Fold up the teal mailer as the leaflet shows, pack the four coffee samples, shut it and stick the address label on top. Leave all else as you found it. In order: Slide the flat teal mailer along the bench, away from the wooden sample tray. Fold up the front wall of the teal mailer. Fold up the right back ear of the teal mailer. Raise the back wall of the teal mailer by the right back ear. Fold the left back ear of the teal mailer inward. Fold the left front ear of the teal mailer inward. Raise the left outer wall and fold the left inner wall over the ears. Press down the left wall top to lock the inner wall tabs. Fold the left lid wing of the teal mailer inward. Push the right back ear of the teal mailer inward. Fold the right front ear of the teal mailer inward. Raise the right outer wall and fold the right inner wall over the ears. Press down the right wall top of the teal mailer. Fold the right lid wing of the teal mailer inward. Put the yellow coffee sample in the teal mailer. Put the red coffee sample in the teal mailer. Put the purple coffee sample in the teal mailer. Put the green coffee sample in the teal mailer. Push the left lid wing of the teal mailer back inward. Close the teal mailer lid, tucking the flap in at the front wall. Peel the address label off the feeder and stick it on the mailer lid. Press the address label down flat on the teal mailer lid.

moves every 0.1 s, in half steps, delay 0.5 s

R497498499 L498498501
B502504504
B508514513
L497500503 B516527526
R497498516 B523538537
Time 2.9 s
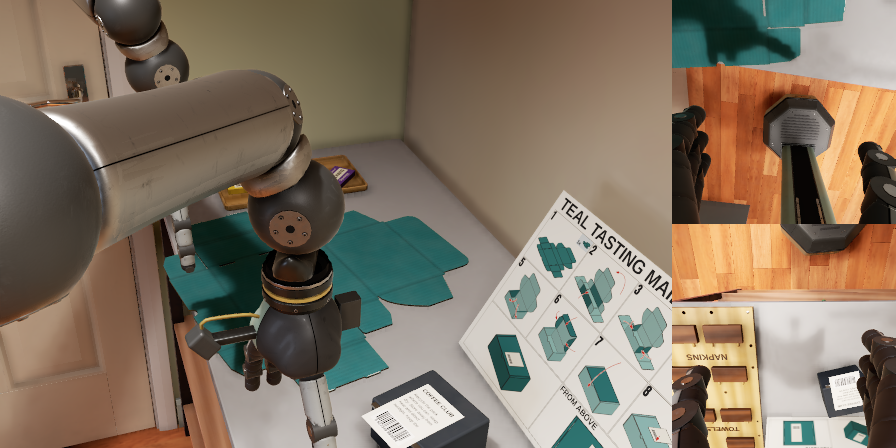C531 R495635385501600500461500592126t500425645i523574647m500574647r477574647e463541321 L448641479500600500539500408126t500576645i523426647m500426647r477426647e394546525

B527546544
B528549547
B527547545
B523540539
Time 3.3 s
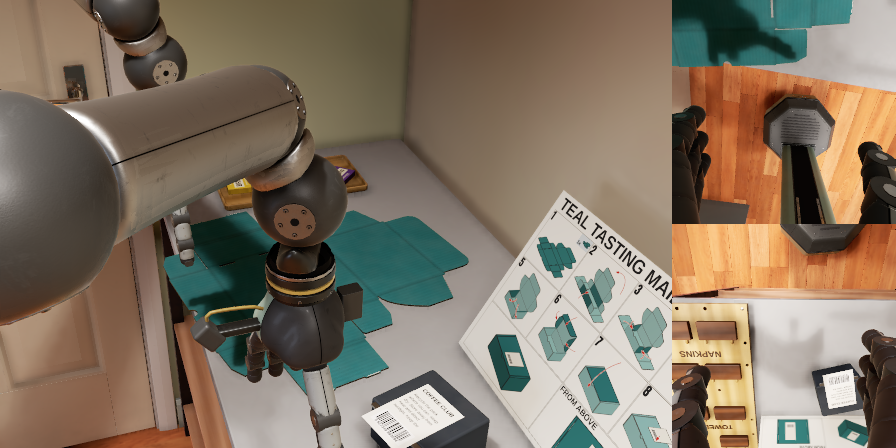C531 R495635391501600501459499591126t500425645i523574647m500574647r477574647e464541325 L446640484500600501541501409126t500576645i523426647m500426647r477426647e392546529

B518530530
B510517517
hold
hold
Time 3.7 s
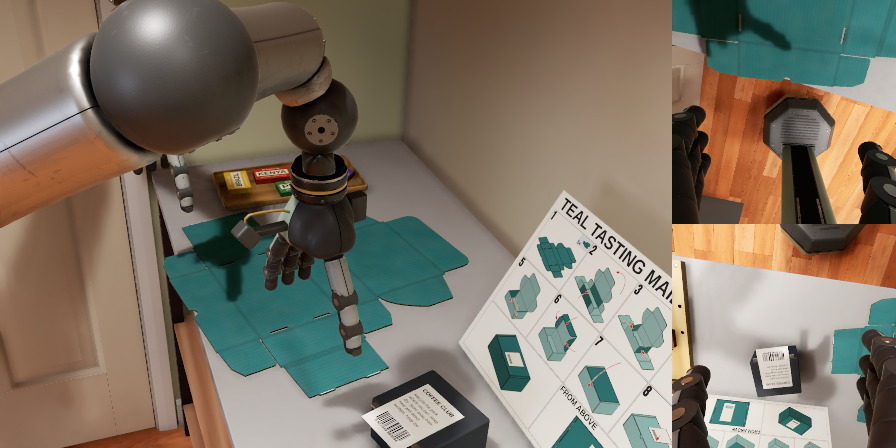C531 R498635436500600499447501585126t500425645i523574647m500574647r477574647e475541362 L437642522500600500553500415126t500576645i523426647m500426647r477426647e378547554

hold
hold
hold
hold
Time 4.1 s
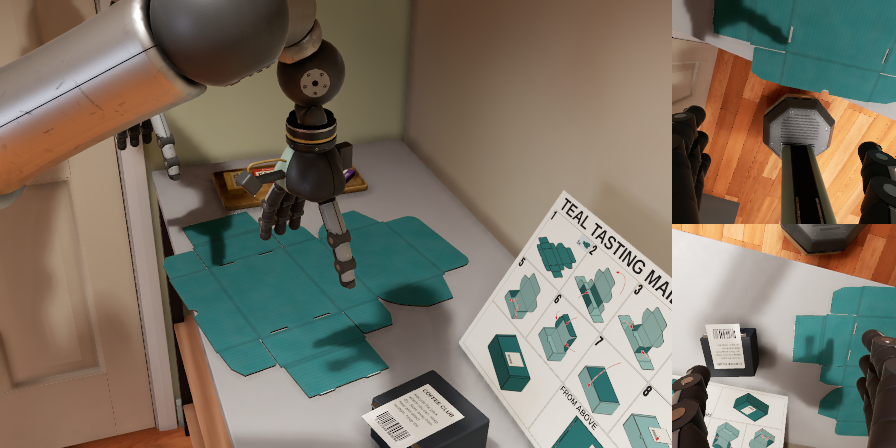C531 R495635460501600499441501580126t500425645i523574647m500574647r477574647e480541388 L428641540501600500560499420126t500576645i523426647m500426647r477426647e365546571

hold
hold
hold
hold
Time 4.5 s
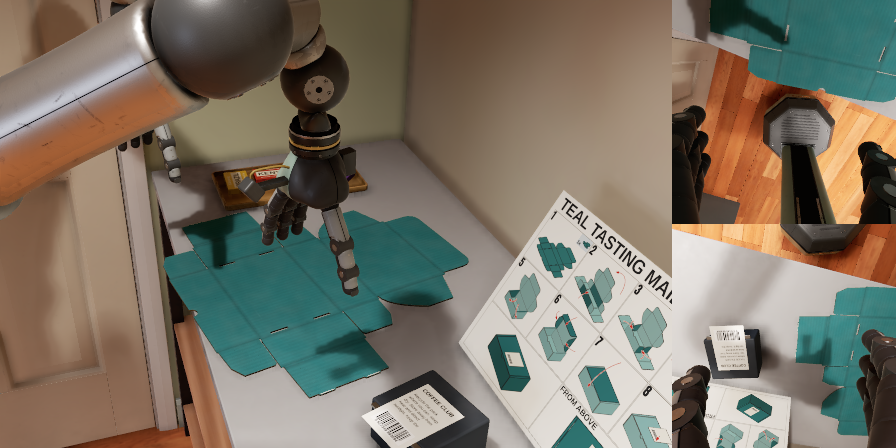C531 R496635457500600500441500581126t500425645i523574647m500574647r477574647e480541388 L429641538500600501559500420126t500576645i523426647m500426647r477426647e366546571

hold
R500498500500502500500
R502494495502506499500
R506490487502510499500e494492489
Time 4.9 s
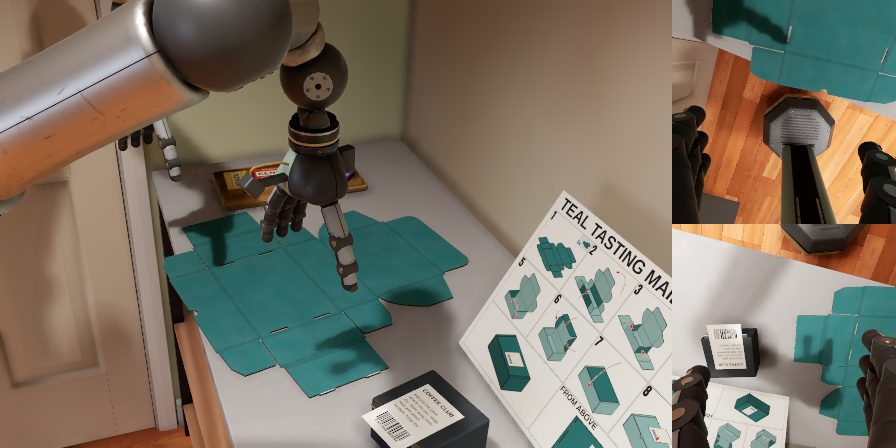C531 R496635458501600500441500581126t500425645i523574647m500574647r477574647e480541388 L429641539500600500559500420126t500576645i523426647m500426647r477426647e365546571

R510488481502516499500e489486487
R513484476504520499500e486486479
R516482473506524498500e485488469
R519478470508528499500e481488464
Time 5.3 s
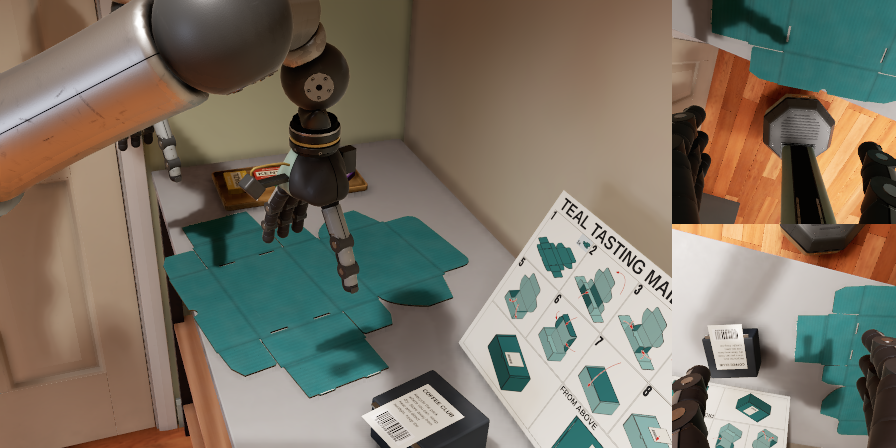C531 R497635458500600500442500581126t500425645i523574647m500574647r477574647e480541388 L429641539500600500559500420126t500576645i523426647m500426647r477426647e366546571

R519478465509532501500e479488459
R518476462511536500500e476490456
R517476460511538502500e472490453
R515476459515540505500e471496449
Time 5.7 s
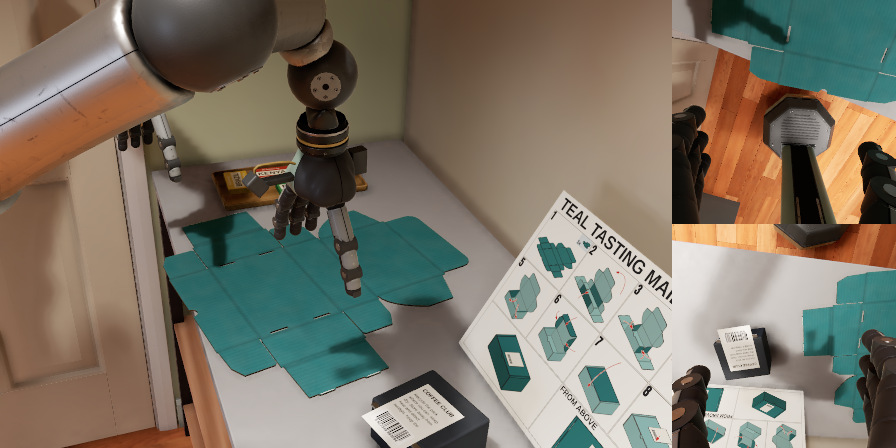C531 R499632454501600503453498588126t500425645i523574647m500574647r477574647e478539384 L429641539500600500559500420126t500576645i523426647m500426647r477426647e366546571

R512478462517542507500e470500447
R508480463518544508500e470506445
R505482466519544512500e468510446
R500484470522544513500e468516446
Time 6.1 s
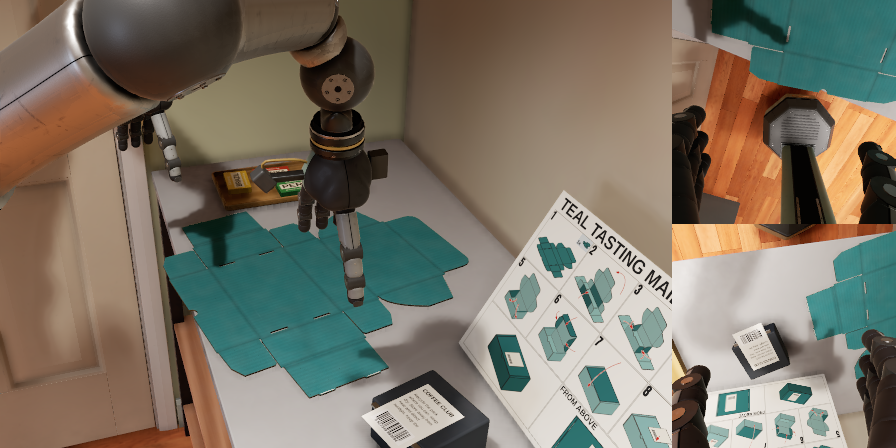C531 R504627446503599510476491597126t500425645i523574647m500574647r477574647e473537374 L429641539500600500559500420126t500576645i523426647m500426647r477426647e366546571

R498486475523542515500e470522445
R494488483524540519500e473526450
R490492489525538521500e477532453
R486494497525534521500e480536456
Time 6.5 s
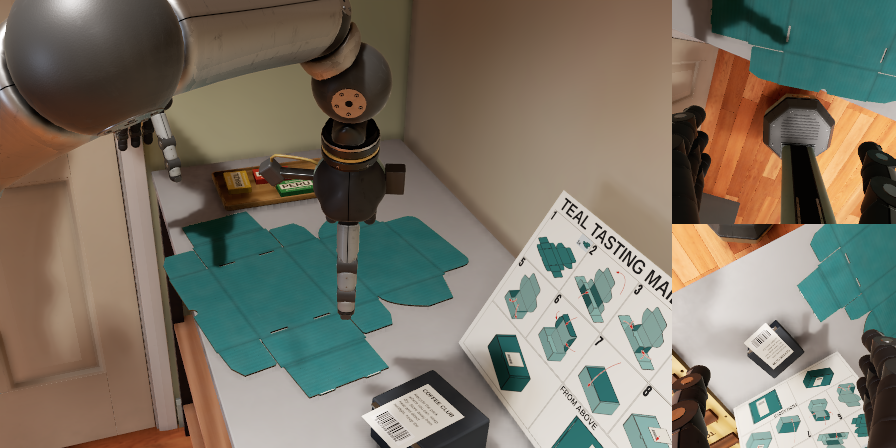C531 R507623438502597523509477597126t500425645i523574647m500574647r477574647e465537361 L429641539500600500559500420126t500576645i523426647m500426647r477426647e366546571

R484494504525530523500e482538462
R482492509524528525500e486542467
R479492514524524525500e489544470
R477494519522520526500e496544476
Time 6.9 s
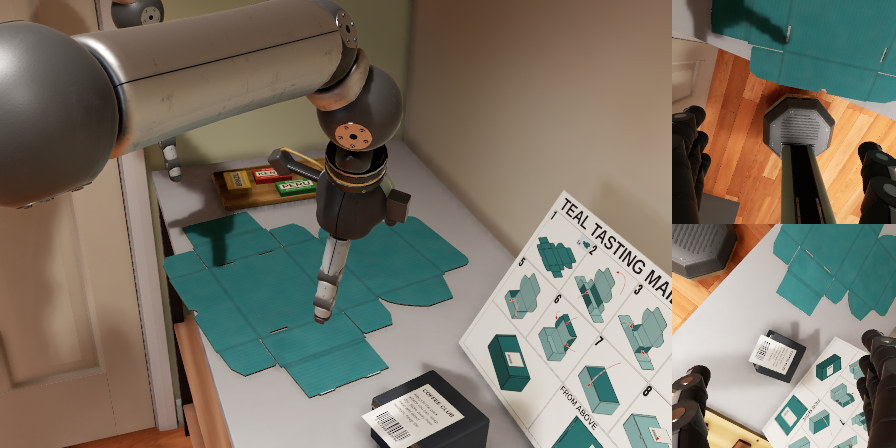C531 R507621433499592540542464583126t500425645i523574647m500574647r477574647e458542348 L429641539500600500559500420126t500576645i523426647m500426647r477426647e366546571

R477494523520518527500e500542481
R477492525520514525500e501540485
R477490525516512522500e504542488
R477490525516508520500e505538492
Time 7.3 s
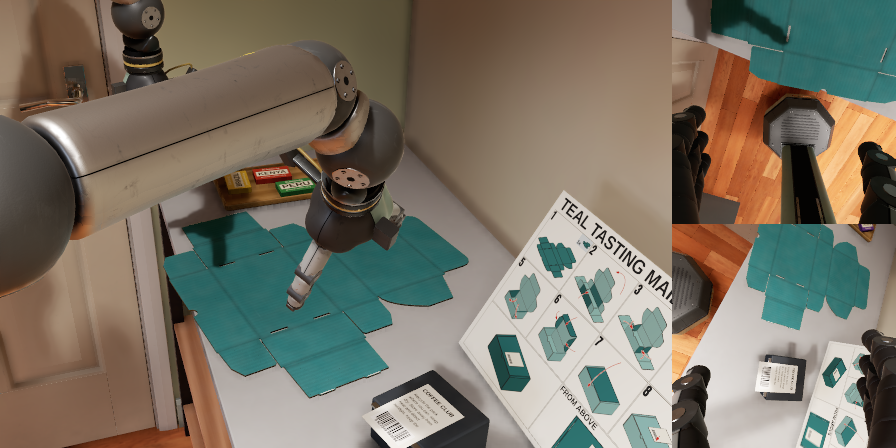C531 R504619435495582557566460563126t500425645i523574647m500574647r477574647e453551339 L429641539500600500559500420126t500576645i523426647m500426647r477426647e366547571

R477490523513506519500e507534495
R480490520511504517500e508528497
R483490519509504514500e508526499
R485494516509502512500
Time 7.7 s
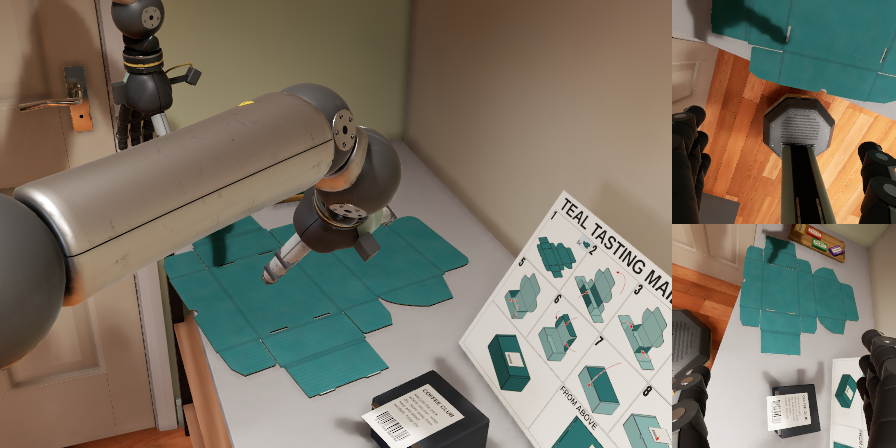C531 R499618440488570570580465548126t500425645i523574647m500574647r477574647e452560334 L429641539500600500559500420126t500576645i523426647m500426647r477426647e366546571

R488494513505502509500
R490496508502502506500
hold
hold
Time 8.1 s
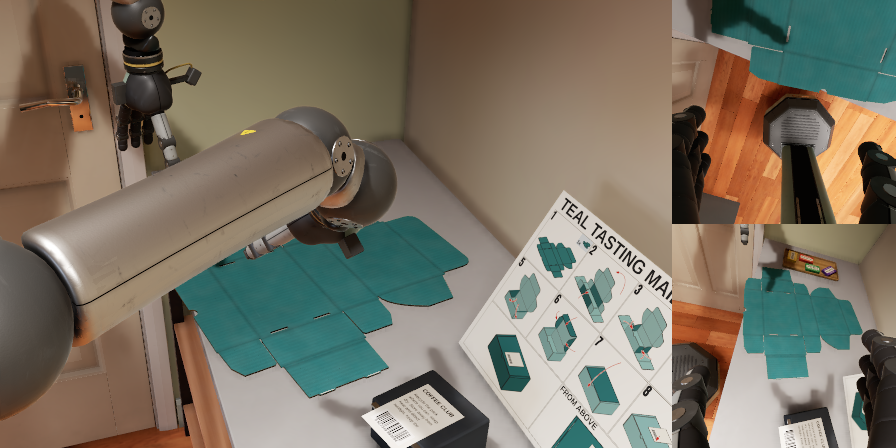C531 R496616445482561577587472541126t500425645i523574647m500574647r477574647e452567332 L429641539500600500559500420126t500576645i523426647m500426647r477426647e366546571

hold
hold
hold
R494496500
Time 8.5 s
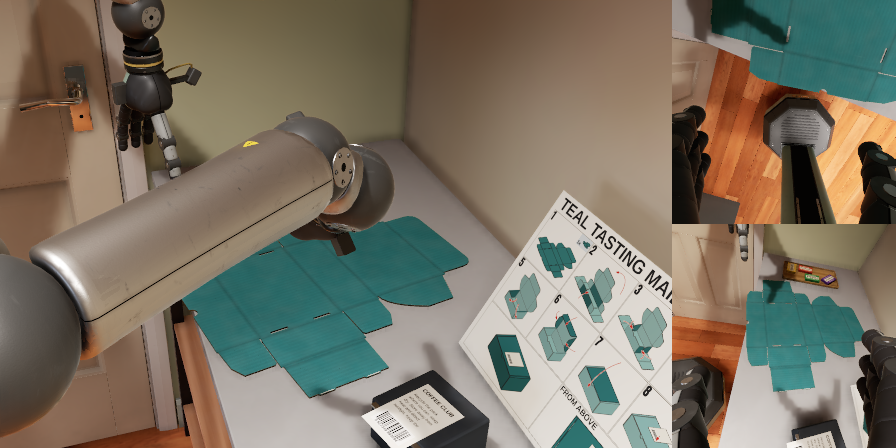C531 R494615448480557580589476539126t500425645i523574647m500574647r477574647e453569332 L429641539500600500559500420126t500576645i523426647m500426647r477426647e366546571

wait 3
R496498501
R497500503503498501500
R498504505e512522504
R499508509504498501500
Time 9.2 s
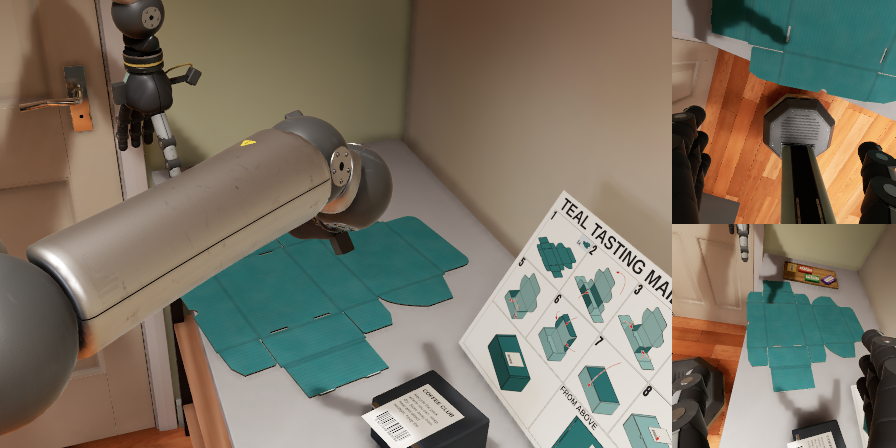C531 R493615448480557580589476539126t500425645i523574647m500574647r477574647e453569332 L429641539500600500559500420126t500576645i523426647m500426647r477426647e366546571

R501514515504498501500
R503520520504496501500e527534516
R501524525506492500500e533548520
R499528532509492501500e534552524
R495534540506490500500
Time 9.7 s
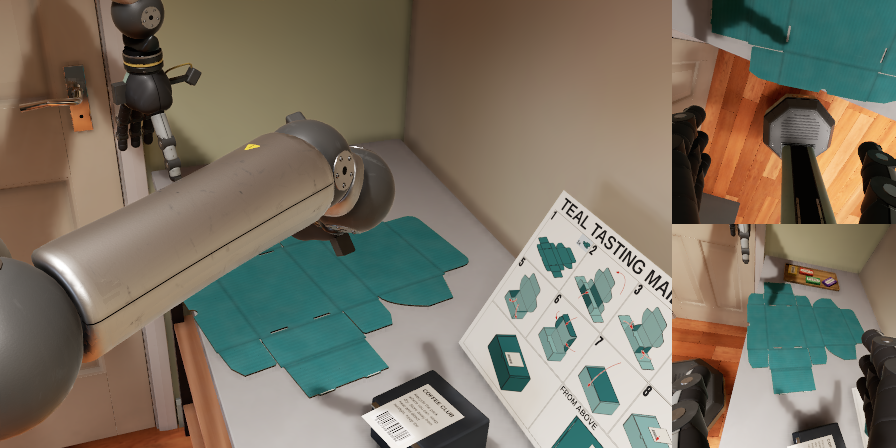C531 R493615449479556580589476540126t500425645i523574647m500574647r477574647e454570332 L429641539500600500559500420126t500576645i523426647m500426647r477426647e366546571

R494538547506488500500
R487542558506484500500
R481544564506482498500e555550557
R475546573504478494500e554538568
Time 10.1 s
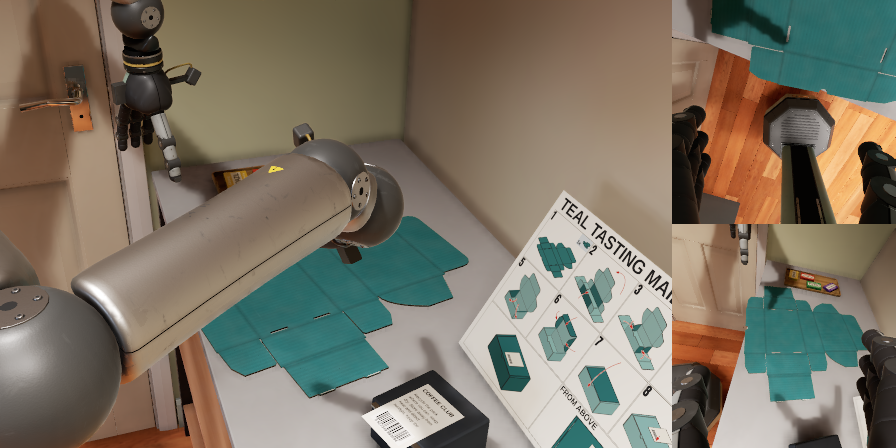C531 R494620453476553581587475542126t500425645i523574647m500574647r477574647e458577335 L429641539500600500559500420126t500576645i523426647m500426647r477426647e366546571

R468548577501476491500e558532579
R459550581498472490500e556534590
R453550581498470488500e552524596
R449550578496468484500e550512603
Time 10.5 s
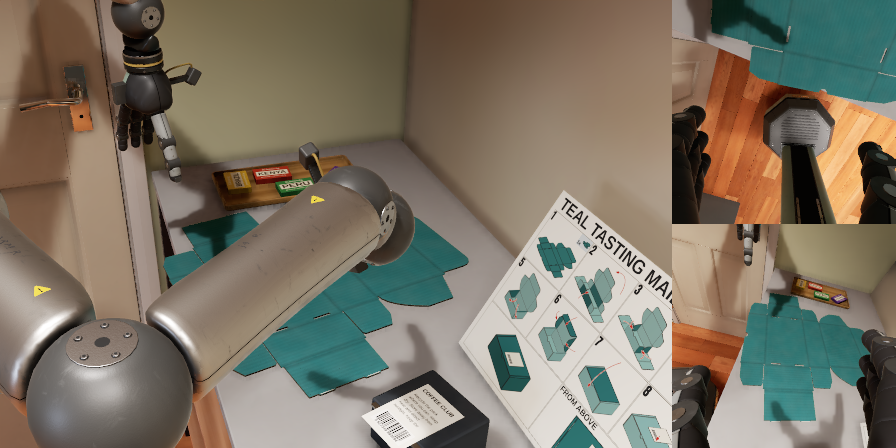C531 R494628463468548581583473549126t500425645i523574647m500574647r477574647e467588343 L429641539500600500559500420126t500576645i523426647m500426647r477426647e366546571

R447550572493464481500e544496610
R448550568492462477500e540486617
R451548560491462474500e532476618
R460546548489462470500e522468615
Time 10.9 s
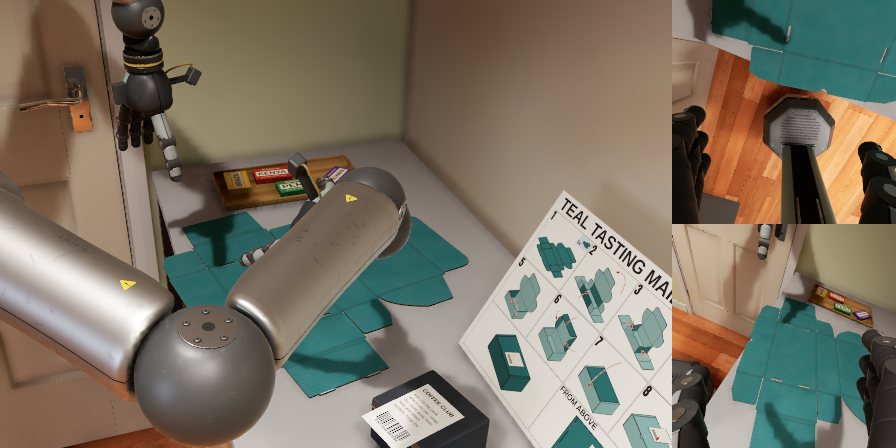C531 R487639480455549575571468563126t500425645i523574647m500574647r477574647e479596359 L429641539500600500559500420126t500576645i523426647m500426647r477426647e366546571

R470542541488462466500e517456617
R481540530485462465500e508448616
R493534522485464463500e494444608
R507528514484464461500e490440603
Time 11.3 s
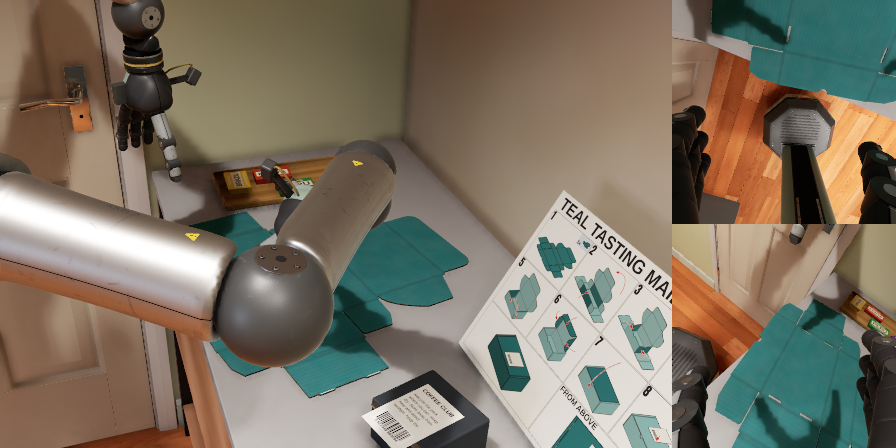C531 R477651496444559559546463581126t500425645i523574647m500574647r477574647e489596382 L429641539500600500559500420126t500576645i523426647m500426647r477426647e366546571

R520520510484466461500e483438595
R532510506485470463500e476442587
R539500503485472463500e471442579
R545494501485474463500e467448574
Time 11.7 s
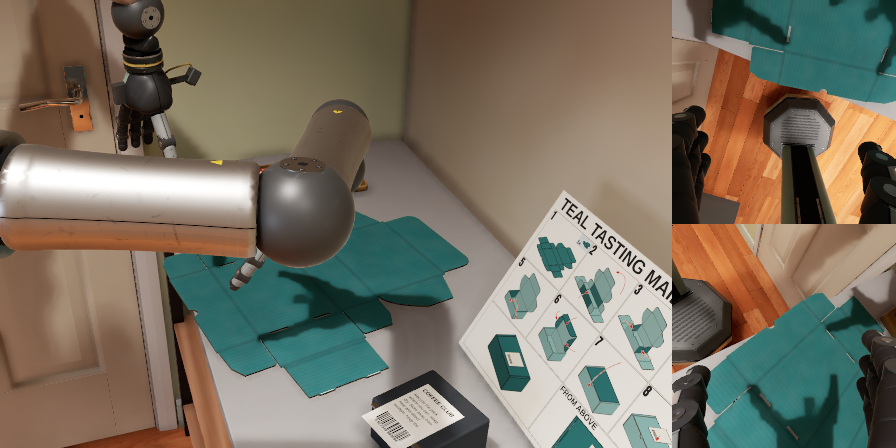C531 R471662504446576536512465593126t500425645i523574647m500574647r477574647e493587406 L429641539500600500559500420126t500576645i523426647m500426647r477426647e366546571

R546488498486478467500e465452563
R547480500488480468500e467456555
R544478499490482472500e466460548
R540478498489486476500
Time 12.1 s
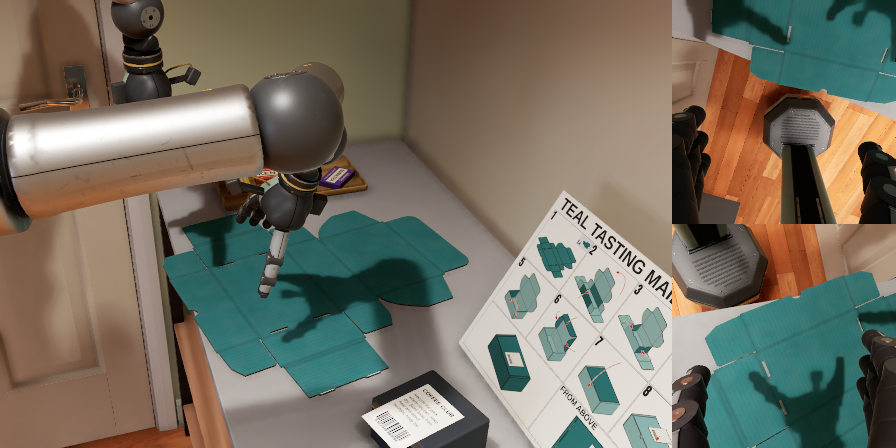C531 R476667506464592514480478595126t500425645i523574647m500574647r477574647e489574426 L429641539500600500559500420126t500576645i523426647m500426647r477426647e366546571

R531478497491490480500
R523480498495492485500
R516488496497494491500
R508494497498498494500
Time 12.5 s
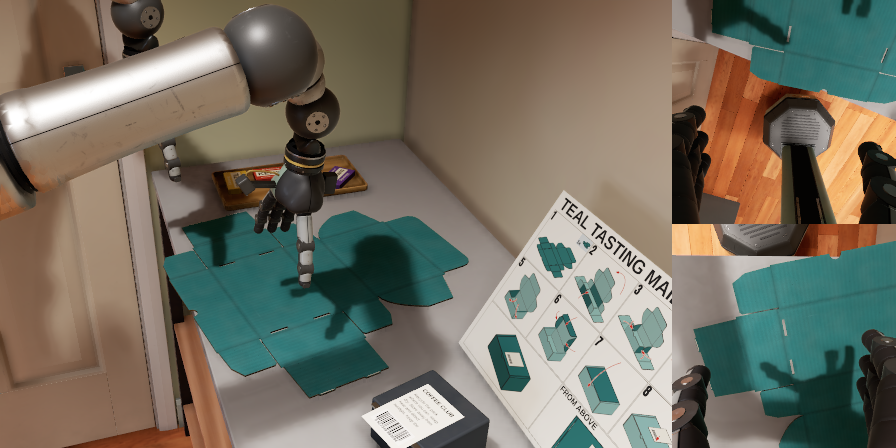C531 R487664506487599499459496591126t500425645i523574647m500574647r477574647e483563439 L429641539500600500559500420126t500576645i523426647m500426647r477426647e365546571

R501496497
hold
hold
hold
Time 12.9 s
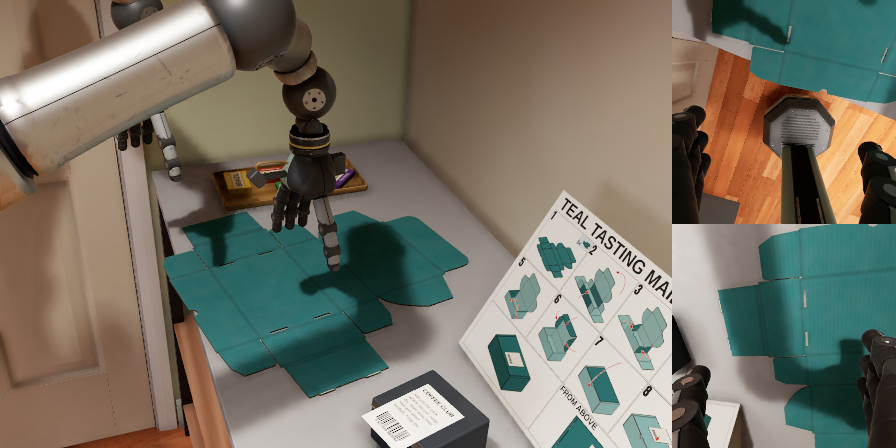C531 R495660506503600492452509587126t500425645i523574647m500574647r477574647e478557445 L428641539500600500559500420126t500576645i523426647m500426647r477426647e366546571

hold
hold
R499500496
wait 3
Li500497499r500497499
Li500488494r500488494
Li500482490r500482490
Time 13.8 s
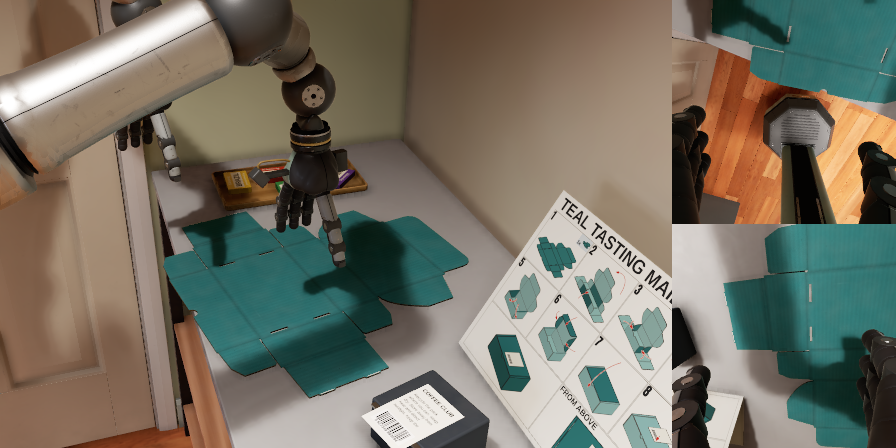C531 R496659506505599491451511587126t500425645i523574647m500574647r477574647e477557446 L429641539500600500559500420126t500576645i523426647m500426647r477426647e365546571

Li500481489r500481489
Li500486491r500486491
Li500490492r500490492
Li500492494r500492494
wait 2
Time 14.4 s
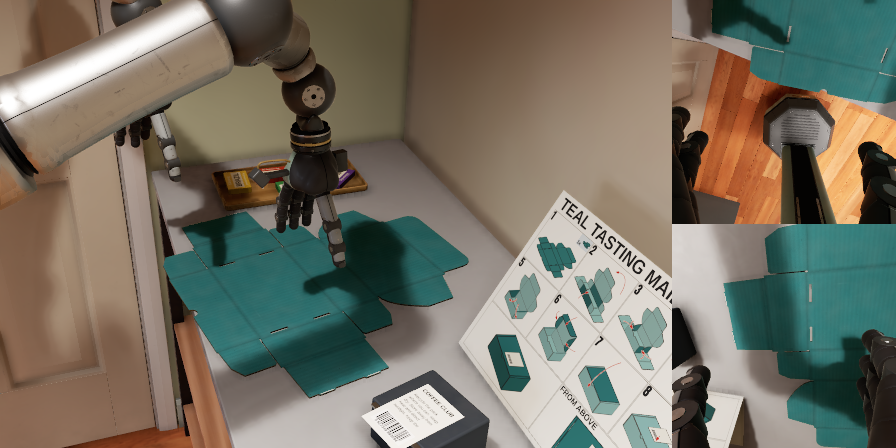C531 R496659506505599491451511587126t500425645i523574647m500574647r477574647e477557446 L429641539500600500559500420126t500576645i523413640m500426647r477413640e365546571

Ri500504499r500504499
Ri500512494r500512494
Ri500518490r500518490
Ri500517490r500517490
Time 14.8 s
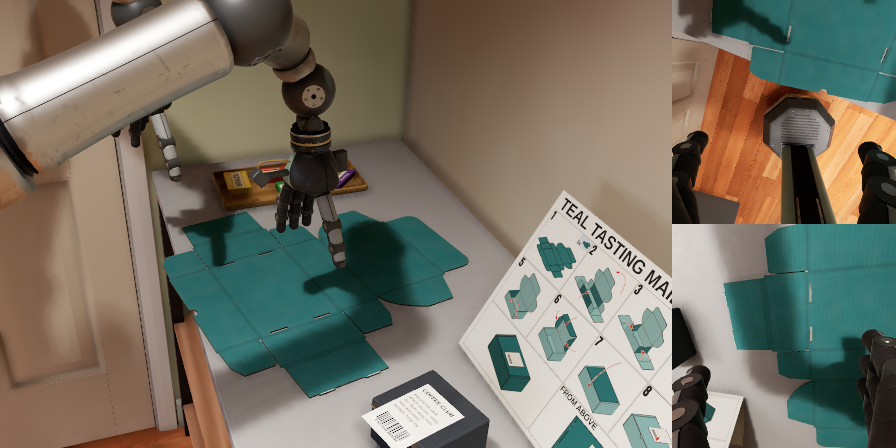C531 R496659506505599491451511587126t500425645i523574647m500574647r477574647e477557446 L429641539500600500559500420126t500576645i523399630m500426647r477399630e365546571

Ri500513491r500513491
Ri500511492r500511492
Ri500509493r500509493
hold
Rt500501500m500499500 L499498498500498500500t500499500m500501500
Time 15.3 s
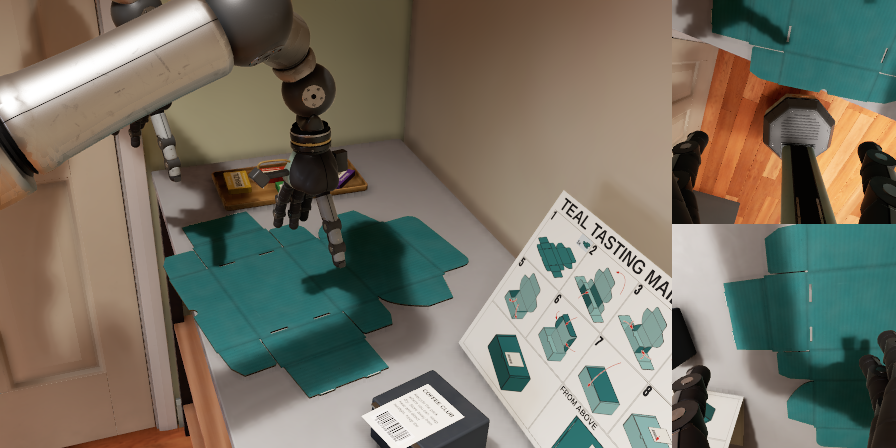C531 R496659506505599491451511587126t500425645i523587640m500574647r477587640e477557446 L429641539500600500559500420126t500576645i523397629m500426647r477397629e365546571

R502500495t500505500m500496500 L499498498500484500500t500496500m500505500
R505502492t500508500m500492500 L499500496500466500500t500492500m500508500e504488492
R510506486501498497500t500510500m500490500 L497500497500442500500t500490500m500510500
R514510480501498496500t500510500m500490500 L497498499500420500500t500489500m500510500e504500499
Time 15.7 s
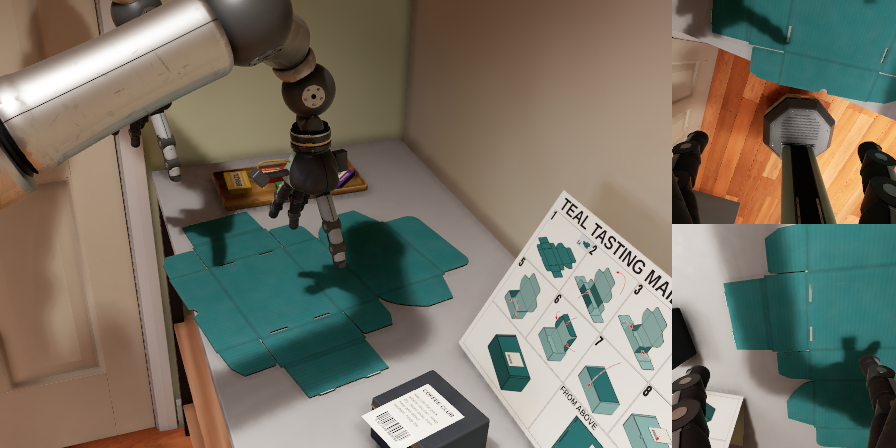C531 R496659506505599491451511587126t500424645i523601630m500574647r477601631e477557446 L429641539500600500559500420126t500576645i523397629m500426647r477397629e365546571

R518512479501500496500t500509500m500490500 L499498498500412500500t500491500m500510500
R520514478501500496500t500507499m500490499 L499498498500408500500t500493500m500510500
R521514475501500496500t500506499m500489499e514520486 L497500499500408500500t500494500m500511500e504494494
R522512477501498496500t500506500m500489500e514522486 L499498498500408500500t500494499m500511500
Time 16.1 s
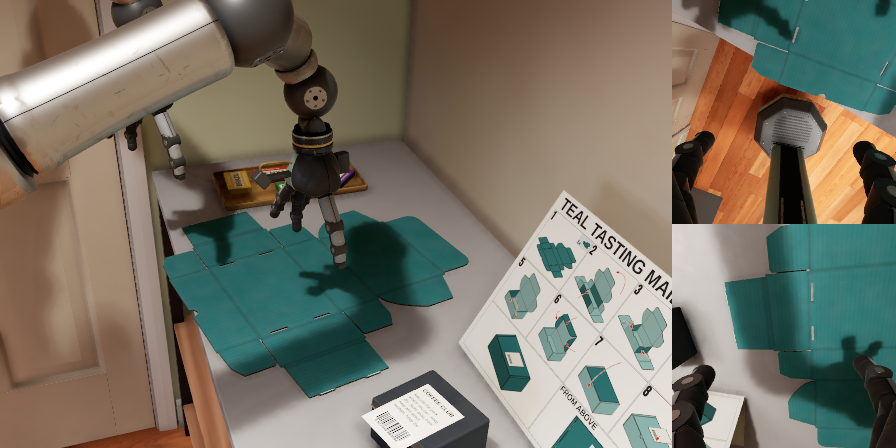C531 R497660505505599491451511587119t500431645i523602629m500567647r477602629e477557445 L429641539500600500573500432119t500570645i523397629m500433647r477397629e366545571

R519512476501498496500t500507500m500489497 L499496496503408501500t500493499m500511497
R519514476501500496500t500508500m500489493 L499498496501408502500t500493499m500511492e505508502
R520514478501500496500t500509500m500489489 L497500499500410500500t500492500m500511488
R520512478501500496500t500509498 L498498501500410500500t500491498m500508489e502492495
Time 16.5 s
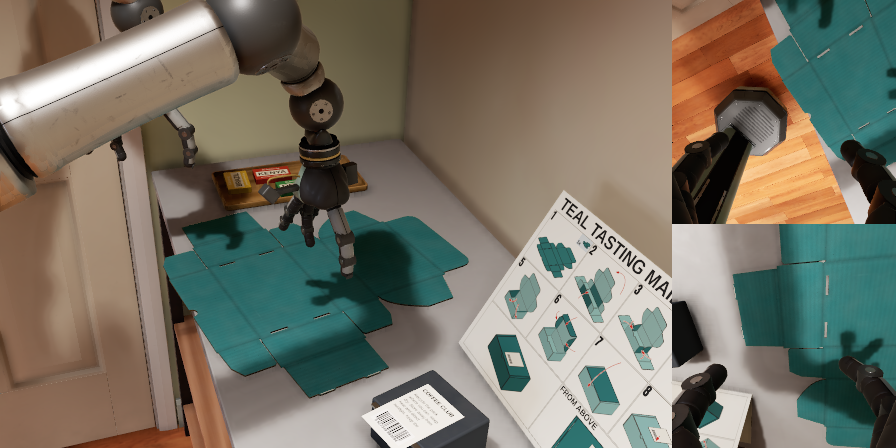C531 R501663501509599491451512586096t500441645i523602629m500554647r477602629e479558442 L429641539501600500600499492096t500559646i523397629m500445647r477397629e365547572

R520512478501500496500t500509495m500496493 L497498499500410500500t500491495
R519512476501500496500t500509492m500497494e512524487 L499498498502410499500t500491492m500503495e504502501
R519514476498498494500t500509489e513526483 L499500496500424500500t500491489
R521514475499498496500t500505493 L499498498500444500500t500495493
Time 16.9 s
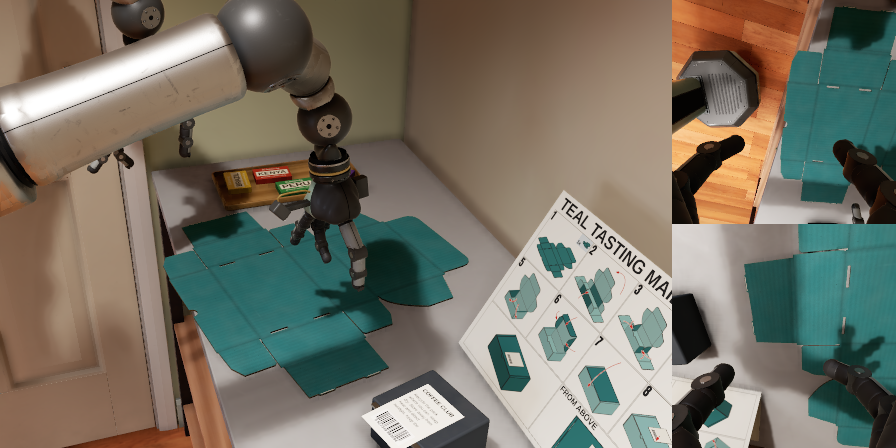C531 R506666496512599491451513586074t500448645i523602629m500539642r477602629e482560438 L429641539500600500582500558074t500552645i523397629m500461642r477397629e366546571

R520512478501500496500t500503495 L501504508502466499500t500497494
R520512478501500496500t500502496 L503510520502484499500t500498496
R520514478501500496500t500502496 L507520538504488499500t500498496
R520514478501500496500t500502501i500499501m500495499r500499501 L513528555505486496500t500499503i500501501m500504499r500501501
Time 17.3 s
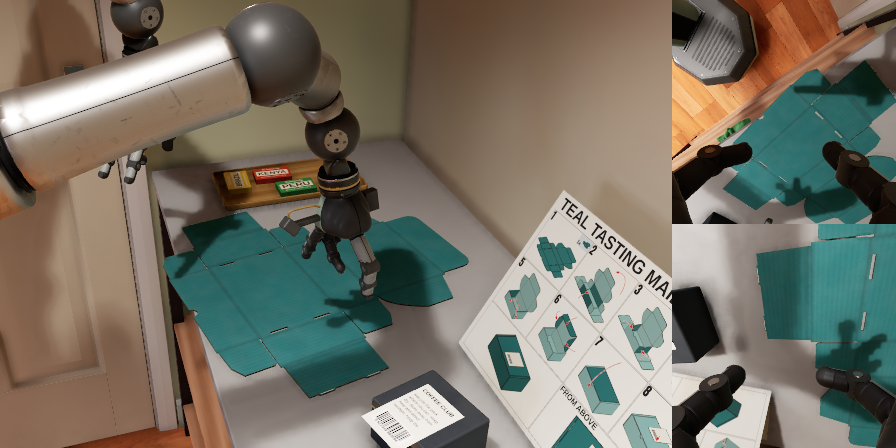C531 R511669491515598491451515586056t500459640i523602629m500532632r477602629e485563434 L429641539501600500528499596055t500541640i523397629m500468632r477397629e365546571

R520514478501498496500t500498503i500501500m500500501r500501500 L518534568507484495500t500502503i500501500m500499500r500501500
R520512478500498494500t500501499m500501500e509522484 L520538574509484495500t500499499i500501500m500499500r500501500
R518512479e509524484 L521540575509484497500t500499497i500499499r500499499e512522504
R519514476501500496500 L520538574508482497500e514520503
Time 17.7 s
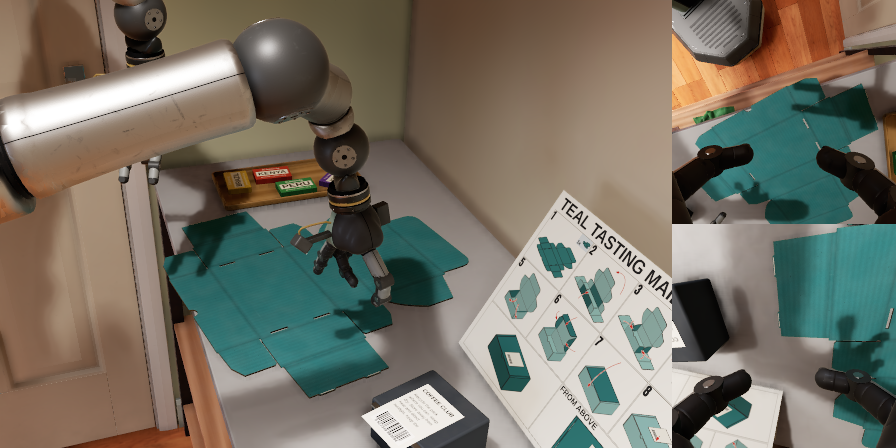C531 R516673487518598491451517586049t500465631i523602629m500532631r477602629e486566431 L430643542501600501506499600049t500535631i523397629m500468631r477397629e366547572

R520512478501500496500 L520538574509482495500e513534508
R518512479501500496500 L520538574509482495500t500500499
R514508484 L519540576509482495500
R507504491499498498500e503516497 L521538575509482495500
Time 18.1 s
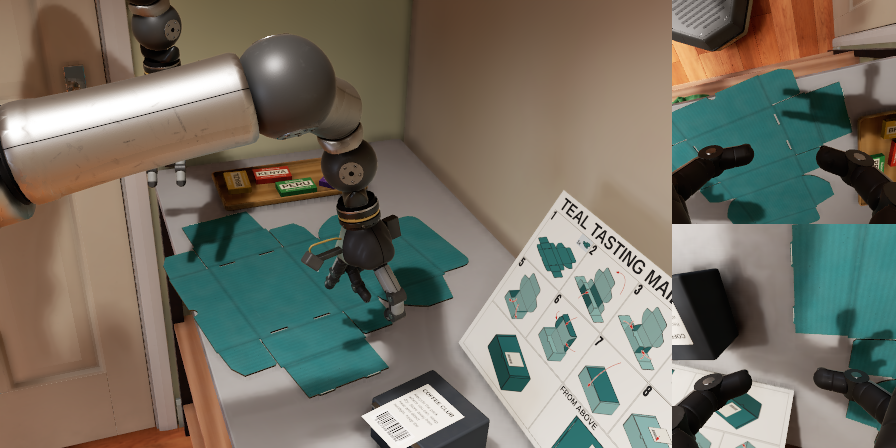C531 R520676482522597491451519585048t500466631i523603629m500531631r477603629e488568427 L434651557503600506493494600048t500535631i523399630m500469630r477399630e366552574

R504502492499500498500 L519540576509482497500
L520538574509482497500
L520538574509482495500
L520538574509484495500
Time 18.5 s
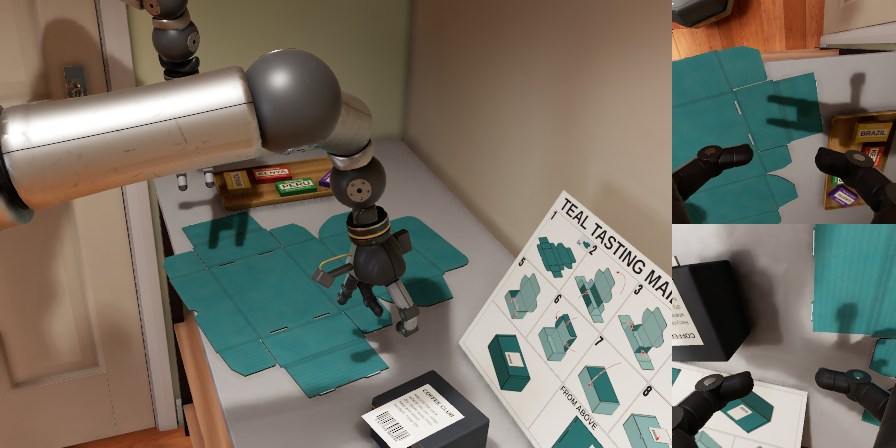C531 R525679478524597491452520585047t500467629i523602630m500532630r477602630e490571424 L439659574504599512479489597048t500534629i523397629m500468630r477397629e368559575

L519536570509484495500
L517534566509484495500
L514526550508488497500
R497498499 L510516533504492499500
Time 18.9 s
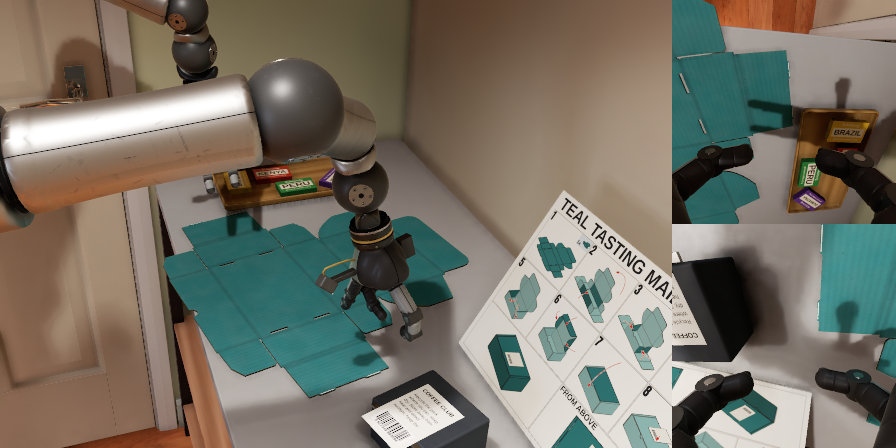C531 R526680477525596491452521585048t500467629i523602630m500532630r477602630e490572422 L444668591505598519466484592048t500534629i523397629m500468630r477397629e373566575

L504506516e509524497
L498500505501498497500
hold
hold
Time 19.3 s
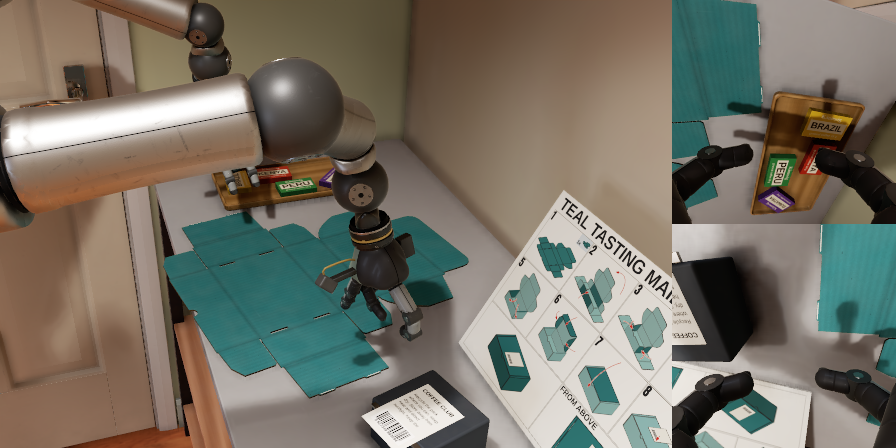C531 R526680477525596491452521585048t500467629i523602630m500532630r477602630e490572422 L449677607505597525454480587048t500534629i523397629m500468630r477397629e379574574

L499498496
hold
R503502501499498498500 L502500499502502499500
R513508508500498494500e500522511 L513508506508502497500
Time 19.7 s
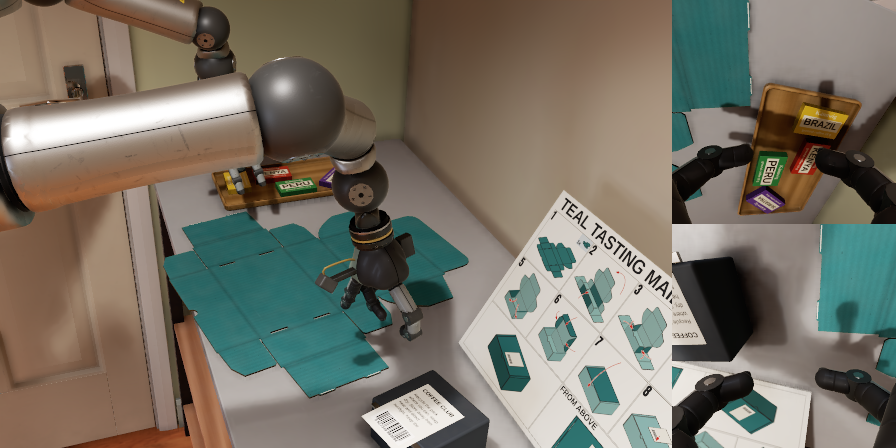C531 R526680477525596491452521585048t500467629i523602630m500532630r477602630e490572422 L450678610505596526452480585048t500534629i523397629m500468630r477397629e381578573

R527516516502498487500e500536513 L526520514512504493500
R546530526503496478500e498552524 L545532524517506489500e528546484
R552538532501494474500e494556536 L554540527521506486500
R546542528500494477500 L547544525519504487500
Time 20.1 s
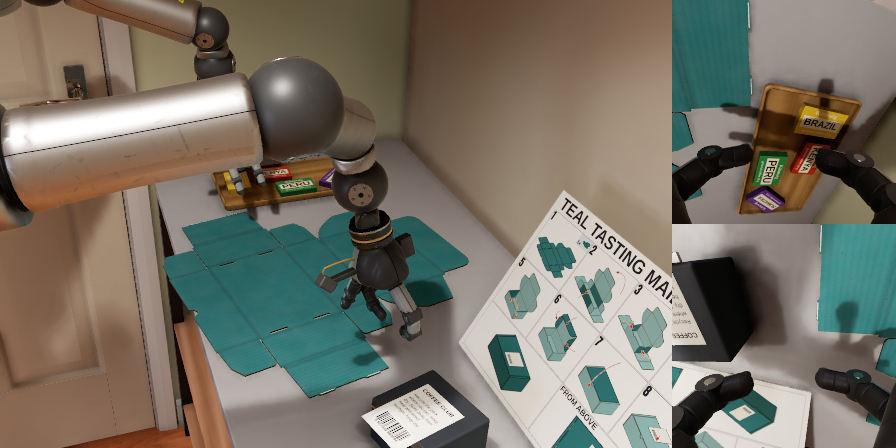C531 R526680477525596491452521585048t500467629i523602630m500532630r477602630e490572422 L450678610505596526452479585048t500534629i523397629m500468630r477397629e380578573

R533538520502496482500 L534540518515504488500
R514536510503498490500 L513536508
R503532501 L503530501503502497500e507540489
R499530498 L499528498e507542489
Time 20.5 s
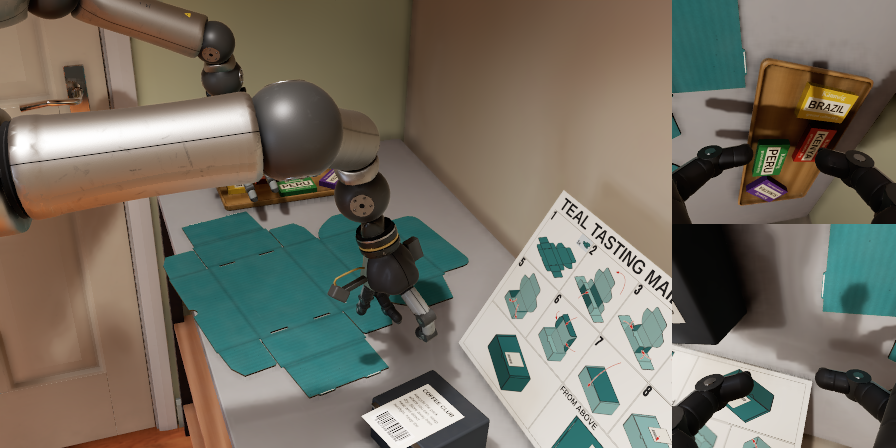C531 R534685481537593492452526584048t500467629i523602630m500532630r477602630e490579425 L458684614512593536453474584048t500534629i523397629m500468630r477397629e384583571

R497526499 L497528499502500499500
R498518501 L497518499
R499512498i500499501 L497510497
L497508497i500501501
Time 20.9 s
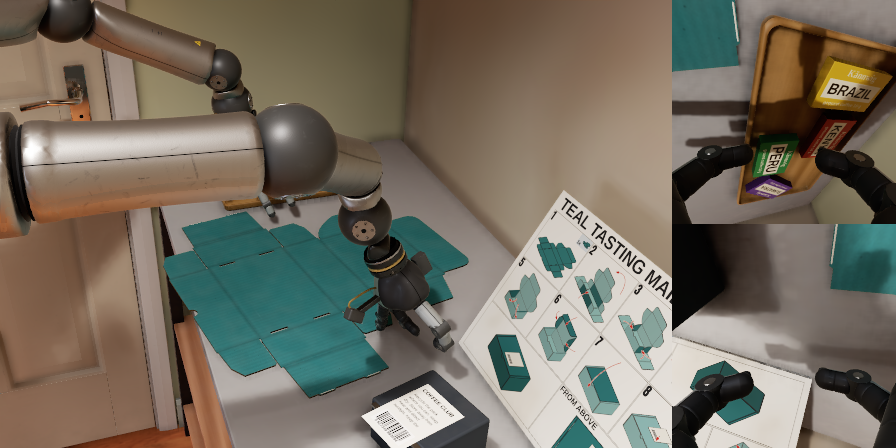C531 R540693485546589494453530583048t500467629i523602630m500532630r477602630e489587431 L465693618518589543453470583048t500534629i523397629m500468630r477397629e388591568

R497508499
R497508499497500497500 Li500502502
Ri500499501
hold
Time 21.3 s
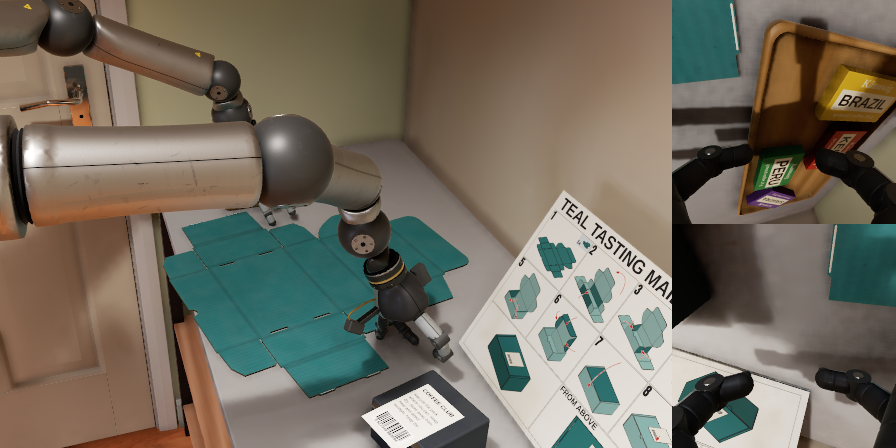C531 R540698485546589495453530583048t500467629i523602629m500532630r477602630e488591432 L465697618519588543453469583048t500534629i523396628m500468630r477397629e388597567

R496506499 L498504494
R491504499 L497504491
R483504500 L493504486
R469504496i500499500 L486506479
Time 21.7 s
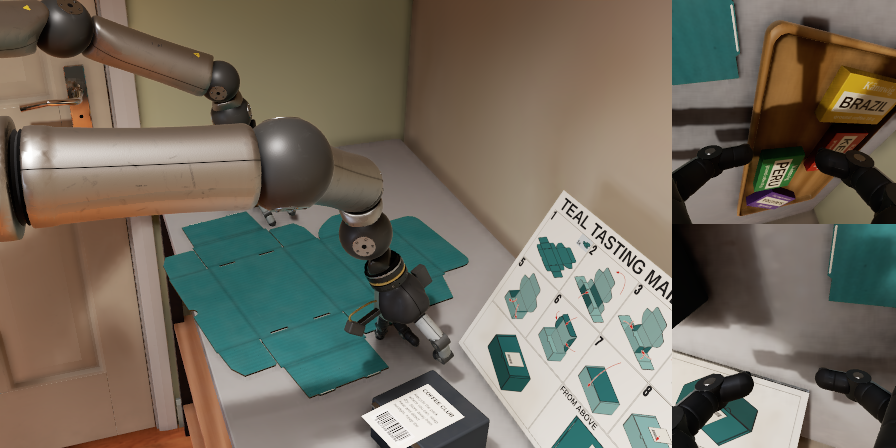C531 R541698485546589496452528583047t500467629i523602629m500532630r477602630e488591431 L465698618519588542453470583048t500534629i523396628m500468630r477397629e388597567

R454504489495502498500i500499500 L480506473503504503500
R443504478495504498500i500498500 L472506470503506503500
R433504467493504498500i500500499e501498497 L466504470503508503500i500500499
R427504458493504498500i500504496e504494492 L465504472503510503500i500500499
R424506455494506500500i500505495e502502493 L463506475503512503500i500500499
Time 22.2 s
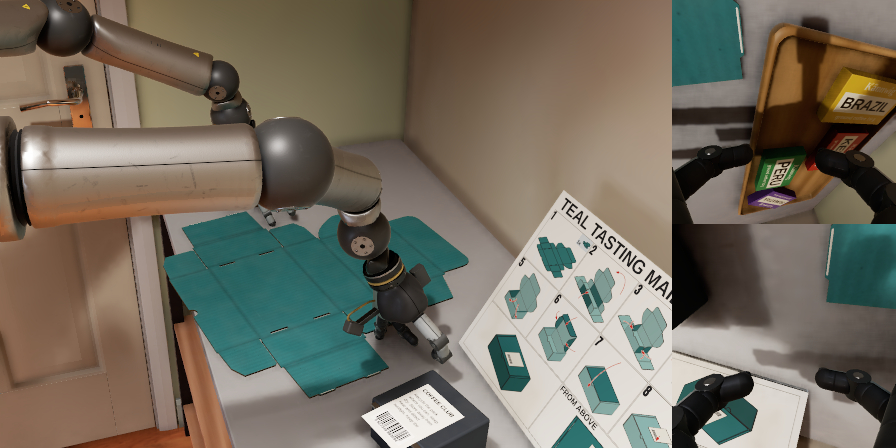C531 R540698486546589496453528584047t500467629i523601631m500532630r477602630e488591431 L465697617519588543453471583048t500534629i523398630m500468630r477397629e387597567

R424506455494506500500i500505494e502506493 L463504475503512503500i500502501
R427506456495506498500i500505494e501504497 L465504474503510503500i500503503
R424504455495506498500i500505494 L463504475503510503500
R427504456494506500500i500506493 L464506477503510503500
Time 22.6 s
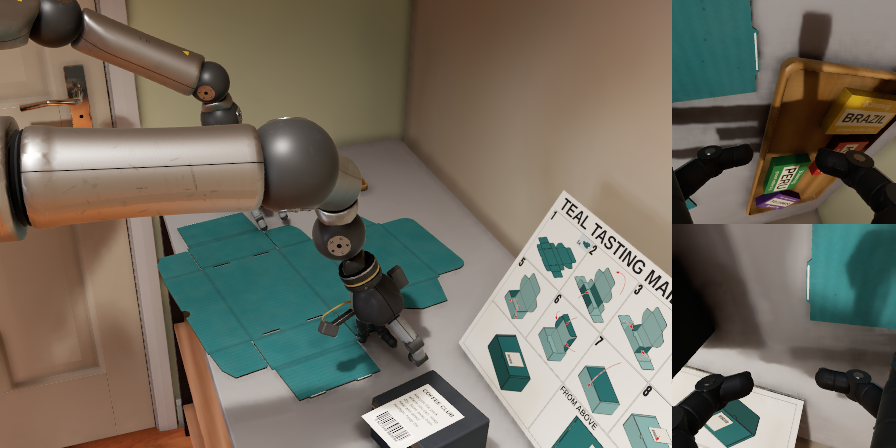C531 R530697483546589494457528586047t500467629i523597634m500532630r477602630e489589428 L460697613521588542454471584048t500534629i523398630m500468630r477397629e382594572

R433504461494504500500i500507492 L467506478503510503500
R443504465496504499500i500508491 L472506480503510503500i500502502
R456502473i500508490 L477506485
R470502483496500499500i500509489 L483506487503506503500i500501501
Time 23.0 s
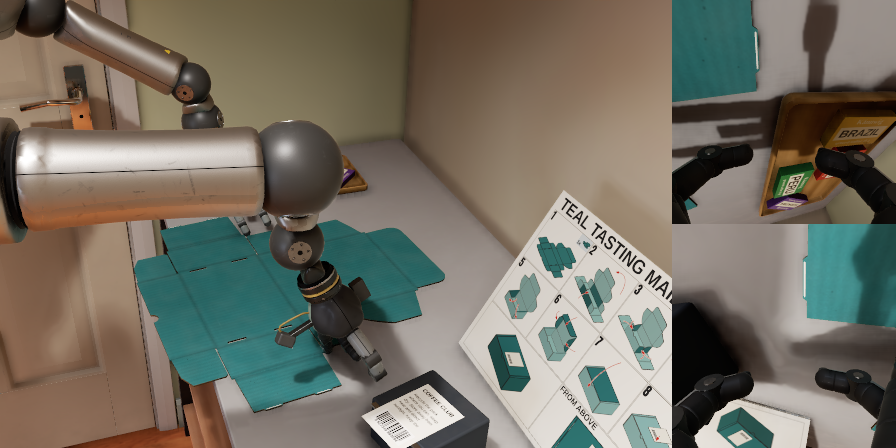C531 R514698474546588491462528588047t500467629i523599632m500532630r477602630e490588424 L454697608523588541460470587048t500534629i523398629m500468630r477397629e374592576

R485502493496500499500i500509489 Li500500501
Ri500509488
Ri500509488 Li500498498
Ri500510487 Li500501501
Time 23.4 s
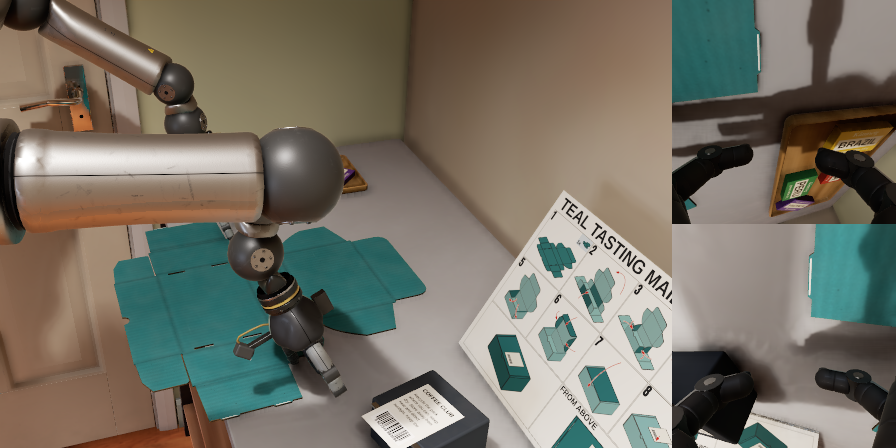C531 R501698466545588488467529590047t500467629i523602629m500532630r477602630e491590422 L448697604525588539465471589048t500534629i523399630m500468630r477397629e368590579

R494498500i500510487e498496511 L492504496t500503504i500499499m500497504
R496490501i500509487e497486514 L493498498t500506509i500497497m500493509
R494482506499500503500i500509488e499472515 L495488498503500501500t500506509m500493509
R487476517499500504500e495470523 L493478492500496500500i500496496
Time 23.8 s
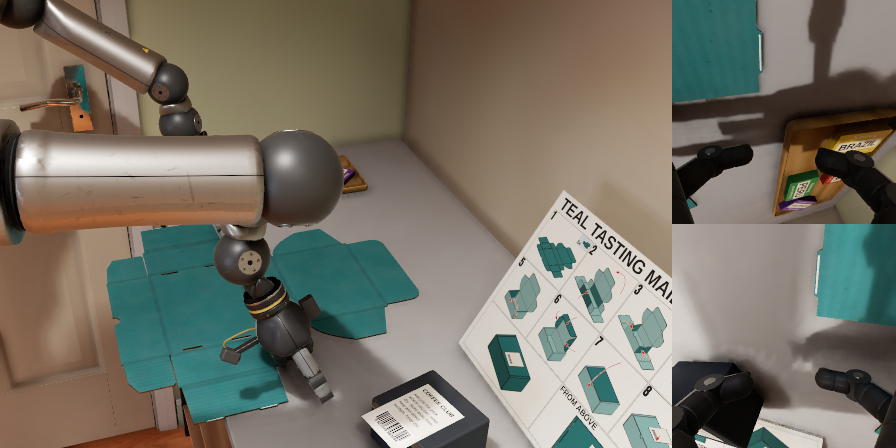C531 R498698464545588487468530590047t500467629i523605626m500532630r477602630e491590422 L447697603526588539467471590048t500534629i523400631m500468630r477397629e366590580

R473478531501502508500i500507490e495480527 L491474482497488497500
R453488553503504514500i500504494e488488545 L485480465494480494500t500501501i500492492
R441500566502504518500i500495505 L476486458489474493500i500496497
R433506575504504522500i500493507e476496564 L474492452487470492500
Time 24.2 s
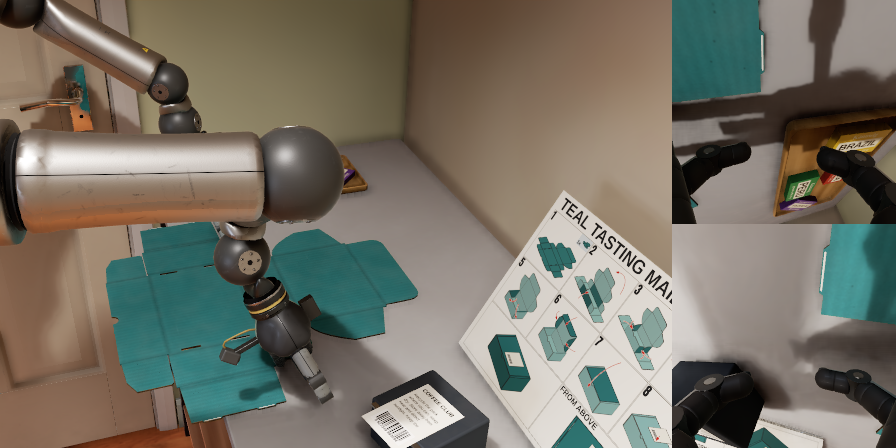C531 R498698464545588486467531589047t500467629i523608624m500532630r477602630e490589423 L447697603526589539467470590054t500537633i523401633m500465635r477397629e366589580

R430508576504504522500i500495505e474500563 L472496451487468492500i500496496e491506503
R430506578504504522500 L470496447487468492500i500498498e494500502
R430508576504504522500i500502498 L472494446487468492500
R431510574504504522500 L474494446487468492500i500499499
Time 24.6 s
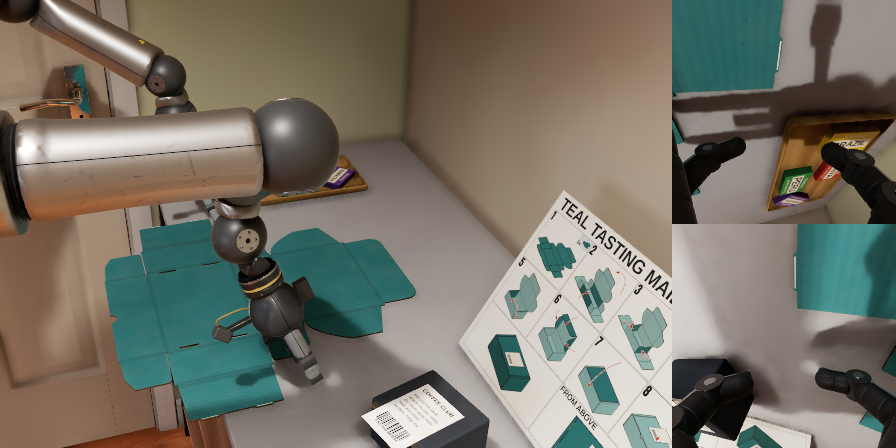C531 R492694471539591486467528590047t500467629i523612619m500532630r477602630e489584430 L444693599524589539459474587063t500541640i523402633m500460640r477397629e364587581

R435512572504504522500i500503497 L473496448487468492500
R441514566503504520500 L471496449487468492500
R454518550503502514500i500501499 L471496449487468492500
R470524530503502508500 L472496446487468492500
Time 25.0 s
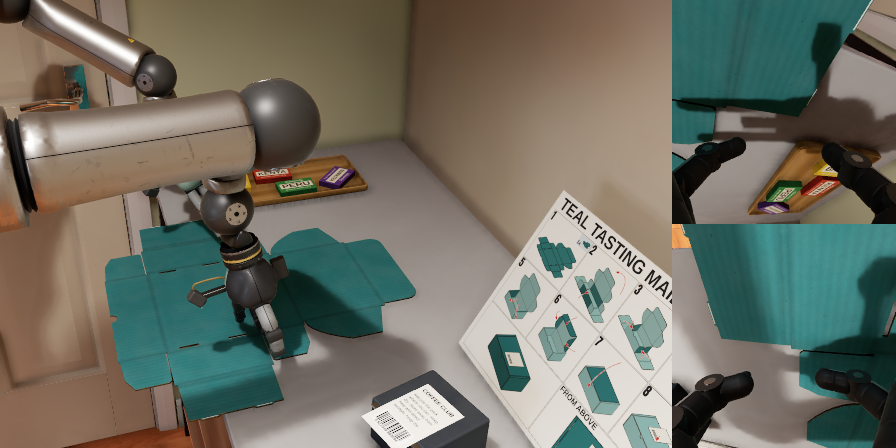C531 R478696489524596488466520592047t500467629i523601630m500532630r477602630e484585443 L438692589521591534438485577063t500541639i523398630m500460640r477397629e361588582

R485528512501502504500i500503497 L472494446487468492500
R496530501i500503497 L474494446486468490500
R499528498503500501500i500502498e493514505 L472496446484468491500e488504502
R501526496i500502499r500498501 L473498448485468493500
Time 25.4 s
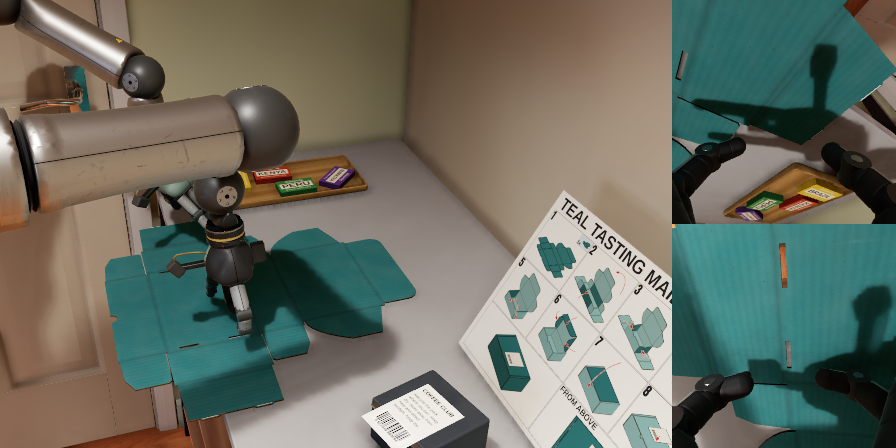C531 R463699505508599489466513593047t500467629i523601631m500532630r477602630e478591453 L432691578520593530421497561063t500541639i523398629m500460640r477397629e358589583

R501524496i500503497r500498501 L473498450487468492500
Ri500502498 L474498452487470492500
Ri500499500m500500502r500499501 L472498451485470493500
Ri500498502r500496503 L472496451487468492500
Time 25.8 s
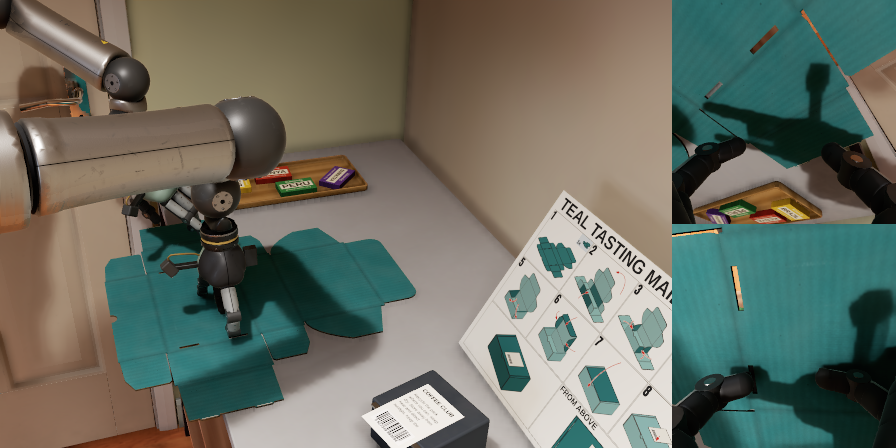C531 R459704510504599490466510594047t500467629i523602630m500532630r477603629e474596456 L426691566520595524409509540063t500541639i523397629m500460640r477397629e355591583

Ri500497502 L472496451487468492500
Ri500498502m500502503r500497502 L473496450487468492500
Ri500498502m500503503r500497502 L473496450487468492500e494506502
Ri500497502r500497502 L474498452487470492500e494504502
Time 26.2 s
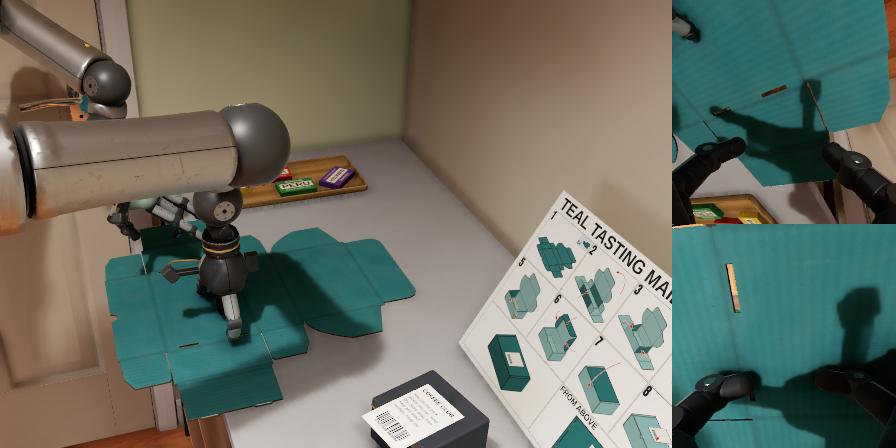C531 R459706510502600496466505594047t500467629i523605627m500531629r477603628e476596454 L420690555521596519403518516063t500541639i523397629m500460640r477397629e352593584

Ri500497503m500504503r500497502 L477498459487476494500
Rr500497502 L483498470492482495500
Ri500499502m500505504r500497501 L491498482494488496500
Ri500497503r500497501 L497498492
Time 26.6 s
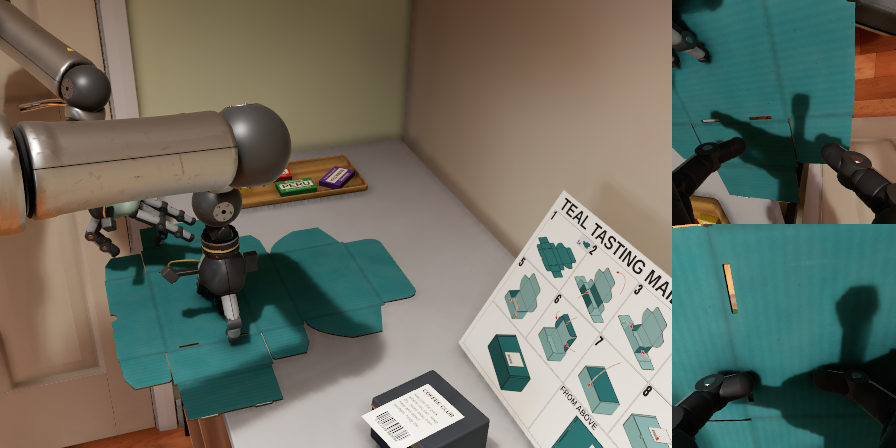C531 R459706510502600496466504594046t500467629i523604628m500530629r477602629e476596453 L414690544523596514404524490063t500541639i523397629m500460640r477397629e349595584

Rm500506504r500497501
Ri500496503r500497500
Rm500507504r500498499
Ri500495504r500502496 L497508499501500497500
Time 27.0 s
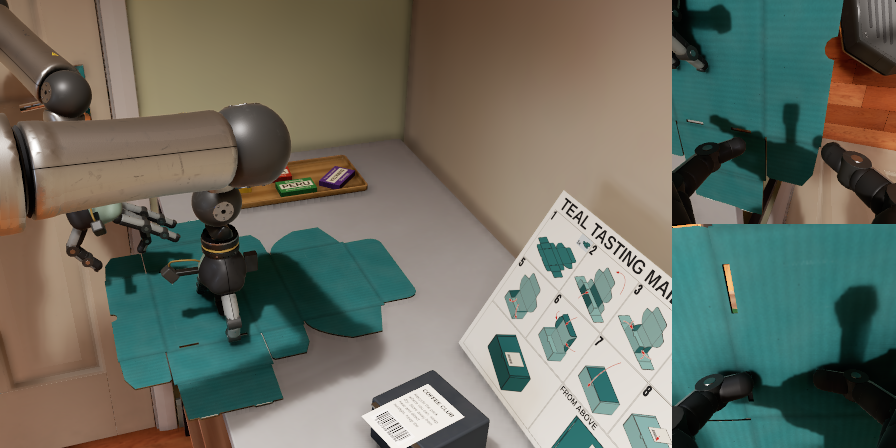C531 R459706510503600496466504594046t500467629i523604628m500530629r477602630e476596453 L409689535526596510409527470063t500541639i523397629m500460640r477397629e348596584

Ri500494505m500508504r500501497 L489526500504500492500
Ri500494505m500509504r500503495 L483544500504500488500
R500520489i500499500r500504495 L483560500507500483500
Ri500501499m500510504 L488564502506500481500
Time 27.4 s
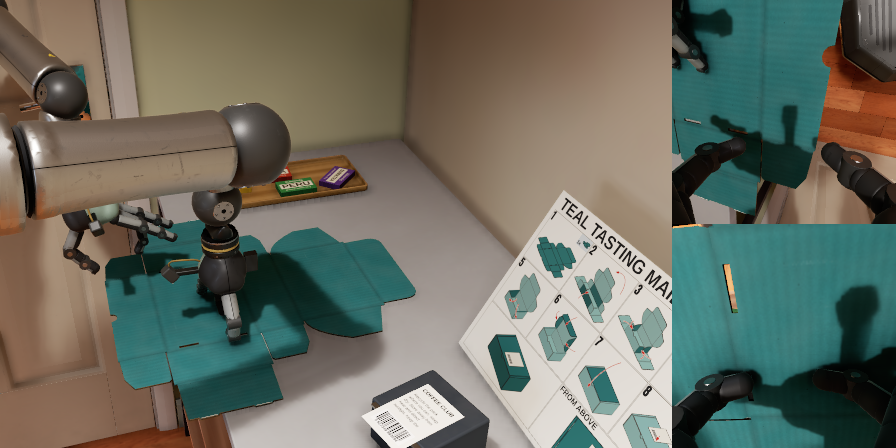C531 R459706510502600496466504594045t500467629i523603629m500530630r477602630e476596453 L408689534526596509410528467063t500541639i523397629m500460640r477397629e348597584

Ri500501498m500510503r500506494 L502554506505500485500e449530493
Ri500501498 L519534510505500490500
Ri500501498m500510503 L534512511
Ri500500498r500505495 L538488512
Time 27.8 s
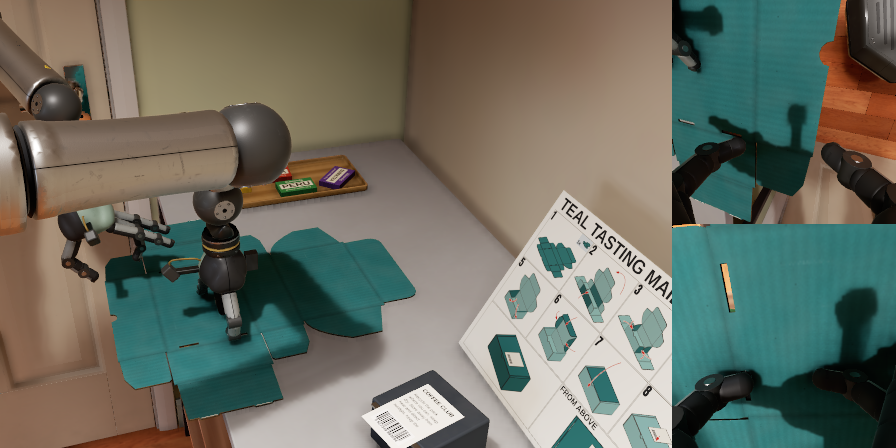C531 R459706511502600497466504594045t500467629i523600631m500530630r477599631e476596453 L407694535531594511411533468063t500541639i523397629m500460640r477397629e342601584

Ri500496502m500510504r500505496 L529466509
Ri500496502 L518454504499500503500
Ri500496501 L524446506498500505500
Ri500497501r500502499 L534446511496500512500t500496500
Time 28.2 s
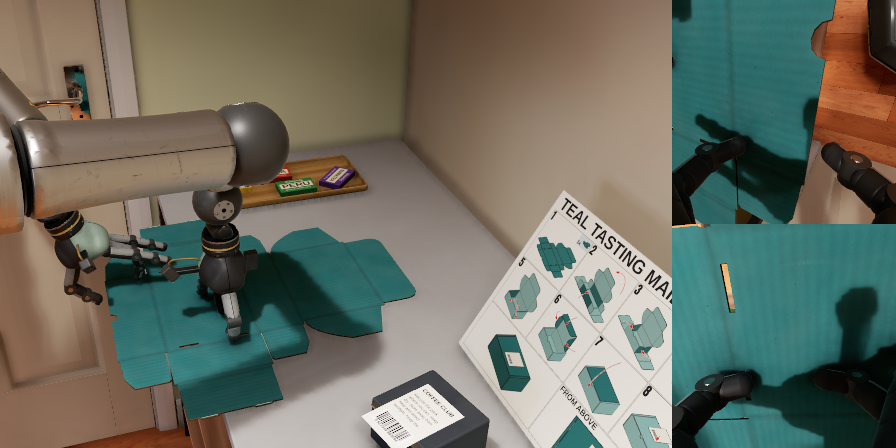C531 R459706511502600496466504594047t500467629i523601630m500531630r477600630e476596453 L407706536540590515415543469063t500541639i523397629m500460640r477397629e333608582

Ri500500497r500501500 L544452516494500519500t500495500e574458505
Ri500503495r500502498 L552462520492498524500t500493500e584458497
R500518489m500510506r500500499 L557472522491498529500e585466493
Ri500505494r500502498 L559484521490500531500t500491499e589476483
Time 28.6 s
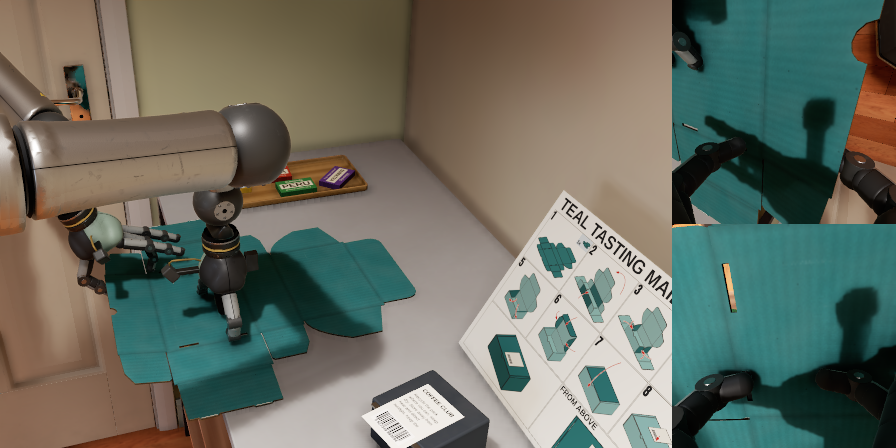C531 R459706510502600496466504594048t500467629i523602630m500532630r477603628e476596453 L413701538541590515415543470066t500544639i523397629m500460640r477397629e337606583

Rm500511506r500502498 L556496520489500534500t500491499e590478478
Ri500505495 L554506519489500534500t500491499e595476470
Rr500498502 L551514518489498534500t500491498e598480460
Rm500512506r500497503 L548518517490498531500e594482453
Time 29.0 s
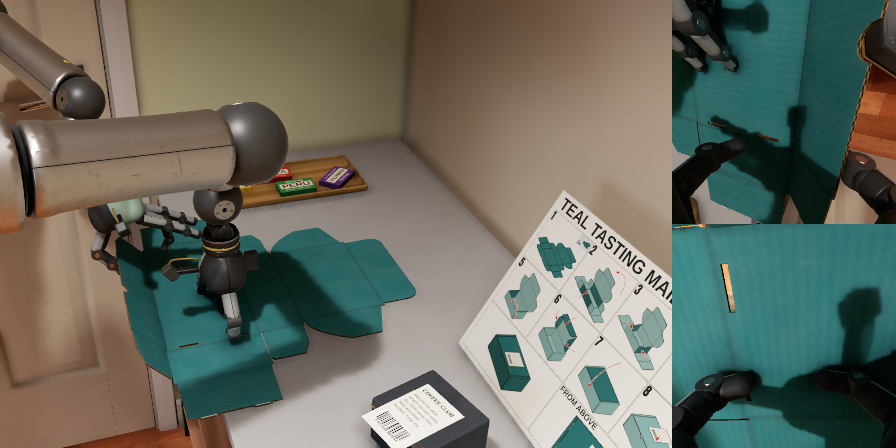C531 R459706511502600495466505594047t500467629i523602629m500531629r477606626e476596454 L420691541530595510411531468068t500546639i523397629m500460640r477397629e350599583

Rr500496503 L543524514491500527500t500491498e588486449
Rm500511507r500498502 L536528512492500520500e578492451
Ri500503497r500496503 L529526511495500515500e562498454
Rm500511507r500497503 L522524509496500512500t500493499e553508458
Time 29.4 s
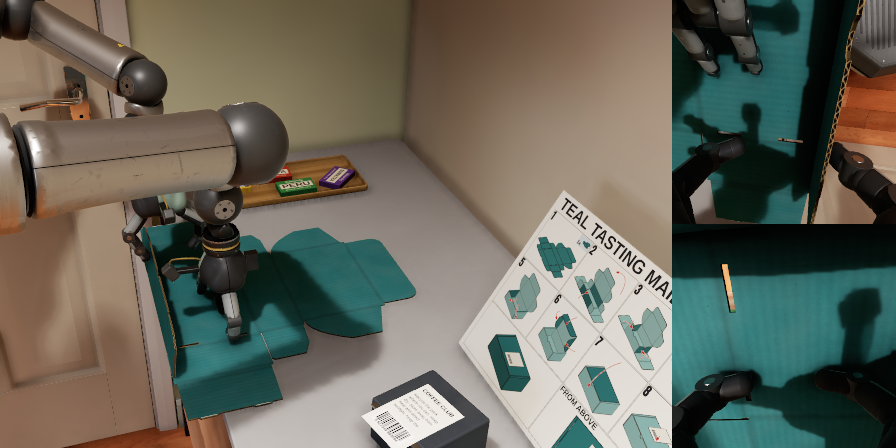C531 R459706511502600495466505594047t500467629i523602629m500531629r477606625e476596454 L431691545506600502406506467065t500543639i523397629m500460640r477397629e369594579

Rm500511507r500496504 L517526507496500512500
Ri500502498 L514526503498500511500t500488499
Rm500511507r500495505 L512524504499500509500t500486500
Ri500502499 L510522503499500503500t500483500
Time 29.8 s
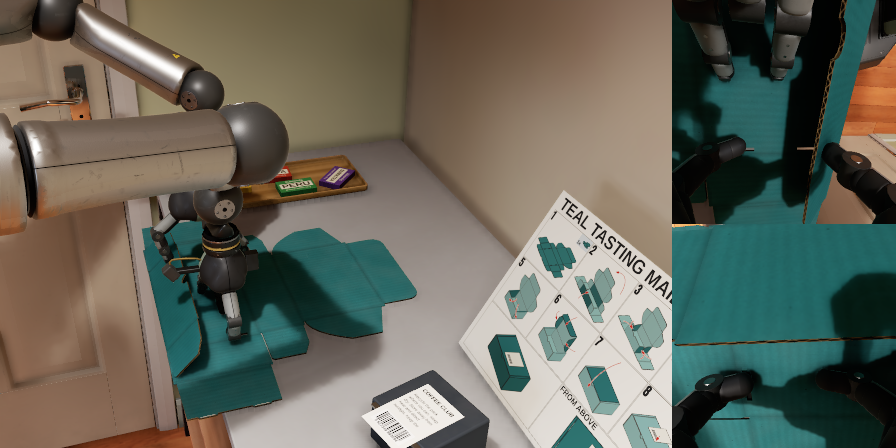C531 R459706511502600495467505594048t500467629i523603628m500532629r477605626e476596454 L439696547485599494407484467063t500541639i523397629m500460640r477397629e387591569

Lt500481499
Ri500497503r500495504 Lt500479499
Lt500478499
Ri500498502 Lt500477498r500501501
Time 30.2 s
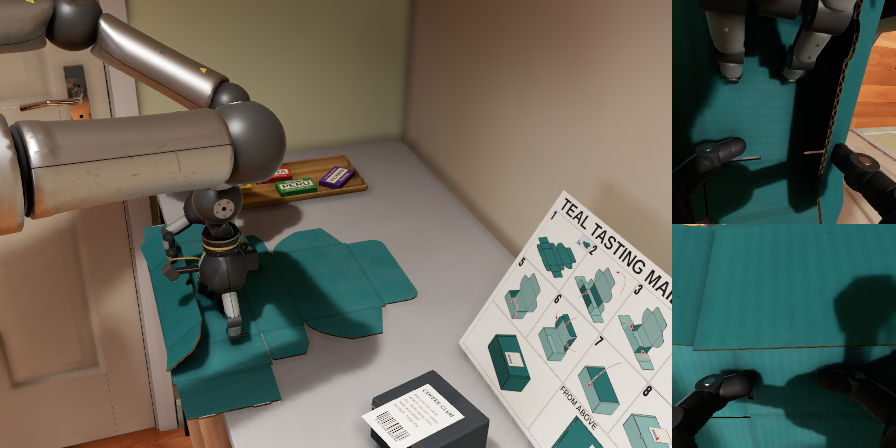C531 R459706510503600494467506594048t500467629i523604628m500533630r477605627e475596455 L441699548474596491409472468070t500548638i523397629m500460640r477397629e397593560

Ri500497503 Lt500476498
Rr500495505 Lt500475498
Lt500475498
Rr500494505
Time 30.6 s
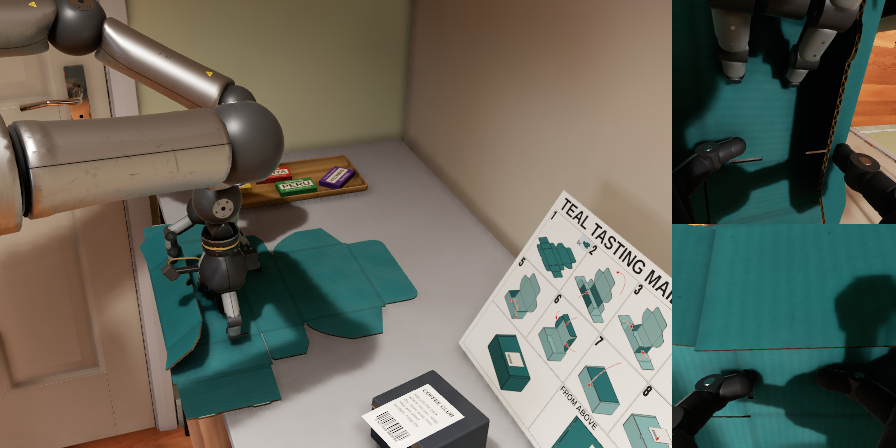C531 R459706510503600494467506594048t500467629i523605626m500533630r477604628e475596455 L442699548473596490410471468070t500548639i523397629m500460640r477397629e399594558

Rm500511507r500495504 Lt500475497
R498516490 Lt500475497i500501501
R498508490r500493506
R503494486 Lt500474497
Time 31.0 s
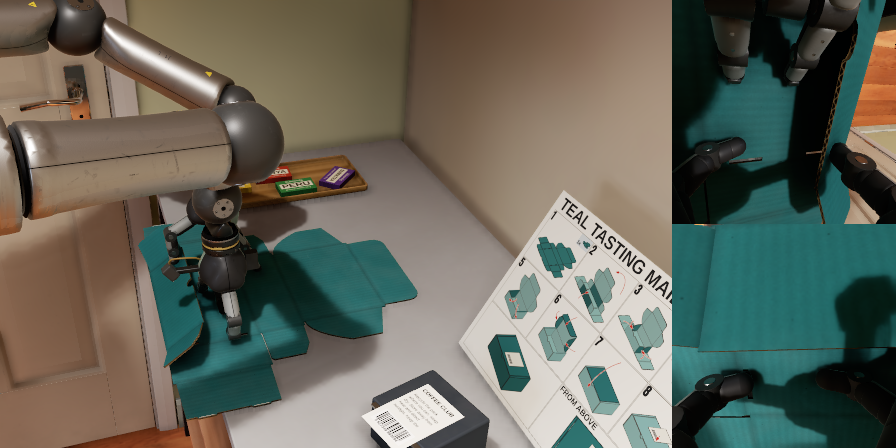C531 R459706511503600494467506594048t500467629i523605627m500532630r477604627e475596455 L442699548473596490410471468068t500546639i523397629m500460640r477397629e398594558

R508480482r500494505 L507522502e509506490
R526470472496498499500m500506503 L503522501r500502502
R545462460500498500500i500500499m500496497r500503498 L495520498501498502500
R560472453510500503500m500491494r500505496 L492520496t500480497i500504504
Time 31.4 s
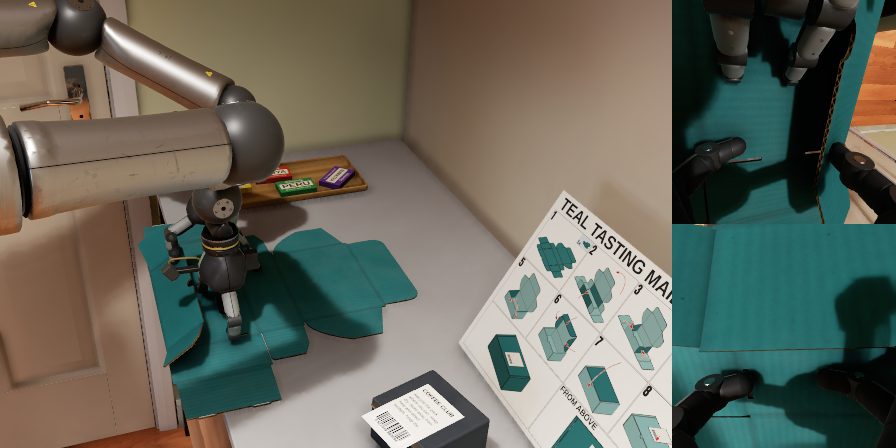C531 R459706510503600494467506594048t500467629i523604628m500533631r477604628e475596455 L441699548473596490410471468067t500545640i523397629m500460640r477397629e398594558

R568490454517500507500t500499500i500501499m500491495 L490520495r500503503
R571508460525500510500t500500499m500495497e547500394 L490520495t500483497
R567520467529500511500r500502498e537508391 L492520496t500486498i500504504
R553524477525500510500m500499499r500503497 L492520496t500488498r500504504
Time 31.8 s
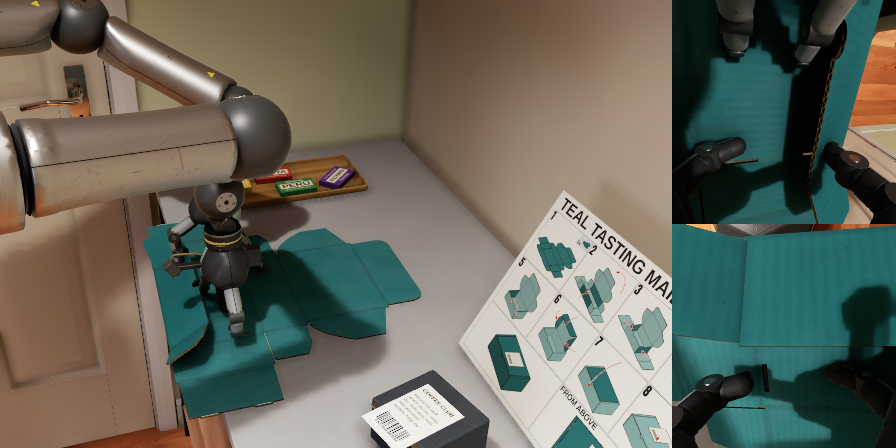C531 R462701507503600492466509594058t500467630i523602630m500542637r477597633e478593452 L442699549473596490410471468062t500540640i523395627m500460640r477395627e399593558

R535526485517500507500 Lt500489499i500505504r500505504
R517526494510500503500 Lt500491499i500505505r500505505
R504524499 L495520498t500492500i500507506r500507506
R499518503 Lt500493500i500509508r500509508
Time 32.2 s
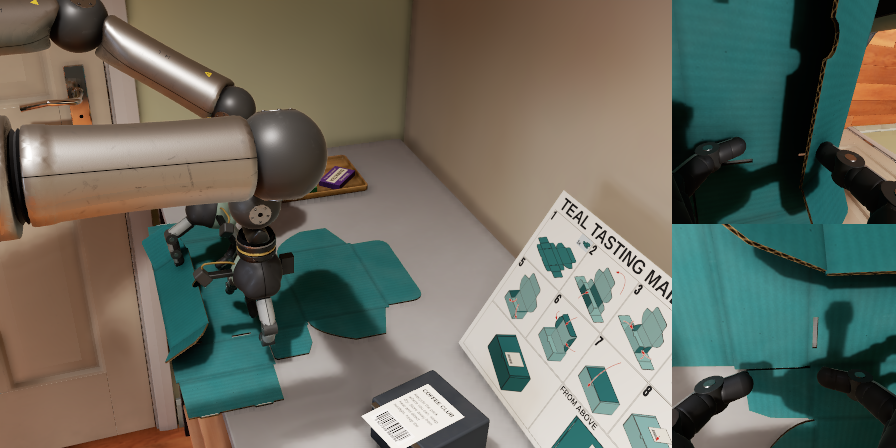C531 R476699497499600504466496594049t500467630i523603629m500533631r477600631e488590432 L441700548473596491410471468057t500535639i523394626m500460640r477394626e398593559

R497514503 Lt500494500i500509508
Rt500499501 Lt500495500i500509508r500510508
Lt500496500i500509508
Rt500498503 Lt500496500i500510508r500510508
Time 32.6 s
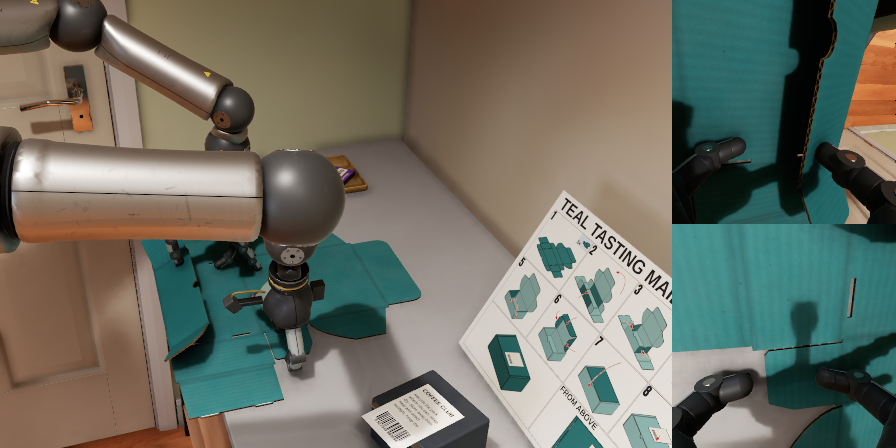C531 R484704494494598518466481592048t500467629i523603629m500532631r477600631e491594418 L441700548473596491410471468057t500535639i523394626m500460640r477394626e397592560

Lt500497500i500509508
R497510503t500498504 Li500509508
R494506513503504501500 Lt500498501
R491500527503508501500t500498504 Li500510508
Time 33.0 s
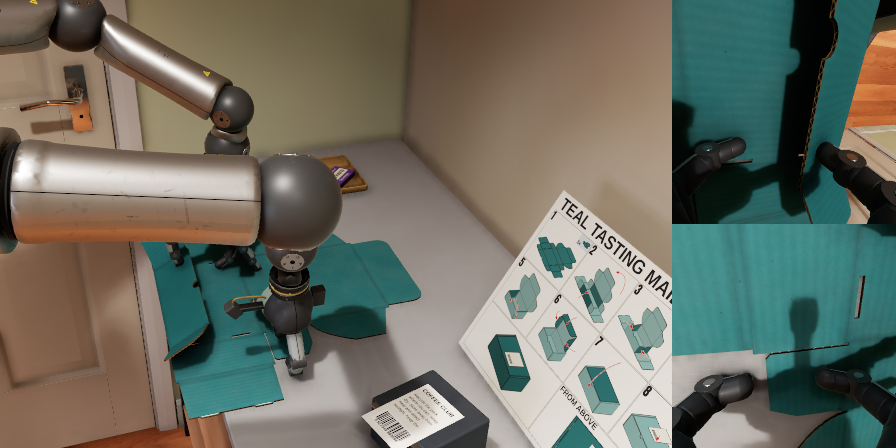C531 R484706494494598517466482592047t500467627i523603629m500532631r477600631e491595419 L441700548474596491410472468058t500536639i523396627m500460640r477396627e397592560

R489500534 Lt500499501i500510508r500509507
R488500532503502501500 Lt500499501
R490496525508500504500t500501502 Lt500499501i500507506r500508507
R490488520513500506500t500505501 Lt500499501i500507506
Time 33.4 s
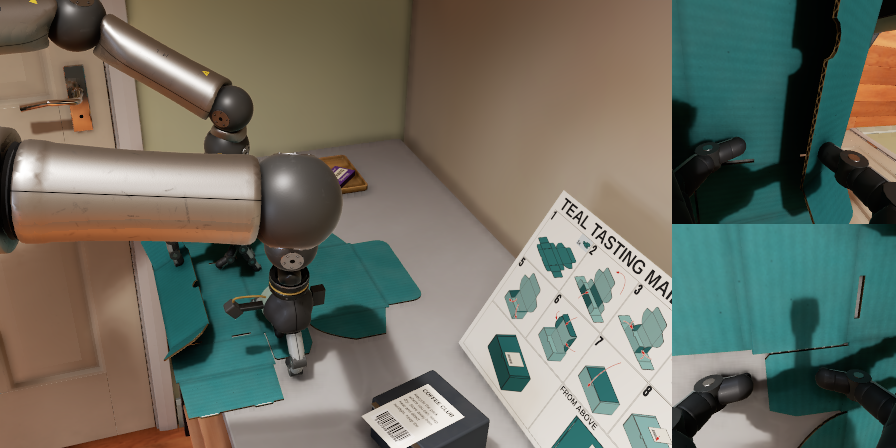C531 R484706494494598517466482592048t500467627i523603629m500532631r477600631e491595419 L441700548474596491409473468059t500538639i523397629m500460640r477397629e397592560

R492486518515500505500t500508500 Lt500499501i500507505
R491484516517500505500t500511499 Lt500500501
R491480516519500506500t500513498 Li500505504
R491478516521500505500t500515497e505498462 Li500505504r500506505
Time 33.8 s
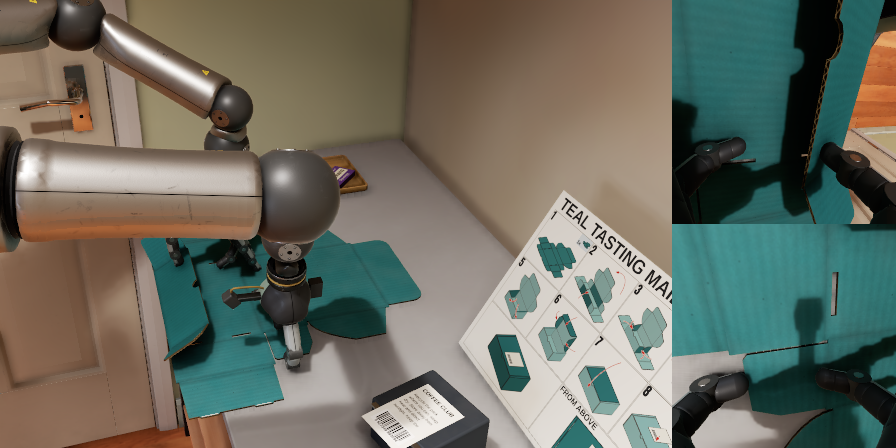C531 R483705498495598517470482594053t500461630i523603629m500532631r477600631e490595423 L442700548475596491409474467061t500539639i523398630m500460640r477399630e397592560

R490476519517500505500t500517496 Lt500499501
R489476523t500518496
R486472531t500519496 Li500504503
R482466538t500519496 Lt500498500i500504502
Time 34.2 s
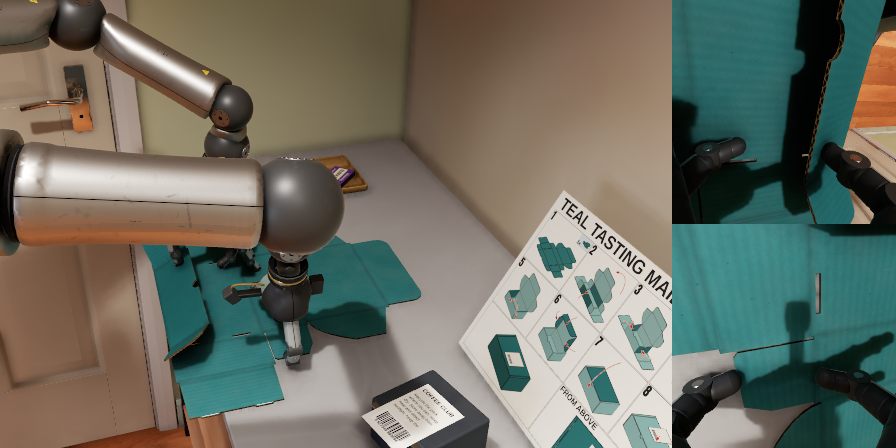C531 R483703500492597525471474592058t500456633i523603629m500532631r477600631e491596418 L442700548475597491409474467062t500540639i523400631m500460640r477399631e396592560

R478462546t500520497 Li500503502
R477466553 Li500503501
R473474561t500518498 Lt500496500i500502501r500505503
R471486568 Li500502500
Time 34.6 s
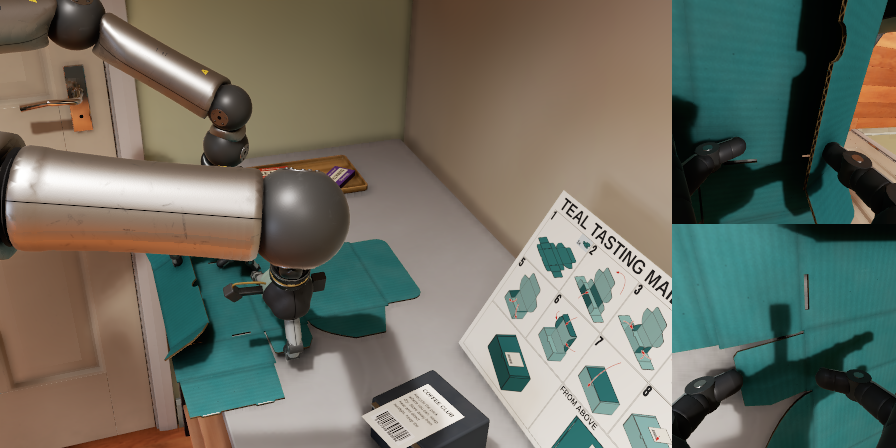C531 R483699500490594533472466590057t500458634i523603629m500532631r477600631e492594412 L442700549476597492409474466064t500542639i523400632m500460640r477400632e396592561

R474506563503500503500t500509502 Lt500495500i500500499r500503502
R478512551498500501500t500500504e486508556 Li500499498r500504503
R484514538493500498500t500496505e483500564 Li500498497
R487514530485500495500t500494503 Lt500495500i500497496
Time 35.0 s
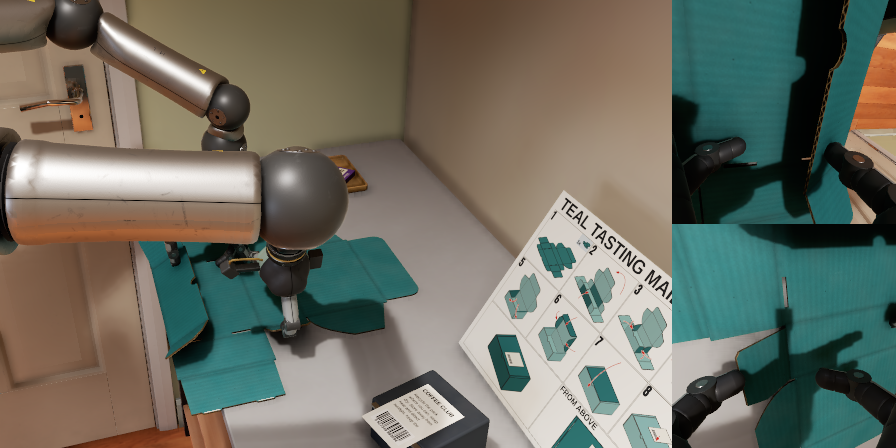C531 R481691505491594532472467590054t500460632i523603629m500532631r477600631e492591415 L441700549476597492410475465065t500543639i523401632m500460640r477400632e395592561

R494514513483500493500t500494501 Lt500495500i500496495
R499514496485500495500t500493500 Lt500494500i500495494
R502508493490500497500t500494500 Li500495493r500504504
Rt500494500 Li500494492
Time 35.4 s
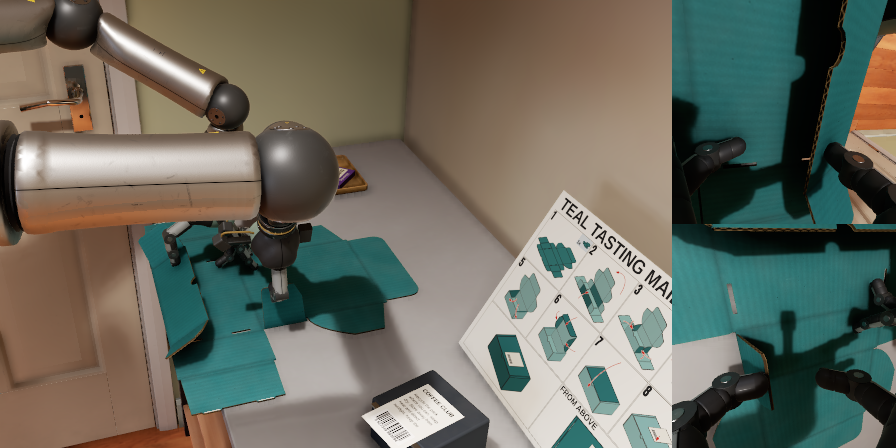C531 R477689518490594532471466590037t500478629i523603629m500532631r477600631e490591427 L441700549476597491410475466065t500543639i523400631m500460640r477400631e395592561

Rt500495500 Li500493491r500503503
R501502497t500496500 Li500493491
Rt500497500 Li500492490r500502502
Li500493491r500503503
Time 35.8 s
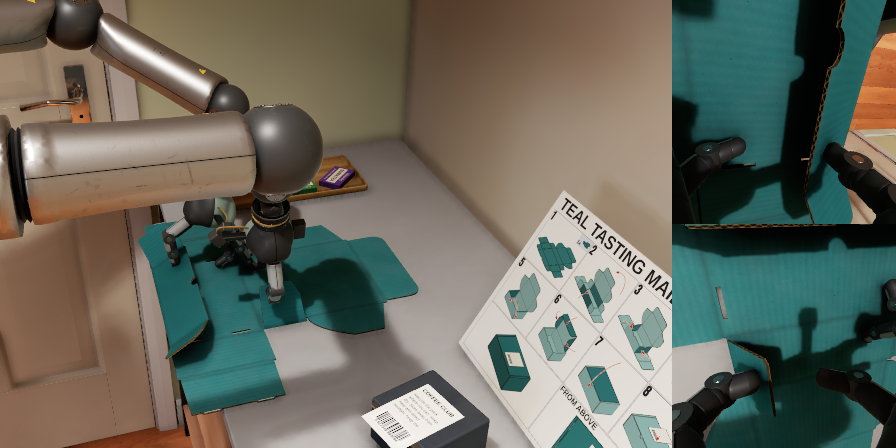C531 R475692521493597522470477593043t500471632i523603629m500532631r477600631e486590438 L441700549476597491410474466064t500542639i523399630m500460640r477399630e395592561

R500500500 Li500493490
Li500496495r500504503
Li500501502
Rt500501500m500497500r500502498 Lt500496501i500503504r500502502
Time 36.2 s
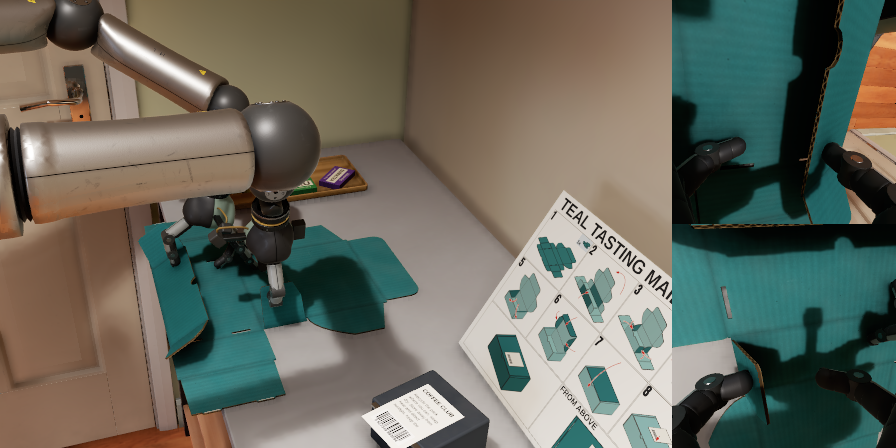C531 R476692520494598520470479593049t500465632i523603629m500532631r477600631e485590439 L441700549475596491410474466063t500541639i523396627m500460640r477397629e396592561

R501500497t500502499m500495500 Li500505504r500503503
R504502492501500502500m500495500 Li500505505
R504502488502498506500m500495500r500503497 Li500505504r500503502
R505504485503498508500m500495500 Lr500502501
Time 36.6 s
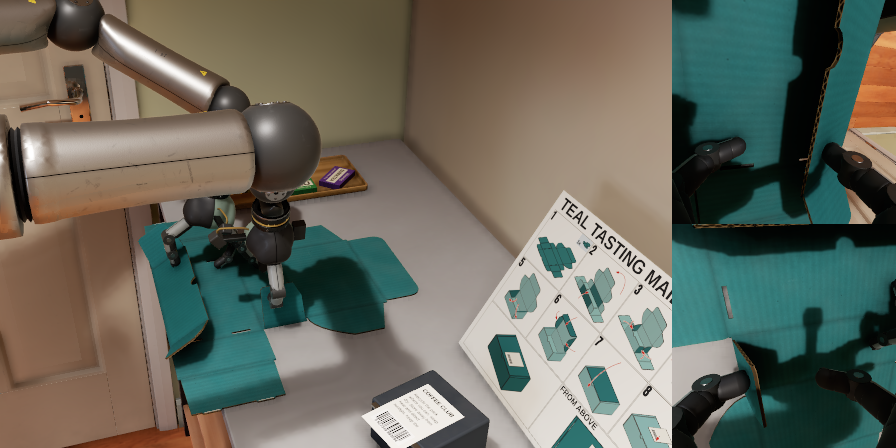C531 R476692520494598520470479593051t500463632i523603629m500532631r477600631e485590439 L441700549475596492410473466063t500541639i523392623m500460640r477397629e396592561

R507504483502498506500m500495500 Li500504503
R508504480502498506500m500495500 Li500505504r500503502
R508502480501498508500m500495500 Li500505504r500502502
R508502482501498508500m500495500 Li500505504r500501501
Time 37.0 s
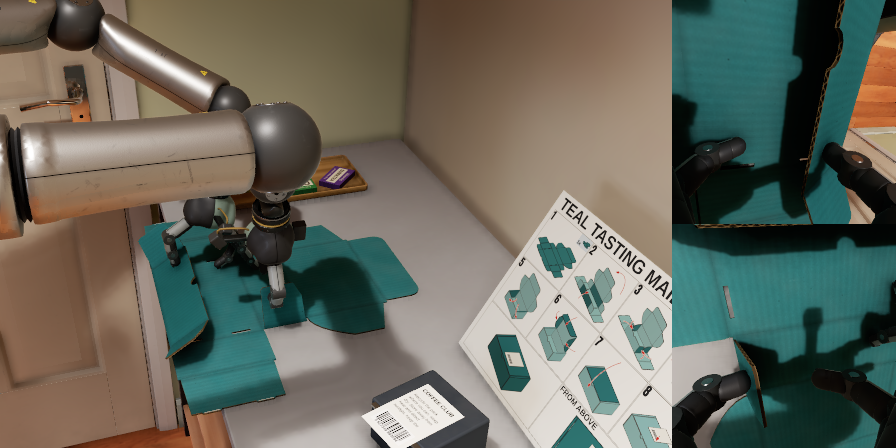C531 R476692520493598520470479593046t500465631i523603629m500528631r477599632e485590438 L441700549475596492410474466063t500541639i523395627m500460640r477398629e396592561

R507504483502496506500m500495500 Li500505504
R508504480502498506500m500495500 Li500505504r500502502
R506504481501498508500m500495500
R507504483501498508500m500495500 Lt500494499i500505503
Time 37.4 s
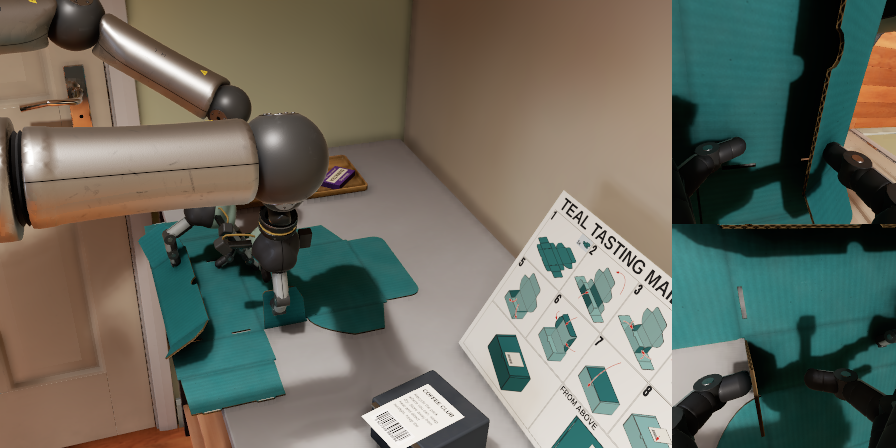C531 R477693516488597521470476592040t500465630i523603629m500523631r477599632e487591434 L441700549475596492410474466064t500542639i523397628m500460640r477398629e396592561

R507504483503496508500m500495500 Li500505503
R508504482502498506500m500495500 Li500505503r500502502
R508502482500498506500m500495500 Lt500493499i500505503
R505502485500498506500m500495500 Lt500493500i500505502
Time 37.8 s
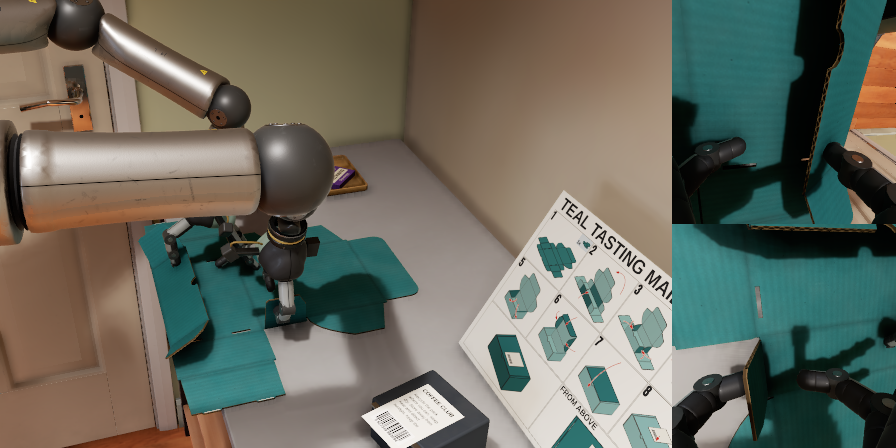C531 R479694512483596522469473591034t500465631i523603629m500517631r477599632e489592429 L441700549475597491410474466064t500542639i523398629m500460640r477399630e396592561

R504502488501498504500m500495500 Li500504501r500501501
R504502492t500503499i500499501m500497498r500503497 Li500501498
R501500496501500502500t500500499i500500501m500499500 Li500497496r500501501
Rt500502498m500498500 Lt500493500
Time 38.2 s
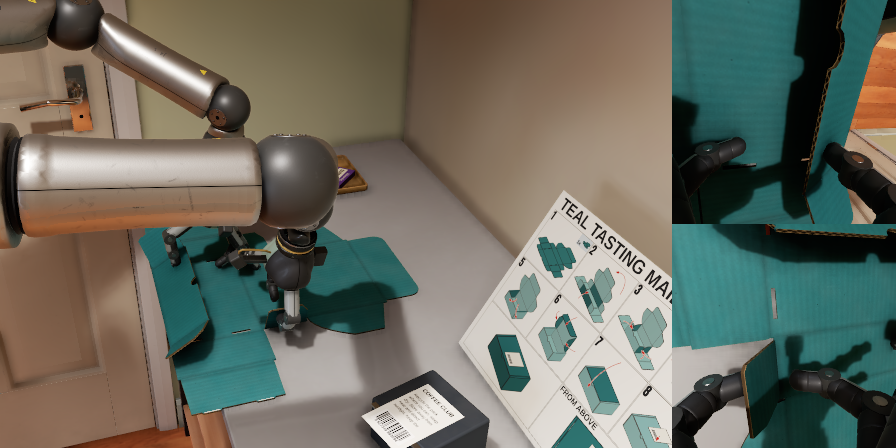C531 R480695508477595523469471590028t500466631i523603629m500511631r477599632e490593425 L441700549476597492410474466064t500542639i523398629m500460640r477399630e396592561

Rt500503499
Rr500504496
Ri500501499 Lt500493500i500495495
hold
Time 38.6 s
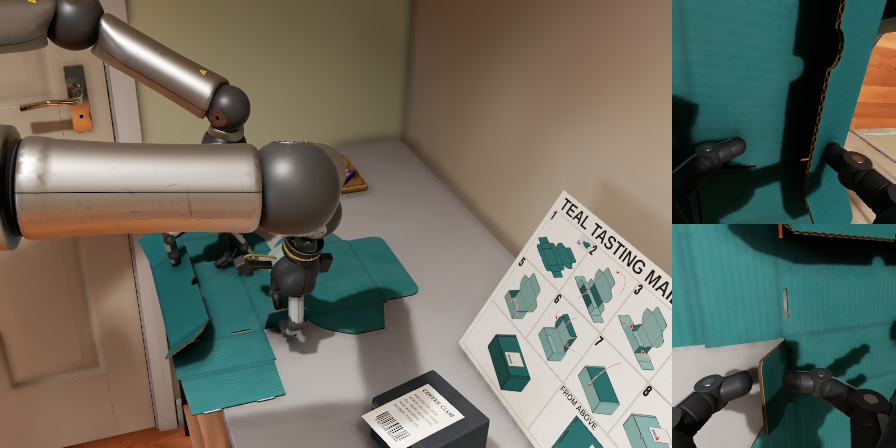C531 R481695506474594523469469590022t500466631i523603629m500506630r477599632e490593423 L441700549476597492410474466064t500542639i523400630m500460640r477398630e396592561

R501502502 Lt500493500r500501500
Rt500502501i500500499m500492495r500503497
Rt500495502i500501499m500500501r500504496 Li500496496r500501501
Rt500498499i500502498m500502501 Lr500500501
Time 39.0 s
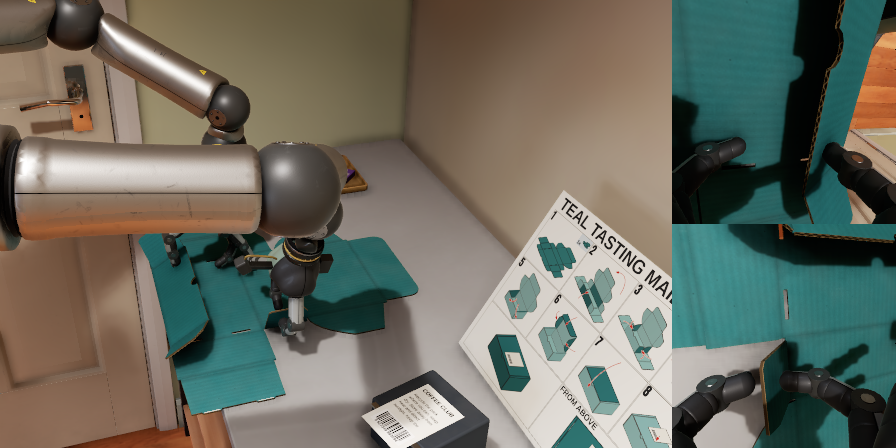C531 R481695506474594524469469590018t500469629i523601630m500504630r477598633e490593422 L441700549475597491410474466063t500541639i523399629m500460640r477398630e396592561

Rt500500499 Li500496497
Lr500501501
R502500499t500501499 Lr500502502
Lt500495500i500501501r500503503
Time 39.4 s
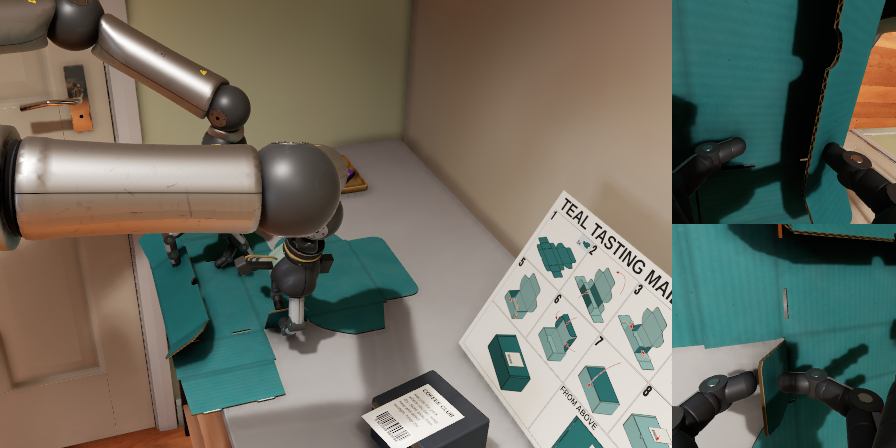C531 R481695506474594523469469590013t500470630i523600632m500500628r477598634e490594423 L441700549475596491410474466063t500541639i523398629m500460640r477397629e396592561

Li500502502
Rt500502502i500502499m500491495r500504497 Lt500496500r500503502
Rt500510499i500499501m500482487r500501499 Li500502502
Rt500516495i500495504m500477480r500497502 Li500503503r500503503
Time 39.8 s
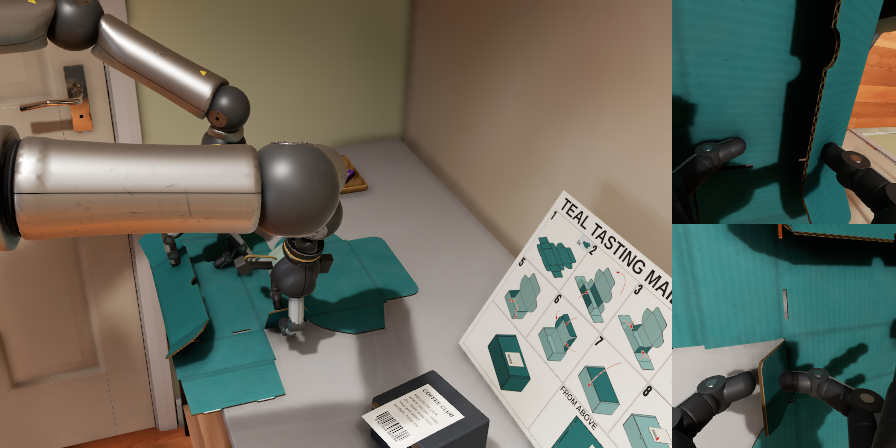C531 R481695506474594524469469590018t500469629i523600632m500504630r477598634e490594423 L440700549475596491410473466062t500540639i523395626m500460640r477397628e396592561

Rt500495499i500502498m500508505r500504497 Li500503503r500505504
R500500500t500509498m500504506r500504497 Li500503503r500504503
Rt500516494i500500499m500496500r500499500 Lr500502501
Rt500523490i500494505m500485487r500494505 Lt500496500r500501500
Rt500520490m500480482r500494505 Li500502502r500502501
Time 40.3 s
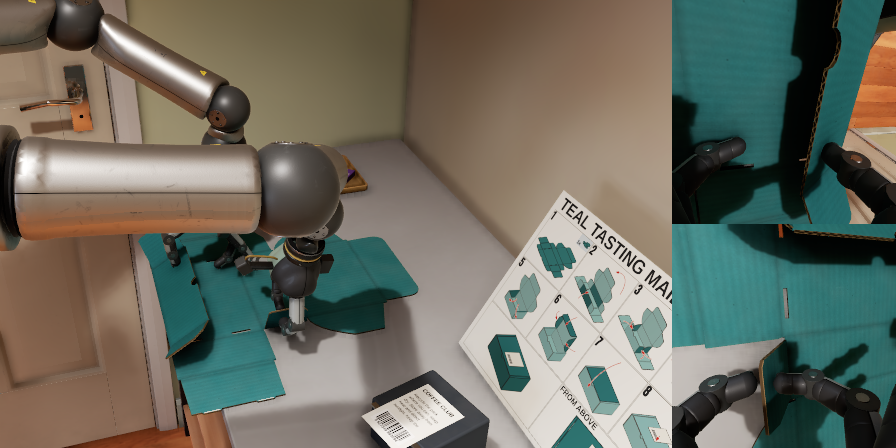C531 R481695506474594523469469590007t500471630i523600631m500496626r477599632e490594423 L441700549475596492410474466062t500540639i523396627m500460640r477398629e396592561

Ri500494505m500478482r500494505 Lt500496501r500499500
Rt500517491i500493505r500493505 Li500502501r500499499
Ri500493505r500493505 Lr500501501
Ri500493504m500477480 Li500502502
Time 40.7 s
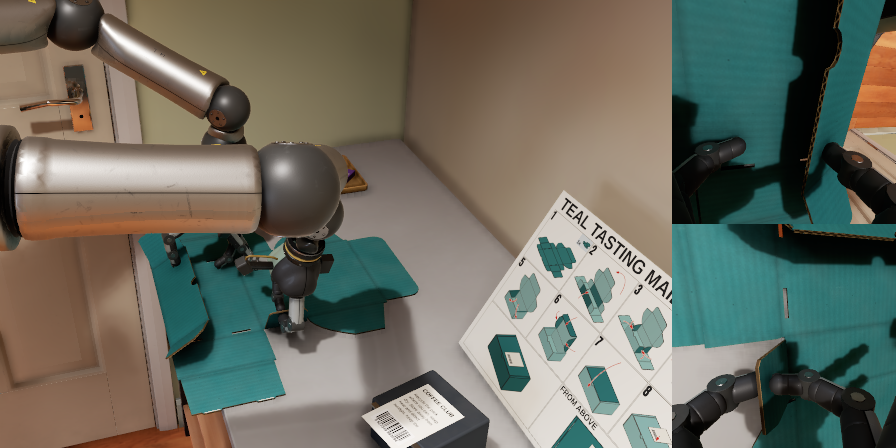C531 R481695506474594524469469590001t500478628i523600631m500497627r477600631e490594423 L441700549475597492410474466063t500541639i523396628m500460640r477397629e396592561

Li500502502
Ri500496502
Ri500495503 Lt500495500i500502501
hold
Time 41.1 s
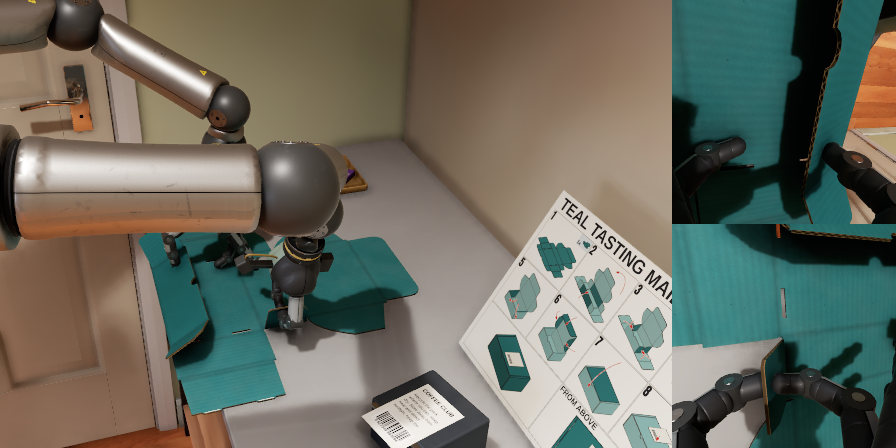C531 R481695506474593524469468590000t500481628i523593637m500498628r477592638e490593423 L441700549475596491410473466063t500541639i523396628m500460640r477396628e396592561

Li500504503
Lt500498500i500502502m500503496
L493512492t500499500i500501501m500505494
L491506493496504506500t500499500m500505494
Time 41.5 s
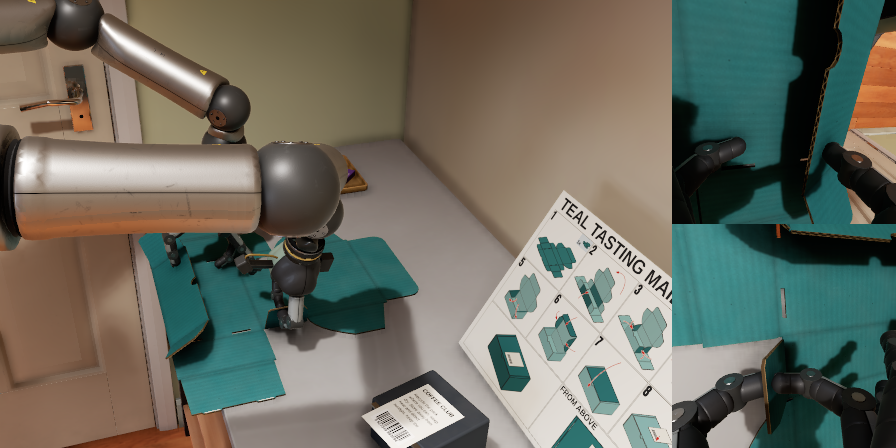C531 R481695506474593524469468589000t500481629i523585642m500498628r477588641e490593423 L441700549475597491410474466063t500541639i523397628m500460640r477398630e396592561

L490498491497508503500t500499500m500503496
L486488490499512498500t500494499i500502502m500505501r500500501
L484478491501520491500i500503503r500501501
L482474492502526487500t500494497i500503503m500505499
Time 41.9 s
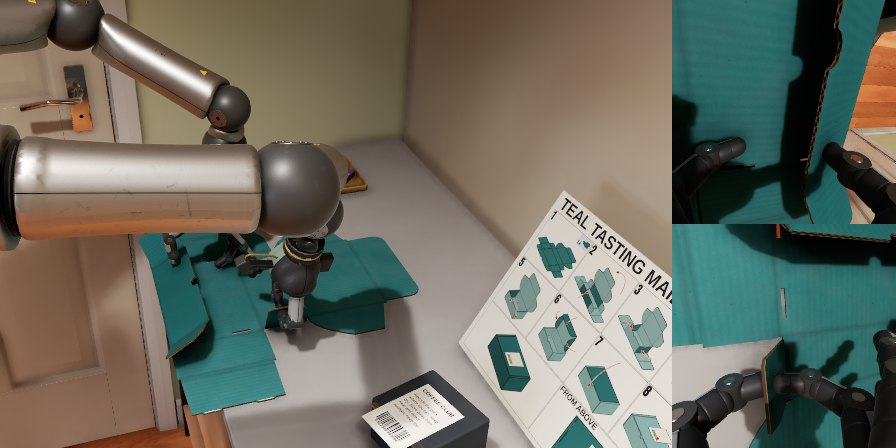C531 R481695506474593524469468589000t500481629i523581644m500498628r477588641e490593423 L441700549475597492410474466062t500541639i523396628m500461639r477398630e396592561

L478476487502530487500i500504504m500503498r500502502
L475478484502532487500i500505504r500503502
L472482480500534489500t500497498i500503503m500501498r500502502e477472519
L470482483501534491500t500497498m500502498r500501501e478474516
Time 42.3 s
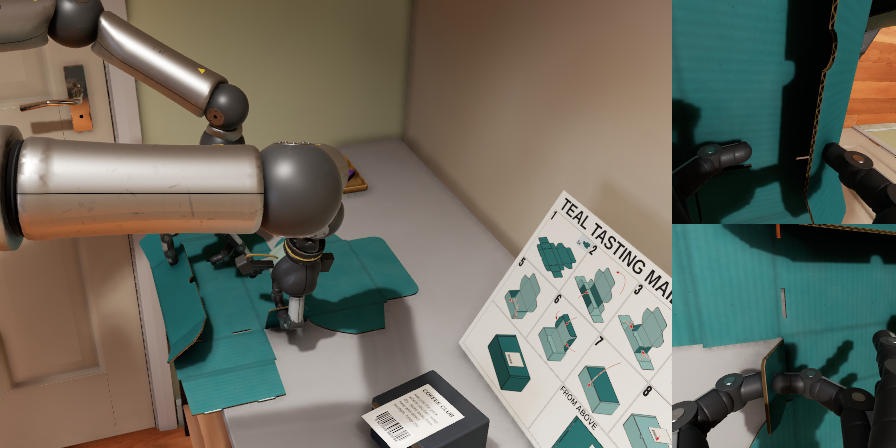C531 R481695506473593524469468589000t500481629i523581644m500498628r477588641e490593422 L440699548475597492408474471056t500541638i523397629m500467634r477400632e395591562

L473480489500534494500t500500498i500495495m500497498r500495496e479478514
L475476494498536494500t500500495m500495499
L478470504498536494500
L482468504499536496500
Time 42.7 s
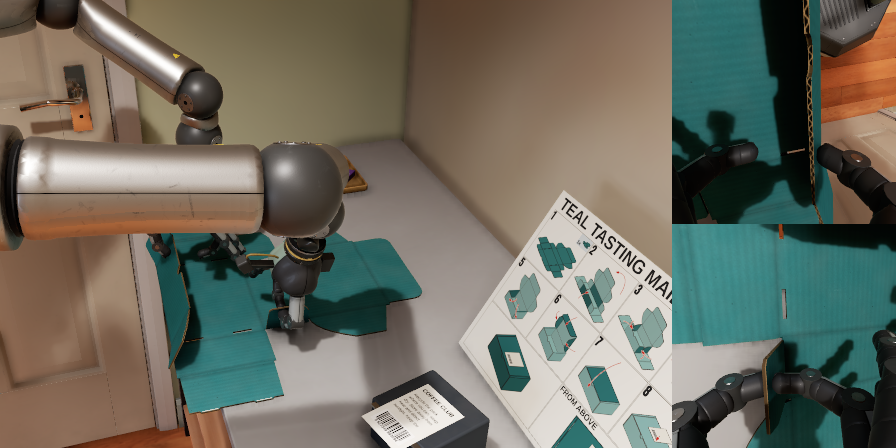C531 R481695506474593524469468590000t500481629i523581644m500498628r477588641e490593422 L435694545484599498402484491046t500536636i523401633m500472633r477401632e387585569

L489474498499536498500
L494482489500536500500
L500488481501536502500
L503492473501536502500i500500501
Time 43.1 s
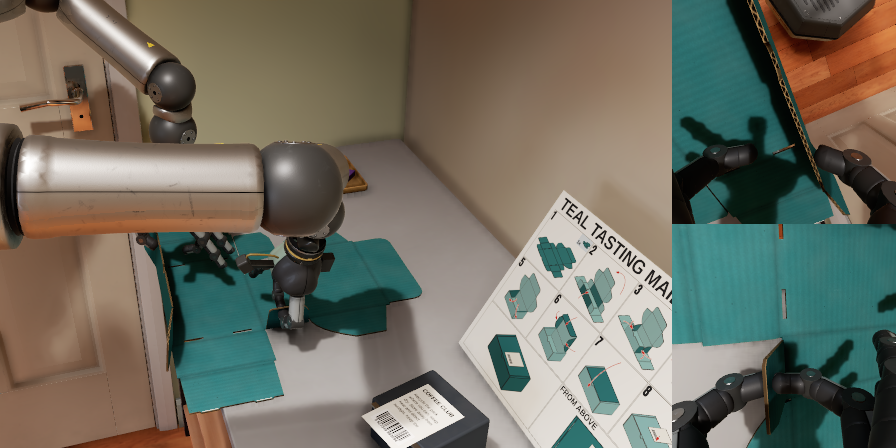C531 R481695506474593524469468590000t500482629i523581644m500498628r477588641e490593422 L430689543490600502402490518046t500534632i523400631m500470631r477399631e382579572

L504494471503536501500e527486482
L505496473503536501500
L506500476501536502500
L508510482501536502500
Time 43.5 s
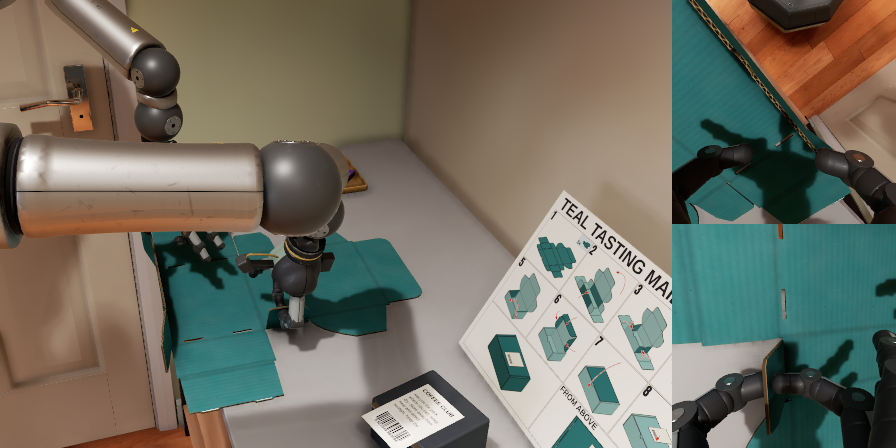C531 R481695506474593524469468590000t500482629i523581644m500498628r477588641e490593422 L427684543493600503411493544048t500534629i523398629m500468631r477398630e378575574

L512528493501536502500
L518546504500536500500i500500499
L524558508500536500500
L524562513500532500500i500499499
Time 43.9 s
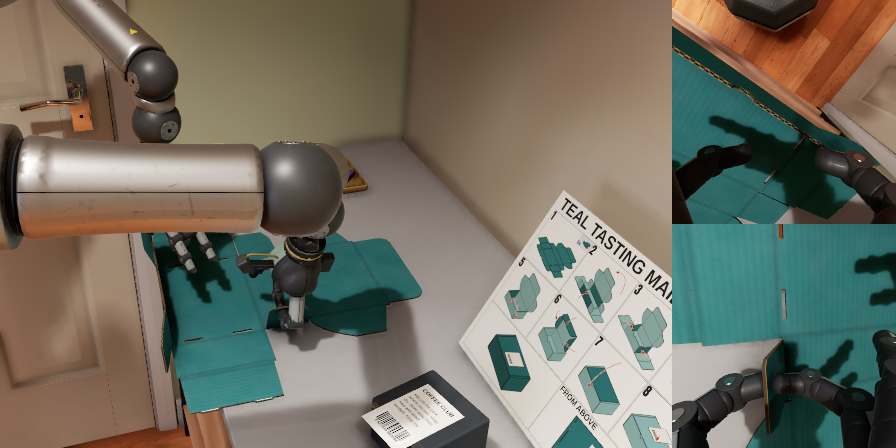C531 R481695506474593524469468590000t500482629i523581644m500498628r477588641e490593422 L429682537494600507426491567048t500534629i523397629m500468631r477398630e384572570

L519558512499528498500e512544493
L513550508499520498500i500497498e508548497
L506540504502510499500i500497497
L501534502500504500500i500498498
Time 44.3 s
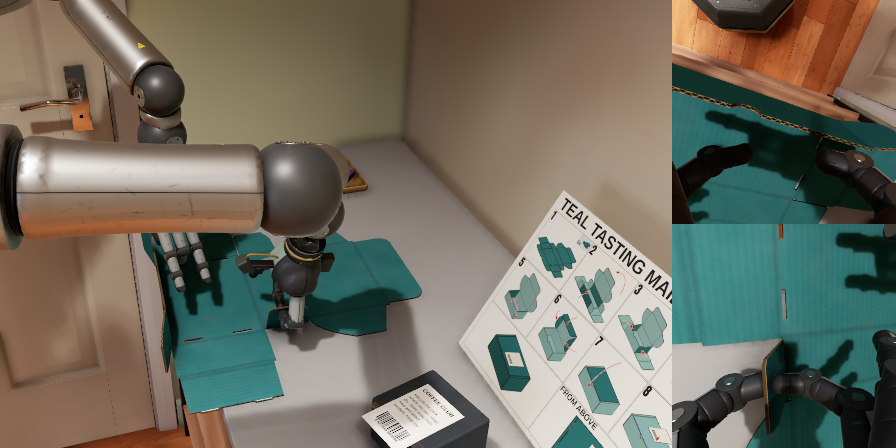C531 R481695506474593524469468590000t500482629i523581644m500498628r477588641e490593422 L432688536494599509447490584048t500534629i523398630m500468631r477398630e388575567

L500526500
L497528499r500501501
L499528496
Rt500516491m500477479 L499526496i500502502m500500501e512530487
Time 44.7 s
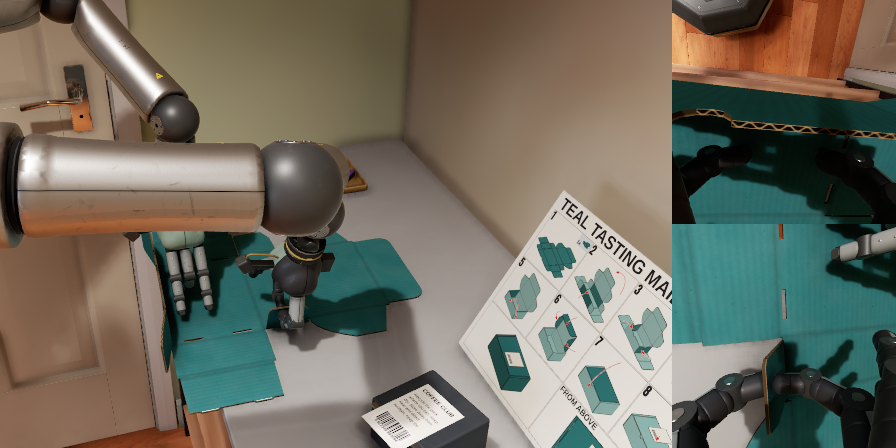C531 R481695506474593524469468590000t500482629i523581644m500498628r477588641e490593422 L436701538496599510466490593048t500534629i523399631m500468631r477398630e392584565

hold
Li500503503m500500503
Lr500503502
Lm500500504
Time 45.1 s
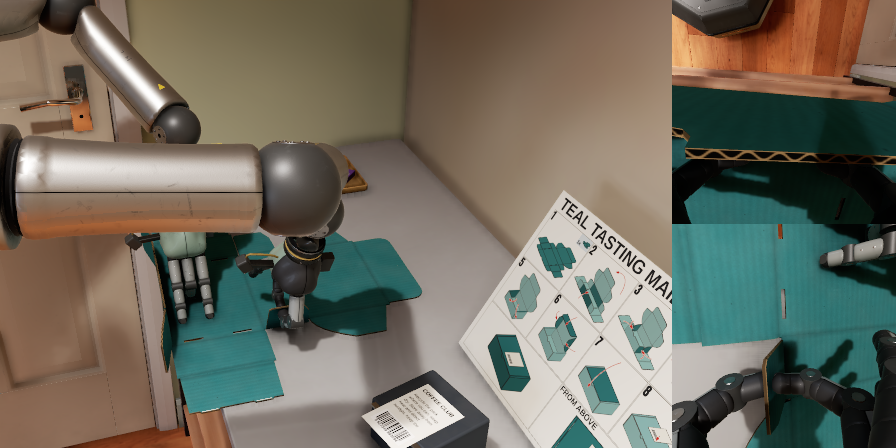C531 R481695506474593524469468590000t500482629i523581644m500498628r477588641e490593423 L437706539498600507468493595048t500534629i523396627m500468630r477395627e391587566

R497504499496500499500 Li500503503r500502501
R497504503490500497500 Lm500499505r500503502
R495504508485500495500 Lm500498505r500503503
R492504518476502494500 Li500503502
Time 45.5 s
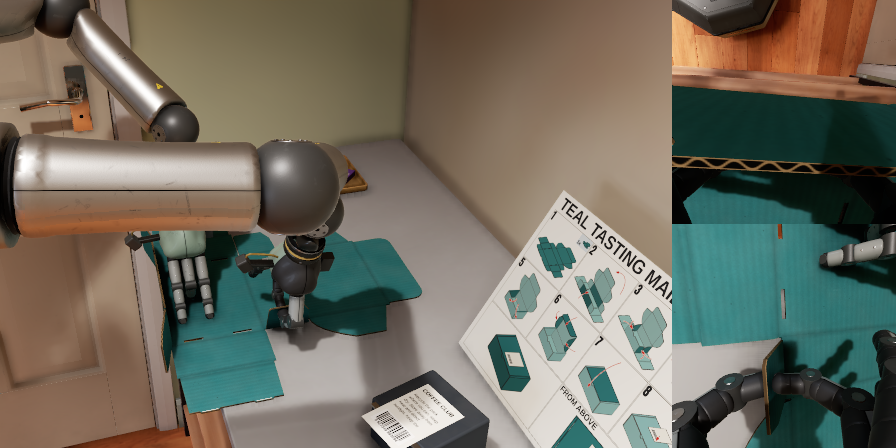C531 R481695506474593524469468590000t500482629i523581644m500498628r477588641e490593423 L437706539499600504468496595048t500534629i523396628m500468628r477396627e389589568

R489504523471504491500 Li500503502m500497505r500500501
R485504523473506489500 Li500501501m500496505r500501501
R479502514477510489500 Li500503502m500496506r500503503
R473502501485512493500 Lm500496506
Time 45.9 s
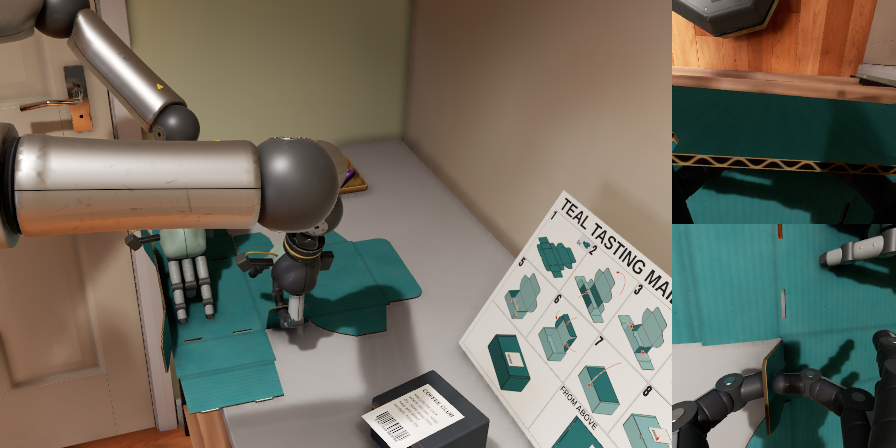C531 R481695507475594522469471591000t500482629i523581644m500498628r477588641e490593425 L437706538499600504469496595047t500534629i523397629m500469629r477397628e389590568

R468502493494514494500e496498506 Lm500495506r500504503
R463504486500516494500e507498489 Li500502502r500504503
R462508484500516494500 Li500500501m500494507
R462512484500514494500 Lm500493507r500505504
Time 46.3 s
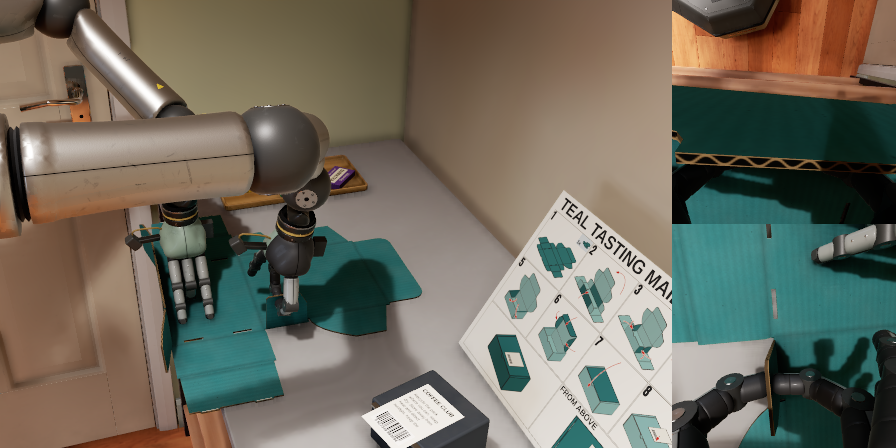C531 R480694511481598506471489595000t500482628i523581644m500498628r477588641e484590441 L437706538499600504469496595047t500534629i523397628m500469629r477396628e389589567

R463518486497512492500 Li500504503
R465522485495510493500 Li500504503m500492507
R469524486495508493500 L498518501513498506500m500491507
R478522487496506495500m500478482 L499510503i500504504m500490507
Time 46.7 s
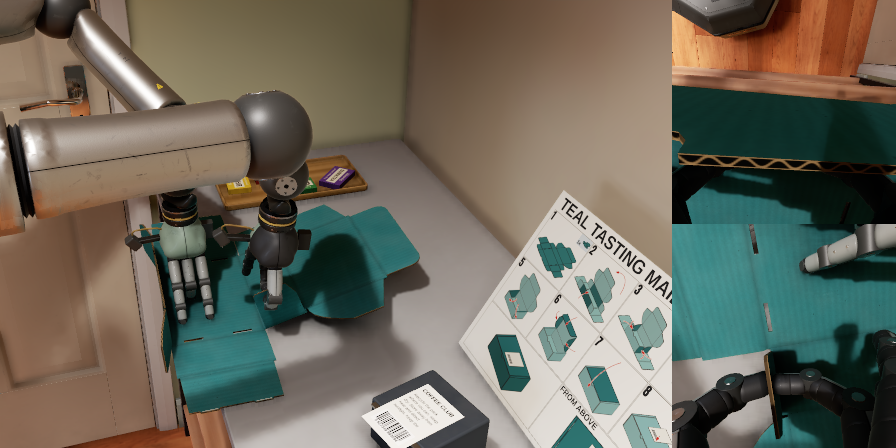C531 R475693511488599502480496598000t500482628i523581644m500498628r477588641e483589444 L437706538499600504469496595046t500534629i523397628m500470629r477397628e389590568

R485518488496502495500 L500498506512500504500
R490516489497500497500 L504484511510502505500m500490506
R492514490497498497500 L502472523508502504500m500491504r500504504
R494514489497498497500 L498468541505502502500i500501500m500496500r500501501
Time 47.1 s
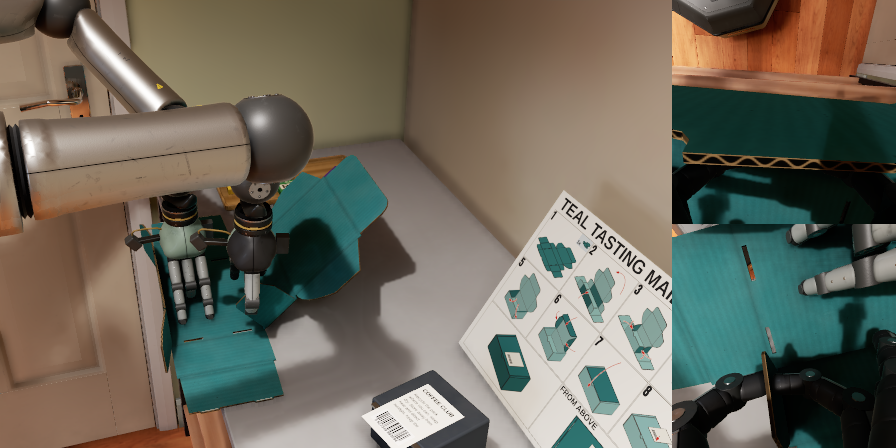C531 R468694510494600501487498599000t500481629i523581644m500498627r477588641e483590444 L437706538499600504469495595046t500534629i523397628m500471629r477397628e389589567

R493512492499498496500 L491468563i500498498m500505496r500498498
R493512492499496496500 L486472584i500497497m500507495r500497497
R491514493497492499500 L483478595502500499500
R488518491497488499500 L482482602503500497500m500503498r500499499e446498532
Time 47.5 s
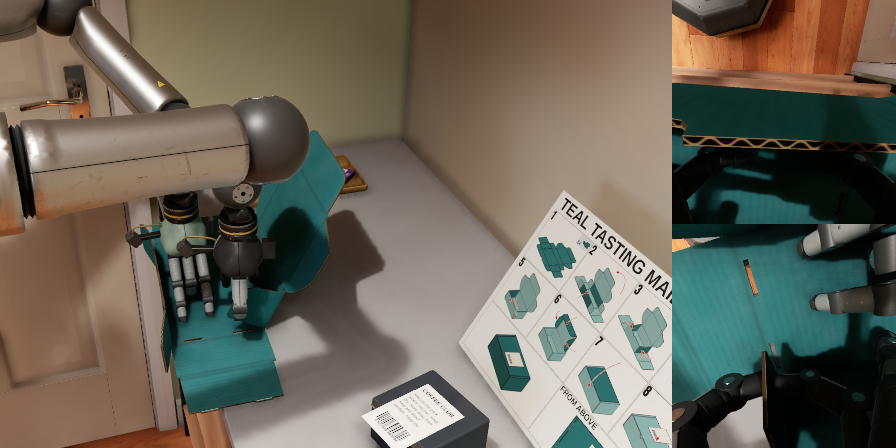C531 R465696509499600499488500599000t500481630i523581644m500498626r477588641e482591446 L437704540498600507470492595052t500534629i523399631m500465635r477400631e390588567

R488522491497486497500 L482488602502500495500e445500530
R488526491499484496500 L483492602504500492500e446498528
R489526493499484498500 L486492603503502490500r500500501e447512523
R494528496503490501500 L486494603503502490500e448518521
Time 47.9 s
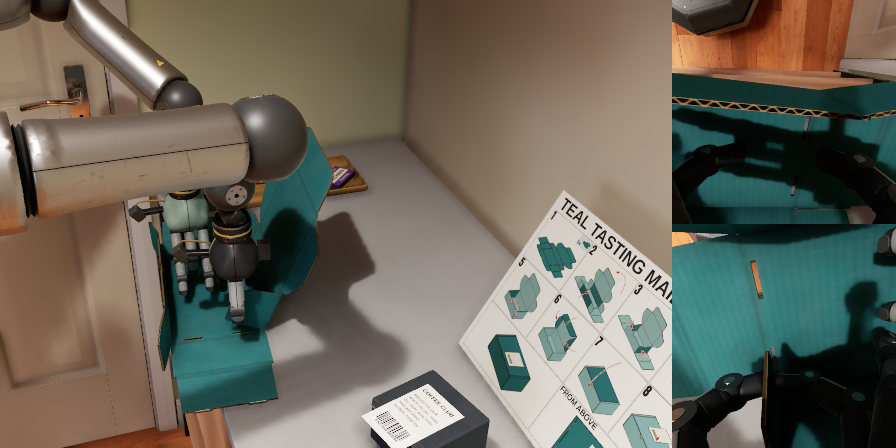C531 R464698508502600498485502599000t500481629i523581644m500497626r477588641e481591447 L436698553497599509471490595051t500534630i523399630m500465633r477400630e384583571

R497526497 L489494600503500490500r500499500e461508516
R499520496501498502500 L496488595503500490500
R501520496t500517489i500499500m500480484 L508478582504500492500
L527468563502500495500
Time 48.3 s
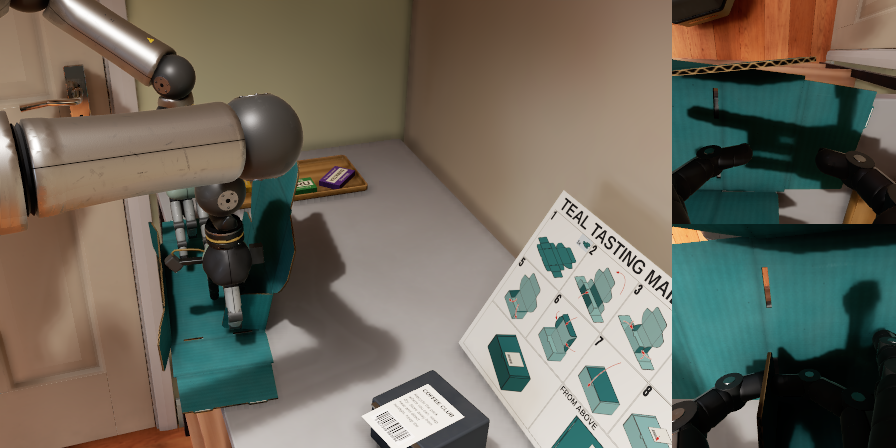C531 R462700507505600497475504597000t500481629i523581644m500497626r477588641e479592450 L433695576501599511471490595049t500534629i523398629m500468631r477399629e372582578

L541462543
Ri500496502 L537468521502500499500
L526476508
L513488502
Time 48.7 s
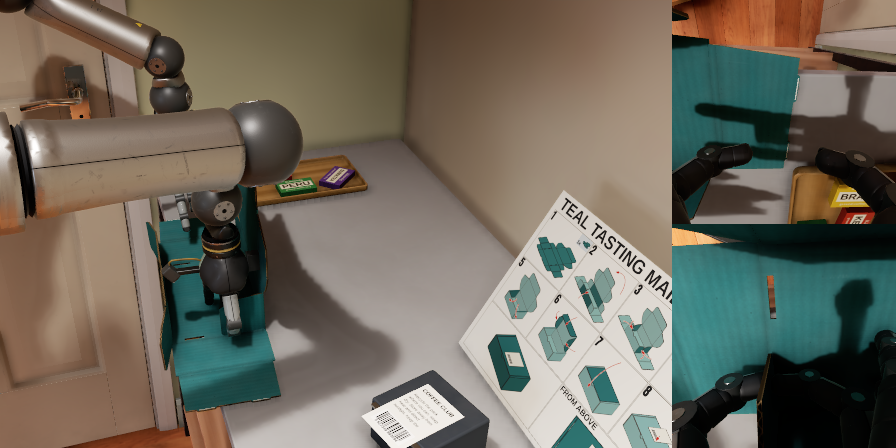C531 R461703507504600500472502596000t500481629i523582644m500497627r477588641e480594448 L431693598508599513471490595049t500534629i523398629m500468631r477398630e362583582

hold
hold
R501516496496496499500 L495500498
R498516494496494499500 L490500495500498500500
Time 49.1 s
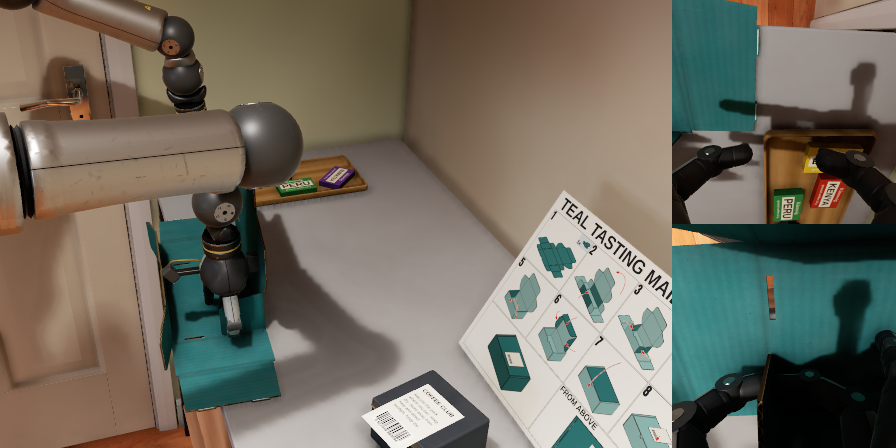C531 R461703507504600500472501596000t500481628i523582643m500497626r477588641e480594448 L438686608510599513471490595049t500534629i523398629m500468631r477398630e366581580

R497516492496494499500 L484498491500496500500
R497516491496492499500 L476498487500494500500
R493516488496490499500 L471498485500494500500
R493516486496488499500 L469498484500494500500
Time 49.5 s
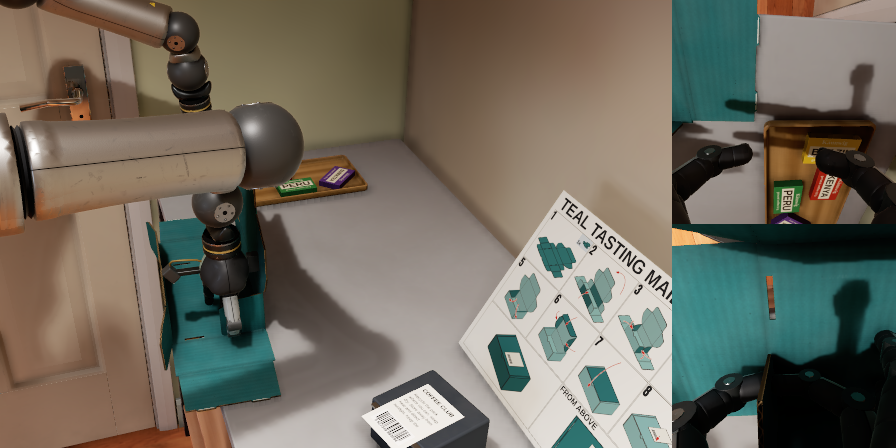C531 R461703507504600500472501596000t500481628i523582643m500497626r477588641e480594448 L439684609510599514471490595049t500534629i523398629m500468631r477398630e368581580

R490516484496488499500 L469498486500492500500
R490516484496490499500 L474498486500492500500
R493516486496492499500 L481498488
R493516486496494499500 L488498491500498500500e500494500
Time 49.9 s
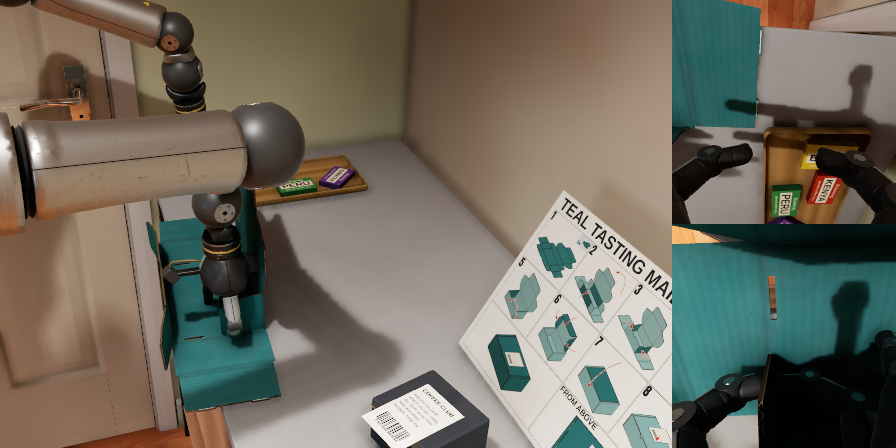C531 R461703507504600500470501595000t500481628i523583643m500497626r477588641e480594448 L436684607510599514468490594049t500534629i523398629m500468631r477398630e364581581

L494498496
hold
R496516489
hold
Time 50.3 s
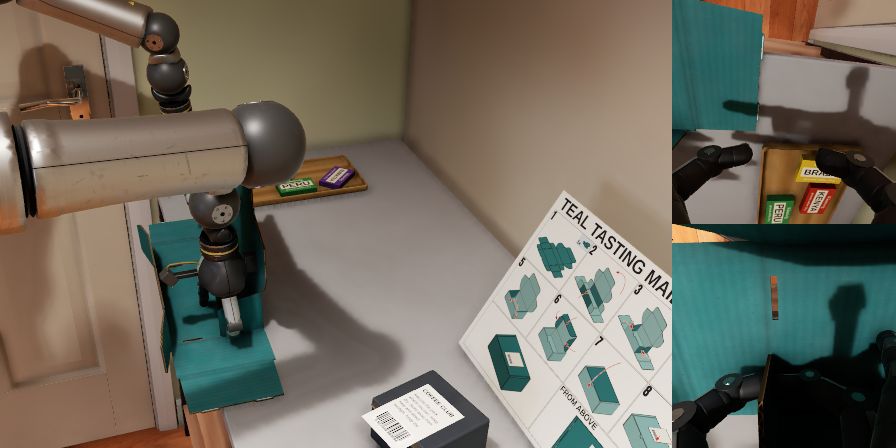C531 R460703506504600501464501593000t500481628i523583643m500497626r477588641e481593448 L429685605509598515463490592049t500534629i523398629m500468631r477398630e357580583

hold
hold
hold
L499496496
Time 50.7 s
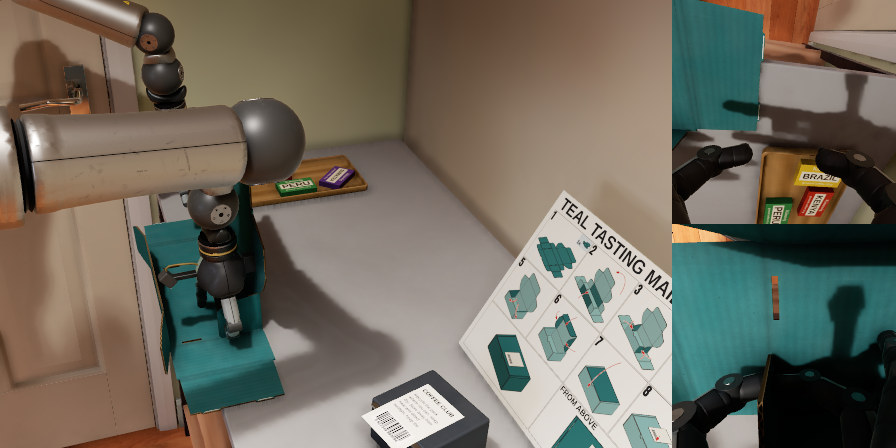C531 R460703506504600500463501593000t500482628i523584642m500497626r477588641e480593448 L428685604509598515462490592049t500534629i523398629m500468631r477398630e356579583

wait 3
L516514503500502500500
L533532509500506500500
L549548512501508502500
L558556507502508499500
L541550485502506499500
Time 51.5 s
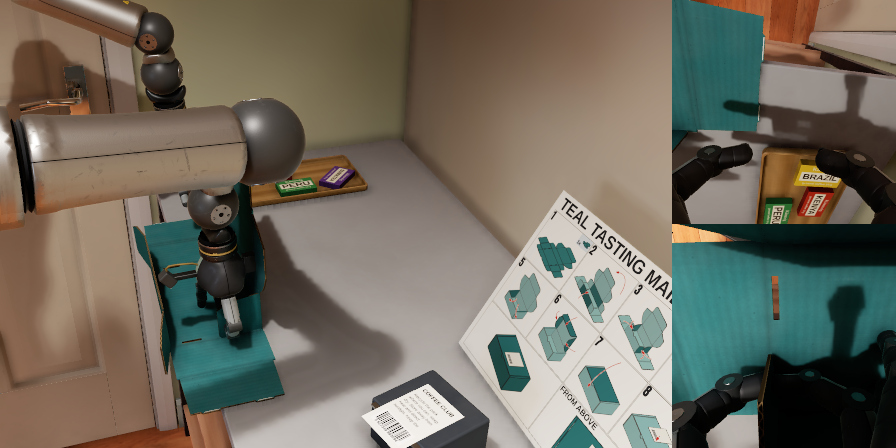C531 R460703506504600500463501593000t500482628i523584642m500497626r477588641e480593448 L428684604509598515462490592049t500534629i523398629m500468631r477398630e356579583

L511538466
L478524463
L453514464
L448504457
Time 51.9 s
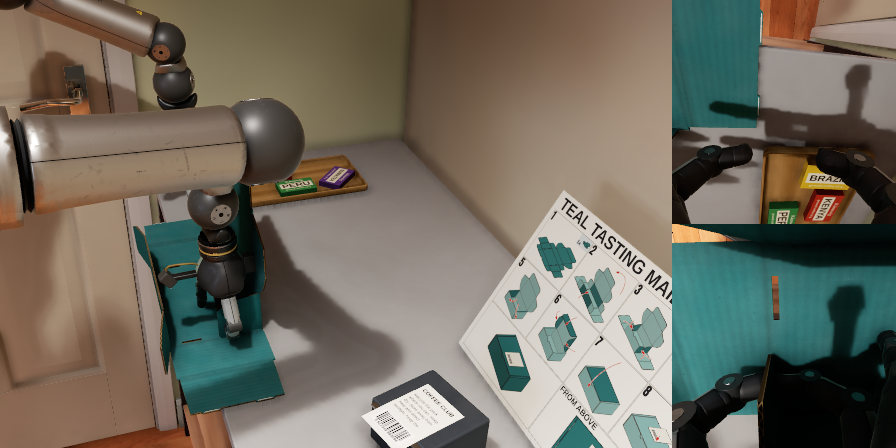C531 R460703506504600500463501593000t500482628i523584642m500497626r477588641e480593448 L434691606509599514465490593049t500534629i523398629m500468631r477398630e364583581

L457498445e468490512
L475498437r500498498
L494498430r500497497
L513498429
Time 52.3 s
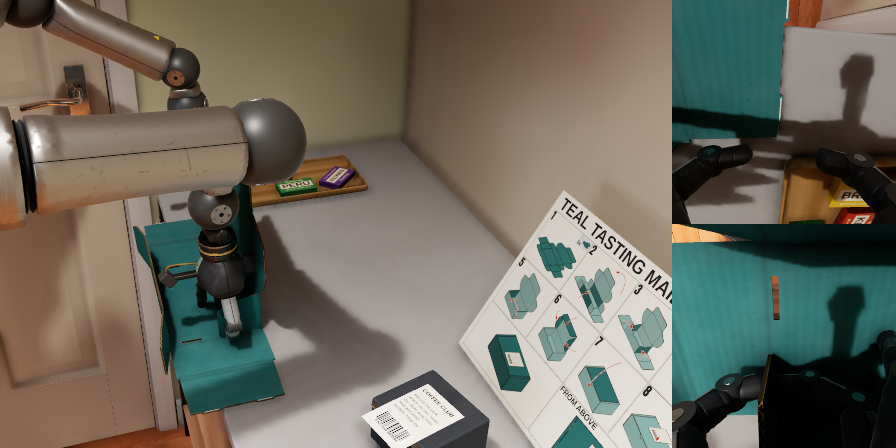C531 R460703506504600500463501593000t500482628i523584642m500497626r477588641e480593448 L438700601509598515468489594049t500534629i523398629m500468631r477398630e368589579

L529498434r500496495
L544498446
L555498457r500493493
L547500472r500493493
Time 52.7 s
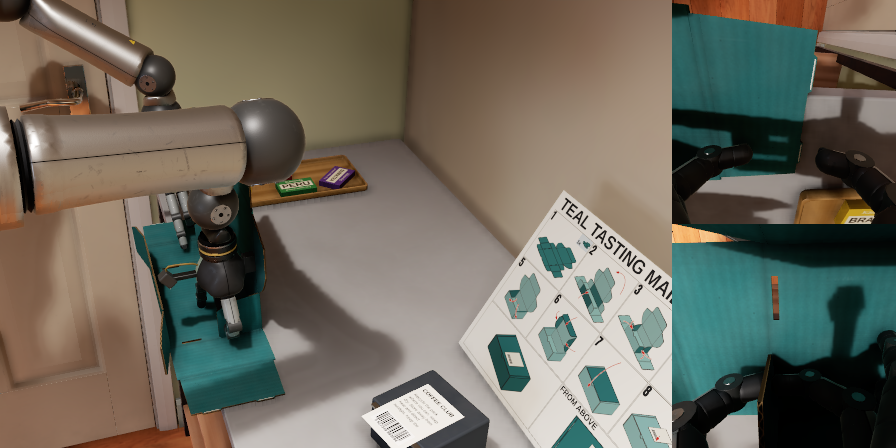C531 R460703506504600500463501593000t500482628i523584642m500497626r477588641e480593447 L428701591510598515467489594049t500534629i523398629m500468631r477400631e360587582

L534498483r500493492
L519498493r500493492
Lr500493492
Lr500493492
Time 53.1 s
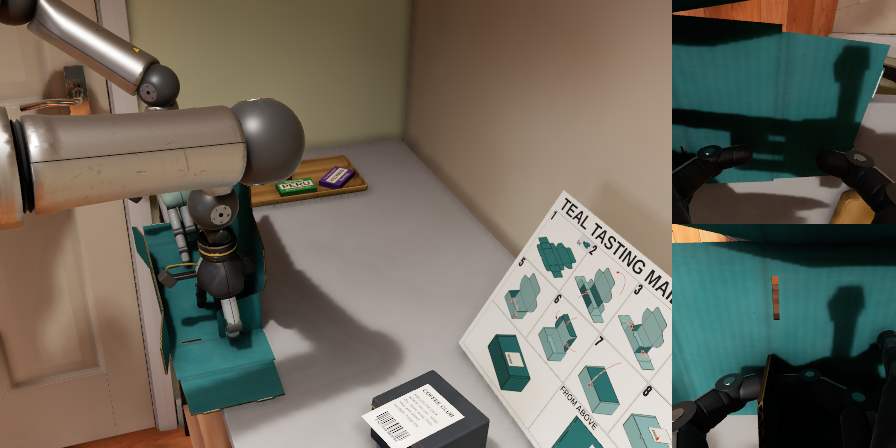C531 R460703506504600500463501593000t500482628i523584642m500497626r477588641e480593447 L434701577510598515468489594049t500534629i523398629m500468631r477402633e366589580

L499494498r500494492
L487480500r500494492e489484506
L472462504500500500500r500494492e473468514
L465436508r500497495
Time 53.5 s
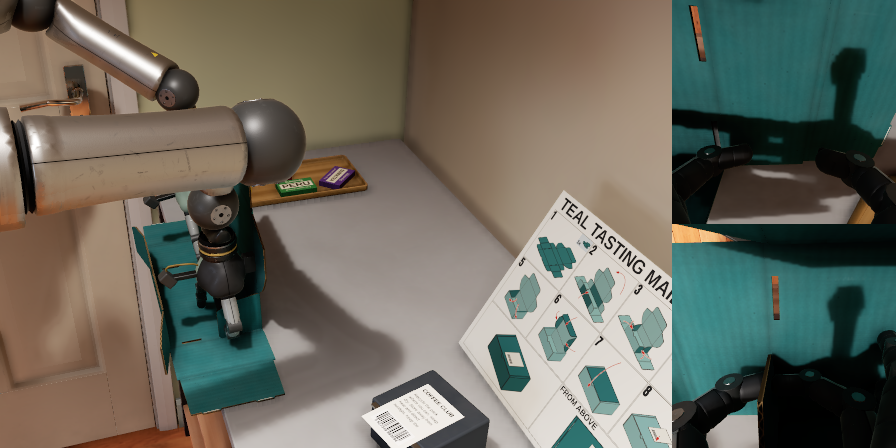C531 R460703506504600500462501593000t500482628i523584642m500497626r477588641e480593448 L441701573510598514468489594049t500534629i523398629m500468631r477400631e373590577

L464418511r500497494
L453428517499498503500r500496494
L436454523496498508500r500495494
L416478532496500512500r500499498
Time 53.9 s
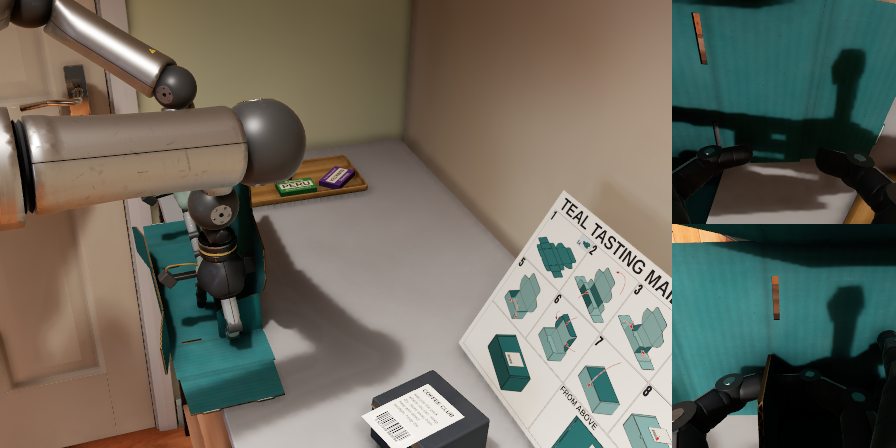C531 R460703506504600500462501593000t500482628i523584642m500497626r477588641e480593448 L440698574510598515468489594049t500534629i523398629m500468631r477397629e372588577

L405496536496500512500r500501500
L400502536496498512500e434496511
L406508534498498511500e439496507
L429530526499500509500r500498498
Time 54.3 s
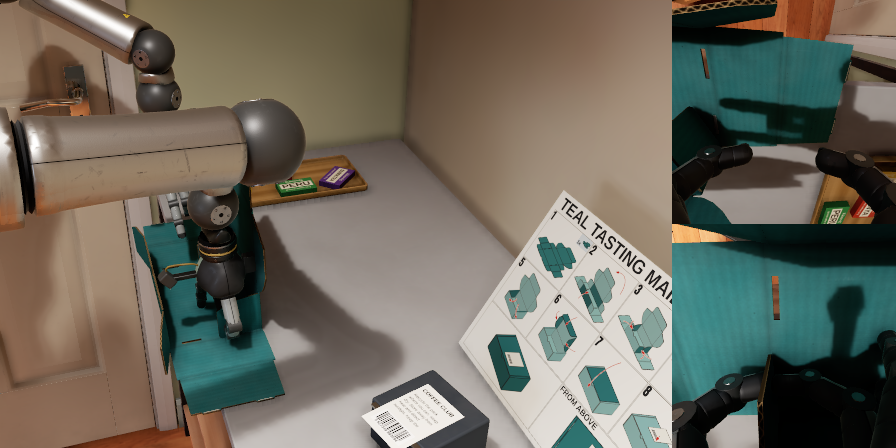C531 R460703506504600500463501593000t500482628i523584642m500497626r477588641e480593448 L430684577509599514468490594049t500534629i523398629m500468631r477397629e361579582

L456554514498500507500r500498498
L489570506
L515578499r500498498
L536558504
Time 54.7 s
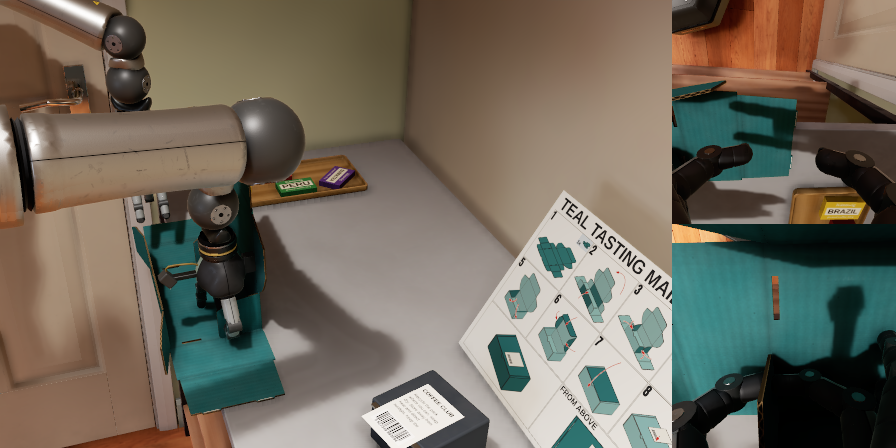C531 R460703506504600500463501593000t500482628i523584642m500497626r477588641e480592448 L409682586500599511468490594049t500534629i523398629m500468631r477401633e346577585

L552530513
L563510516e564510488
L567502508i500501501e567502484
L565498491
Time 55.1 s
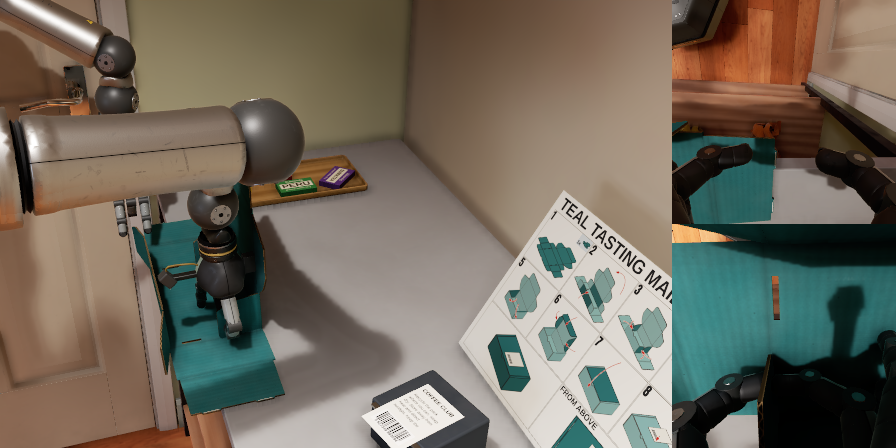C531 R460703506504600500462501593000t500482628i523584642m500497626r477588641e480593447 L402695589496599510468490594049t500534629i523398629m500468631r477403634e342582585

L561496474
L550498455
L538498441
L521498433
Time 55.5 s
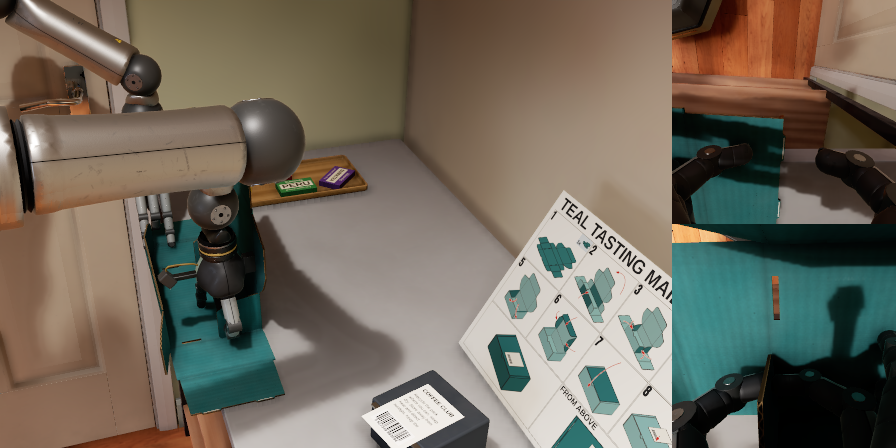C531 R460703506504600500462501593000t500482628i523584642m500497626r477588641e480593448 L413702591496599510469490594049t500534629i523398629m500468631r477404635e354587584

L505498430
L488498432i500498499
L477498442r500494495
L479498461i500496497r500495496
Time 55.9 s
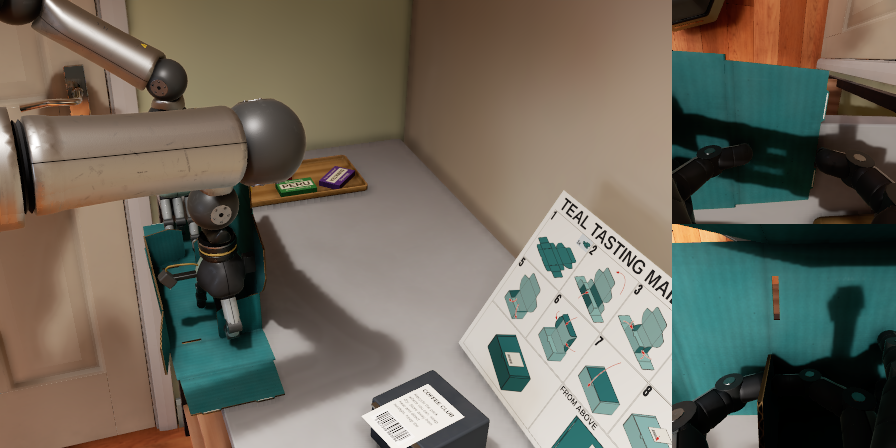C531 R460703506504600500462501593000t500482628i523584642m500497626r477588641e480593448 L425702585497599510469490594049t500534629i523400631m500468631r477404635e366588580

L488498479
L494500489i500497497r500496496
L497500497i500499499r500496497
L500496500i500500499e504496499
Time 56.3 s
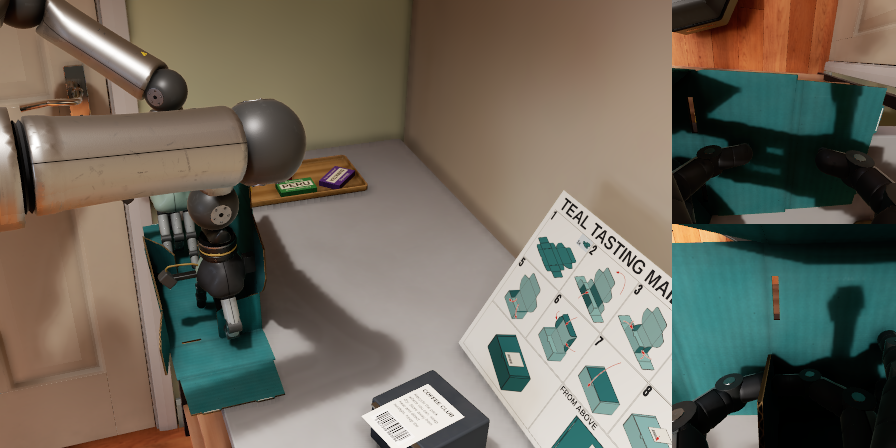C531 R460703506504600500462501593000t500482628i523584642m500497626r477588641e480593448 L425702571497599510468489594049t500534629i523400631m500468631r477405635e369589579

L506488504e508490497
L516466515i500500499e510480498
L523444528500500500500i500499500e506470500
Re493510509 L516424528497498499500i500497497e491460503
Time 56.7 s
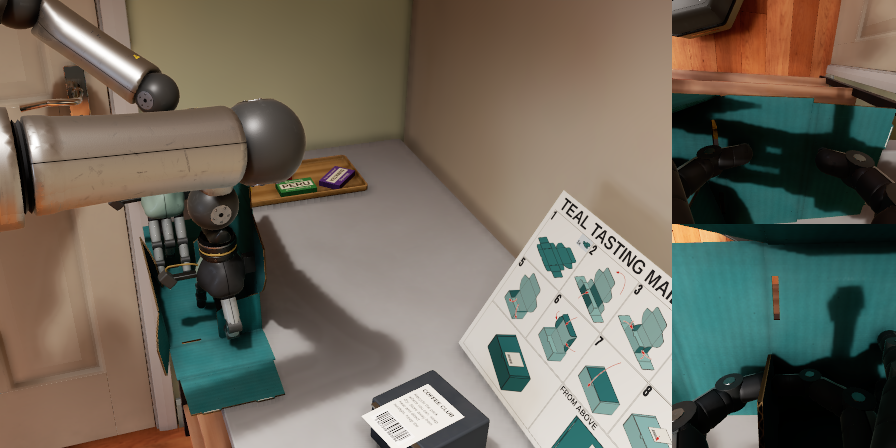C531 R460703506504600500462501593000t500482628i523584642m500497626r477588641e480593448 L423702567497599510468489594049t500534629i523398630m500468631r477401632e367590579

L507418525495496498500i500494494
R497516491497498499500 L488444526487492494500i500496496
L477470530478488491500
L470488534473484489500
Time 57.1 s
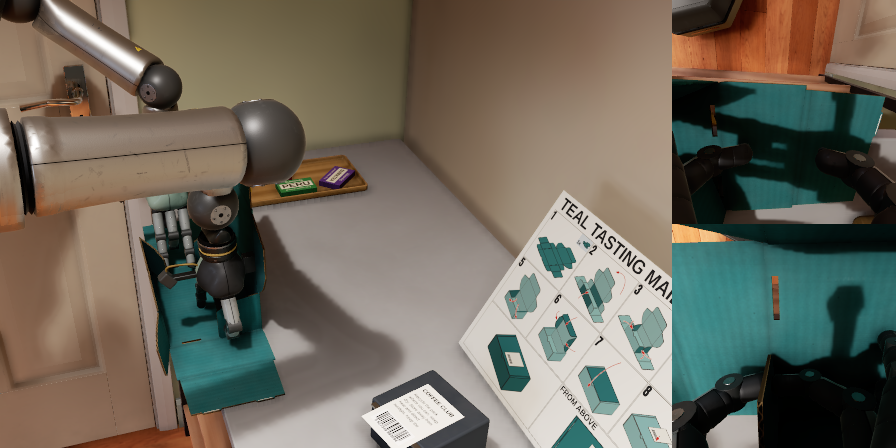C531 R460704506504600501462501593000t500482628i523584642m500497626r477588641e480593448 L425697569497599510468489594049t500534629i523402633m500468631r477398629e368587579

L470496534472482487500
L473498527477486489500
L481498518485490493500
L491498505492494496500
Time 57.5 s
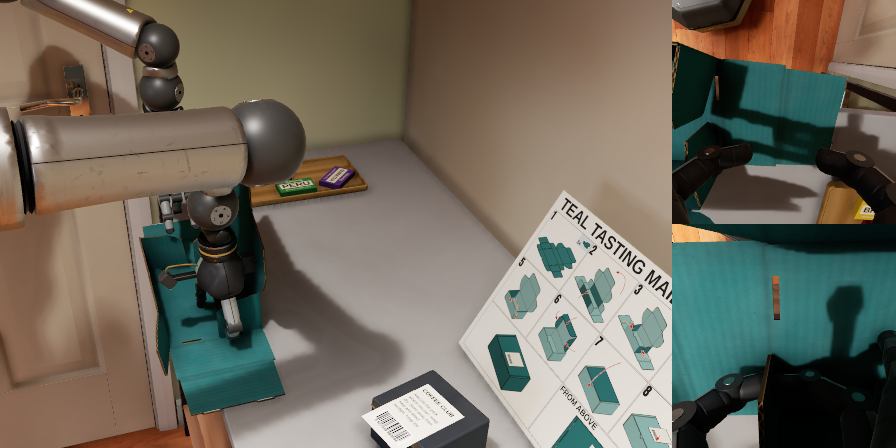C531 R460703505504600501462501592000t500482628i523584642m500497626r477588641e480593447 L425683576500600503464498593049t500534629i523397629m500468631r477397629e362579582

L498498501497498499500
hold
hold
L492508496497494499500
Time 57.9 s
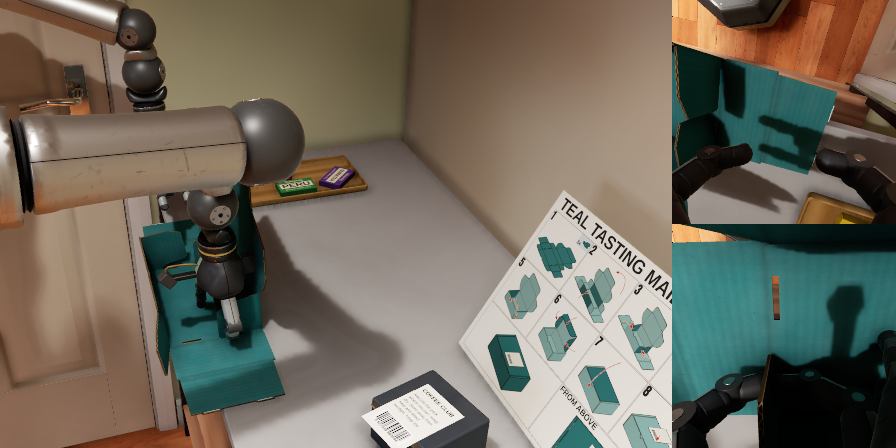C531 R460703506504600501462501593000t500482628i523584642m500497626r477588641e481593447 L419682582509598484454518587049t500534629i523397629m500468631r477397629e347581585

L484520497494486496500
L474532499493478492500
L470542498490472491500
L466546500488470491500
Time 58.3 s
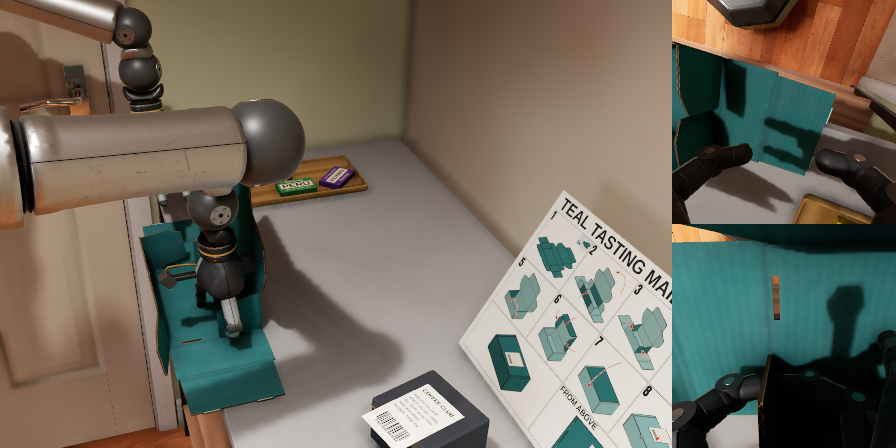C531 R460704506504600501462501593000t500482628i523584642m500497626r477588641e481593447 L419682583510598482453521586049t500534629i523397629m500468631r477397629e344582585

L466548500488470491500
L471550498490476491500
L480550497492482490500e478524497
L492550496494490494500e501520497
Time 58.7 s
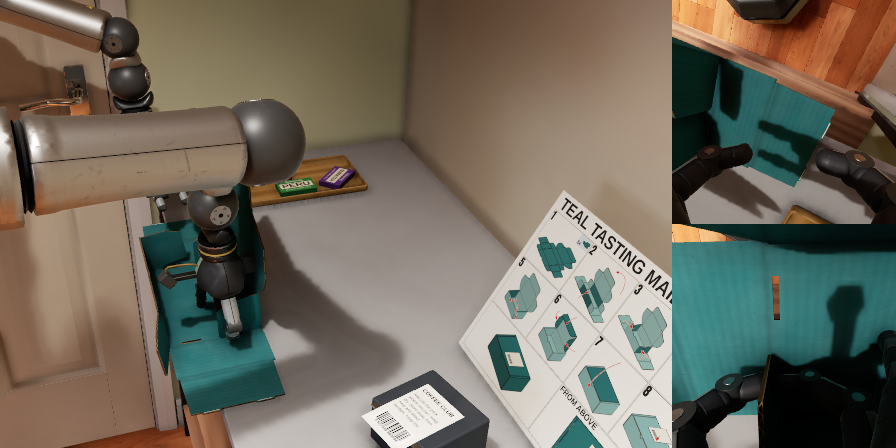C531 R460703506504600501462501593000t500482628i523584642m500497626r477588641e481593447 L415688583516596479444527578049t500534629i523397629m500468631r477397629e338585586

L504548494496496495500
L522534490
L533518490499500498500
L539500490499502498500
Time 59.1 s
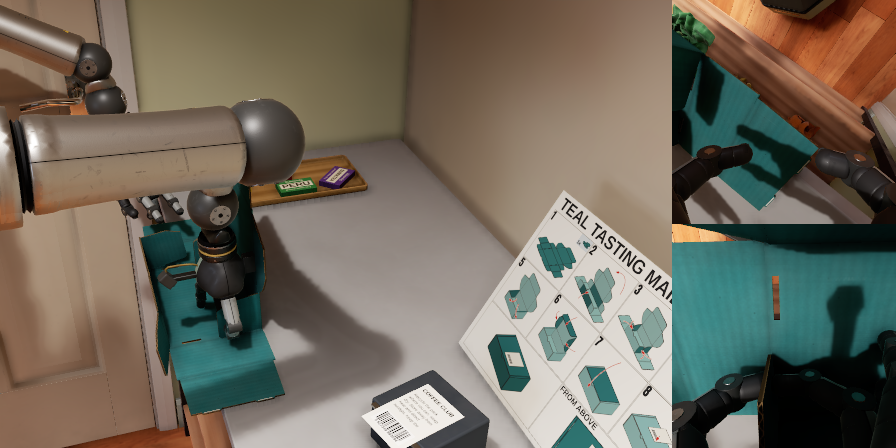C531 R460704506504600501462501593000t500482628i523584642m500497626r477588641e481593447 L408699583527593475432536563049t500534629i523397629m500468631r477397629e327591585

L536486489499504498500
L526468491499512496500
L516454492497518497500
L518446491497524497500
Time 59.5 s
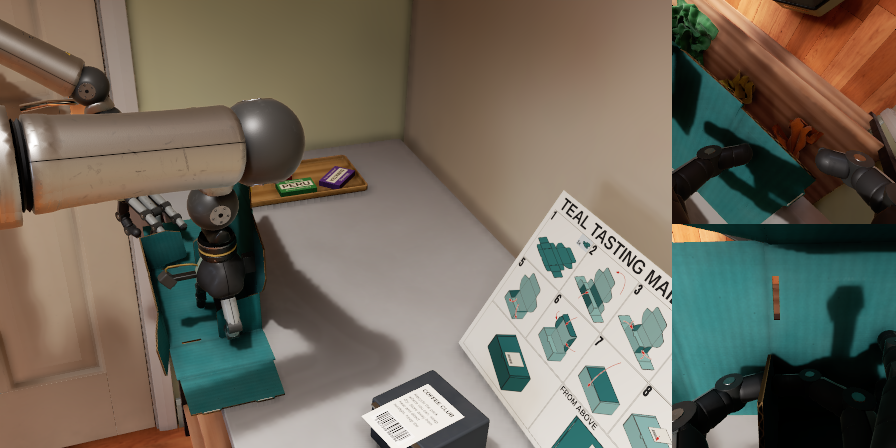C531 R460703506504600501462501593000t500482628i523584642m500497626r477588641e481593447 L411708582530591473431540560049t500534629i523397629m500468631r477397629e329596584

L525446493499528498500
L529450492500530500500
L532450488501532502500
L533452484500534500500e561470499
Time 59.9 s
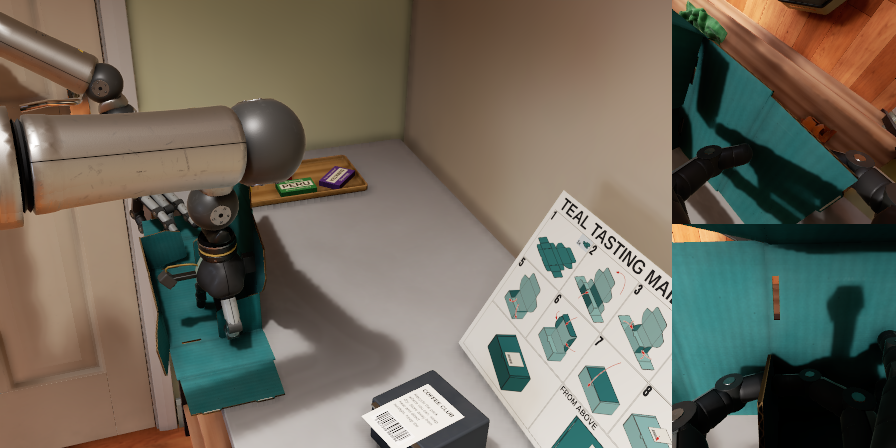C531 R460703506504600501462501593000t500482628i523584642m500497626r477588641e481593447 L417704580531590470436543563049t500534629i523397629m500468631r477397629e334596585

L532456482500534500500t500499499e564466496
L524464485501526502500e552476492
L517474489501518502500t500498499
L508488493500510500500
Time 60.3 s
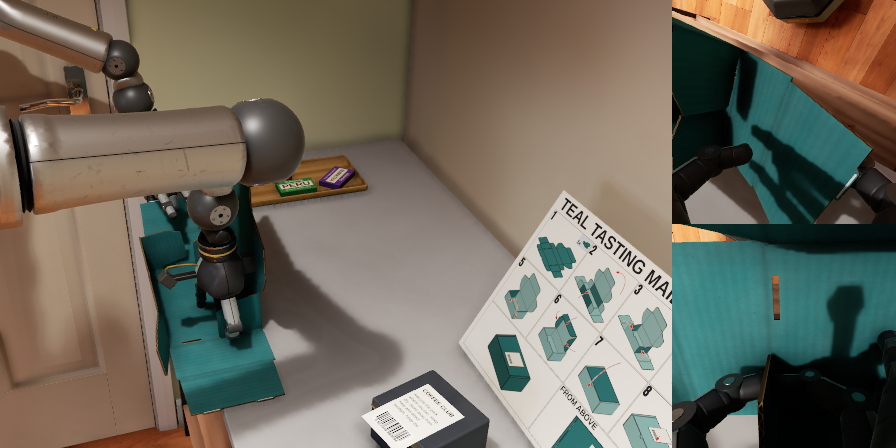C531 R460704506504600501462501593000t500482628i523584642m500497626r477588641e481593447 L422693579525590464451544575049t500534629i523397629m500468631r477397629e340591585

hold
hold
L501498497
Lt500499500
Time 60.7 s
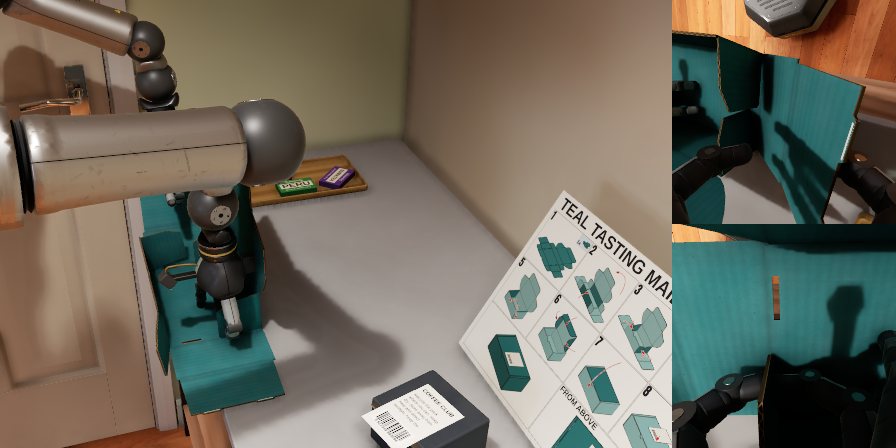C531 R460704505504600501462501593000t500482628i523584642m500497626r477588641e481593447 L428684576516590459468544584049t500534629i523397629m500468631r477397629e351585584

hold
L503500497t500499501
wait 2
Lt500499501
hold
Lt500501501m500504500
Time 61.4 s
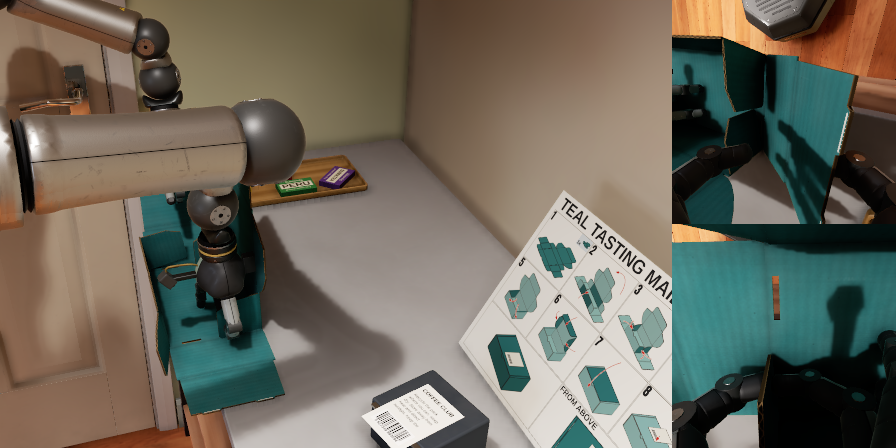C531 R460704505504600501462501593000t500482628i523584642m500497626r477588641e481593447 L429683575515590459470544585048t500534629i523397629m500468631r477397629e353584584

Lt500501500m500505500
L499500498
L498502501498500501500m500505500
L498502501m500505500
L500502500m500505500
L500502500m500505500
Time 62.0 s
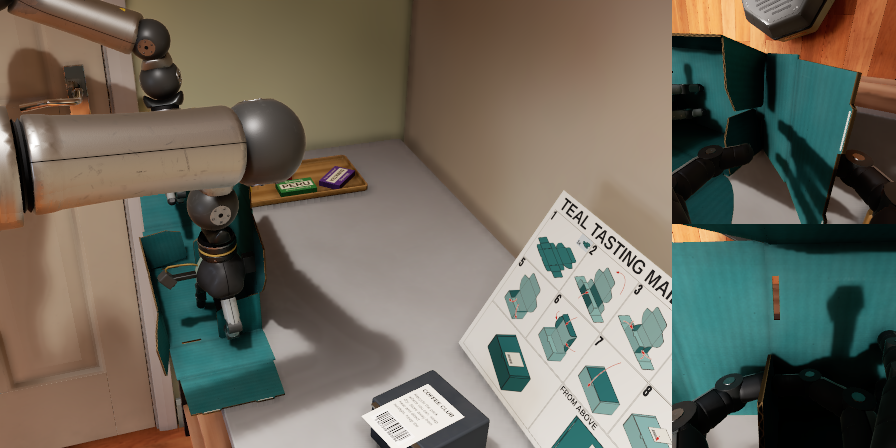C531 R460704505504600501462501593000t500482628i523584642m500497626r477588641e481593447 L429684575515590459470544585047t500534631i523397629m500470631r477397629e353584584

L498502501499500498500m500505500
L498502501m500505500
L498502501m500505500
L500504500498500501500m500505500
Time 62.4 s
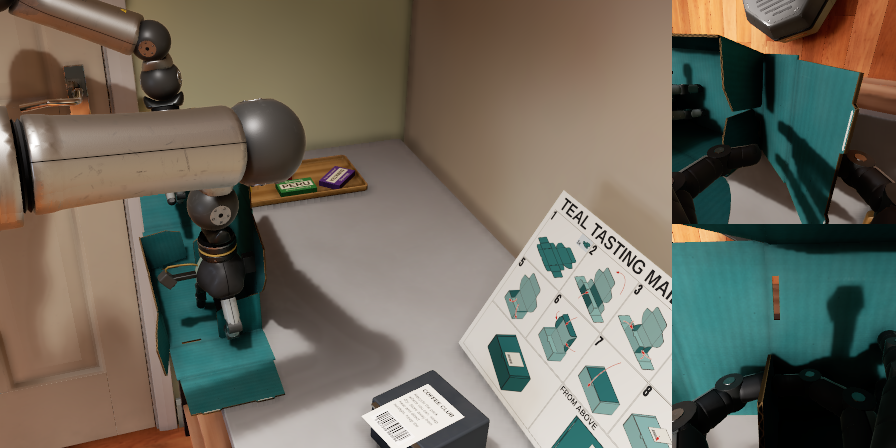C531 R460704506504600501462501593000t500482628i523584642m500497626r477588641e481593447 L429684576514590458470544585042t500535630i523397629m500475631r477397629e354584584

L500504500m500505500
L498502501m500505500
L498502501m500505500
L498502501499500498500m500505500
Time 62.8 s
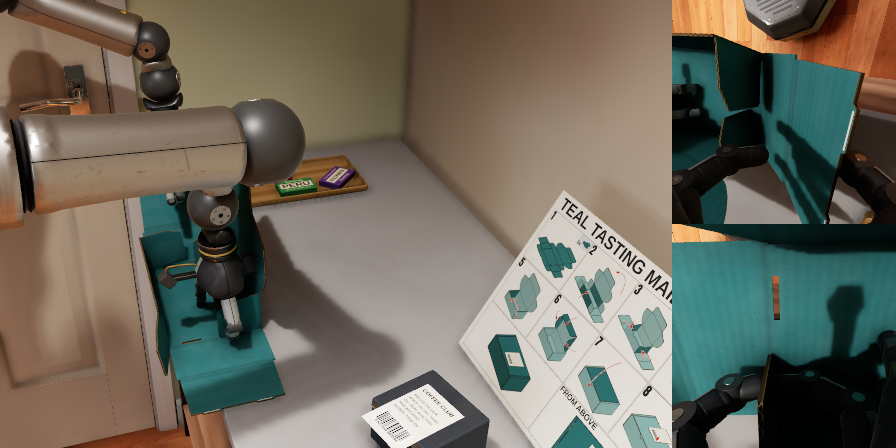C531 R460704506504600501462501593000t500482628i523584642m500497626r477588641e481593447 L429685576515589457471545584036t500535630i523397629m500481631r477397629e353585584

Lm500505500
L499500498m500505500
L499500498498500501500m500505500
L499500498t500495499i500501502m500505496r500502501
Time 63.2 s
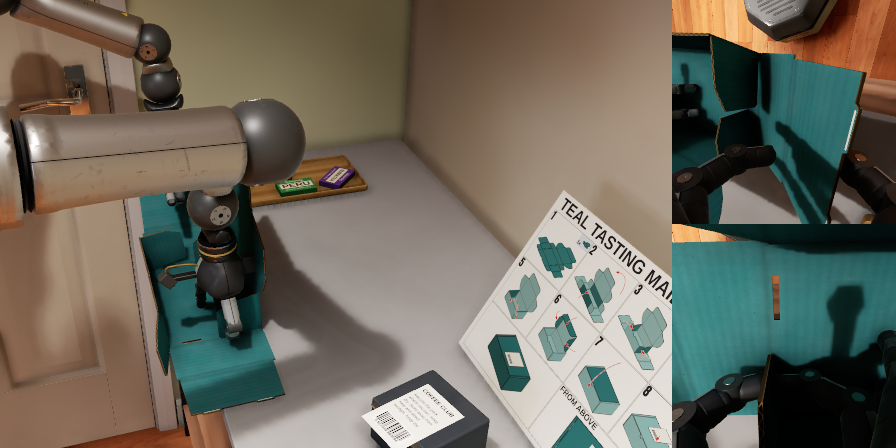C531 R460704505504600501462501593000t500482628i523584642m500497626r477588641e481593447 L428686577515589457471546584031t500535630i523397629m500487631r477397629e354586584

Lt500488497i500503503m500513490r500506505
Lt500482494i500506505m500519484r500506505
Lt500483493i500506505m500517486r500506505
Lt500483492i500506505m500514493r500506505
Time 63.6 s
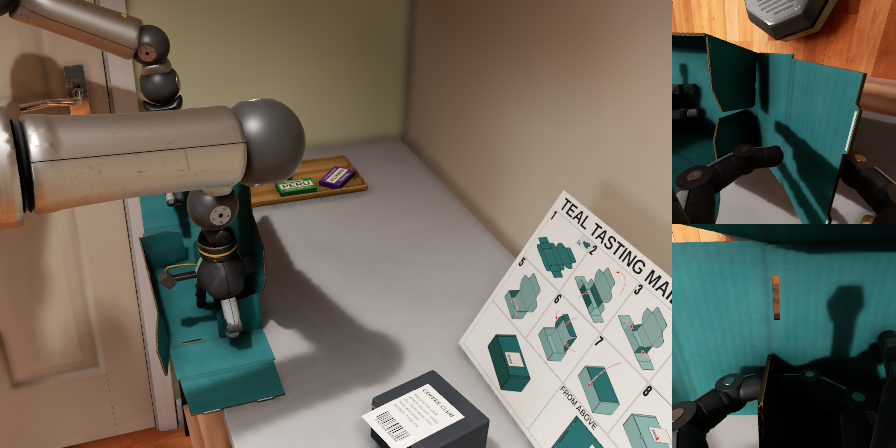C531 R460703505504600501462501593000t500482628i523584642m500497626r477588641e481593447 L428687578516588456471547584025t500535630i523397629m500493631r477397629e354586584

Lt500484493i500506505m500515495r500507505
Lt500484492i500507505m500515494r500507504
Lt500482490i500507504m500515491r500507504
Li500507504m500515489r500507504
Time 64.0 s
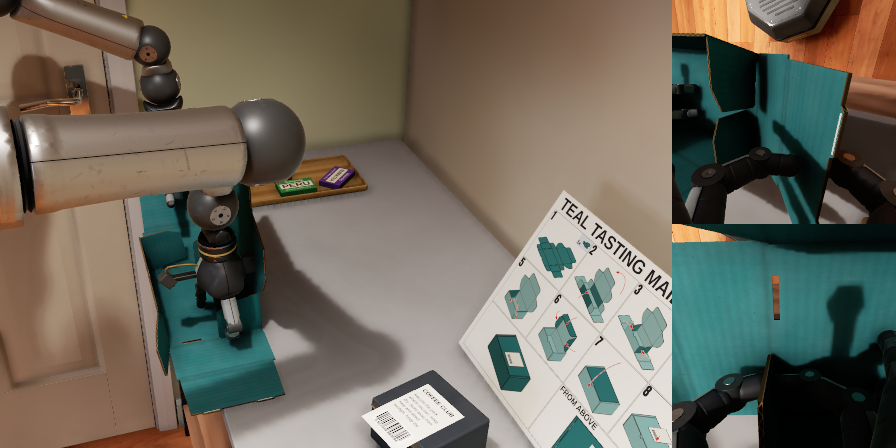C531 R460704506504600501462501593000t500482628i523584642m500497626r477588641e481593447 L428687578515588455471547583000t500524628i523401632m500507620r477403633e354586584

Li500507504r500507504
Li500507504r500507504
Li500507504r500506503
hold
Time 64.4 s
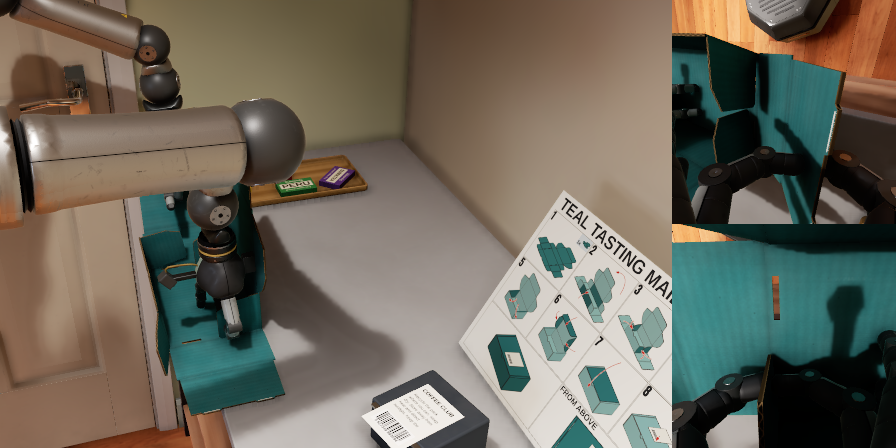C531 R460703505504600501462501592000t500482628i523584642m500497626r477588641e481593447 L428687578516588455471547583000t500524630i523409638m500508623r477411639e354586584

hold
L503496490505500502500
L505492485512500504500
L509488473519500506500
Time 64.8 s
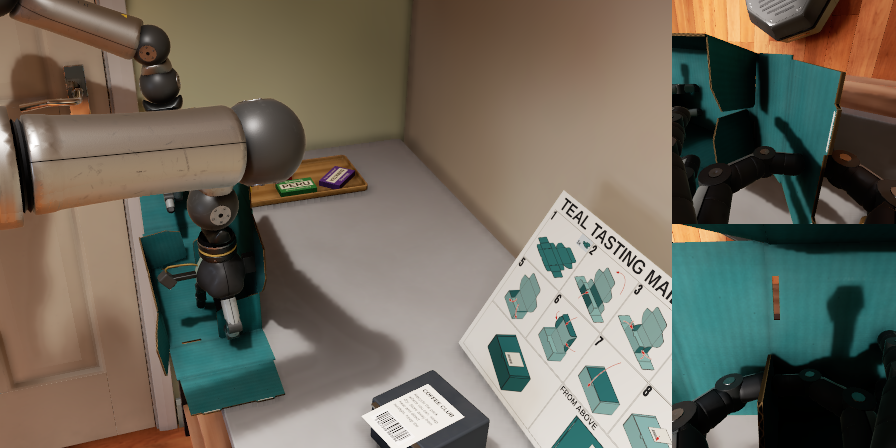C531 R460704505504600501462501592000t500482628i523584642m500497626r477588641e481593447 L428687578515588455471547583000t500524630i523417643m500508623r477419644e354586584

L512484464525502510500
L516486456530502513500
L518490451534500511500
L518498449534500511500
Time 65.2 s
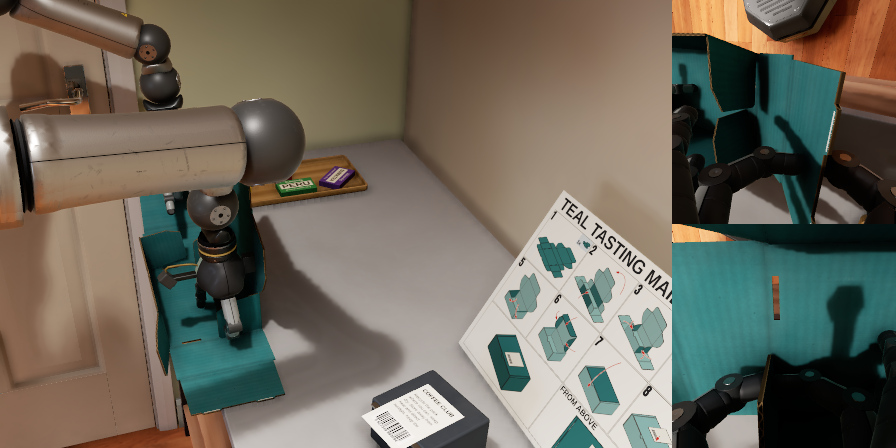C531 R460704505504600501462501592000t500482628i523584642m500497626r477588641e481593447 L428686577515589458470545584000t500524630i523420645m500508623r477421645e354586584

L517504452534500513500i500501500m500516486r500501500e570486477
L517512452533502514500e581490471
L517516452529502511500i500501500m500518483e580496467
L518512449522500507500
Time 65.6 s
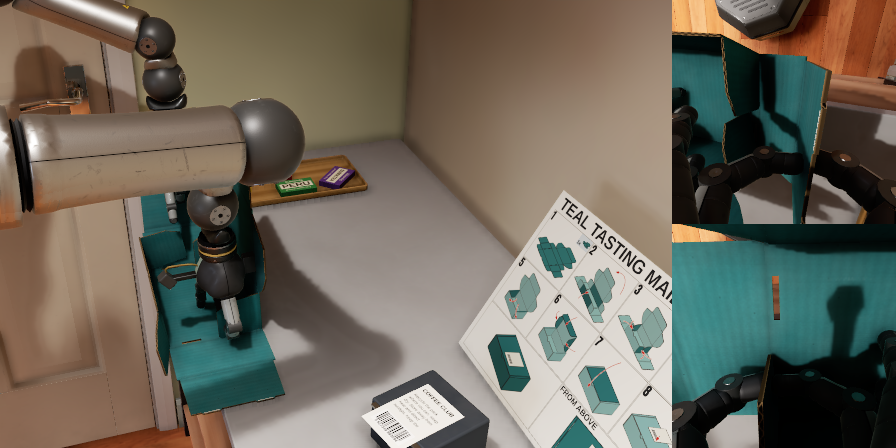C531 R460704505504600501462501593000t500482628i523584642m500497626r477588641e481593447 L430683571508597476468525591000t500524629i523421645m500507624r477421645e356582583

L518502449512500504500m500519480
L518492449
L518484449496502499500t500480490m500521476
L517482452490502497500m500523474
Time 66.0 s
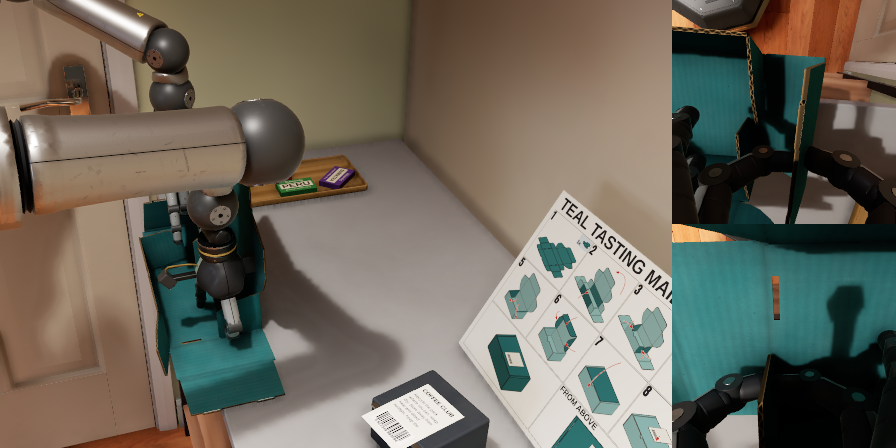C531 R460703505504600501462501592000t500482628i523584642m500497626r477588641e481593447 L433684563499600502467497594001t500525629i523422645m500506627r477423645e369578579

L515484454
L512490464490500497500t500481492m500524473
L509496473
hold
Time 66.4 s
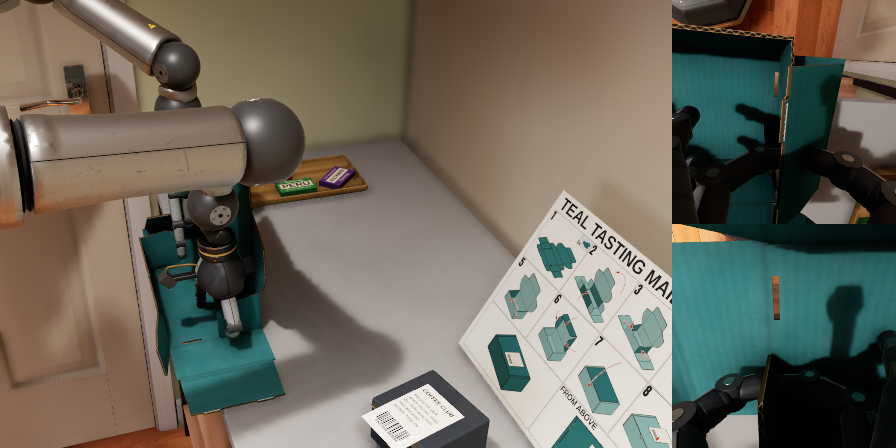C531 R460703505504600501462501593000t500482628i523584642m500497626r477588641e480593447 L436683555496599512467487593005t500526629i523422645m500503630r477423645e380577573

hold
Lm500523472
hold
Lt500484494m500521476
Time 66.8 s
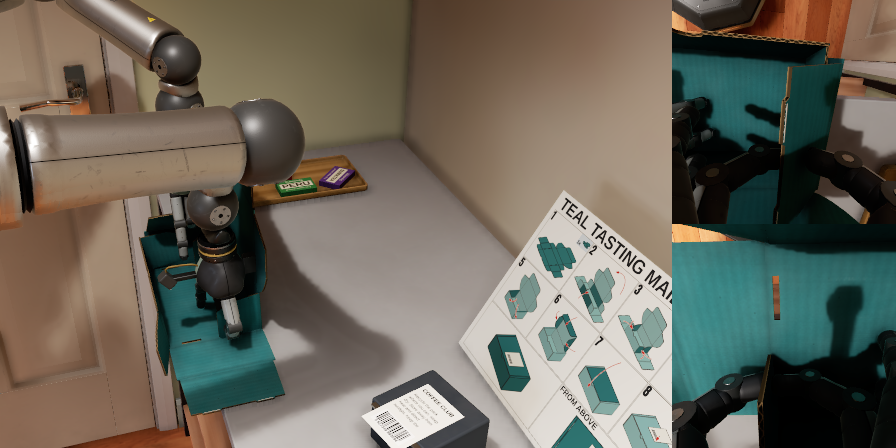C531 R460703505504600501462501592000t500482628i523584642m500497626r477588641e480593447 L439679547497600509467491594004t500525629i523422645m500503629r477423645e383576572

Lt500490502i500501501m500516489
Lt500511515i500502501m500490514r500502501
Lt500537519i500503502m500456524r500503502
Lt500545513i500503501m500430515
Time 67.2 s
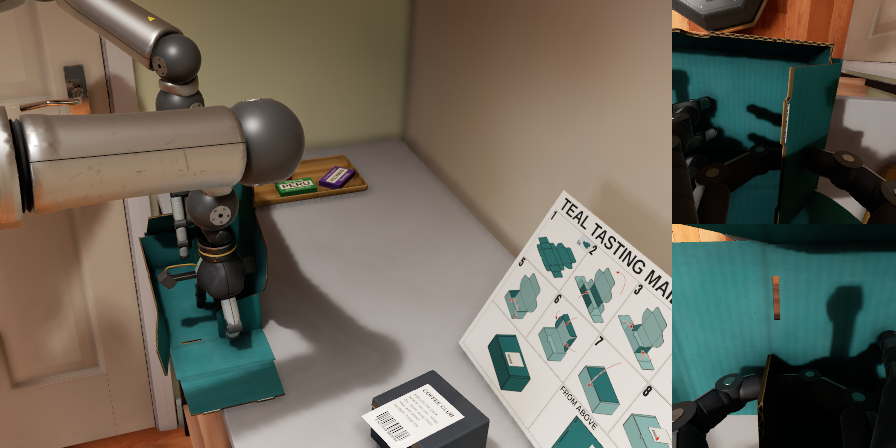C531 R460703505504600501462501592000t500482628i523584642m500497626r477588641e480593447 L439678547497600509467491594004t500525629i523422645m500504628r477423645e383576572

Lt500536504m500436504r500502501
Lm500461495
Lt500508498m500483495
Lt500504499
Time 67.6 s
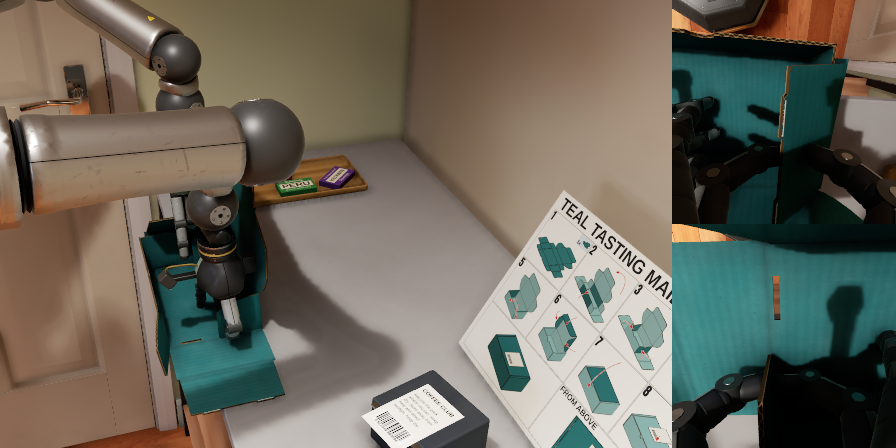C531 R460704505504600501462501592000t500482628i523584642m500497626r477588641e480593447 L439678546498600508467492594013t500530637i523423646m500499637r477423645e383576571

Lt500504499
Lt500504498
Lt500503499
L499498498t500501499i500502500m500502500r500502500
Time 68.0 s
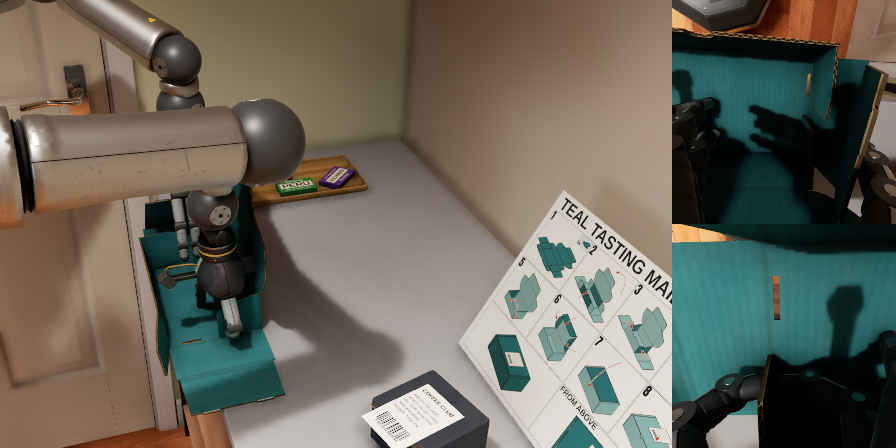C531 R460704505504600501462501592000t500482628i523584642m500497626r477588641e480593447 L439679546498600507467493594124t500572646i523426647m500430648r477426647e382576572

L494488506497500499500i500506500m500505500r500505500
L486472520493500498500t500499501i500508500m500508500r500508500
L476454539490500495500i500510500m500509500r500510500
L468442552485500495500i500510500m500510500r500510500
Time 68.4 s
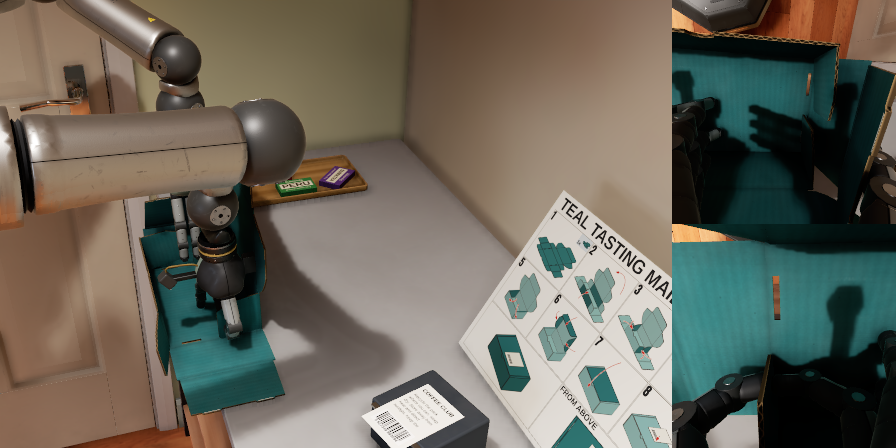C531 R460704505504600501462501592000t500482628i523584642m500497626r477588641e480593447 L439679546498600507467493594126t500576645i523426647m500426647r477426647e382576572

L463442569483500493500i500510500m500511500r500511500e415474531
L462452582481500494500t500499500i500511500m500510500r500511500
L462472590481500494500i500511500m500511500r500511500
L464488596483500495500i500511500m500511500r500511500
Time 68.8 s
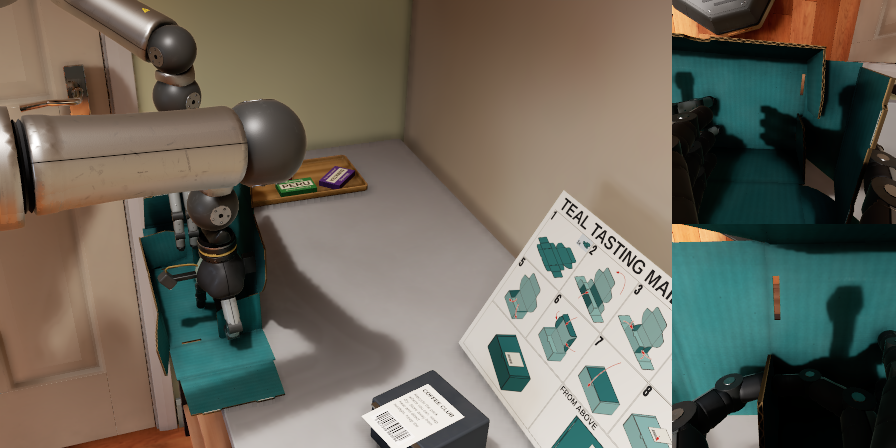C531 R460704505504600501462501592000t500482628i523584642m500497626r477588641e480593448 L437675549499600503467497594126t500577645i523433647m500433647r477433647e379575574

L463504598488500496500i500511500m500511500r500511500
L464516596492500496500i500511500m500511500r500511500
L470528581495500498500t500499500i500499500m500499500r500499500e494512502
L477538566496500499500t500489503i500502500m500502500r500502500e505514502
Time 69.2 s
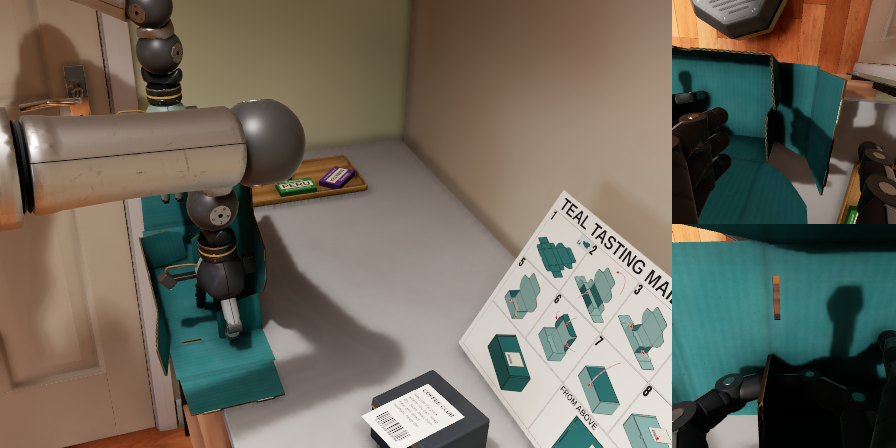C531 R460703505504600501462501592000t500482628i523584642m500497626r477588641e481593447 L429664565504599490468511594112t500576645i523446647m500446647r477446647e360570581

L486550543496500499500t500499500i500502500e511524502
L492558520493500498500t500497499i500505499m500505499r500505499e517532500
L500554500490500497500t500496499i500505500m500505500r500505500
L505544483490498495500t500492499i500504500m500505500r500504500
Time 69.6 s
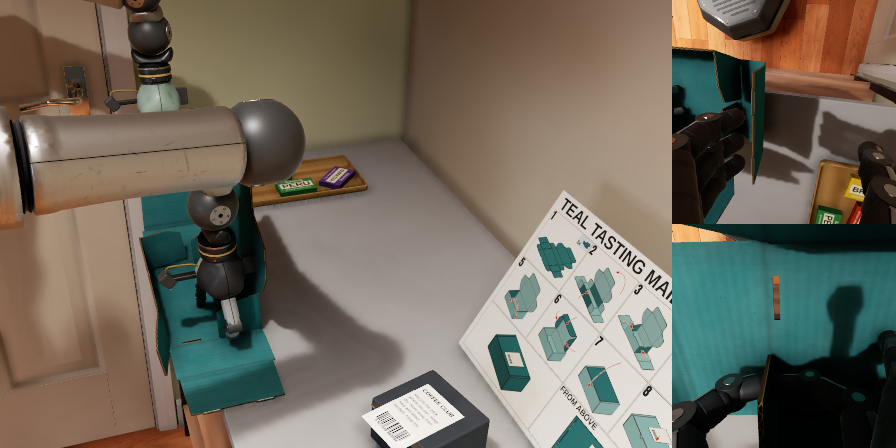C531 R460704505504600501462501592000t500482628i523584642m500497626r477588641e481593447 L422666586507598481468520593099t500576645i523459647m500459647r477459647e348572584

L509530467485498493500t500490499m500503500
L514518457480500492500t500489499
L517512452478500493500t500489500
L518510451478500491500t500489500
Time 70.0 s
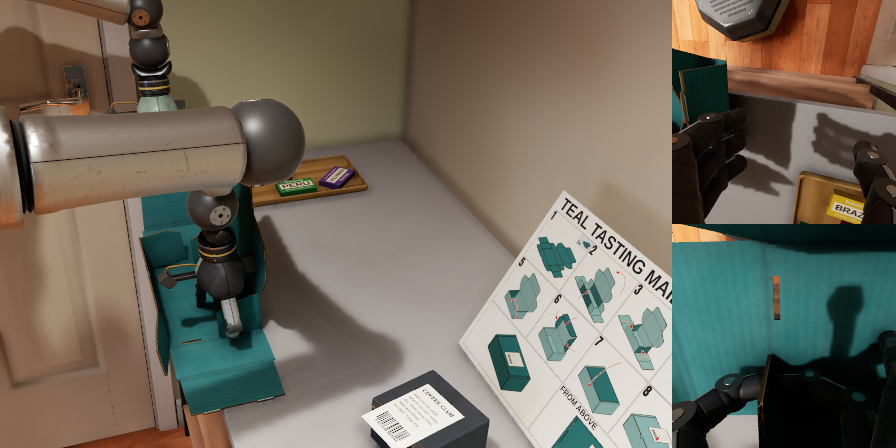C531 R460704505504600501462501592000t500482628i523584642m500497626r477588641e481593447 L419677595508597475469526591093t500571646i523461646m500460647r477461647e350577584

L518508449475500490500t500488500
L516506450473500491500t500488500
L518506449473500491500t500487500
L518506449473500491500t500495500i500503500m500503500r500503500
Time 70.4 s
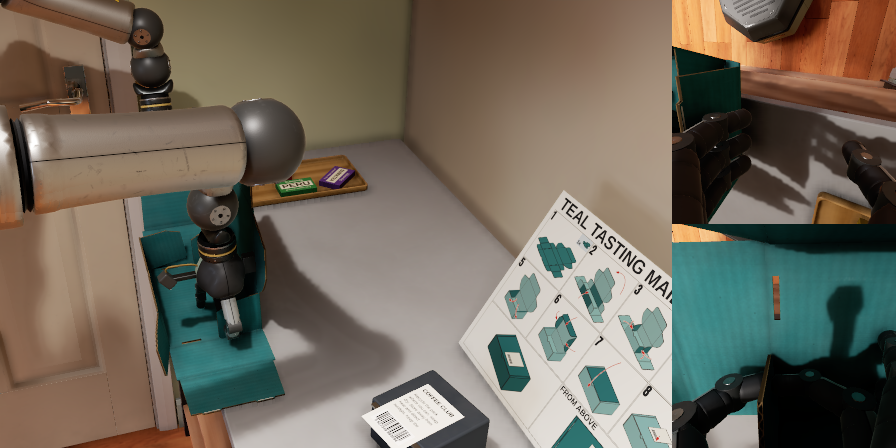C531 R460704505504600501462501592000t500482628i523584642m500497626r477588641e481593447 L422683587512592463470539587078t500560645i523464647m500464647r477463647e350583584

L517506447473500491500t500485498i500509499m500509499r500509499
L518506445475500490500t500474494i500514497m500514497r500514497
L519500446t500474494
L518496449500500500500t500505501i500492501m500491501r500491501
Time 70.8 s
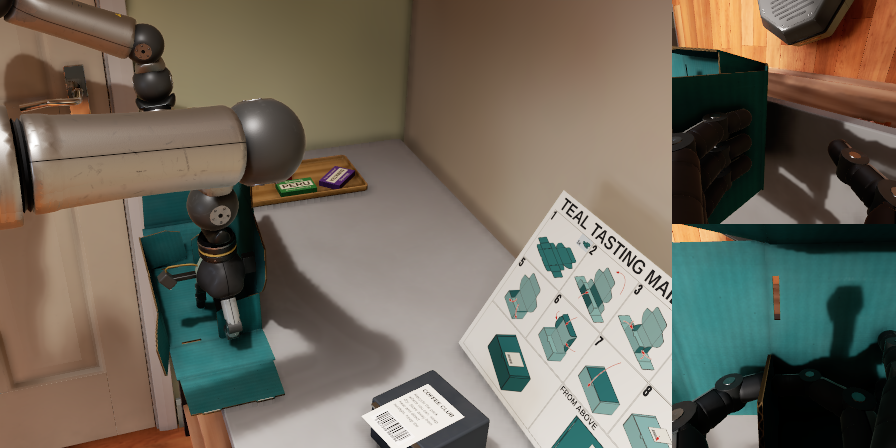C531 R460704505504600501462501592000t500481628i523584642m500497626r477588641e481593447 L425685576518583447473556578065t500547645i523464647m500464647r477464647e351588584

L515492454515500505500i500486503m500485503r500485503
L512490462525500510500i500484503m500483503r500483503e504476505
L509492471532500512500i500489501m500493501r500488501
L507496478536500512500m500500499
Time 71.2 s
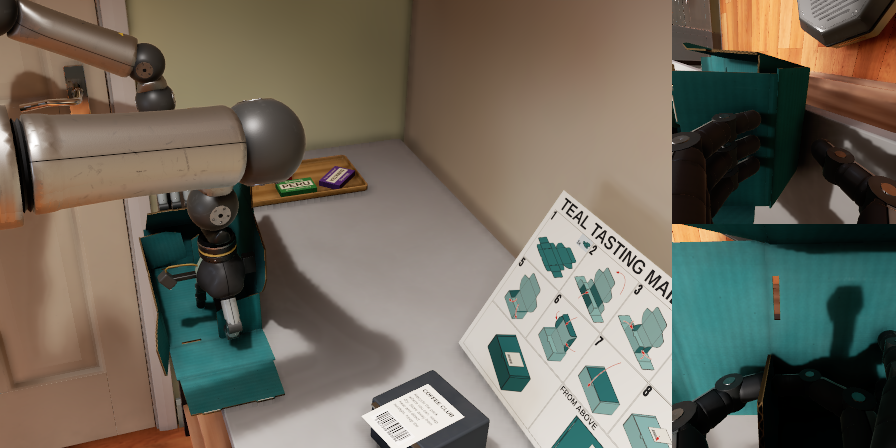C531 R460704505504600501462501592000t500481628i523584642m500497626r477588641e481593447 L429686565523570432478572566036t500528643i523474645m500474645r477474645e352595583

L505500485539500514500m500503499r500498500
L504504488539500514500i500503500m500503500r500504500
L504506488539500514500i500505500r500506500
L504506488537500514500
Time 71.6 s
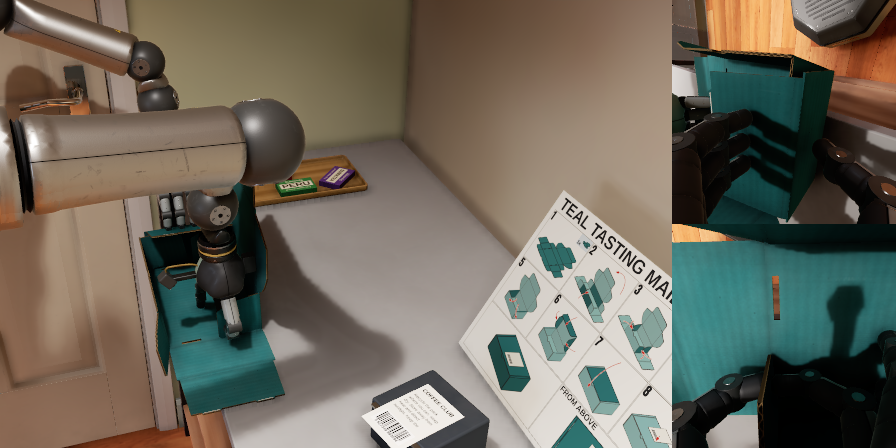C531 R460703505504600501462501592000t500482628i523584642m500497626r477588641e481593447 L432684557520578441474562574057t500535644i523463647m500461647r477462647e350593584

L504508488534500511500m500502501
L503510486529500511500r500502500
L503512486525500510500i500501500
L503514486520500510500m500499501
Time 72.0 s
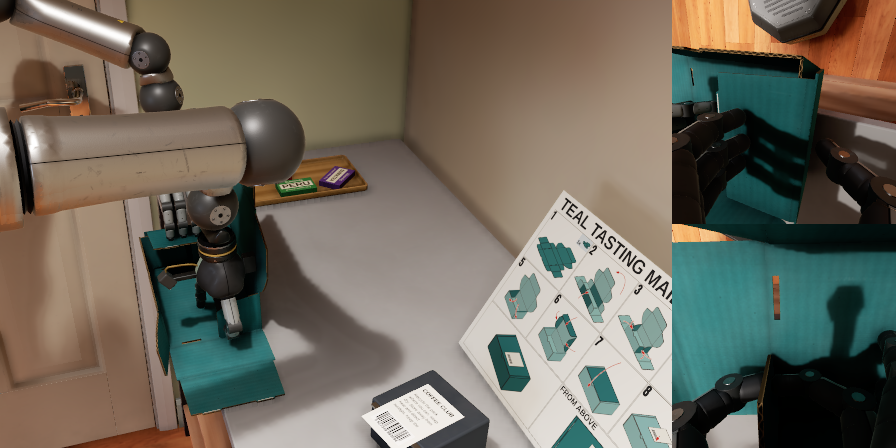C531 R460703505504600501462501592000t500482628i523584642m500497626r477588641e481593447 L433685554513593464470538587057t500537645i523460647m500463646r477460647e354588584

L503516490517500507500m500498501
L500516494517500505500
L501512496512500504500
L499510496508502504500m500499500
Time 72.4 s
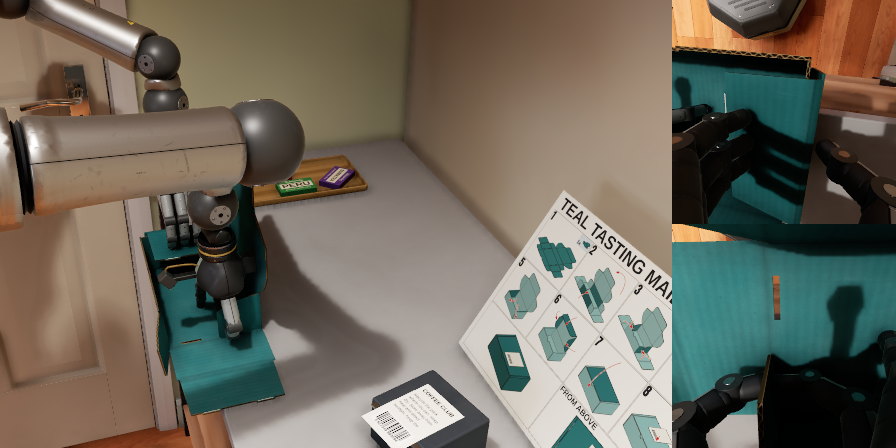C531 R460703505504600501462501592000t500482628i523584642m500497626r477588641e480593447 L434686552505599486468515593054t500537645i523463647m500466646r477463647e363586581

L499506498505500502500m500499500
Lm500499500
hold
hold
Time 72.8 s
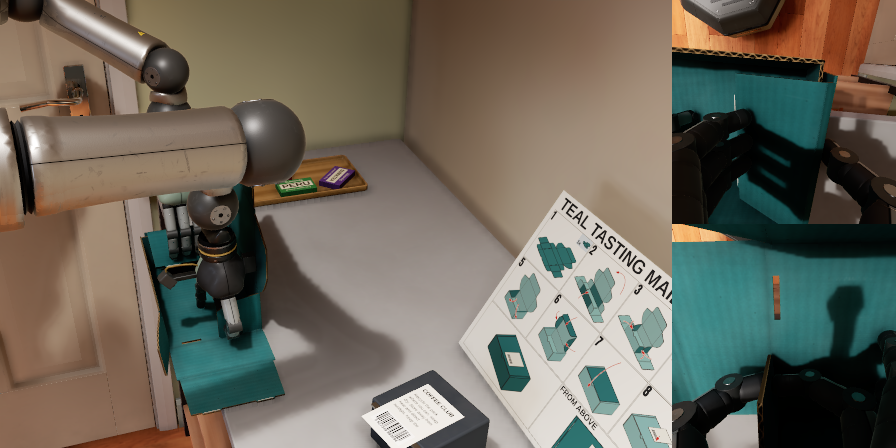C531 R460703505504600500462501592000t500482628i523584642m500497626r477588641e480593448 L434689551501600497467503594056t500538645i523464647m500465647r477464647e371586578

L499506503i500504500m500504500r500504500
L499514503i500505500m500505500r500505500
L498520505t500495500i500503500m500502500r500502500
L496522508t500494499i500502499m500502499r500502499
L496520508t500493499i500503499m500502499r500502499
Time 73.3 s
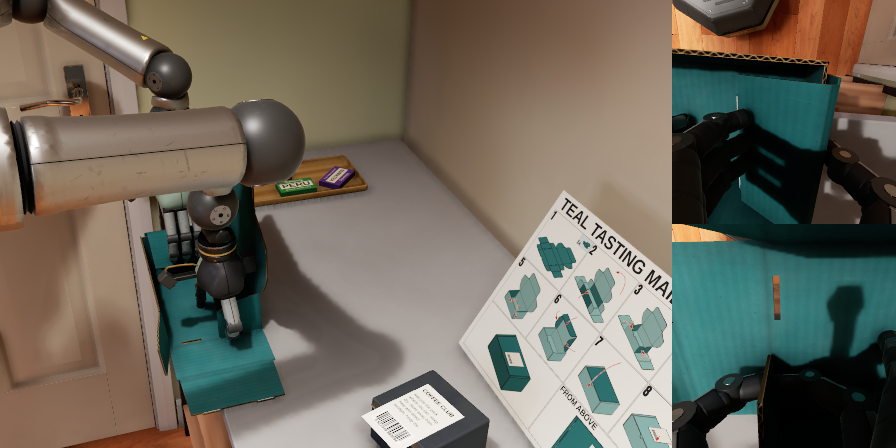C531 R460703505504600500462501592000t500482628i523584642m500497626r477588641e480593448 L434690550500600500467500594057t500538645i523464647m500464647r477464647e374586577

L496516508t500494500m500503500r500503500
L496512506t500496500i500503500m500503500r500503500
L496512506t500496500i500503500m500503500r500503500
L498510505t500497500i500503500m500503500r500503500
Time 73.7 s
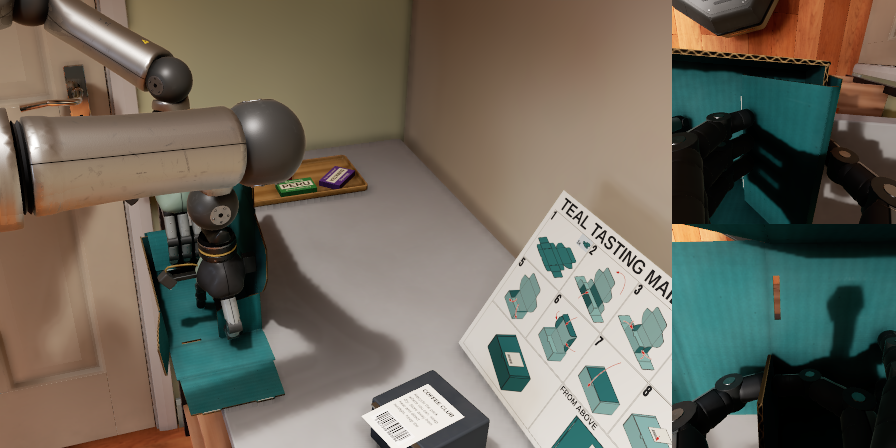C531 R460703505504600501462501592000t500482628i523584642m500497626r477588641e480593448 L434692551500600500467500594053t500537645i523466647m500466647r477466647e374588577

L498508505t500497500i500503500m500503500r500503500e508498497
L498506505t500497500i500503500m500503500r500503500
L498504505t500497500i500503500m500503500r500503500
L498504505t500497500i500503500m500503500r500503500
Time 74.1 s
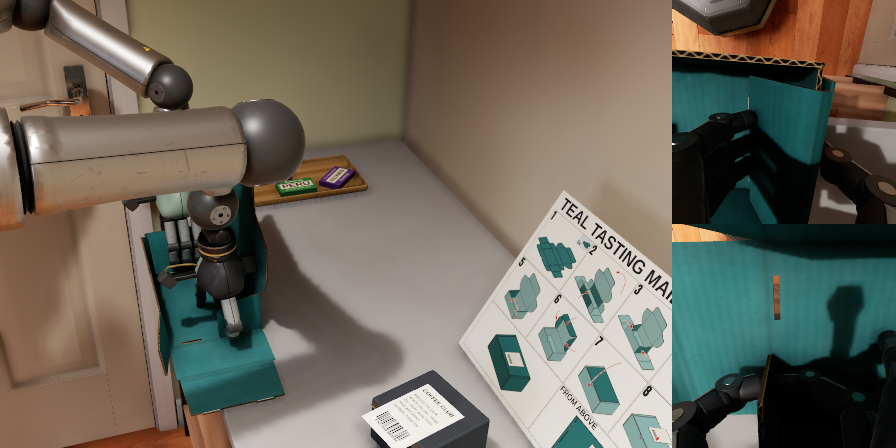C531 R460703505504600500462501592000t500482628i523584642m500497626r477588641e480593448 L434696553500600500467500594044t500530644i523469646m500469646r477469646e373590577

L498504505i500503500m500503500r500503500
Lt500497499i500504500m500504500r500504500
L499500503497500499500t500496499i500504500m500504500r500504500
Lt500495499i500505500m500504500r500504500
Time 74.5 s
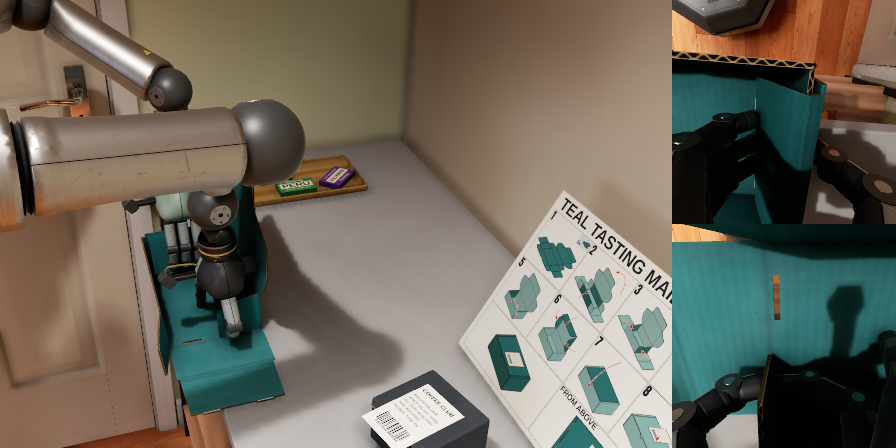C531 R460703505504600500462501592000t500482628i523584642m500497626r477588641e481593447 L433698554500600500467500594038t500527644i523472646m500472646r477472646e373589577

L500500500497500499500t500495499i500505499m500505499r500505499
L500498500495500498500t500494499i500505499m500505499r500505499
L498498501493500498500t500494499i500506499m500506499r500506499
L499498503493500498500t500494499i500506499m500506499r500506499
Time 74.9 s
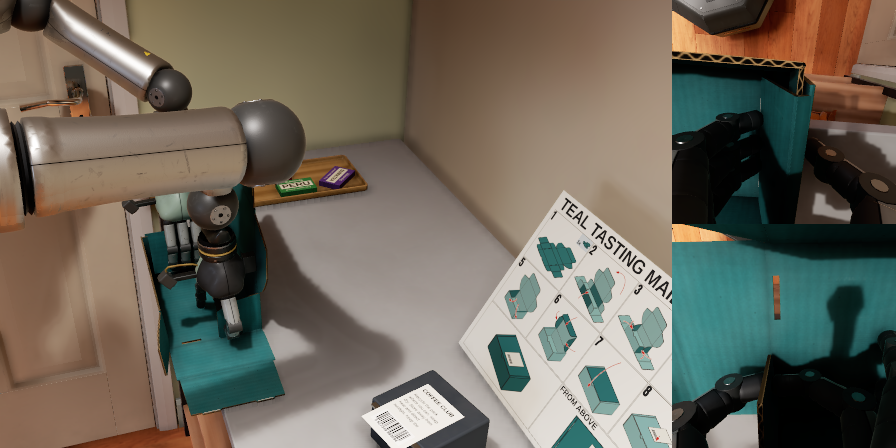C531 R460703505504600500462501592000t500482628i523584642m500497626r477588641e480593448 L433698555500600500467500594033t500525644i523474646m500474646r477474646e373590577

L498496501492500496500t500494498i500506499m500506499r500506499
L498496501492500496500t500494498i500507499m500506499r500506499
L498496501490500497500t500493498i500507499m500506499r500506499
L500496500490500497500t500493498m500506499r500506499
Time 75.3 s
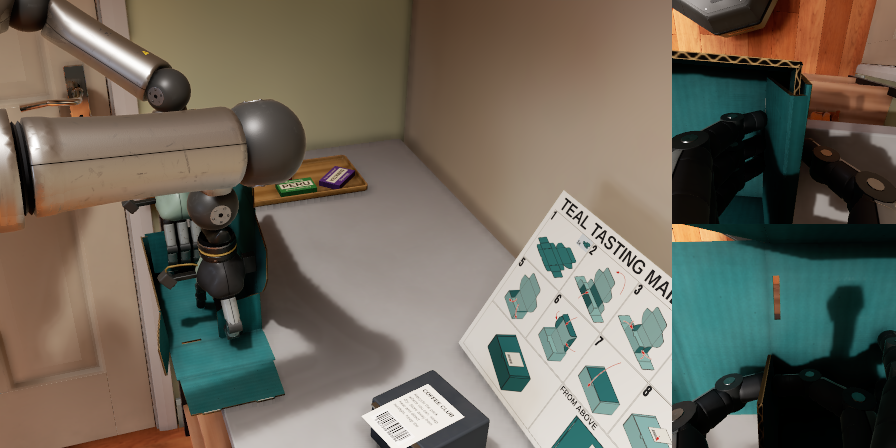C531 R460703505504600500462501592000t500482628i523584642m500497626r477588641e480593448 L433699555501600497467503594024t500519643i523478646m500478646r477478646e371590578

L500496500492500496500t500492498i500506499m500506499r500506499
L501496497492500496500t500491497i500506498m500506499r500506499
L501496497t500490496i500506498m500506498r500506498
L501496497497500499500t500489496i500506499m500506499r500505499
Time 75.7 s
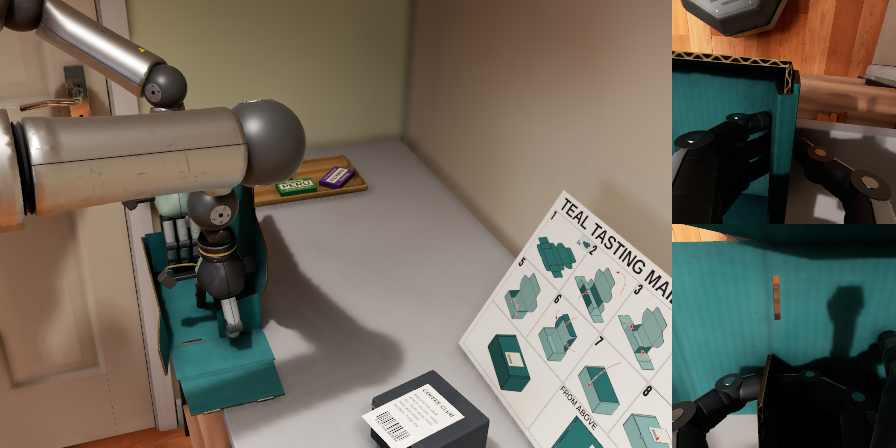C531 R460703505504600500462501592000t500482628i523584642m500497626r477588641e481593447 L433698555503600491467509594014t500514642i523482646m500482646r477482646e368591579

Lt500489495i500506498m500506498r500506498
Lt500488495i500507498
Lt500486494i500508498m500507498r500507498
Lt500486493i500508497m500508497
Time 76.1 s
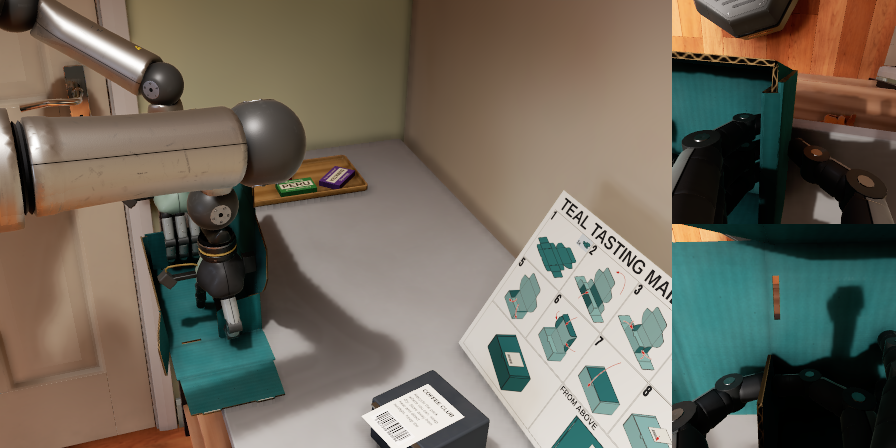C531 R460703505504600500462501592000t500481628i523584642m500497626r477588641e481593447 L432698556505599485467516593006t500511642i523487645m500487645r477487645e365591580

R497512492 L502496495504500501500t500484493i500509497r500508497
R497506492 L502498495510500503500t500483492m500509497r500509497
R499500492 L502500495515502505500t500482491i500510496
R500496494 L502500493517502507500m500510496r500510496
L500502494517500507500t500481490i500511496m500511496r500511496
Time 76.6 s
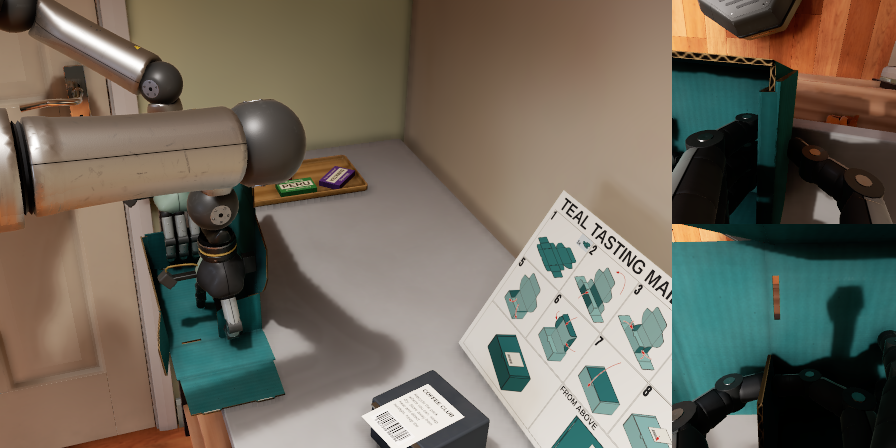C531 R460703505504600501462501592000t500481628i523584642m500497626r477588641e481593447 L432698556506598484467517593004t500510642i523488646m500488646r477488646e364591580

L498506494515500505500
L497512497510500503500t500479489
L497516497t500478488i500512496m500511496r500511496
R499500498 L497518499
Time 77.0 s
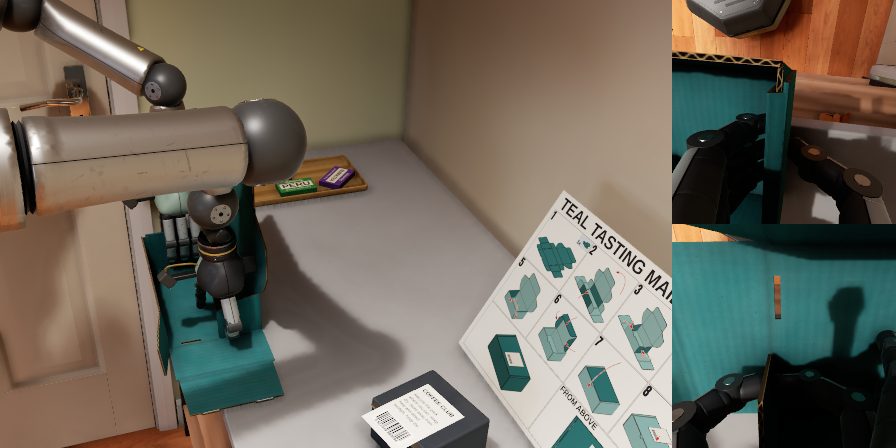C531 R460703505504600500462502592000t500481628i523583643m500497627r477588641e481593447 L433698556503600491468509594004t500510643i523489646m500489646r477488646e367591579

L497520499t500477486i500512495m500512495r500512495
Lt500478487i500513494m500513494r500513494
hold
hold
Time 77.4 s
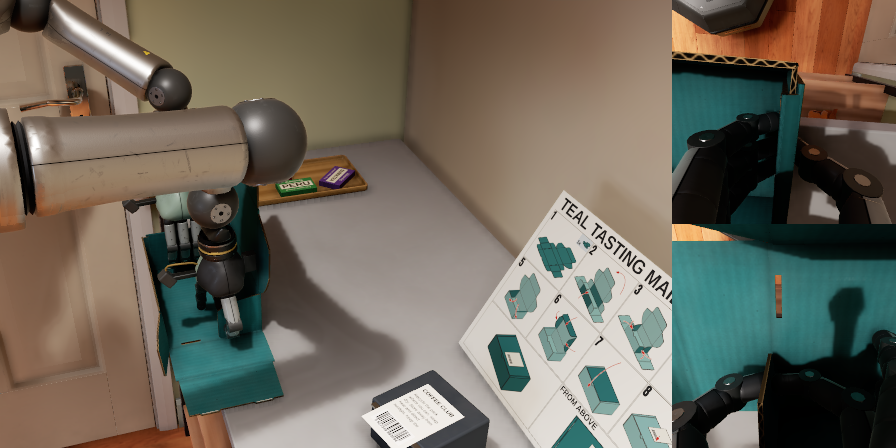C531 R460703505504600500462502592000t500481628i523581644m500497627r477588641e481592447 L433698555501600500468500595003t500510643i523489646m500489646r477489646e372590577

Lt500488495i500506498m500506498r500507498
Lt500500501i500500501m500500501r500500501
Lt500501500i500499500m500499500r500499500
Lm500499500r500499500
Li500499500
Lt500500499i500499500m500499500r500499500
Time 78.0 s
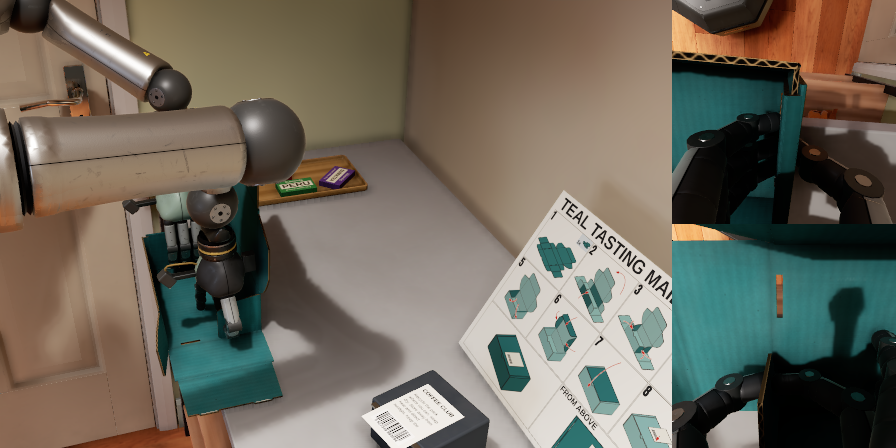C531 R460703505504600500462502592000t500481629i523580644m500497627r477588641e481592447 L433699555501600500468500595003t500510642i523490645m500490645r477489645e372591577

Lt500503500i500496500m500496500r500496500
Ri500498501m500479483 Lt500504500i500496500m500496500r500496500
Li500496500m500496500
Lt500501500m500498500r500499500
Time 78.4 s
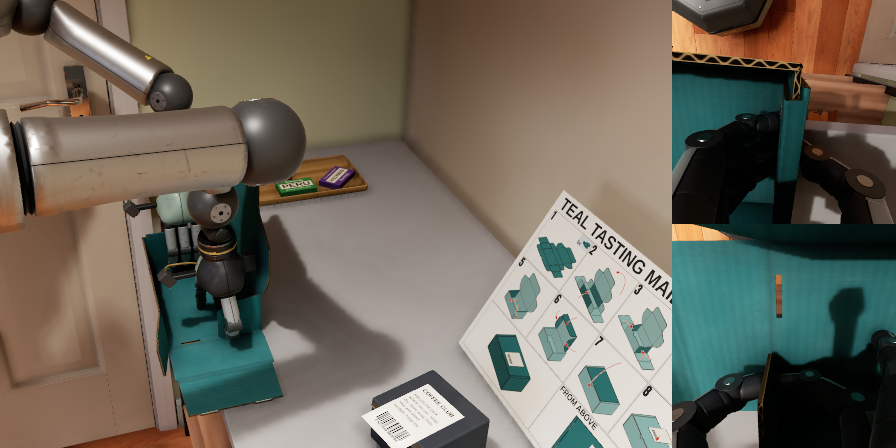C531 R460703505504600500462502592000t500481629i523580644m500497627r477588641e481592447 L433701555500600500468500595007t500513643i523488645m500488645r477488645e373592577

L497498499i500500499m500501500
L497496499t500499500i500501500
L499492498i500502500
L499490498r500501500
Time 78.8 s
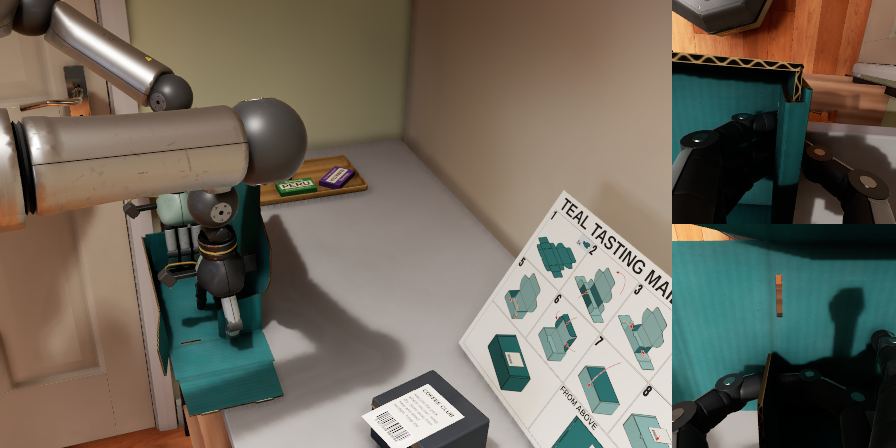C531 R460702505504600500462502592000t500481629i523580644m500497627r477588641e481592447 L433701555500600500468500595012t500515643i523485646m500485645r477485646e373592577

L499480498
L499464498503500501500
L499446498505500502500
L499426498505500502500e504456501
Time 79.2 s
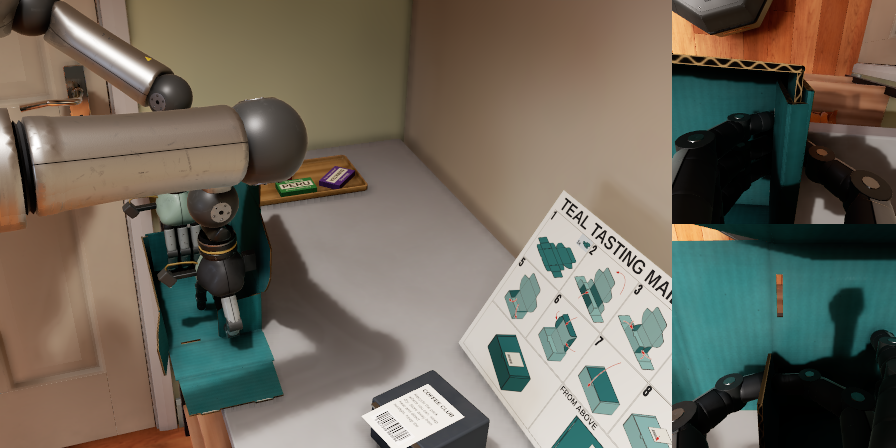C531 R460702505504600500461502592000t500481629i523580645m500497627r477588641e481592447 L433701555500600500468500595015t500516643i523483645m500483646r477483646e373592577

L501424497505500502500m500502499e506452498
L501440497505500502500r500502499
L499464496
Lm500499500r500501500
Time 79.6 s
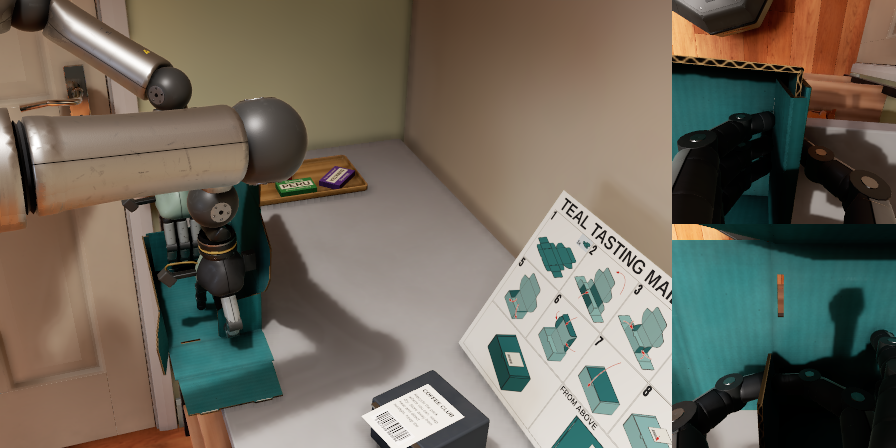C531 R460702505504600500461502592000t500481629i523580645m500497627r477588641e481592447 L433696555500600501467500595014t500515643i523484646m500483646r477483646e372589577

Lt500501500i500498500r500499500
L499500498
hold
hold
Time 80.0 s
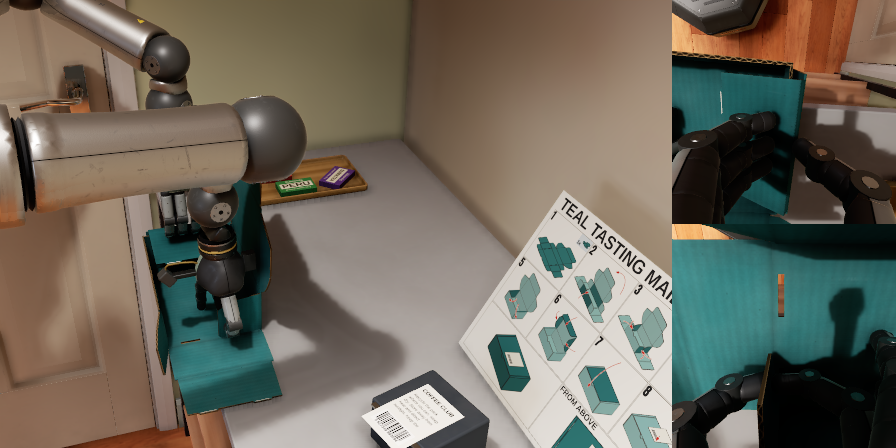C531 R460702505504600500461502592000t500481629i523579645m500497627r477588641e481592447 L433682555499600504468495594014t500516643i523484646m500485645r477484646e372580578

Rt500517490m500479482
hold
L497500499
hold
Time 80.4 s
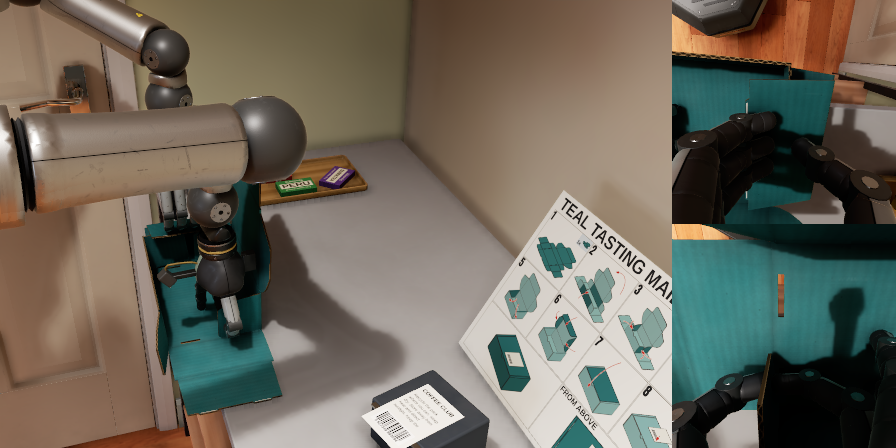C531 R460702505504600500461502592000t500481629i523579645m500497627r477588641e481592447 L433680555498600505468495594015t500516643i523484645m500484645r477484645e372579578

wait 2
Lt500522502i500515494m500514494r500515494
Lt500527504m500515494
Lt500527502i500515493m500515493r500515493
Lt500526499i500514492m500514492r500514492
Lt500521498i500514491m500513491r500514491
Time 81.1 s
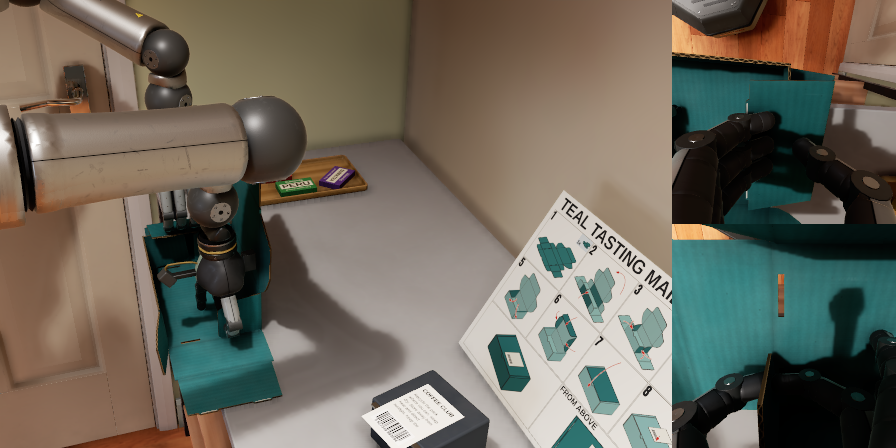C531 R460702505504600500461502592000t500481629i523579645m500497627r477588641e481592447 L433681555498600505468495594015t500517643i523483645m500484645r477484645e372579578

Lt500515499i500513491m500513491r500513491
Li500512490m500512490r500512490
Li500511490m500511490r500511490
Li500508491m500508491r500508491
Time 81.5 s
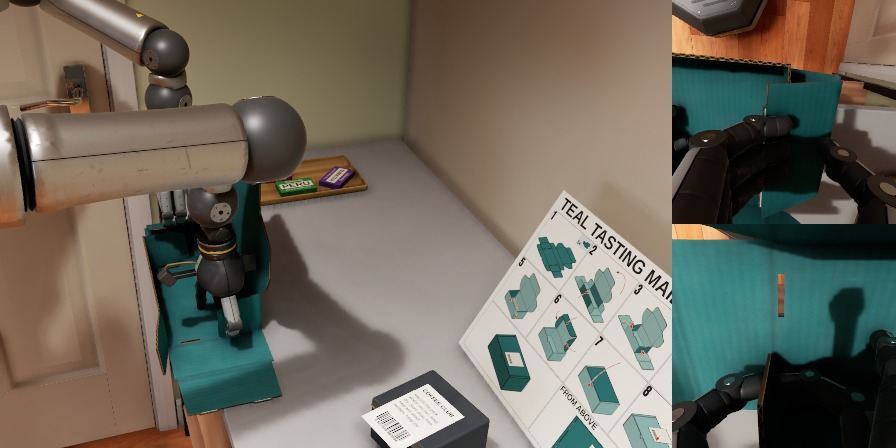C531 R460702505504600500461502592000t500481629i523579645m500497627r477588641e481592447 L433681555498600505468495594024t500541646i523499639m500499638r477499639e372579578

Li500505492m500505492r500505493
Li500503494m500503494r500503494
Li500502494m500502494r500502495
Li500502494m500502494r500501495
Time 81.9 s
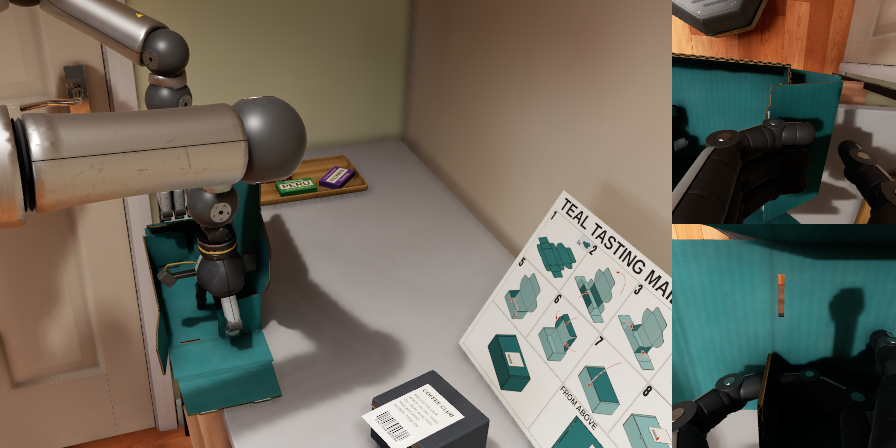C531 R460702505504600500461502592000t500481629i523579645m500497627r477588641e481592447 L433681555498600505468495594026t500558645i523515627m500515627r477515627e372579578

L500504500502500499500i500501495m500501495r500501495
L499512504503500501500i500501495m500501495r500500495
L501522508503500501500i500500495m500500495r500500495
L502530510504500501500t500499500i500500495m500500495r500500495
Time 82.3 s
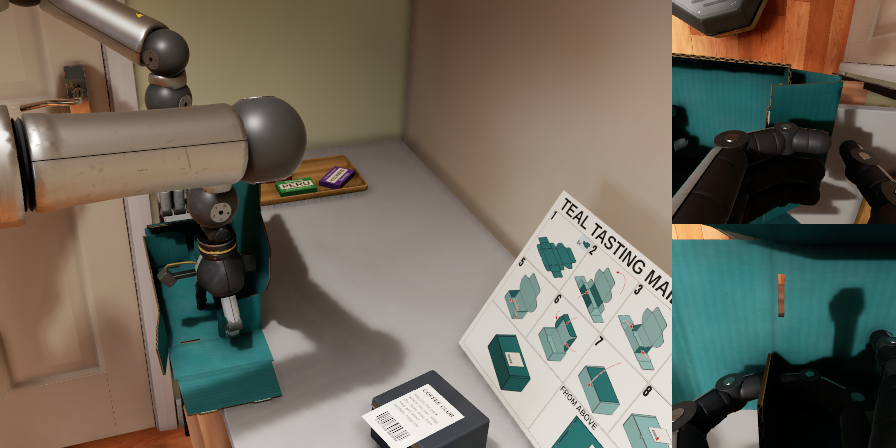C531 R460702505504600500461502592000t500481629i523579645m500497627r477588641e481592447 L433681555498600505468495594020t500559645i523521618m500521618r477522618e372579578

L500532511507500502500t500496499i500500495m500500495r500500495
L502530510t500497499i500500495m500500495r500500495
Rm500478481 L501528508503500501500t500497499i500500495m500500495r500500495
L499526504503500501500t500497499i500500495m500499495r500500495
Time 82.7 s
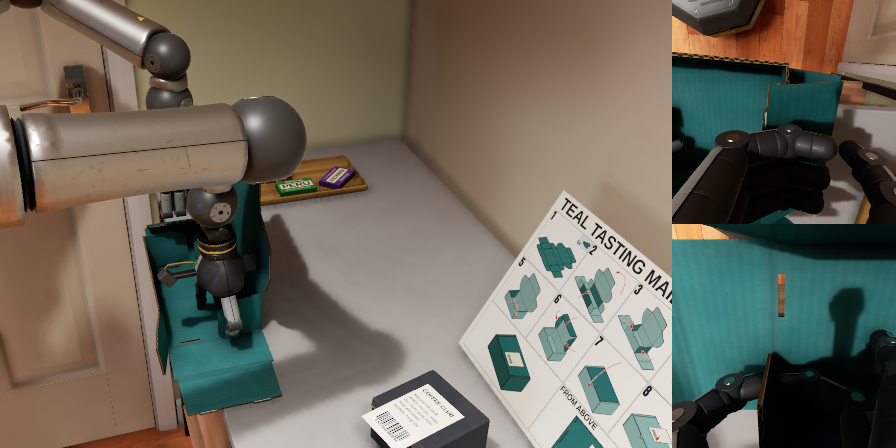C531 R460702505504600500461502592000t500482629i523579645m500497627r477588641e481592447 L433683556498600506468494594018t500558645i523523611m500523611r477523612e373580577

L498524501i500499495m500499495r500499495
L498524501i500499495m500499495r500499495
L498528501i500499495m500499495r500498496
L496530501i500499495m500499495r500498496
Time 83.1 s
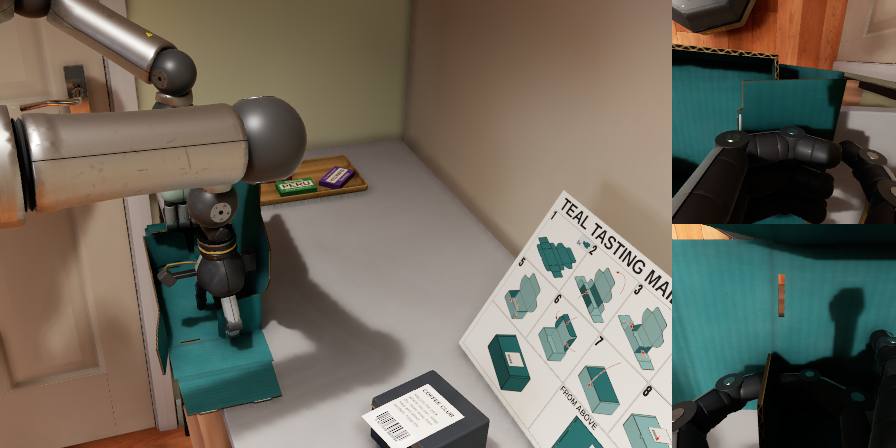C531 R460702505504600500461502592000t500482629i523579645m500497627r477588641e481592447 L433690559497600509468491594015t500556644i523523605m500523604r477523605e375584576

L497532503i500498496m500499496r500498496
L495530504505498502500m500499499r500498498
L495530504i500499501m500500503r500499502
hold
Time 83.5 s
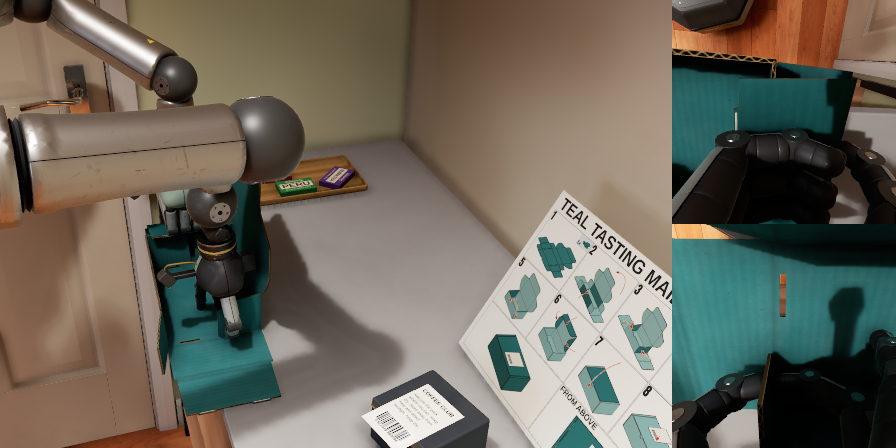C531 R460702505504600500461502592000t500482629i523579645m500497627r477588641e480592448 L433692559497600509468491594013t500553643i523522598m500522598r477522599e375586576

hold
L495534504i500501504m500501502r500501503
L495536504i500502504m500501503r500502504
L495540504i500502504m500501503r500502504
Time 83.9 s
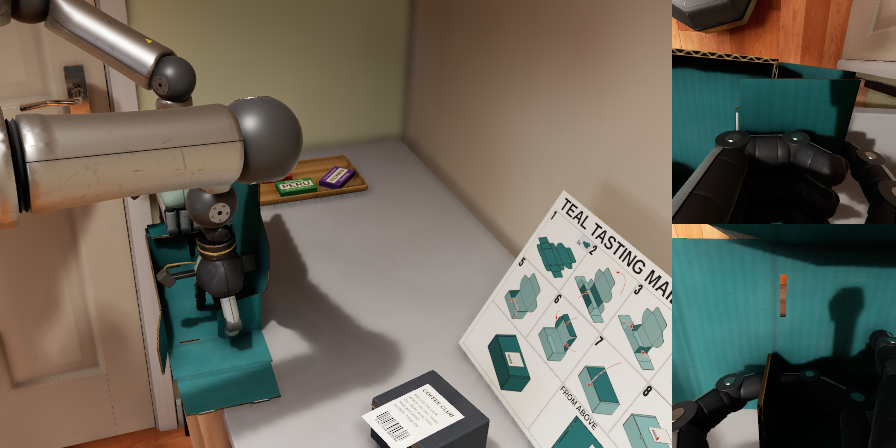C531 R460702505504600500461502592000t500482629i523579645m500497627r477588641e480592448 L434692559498600507468493594014t500553643i523521594m500521594r477520594e375586576

L495544504i500501504r500501504
Li500500503m500499502
Li500498502m500498501r500498501
hold
hold
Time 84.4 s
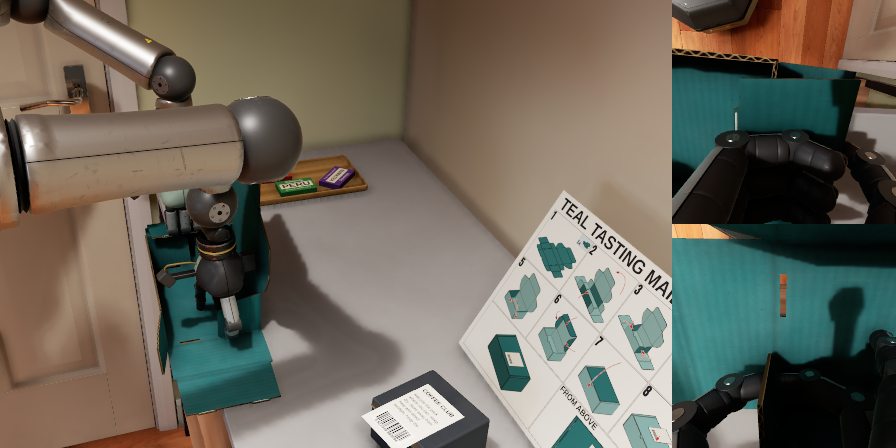C531 R460702505504600500461502592000t500482629i523579645m500497627r477588641e480592448 L434692559499600506468493595013t500553643i523522597m500522598r477522597e374587576

hold
R500506500 L496538506
R500508500 L496530506
R500514500 L498518505508500505500
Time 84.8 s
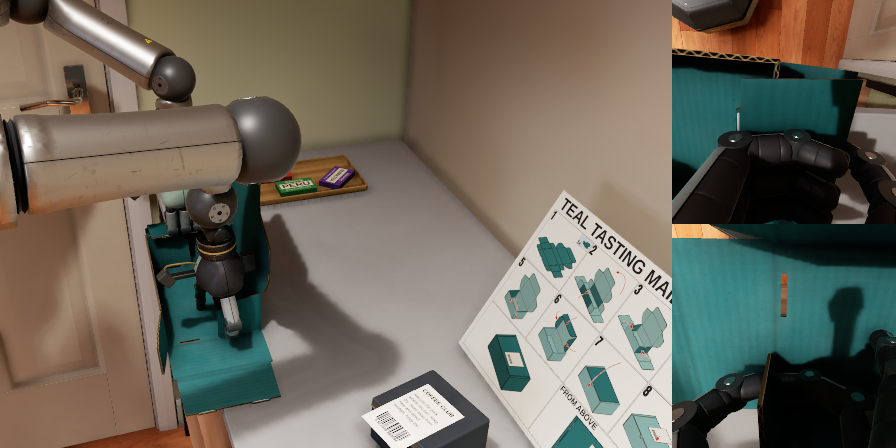C531 R460702504505600500461502592000t500482629i523579645m500497627r477588641e480592448 L434692559499600506468494595012t500553643i523524598m500523598r477524599e374587576

R502518499 L500502506
R502518499m500479484 L500484506505500502500i500499498m500500499r500499498e509482497
R502518499 L501466508502502499500i500499496m500500498r500499497
R503518497 L498452513495502498500i500500497
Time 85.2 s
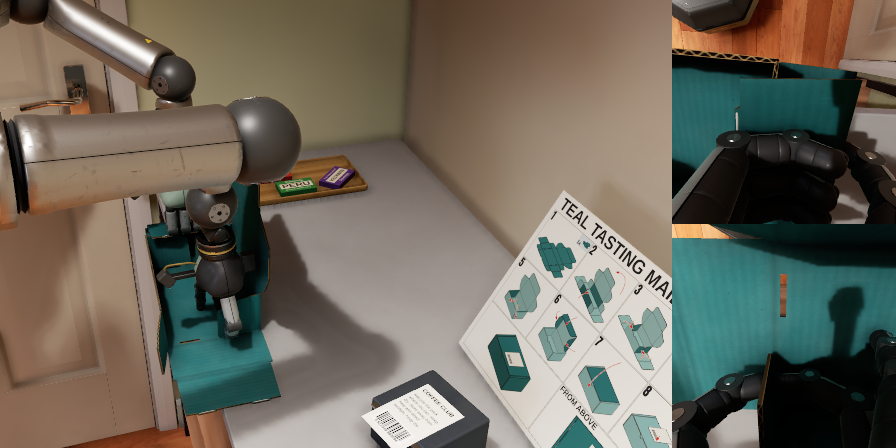C531 R460702505505600500461502592000t500482629i523579645m500497627r477588641e480592448 L434692559499600506468494595013t500553643i523523598m500522598r477523598e374587577

L493450522488500496500m500500499r500501500
L489450534483500495500i500501501r500501501
L488454543478500493500m500500501
L485464548476500494500
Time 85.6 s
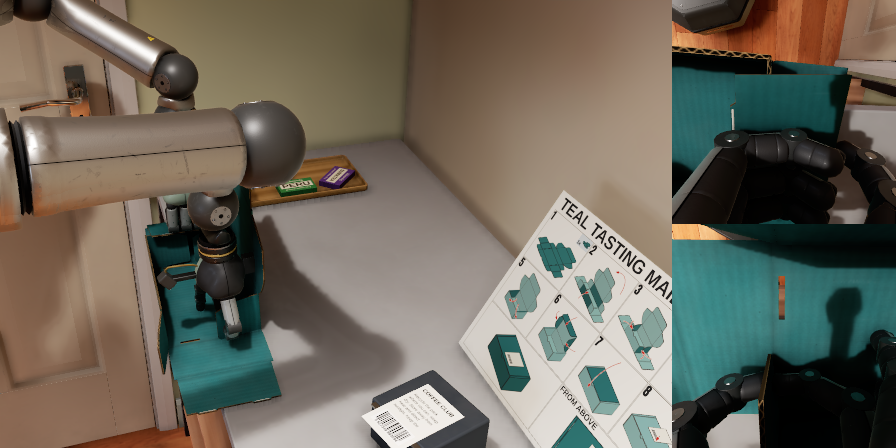C531 R459703505503600501461500592000t500482628i523579645m500497627r477588641e481593447 L434690560497600508469492595014t500553643i523521598m500522598r477521598e375585576

L483474553476500494500
L484482555478500493500
L483488553480500492500
L487494541485500495500
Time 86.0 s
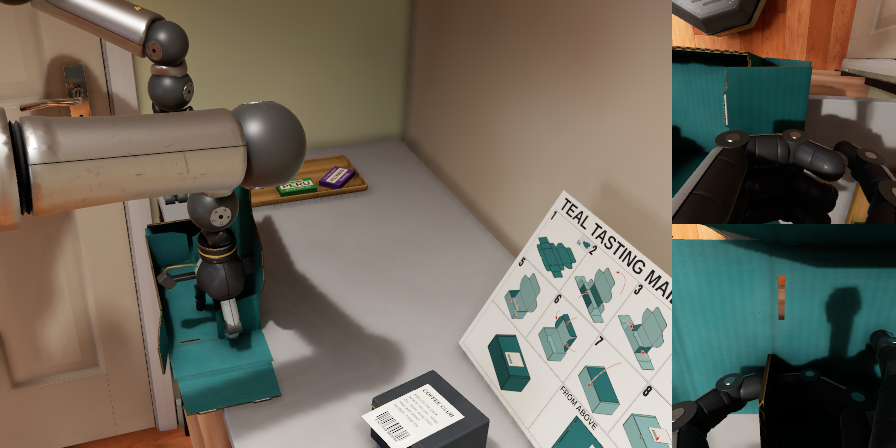C531 R459703505503600501461500592000t500482628i523579645m500497627r477588641e481593446 L432679566501600498470502595014t500553643i523522597m500521597r477522597e367580580

L492496526490500497500
L498498511
hold
hold
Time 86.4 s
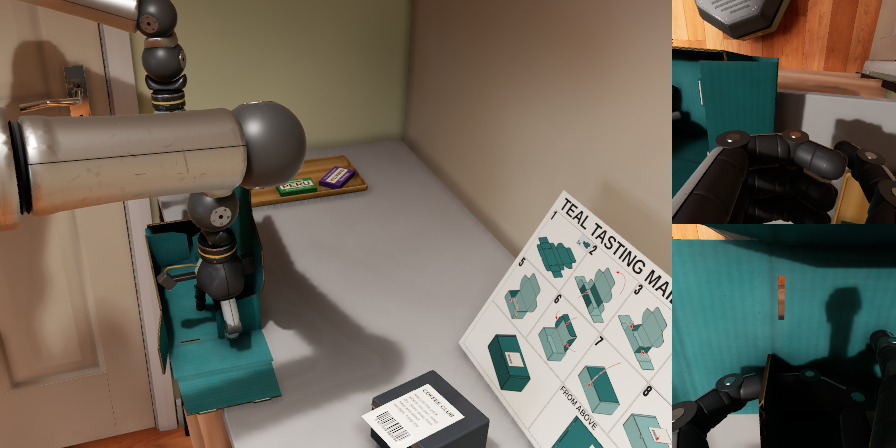C531 R459703505503600501461500592000t500482628i523579645m500497627r477588641e481593446 L429674577506598481470520593014t500553643i523522597m500522598r477522597e356579583

hold
hold
L502502499
hold
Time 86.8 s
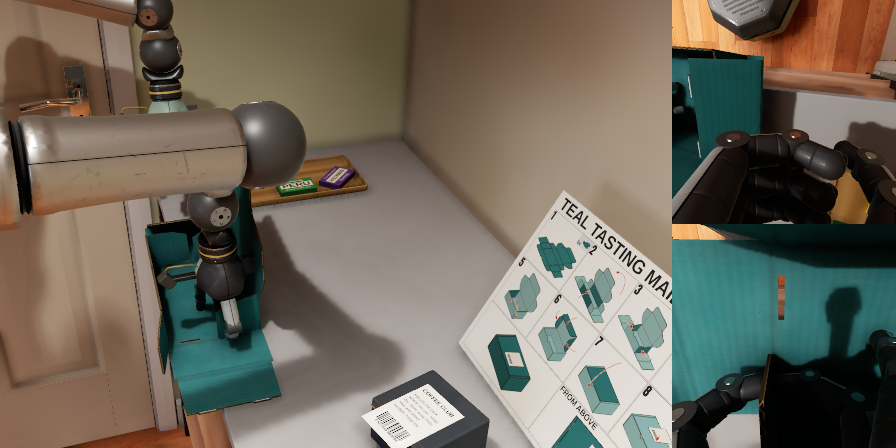C531 R459703505503600502461500592000t500482628i523579645m500497627r477588641e481593446 L427673582508596475471526592014t500553643i523522597m500522598r477522597e353579584

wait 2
Lt500491500m500496509
Lt500474501m500494511
Lt500474501m500494511
Lt500474499m500493511
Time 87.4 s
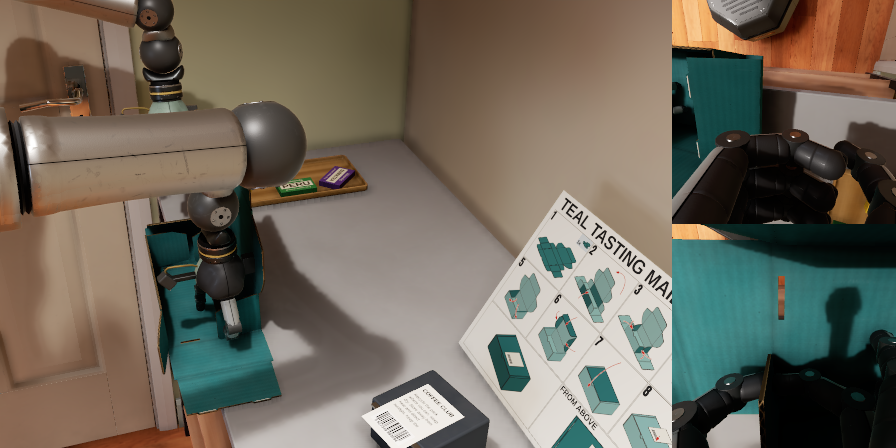C531 R459703505503600502461500592000t500482628i523579645m500497627r477588641e481593446 L427673582508597475471526592014t500553643i523522597m500522598r477522597e353579584

Lt500474496m500492511
Lt500475494m500491510
Lt500481494m500490510
Lt500488495m500490509
Lm500489509
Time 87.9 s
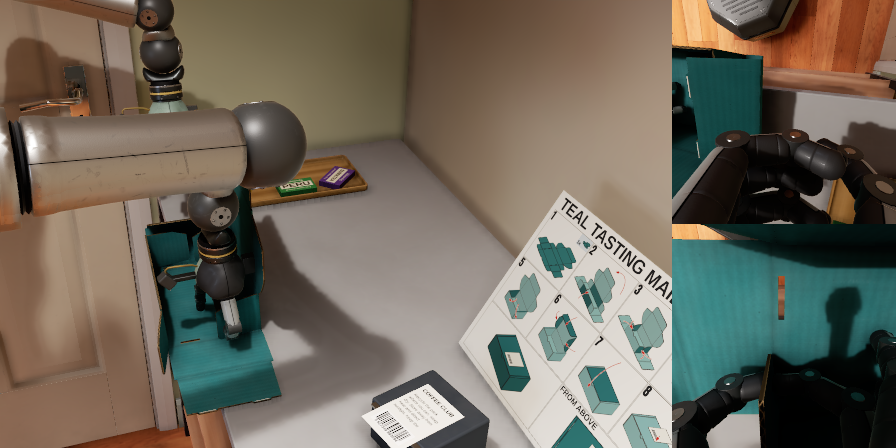C531 R459703505503600502461500592000t500482628i523579645m500497627r477588641e481593446 L427673582508597475471526592000t500532645i523522597m500516609r477522597e353579584

Lm500489509
Lm500488508
Lt500497498m500488508
Lt500506499m500505502
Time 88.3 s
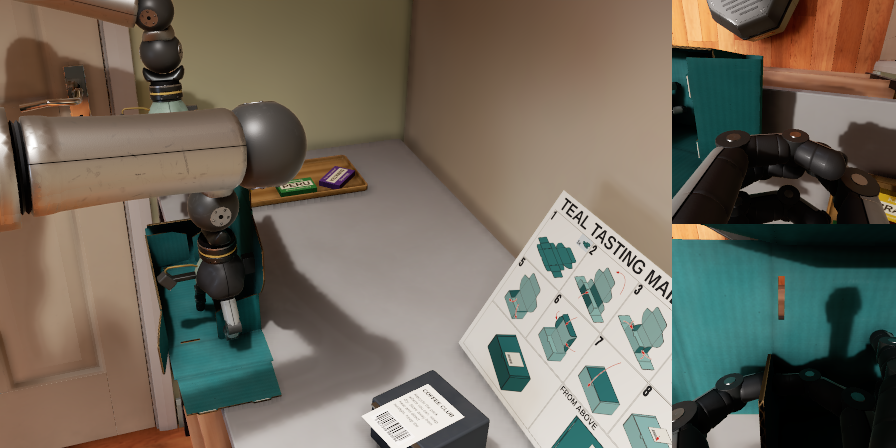C531 R459703505503600502461500592000t500482628i523579645m500497627r477588641e481593446 L427673582508597475471526592000t500507639i523522597m500506621r477522597e353579584

Lt500511500m500497505
Lm500488508
Lt500505498m500488508
Lt500501498m500487507
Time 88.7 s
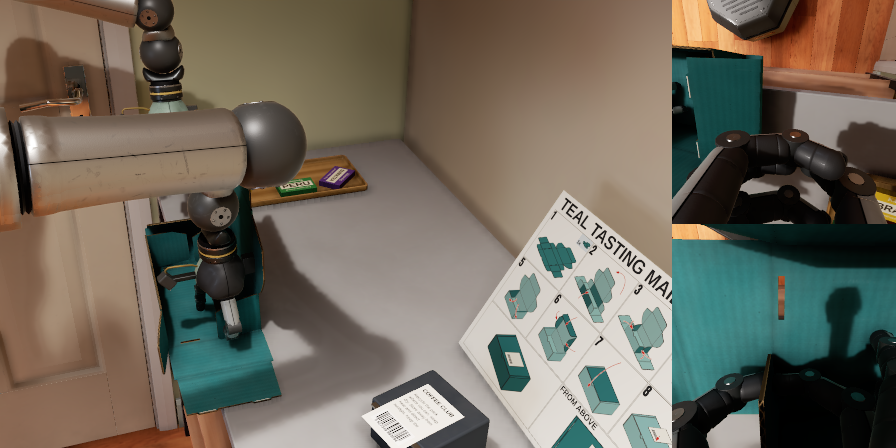C531 R459703505503600502461500592000t500482628i523579645m500497627r477588641e481593446 L427673582508597475471526592000t500505639i523522597m500501624r477522597e353579584

Lm500486506
Lm500486506
Lm500486505
Lm500485504
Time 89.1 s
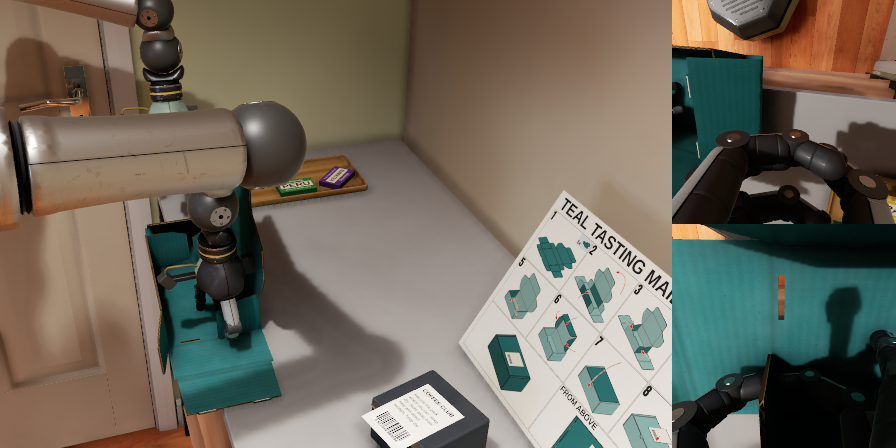C531 R459703505503600502461500592000t500482628i523579645m500497627r477588641e481593446 L427673582508597475471526592001t500514639i523522597m500495629r477522597e353579584

Lm500485503
Lm500486502
Lm500489502
Lm500492502
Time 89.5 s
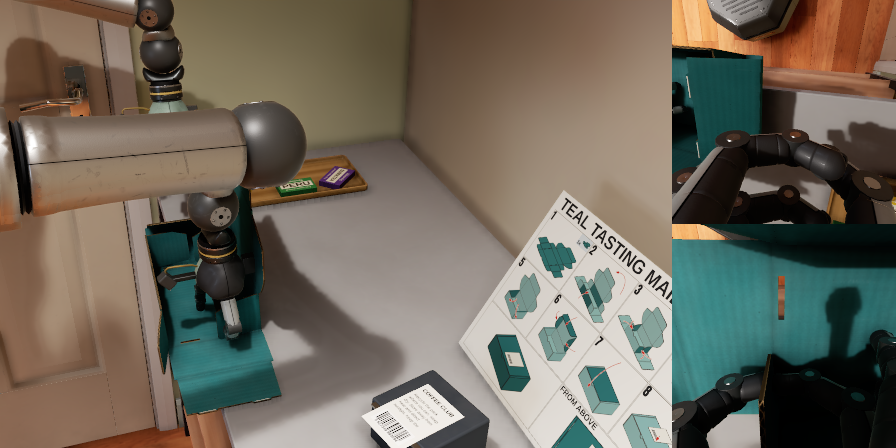C531 R459703505503600502461500592000t500482628i523579645m500497627r477588641e481593446 L427673582508597475471526592017t500514638i523522597m500480637r477522597e353579584

Lt500527508i500487525m500502505r500487525
L499500498498500501500t500545507i500442549m500505504r500442549
R501516497492500496500 L499502496496500499500t500537505m500506503
R504514499 L501504496492500496500t500521500
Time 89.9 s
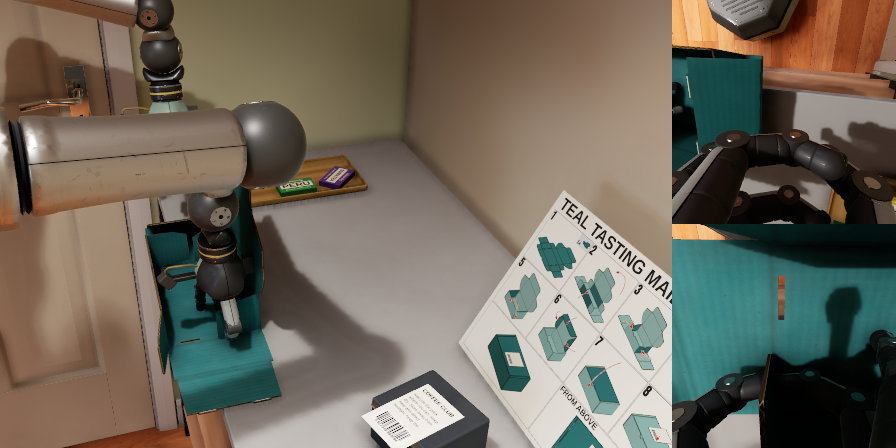C531 R459703505503600502461500592000t500482628i523579645m500497627r477588641e481593446 L427673582508597475471526592034t500514637i523522597m500463641r477522597e353579584

R504514499492500496500 L500504494488500496500t500509499
R504512499490500495500 L497504492486500497500r500494501
R504510499490500495500 L497506492486500497500t500496499
R504510499490500495500 L499506492487500494500t500492499
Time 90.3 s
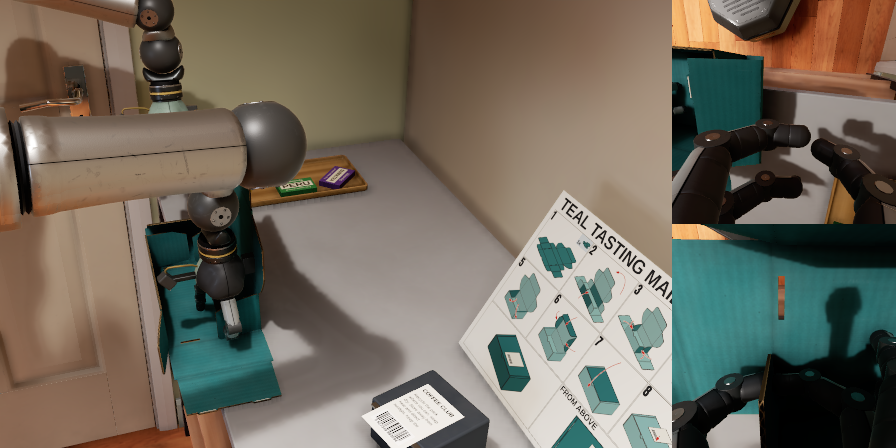C531 R459703505503600501461500592000t500482628i523579645m500497627r477588641e481593446 L427674582508596474471527592062t500541645i523495636m500462646r477495636e353579584

R506510498490500495500 L501506491487500494500t500490500
R506510498 L499508492485500495500t500489500
L500512489483500495500t500488500
R504510499 L502518487483500495500t500493500i500504500m500504500r500504500
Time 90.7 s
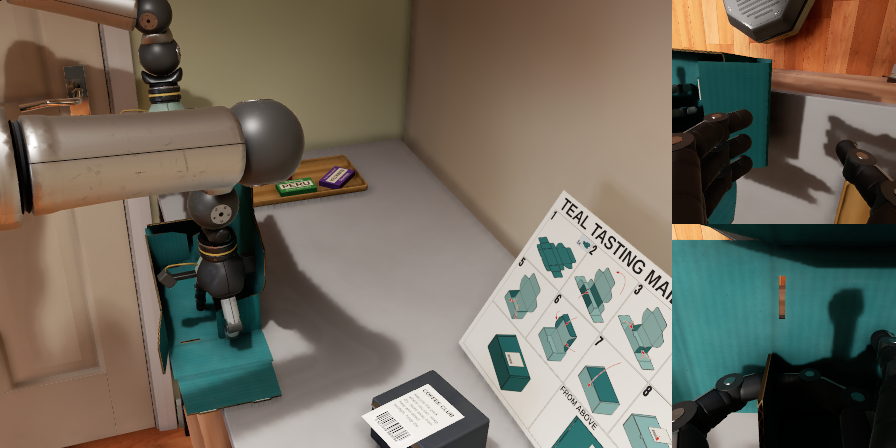C531 R460703505504600499461502592000t500482629i523580644m500497627r477588641e480593447 L427675581510593466472536589074t500555645i523465646m500464646r477465646e352581584

L503522486483500495500t500499500i500500501m500500501r500499500
L505524485483500493500t500499500i500499500m500499500r500499500
L505524485483500493500t500497500
L503524486483500495500m500499500
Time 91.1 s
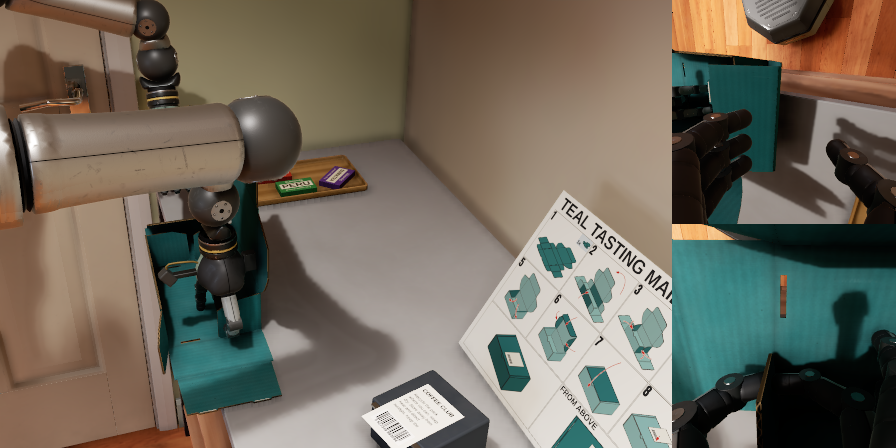C531 R460703505504600497461504592000t500482629i523580644m500497628r477588641e480592449 L427676579514589456474546585063t500545645i523464646m500464646r477464647e351584584

L503522486485500495500
L502516489490500495500
L502510493493500498500
L502504495
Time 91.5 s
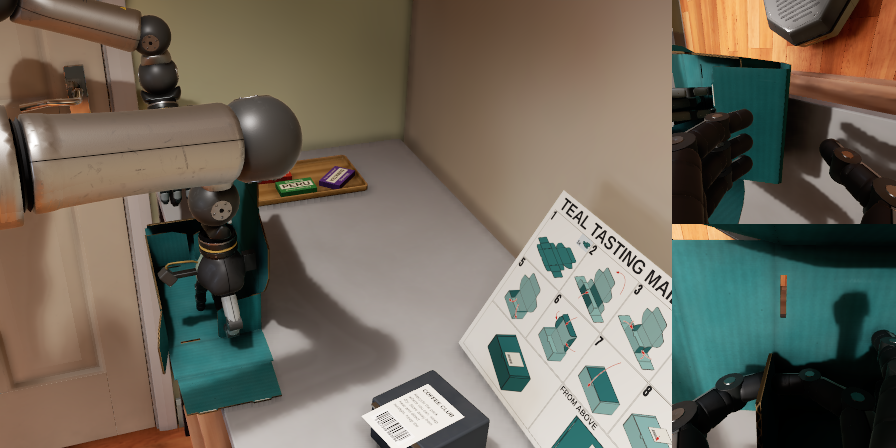C531 R460703505504600497461504592000t500482629i523580644m500497628r477588641e480592449 L428681576517581445476558578058t500541645i523465647m500465647r477465647e353589584

R504510499494502496500
hold
hold
hold
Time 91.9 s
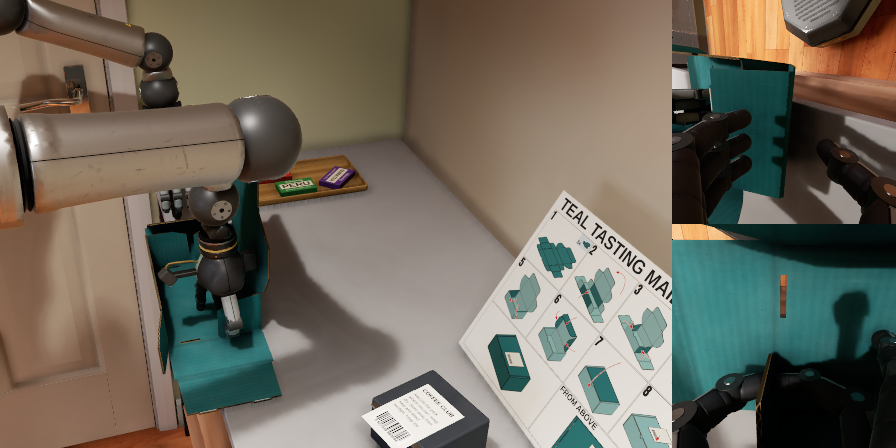C531 R460703505504600497461504592000t500482629i523580644m500497628r477588641e480592449 L428685574520575437478566572057t500538645i523464646m500464647r477464647e355594583

L501502491497500499500
L506502481
L509504467492500496500
L513504455488500496500
L516500450e497508499
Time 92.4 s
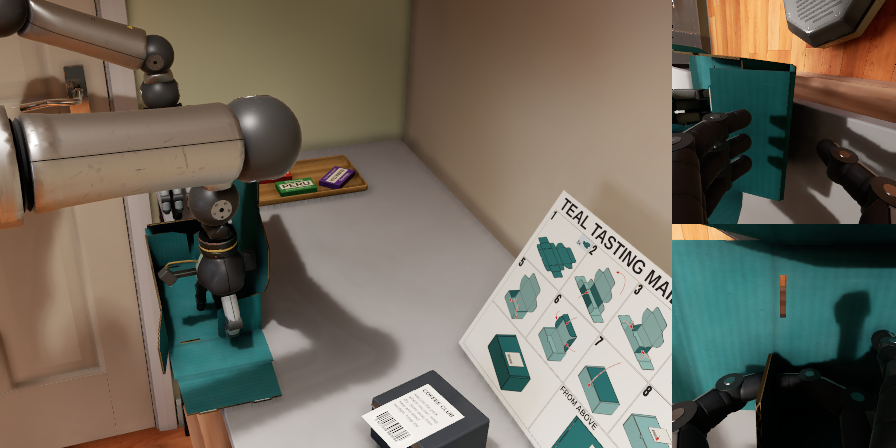C531 R460702505504600497461505592000t500482629i523580644m500497628r477588641e479592449 L429686573520575436478567571057t500538645i523464646m500464647r477464647e356594582

L515494452500500500500
L513488459515500505500
L511488466527500509500
L508490474533500509500
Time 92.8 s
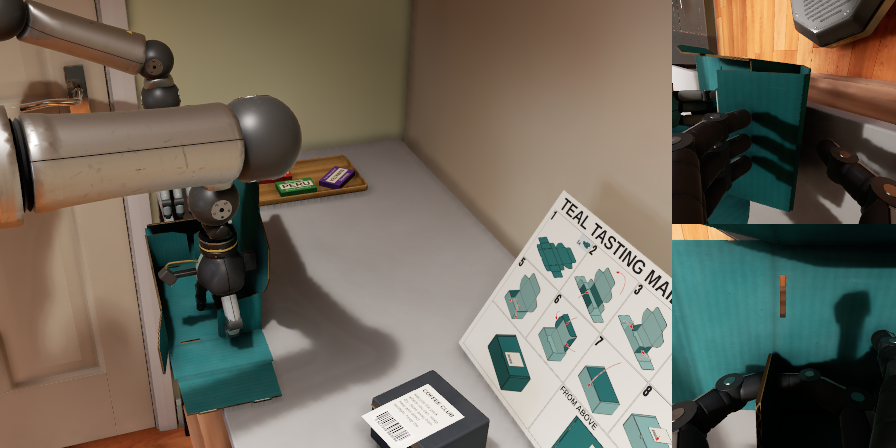C531 R460702505504600497461505592000t500482629i523580644m500497628r477588641e479592449 L430686568521571433479570568057t500538645i523464646m500464647r477464647e356596582

L506496481536500511500
L505500485536500512500
L504502488534500513500
L504504488534500511500
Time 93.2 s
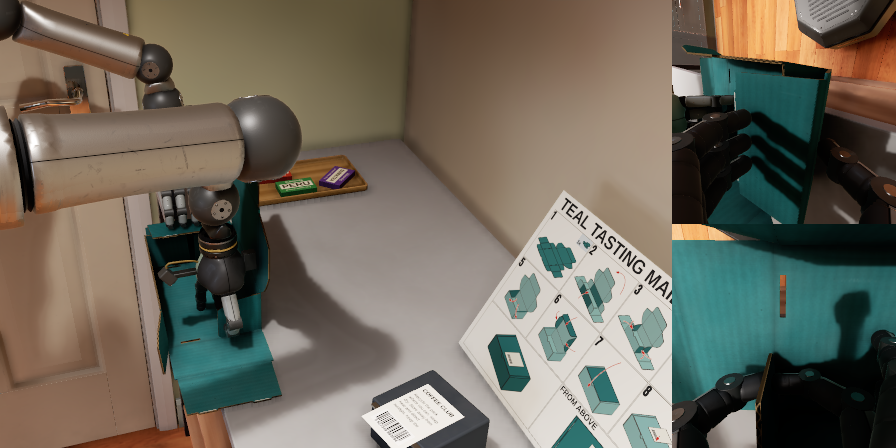C531 R460702505504600497461505592000t500481629i523580644m500497628r477588641e480592449 L433685559519575437478566572057t500538645i523464646m500464647r477464647e354596583

L504504488534500511500
L504504488531500510500t500498500
L503506486529500509500
L503508486524500508500
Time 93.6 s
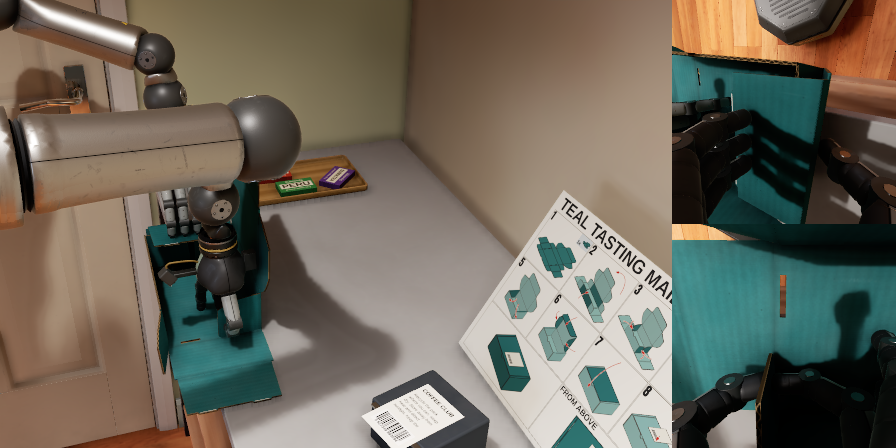C531 R460702505504600497461505592000t500481629i523580644m500497628r477588641e479592449 L434685556513590459473543586057t500538645i523464646m500464647r477464647e355592583

L503510486519500506500
L504514488515502505500
L501514491513502506500
L501512496510500505500
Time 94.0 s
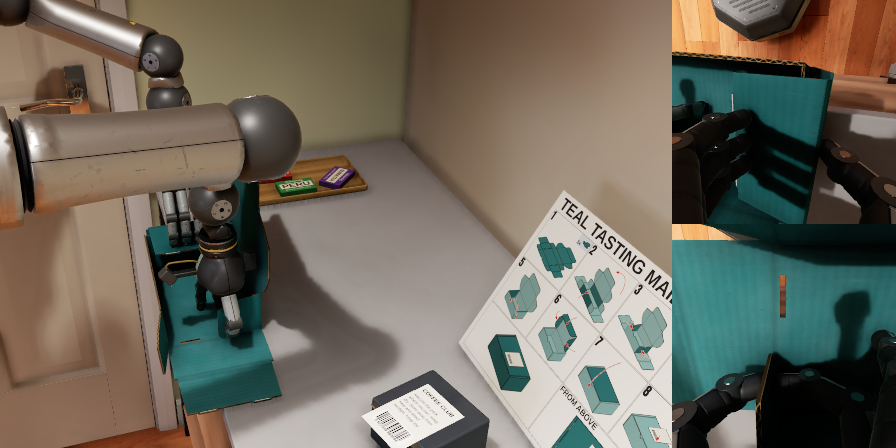C531 R460702505504600497461505592000t500481629i523580644m500497628r477588641e479592449 L435686554506598482470519594057t500538645i523464646m500464647r477464647e362589581

L501508496507500502500
hold
hold
hold
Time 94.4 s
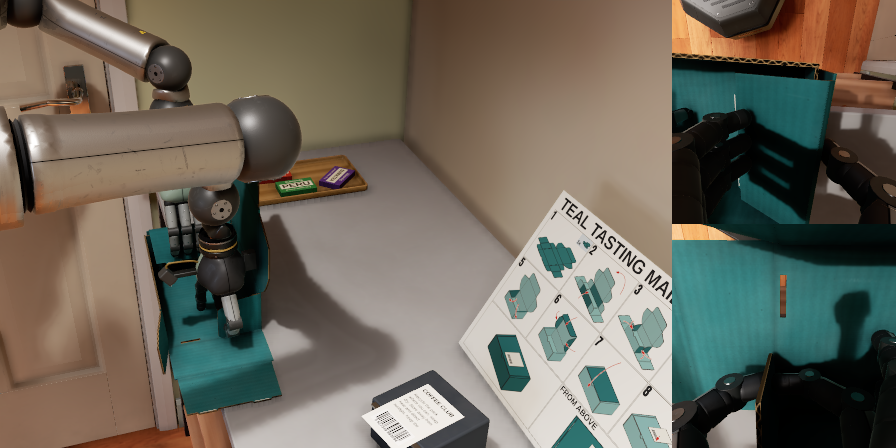C531 R460702505504600497461505592000t500481629i523580644m500497628r477588641e479592449 L435689552501600496470504595056t500538645i523464646m500464647r477464647e370589578

L500506500i500503500m500504500r500503500
L499512503t500499500i500505500m500505500r500505500
L498518505t500500499m500505500e508502497
L498520505t500501500i500505500m500499500r500505500e508504497
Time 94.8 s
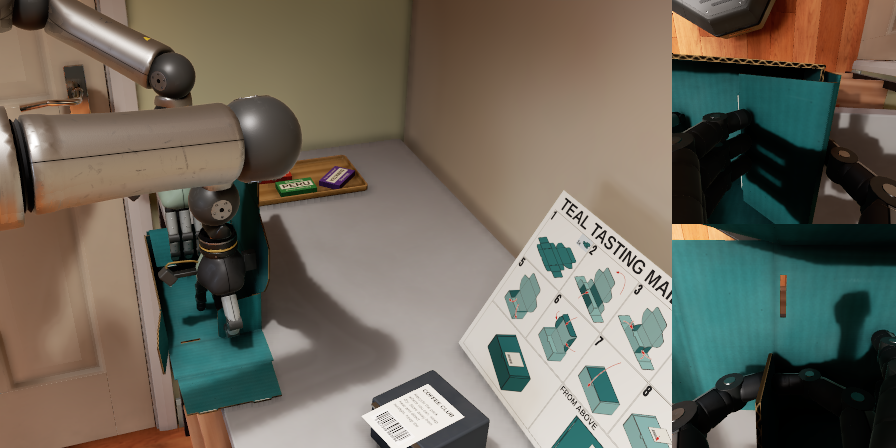C531 R460702505504600497461505592000t500481629i523580644m500497628r477588641e479592449 L435690551500600500470500595056t500538645i523464646m500464647r477464647e373589577

L498518507t500494500i500502500m500502500r500502500
L496516508t500494500m500502500
L496514508t500493499i500501499m500504499r500502499
L498510505t500494499i500503499m500504499r500503499
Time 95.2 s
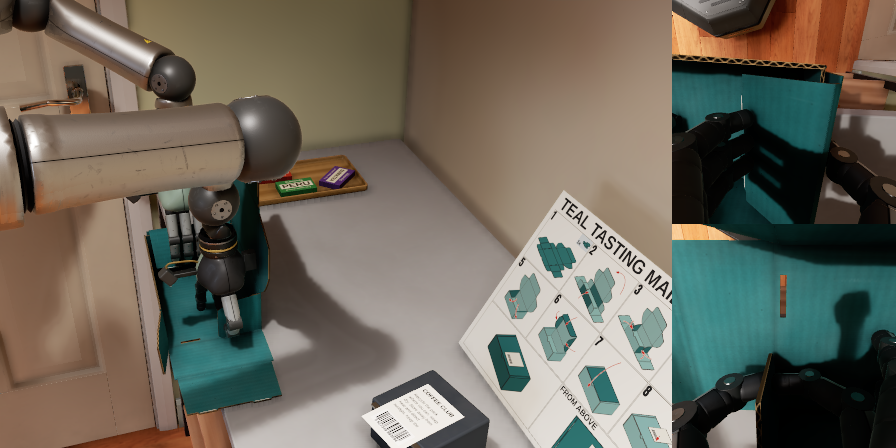C531 R460702505504600497461505592000t500482629i523580644m500497628r477588641e479592449 L435692552500600500470500596053t500537645i523467646m500467647r477467647e373590577

L499508504i500503500m500504500r500503500
L499508504t500497500i500503500r500503500
L498506505t500497500i500503500m500503500r500503500
L498504505t500497500i500503500m500503500r500503500
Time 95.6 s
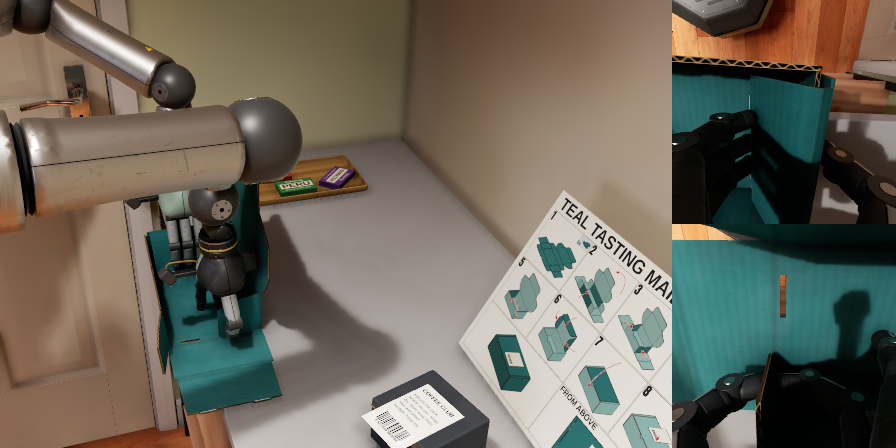C531 R460702505504600497461505592000t500481629i523580644m500497628r477588641e480593449 L435696553500600500470500595047t500533645i523469646m500469647r477469647e373591577

L498504505t500497500i500503500m500503500r500503500
L498502505t500497500i500503500m500504500r500503500
L498502505t500496500i500504500m500504500r500504500
L499502503498500501500t500495499i500504499m500505499r500504499
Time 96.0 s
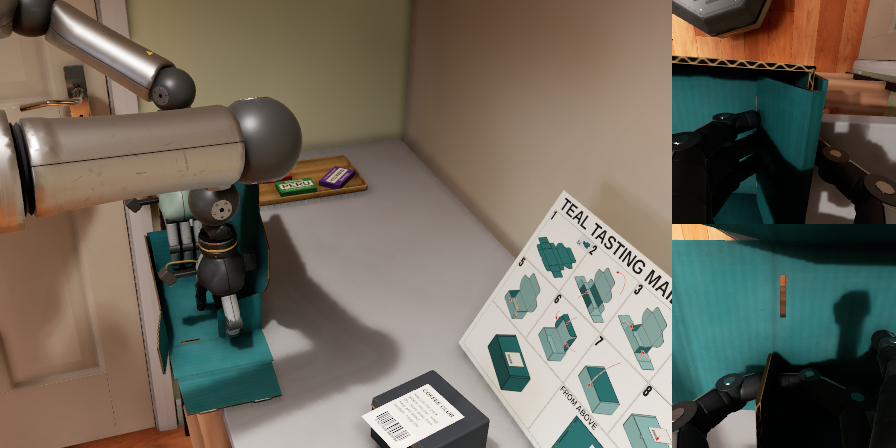C531 R460702505504600497461505592000t500482629i523580644m500497628r477588641e480593449 L434698554500600500470500596039t500529644i523472646m500472646r477472646e373592577

L499500503497500499500t500495499i500505500m500505499r500505500
L500498500495500498500t500494498i500505499m500506499r500505499
L500498500495500498500t500494498i500505499r500505499
L498498501495500498500t500494499i500506499m500506499r500506499
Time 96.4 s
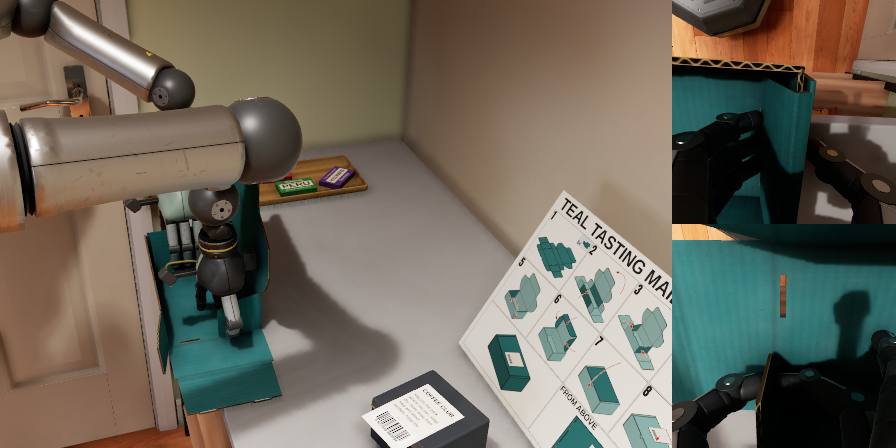C531 R460702505504600497461505592000t500482629i523580644m500497628r477588641e480593449 L434699556500600500470500595033t500525644i523474646m500475647r477475646e372592577

L498498501493500498500t500494499i500505499m500506499r500505499
L498498501490500497500t500495499i500505499m500506499r500505499
L499498503490500497500t500494499i500506499m500506499r500506499
L501496502490500497500t500494498i500506499r500506499
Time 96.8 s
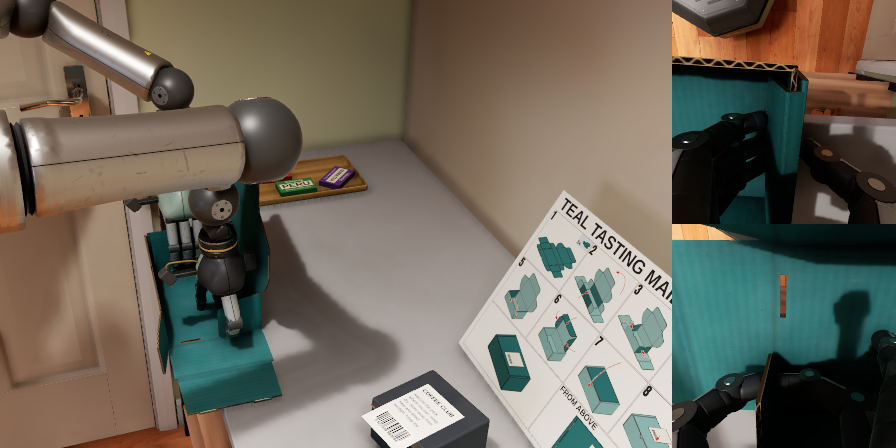C531 R460702505504600497461505592000t500482629i523580644m500497628r477588641e480593449 L434699556501600497470503595023t500520643i523479646m500479646r477479646e371593578

L500496500492500496500t500493498i500506499m500506498r500506499
L500496500492500496500t500492497i500505499m500506498r500505499
L501496497493500498500t500491497i500505499m500505499
L501496497496500499500t500491496i500505499m500505499r500505499
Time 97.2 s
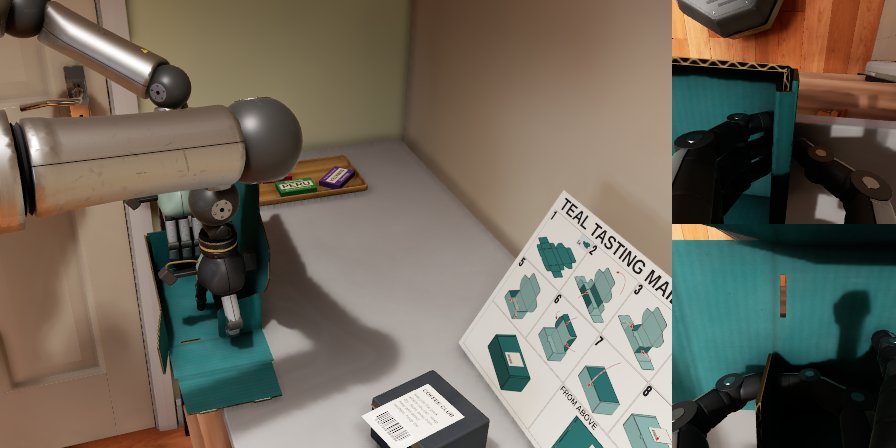C531 R460702505504600497461505592000t500482629i523580644m500497628r477588641e480593449 L434699556503600491470509595013t500514642i523483645m500484646r477484645e369593579

L501496497497500499500t500489496i500505499m500505499
Lt500488495i500506498m500506498r500506498
Lt500487494i500507498m500507498r500506498
Lt500486494r500507498
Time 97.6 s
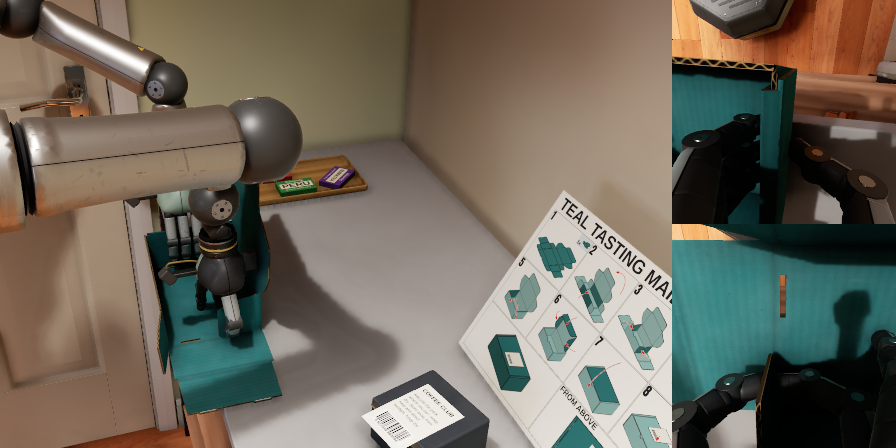C531 R460702505504600497461505592000t500481629i523580644m500497628r477588641e480593449 L434698556505599485471515594006t500511641i523488645m500488645r477488645e366594580

Lt500485493i500508497m500508497r500508497
L501498497504500501500t500484492
L501498496510500503500t500483492i500509497m500509497r500509497
L501500496515500505500t500482491
L502502495517500507500i500510496m500510496r500510496
L501504496517500507500t500481490
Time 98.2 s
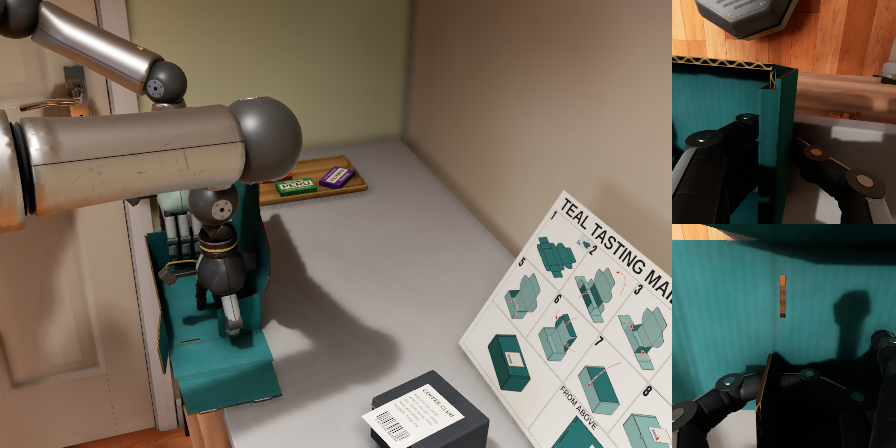C531 R460702505504600497461505592000t500481629i523580644m500497628r477588641e480593449 L434698556505599484471517594004t500511642i523489645m500489645r477489645e365594580

L501508496515500505500t500480489i500510496m500510496r500510496
R503512497 L501512496
L499516498t500478488i500511496m500510496r500510496
L499518498503500501500
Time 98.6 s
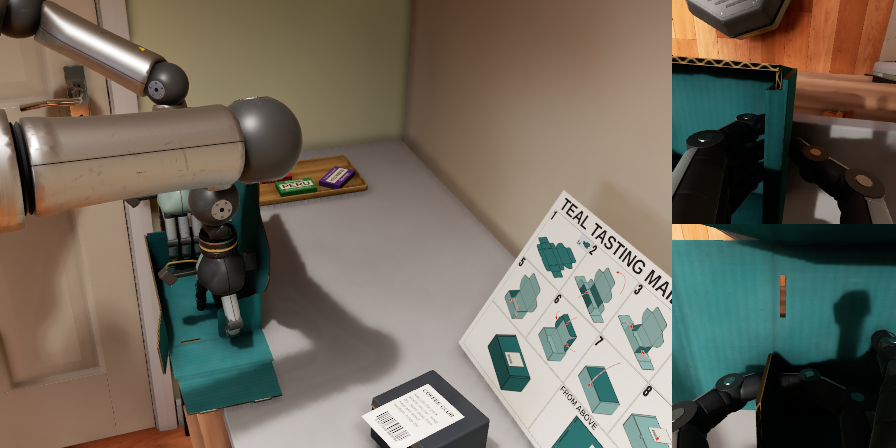C531 R460702505504600497461505592000t500481629i523580644m500497628r477588641e480593449 L434698556504599490470511595004t500511642i523489645m500489646r477490645e367593579

L499520498i500512495m500512495r500512495
hold
L499520498
hold
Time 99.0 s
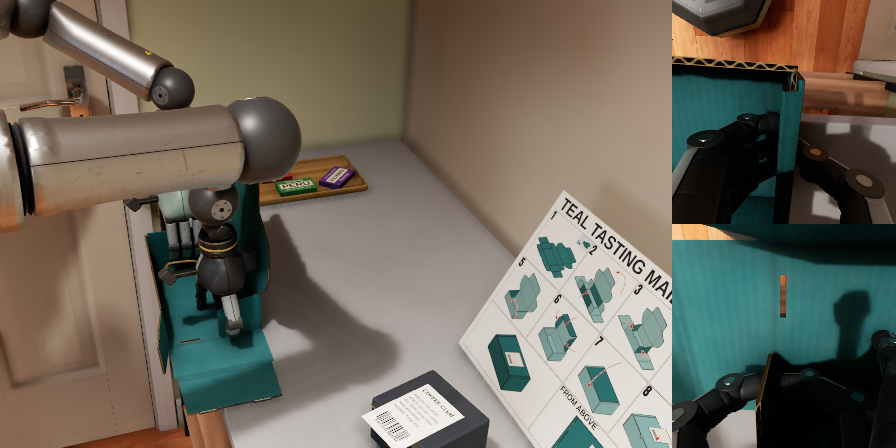C531 R460702505504600497461505592000t500482629i523580644m500497628r477588641e480593449 L434698556500600499470501595004t500511643i523490645m500490645r477490645e372593577

hold
L499524498503500501500
L499528498505500502500
L499530498506500504500
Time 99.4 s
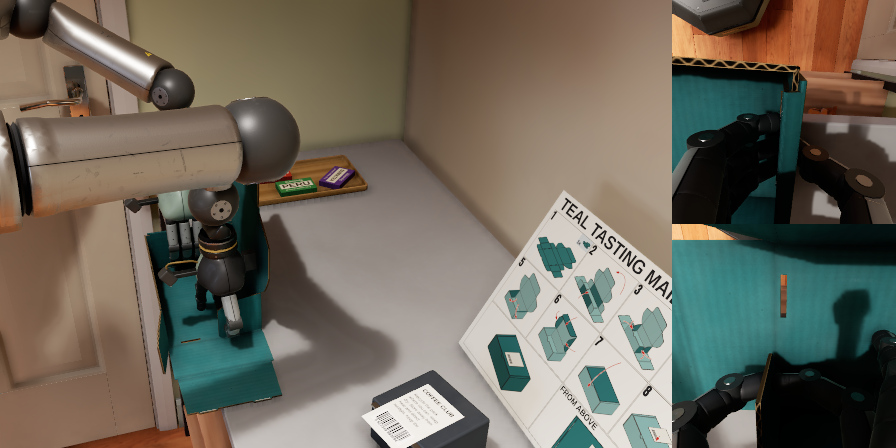C531 R460703505504600497461505592000t500482629i523580644m500497628r477588641e479593449 L434699556500600500470500595003t500511642i523490645m500490645r477490645e372593577

L499534498506500504500
L499534498505500502500
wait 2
L498526501496500501500t500483491i500508497m500508497r500508497
L498518501494500500500t500494497i500503499m500503499r500503499
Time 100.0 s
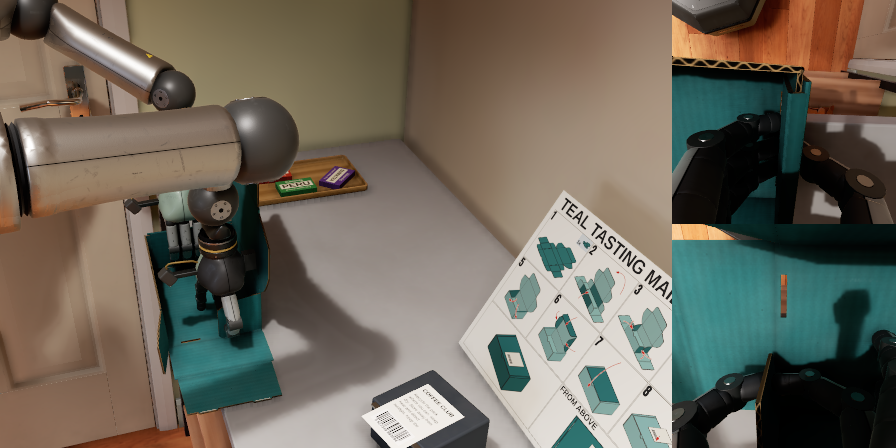C531 R460703505504600497461505592000t500482629i523581644m500497628r477588641e479593449 L434699556500600503470497595003t500511642i523490644m500491644r477491644e374593576

L498510501t500501500i500500501m500500501r500499500
L498502501i500499500m500499500
L499498498504500501500r500499500
L499496498510500503500t500501500i500499499m500499499r500499500
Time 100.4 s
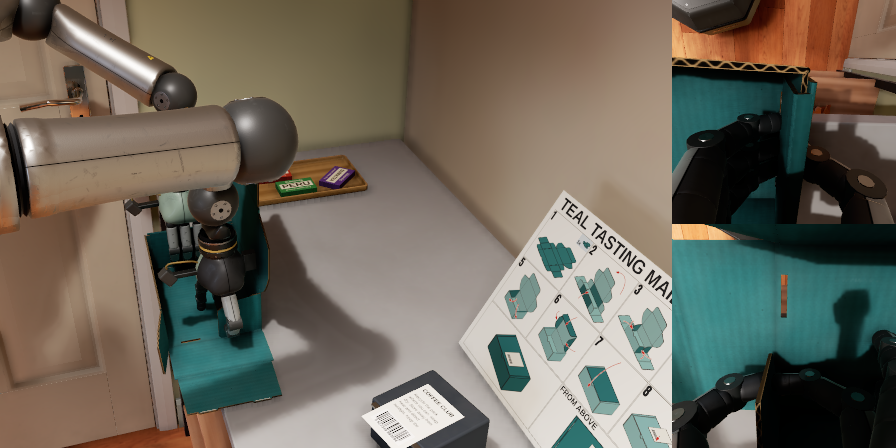C531 R460703505504600497461505592000t500482629i523581644m500497628r477588641e479593449 L434699556499600505470495595003t500512642i523491644m500491644r477491644e375593576

L499496498508500504500t500501500i500498500m500498500r500498500
L499496498505500502500t500501500m500498500r500498500
L499496498i500499500
L500498500503500501500
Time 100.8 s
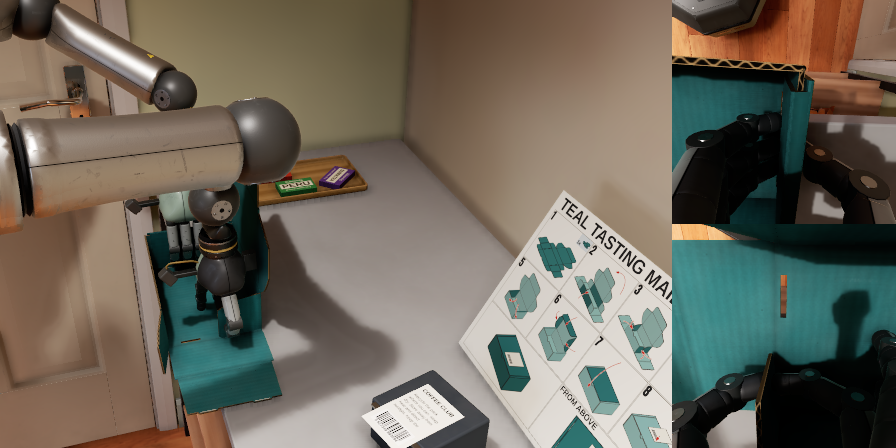C531 R460703505504600497461504592000t500482629i523580644m500497628r477588641e480593449 L434699556499600502470498595007t500514642i523490645m500490645r477490644e374593576

hold
Lt500501500i500498500m500498500r500498500
Lt500502501i500496501m500496501r500496501
Lt500503502i500495502m500496502r500495502
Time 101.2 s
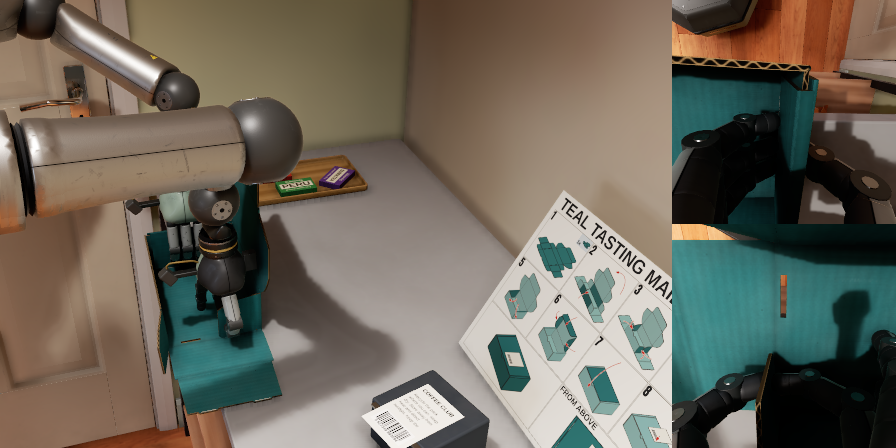C531 R460703505504600497461504592000t500482629i523580644m500497628r477588641e480593449 L434698556498600507470492595010t500516643i523488644m500488645r477488645e376593575

L497500499t500504502m500496502
Lr500497501
hold
L498500501i500499500m500499500
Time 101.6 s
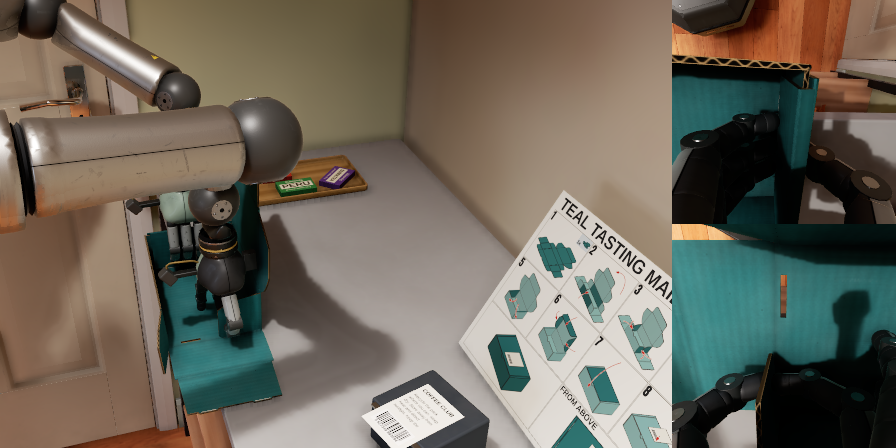C531 R460703505504600497461504592000t500482629i523580644m500497628r477588641e480593449 L434698556497600509470491595011t500516643i523487644m500487645r477487645e377592575

hold
Lt500501500
L499492498
L499476498497500499500e497480503
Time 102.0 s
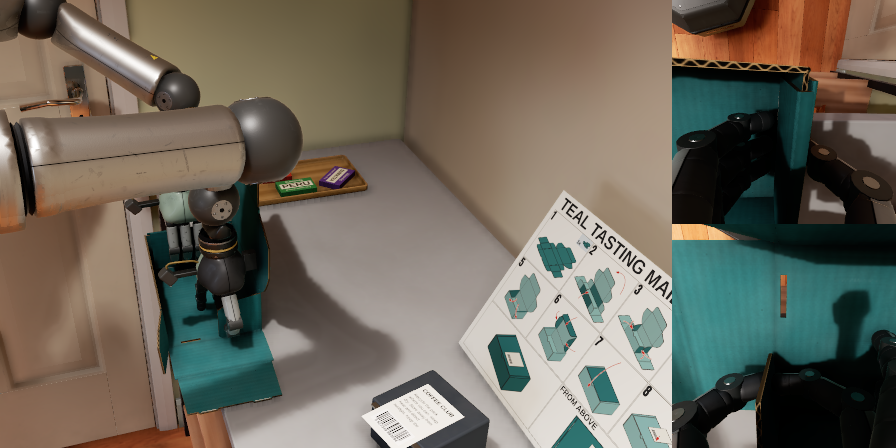C531 R460703505504600497461505592000t500482629i523580644m500497628r477588641e480593449 L434698556497600509470491595020t500519645i523482646m500482647r477482646e376592575

L500454500
L500430500497500499500
L499430498496500499500e492448507
L500444500e495452504
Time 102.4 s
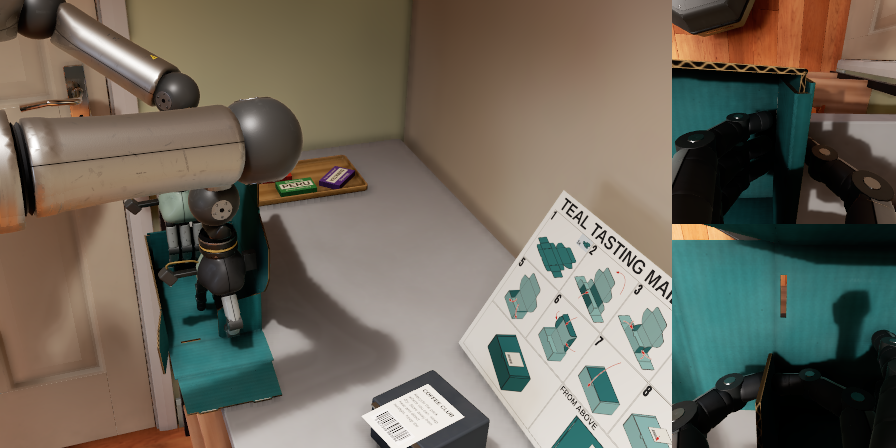C531 R460703505504600497461504592000t500482629i523580644m500497628r477588641e480593449 L434698556497600509470491595021t500520645i523482646m500481647r477481646e376592575

L500468500498500501500e497474503
L500488500e499492503
Le504498499
hold
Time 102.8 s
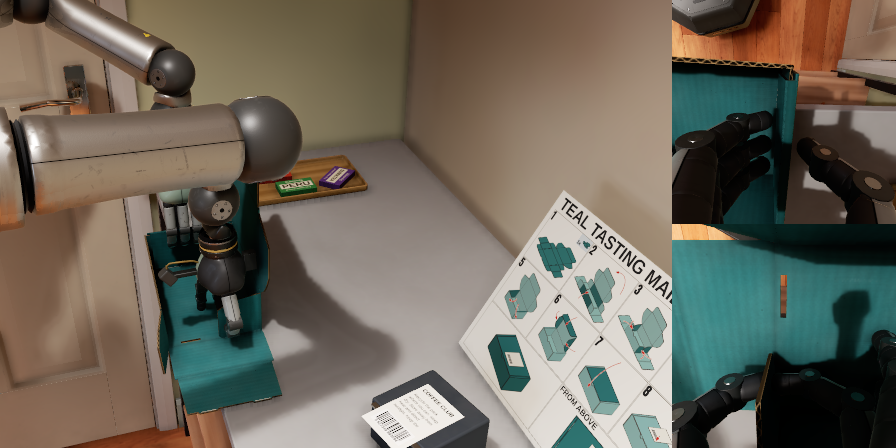C531 R460703505504600497461504592000t500482629i523580644m500497628r477588641e480592449 L434686556498600507470493595021t500521645i523481646m500481647r477481646e374586577

hold
hold
Lt500512500i500508500m500509500r500509500
Lt500525502i500516494m500516494r500516494
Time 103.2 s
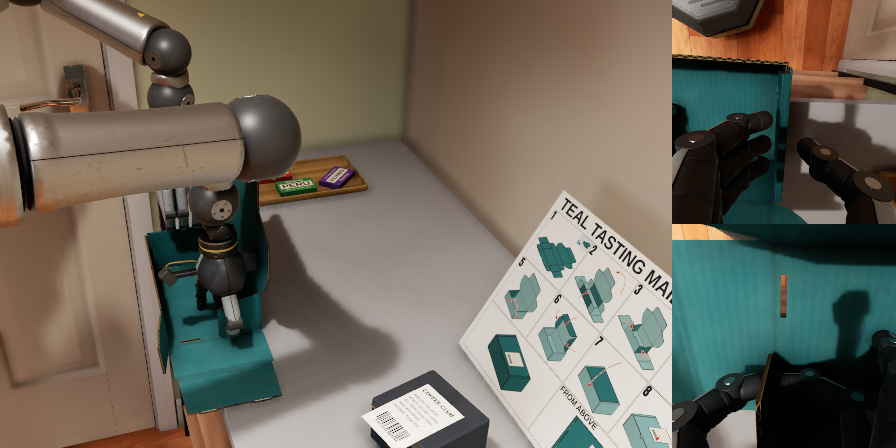C531 R460703505504600497461505592000t500482629i523580644m500497628r477588641e479592449 L434681556498600505470495595022t500521645i523481646m500481647r477481646e373579577

Lt500527502i500516494m500516494r500516494
Lt500527500i500515493m500515493r500515493
Lt500521498i500514492m500514492r500514492
Li500514491m500514491r500514491
Li500513491m500513491r500513491
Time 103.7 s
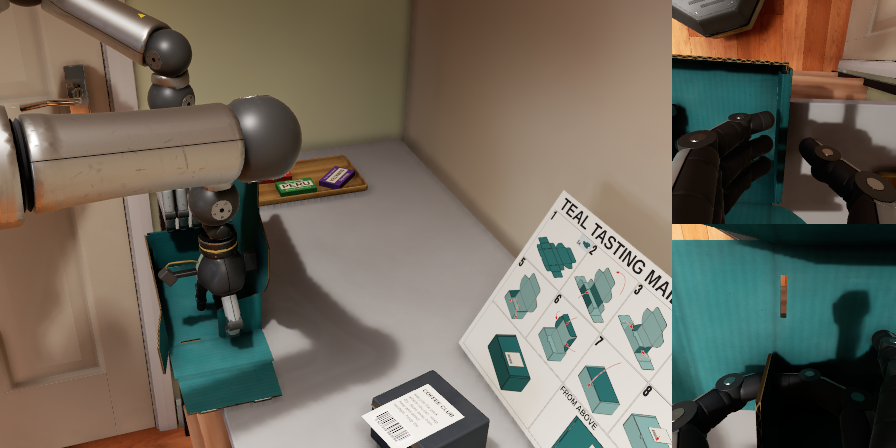C531 R460703505504600497461504592000t500482629i523580644m500497628r477588641e479592449 L434681556498600505470495595022t500525645i523485646m500485647r477485647e373579577

Li500512490m500512490r500512490
Li500510491m500509491r500509491
Li500506492m500506492r500506492
Li500504493m500504493r500504493
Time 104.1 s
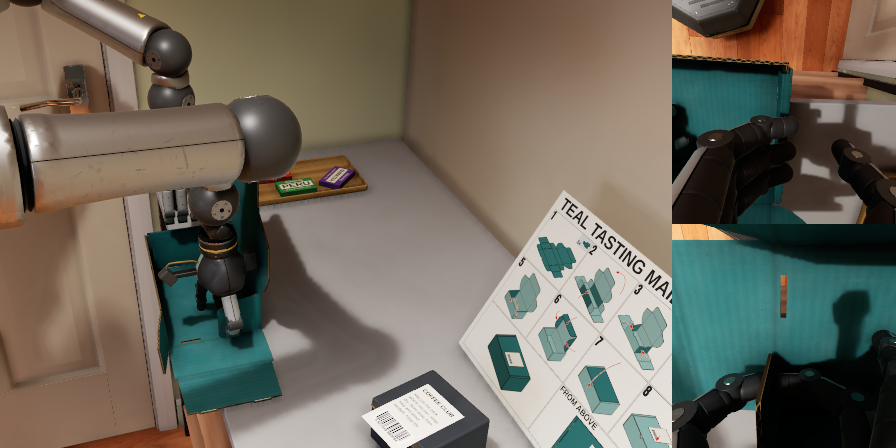C531 R460703505504600497461504592000t500482629i523580644m500497628r477588641e479592449 L434681556498600505470495595032t500554646i523505637m500505637r477505637e373579577

Li500502494m500502494r500503494
Li500502494m500502494r500502494
L501506502i500501494m500501494r500501494
L502514506502500499500i500501494m500501494r500501494
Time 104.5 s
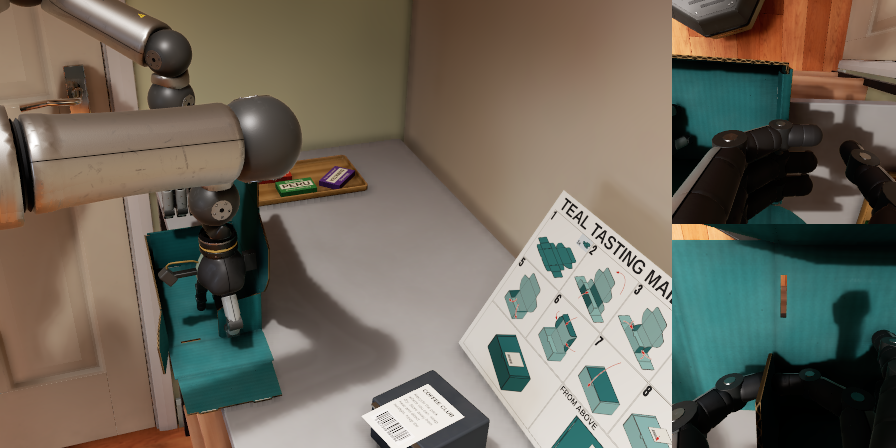C531 R460703505504600497461504592000t500482629i523580644m500497628r477588641e479592449 L434681556498600505470495595023t500559645i523519626m500518626r477518626e373579577

L501522508504500501500i500501494m500501494r500501494
L502528510i500501494m500501494r500501494
L502532512504500501500t500501500i500501494m500500494r500500494
L503532514505500502500t500500501i500500495m500500495r500500495
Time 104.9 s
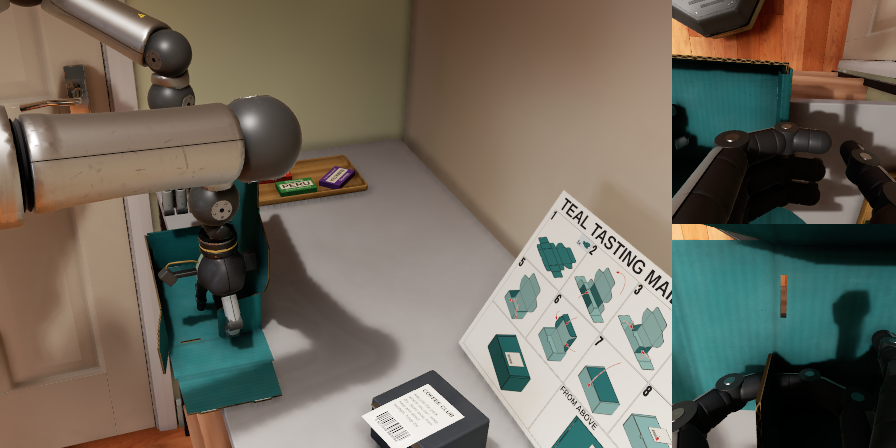C531 R460703505504600497461504592000t500482629i523580644m500497628r477588641e479592449 L434681556498600505470495595020t500559645i523521618m500522618r477522618e373579577

L502530510t500496500i500500495m500500495r500500495
L500528506503500501500i500500495m500500495r500500495
L499524503502500499500t500497499i500499495m500500495r500500495
L498526501t500497499i500499495m500499495r500499495
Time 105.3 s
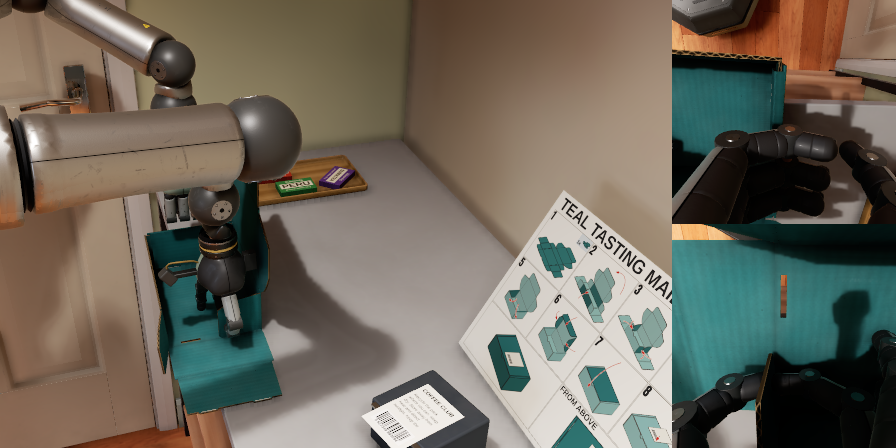C531 R460703505504600497461504592000t500482629i523580644m500497628r477588641e479592449 L434686558498600507470492595018t500559644i523523610m500523610r477523610e374582577

L498530501i500498496m500498496r500498497
L497534503t500498499i500497497m500497497r500496498
Li500496498m500496498r500495499
Li500497503m500496503r500494503
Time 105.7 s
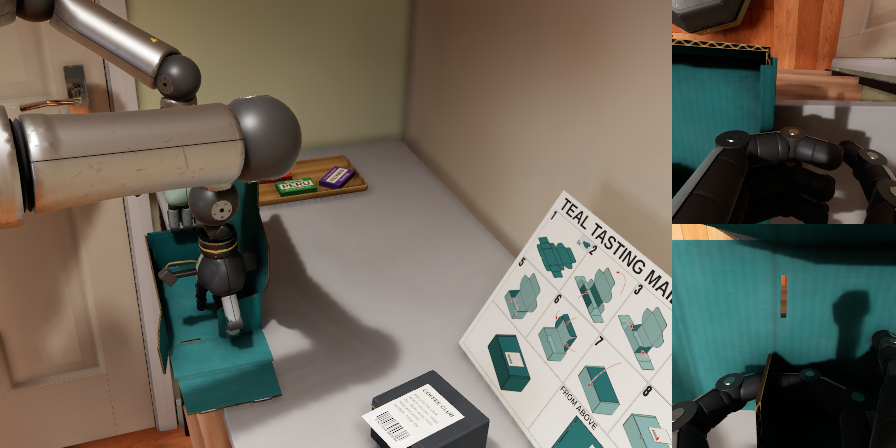C531 R460703505504600497461505592000t500482629i523581644m500497628r477588641e479592449 L435692560497599510470490595015t500556644i523523603m500523602r477523602e376585576

Li500498508m500497508r500495508
hold
L497530503
L497534503
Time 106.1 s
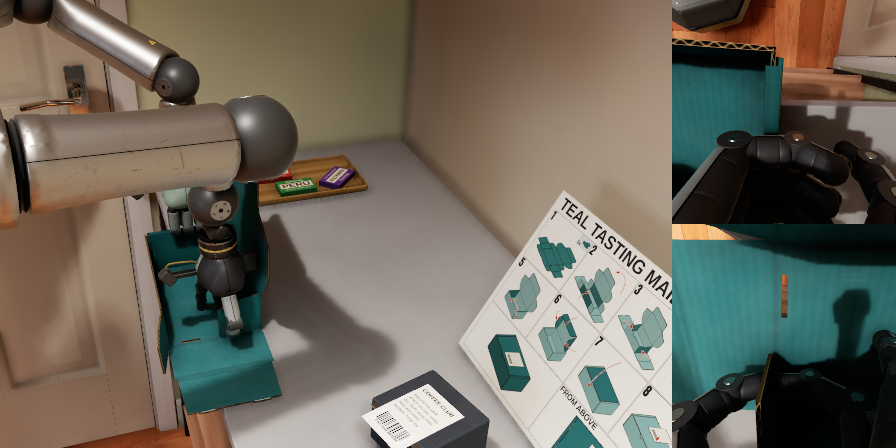C531 R460703505505600497461505592000t500482629i523581644m500498628r477588641e479592450 L435692560498600509470490595014t500553643i523522593m500522593r477522593e376586575

L496540501
L496544501
L497546503i500501504m500501504r500502504
L497548503i500502504m500502504r500503503
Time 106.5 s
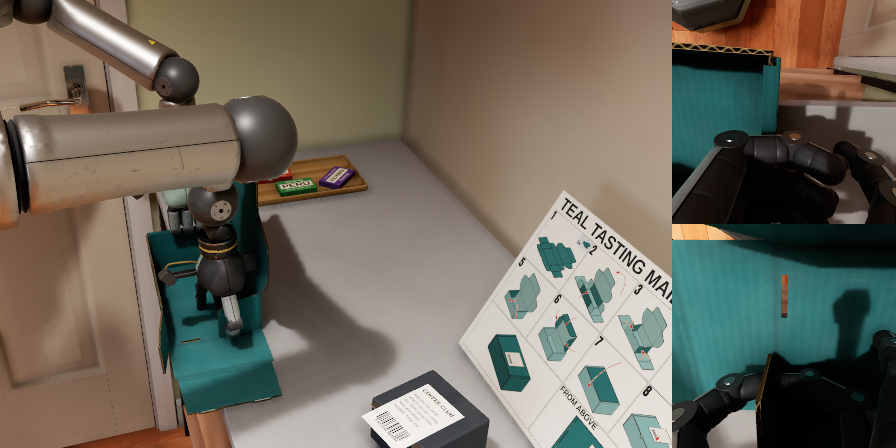C531 R460703505504600497461505592000t500482629i523581644m500498628r477588641e479593450 L435692560498600509470491595014t500553643i523521595m500521594r477520594e376586576

hold
Li500499507m500499507r500500506
Li500496511m500496511r500496510
Li500495512m500495512r500495512
L495544510
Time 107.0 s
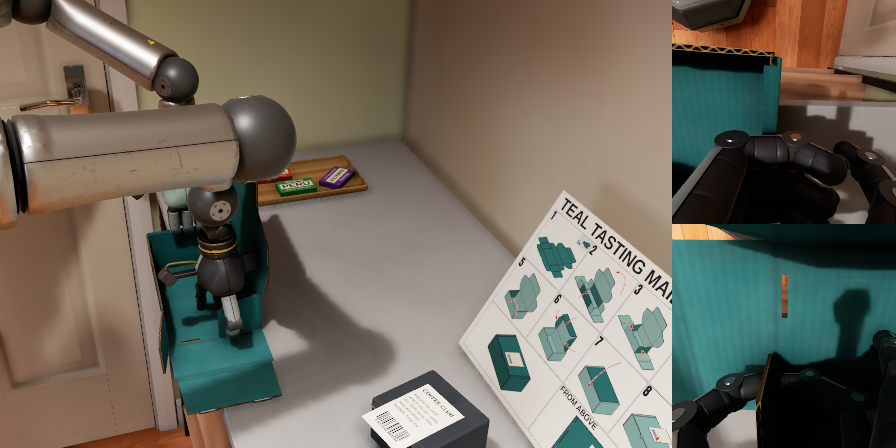C531 R460703505505600497461505592000t500482629i523581644m500498628r477588641e479593450 L435693560498600509470491595014t500553643i523522593m500521594r477521593e376587576

L495538508
R503514501 L496532506
L496516506
R504516499 L495500504e508492497
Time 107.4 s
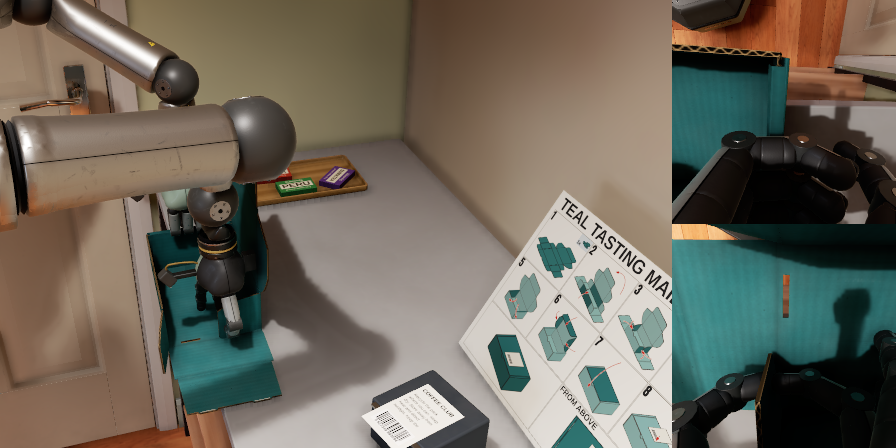C531 R460703505505600497461505592000t500482629i523582643m500498628r477588641e479593450 L435693559499600509470491595010t500553643i523524592m500525592r477525593e377587575

R504518499 L496480501496500501500i500500499m500499498r500499497
L495460498491500499500i500501494m500500493r500500493
R503518497 L492446501483500495500i500501495m500501494r500501494
L488448507478500493500i500501499m500501499r500501499
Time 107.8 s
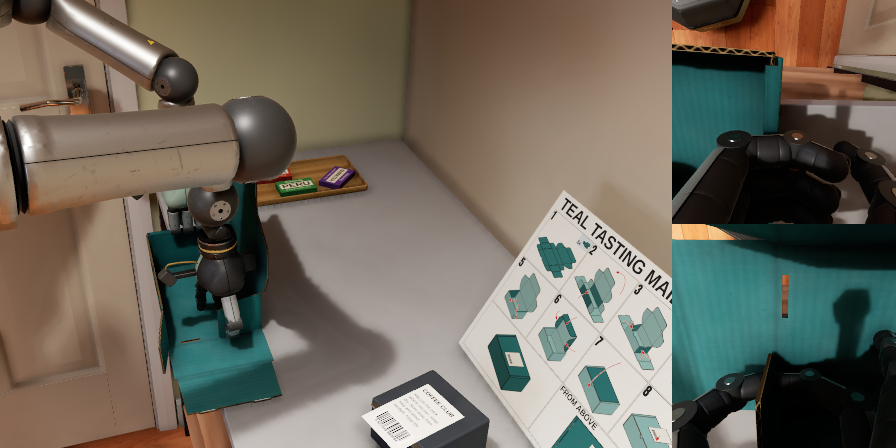C531 R460703505505600497461505592000t500482629i523581644m500498628r477588641e479593450 L435692560499600509470491595012t500553643i523523596m500523597r477523597e376586576

L485452523476500492500i500500501
L483458540476500492500
L479466559481500494500r500500501
L477472566484500497500
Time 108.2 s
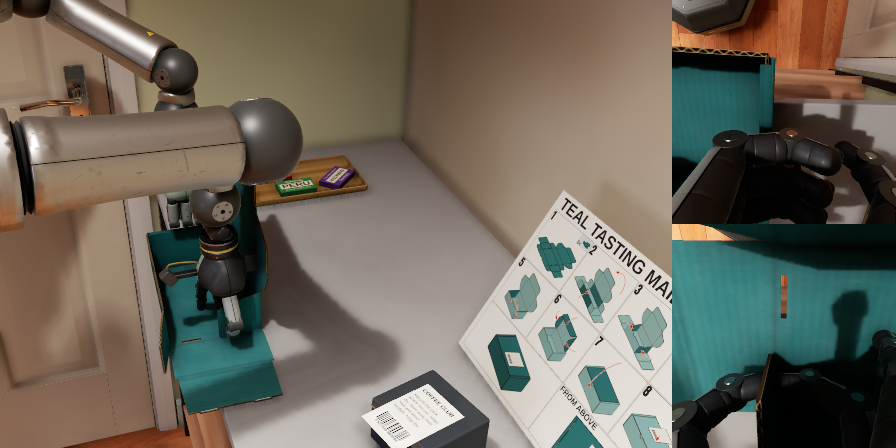C531 R460703505503600498461504592000t500482629i523581644m500497628r477588641e480593449 L434688560498600506470494595014t500553643i523521598m500521598r477521598e374583577

L484478550489500498500
L491486533495500498500
L495494517497500499500
hold
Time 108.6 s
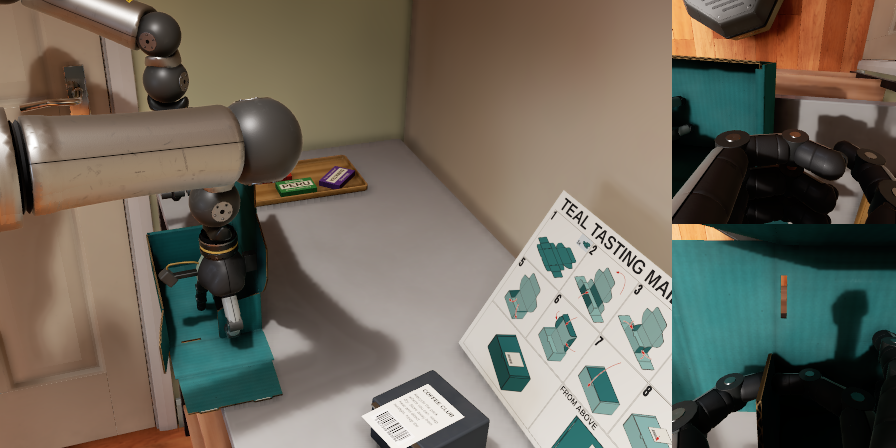C531 R460703505504600498461504592000t500482629i523581644m500497628r477588641e480593449 L431677565504599489471512595013t500553643i523522597m500522597r477522597e360580582

hold
hold
hold
hold
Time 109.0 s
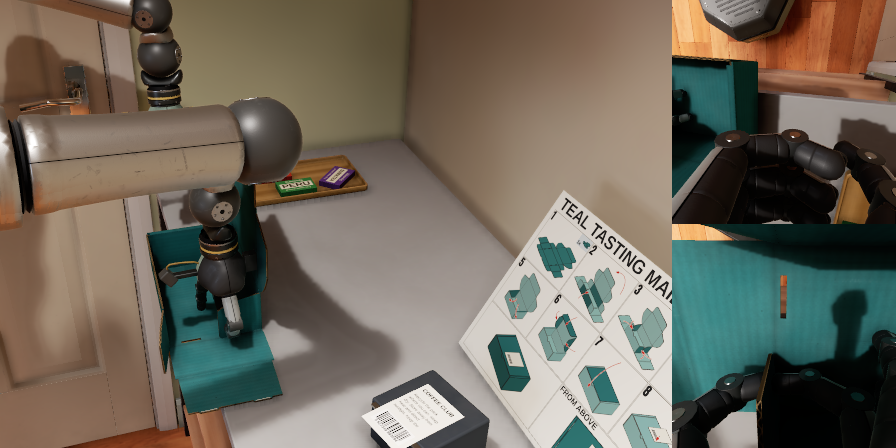C531 R460703505504600498461503592000t500482629i523581644m500497628r477588641e480593448 L427672576506598480471521594013t500553643i523522597m500522597r477522597e353578584

L501502497
hold
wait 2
Lt500495502i500463542m500463542r500463542
Lt500498502i500438549m500438549r500438549
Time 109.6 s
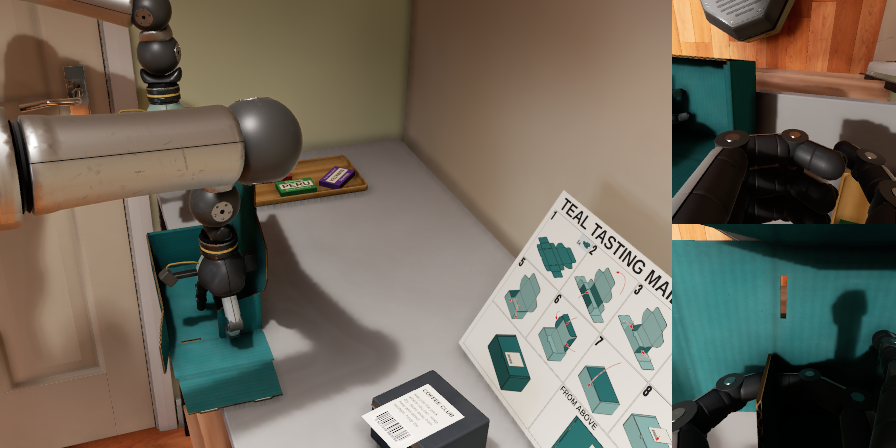C531 R460703505504600498461503592000t500482629i523581644m500497628r477588641e480593449 L427672577506598480471521593013t500553643i523522597m500522597r477522597e353578584

Lt500503502i500436538m500436538r500436538
Lt500507500i500457513m500457513r500457513
Lt500509500i500470502m500469502r500469502
Lt500509499i500477500m500477500r500477500
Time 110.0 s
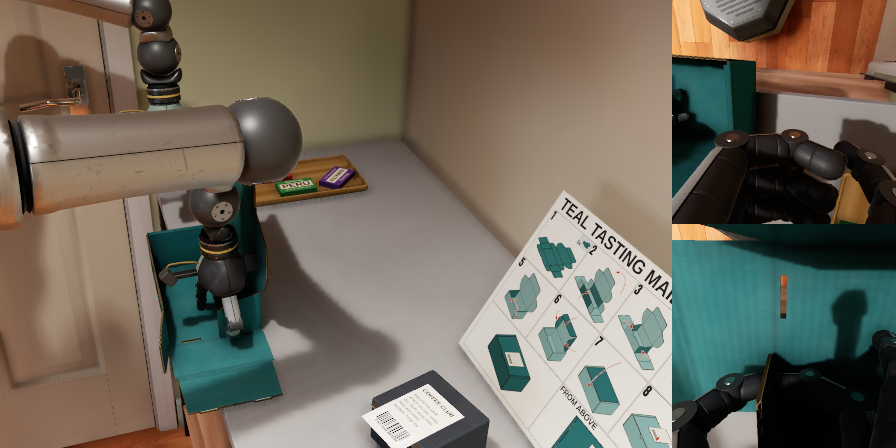C531 R460703505504600498461503592000t500482629i523581644m500497628r477588641e480593449 L427672576506598480471521593014t500553643i523521599m500521599r477521599e353578584

Lt500507500i500480500m500480500r500481500
Lt500512500i500485500m500486500r500486500
Lt500513500i500487500m500487500r500487500
hold
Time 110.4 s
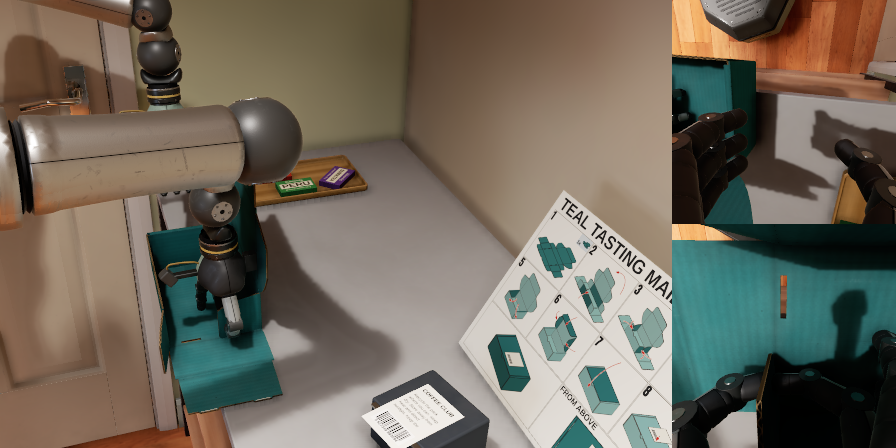C531 R460703505504600498461503592000t500482629i523581644m500497628r477588641e480593449 L427672576506598480471521593082t500557646i523457647m500457647r477457647e353578584

Li500496499
Lr500499500
L501500502e508492497
L501502515501498497500
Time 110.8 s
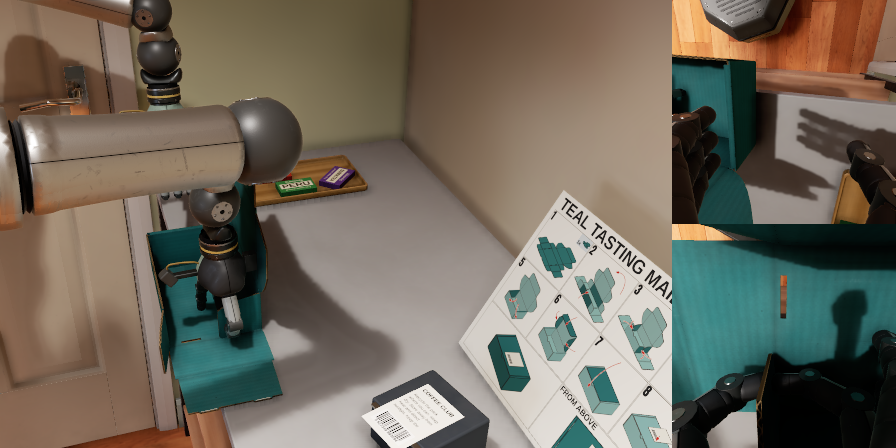C531 R460703505504600498461503592000t500482629i523581644m500497628r477588641e480593449 L427672576506598480471521593118t500568646i523432647m500432647r477433647e353578584

L503502533501498496500
L506506557501496491500
L513508578502494489500
L529512581500496489500
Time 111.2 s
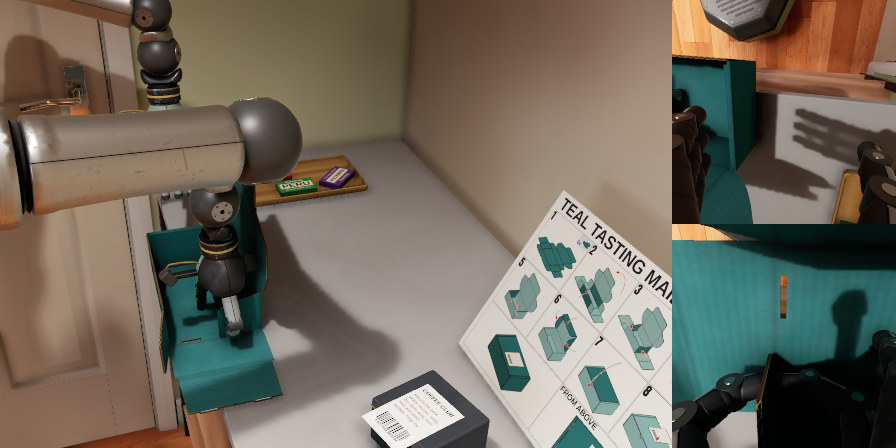C531 R460703505504600498461503592000t500482629i523581644m500497628r477588641e480593449 L427672577506598480471521593126t500575645i523426647m500426647r477426647e353578584

L550514569499498492500
L574516552498498494500
L589516536496498495500
L587516517492498496500
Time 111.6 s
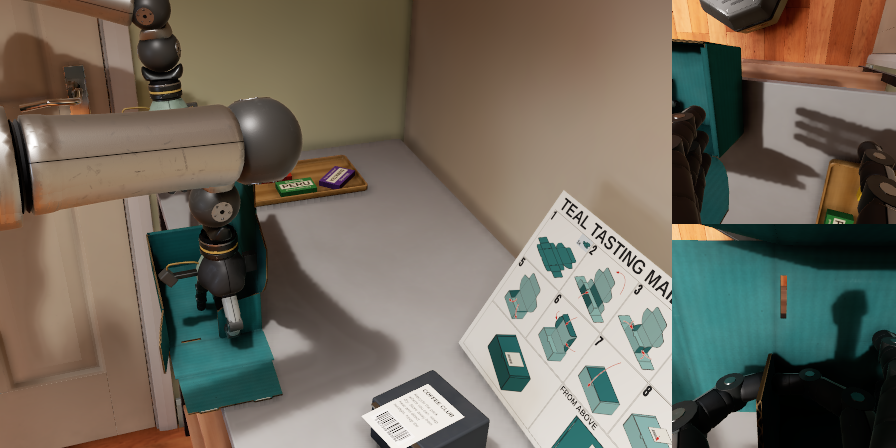C531 R460703505504600498461503592000t500482629i523581644m500497628r477588641e480593449 L429673586512597481470522593126t500576645i523426646m500426647r477426647e352578584

L573518501488498496500
L551516482482500492500e576536451
L529516464480500490500e532530476
L498516458480498492500e488522507
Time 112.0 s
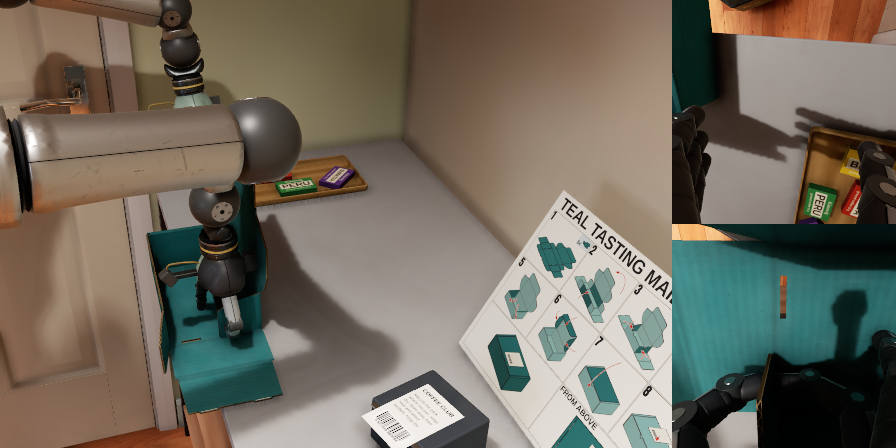C531 R460703505504600498461503592000t500482629i523581644m500497628r477588641e480593448 L441676600517596479470526592126t500576645i523426646m500426647r477426647e363581581

L474512458483498493500
L452506462
L443500461
L442498457
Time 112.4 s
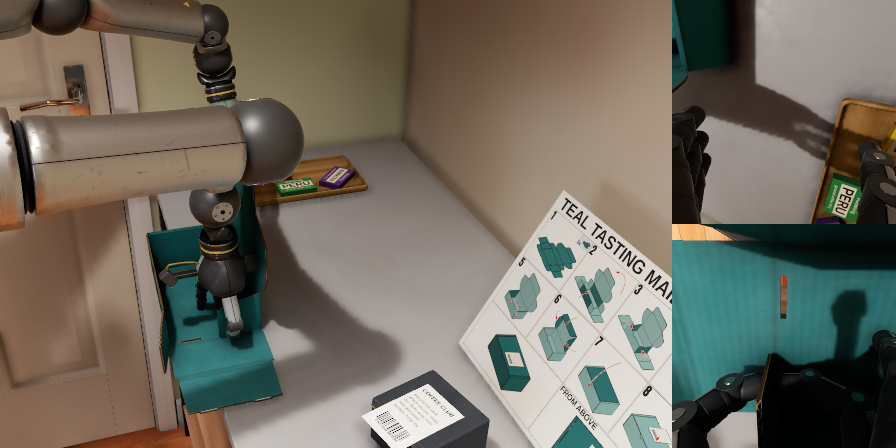C531 R460703505503600498461503592000t500482629i523581644m500497628r477588641e480593449 L455680598521592468471537588126t500576645i523426646m500426647r477426647e386589569

L444498450
L448498444
L456500442i500497500
L473500442i500496499
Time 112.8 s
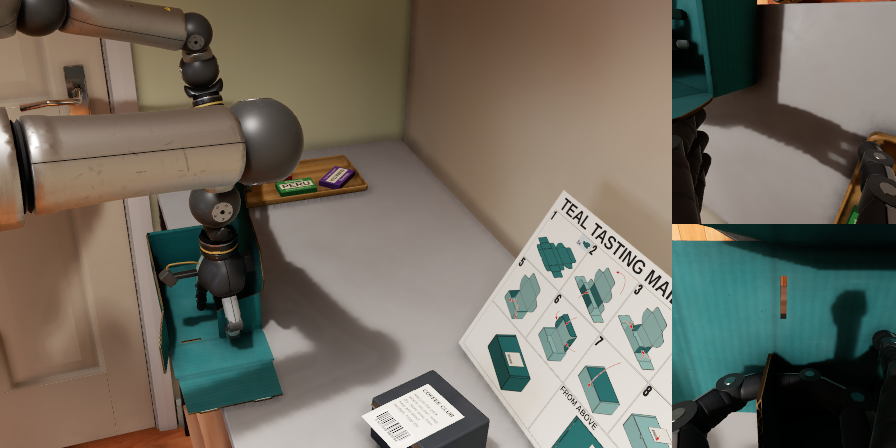C531 R460703505503600498461503592000t500482629i523581644m500497628r477588641e480593448 L449682589525588460471547584126t500576645i523427647m500426647r477426647e376591575

L493500441m500498499
L518500445i500501500r500498499
L537502450i500501500r500495498
L549500465r500494497
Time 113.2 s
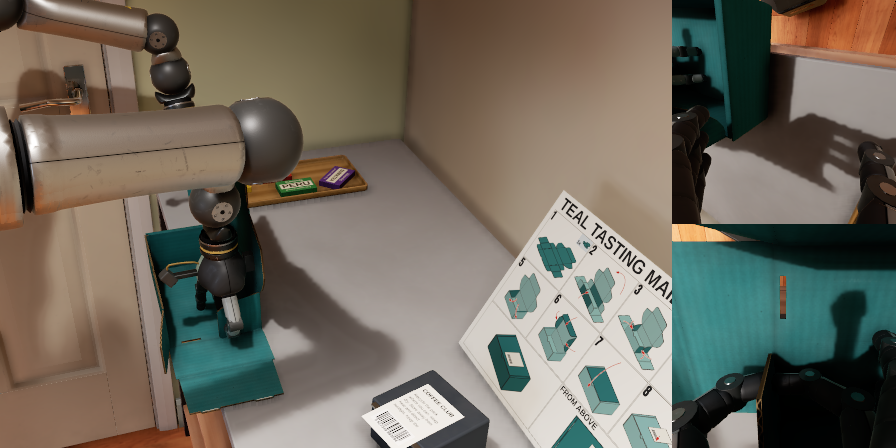C531 R460703505503600498461503592000t500482629i523581644m500497628r477588641e480593448 L437682579525588460471546584126t500576645i523428647m500427647r477426647e355592583

L550500480r500494497
L537498491r500494497
L522498496
hold
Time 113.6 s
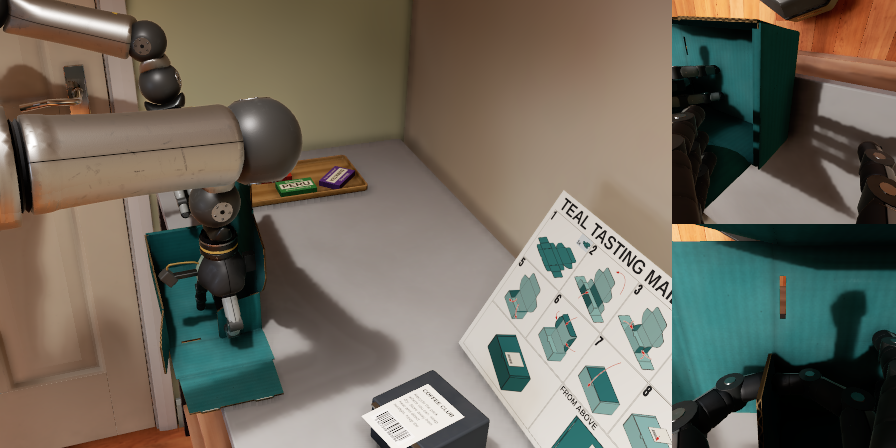C531 R460703505503600498461503592000t500482629i523581644m500497628r477588641e480593448 L437682568525588459471547584126t500576645i523426647m500426647r477430648e349594584

R502518495492502495500 L506500498
Lr500496499
Lr500496499
Lr500496499
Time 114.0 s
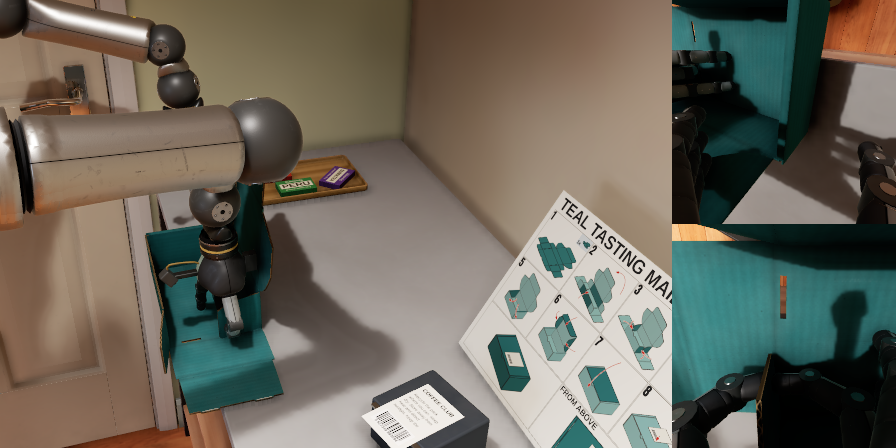C531 R460703505503600498461503592000t500482629i523581644m500498628r477588641e480593449 L446682564524588459472547584126t500576645i523426647m500426647r477427646e357595582

L504498499
R502518495
hold
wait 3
L489498500t500497500i500503500m500503500r500502500
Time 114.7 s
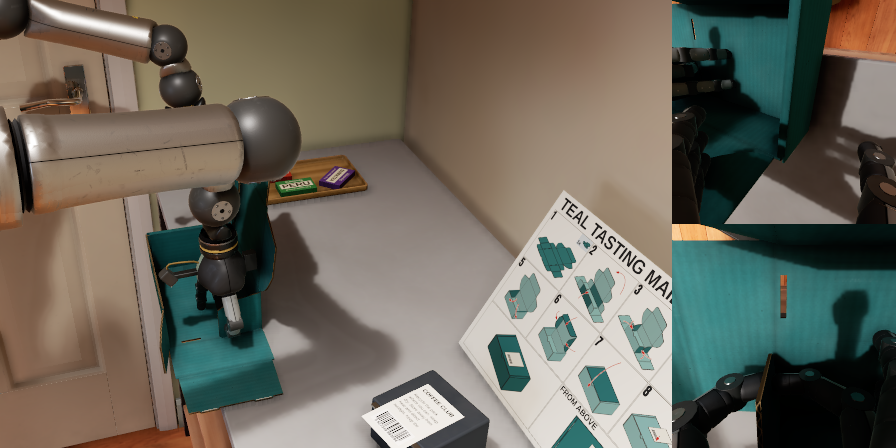C531 R460703505504600497461504592000t500482629i523581644m500498628r477588641e480593449 L446682564525588459472547584126t500576645i523426647m500426647r477426647e358595582

L475498501t500493500i500507500m500507500r500507500
L461500499503500501500t500491499i500509500m500509500r500510500
L456500497505500502500t500490499i500510500m500510500r500512500e467488510
L466498489508500505500t500491499i500510500m500510500r500511500e479486506
L482494481511500507500t500492500i500511500m500511500r500510500
L491496476512500509500t500494500i500511500m500511500r500510500
L496494476512502509500t500494500i500511500m500511500r500511500
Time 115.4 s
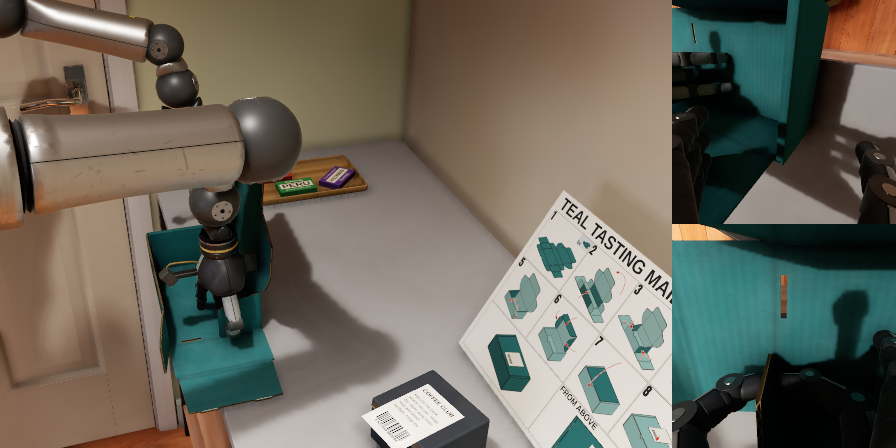C531 R460703505504600497461504592000t500482629i523581644m500498628r477588641e480593449 L444682564525588459472547584125t500572646i523430647m500429647r477428647e356595583

L496494476513502508500t500493500i500511500m500511500r500511500
L495494474514500510500t500492500i500511500m500511500r500511500
L495496474512500510500t500491500i500511500m500512500r500511500
L498496475512502509500t500491500i500512500m500512500r500511500
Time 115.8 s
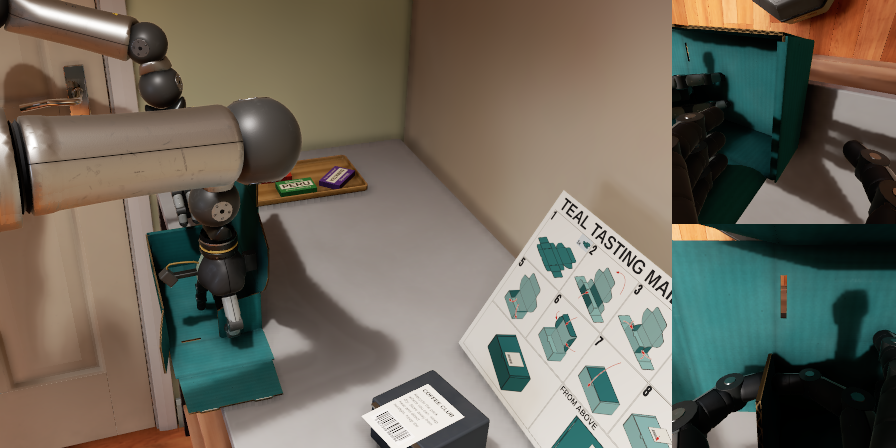C531 R460703505504600498461504592000t500482629i523581644m500498628r477588641e480593449 L437681562522591464471541586101t500561645i523443647m500442647r477443647e350592584

L496496476513502508500t500490500i500510500m500510500r500506500
L495496474513500508500t500490500i500505500m500505500r500505500
L495494474513500508500t500490500i500503500m500504500r500504500
L496494476513502508500t500490500m500502500e537480491
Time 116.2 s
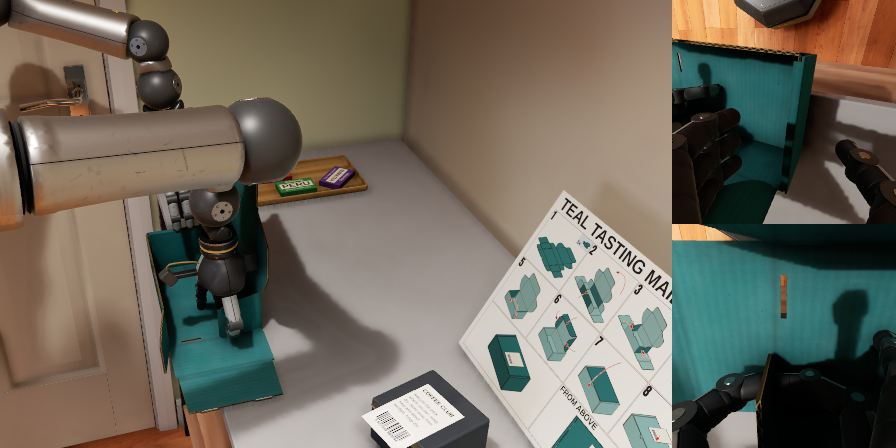C531 R460703505504600498461504592000t500482629i523581644m500498628r477588641e480593449 L435680557516595473469530590081t500554645i523456647m500456647r477456647e353591584

L496496476512502509500t500500499e543474489
L498496475512500509500t500493498i500505499m500505499r500506499e542480487
L499498475511500507500t500498500i500501500m500501500r500501500e540480486
L503502478511500507500t500495500m500499500e543484484
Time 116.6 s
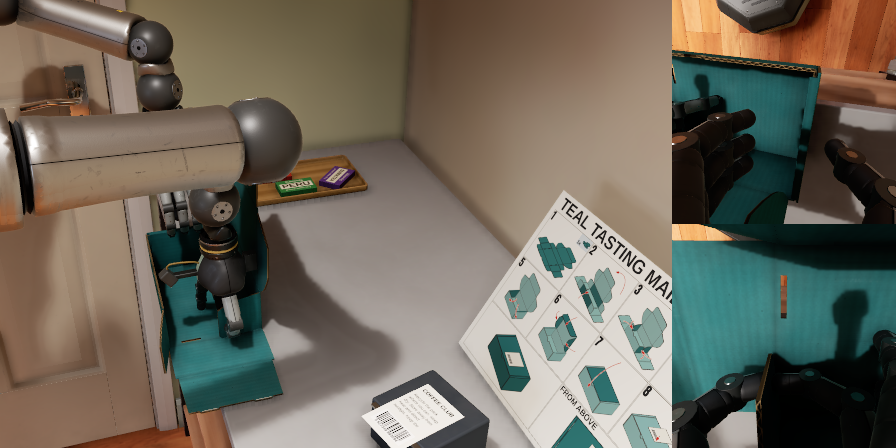C531 R460703505504600498461504592000t500482629i523581644m500498628r477588641e480593449 L434680552510598483468520593059t500544646i523468647m500468647r477466647e358589582

L515508482508500505500t500493499i500503499m500502499r500502499e548484479
L524518483t500497500i500499500m500499500r500499500e544496482
L531528485503502501500
L529542487
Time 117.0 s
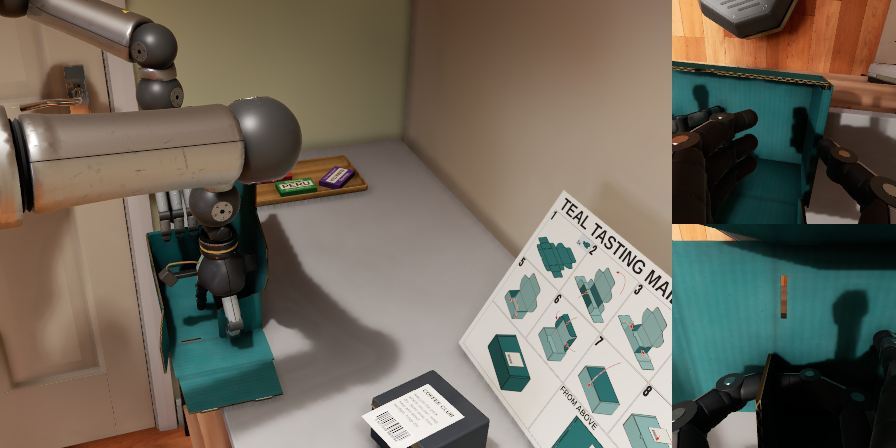C531 R460703505504600498461504592000t500482629i523581644m500498628r477588641e480593449 L433679547504600492468509594050t500537645i523470647m500470647r477470647e366585580

L524554491500500500500
L515564495
L506562498
L500552500
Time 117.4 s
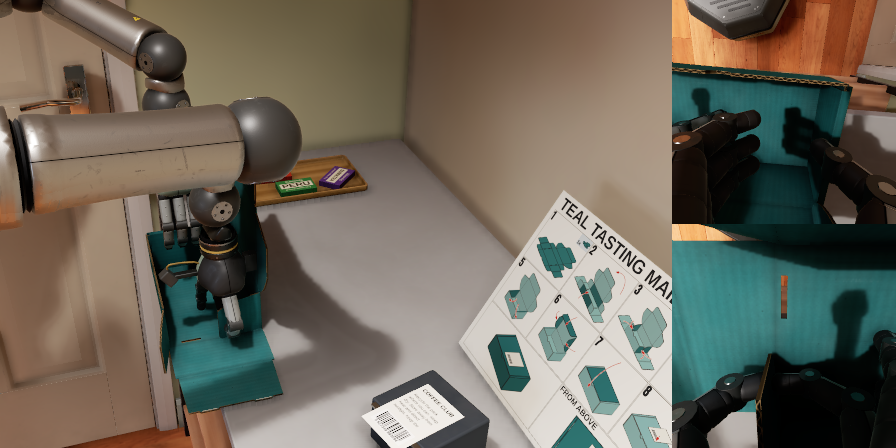C531 R460703505504600498461504592000t500482629i523581644m500498628r477588641e480593449 L436681543501600498468502595042t500531644i523472646m500471646r477472646e375582576

L499538498
L497530503t500501500
L499518504
L497512503
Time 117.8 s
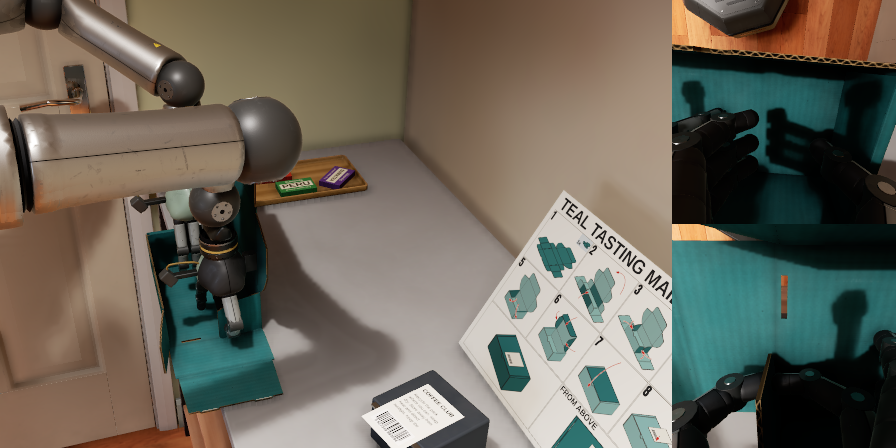C531 R460703505504600498461504592000t500482629i523582643m500498628r477588641e480592449 L441692541500600498468502595044t500532645i523470647m500470647r477470647e382589572

hold
Lt500502500
hold
Lr500499500
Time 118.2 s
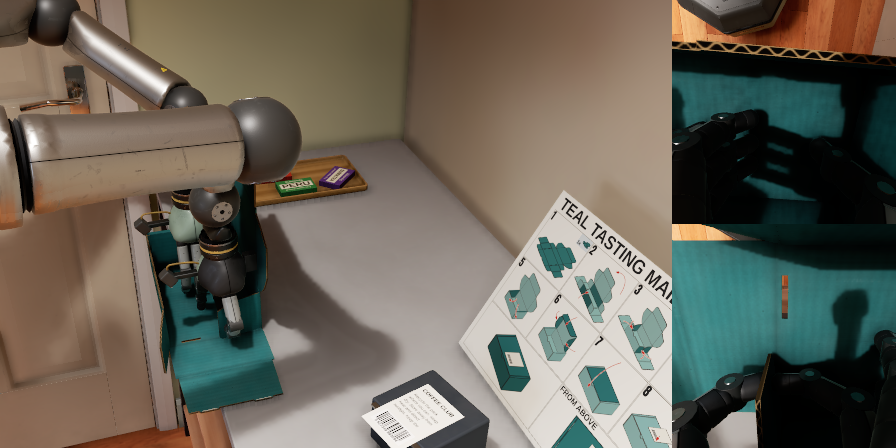C531 R460703505504600498461504592000t500482629i523582643m500498628r477588641e479593449 L441701540500600499468501595044t500531645i523470647m500470647r477470647e383594570

Rt500513493i500497501m500483488 Lt500502501m500499500
R501514497t500505498i500499500m500493497 L497508503
R502512499t500499500i500500501m500499500 L497510503
R503508501494504496500i500499501m500501500 L497514503t500503501r500499500
R502504506497506497500t500499499i500499501 L497518503m500499500
R503500509497508497500m500501500 L497522503
R503492509497508497500t500497499m500503500 L497526503
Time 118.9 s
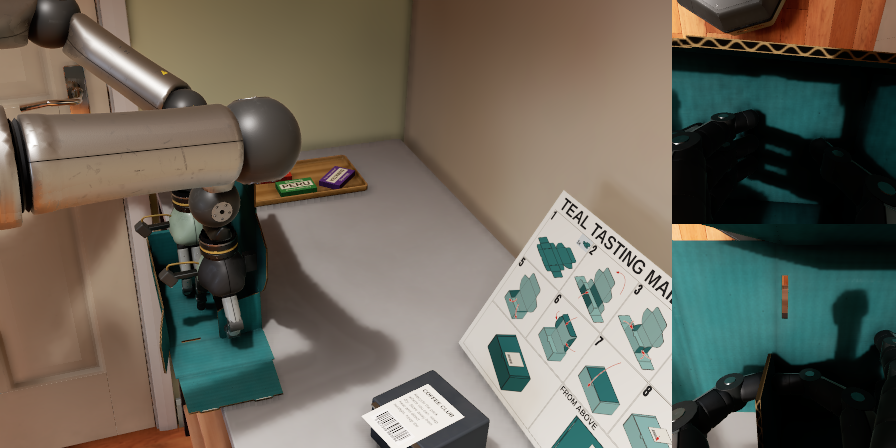C531 R460703505504600498461504592000t500482629i523582643m500498628r477588641e479593449 L441702540500600499468501595044t500531645i523470647m500470647r477470646e384595570

R502480506497508497500t500494500i500505497m500510501r500505497 L495528504
R502466499499506498500t500492500i500514491m500517502r500508495 L495530504t500504501r500499501
R502446487499504498500t500491500m500519502r500510493
R503430473t500491500i500513491m500518501r500508493e520452472
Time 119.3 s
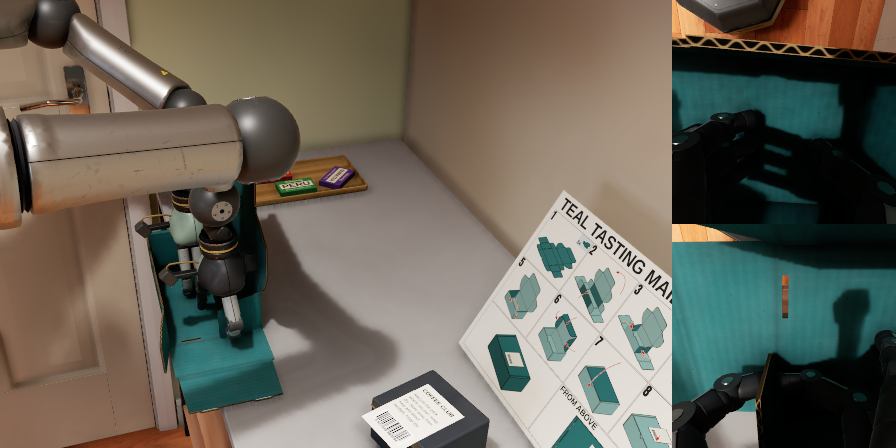C531 R460703505504600497462504592001t500480629i523582643m500498628r477588641e479593449 L441702540500600500468501595044t500531645i523470647m500470646r477470646e384595570

R508428459t500491504i500509493m500515501r500506495e526444461 Lm500498501
R517432447499500498500t500491508i500505496m500513501e525436451 Lt500504502i500499501
R529454432499500496500t500495506i500504496e523440445
R537476421498500494500t500498502m500505500r500504497e525458434 Lr500498502
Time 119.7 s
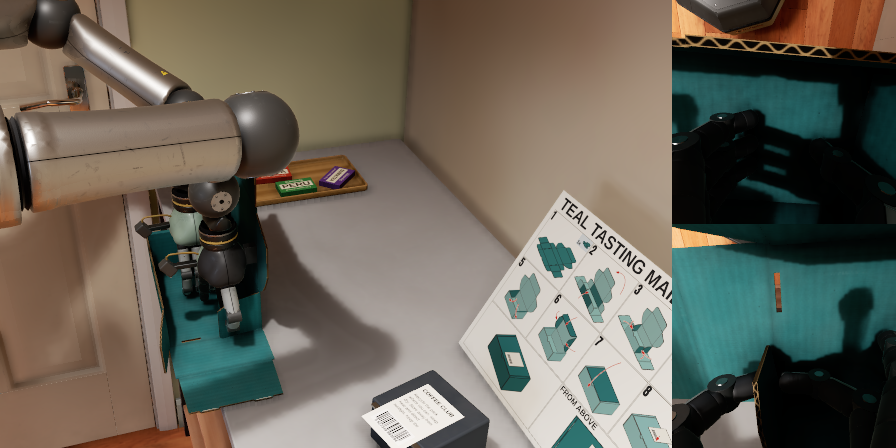C531 R460698506505600497467505594015t500475629i523587641m500507629r477591638e479591449 L441702540500600500468500595044t500531644i523470646m500470646r477470646e384595570

R543494414497500492500r500504496e524480430
R547504411497500492500t500501498e523492424 Lt500505502
R546506415499500492500t500502497r500503497e518496426 Lm500498502
R541506424499498492500t500503497
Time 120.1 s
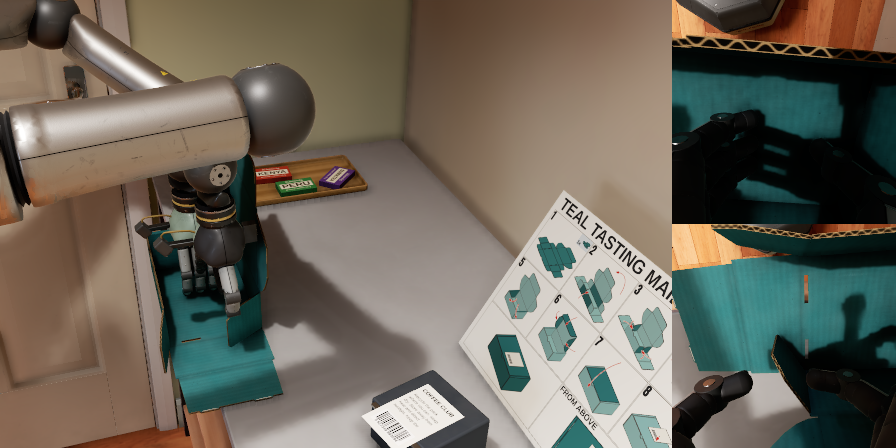C531 R462683497506600497468505595045t500464632i523600631m500527631r477597634e484579441 L441702540500600500468500595044t500532644i523470646m500470646r477470646e384595570

R530506442498498494500t500503496
R521502465498500494500t500502498 Lm500497501r500497501
R510502486t500501498 Lt500505502
R503500497 Li500498501
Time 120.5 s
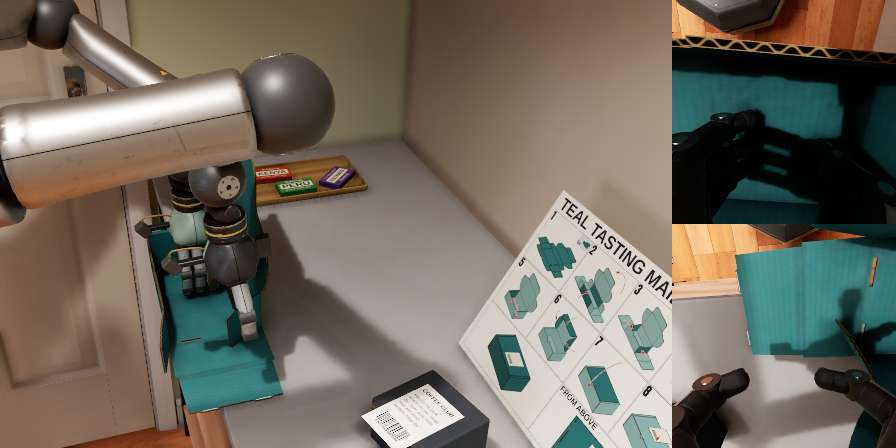C531 R471681478511599496468508594051t500463634i523602629m500532631r477600631e490573425 L441702540501600500468501595044t500531645i523470646m500470646r477470646e384595570

R501500502
Lm500497501
Lt500506502r500497501
hold
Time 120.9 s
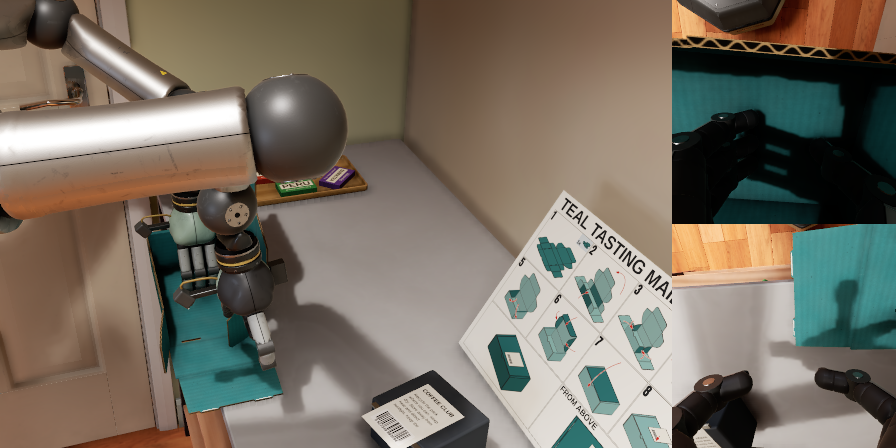C531 R478681464516599496468509594048t500466630i523602629m500532631r477602629e492572412 L441702540501600499468501595044t500532645i523470647m500470647r477470647e383595570

R499500504
R500502506
Lt500507502i500498500
Lm500496501
hold
Lr500496501
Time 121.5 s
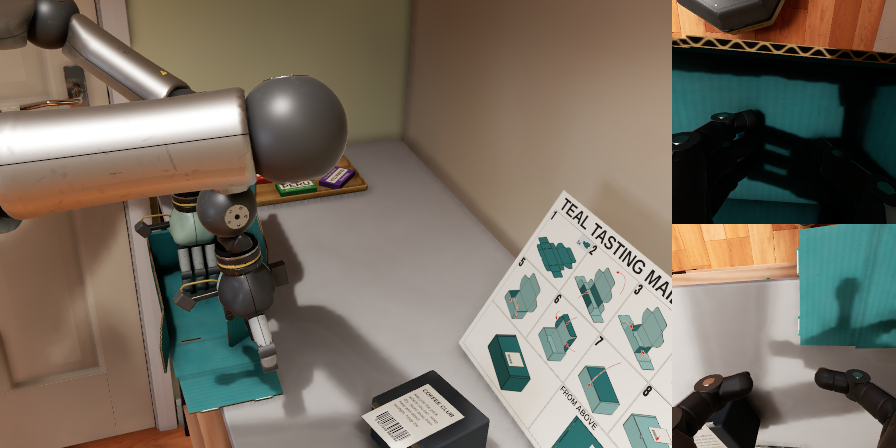C531 R478681464517598495468510594048t500466629i523602629m500532631r477602629e492572412 L441702540501600500468501595044t500531645i523470647m500470647r477470647e384595570

R499512503
R497534503500502500500
R493558505 Lt500508502
R486580509498502501500e499548532 Le499516498
R490576514500502500500e498544535
R502550518 Lm500496501
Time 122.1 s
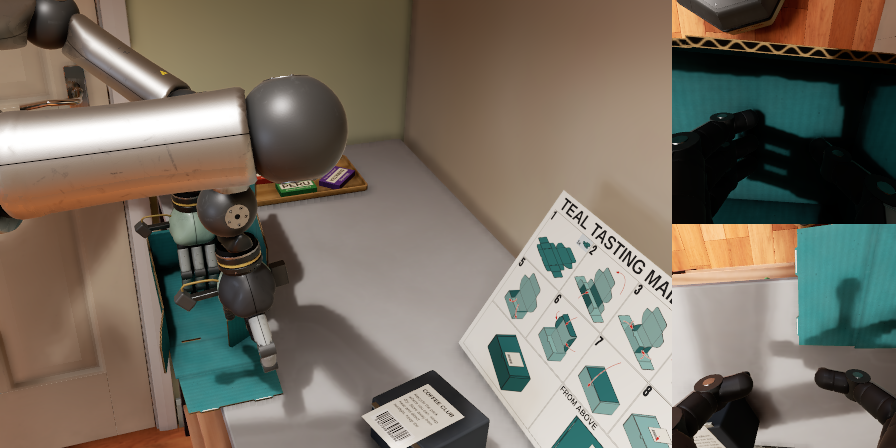C531 R478682464517598495468510594048t500466629i523602629m500532631r477602629e492573412 L441702540501600500468501595044t500531645i523469647m500470647r477470647e384595570

R498526518 Li500499501
R478508514 Lt500509502
R461500521
R450500533
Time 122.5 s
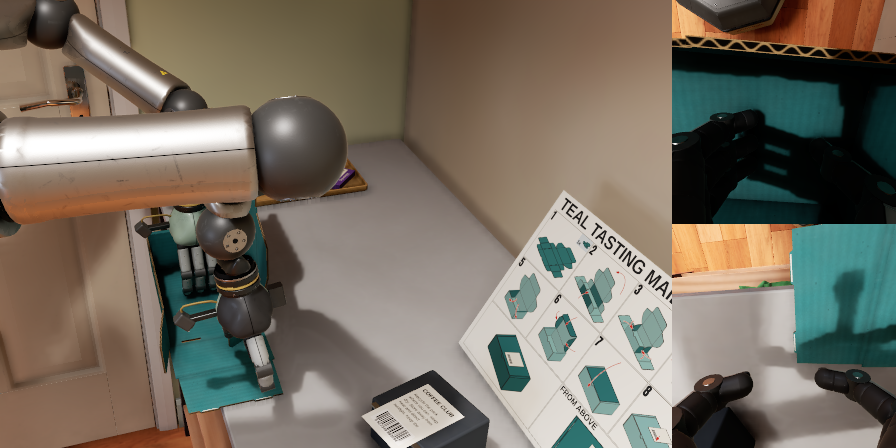C531 R476694465517598494469511595048t500466629i523602629m500532631r477602629e492580417 L441702540501600500468500595044t500531645i523469646m500470647r477470647e384595570

R454500549
R464500560
R482500568 Lt500509502
R498500571e478500552
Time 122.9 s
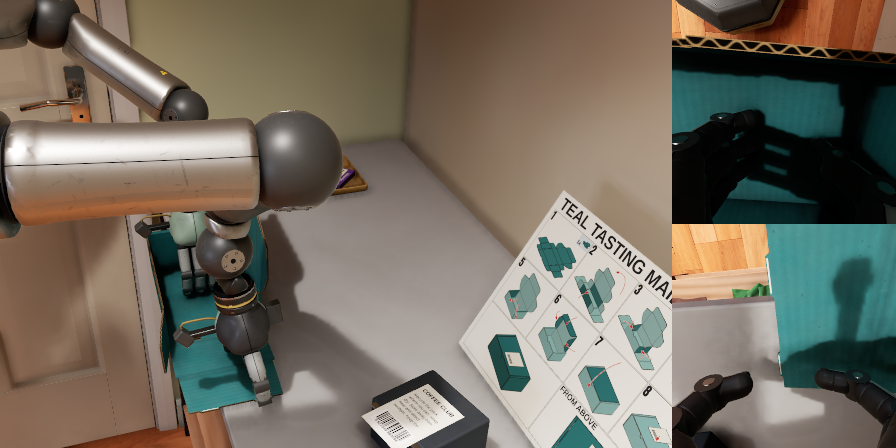C531 R475701468517598495470510595048t500466629i523602629m500532631r477602629e491585422 L441702540501600500468500595044t500531645i523469647m500470647r477470646e384595570

R512500564r500501500e483496540
R523500551e488498526 Lt500510502
R522500537r500501499e493500515
R513500519r500502498e498500505
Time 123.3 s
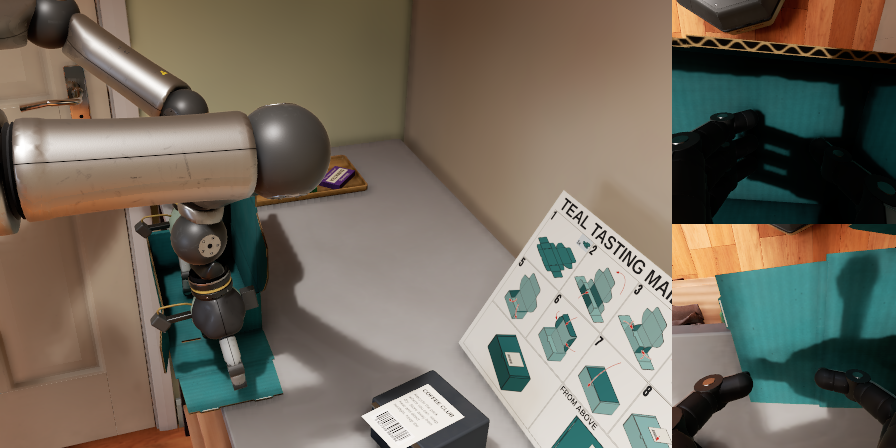C531 R465701478517598495470510595048t500466629i523602629m500532631r477602629e487588433 L441702540501600500468501595044t500531645i523469647m500470647r477470646e384595570

R507500508r500504496e500500500 Lm500495501
Re499496503 Lr500495501
R497496499
R490486491r500505495 Lt500509502
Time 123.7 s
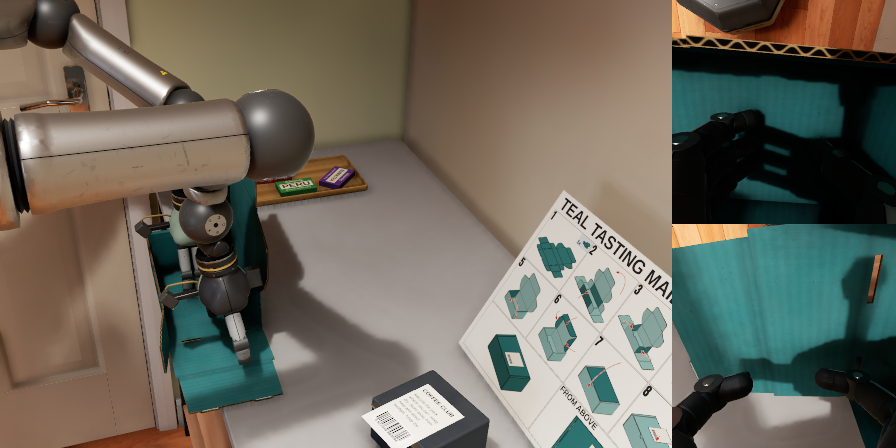C531 R467700491517598495470510595048t500466629i523602629m500532631r477602630e484588443 L441702540501600500468501595044t500532645i523469647m500470647r477470646e384595570

R485466482
R480436475
R477422466499502503500
R476430456498502505500r500503497e512446468
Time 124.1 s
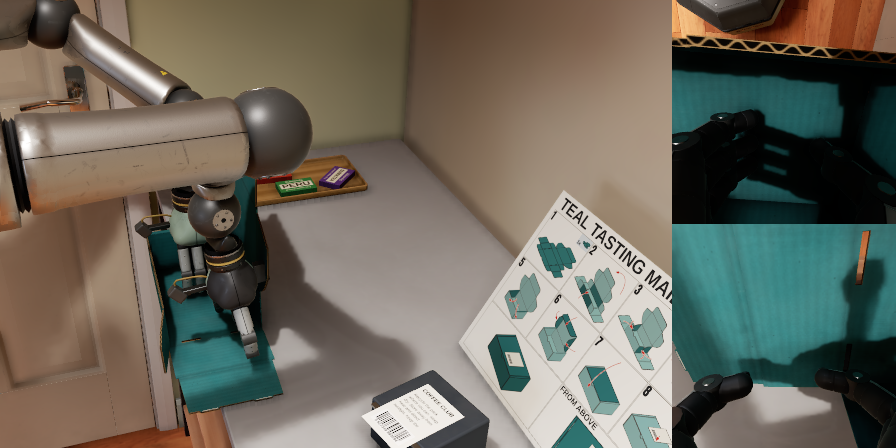C531 R469700493517598495469510595048t500466629i523602629m500532631r477601631e483588444 L441702540501600500468501595044t500532645i523469647m500470647r477470646e384595570

R468454441496500506500r500502498e509446471
R456480425495500508500r500501499e512468464
R447498411496502512500e512496457
R446504409496502512500e517506452
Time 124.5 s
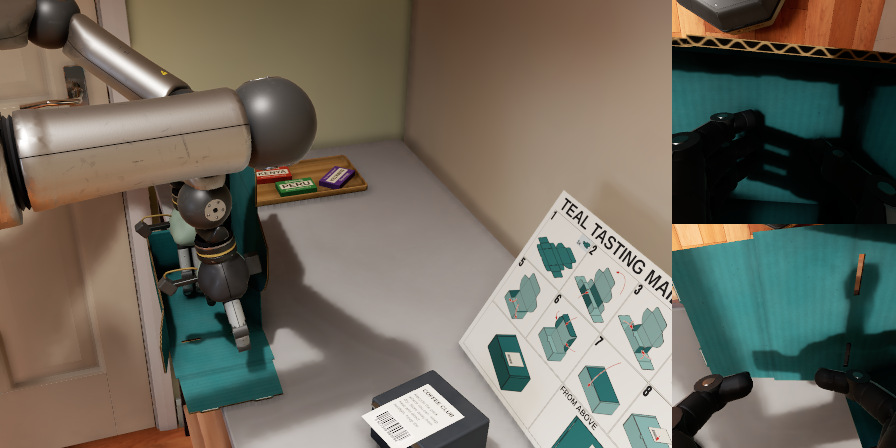C531 R466692490517598495469510595048t500466629i523602629m500532631r477602629e485583441 L441702540500600500468501595044t500532645i523469647m500470647r477470646e384595570

R451514418496502512500r500501499e513516459
R460534436495502510500
R476556464496500506500e507558485 Le497516499
R494578494r500501499
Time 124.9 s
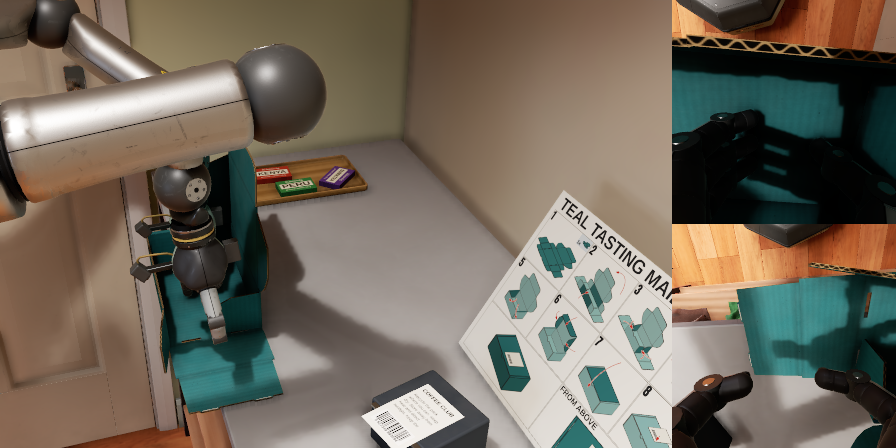C531 R458682476513599494469510595048t500466629i523602629m500532631r477603629e487573433 L441702540501600500468501595044t500532645i523469647m500470647r477470646e384595570

R517578511
R537554519
R552530522
R561512527i500499501 Lm500494501
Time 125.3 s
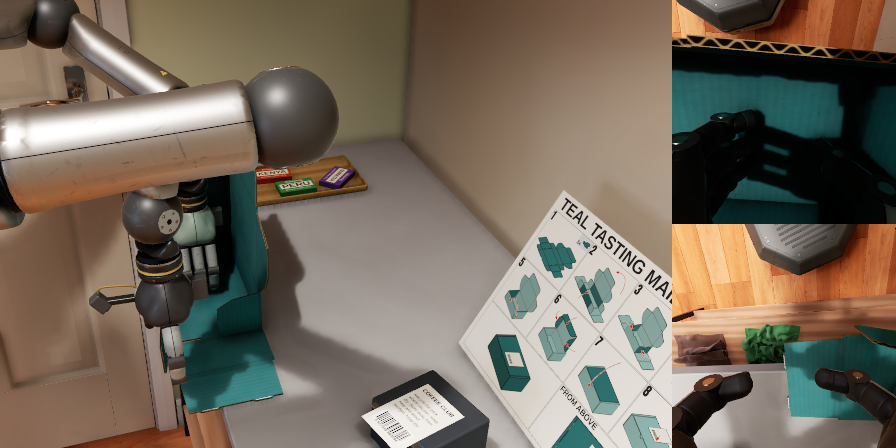C531 R447685459505600491470510595048t500466629i523602629m500532631r477602630e490576424 L441702540501600500468501595044t500532645i523469647m500470646r477470646e384595570

R558502537
R546500551e498486518 Lt500508501
R529500562i500499502 Lr500494502
R508498569500502500500
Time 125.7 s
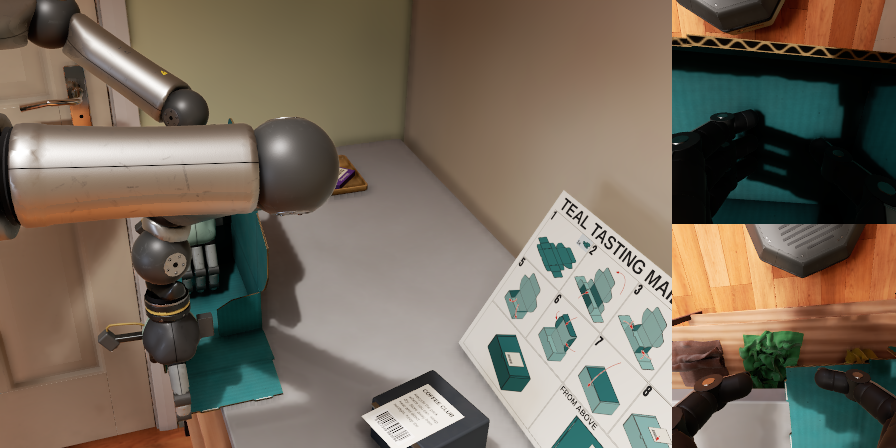C531 R450700459504599490470511595048t500466629i523602629m500532631r477602630e490588424 L441702540500600500468500595044t500532645i523469647m500470646r477470646e384595570

R489500570i500501500 Lt500508502
R472500565i500503497
R459500557i500502498
R449500542i500507493 Lt500507502
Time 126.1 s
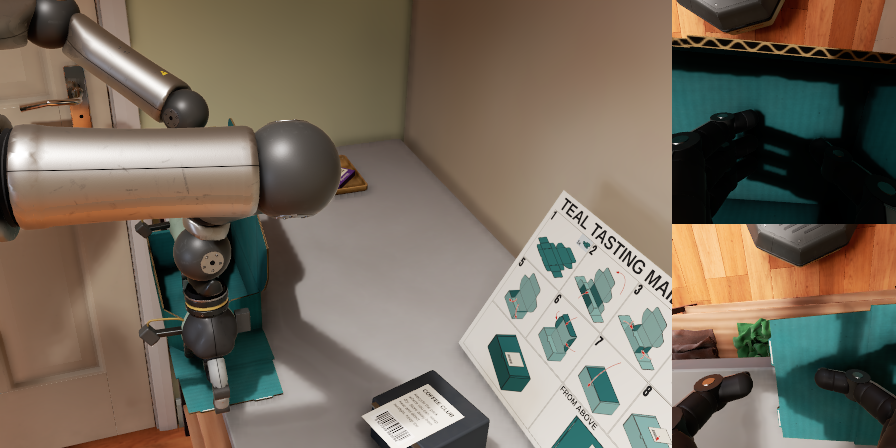C531 R461702466503599490469510595048t500466629i523601630m500532631r477602630e490587424 L441702540500600500468500595045t500532645i523470647m500470646r477470646e384595570

R451500528i500506495 Lr500493502
R467500516
R483500506i500504496e492500513 Lm500496502
R492500503i500504496e496494506 Le496520499
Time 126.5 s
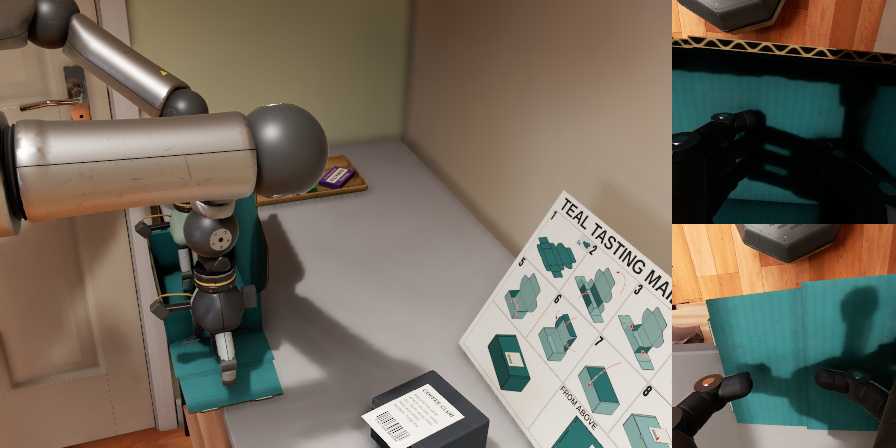C531 R460702480503599490470510595048t500466629i523600632m500532631r477601630e487589435 L442702540501600499468501595045t500532644i523470647m500469646r477470646e384595570

Ri500502497 Li500498501
R502498499
R516482498i500501499
R534460494i500501499 Li500498500m500497501r500493501
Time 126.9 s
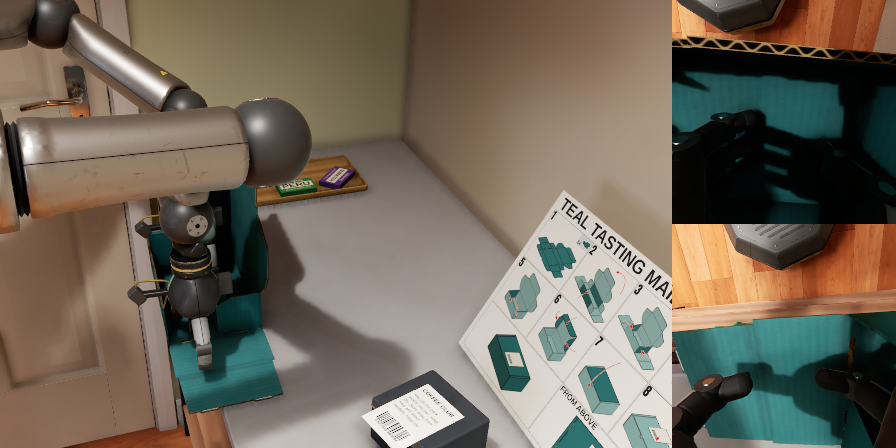C531 R451701487504599490470510595048t500466629i523602630m500532631r477601630e483591444 L441702540501600499468501595046t500532645i523470647m500469647r477470647e384595570

R537436491i500499501 Lt500507502
R528420488503500501500i500498502 Lr500492501
R518430479510504503500i500498503
R507456468519510506500i500501500e528470413
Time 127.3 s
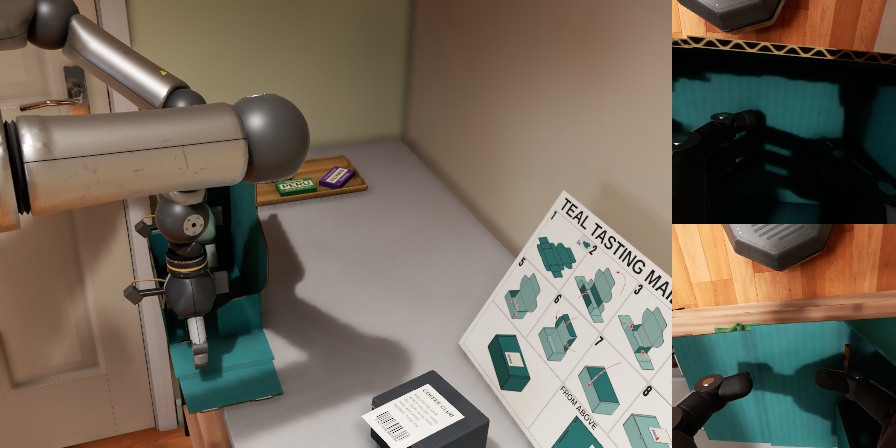C531 R450701487503599490470510595048t500466629i523603628m500532631r477601630e482590445 L441702540501600499468501595046t500532645i523470647m500469647r477470647e383595570

R501482457525516506500i500500501e528494394 Lm500498501
R498492454530518506500e525510376
R496498459528516507500
R497500469522512507500 Lm500499501r500494502
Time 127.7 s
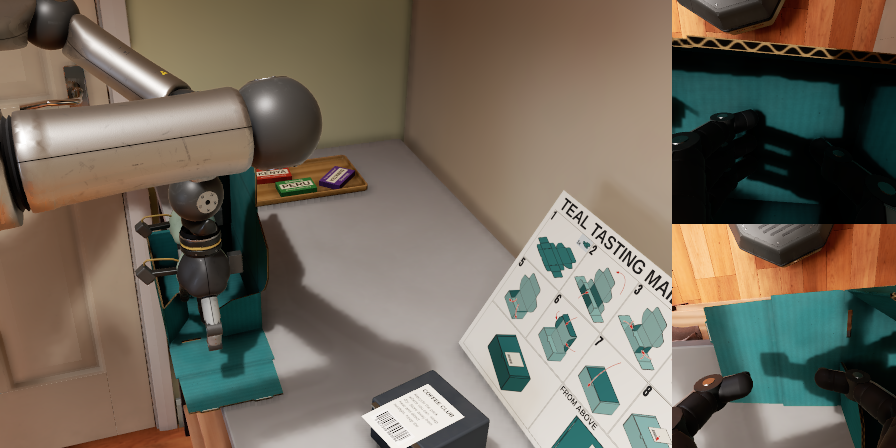C531 R457689485503600491470509595048t500466629i523603628m500532631r477601630e486581437 L441702540501600500468501595046t500532645i523469647m500468647r477470647e383595570

R498502482512508504500
R498500494505504502500
Lm500499501
Li500499501
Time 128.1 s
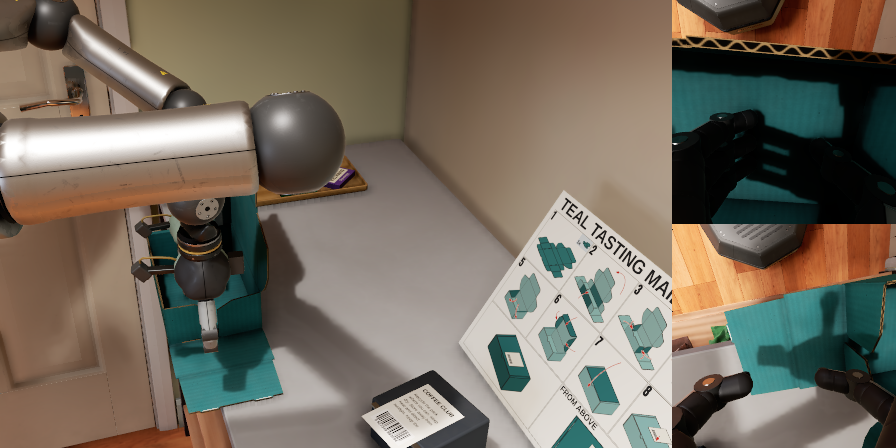C531 R457682477500600510480490598048t500466629i523603629m500532631r477601630e492579414 L441702540501600500468501595046t500531645i523469646m500468647r477469647e384595570

R501500504 Lm500500501
R498506501502504499500
R494518494504510501500
R484532486509518501500
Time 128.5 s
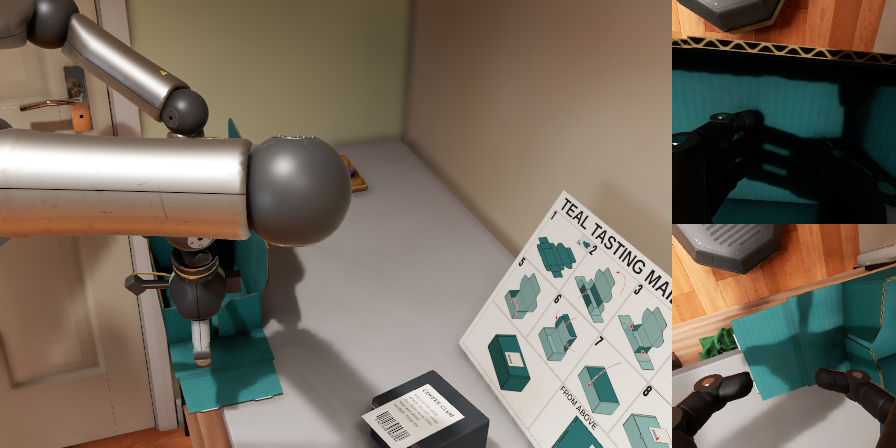C531 R456682472497598521487479597048t500466629i523602629m500532631r477601630e493581400 L441702540501600500468501595046t500532645i523469646m500468647r477469647e383595570

R479546482515526499500 Lr500494501
R475554479516532498500 Lm500500501
R473556478517532500500 Li500499500
R479556484515526501500e484554457
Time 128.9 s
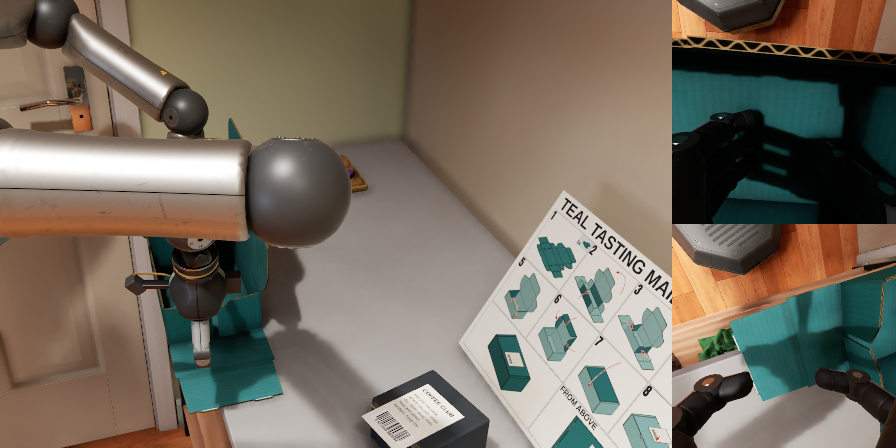C531 R456682472498598522488478597048t500466629i523602629m500532631r477601630e493582399 L442702540501600499468501595046t500532645i523469647m500469647r477469647e383595570

R488558491513516500500e486546467 Lm500501501
R497554503508508499500e488542479
R507546512506502498500e491532493
R515530524504500499500 Lt500506501
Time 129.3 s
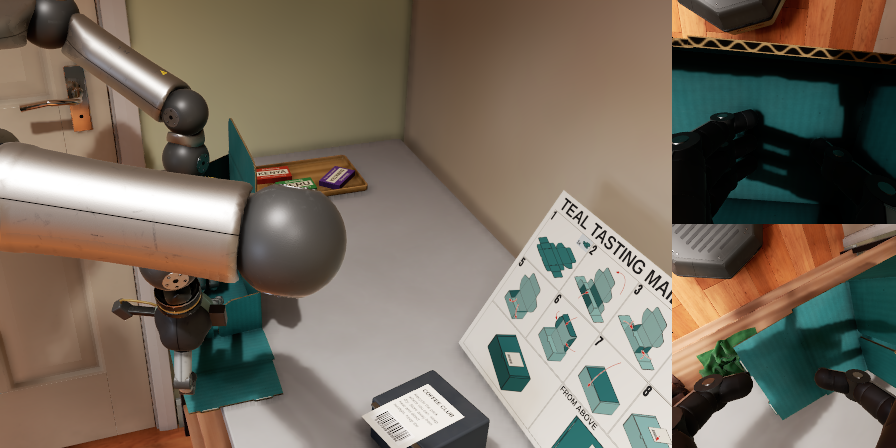C531 R452692468503595531506469595048t500466629i523602629m500532631r477601630e491591392 L442702540501600499468501595046t500532645i523469647m500469647r477469647e383595570

R523512534
R524490536502496499500 Lm500501500
R516470528504490501500 Lt500506502i500499500
R512456521506482500500 Lt500505502
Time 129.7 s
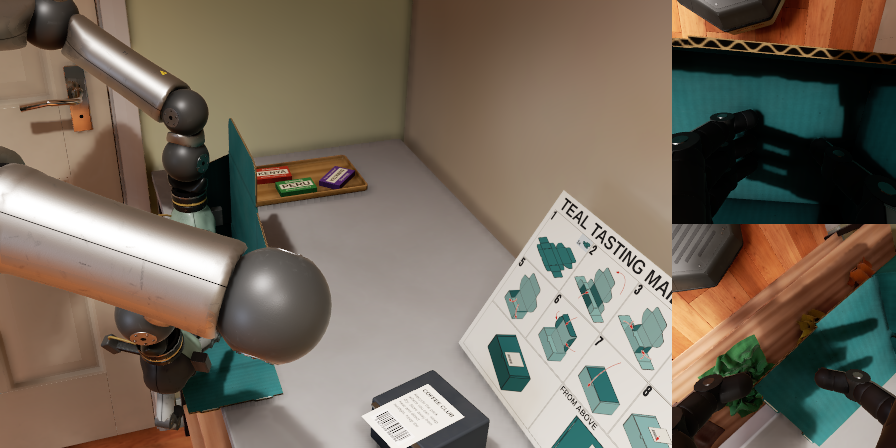C531 R449704465508592538519461590048t500466629i523602629m500532631r477601630e488602385 L442702540501600499468501595046t500532645i523469647m500469647r477469647e383595570

R514448521504474499500 L495530504r500493501
R517444524502470499500e508454497
R518444527500466500500e508454504 Li500500501m500502501
R519450529500464500500e508454510
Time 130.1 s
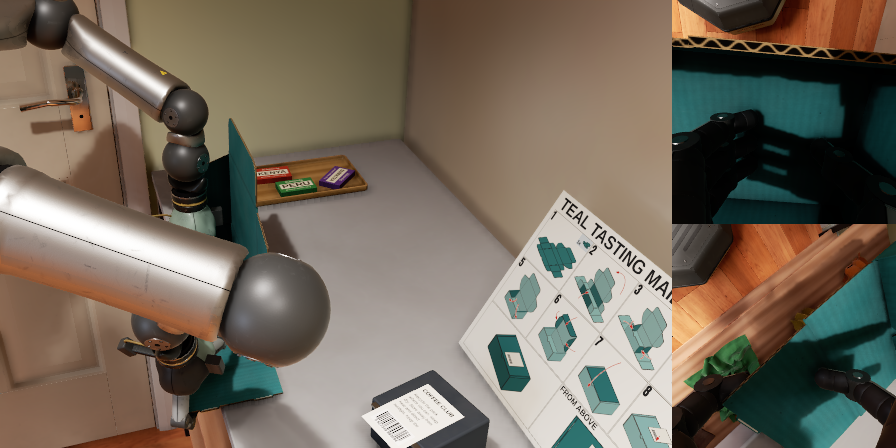C531 R454707471508591541517459589048t500466629i523602629m500532631r477601630e489604388 L442702540501600499468501595046t500532644i523470646m500469647r477470647e383595570

R519452534500464500500t500501499e506462517
R515458535498468501500e508466523
R510468528498474501500
R507480519500484500500 Lr500496502
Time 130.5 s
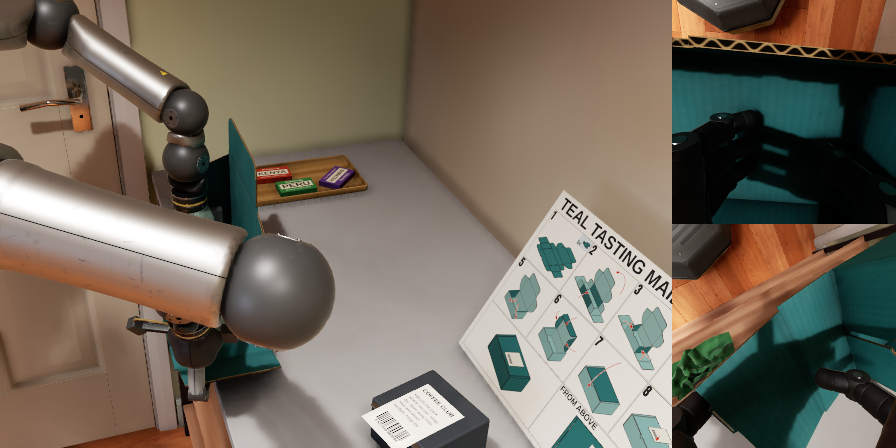C531 R457696476501590544501456590048t500466629i523602629m500532631r477601630e490596385 L442702540501600500468501595046t500532644i523469646m500469646r477469646e384595570

R502492510500494500500
hold
Lt500504502r500497501
hold
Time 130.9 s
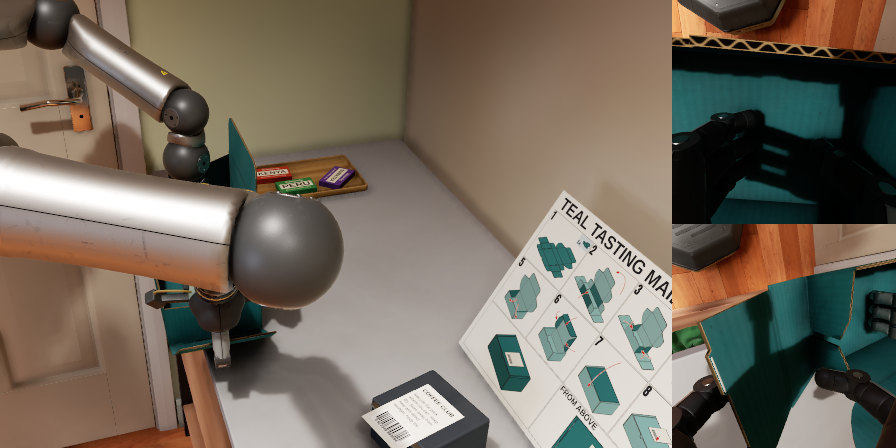C531 R460686482489590543478456587048t500466629i523602629m500532631r477601630e491588389 L442702540501600499468501595046t500532645i523470647m500469647r477468646e384595570

R501502502t500500501m500496500r500501499
Rm500495500 Li500499500
R501502502m500495500 Lr500498501
R500504500m500495500 Lt500503502
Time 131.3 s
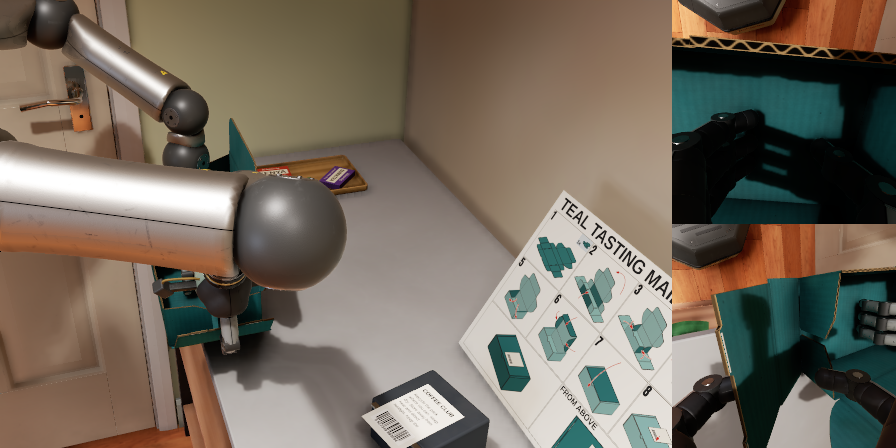C531 R461683484486590542472456585048t500466629i523602629m500532631r477601630e492586390 L442702540501600499468501595045t500532645i523470647m500469647r477468647e383595570

R500504500m500495500r500502498 Lm500502500
R500504500m500495500 Lr500499501
R500504500503500501500m500495500
R500504500m500495500
R502504499m500495500 Lr500500501
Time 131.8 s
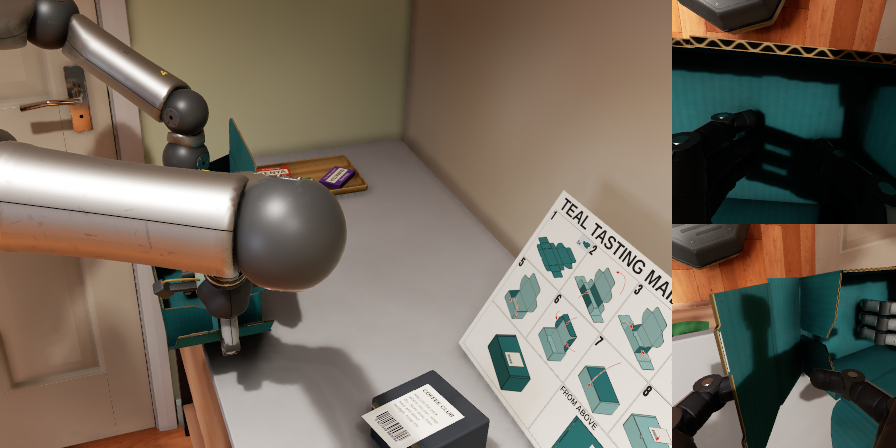C531 R461683484486590542472456585045t500465630i523602629m500528631r477601631e492586390 L442702540501600499468501595045t500532645i523470647m500469647r477468647e383595570

R502504499m500495500 Lt500503502
R501506502500500500500m500495500
R501506502m500495500 Lr500501501
R500504500m500495500
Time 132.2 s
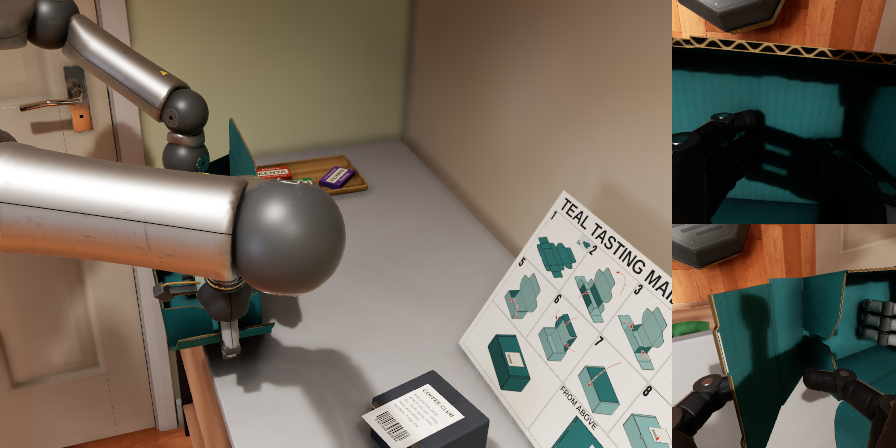C531 R461684483486589543472455585039t500465630i523602629m500522631r477600631e491587389 L442702540501600500468501595045t500532645i523470647m500469647r477468647e384595570

R502504499503500501500m500495500
R500504500m500495500
R500504500m500495500 Lr500502501
R500502500m500495500
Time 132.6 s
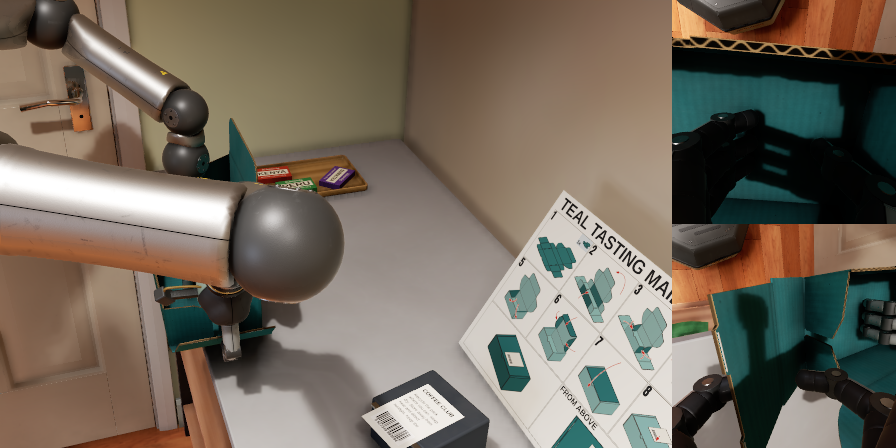C531 R461685483486589544472454584033t500465630i523602629m500516631r477600631e491587388 L442702540501600500468501595045t500532645i523470647m500469647r477468647e384595570

R501502502t500500501m500499500 Lt500502502
R501502502t500505499i500498502m500494496r500501499 Lm500502500
Rt500512497i500495505m500487490r500499501 Lr500503501
Rt500518493i500494505m500480483r500496503 Li500499500r500503500
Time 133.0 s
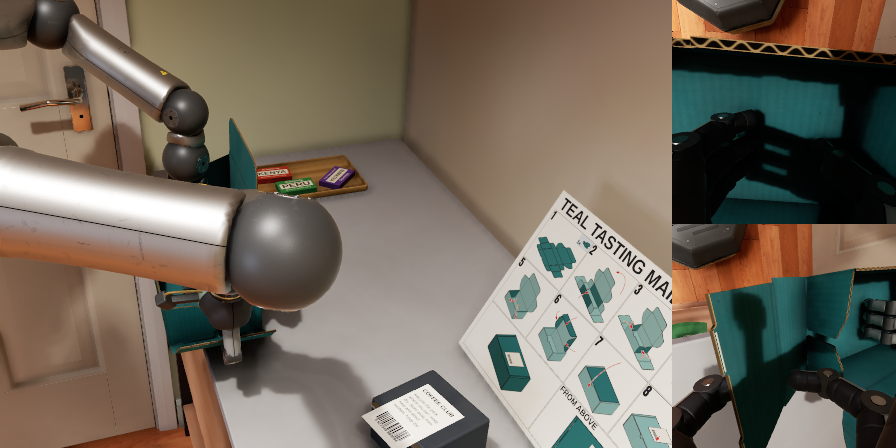C531 R462686482485588545472453584027t500465630i523602629m500510631r477600631e491588386 L442702540501600500468500595045t500532645i523470647m500469647r477468647e384595570

Rt500516493i500494505m500483486r500494505 Lt500502501
Rt500517492i500494505m500484493r500493505 Lr500504500
Ri500494505r500493505
R498498507497500499500t500516492i500494504r500494504
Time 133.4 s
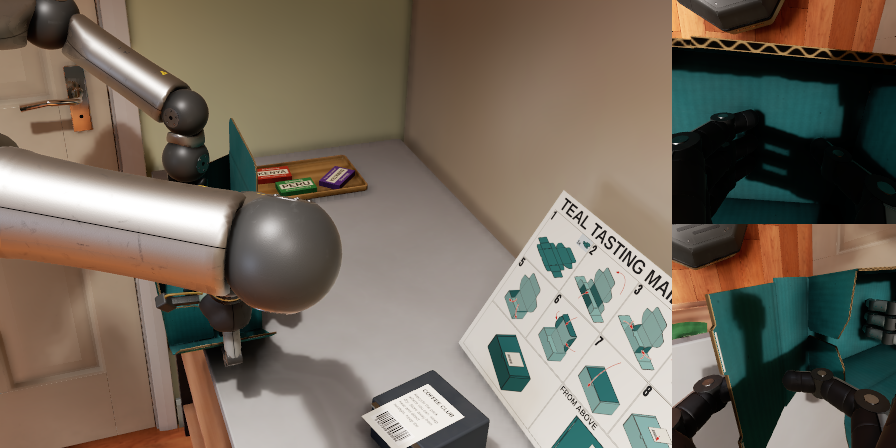C531 R462686481485588545472453584022t500466630i523602630m500506630r477600632e491588386 L442702540501600500468500595045t500532645i523470647m500469647r477468647e384595570

R496496512493500498500t500518490i500496503m500485492r500494504 Lr500504500
R491492522485500495500i500497502m500485490r500495503
R488488532476500492500i500497502r500496502 Li500498501r500504500
R485488541471498489500i500499501 Lm500501500
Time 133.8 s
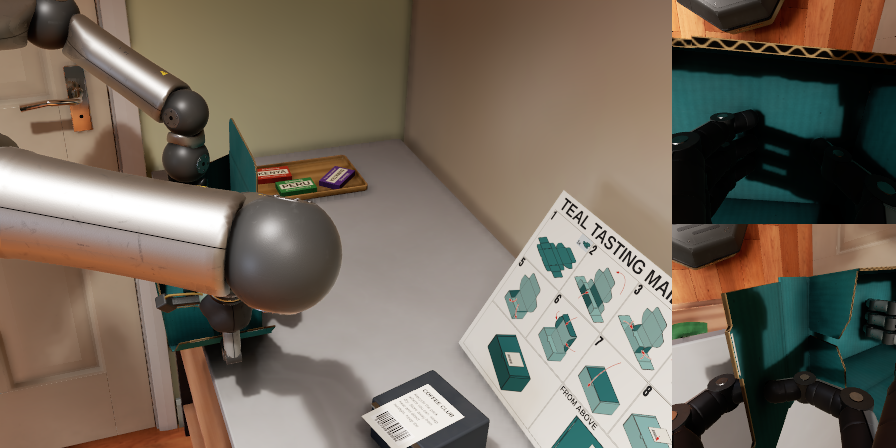C531 R462687481485588545472453584000t500476628i523595635m500493620r477594636e491588386 L442702540501600500468500595045t500532645i523470646m500470647r477468647e384595570

R483490548468498488500i500499501m500485489r500497501 Lt500501501r500505500
R482496551466500489500m500485488r500496502
R482502549464500489500i500500499m500484487r500495502e469474649 Lt500501501
R482508549466500489500 Lm500501500
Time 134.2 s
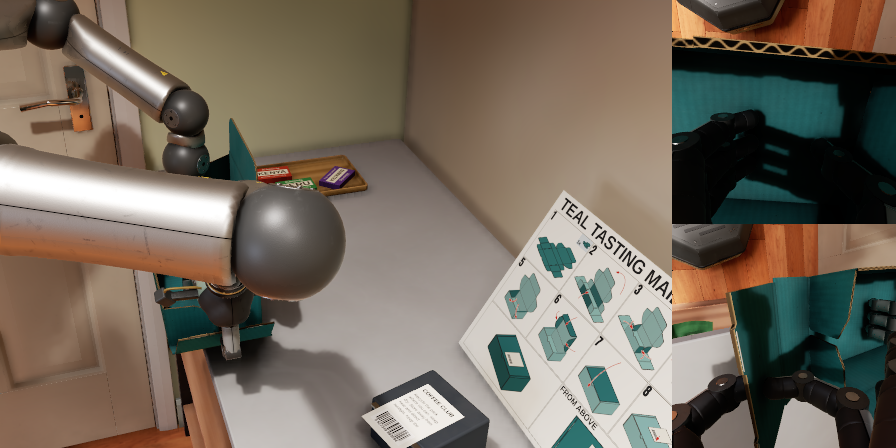C531 R461685482487591540472458586000t500476630i523590640m500492623r477587641e492586391 L442702540501600500468500595045t500533645i523470646m500470646r477469646e384595570

R481514547468500488500i500499500m500483484r500496502 Lt500500501
R482514549473500491500t500518489i500494503m500482483r500498501
R480508550483498493500 Lm500500501
R480496550492498496500i500494503m500481479 Lr500506501
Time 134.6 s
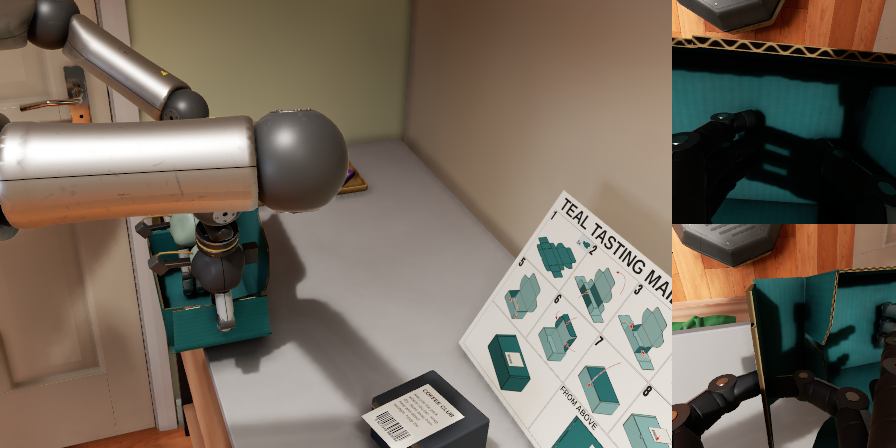C531 R459683490494598518469481593000t500476630i523588641m500493625r477583643e492580418 L442702540501600500468501595045t500533645i523470647m500470646r477469646e384595570

R480486550503500501500i500495502m500480477e476488534 Lt500500502
R479482548508500504500e479472525 Lr500506500
R480484545508498504500t500519491i500497501m500478474e483474519
R482488538508498504500e488486513 Lr500507500
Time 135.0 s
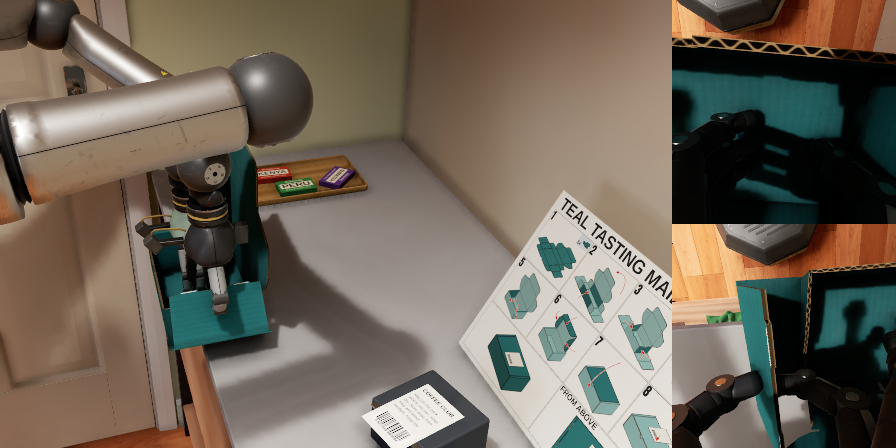C531 R457685498502600493469508595002t500474630i523586641m500494627r477578645e482578446 L442702540501600500468501595045t500533645i523470647m500470646r477469646e384595570

R486494531508500504500e494496506
R489502523e502504499 Lm500501499
R491506516t500518493 Lr500502499
Li500501500r500501499
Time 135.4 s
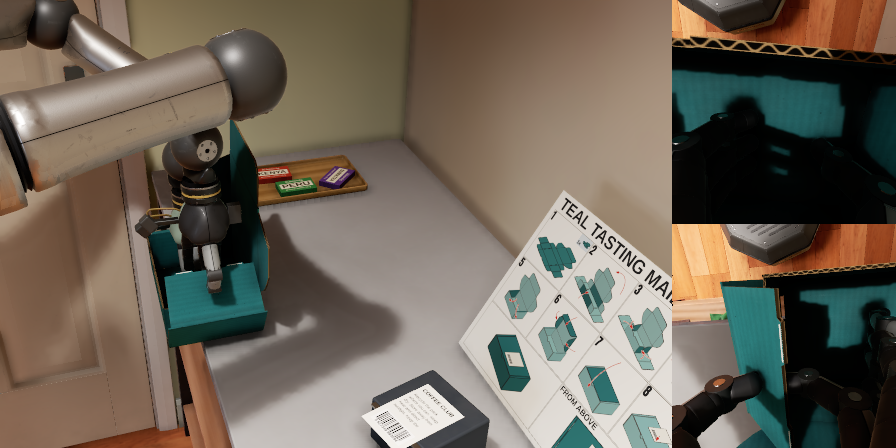C531 R454681507504599490469511595005t500474629i523579644m500497629r477578645e475575456 L442702540501600499468501595045t500532645i523469647m500470647r477468647e383595570

Lt500503501r500500499
Li500502500r500498500
Rt500515499i500508497m500485487 Lt500504501r500497500
Rt500503509m500497505r500507497 Li500503500r500496500
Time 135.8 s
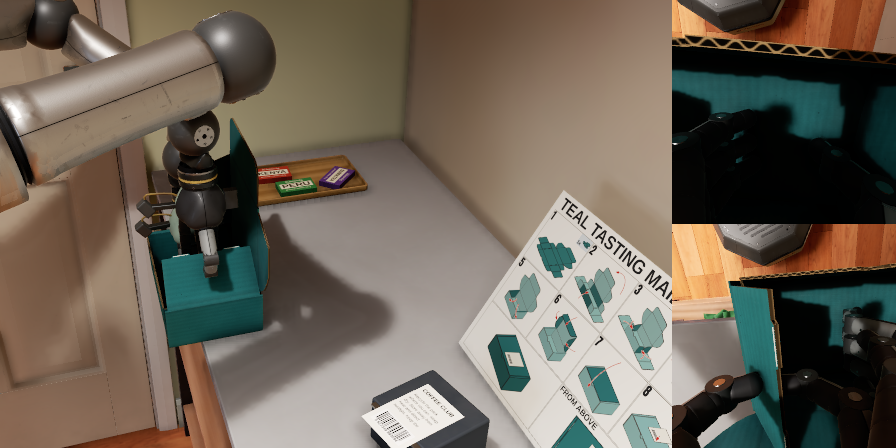C531 R452678512503600491469509595003t500475628i523569648m500495626r477570648e473572459 L441702541501600499468501595044t500531645i523468647m500469647r477473647e383595570

Rt500477520i500507498m500529524r500506498 Lt500505501r500496500
Rt500459516i500506498m500558521r500505498 Li500504501m500500501r500495501
Rt500457509i500507498m500570510 Lt500505502i500504501
Rt500469500 Lt500505502i500504501m500499501r500494501
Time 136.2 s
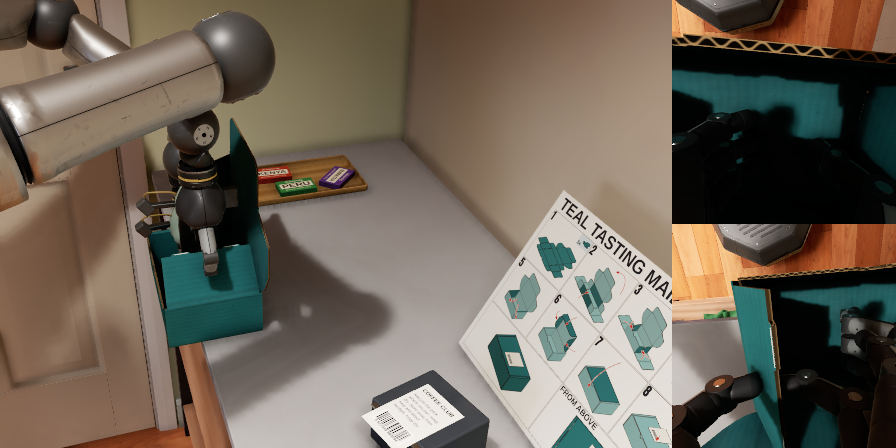C531 R452678512504600491469510595003t500475628i523568648m500495626r477570648e472572459 L441702541500600500468500595043t500530645i523467647m500470646r477474646e384595570

R494508506501498502500t500482496i500509497 Li500504501r500493501
Rt500490497i500510497m500511497r500509497 Lt500505502
Rt500493498i500512496m500508497r500510497 Li500505500r500493501
Rt500497499i500512495m500509496r500511496 Lt500506502
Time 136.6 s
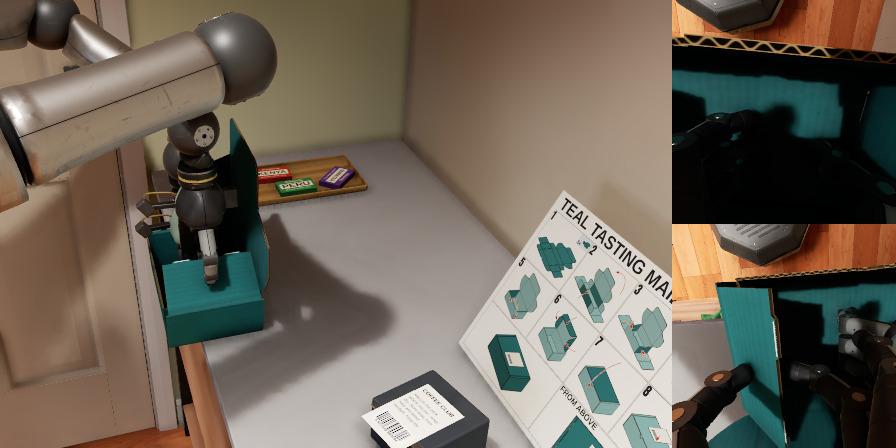C531 R452678512503600493469508595046t500457646i523567649m500521649r477568649e473572458 L441702540500600500468500595043t500531644i523468646m500470646r477473646e384595570

Rt500498499i500513495m500509496r500511496 Lm500498501
Rt500500499i500513494m500510496r500511495 Li500506500r500493501
R494498506500498500500t500505500i500504497m500502498r500503497
R494488496503498501500t500510501i500498498m500497499r500498498 Lt500507502i500506500
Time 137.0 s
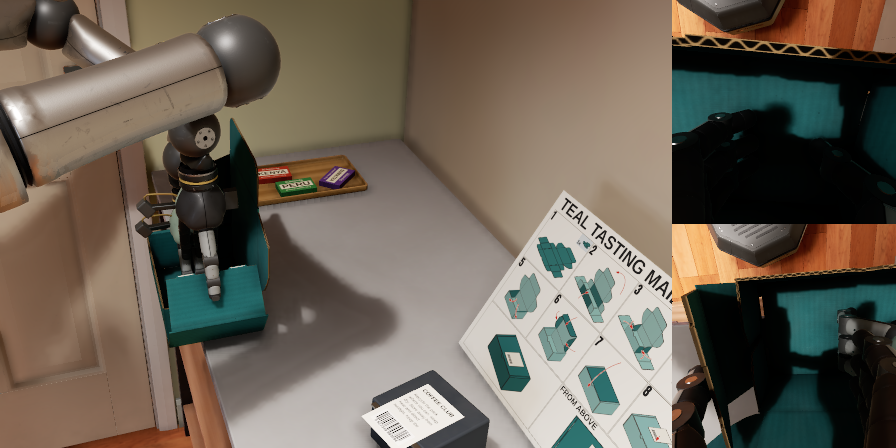C531 R452678512502600494469506595125t500425645i523567649m500567649r477568649e474572457 L441702540501600500468501595043t500531645i523468647m500470646r477471646e383595570

R498468477508498504500t500512501i500493499m500492499r500493499 Li500506500r500494501
R506446451513500506500t500501501i500489500m500490500r500490500 Lm500497501
R515440429517500505500i500489500m500490500r500489500 Lt500507502
R521448416517500507500i500489500m500490500r500489500e553470375
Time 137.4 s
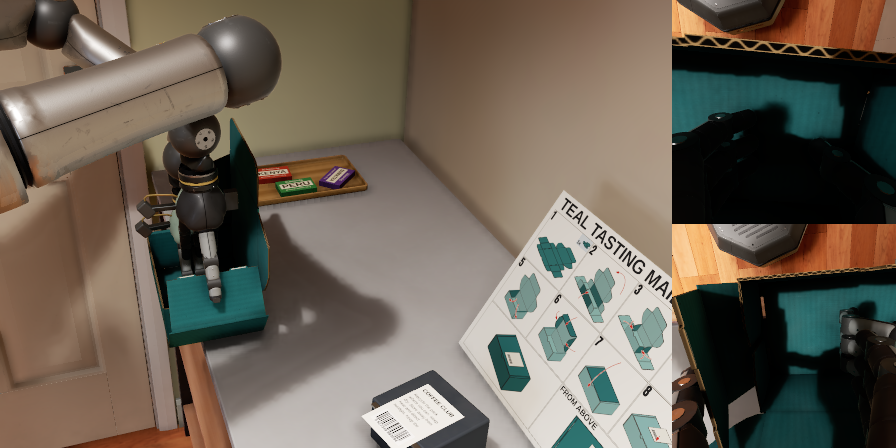C531 R452678512502600494469507595126t500421644i523569648m500570648r477570648e474573457 L441702541501600499468501595043t500531645i523468647m500470647r477471646e383595570

R527464410517500507500t500498500i500489500m500489500r500489500e547482360 Lm500496501r500496501
R534482405517500507500i500489500m500489500r500489500e536496351
R534498400513500506500i500489500m500489500r500489500
R535510402508500505500i500489500m500489500r500489500 Lm500495501
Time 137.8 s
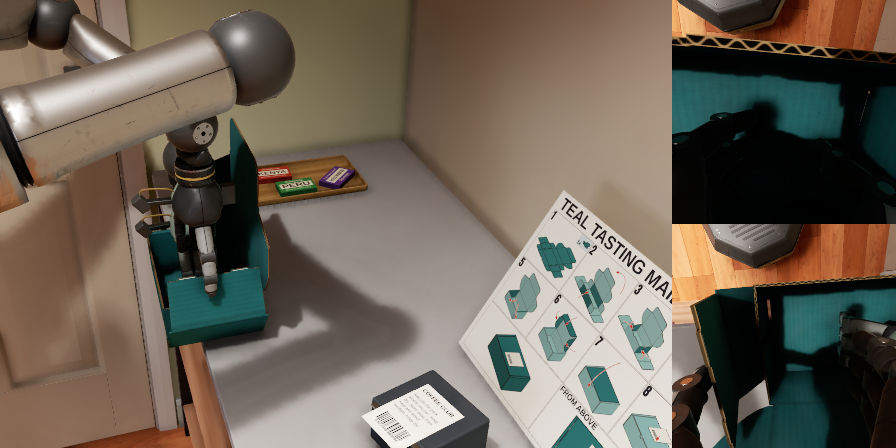C531 R452671507500600500468500595114t500431645i523563647m500563647r477564647e480568447 L442702540501600499468501595043t500531645i523469647m500471647r477468647e384595570

R533524409508500504500i500489500m500489500r500489500
R527536422505500502500t500512502i500497500m500497500r500497500 Li500504500m500494501r500497501
R521546446505500502500t500505500
R511556471505500502500t500507500i500498500m500498500r500498500e494532455
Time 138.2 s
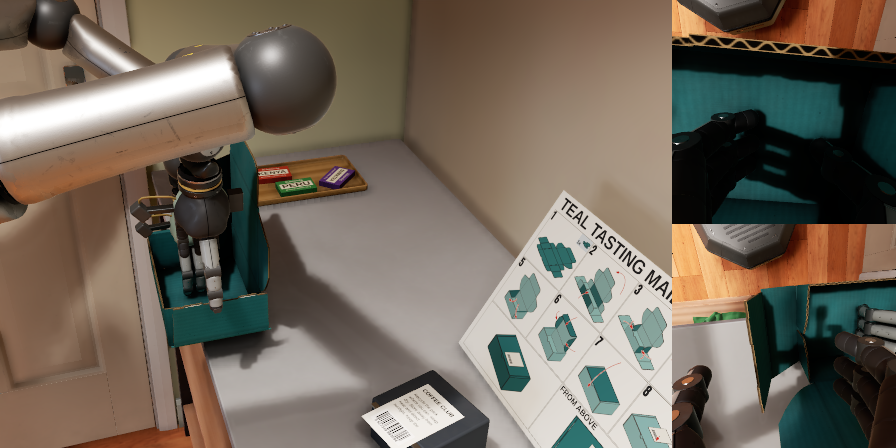C531 R457663487496599514469485594107t500426645i523550647m500550647r477550647e490564417 L442702540501600499468501595043t500532645i523470647m500471647r477468647e384595570

R504560492507500502500t500506499i500497500m500497500r500496500
R500552511510500503500t500509499
R494538524515500505500t500511499r500498500 Lt500505502m500494501
R488524536519500506500t500511500 Lr500497501
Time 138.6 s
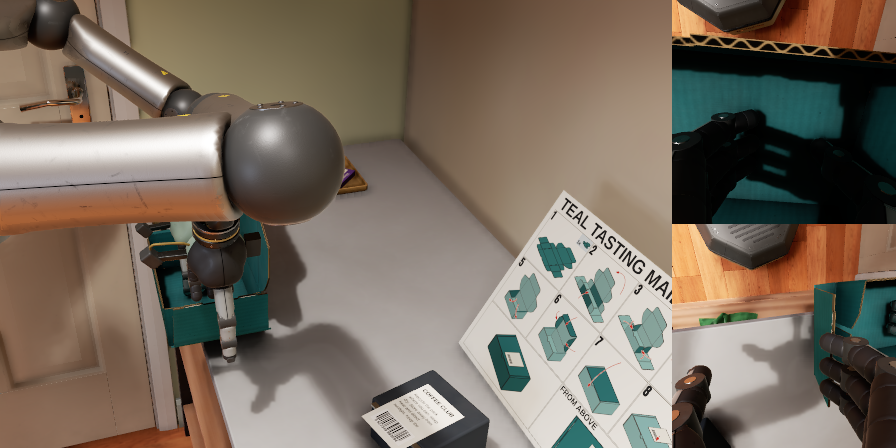C531 R463668467493598521469478593093t500428645i523538647m500539647r477539647e491571388 L442702540500600500468501595044t500532645i523470647m500471647r477469647e384595570

R485516546522500507500t500512500 Li500503500
R482512551522500509500t500512500
R481510554524500508500t500512500
R483508553527500509500t500512500 Li500502499r500498501
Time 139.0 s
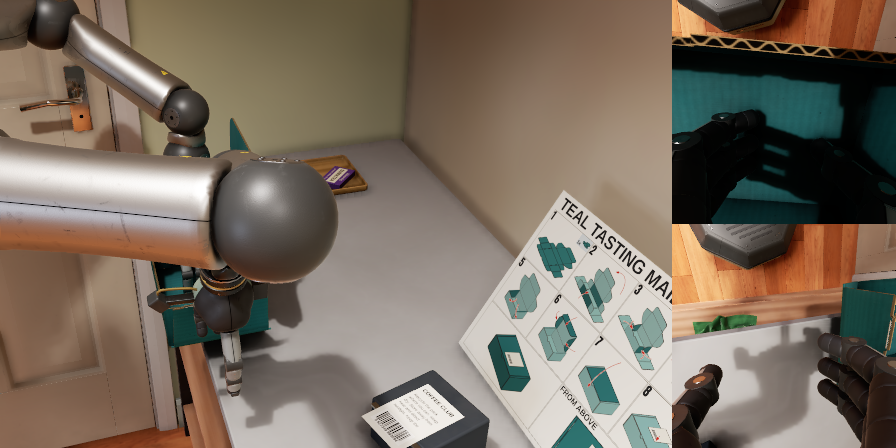C531 R465680463491596526469472591082t500437645i523537647m500537647r477537647e490578381 L442702540501600499468501595045t500532645i523470647m500470647r477469647e384595570

R482508551527500509500t500510499i500494499m500494499r500494499
R482508551529500509500t500521497i500488498m500488498r500488498e497528497
R483506553529500509500t500527493i500485497m500485497r500485497 Li500499500
R484506555527502509500t500498501i500505501m500506501r500506501 Lt500505502i500498501
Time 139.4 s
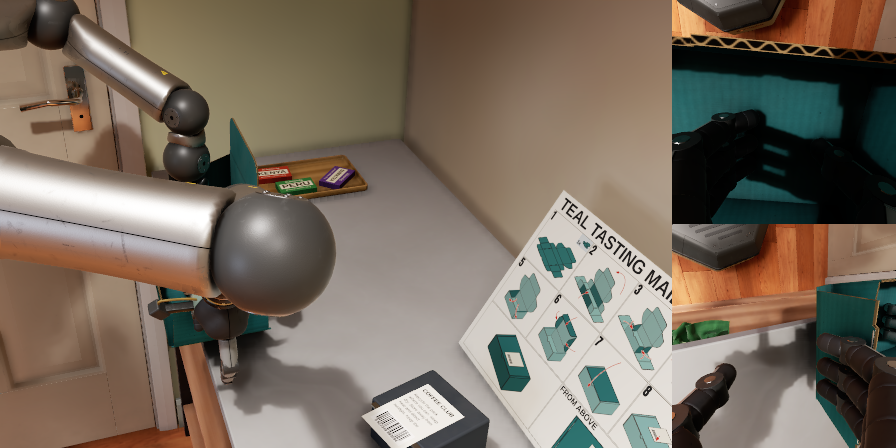C531 R462684472486590540471457586069t500450645i523537647m500537647r477536647e489585380 L442702540501600500468501595045t500532645i523470647m500469647r477469647e384595570

R481504554520502508500m500512502r500513502 Lr500499501
R482500551t500486503m500515502r500516502
R483494547495498498500m500510501r500510501 Li500498500m500496500
R485490540479498495500r500506500
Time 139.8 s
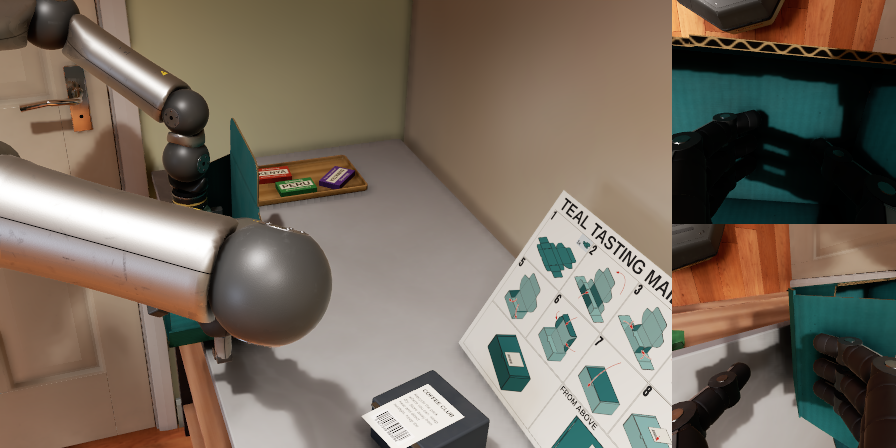C531 R458685484481579558474439575049t500464644i523531646m500531646r477531646e489591379 L442702540501600500468500595046t500532645i523472646m500469647r477469647e384595570

R488490532469500490500m500502500e517464594 Lr500500501
R492496524466500487500m500497499r500501500e513456602 Lt500504501m500498501
R495502517464500488500m500496499r500497500e506454604 Lm500499501
R496504512462500488500m500496500r500495500e495460610 Lm500500501
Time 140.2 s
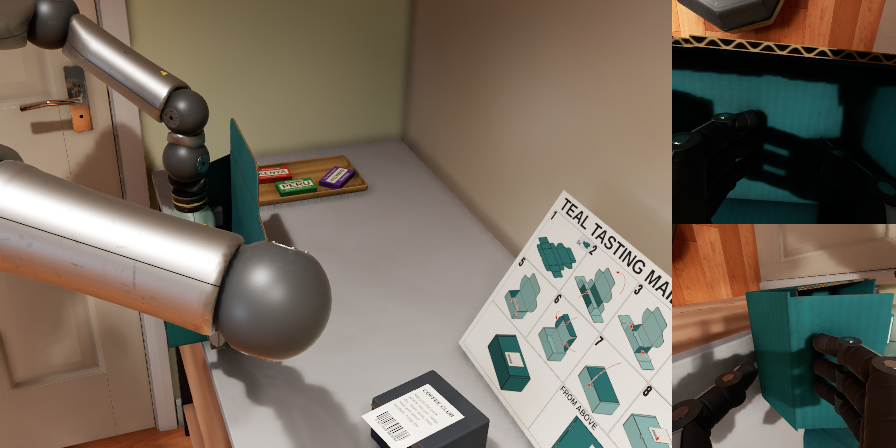C531 R454686495478569569478428566053t500465645i523535647m500536647r477536647e489598383 L442702540501600500468500595046t500532645i523471646m500469647r477468647e384595570

R496506512461500486500 Li500498501m500500501
R496508512463500486500r500497500 Lt500502501i500499501m500499501r500500501
R496508512466500487500m500499500r500497500 Lt500496500i500502500m500502500r500502500
R496508512469500490500 Lt500491498i500504499m500505499r500505499
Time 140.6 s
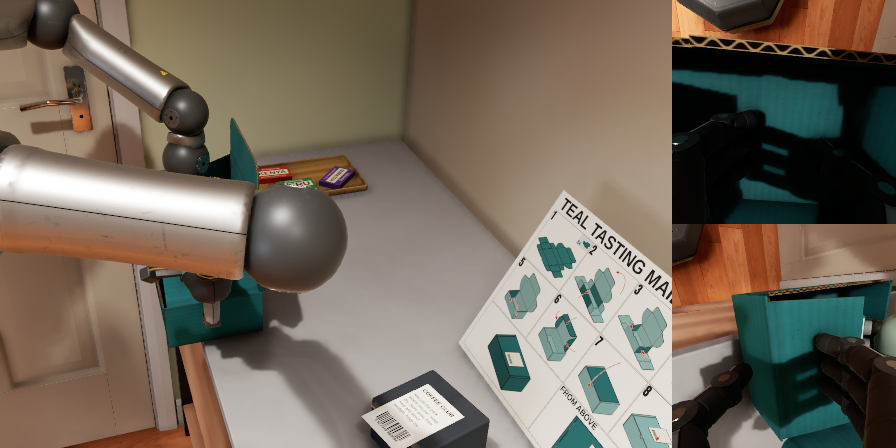C531 R452684501482582554474443578059t500463645i523536647m500540647r477541647e492591401 L442702540501600500468500595047t500532645i523470646m500467646r477468646e384595570

R497510514474500492500r500499500 Lt500489498i500505499m500506499r500506499
R497512514478500493500
R496514512483500493500
R495514508483500493500 Lt500496501i500501501m500503501r500502501
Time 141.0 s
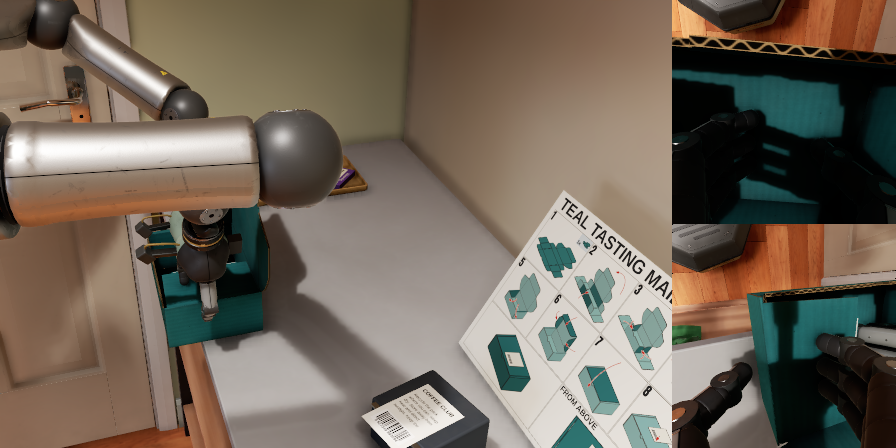C531 R451685503490595530470469590056t500463645i523536647m500536647r477537647e490584424 L442702540501600499468501595047t500532644i523470646m500467646r477469646e383595570

R496514506488500496500r500501500 Lt500500501i500500501m500502501r500500501
R499510503492500496500 Lt500502502i500499501m500501501r500499501
R500506500495500498500 Lt500504502i500498501
R500504500 Lm500500501r500498501
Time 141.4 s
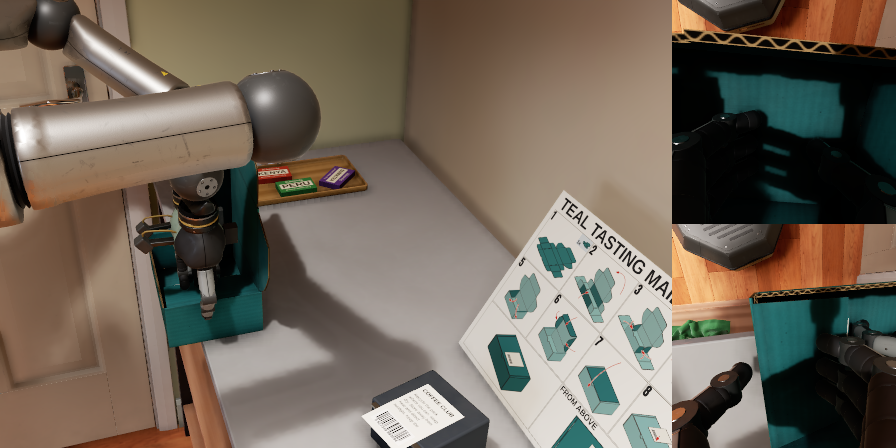C531 R451687506496599511469489594055t500463645i523536647m500536647r477535647e484581441 L442702540501600499468501595040t500528643i523473645m500470645r477472645e384595570

R500504500498500501500 Lt500505502
Li500497501
Lt500506502
Lm500499501
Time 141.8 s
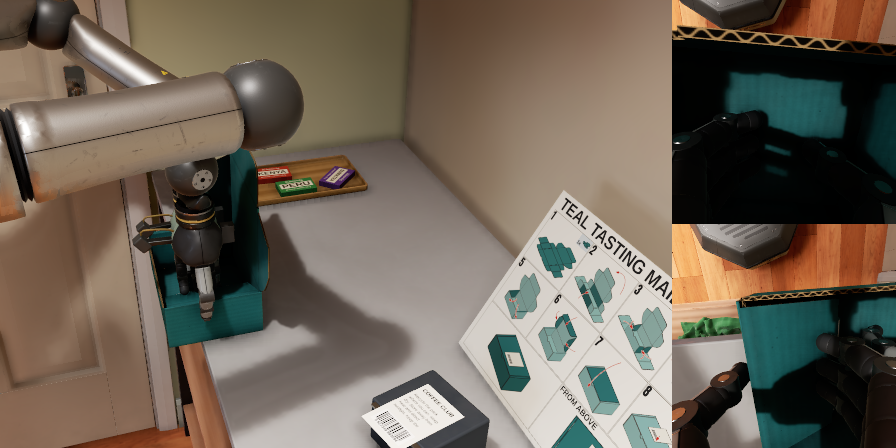C531 R450689507500600502468498595055t500463645i523536647m500536647r477536647e480582449 L442702541501600498468502595037t500525643i523473645m500471645r477473645e383595570

R500504500t500504500i500496500m500496500r500497500 Lr500497501
R502510499t500505500i500495500m500495500r500495500
R501518497t500505500i500495500m500495500
R502522493t500501500i500495500m500495500r500495500
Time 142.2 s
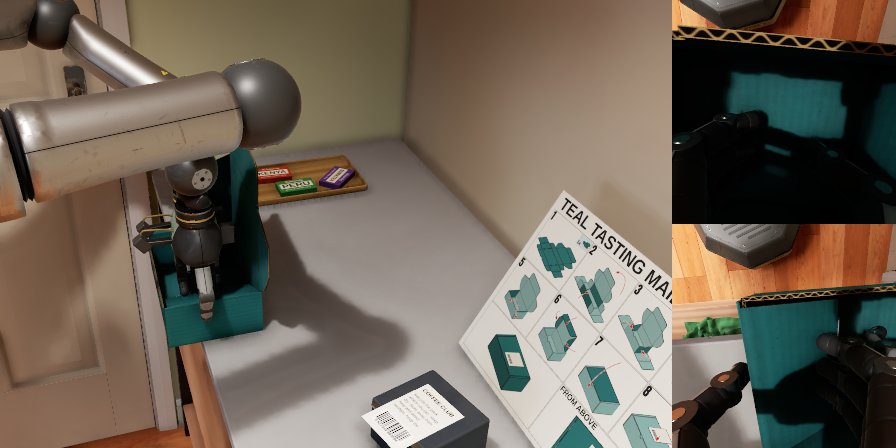C531 R450690507500600500469500595055t500463645i523536647m500536647r477536647e480582450 L442702541501600498468502595037t500525643i523473645m500471645r477473645e383595570

R504522492t500505499i500498500m500498500r500498500e499506503
R504518492t500505499
R502514495t500507499i500498500m500498500r500498500
R502514493i500497499m500497499r500497499
R502512493t500504499i500496499
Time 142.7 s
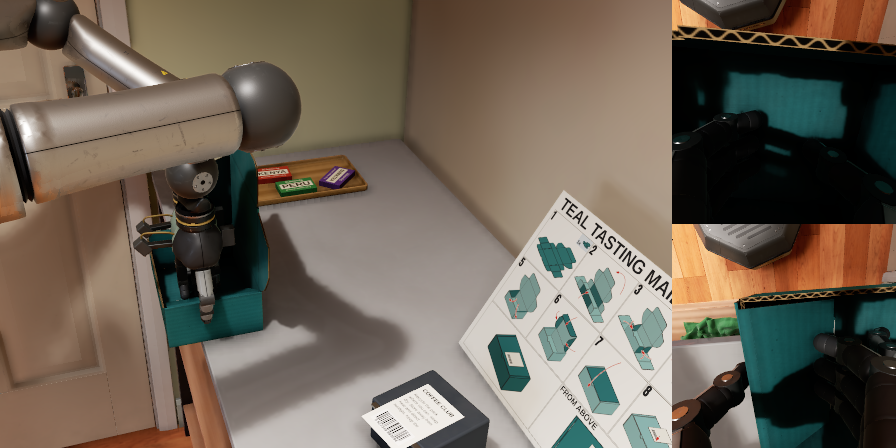C531 R450691507500600500469500595050t500466645i523533647m500533647r477533647e480583450 L442702541501600498468502595037t500525642i523473645m500471645r477473645e383595570

R502510493t500504500m500497500r500497500
R502508495t500503500i500497500m500497500r500497500
R501506497
Rt500502500i500497500m500497500r500497500
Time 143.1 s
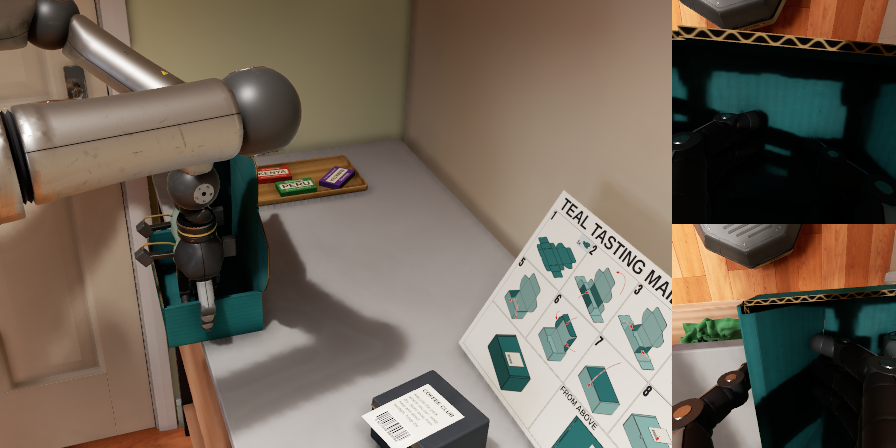C531 R451695505500600500469500595043t500470644i523531647m500531647r477531647e480585450 L442702541501600498468502595037t500525642i523473645m500471645r477473645e383595570

Rt500502500i500497500m500497500r500497500
R500500500t500502500 L500500500500500500500
Rt500502500i500497500m500497500r500497500
Rt500502500
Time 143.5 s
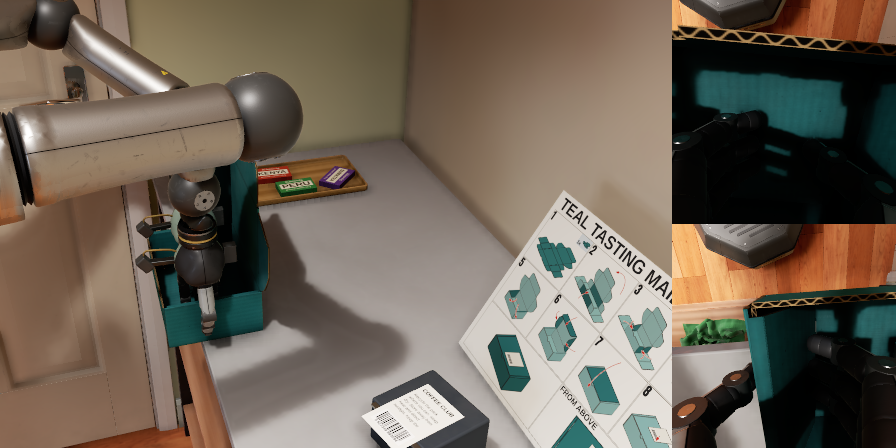C531 R451697504500600500469500595035t500475644i523528646m500528646r477528646e480586449 L442702541501600498468502595037t500525642i523473645m500471645r477473645e383595570

Rt500504499i500497500m500497500r500497500
Rt500505499i500497500m500497500 Lt500504501
Rt500506498i500496499m500496499r500496499
Rt500507498i500495499m500495499r500496499
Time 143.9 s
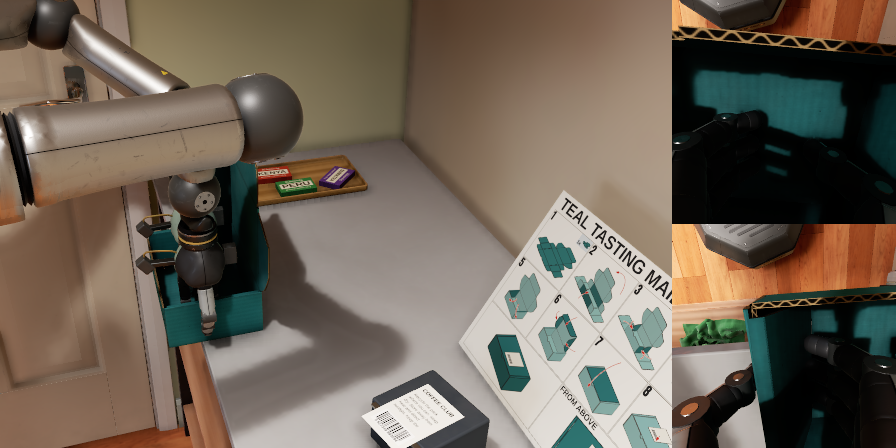C531 R451697504500600500468500595031t500477644i523525646m500525646r477525646e480586449 L442702541501600498468502595038t500526643i523472646m500470646r477472646e383595570

Rt500507498i500495499m500495499r500495499
Rt500508498i500495499m500495499
Rt500509497i500495499r500496499
Rt500510497i500495499m500495499r500496499
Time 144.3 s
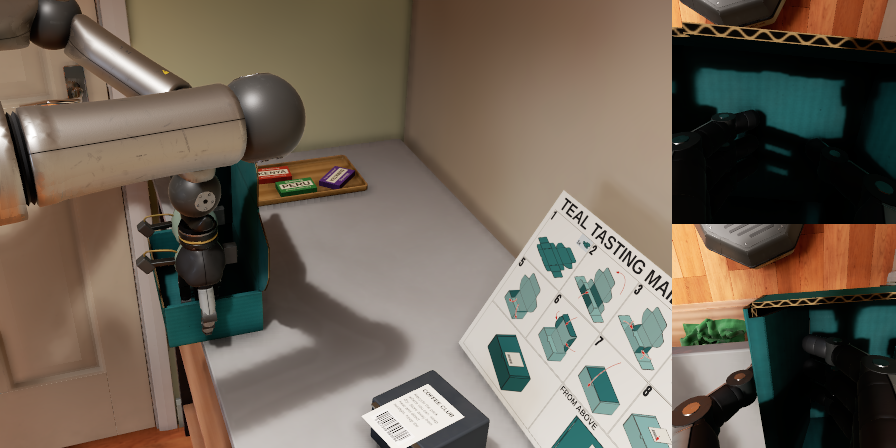C531 R451697504500600500468500595028t500478644i523524646m500524646r477524646e480586449 L442702541501600499468502595040t500528644i523471646m500470646r477470646e383595570

Rt500510497i500495499m500495499r500495499
Rt500511497i500494499m500494499r500494499 L497506499
R499498498503500501500t500512496i500493499 L497510499
R499498496504500501500t500513495i500493498m500493498r500494498 L497518499
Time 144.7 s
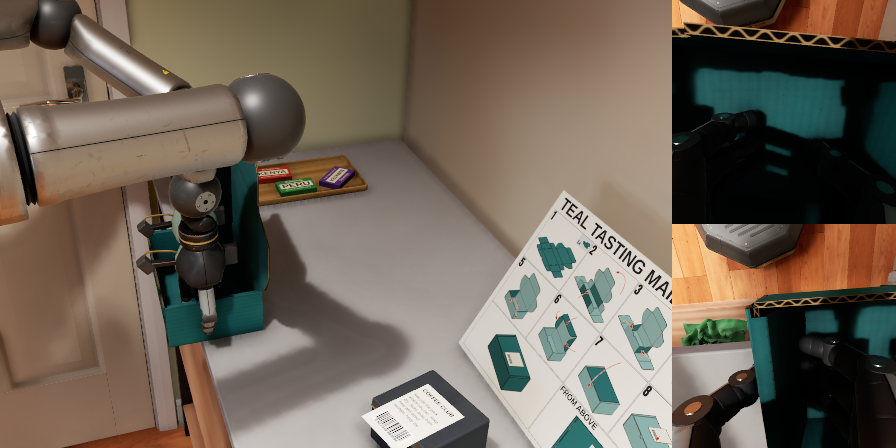C531 R451697504500600500469500595024t500480644i523521646m500521646r477521646e480586449 L443702541501600499468502595041t500528644i523471646m500470646r477470646e383595570

R499498496505500502500t500514495i500492498m500492498r500493498 L496524499
R499500496505500502500t500515494i500491497m500491497r500492498 L496530501
R499498496505500502500t500515494i500491497r500492498 L496532501
R500498494506500504500t500516494i500490497m500490497r500491498
R500498494508500504500t500516493i500489497r500490497 L496532501t500502502
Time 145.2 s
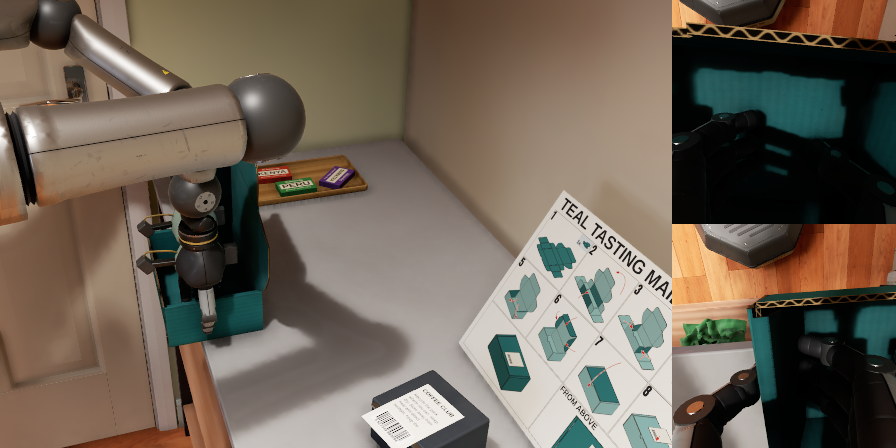C531 R451697504500600501469499595021t500481644i523520646m500520646r477520646e480586448 L443702541501600499468502595041t500529644i523471646m500470646r477470646e383595570

R500498494508500504500t500517493m500489497r500489497 Lt500500502i500500501m500500501r500500501
R500498494508500504500i500487496m500487496r500488496 Lm500501501r500501501
R501498491508500504500t500517492i500486495
R501498491508500504500t500517492m500486495r500486495
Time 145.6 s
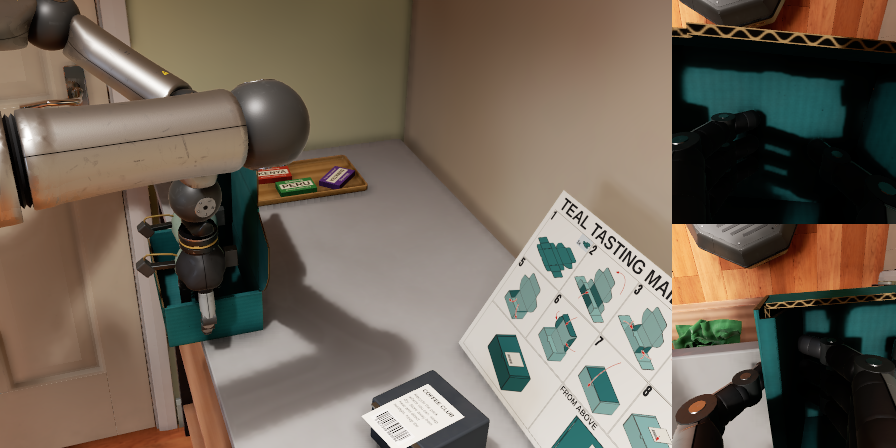C531 R451697503499600505469495595019t500483644i523520646m500520646r477520646e482586445 L443702541502600499468502595041t500529643i523471646m500470646r477471646e383596570

R502498493508500504500t500518492i500485495m500486495 Lm500500501r500500501
Rt500518492i500486495m500486495r500487496 Lt500501502
R499496496503498501500 Li500499501
Rt500518491i500487495m500488495r500488496 Lt500502502
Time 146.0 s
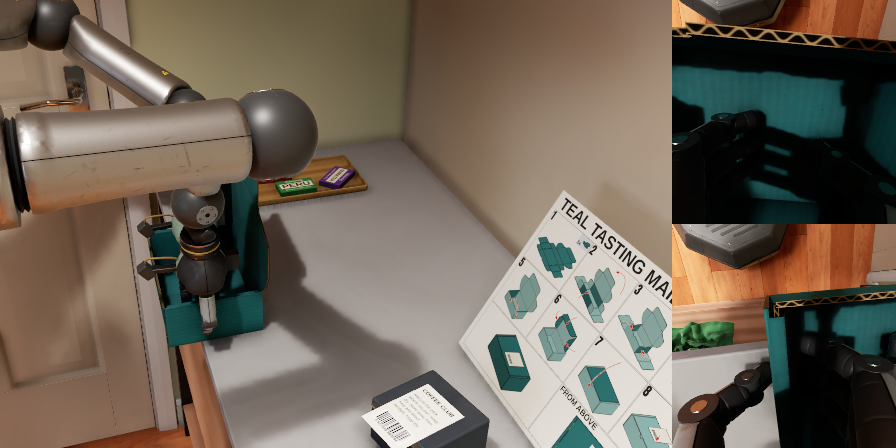C531 R452697503497599511469488594018t500485643i523520647m500520647r477520647e485587440 L443702541501600499468502595041t500529643i523471646m500470646r477470646e383596570

Rt500518491i500488496m500489496r500490496
Rt500519490m500488496r500489496
Ri500487495
Rt500520489m500487495r500488496
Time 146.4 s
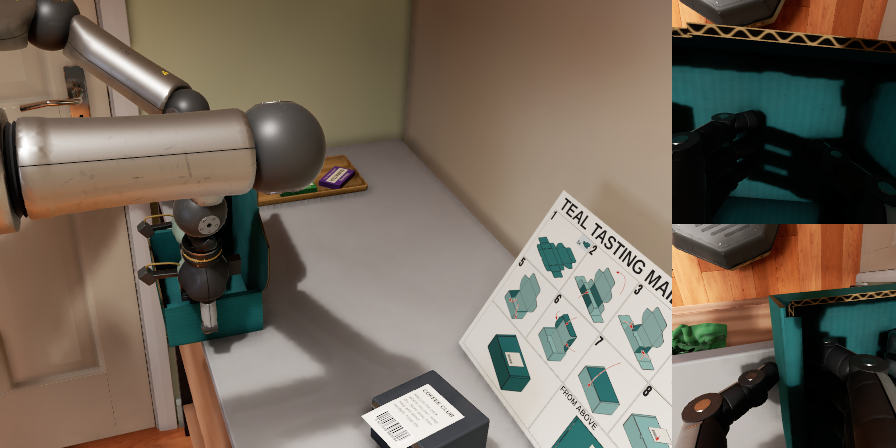C531 R452698501495599516470483594008t500489642i523514646m500514645r477515645e487588435 L443702541501600499468501595041t500529643i523471646m500470646r477471646e384596570

Rt500521489
R498496501496500499500 Lm500499501
R498496501493500498500
R499498503488500496500
R497500503483500495500
R497502503482500496500
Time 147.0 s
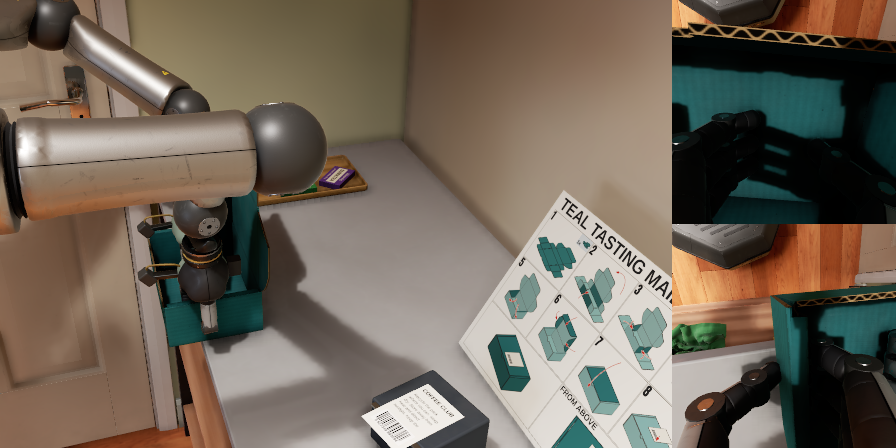C531 R452698501495598517469482593004t500490642i523512645m500512645r477511645e487588435 L443702540501600499468501595041t500529643i523471646m500471646r477471646e384596570

R497506503483500495500
R498510501486500497500
R498516501489500498500
R498522501490500497500
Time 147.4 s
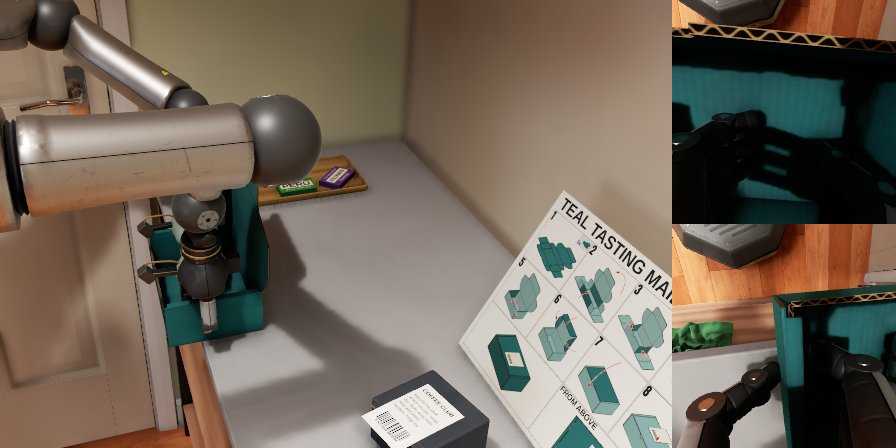C531 R452698501497599511469489594003t500490643i523512645m500512645r477511646e486588438 L443702540501600499468501595041t500529643i523471646m500471646r477471646e384596570

R497526499493500498500t500522487r500488495
R497530499494500500500 L496534501
R497532499
R499532498496500499500
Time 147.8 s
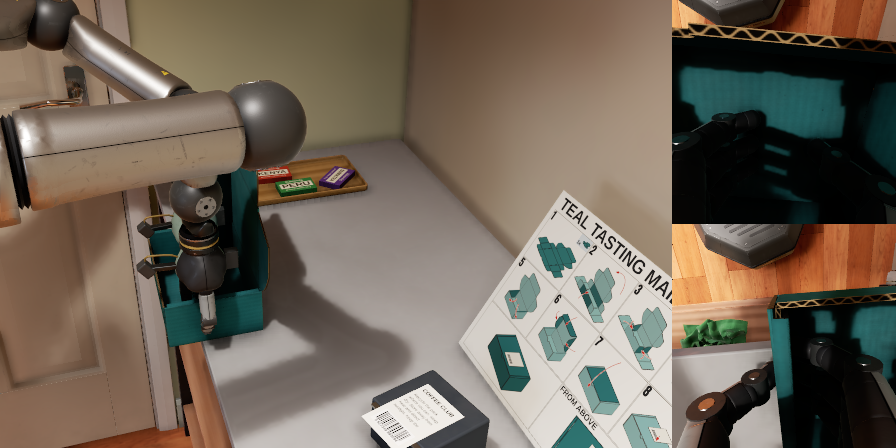C531 R452698502500600500469500595003t500490643i523511645m500511645r477511645e482587447 L443702540502600499468501595041t500529643i523471646m500471646r477471646e384596570

hold
hold
R499524496501500502500t500513494i500494498m500494498r500494498
R499516496503500503500t500501500i500499500m500499500r500499500e505502492
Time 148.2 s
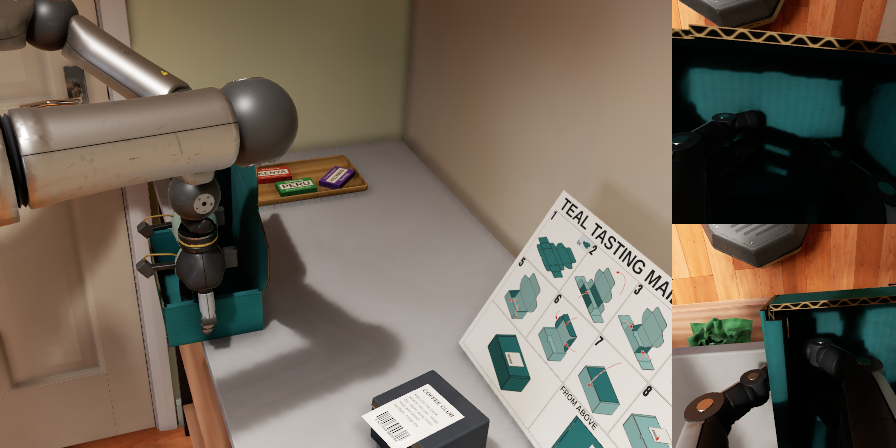C531 R452698502501600497469503595003t500489642i523510644m500510644r477510644e479587450 L443702540502600499468501595041t500529644i523471646m500471646r477471646e384596570

R499508496t500499500i500501500m500501500r500501500
R499500498
R499494498496500499500i500501500m500501500r500501500
R499492498490500497500t500500499i500501500m500501500r500501500
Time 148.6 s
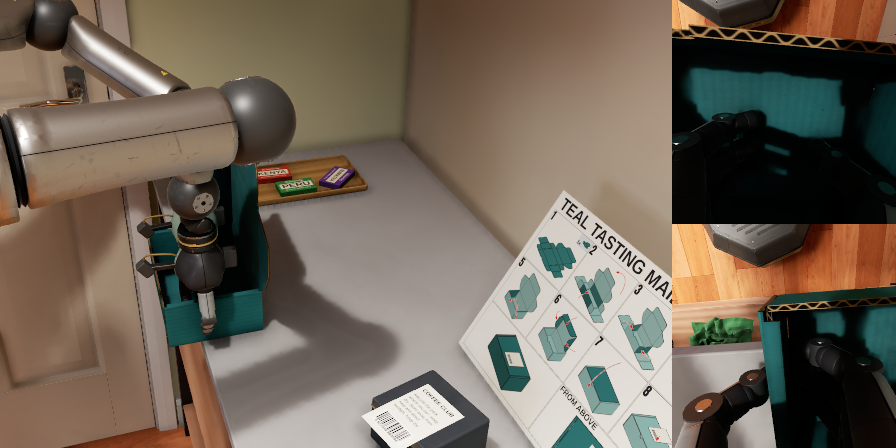C531 R452698502502600497469504595003t500489642i523510644m500510644r477510644e479588451 L443702540502600499468501595041t500529644i523471646m500471646r477471646e384596570

R500492500490500497500t500498500i500502500m500502500r500502500
R501494502493500498500t500498500
hold
hold
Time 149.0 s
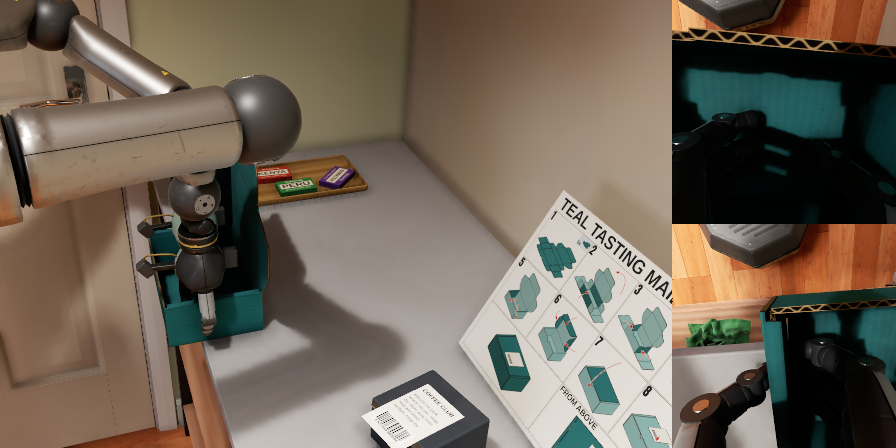C531 R452698502501600498469502595007t500487643i523512644m500512645r477512645e480587449 L443702541501600499468501595041t500529644i523471646m500471646r477471646e384596570

Rt500498500i500501500m500501500r500501500
hold
hold
Rt500498501i500502501m500502501r500502501
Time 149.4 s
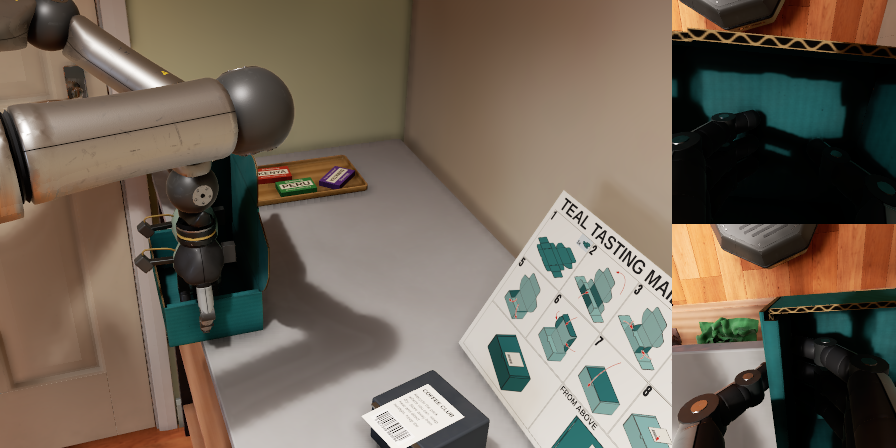C531 R451696502502600492469508595011t500486642i523514645m500514645r477514645e478585453 L443702541502600499468501595041t500529644i523471646m500470646r477471646e384596570

R502502499t500497502i500503502m500503502r500503502
Rt500496502r500503501
R502502499i500502501m500502501
Rr500502500
Ri500501500m500501500
Rm500501500
R502492499
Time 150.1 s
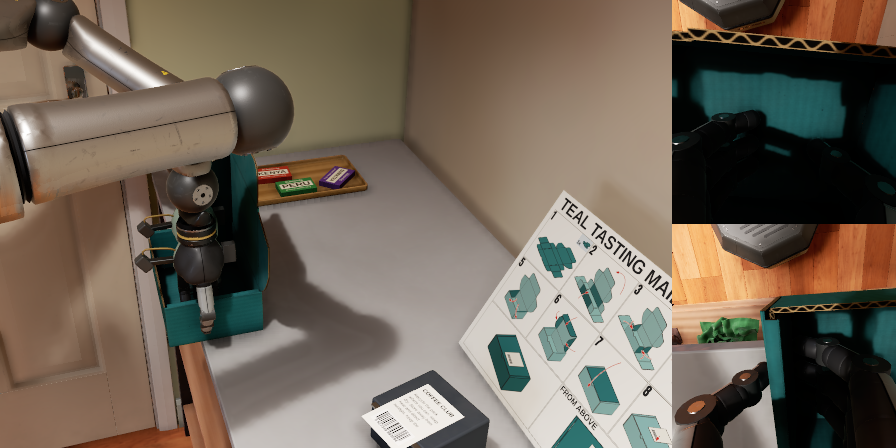C531 R452696501502600492469508595016t500483643i523516646m500516646r477516646e478585453 L443702541502600499468501595041t500529644i523471646m500470646r477471646e384596570

R502478499
R503458501503500501500
R503436501504500501500
R502434499503500501500
R500450500503500501500e507464485
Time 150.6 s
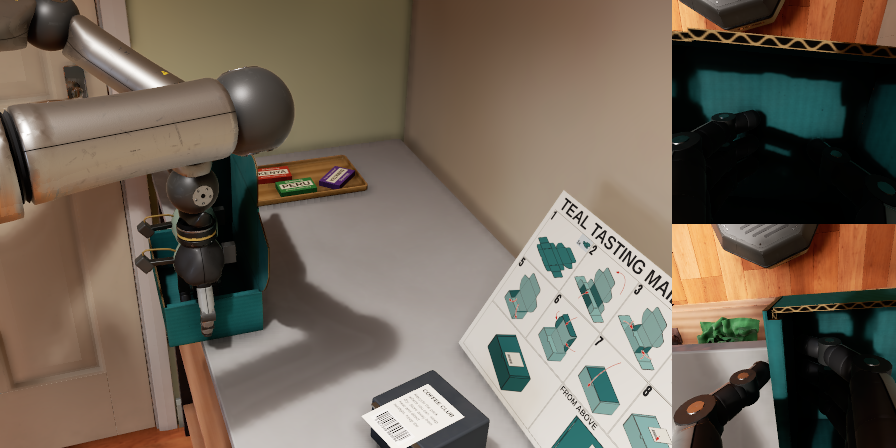C531 R452696501502600492469508595021t500480645i523519646m500519647r477519646e478585453 L443702541502600499468501595041t500529644i523471646m500470646r477471646e384596570

R501470502e502474493
R503488501
hold
hold
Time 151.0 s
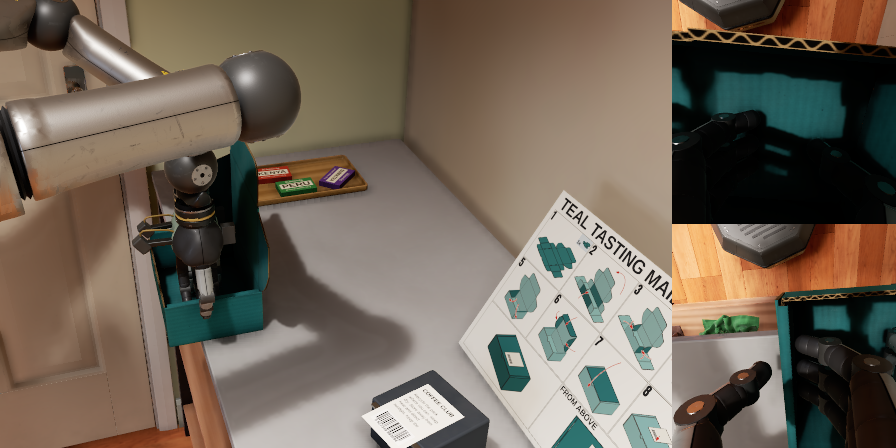C531 R452685501502600495469506595021t500480645i523519646m500519647r477519646e480580449 L443702541502600499468501595041t500529644i523471646m500470646r477471646e384596570

Rt500487500i500491500m500491500r500492500
Rt500475502i500484494m500484494r500484494
Rt500473502i500484494m500484494r500484494
Rt500473500i500485493m500485493r500485493
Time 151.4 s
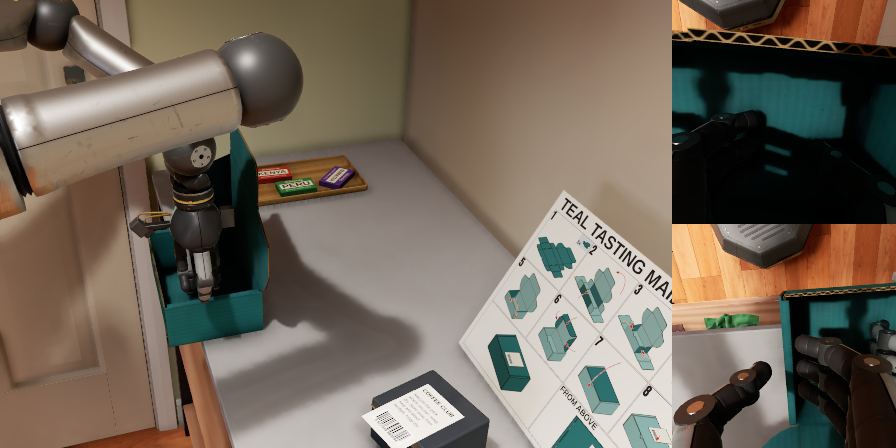C531 R452680501502600496469505595021t500480645i523519646m500519647r477519646e481574447 L443702541502600499468501595041t500529644i523471646m500470646r477471646e384596570

Rt500479499i500486492m500486492r500486492
Rt500486498i500486491m500486491r500486491
Ri500487491m500487491r500487491
Ri500488490m500488490r500488490
Ri500491491m500491491r500490490
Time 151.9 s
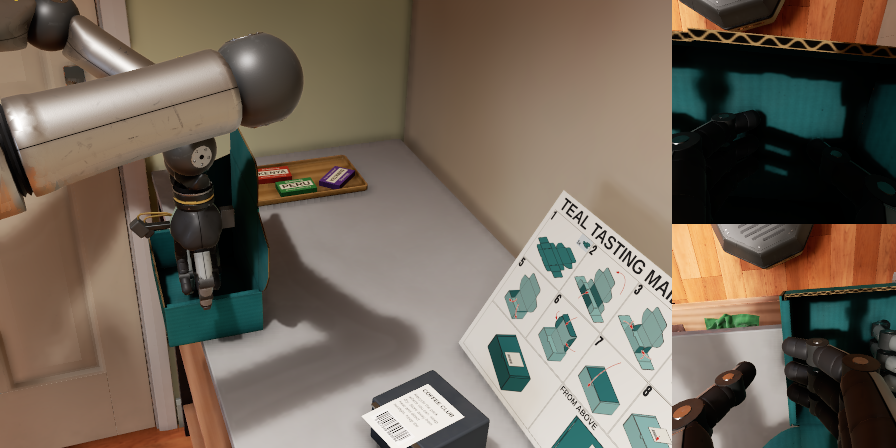C531 R452680501502600496469505595026t500462646i523505642m500506643r477506642e481574447 L443702541502600499468501595041t500529644i523471646m500470646r477471646e384596570

Ri500494492m500494492r500493492
Ri500496494m500496494r500496493
Ri500498494m500497494r500497494
Ri500498494m500498494r500498494
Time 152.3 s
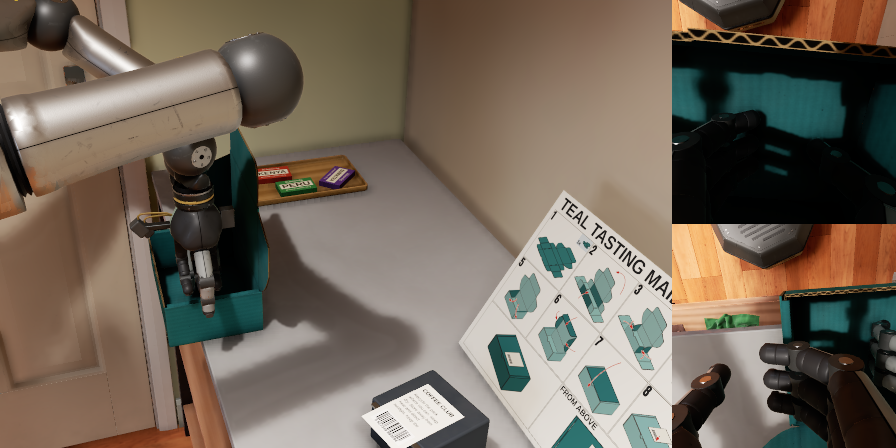C531 R452680501502600495469505595029t500442645i523489633m500489633r477490633e481574447 L443702541502600499468501595041t500529644i523471646m500470646r477471646e384596570

R504508501i500499494m500499494r500499494
R506516498498500501500i500499495m500499495r500499495
R509524495496500499500i500499495m500499495r500499495
R510530492495500498500i500499494m500499494r500499494
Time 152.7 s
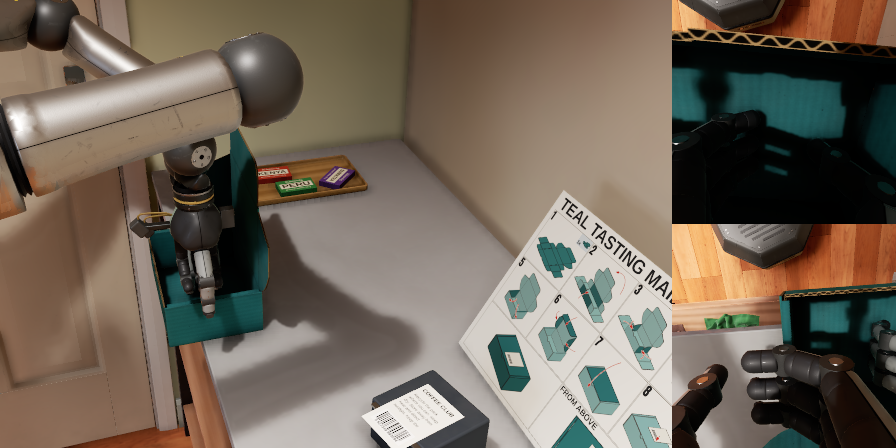C531 R452680501502600496469505595022t500441645i523480623m500480623r477480622e481574447 L443702541502600499468501595041t500529644i523471646m500470646r477471646e384596570

R510534492495500498500i500499495
R510534492i500500495m500500495r500500495
R509532495497500499500t500502500i500500495m500500495r500500495
R507528495t500504500i500500495m500500495r500500495
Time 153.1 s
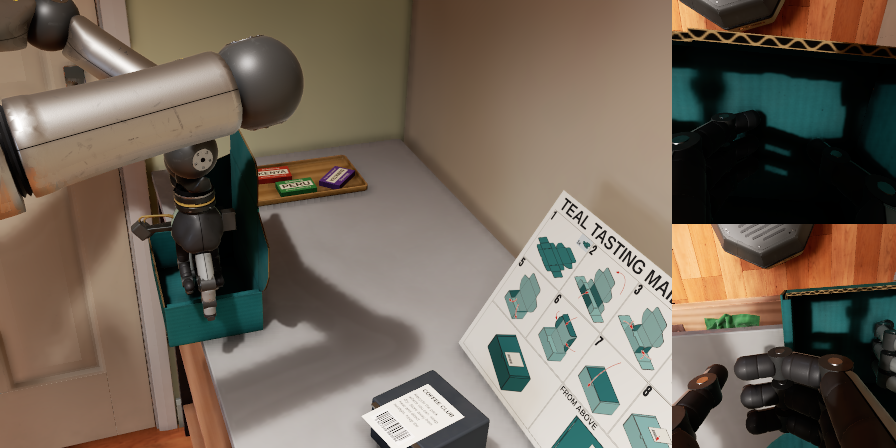C531 R452681501502600495469505595019t500441645i523478615m500478616r477478614e481575448 L443702541502600499468501595041t500529644i523471646m500470646r477471646e384596570

R504526499i500500495m500500495r500501495
R503524501t500503499i500501495m500501495r500501495
R502524499t500503499i500501495m500502495r500502495
R501526497i500502497m500503497r500503497
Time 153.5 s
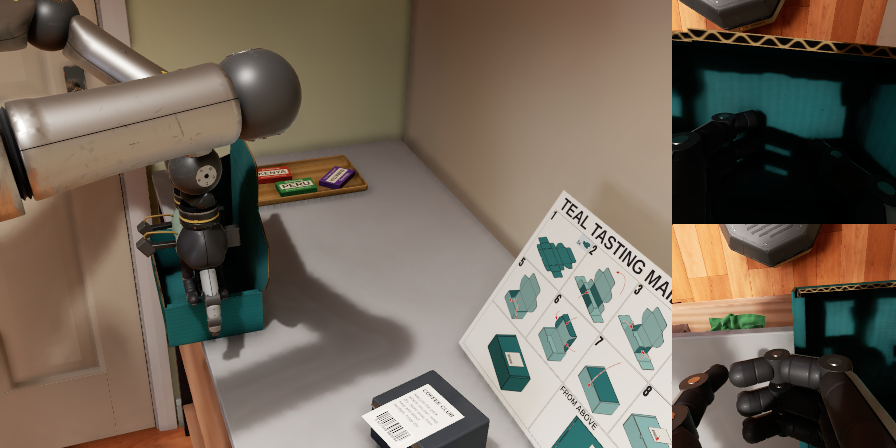C531 R454688499503600491469509595018t500441644i523477609m500477609r477477608e480580449 L443702541502600499468501595041t500529644i523471646m500470646r477471646e384596570

R503526497i500503498m500504498r500504498
R503524497i500504498m500504499
Rt500501500i500504502m500504503r500503504
Ri500503505m500503507r500502508
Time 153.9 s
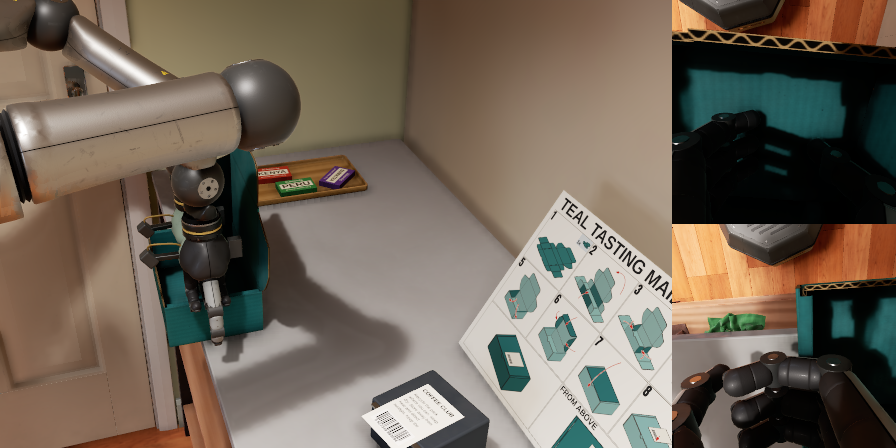C531 R455692498503600491469509595014t500445644i523477601m500476601r477477600e480582449 L443702541502600499468501595041t500529644i523471646m500470646r477471646e384596570

hold
hold
R501526497
R501530497
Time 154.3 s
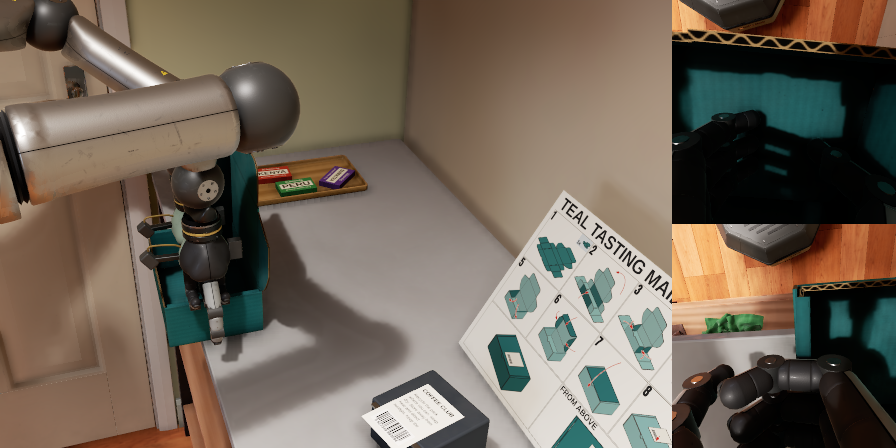C531 R455693499503600492469508595014t500447643i523479594m500479593r477479593e480583449 L443702541502600499468501595041t500529644i523471646m500470646r477471646e384596570

R501536497
R501540497
R503544497i500497503m500498503r500499502
R503502503498500501500i500497502m500497503r500498504 L503504503
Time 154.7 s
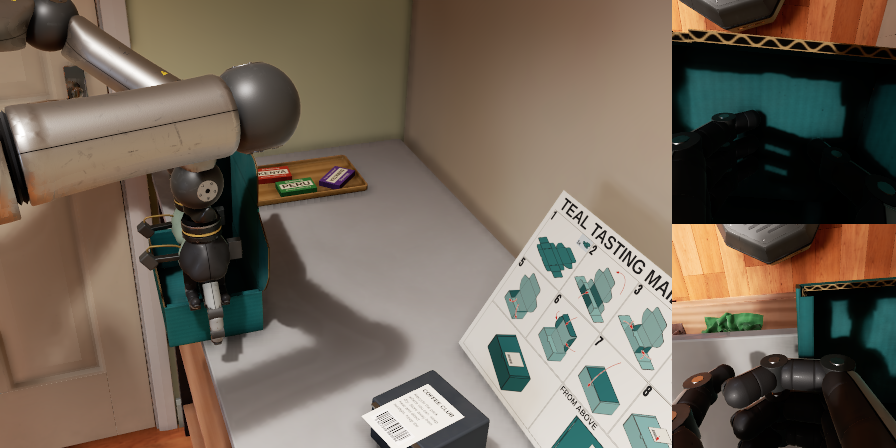C531 R455693498504600493469508595015t500447643i523480595m500480595r477479596e480583449 L443702540502600499468501595041t500529644i523471646m500471646r477471646e384596570

Ri500497503
Ri500499503m500499503r500500504 L503504503500500500500r500499500
Ri500501503m500502502r500503502
R499504496i500503504m500504503r500505502
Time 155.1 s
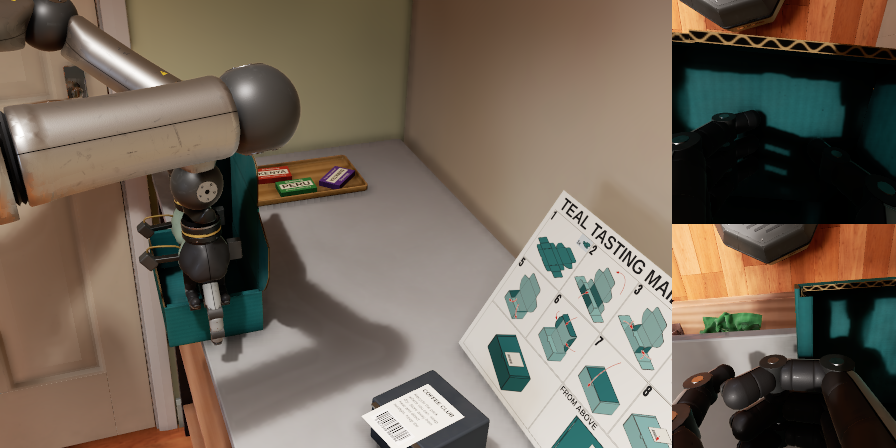C531 R455693499504600494469507595014t500447643i523480594m500479595r477478595e481583449 L443702540502600499468501595041t500529644i523471646m500471646r477471646e384596570

Ri500505503m500505502r500506501
Ri500505502m500506501r500506501 Lt500502500
Ri500505501
Ri500503501m500502502r500501503
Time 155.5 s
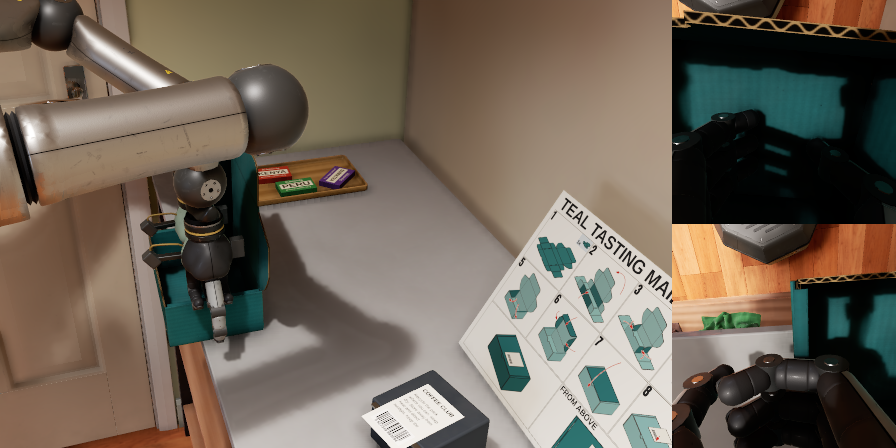C531 R455693500503600494469507595011t500447643i523476597m500476597r477476598e481583448 L444702541501600499468501595042t500529644i523470647m500470647r477470647e384596570

hold
R496504501
R496498499
R494488500i500496501m500496500r500496500
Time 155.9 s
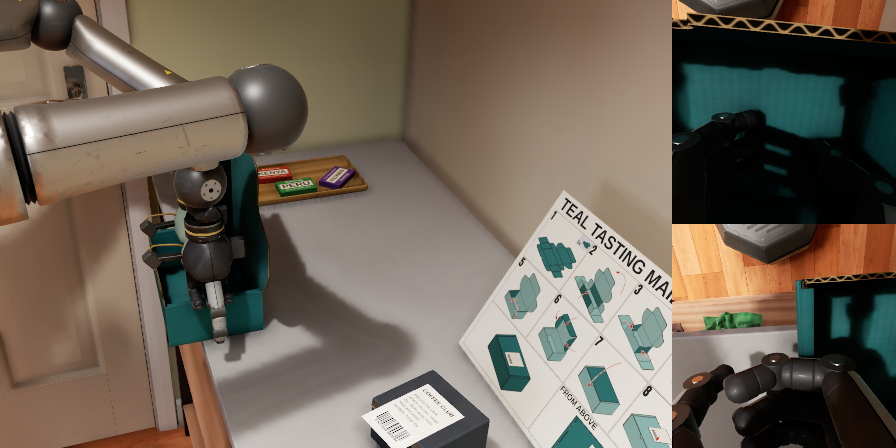C531 R456692499503600494469507595016t500447643i523480598m500481597r477481596e481583448 L444702541501600500468501595042t500530645i523470647m500470647r477470647e384596570

R491472499501500502500i500494499m500493499r500494498
R492458495508500504500i500496499m500496499r500496498
R494452489517500507500i500499499m500500499r500500499
R498452477522500507500i500501500e533476426
R506454464522500509500e536476406
R511460449520500508500
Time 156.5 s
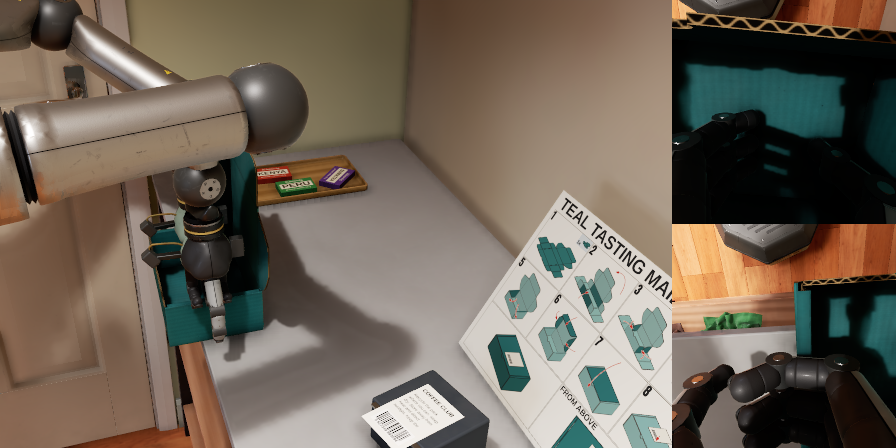C531 R455691499503600493469507595016t500447643i523481599m500481599r477481599e481582448 L444702541501600499468501595042t500530644i523471647m500470647r477470647e384596570

R518466438517500507500
R518474438512500504500
R515480452510500503500
R509488471
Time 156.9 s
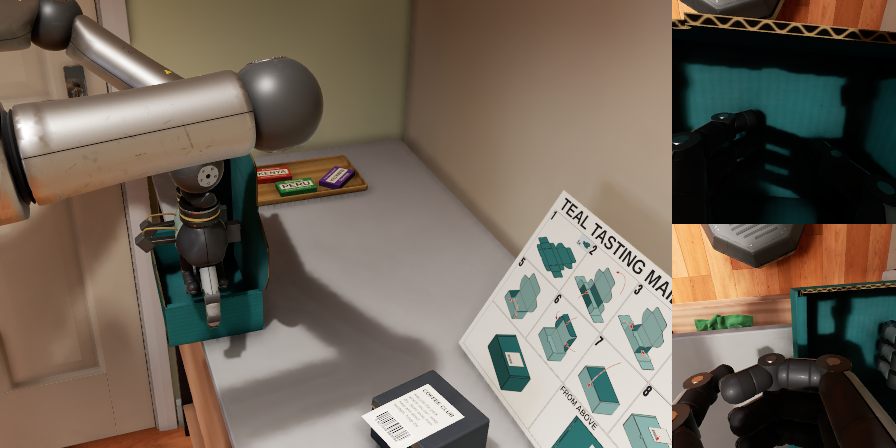C531 R454682497499600504469496595012t500447643i523478597m500478597r477478597e486577437 L444702541501600499468501595042t500530644i523470647m500470647r477470647e384596570

R502496489
hold
R498500501500500500500
hold
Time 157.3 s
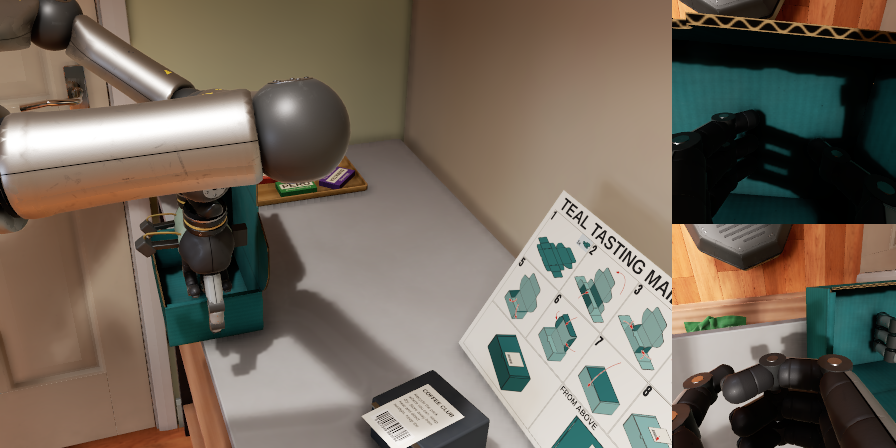C531 R457674485495598517469482593013t500447643i523478598m500478597r477478597e492574413 L444702541501600499468501595042t500530644i523471646m500470647r477470647e384595570

R497500499
hold
hold
R496498499
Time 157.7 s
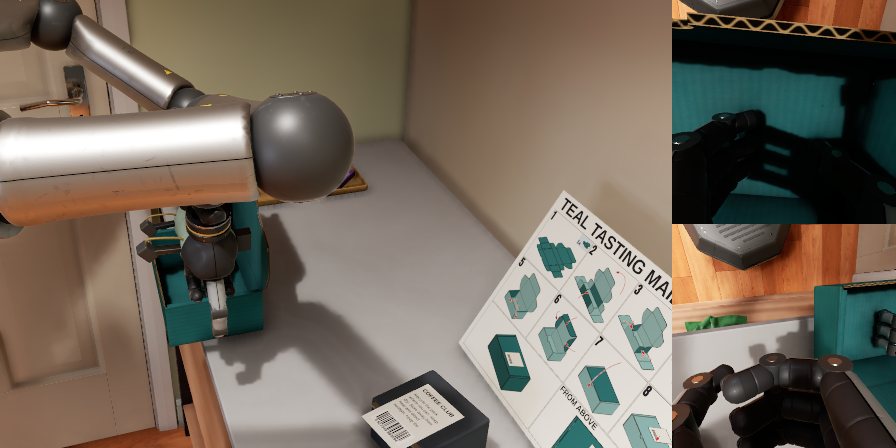C531 R458673481494598519469480593013t500447643i523478598m500478597r477478597e492574407 L444702541501600499468501595042t500530644i523471646m500470647r477470647e384595570

hold
hold
R497500499t500502501i500504510m500504510r500504510
Rt500504501i500549546m500549546r500549546
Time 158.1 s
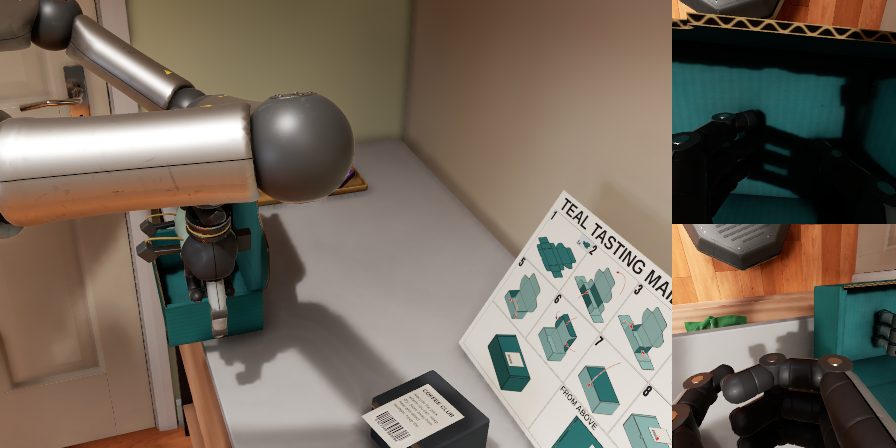C531 R458673481494598520469480593013t500447643i523478598m500478597r477478597e492574406 L444702541501600499468501595042t500530644i523471646m500470647r477470646e384595570

Rt500500502i500561547m500562547r500562547
Rt500494501i500564532m500564532r500564532
Rt500493500i500537508m500540509r500540509
Rt500491500i500528501m500525501r500525501
Rt500491499i500517499m500520499r500520499
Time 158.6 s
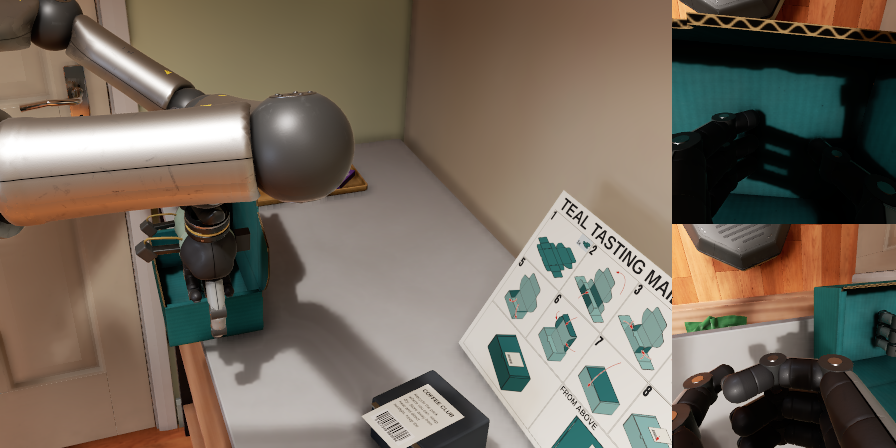C531 R458673481494598520469480593013t500448644i523479600m500479599r477479599e492574406 L444702541501600499468501595042t500530644i523471646m500470647r477470646e384595570

Rt500491499i500516499m500518499
Rt500491500i500512500m500515500r500516500
Rt500488500i500515500r500512500
hold
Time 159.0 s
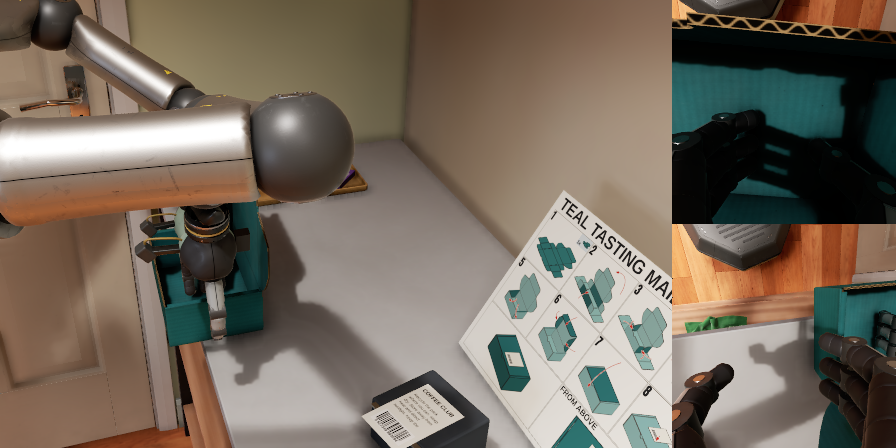C531 R458673481494598519469480593082t500444646i523543647m500543647r477543647e492574406 L444702541501600499468501595042t500530644i523471646m500470647r477470646e384595570

Rt500495500m500504500r500504500
Rt500498500r500502500
L497504499
L501500496499504498500
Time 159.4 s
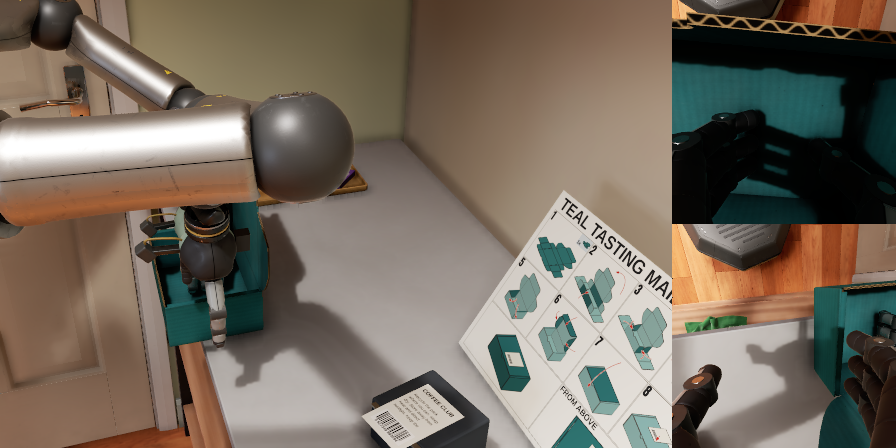C531 R458673481494598519469480593116t500433645i523563647m500567647r477565647e492574406 L444702541501600499468501595042t500530644i523471646m500470647r477470646e384595570

L508496493501510496500
L519492489501518491500
L529490485500526489500
L536488481500532487500t500501500i500499500
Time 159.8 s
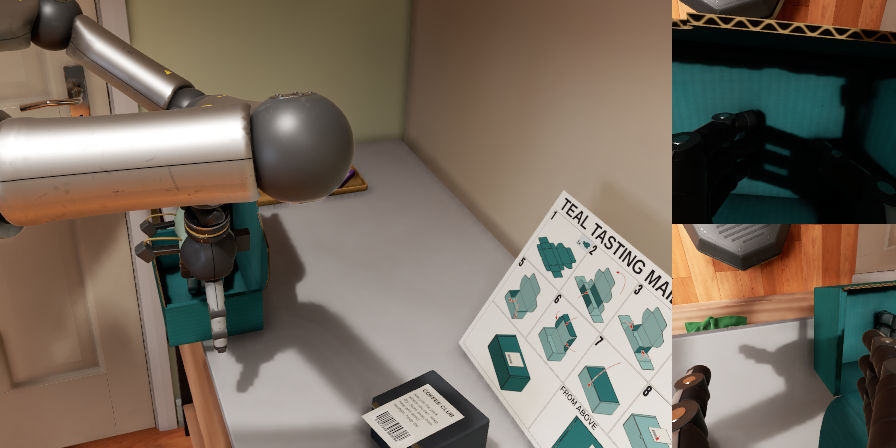C531 R458673481494598519469480593126t500425645i523574647m500574647r477574647e492574406 L444702541501600499468501595042t500530644i523471646m500470647r477470646e384595570

L540490481502532489500
R500498500 L544492486500526489500
R509498501 L549494493499520492500
R521498505 L554496502501512496500
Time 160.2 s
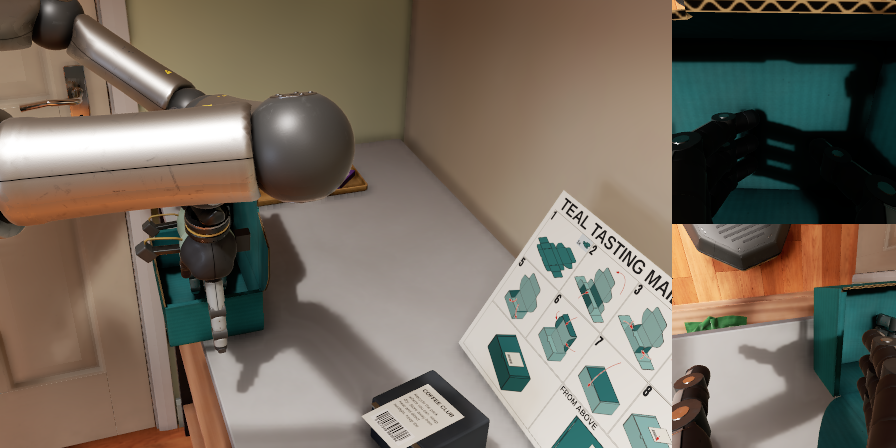C531 R458673481494598519469480593126t500424645i523574647m500574647r477574647e492574406 L447701540505600499478502598044t500531644i523470647m500470647r477470646e384595570

R533500509e499494498 L557498509501506497500
R544500510500502500500 L557498511499504498500
R551498511 L556498514
R553498513500502500500 L556498514
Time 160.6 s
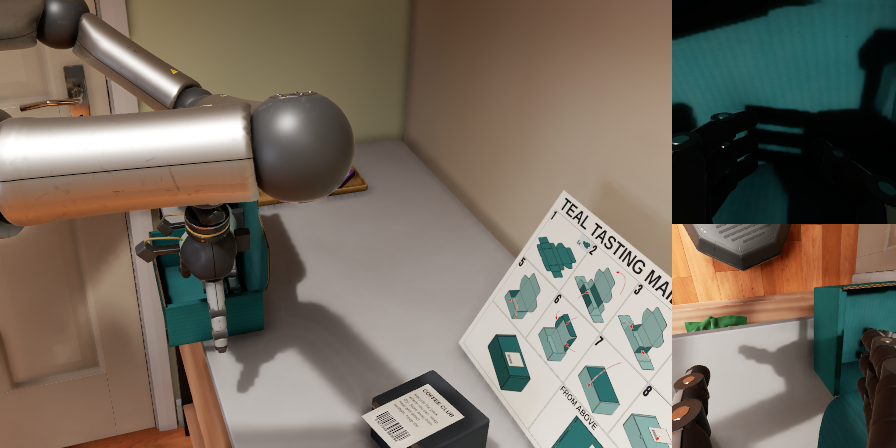C531 R458673481494598519469480593126t500424645i523574647m500574647r477574647e492574406 L456699536513599497499503600044t500532644i523470647m500470647r477470646e387594568

R554498515500504500500 L557498511502502499500
R554498515 L557498511
R553498513 L553498513500502500500
R549500512 L547500513
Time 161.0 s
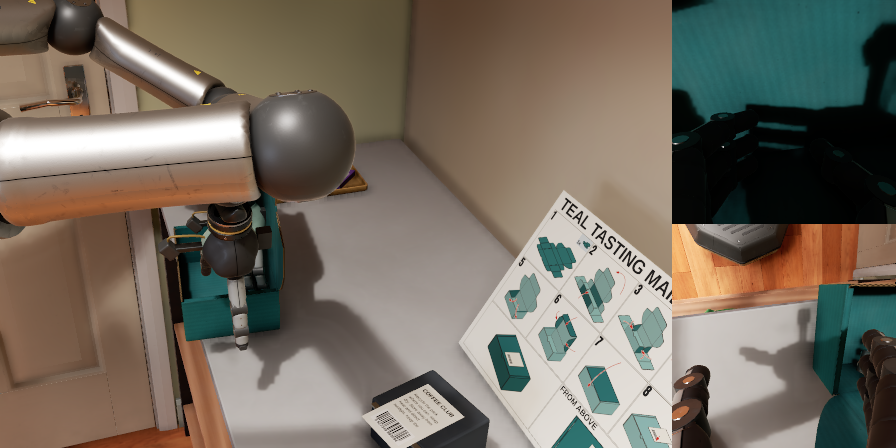C531 R467673483494598519470480593126t500424645i523574647m500574647r477574647e492573405 L469699538514599497505503600044t500532644i523470647m500470647r477470646e395594562

R540500511500502500500e500494511 L531498510
R529498509e500494511 L511496507500496500500
R515496505501502497500 L486496509501488504500
R503498501 L464496513500480506500
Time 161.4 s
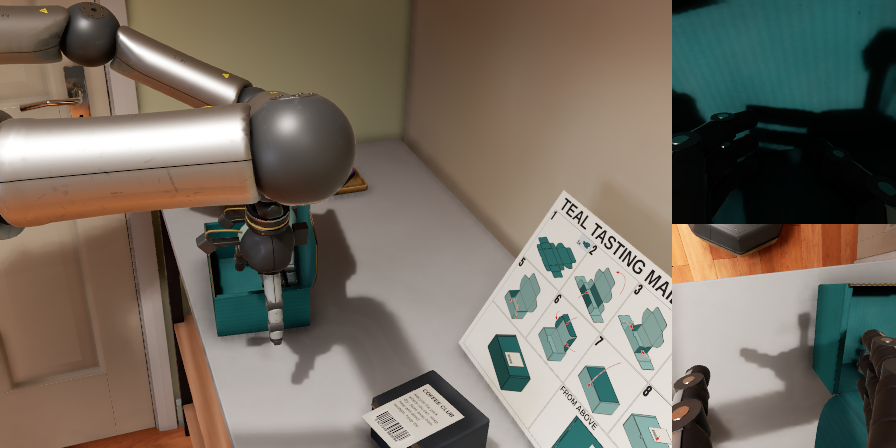C531 R479673486494598519472480594126t500424645i523574647m500574647r477574647e492573404 L482699541514599497506502600044t500532644i523470647m500470647r477470646e404596552

L450498516500474511500
L443496518498470513500
L444500516498470511500
L452504515499474509500e487500517
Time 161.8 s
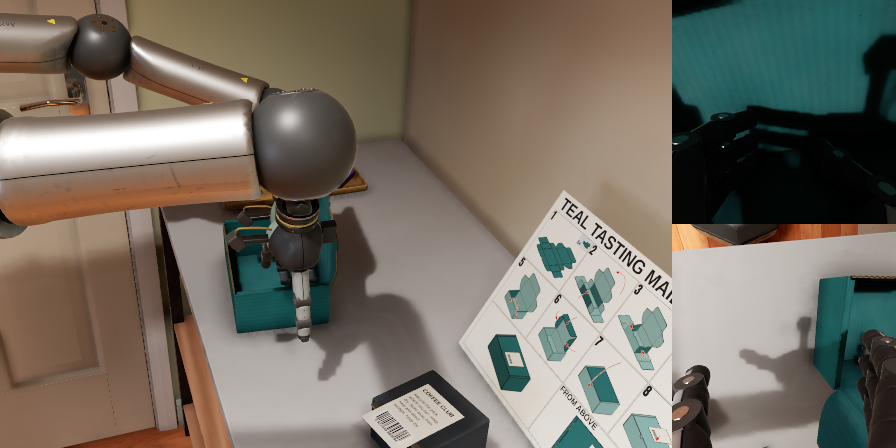C531 R488673488494598520473479594126t500424645i523574647m500574647r477574647e492573406 L488699543513599497504503600044t500532644i523470647m500470647r477470646e410597542

L465510510499482509500e496504499
L482514504499492504500
L491518499
L496514499500498500500
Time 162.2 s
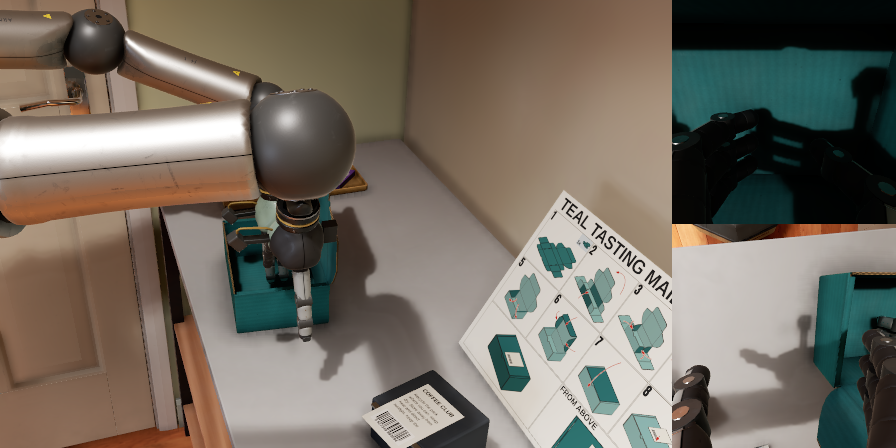C531 R488673488495598520473479594126t500424645i523574647m500574647r477574647e492573405 L478699546505600498484503599044t500532644i523470647m500470647r477470646e406597547

Lt500501501
L495512498
hold
hold
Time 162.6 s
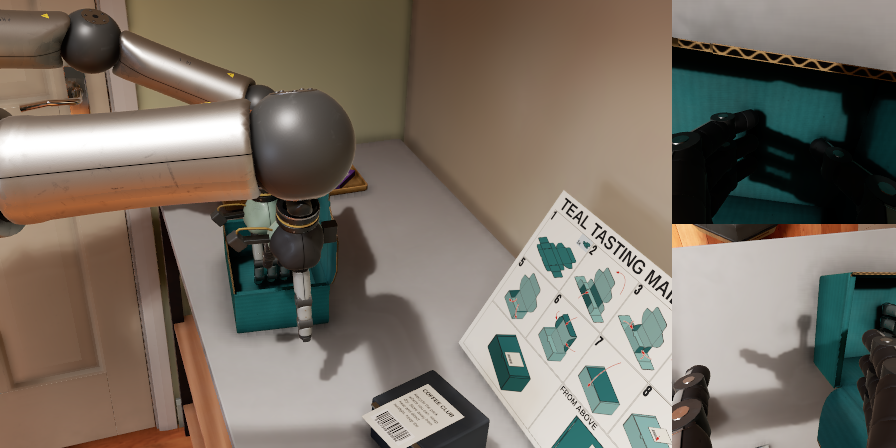C531 R488673488495598520473479594126t500424645i523574647m500574647r477574647e492573405 L472701548501600498473502596044t500532644i523470647m500470647r477470646e404598550

hold
Lt500502502m500499500
R499498503
hold
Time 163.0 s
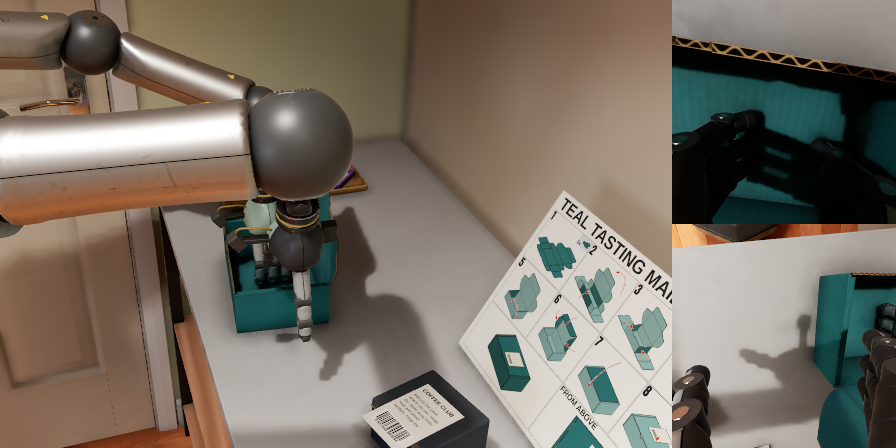C531 R488673488495598520473479594126t500424645i523574647m500574647r477574647e492573405 L473702548501600499472502596044t500532644i523470647m500470647r477470646e404598550

hold
R506500487499502498500 L494516500
R514500469502506495500 L494518500
R527504450504510492500 L493522498
R540508441505512490500 L495526498t500503501
R559510451505510492500 L495530498m500501500
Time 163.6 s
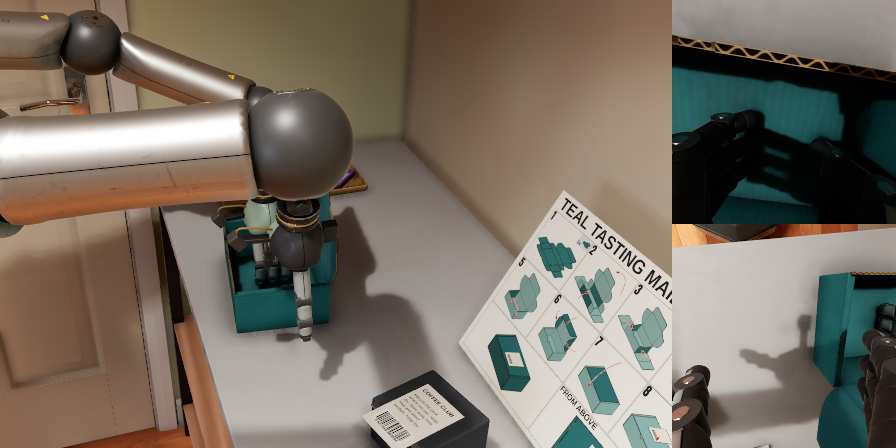C531 R488673488495598520473479594126t500424645i523574647m500574647r477574647e492573406 L473701548501600499472501596045t500532645i523470647m500469647r477470646e405598549

R573512474506508494500 L493532498t500504501
R587516500506506498500e500508494 L494534500
R592518524506502500500e504508522 L494536500t500503502
R576516539511500502500e504516524
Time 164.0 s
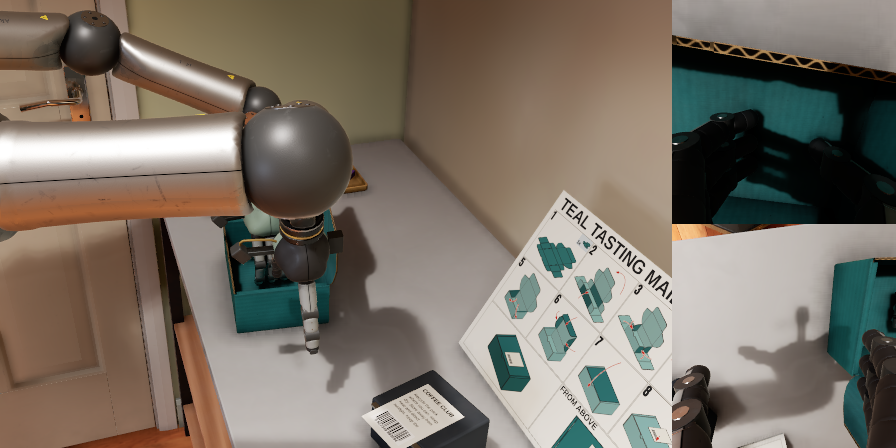C531 R493673480500598522477479595126t500424645i523574647m500574647r477574647e492573399 L473702549501600500472500596044t500531645i523469646m500469646r477470646e405598549

R554518542518500502500e502524516 Li500499501m500499501r500498501
R523518547522500503500
R495518546525500506500 Li500499501
R470512534521500505500
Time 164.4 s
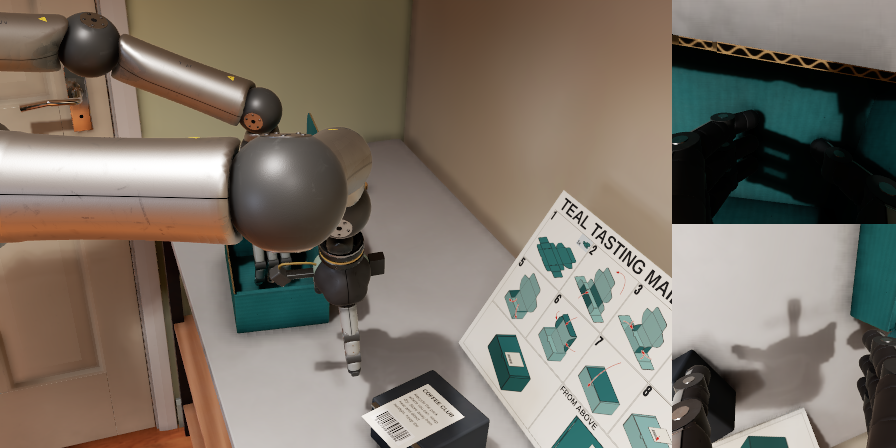C531 R509676475505596527481475595126t500424645i523574647m500574647r477574647e491576390 L473702548501600500472501596044t500532644i523470646m500470646r477471646e405599548

R450508520513502502500 Lt500504502i500499501
R440502511506502500500 Lr500498501
R432502507503500501500
R430500512i500501499
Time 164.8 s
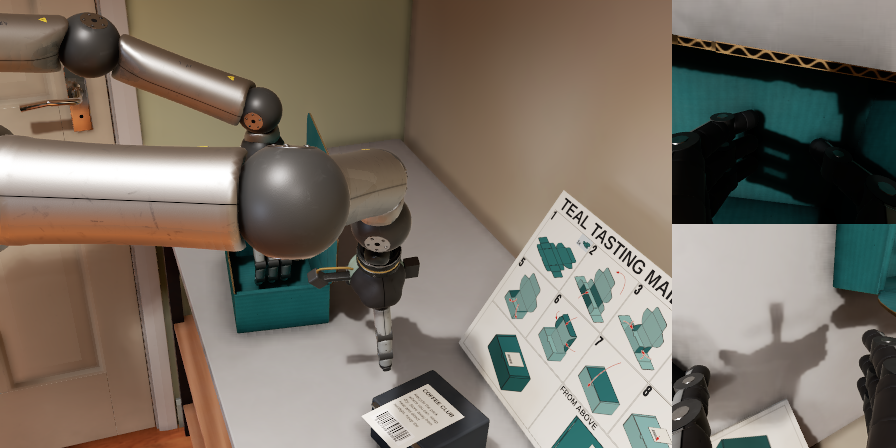C531 R518680485502592540482461590126t500424645i523574647m500574647r477574647e492580394 L473702548501600500472501596044t500532644i523470646m500470646r477470646e405599548

R428500518e501500508
R430500523i500504498e503496514 Lt500504503r500497501
R434500530i500505498 Lt500505503i500498501m500499501
R448502540i500505498
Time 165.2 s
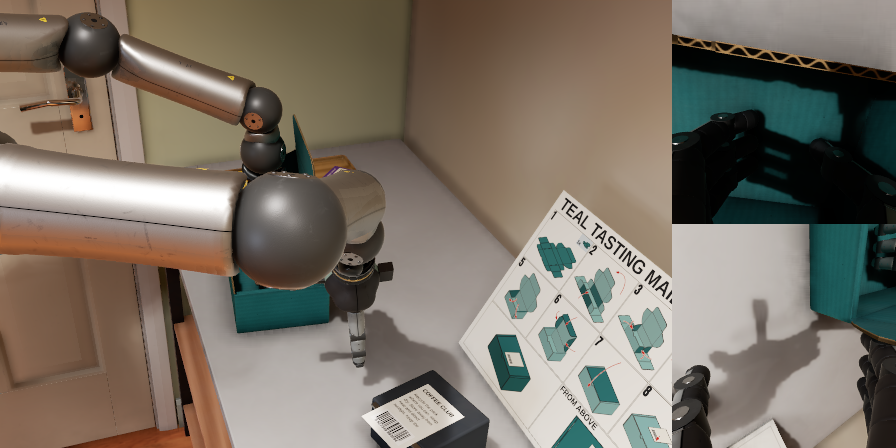C531 R508682488502588547483453587126t500424645i523572648m500574647r477574647e492585390 L473702548501600500472501596044t500532644i523470646m500470646r477470646e405599549

R470498551i500501500m500502499
R493502558 Li500498501
R515502560r500505498
R527500552 Lr500497501
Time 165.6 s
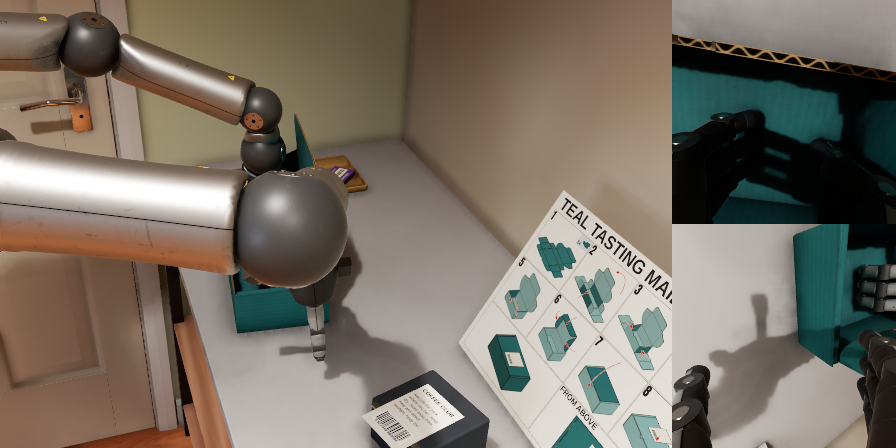C531 R493682492501588548484453587126t500424645i523572647m500573647r477574647e492585390 L473702548501600500472501596044t500532645i523470646m500470646r477470646e405599548

R529500539r500506498e500494534 Lt500506502
R523500523r500505498
R516500514r500504498
R508502505 Lt500507502
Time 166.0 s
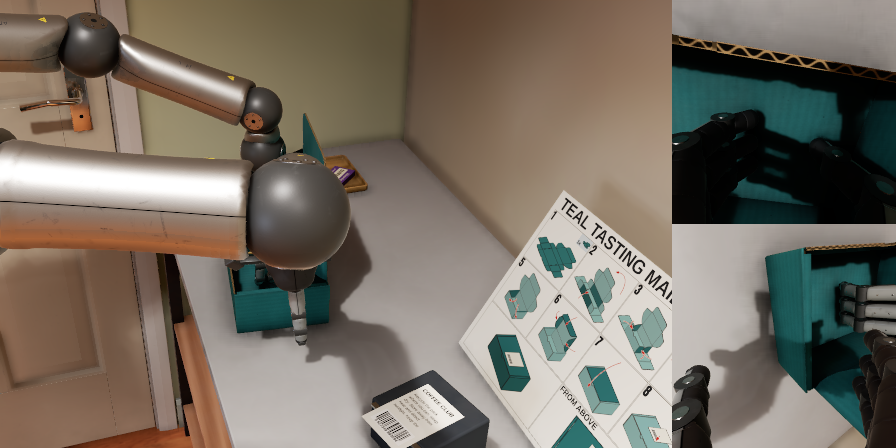C531 R488682502501588548483453587126t500424645i523575646m500574647r477570648e493586399 L473701548501600500472500596044t500531645i523470647m500469647r477470647e405599548

hold
hold
R501500504
hold
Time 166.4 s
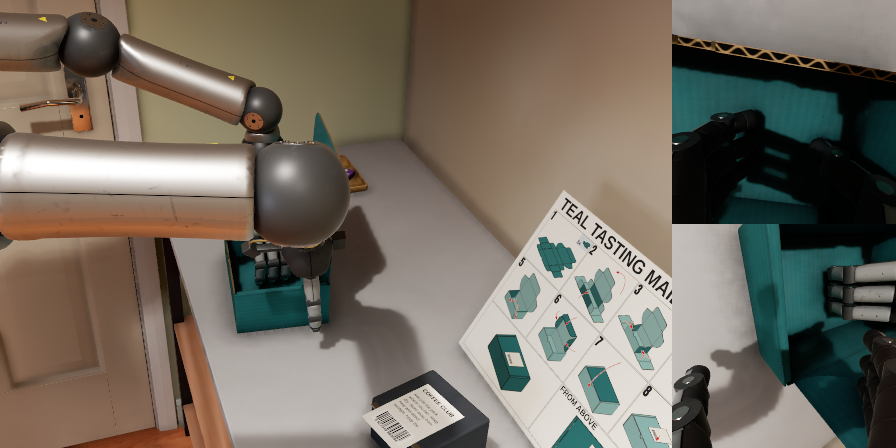C531 R493681509501588548483453587126t500424645i523575646m500574647r477574647e493586407 L473701549501600500472500596044t500531645i523470647m500469647r477470647e405599548

Lt500507502
Lr500496501
hold
Li500497501
Lt500508502
hold
Rr500502499
Lt500508501r500496500
hold
Rr500502500
R489500493 Li500496501r500496501
R474500482r500501500 Lt500507502m500498501
R455502463 Lr500497501
R441502447 Li500495501
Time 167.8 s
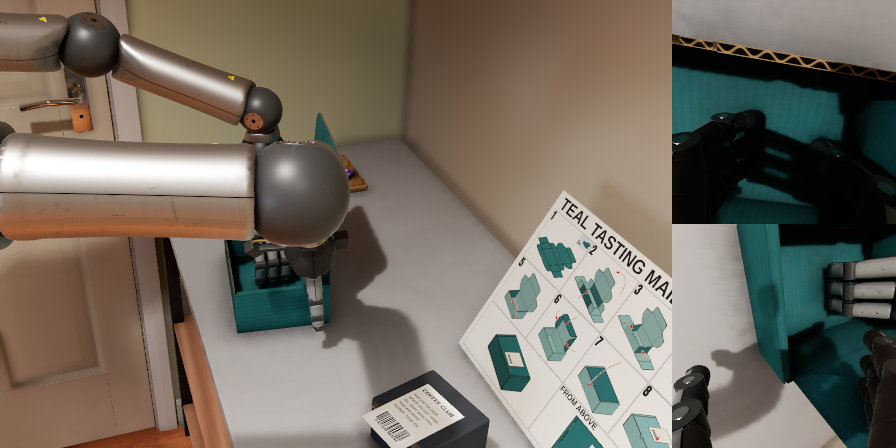C531 R494682509501588548483453587126t500424645i523575646m500574647r477574646e493586408 L473702548501600500472501596044t500532645i523470647m500470647r477470647e405599548

R443502431r500499500e496498442 Lr500498501
R456500425498500501500r500499500e494492436 Lt500506503m500497501
R479498431493500498500r500499500
R497498444487498498500 L494534500
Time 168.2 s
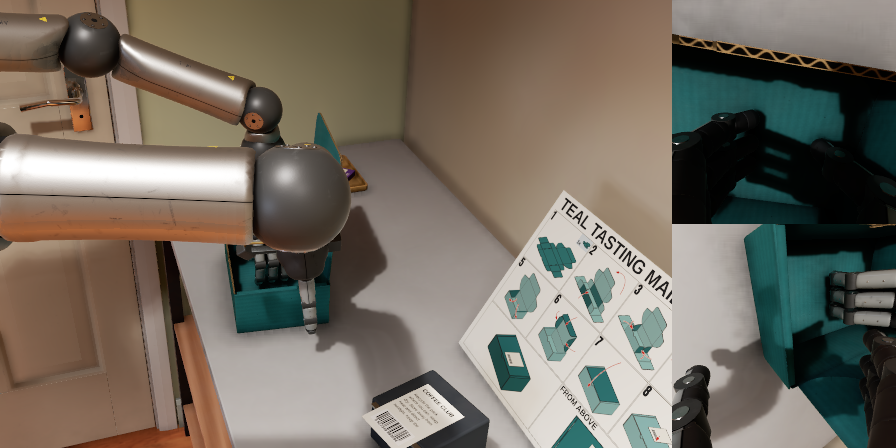C531 R490681506501588548483453587126t500424645i523575646m500574647r477576646e493586405 L473702548501600499472501596045t500532644i523470646m500470646r477468646e405599548

R502496470478498497500 L494528500496504501500r500499501
R504494492471500496500 L494520502496506501500
R503492508466500493500 L493508505496508499500i500496501
R498488513464500494500 L494492506496510499500
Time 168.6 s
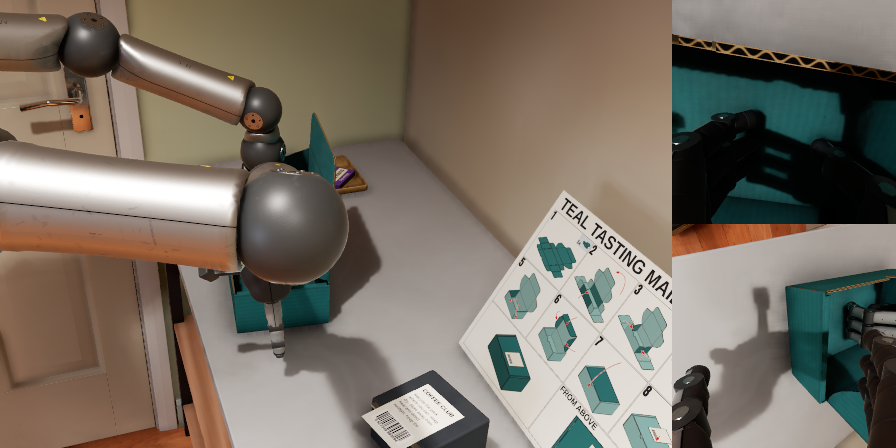C531 R479681490501588547483454587126t500424645i523575646m500574647r477574646e492586392 L473702548501600499472501596044t500532644i523470646m500470646r477468647e405599548

R497488514464500494500 L494470506497510499500t500504501i500502500m500501500r500501500
R495488508466500493500e489470604 L495446504t500501500i500503499r500502499
R493490505475500494500e487478581 L492424496499504498500t500498499i500504499m500502499
R495494504484500497500e489490553 L490416489t500496498
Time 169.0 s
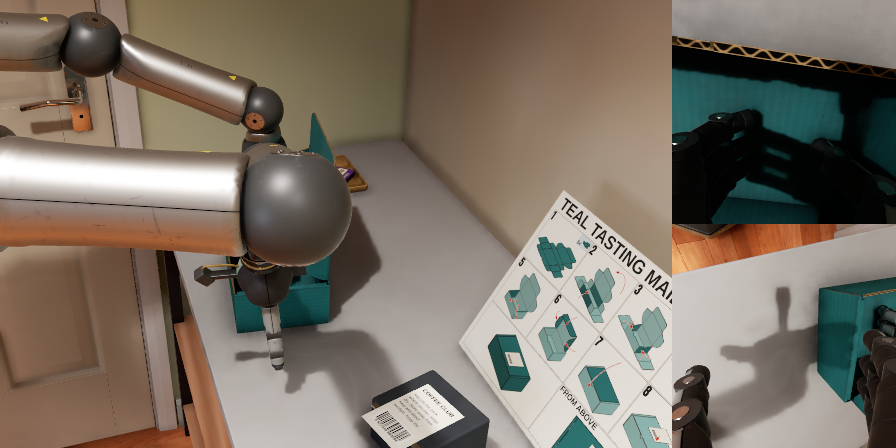C531 R480680484504595531482470593126t500424645i523574647m500574647r477574646e492582394 L473701549500600500474501597047t500533646i523467647m500469647r477468647e406599548

R498498501 L486420478501502497500e488438521
R499500498497500499500 L480432469e487436517
L478452468502500499500e490452512
L481472471502500499500t500499500e495470504
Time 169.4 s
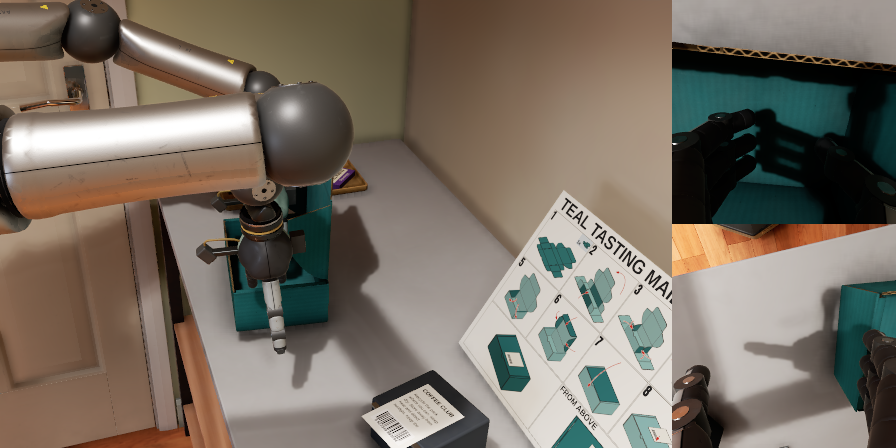C531 R480678486507600507481495598126t500424645i523574647m500574647r477574646e492575416 L473694550501600498479502598050t500537647i523468647m500469647r477469647e404594552

L488488485e501486497
hold
R498500501 L497500499
hold
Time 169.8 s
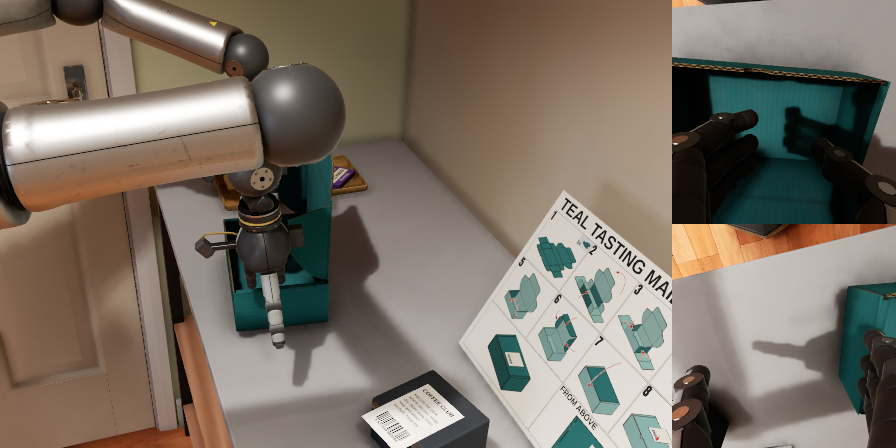C531 R480678486508600501481500598126t500424645i523574647m500574647r477574646e490573422 L469678545502600499480501598045t500533645i523469647m500470646r477469647e399581558

hold
L497500499
hold
R497500497 L495500498
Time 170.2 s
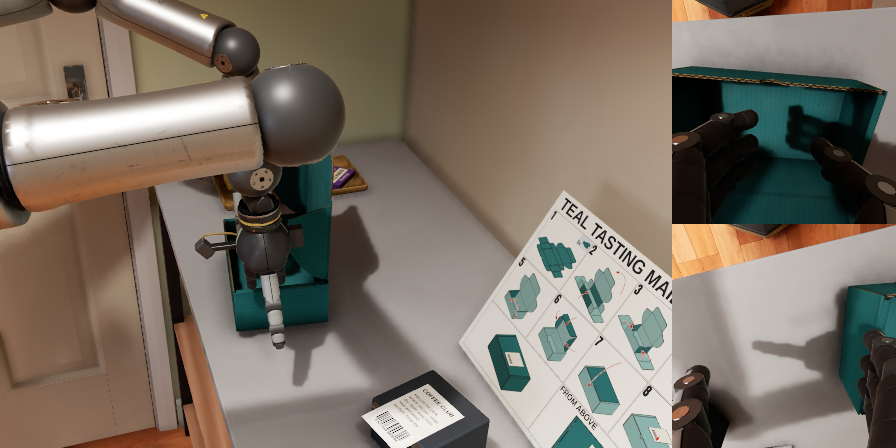C531 R480678486508600501481500598126t500424645i523574647m500574647r477574646e490573422 L468675542503600500480500598045t500532645i523469647m500470646r477469647e398576559

hold
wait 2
R498498501 L496498501
R496498501500498500500 B500500499
R494498502 L494498502500498500500 B501500497
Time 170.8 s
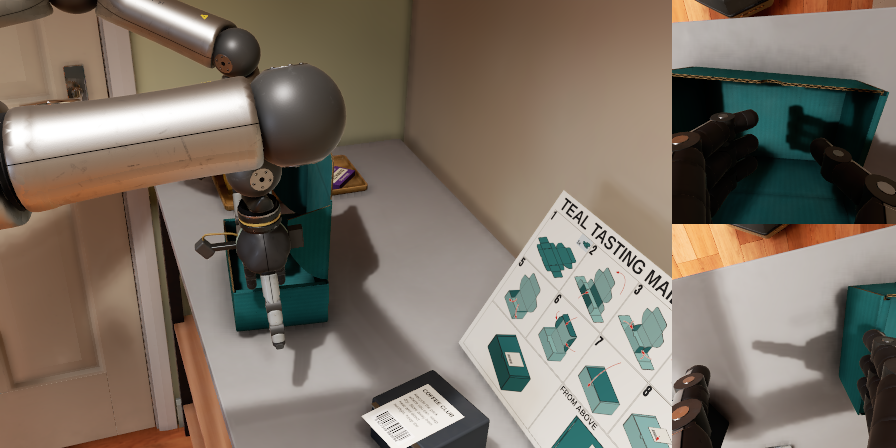C531 R480678486508600501481500598126t500424645i523574647m500574647r477574646e490573422 L467675542503600500481501598045t500532645i523469647m500470646r477469647e398577559

R495498504 L490498502 B501501496
R494500506500498500500 L489500504500498500500 B501501495
R492500507 L488500507 B502501494
R490498508500496500500 L485498505500496500500 B502502492
R490498508500496500500 L483498506 B502502491
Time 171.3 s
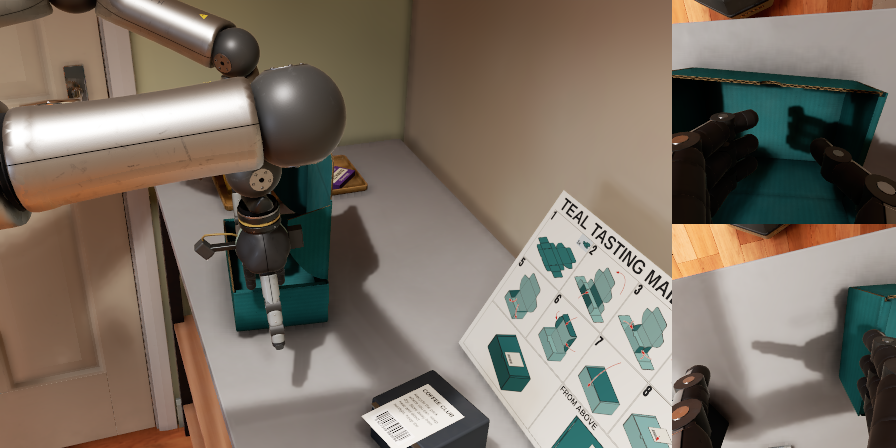C531 R480678486508600501480500598126t500424645i523574647m500574647r477574646e490573422 L467675542503600500481501598045t500532645i523469647m500470646r477469647e398576559

R489498510500496500500 L481500507500496500500 B502502490
R489498510500496500500 L478498510500494500500 B503502489
R487500511500494500500 L476498511500494500500 B503502488
R486500514500494500500 L477498513 B504502487
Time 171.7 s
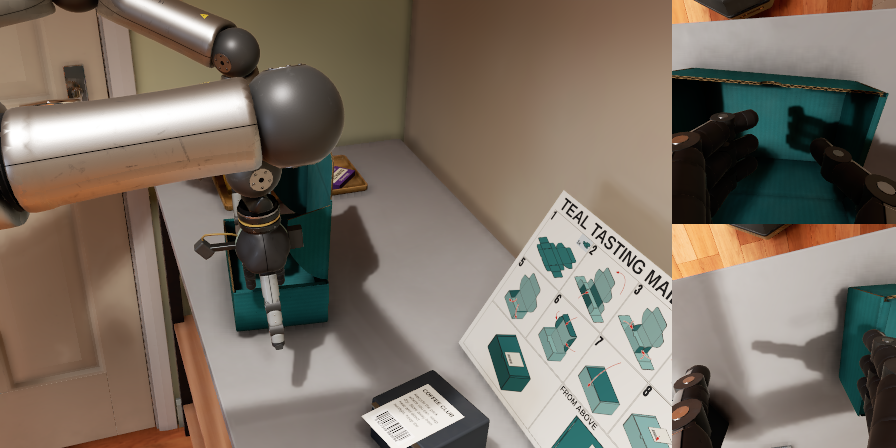C531 R480678486508600501481500598126t500424645i523574647m500574647r477574646e490573422 L467675542503600500481501598045t500532645i523469647m500470646r477469647e399577561

R486498516502494499500 L474500511500494500500 B504503486
R486498516502494499500 L474498511500494500500 B504503484
R485498516500494500500 L471498513500494500500 B504503483
R483498517500494500500 L469498513500492500500 B505503482
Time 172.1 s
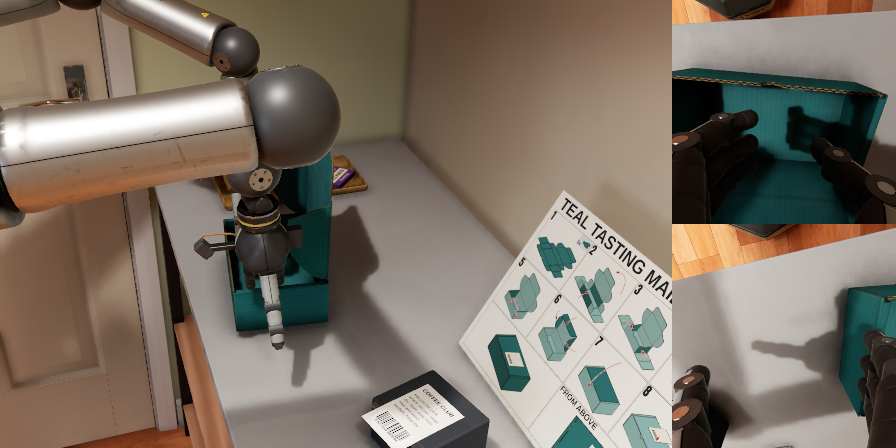C531 R480678486508600501480501598126t500424645i523574647m500574647r477574646e489574422 L467675542502600500480501598045t500532645i523469647m500470646r477469647e400576564

R481498519500492500500 L467500516500492500500 B505504482
R481500519500492500500 L467500516500492500500 B505504481
R481500519500492500500 L466498517500492500500 B505504480
R480498520500492500500 L464498517500492500500 B505504479
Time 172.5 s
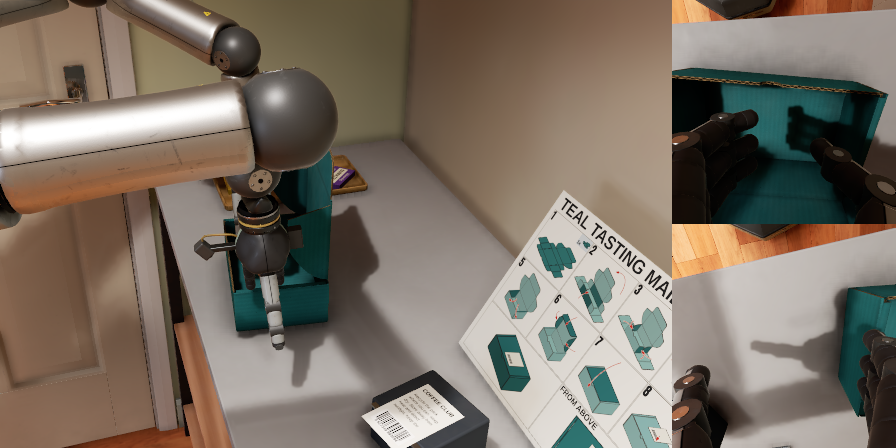C531 R480678486508600502480500598126t500424645i523574647m500574647r477574646e488574421 L467675542503600500481501598045t500532645i523469647m500470646r477469647e401576568

R480498520500492500500 L463498515500492500500 B505504479
R478498523500492500500 L461498516500492500500 B506504478
R480498522500492500500e493496528 L462498518500492500500e471496521 B506504478
R480500522500490500500 L463498520500490500500e471496521 B506504477
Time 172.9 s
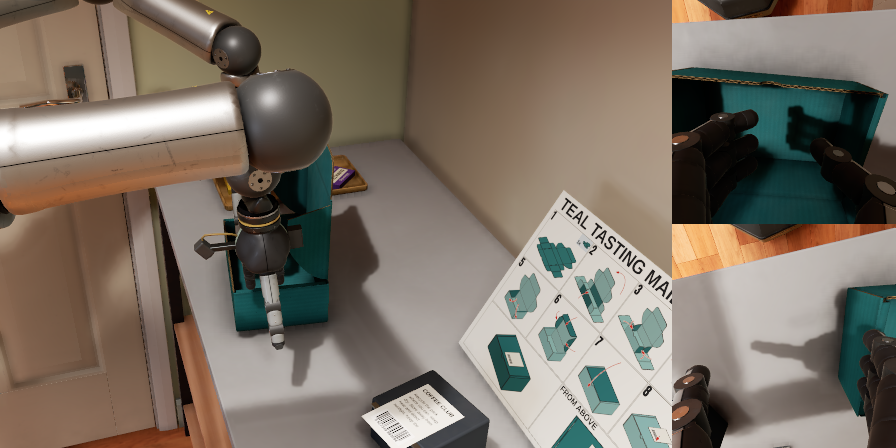C531 R480678486508600501480500598126t500424645i523574647m500574647r477574646e487574421 L467675542503600500480501598045t500532645i523469647m500470646r477469647e403577573

R478498523500490500500 L460498519500490500500e470498522 B506504476
R477498523502490499500 L460498519500490500500 B506505476
R477498523502490499500 L458498519501490502500 B506505476
R477498525500490500500 L458498519501490502500 B506505476
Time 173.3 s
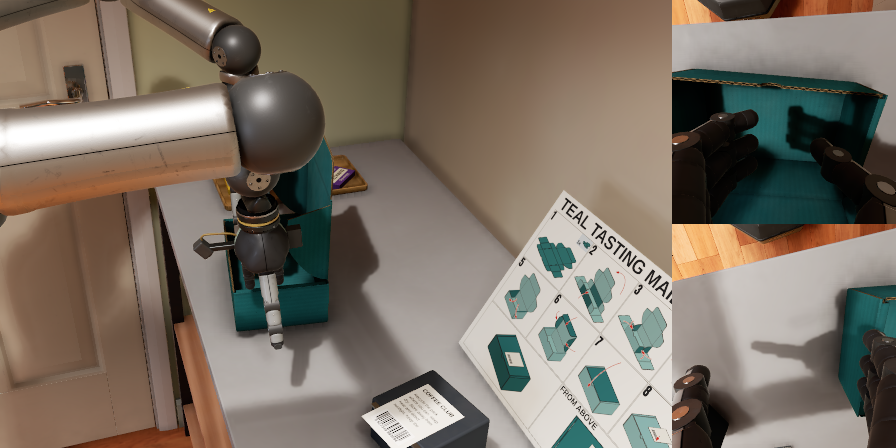C531 R479678486508600501481500598126t500424645i523574647m500574647r477574646e486575421 L467675542503600500480501598045t500532645i523469647m500470646r477469647e406577578

R477498525500490500500 L458500519500490500500 B507505475
R478500523500490500500 L458500519500490500500 B507505475
R478500523500490500500 L458498519500490500500 B506504475
R478498523500490500500 L459498517500490500500 B506504475
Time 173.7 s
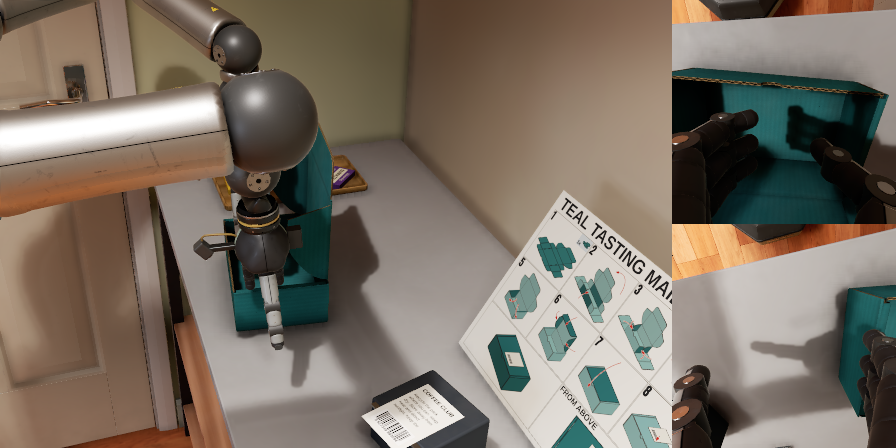C531 R479678486508600502480500598126t500424645i523574647m500574647r477574646e484574420 L467675542503600500480501598045t500532645i523469647m500470646r477469647e410576583

R477498523500490500500 L459496517502492499500 B506504475
R477498523502492499500 L457498517502490499500 B507505476
R477498523502492499500 L458500519500490500500 B506505476
R478498523500490500500e494496525 L461498521501490502500 B506505476
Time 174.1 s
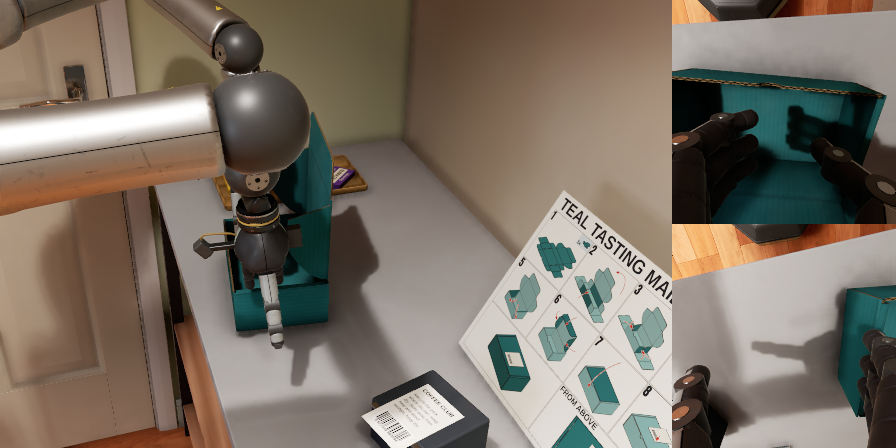C531 R479678486508600501480501598126t500424645i523574647m500574647r477574646e482575420 L467675542503600500480501598045t500532645i523469647m500470646r477469647e414577588

R478500523500490500500e493496532 L460498519501490502500 B506504476
R478498523500490500500 L461498516500492500500 B506504477
R480498520500490500500 L463498515500492500500 B506504477
R480498520500492500500 L463498515500490500500 B506504478
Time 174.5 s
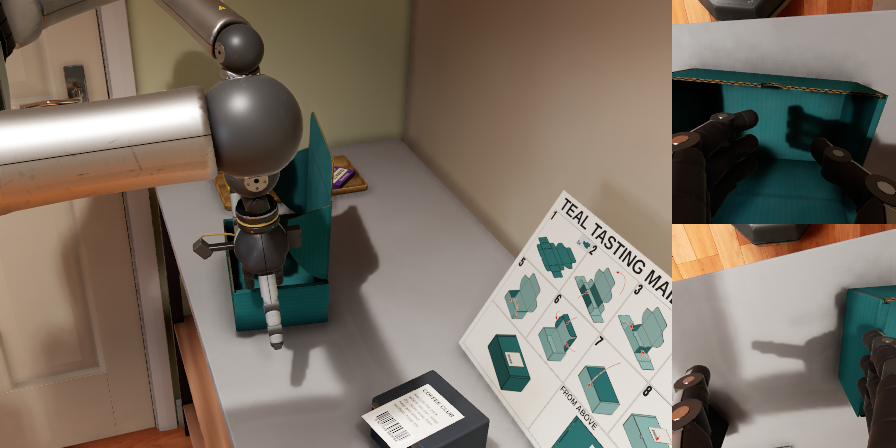C531 R479678486508600502481500598126t500424645i523574647m500574647r477574646e480575420 L467675542503600500480501598045t500532645i523469647m500470646r477469647e418577592

R480498520502492499500 L463498515500492500500 B506504479
R480500520502492499500 L464498517500492500500 B505504479
R480498520500492500500 L465498515500492500500 B505504479
R481498519500492500500 L467496514500492500500 B505504480
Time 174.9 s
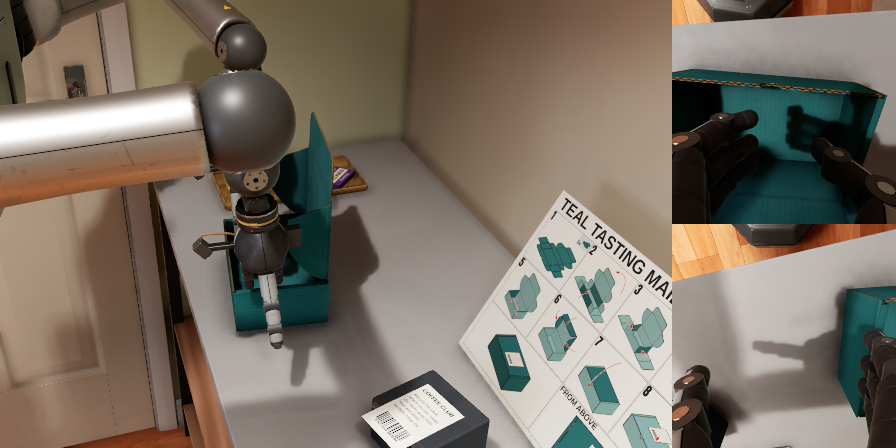C531 R479678486508600501480501598126t500424645i523574647m500574647r477574646e479574420 L467675542503600500481501598045t500532645i523469647m500470646r477469647e423578596

R483498517500492500500 L469498513500492500500 B505504481
R485498516500492500500 L471498513500492500500 B505504482
R485498516500494500500 L471498513500494500500 B505503483
R484498514500494500500 L472498512502494499500 B504503485
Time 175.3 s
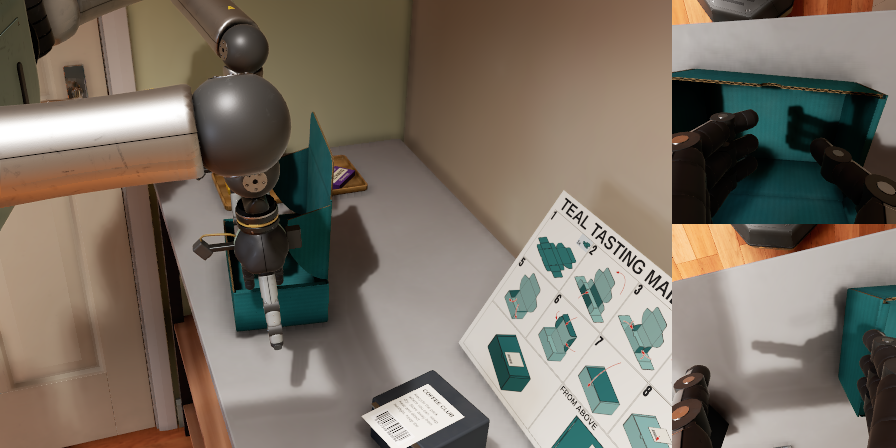C531 R479678486508600501481500598126t500424645i523574647m500574647r477574646e477575419 L467675542503600500480501598045t500532645i523469647m500470646r477469647e426579599

R485498512500494500500 L474498509503494501500 B503503486
R485498512502494499500 L476498509500494500500e481498507 B503503486
R487498511502496499500 L478498510500496500500 B503502487
R489500510500496500500 L480498509500496500500 B503502488
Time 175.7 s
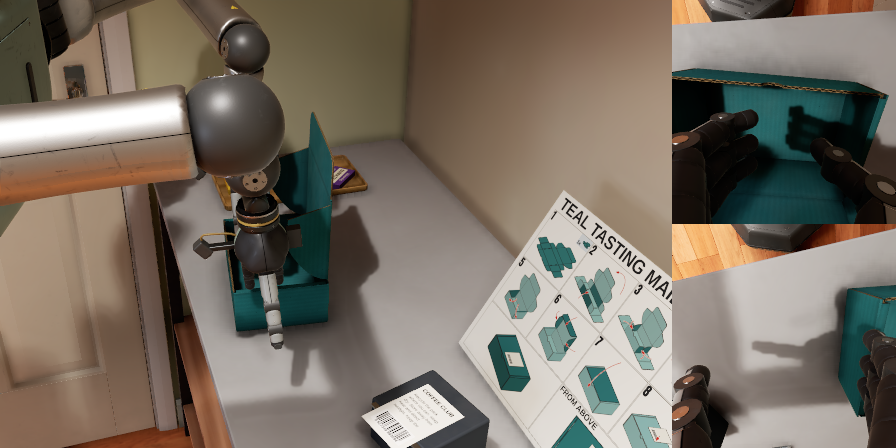C531 R479678486508600501480501598126t500424645i523574647m500574647r477574646e476575419 L467675542503600499480501598045t500532645i523469647m500470646r477469647e429580601

R491500510500496500500 L481498507500496500500 B503502489
R490498508500496500500 L483498506500496500500 B503502491
R492498507 L485498505 B502501492
R491498505500498500500 L486498503500498500500 B502501493
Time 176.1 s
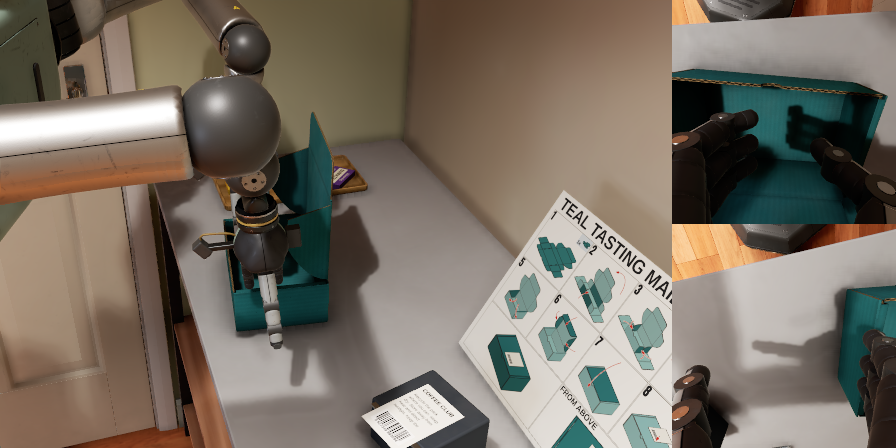C531 R479678486508600501480500598126t500424645i523574647m500574647r477574646e475575419 L467675542503600500480501598045t500532645i523469647m500470646r477469647e432580602

R492498503500498500500 L488498502 B502501494
R494498502500498500500 L490498502500498500500 B501501496
R496498501 B500501497
L494498500
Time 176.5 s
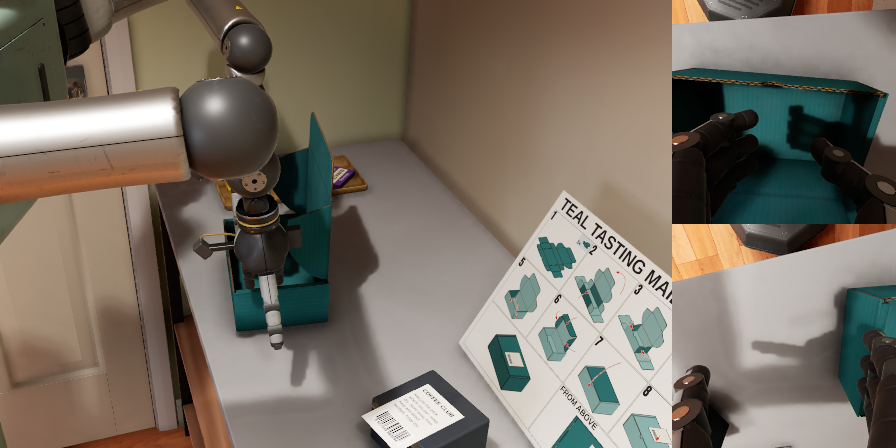C531 R479678486508600501481500598126t500424645i523574647m500574647r477574646e475575419 L467675542503600500481501598045t500532645i523469647m500470646r477469647e434581603

L496498499
R497498499
hold
hold
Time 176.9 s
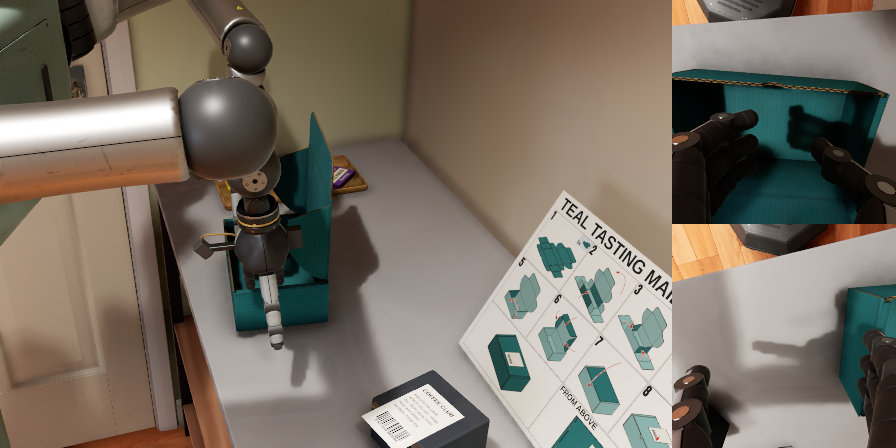C531 R479678486508600501481501598126t500424645i523574647m500574647r477574646e474575419 L467675542503600500481501598045t500532645i523469647m500470646r477469647e434581603

hold
L494498513t500503500i500498500m500497500r500498500
L487500530500502500500t500506500i500494500m500494500r500494500
L480502552500506500500t500509500i500491500m500491500r500491500
L473502573502508499500t500511500i500489500m500489500r500489500
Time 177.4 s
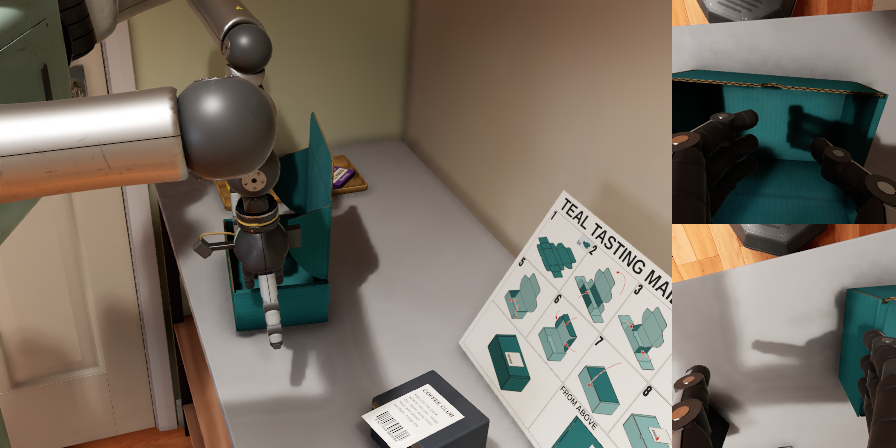C531 R479678486508600501481501598126t500424645i523574647m500574647r477574646e474575419 L467675542503600500481501598045t500532645i523469647m500470646r477469647e434581604

L470502587502508499500t500512500i500488500m500488500r500489500
L469502592500506500500t500513500i500488500m500488500r500488500
L470504594500504500500t500513500i500488500m500488500r500488500
L469506592t500513500i500489500m500488500r500488500
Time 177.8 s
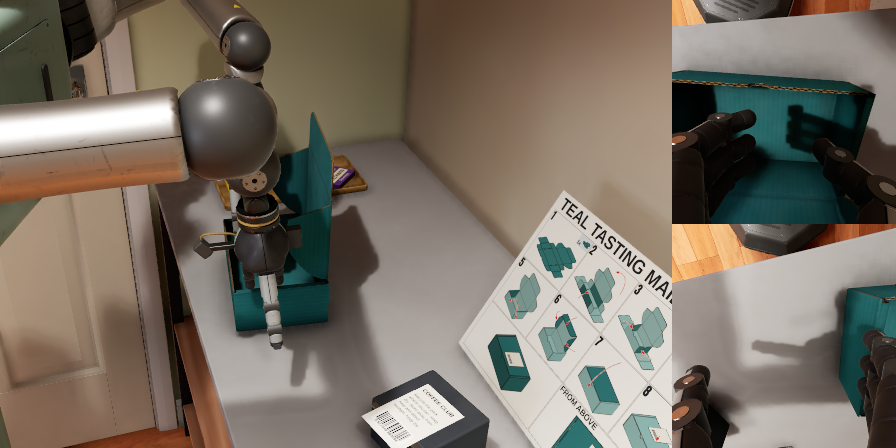C531 R479678486508600501481501598126t500424645i523574647m500574647r477574646e474575419 L465676546503600499482501598051t500535645i523466647m500466646r477466647e430582605

L470506594503498501500i500492500e425486499
L471504596503496501500e442468498
Re499500504 L471504596501494502500e453460494
L473506595500492500500e463462492
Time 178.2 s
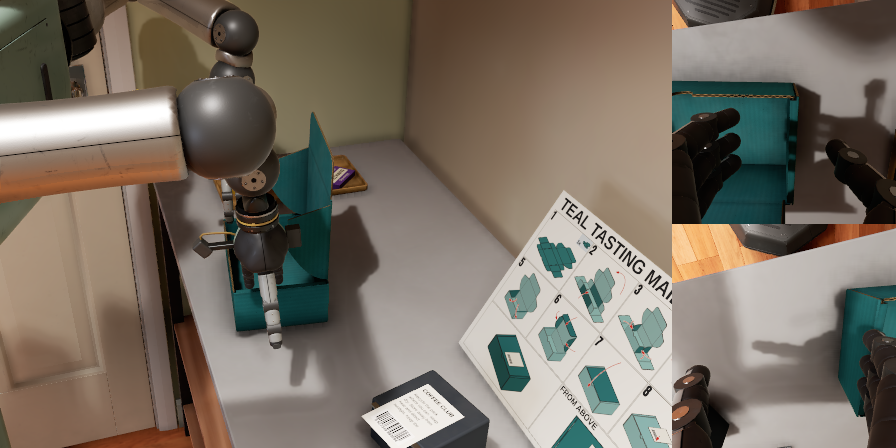C531 R479678486508600501481501598126t500424645i523574647m500574647r477574646e474575419 L460677566503600499487501599078t500548645i523452647m500452647r477452647e407586611

L473506597502492499500e466476493
L473504595503492501500e475494494
L471504596501492502500
L470506594500492500500
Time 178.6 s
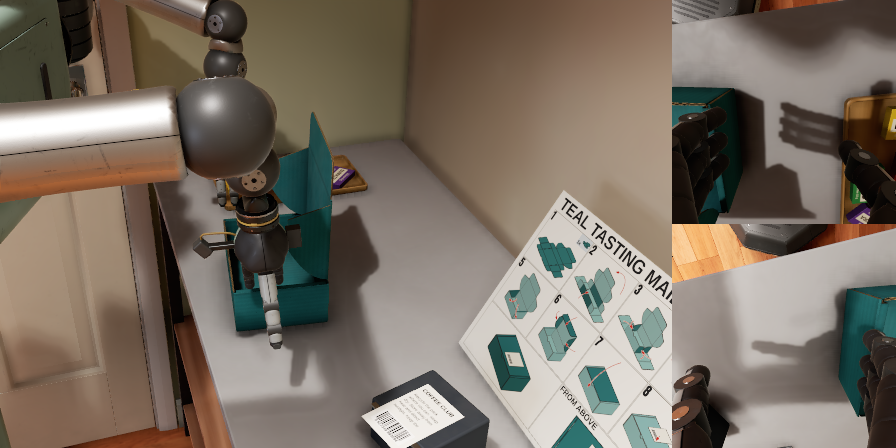C531 R479678486508600501481501598126t500424645i523574647m500574647r477574646e474575419 L454678587502600500486500599098t500558645i523443647m500443647r477443647e389584611

L472506589500494500500
L475504579503494501500
L481502560
L488502536500496500500e507506502
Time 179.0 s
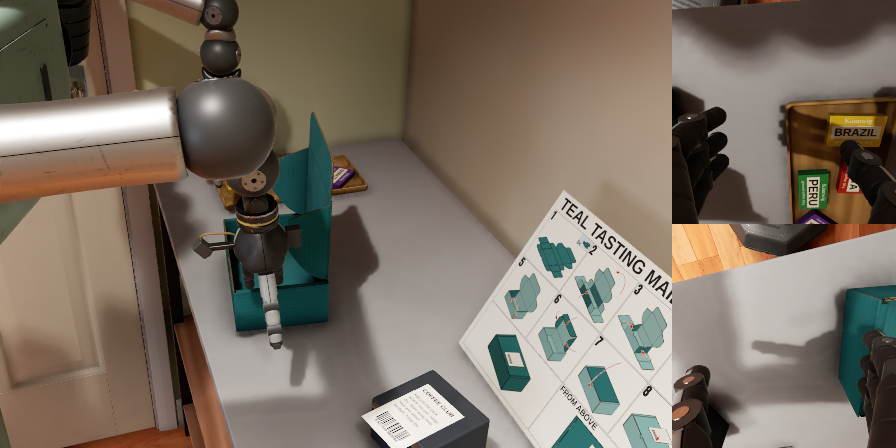C531 R479678486508600501481501598126t500424645i523574647m500574647r477574646e474576419 L448680609501600500480500598099t500559645i523443647m500443647r477443647e381578609

L493500517500498500500e507510502
hold
hold
hold
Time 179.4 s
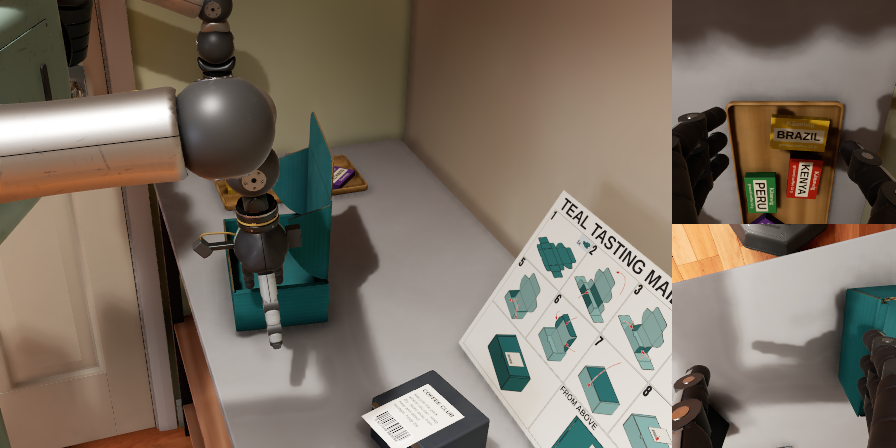C531 R479678486508600501481501598126t500424645i523574647m500574647r477574646e474576419 L443682628500600500475500597099t500559645i523443647m500443647r477443647e379577609

hold
hold
L499496496
hold
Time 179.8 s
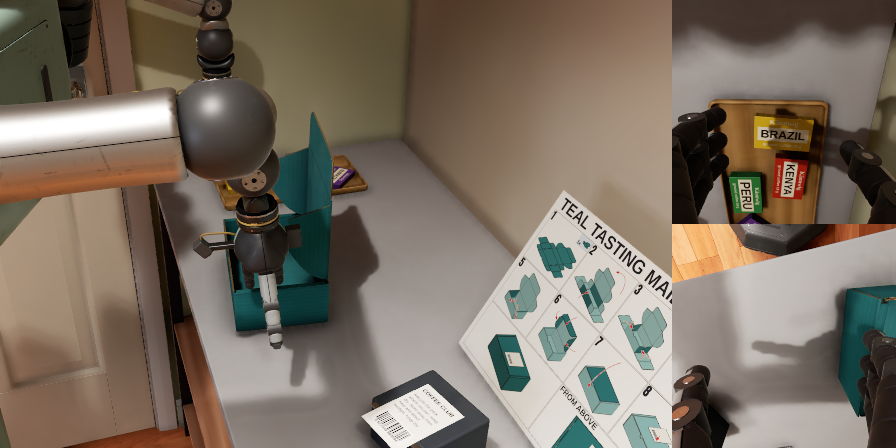C531 R479678486508600501481501598126t500424645i523574647m500574647r477574646e474576419 L442682632500600500474500597099t500559645i523443647m500443647r477443647e379577609

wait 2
L508516497
L519536500
L528552501
L530560500
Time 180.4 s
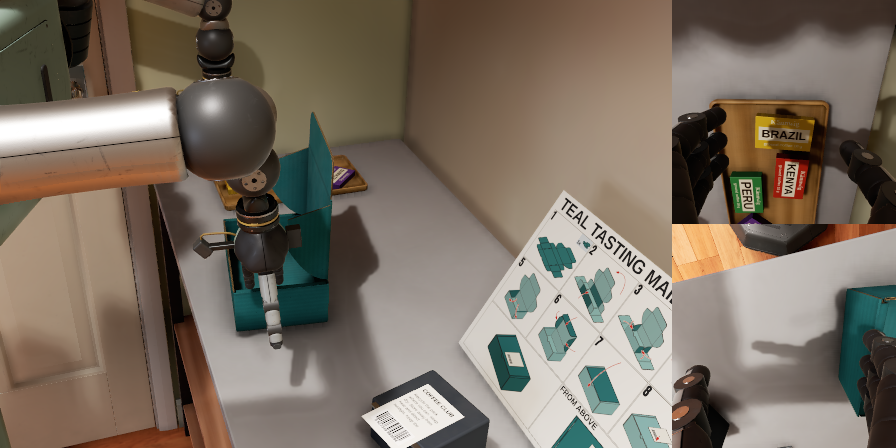C531 R479678486508600501481501598126t500424645i523574647m500574647r477574646e474576419 L442682631500600500474500597099t500559645i523443647m500443647r477443647e379577609

L521554499
L508538497
L501518496
L498506494
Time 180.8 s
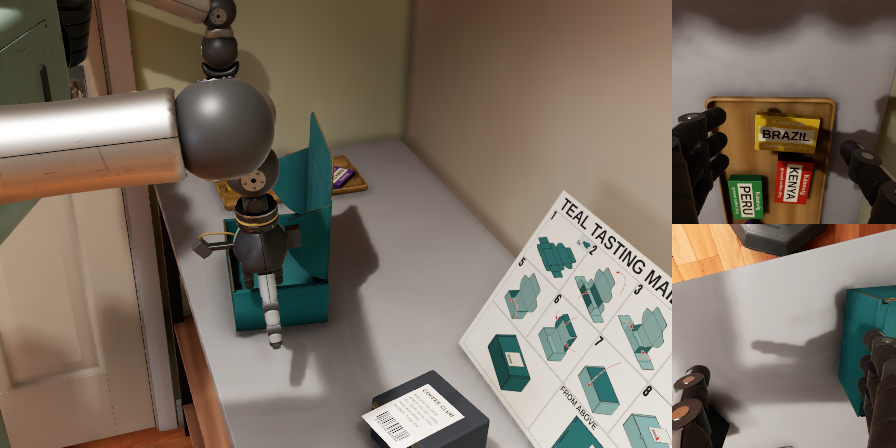C531 R479678486508600501481501598126t500424645i523574647m500574647r477574646e474576419 L445687632500600500474500597099t500559645i523443647m500443647r477443647e383578609

L498504490
L502504487
L502504489
L500506494
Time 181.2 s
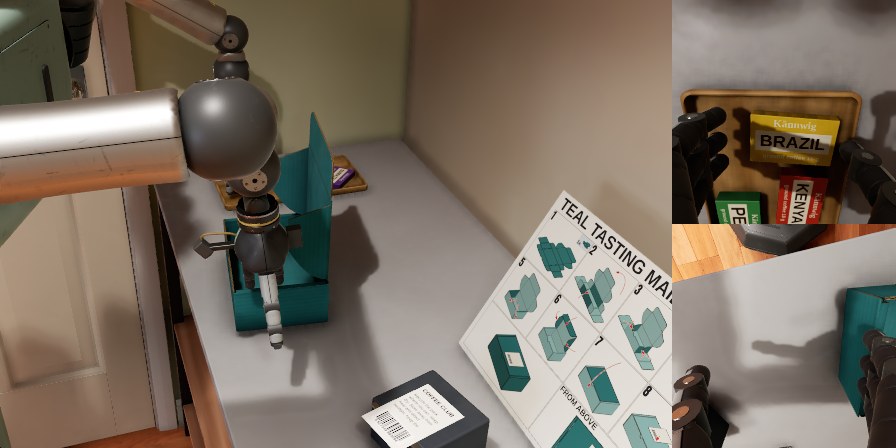C531 R479678486508600501481501598126t500424645i523574647m500574647r477574646e474576419 L449698632500600500474500597099t500559645i523443647m500443647r477443647e392581611

hold
hold
hold
hold
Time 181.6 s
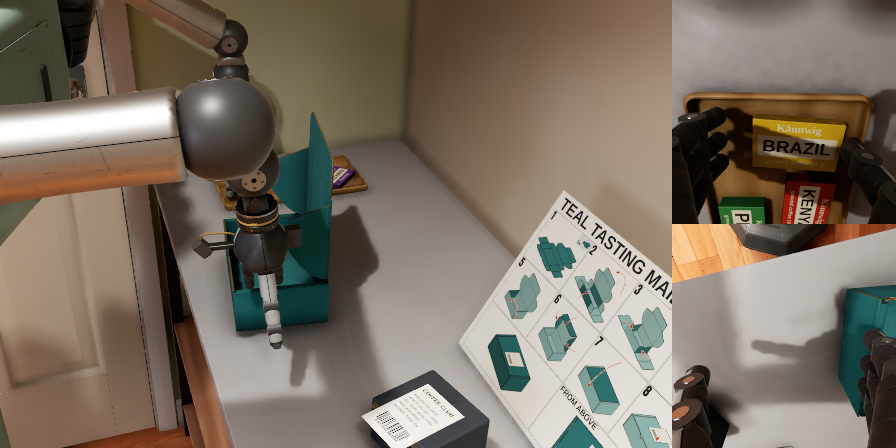C531 R479678486508600501481501598126t500424645i523574647m500574647r477574646e474576419 L450699630500600500474500597099t500559645i523443647m500443647r477443647e393581611

Lt500497500i500501500m500502500r500501500
Lt500494500i500504500m500505500r500504500
hold
Li500504500m500505500r500504500
Li500504500m500505500r500505500
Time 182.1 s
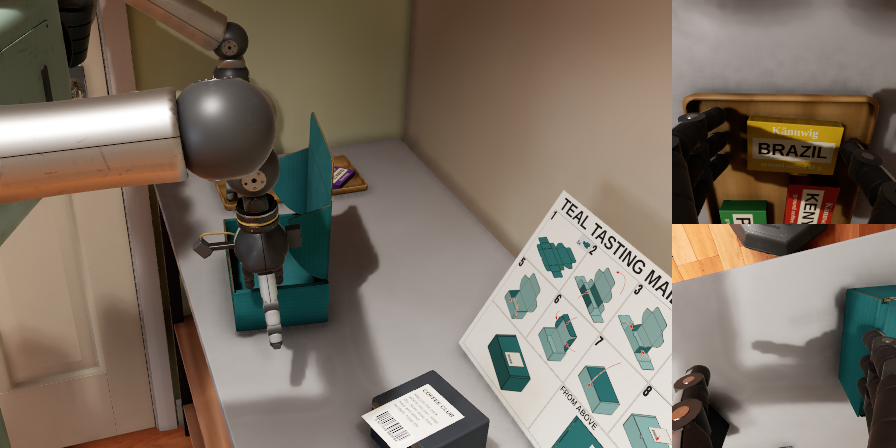C531 R479678486508600501481501598126t500424645i523574647m500574647r477574646e474576419 L450700629500600500474500597099t500559645i523443647m500443647r477443647e393582611

Li500504500m500505500
Lt500498500i500504500m500505500r500505500
Lt500497500i500504500m500505500r500505500
Lt500496500i500504500m500505500r500505500
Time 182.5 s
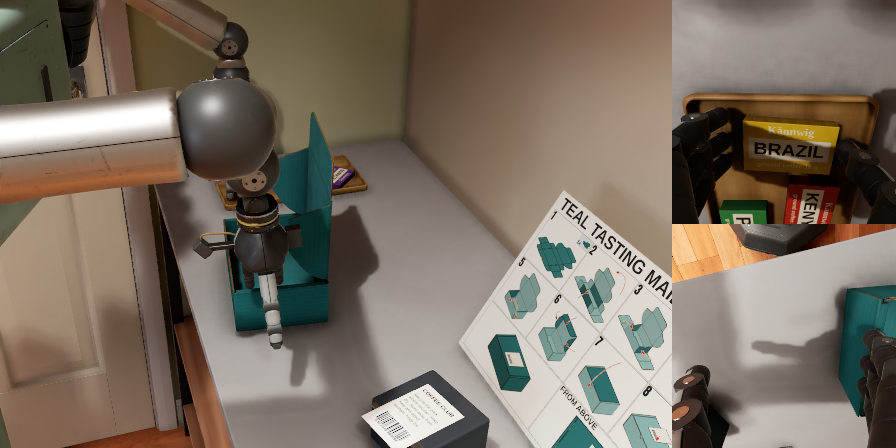C531 R479678486508600501481501598126t500424645i523574647m500574647r477574646e474576419 L450700629500600500474500597090t500555645i523446647m500447647r477446647e393582611

Lt500496500i500504500m500505500r500505500
Lt500499500i500504500m500501500r500505500
Lt500501500i500505500r500505500
Li500505500r500499500
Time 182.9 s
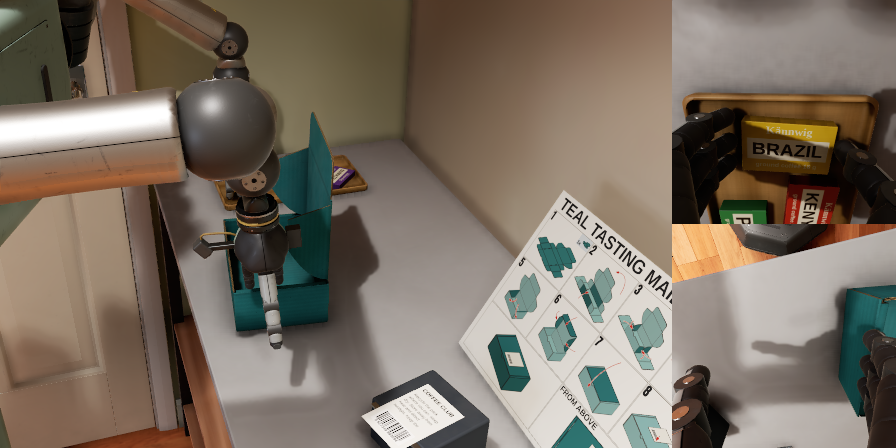C531 R479678486508600501481501598126t500424645i523574647m500574647r477574646e474576419 L450700629500600500474500597083t500553645i523450647m500452647r477451647e393582611

Li500505500r500499500
Lt500494500i500500499m500501500r500501500
Lt500489500i500502500m500504500r500504500
Lt500485500i500504500m500506500r500506500
Li500507500m500506500r500507500
Lt500487500i500508500m500507500r500508500
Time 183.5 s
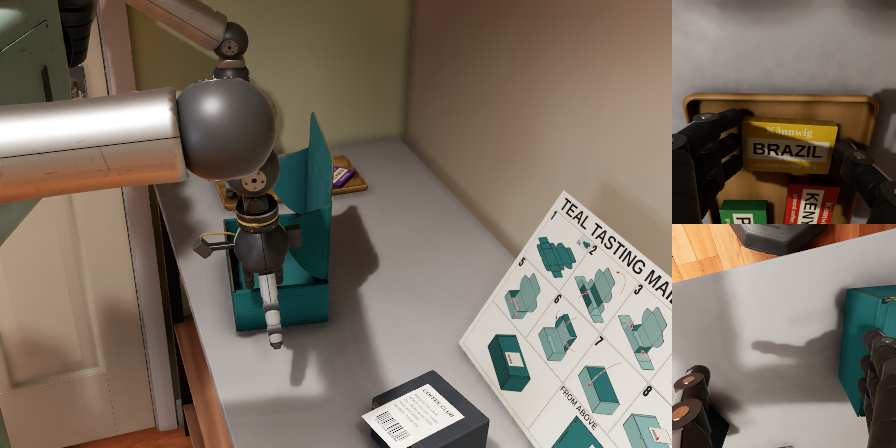C531 R479678486508600501481501598126t500424645i523574647m500574647r477574646e474576419 L450700629500600500474500597081t500553645i523457647m500455647r477456647e393582611

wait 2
L497482499
L499464496
L501448485
L503438467e471498498
L506444440500502500500
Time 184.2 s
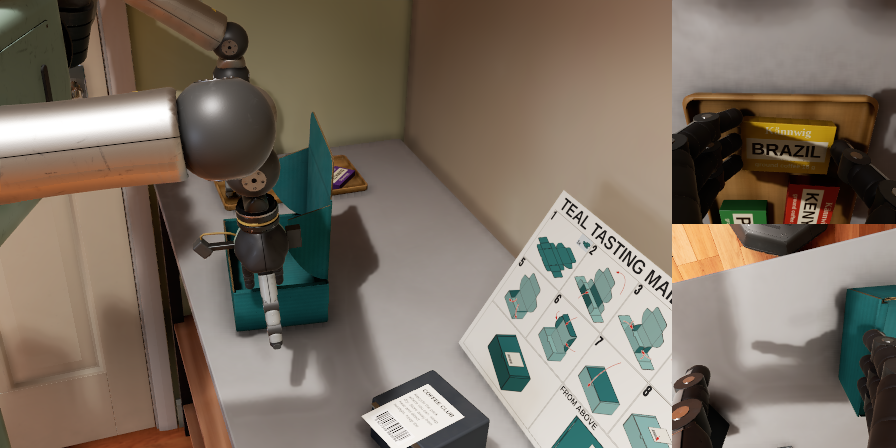C531 R479678486508600501481501598126t500424645i523574647m500574647r477574646e474576419 L450700629500600500474500597076t500550645i523457647m500456647r477456647e393582611

L511458417500504500500
L512470404500504500500
L515476399499504498500
L515478395499504498500
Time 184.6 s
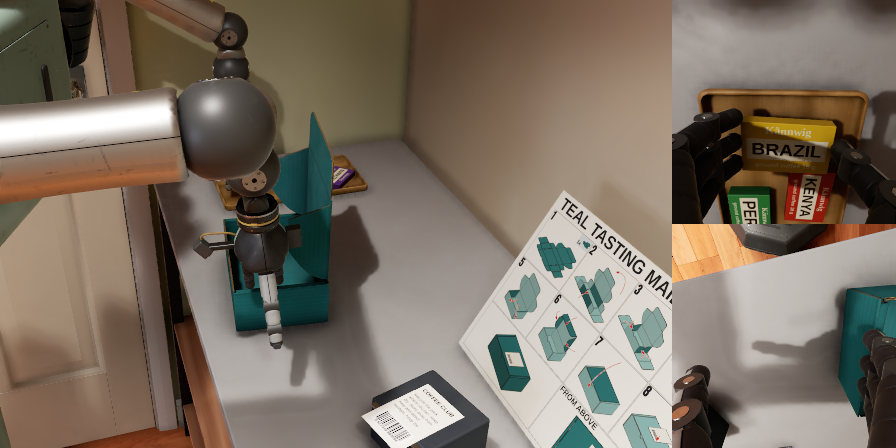C531 R479678486508600501481501598126t500424645i523574647m500574647r477574646e474576419 L450694628500600500474500597076t500550645i523457647m500456647r477457647e390580611

L514478393499504498500e523510505
L513478395500504500500e530514506
L515478395499504498500
L513482395
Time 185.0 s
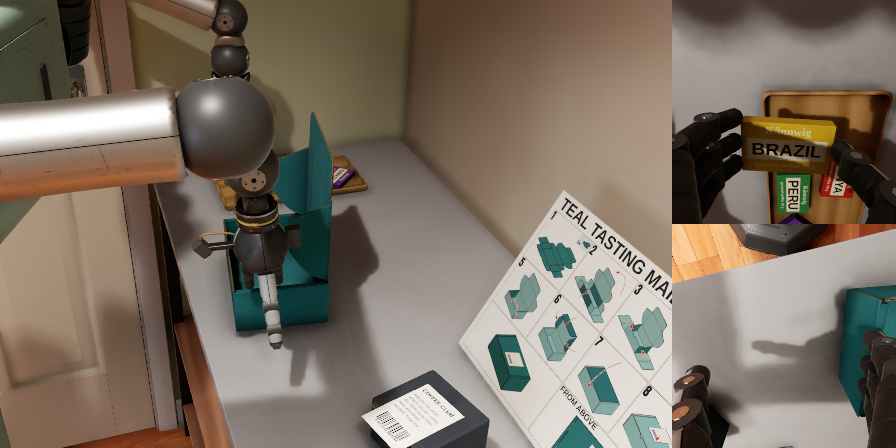C531 R479678486508600501481501598126t500424645i523574647m500574647r477574646e474576419 L452684612501600500476500597076t500550645i523457647m500456647r477457647e385579610

L515482395500502500500
L518486396
L521492394500502500500
L525496398
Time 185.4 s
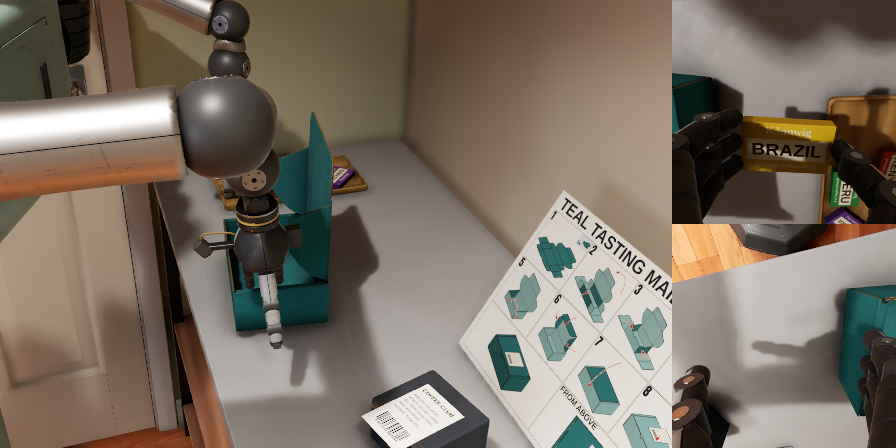C531 R479678486508600501481501598126t500424645i523574647m500574647r477574646e474575419 L456680589502600501479500598076t500550645i523457647m500456647r477457647e390581611

L526500406
L530502419
L536504436
L541514453e572510470
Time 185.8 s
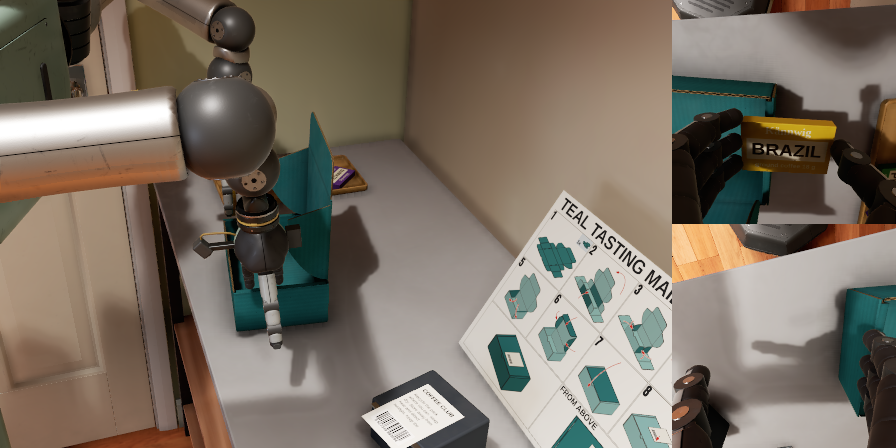C531 R479678486508600501481501598126t500424645i523574647m500574647r477574646e474576419 L459676567502600501481499598076t500550645i523457647m500456647r477457647e405583611

L538530469e556504473
L534552483e541508479
L527568492e530516483
L516572498
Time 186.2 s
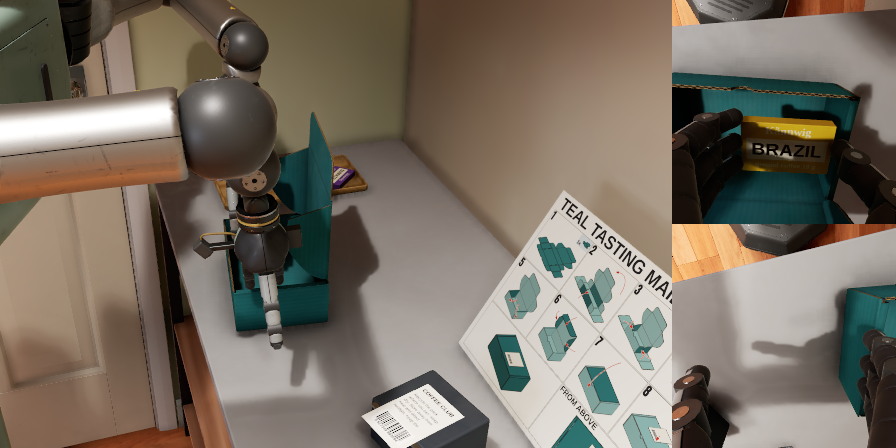C531 R479678486508600501481501598126t500424645i523574647m500574647r477574646e474576419 L465677547503600501481500598076t500550645i523457647m500456647r477457647e428587606

L509566501
L504548501
L500530500
L497516499
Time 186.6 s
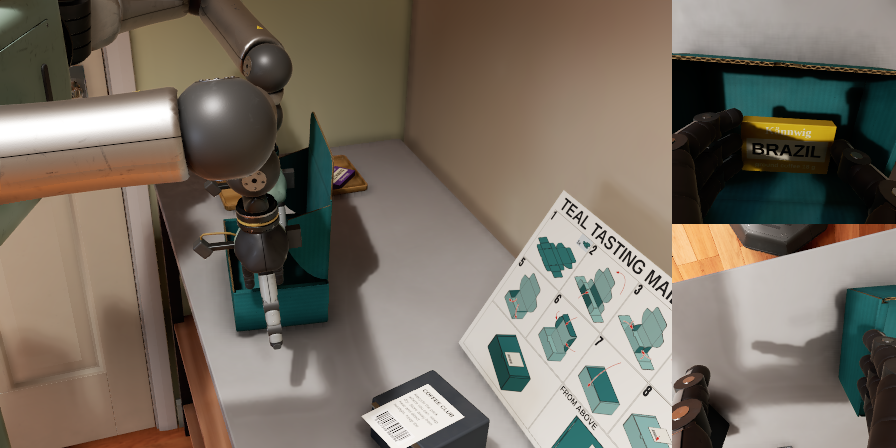C531 R479678486508600501481501598126t500424645i523574647m500574647r477574646e474575419 L474684539502600501481500598076t500550645i523457647m500456647r477457647e442589600

L497508497
L499502498
hold
hold
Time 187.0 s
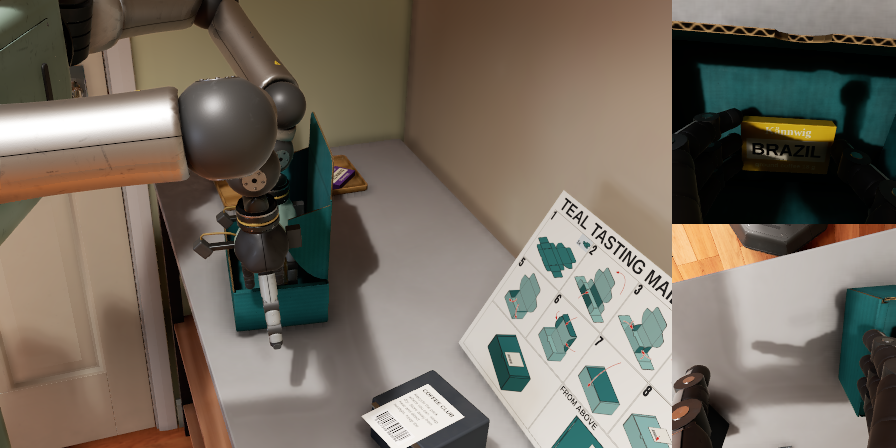C531 R479678486508600501481501598126t500424645i523574647m500574647r477574646e474575419 L477698539502600501481500598076t500550645i523457647m500456647r477457647e445594597

Lt500493500i500504500m500503500r500504500
Lt500499500i500501500m500500501r500501500
Lt500501500i500499500m500499500r500499500
hold
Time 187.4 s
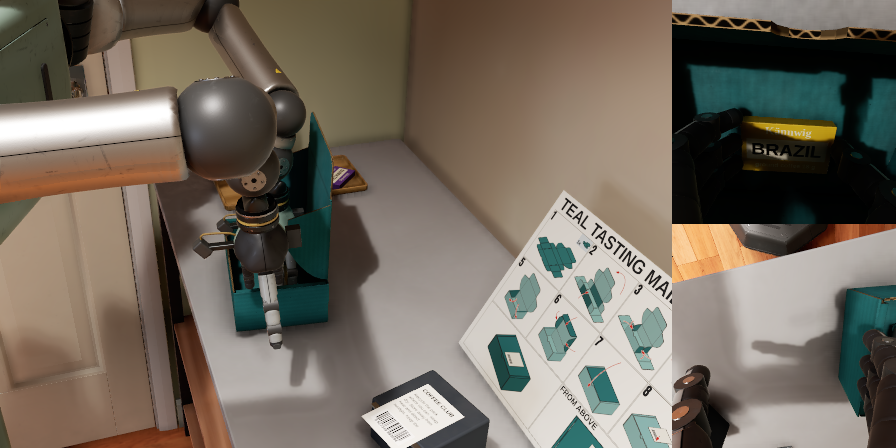C531 R479678486508600501481501598126t500424645i523574647m500574647r477574646e474575419 L477701539502600501481500598076t500550645i523457647m500456647r477457647e445595597

Lt500501500i500499500m500499500r500499500
Lt500501500i500499500m500499500r500499500
Lt500505500i500494500m500495500r500495500
Lt500508500i500490500m500491500r500490500
Li500490500m500490500r500490500
Lt500503500
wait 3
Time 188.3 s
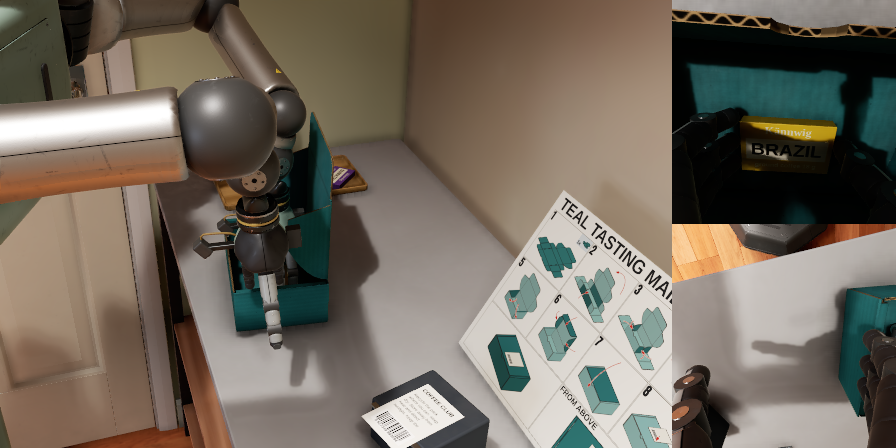C531 R479678486508600501481501598126t500424645i523574647m500574647r477574646e474576419 L477701539502600501481500598085t500554645i523452647m500452647r477452647e445595597

hold
L497496497
L497492497
L499476498
L499456498
L492438501
L477426506
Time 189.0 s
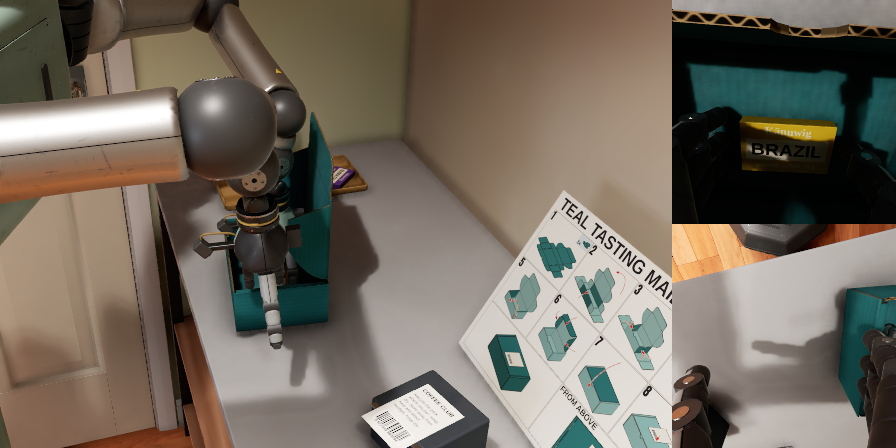C531 R479678486508600501481501598126t500424645i523574647m500574647r477574646e474575419 L477701539503600501481500598097t500558645i523444647m500444647r477444647e445595597

L461428516
L444442529500498500500
L440460545500494500500
L446474562500490500500
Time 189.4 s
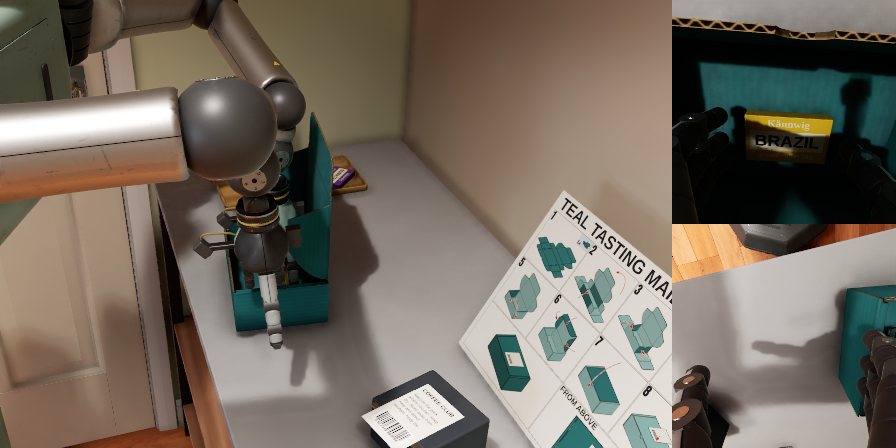C531 R479678486508600501481501598126t500424645i523574647m500574647r477574646e474575419 L478696539503600501481500598097t500558645i523444647m500444647r477444647e444594598

L456488578501486502500
L467496591501484502500
L478498591500480500500
L486498584500476500500e424492506
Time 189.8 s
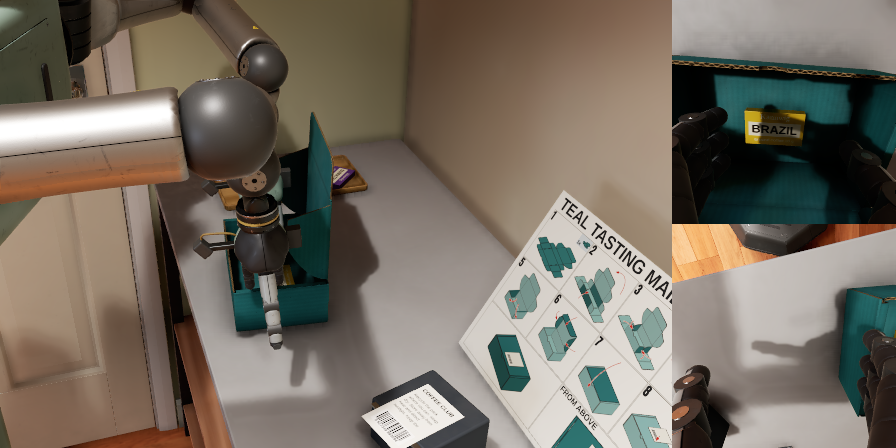C531 R479678486508600501481501598126t500424645i523574647m500574647r477574646e474575419 L470682543503600500481500598097t500558645i523444647m500444647r477444647e435588603

L493500575500472500500e446498503
L502500563502468499500e466500500
L506500557500466500500e481500500
L507500555500464500500e487498498
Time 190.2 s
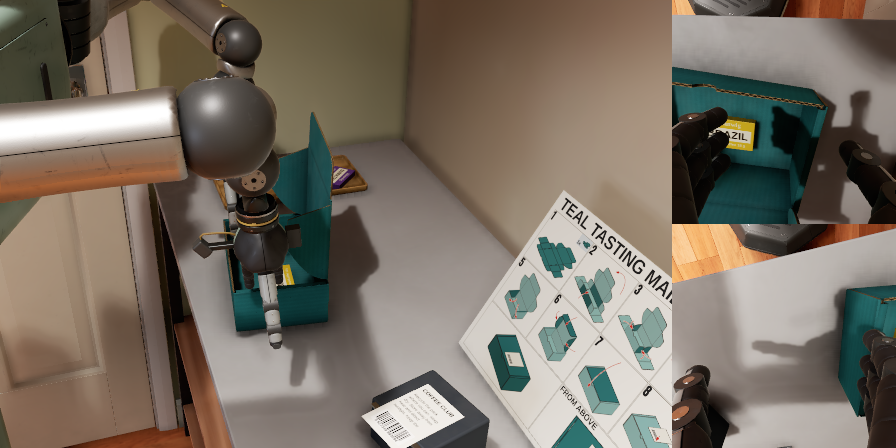C531 R479678486508600501481501598126t500424645i523574647m500574647r477574646e474576419 L460678560502600501471500596097t500558645i523444647m500444647r477444647e412584610

L507500555500464500500e491500499
L506502553500464500500e494502500
L508502552500464500500e497502499
L508500552500464500500
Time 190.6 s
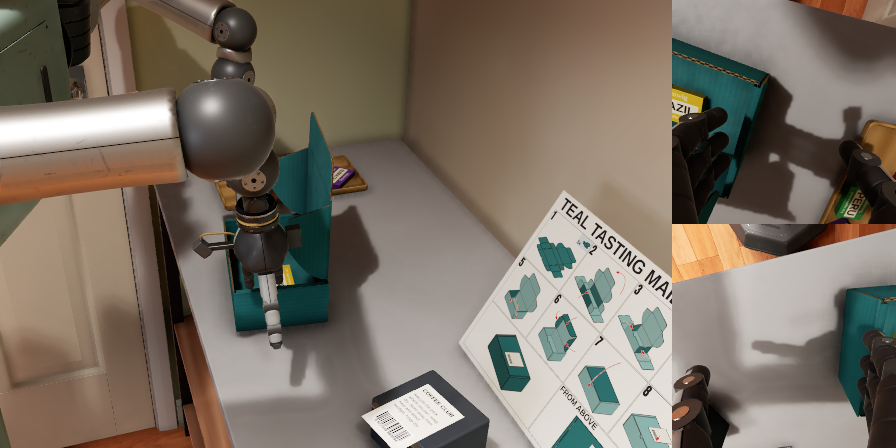C531 R479678486508600501481501598126t500424645i523574647m500574647r477574646e474576419 L459679577502600501452500588097t500558645i523444647m500444647r477444647e398583611

L508500552502464499500
L507500555502464499500
L507500555500464500500
L506500553500466500500
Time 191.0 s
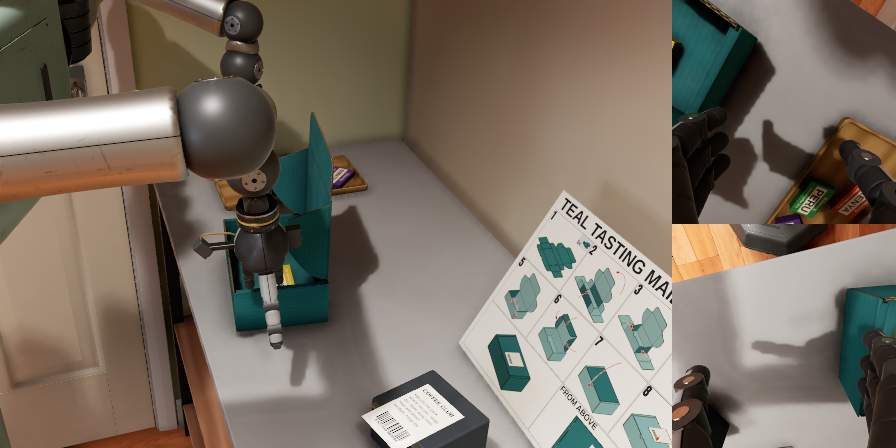C531 R479678486508600501481501598126t500424645i523574647m500574647r477574646e474576419 L461679589502600501430501572097t500558645i523444647m500444647r477444647e395583611

L508500552500466500500
L508500552500464500500
L508500552500464500500
L509500554500464500500
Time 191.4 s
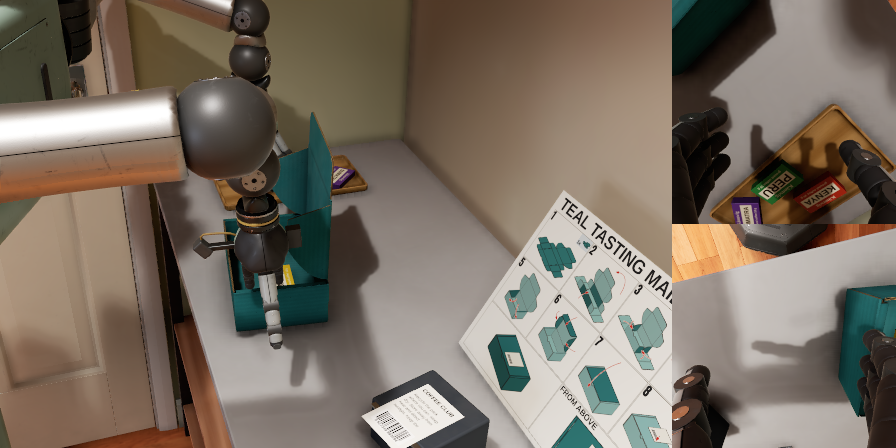C531 R479678486508600501481501598126t500424645i523574647m500574647r477574646e474576419 L464680602501600501413501550097t500558645i523444647m500444647r477444647e395583611

L509500554500466500500
L506500553502466499500
L506500551502464499500
L507500549500466500500
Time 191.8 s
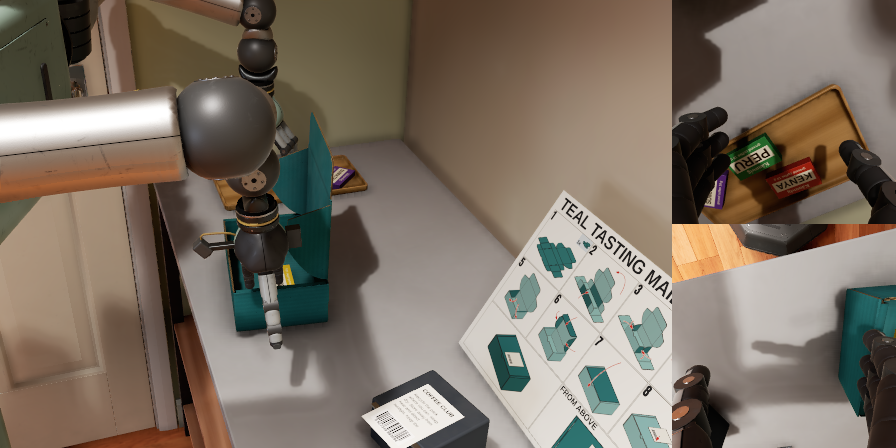C531 R479678486508600501481501598126t500424645i523574647m500574647r477574646e474576419 L466681614501600500403501525097t500558645i523444647m500444647r477444647e396583611

L506500540500474500500
L504498528500482500500
L500498513500490500500
L497498503
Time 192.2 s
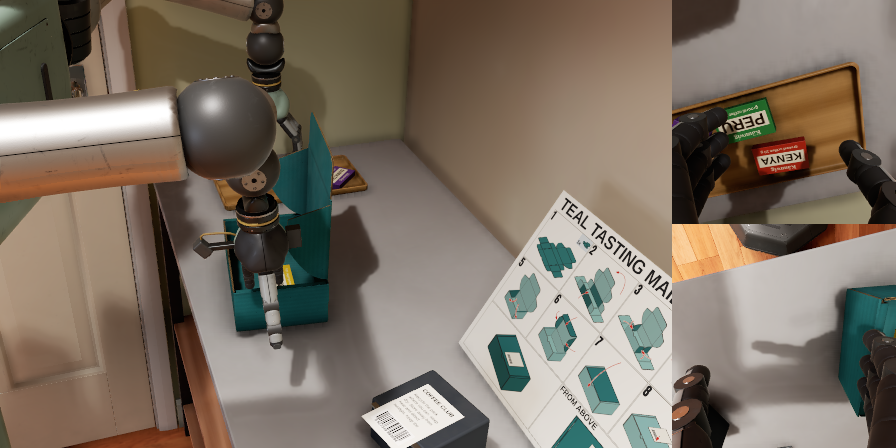C531 R479678486508600501481501598126t500424645i523574647m500574647r477574646e474576419 L468681626500600500400500498097t500558645i523444647m500444647r477444647e400583611

L497498499502498499500
L497496499
hold
hold
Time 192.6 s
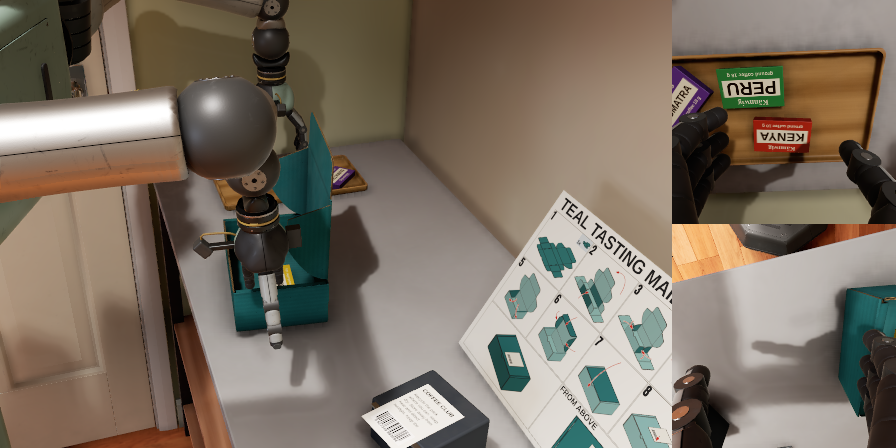C531 R479678486508600501481501598126t500424645i523574647m500574647r477574646e474576419 L470682635500600499402500478097t500558645i523444647m500444647r477444647e405583611

L496514506
L493534515
L491552522500498500500
L491560527
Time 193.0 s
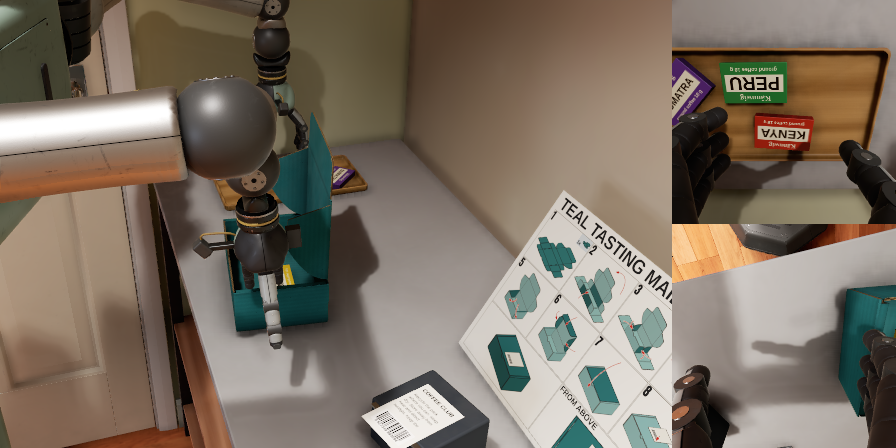C531 R479678486508600501481501598126t500424645i523574647m500574647r477574646e474576419 L470682636500600500403500475097t500558645i523444647m500444647r477444647e405583611

L492554520
L495542508
L498528501
L497518497
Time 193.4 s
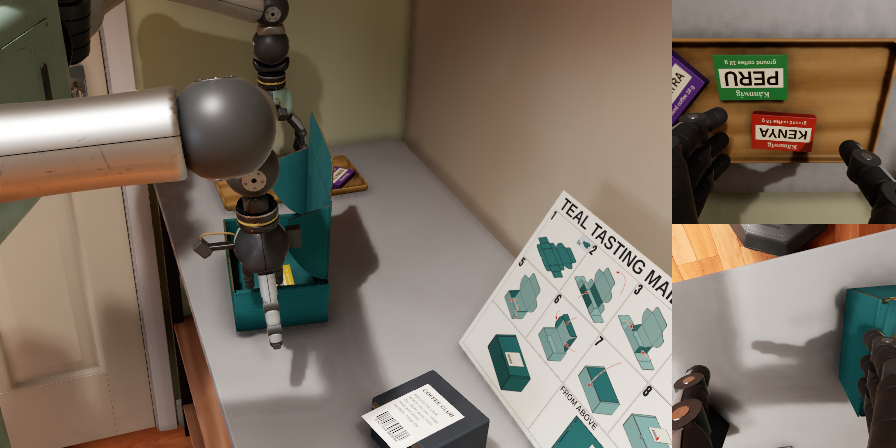C531 R479678486508600501481501598126t500424645i523574647m500574647r477574646e474576419 L469687638500600500403500475097t500558645i523444647m500444647r477444647e406584611

hold
hold
hold
hold
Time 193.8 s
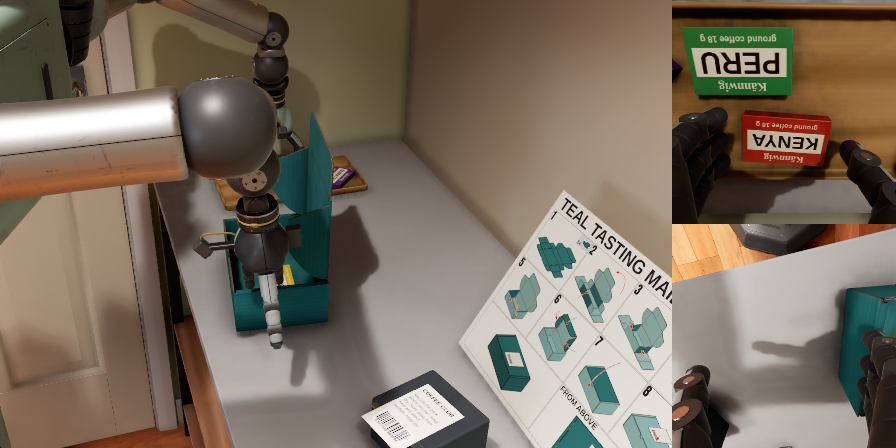C531 R479678486508600501481501598126t500424645i523574647m500574647r477574646e474576419 L468698642500600500403500475097t500558645i523444647m500444647r477444647e412586610

L497498499
Lt500495500i500503500m500502500r500502500
Lt500493500i500504500m500504500r500503500
Lt500494500i500504500r500504500
Lt500497500i500505500m500504500r500504500
Li500505500m500504500r500504500
Lt500499500i500505500m500504500r500504500
Lt500498500i500505500m500504500r500504500
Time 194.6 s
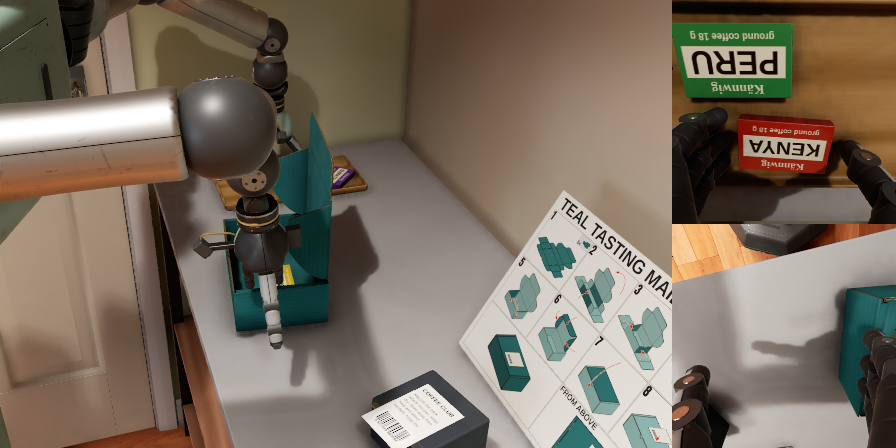C531 R479678486508600501481501598126t500424645i523574647m500574647r477574646e474576419 L468700642500600500403500475096t500558645i523444647m500444647r477444647e413587610

Lt500497500i500505500m500504500r500504500
Lt500496500i500505500m500504500r500504500
Lt500496500i500505500m500504500r500504500
Lt500501500i500499500m500504500r500504500
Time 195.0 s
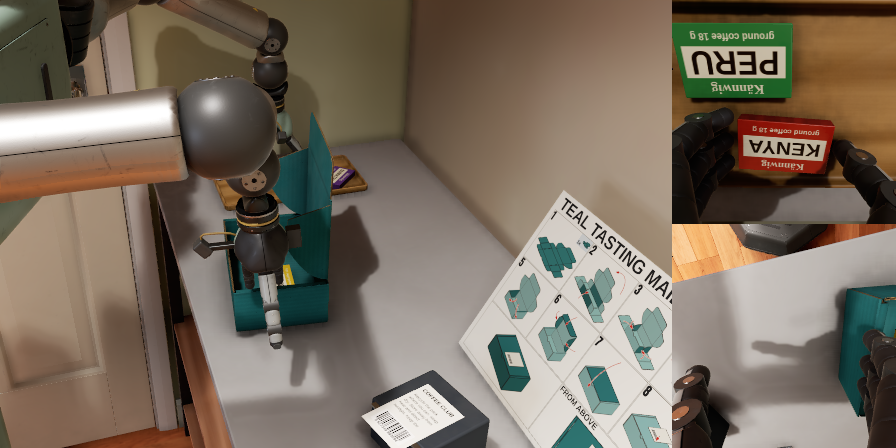C531 R479678486508600501481501598126t500424645i523574647m500574647r477574646e474576419 L468700642500600500403500475086t500553645i523450647m500449647r477449647e413587610

Li500499500m500504500r500499500
Lt500496500i500501500m500500499r500500499
Lt500490500i500504500m500501500r500503500
Lt500486500i500507500m500504500r500505500
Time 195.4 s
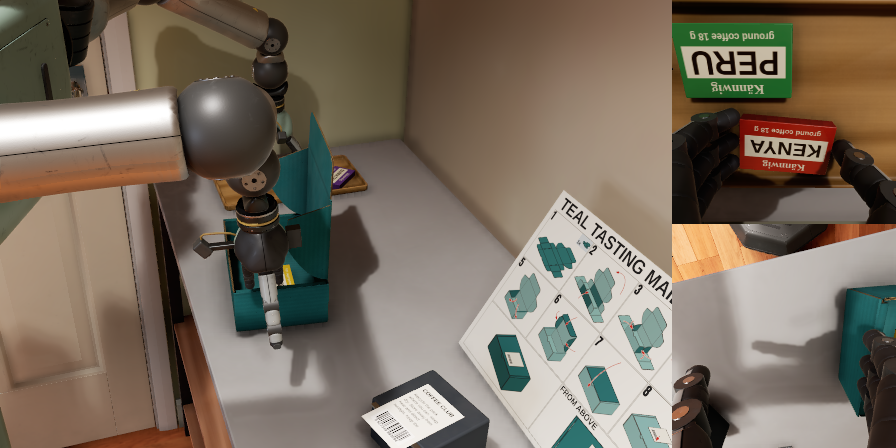C531 R479678486508600501481501598126t500424645i523574647m500574647r477574646e474576419 L468700642500600500403500475080t500551645i523455647m500454647r477453647e413587610

Lm500506500r500506500
Lt500488500i500508500m500507500r500507500
hold
hold
L499482498
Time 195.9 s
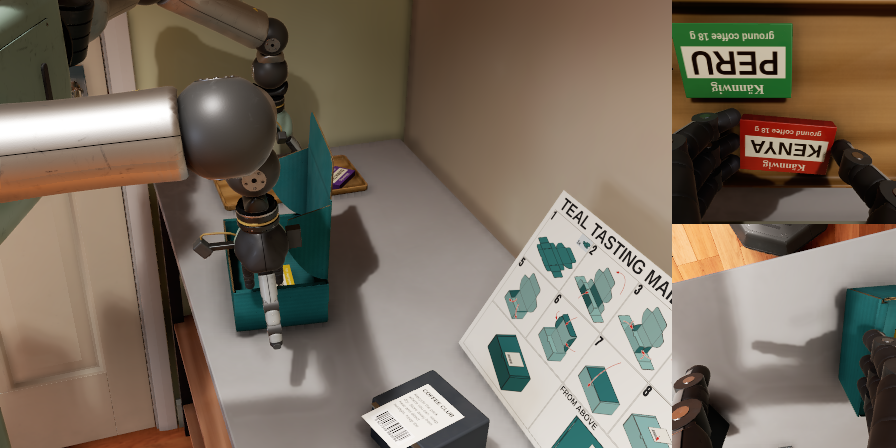C531 R479678486508600501481501598126t500424645i523574647m500574647r477574646e474576419 L468700642500600500403500475078t500550645i523455647m500454647r477454647e413587610

L499464496
L495446487500504500500
L493440475500510500500
L493450456500520500500e467494503
L489466440501528502500e467498501
L489476429502534499500e469500503
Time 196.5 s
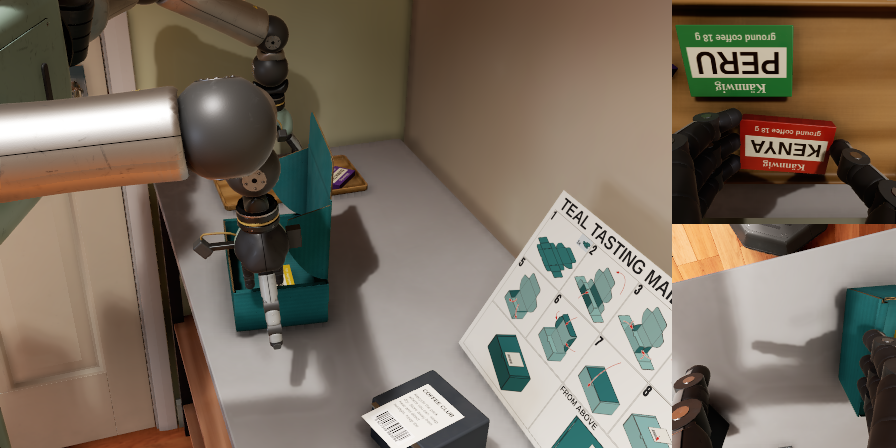C531 R479678486508600501481501598126t500424645i523574647m500574647r477574646e474576419 L469698642500600500403500475077t500549645i523456647m500455647r477455647e413587610

L488482426500536500500e471500498
L489486423500536500500
L487488422500536500500
L487486422500536500500
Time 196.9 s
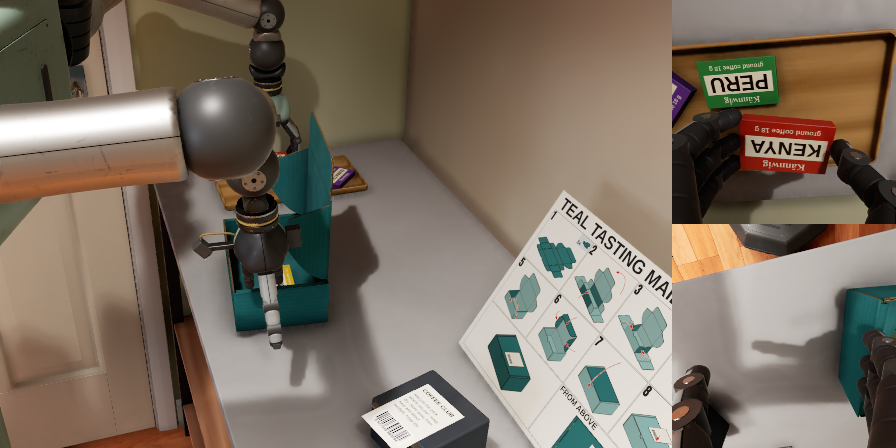C531 R479678486508600501481501598126t500424645i523574647m500574647r477574646e474576419 L467687635500600500401500485077t500549645i523456647m500455647r477455647e405584611

L487484424500538500500
L487486424500538500500
L487486422500536500500
L489486421500536500500
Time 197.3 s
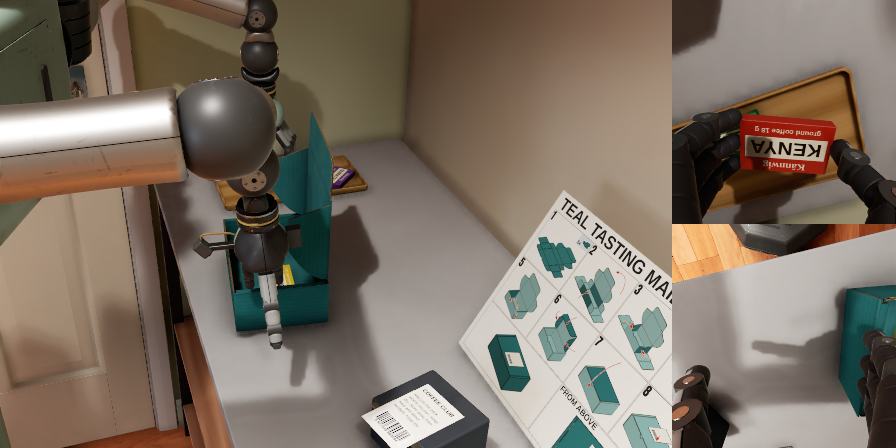C531 R479678486508600501481501598126t500424645i523574647m500574647r477574646e474576419 L465684619501600501401500513077t500549645i523456647m500455647r477455647e398584611

L487486422500536500500e507504502
L487486424500538500500e513506500
L488484426500538500500e517506500
L489486423500536500500
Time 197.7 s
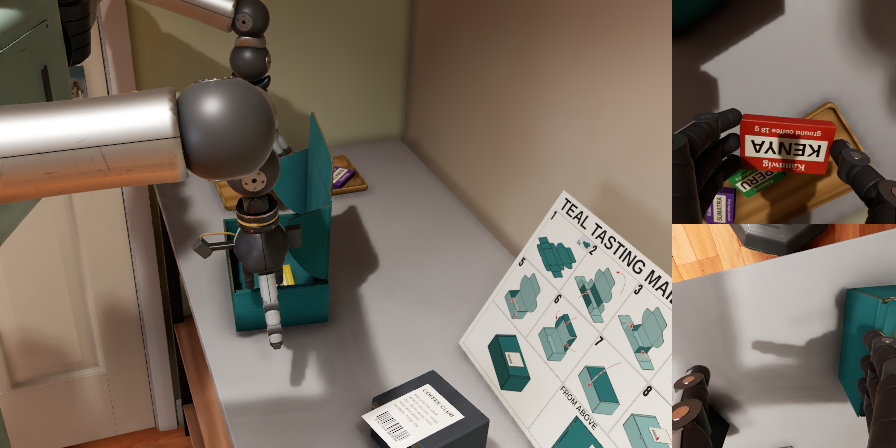C531 R479678486508600501481501598126t500424645i523574647m500574647r477574646e474576419 L463681603501600502408500540077t500549645i523456647m500455647r477455647e394583611

L491486422500536500500
L496490423500536500500
L502492423500538500500
L508494423498536501500
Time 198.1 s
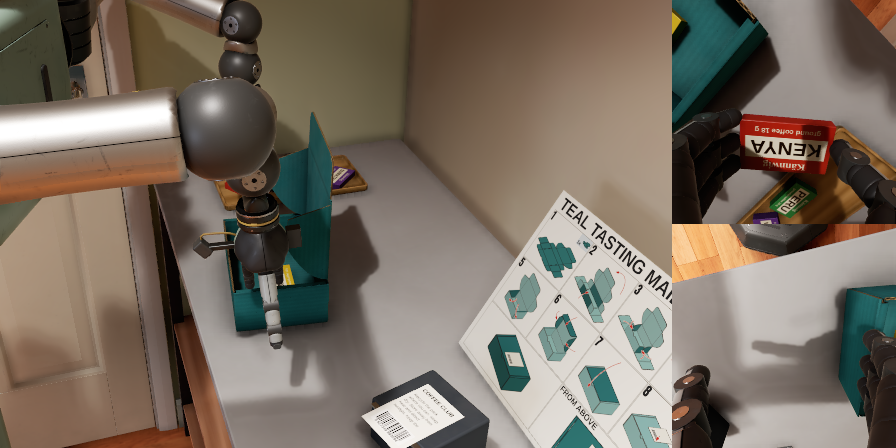C531 R479678486508600501481501598126t500424645i523574647m500574647r477574646e474576419 L460679586502600502423500564077t500549645i523456647m500455647r477455647e395583611

L513496423498536501500
L517498424500536500500
L518500426500536500500
L522500432500528500500
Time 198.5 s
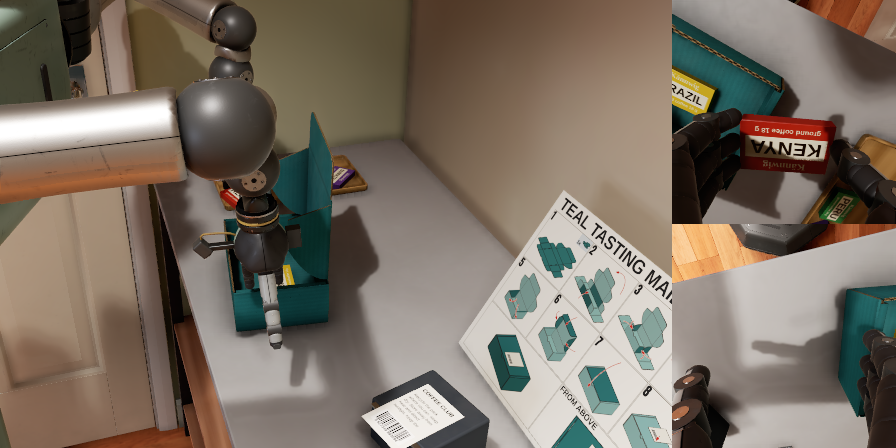C531 R479678486508600501481501598126t500424645i523574647m500574647r477574646e474576419 L459676570503600502444500583077t500549645i523456647m500455647r477455647e401583611

L530502442500520500500e582502473
L538508452
L542518464500504500500
L538538476
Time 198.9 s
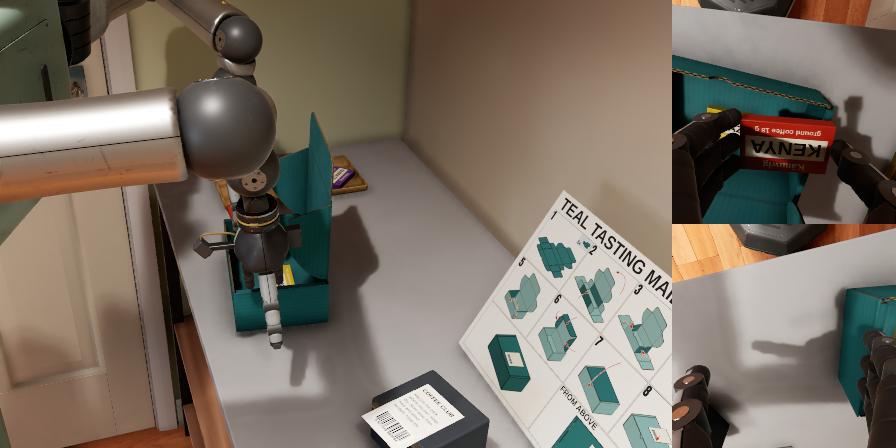C531 R479678486508600501481501598126t500424645i523574647m500574647r477574646e474576419 L462676553503600501469500595077t500549645i523456647m500455647r477455647e418585609

L531556487
L521564494
L515562499
L507546502
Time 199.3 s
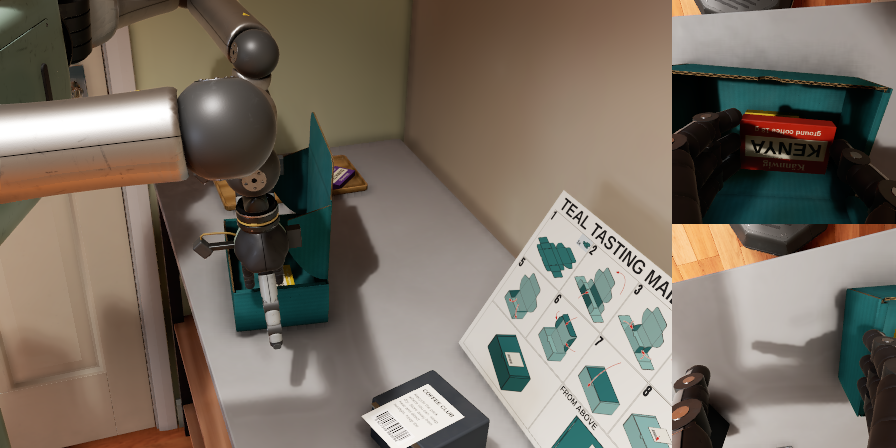C531 R479678486508600501481501598126t500424645i523574647m500574647r477574646e474575419 L470678541502600501481500598077t500549645i523456647m500455647r477455647e435586603

L500530500499500498500
L499518498
L497510499
hold
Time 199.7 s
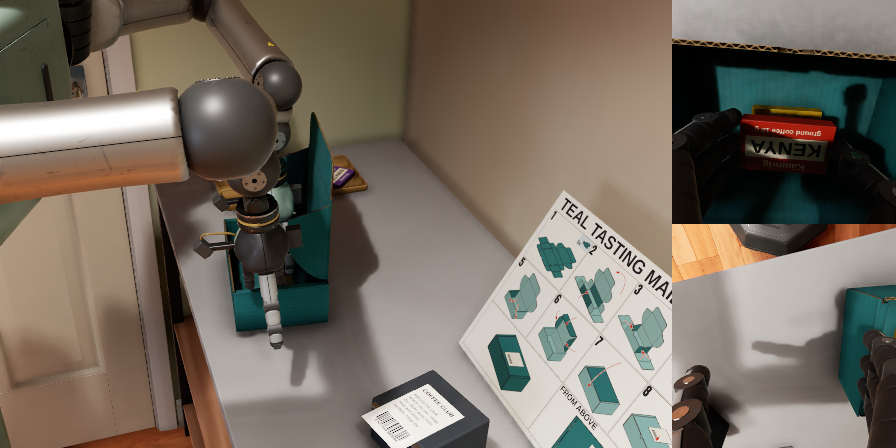C531 R479678486508600501481501598126t500424645i523574647m500574647r477574646e474576419 L476690539502600501481499598077t500549645i523456647m500455647r477455647e444591598

hold
hold
Lt500494500i500504500m500503500r500503500
Lt500501500i500500501m500500501r500500501
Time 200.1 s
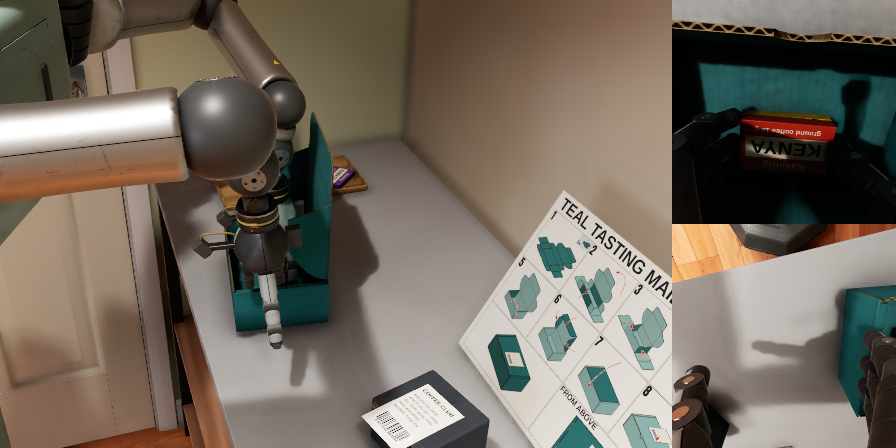C531 R479678486508600501481501598126t500424645i523574647m500574647r477574646e474576419 L477697539502600501481500598077t500549645i523456647m500455647r477455647e445594597

Li500499500m500499500r500499500
hold
Lt500501500i500499500m500499500r500499500
Li500499500m500499500r500499500
Lt500505500i500495500m500495500r500495500
Lt500507500i500492500m500493500r500493500
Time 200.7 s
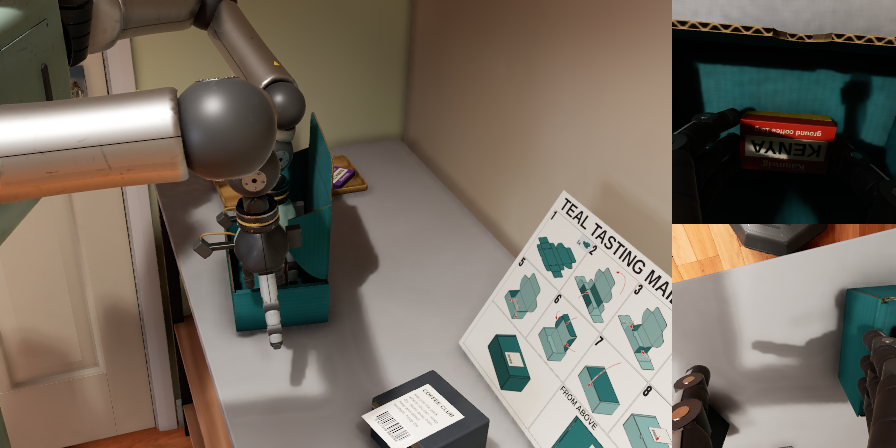C531 R479678486508600501481501598126t500424645i523574647m500574647r477574646e474576419 L477697539503600501481500598079t500551645i523455647m500454647r477454647e444594597

Lt500505500
Lt500501500
hold
hold
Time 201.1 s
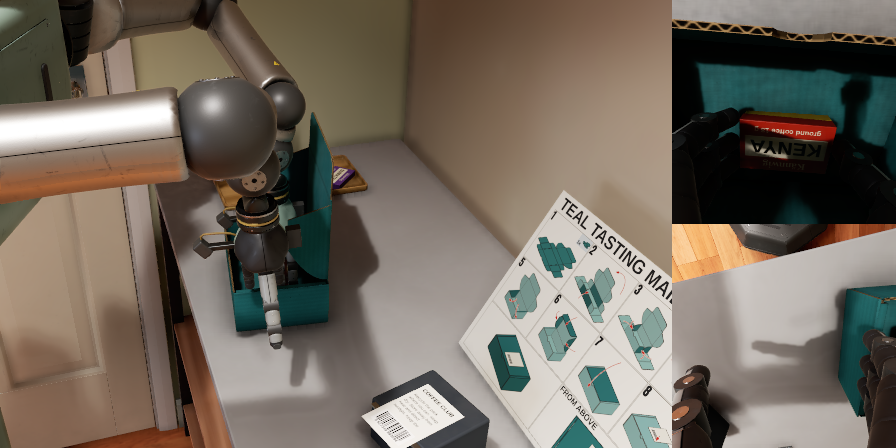C531 R479678486508600501481501598126t500424645i523574647m500574647r477574646e474576419 L477697539503600501481500598081t500552645i523454647m500453647r477453647e444594598

L499496496
L499494496
L497478499
L497452499
L497440499
L499444498
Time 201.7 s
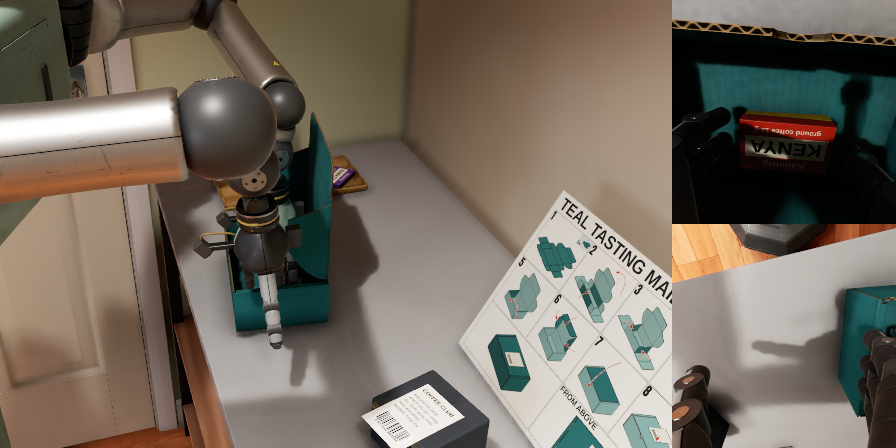C531 R479678486508600501481501598126t500424645i523574647m500574647r477574646e474576419 L477697539503600501481500598091t500556645i523446647m500447647r477446647e444594598

L497462499e501478502
L497482497e504488499
hold
hold
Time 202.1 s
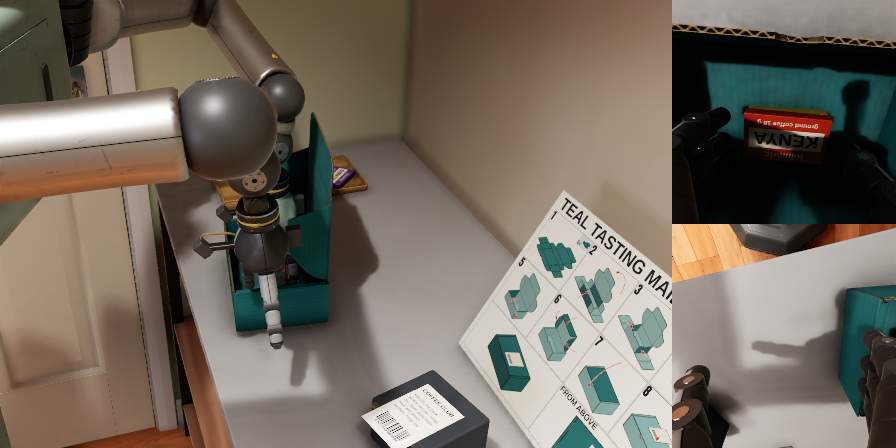C531 R479678486508600501481501598126t500424645i523574647m500574647r477574646e474576419 L477692539503600501481500598091t500556645i523446647m500447647r477446647e444593598

L499498498
L492494501t500494500i500502500m500502500r500502500
L479490506t500491500i500505500m500506500r500505500
L461482516t500488500i500509500m500509500r500509500
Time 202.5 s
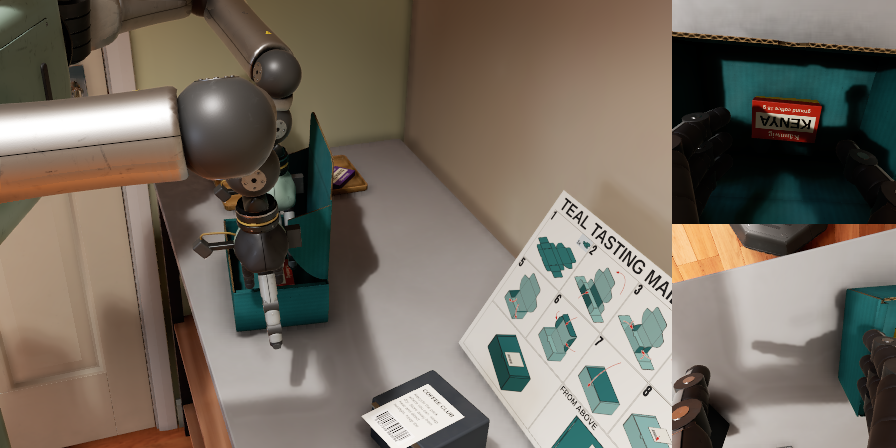C531 R479678486508600501481501598126t500424645i523574647m500574647r477574646e474576419 L477684539503600501481500598091t500556645i523446647m500447647r477446647e443589599

L443476529i500511500m500510500r500511500
L436476546500496500500t500502500i500499500m500499500r500499500
L443480567500494500500t500498500i500500499m500500499r500500499
L459488581500492500500t500504500i500502500m500502500r500502500
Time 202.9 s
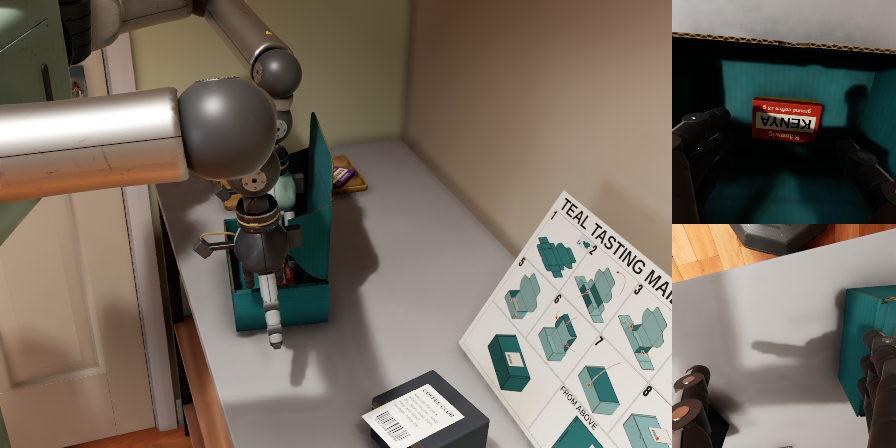C531 R479678486508600501481501598126t500424645i523574647m500574647r477574646e474576419 L477684539503600501481500598090t500555645i523446647m500447647r477446647e442589599

L469494592500492500500t500499500m500504500
L485498595500488500500t500497500i500505500m500504500r500505500
L504500594501482502500r500503500
L522502590501476502500
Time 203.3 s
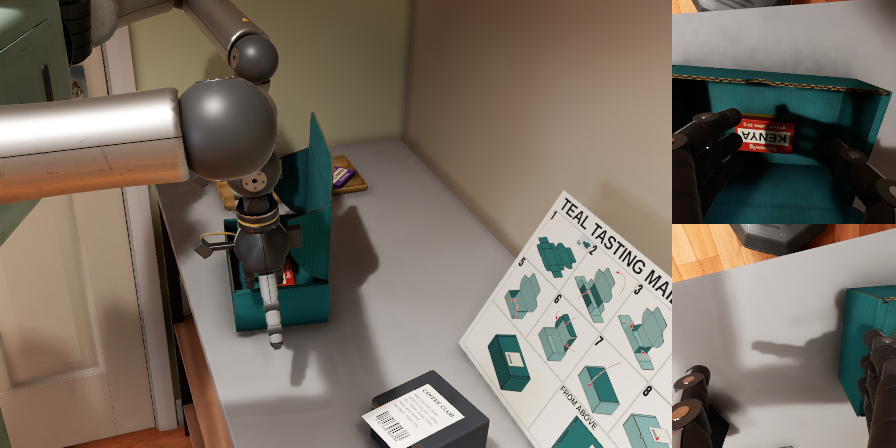C531 R479678486508600501481501598126t500424645i523574647m500574647r477574646e474576419 L466680546503600501480500598072t500545645i523455647m500456647r477455647e429587606

L542502587500472500500t500497500i500502500m500503500r500502500
L553502587500468500500t500499500i500500499m500501500r500501500
L556502584500466500500t500498500i500501500m500501500r500501500
L558502583502466499500t500499500i500499500m500499500r500500499
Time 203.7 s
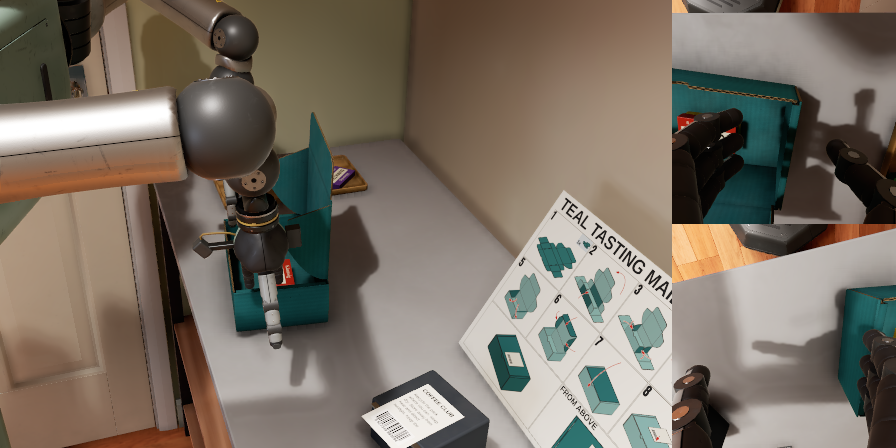C531 R479678486508600501481501598126t500424645i523574647m500574647r477574646e474576419 L460678566503600500473501596072t500546645i523457647m500457647r477457647e406584611

L558502585503466501500
L558502583501466502500r500499500
L558502583500466500500
L558502583502466499500
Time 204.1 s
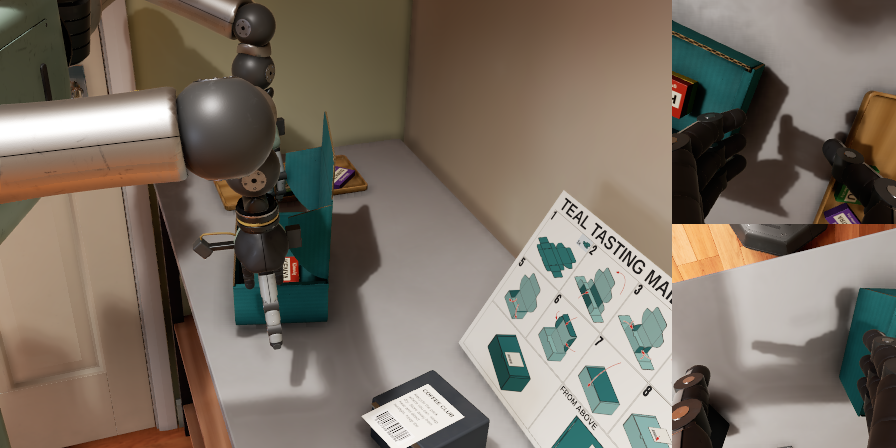C531 R479678486508600501481501598126t500424645i523574647m500574647r477574646e474576419 L468679586502600500454501589066t500543645i523459647m500460647r477459647e403583611

L558502585502466499500e571506485
L555500582500468500500
L554498580502470499500
L542502564502474499500
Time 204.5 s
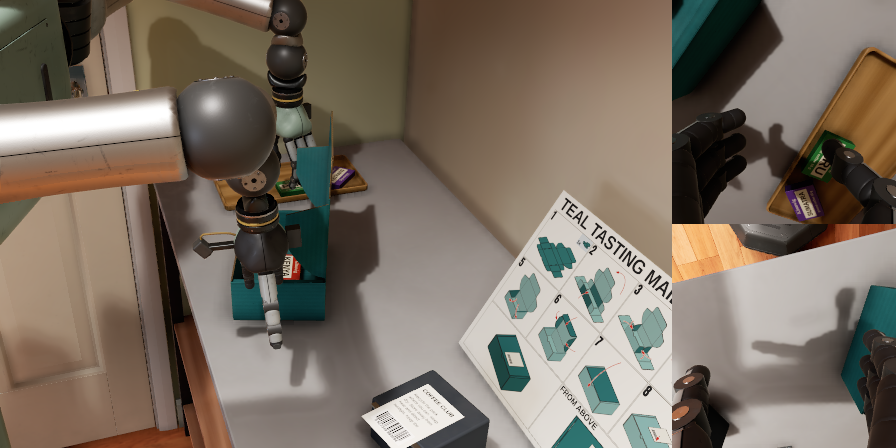C531 R479678486508600501481501598126t500424645i523574647m500574647r477574646e474576419 L482680605500600500433500574066t500543645i523459647m500459647r477459646e412584610

L529500545502482499500
L513498525502490499500
L503496509
hold
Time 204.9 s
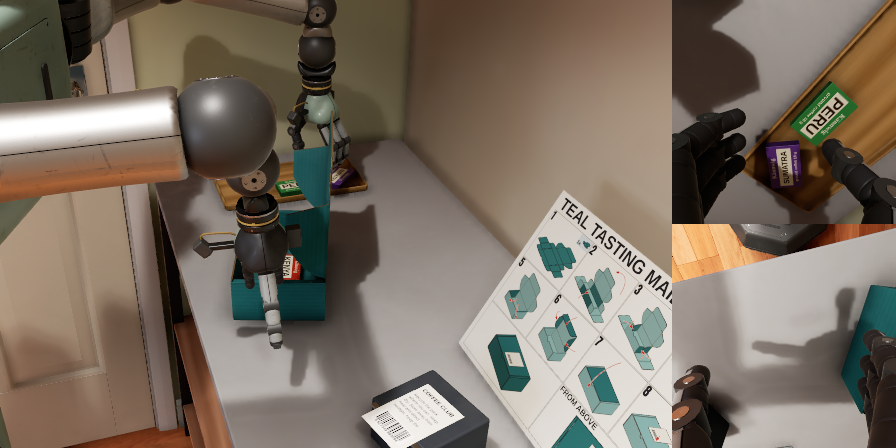C531 R479678486508600501481501598126t500424645i523574647m500574647r477574646e474575419 L495681623500600499417501555066t500543645i523459647m500459647r477458647e427586607

hold
hold
L498522507
L497546516
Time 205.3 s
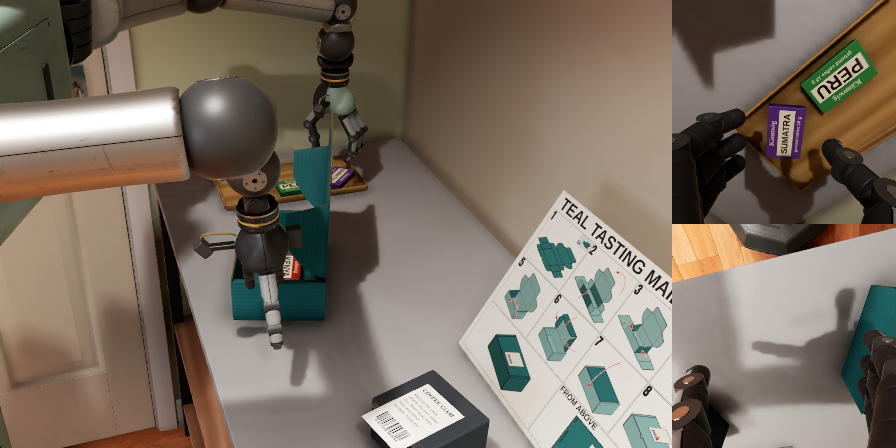C531 R479678486508600501481501598126t500424645i523574647m500574647r477574646e474575419 L503682634500600499410500543066t500543645i523459647m500459647r477458647e440588601

L497562522500502500500
L497564522
L496550512502502499500e543542465
L494530502e522528479
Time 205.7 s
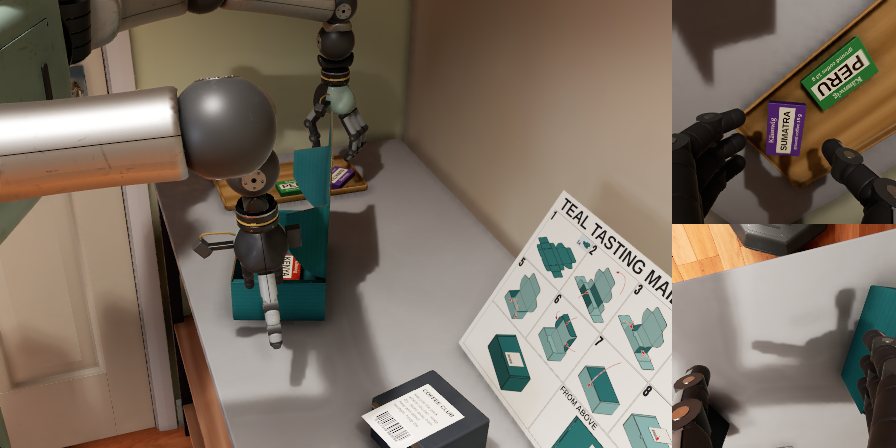C531 R479678486508600501481501598126t500424645i523574647m500574647r477574646e474575419 L503681634500600500410500543066t500543645i523459647m500459647r477458647e440588601

L491512499e509514490
L489504498e502510495
L489504498e507510495
L492506496e507512491
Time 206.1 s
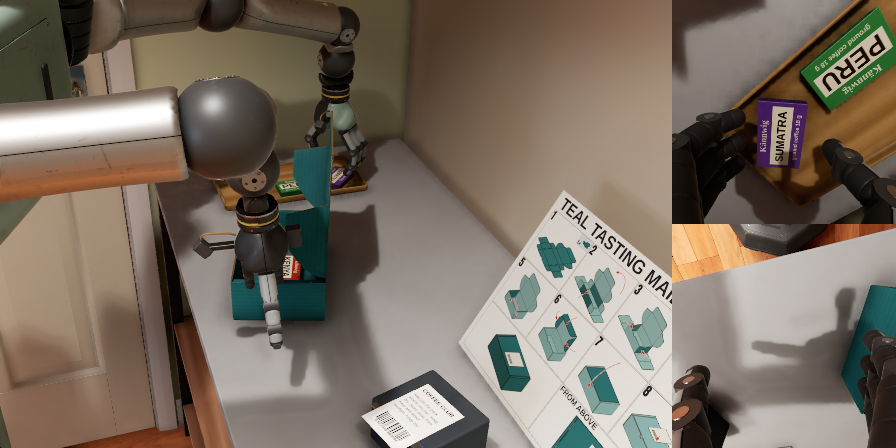C531 R479678486508600501481501598126t500424645i523574647m500574647r477574646e474575419 L503694639500600499410500543066t500543645i523459647m500459647r477458647e449596594

Le509510490
L496498495e511506494
Le509504495
hold
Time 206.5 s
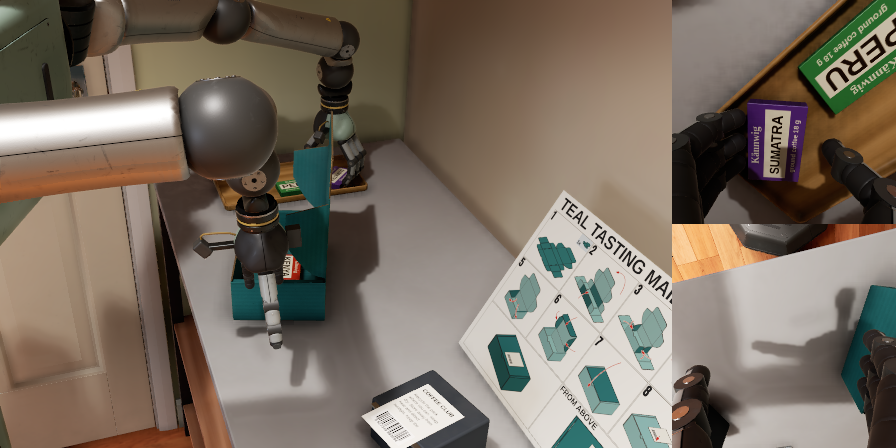C531 R479678486508600501481501598126t500424645i523574647m500574647r477574646e474575419 L502699640500600500410500544066t500543645i523459647m500459647r477458647e450599593

Lt500499500i500502500m500502500r500502500
Lt500495500i500505500m500505500r500505500
hold
Lt500495500i500505500m500505500r500505500
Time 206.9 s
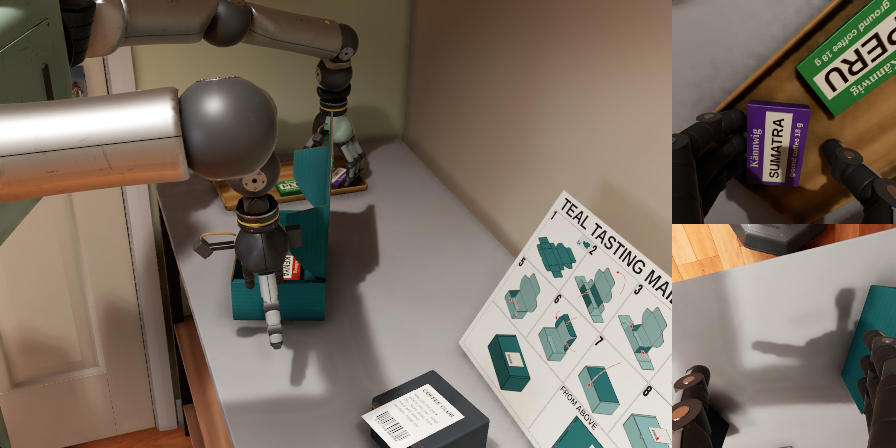C531 R479678486508600501481501598126t500424645i523574647m500574647r477574646e474575419 L502700641500600500410500544066t500543645i523459647m500459647r477458647e451600592

Lt500495500i500505500m500505500r500505500
Lt500495500i500505500m500505500r500505500
Lt500495500i500505500m500505500r500505500
Lt500495500i500505500m500505500r500505500
Lt500498500i500505500m500505500r500505500
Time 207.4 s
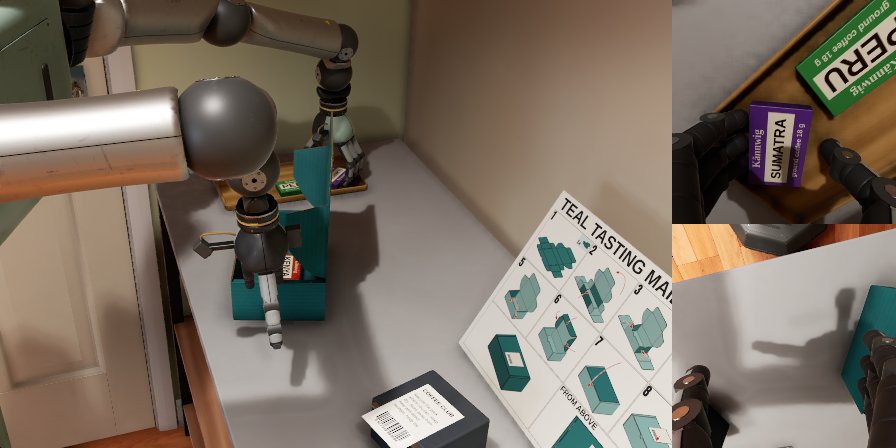C531 R479678486508600501481501598126t500424645i523574647m500574647r477574646e474575419 L502700641500600500410500544060t500540645i523462647m500462647r477462647e451600592

Li500501500m500501500r500501500
Lt500494498i500501499m500502499r500502499
Lt500489497i500503499m500504499r500503499
Lt500487497i500505499m500505499r500505499
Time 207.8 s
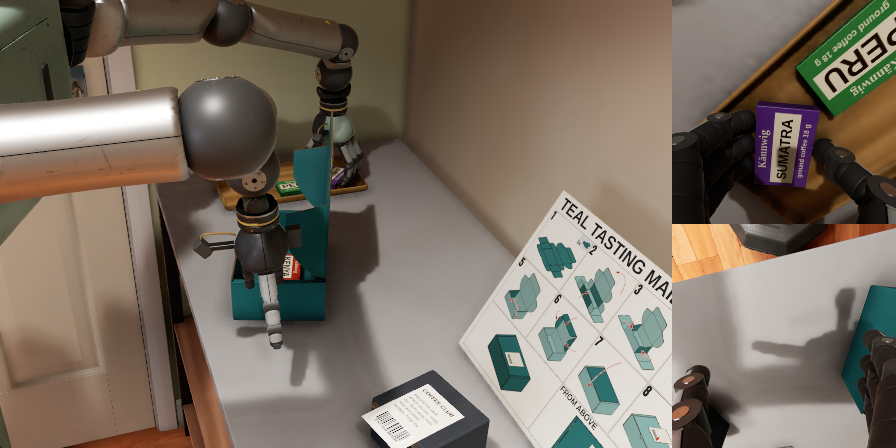C531 R479678486508600501481501598126t500424645i523574647m500574647r477574646e474575419 L502700640500600500410500544050t500535645i523468647m500467647r477467647e451600592

Li500506499m500506499r500506499
hold
hold
hold
hold
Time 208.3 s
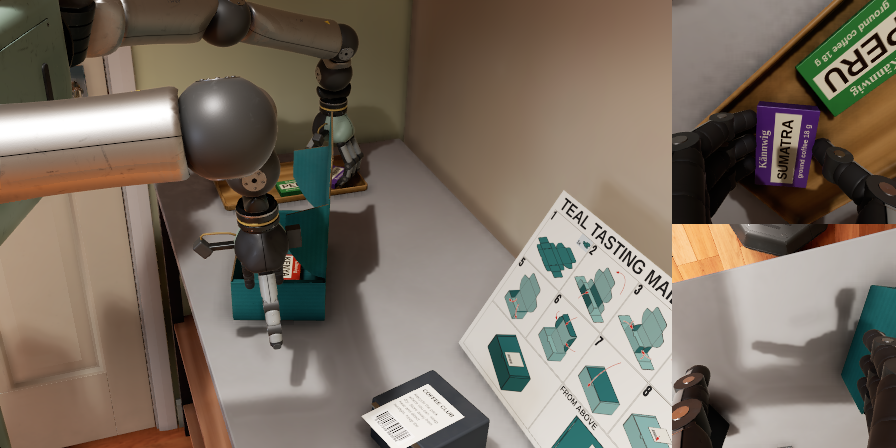C531 R479678486508600501481501598126t500424645i523574647m500574647r477574646e474575419 L502700641500600500410500544047t500533645i523469646m500469647r477468647e451600592

L494494494
hold
L494494494
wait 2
L494480496
L494462494
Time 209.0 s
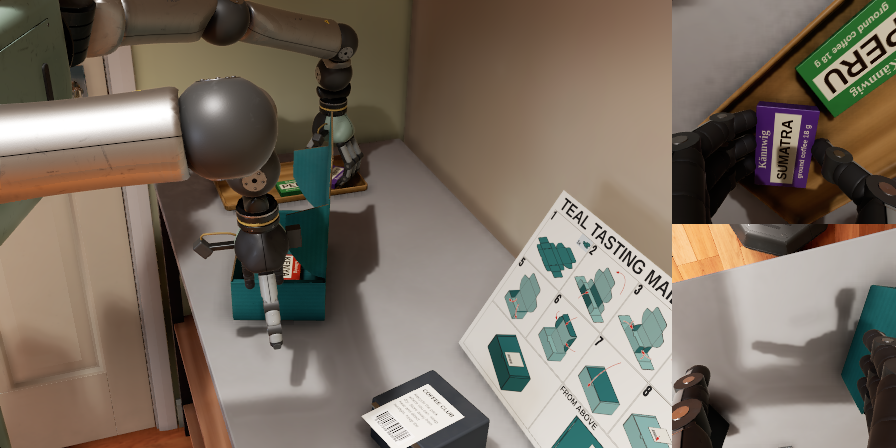C531 R479678486508600501481501598126t500424645i523574647m500574647r477574646e474575419 L502700640500600500410500544046t500533645i523469646m500469647r477469647e450600593

L488446490500506500500
L482440479500512500500
L471448466500520500500
L463464456500530500500
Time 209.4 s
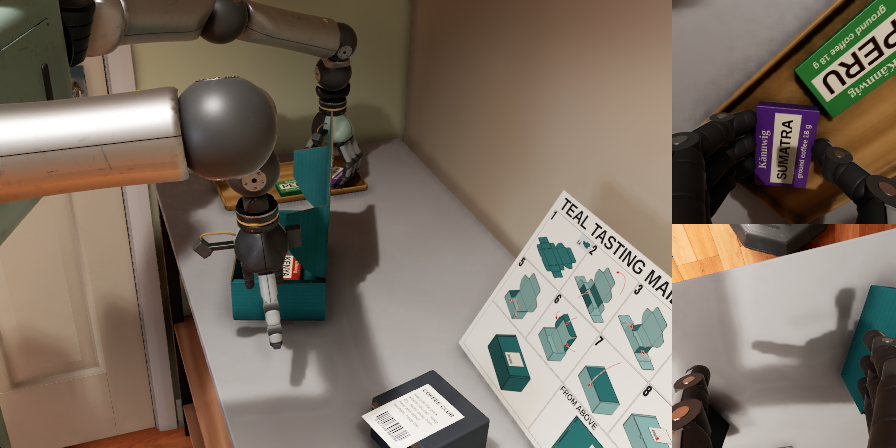C531 R479678486508600501481501598126t500424645i523574647m500574647r477574646e474575419 L501700640500600500410500544046t500533645i523469646m500469647r477469647e449599593

L456476450500534500500
L455480446499536498500
L455484446499538498500
L455484446500538500500
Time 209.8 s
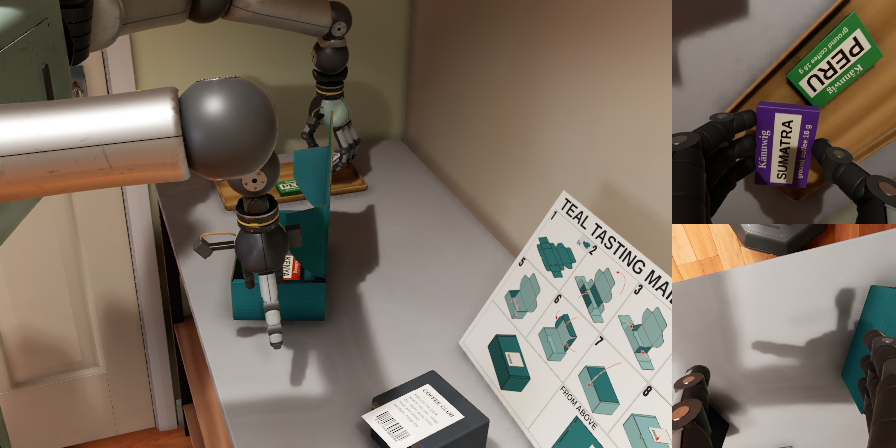C531 R479678486508600501481501598126t500424645i523574647m500574647r477574646e474575419 L499689638500600501413500549046t500533645i523469646m500469647r477469647e441592600

L455484446500538500500
L455484446498538501500
L453484447498538501500
L455484446500538500500
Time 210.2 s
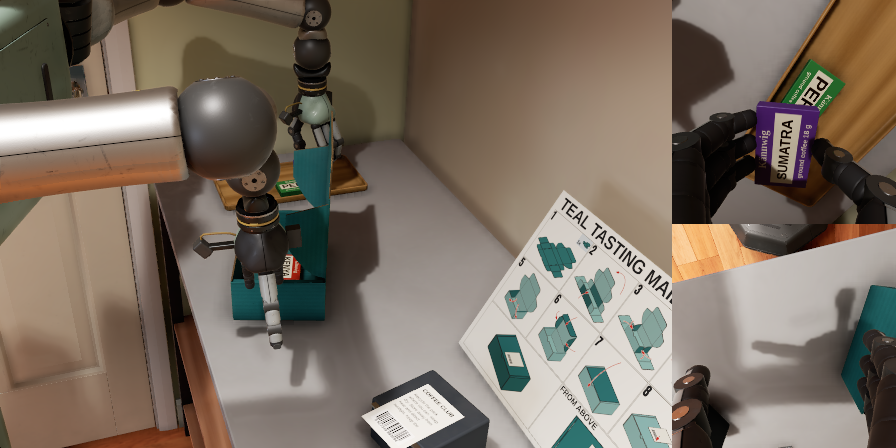C531 R479678486508600501481501598126t500424645i523574647m500574647r477574646e474576419 L490684627501600501429500570046t500533645i523469646m500469647r477469647e424587607

L455484446499536498500e458498502
L457484441499534498500e462500501
L462486431500530500500e475500501
L468488416500526500500e485500501
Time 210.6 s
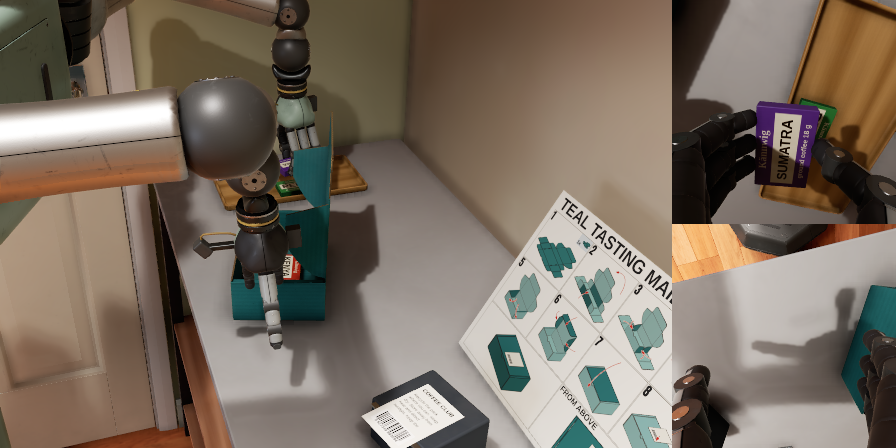C531 R479678486508600501481501598126t500424645i523574647m500574647r477574646e474576419 L481681616502600501452500588046t500533645i523469646m500469647r477469647e411584610

L474490405500520500500
L480490397498516501500
L485492393498514501500
L490494391500510500500
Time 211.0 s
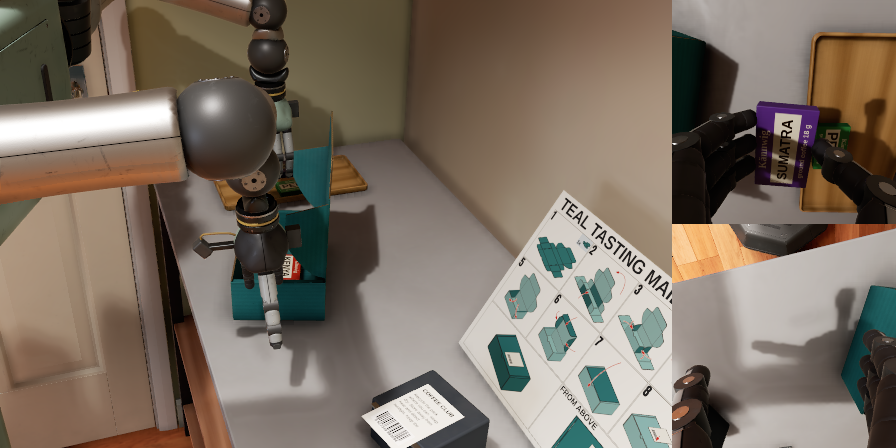C531 R479678486508600501481501598126t500424645i523574647m500574647r477574646e474576419 L471678604503600501477500597046t500533645i523469646m500469647r477469647e401583611

L499496390500508500500
L504498392498506501500
L510500399498504501500
L517502411500504500500
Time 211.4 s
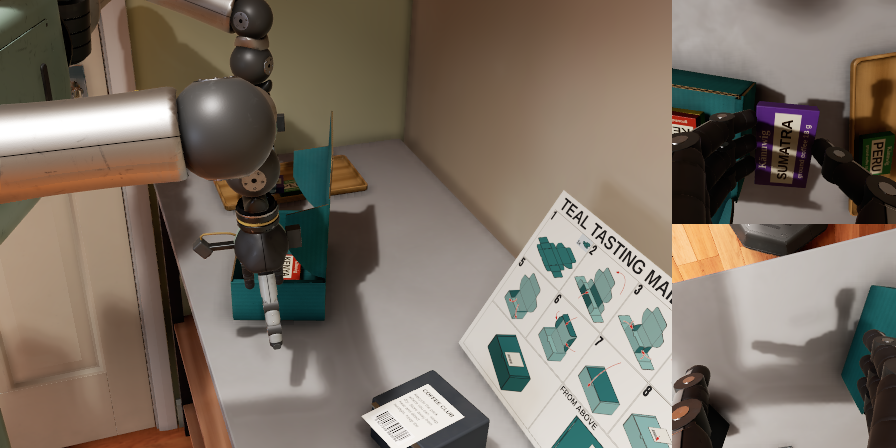C531 R479678486508600501481501598126t500424645i523574647m500574647r477574646e474576419 L466676583503600500492500600046t500533645i523469646m500469647r477469647e400583611

L528504430e589508474
L539508450500502500500e577504472
L545522467
L546540479
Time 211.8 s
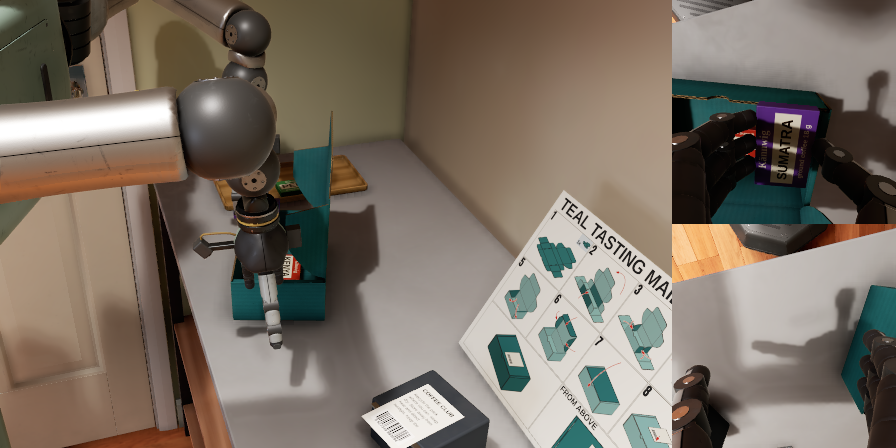C531 R479678486508600501481501598126t500424645i523574647m500574647r477574646e474576419 L466676559503600500497500600046t500533645i523469646m500469647r477469647e414584610

L536552489
L526554495
L515544499
L504530499
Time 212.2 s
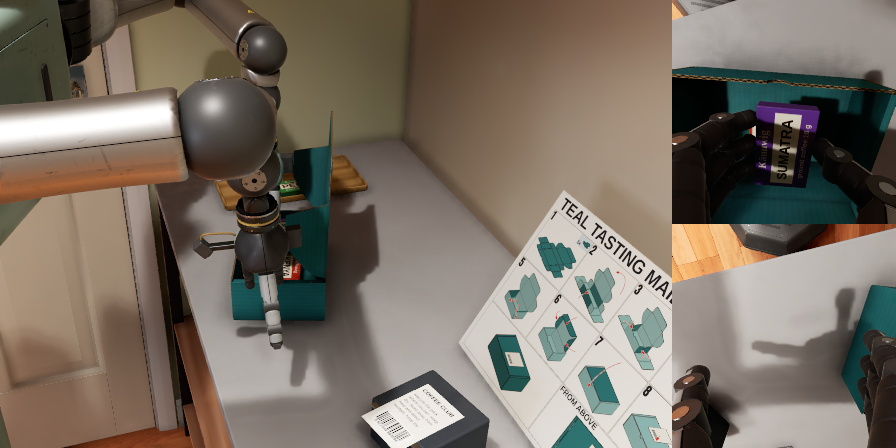C531 R479678486508600501481501598126t500424645i523574647m500574647r477574646e474576419 L474678545503600500499500600046t500533645i523469646m500469647r477469647e432586604

L499518498
L497510499t500492499i500505500m500505500r500505500
Li500505500m500505500r500505500
hold
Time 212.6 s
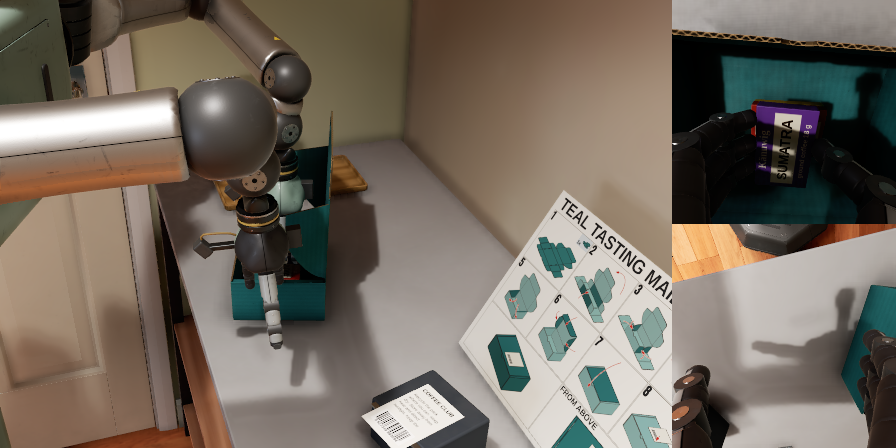C531 R479678486508600501481501598126t500424645i523574647m500574647r477574646e474576419 L481689544502600500499500600046t500533645i523469646m500469647r477469647e441590600

hold
L496506501t500493498
L496504501r500502499
L496496501t500502501i500495501m500495501r500494501
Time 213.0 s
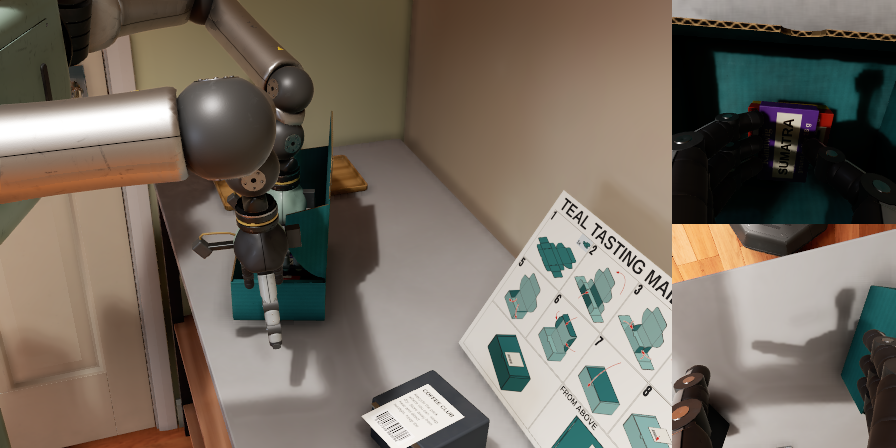C531 R479678486508600501481501598126t500424645i523574647m500574647r477574646e474575419 L482693543503600500500500600033t500525644i523474646m500474646r477475646e442592599

L494484500t500520502i500480502m500480502r500479502
L485464501t500531501i500478502m500473501r500470501
L472448504t500530500i500474499m500474499r500474499
L452444513
L436452523i500490499
L439466543
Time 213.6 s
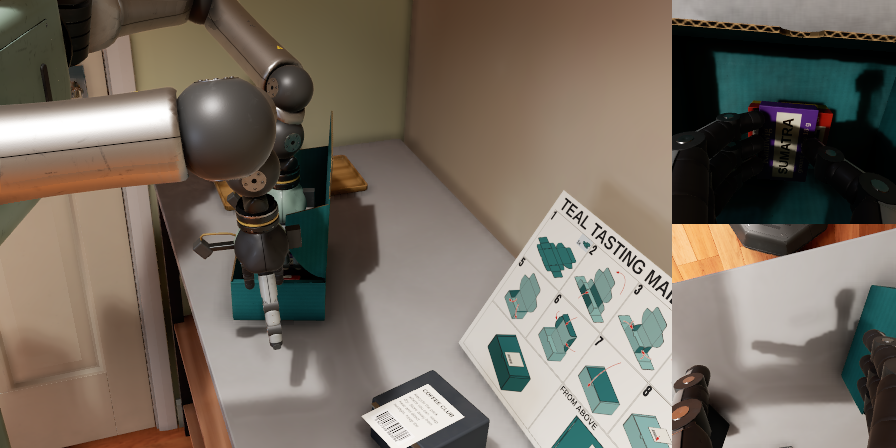C531 R479678486508600501481501598126t500424645i523574647m500574647r477574646e474576419 L482692544503600500500500600035t500525644i523473646m500473647r477473647e442592599

L453478564
L470490583
L484496597
L492498603
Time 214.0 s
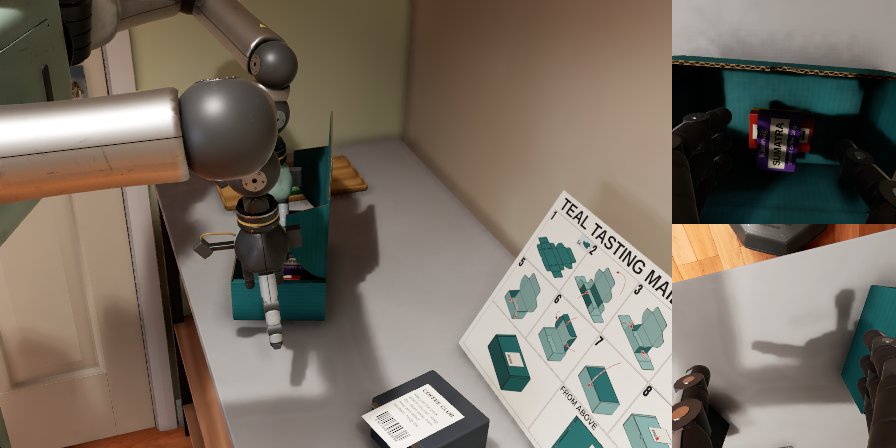C531 R479678486508600501481501598126t500424645i523574647m500574647r477574646e474576419 L474682546503600500500500600092t500555645i523446647m500445647r477445647e436589603

L493498605500498500500
L495498604500492500500e446496503
L500498600500486500500e460502502
L505498596502478499500e478500499
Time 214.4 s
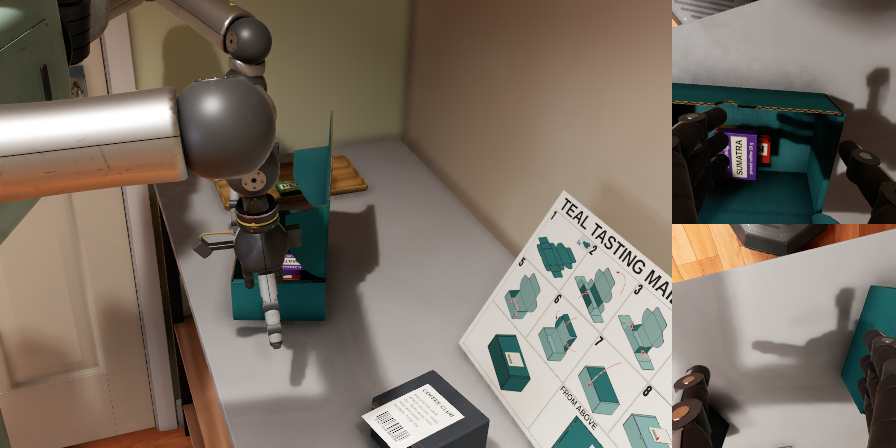C531 R479678486508600501481501598126t500424645i523574647m500574647r477574646e474576419 L466678562503600500500500600096t500558645i523443647m500444646r477443646e416585609

L508498593502470499500e489500500
L508498576502466499500
L510498558502464499500
L512498538500462500500
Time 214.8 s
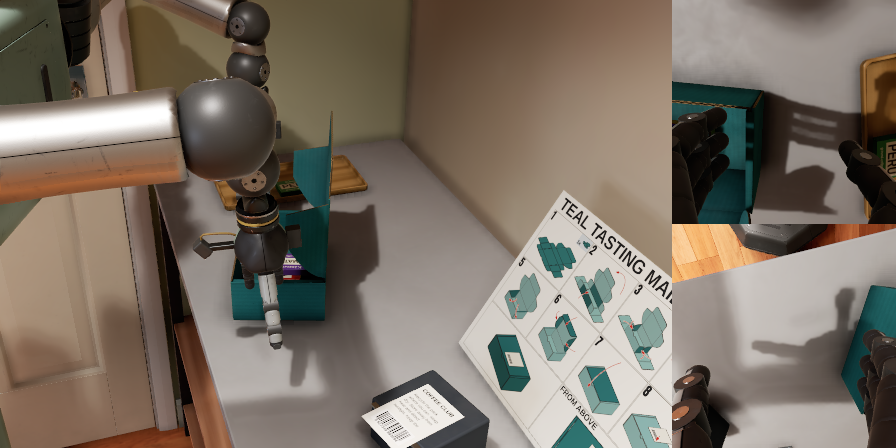C531 R479678486508600501481501598126t500424645i523574647m500574647r477574646e474576419 L465678585503600500496501600097t500558645i523443647m500444646r477443646e400582611

L512500521500462500500
L513500512502464499500
L512500510500464500500
L512500510500464500500
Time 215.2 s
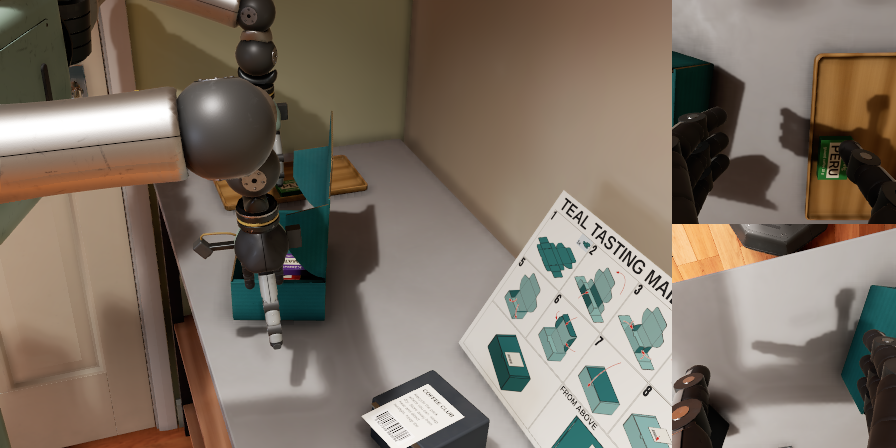C531 R479678486508600501481501598126t500424645i523574647m500574647r477574646e474576419 L467678604503600500473500596097t500558645i523443647m500444646r477443646e396583611

L512502510501464502500
L512500510500464500500
L512500510500462500500
L512500509500464500500
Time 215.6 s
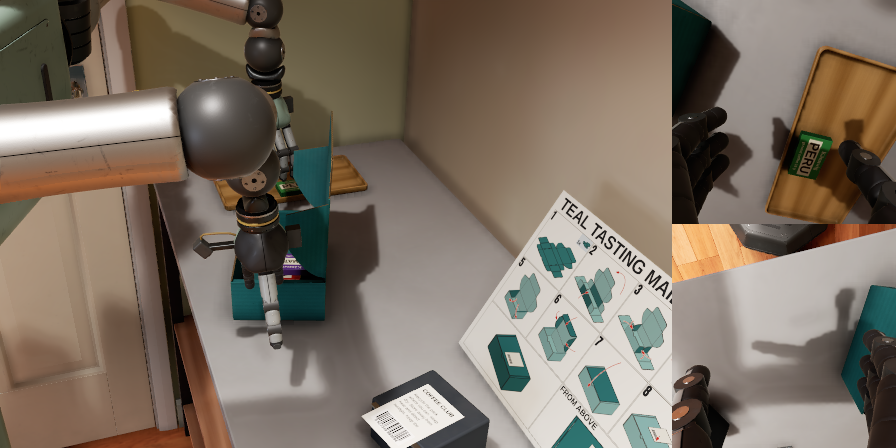C531 R479678486508600501481501598126t500424645i523574647m500574647r477574646e474576419 L471679609502600501447501585097t500558645i523443647m500444646r477443646e399583611

L512500509500464500500
L512500510500464500500
L513500512500464500500
L512500510500464500500
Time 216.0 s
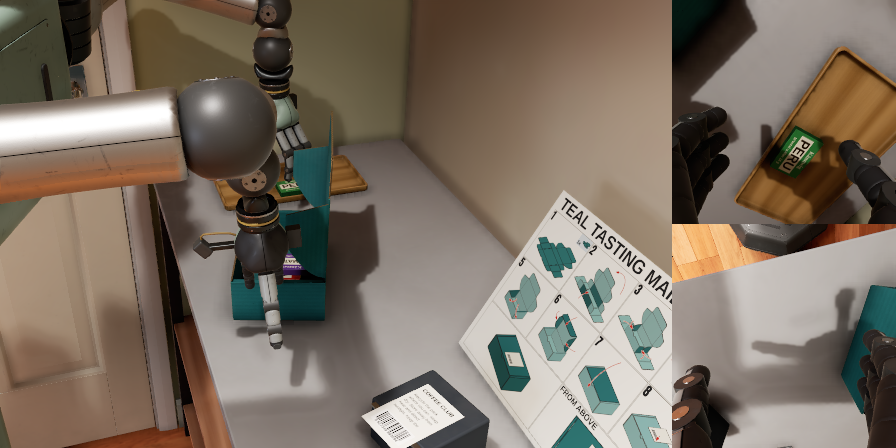C531 R479678486508600501481501598126t500424645i523574647m500574647r477574646e474576419 L474679612502600501426501567097t500558645i523443647m500444646r477443646e403583611

L512500510500464500500
L510500511500464500500
L512500510500464500500
L512500510500464500500
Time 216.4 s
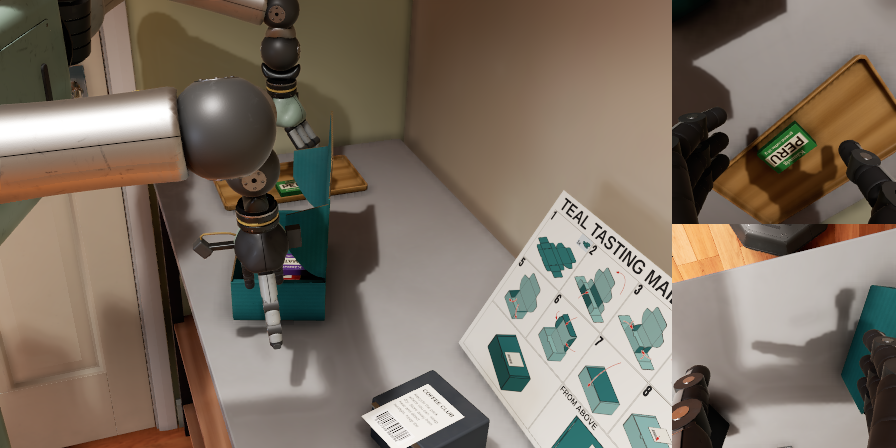C531 R479678486508600501481501598126t500424645i523574647m500574647r477574646e474576419 L477680614501600501410501544097t500558645i523443647m500444646r477443646e406584611

L512500510500464500500
L512498510500464500500
L512498510502464499500
L510500509502466499500
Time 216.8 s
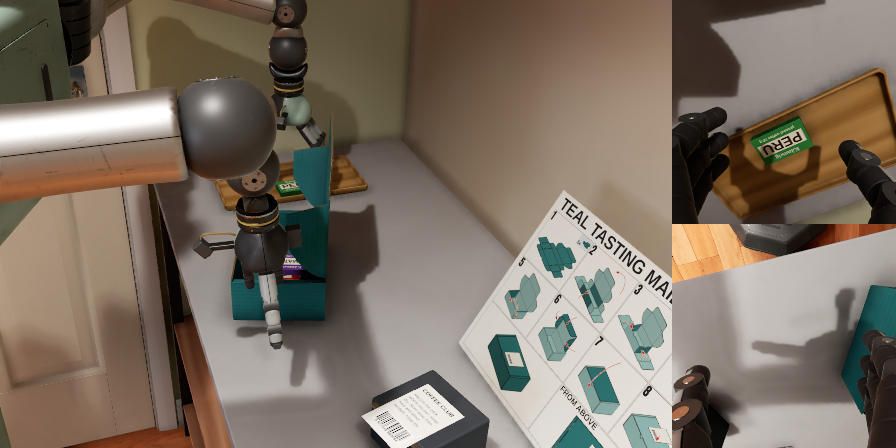C531 R479678486508600501481501598126t500424645i523574647m500574647r477574646e474576419 L480680617500600500402500518097t500558645i523443647m500444646r477443646e410584610

L510500509500468500500
L506500506500476500500
L503498503500484500500
hold
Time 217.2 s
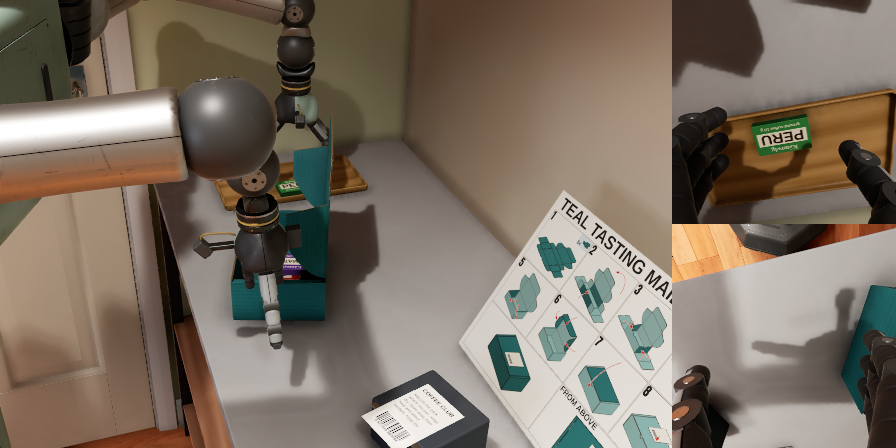C531 R479678486508600501481501598126t500424645i523574647m500574647r477574646e474576419 L483681620500600500400500490097t500558645i523443647m500444646r477443646e414585610

hold
L499498498
hold
hold
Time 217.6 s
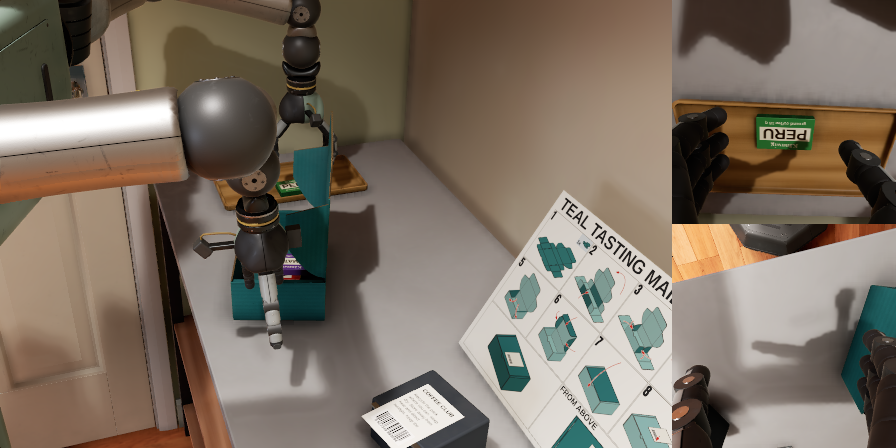C531 R479678486508600501481501598126t500424645i523574647m500574647r477574646e474576419 L486681622500600500405500469097t500558645i523443647m500444646r477443646e417585609

hold
hold
L497498499
L498498501
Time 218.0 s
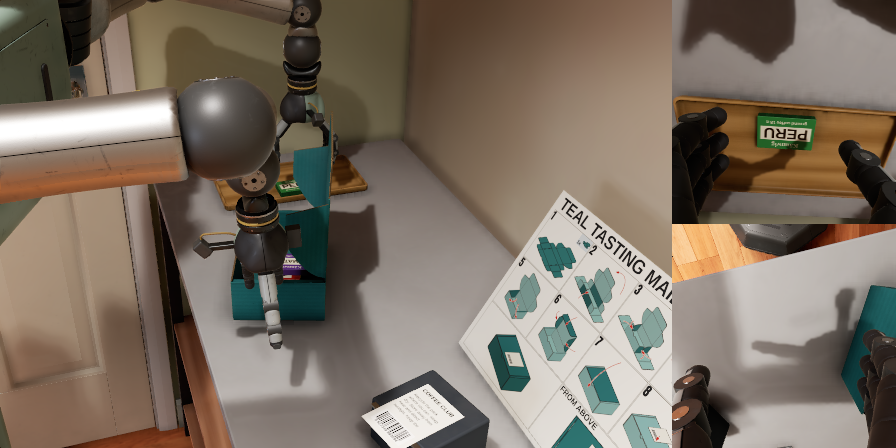C531 R479678486508600501481501598126t500424645i523574647m500574647r477574646e474576419 L486681622500600500405500468097t500558645i523443647m500444646r477443646e417585609

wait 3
L492514507
L486534516
L480554522
L479564525
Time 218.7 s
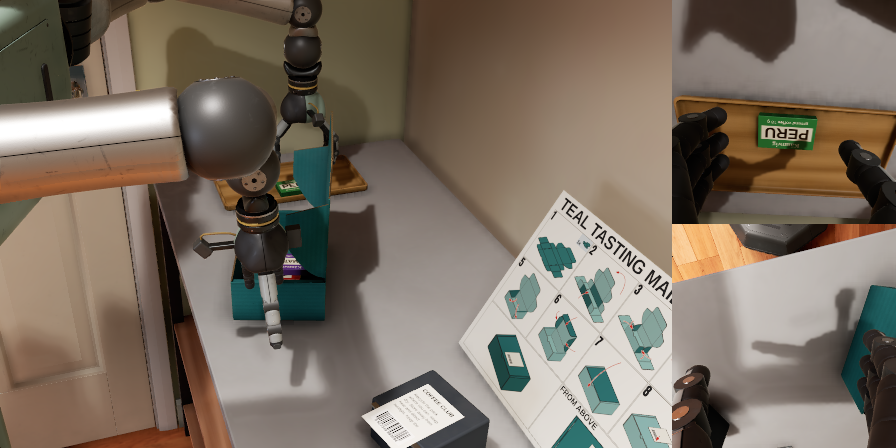C531 R479678486508600501481501598126t500424645i523574647m500574647r477574646e474576419 L486682622500600500405500468097t500558645i523443647m500444646r477443646e418585609

L486556516
L493542505
L496528499
L496518499e514502497
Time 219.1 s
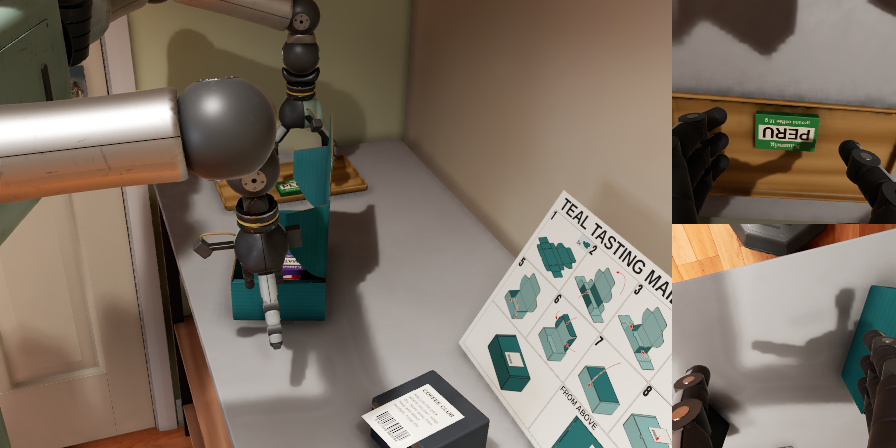C531 R479678486508600501481501598126t500424645i523574647m500574647r477574646e474576419 L485687625500600500405500468097t500558645i523443647m500444646r477443646e418586609

L497510497e511498496
hold
hold
L497496499
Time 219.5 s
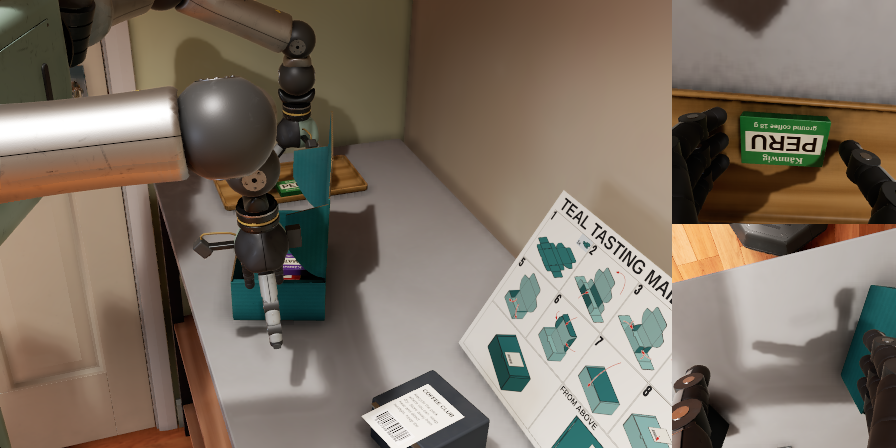C531 R479678486508600501481501598126t500424645i523574647m500574647r477574646e474576419 L482699628499600500405500468097t500558645i523443647m500444646r477443646e421589608

Lt500496500i500501500m500502500r500502500
Lt500492500i500504500m500506500r500506500
Lt500494500
Lt500497500i500504500m500506500r500506500
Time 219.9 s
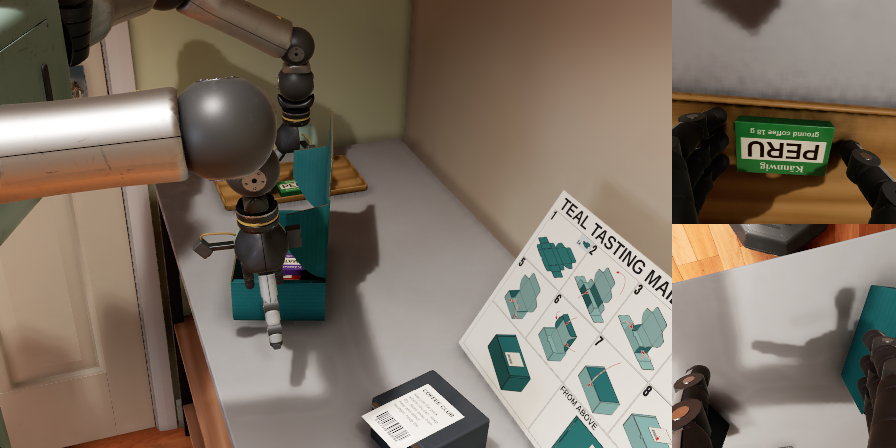C531 R479678486508600501481501598126t500424645i523574647m500574647r477574646e474576419 L482701628500600500405500468097t500558645i523443647m500444646r477443646e422589608

Li500504500m500506500r500506500
Li500505500m500506500r500506500
Lt500498500i500505500m500506500r500506500
Lt500497500i500505500m500506500r500506500
Lt500501500i500505500m500505500r500505500
Li500505500m500500501r500501500
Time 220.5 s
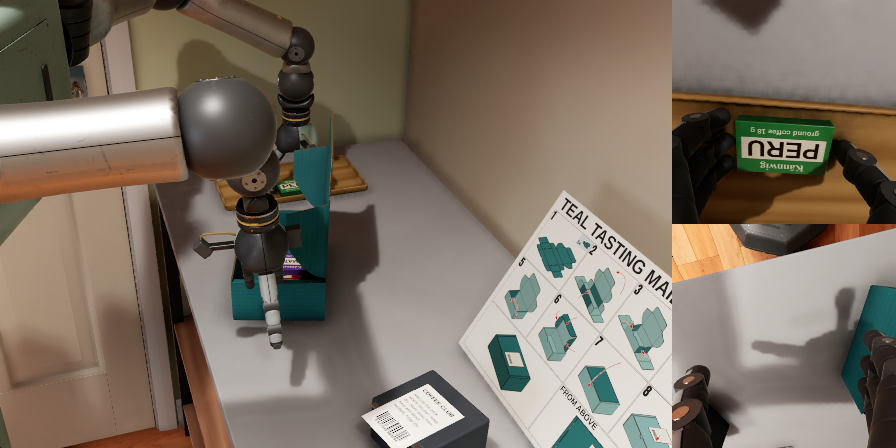C531 R479678486508600501481501598126t500424645i523574647m500574647r477574646e474576419 L482701628500600500405500468085t500552645i523447647m500449646r477449646e422589608

Li500505500m500499500r500499500
Li500505500r500499500
Lt500495500i500500499r500501500
Lt500490500i500501500m500503500r500503500
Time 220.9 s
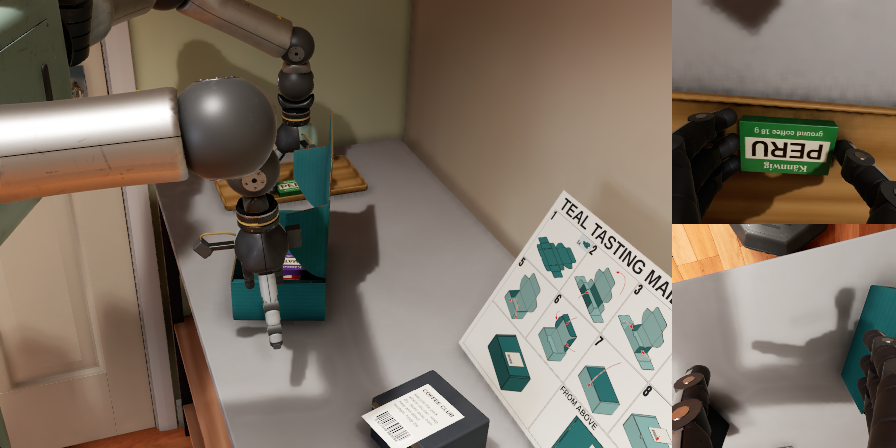C531 R479678486508600501481501598126t500424645i523574647m500574647r477574646e474576419 L482701628500600500405500468079t500552645i523452647m500455646r477455646e422589608

Lt500486500i500504500m500505500r500506500
Lt500486500i500507500m500507500r500507500
Li500508500r500508500
Lt500487500i500509500m500507500r500508500
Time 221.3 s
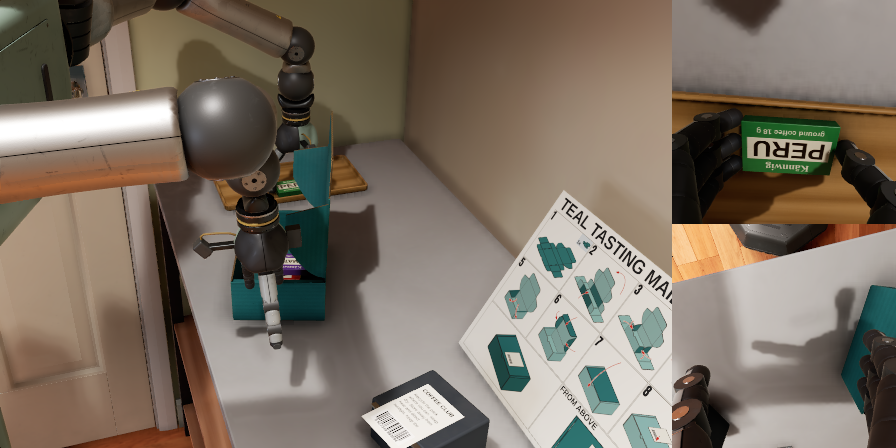C531 R479678486508600501481501598126t500424645i523574647m500574647r477574646e474576419 L482701628500600500405500468081t500554645i523457647m500455647r477456646e422589608

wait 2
L497482499
L497464499
L496448495500504500500
L495438491500508500500
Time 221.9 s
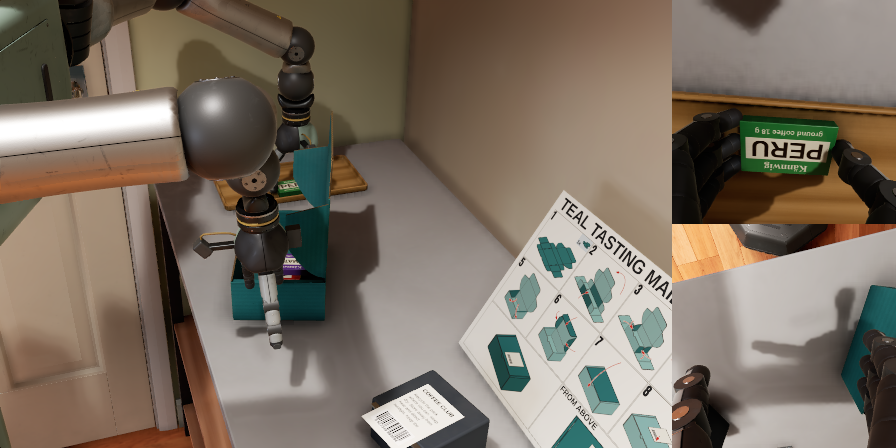C531 R479678486508600501481501598126t500424645i523574647m500574647r477574646e474576419 L482701628500600500405500468076t500551645i523457647m500456647r477457646e422589608

L491448488500518500500
L490464484500526500500
L489478481500532500500
L486486479500536500500
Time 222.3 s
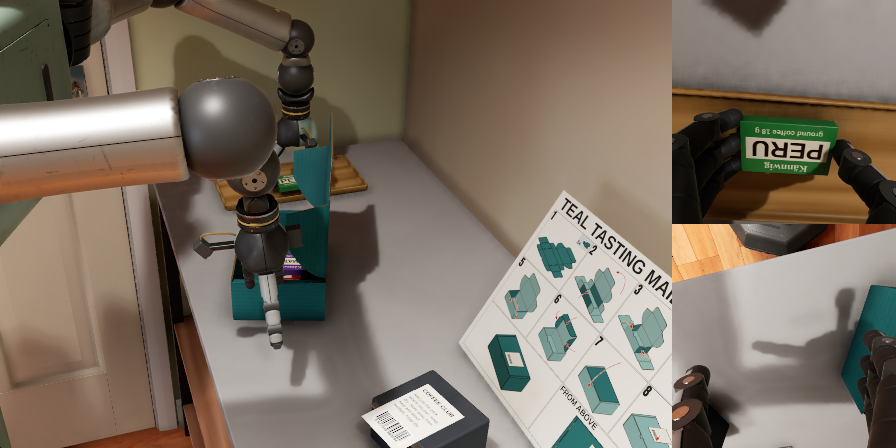C531 R479678486508600501481501598126t500424645i523574647m500574647r477574646e474576419 L482696628500600500405500468076t500551645i523457647m500457647r477457647e420588608

L484488480500536500500
L484488480500536500500
L486488478500536500500
L486490478502536499500
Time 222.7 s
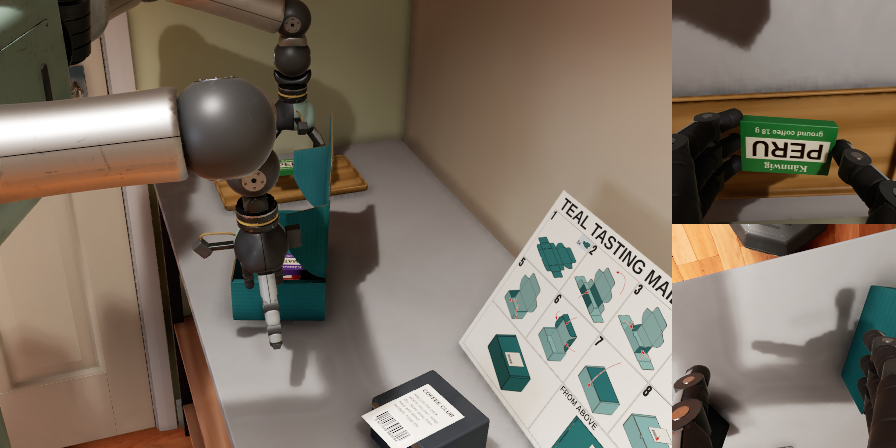C531 R479678486508600501481501598126t500424645i523574647m500574647r477574646e474576419 L481687626500600500401500483076t500551645i523457647m500457647r477457647e415585610

L486490479502536499500
L486488479500536500500
L484488480500536500500
L484490480500536500500
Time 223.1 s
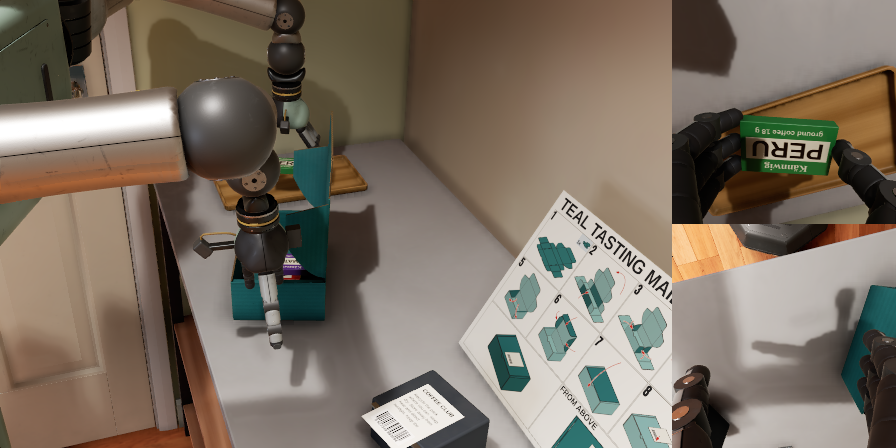C531 R479678486508600501481501598126t500424645i523574647m500574647r477574646e474576419 L478685622500600500401500511076t500551645i523457647m500457647r477457647e411585610

L486490478500536500500
L486488478500536500500
L486488479500536500500
L484490480500536500500
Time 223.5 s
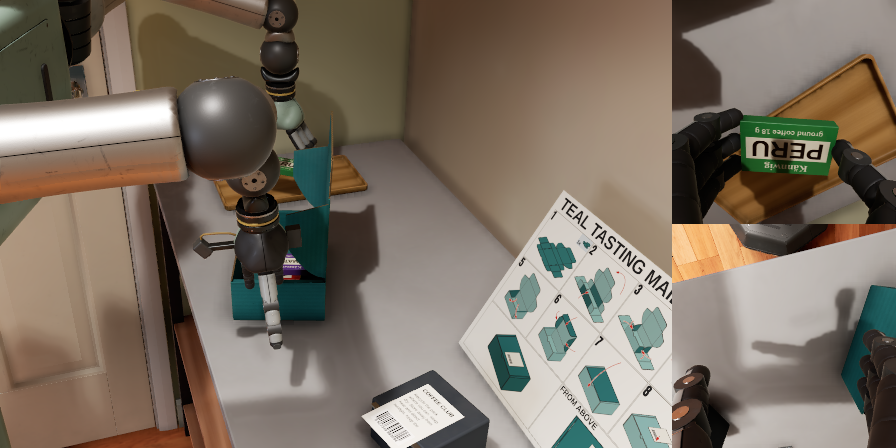C531 R479678486508600501481501598126t500424645i523574647m500574647r477574646e474576419 L475683618501600501407500538076t500551645i523457647m500457647r477457647e407584611

L484490480500536500500
L486488479499536498500
L487488477499536498500
Re500502506 L484490474500536500500e487504500
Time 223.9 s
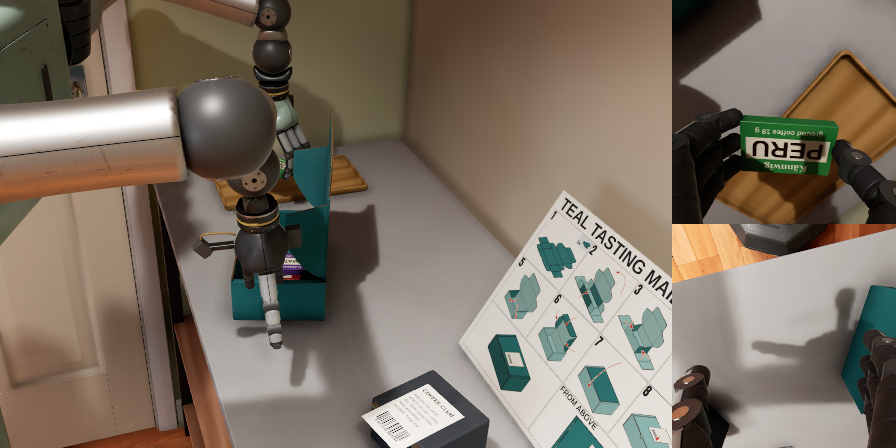C531 R479678486508600501481501598126t500424645i523574647m500574647r477574646e474576419 L472681613501600501421500561076t500551645i523457647m500457647r477457647e403583611

L484490461500536500500
L487490447500536500500
L487492435500536500500
L487492424500536500500
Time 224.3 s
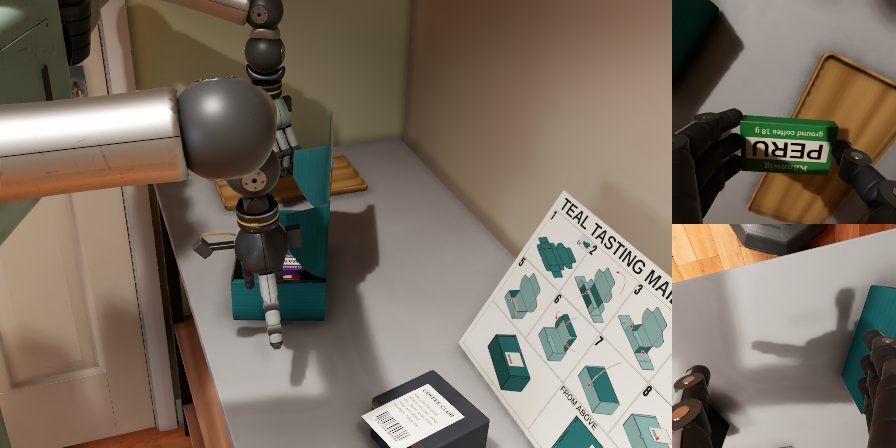C531 R479678486508600501481501598126t500424645i523574647m500574647r477574646e474576419 L470679609502600501441501581076t500551645i523457647m500457647r477457647e399582611

L488492415500534500500
L493492409500528500500
L497494403500522500500
L500496400500516500500
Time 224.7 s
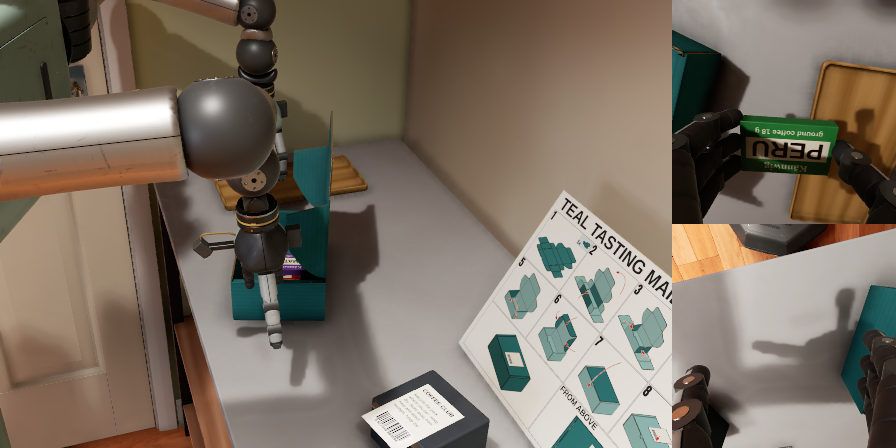C531 R479678486508600501481501598126t500424645i523574647m500574647r477574646e474576419 L467677600502600501466500594076t500551645i523457647m500457647r477457647e397582611

L503498397500510500500
L506498394498508501500
L510498399498506501500
L514500410500506500500
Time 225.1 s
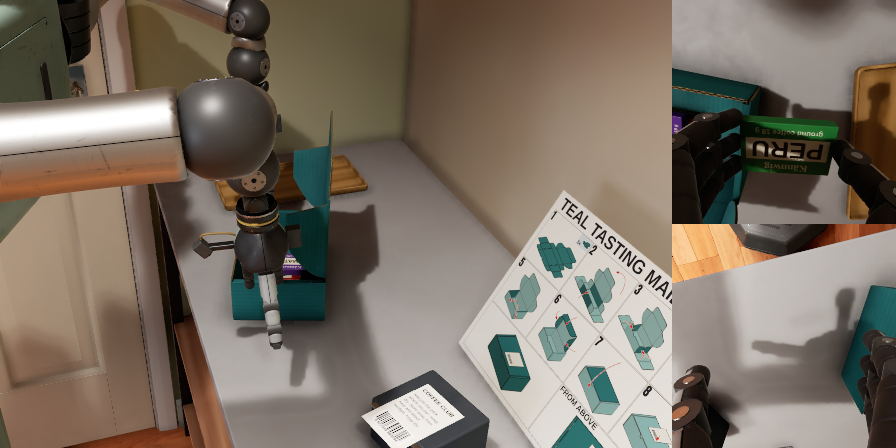C531 R479678486508600501481501598126t500424645i523574647m500574647r477574646e474576419 L465676581503600501489500599076t500551645i523457647m500457647r477457647e400582611

L526502431
L540508452500502500500
L547522470e560508476
L547534483e548510479
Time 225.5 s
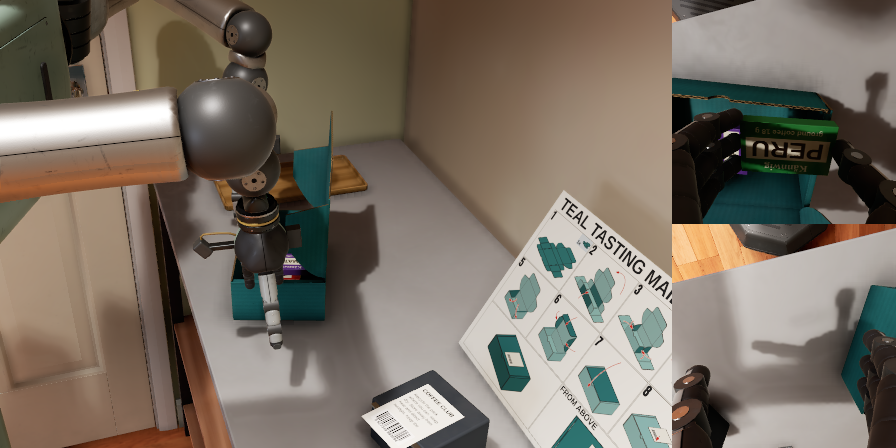C531 R479678486508600501481501598126t500424645i523574647m500574647r477574646e474576419 L466676559503600500497500600076t500551645i523457647m500457647r477457647e414584610

L538542493e534510483
L526548495e525516487
L512538498
L502528499
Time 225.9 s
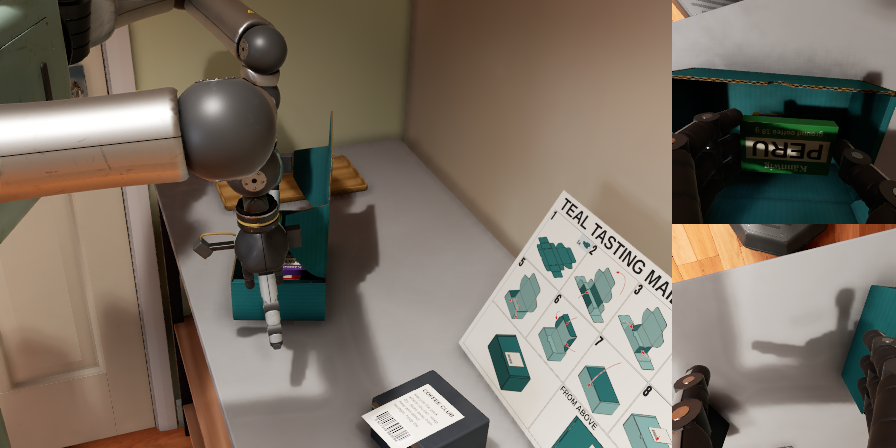C531 R479678486508600501481501598126t500424645i523574647m500574647r477574646e474576419 L473678545502600500499500600076t500551645i523457647m500457647r477457647e432587604

L499516498
L497510499
hold
hold
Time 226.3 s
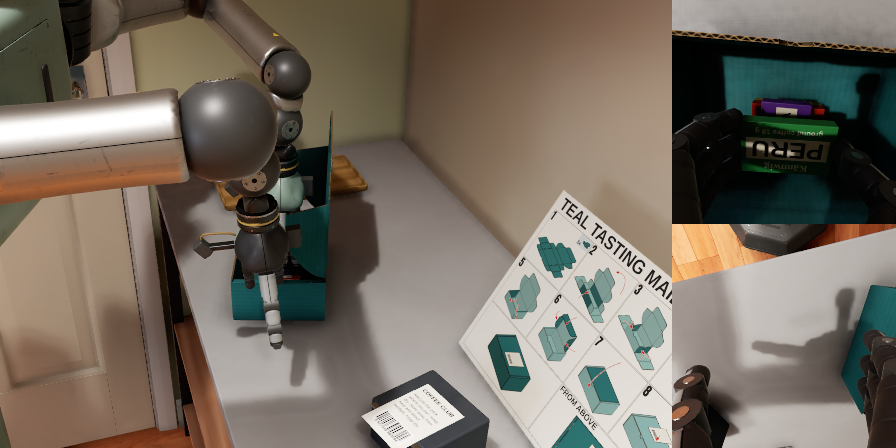C531 R479678486508600501481501598126t500424645i523574647m500574647r477574646e474576419 L481688544502600500499500600076t500551645i523457647m500457647r477457647e441590600

hold
Lt500493500i500504500m500503500r500504500
Lt500499500i500501500m500500501r500500501
Lt500501500i500499500m500499500r500499500
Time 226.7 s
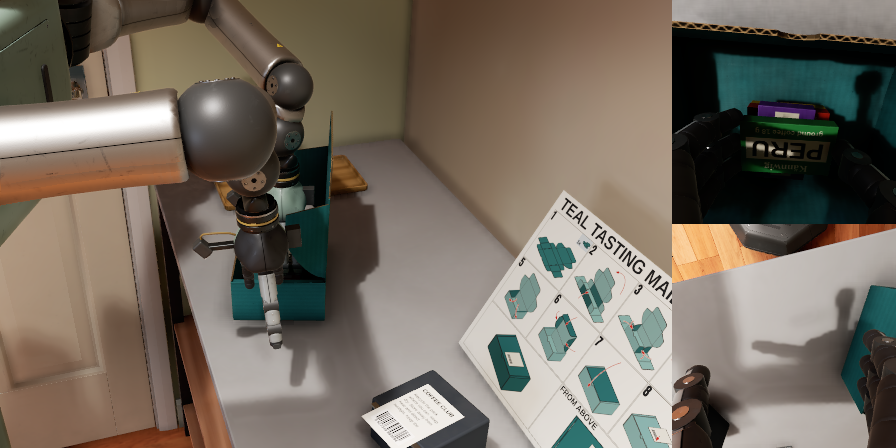C531 R479678486508600501481501598126t500424645i523574647m500574647r477574646e474576419 L481692544502600500499500600076t500551645i523457647m500457647r477457647e442592600

hold
Lt500501500i500499500m500499499r500499499
Lt500501500i500499500m500499500r500499500
Lt500505500i500494500m500495500r500495500
Lt500507500i500491500m500492500r500491500
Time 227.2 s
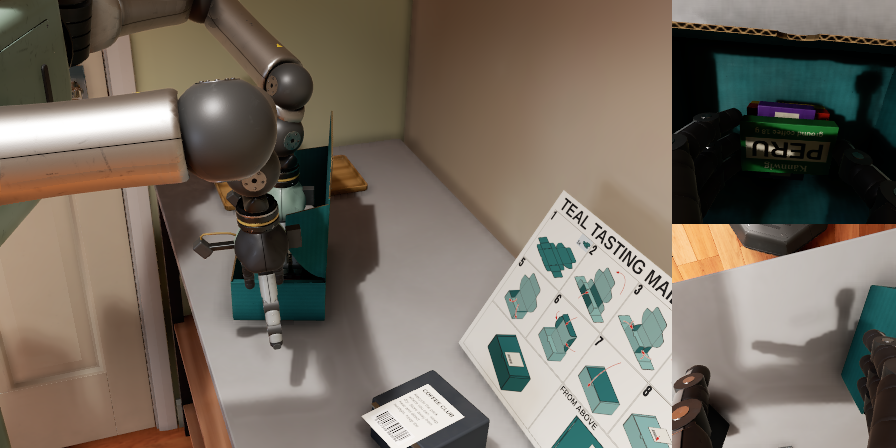C531 R479678486508600501481501598126t500424645i523574647m500574647r477574646e474576419 L481691544502600500499500600078t500552645i523456647m500455647r477456647e441592600

Lt500504500
Lt500501500m500495500
Lt500498500
hold
L499496498
L499494498
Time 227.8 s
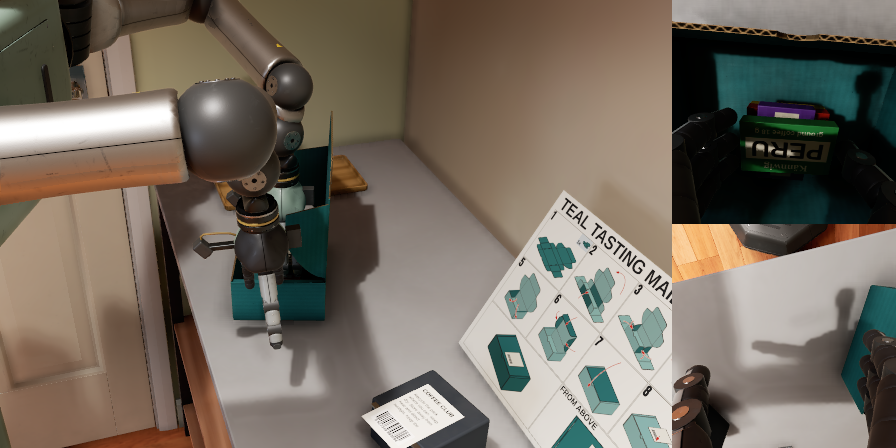C531 R479678486508600501481501598126t500424645i523574647m500574647r477574646e474576419 L481691544502600500499500600088t500556645i523450647m500451647r477451647e441592600

L497482497
L491462499
L478444499
L461432497
L456438497
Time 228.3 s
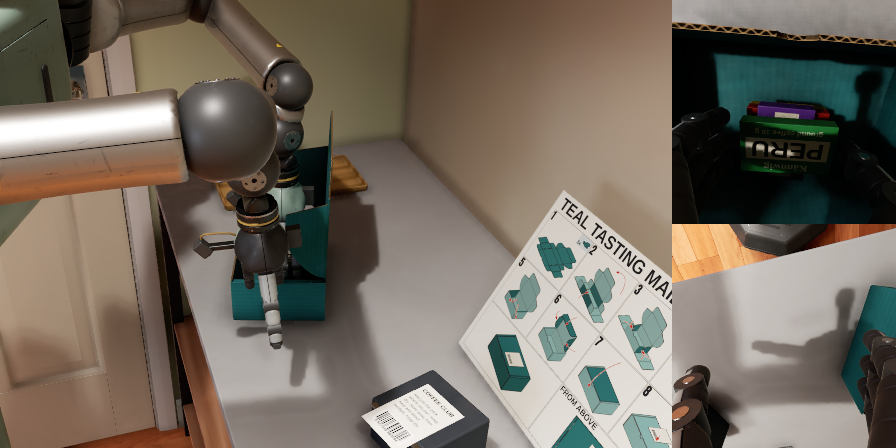C531 R479678486508600501481501598126t500424645i523574647m500574647r477574646e474576419 L481691544502600500499500600092t500556645i523446647m500446647r477446647e441592600

L461454499
L474474499
L489488498
hold
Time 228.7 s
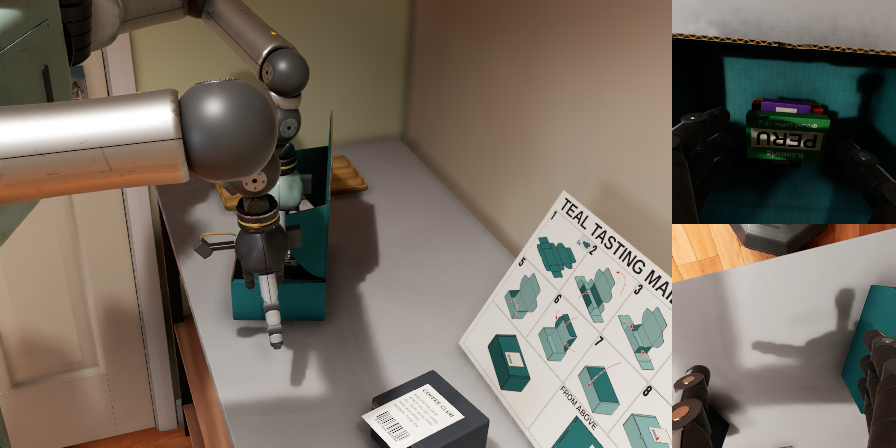C531 R479678486508600501481501598126t500424645i523574647m500574647r477574646e474576419 L480684544503600500499500600092t500556645i523446647m500446647r477446647e439589601

hold
hold
B500498504
B499492516
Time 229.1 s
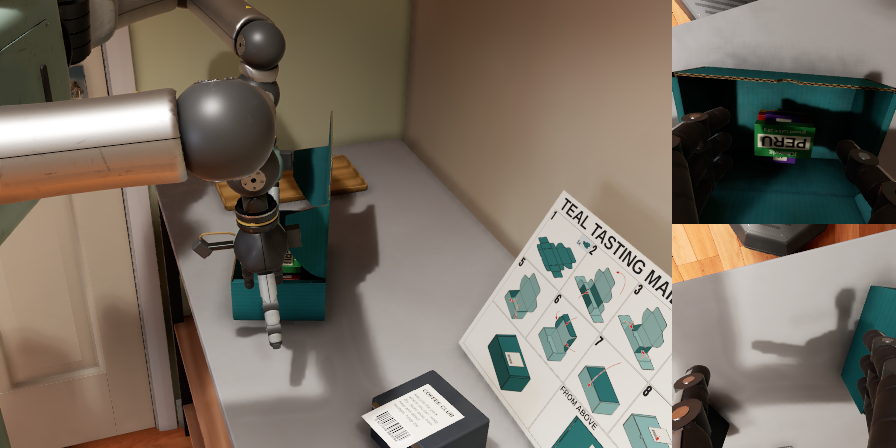C531 R479678486508600501481501598126t500424645i523574647m500574647r477574646e474576419 L472674544503600500499500600092t500556645i523446647m500446647r477446647e434586604

B499483533
B499474549
B499468559
B499465564
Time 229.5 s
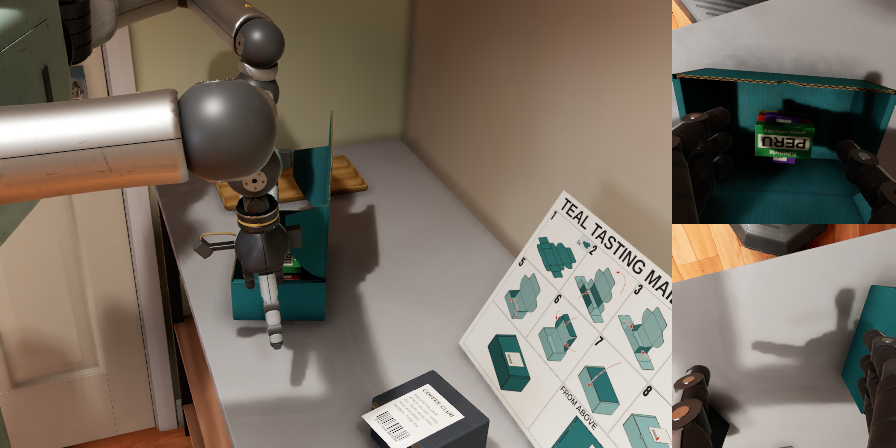C531 R479678486508600501481501598126t500424645i523574647m500574647r477574646e474576419 L472674544502600500499500600092t500556645i523446647m500446647r477446647e434586604

B499466564
B499469560
B500475549
B500482536
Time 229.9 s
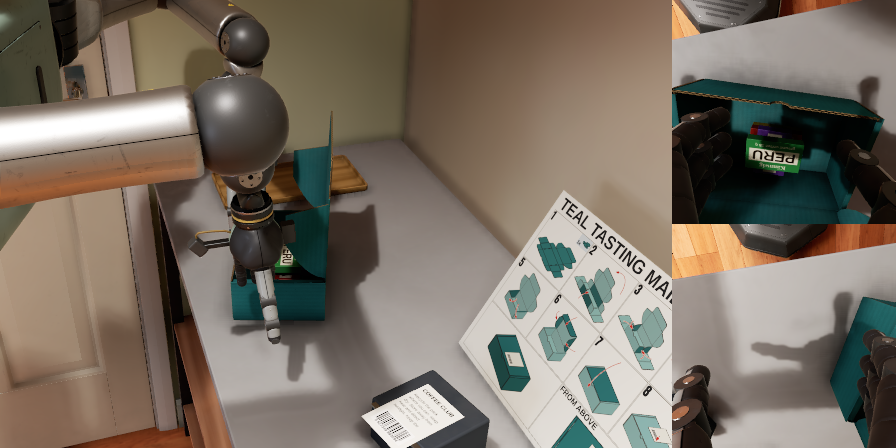C531 R476678489508600501472501596126t500424645i523574647m500574647r477574646e477576421 L463674546502600500490500600092t500556645i523446647m500446647r477446647e421586602

L500500500 B500491519
hold
hold
hold
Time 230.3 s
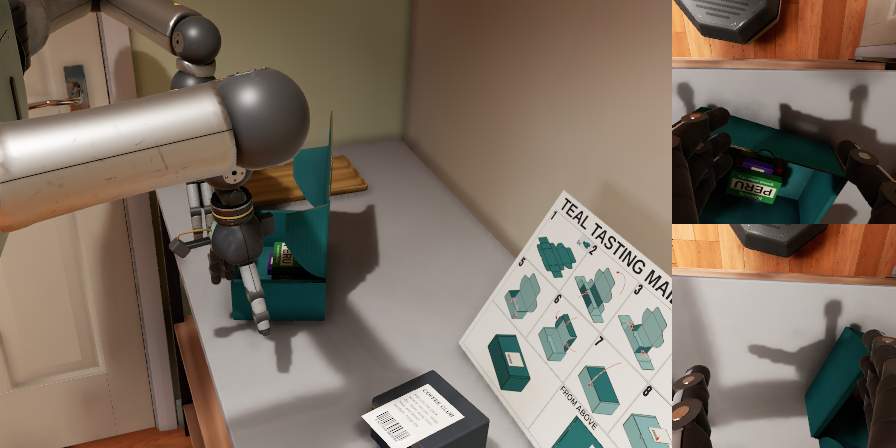C531 R469678492508600503455500589126t500424645i523574647m500574647r477574646e483576427 L446674546502600501472500596092t500556645i523446647m500446647r477446647e393586593

hold
hold
hold
hold
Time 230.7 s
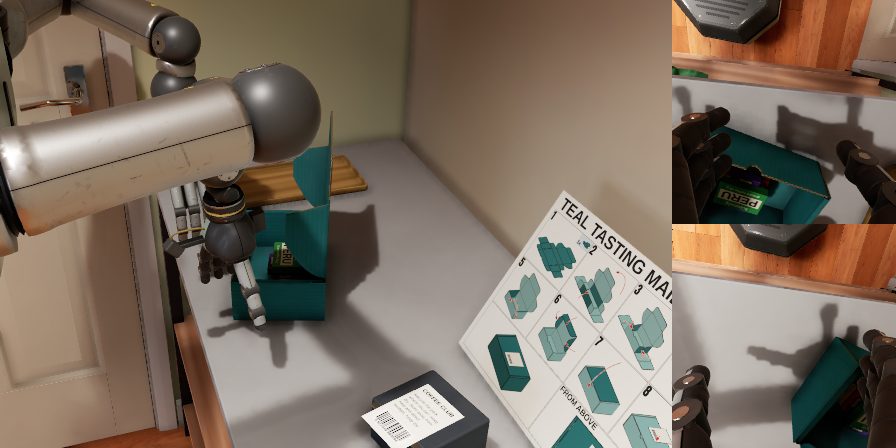C531 R467678494507600504449501586126t500424645i523574647m500574647r477574646e485576430 L440674546502600501465500594092t500556645i523446647m500446647r477446647e383586589

hold
hold
Ri500499500r500499500 L500498500
Rt500504500i500496500m500496500r500496500 L504498511500504500500t500504500i500496500m500496500r500496500
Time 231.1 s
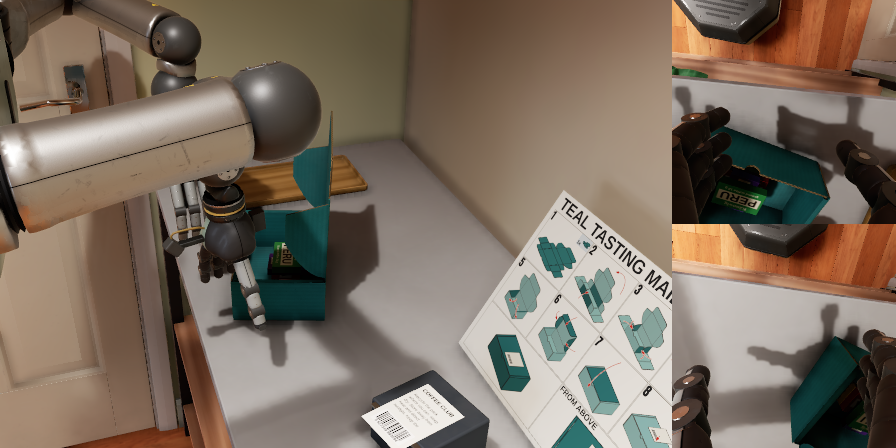C531 R466678494507600504449501586126t500424645i523574647m500574647r477574646e485576429 L440674546502600501465500594092t500556645i523446647m500446647r477446647e384586589

Rt500505500i500495500m500495500r500495500 L509498526500510500500t500507500i500493500m500493500r500493500
R499498498i500495500m500495500r500495500 L518498549500518500500t500510500i500490500m500490500r500490500
R498498501500502500500t500503499i500495500m500496500r500495500 L526500571500524500500t500511500i500489500m500489500r500489500
R500498506500506500500t500503499i500496500m500496500r500495500 L531500585499528498500t500510501i500489500m500489500r500489500
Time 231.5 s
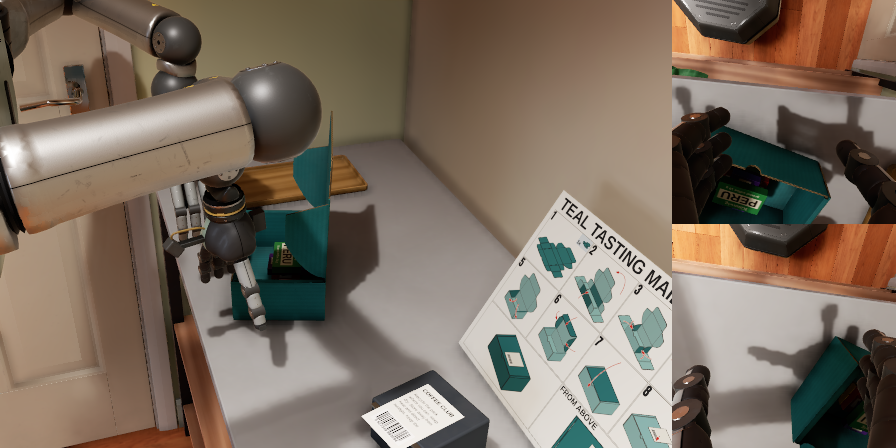C531 R467678494507600504449501586126t500424645i523574647m500574647r477574646e485576429 L440674546502600501465500594092t500556645i523446647m500446647r477446647e384586589

R500500511501510502500i500496500m500496500r500495500 L533500592499530498500t500511500i500492500m500492500r500490500
R502500516499514503500t500503500i500496500m500496500r500496500 L538500593497526497500i500494500m500494500
R501498521499516503500t500504500i500496500m500496500r500496500 L541502589492520496500
R502498523501518502500t500504500i500496500m500496500r500496500 L543504591485512495500
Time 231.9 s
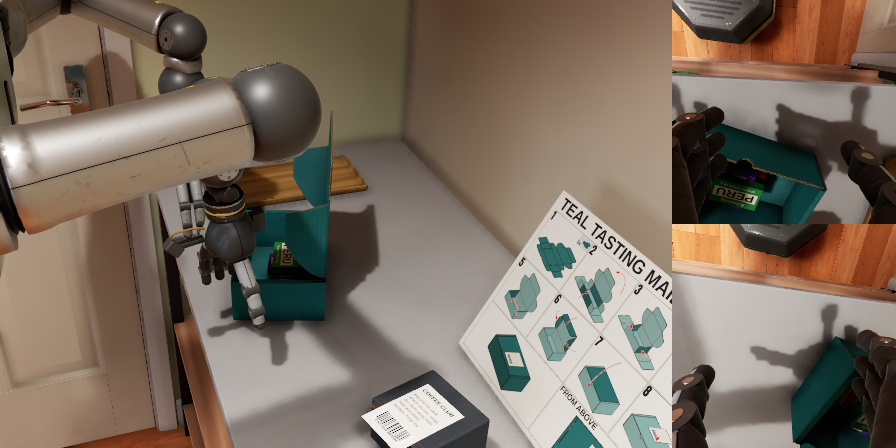C531 R467678494507600504449501586122t500429646i523569647m500569647r477569647e485576429 L442674553502600501472500596104t500561645i523439647m500440647r477439647e381586589

R501498521501518502500t500504500i500496500m500496500r500496500 L546506587478506493500
R501498521499516503500t500503500i500496500m500496500r500496500 L548506585476502492500
R503498520499516503500t500504500i500496500m500496500r500496500 L548508580476498492500e575500494
R503498520501516502500t500504500i500496500m500496500r500495500 L545510571476498494500e593496486
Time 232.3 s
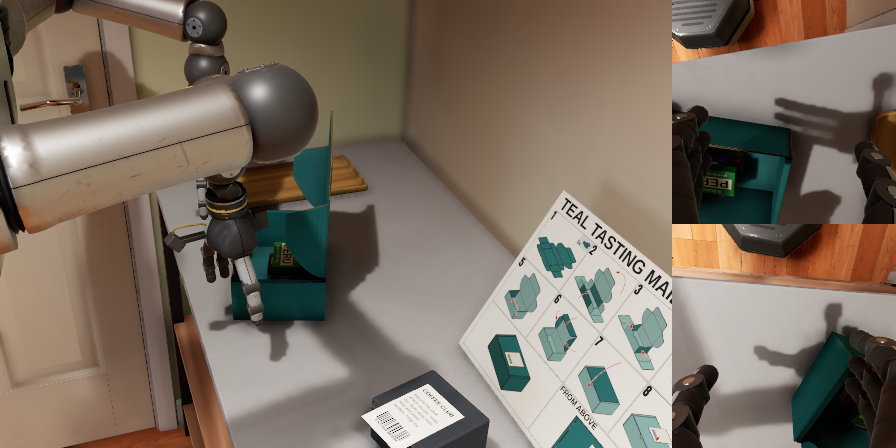C531 R467678497506600503455500589114t500432645i523563647m500564647r477562647e484577431 L450675572503600498492502600126t500574645i523427647m500427647r477426646e379586589

R502500518501516502500t500504500i500496500m500496500r500495500 L539508560481498494500e603498480
R500500517499516503500t500504500i500496500m500496500r500495500 L535504545486498497500e606504470
R500498519499516503500t500504500i500496500m500496500r500495500 L532504525489498498500e605510462
R501498521501516502500t500504500i500496500m500496500r500495500 L533504509490498497500e597518457
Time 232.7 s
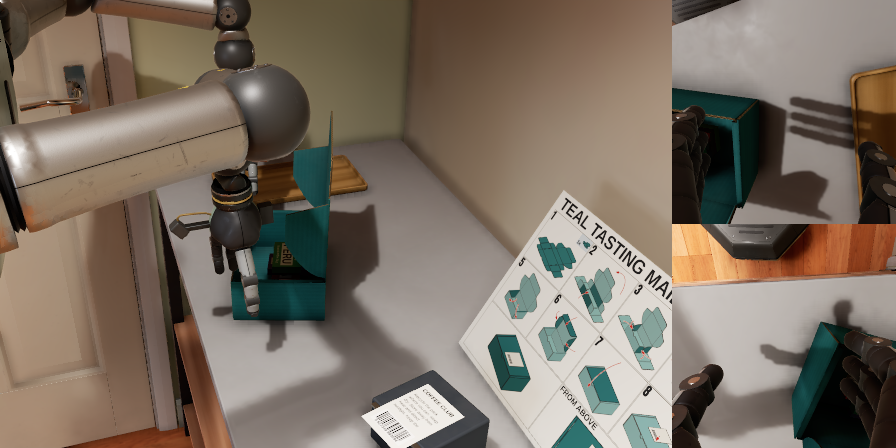C531 R468678502505600502467500594104t500437645i523559647m500559647r477558647e482579435 L461676592507598482499518598126t500576645i523426647m500426647r477426647e386587589

R502496523501518502500t500504500i500496500m500496500r500495500 L532504499491500499500e587514454
R501500521499518503500t500504500i500496500m500496500r500495500 L530506494494500500500e575522456
R502502518499516503500t500504500i500495500m500496500r500495500 L531504491493500498500
R501506515501512502500t500505500i500495500m500496500r500495500 L528506490493498498500
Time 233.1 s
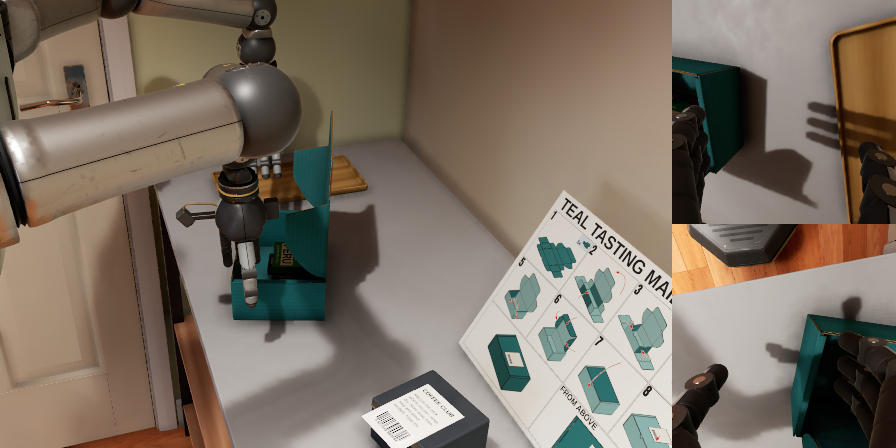C531 R469678507503600501479500598095t500441645i523554647m500554647r477552647e479580439 L470679605510594466499534594126t500576645i523426647m500426647r477426647e407586585

R499512509501508502500t500505500i500495500m500495500r500495500 L526504489494500500500
R499516503t500505500i500495500m500495500r500495500 L517504489494500500500
R499518498t500504500i500495500m500495500r500495500 L512500491496500499500
R499520498t500504500i500495500m500495500r500495500 L505500492
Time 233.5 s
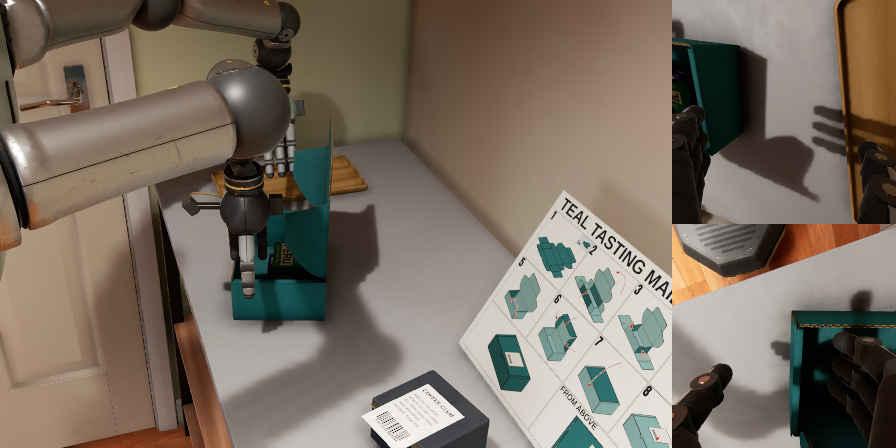C531 R469678512501600500492500600087t500445645i523549647m500550647r477546647e476582444 L478680606511591460499541591126t500576645i523426647m500426647r477426647e425589576

R497522497t500504500i500495500m500495500r500495500 L500498494
R497522497t500504500i500495500m500495500r500495500
R499520496t500504500i500495500m500495500r500495500
R499520496t500504500i500495500m500495500r500495500
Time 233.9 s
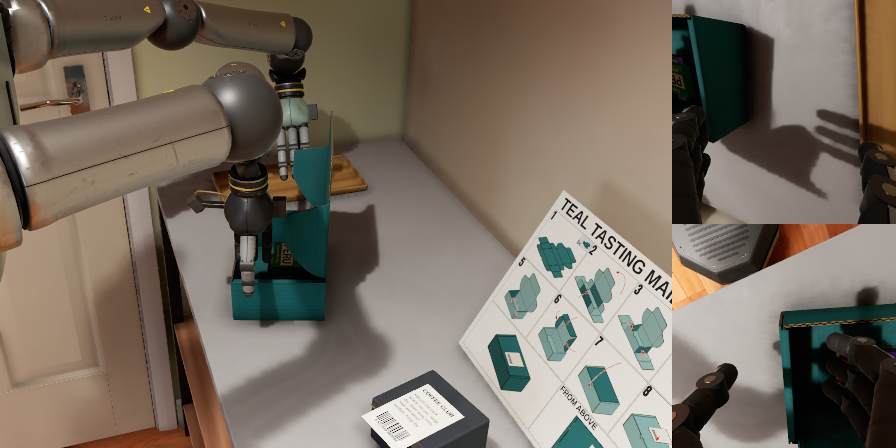C531 R470681515499600500499500600077t500450645i523544647m500545647r477541647e474584446 L484681605511588455499546589126t500576645i523426647m500426647r477426647e432595570

R499518496t500505500i500495500m500495500r500495500
R499516498i500495500m500495500r500495500
R499510498t500505500i500495500m500495500r500495500
R497504497t500505500i500495500m500495500r500495500
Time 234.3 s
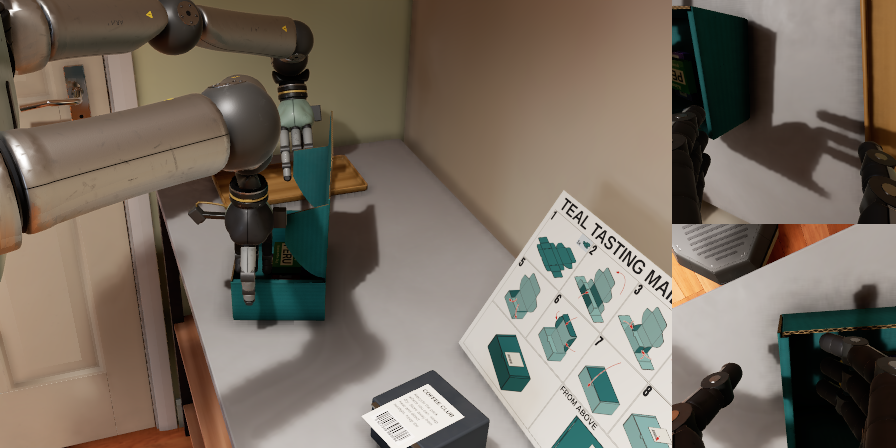C531 R470686515500600500498500600067t500454645i523538647m500539647r477535647e473588446 L485682604511588454499547588126t500576645i523426647m500426647r477426647e433596569

Rt500505500i500495500m500495500r500495500
Rt500505500i500494500m500494500r500495500
R499498496t500505500i500494500m500494500r500495500
Rt500505500i500494500m500494500r500495500
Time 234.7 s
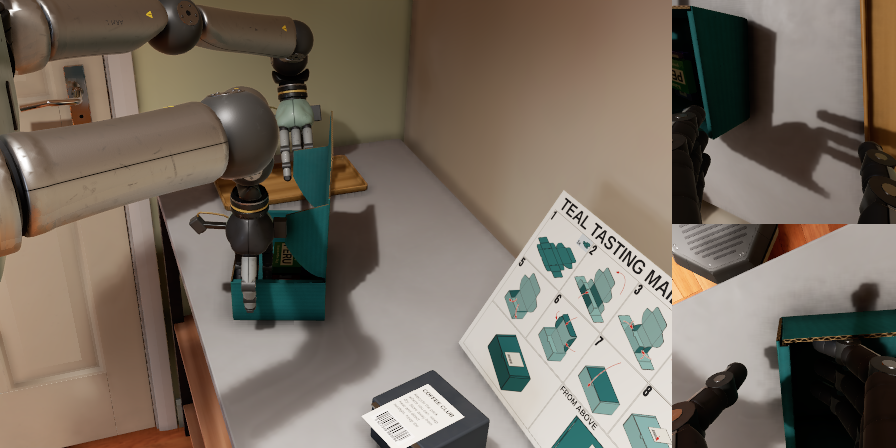C531 R470690515500600500498500600057t500459645i523532647m500533647r477530647e472590447 L485682604511588454499547589126t500576645i523426647m500426647r477426647e433596569

Rt500506500i500494500m500494500r500495500
Rt500506500i500494500m500494500r500495500
Rt500506500i500494500m500494500r500495500
Rt500506500i500494500m500494500r500495500
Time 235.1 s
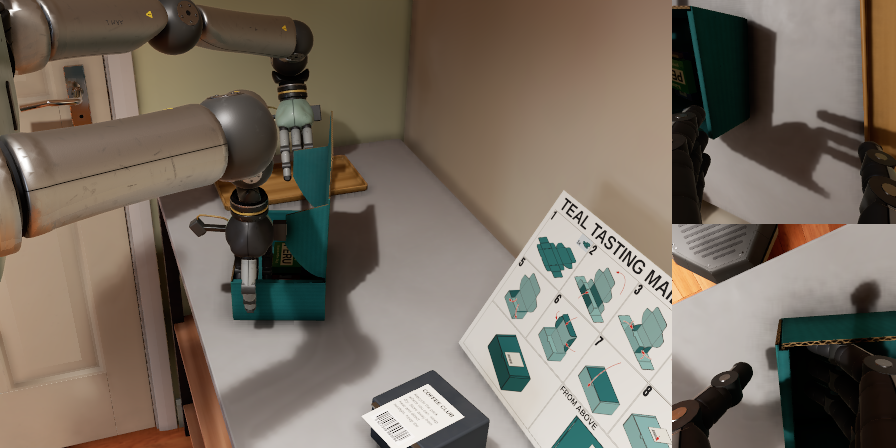C531 R470691515500600500498500600046t500464645i523527647m500527647r477524647e472591447 L485682604511588454499547588126t500576645i523426647m500426647r477426647e433596569

R501498496t500506500i500494500m500494500r500495500 L495496491
Rt500506500i500494500m500494500r500495500
Rt500506500i500494500m500494500r500494500
Rt500506500i500494500m500494500r500500499
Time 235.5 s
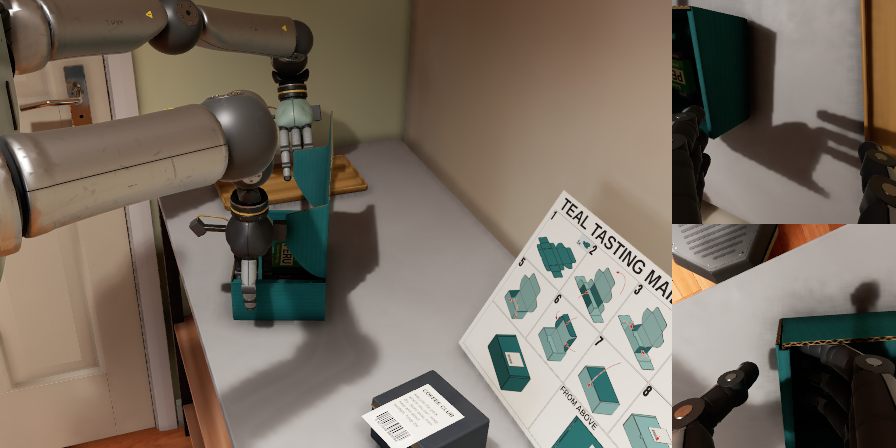C531 R470691515500600500498500600033t500469645i523520647m500520647r477518647e472591447 L485682604511588454499547589126t500576645i523426647m500426647r477426647e433596569

Rt500506499i500494499m500494499
Rt500506499i500494499m500494499
Rt500506499i500499499r500501500
Rt500505499i500497499m500497499r500499500
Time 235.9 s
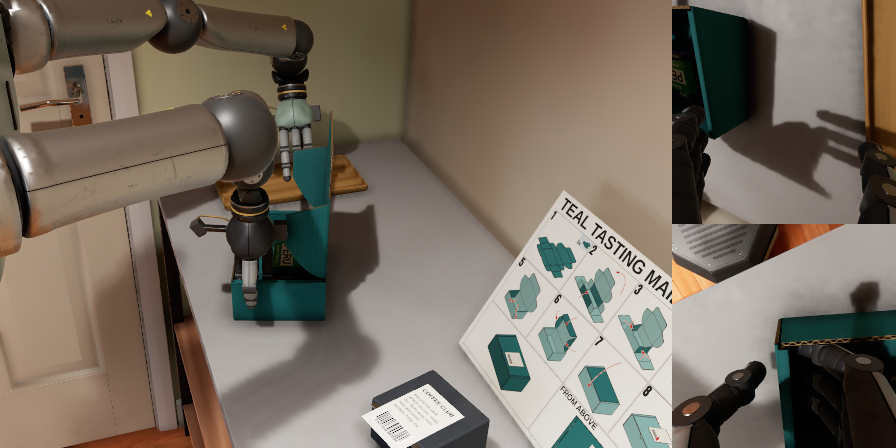C531 R470691515500600500498500600020t500476645i523513647m500513647r477513647e472591447 L485682604511588454499547589126t500576645i523426647m500426647r477426647e433596569

Rt500515493i500491496m500492496r500493497 L496496489
Rt500524487i500485493m500486493r500487495 L494498479
Rt500527485i500484492m500484492r500487494 L493498464
Ri500484492m500484492r500490496 L491498450498498501500e479484518
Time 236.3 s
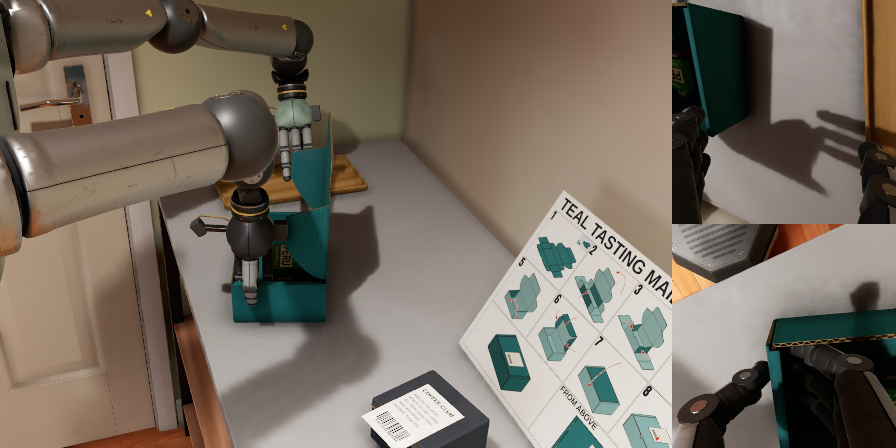C531 R470691515500600500498500600007t500482645i523507647m500507647r477512646e472591447 L485682604511588454499547589126t500576645i523426647m500426647r477426647e433596569

L483498440498500501500e445478541
L478496438e418476555
R497496497 L481492441
L491494439
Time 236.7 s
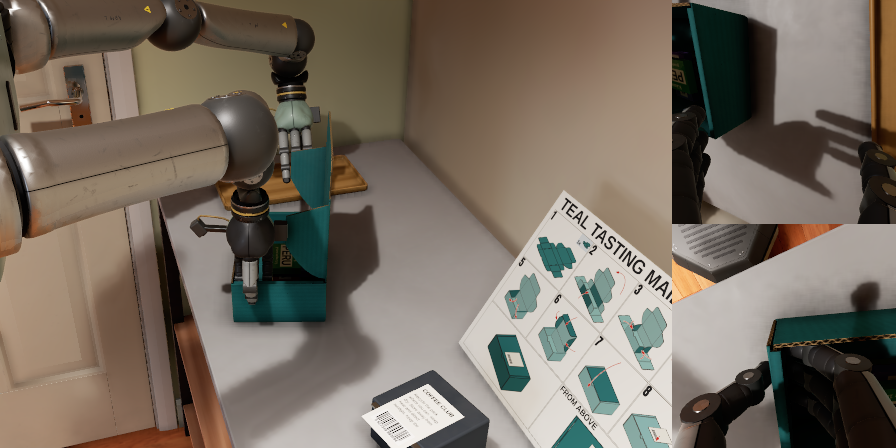C531 R470691515500600500498500600004t500485644i523506646m500507646r477507644e472591447 L485682602511588454499546589126t500576645i523426647m500426647r477426647e432595570

L508496440
L525498444
L535498455
L535498466
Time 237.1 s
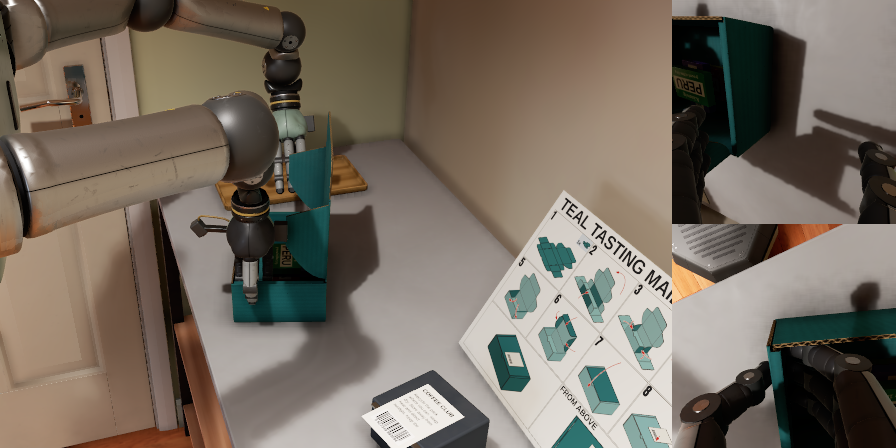C531 R470691515500600500498500600004t500485644i523506646m500507646r477507644e472591447 L482682591511588454498547588126t500576645i523426647m500426647r477426647e419589579

L527498480r500498499
L517496488
hold
R497498497 L501496496502500499500
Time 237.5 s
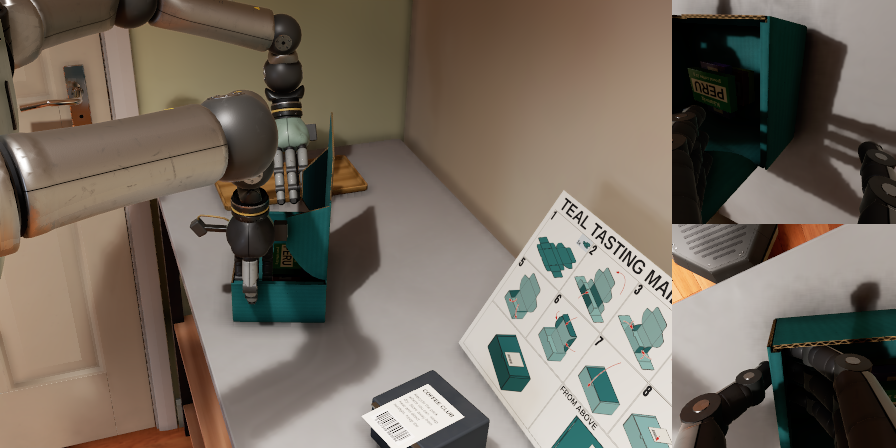C531 R470691515500600500499500600004t500485644i523506646m500506646r477507644e473591447 L485682579511588453499547588126t500576645i523426647m500426647r477427647e412589582

hold
L499498496r500497499
hold
Lr500497498
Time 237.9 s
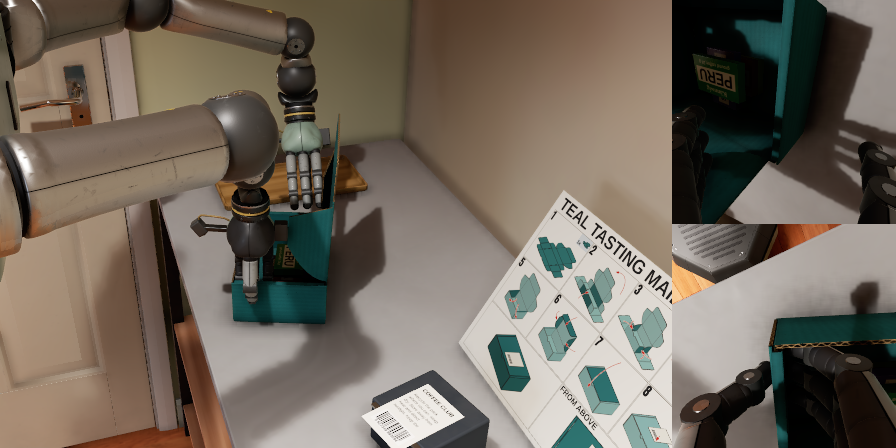C531 R470691515499600500499500600004t500485644i523507646m500506646r477506644e473591447 L490682576511588453499547588126t500576645i523426647m500426647r477427647e417590580

L495496498
L488496502
L468498512
L445498520
L425494529
L414488533504500501500r500500501
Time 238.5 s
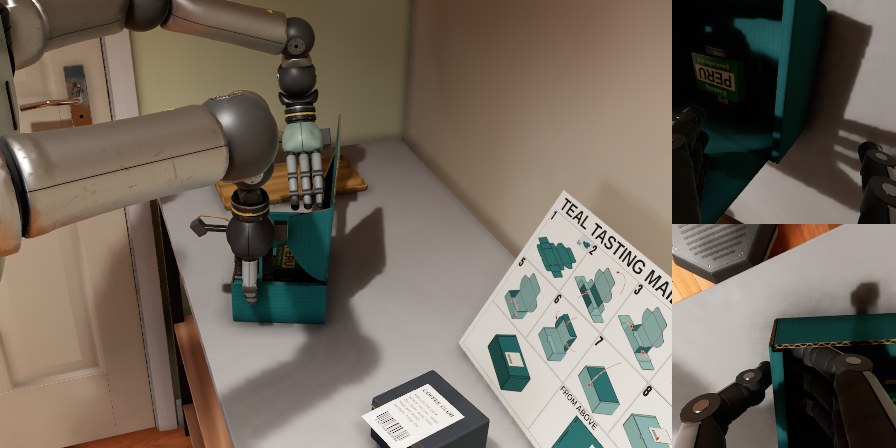C531 R470691515499600500499500600004t500485644i523507646m500506646r477506644e473591447 L490682576511588454499547588126t500576645i523426647m500426647r477426647e418590580

L421476522511500500500r500501501
L435464509517500500500r500502501
L459464498517500500500r500502501
L476470494513500502500
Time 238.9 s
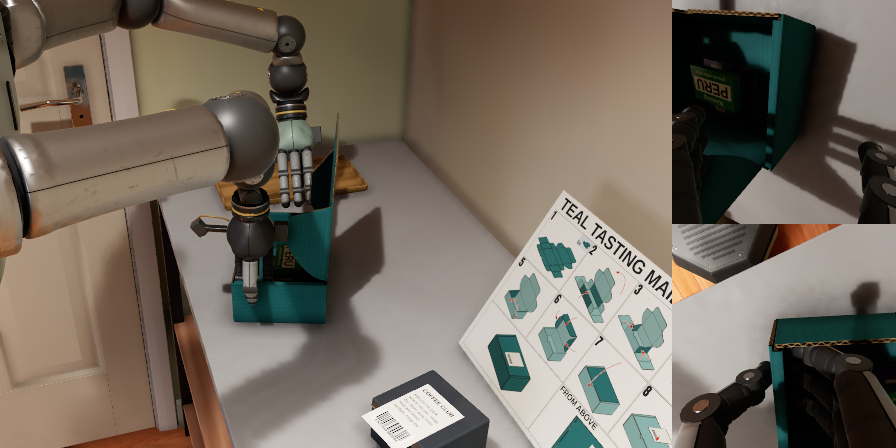C531 R470691515499600500499500600004t500485644i523507646m500506646r477506644e473591447 L484682579511588454499547588126t500576645i523426647m500426647r477424645e411589583

Rt500525487i500483492m500484492 L489484493507500502500
L497494497
hold
hold
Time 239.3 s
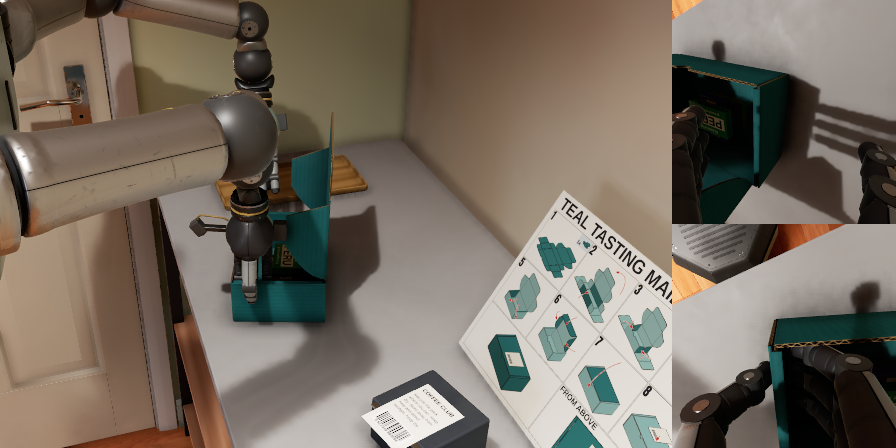C531 R470691515500600500499500600004t500485644i523507646m500506646r477507644e473591447 L468677585511591460499540592126t500576645i523426647m500426647r477425646e393586588

hold
hold
hold
L501498497
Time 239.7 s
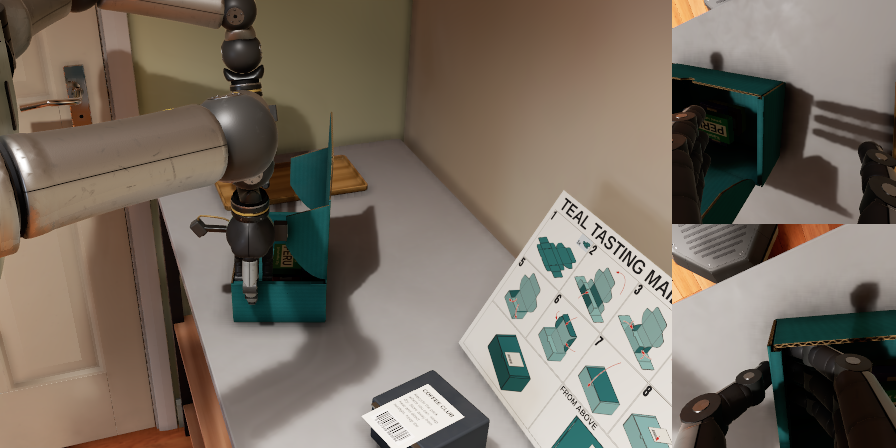C531 R470691514500600500499500600004t500485644i523506646m500506646r477507644e473591447 L465674584511594466498534594126t500576645i523426647m500426647r477426647e388585589

hold
hold
hold
Rt500513494i500492496m500491496r500495498 L496490495499496503500t500496500i500504500m500503500r500504500
Rt500499500i500499500m500499500r500499500 L497480491498490505500t500493500i500507500m500507500r500507500
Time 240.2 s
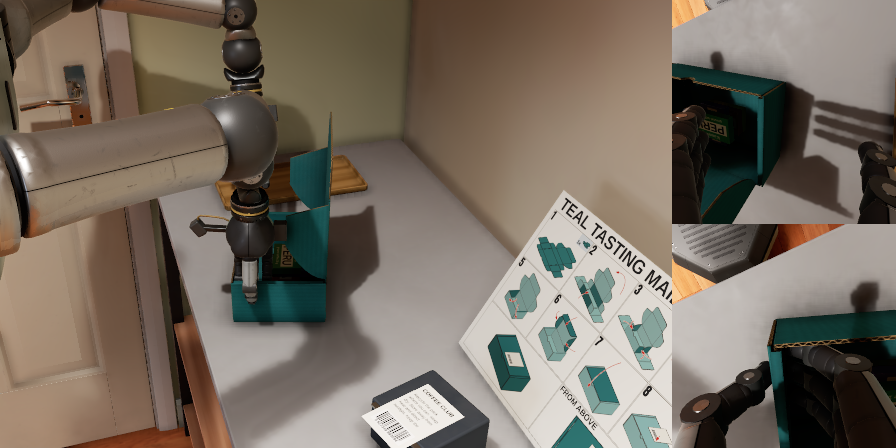C531 R470691515500600500498500600004t500485644i523506646m500506646r477507644e473591447 L465674584511593466498534594126t500576645i523426647m500426647r477426647e388585589

R498498494i500501500m500501500r500501500 L497468486495482508500t500490500i500510500m500510500r500509500
R499496492500502500500 L497458480493476511500t500490499i500510499m500510499r500510499
Rt500500499i500501500m500501500r500501500 L496452478492472513500t500491499i500510499m500510499r500510499e504480499
R498492494i500501500m500501500r500501500 L496448476490470514500t500492500i500510500m500510500r500511500e504474499
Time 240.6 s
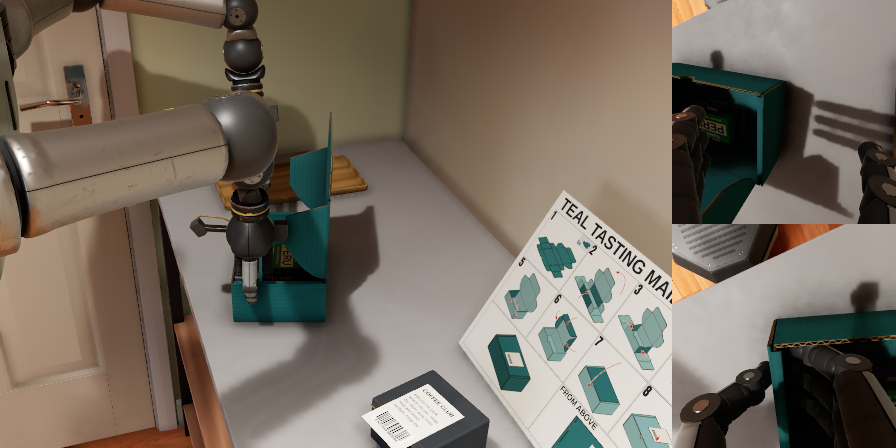C531 R470691515500600500499500600004t500485644i523506646m500506646r477507644e473591447 L465674584511593466499534594126t500576645i523426647m500426647r477426647e389585589

R498484494t500496500i500505500m500505500r500505500 L496446476490470514500t500494500i500510500m500510500r500510500e503476497
R498476494t500490500i500512499m500513499r500512500 L496450476491470516500t500494500i500511500m500511500r500511500e508482497
R499466496t500487501i500516500m500516500r500515501 L496448478489470517500t500493500i500511500m500511500r500511500e509478497
R501458496t500487500i500516500m500516500r500515501 L496448476489470517500t500492500i500511500m500511500r500512500e506476498
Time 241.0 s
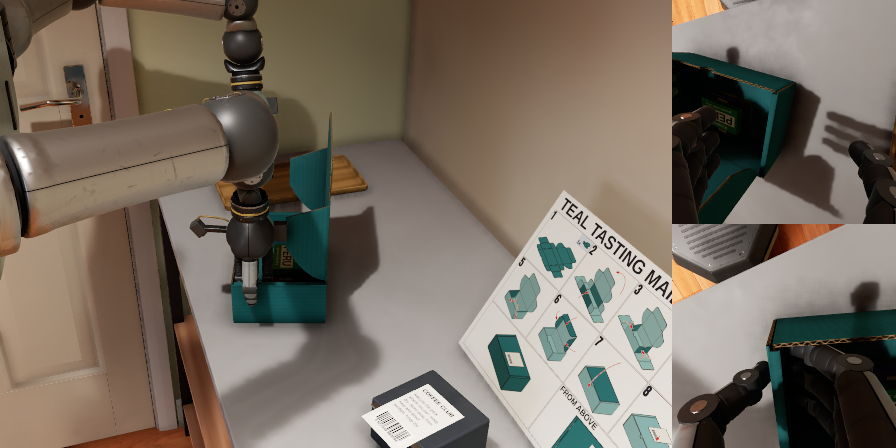C531 R470691514500600500499500600008t500483644i523508647m500508647r477508645e473591446 L465668582510593464485537592111t500566645i523437647m500437647r477436647e388583589

R498458490501500497500t500487500i500514500m500514500r500514501e506468494 L496448476490470514500t500491500i500512500m500511500r500512500e499482498
R497462480501500496500t500487500i500513500m500512500r500513501e509460490 L496448476490470514500t500491500i500512500m500512500r500512500e499480498
R497472456500500494500t500487500i500512500m500512500r500512500e518460474 L496446476491468516500t500490500i500510500m500510500r500505500e503476497
R500484434498500490500t500487500i500512500m500512500r500512500e526470461 L497448474491470516500t500490500i500505500m500505500r500505500e501474497
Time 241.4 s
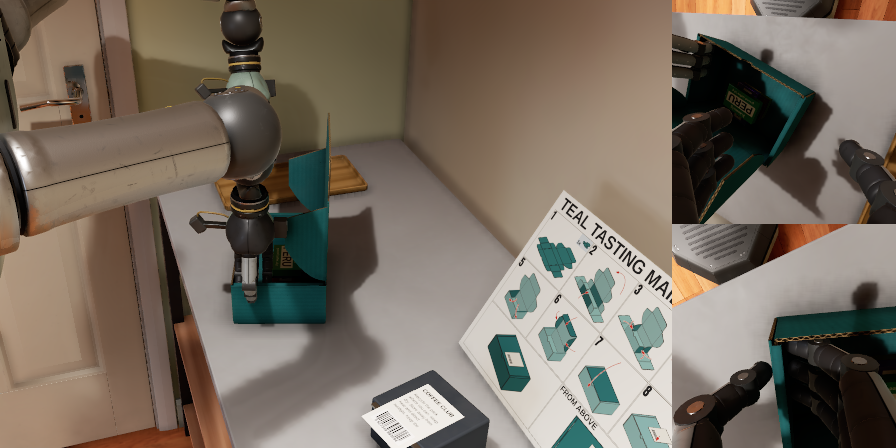C531 R470688514500600500499500600016t500479644i523513646m500513647r477513645e474589445 L464657577508591460460540582091t500558645i523449647m500449647r477449646e387578589

R508494421500500489500t500488500i500512500m500512500r500512500e533484450 L504452471490470514500t500490500i500503500m500504500r500504500e505476496
R513498419501500491500t500490500i500510500m500510500r500510500e537488442 L512456468488470515500t500490500i500502500e507474495
R516500433t500494500e526482454 L519462463489468517500t500498500i500502500r500502500e513478495
R514500457t500498500e510474475 L526468461491468516500t500489498i500507499m500507499r500507499e518482496
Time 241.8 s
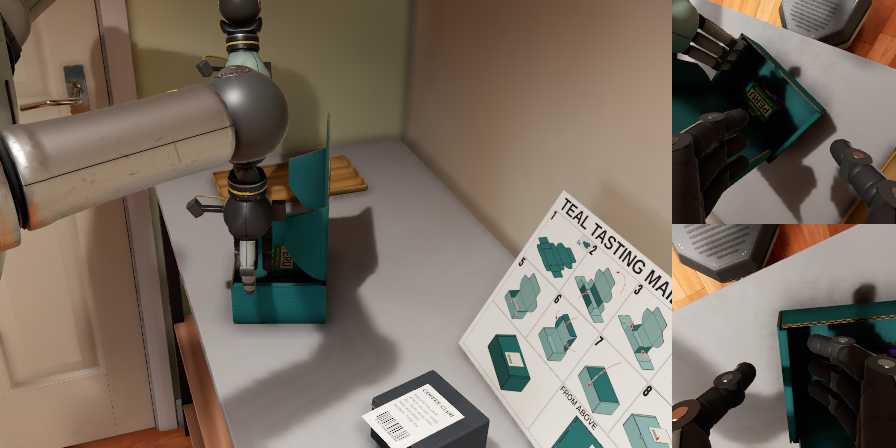C531 R470680512501600500499500600049t500464645i523531646m500531647r477531646e476582443 L464646573508589454438540567069t500549645i523463647m500463647r477463646e386574589

R508498480t500501500e502482493 L530470459490470514500t500497500i500501500m500500499r500501500
L532470459490470514500t500496499i500501500m500501500r500501500
R497498497 L532470459490468514500t500499500i500497500m500497500r500497500
L533472456490470514500r500498500
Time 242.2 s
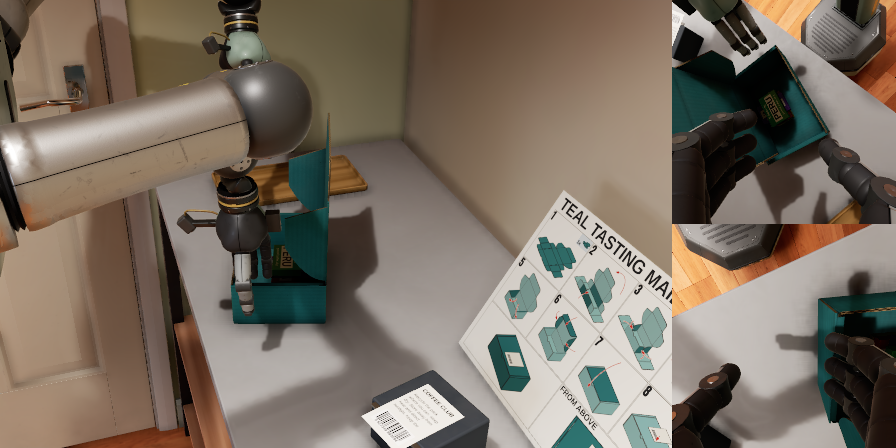C531 R472678496509600501499499600076t500451645i523545647m500545647r477545646e484577432 L465636567509586450420536547052t500538645i523469647m500469647r477468647e385569588

L538474452491472516500
L547478447493478515500
L557486441495484515500
L567494438498492513500
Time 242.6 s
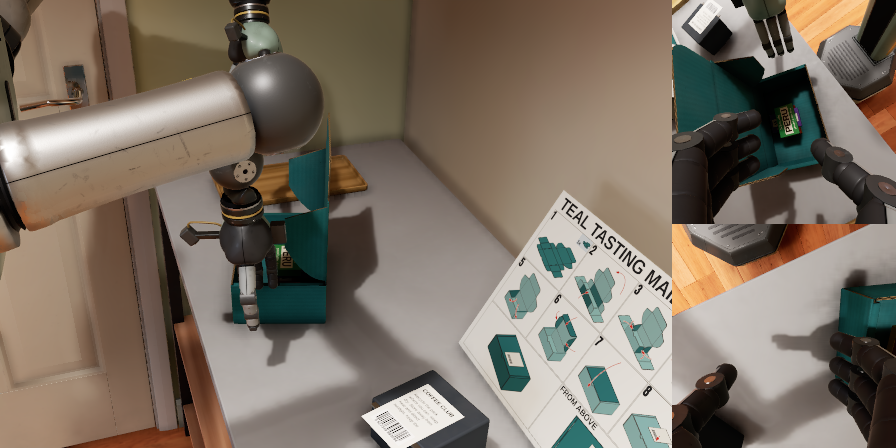C531 R474678491509600500499500600081t500449645i523547647m500548647r477547646e485573428 L471629559511583446407528524044t500533645i523472647m500471646r477471646e388566587

L571500438500496511500
L566500440500498511500
L550500455499500509500e568482465
L532498470499500504500e547486472
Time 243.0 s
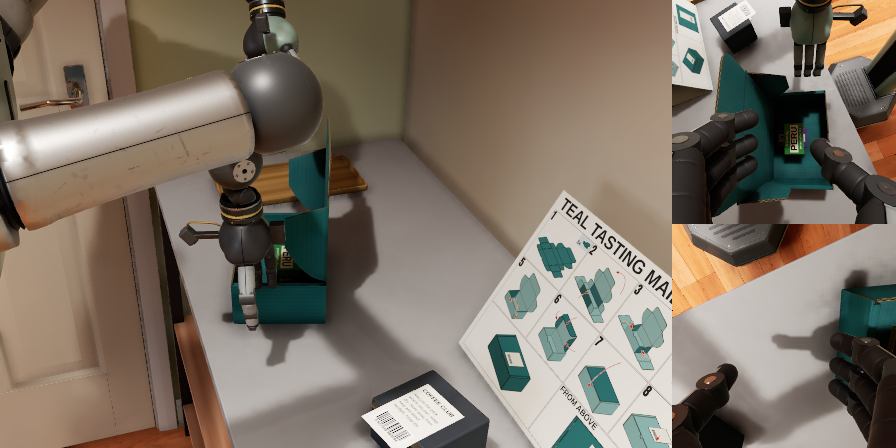C531 R473678491509600500499500600080t500450645i523547647m500548647r477547646e485573428 L480624549512581443402518504045t500532645i523470646m500470646r477470646e395564586

L512498485
L500498494
hold
hold
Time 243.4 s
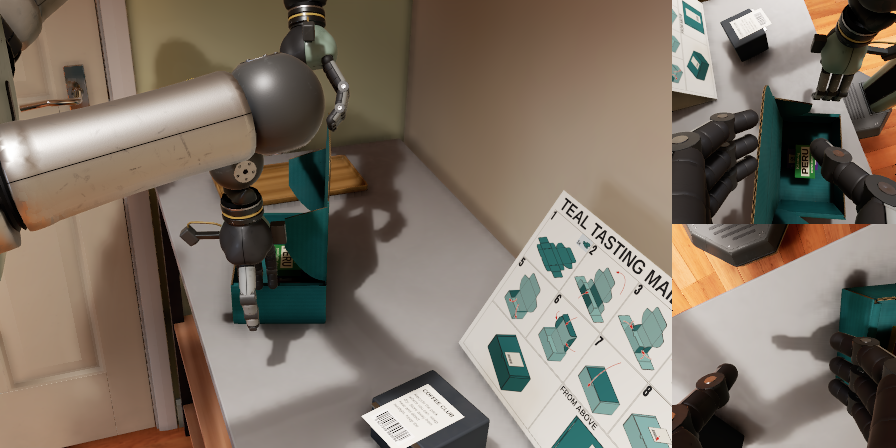C531 R474678491509600500499500600080t500450645i523547647m500548647r477547646e485573428 L495623536507582443400508499045t500532645i523469646m500470646r477470646e413561579

hold
hold
hold
R499500498
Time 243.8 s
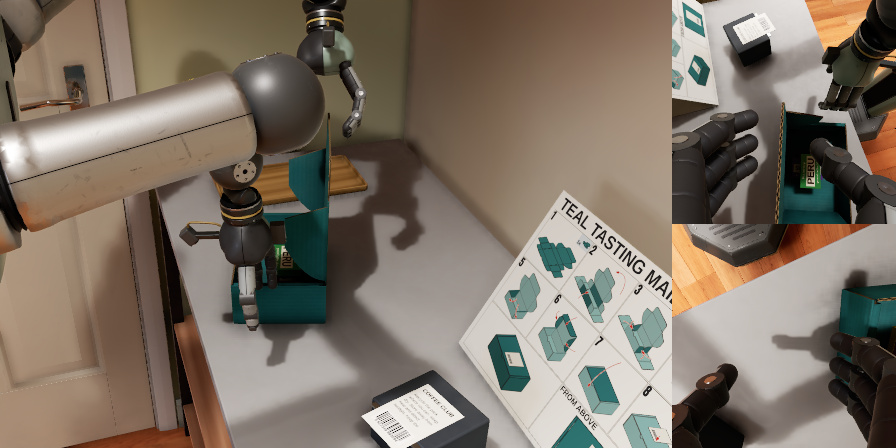C531 R473678491509600500499500600080t500450645i523547647m500548647r477547646e485573428 L499624532505582443400505499045t500532645i523469646m500470646r477470646e418559576

hold
hold
hold
R499498496 L501508497501500502500t500497500i500503500m500503500r500503500
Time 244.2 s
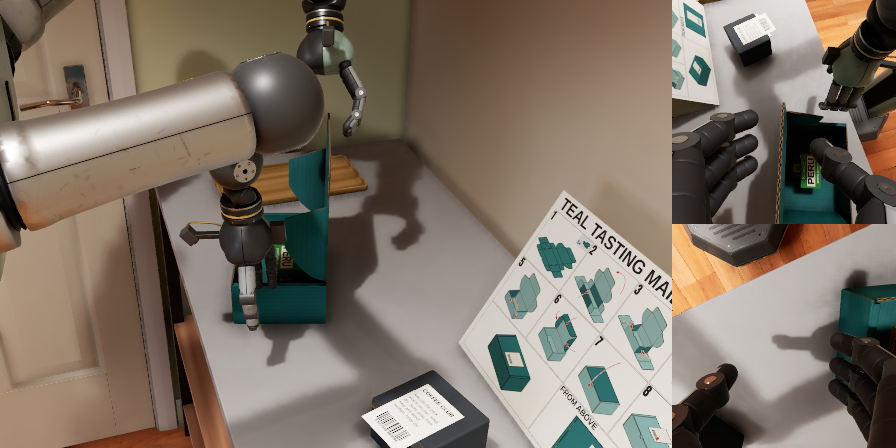C531 R474678491509600500499500600080t500450645i523547647m500548647r477547646e485573428 L500624532505582442400505499045t500532645i523469646m500470646r477470646e418559576

L503518497t500495500i500505500m500505500r500504500
L505530496501500502500r500504500
L506536498501500502500t500495500i500505500m500505500r500504500
L501534497t500495500i500505500m500504500r500504500
L497526497i500505500m500504500r500504500
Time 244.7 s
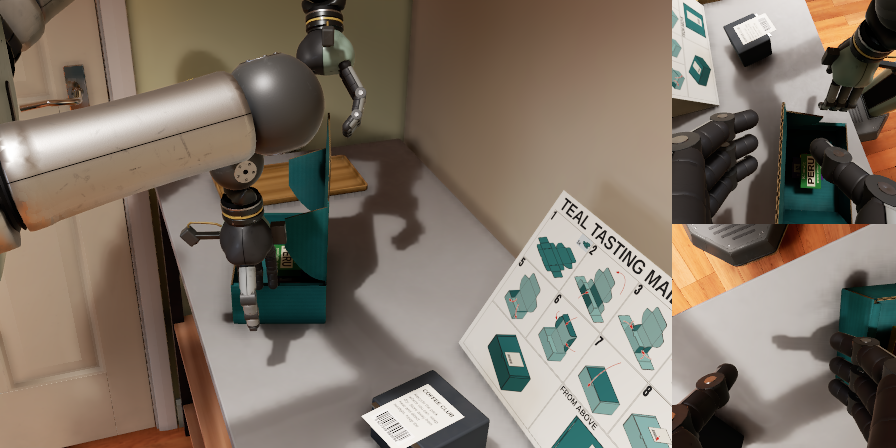C531 R474678491509600500499500600080t500450645i523547647m500548647r477547646e485573428 L500624532505582443400505499045t500532645i523469646m500470646r477470646e418559576

L497516497t500496500i500505500m500504500r500504500
L497508497t500496500i500505500m500504500r500504500
Lt500496500i500505500m500504500r500504500
Lt500496500i500505500m500504500r500504500
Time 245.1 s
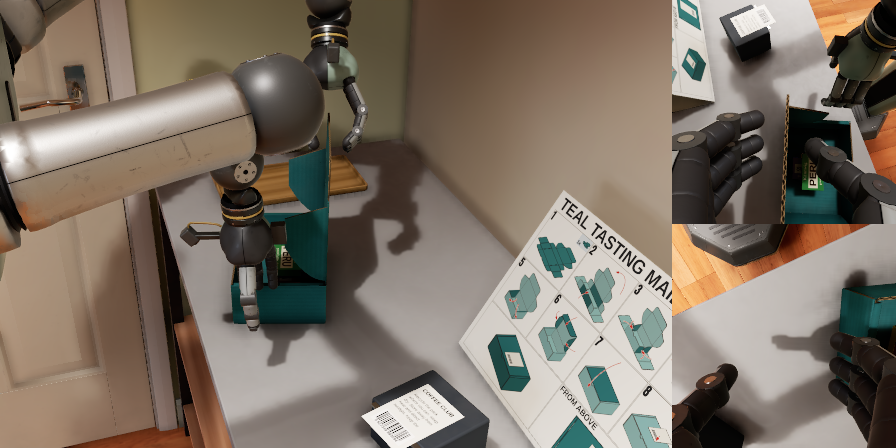C531 R474678491509600500499500600080t500450645i523547647m500548647r477547646e485573428 L501631532503582443400503499034t500527645i523475646m500475646r477474646e421561575

Lt500496500i500505500m500504500r500504500
Lt500496500i500505500m500504500r500504500
Lt500496500i500505500m500504500r500504500
Lt500496500i500505500m500504500r500504500
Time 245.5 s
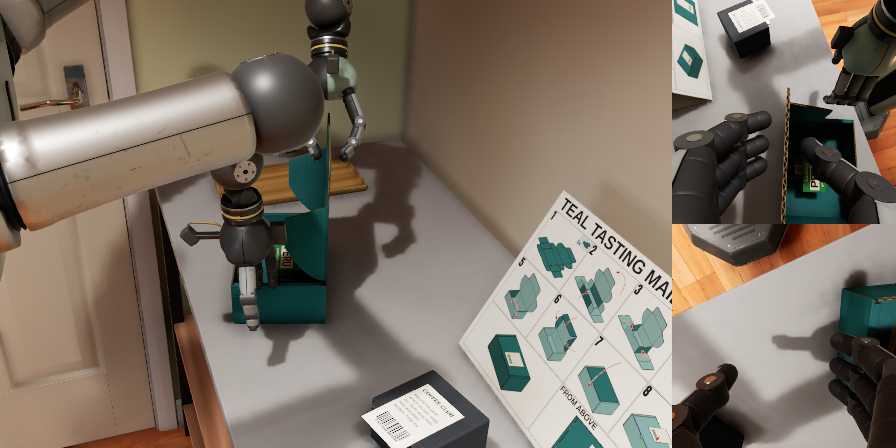C531 R474678491509600500499500600080t500450645i523547647m500548647r477547646e485573428 L501634532503582443400504499025t500522645i523481646m500480646r477479646e421564576

Lt500496500i500505500m500504500r500504500
Lt500496500i500505500m500504500r500504500
Lt500496500i500505500m500504500r500504500
Lt500496500i500504500m500505500r500504500
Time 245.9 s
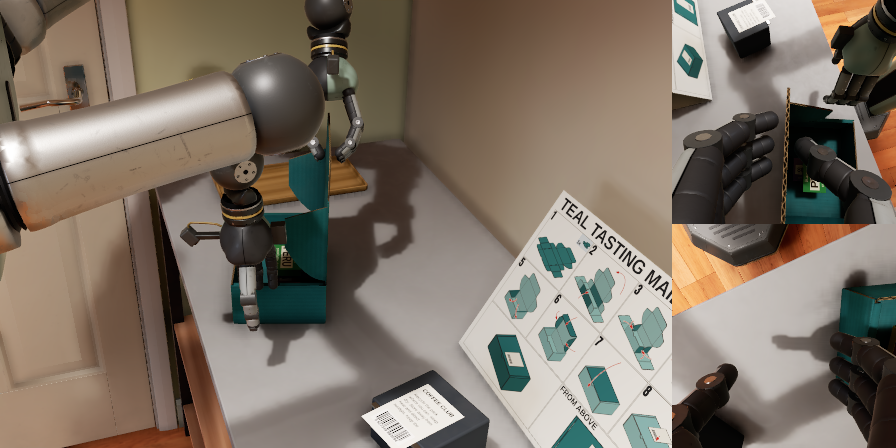C531 R474678491509600500499500600080t500450645i523547647m500548647r477547646e485573428 L501634532503582443400504499016t500518645i523487647m500484646r477484646e421564576

Lt500498500i500501500m500505500r500504500
Lt500501500m500505500r500504500
Lr500504500
Lt500494498i500504498m500502499r500502499
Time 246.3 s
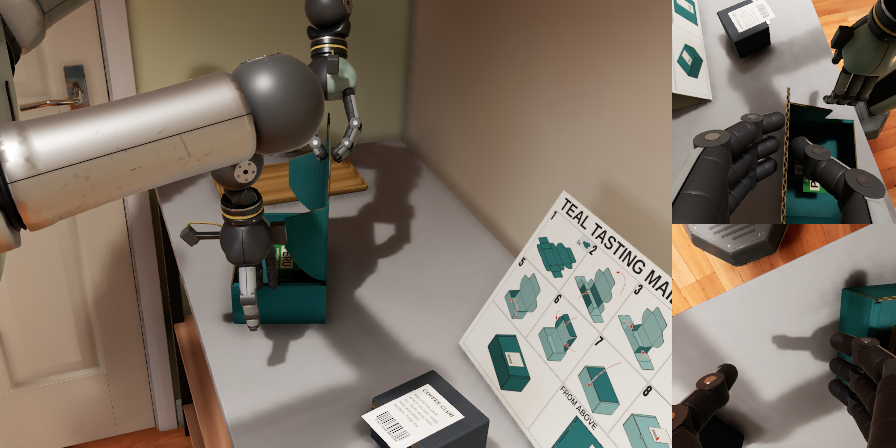C531 R474678491509600500499500600080t500450645i523547647m500548647r477547646e485573428 L501634532503582443400504499007t500514645i523492647m500489646r477488646e421564576

R499498498 L497498497t500483493i500510496m500506497r500506497
R503496497505498502500 L488500496500500494500t500474486i500515493m500511494r500511494
R508492497510498505500 L478500497500500487500t500473484i500516492m500513493r500511494
R515490499519496506500 L461502497501500478500i500517492m500514493r500512495
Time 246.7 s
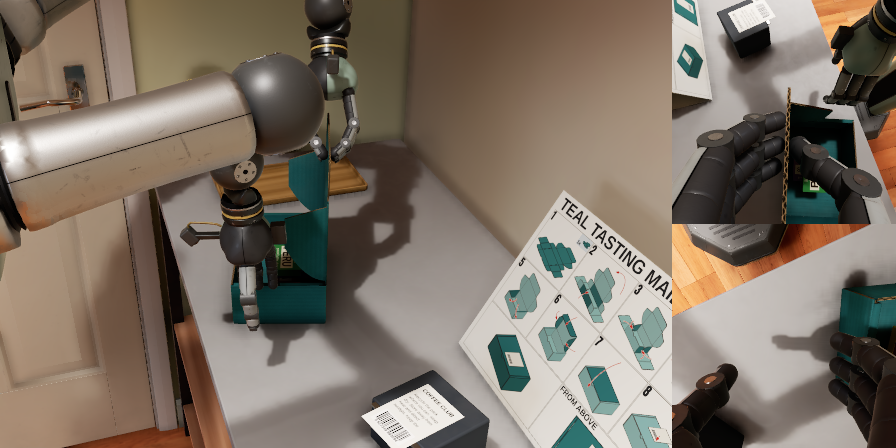C531 R474678491509600500499500600080t500450645i523547647m500548647r477547646e485573428 L501634532503582443400504499002t500513645i523493647m500494647r477493646e421564576

R522488501526494508500 L446504496501500472500r500511495
R525486499529492511500 L439508496500500466500
R527484499532492512500 L439512496502500463500
R530484500534492513500e522520407 L441516496502500463500
R530486500534492513500e516520409 L444518497500502464500
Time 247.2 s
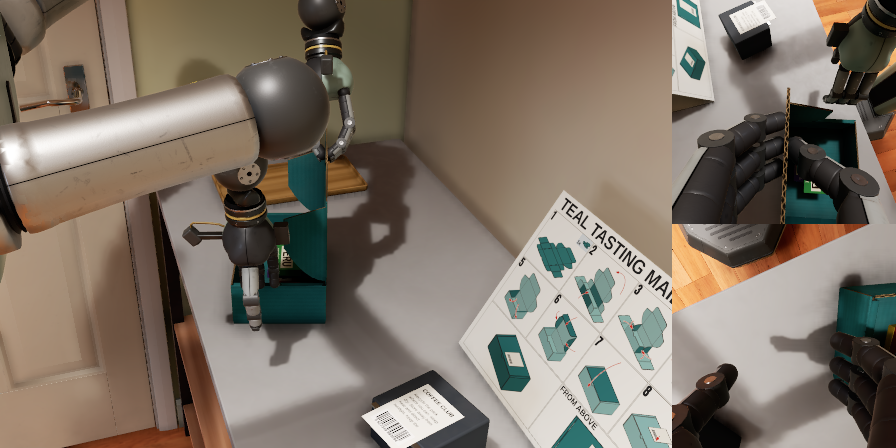C531 R475678491507600504499496600080t500450645i523547647m500548647r477547646e487573425 L499635532507582443400508499000t500510644i523494647m500495646r477496645e417565579

R530486500534492511500e511530413 L448520497500502464500
R530486500534492511500 L453520498501500468500
R530486500534492513500 L463514496502500476500
R530486500534492513500 L476510498500502483500
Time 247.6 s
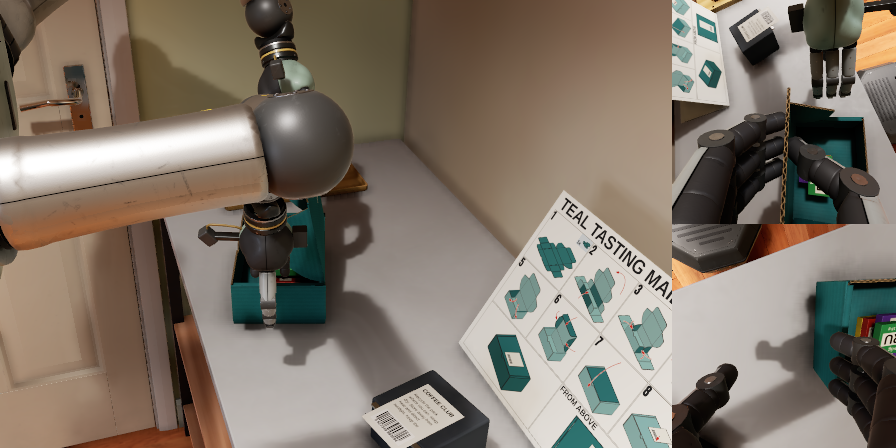C531 R480675492499597525494475597080t500450645i523547647m500548647r477547646e493576407 L487636532527578443405532499000t500509644i523494647m500495646r477496645e393573588

R530486500532492512500 L489504498
R530486500532492512500
R529488504532494512500e493534469
R531492510531494510500
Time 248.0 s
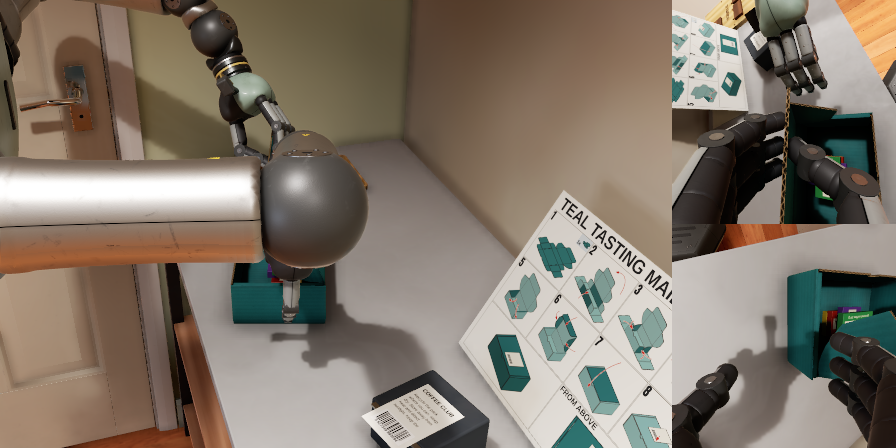C531 R486672492489587548491451587080t500450645i523547647m500548647r477547646e495581388 L477639532546568443417555499000t500509644i523494647m500495646r477496645e369582589

R533498526524494508500
R535506545517496507500
R535516568510498503500
R534524581
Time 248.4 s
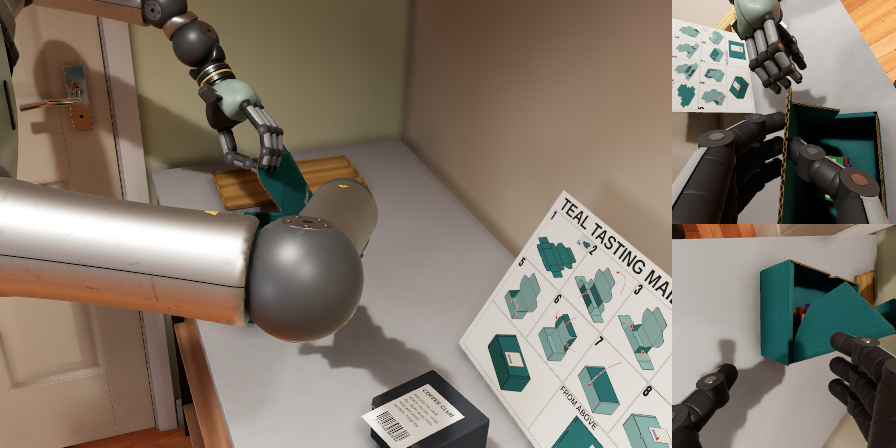C531 R493669493478571566492431572080t500450645i523547647m500548647r477547646e494590376 L474641532551565443421561499000t500509644i523494647m500495646r477496645e363584588

R522526592
R511528590
R496526578500502500500
R489522564
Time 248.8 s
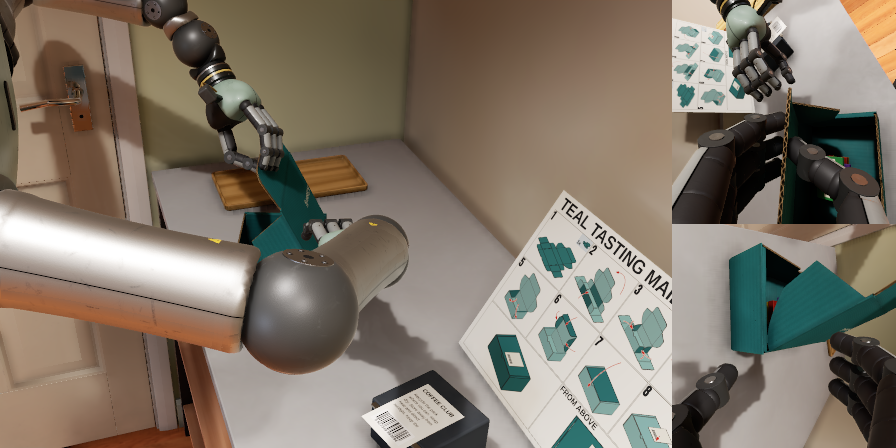C531 R500668500471557577494418557080t500450645i523547647m500548647r477547646e493597378 L474641532550565443421561499000t500509644i523494647m500495646r477496645e363584588

R483516540 Lt500476486i500518491r500512494
R483510517
R486506503
R491502499
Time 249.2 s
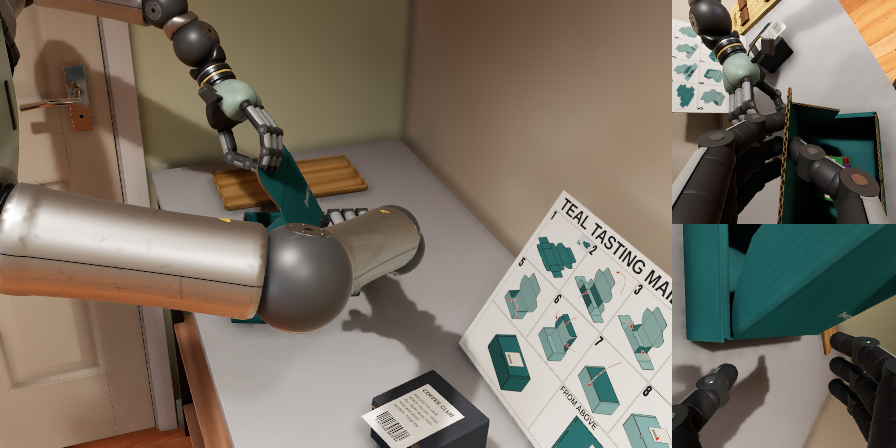C531 R506674519470555578494418556080t500450645i523547647m500548647r477547646e492603399 L474641532550565443421561499000t500509644i523494647m500495646r477496645e363584588

R495500498
Re500494506
hold
hold
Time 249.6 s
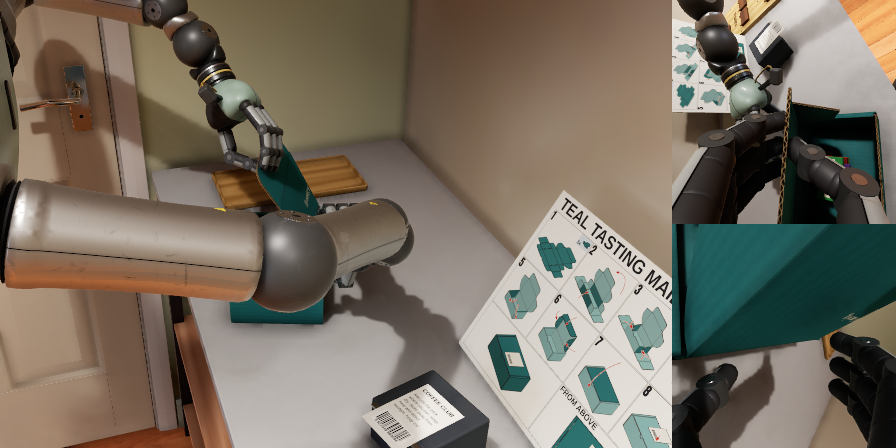C531 R503678529470555578494418556080t500450645i523547647m500548647r477547646e489607409 L474641532550565443421561499000t500509644i523494647m500495646r477496645e363584588

L497502497502500493500
L497504497502500487500
L495508498500500477500
L495512498502500470500
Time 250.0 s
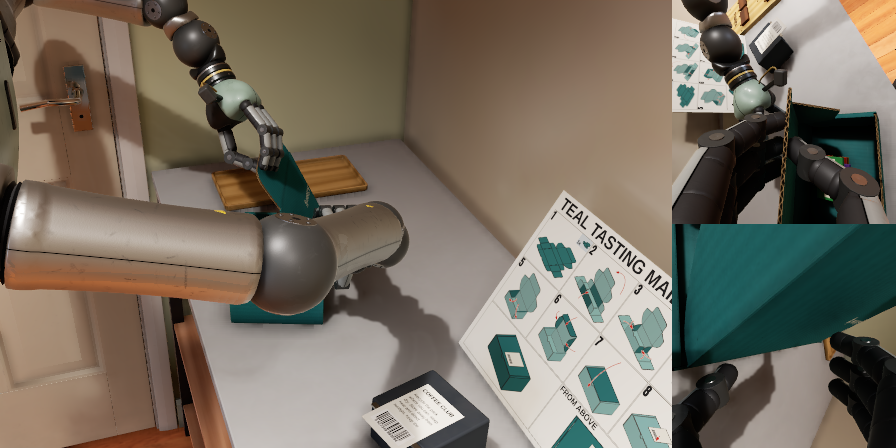C531 R502679529471555578494418556080t500450645i523547647m500548647r477547646e489607409 L474641532550565443421561499000t500509644i523494647m500495646r477496645e363584588

L492516496502500465500
L492518496501500461500e461516486
Rt500501500 L492524496501500461500e473518489
L494526496503500461500e485508495
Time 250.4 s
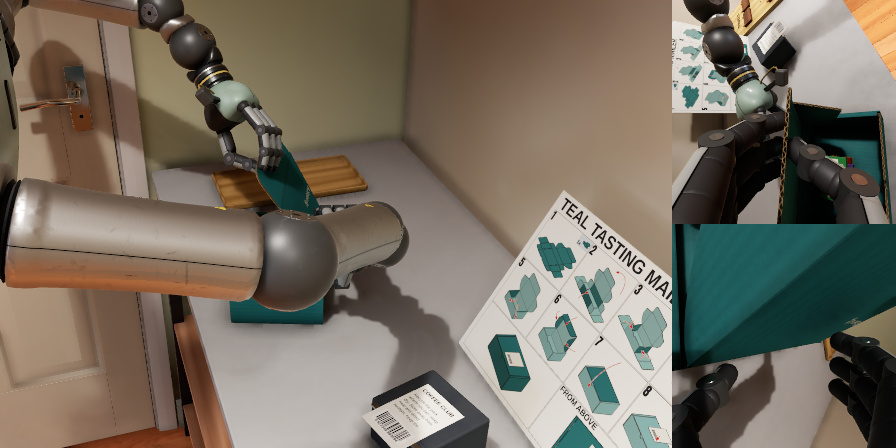C531 R502679529471555578494418556080t500450645i523547647m500548647r477547646e489606409 L474641532553562443424565499000t500509644i523494647m500495646r477496645e360584588

L494528496503498461500e503496501
L492530496502498463500e518492508
L492528496502498463500e539496514
L492526496503498461500e555506516
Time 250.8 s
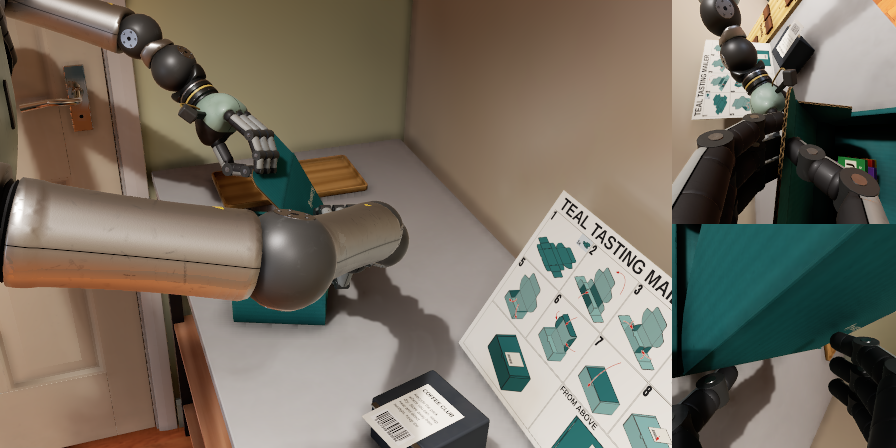C531 R502679529471556578494418556080t500450645i523547647m500548647r477547646e490606409 L472643532567547443442581499000t500509643i523493647m500495646r477496645e351587585

L493526498503498461500
L495526498504500463500
L495524498509498465500e569536509
Rt500502501 L497526497511496466500e559546504
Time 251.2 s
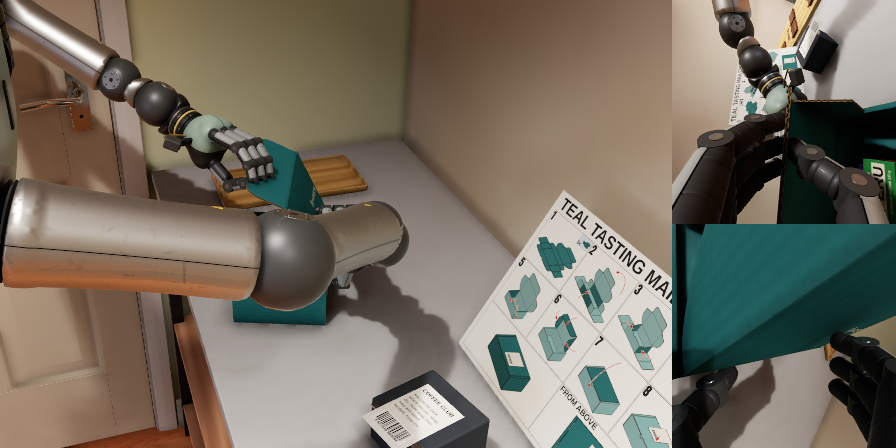C531 R502679529471556578494418556080t500450645i523547647m500548647r477547646e489606409 L470647532578526443467594499000t500509643i523494646m500495646r477495645e349587584

L499528498516494469500e547548500
L501528497524492472500e542540498
L506526498527488480500
Rt500501500 L509522497526486484500
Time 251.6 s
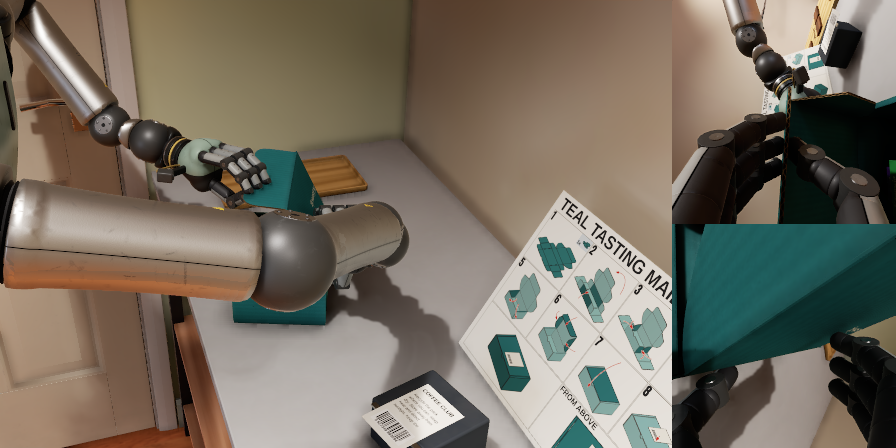C531 R502679529471556578494418556080t500450645i523547647m500548647r477547646e489606409 L469652532582504443495600500000t500509644i523495646m500495646r477495645e362590588

L508516497522488490500
L504512499517490494500
hold
Rt500500499 L502504499
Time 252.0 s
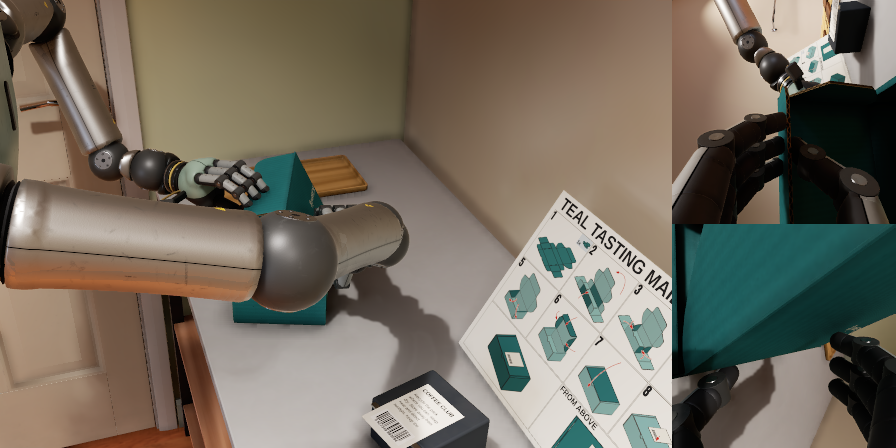C531 R502679529471556578494418557079t500451645i523547647m500548647r477547646e490606409 L469657532583491445518598511000t500510644i523494646m500495646r477495645e372599588

hold
Rt500499499
Lt500491494i500501500m500501500r500501500
Lt500515500r500501500
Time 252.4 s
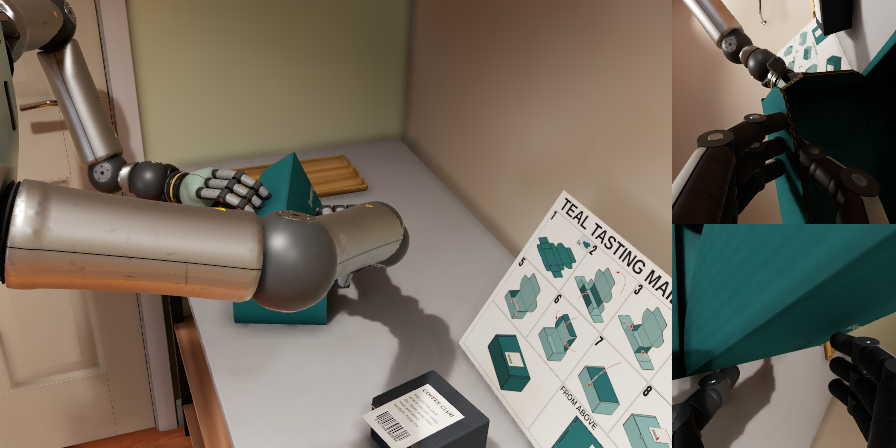C531 R502679529471556578494418556079t500451645i523547647m500548647r477547646e490606409 L470661531586491450525593526000t500511645i523494646m500495646r477496645e375602587

Lt500512498m500501500r500501500
Lt500511497i500501500r500502499
Lt500516499
Lt500516501m500502499
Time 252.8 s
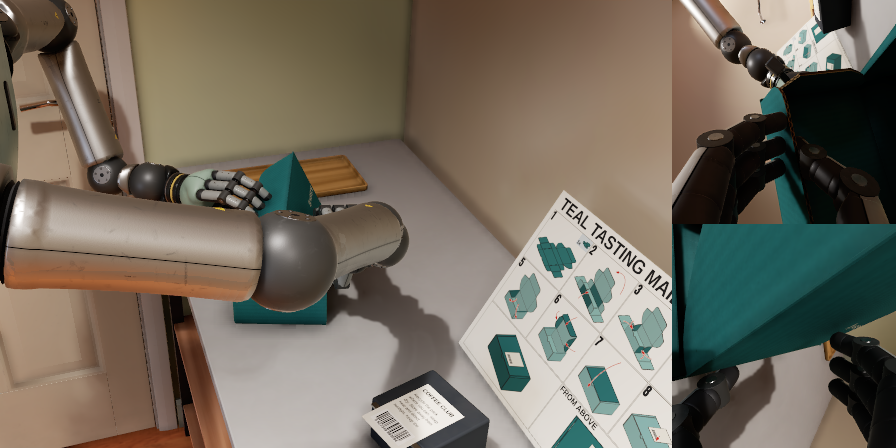C531 R502679529471555578494418556079t500451645i523547647m500548647r477547646e489606409 L471661531586491450525593527000t500512645i523494646m500495646r477496645e375602587

Rt500499501 Lt500512502
hold
hold
hold
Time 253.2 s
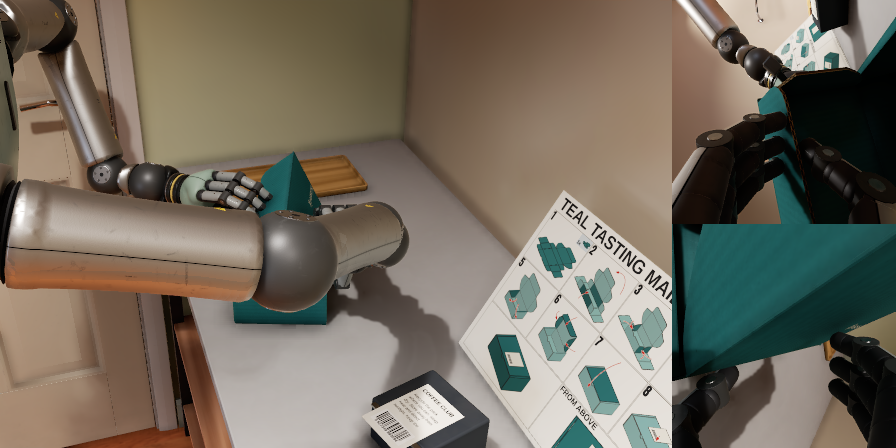C531 R502679529471555578494418556079t500451644i523547647m500548647r477547646e489606409 L471661531587492451525593528012t500523643i523493647m500494646r477495646e375602587

L499500498499500503500
L497500499498502505500
L497500497495504508500
R497498499500498500500 L497500497491504510500t500499500
L495502498491504510500
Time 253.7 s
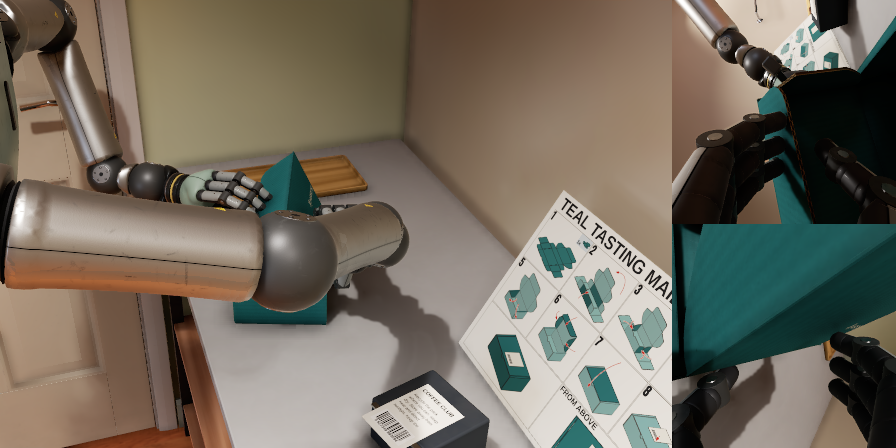C531 R502679529471555578494418556080t500450645i523547647m500548647r477547646e490606409 L471661531587492451525593528025t500536645i523493647m500494646r477495646e375602587

Rt500499499 L494502496491506510500
L496502495491506512500
R499498496500498500500 L496502495490506512500
R497498497 L496502495490504512500
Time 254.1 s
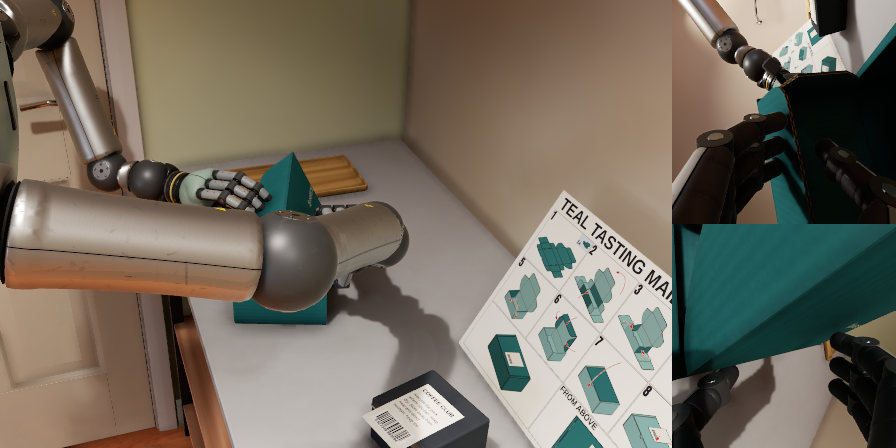C531 R502679529470555578494418556080t500450645i523547647m500548647r477547646e490606409 L470661531586494450521595525025t500537645i523494647m500494646r477494646e374601588

R497498499500496500500 L496504495490504512500
R497500499497492499500 L494506494490504514500
R496500499495488498500 L492508495491502516500
R494498500493486498500 L489510493492502518500
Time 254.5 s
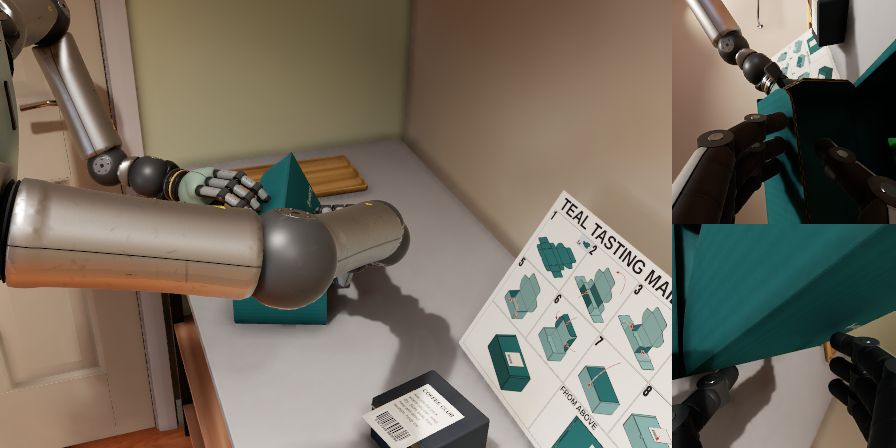C531 R502679529470556577493418557080t500450645i523547647m500548647r477547646e489606410 L469662531585497447514597518024t500536645i523494647m500495646r477492646e372599588

R494500500492486496500 L489510493492502520500
R494500500494486496500 L489510493492502520500
R493500498494486496500t500500501 L489510493492500518500
R493500498492486496500 L492510495492500518500
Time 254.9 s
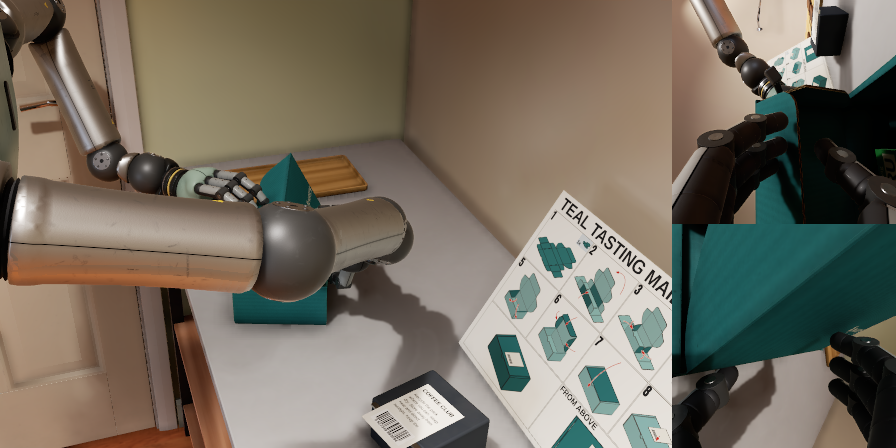C531 R502679529466557575490419557080t500450644i523547647m500548647r477547646e489605412 L468663531584501445506599510023t500536645i523494647m500495646r477490647e370598588

R492500501492486496500 L490512495494502519500
R492500501491490493500 L489514493496502518500
R490500502491494488500 L490516495497500516500
R490502502491498486500 L490518495500500517500
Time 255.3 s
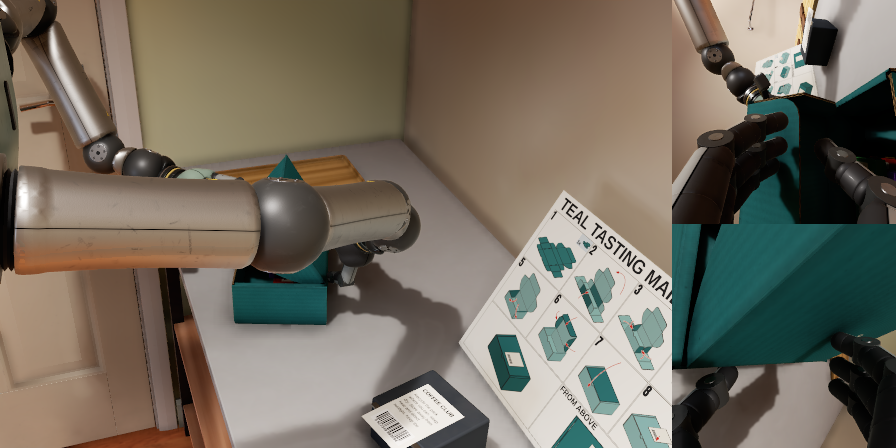C531 R501680530460561568481422560080t500450644i523548647m500548647r477547646e487602419 L466665530582508444493600504023t500536645i523494647m500495646r477490647e367595588

R490504502490500484500 L488518496500500517500
R490504502488498483500 L488518496500500517500
R490504502488498485500 L490516497499500515500
R492504501491500488500 L492512496500500513500
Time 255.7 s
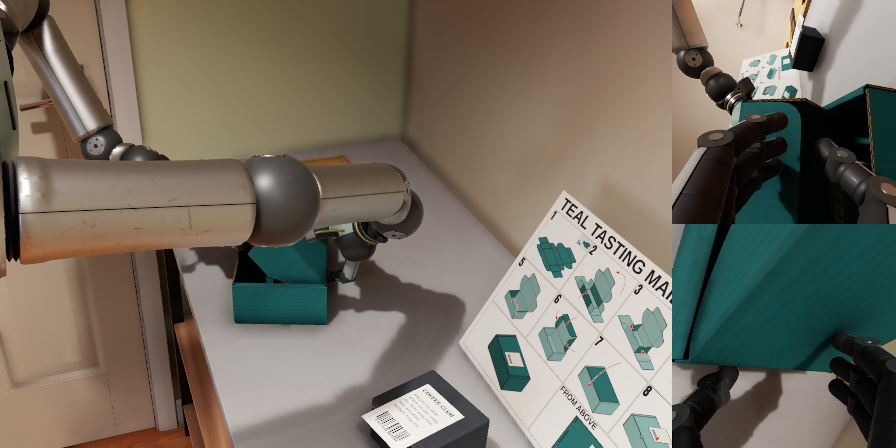C531 R500680530458567561473427562080t500450645i523548646m500548647r477547646e485599426 L463668529581517443480598500023t500536645i523494647m500495646r477493646e364593588

R494502500495500491500i500498501 L495510498501502508500
R495502498 L499504496499502504500
Rt500500499 L501500497
hold
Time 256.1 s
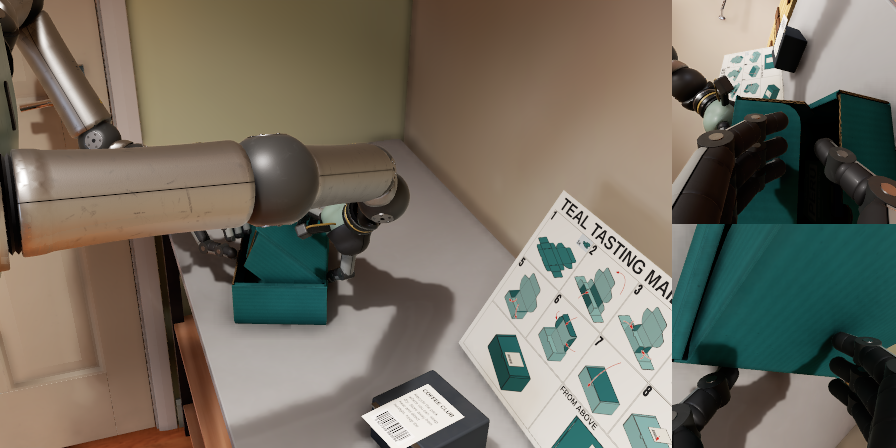C531 R499681531465576554464435567080t500450645i523549646m500548647r477547646e485594429 L461673529578526444468595500023t500536645i523494647m500495646r477496645e362591588

R495500498499502498500i500498500
hold
Ri500498500
hold
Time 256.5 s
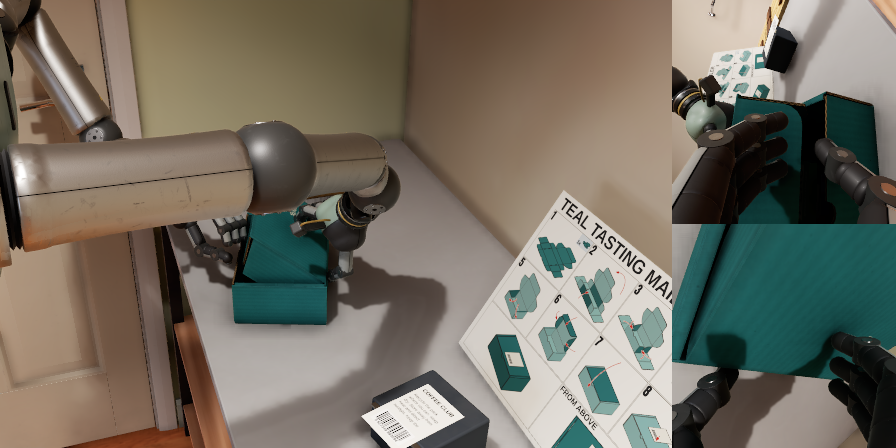C531 R499681531468579552461439569080t500450645i523549647m500548647r477547646e484592431 L459675529576530443463593500023t500536645i523494647m500495646r477498644e361591588

R497502499499500498500 L499502498
R496502499496502495500 L499504498
R496502499495504491500 L497508497
R494502500496506489500 L495512498
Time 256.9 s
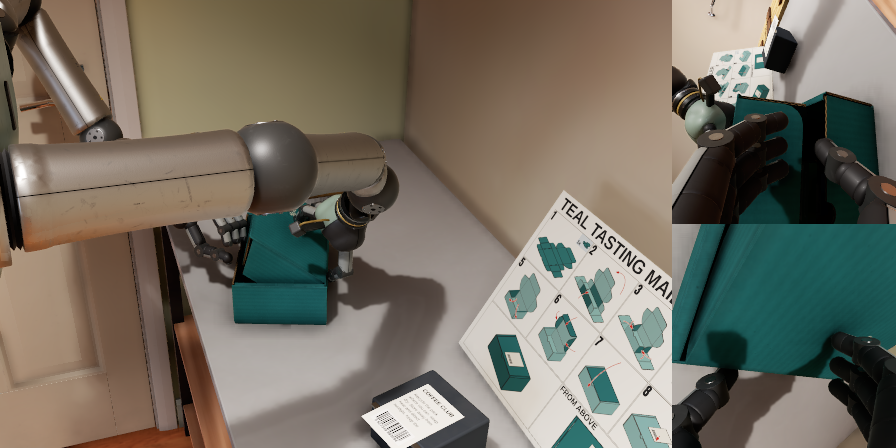C531 R499681531469580552461440569080t500450644i523548647m500548647r477547646e484592430 L460675529576530443463593500023t500536645i523494647m500495646r477499644e361591588

R494504500496506489500 L495514498
R494504500496506489500t500500501i500498500 L495514498
R494504500493506488500 L495512498
R494504500493506488500i500498500 L493510498
R494506500493504486500 L489504498
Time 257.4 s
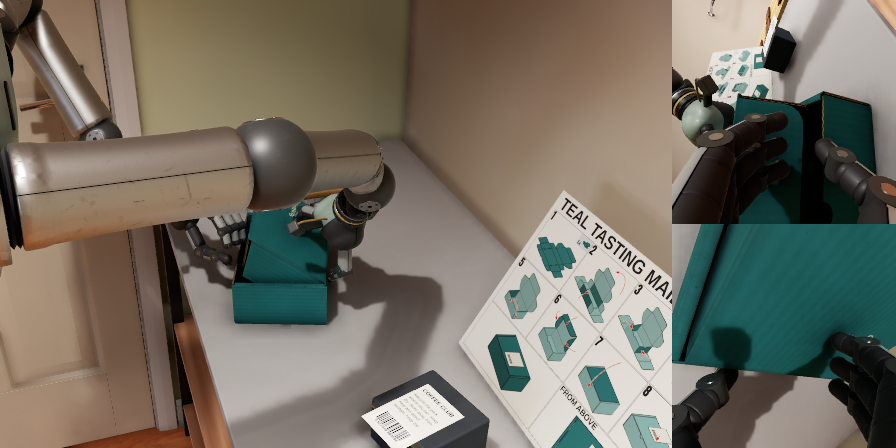C531 R498681531472581551460442571080t500450644i523548647m500548647r477547646e484591431 L459676529576530443463593500023t500536645i523494647m500495646r477499643e362591588

R494508502493506486500 L482496496
R492508503490506484500 L475488496
R492508503490506484500t500501500i500497501 L471488498
R494506502490506484500 L472488499
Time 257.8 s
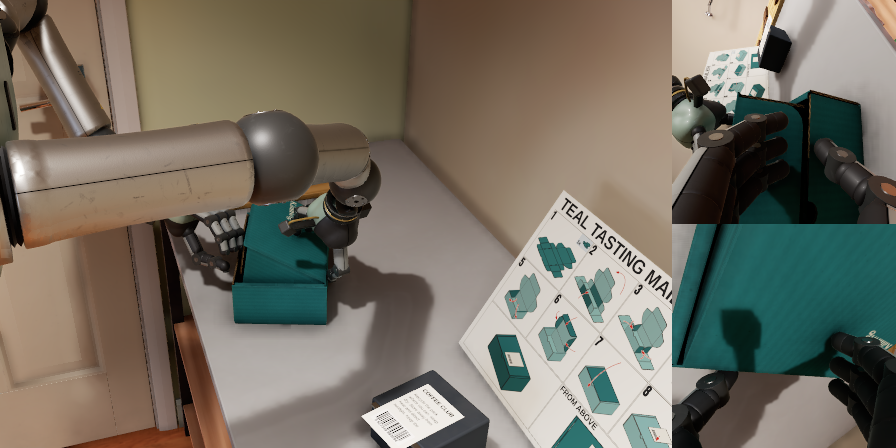C531 R498682532481585549458448574080t500450645i523548646m500548647r477547646e484588431 L458680529576530443463593500023t500536645i523494647m500495646r477499643e364593588

R494506502490504484500 L473486497
R494506502491504486500 L480486497
R496506501491504488500 L482488498
R496506499492502490500e484506525 L484490497
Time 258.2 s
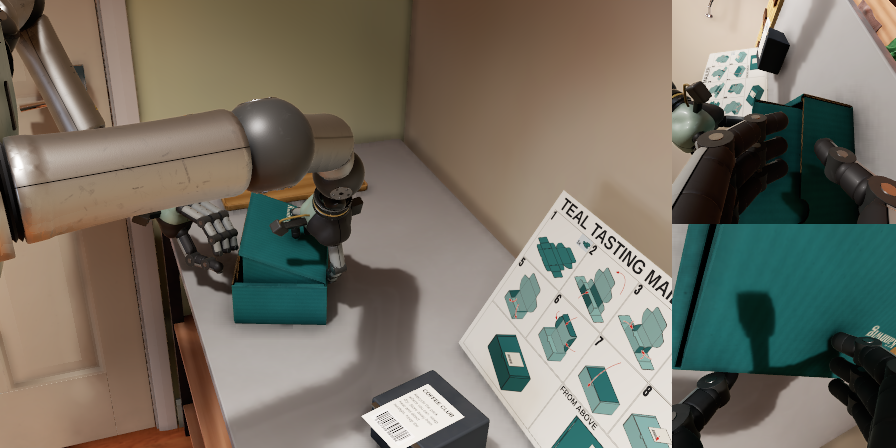C531 R498683532490589545456456578080t500450645i523548646m500548647r477547646e483586433 L455679529576530443463593500023t500536645i523494647m500495646r477498644e362592587

R496506501490500491500 L484490497
R496506501490500491500 L487490498
R496506499491502493500t500501499e479514525 L487490498
R497504499494502494500i500499501 L488490496
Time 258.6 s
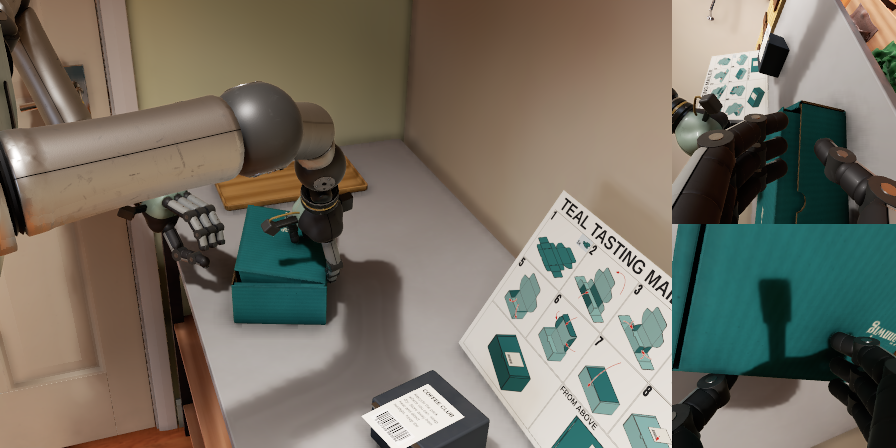C531 R497684533501592539455466582080t500450645i523547647m500548647r477547646e480584438 L449677529576530443463593500023t500536645i523494647m500495646r477497644e357588587

R497506499494500496500 L490492497
Ri500499501
R497506499497502497500i500499501
hold
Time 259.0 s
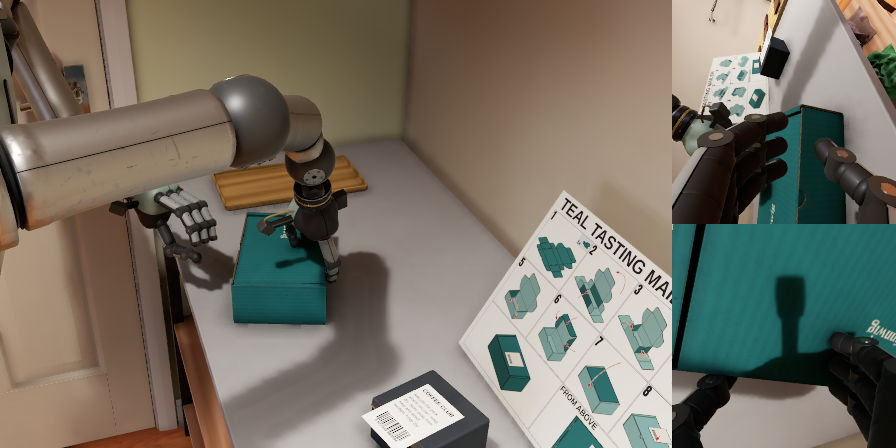C531 R497685533507594533453474584080t500450645i523547647m500548647r477547646e476584443 L446675529576530443463593500023t500536645i523494647m500495646r477497644e354586586

hold
Rt500500501
hold
L500500500
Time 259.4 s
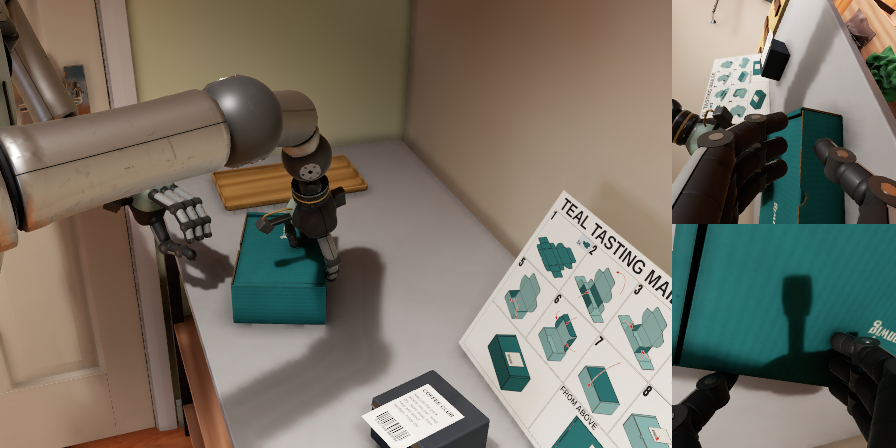C531 R497685533508595530452477585079t500451644i523548646m500548647r477547646e475585445 L444674528576530443463593500023t500536645i523494647m500495646r477497644e352585585

hold
Ri500500501
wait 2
R501492497502500499500t500504500i500496501m500497500r500496501 L499494498t500497500i500496500m500495501r500493502
R504474494504500501500t500507500i500493500m500493500r500492500 L499488498t500495500
R507446483508502504500t500510500i500490500m500490500r500489500 L499480498t500495500i500497500
R504426464508502505500t500510500i500489500m500489500r500489500 L499474496t500495500
R501424444510502503500t500508500i500488500m500488500r500489500 L498470494t500495500
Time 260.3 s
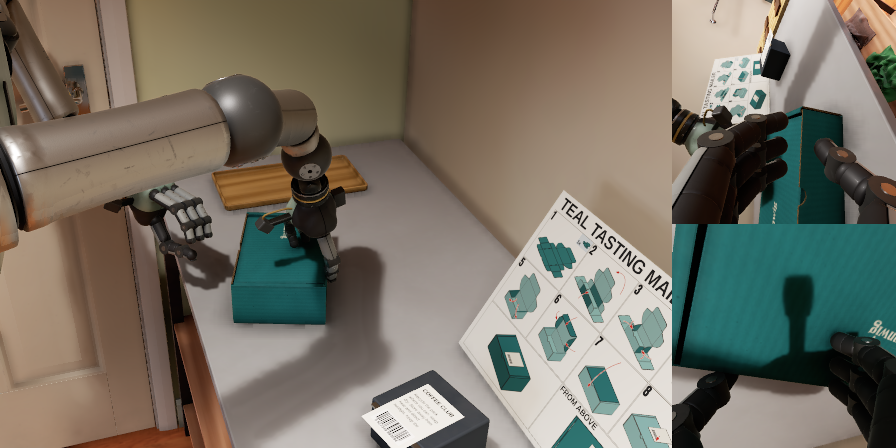C531 R497685533508595530453477585080t500450645i523548646m500548647r477547646e475585445 L444674529576530443463593500023t500536645i523494647m500495646r477497644e352585585

R498434429510504503500t500509500i500488500m500488500r500488500 L499468496t500494500
R497456414512508504500t500510500i500495500m500490500r500495500 L504472501505502502500t500494500
R497476403515514505500t500510500i500495500m500495500r500495500 L513478502510506503500t500494500
R501490396519518506500t500506500i500496500m500497500r500497500 L524484502515512505500t500494500
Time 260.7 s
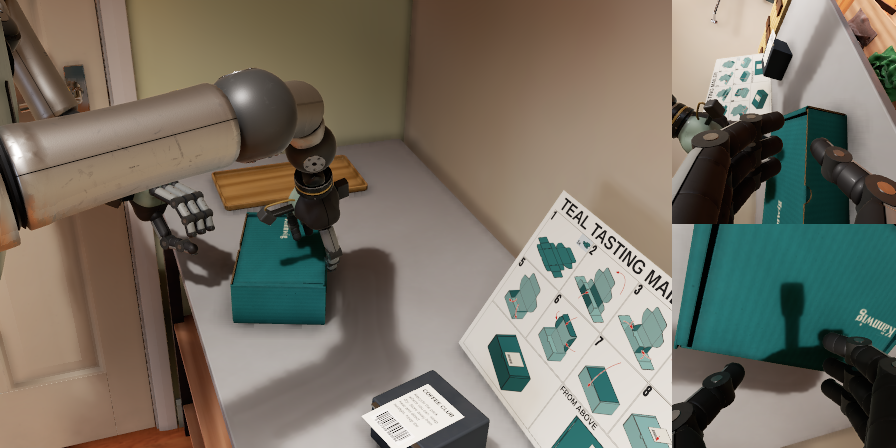C531 R498677531506594534454473584065t500457645i523540647m500540647r477539647e479582440 L445671529576530443463593500023t500532645i523491647m500491647r477491646e350584585

R502498393521518505500t500502500i500498500r500499500e526516361 L533490503522518507500t500494500
R499502392521518505500t500512496i500493498m500493498r500493498e513520359 L540494505527522509500t500494500
R499502390521520505500t500502500i500499500m500499500r500499500e500528353 L543496508527522509500t500494500
R499502392521520505500e486530354 L541498508527522509500t500494500e535518515
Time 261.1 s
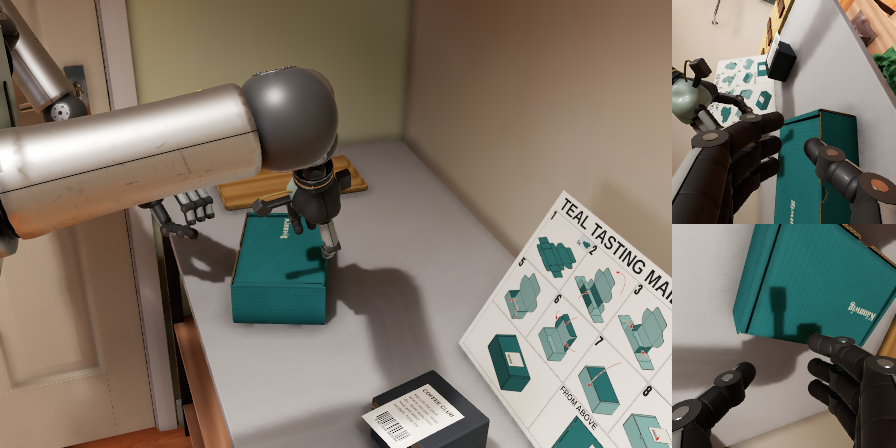C531 R497666515506591541459465584043t500467645i523529647m500527647r477528647e489573419 L445665529575532443462592502018t500526645i523491647m500491647r477491646e346580583

R499502392521518505500t500497501e474530356 L543498508529522511500t500494500
R499502392521518505500e459532355 L543498506529522511500t500494500
R501500391523520505500e440532358 L543496506529522511500t500495498i500502499m500503499r500502499
R501504391524520506500e427528363 L543496506529522511500t500498500i500499500m500499500r500500501
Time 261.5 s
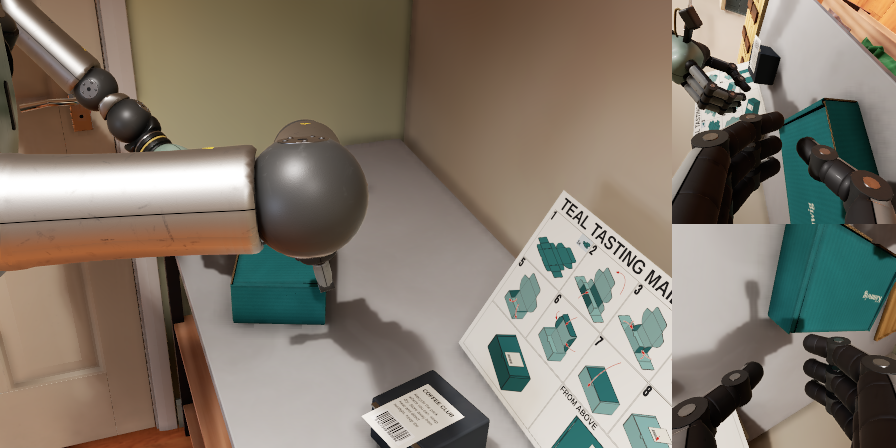C531 R497665492510584554472450582030t500475644i523524646m500523646r477524646e495576388 L453664530565546440459588523011t500519645i523491647m500491647r477491646e347579584

R502502393524518506500 L544496505529522509500t500499500i500499500m500499500
R504502392521518505500 L544498505529522511500
R508502393521520505500 L543498506529522511500
R513502395521520505500 L543498506529522511500r500500499
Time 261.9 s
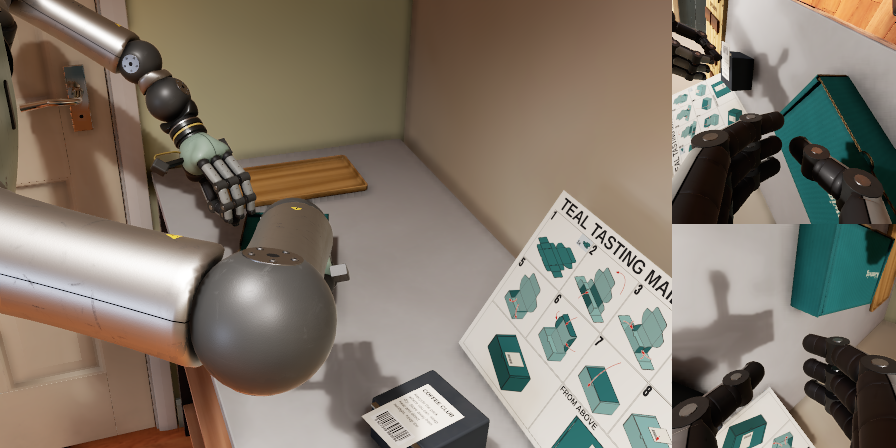C531 R497665469516574565486437576033t500473645i523525647m500525647r477525647e489583356 L463664532551563442459578547005t500513645i523491646m500491647r477491646e356583587

R520502395521520505500 L543498506529522511500
R527502399523518505500 L542498504527522511500
R530502400523518505500 L543498506529522511500
R529502404520518503500 L544498505529522509500
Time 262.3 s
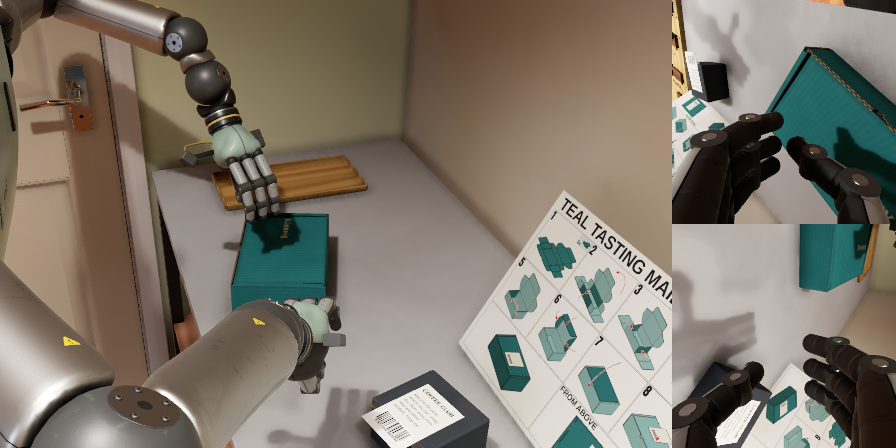C531 R498666446523564574499424566034t500473645i523525647m500525647r477525647e470589327 L472664534537578450463562569004t500511645i523490646m500490646r477491647e372588589

R526502412518518504500 L544498505529524509500e600472470
R519502436514512503500 L542500504529522511500e602456465
R512500457509508501500 L543498506529522511500e598450458
R505500479 L541500507527520509500e589454451
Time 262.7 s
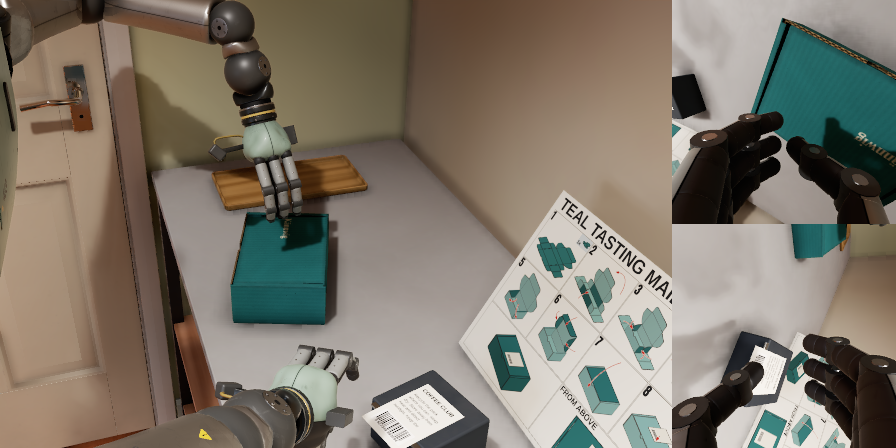C531 R503666424532552579511415551034t500473645i523525647m500525647r477525647e448590311 L482664535523590462472543586004t500511645i523490646m500490647r477491646e393590588

L536498506524520508500e578458451
L525498504519514506500e559468457
L516498503514508503500e537478472
L505498502507504502500e518486485
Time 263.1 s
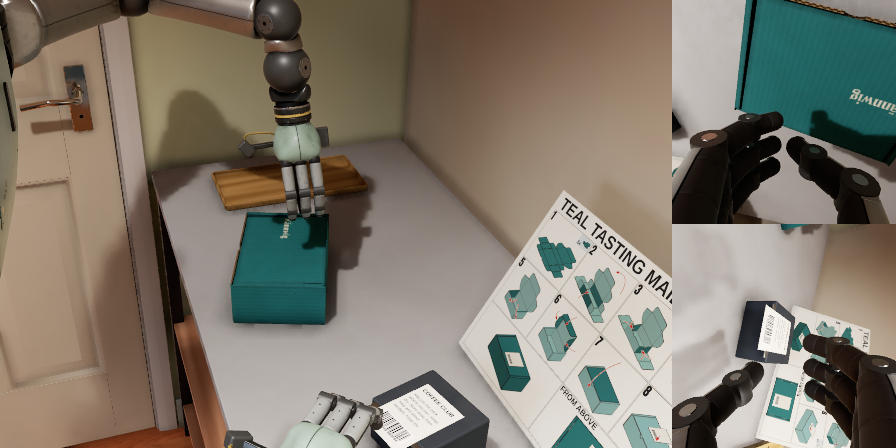C531 R508667407539543581518410539034t500473645i523525647m500525647r477525647e436588306 L491664537511597480486522597004t500511645i523490646m500490647r477491646e414584582

L499498503502502499500
hold
hold
hold
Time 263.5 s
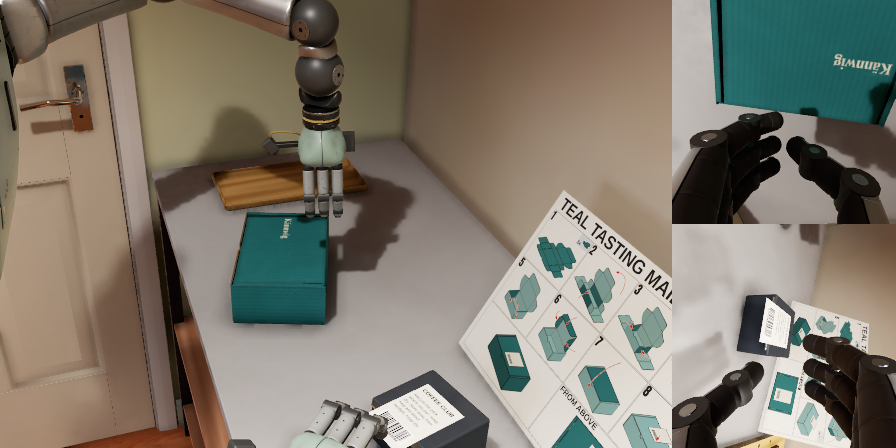C531 R509667405540542581518409538034t500473645i523525647m500525647r477525647e435588306 L499664538504600495498505600004t500511645i523490646m500490647r477491646e430575572

hold
R497498503
R496498506 L496500501
R495498504501500502500
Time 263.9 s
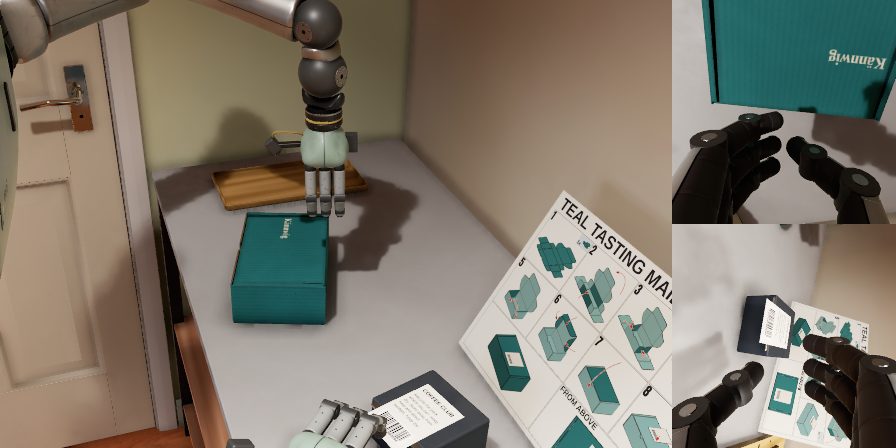C531 R508667405540542581518409538034t500473645i523525647m500525647r477525647e435588306 L499664538504600497499503600004t500511645i523490646m500490647r477491646e432573570

hold
R498498501
hold
R499500504
R502508510
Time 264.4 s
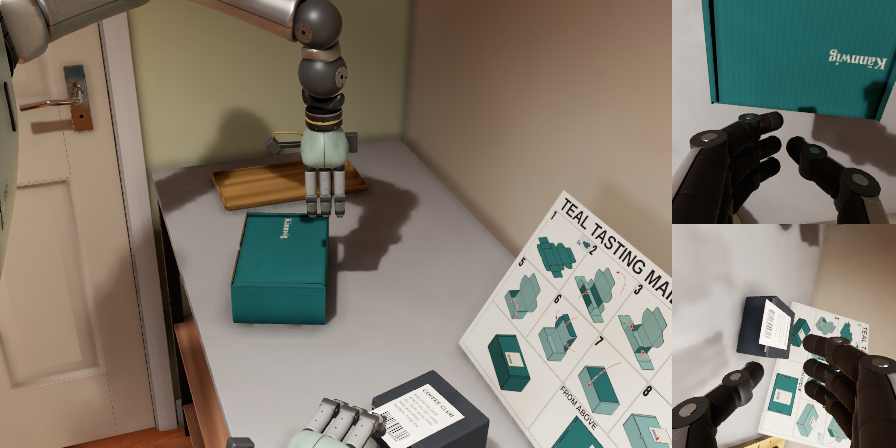C531 R508667406540542581518409538034t500473645i523525647m500525647r477525647e435588306 L499664538504600497499503600004t500511645i523490646m500490647r477491646e432574570

R503522520
R505536532
R507544542
R508548546
R506542540
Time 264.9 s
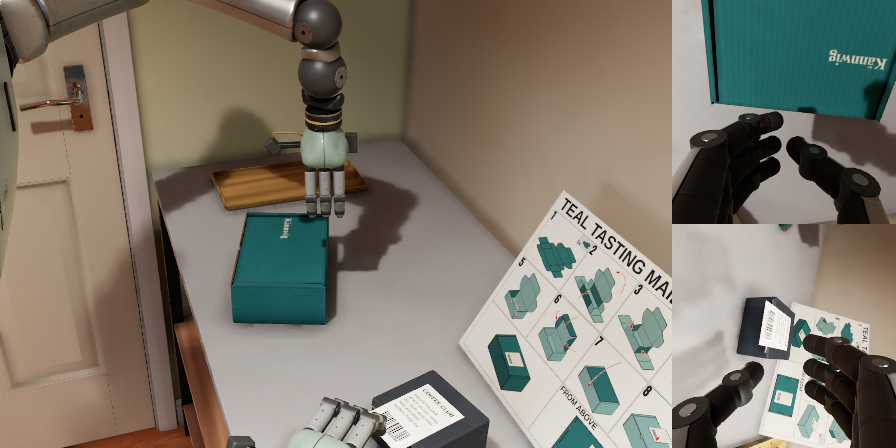C531 R509667406540542581519409538034t500473645i523525647m500525647r477525647e435588306 L499664538504600497499503600004t500511645i523490646m500490647r477491646e432574570

R504530528
R500518519
hold
hold
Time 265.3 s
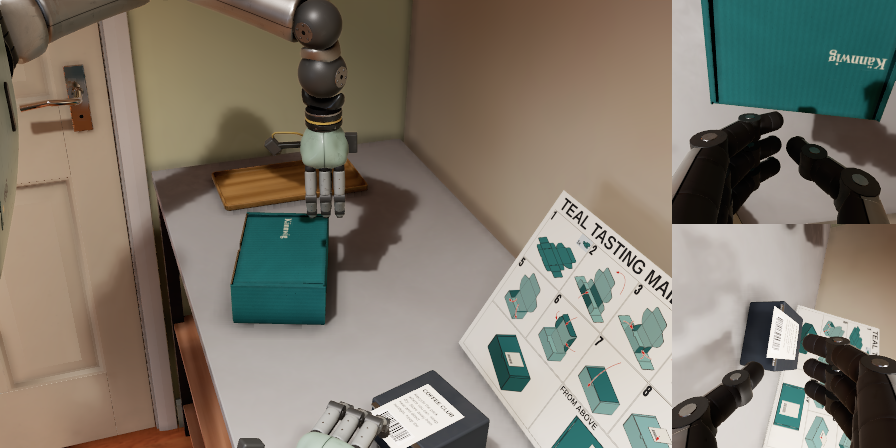C531 R510675414540542581519409538034t500473645i523525647m500525647r477525647e445592310 L499664538504600497499503600004t500511645i523490646m500490647r477491646e432574570

hold
hold
R500502506
R504506511
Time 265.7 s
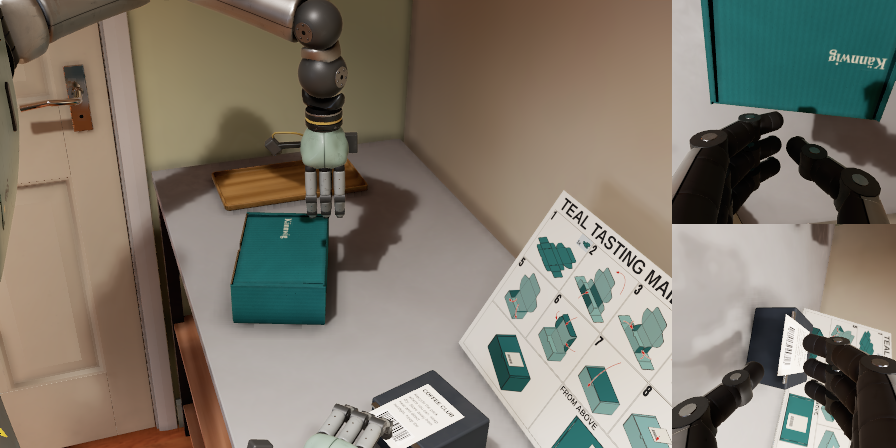C531 R512682419540542581519409538034t500473645i523525647m500525647r477525647e453597315 L499664538504600497499503600004t500511645i523490646m500490647r477491646e432574571

R509512518
R511516524
R513518529
R514516533
R514510533
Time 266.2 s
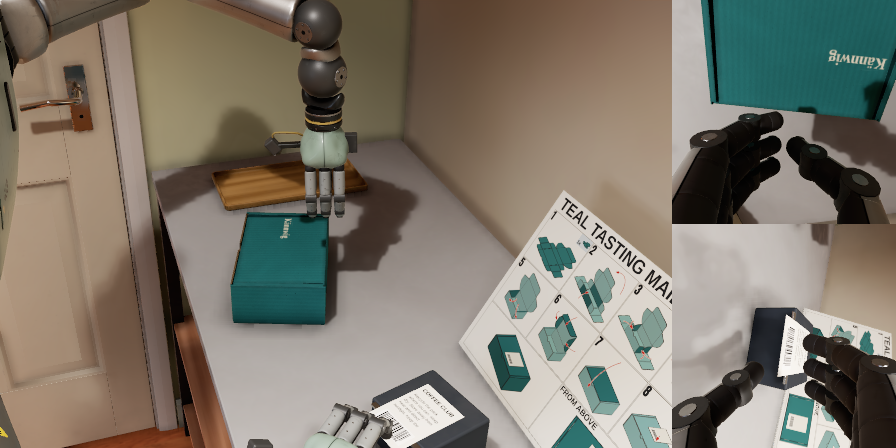C531 R512682420540542581519409538034t500473645i523525647m500525647r477525647e454597315 L499664538504600497499503600004t500511645i523490646m500490647r477491646e432574571

R513504531
R509500526
R504500518e519500517
Re512498510
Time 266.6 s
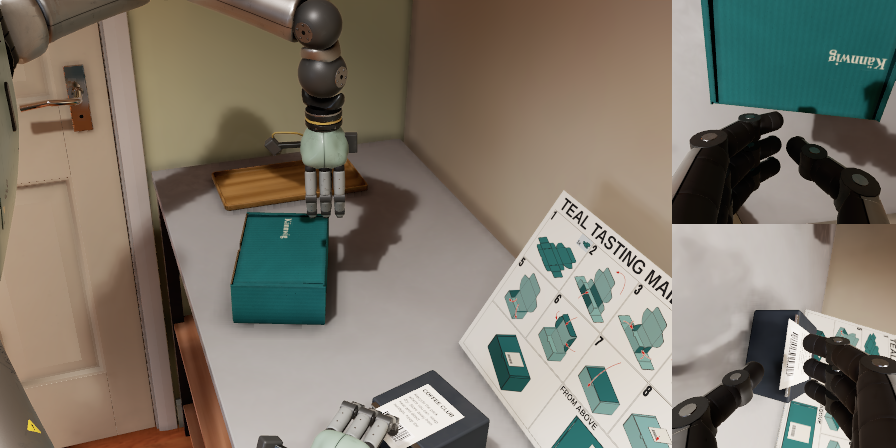C531 R515685425540542581519409538034t500473645i523525647m500525647r477525647e458601319 L499664538504600497499503600004t500511645i523490646m500490647r477491646e432574571

R501498502
hold
hold
Rt500502500i500498500m500498500r500498500
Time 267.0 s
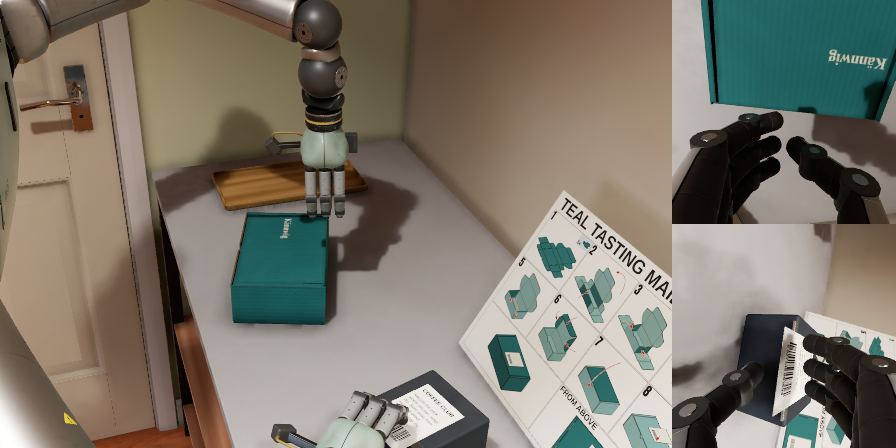C531 R518687431540542581519409538034t500473645i523525647m500525647r477525647e463604324 L499664538504600497499503600004t500511645i523490646m500490647r477491646e432574571

Rt500505500i500494500m500495500r500495500
Rm500495500
Rt500505500i500494500m500495500r500495500
Rt500505500i500494500m500495500r500495500
Rt500505500i500494500m500495500r500495500
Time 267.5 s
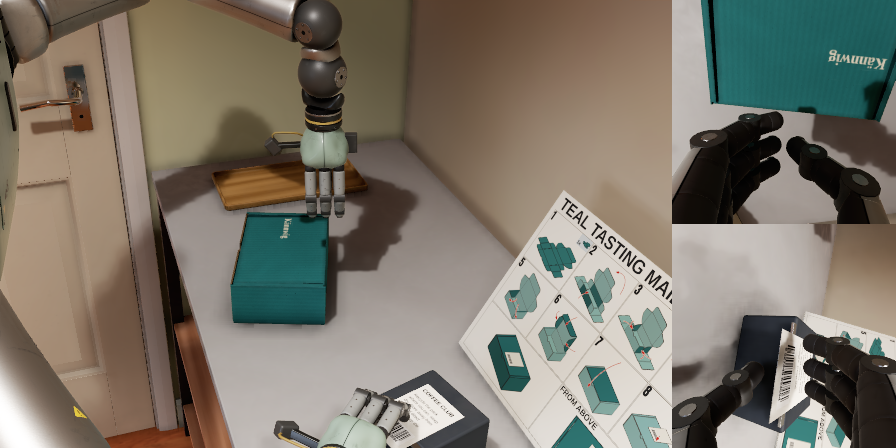C531 R519687432540542581519409538034t500473645i523525647m500525647r477525647e465603325 L499664538504600497499503600004t500511645i523490646m500490647r477491646e432574571

Rt500505500i500494500m500495500r500495500
Rt500505500i500494500m500495500r500495500
Rt500505500i500494500m500495500r500495500
Rt500505500i500494500m500495500r500495500
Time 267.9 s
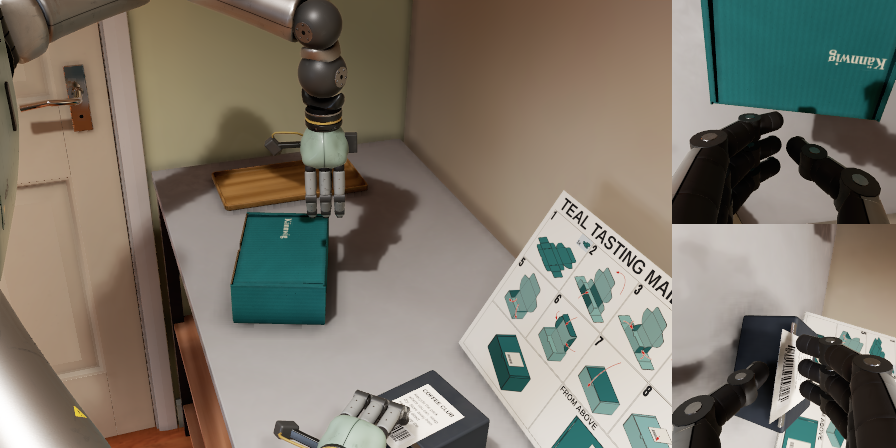C531 R518687432540542581519409538023t500478645i523519647m500519647r477520647e465603325 L499664539504600497499503600004t500511645i523490646m500490647r477491646e432574571

Rt500505500i500494500m500495500r500495500
Rt500505500i500495500m500495500r500495500
Rt500505500m500494500r500495500
Rt500505500i500498499r500495500
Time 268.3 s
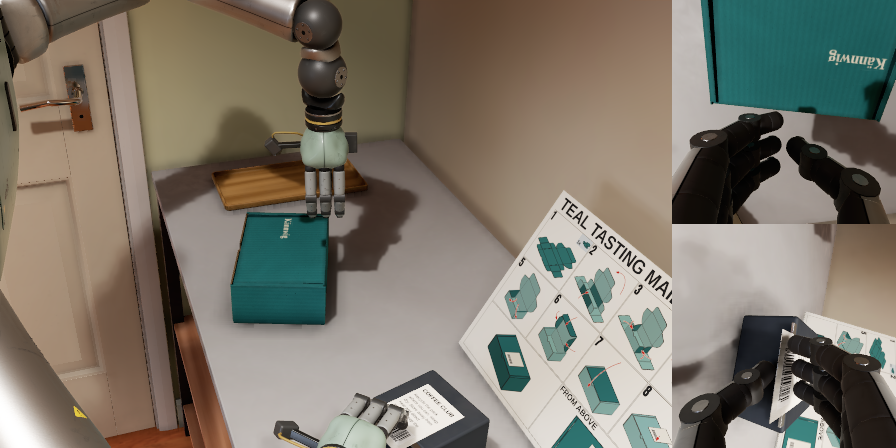C531 R518687432540542581519409538012t500484645i523512647m500513647r477514647e465603325 L499664538504600497499503600004t500511645i523490646m500490647r477491646e432574571

Rt500502499i500496498m500499499r500499499
Rt500506497i500494497m500497498r500497498
Rt500510495i500492497m500495497r500496497
Rt500512494m500494497r500495498
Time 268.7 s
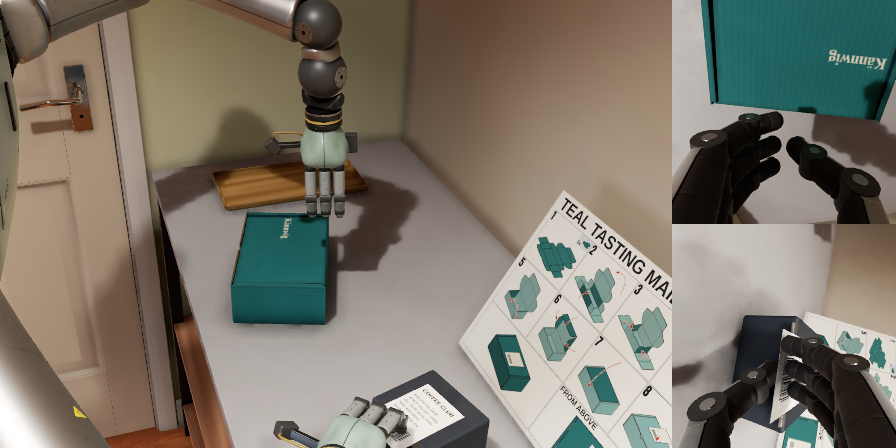C531 R518687432540542581519409538002t500488645i523507648m500508647r477508647e465603325 L499664538504600497499503600004t500511645i523490646m500490647r477491646e432574571

Rt500511495
Rm500495498
hold
hold
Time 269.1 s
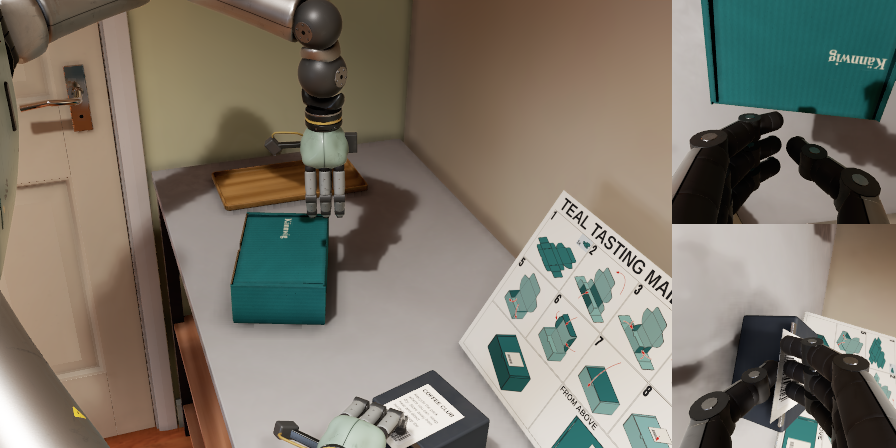C531 R518687432540542581519409538000t500489645i523506647m500507647r477507646e464603325 L499664538504600497499503600004t500511645i523490646m500490647r477491646e432574571

R497494497
R496486495
R493478492
R491470486
R491456482
R489448481i500497498m500493497
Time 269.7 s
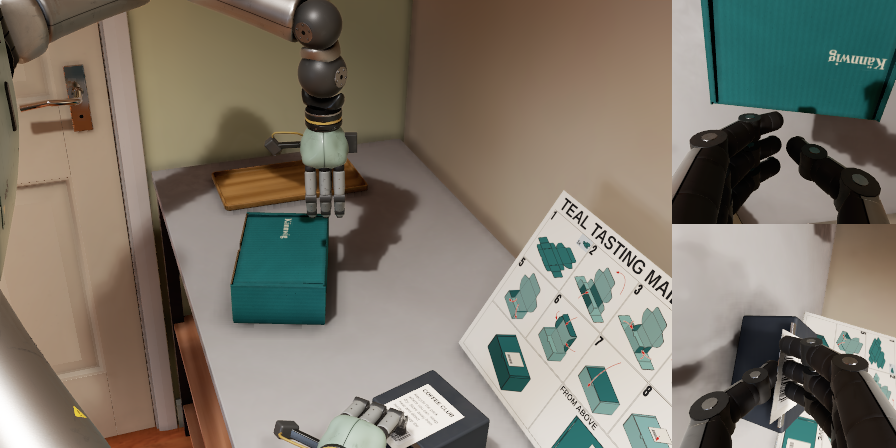C531 R518687432540542581519409538000t500490645i523505647m500506646r477506646e465603325 L499664538504600497499503600004t500511645i523490646m500490647r477491646e432574571

R489442481t500506497i500498499
R489440481r500499499
R489442483m500492496
R489448483i500498499m500491496
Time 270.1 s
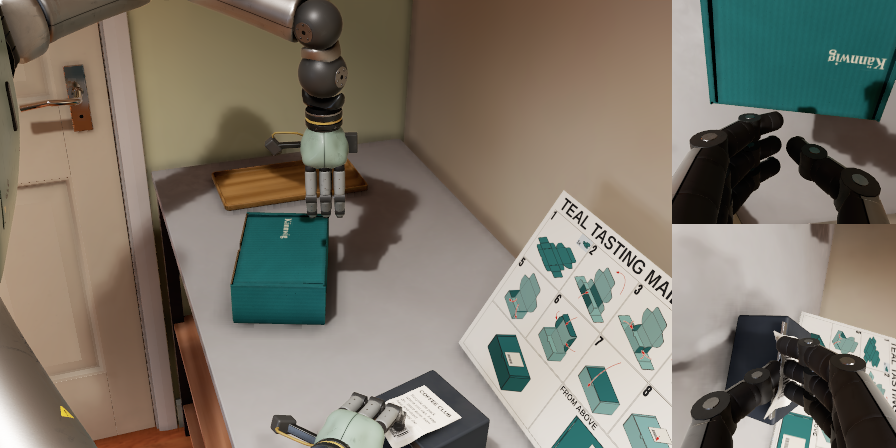C531 R518683431540542581519409538000t500492644i523503646m500506647r477505646e462601322 L499664539504600497499503600004t500511645i523490646m500490647r477491646e432574571

R493458486
R495472491
R497486497
hold
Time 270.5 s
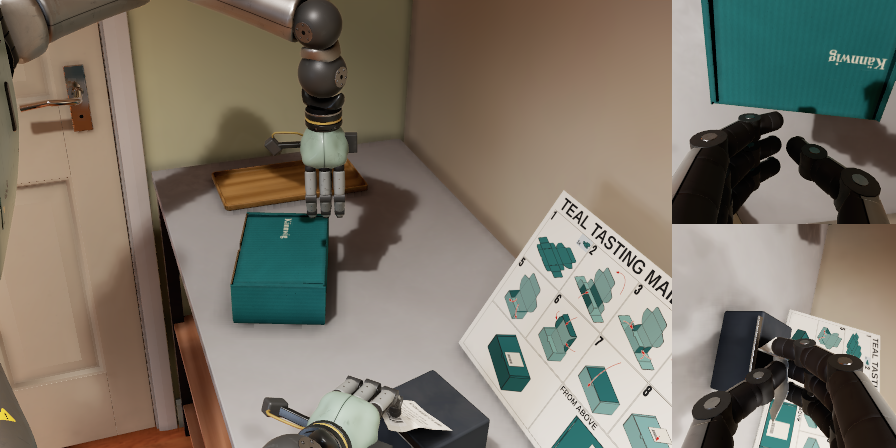C531 R516671426540542581519409538000t500494643i523499645m500507647r477504645e455595316 L499664538504600497499503600004t500511645i523490646m500490647r477491646e432574571

hold
hold
B497503500
B488512500
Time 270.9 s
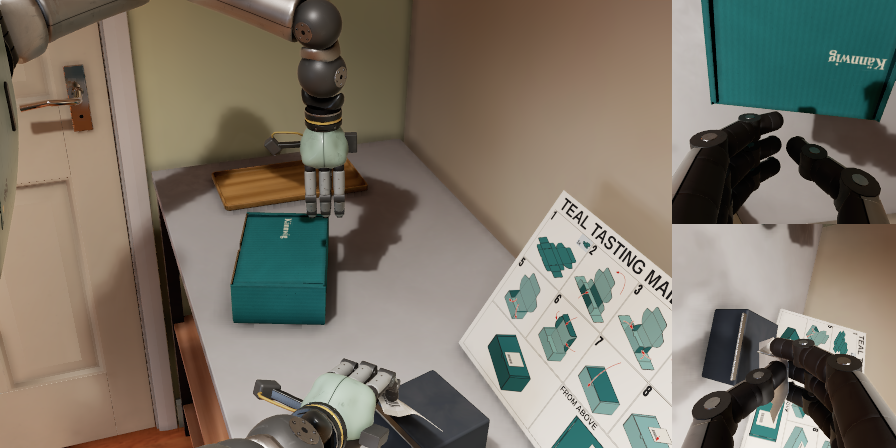C531 R514663423540542581519409538000t500494643i523498644m500507647r477504645e448591311 L499664538504600497499503600004t500511645i523490646m500490647r477491646e432574571

B477523500
B468532500
B464535500
R491496505499500498500t500505498m500490496r500499500 B466533500
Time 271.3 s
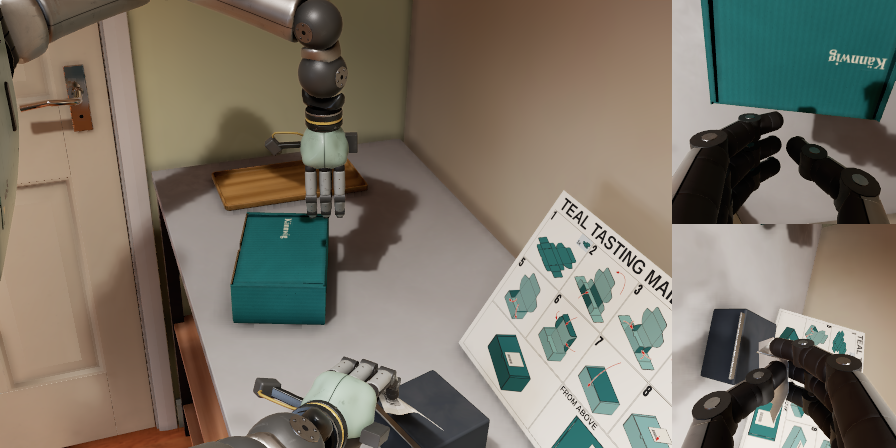C531 R514662423540542581519409538000t500494643i523498644m500507647r477504645e448591311 L499664538504600497499503600004t500511645i523490646m500490647r477491646e432574570

R503502497 B473527500
B485516500
hold
hold
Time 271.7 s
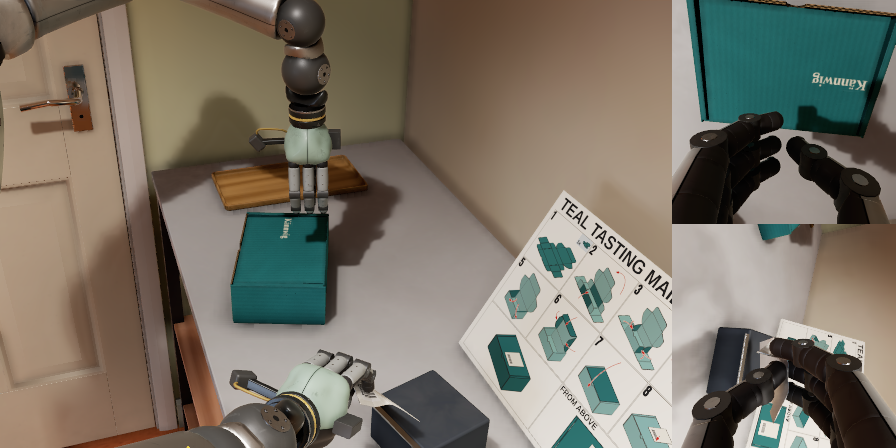C531 R504663429540542582519409537000t500494643i523498644m500507647r477504645e437591317 L489664544503600497499503600004t500511645i523490646m500490647r477491646e421574577

hold
hold
hold
hold
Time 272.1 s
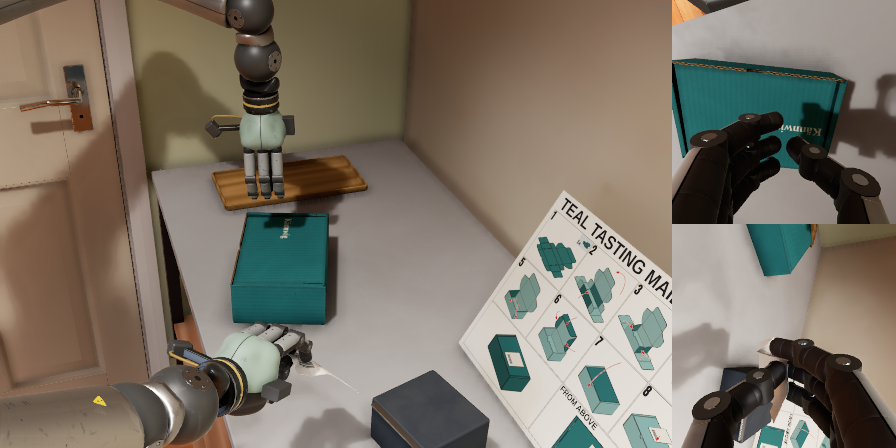C531 R488662439540542581518409538000t500493643i523498644m500507647r477504645e423591326 L473664554504600496499504600004t500511645i523490646m500490647r477491646e407574585

Rm500489495
hold
hold
hold
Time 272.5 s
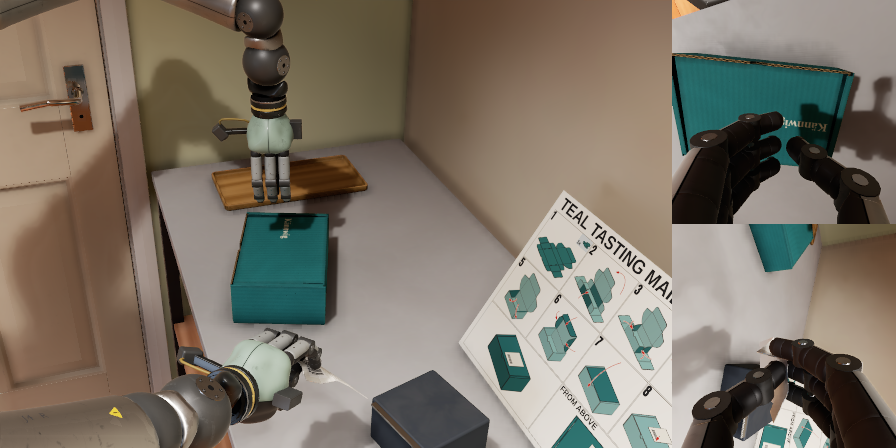C531 R491663437540542581519409538000t500493644i523498644m500507647r477504645e424591326 L476664552503600497499503600004t500511645i523490646m500490647r477491646e408574585

R490496514502502499500 L501498497
R484496533502506499500 L506498494e516492486
R481496558504512499500 L517498488e525480476
R477496578506516498500 L526498484e530474470
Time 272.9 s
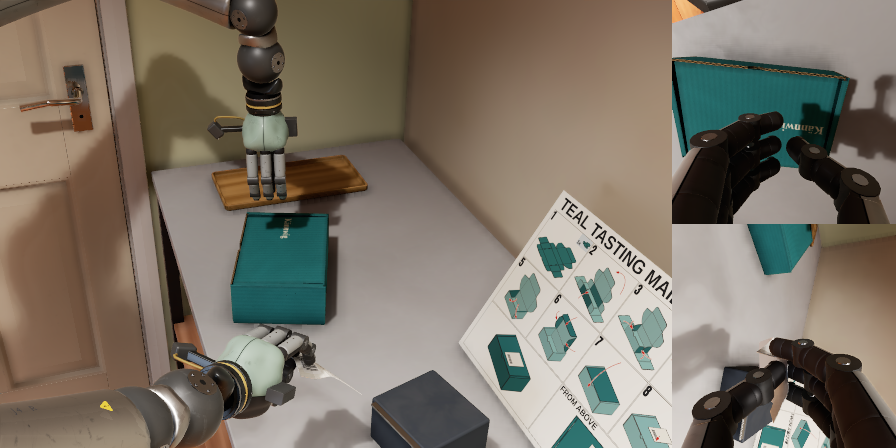C531 R489662438540542581519409538000t500493644i523498644m500507647r477504645e423591326 L474664553504600497499503600004t500511645i523490646m500490647r477491646e407574585

R470496594508518497500 L531498480e533480467
R468496599508520497500 L535498479500502500500e536490464
R466494600508520497500 L532498478
R466492600508520497500 L532498478
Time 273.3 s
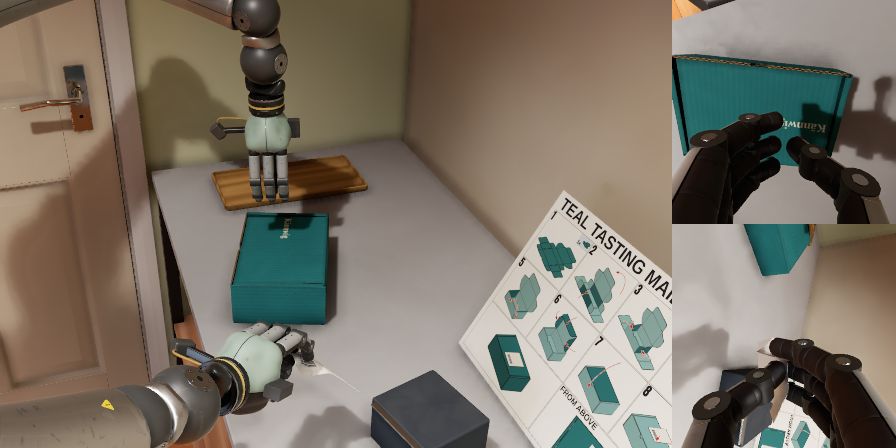C531 R488662441542541581519409537000t500493644i523498644m500507647r477504645e425592327 L475664552504600497499503600004t500511645i523490646m500490647r477491646e408573584

R468494599508520497500e555586606 L532500478
R468496601508520497500e546594622 L532498478
R468494601509520497500e527602633 L532498478
R468494599509520497500m500488494r500499500e507606644 L532498478
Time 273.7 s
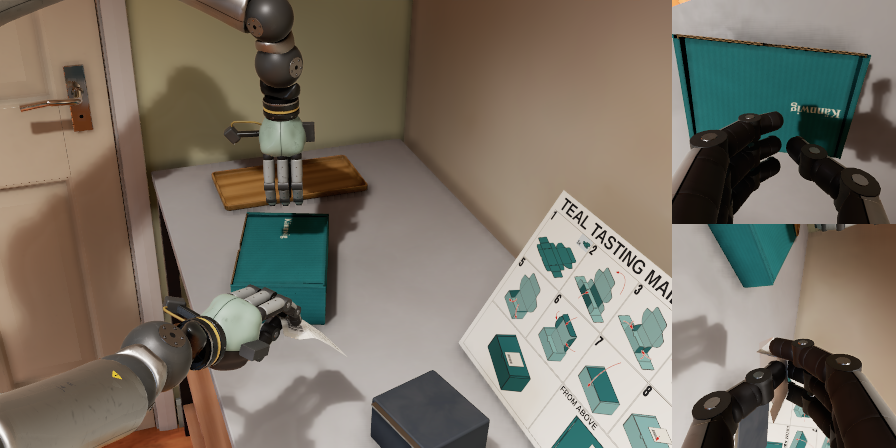C531 R483662460552537577522407529000t500493644i523498644m500507647r477504645e438600337 L483664548503600497500503600004t500511645i523490646m500490647r477491646e415569577

R468494599508520497500e489600653 L529498479500502500500
R466496600508522497500e460602655 L527498480
R468494599508522497500e423606645 L521498486
R469494598508522497500e393602634 L511498490
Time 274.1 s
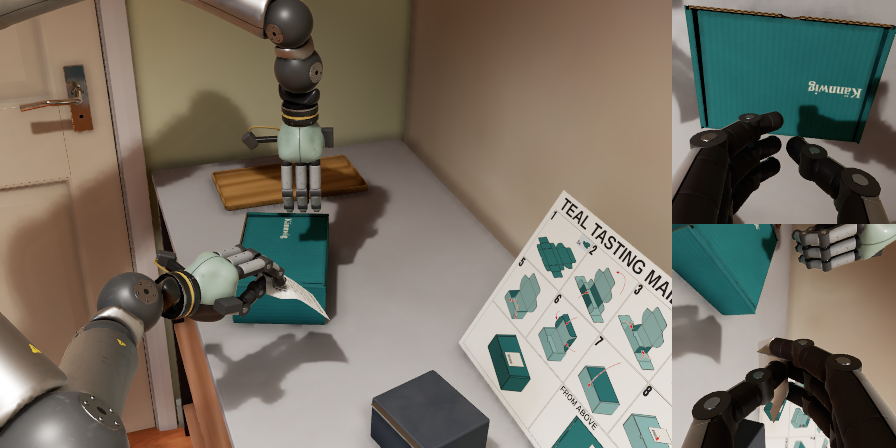C531 R477661482564532570524405521000t500493644i523498644m500507647r477504645e450619359 L490664543503600497500503600004t500511645i523490646m500490647r477491646e421569570

R474496594507520495500e382580621 L502498495
R482502592506518494500e384556608
R498518577505514492500e404534581
R514532561505510490500e430518555
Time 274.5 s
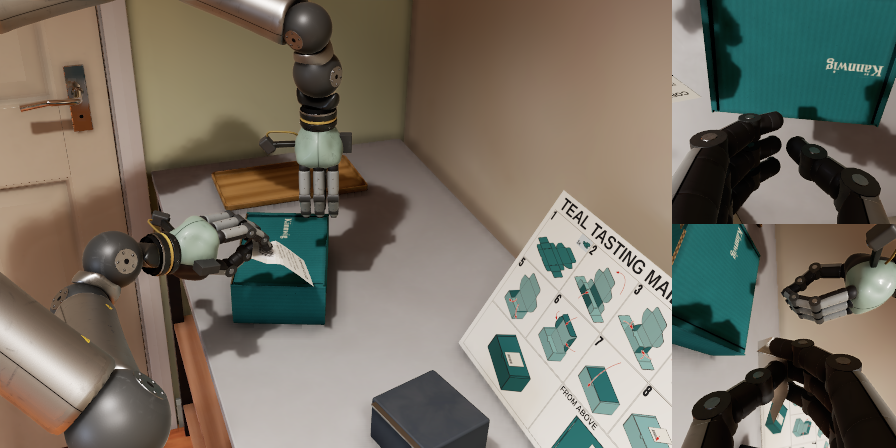C531 R471660504574527562525404511000t500493644i523498644m500506646r477504646e447641391 L498664538503600497501503600004t500511645i523490646m500490647r477491646e427570562

R525542540502504489500e464506530
R525542521501500491500e491500512
R517532507
R507518502501498497500
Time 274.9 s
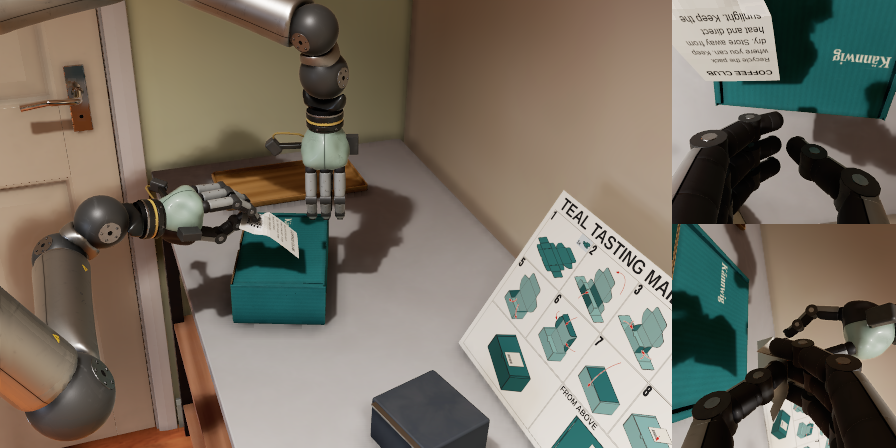C531 R465660525582522552525403503000t500493644i523498644m500506646r477504646e423659419 L499664537503600496501503600004t500511645i523490646m500490647r477491646e429570559

R501508497
hold
hold
hold
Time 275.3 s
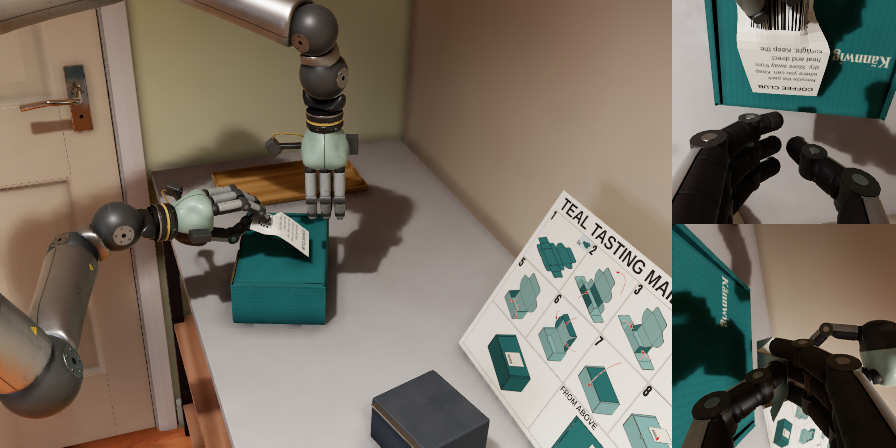C531 R470668535586516548519402500000t500493644i523498644m500506646r477504646e413661427 L499664537503600496501504600004t500511645i523490646m500490647r477491646e429570559

hold
hold
R499496496 L497496497
L496496495
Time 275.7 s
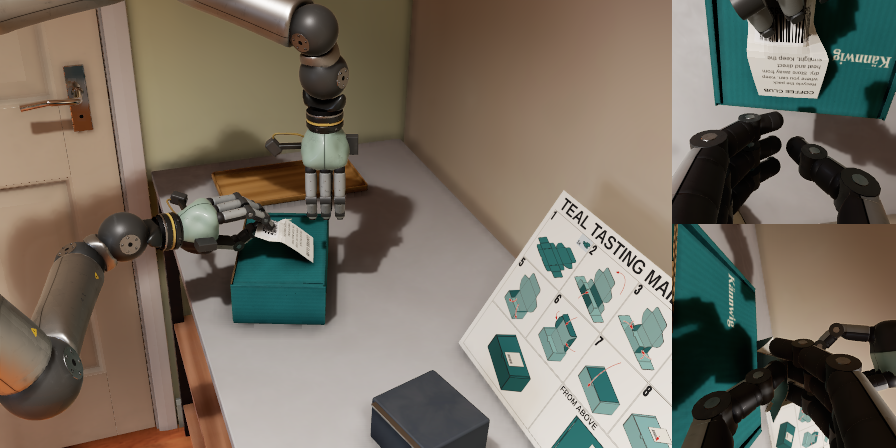C531 R471670536586515549518402500000t500493644i523498644m500506646r477504646e413661427 L499664537503600496501503600004t500511645i523490646m500490647r477491646e429570559

hold
R499498496t500504498 L499498496
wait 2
Re510496503
Re523490505
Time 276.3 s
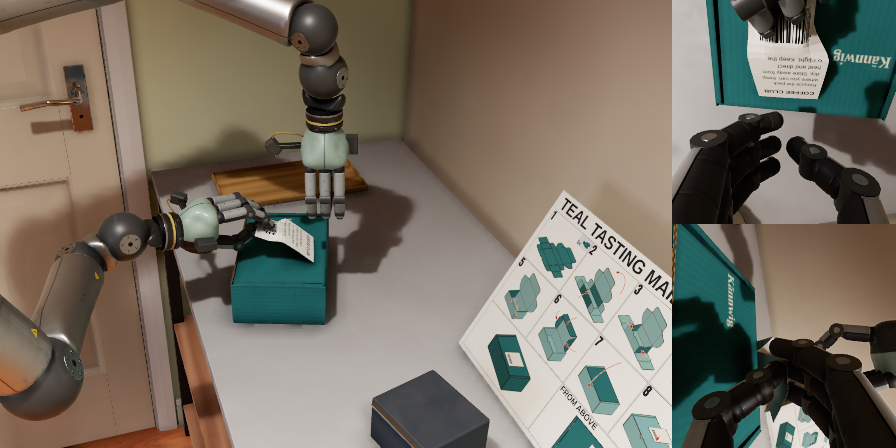C531 R471670536586515549518402500000t500493644i523498644m500506646r477504646e414661427 L499664537503600496501503600004t500511645i523490646m500490647r477491646e429570560

Re532486506
R499498498e528486507 L497500499
R497502499e513492506 L496502499
R497506499500502500500e501496508 L492508501
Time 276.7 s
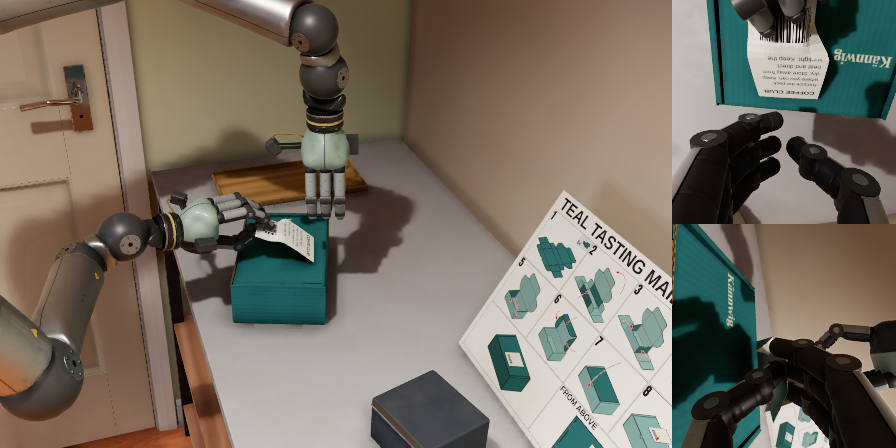C531 R471670535586515549518402500000t500493644i523498644m500506646r477504646e414661426 L499664537503600496501503600004t500511645i523490646m500490647r477491646e429570559

R497510499500504500500 L488516502
R498514501499504498500 L487522505
R498514501497504499500 L487524505
R498512501498504501500 L487526505
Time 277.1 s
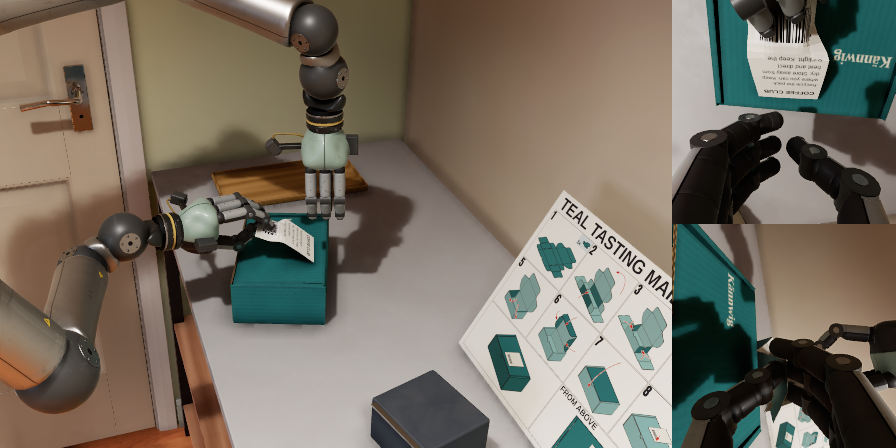C531 R471670535586515549517402500000t500493644i523498644m500506646r477504646e419659427 L499664537503600496501503600004t500511645i523490646m500490647r477491646e429570559

R497510499 L488526502
R497506497 L490526502
R499502496 L492528501
L493528498
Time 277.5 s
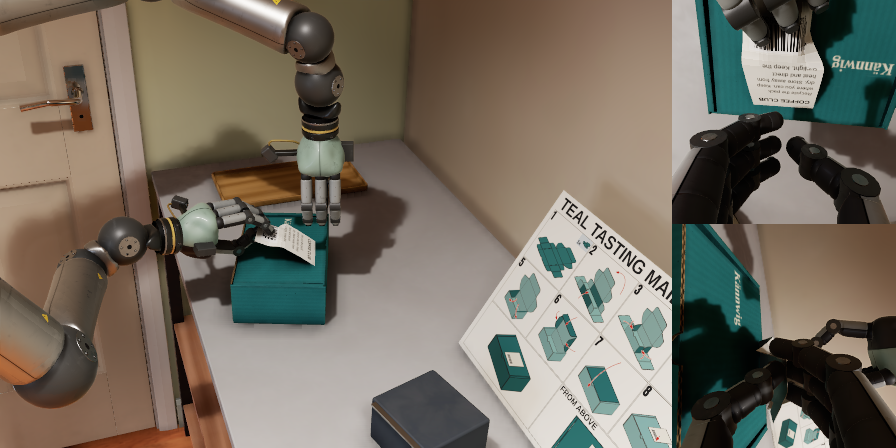C531 R471673536587515547517401500000t500493644i523498644m500506646r477504646e418659429 L497668538503600497501503600004t500511645i523490646m500490647r477491646e428572561

R499498498 L495528498
L495528498
L497528497
L497522499
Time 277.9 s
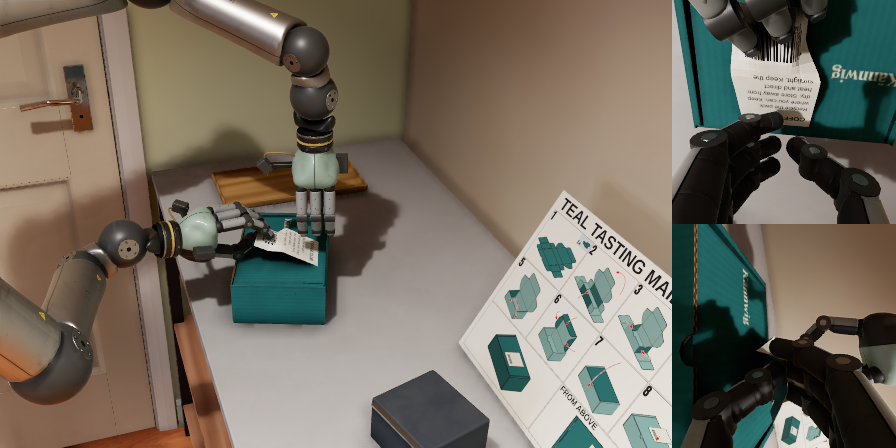C531 R470676536588516545517402500000t500493644i523498644m500506646r477504646e416659431 L495674539503600497501503600004t500511645i523490646m500490647r477491646e427575563

L497516497
Rt500505499m500489495r500497499 L495516498i500501500
hold
Lt500502501i500500501r500499500
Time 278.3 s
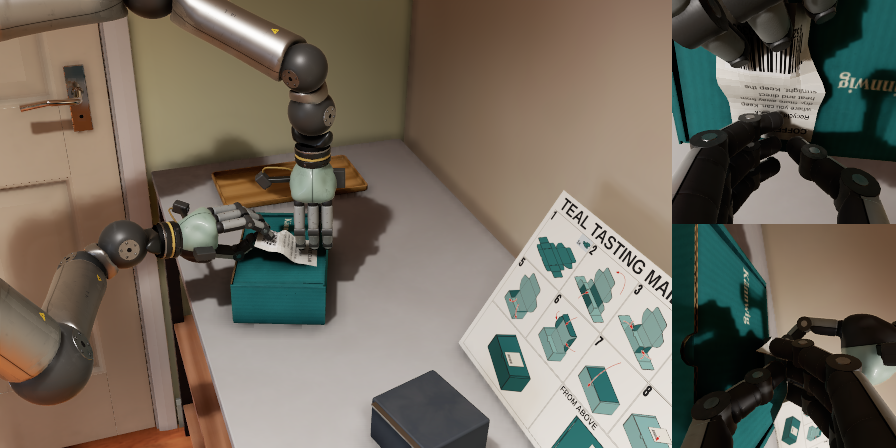C531 R471676536588516545517402500000t500493644i523498644m500506646r477504646e416659431 L494681539503600496501503600004t500511645i523490646m500490647r477491646e427579563

Lt500498500i500501500m500502500r500501500
Lt500494498i500503499m500504499r500503499
Rt500504499m500493497 Lt500491496i500505498m500506498r500505498
Rt500501500m500499500r500499500 L496514495
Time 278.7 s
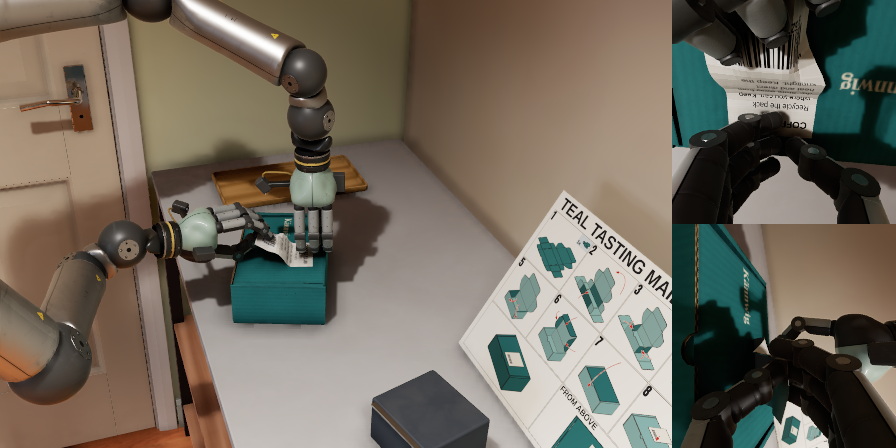C531 R470676536588516545517402500000t500492644i523498644m500506646r477502645e416659431 L495682539504600497501503600002t500510644i523490646m500490646r477491646e427581563

Rt500499500i500501500m500501500r500501500 Lt500496498i500502499m500503499
L496512499t500497499m500502500
Rt500498500i500502500m500501499r500502500 Li500499500r500500501
Rt500498500i500502500r500502500
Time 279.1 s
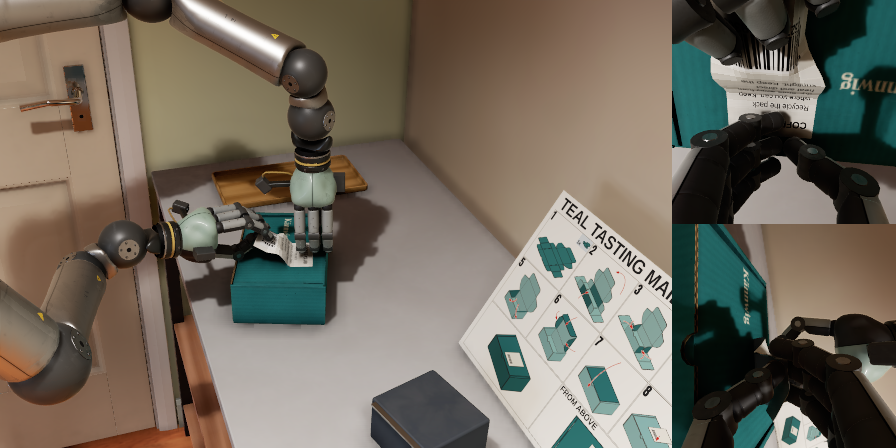C531 R471676536588516545517402500000t500492644i523498644m500506647r477502645e416659431 L495683539503600497501503600000t500508643i523492646m500492646r477492646e427581563

Rt500495500i500505500m500504500r500505500
Rt500490500i500513502m500507500r500510501 Lt500498500
Rt500486500i500516502m500509500r500512501 Li500500501
Rt500486500i500513502m500507500r500510501 Lt500499500r500499500
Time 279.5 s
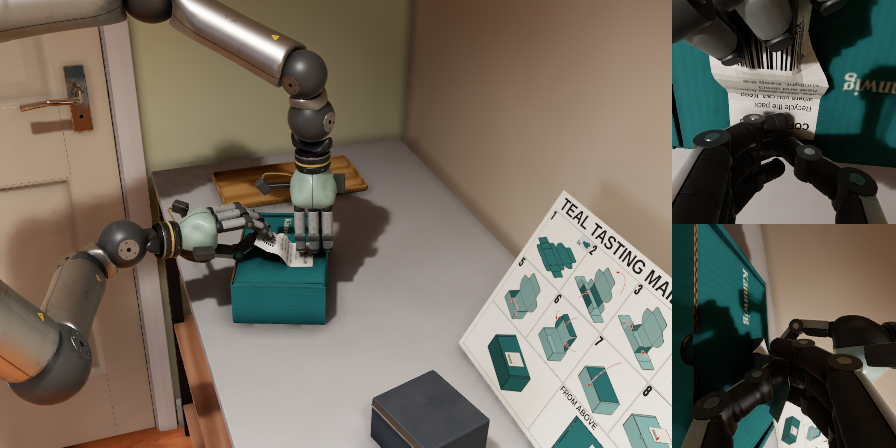C531 R470675536588515545517401500000t500491645i523498644m500508647r477503645e416659431 L495683539503600496501504600000t500506642i523494644m500492645r477495644e428581563

Rt500488500i500508502
R497504499500500500500t500489500i500504501 Lt500500501i500499501m500501501
Lt500501501r500499500
R497506497r500501500 Li500498501
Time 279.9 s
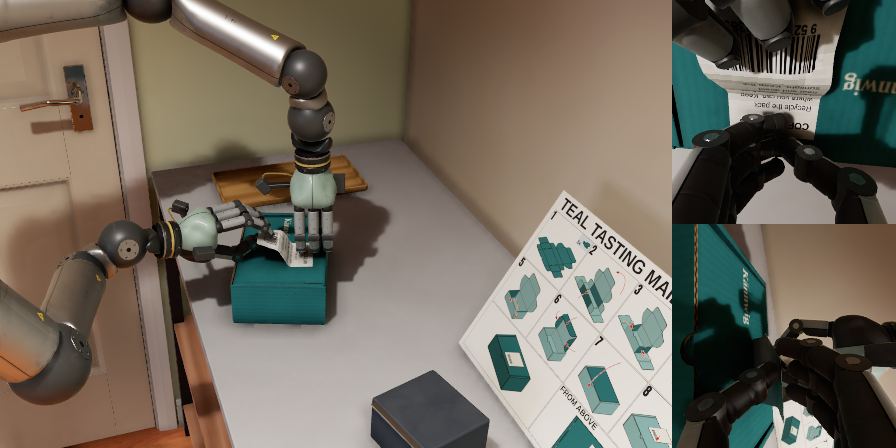C531 R471675536588515545517401500009t500486645i523506645m500512647r477510646e416659431 L495683539503600496501504600000t500505642i523494644m500492645r477495645e427581563

R497506497t500493501i500501500 Lt500502501m500500501r500499500
R497504497
R497502497 Lt500503502i500497501r500499501
R497502497t500496501
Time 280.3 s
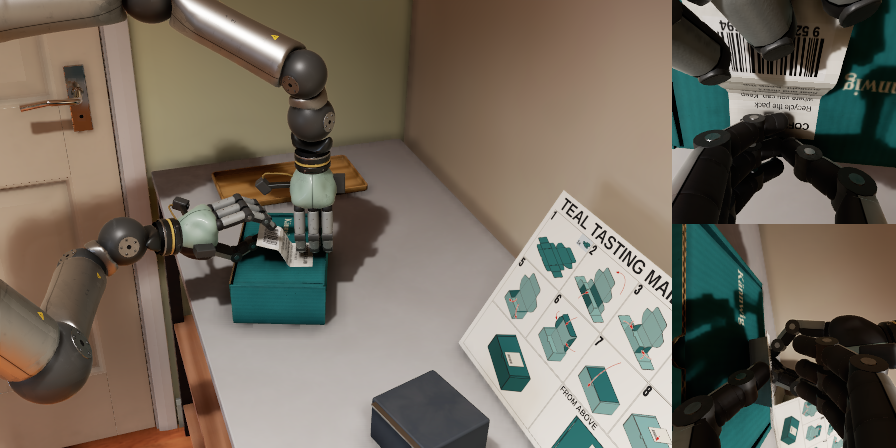C531 R471674536588515545517402499021t500479644i523517647m500518647r477517646e416659431 L495683539503600496501504600000t500506642i523494645m500492645r477494645e428581563

R495500498t500498501
R490498495500500500500t500499501
R485494493t500501501 Lm500499501
R478494491501500502500t500503500e499502498 Lt500504502r500499500
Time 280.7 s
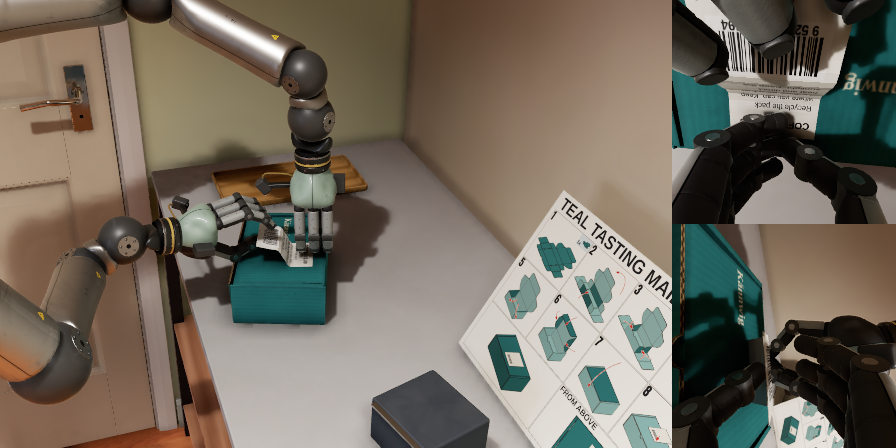C531 R471674536588516545518402500025t500475644i523518647m500518647r477518646e416659431 L495683539503600496501504600000t500506642i523494645m500492645r477493645e428581563

R468494488t500504500e504500499
R464492483499500503500t500505499e499502496
R463494475499500504500t500505499e484510486
R464496458e468522465 Lt500503502m500500501
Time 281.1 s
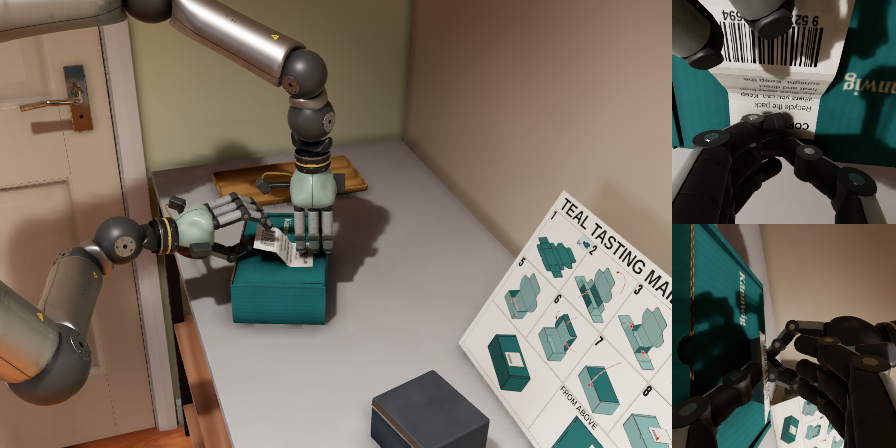C531 R469674536588516545518402500027t500473645i523518647m500518647r477518646e416659431 L495683539503600496501504600000t500506642i523493645m500492645r477492646e428581563

R469498437t500503500e457532441 Lr500501499
R478498415e449536416 Lt500502501
R487498400e444532399
R495498398e440524394 Li500499501
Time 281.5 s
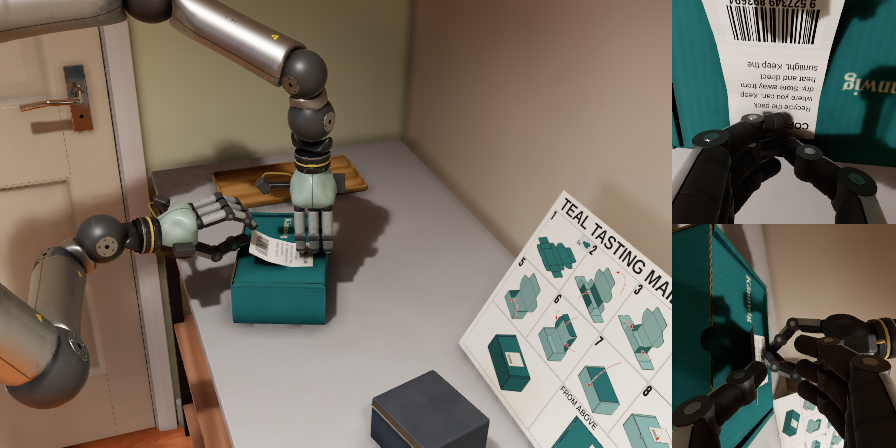C531 R462672533587518546520402500023t500477645i523518647m500518647r477518646e415659430 L495683539503600496501504600000t500506642i523493645m500492645r477491646e427581563

R500500411e443514408 Lt500501501m500501501
R500500434e452506432 Lt500500501i500500501r500501500
R500500460e469500460
R500500483e486500484
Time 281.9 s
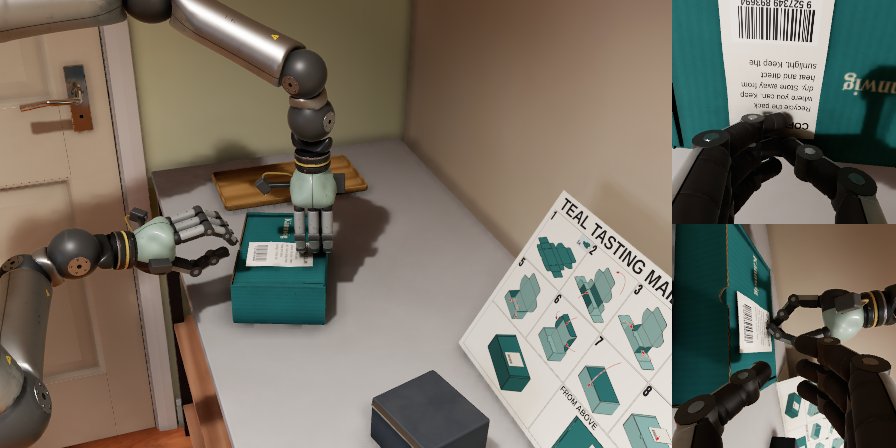C531 R456672518587519546521402500020t500480645i523518647m500518647r477518646e406666417 L495683539503600496501504600000t500506642i523493645m500492645r477492646e428581563

Lt500501501i500498501r500500501
Lt500502501m500499501r500499501
hold
Lt500503502r500499500
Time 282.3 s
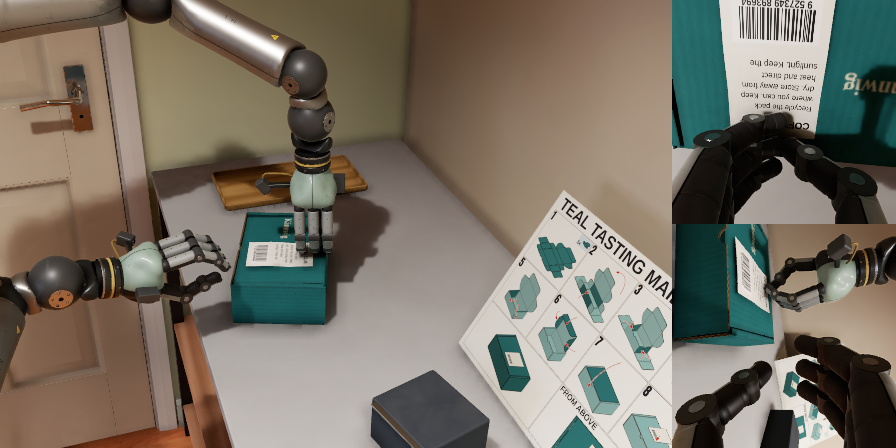C531 R455672501587519546521402500020t500480645i523518647m500518647r477518646e394669397 L495683539503600497501503600000t500506643i523494645m500493645r477493645e428581563

hold
R501502502 Lt500504502i500497501r500499500
Lm500498501
Lr500499500
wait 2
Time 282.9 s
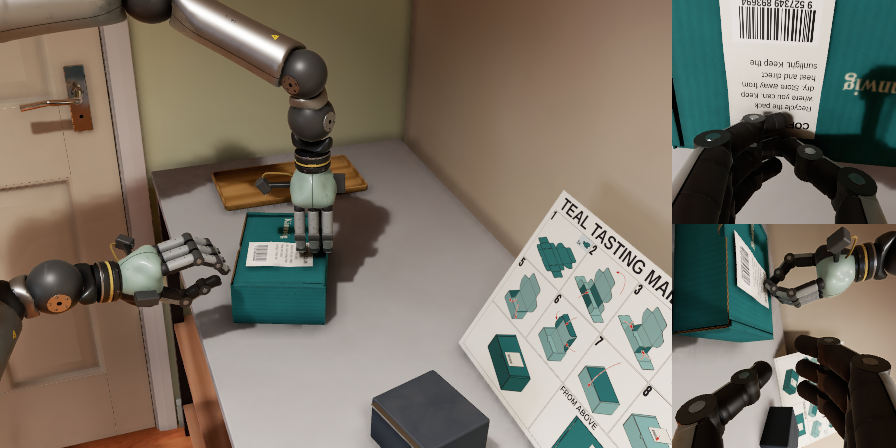C531 R455672500587519546521402500020t500480645i523518647m500518647r477518646e392669395 L495683539503600496501504600000t500506643i523494645m500493645r477492646e428581563

L496502499
L493492498i500498501m500499501
L483484489t500503501
R496498499 L471482479501500502500t500503501i500499500m500499500
L461488474499500504500i500499501e495488508
L460498472499500504500e497490503
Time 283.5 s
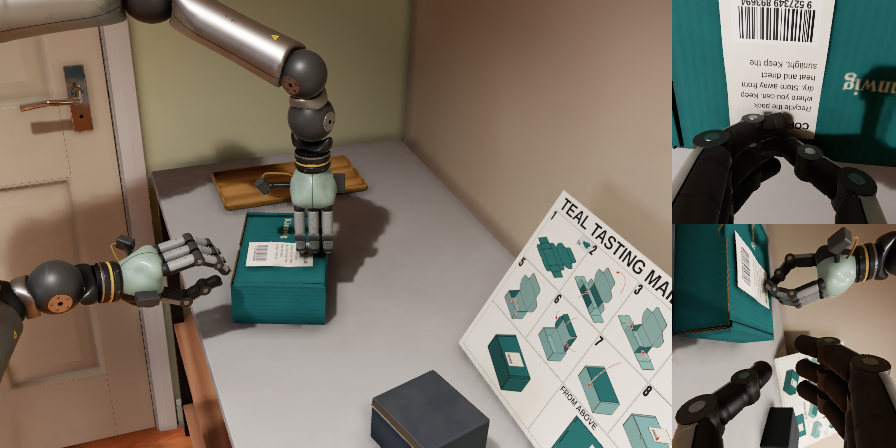C531 R455672500587518546521402500020t500480645i523518647m500518647r477518646e393669395 L495683539503600497501503600000t500506643i523493645m500492645r477491646e428581563

L474512482e500502500
L491522493e504516492
L497520499
L497514497
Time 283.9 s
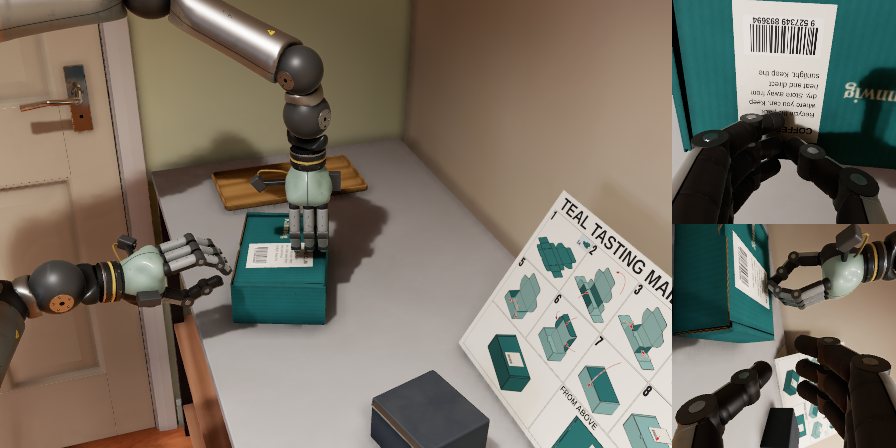C531 R456673501587519546521402500020t500480645i523518647m500518647r477518646e392669395 L492681537502600497501503600001t500510644i523491646m500491646r477491646e426580565

L497510497t500501501
L497502499r500499501
L498492507
L498482518t500502502
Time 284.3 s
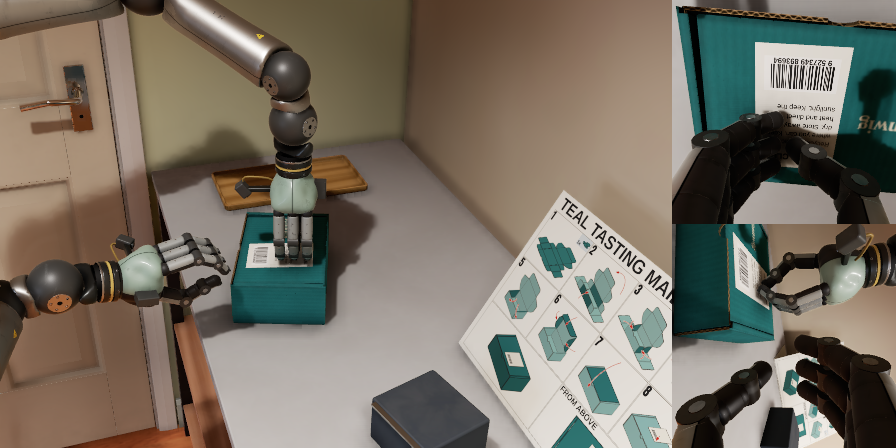C531 R455672501587519546521402500020t500480645i523518647m500518647r477518646e392669395 L486683533500600497501503600003t500510644i523490647m500490646r477491646e426579566

L496482537t500501501
L497490550
L498506541
L499516522
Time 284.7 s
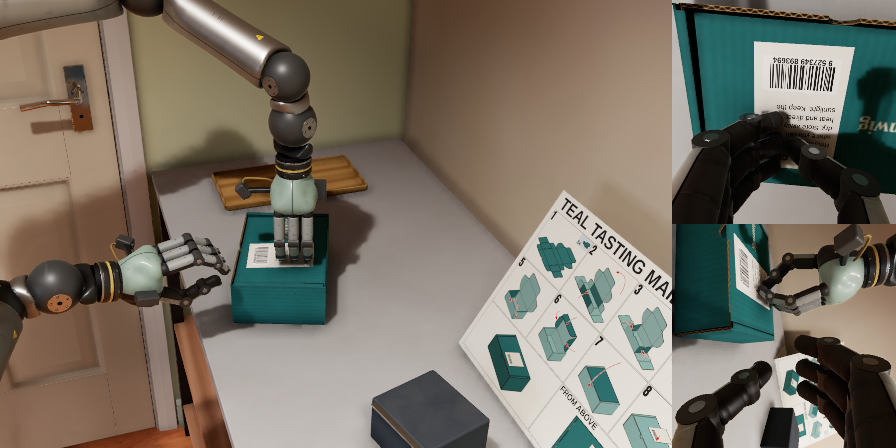C531 R455673501587519546521402500020t500480645i523518647m500518647r477518646e392669395 L486683534501600497501503600003t500510644i523490647m500490646r477491646e425580566

L498520507
L498518501
Lr500501500
L497510499
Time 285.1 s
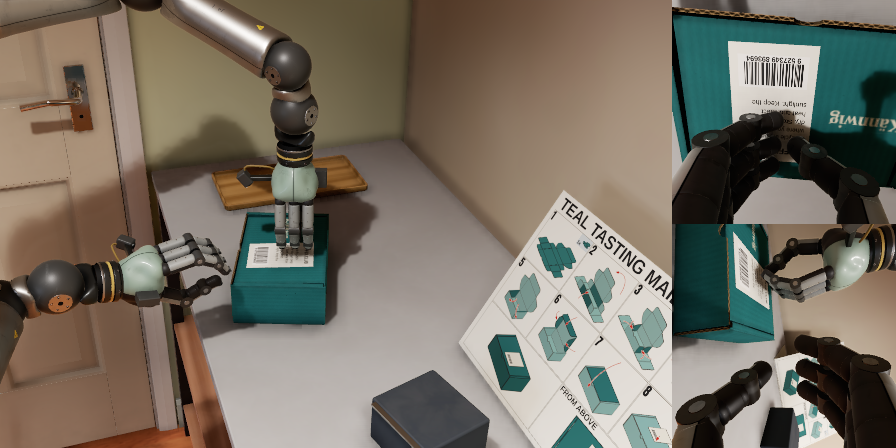C531 R455672500587519546521402500020t500480645i523518647m500518647r477518646e392669395 L486680541500600496501504600004t500512646i523490647m500490646r477490647e423578569

L495498498
L489486498
L465482498t500500499
L446484496t500500499
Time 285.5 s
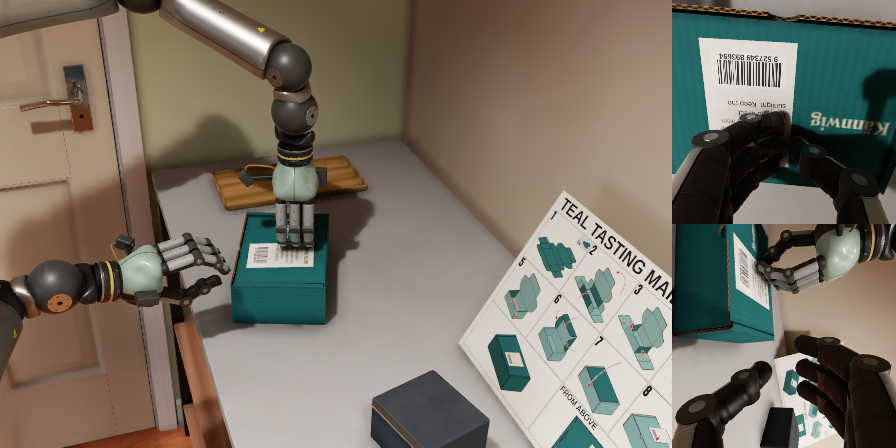C531 R455672500587518546521402500020t500480645i523518647m500518647r477518646e392669395 L486682544501600496501504600003t500511645i523490647m500490646r477490647e422580570

L444498497
L455508499
L476518498
L492522496e503508497
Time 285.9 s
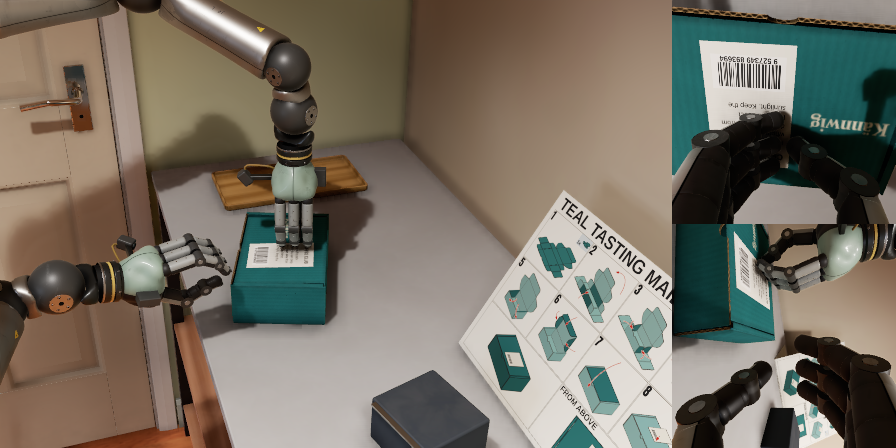C531 R456673501587519546521402500020t500480645i523518647m500518647r477518646e392669395 L485682544500600497501503600004t500512645i523490647m500490646r477491647e422579571

L499516498e506506494
L500510500501500502500t500500501r500499501e507504495
L500500500r500498501
L499488496
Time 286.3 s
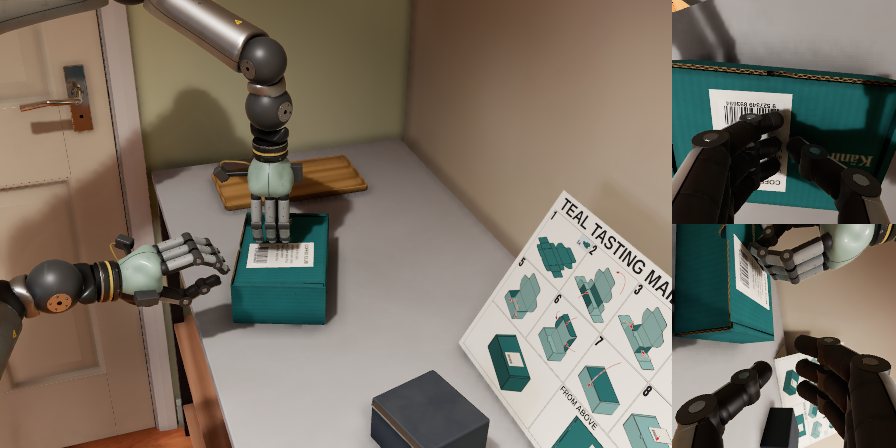C531 R455672501587519546521402500020t500480645i523518647m500518647r477518646e392669395 L475681544501600497501503600004t500511644i523490647m500490646r477491647e415578578

L500482481
L499480462
L497488450
L497500450
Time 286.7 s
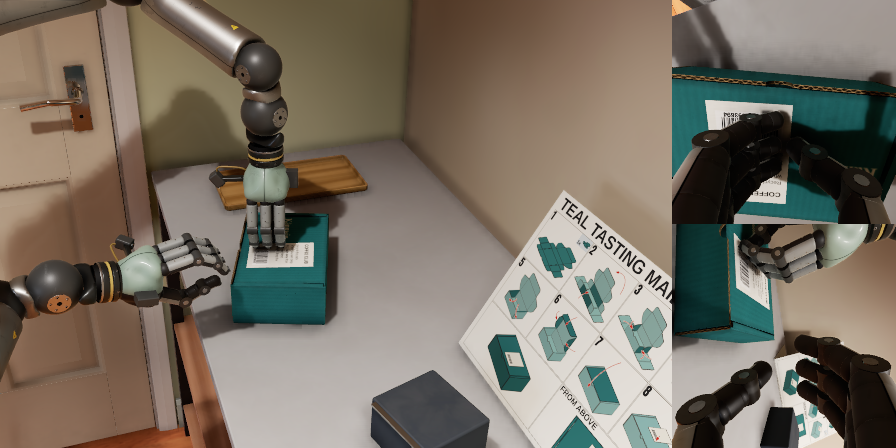C531 R455672500587518546521402500020t500480645i523518647m500518647r477518646e392670395 L474683544501600497501503600004t500511644i523490647m500490646r477492646e415579578

L499514467
L499522485
L499518498
L499514498
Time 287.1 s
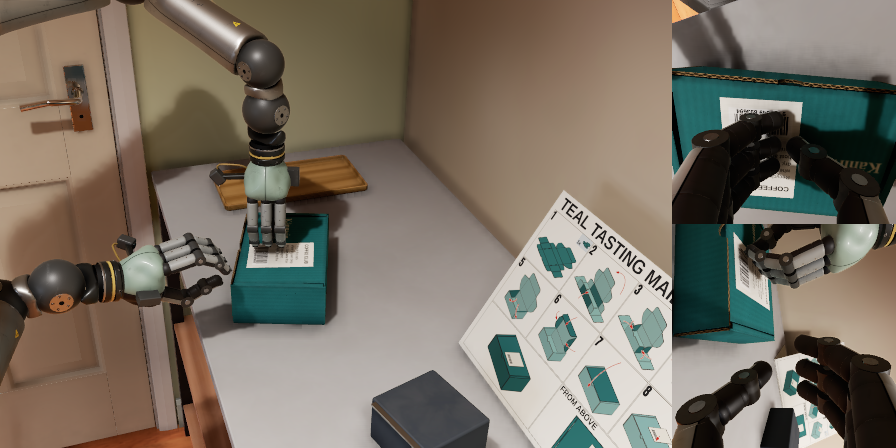C531 R455673501587519546521402500020t500480645i523518647m500518647r477518646e392669395 L474681541500600496501504600004t500511645i523490647m500490646r477490647e416578577

Lr500501500
hold
hold
hold
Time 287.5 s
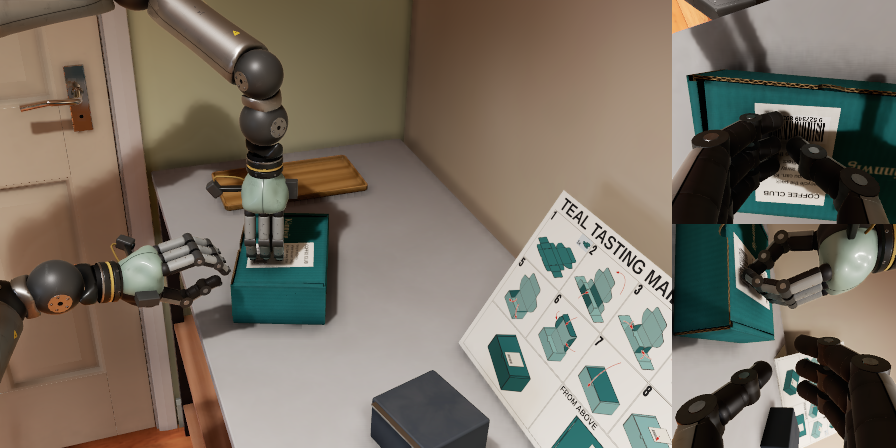C531 R455672500587519546521402500020t500480645i523518647m500518647r477518646e392669395 L474683533500600497501503600003t500511645i523490647m500490646r477490647e419579574

Lt500501501
hold
Rt500498500i500502500m500502500r500502500 L499512498t500504501i500498500m500498501r500499501
Rt500495500i500505500m500505500r500505500 L499506498t500508501i500494500m500495501r500495501
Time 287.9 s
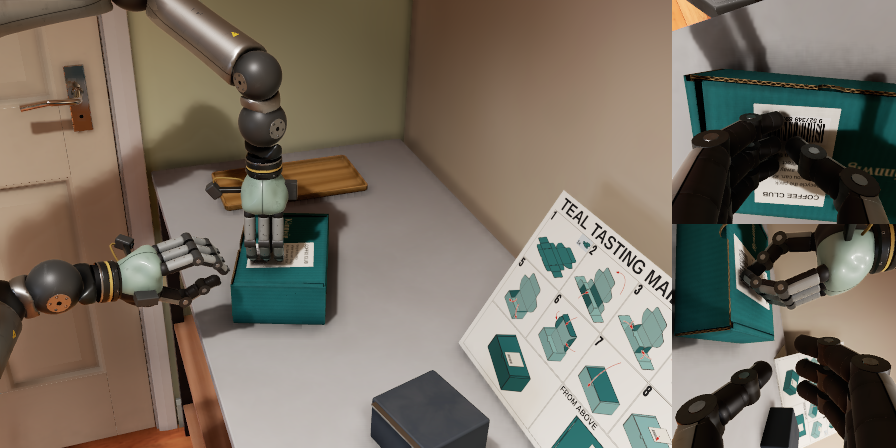C531 R455672501587518546521402500020t500480645i523518647m500518647r477518646e392669395 L474683534501600497501503600003t500511645i523490647m500490646r477490646e419580574

Rt500492500i500508500m500508500r500508500 L499496498t500513501i500491500m500491500r500490500
Rt500489500i500510500m500510500r500510500 L499478503t500518501i500489500m500489500r500484500
Rt500489500i500511500m500511500r500511500 L496460508t500521500i500488500m500488500r500484500e492472507
L494448525t500513500i500488500m500488500r500488500
L495450544t500509500i500488500m500488500r500490500
L497454567t500504500
L495456587
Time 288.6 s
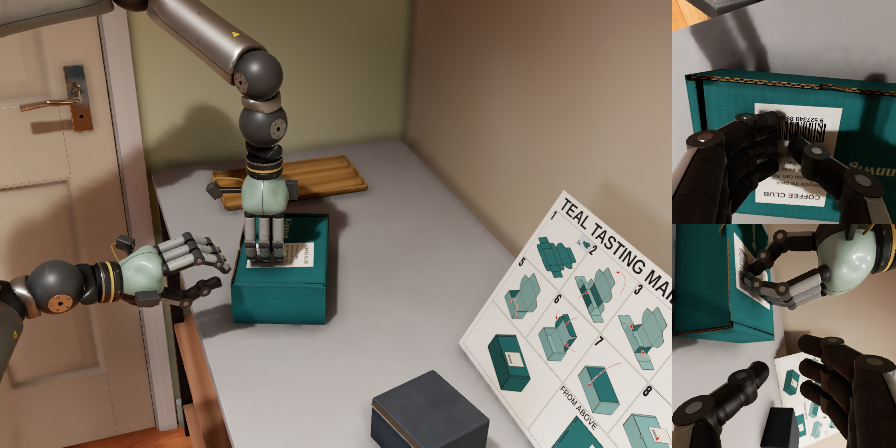C531 R455673501587519546521402500028t500477645i523522647m500522647r477522646e392669395 L474683533500600497501503600012t500515645i523486647m500486647r477487647e419580574

L494456596
L494458596
L495458591e472474516
L495462580
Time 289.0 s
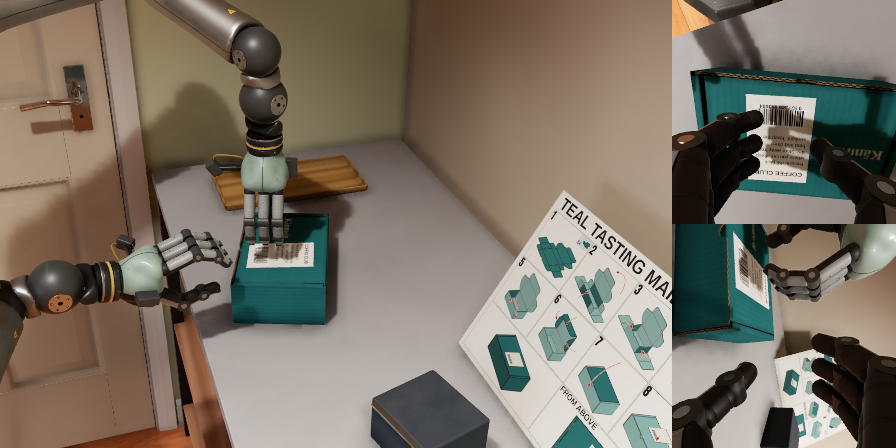C531 R455672500587519546521402500048t500467645i523532647m500532647r477532647e392669395 L474673539500600497501503600043t500533645i523472647m500472647r477471647e416574577

L498470558
L496482537
L498490518
hold
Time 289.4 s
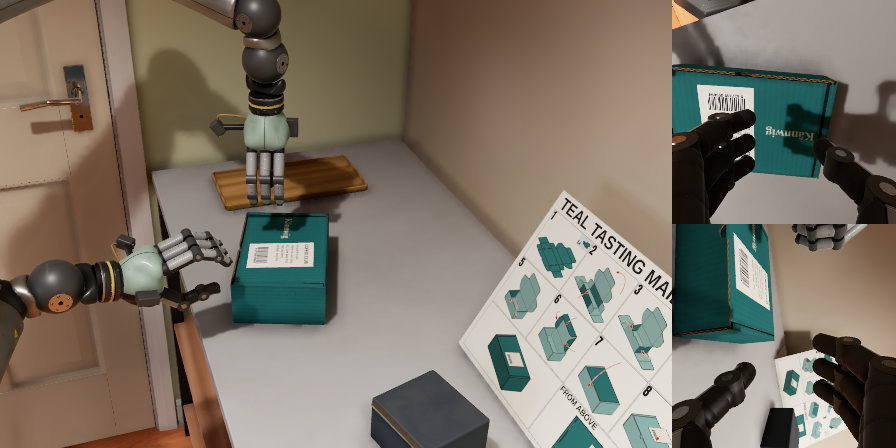C531 R455673501587519546521402500049t500466645i523533647m500533647r477533647e392669395 L473664559500600496501504600050t500535645i523467647m500467647r477467647e407569584

hold
hold
hold
hold
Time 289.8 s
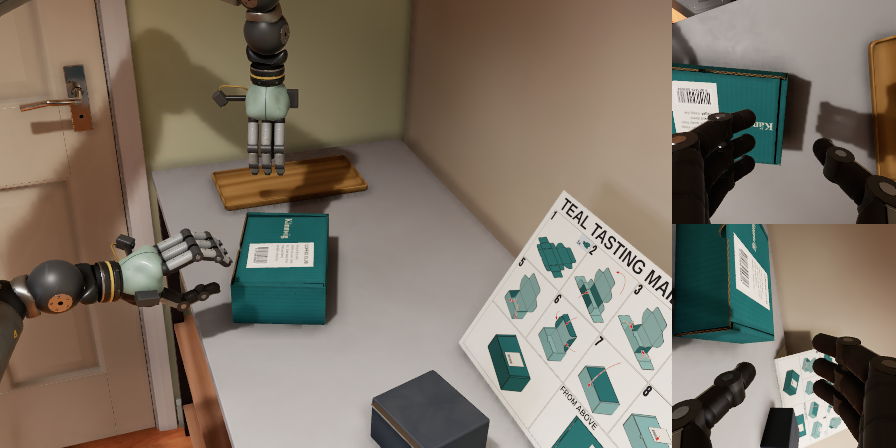C531 R455672501587519546521402500049t500466645i523533647m500533647r477533647e392669395 L473658573500600496501504600050t500535645i523467647m500467647r477467647e403566587

R499498496
hold
hold
R497498497
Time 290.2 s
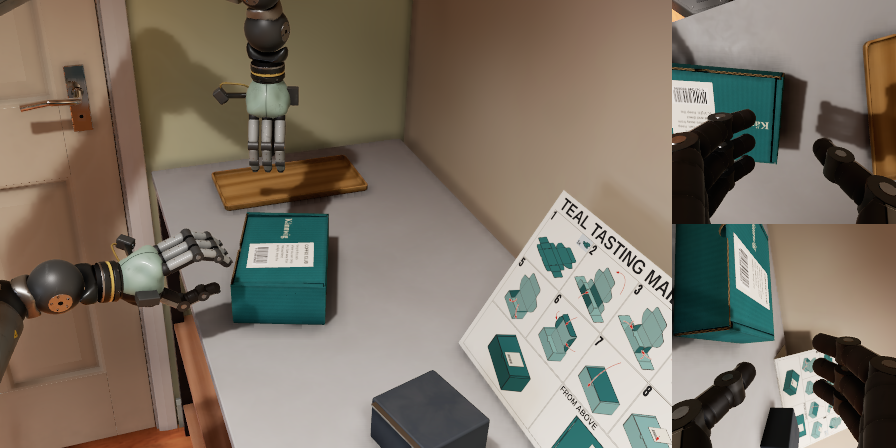C531 R455672501587519546521402500049t500466645i523533647m500533647r477533647e392669395 L473658574500600497501503600050t500535645i523467647m500467647r477467647e403566587

hold
hold
hold
hold
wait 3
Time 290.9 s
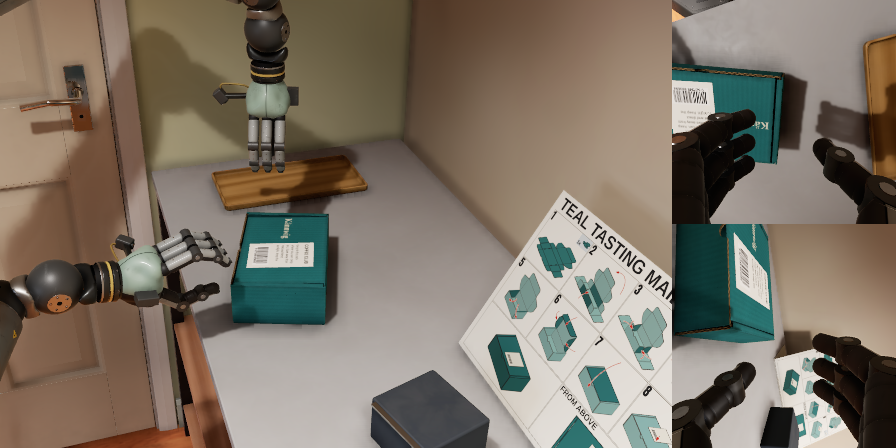C531 R455672500587519546521402500049t500466645i523533647m500533647r477533647e392669395 L473658574500600497501503600050t500535645i523467647m500467647r477467647e403566587

hold
hold
hold
hold
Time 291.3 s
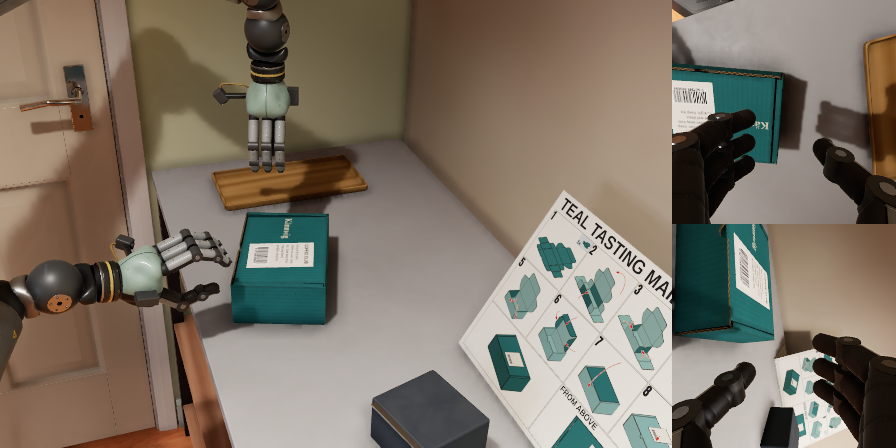C531 R455672500587519546521402500049t500466645i523533647m500533647r477533647e392669395 L473658574500600497501503600050t500535645i523467647m500467647r477467647e403566587

hold
hold
hold
hold
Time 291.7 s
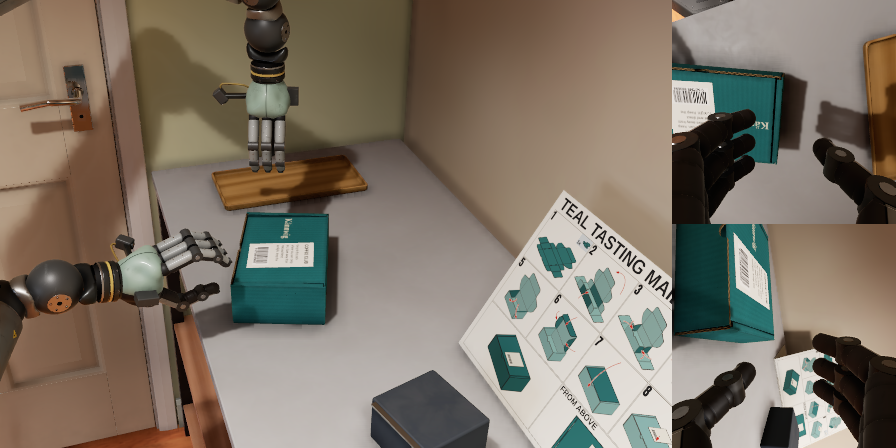C531 R455672500587519546521402500049t500466645i523533647m500533647r477533647e392669395 L473658574500600497501503600050t500535645i523467647m500467647r477467647e403566587

done
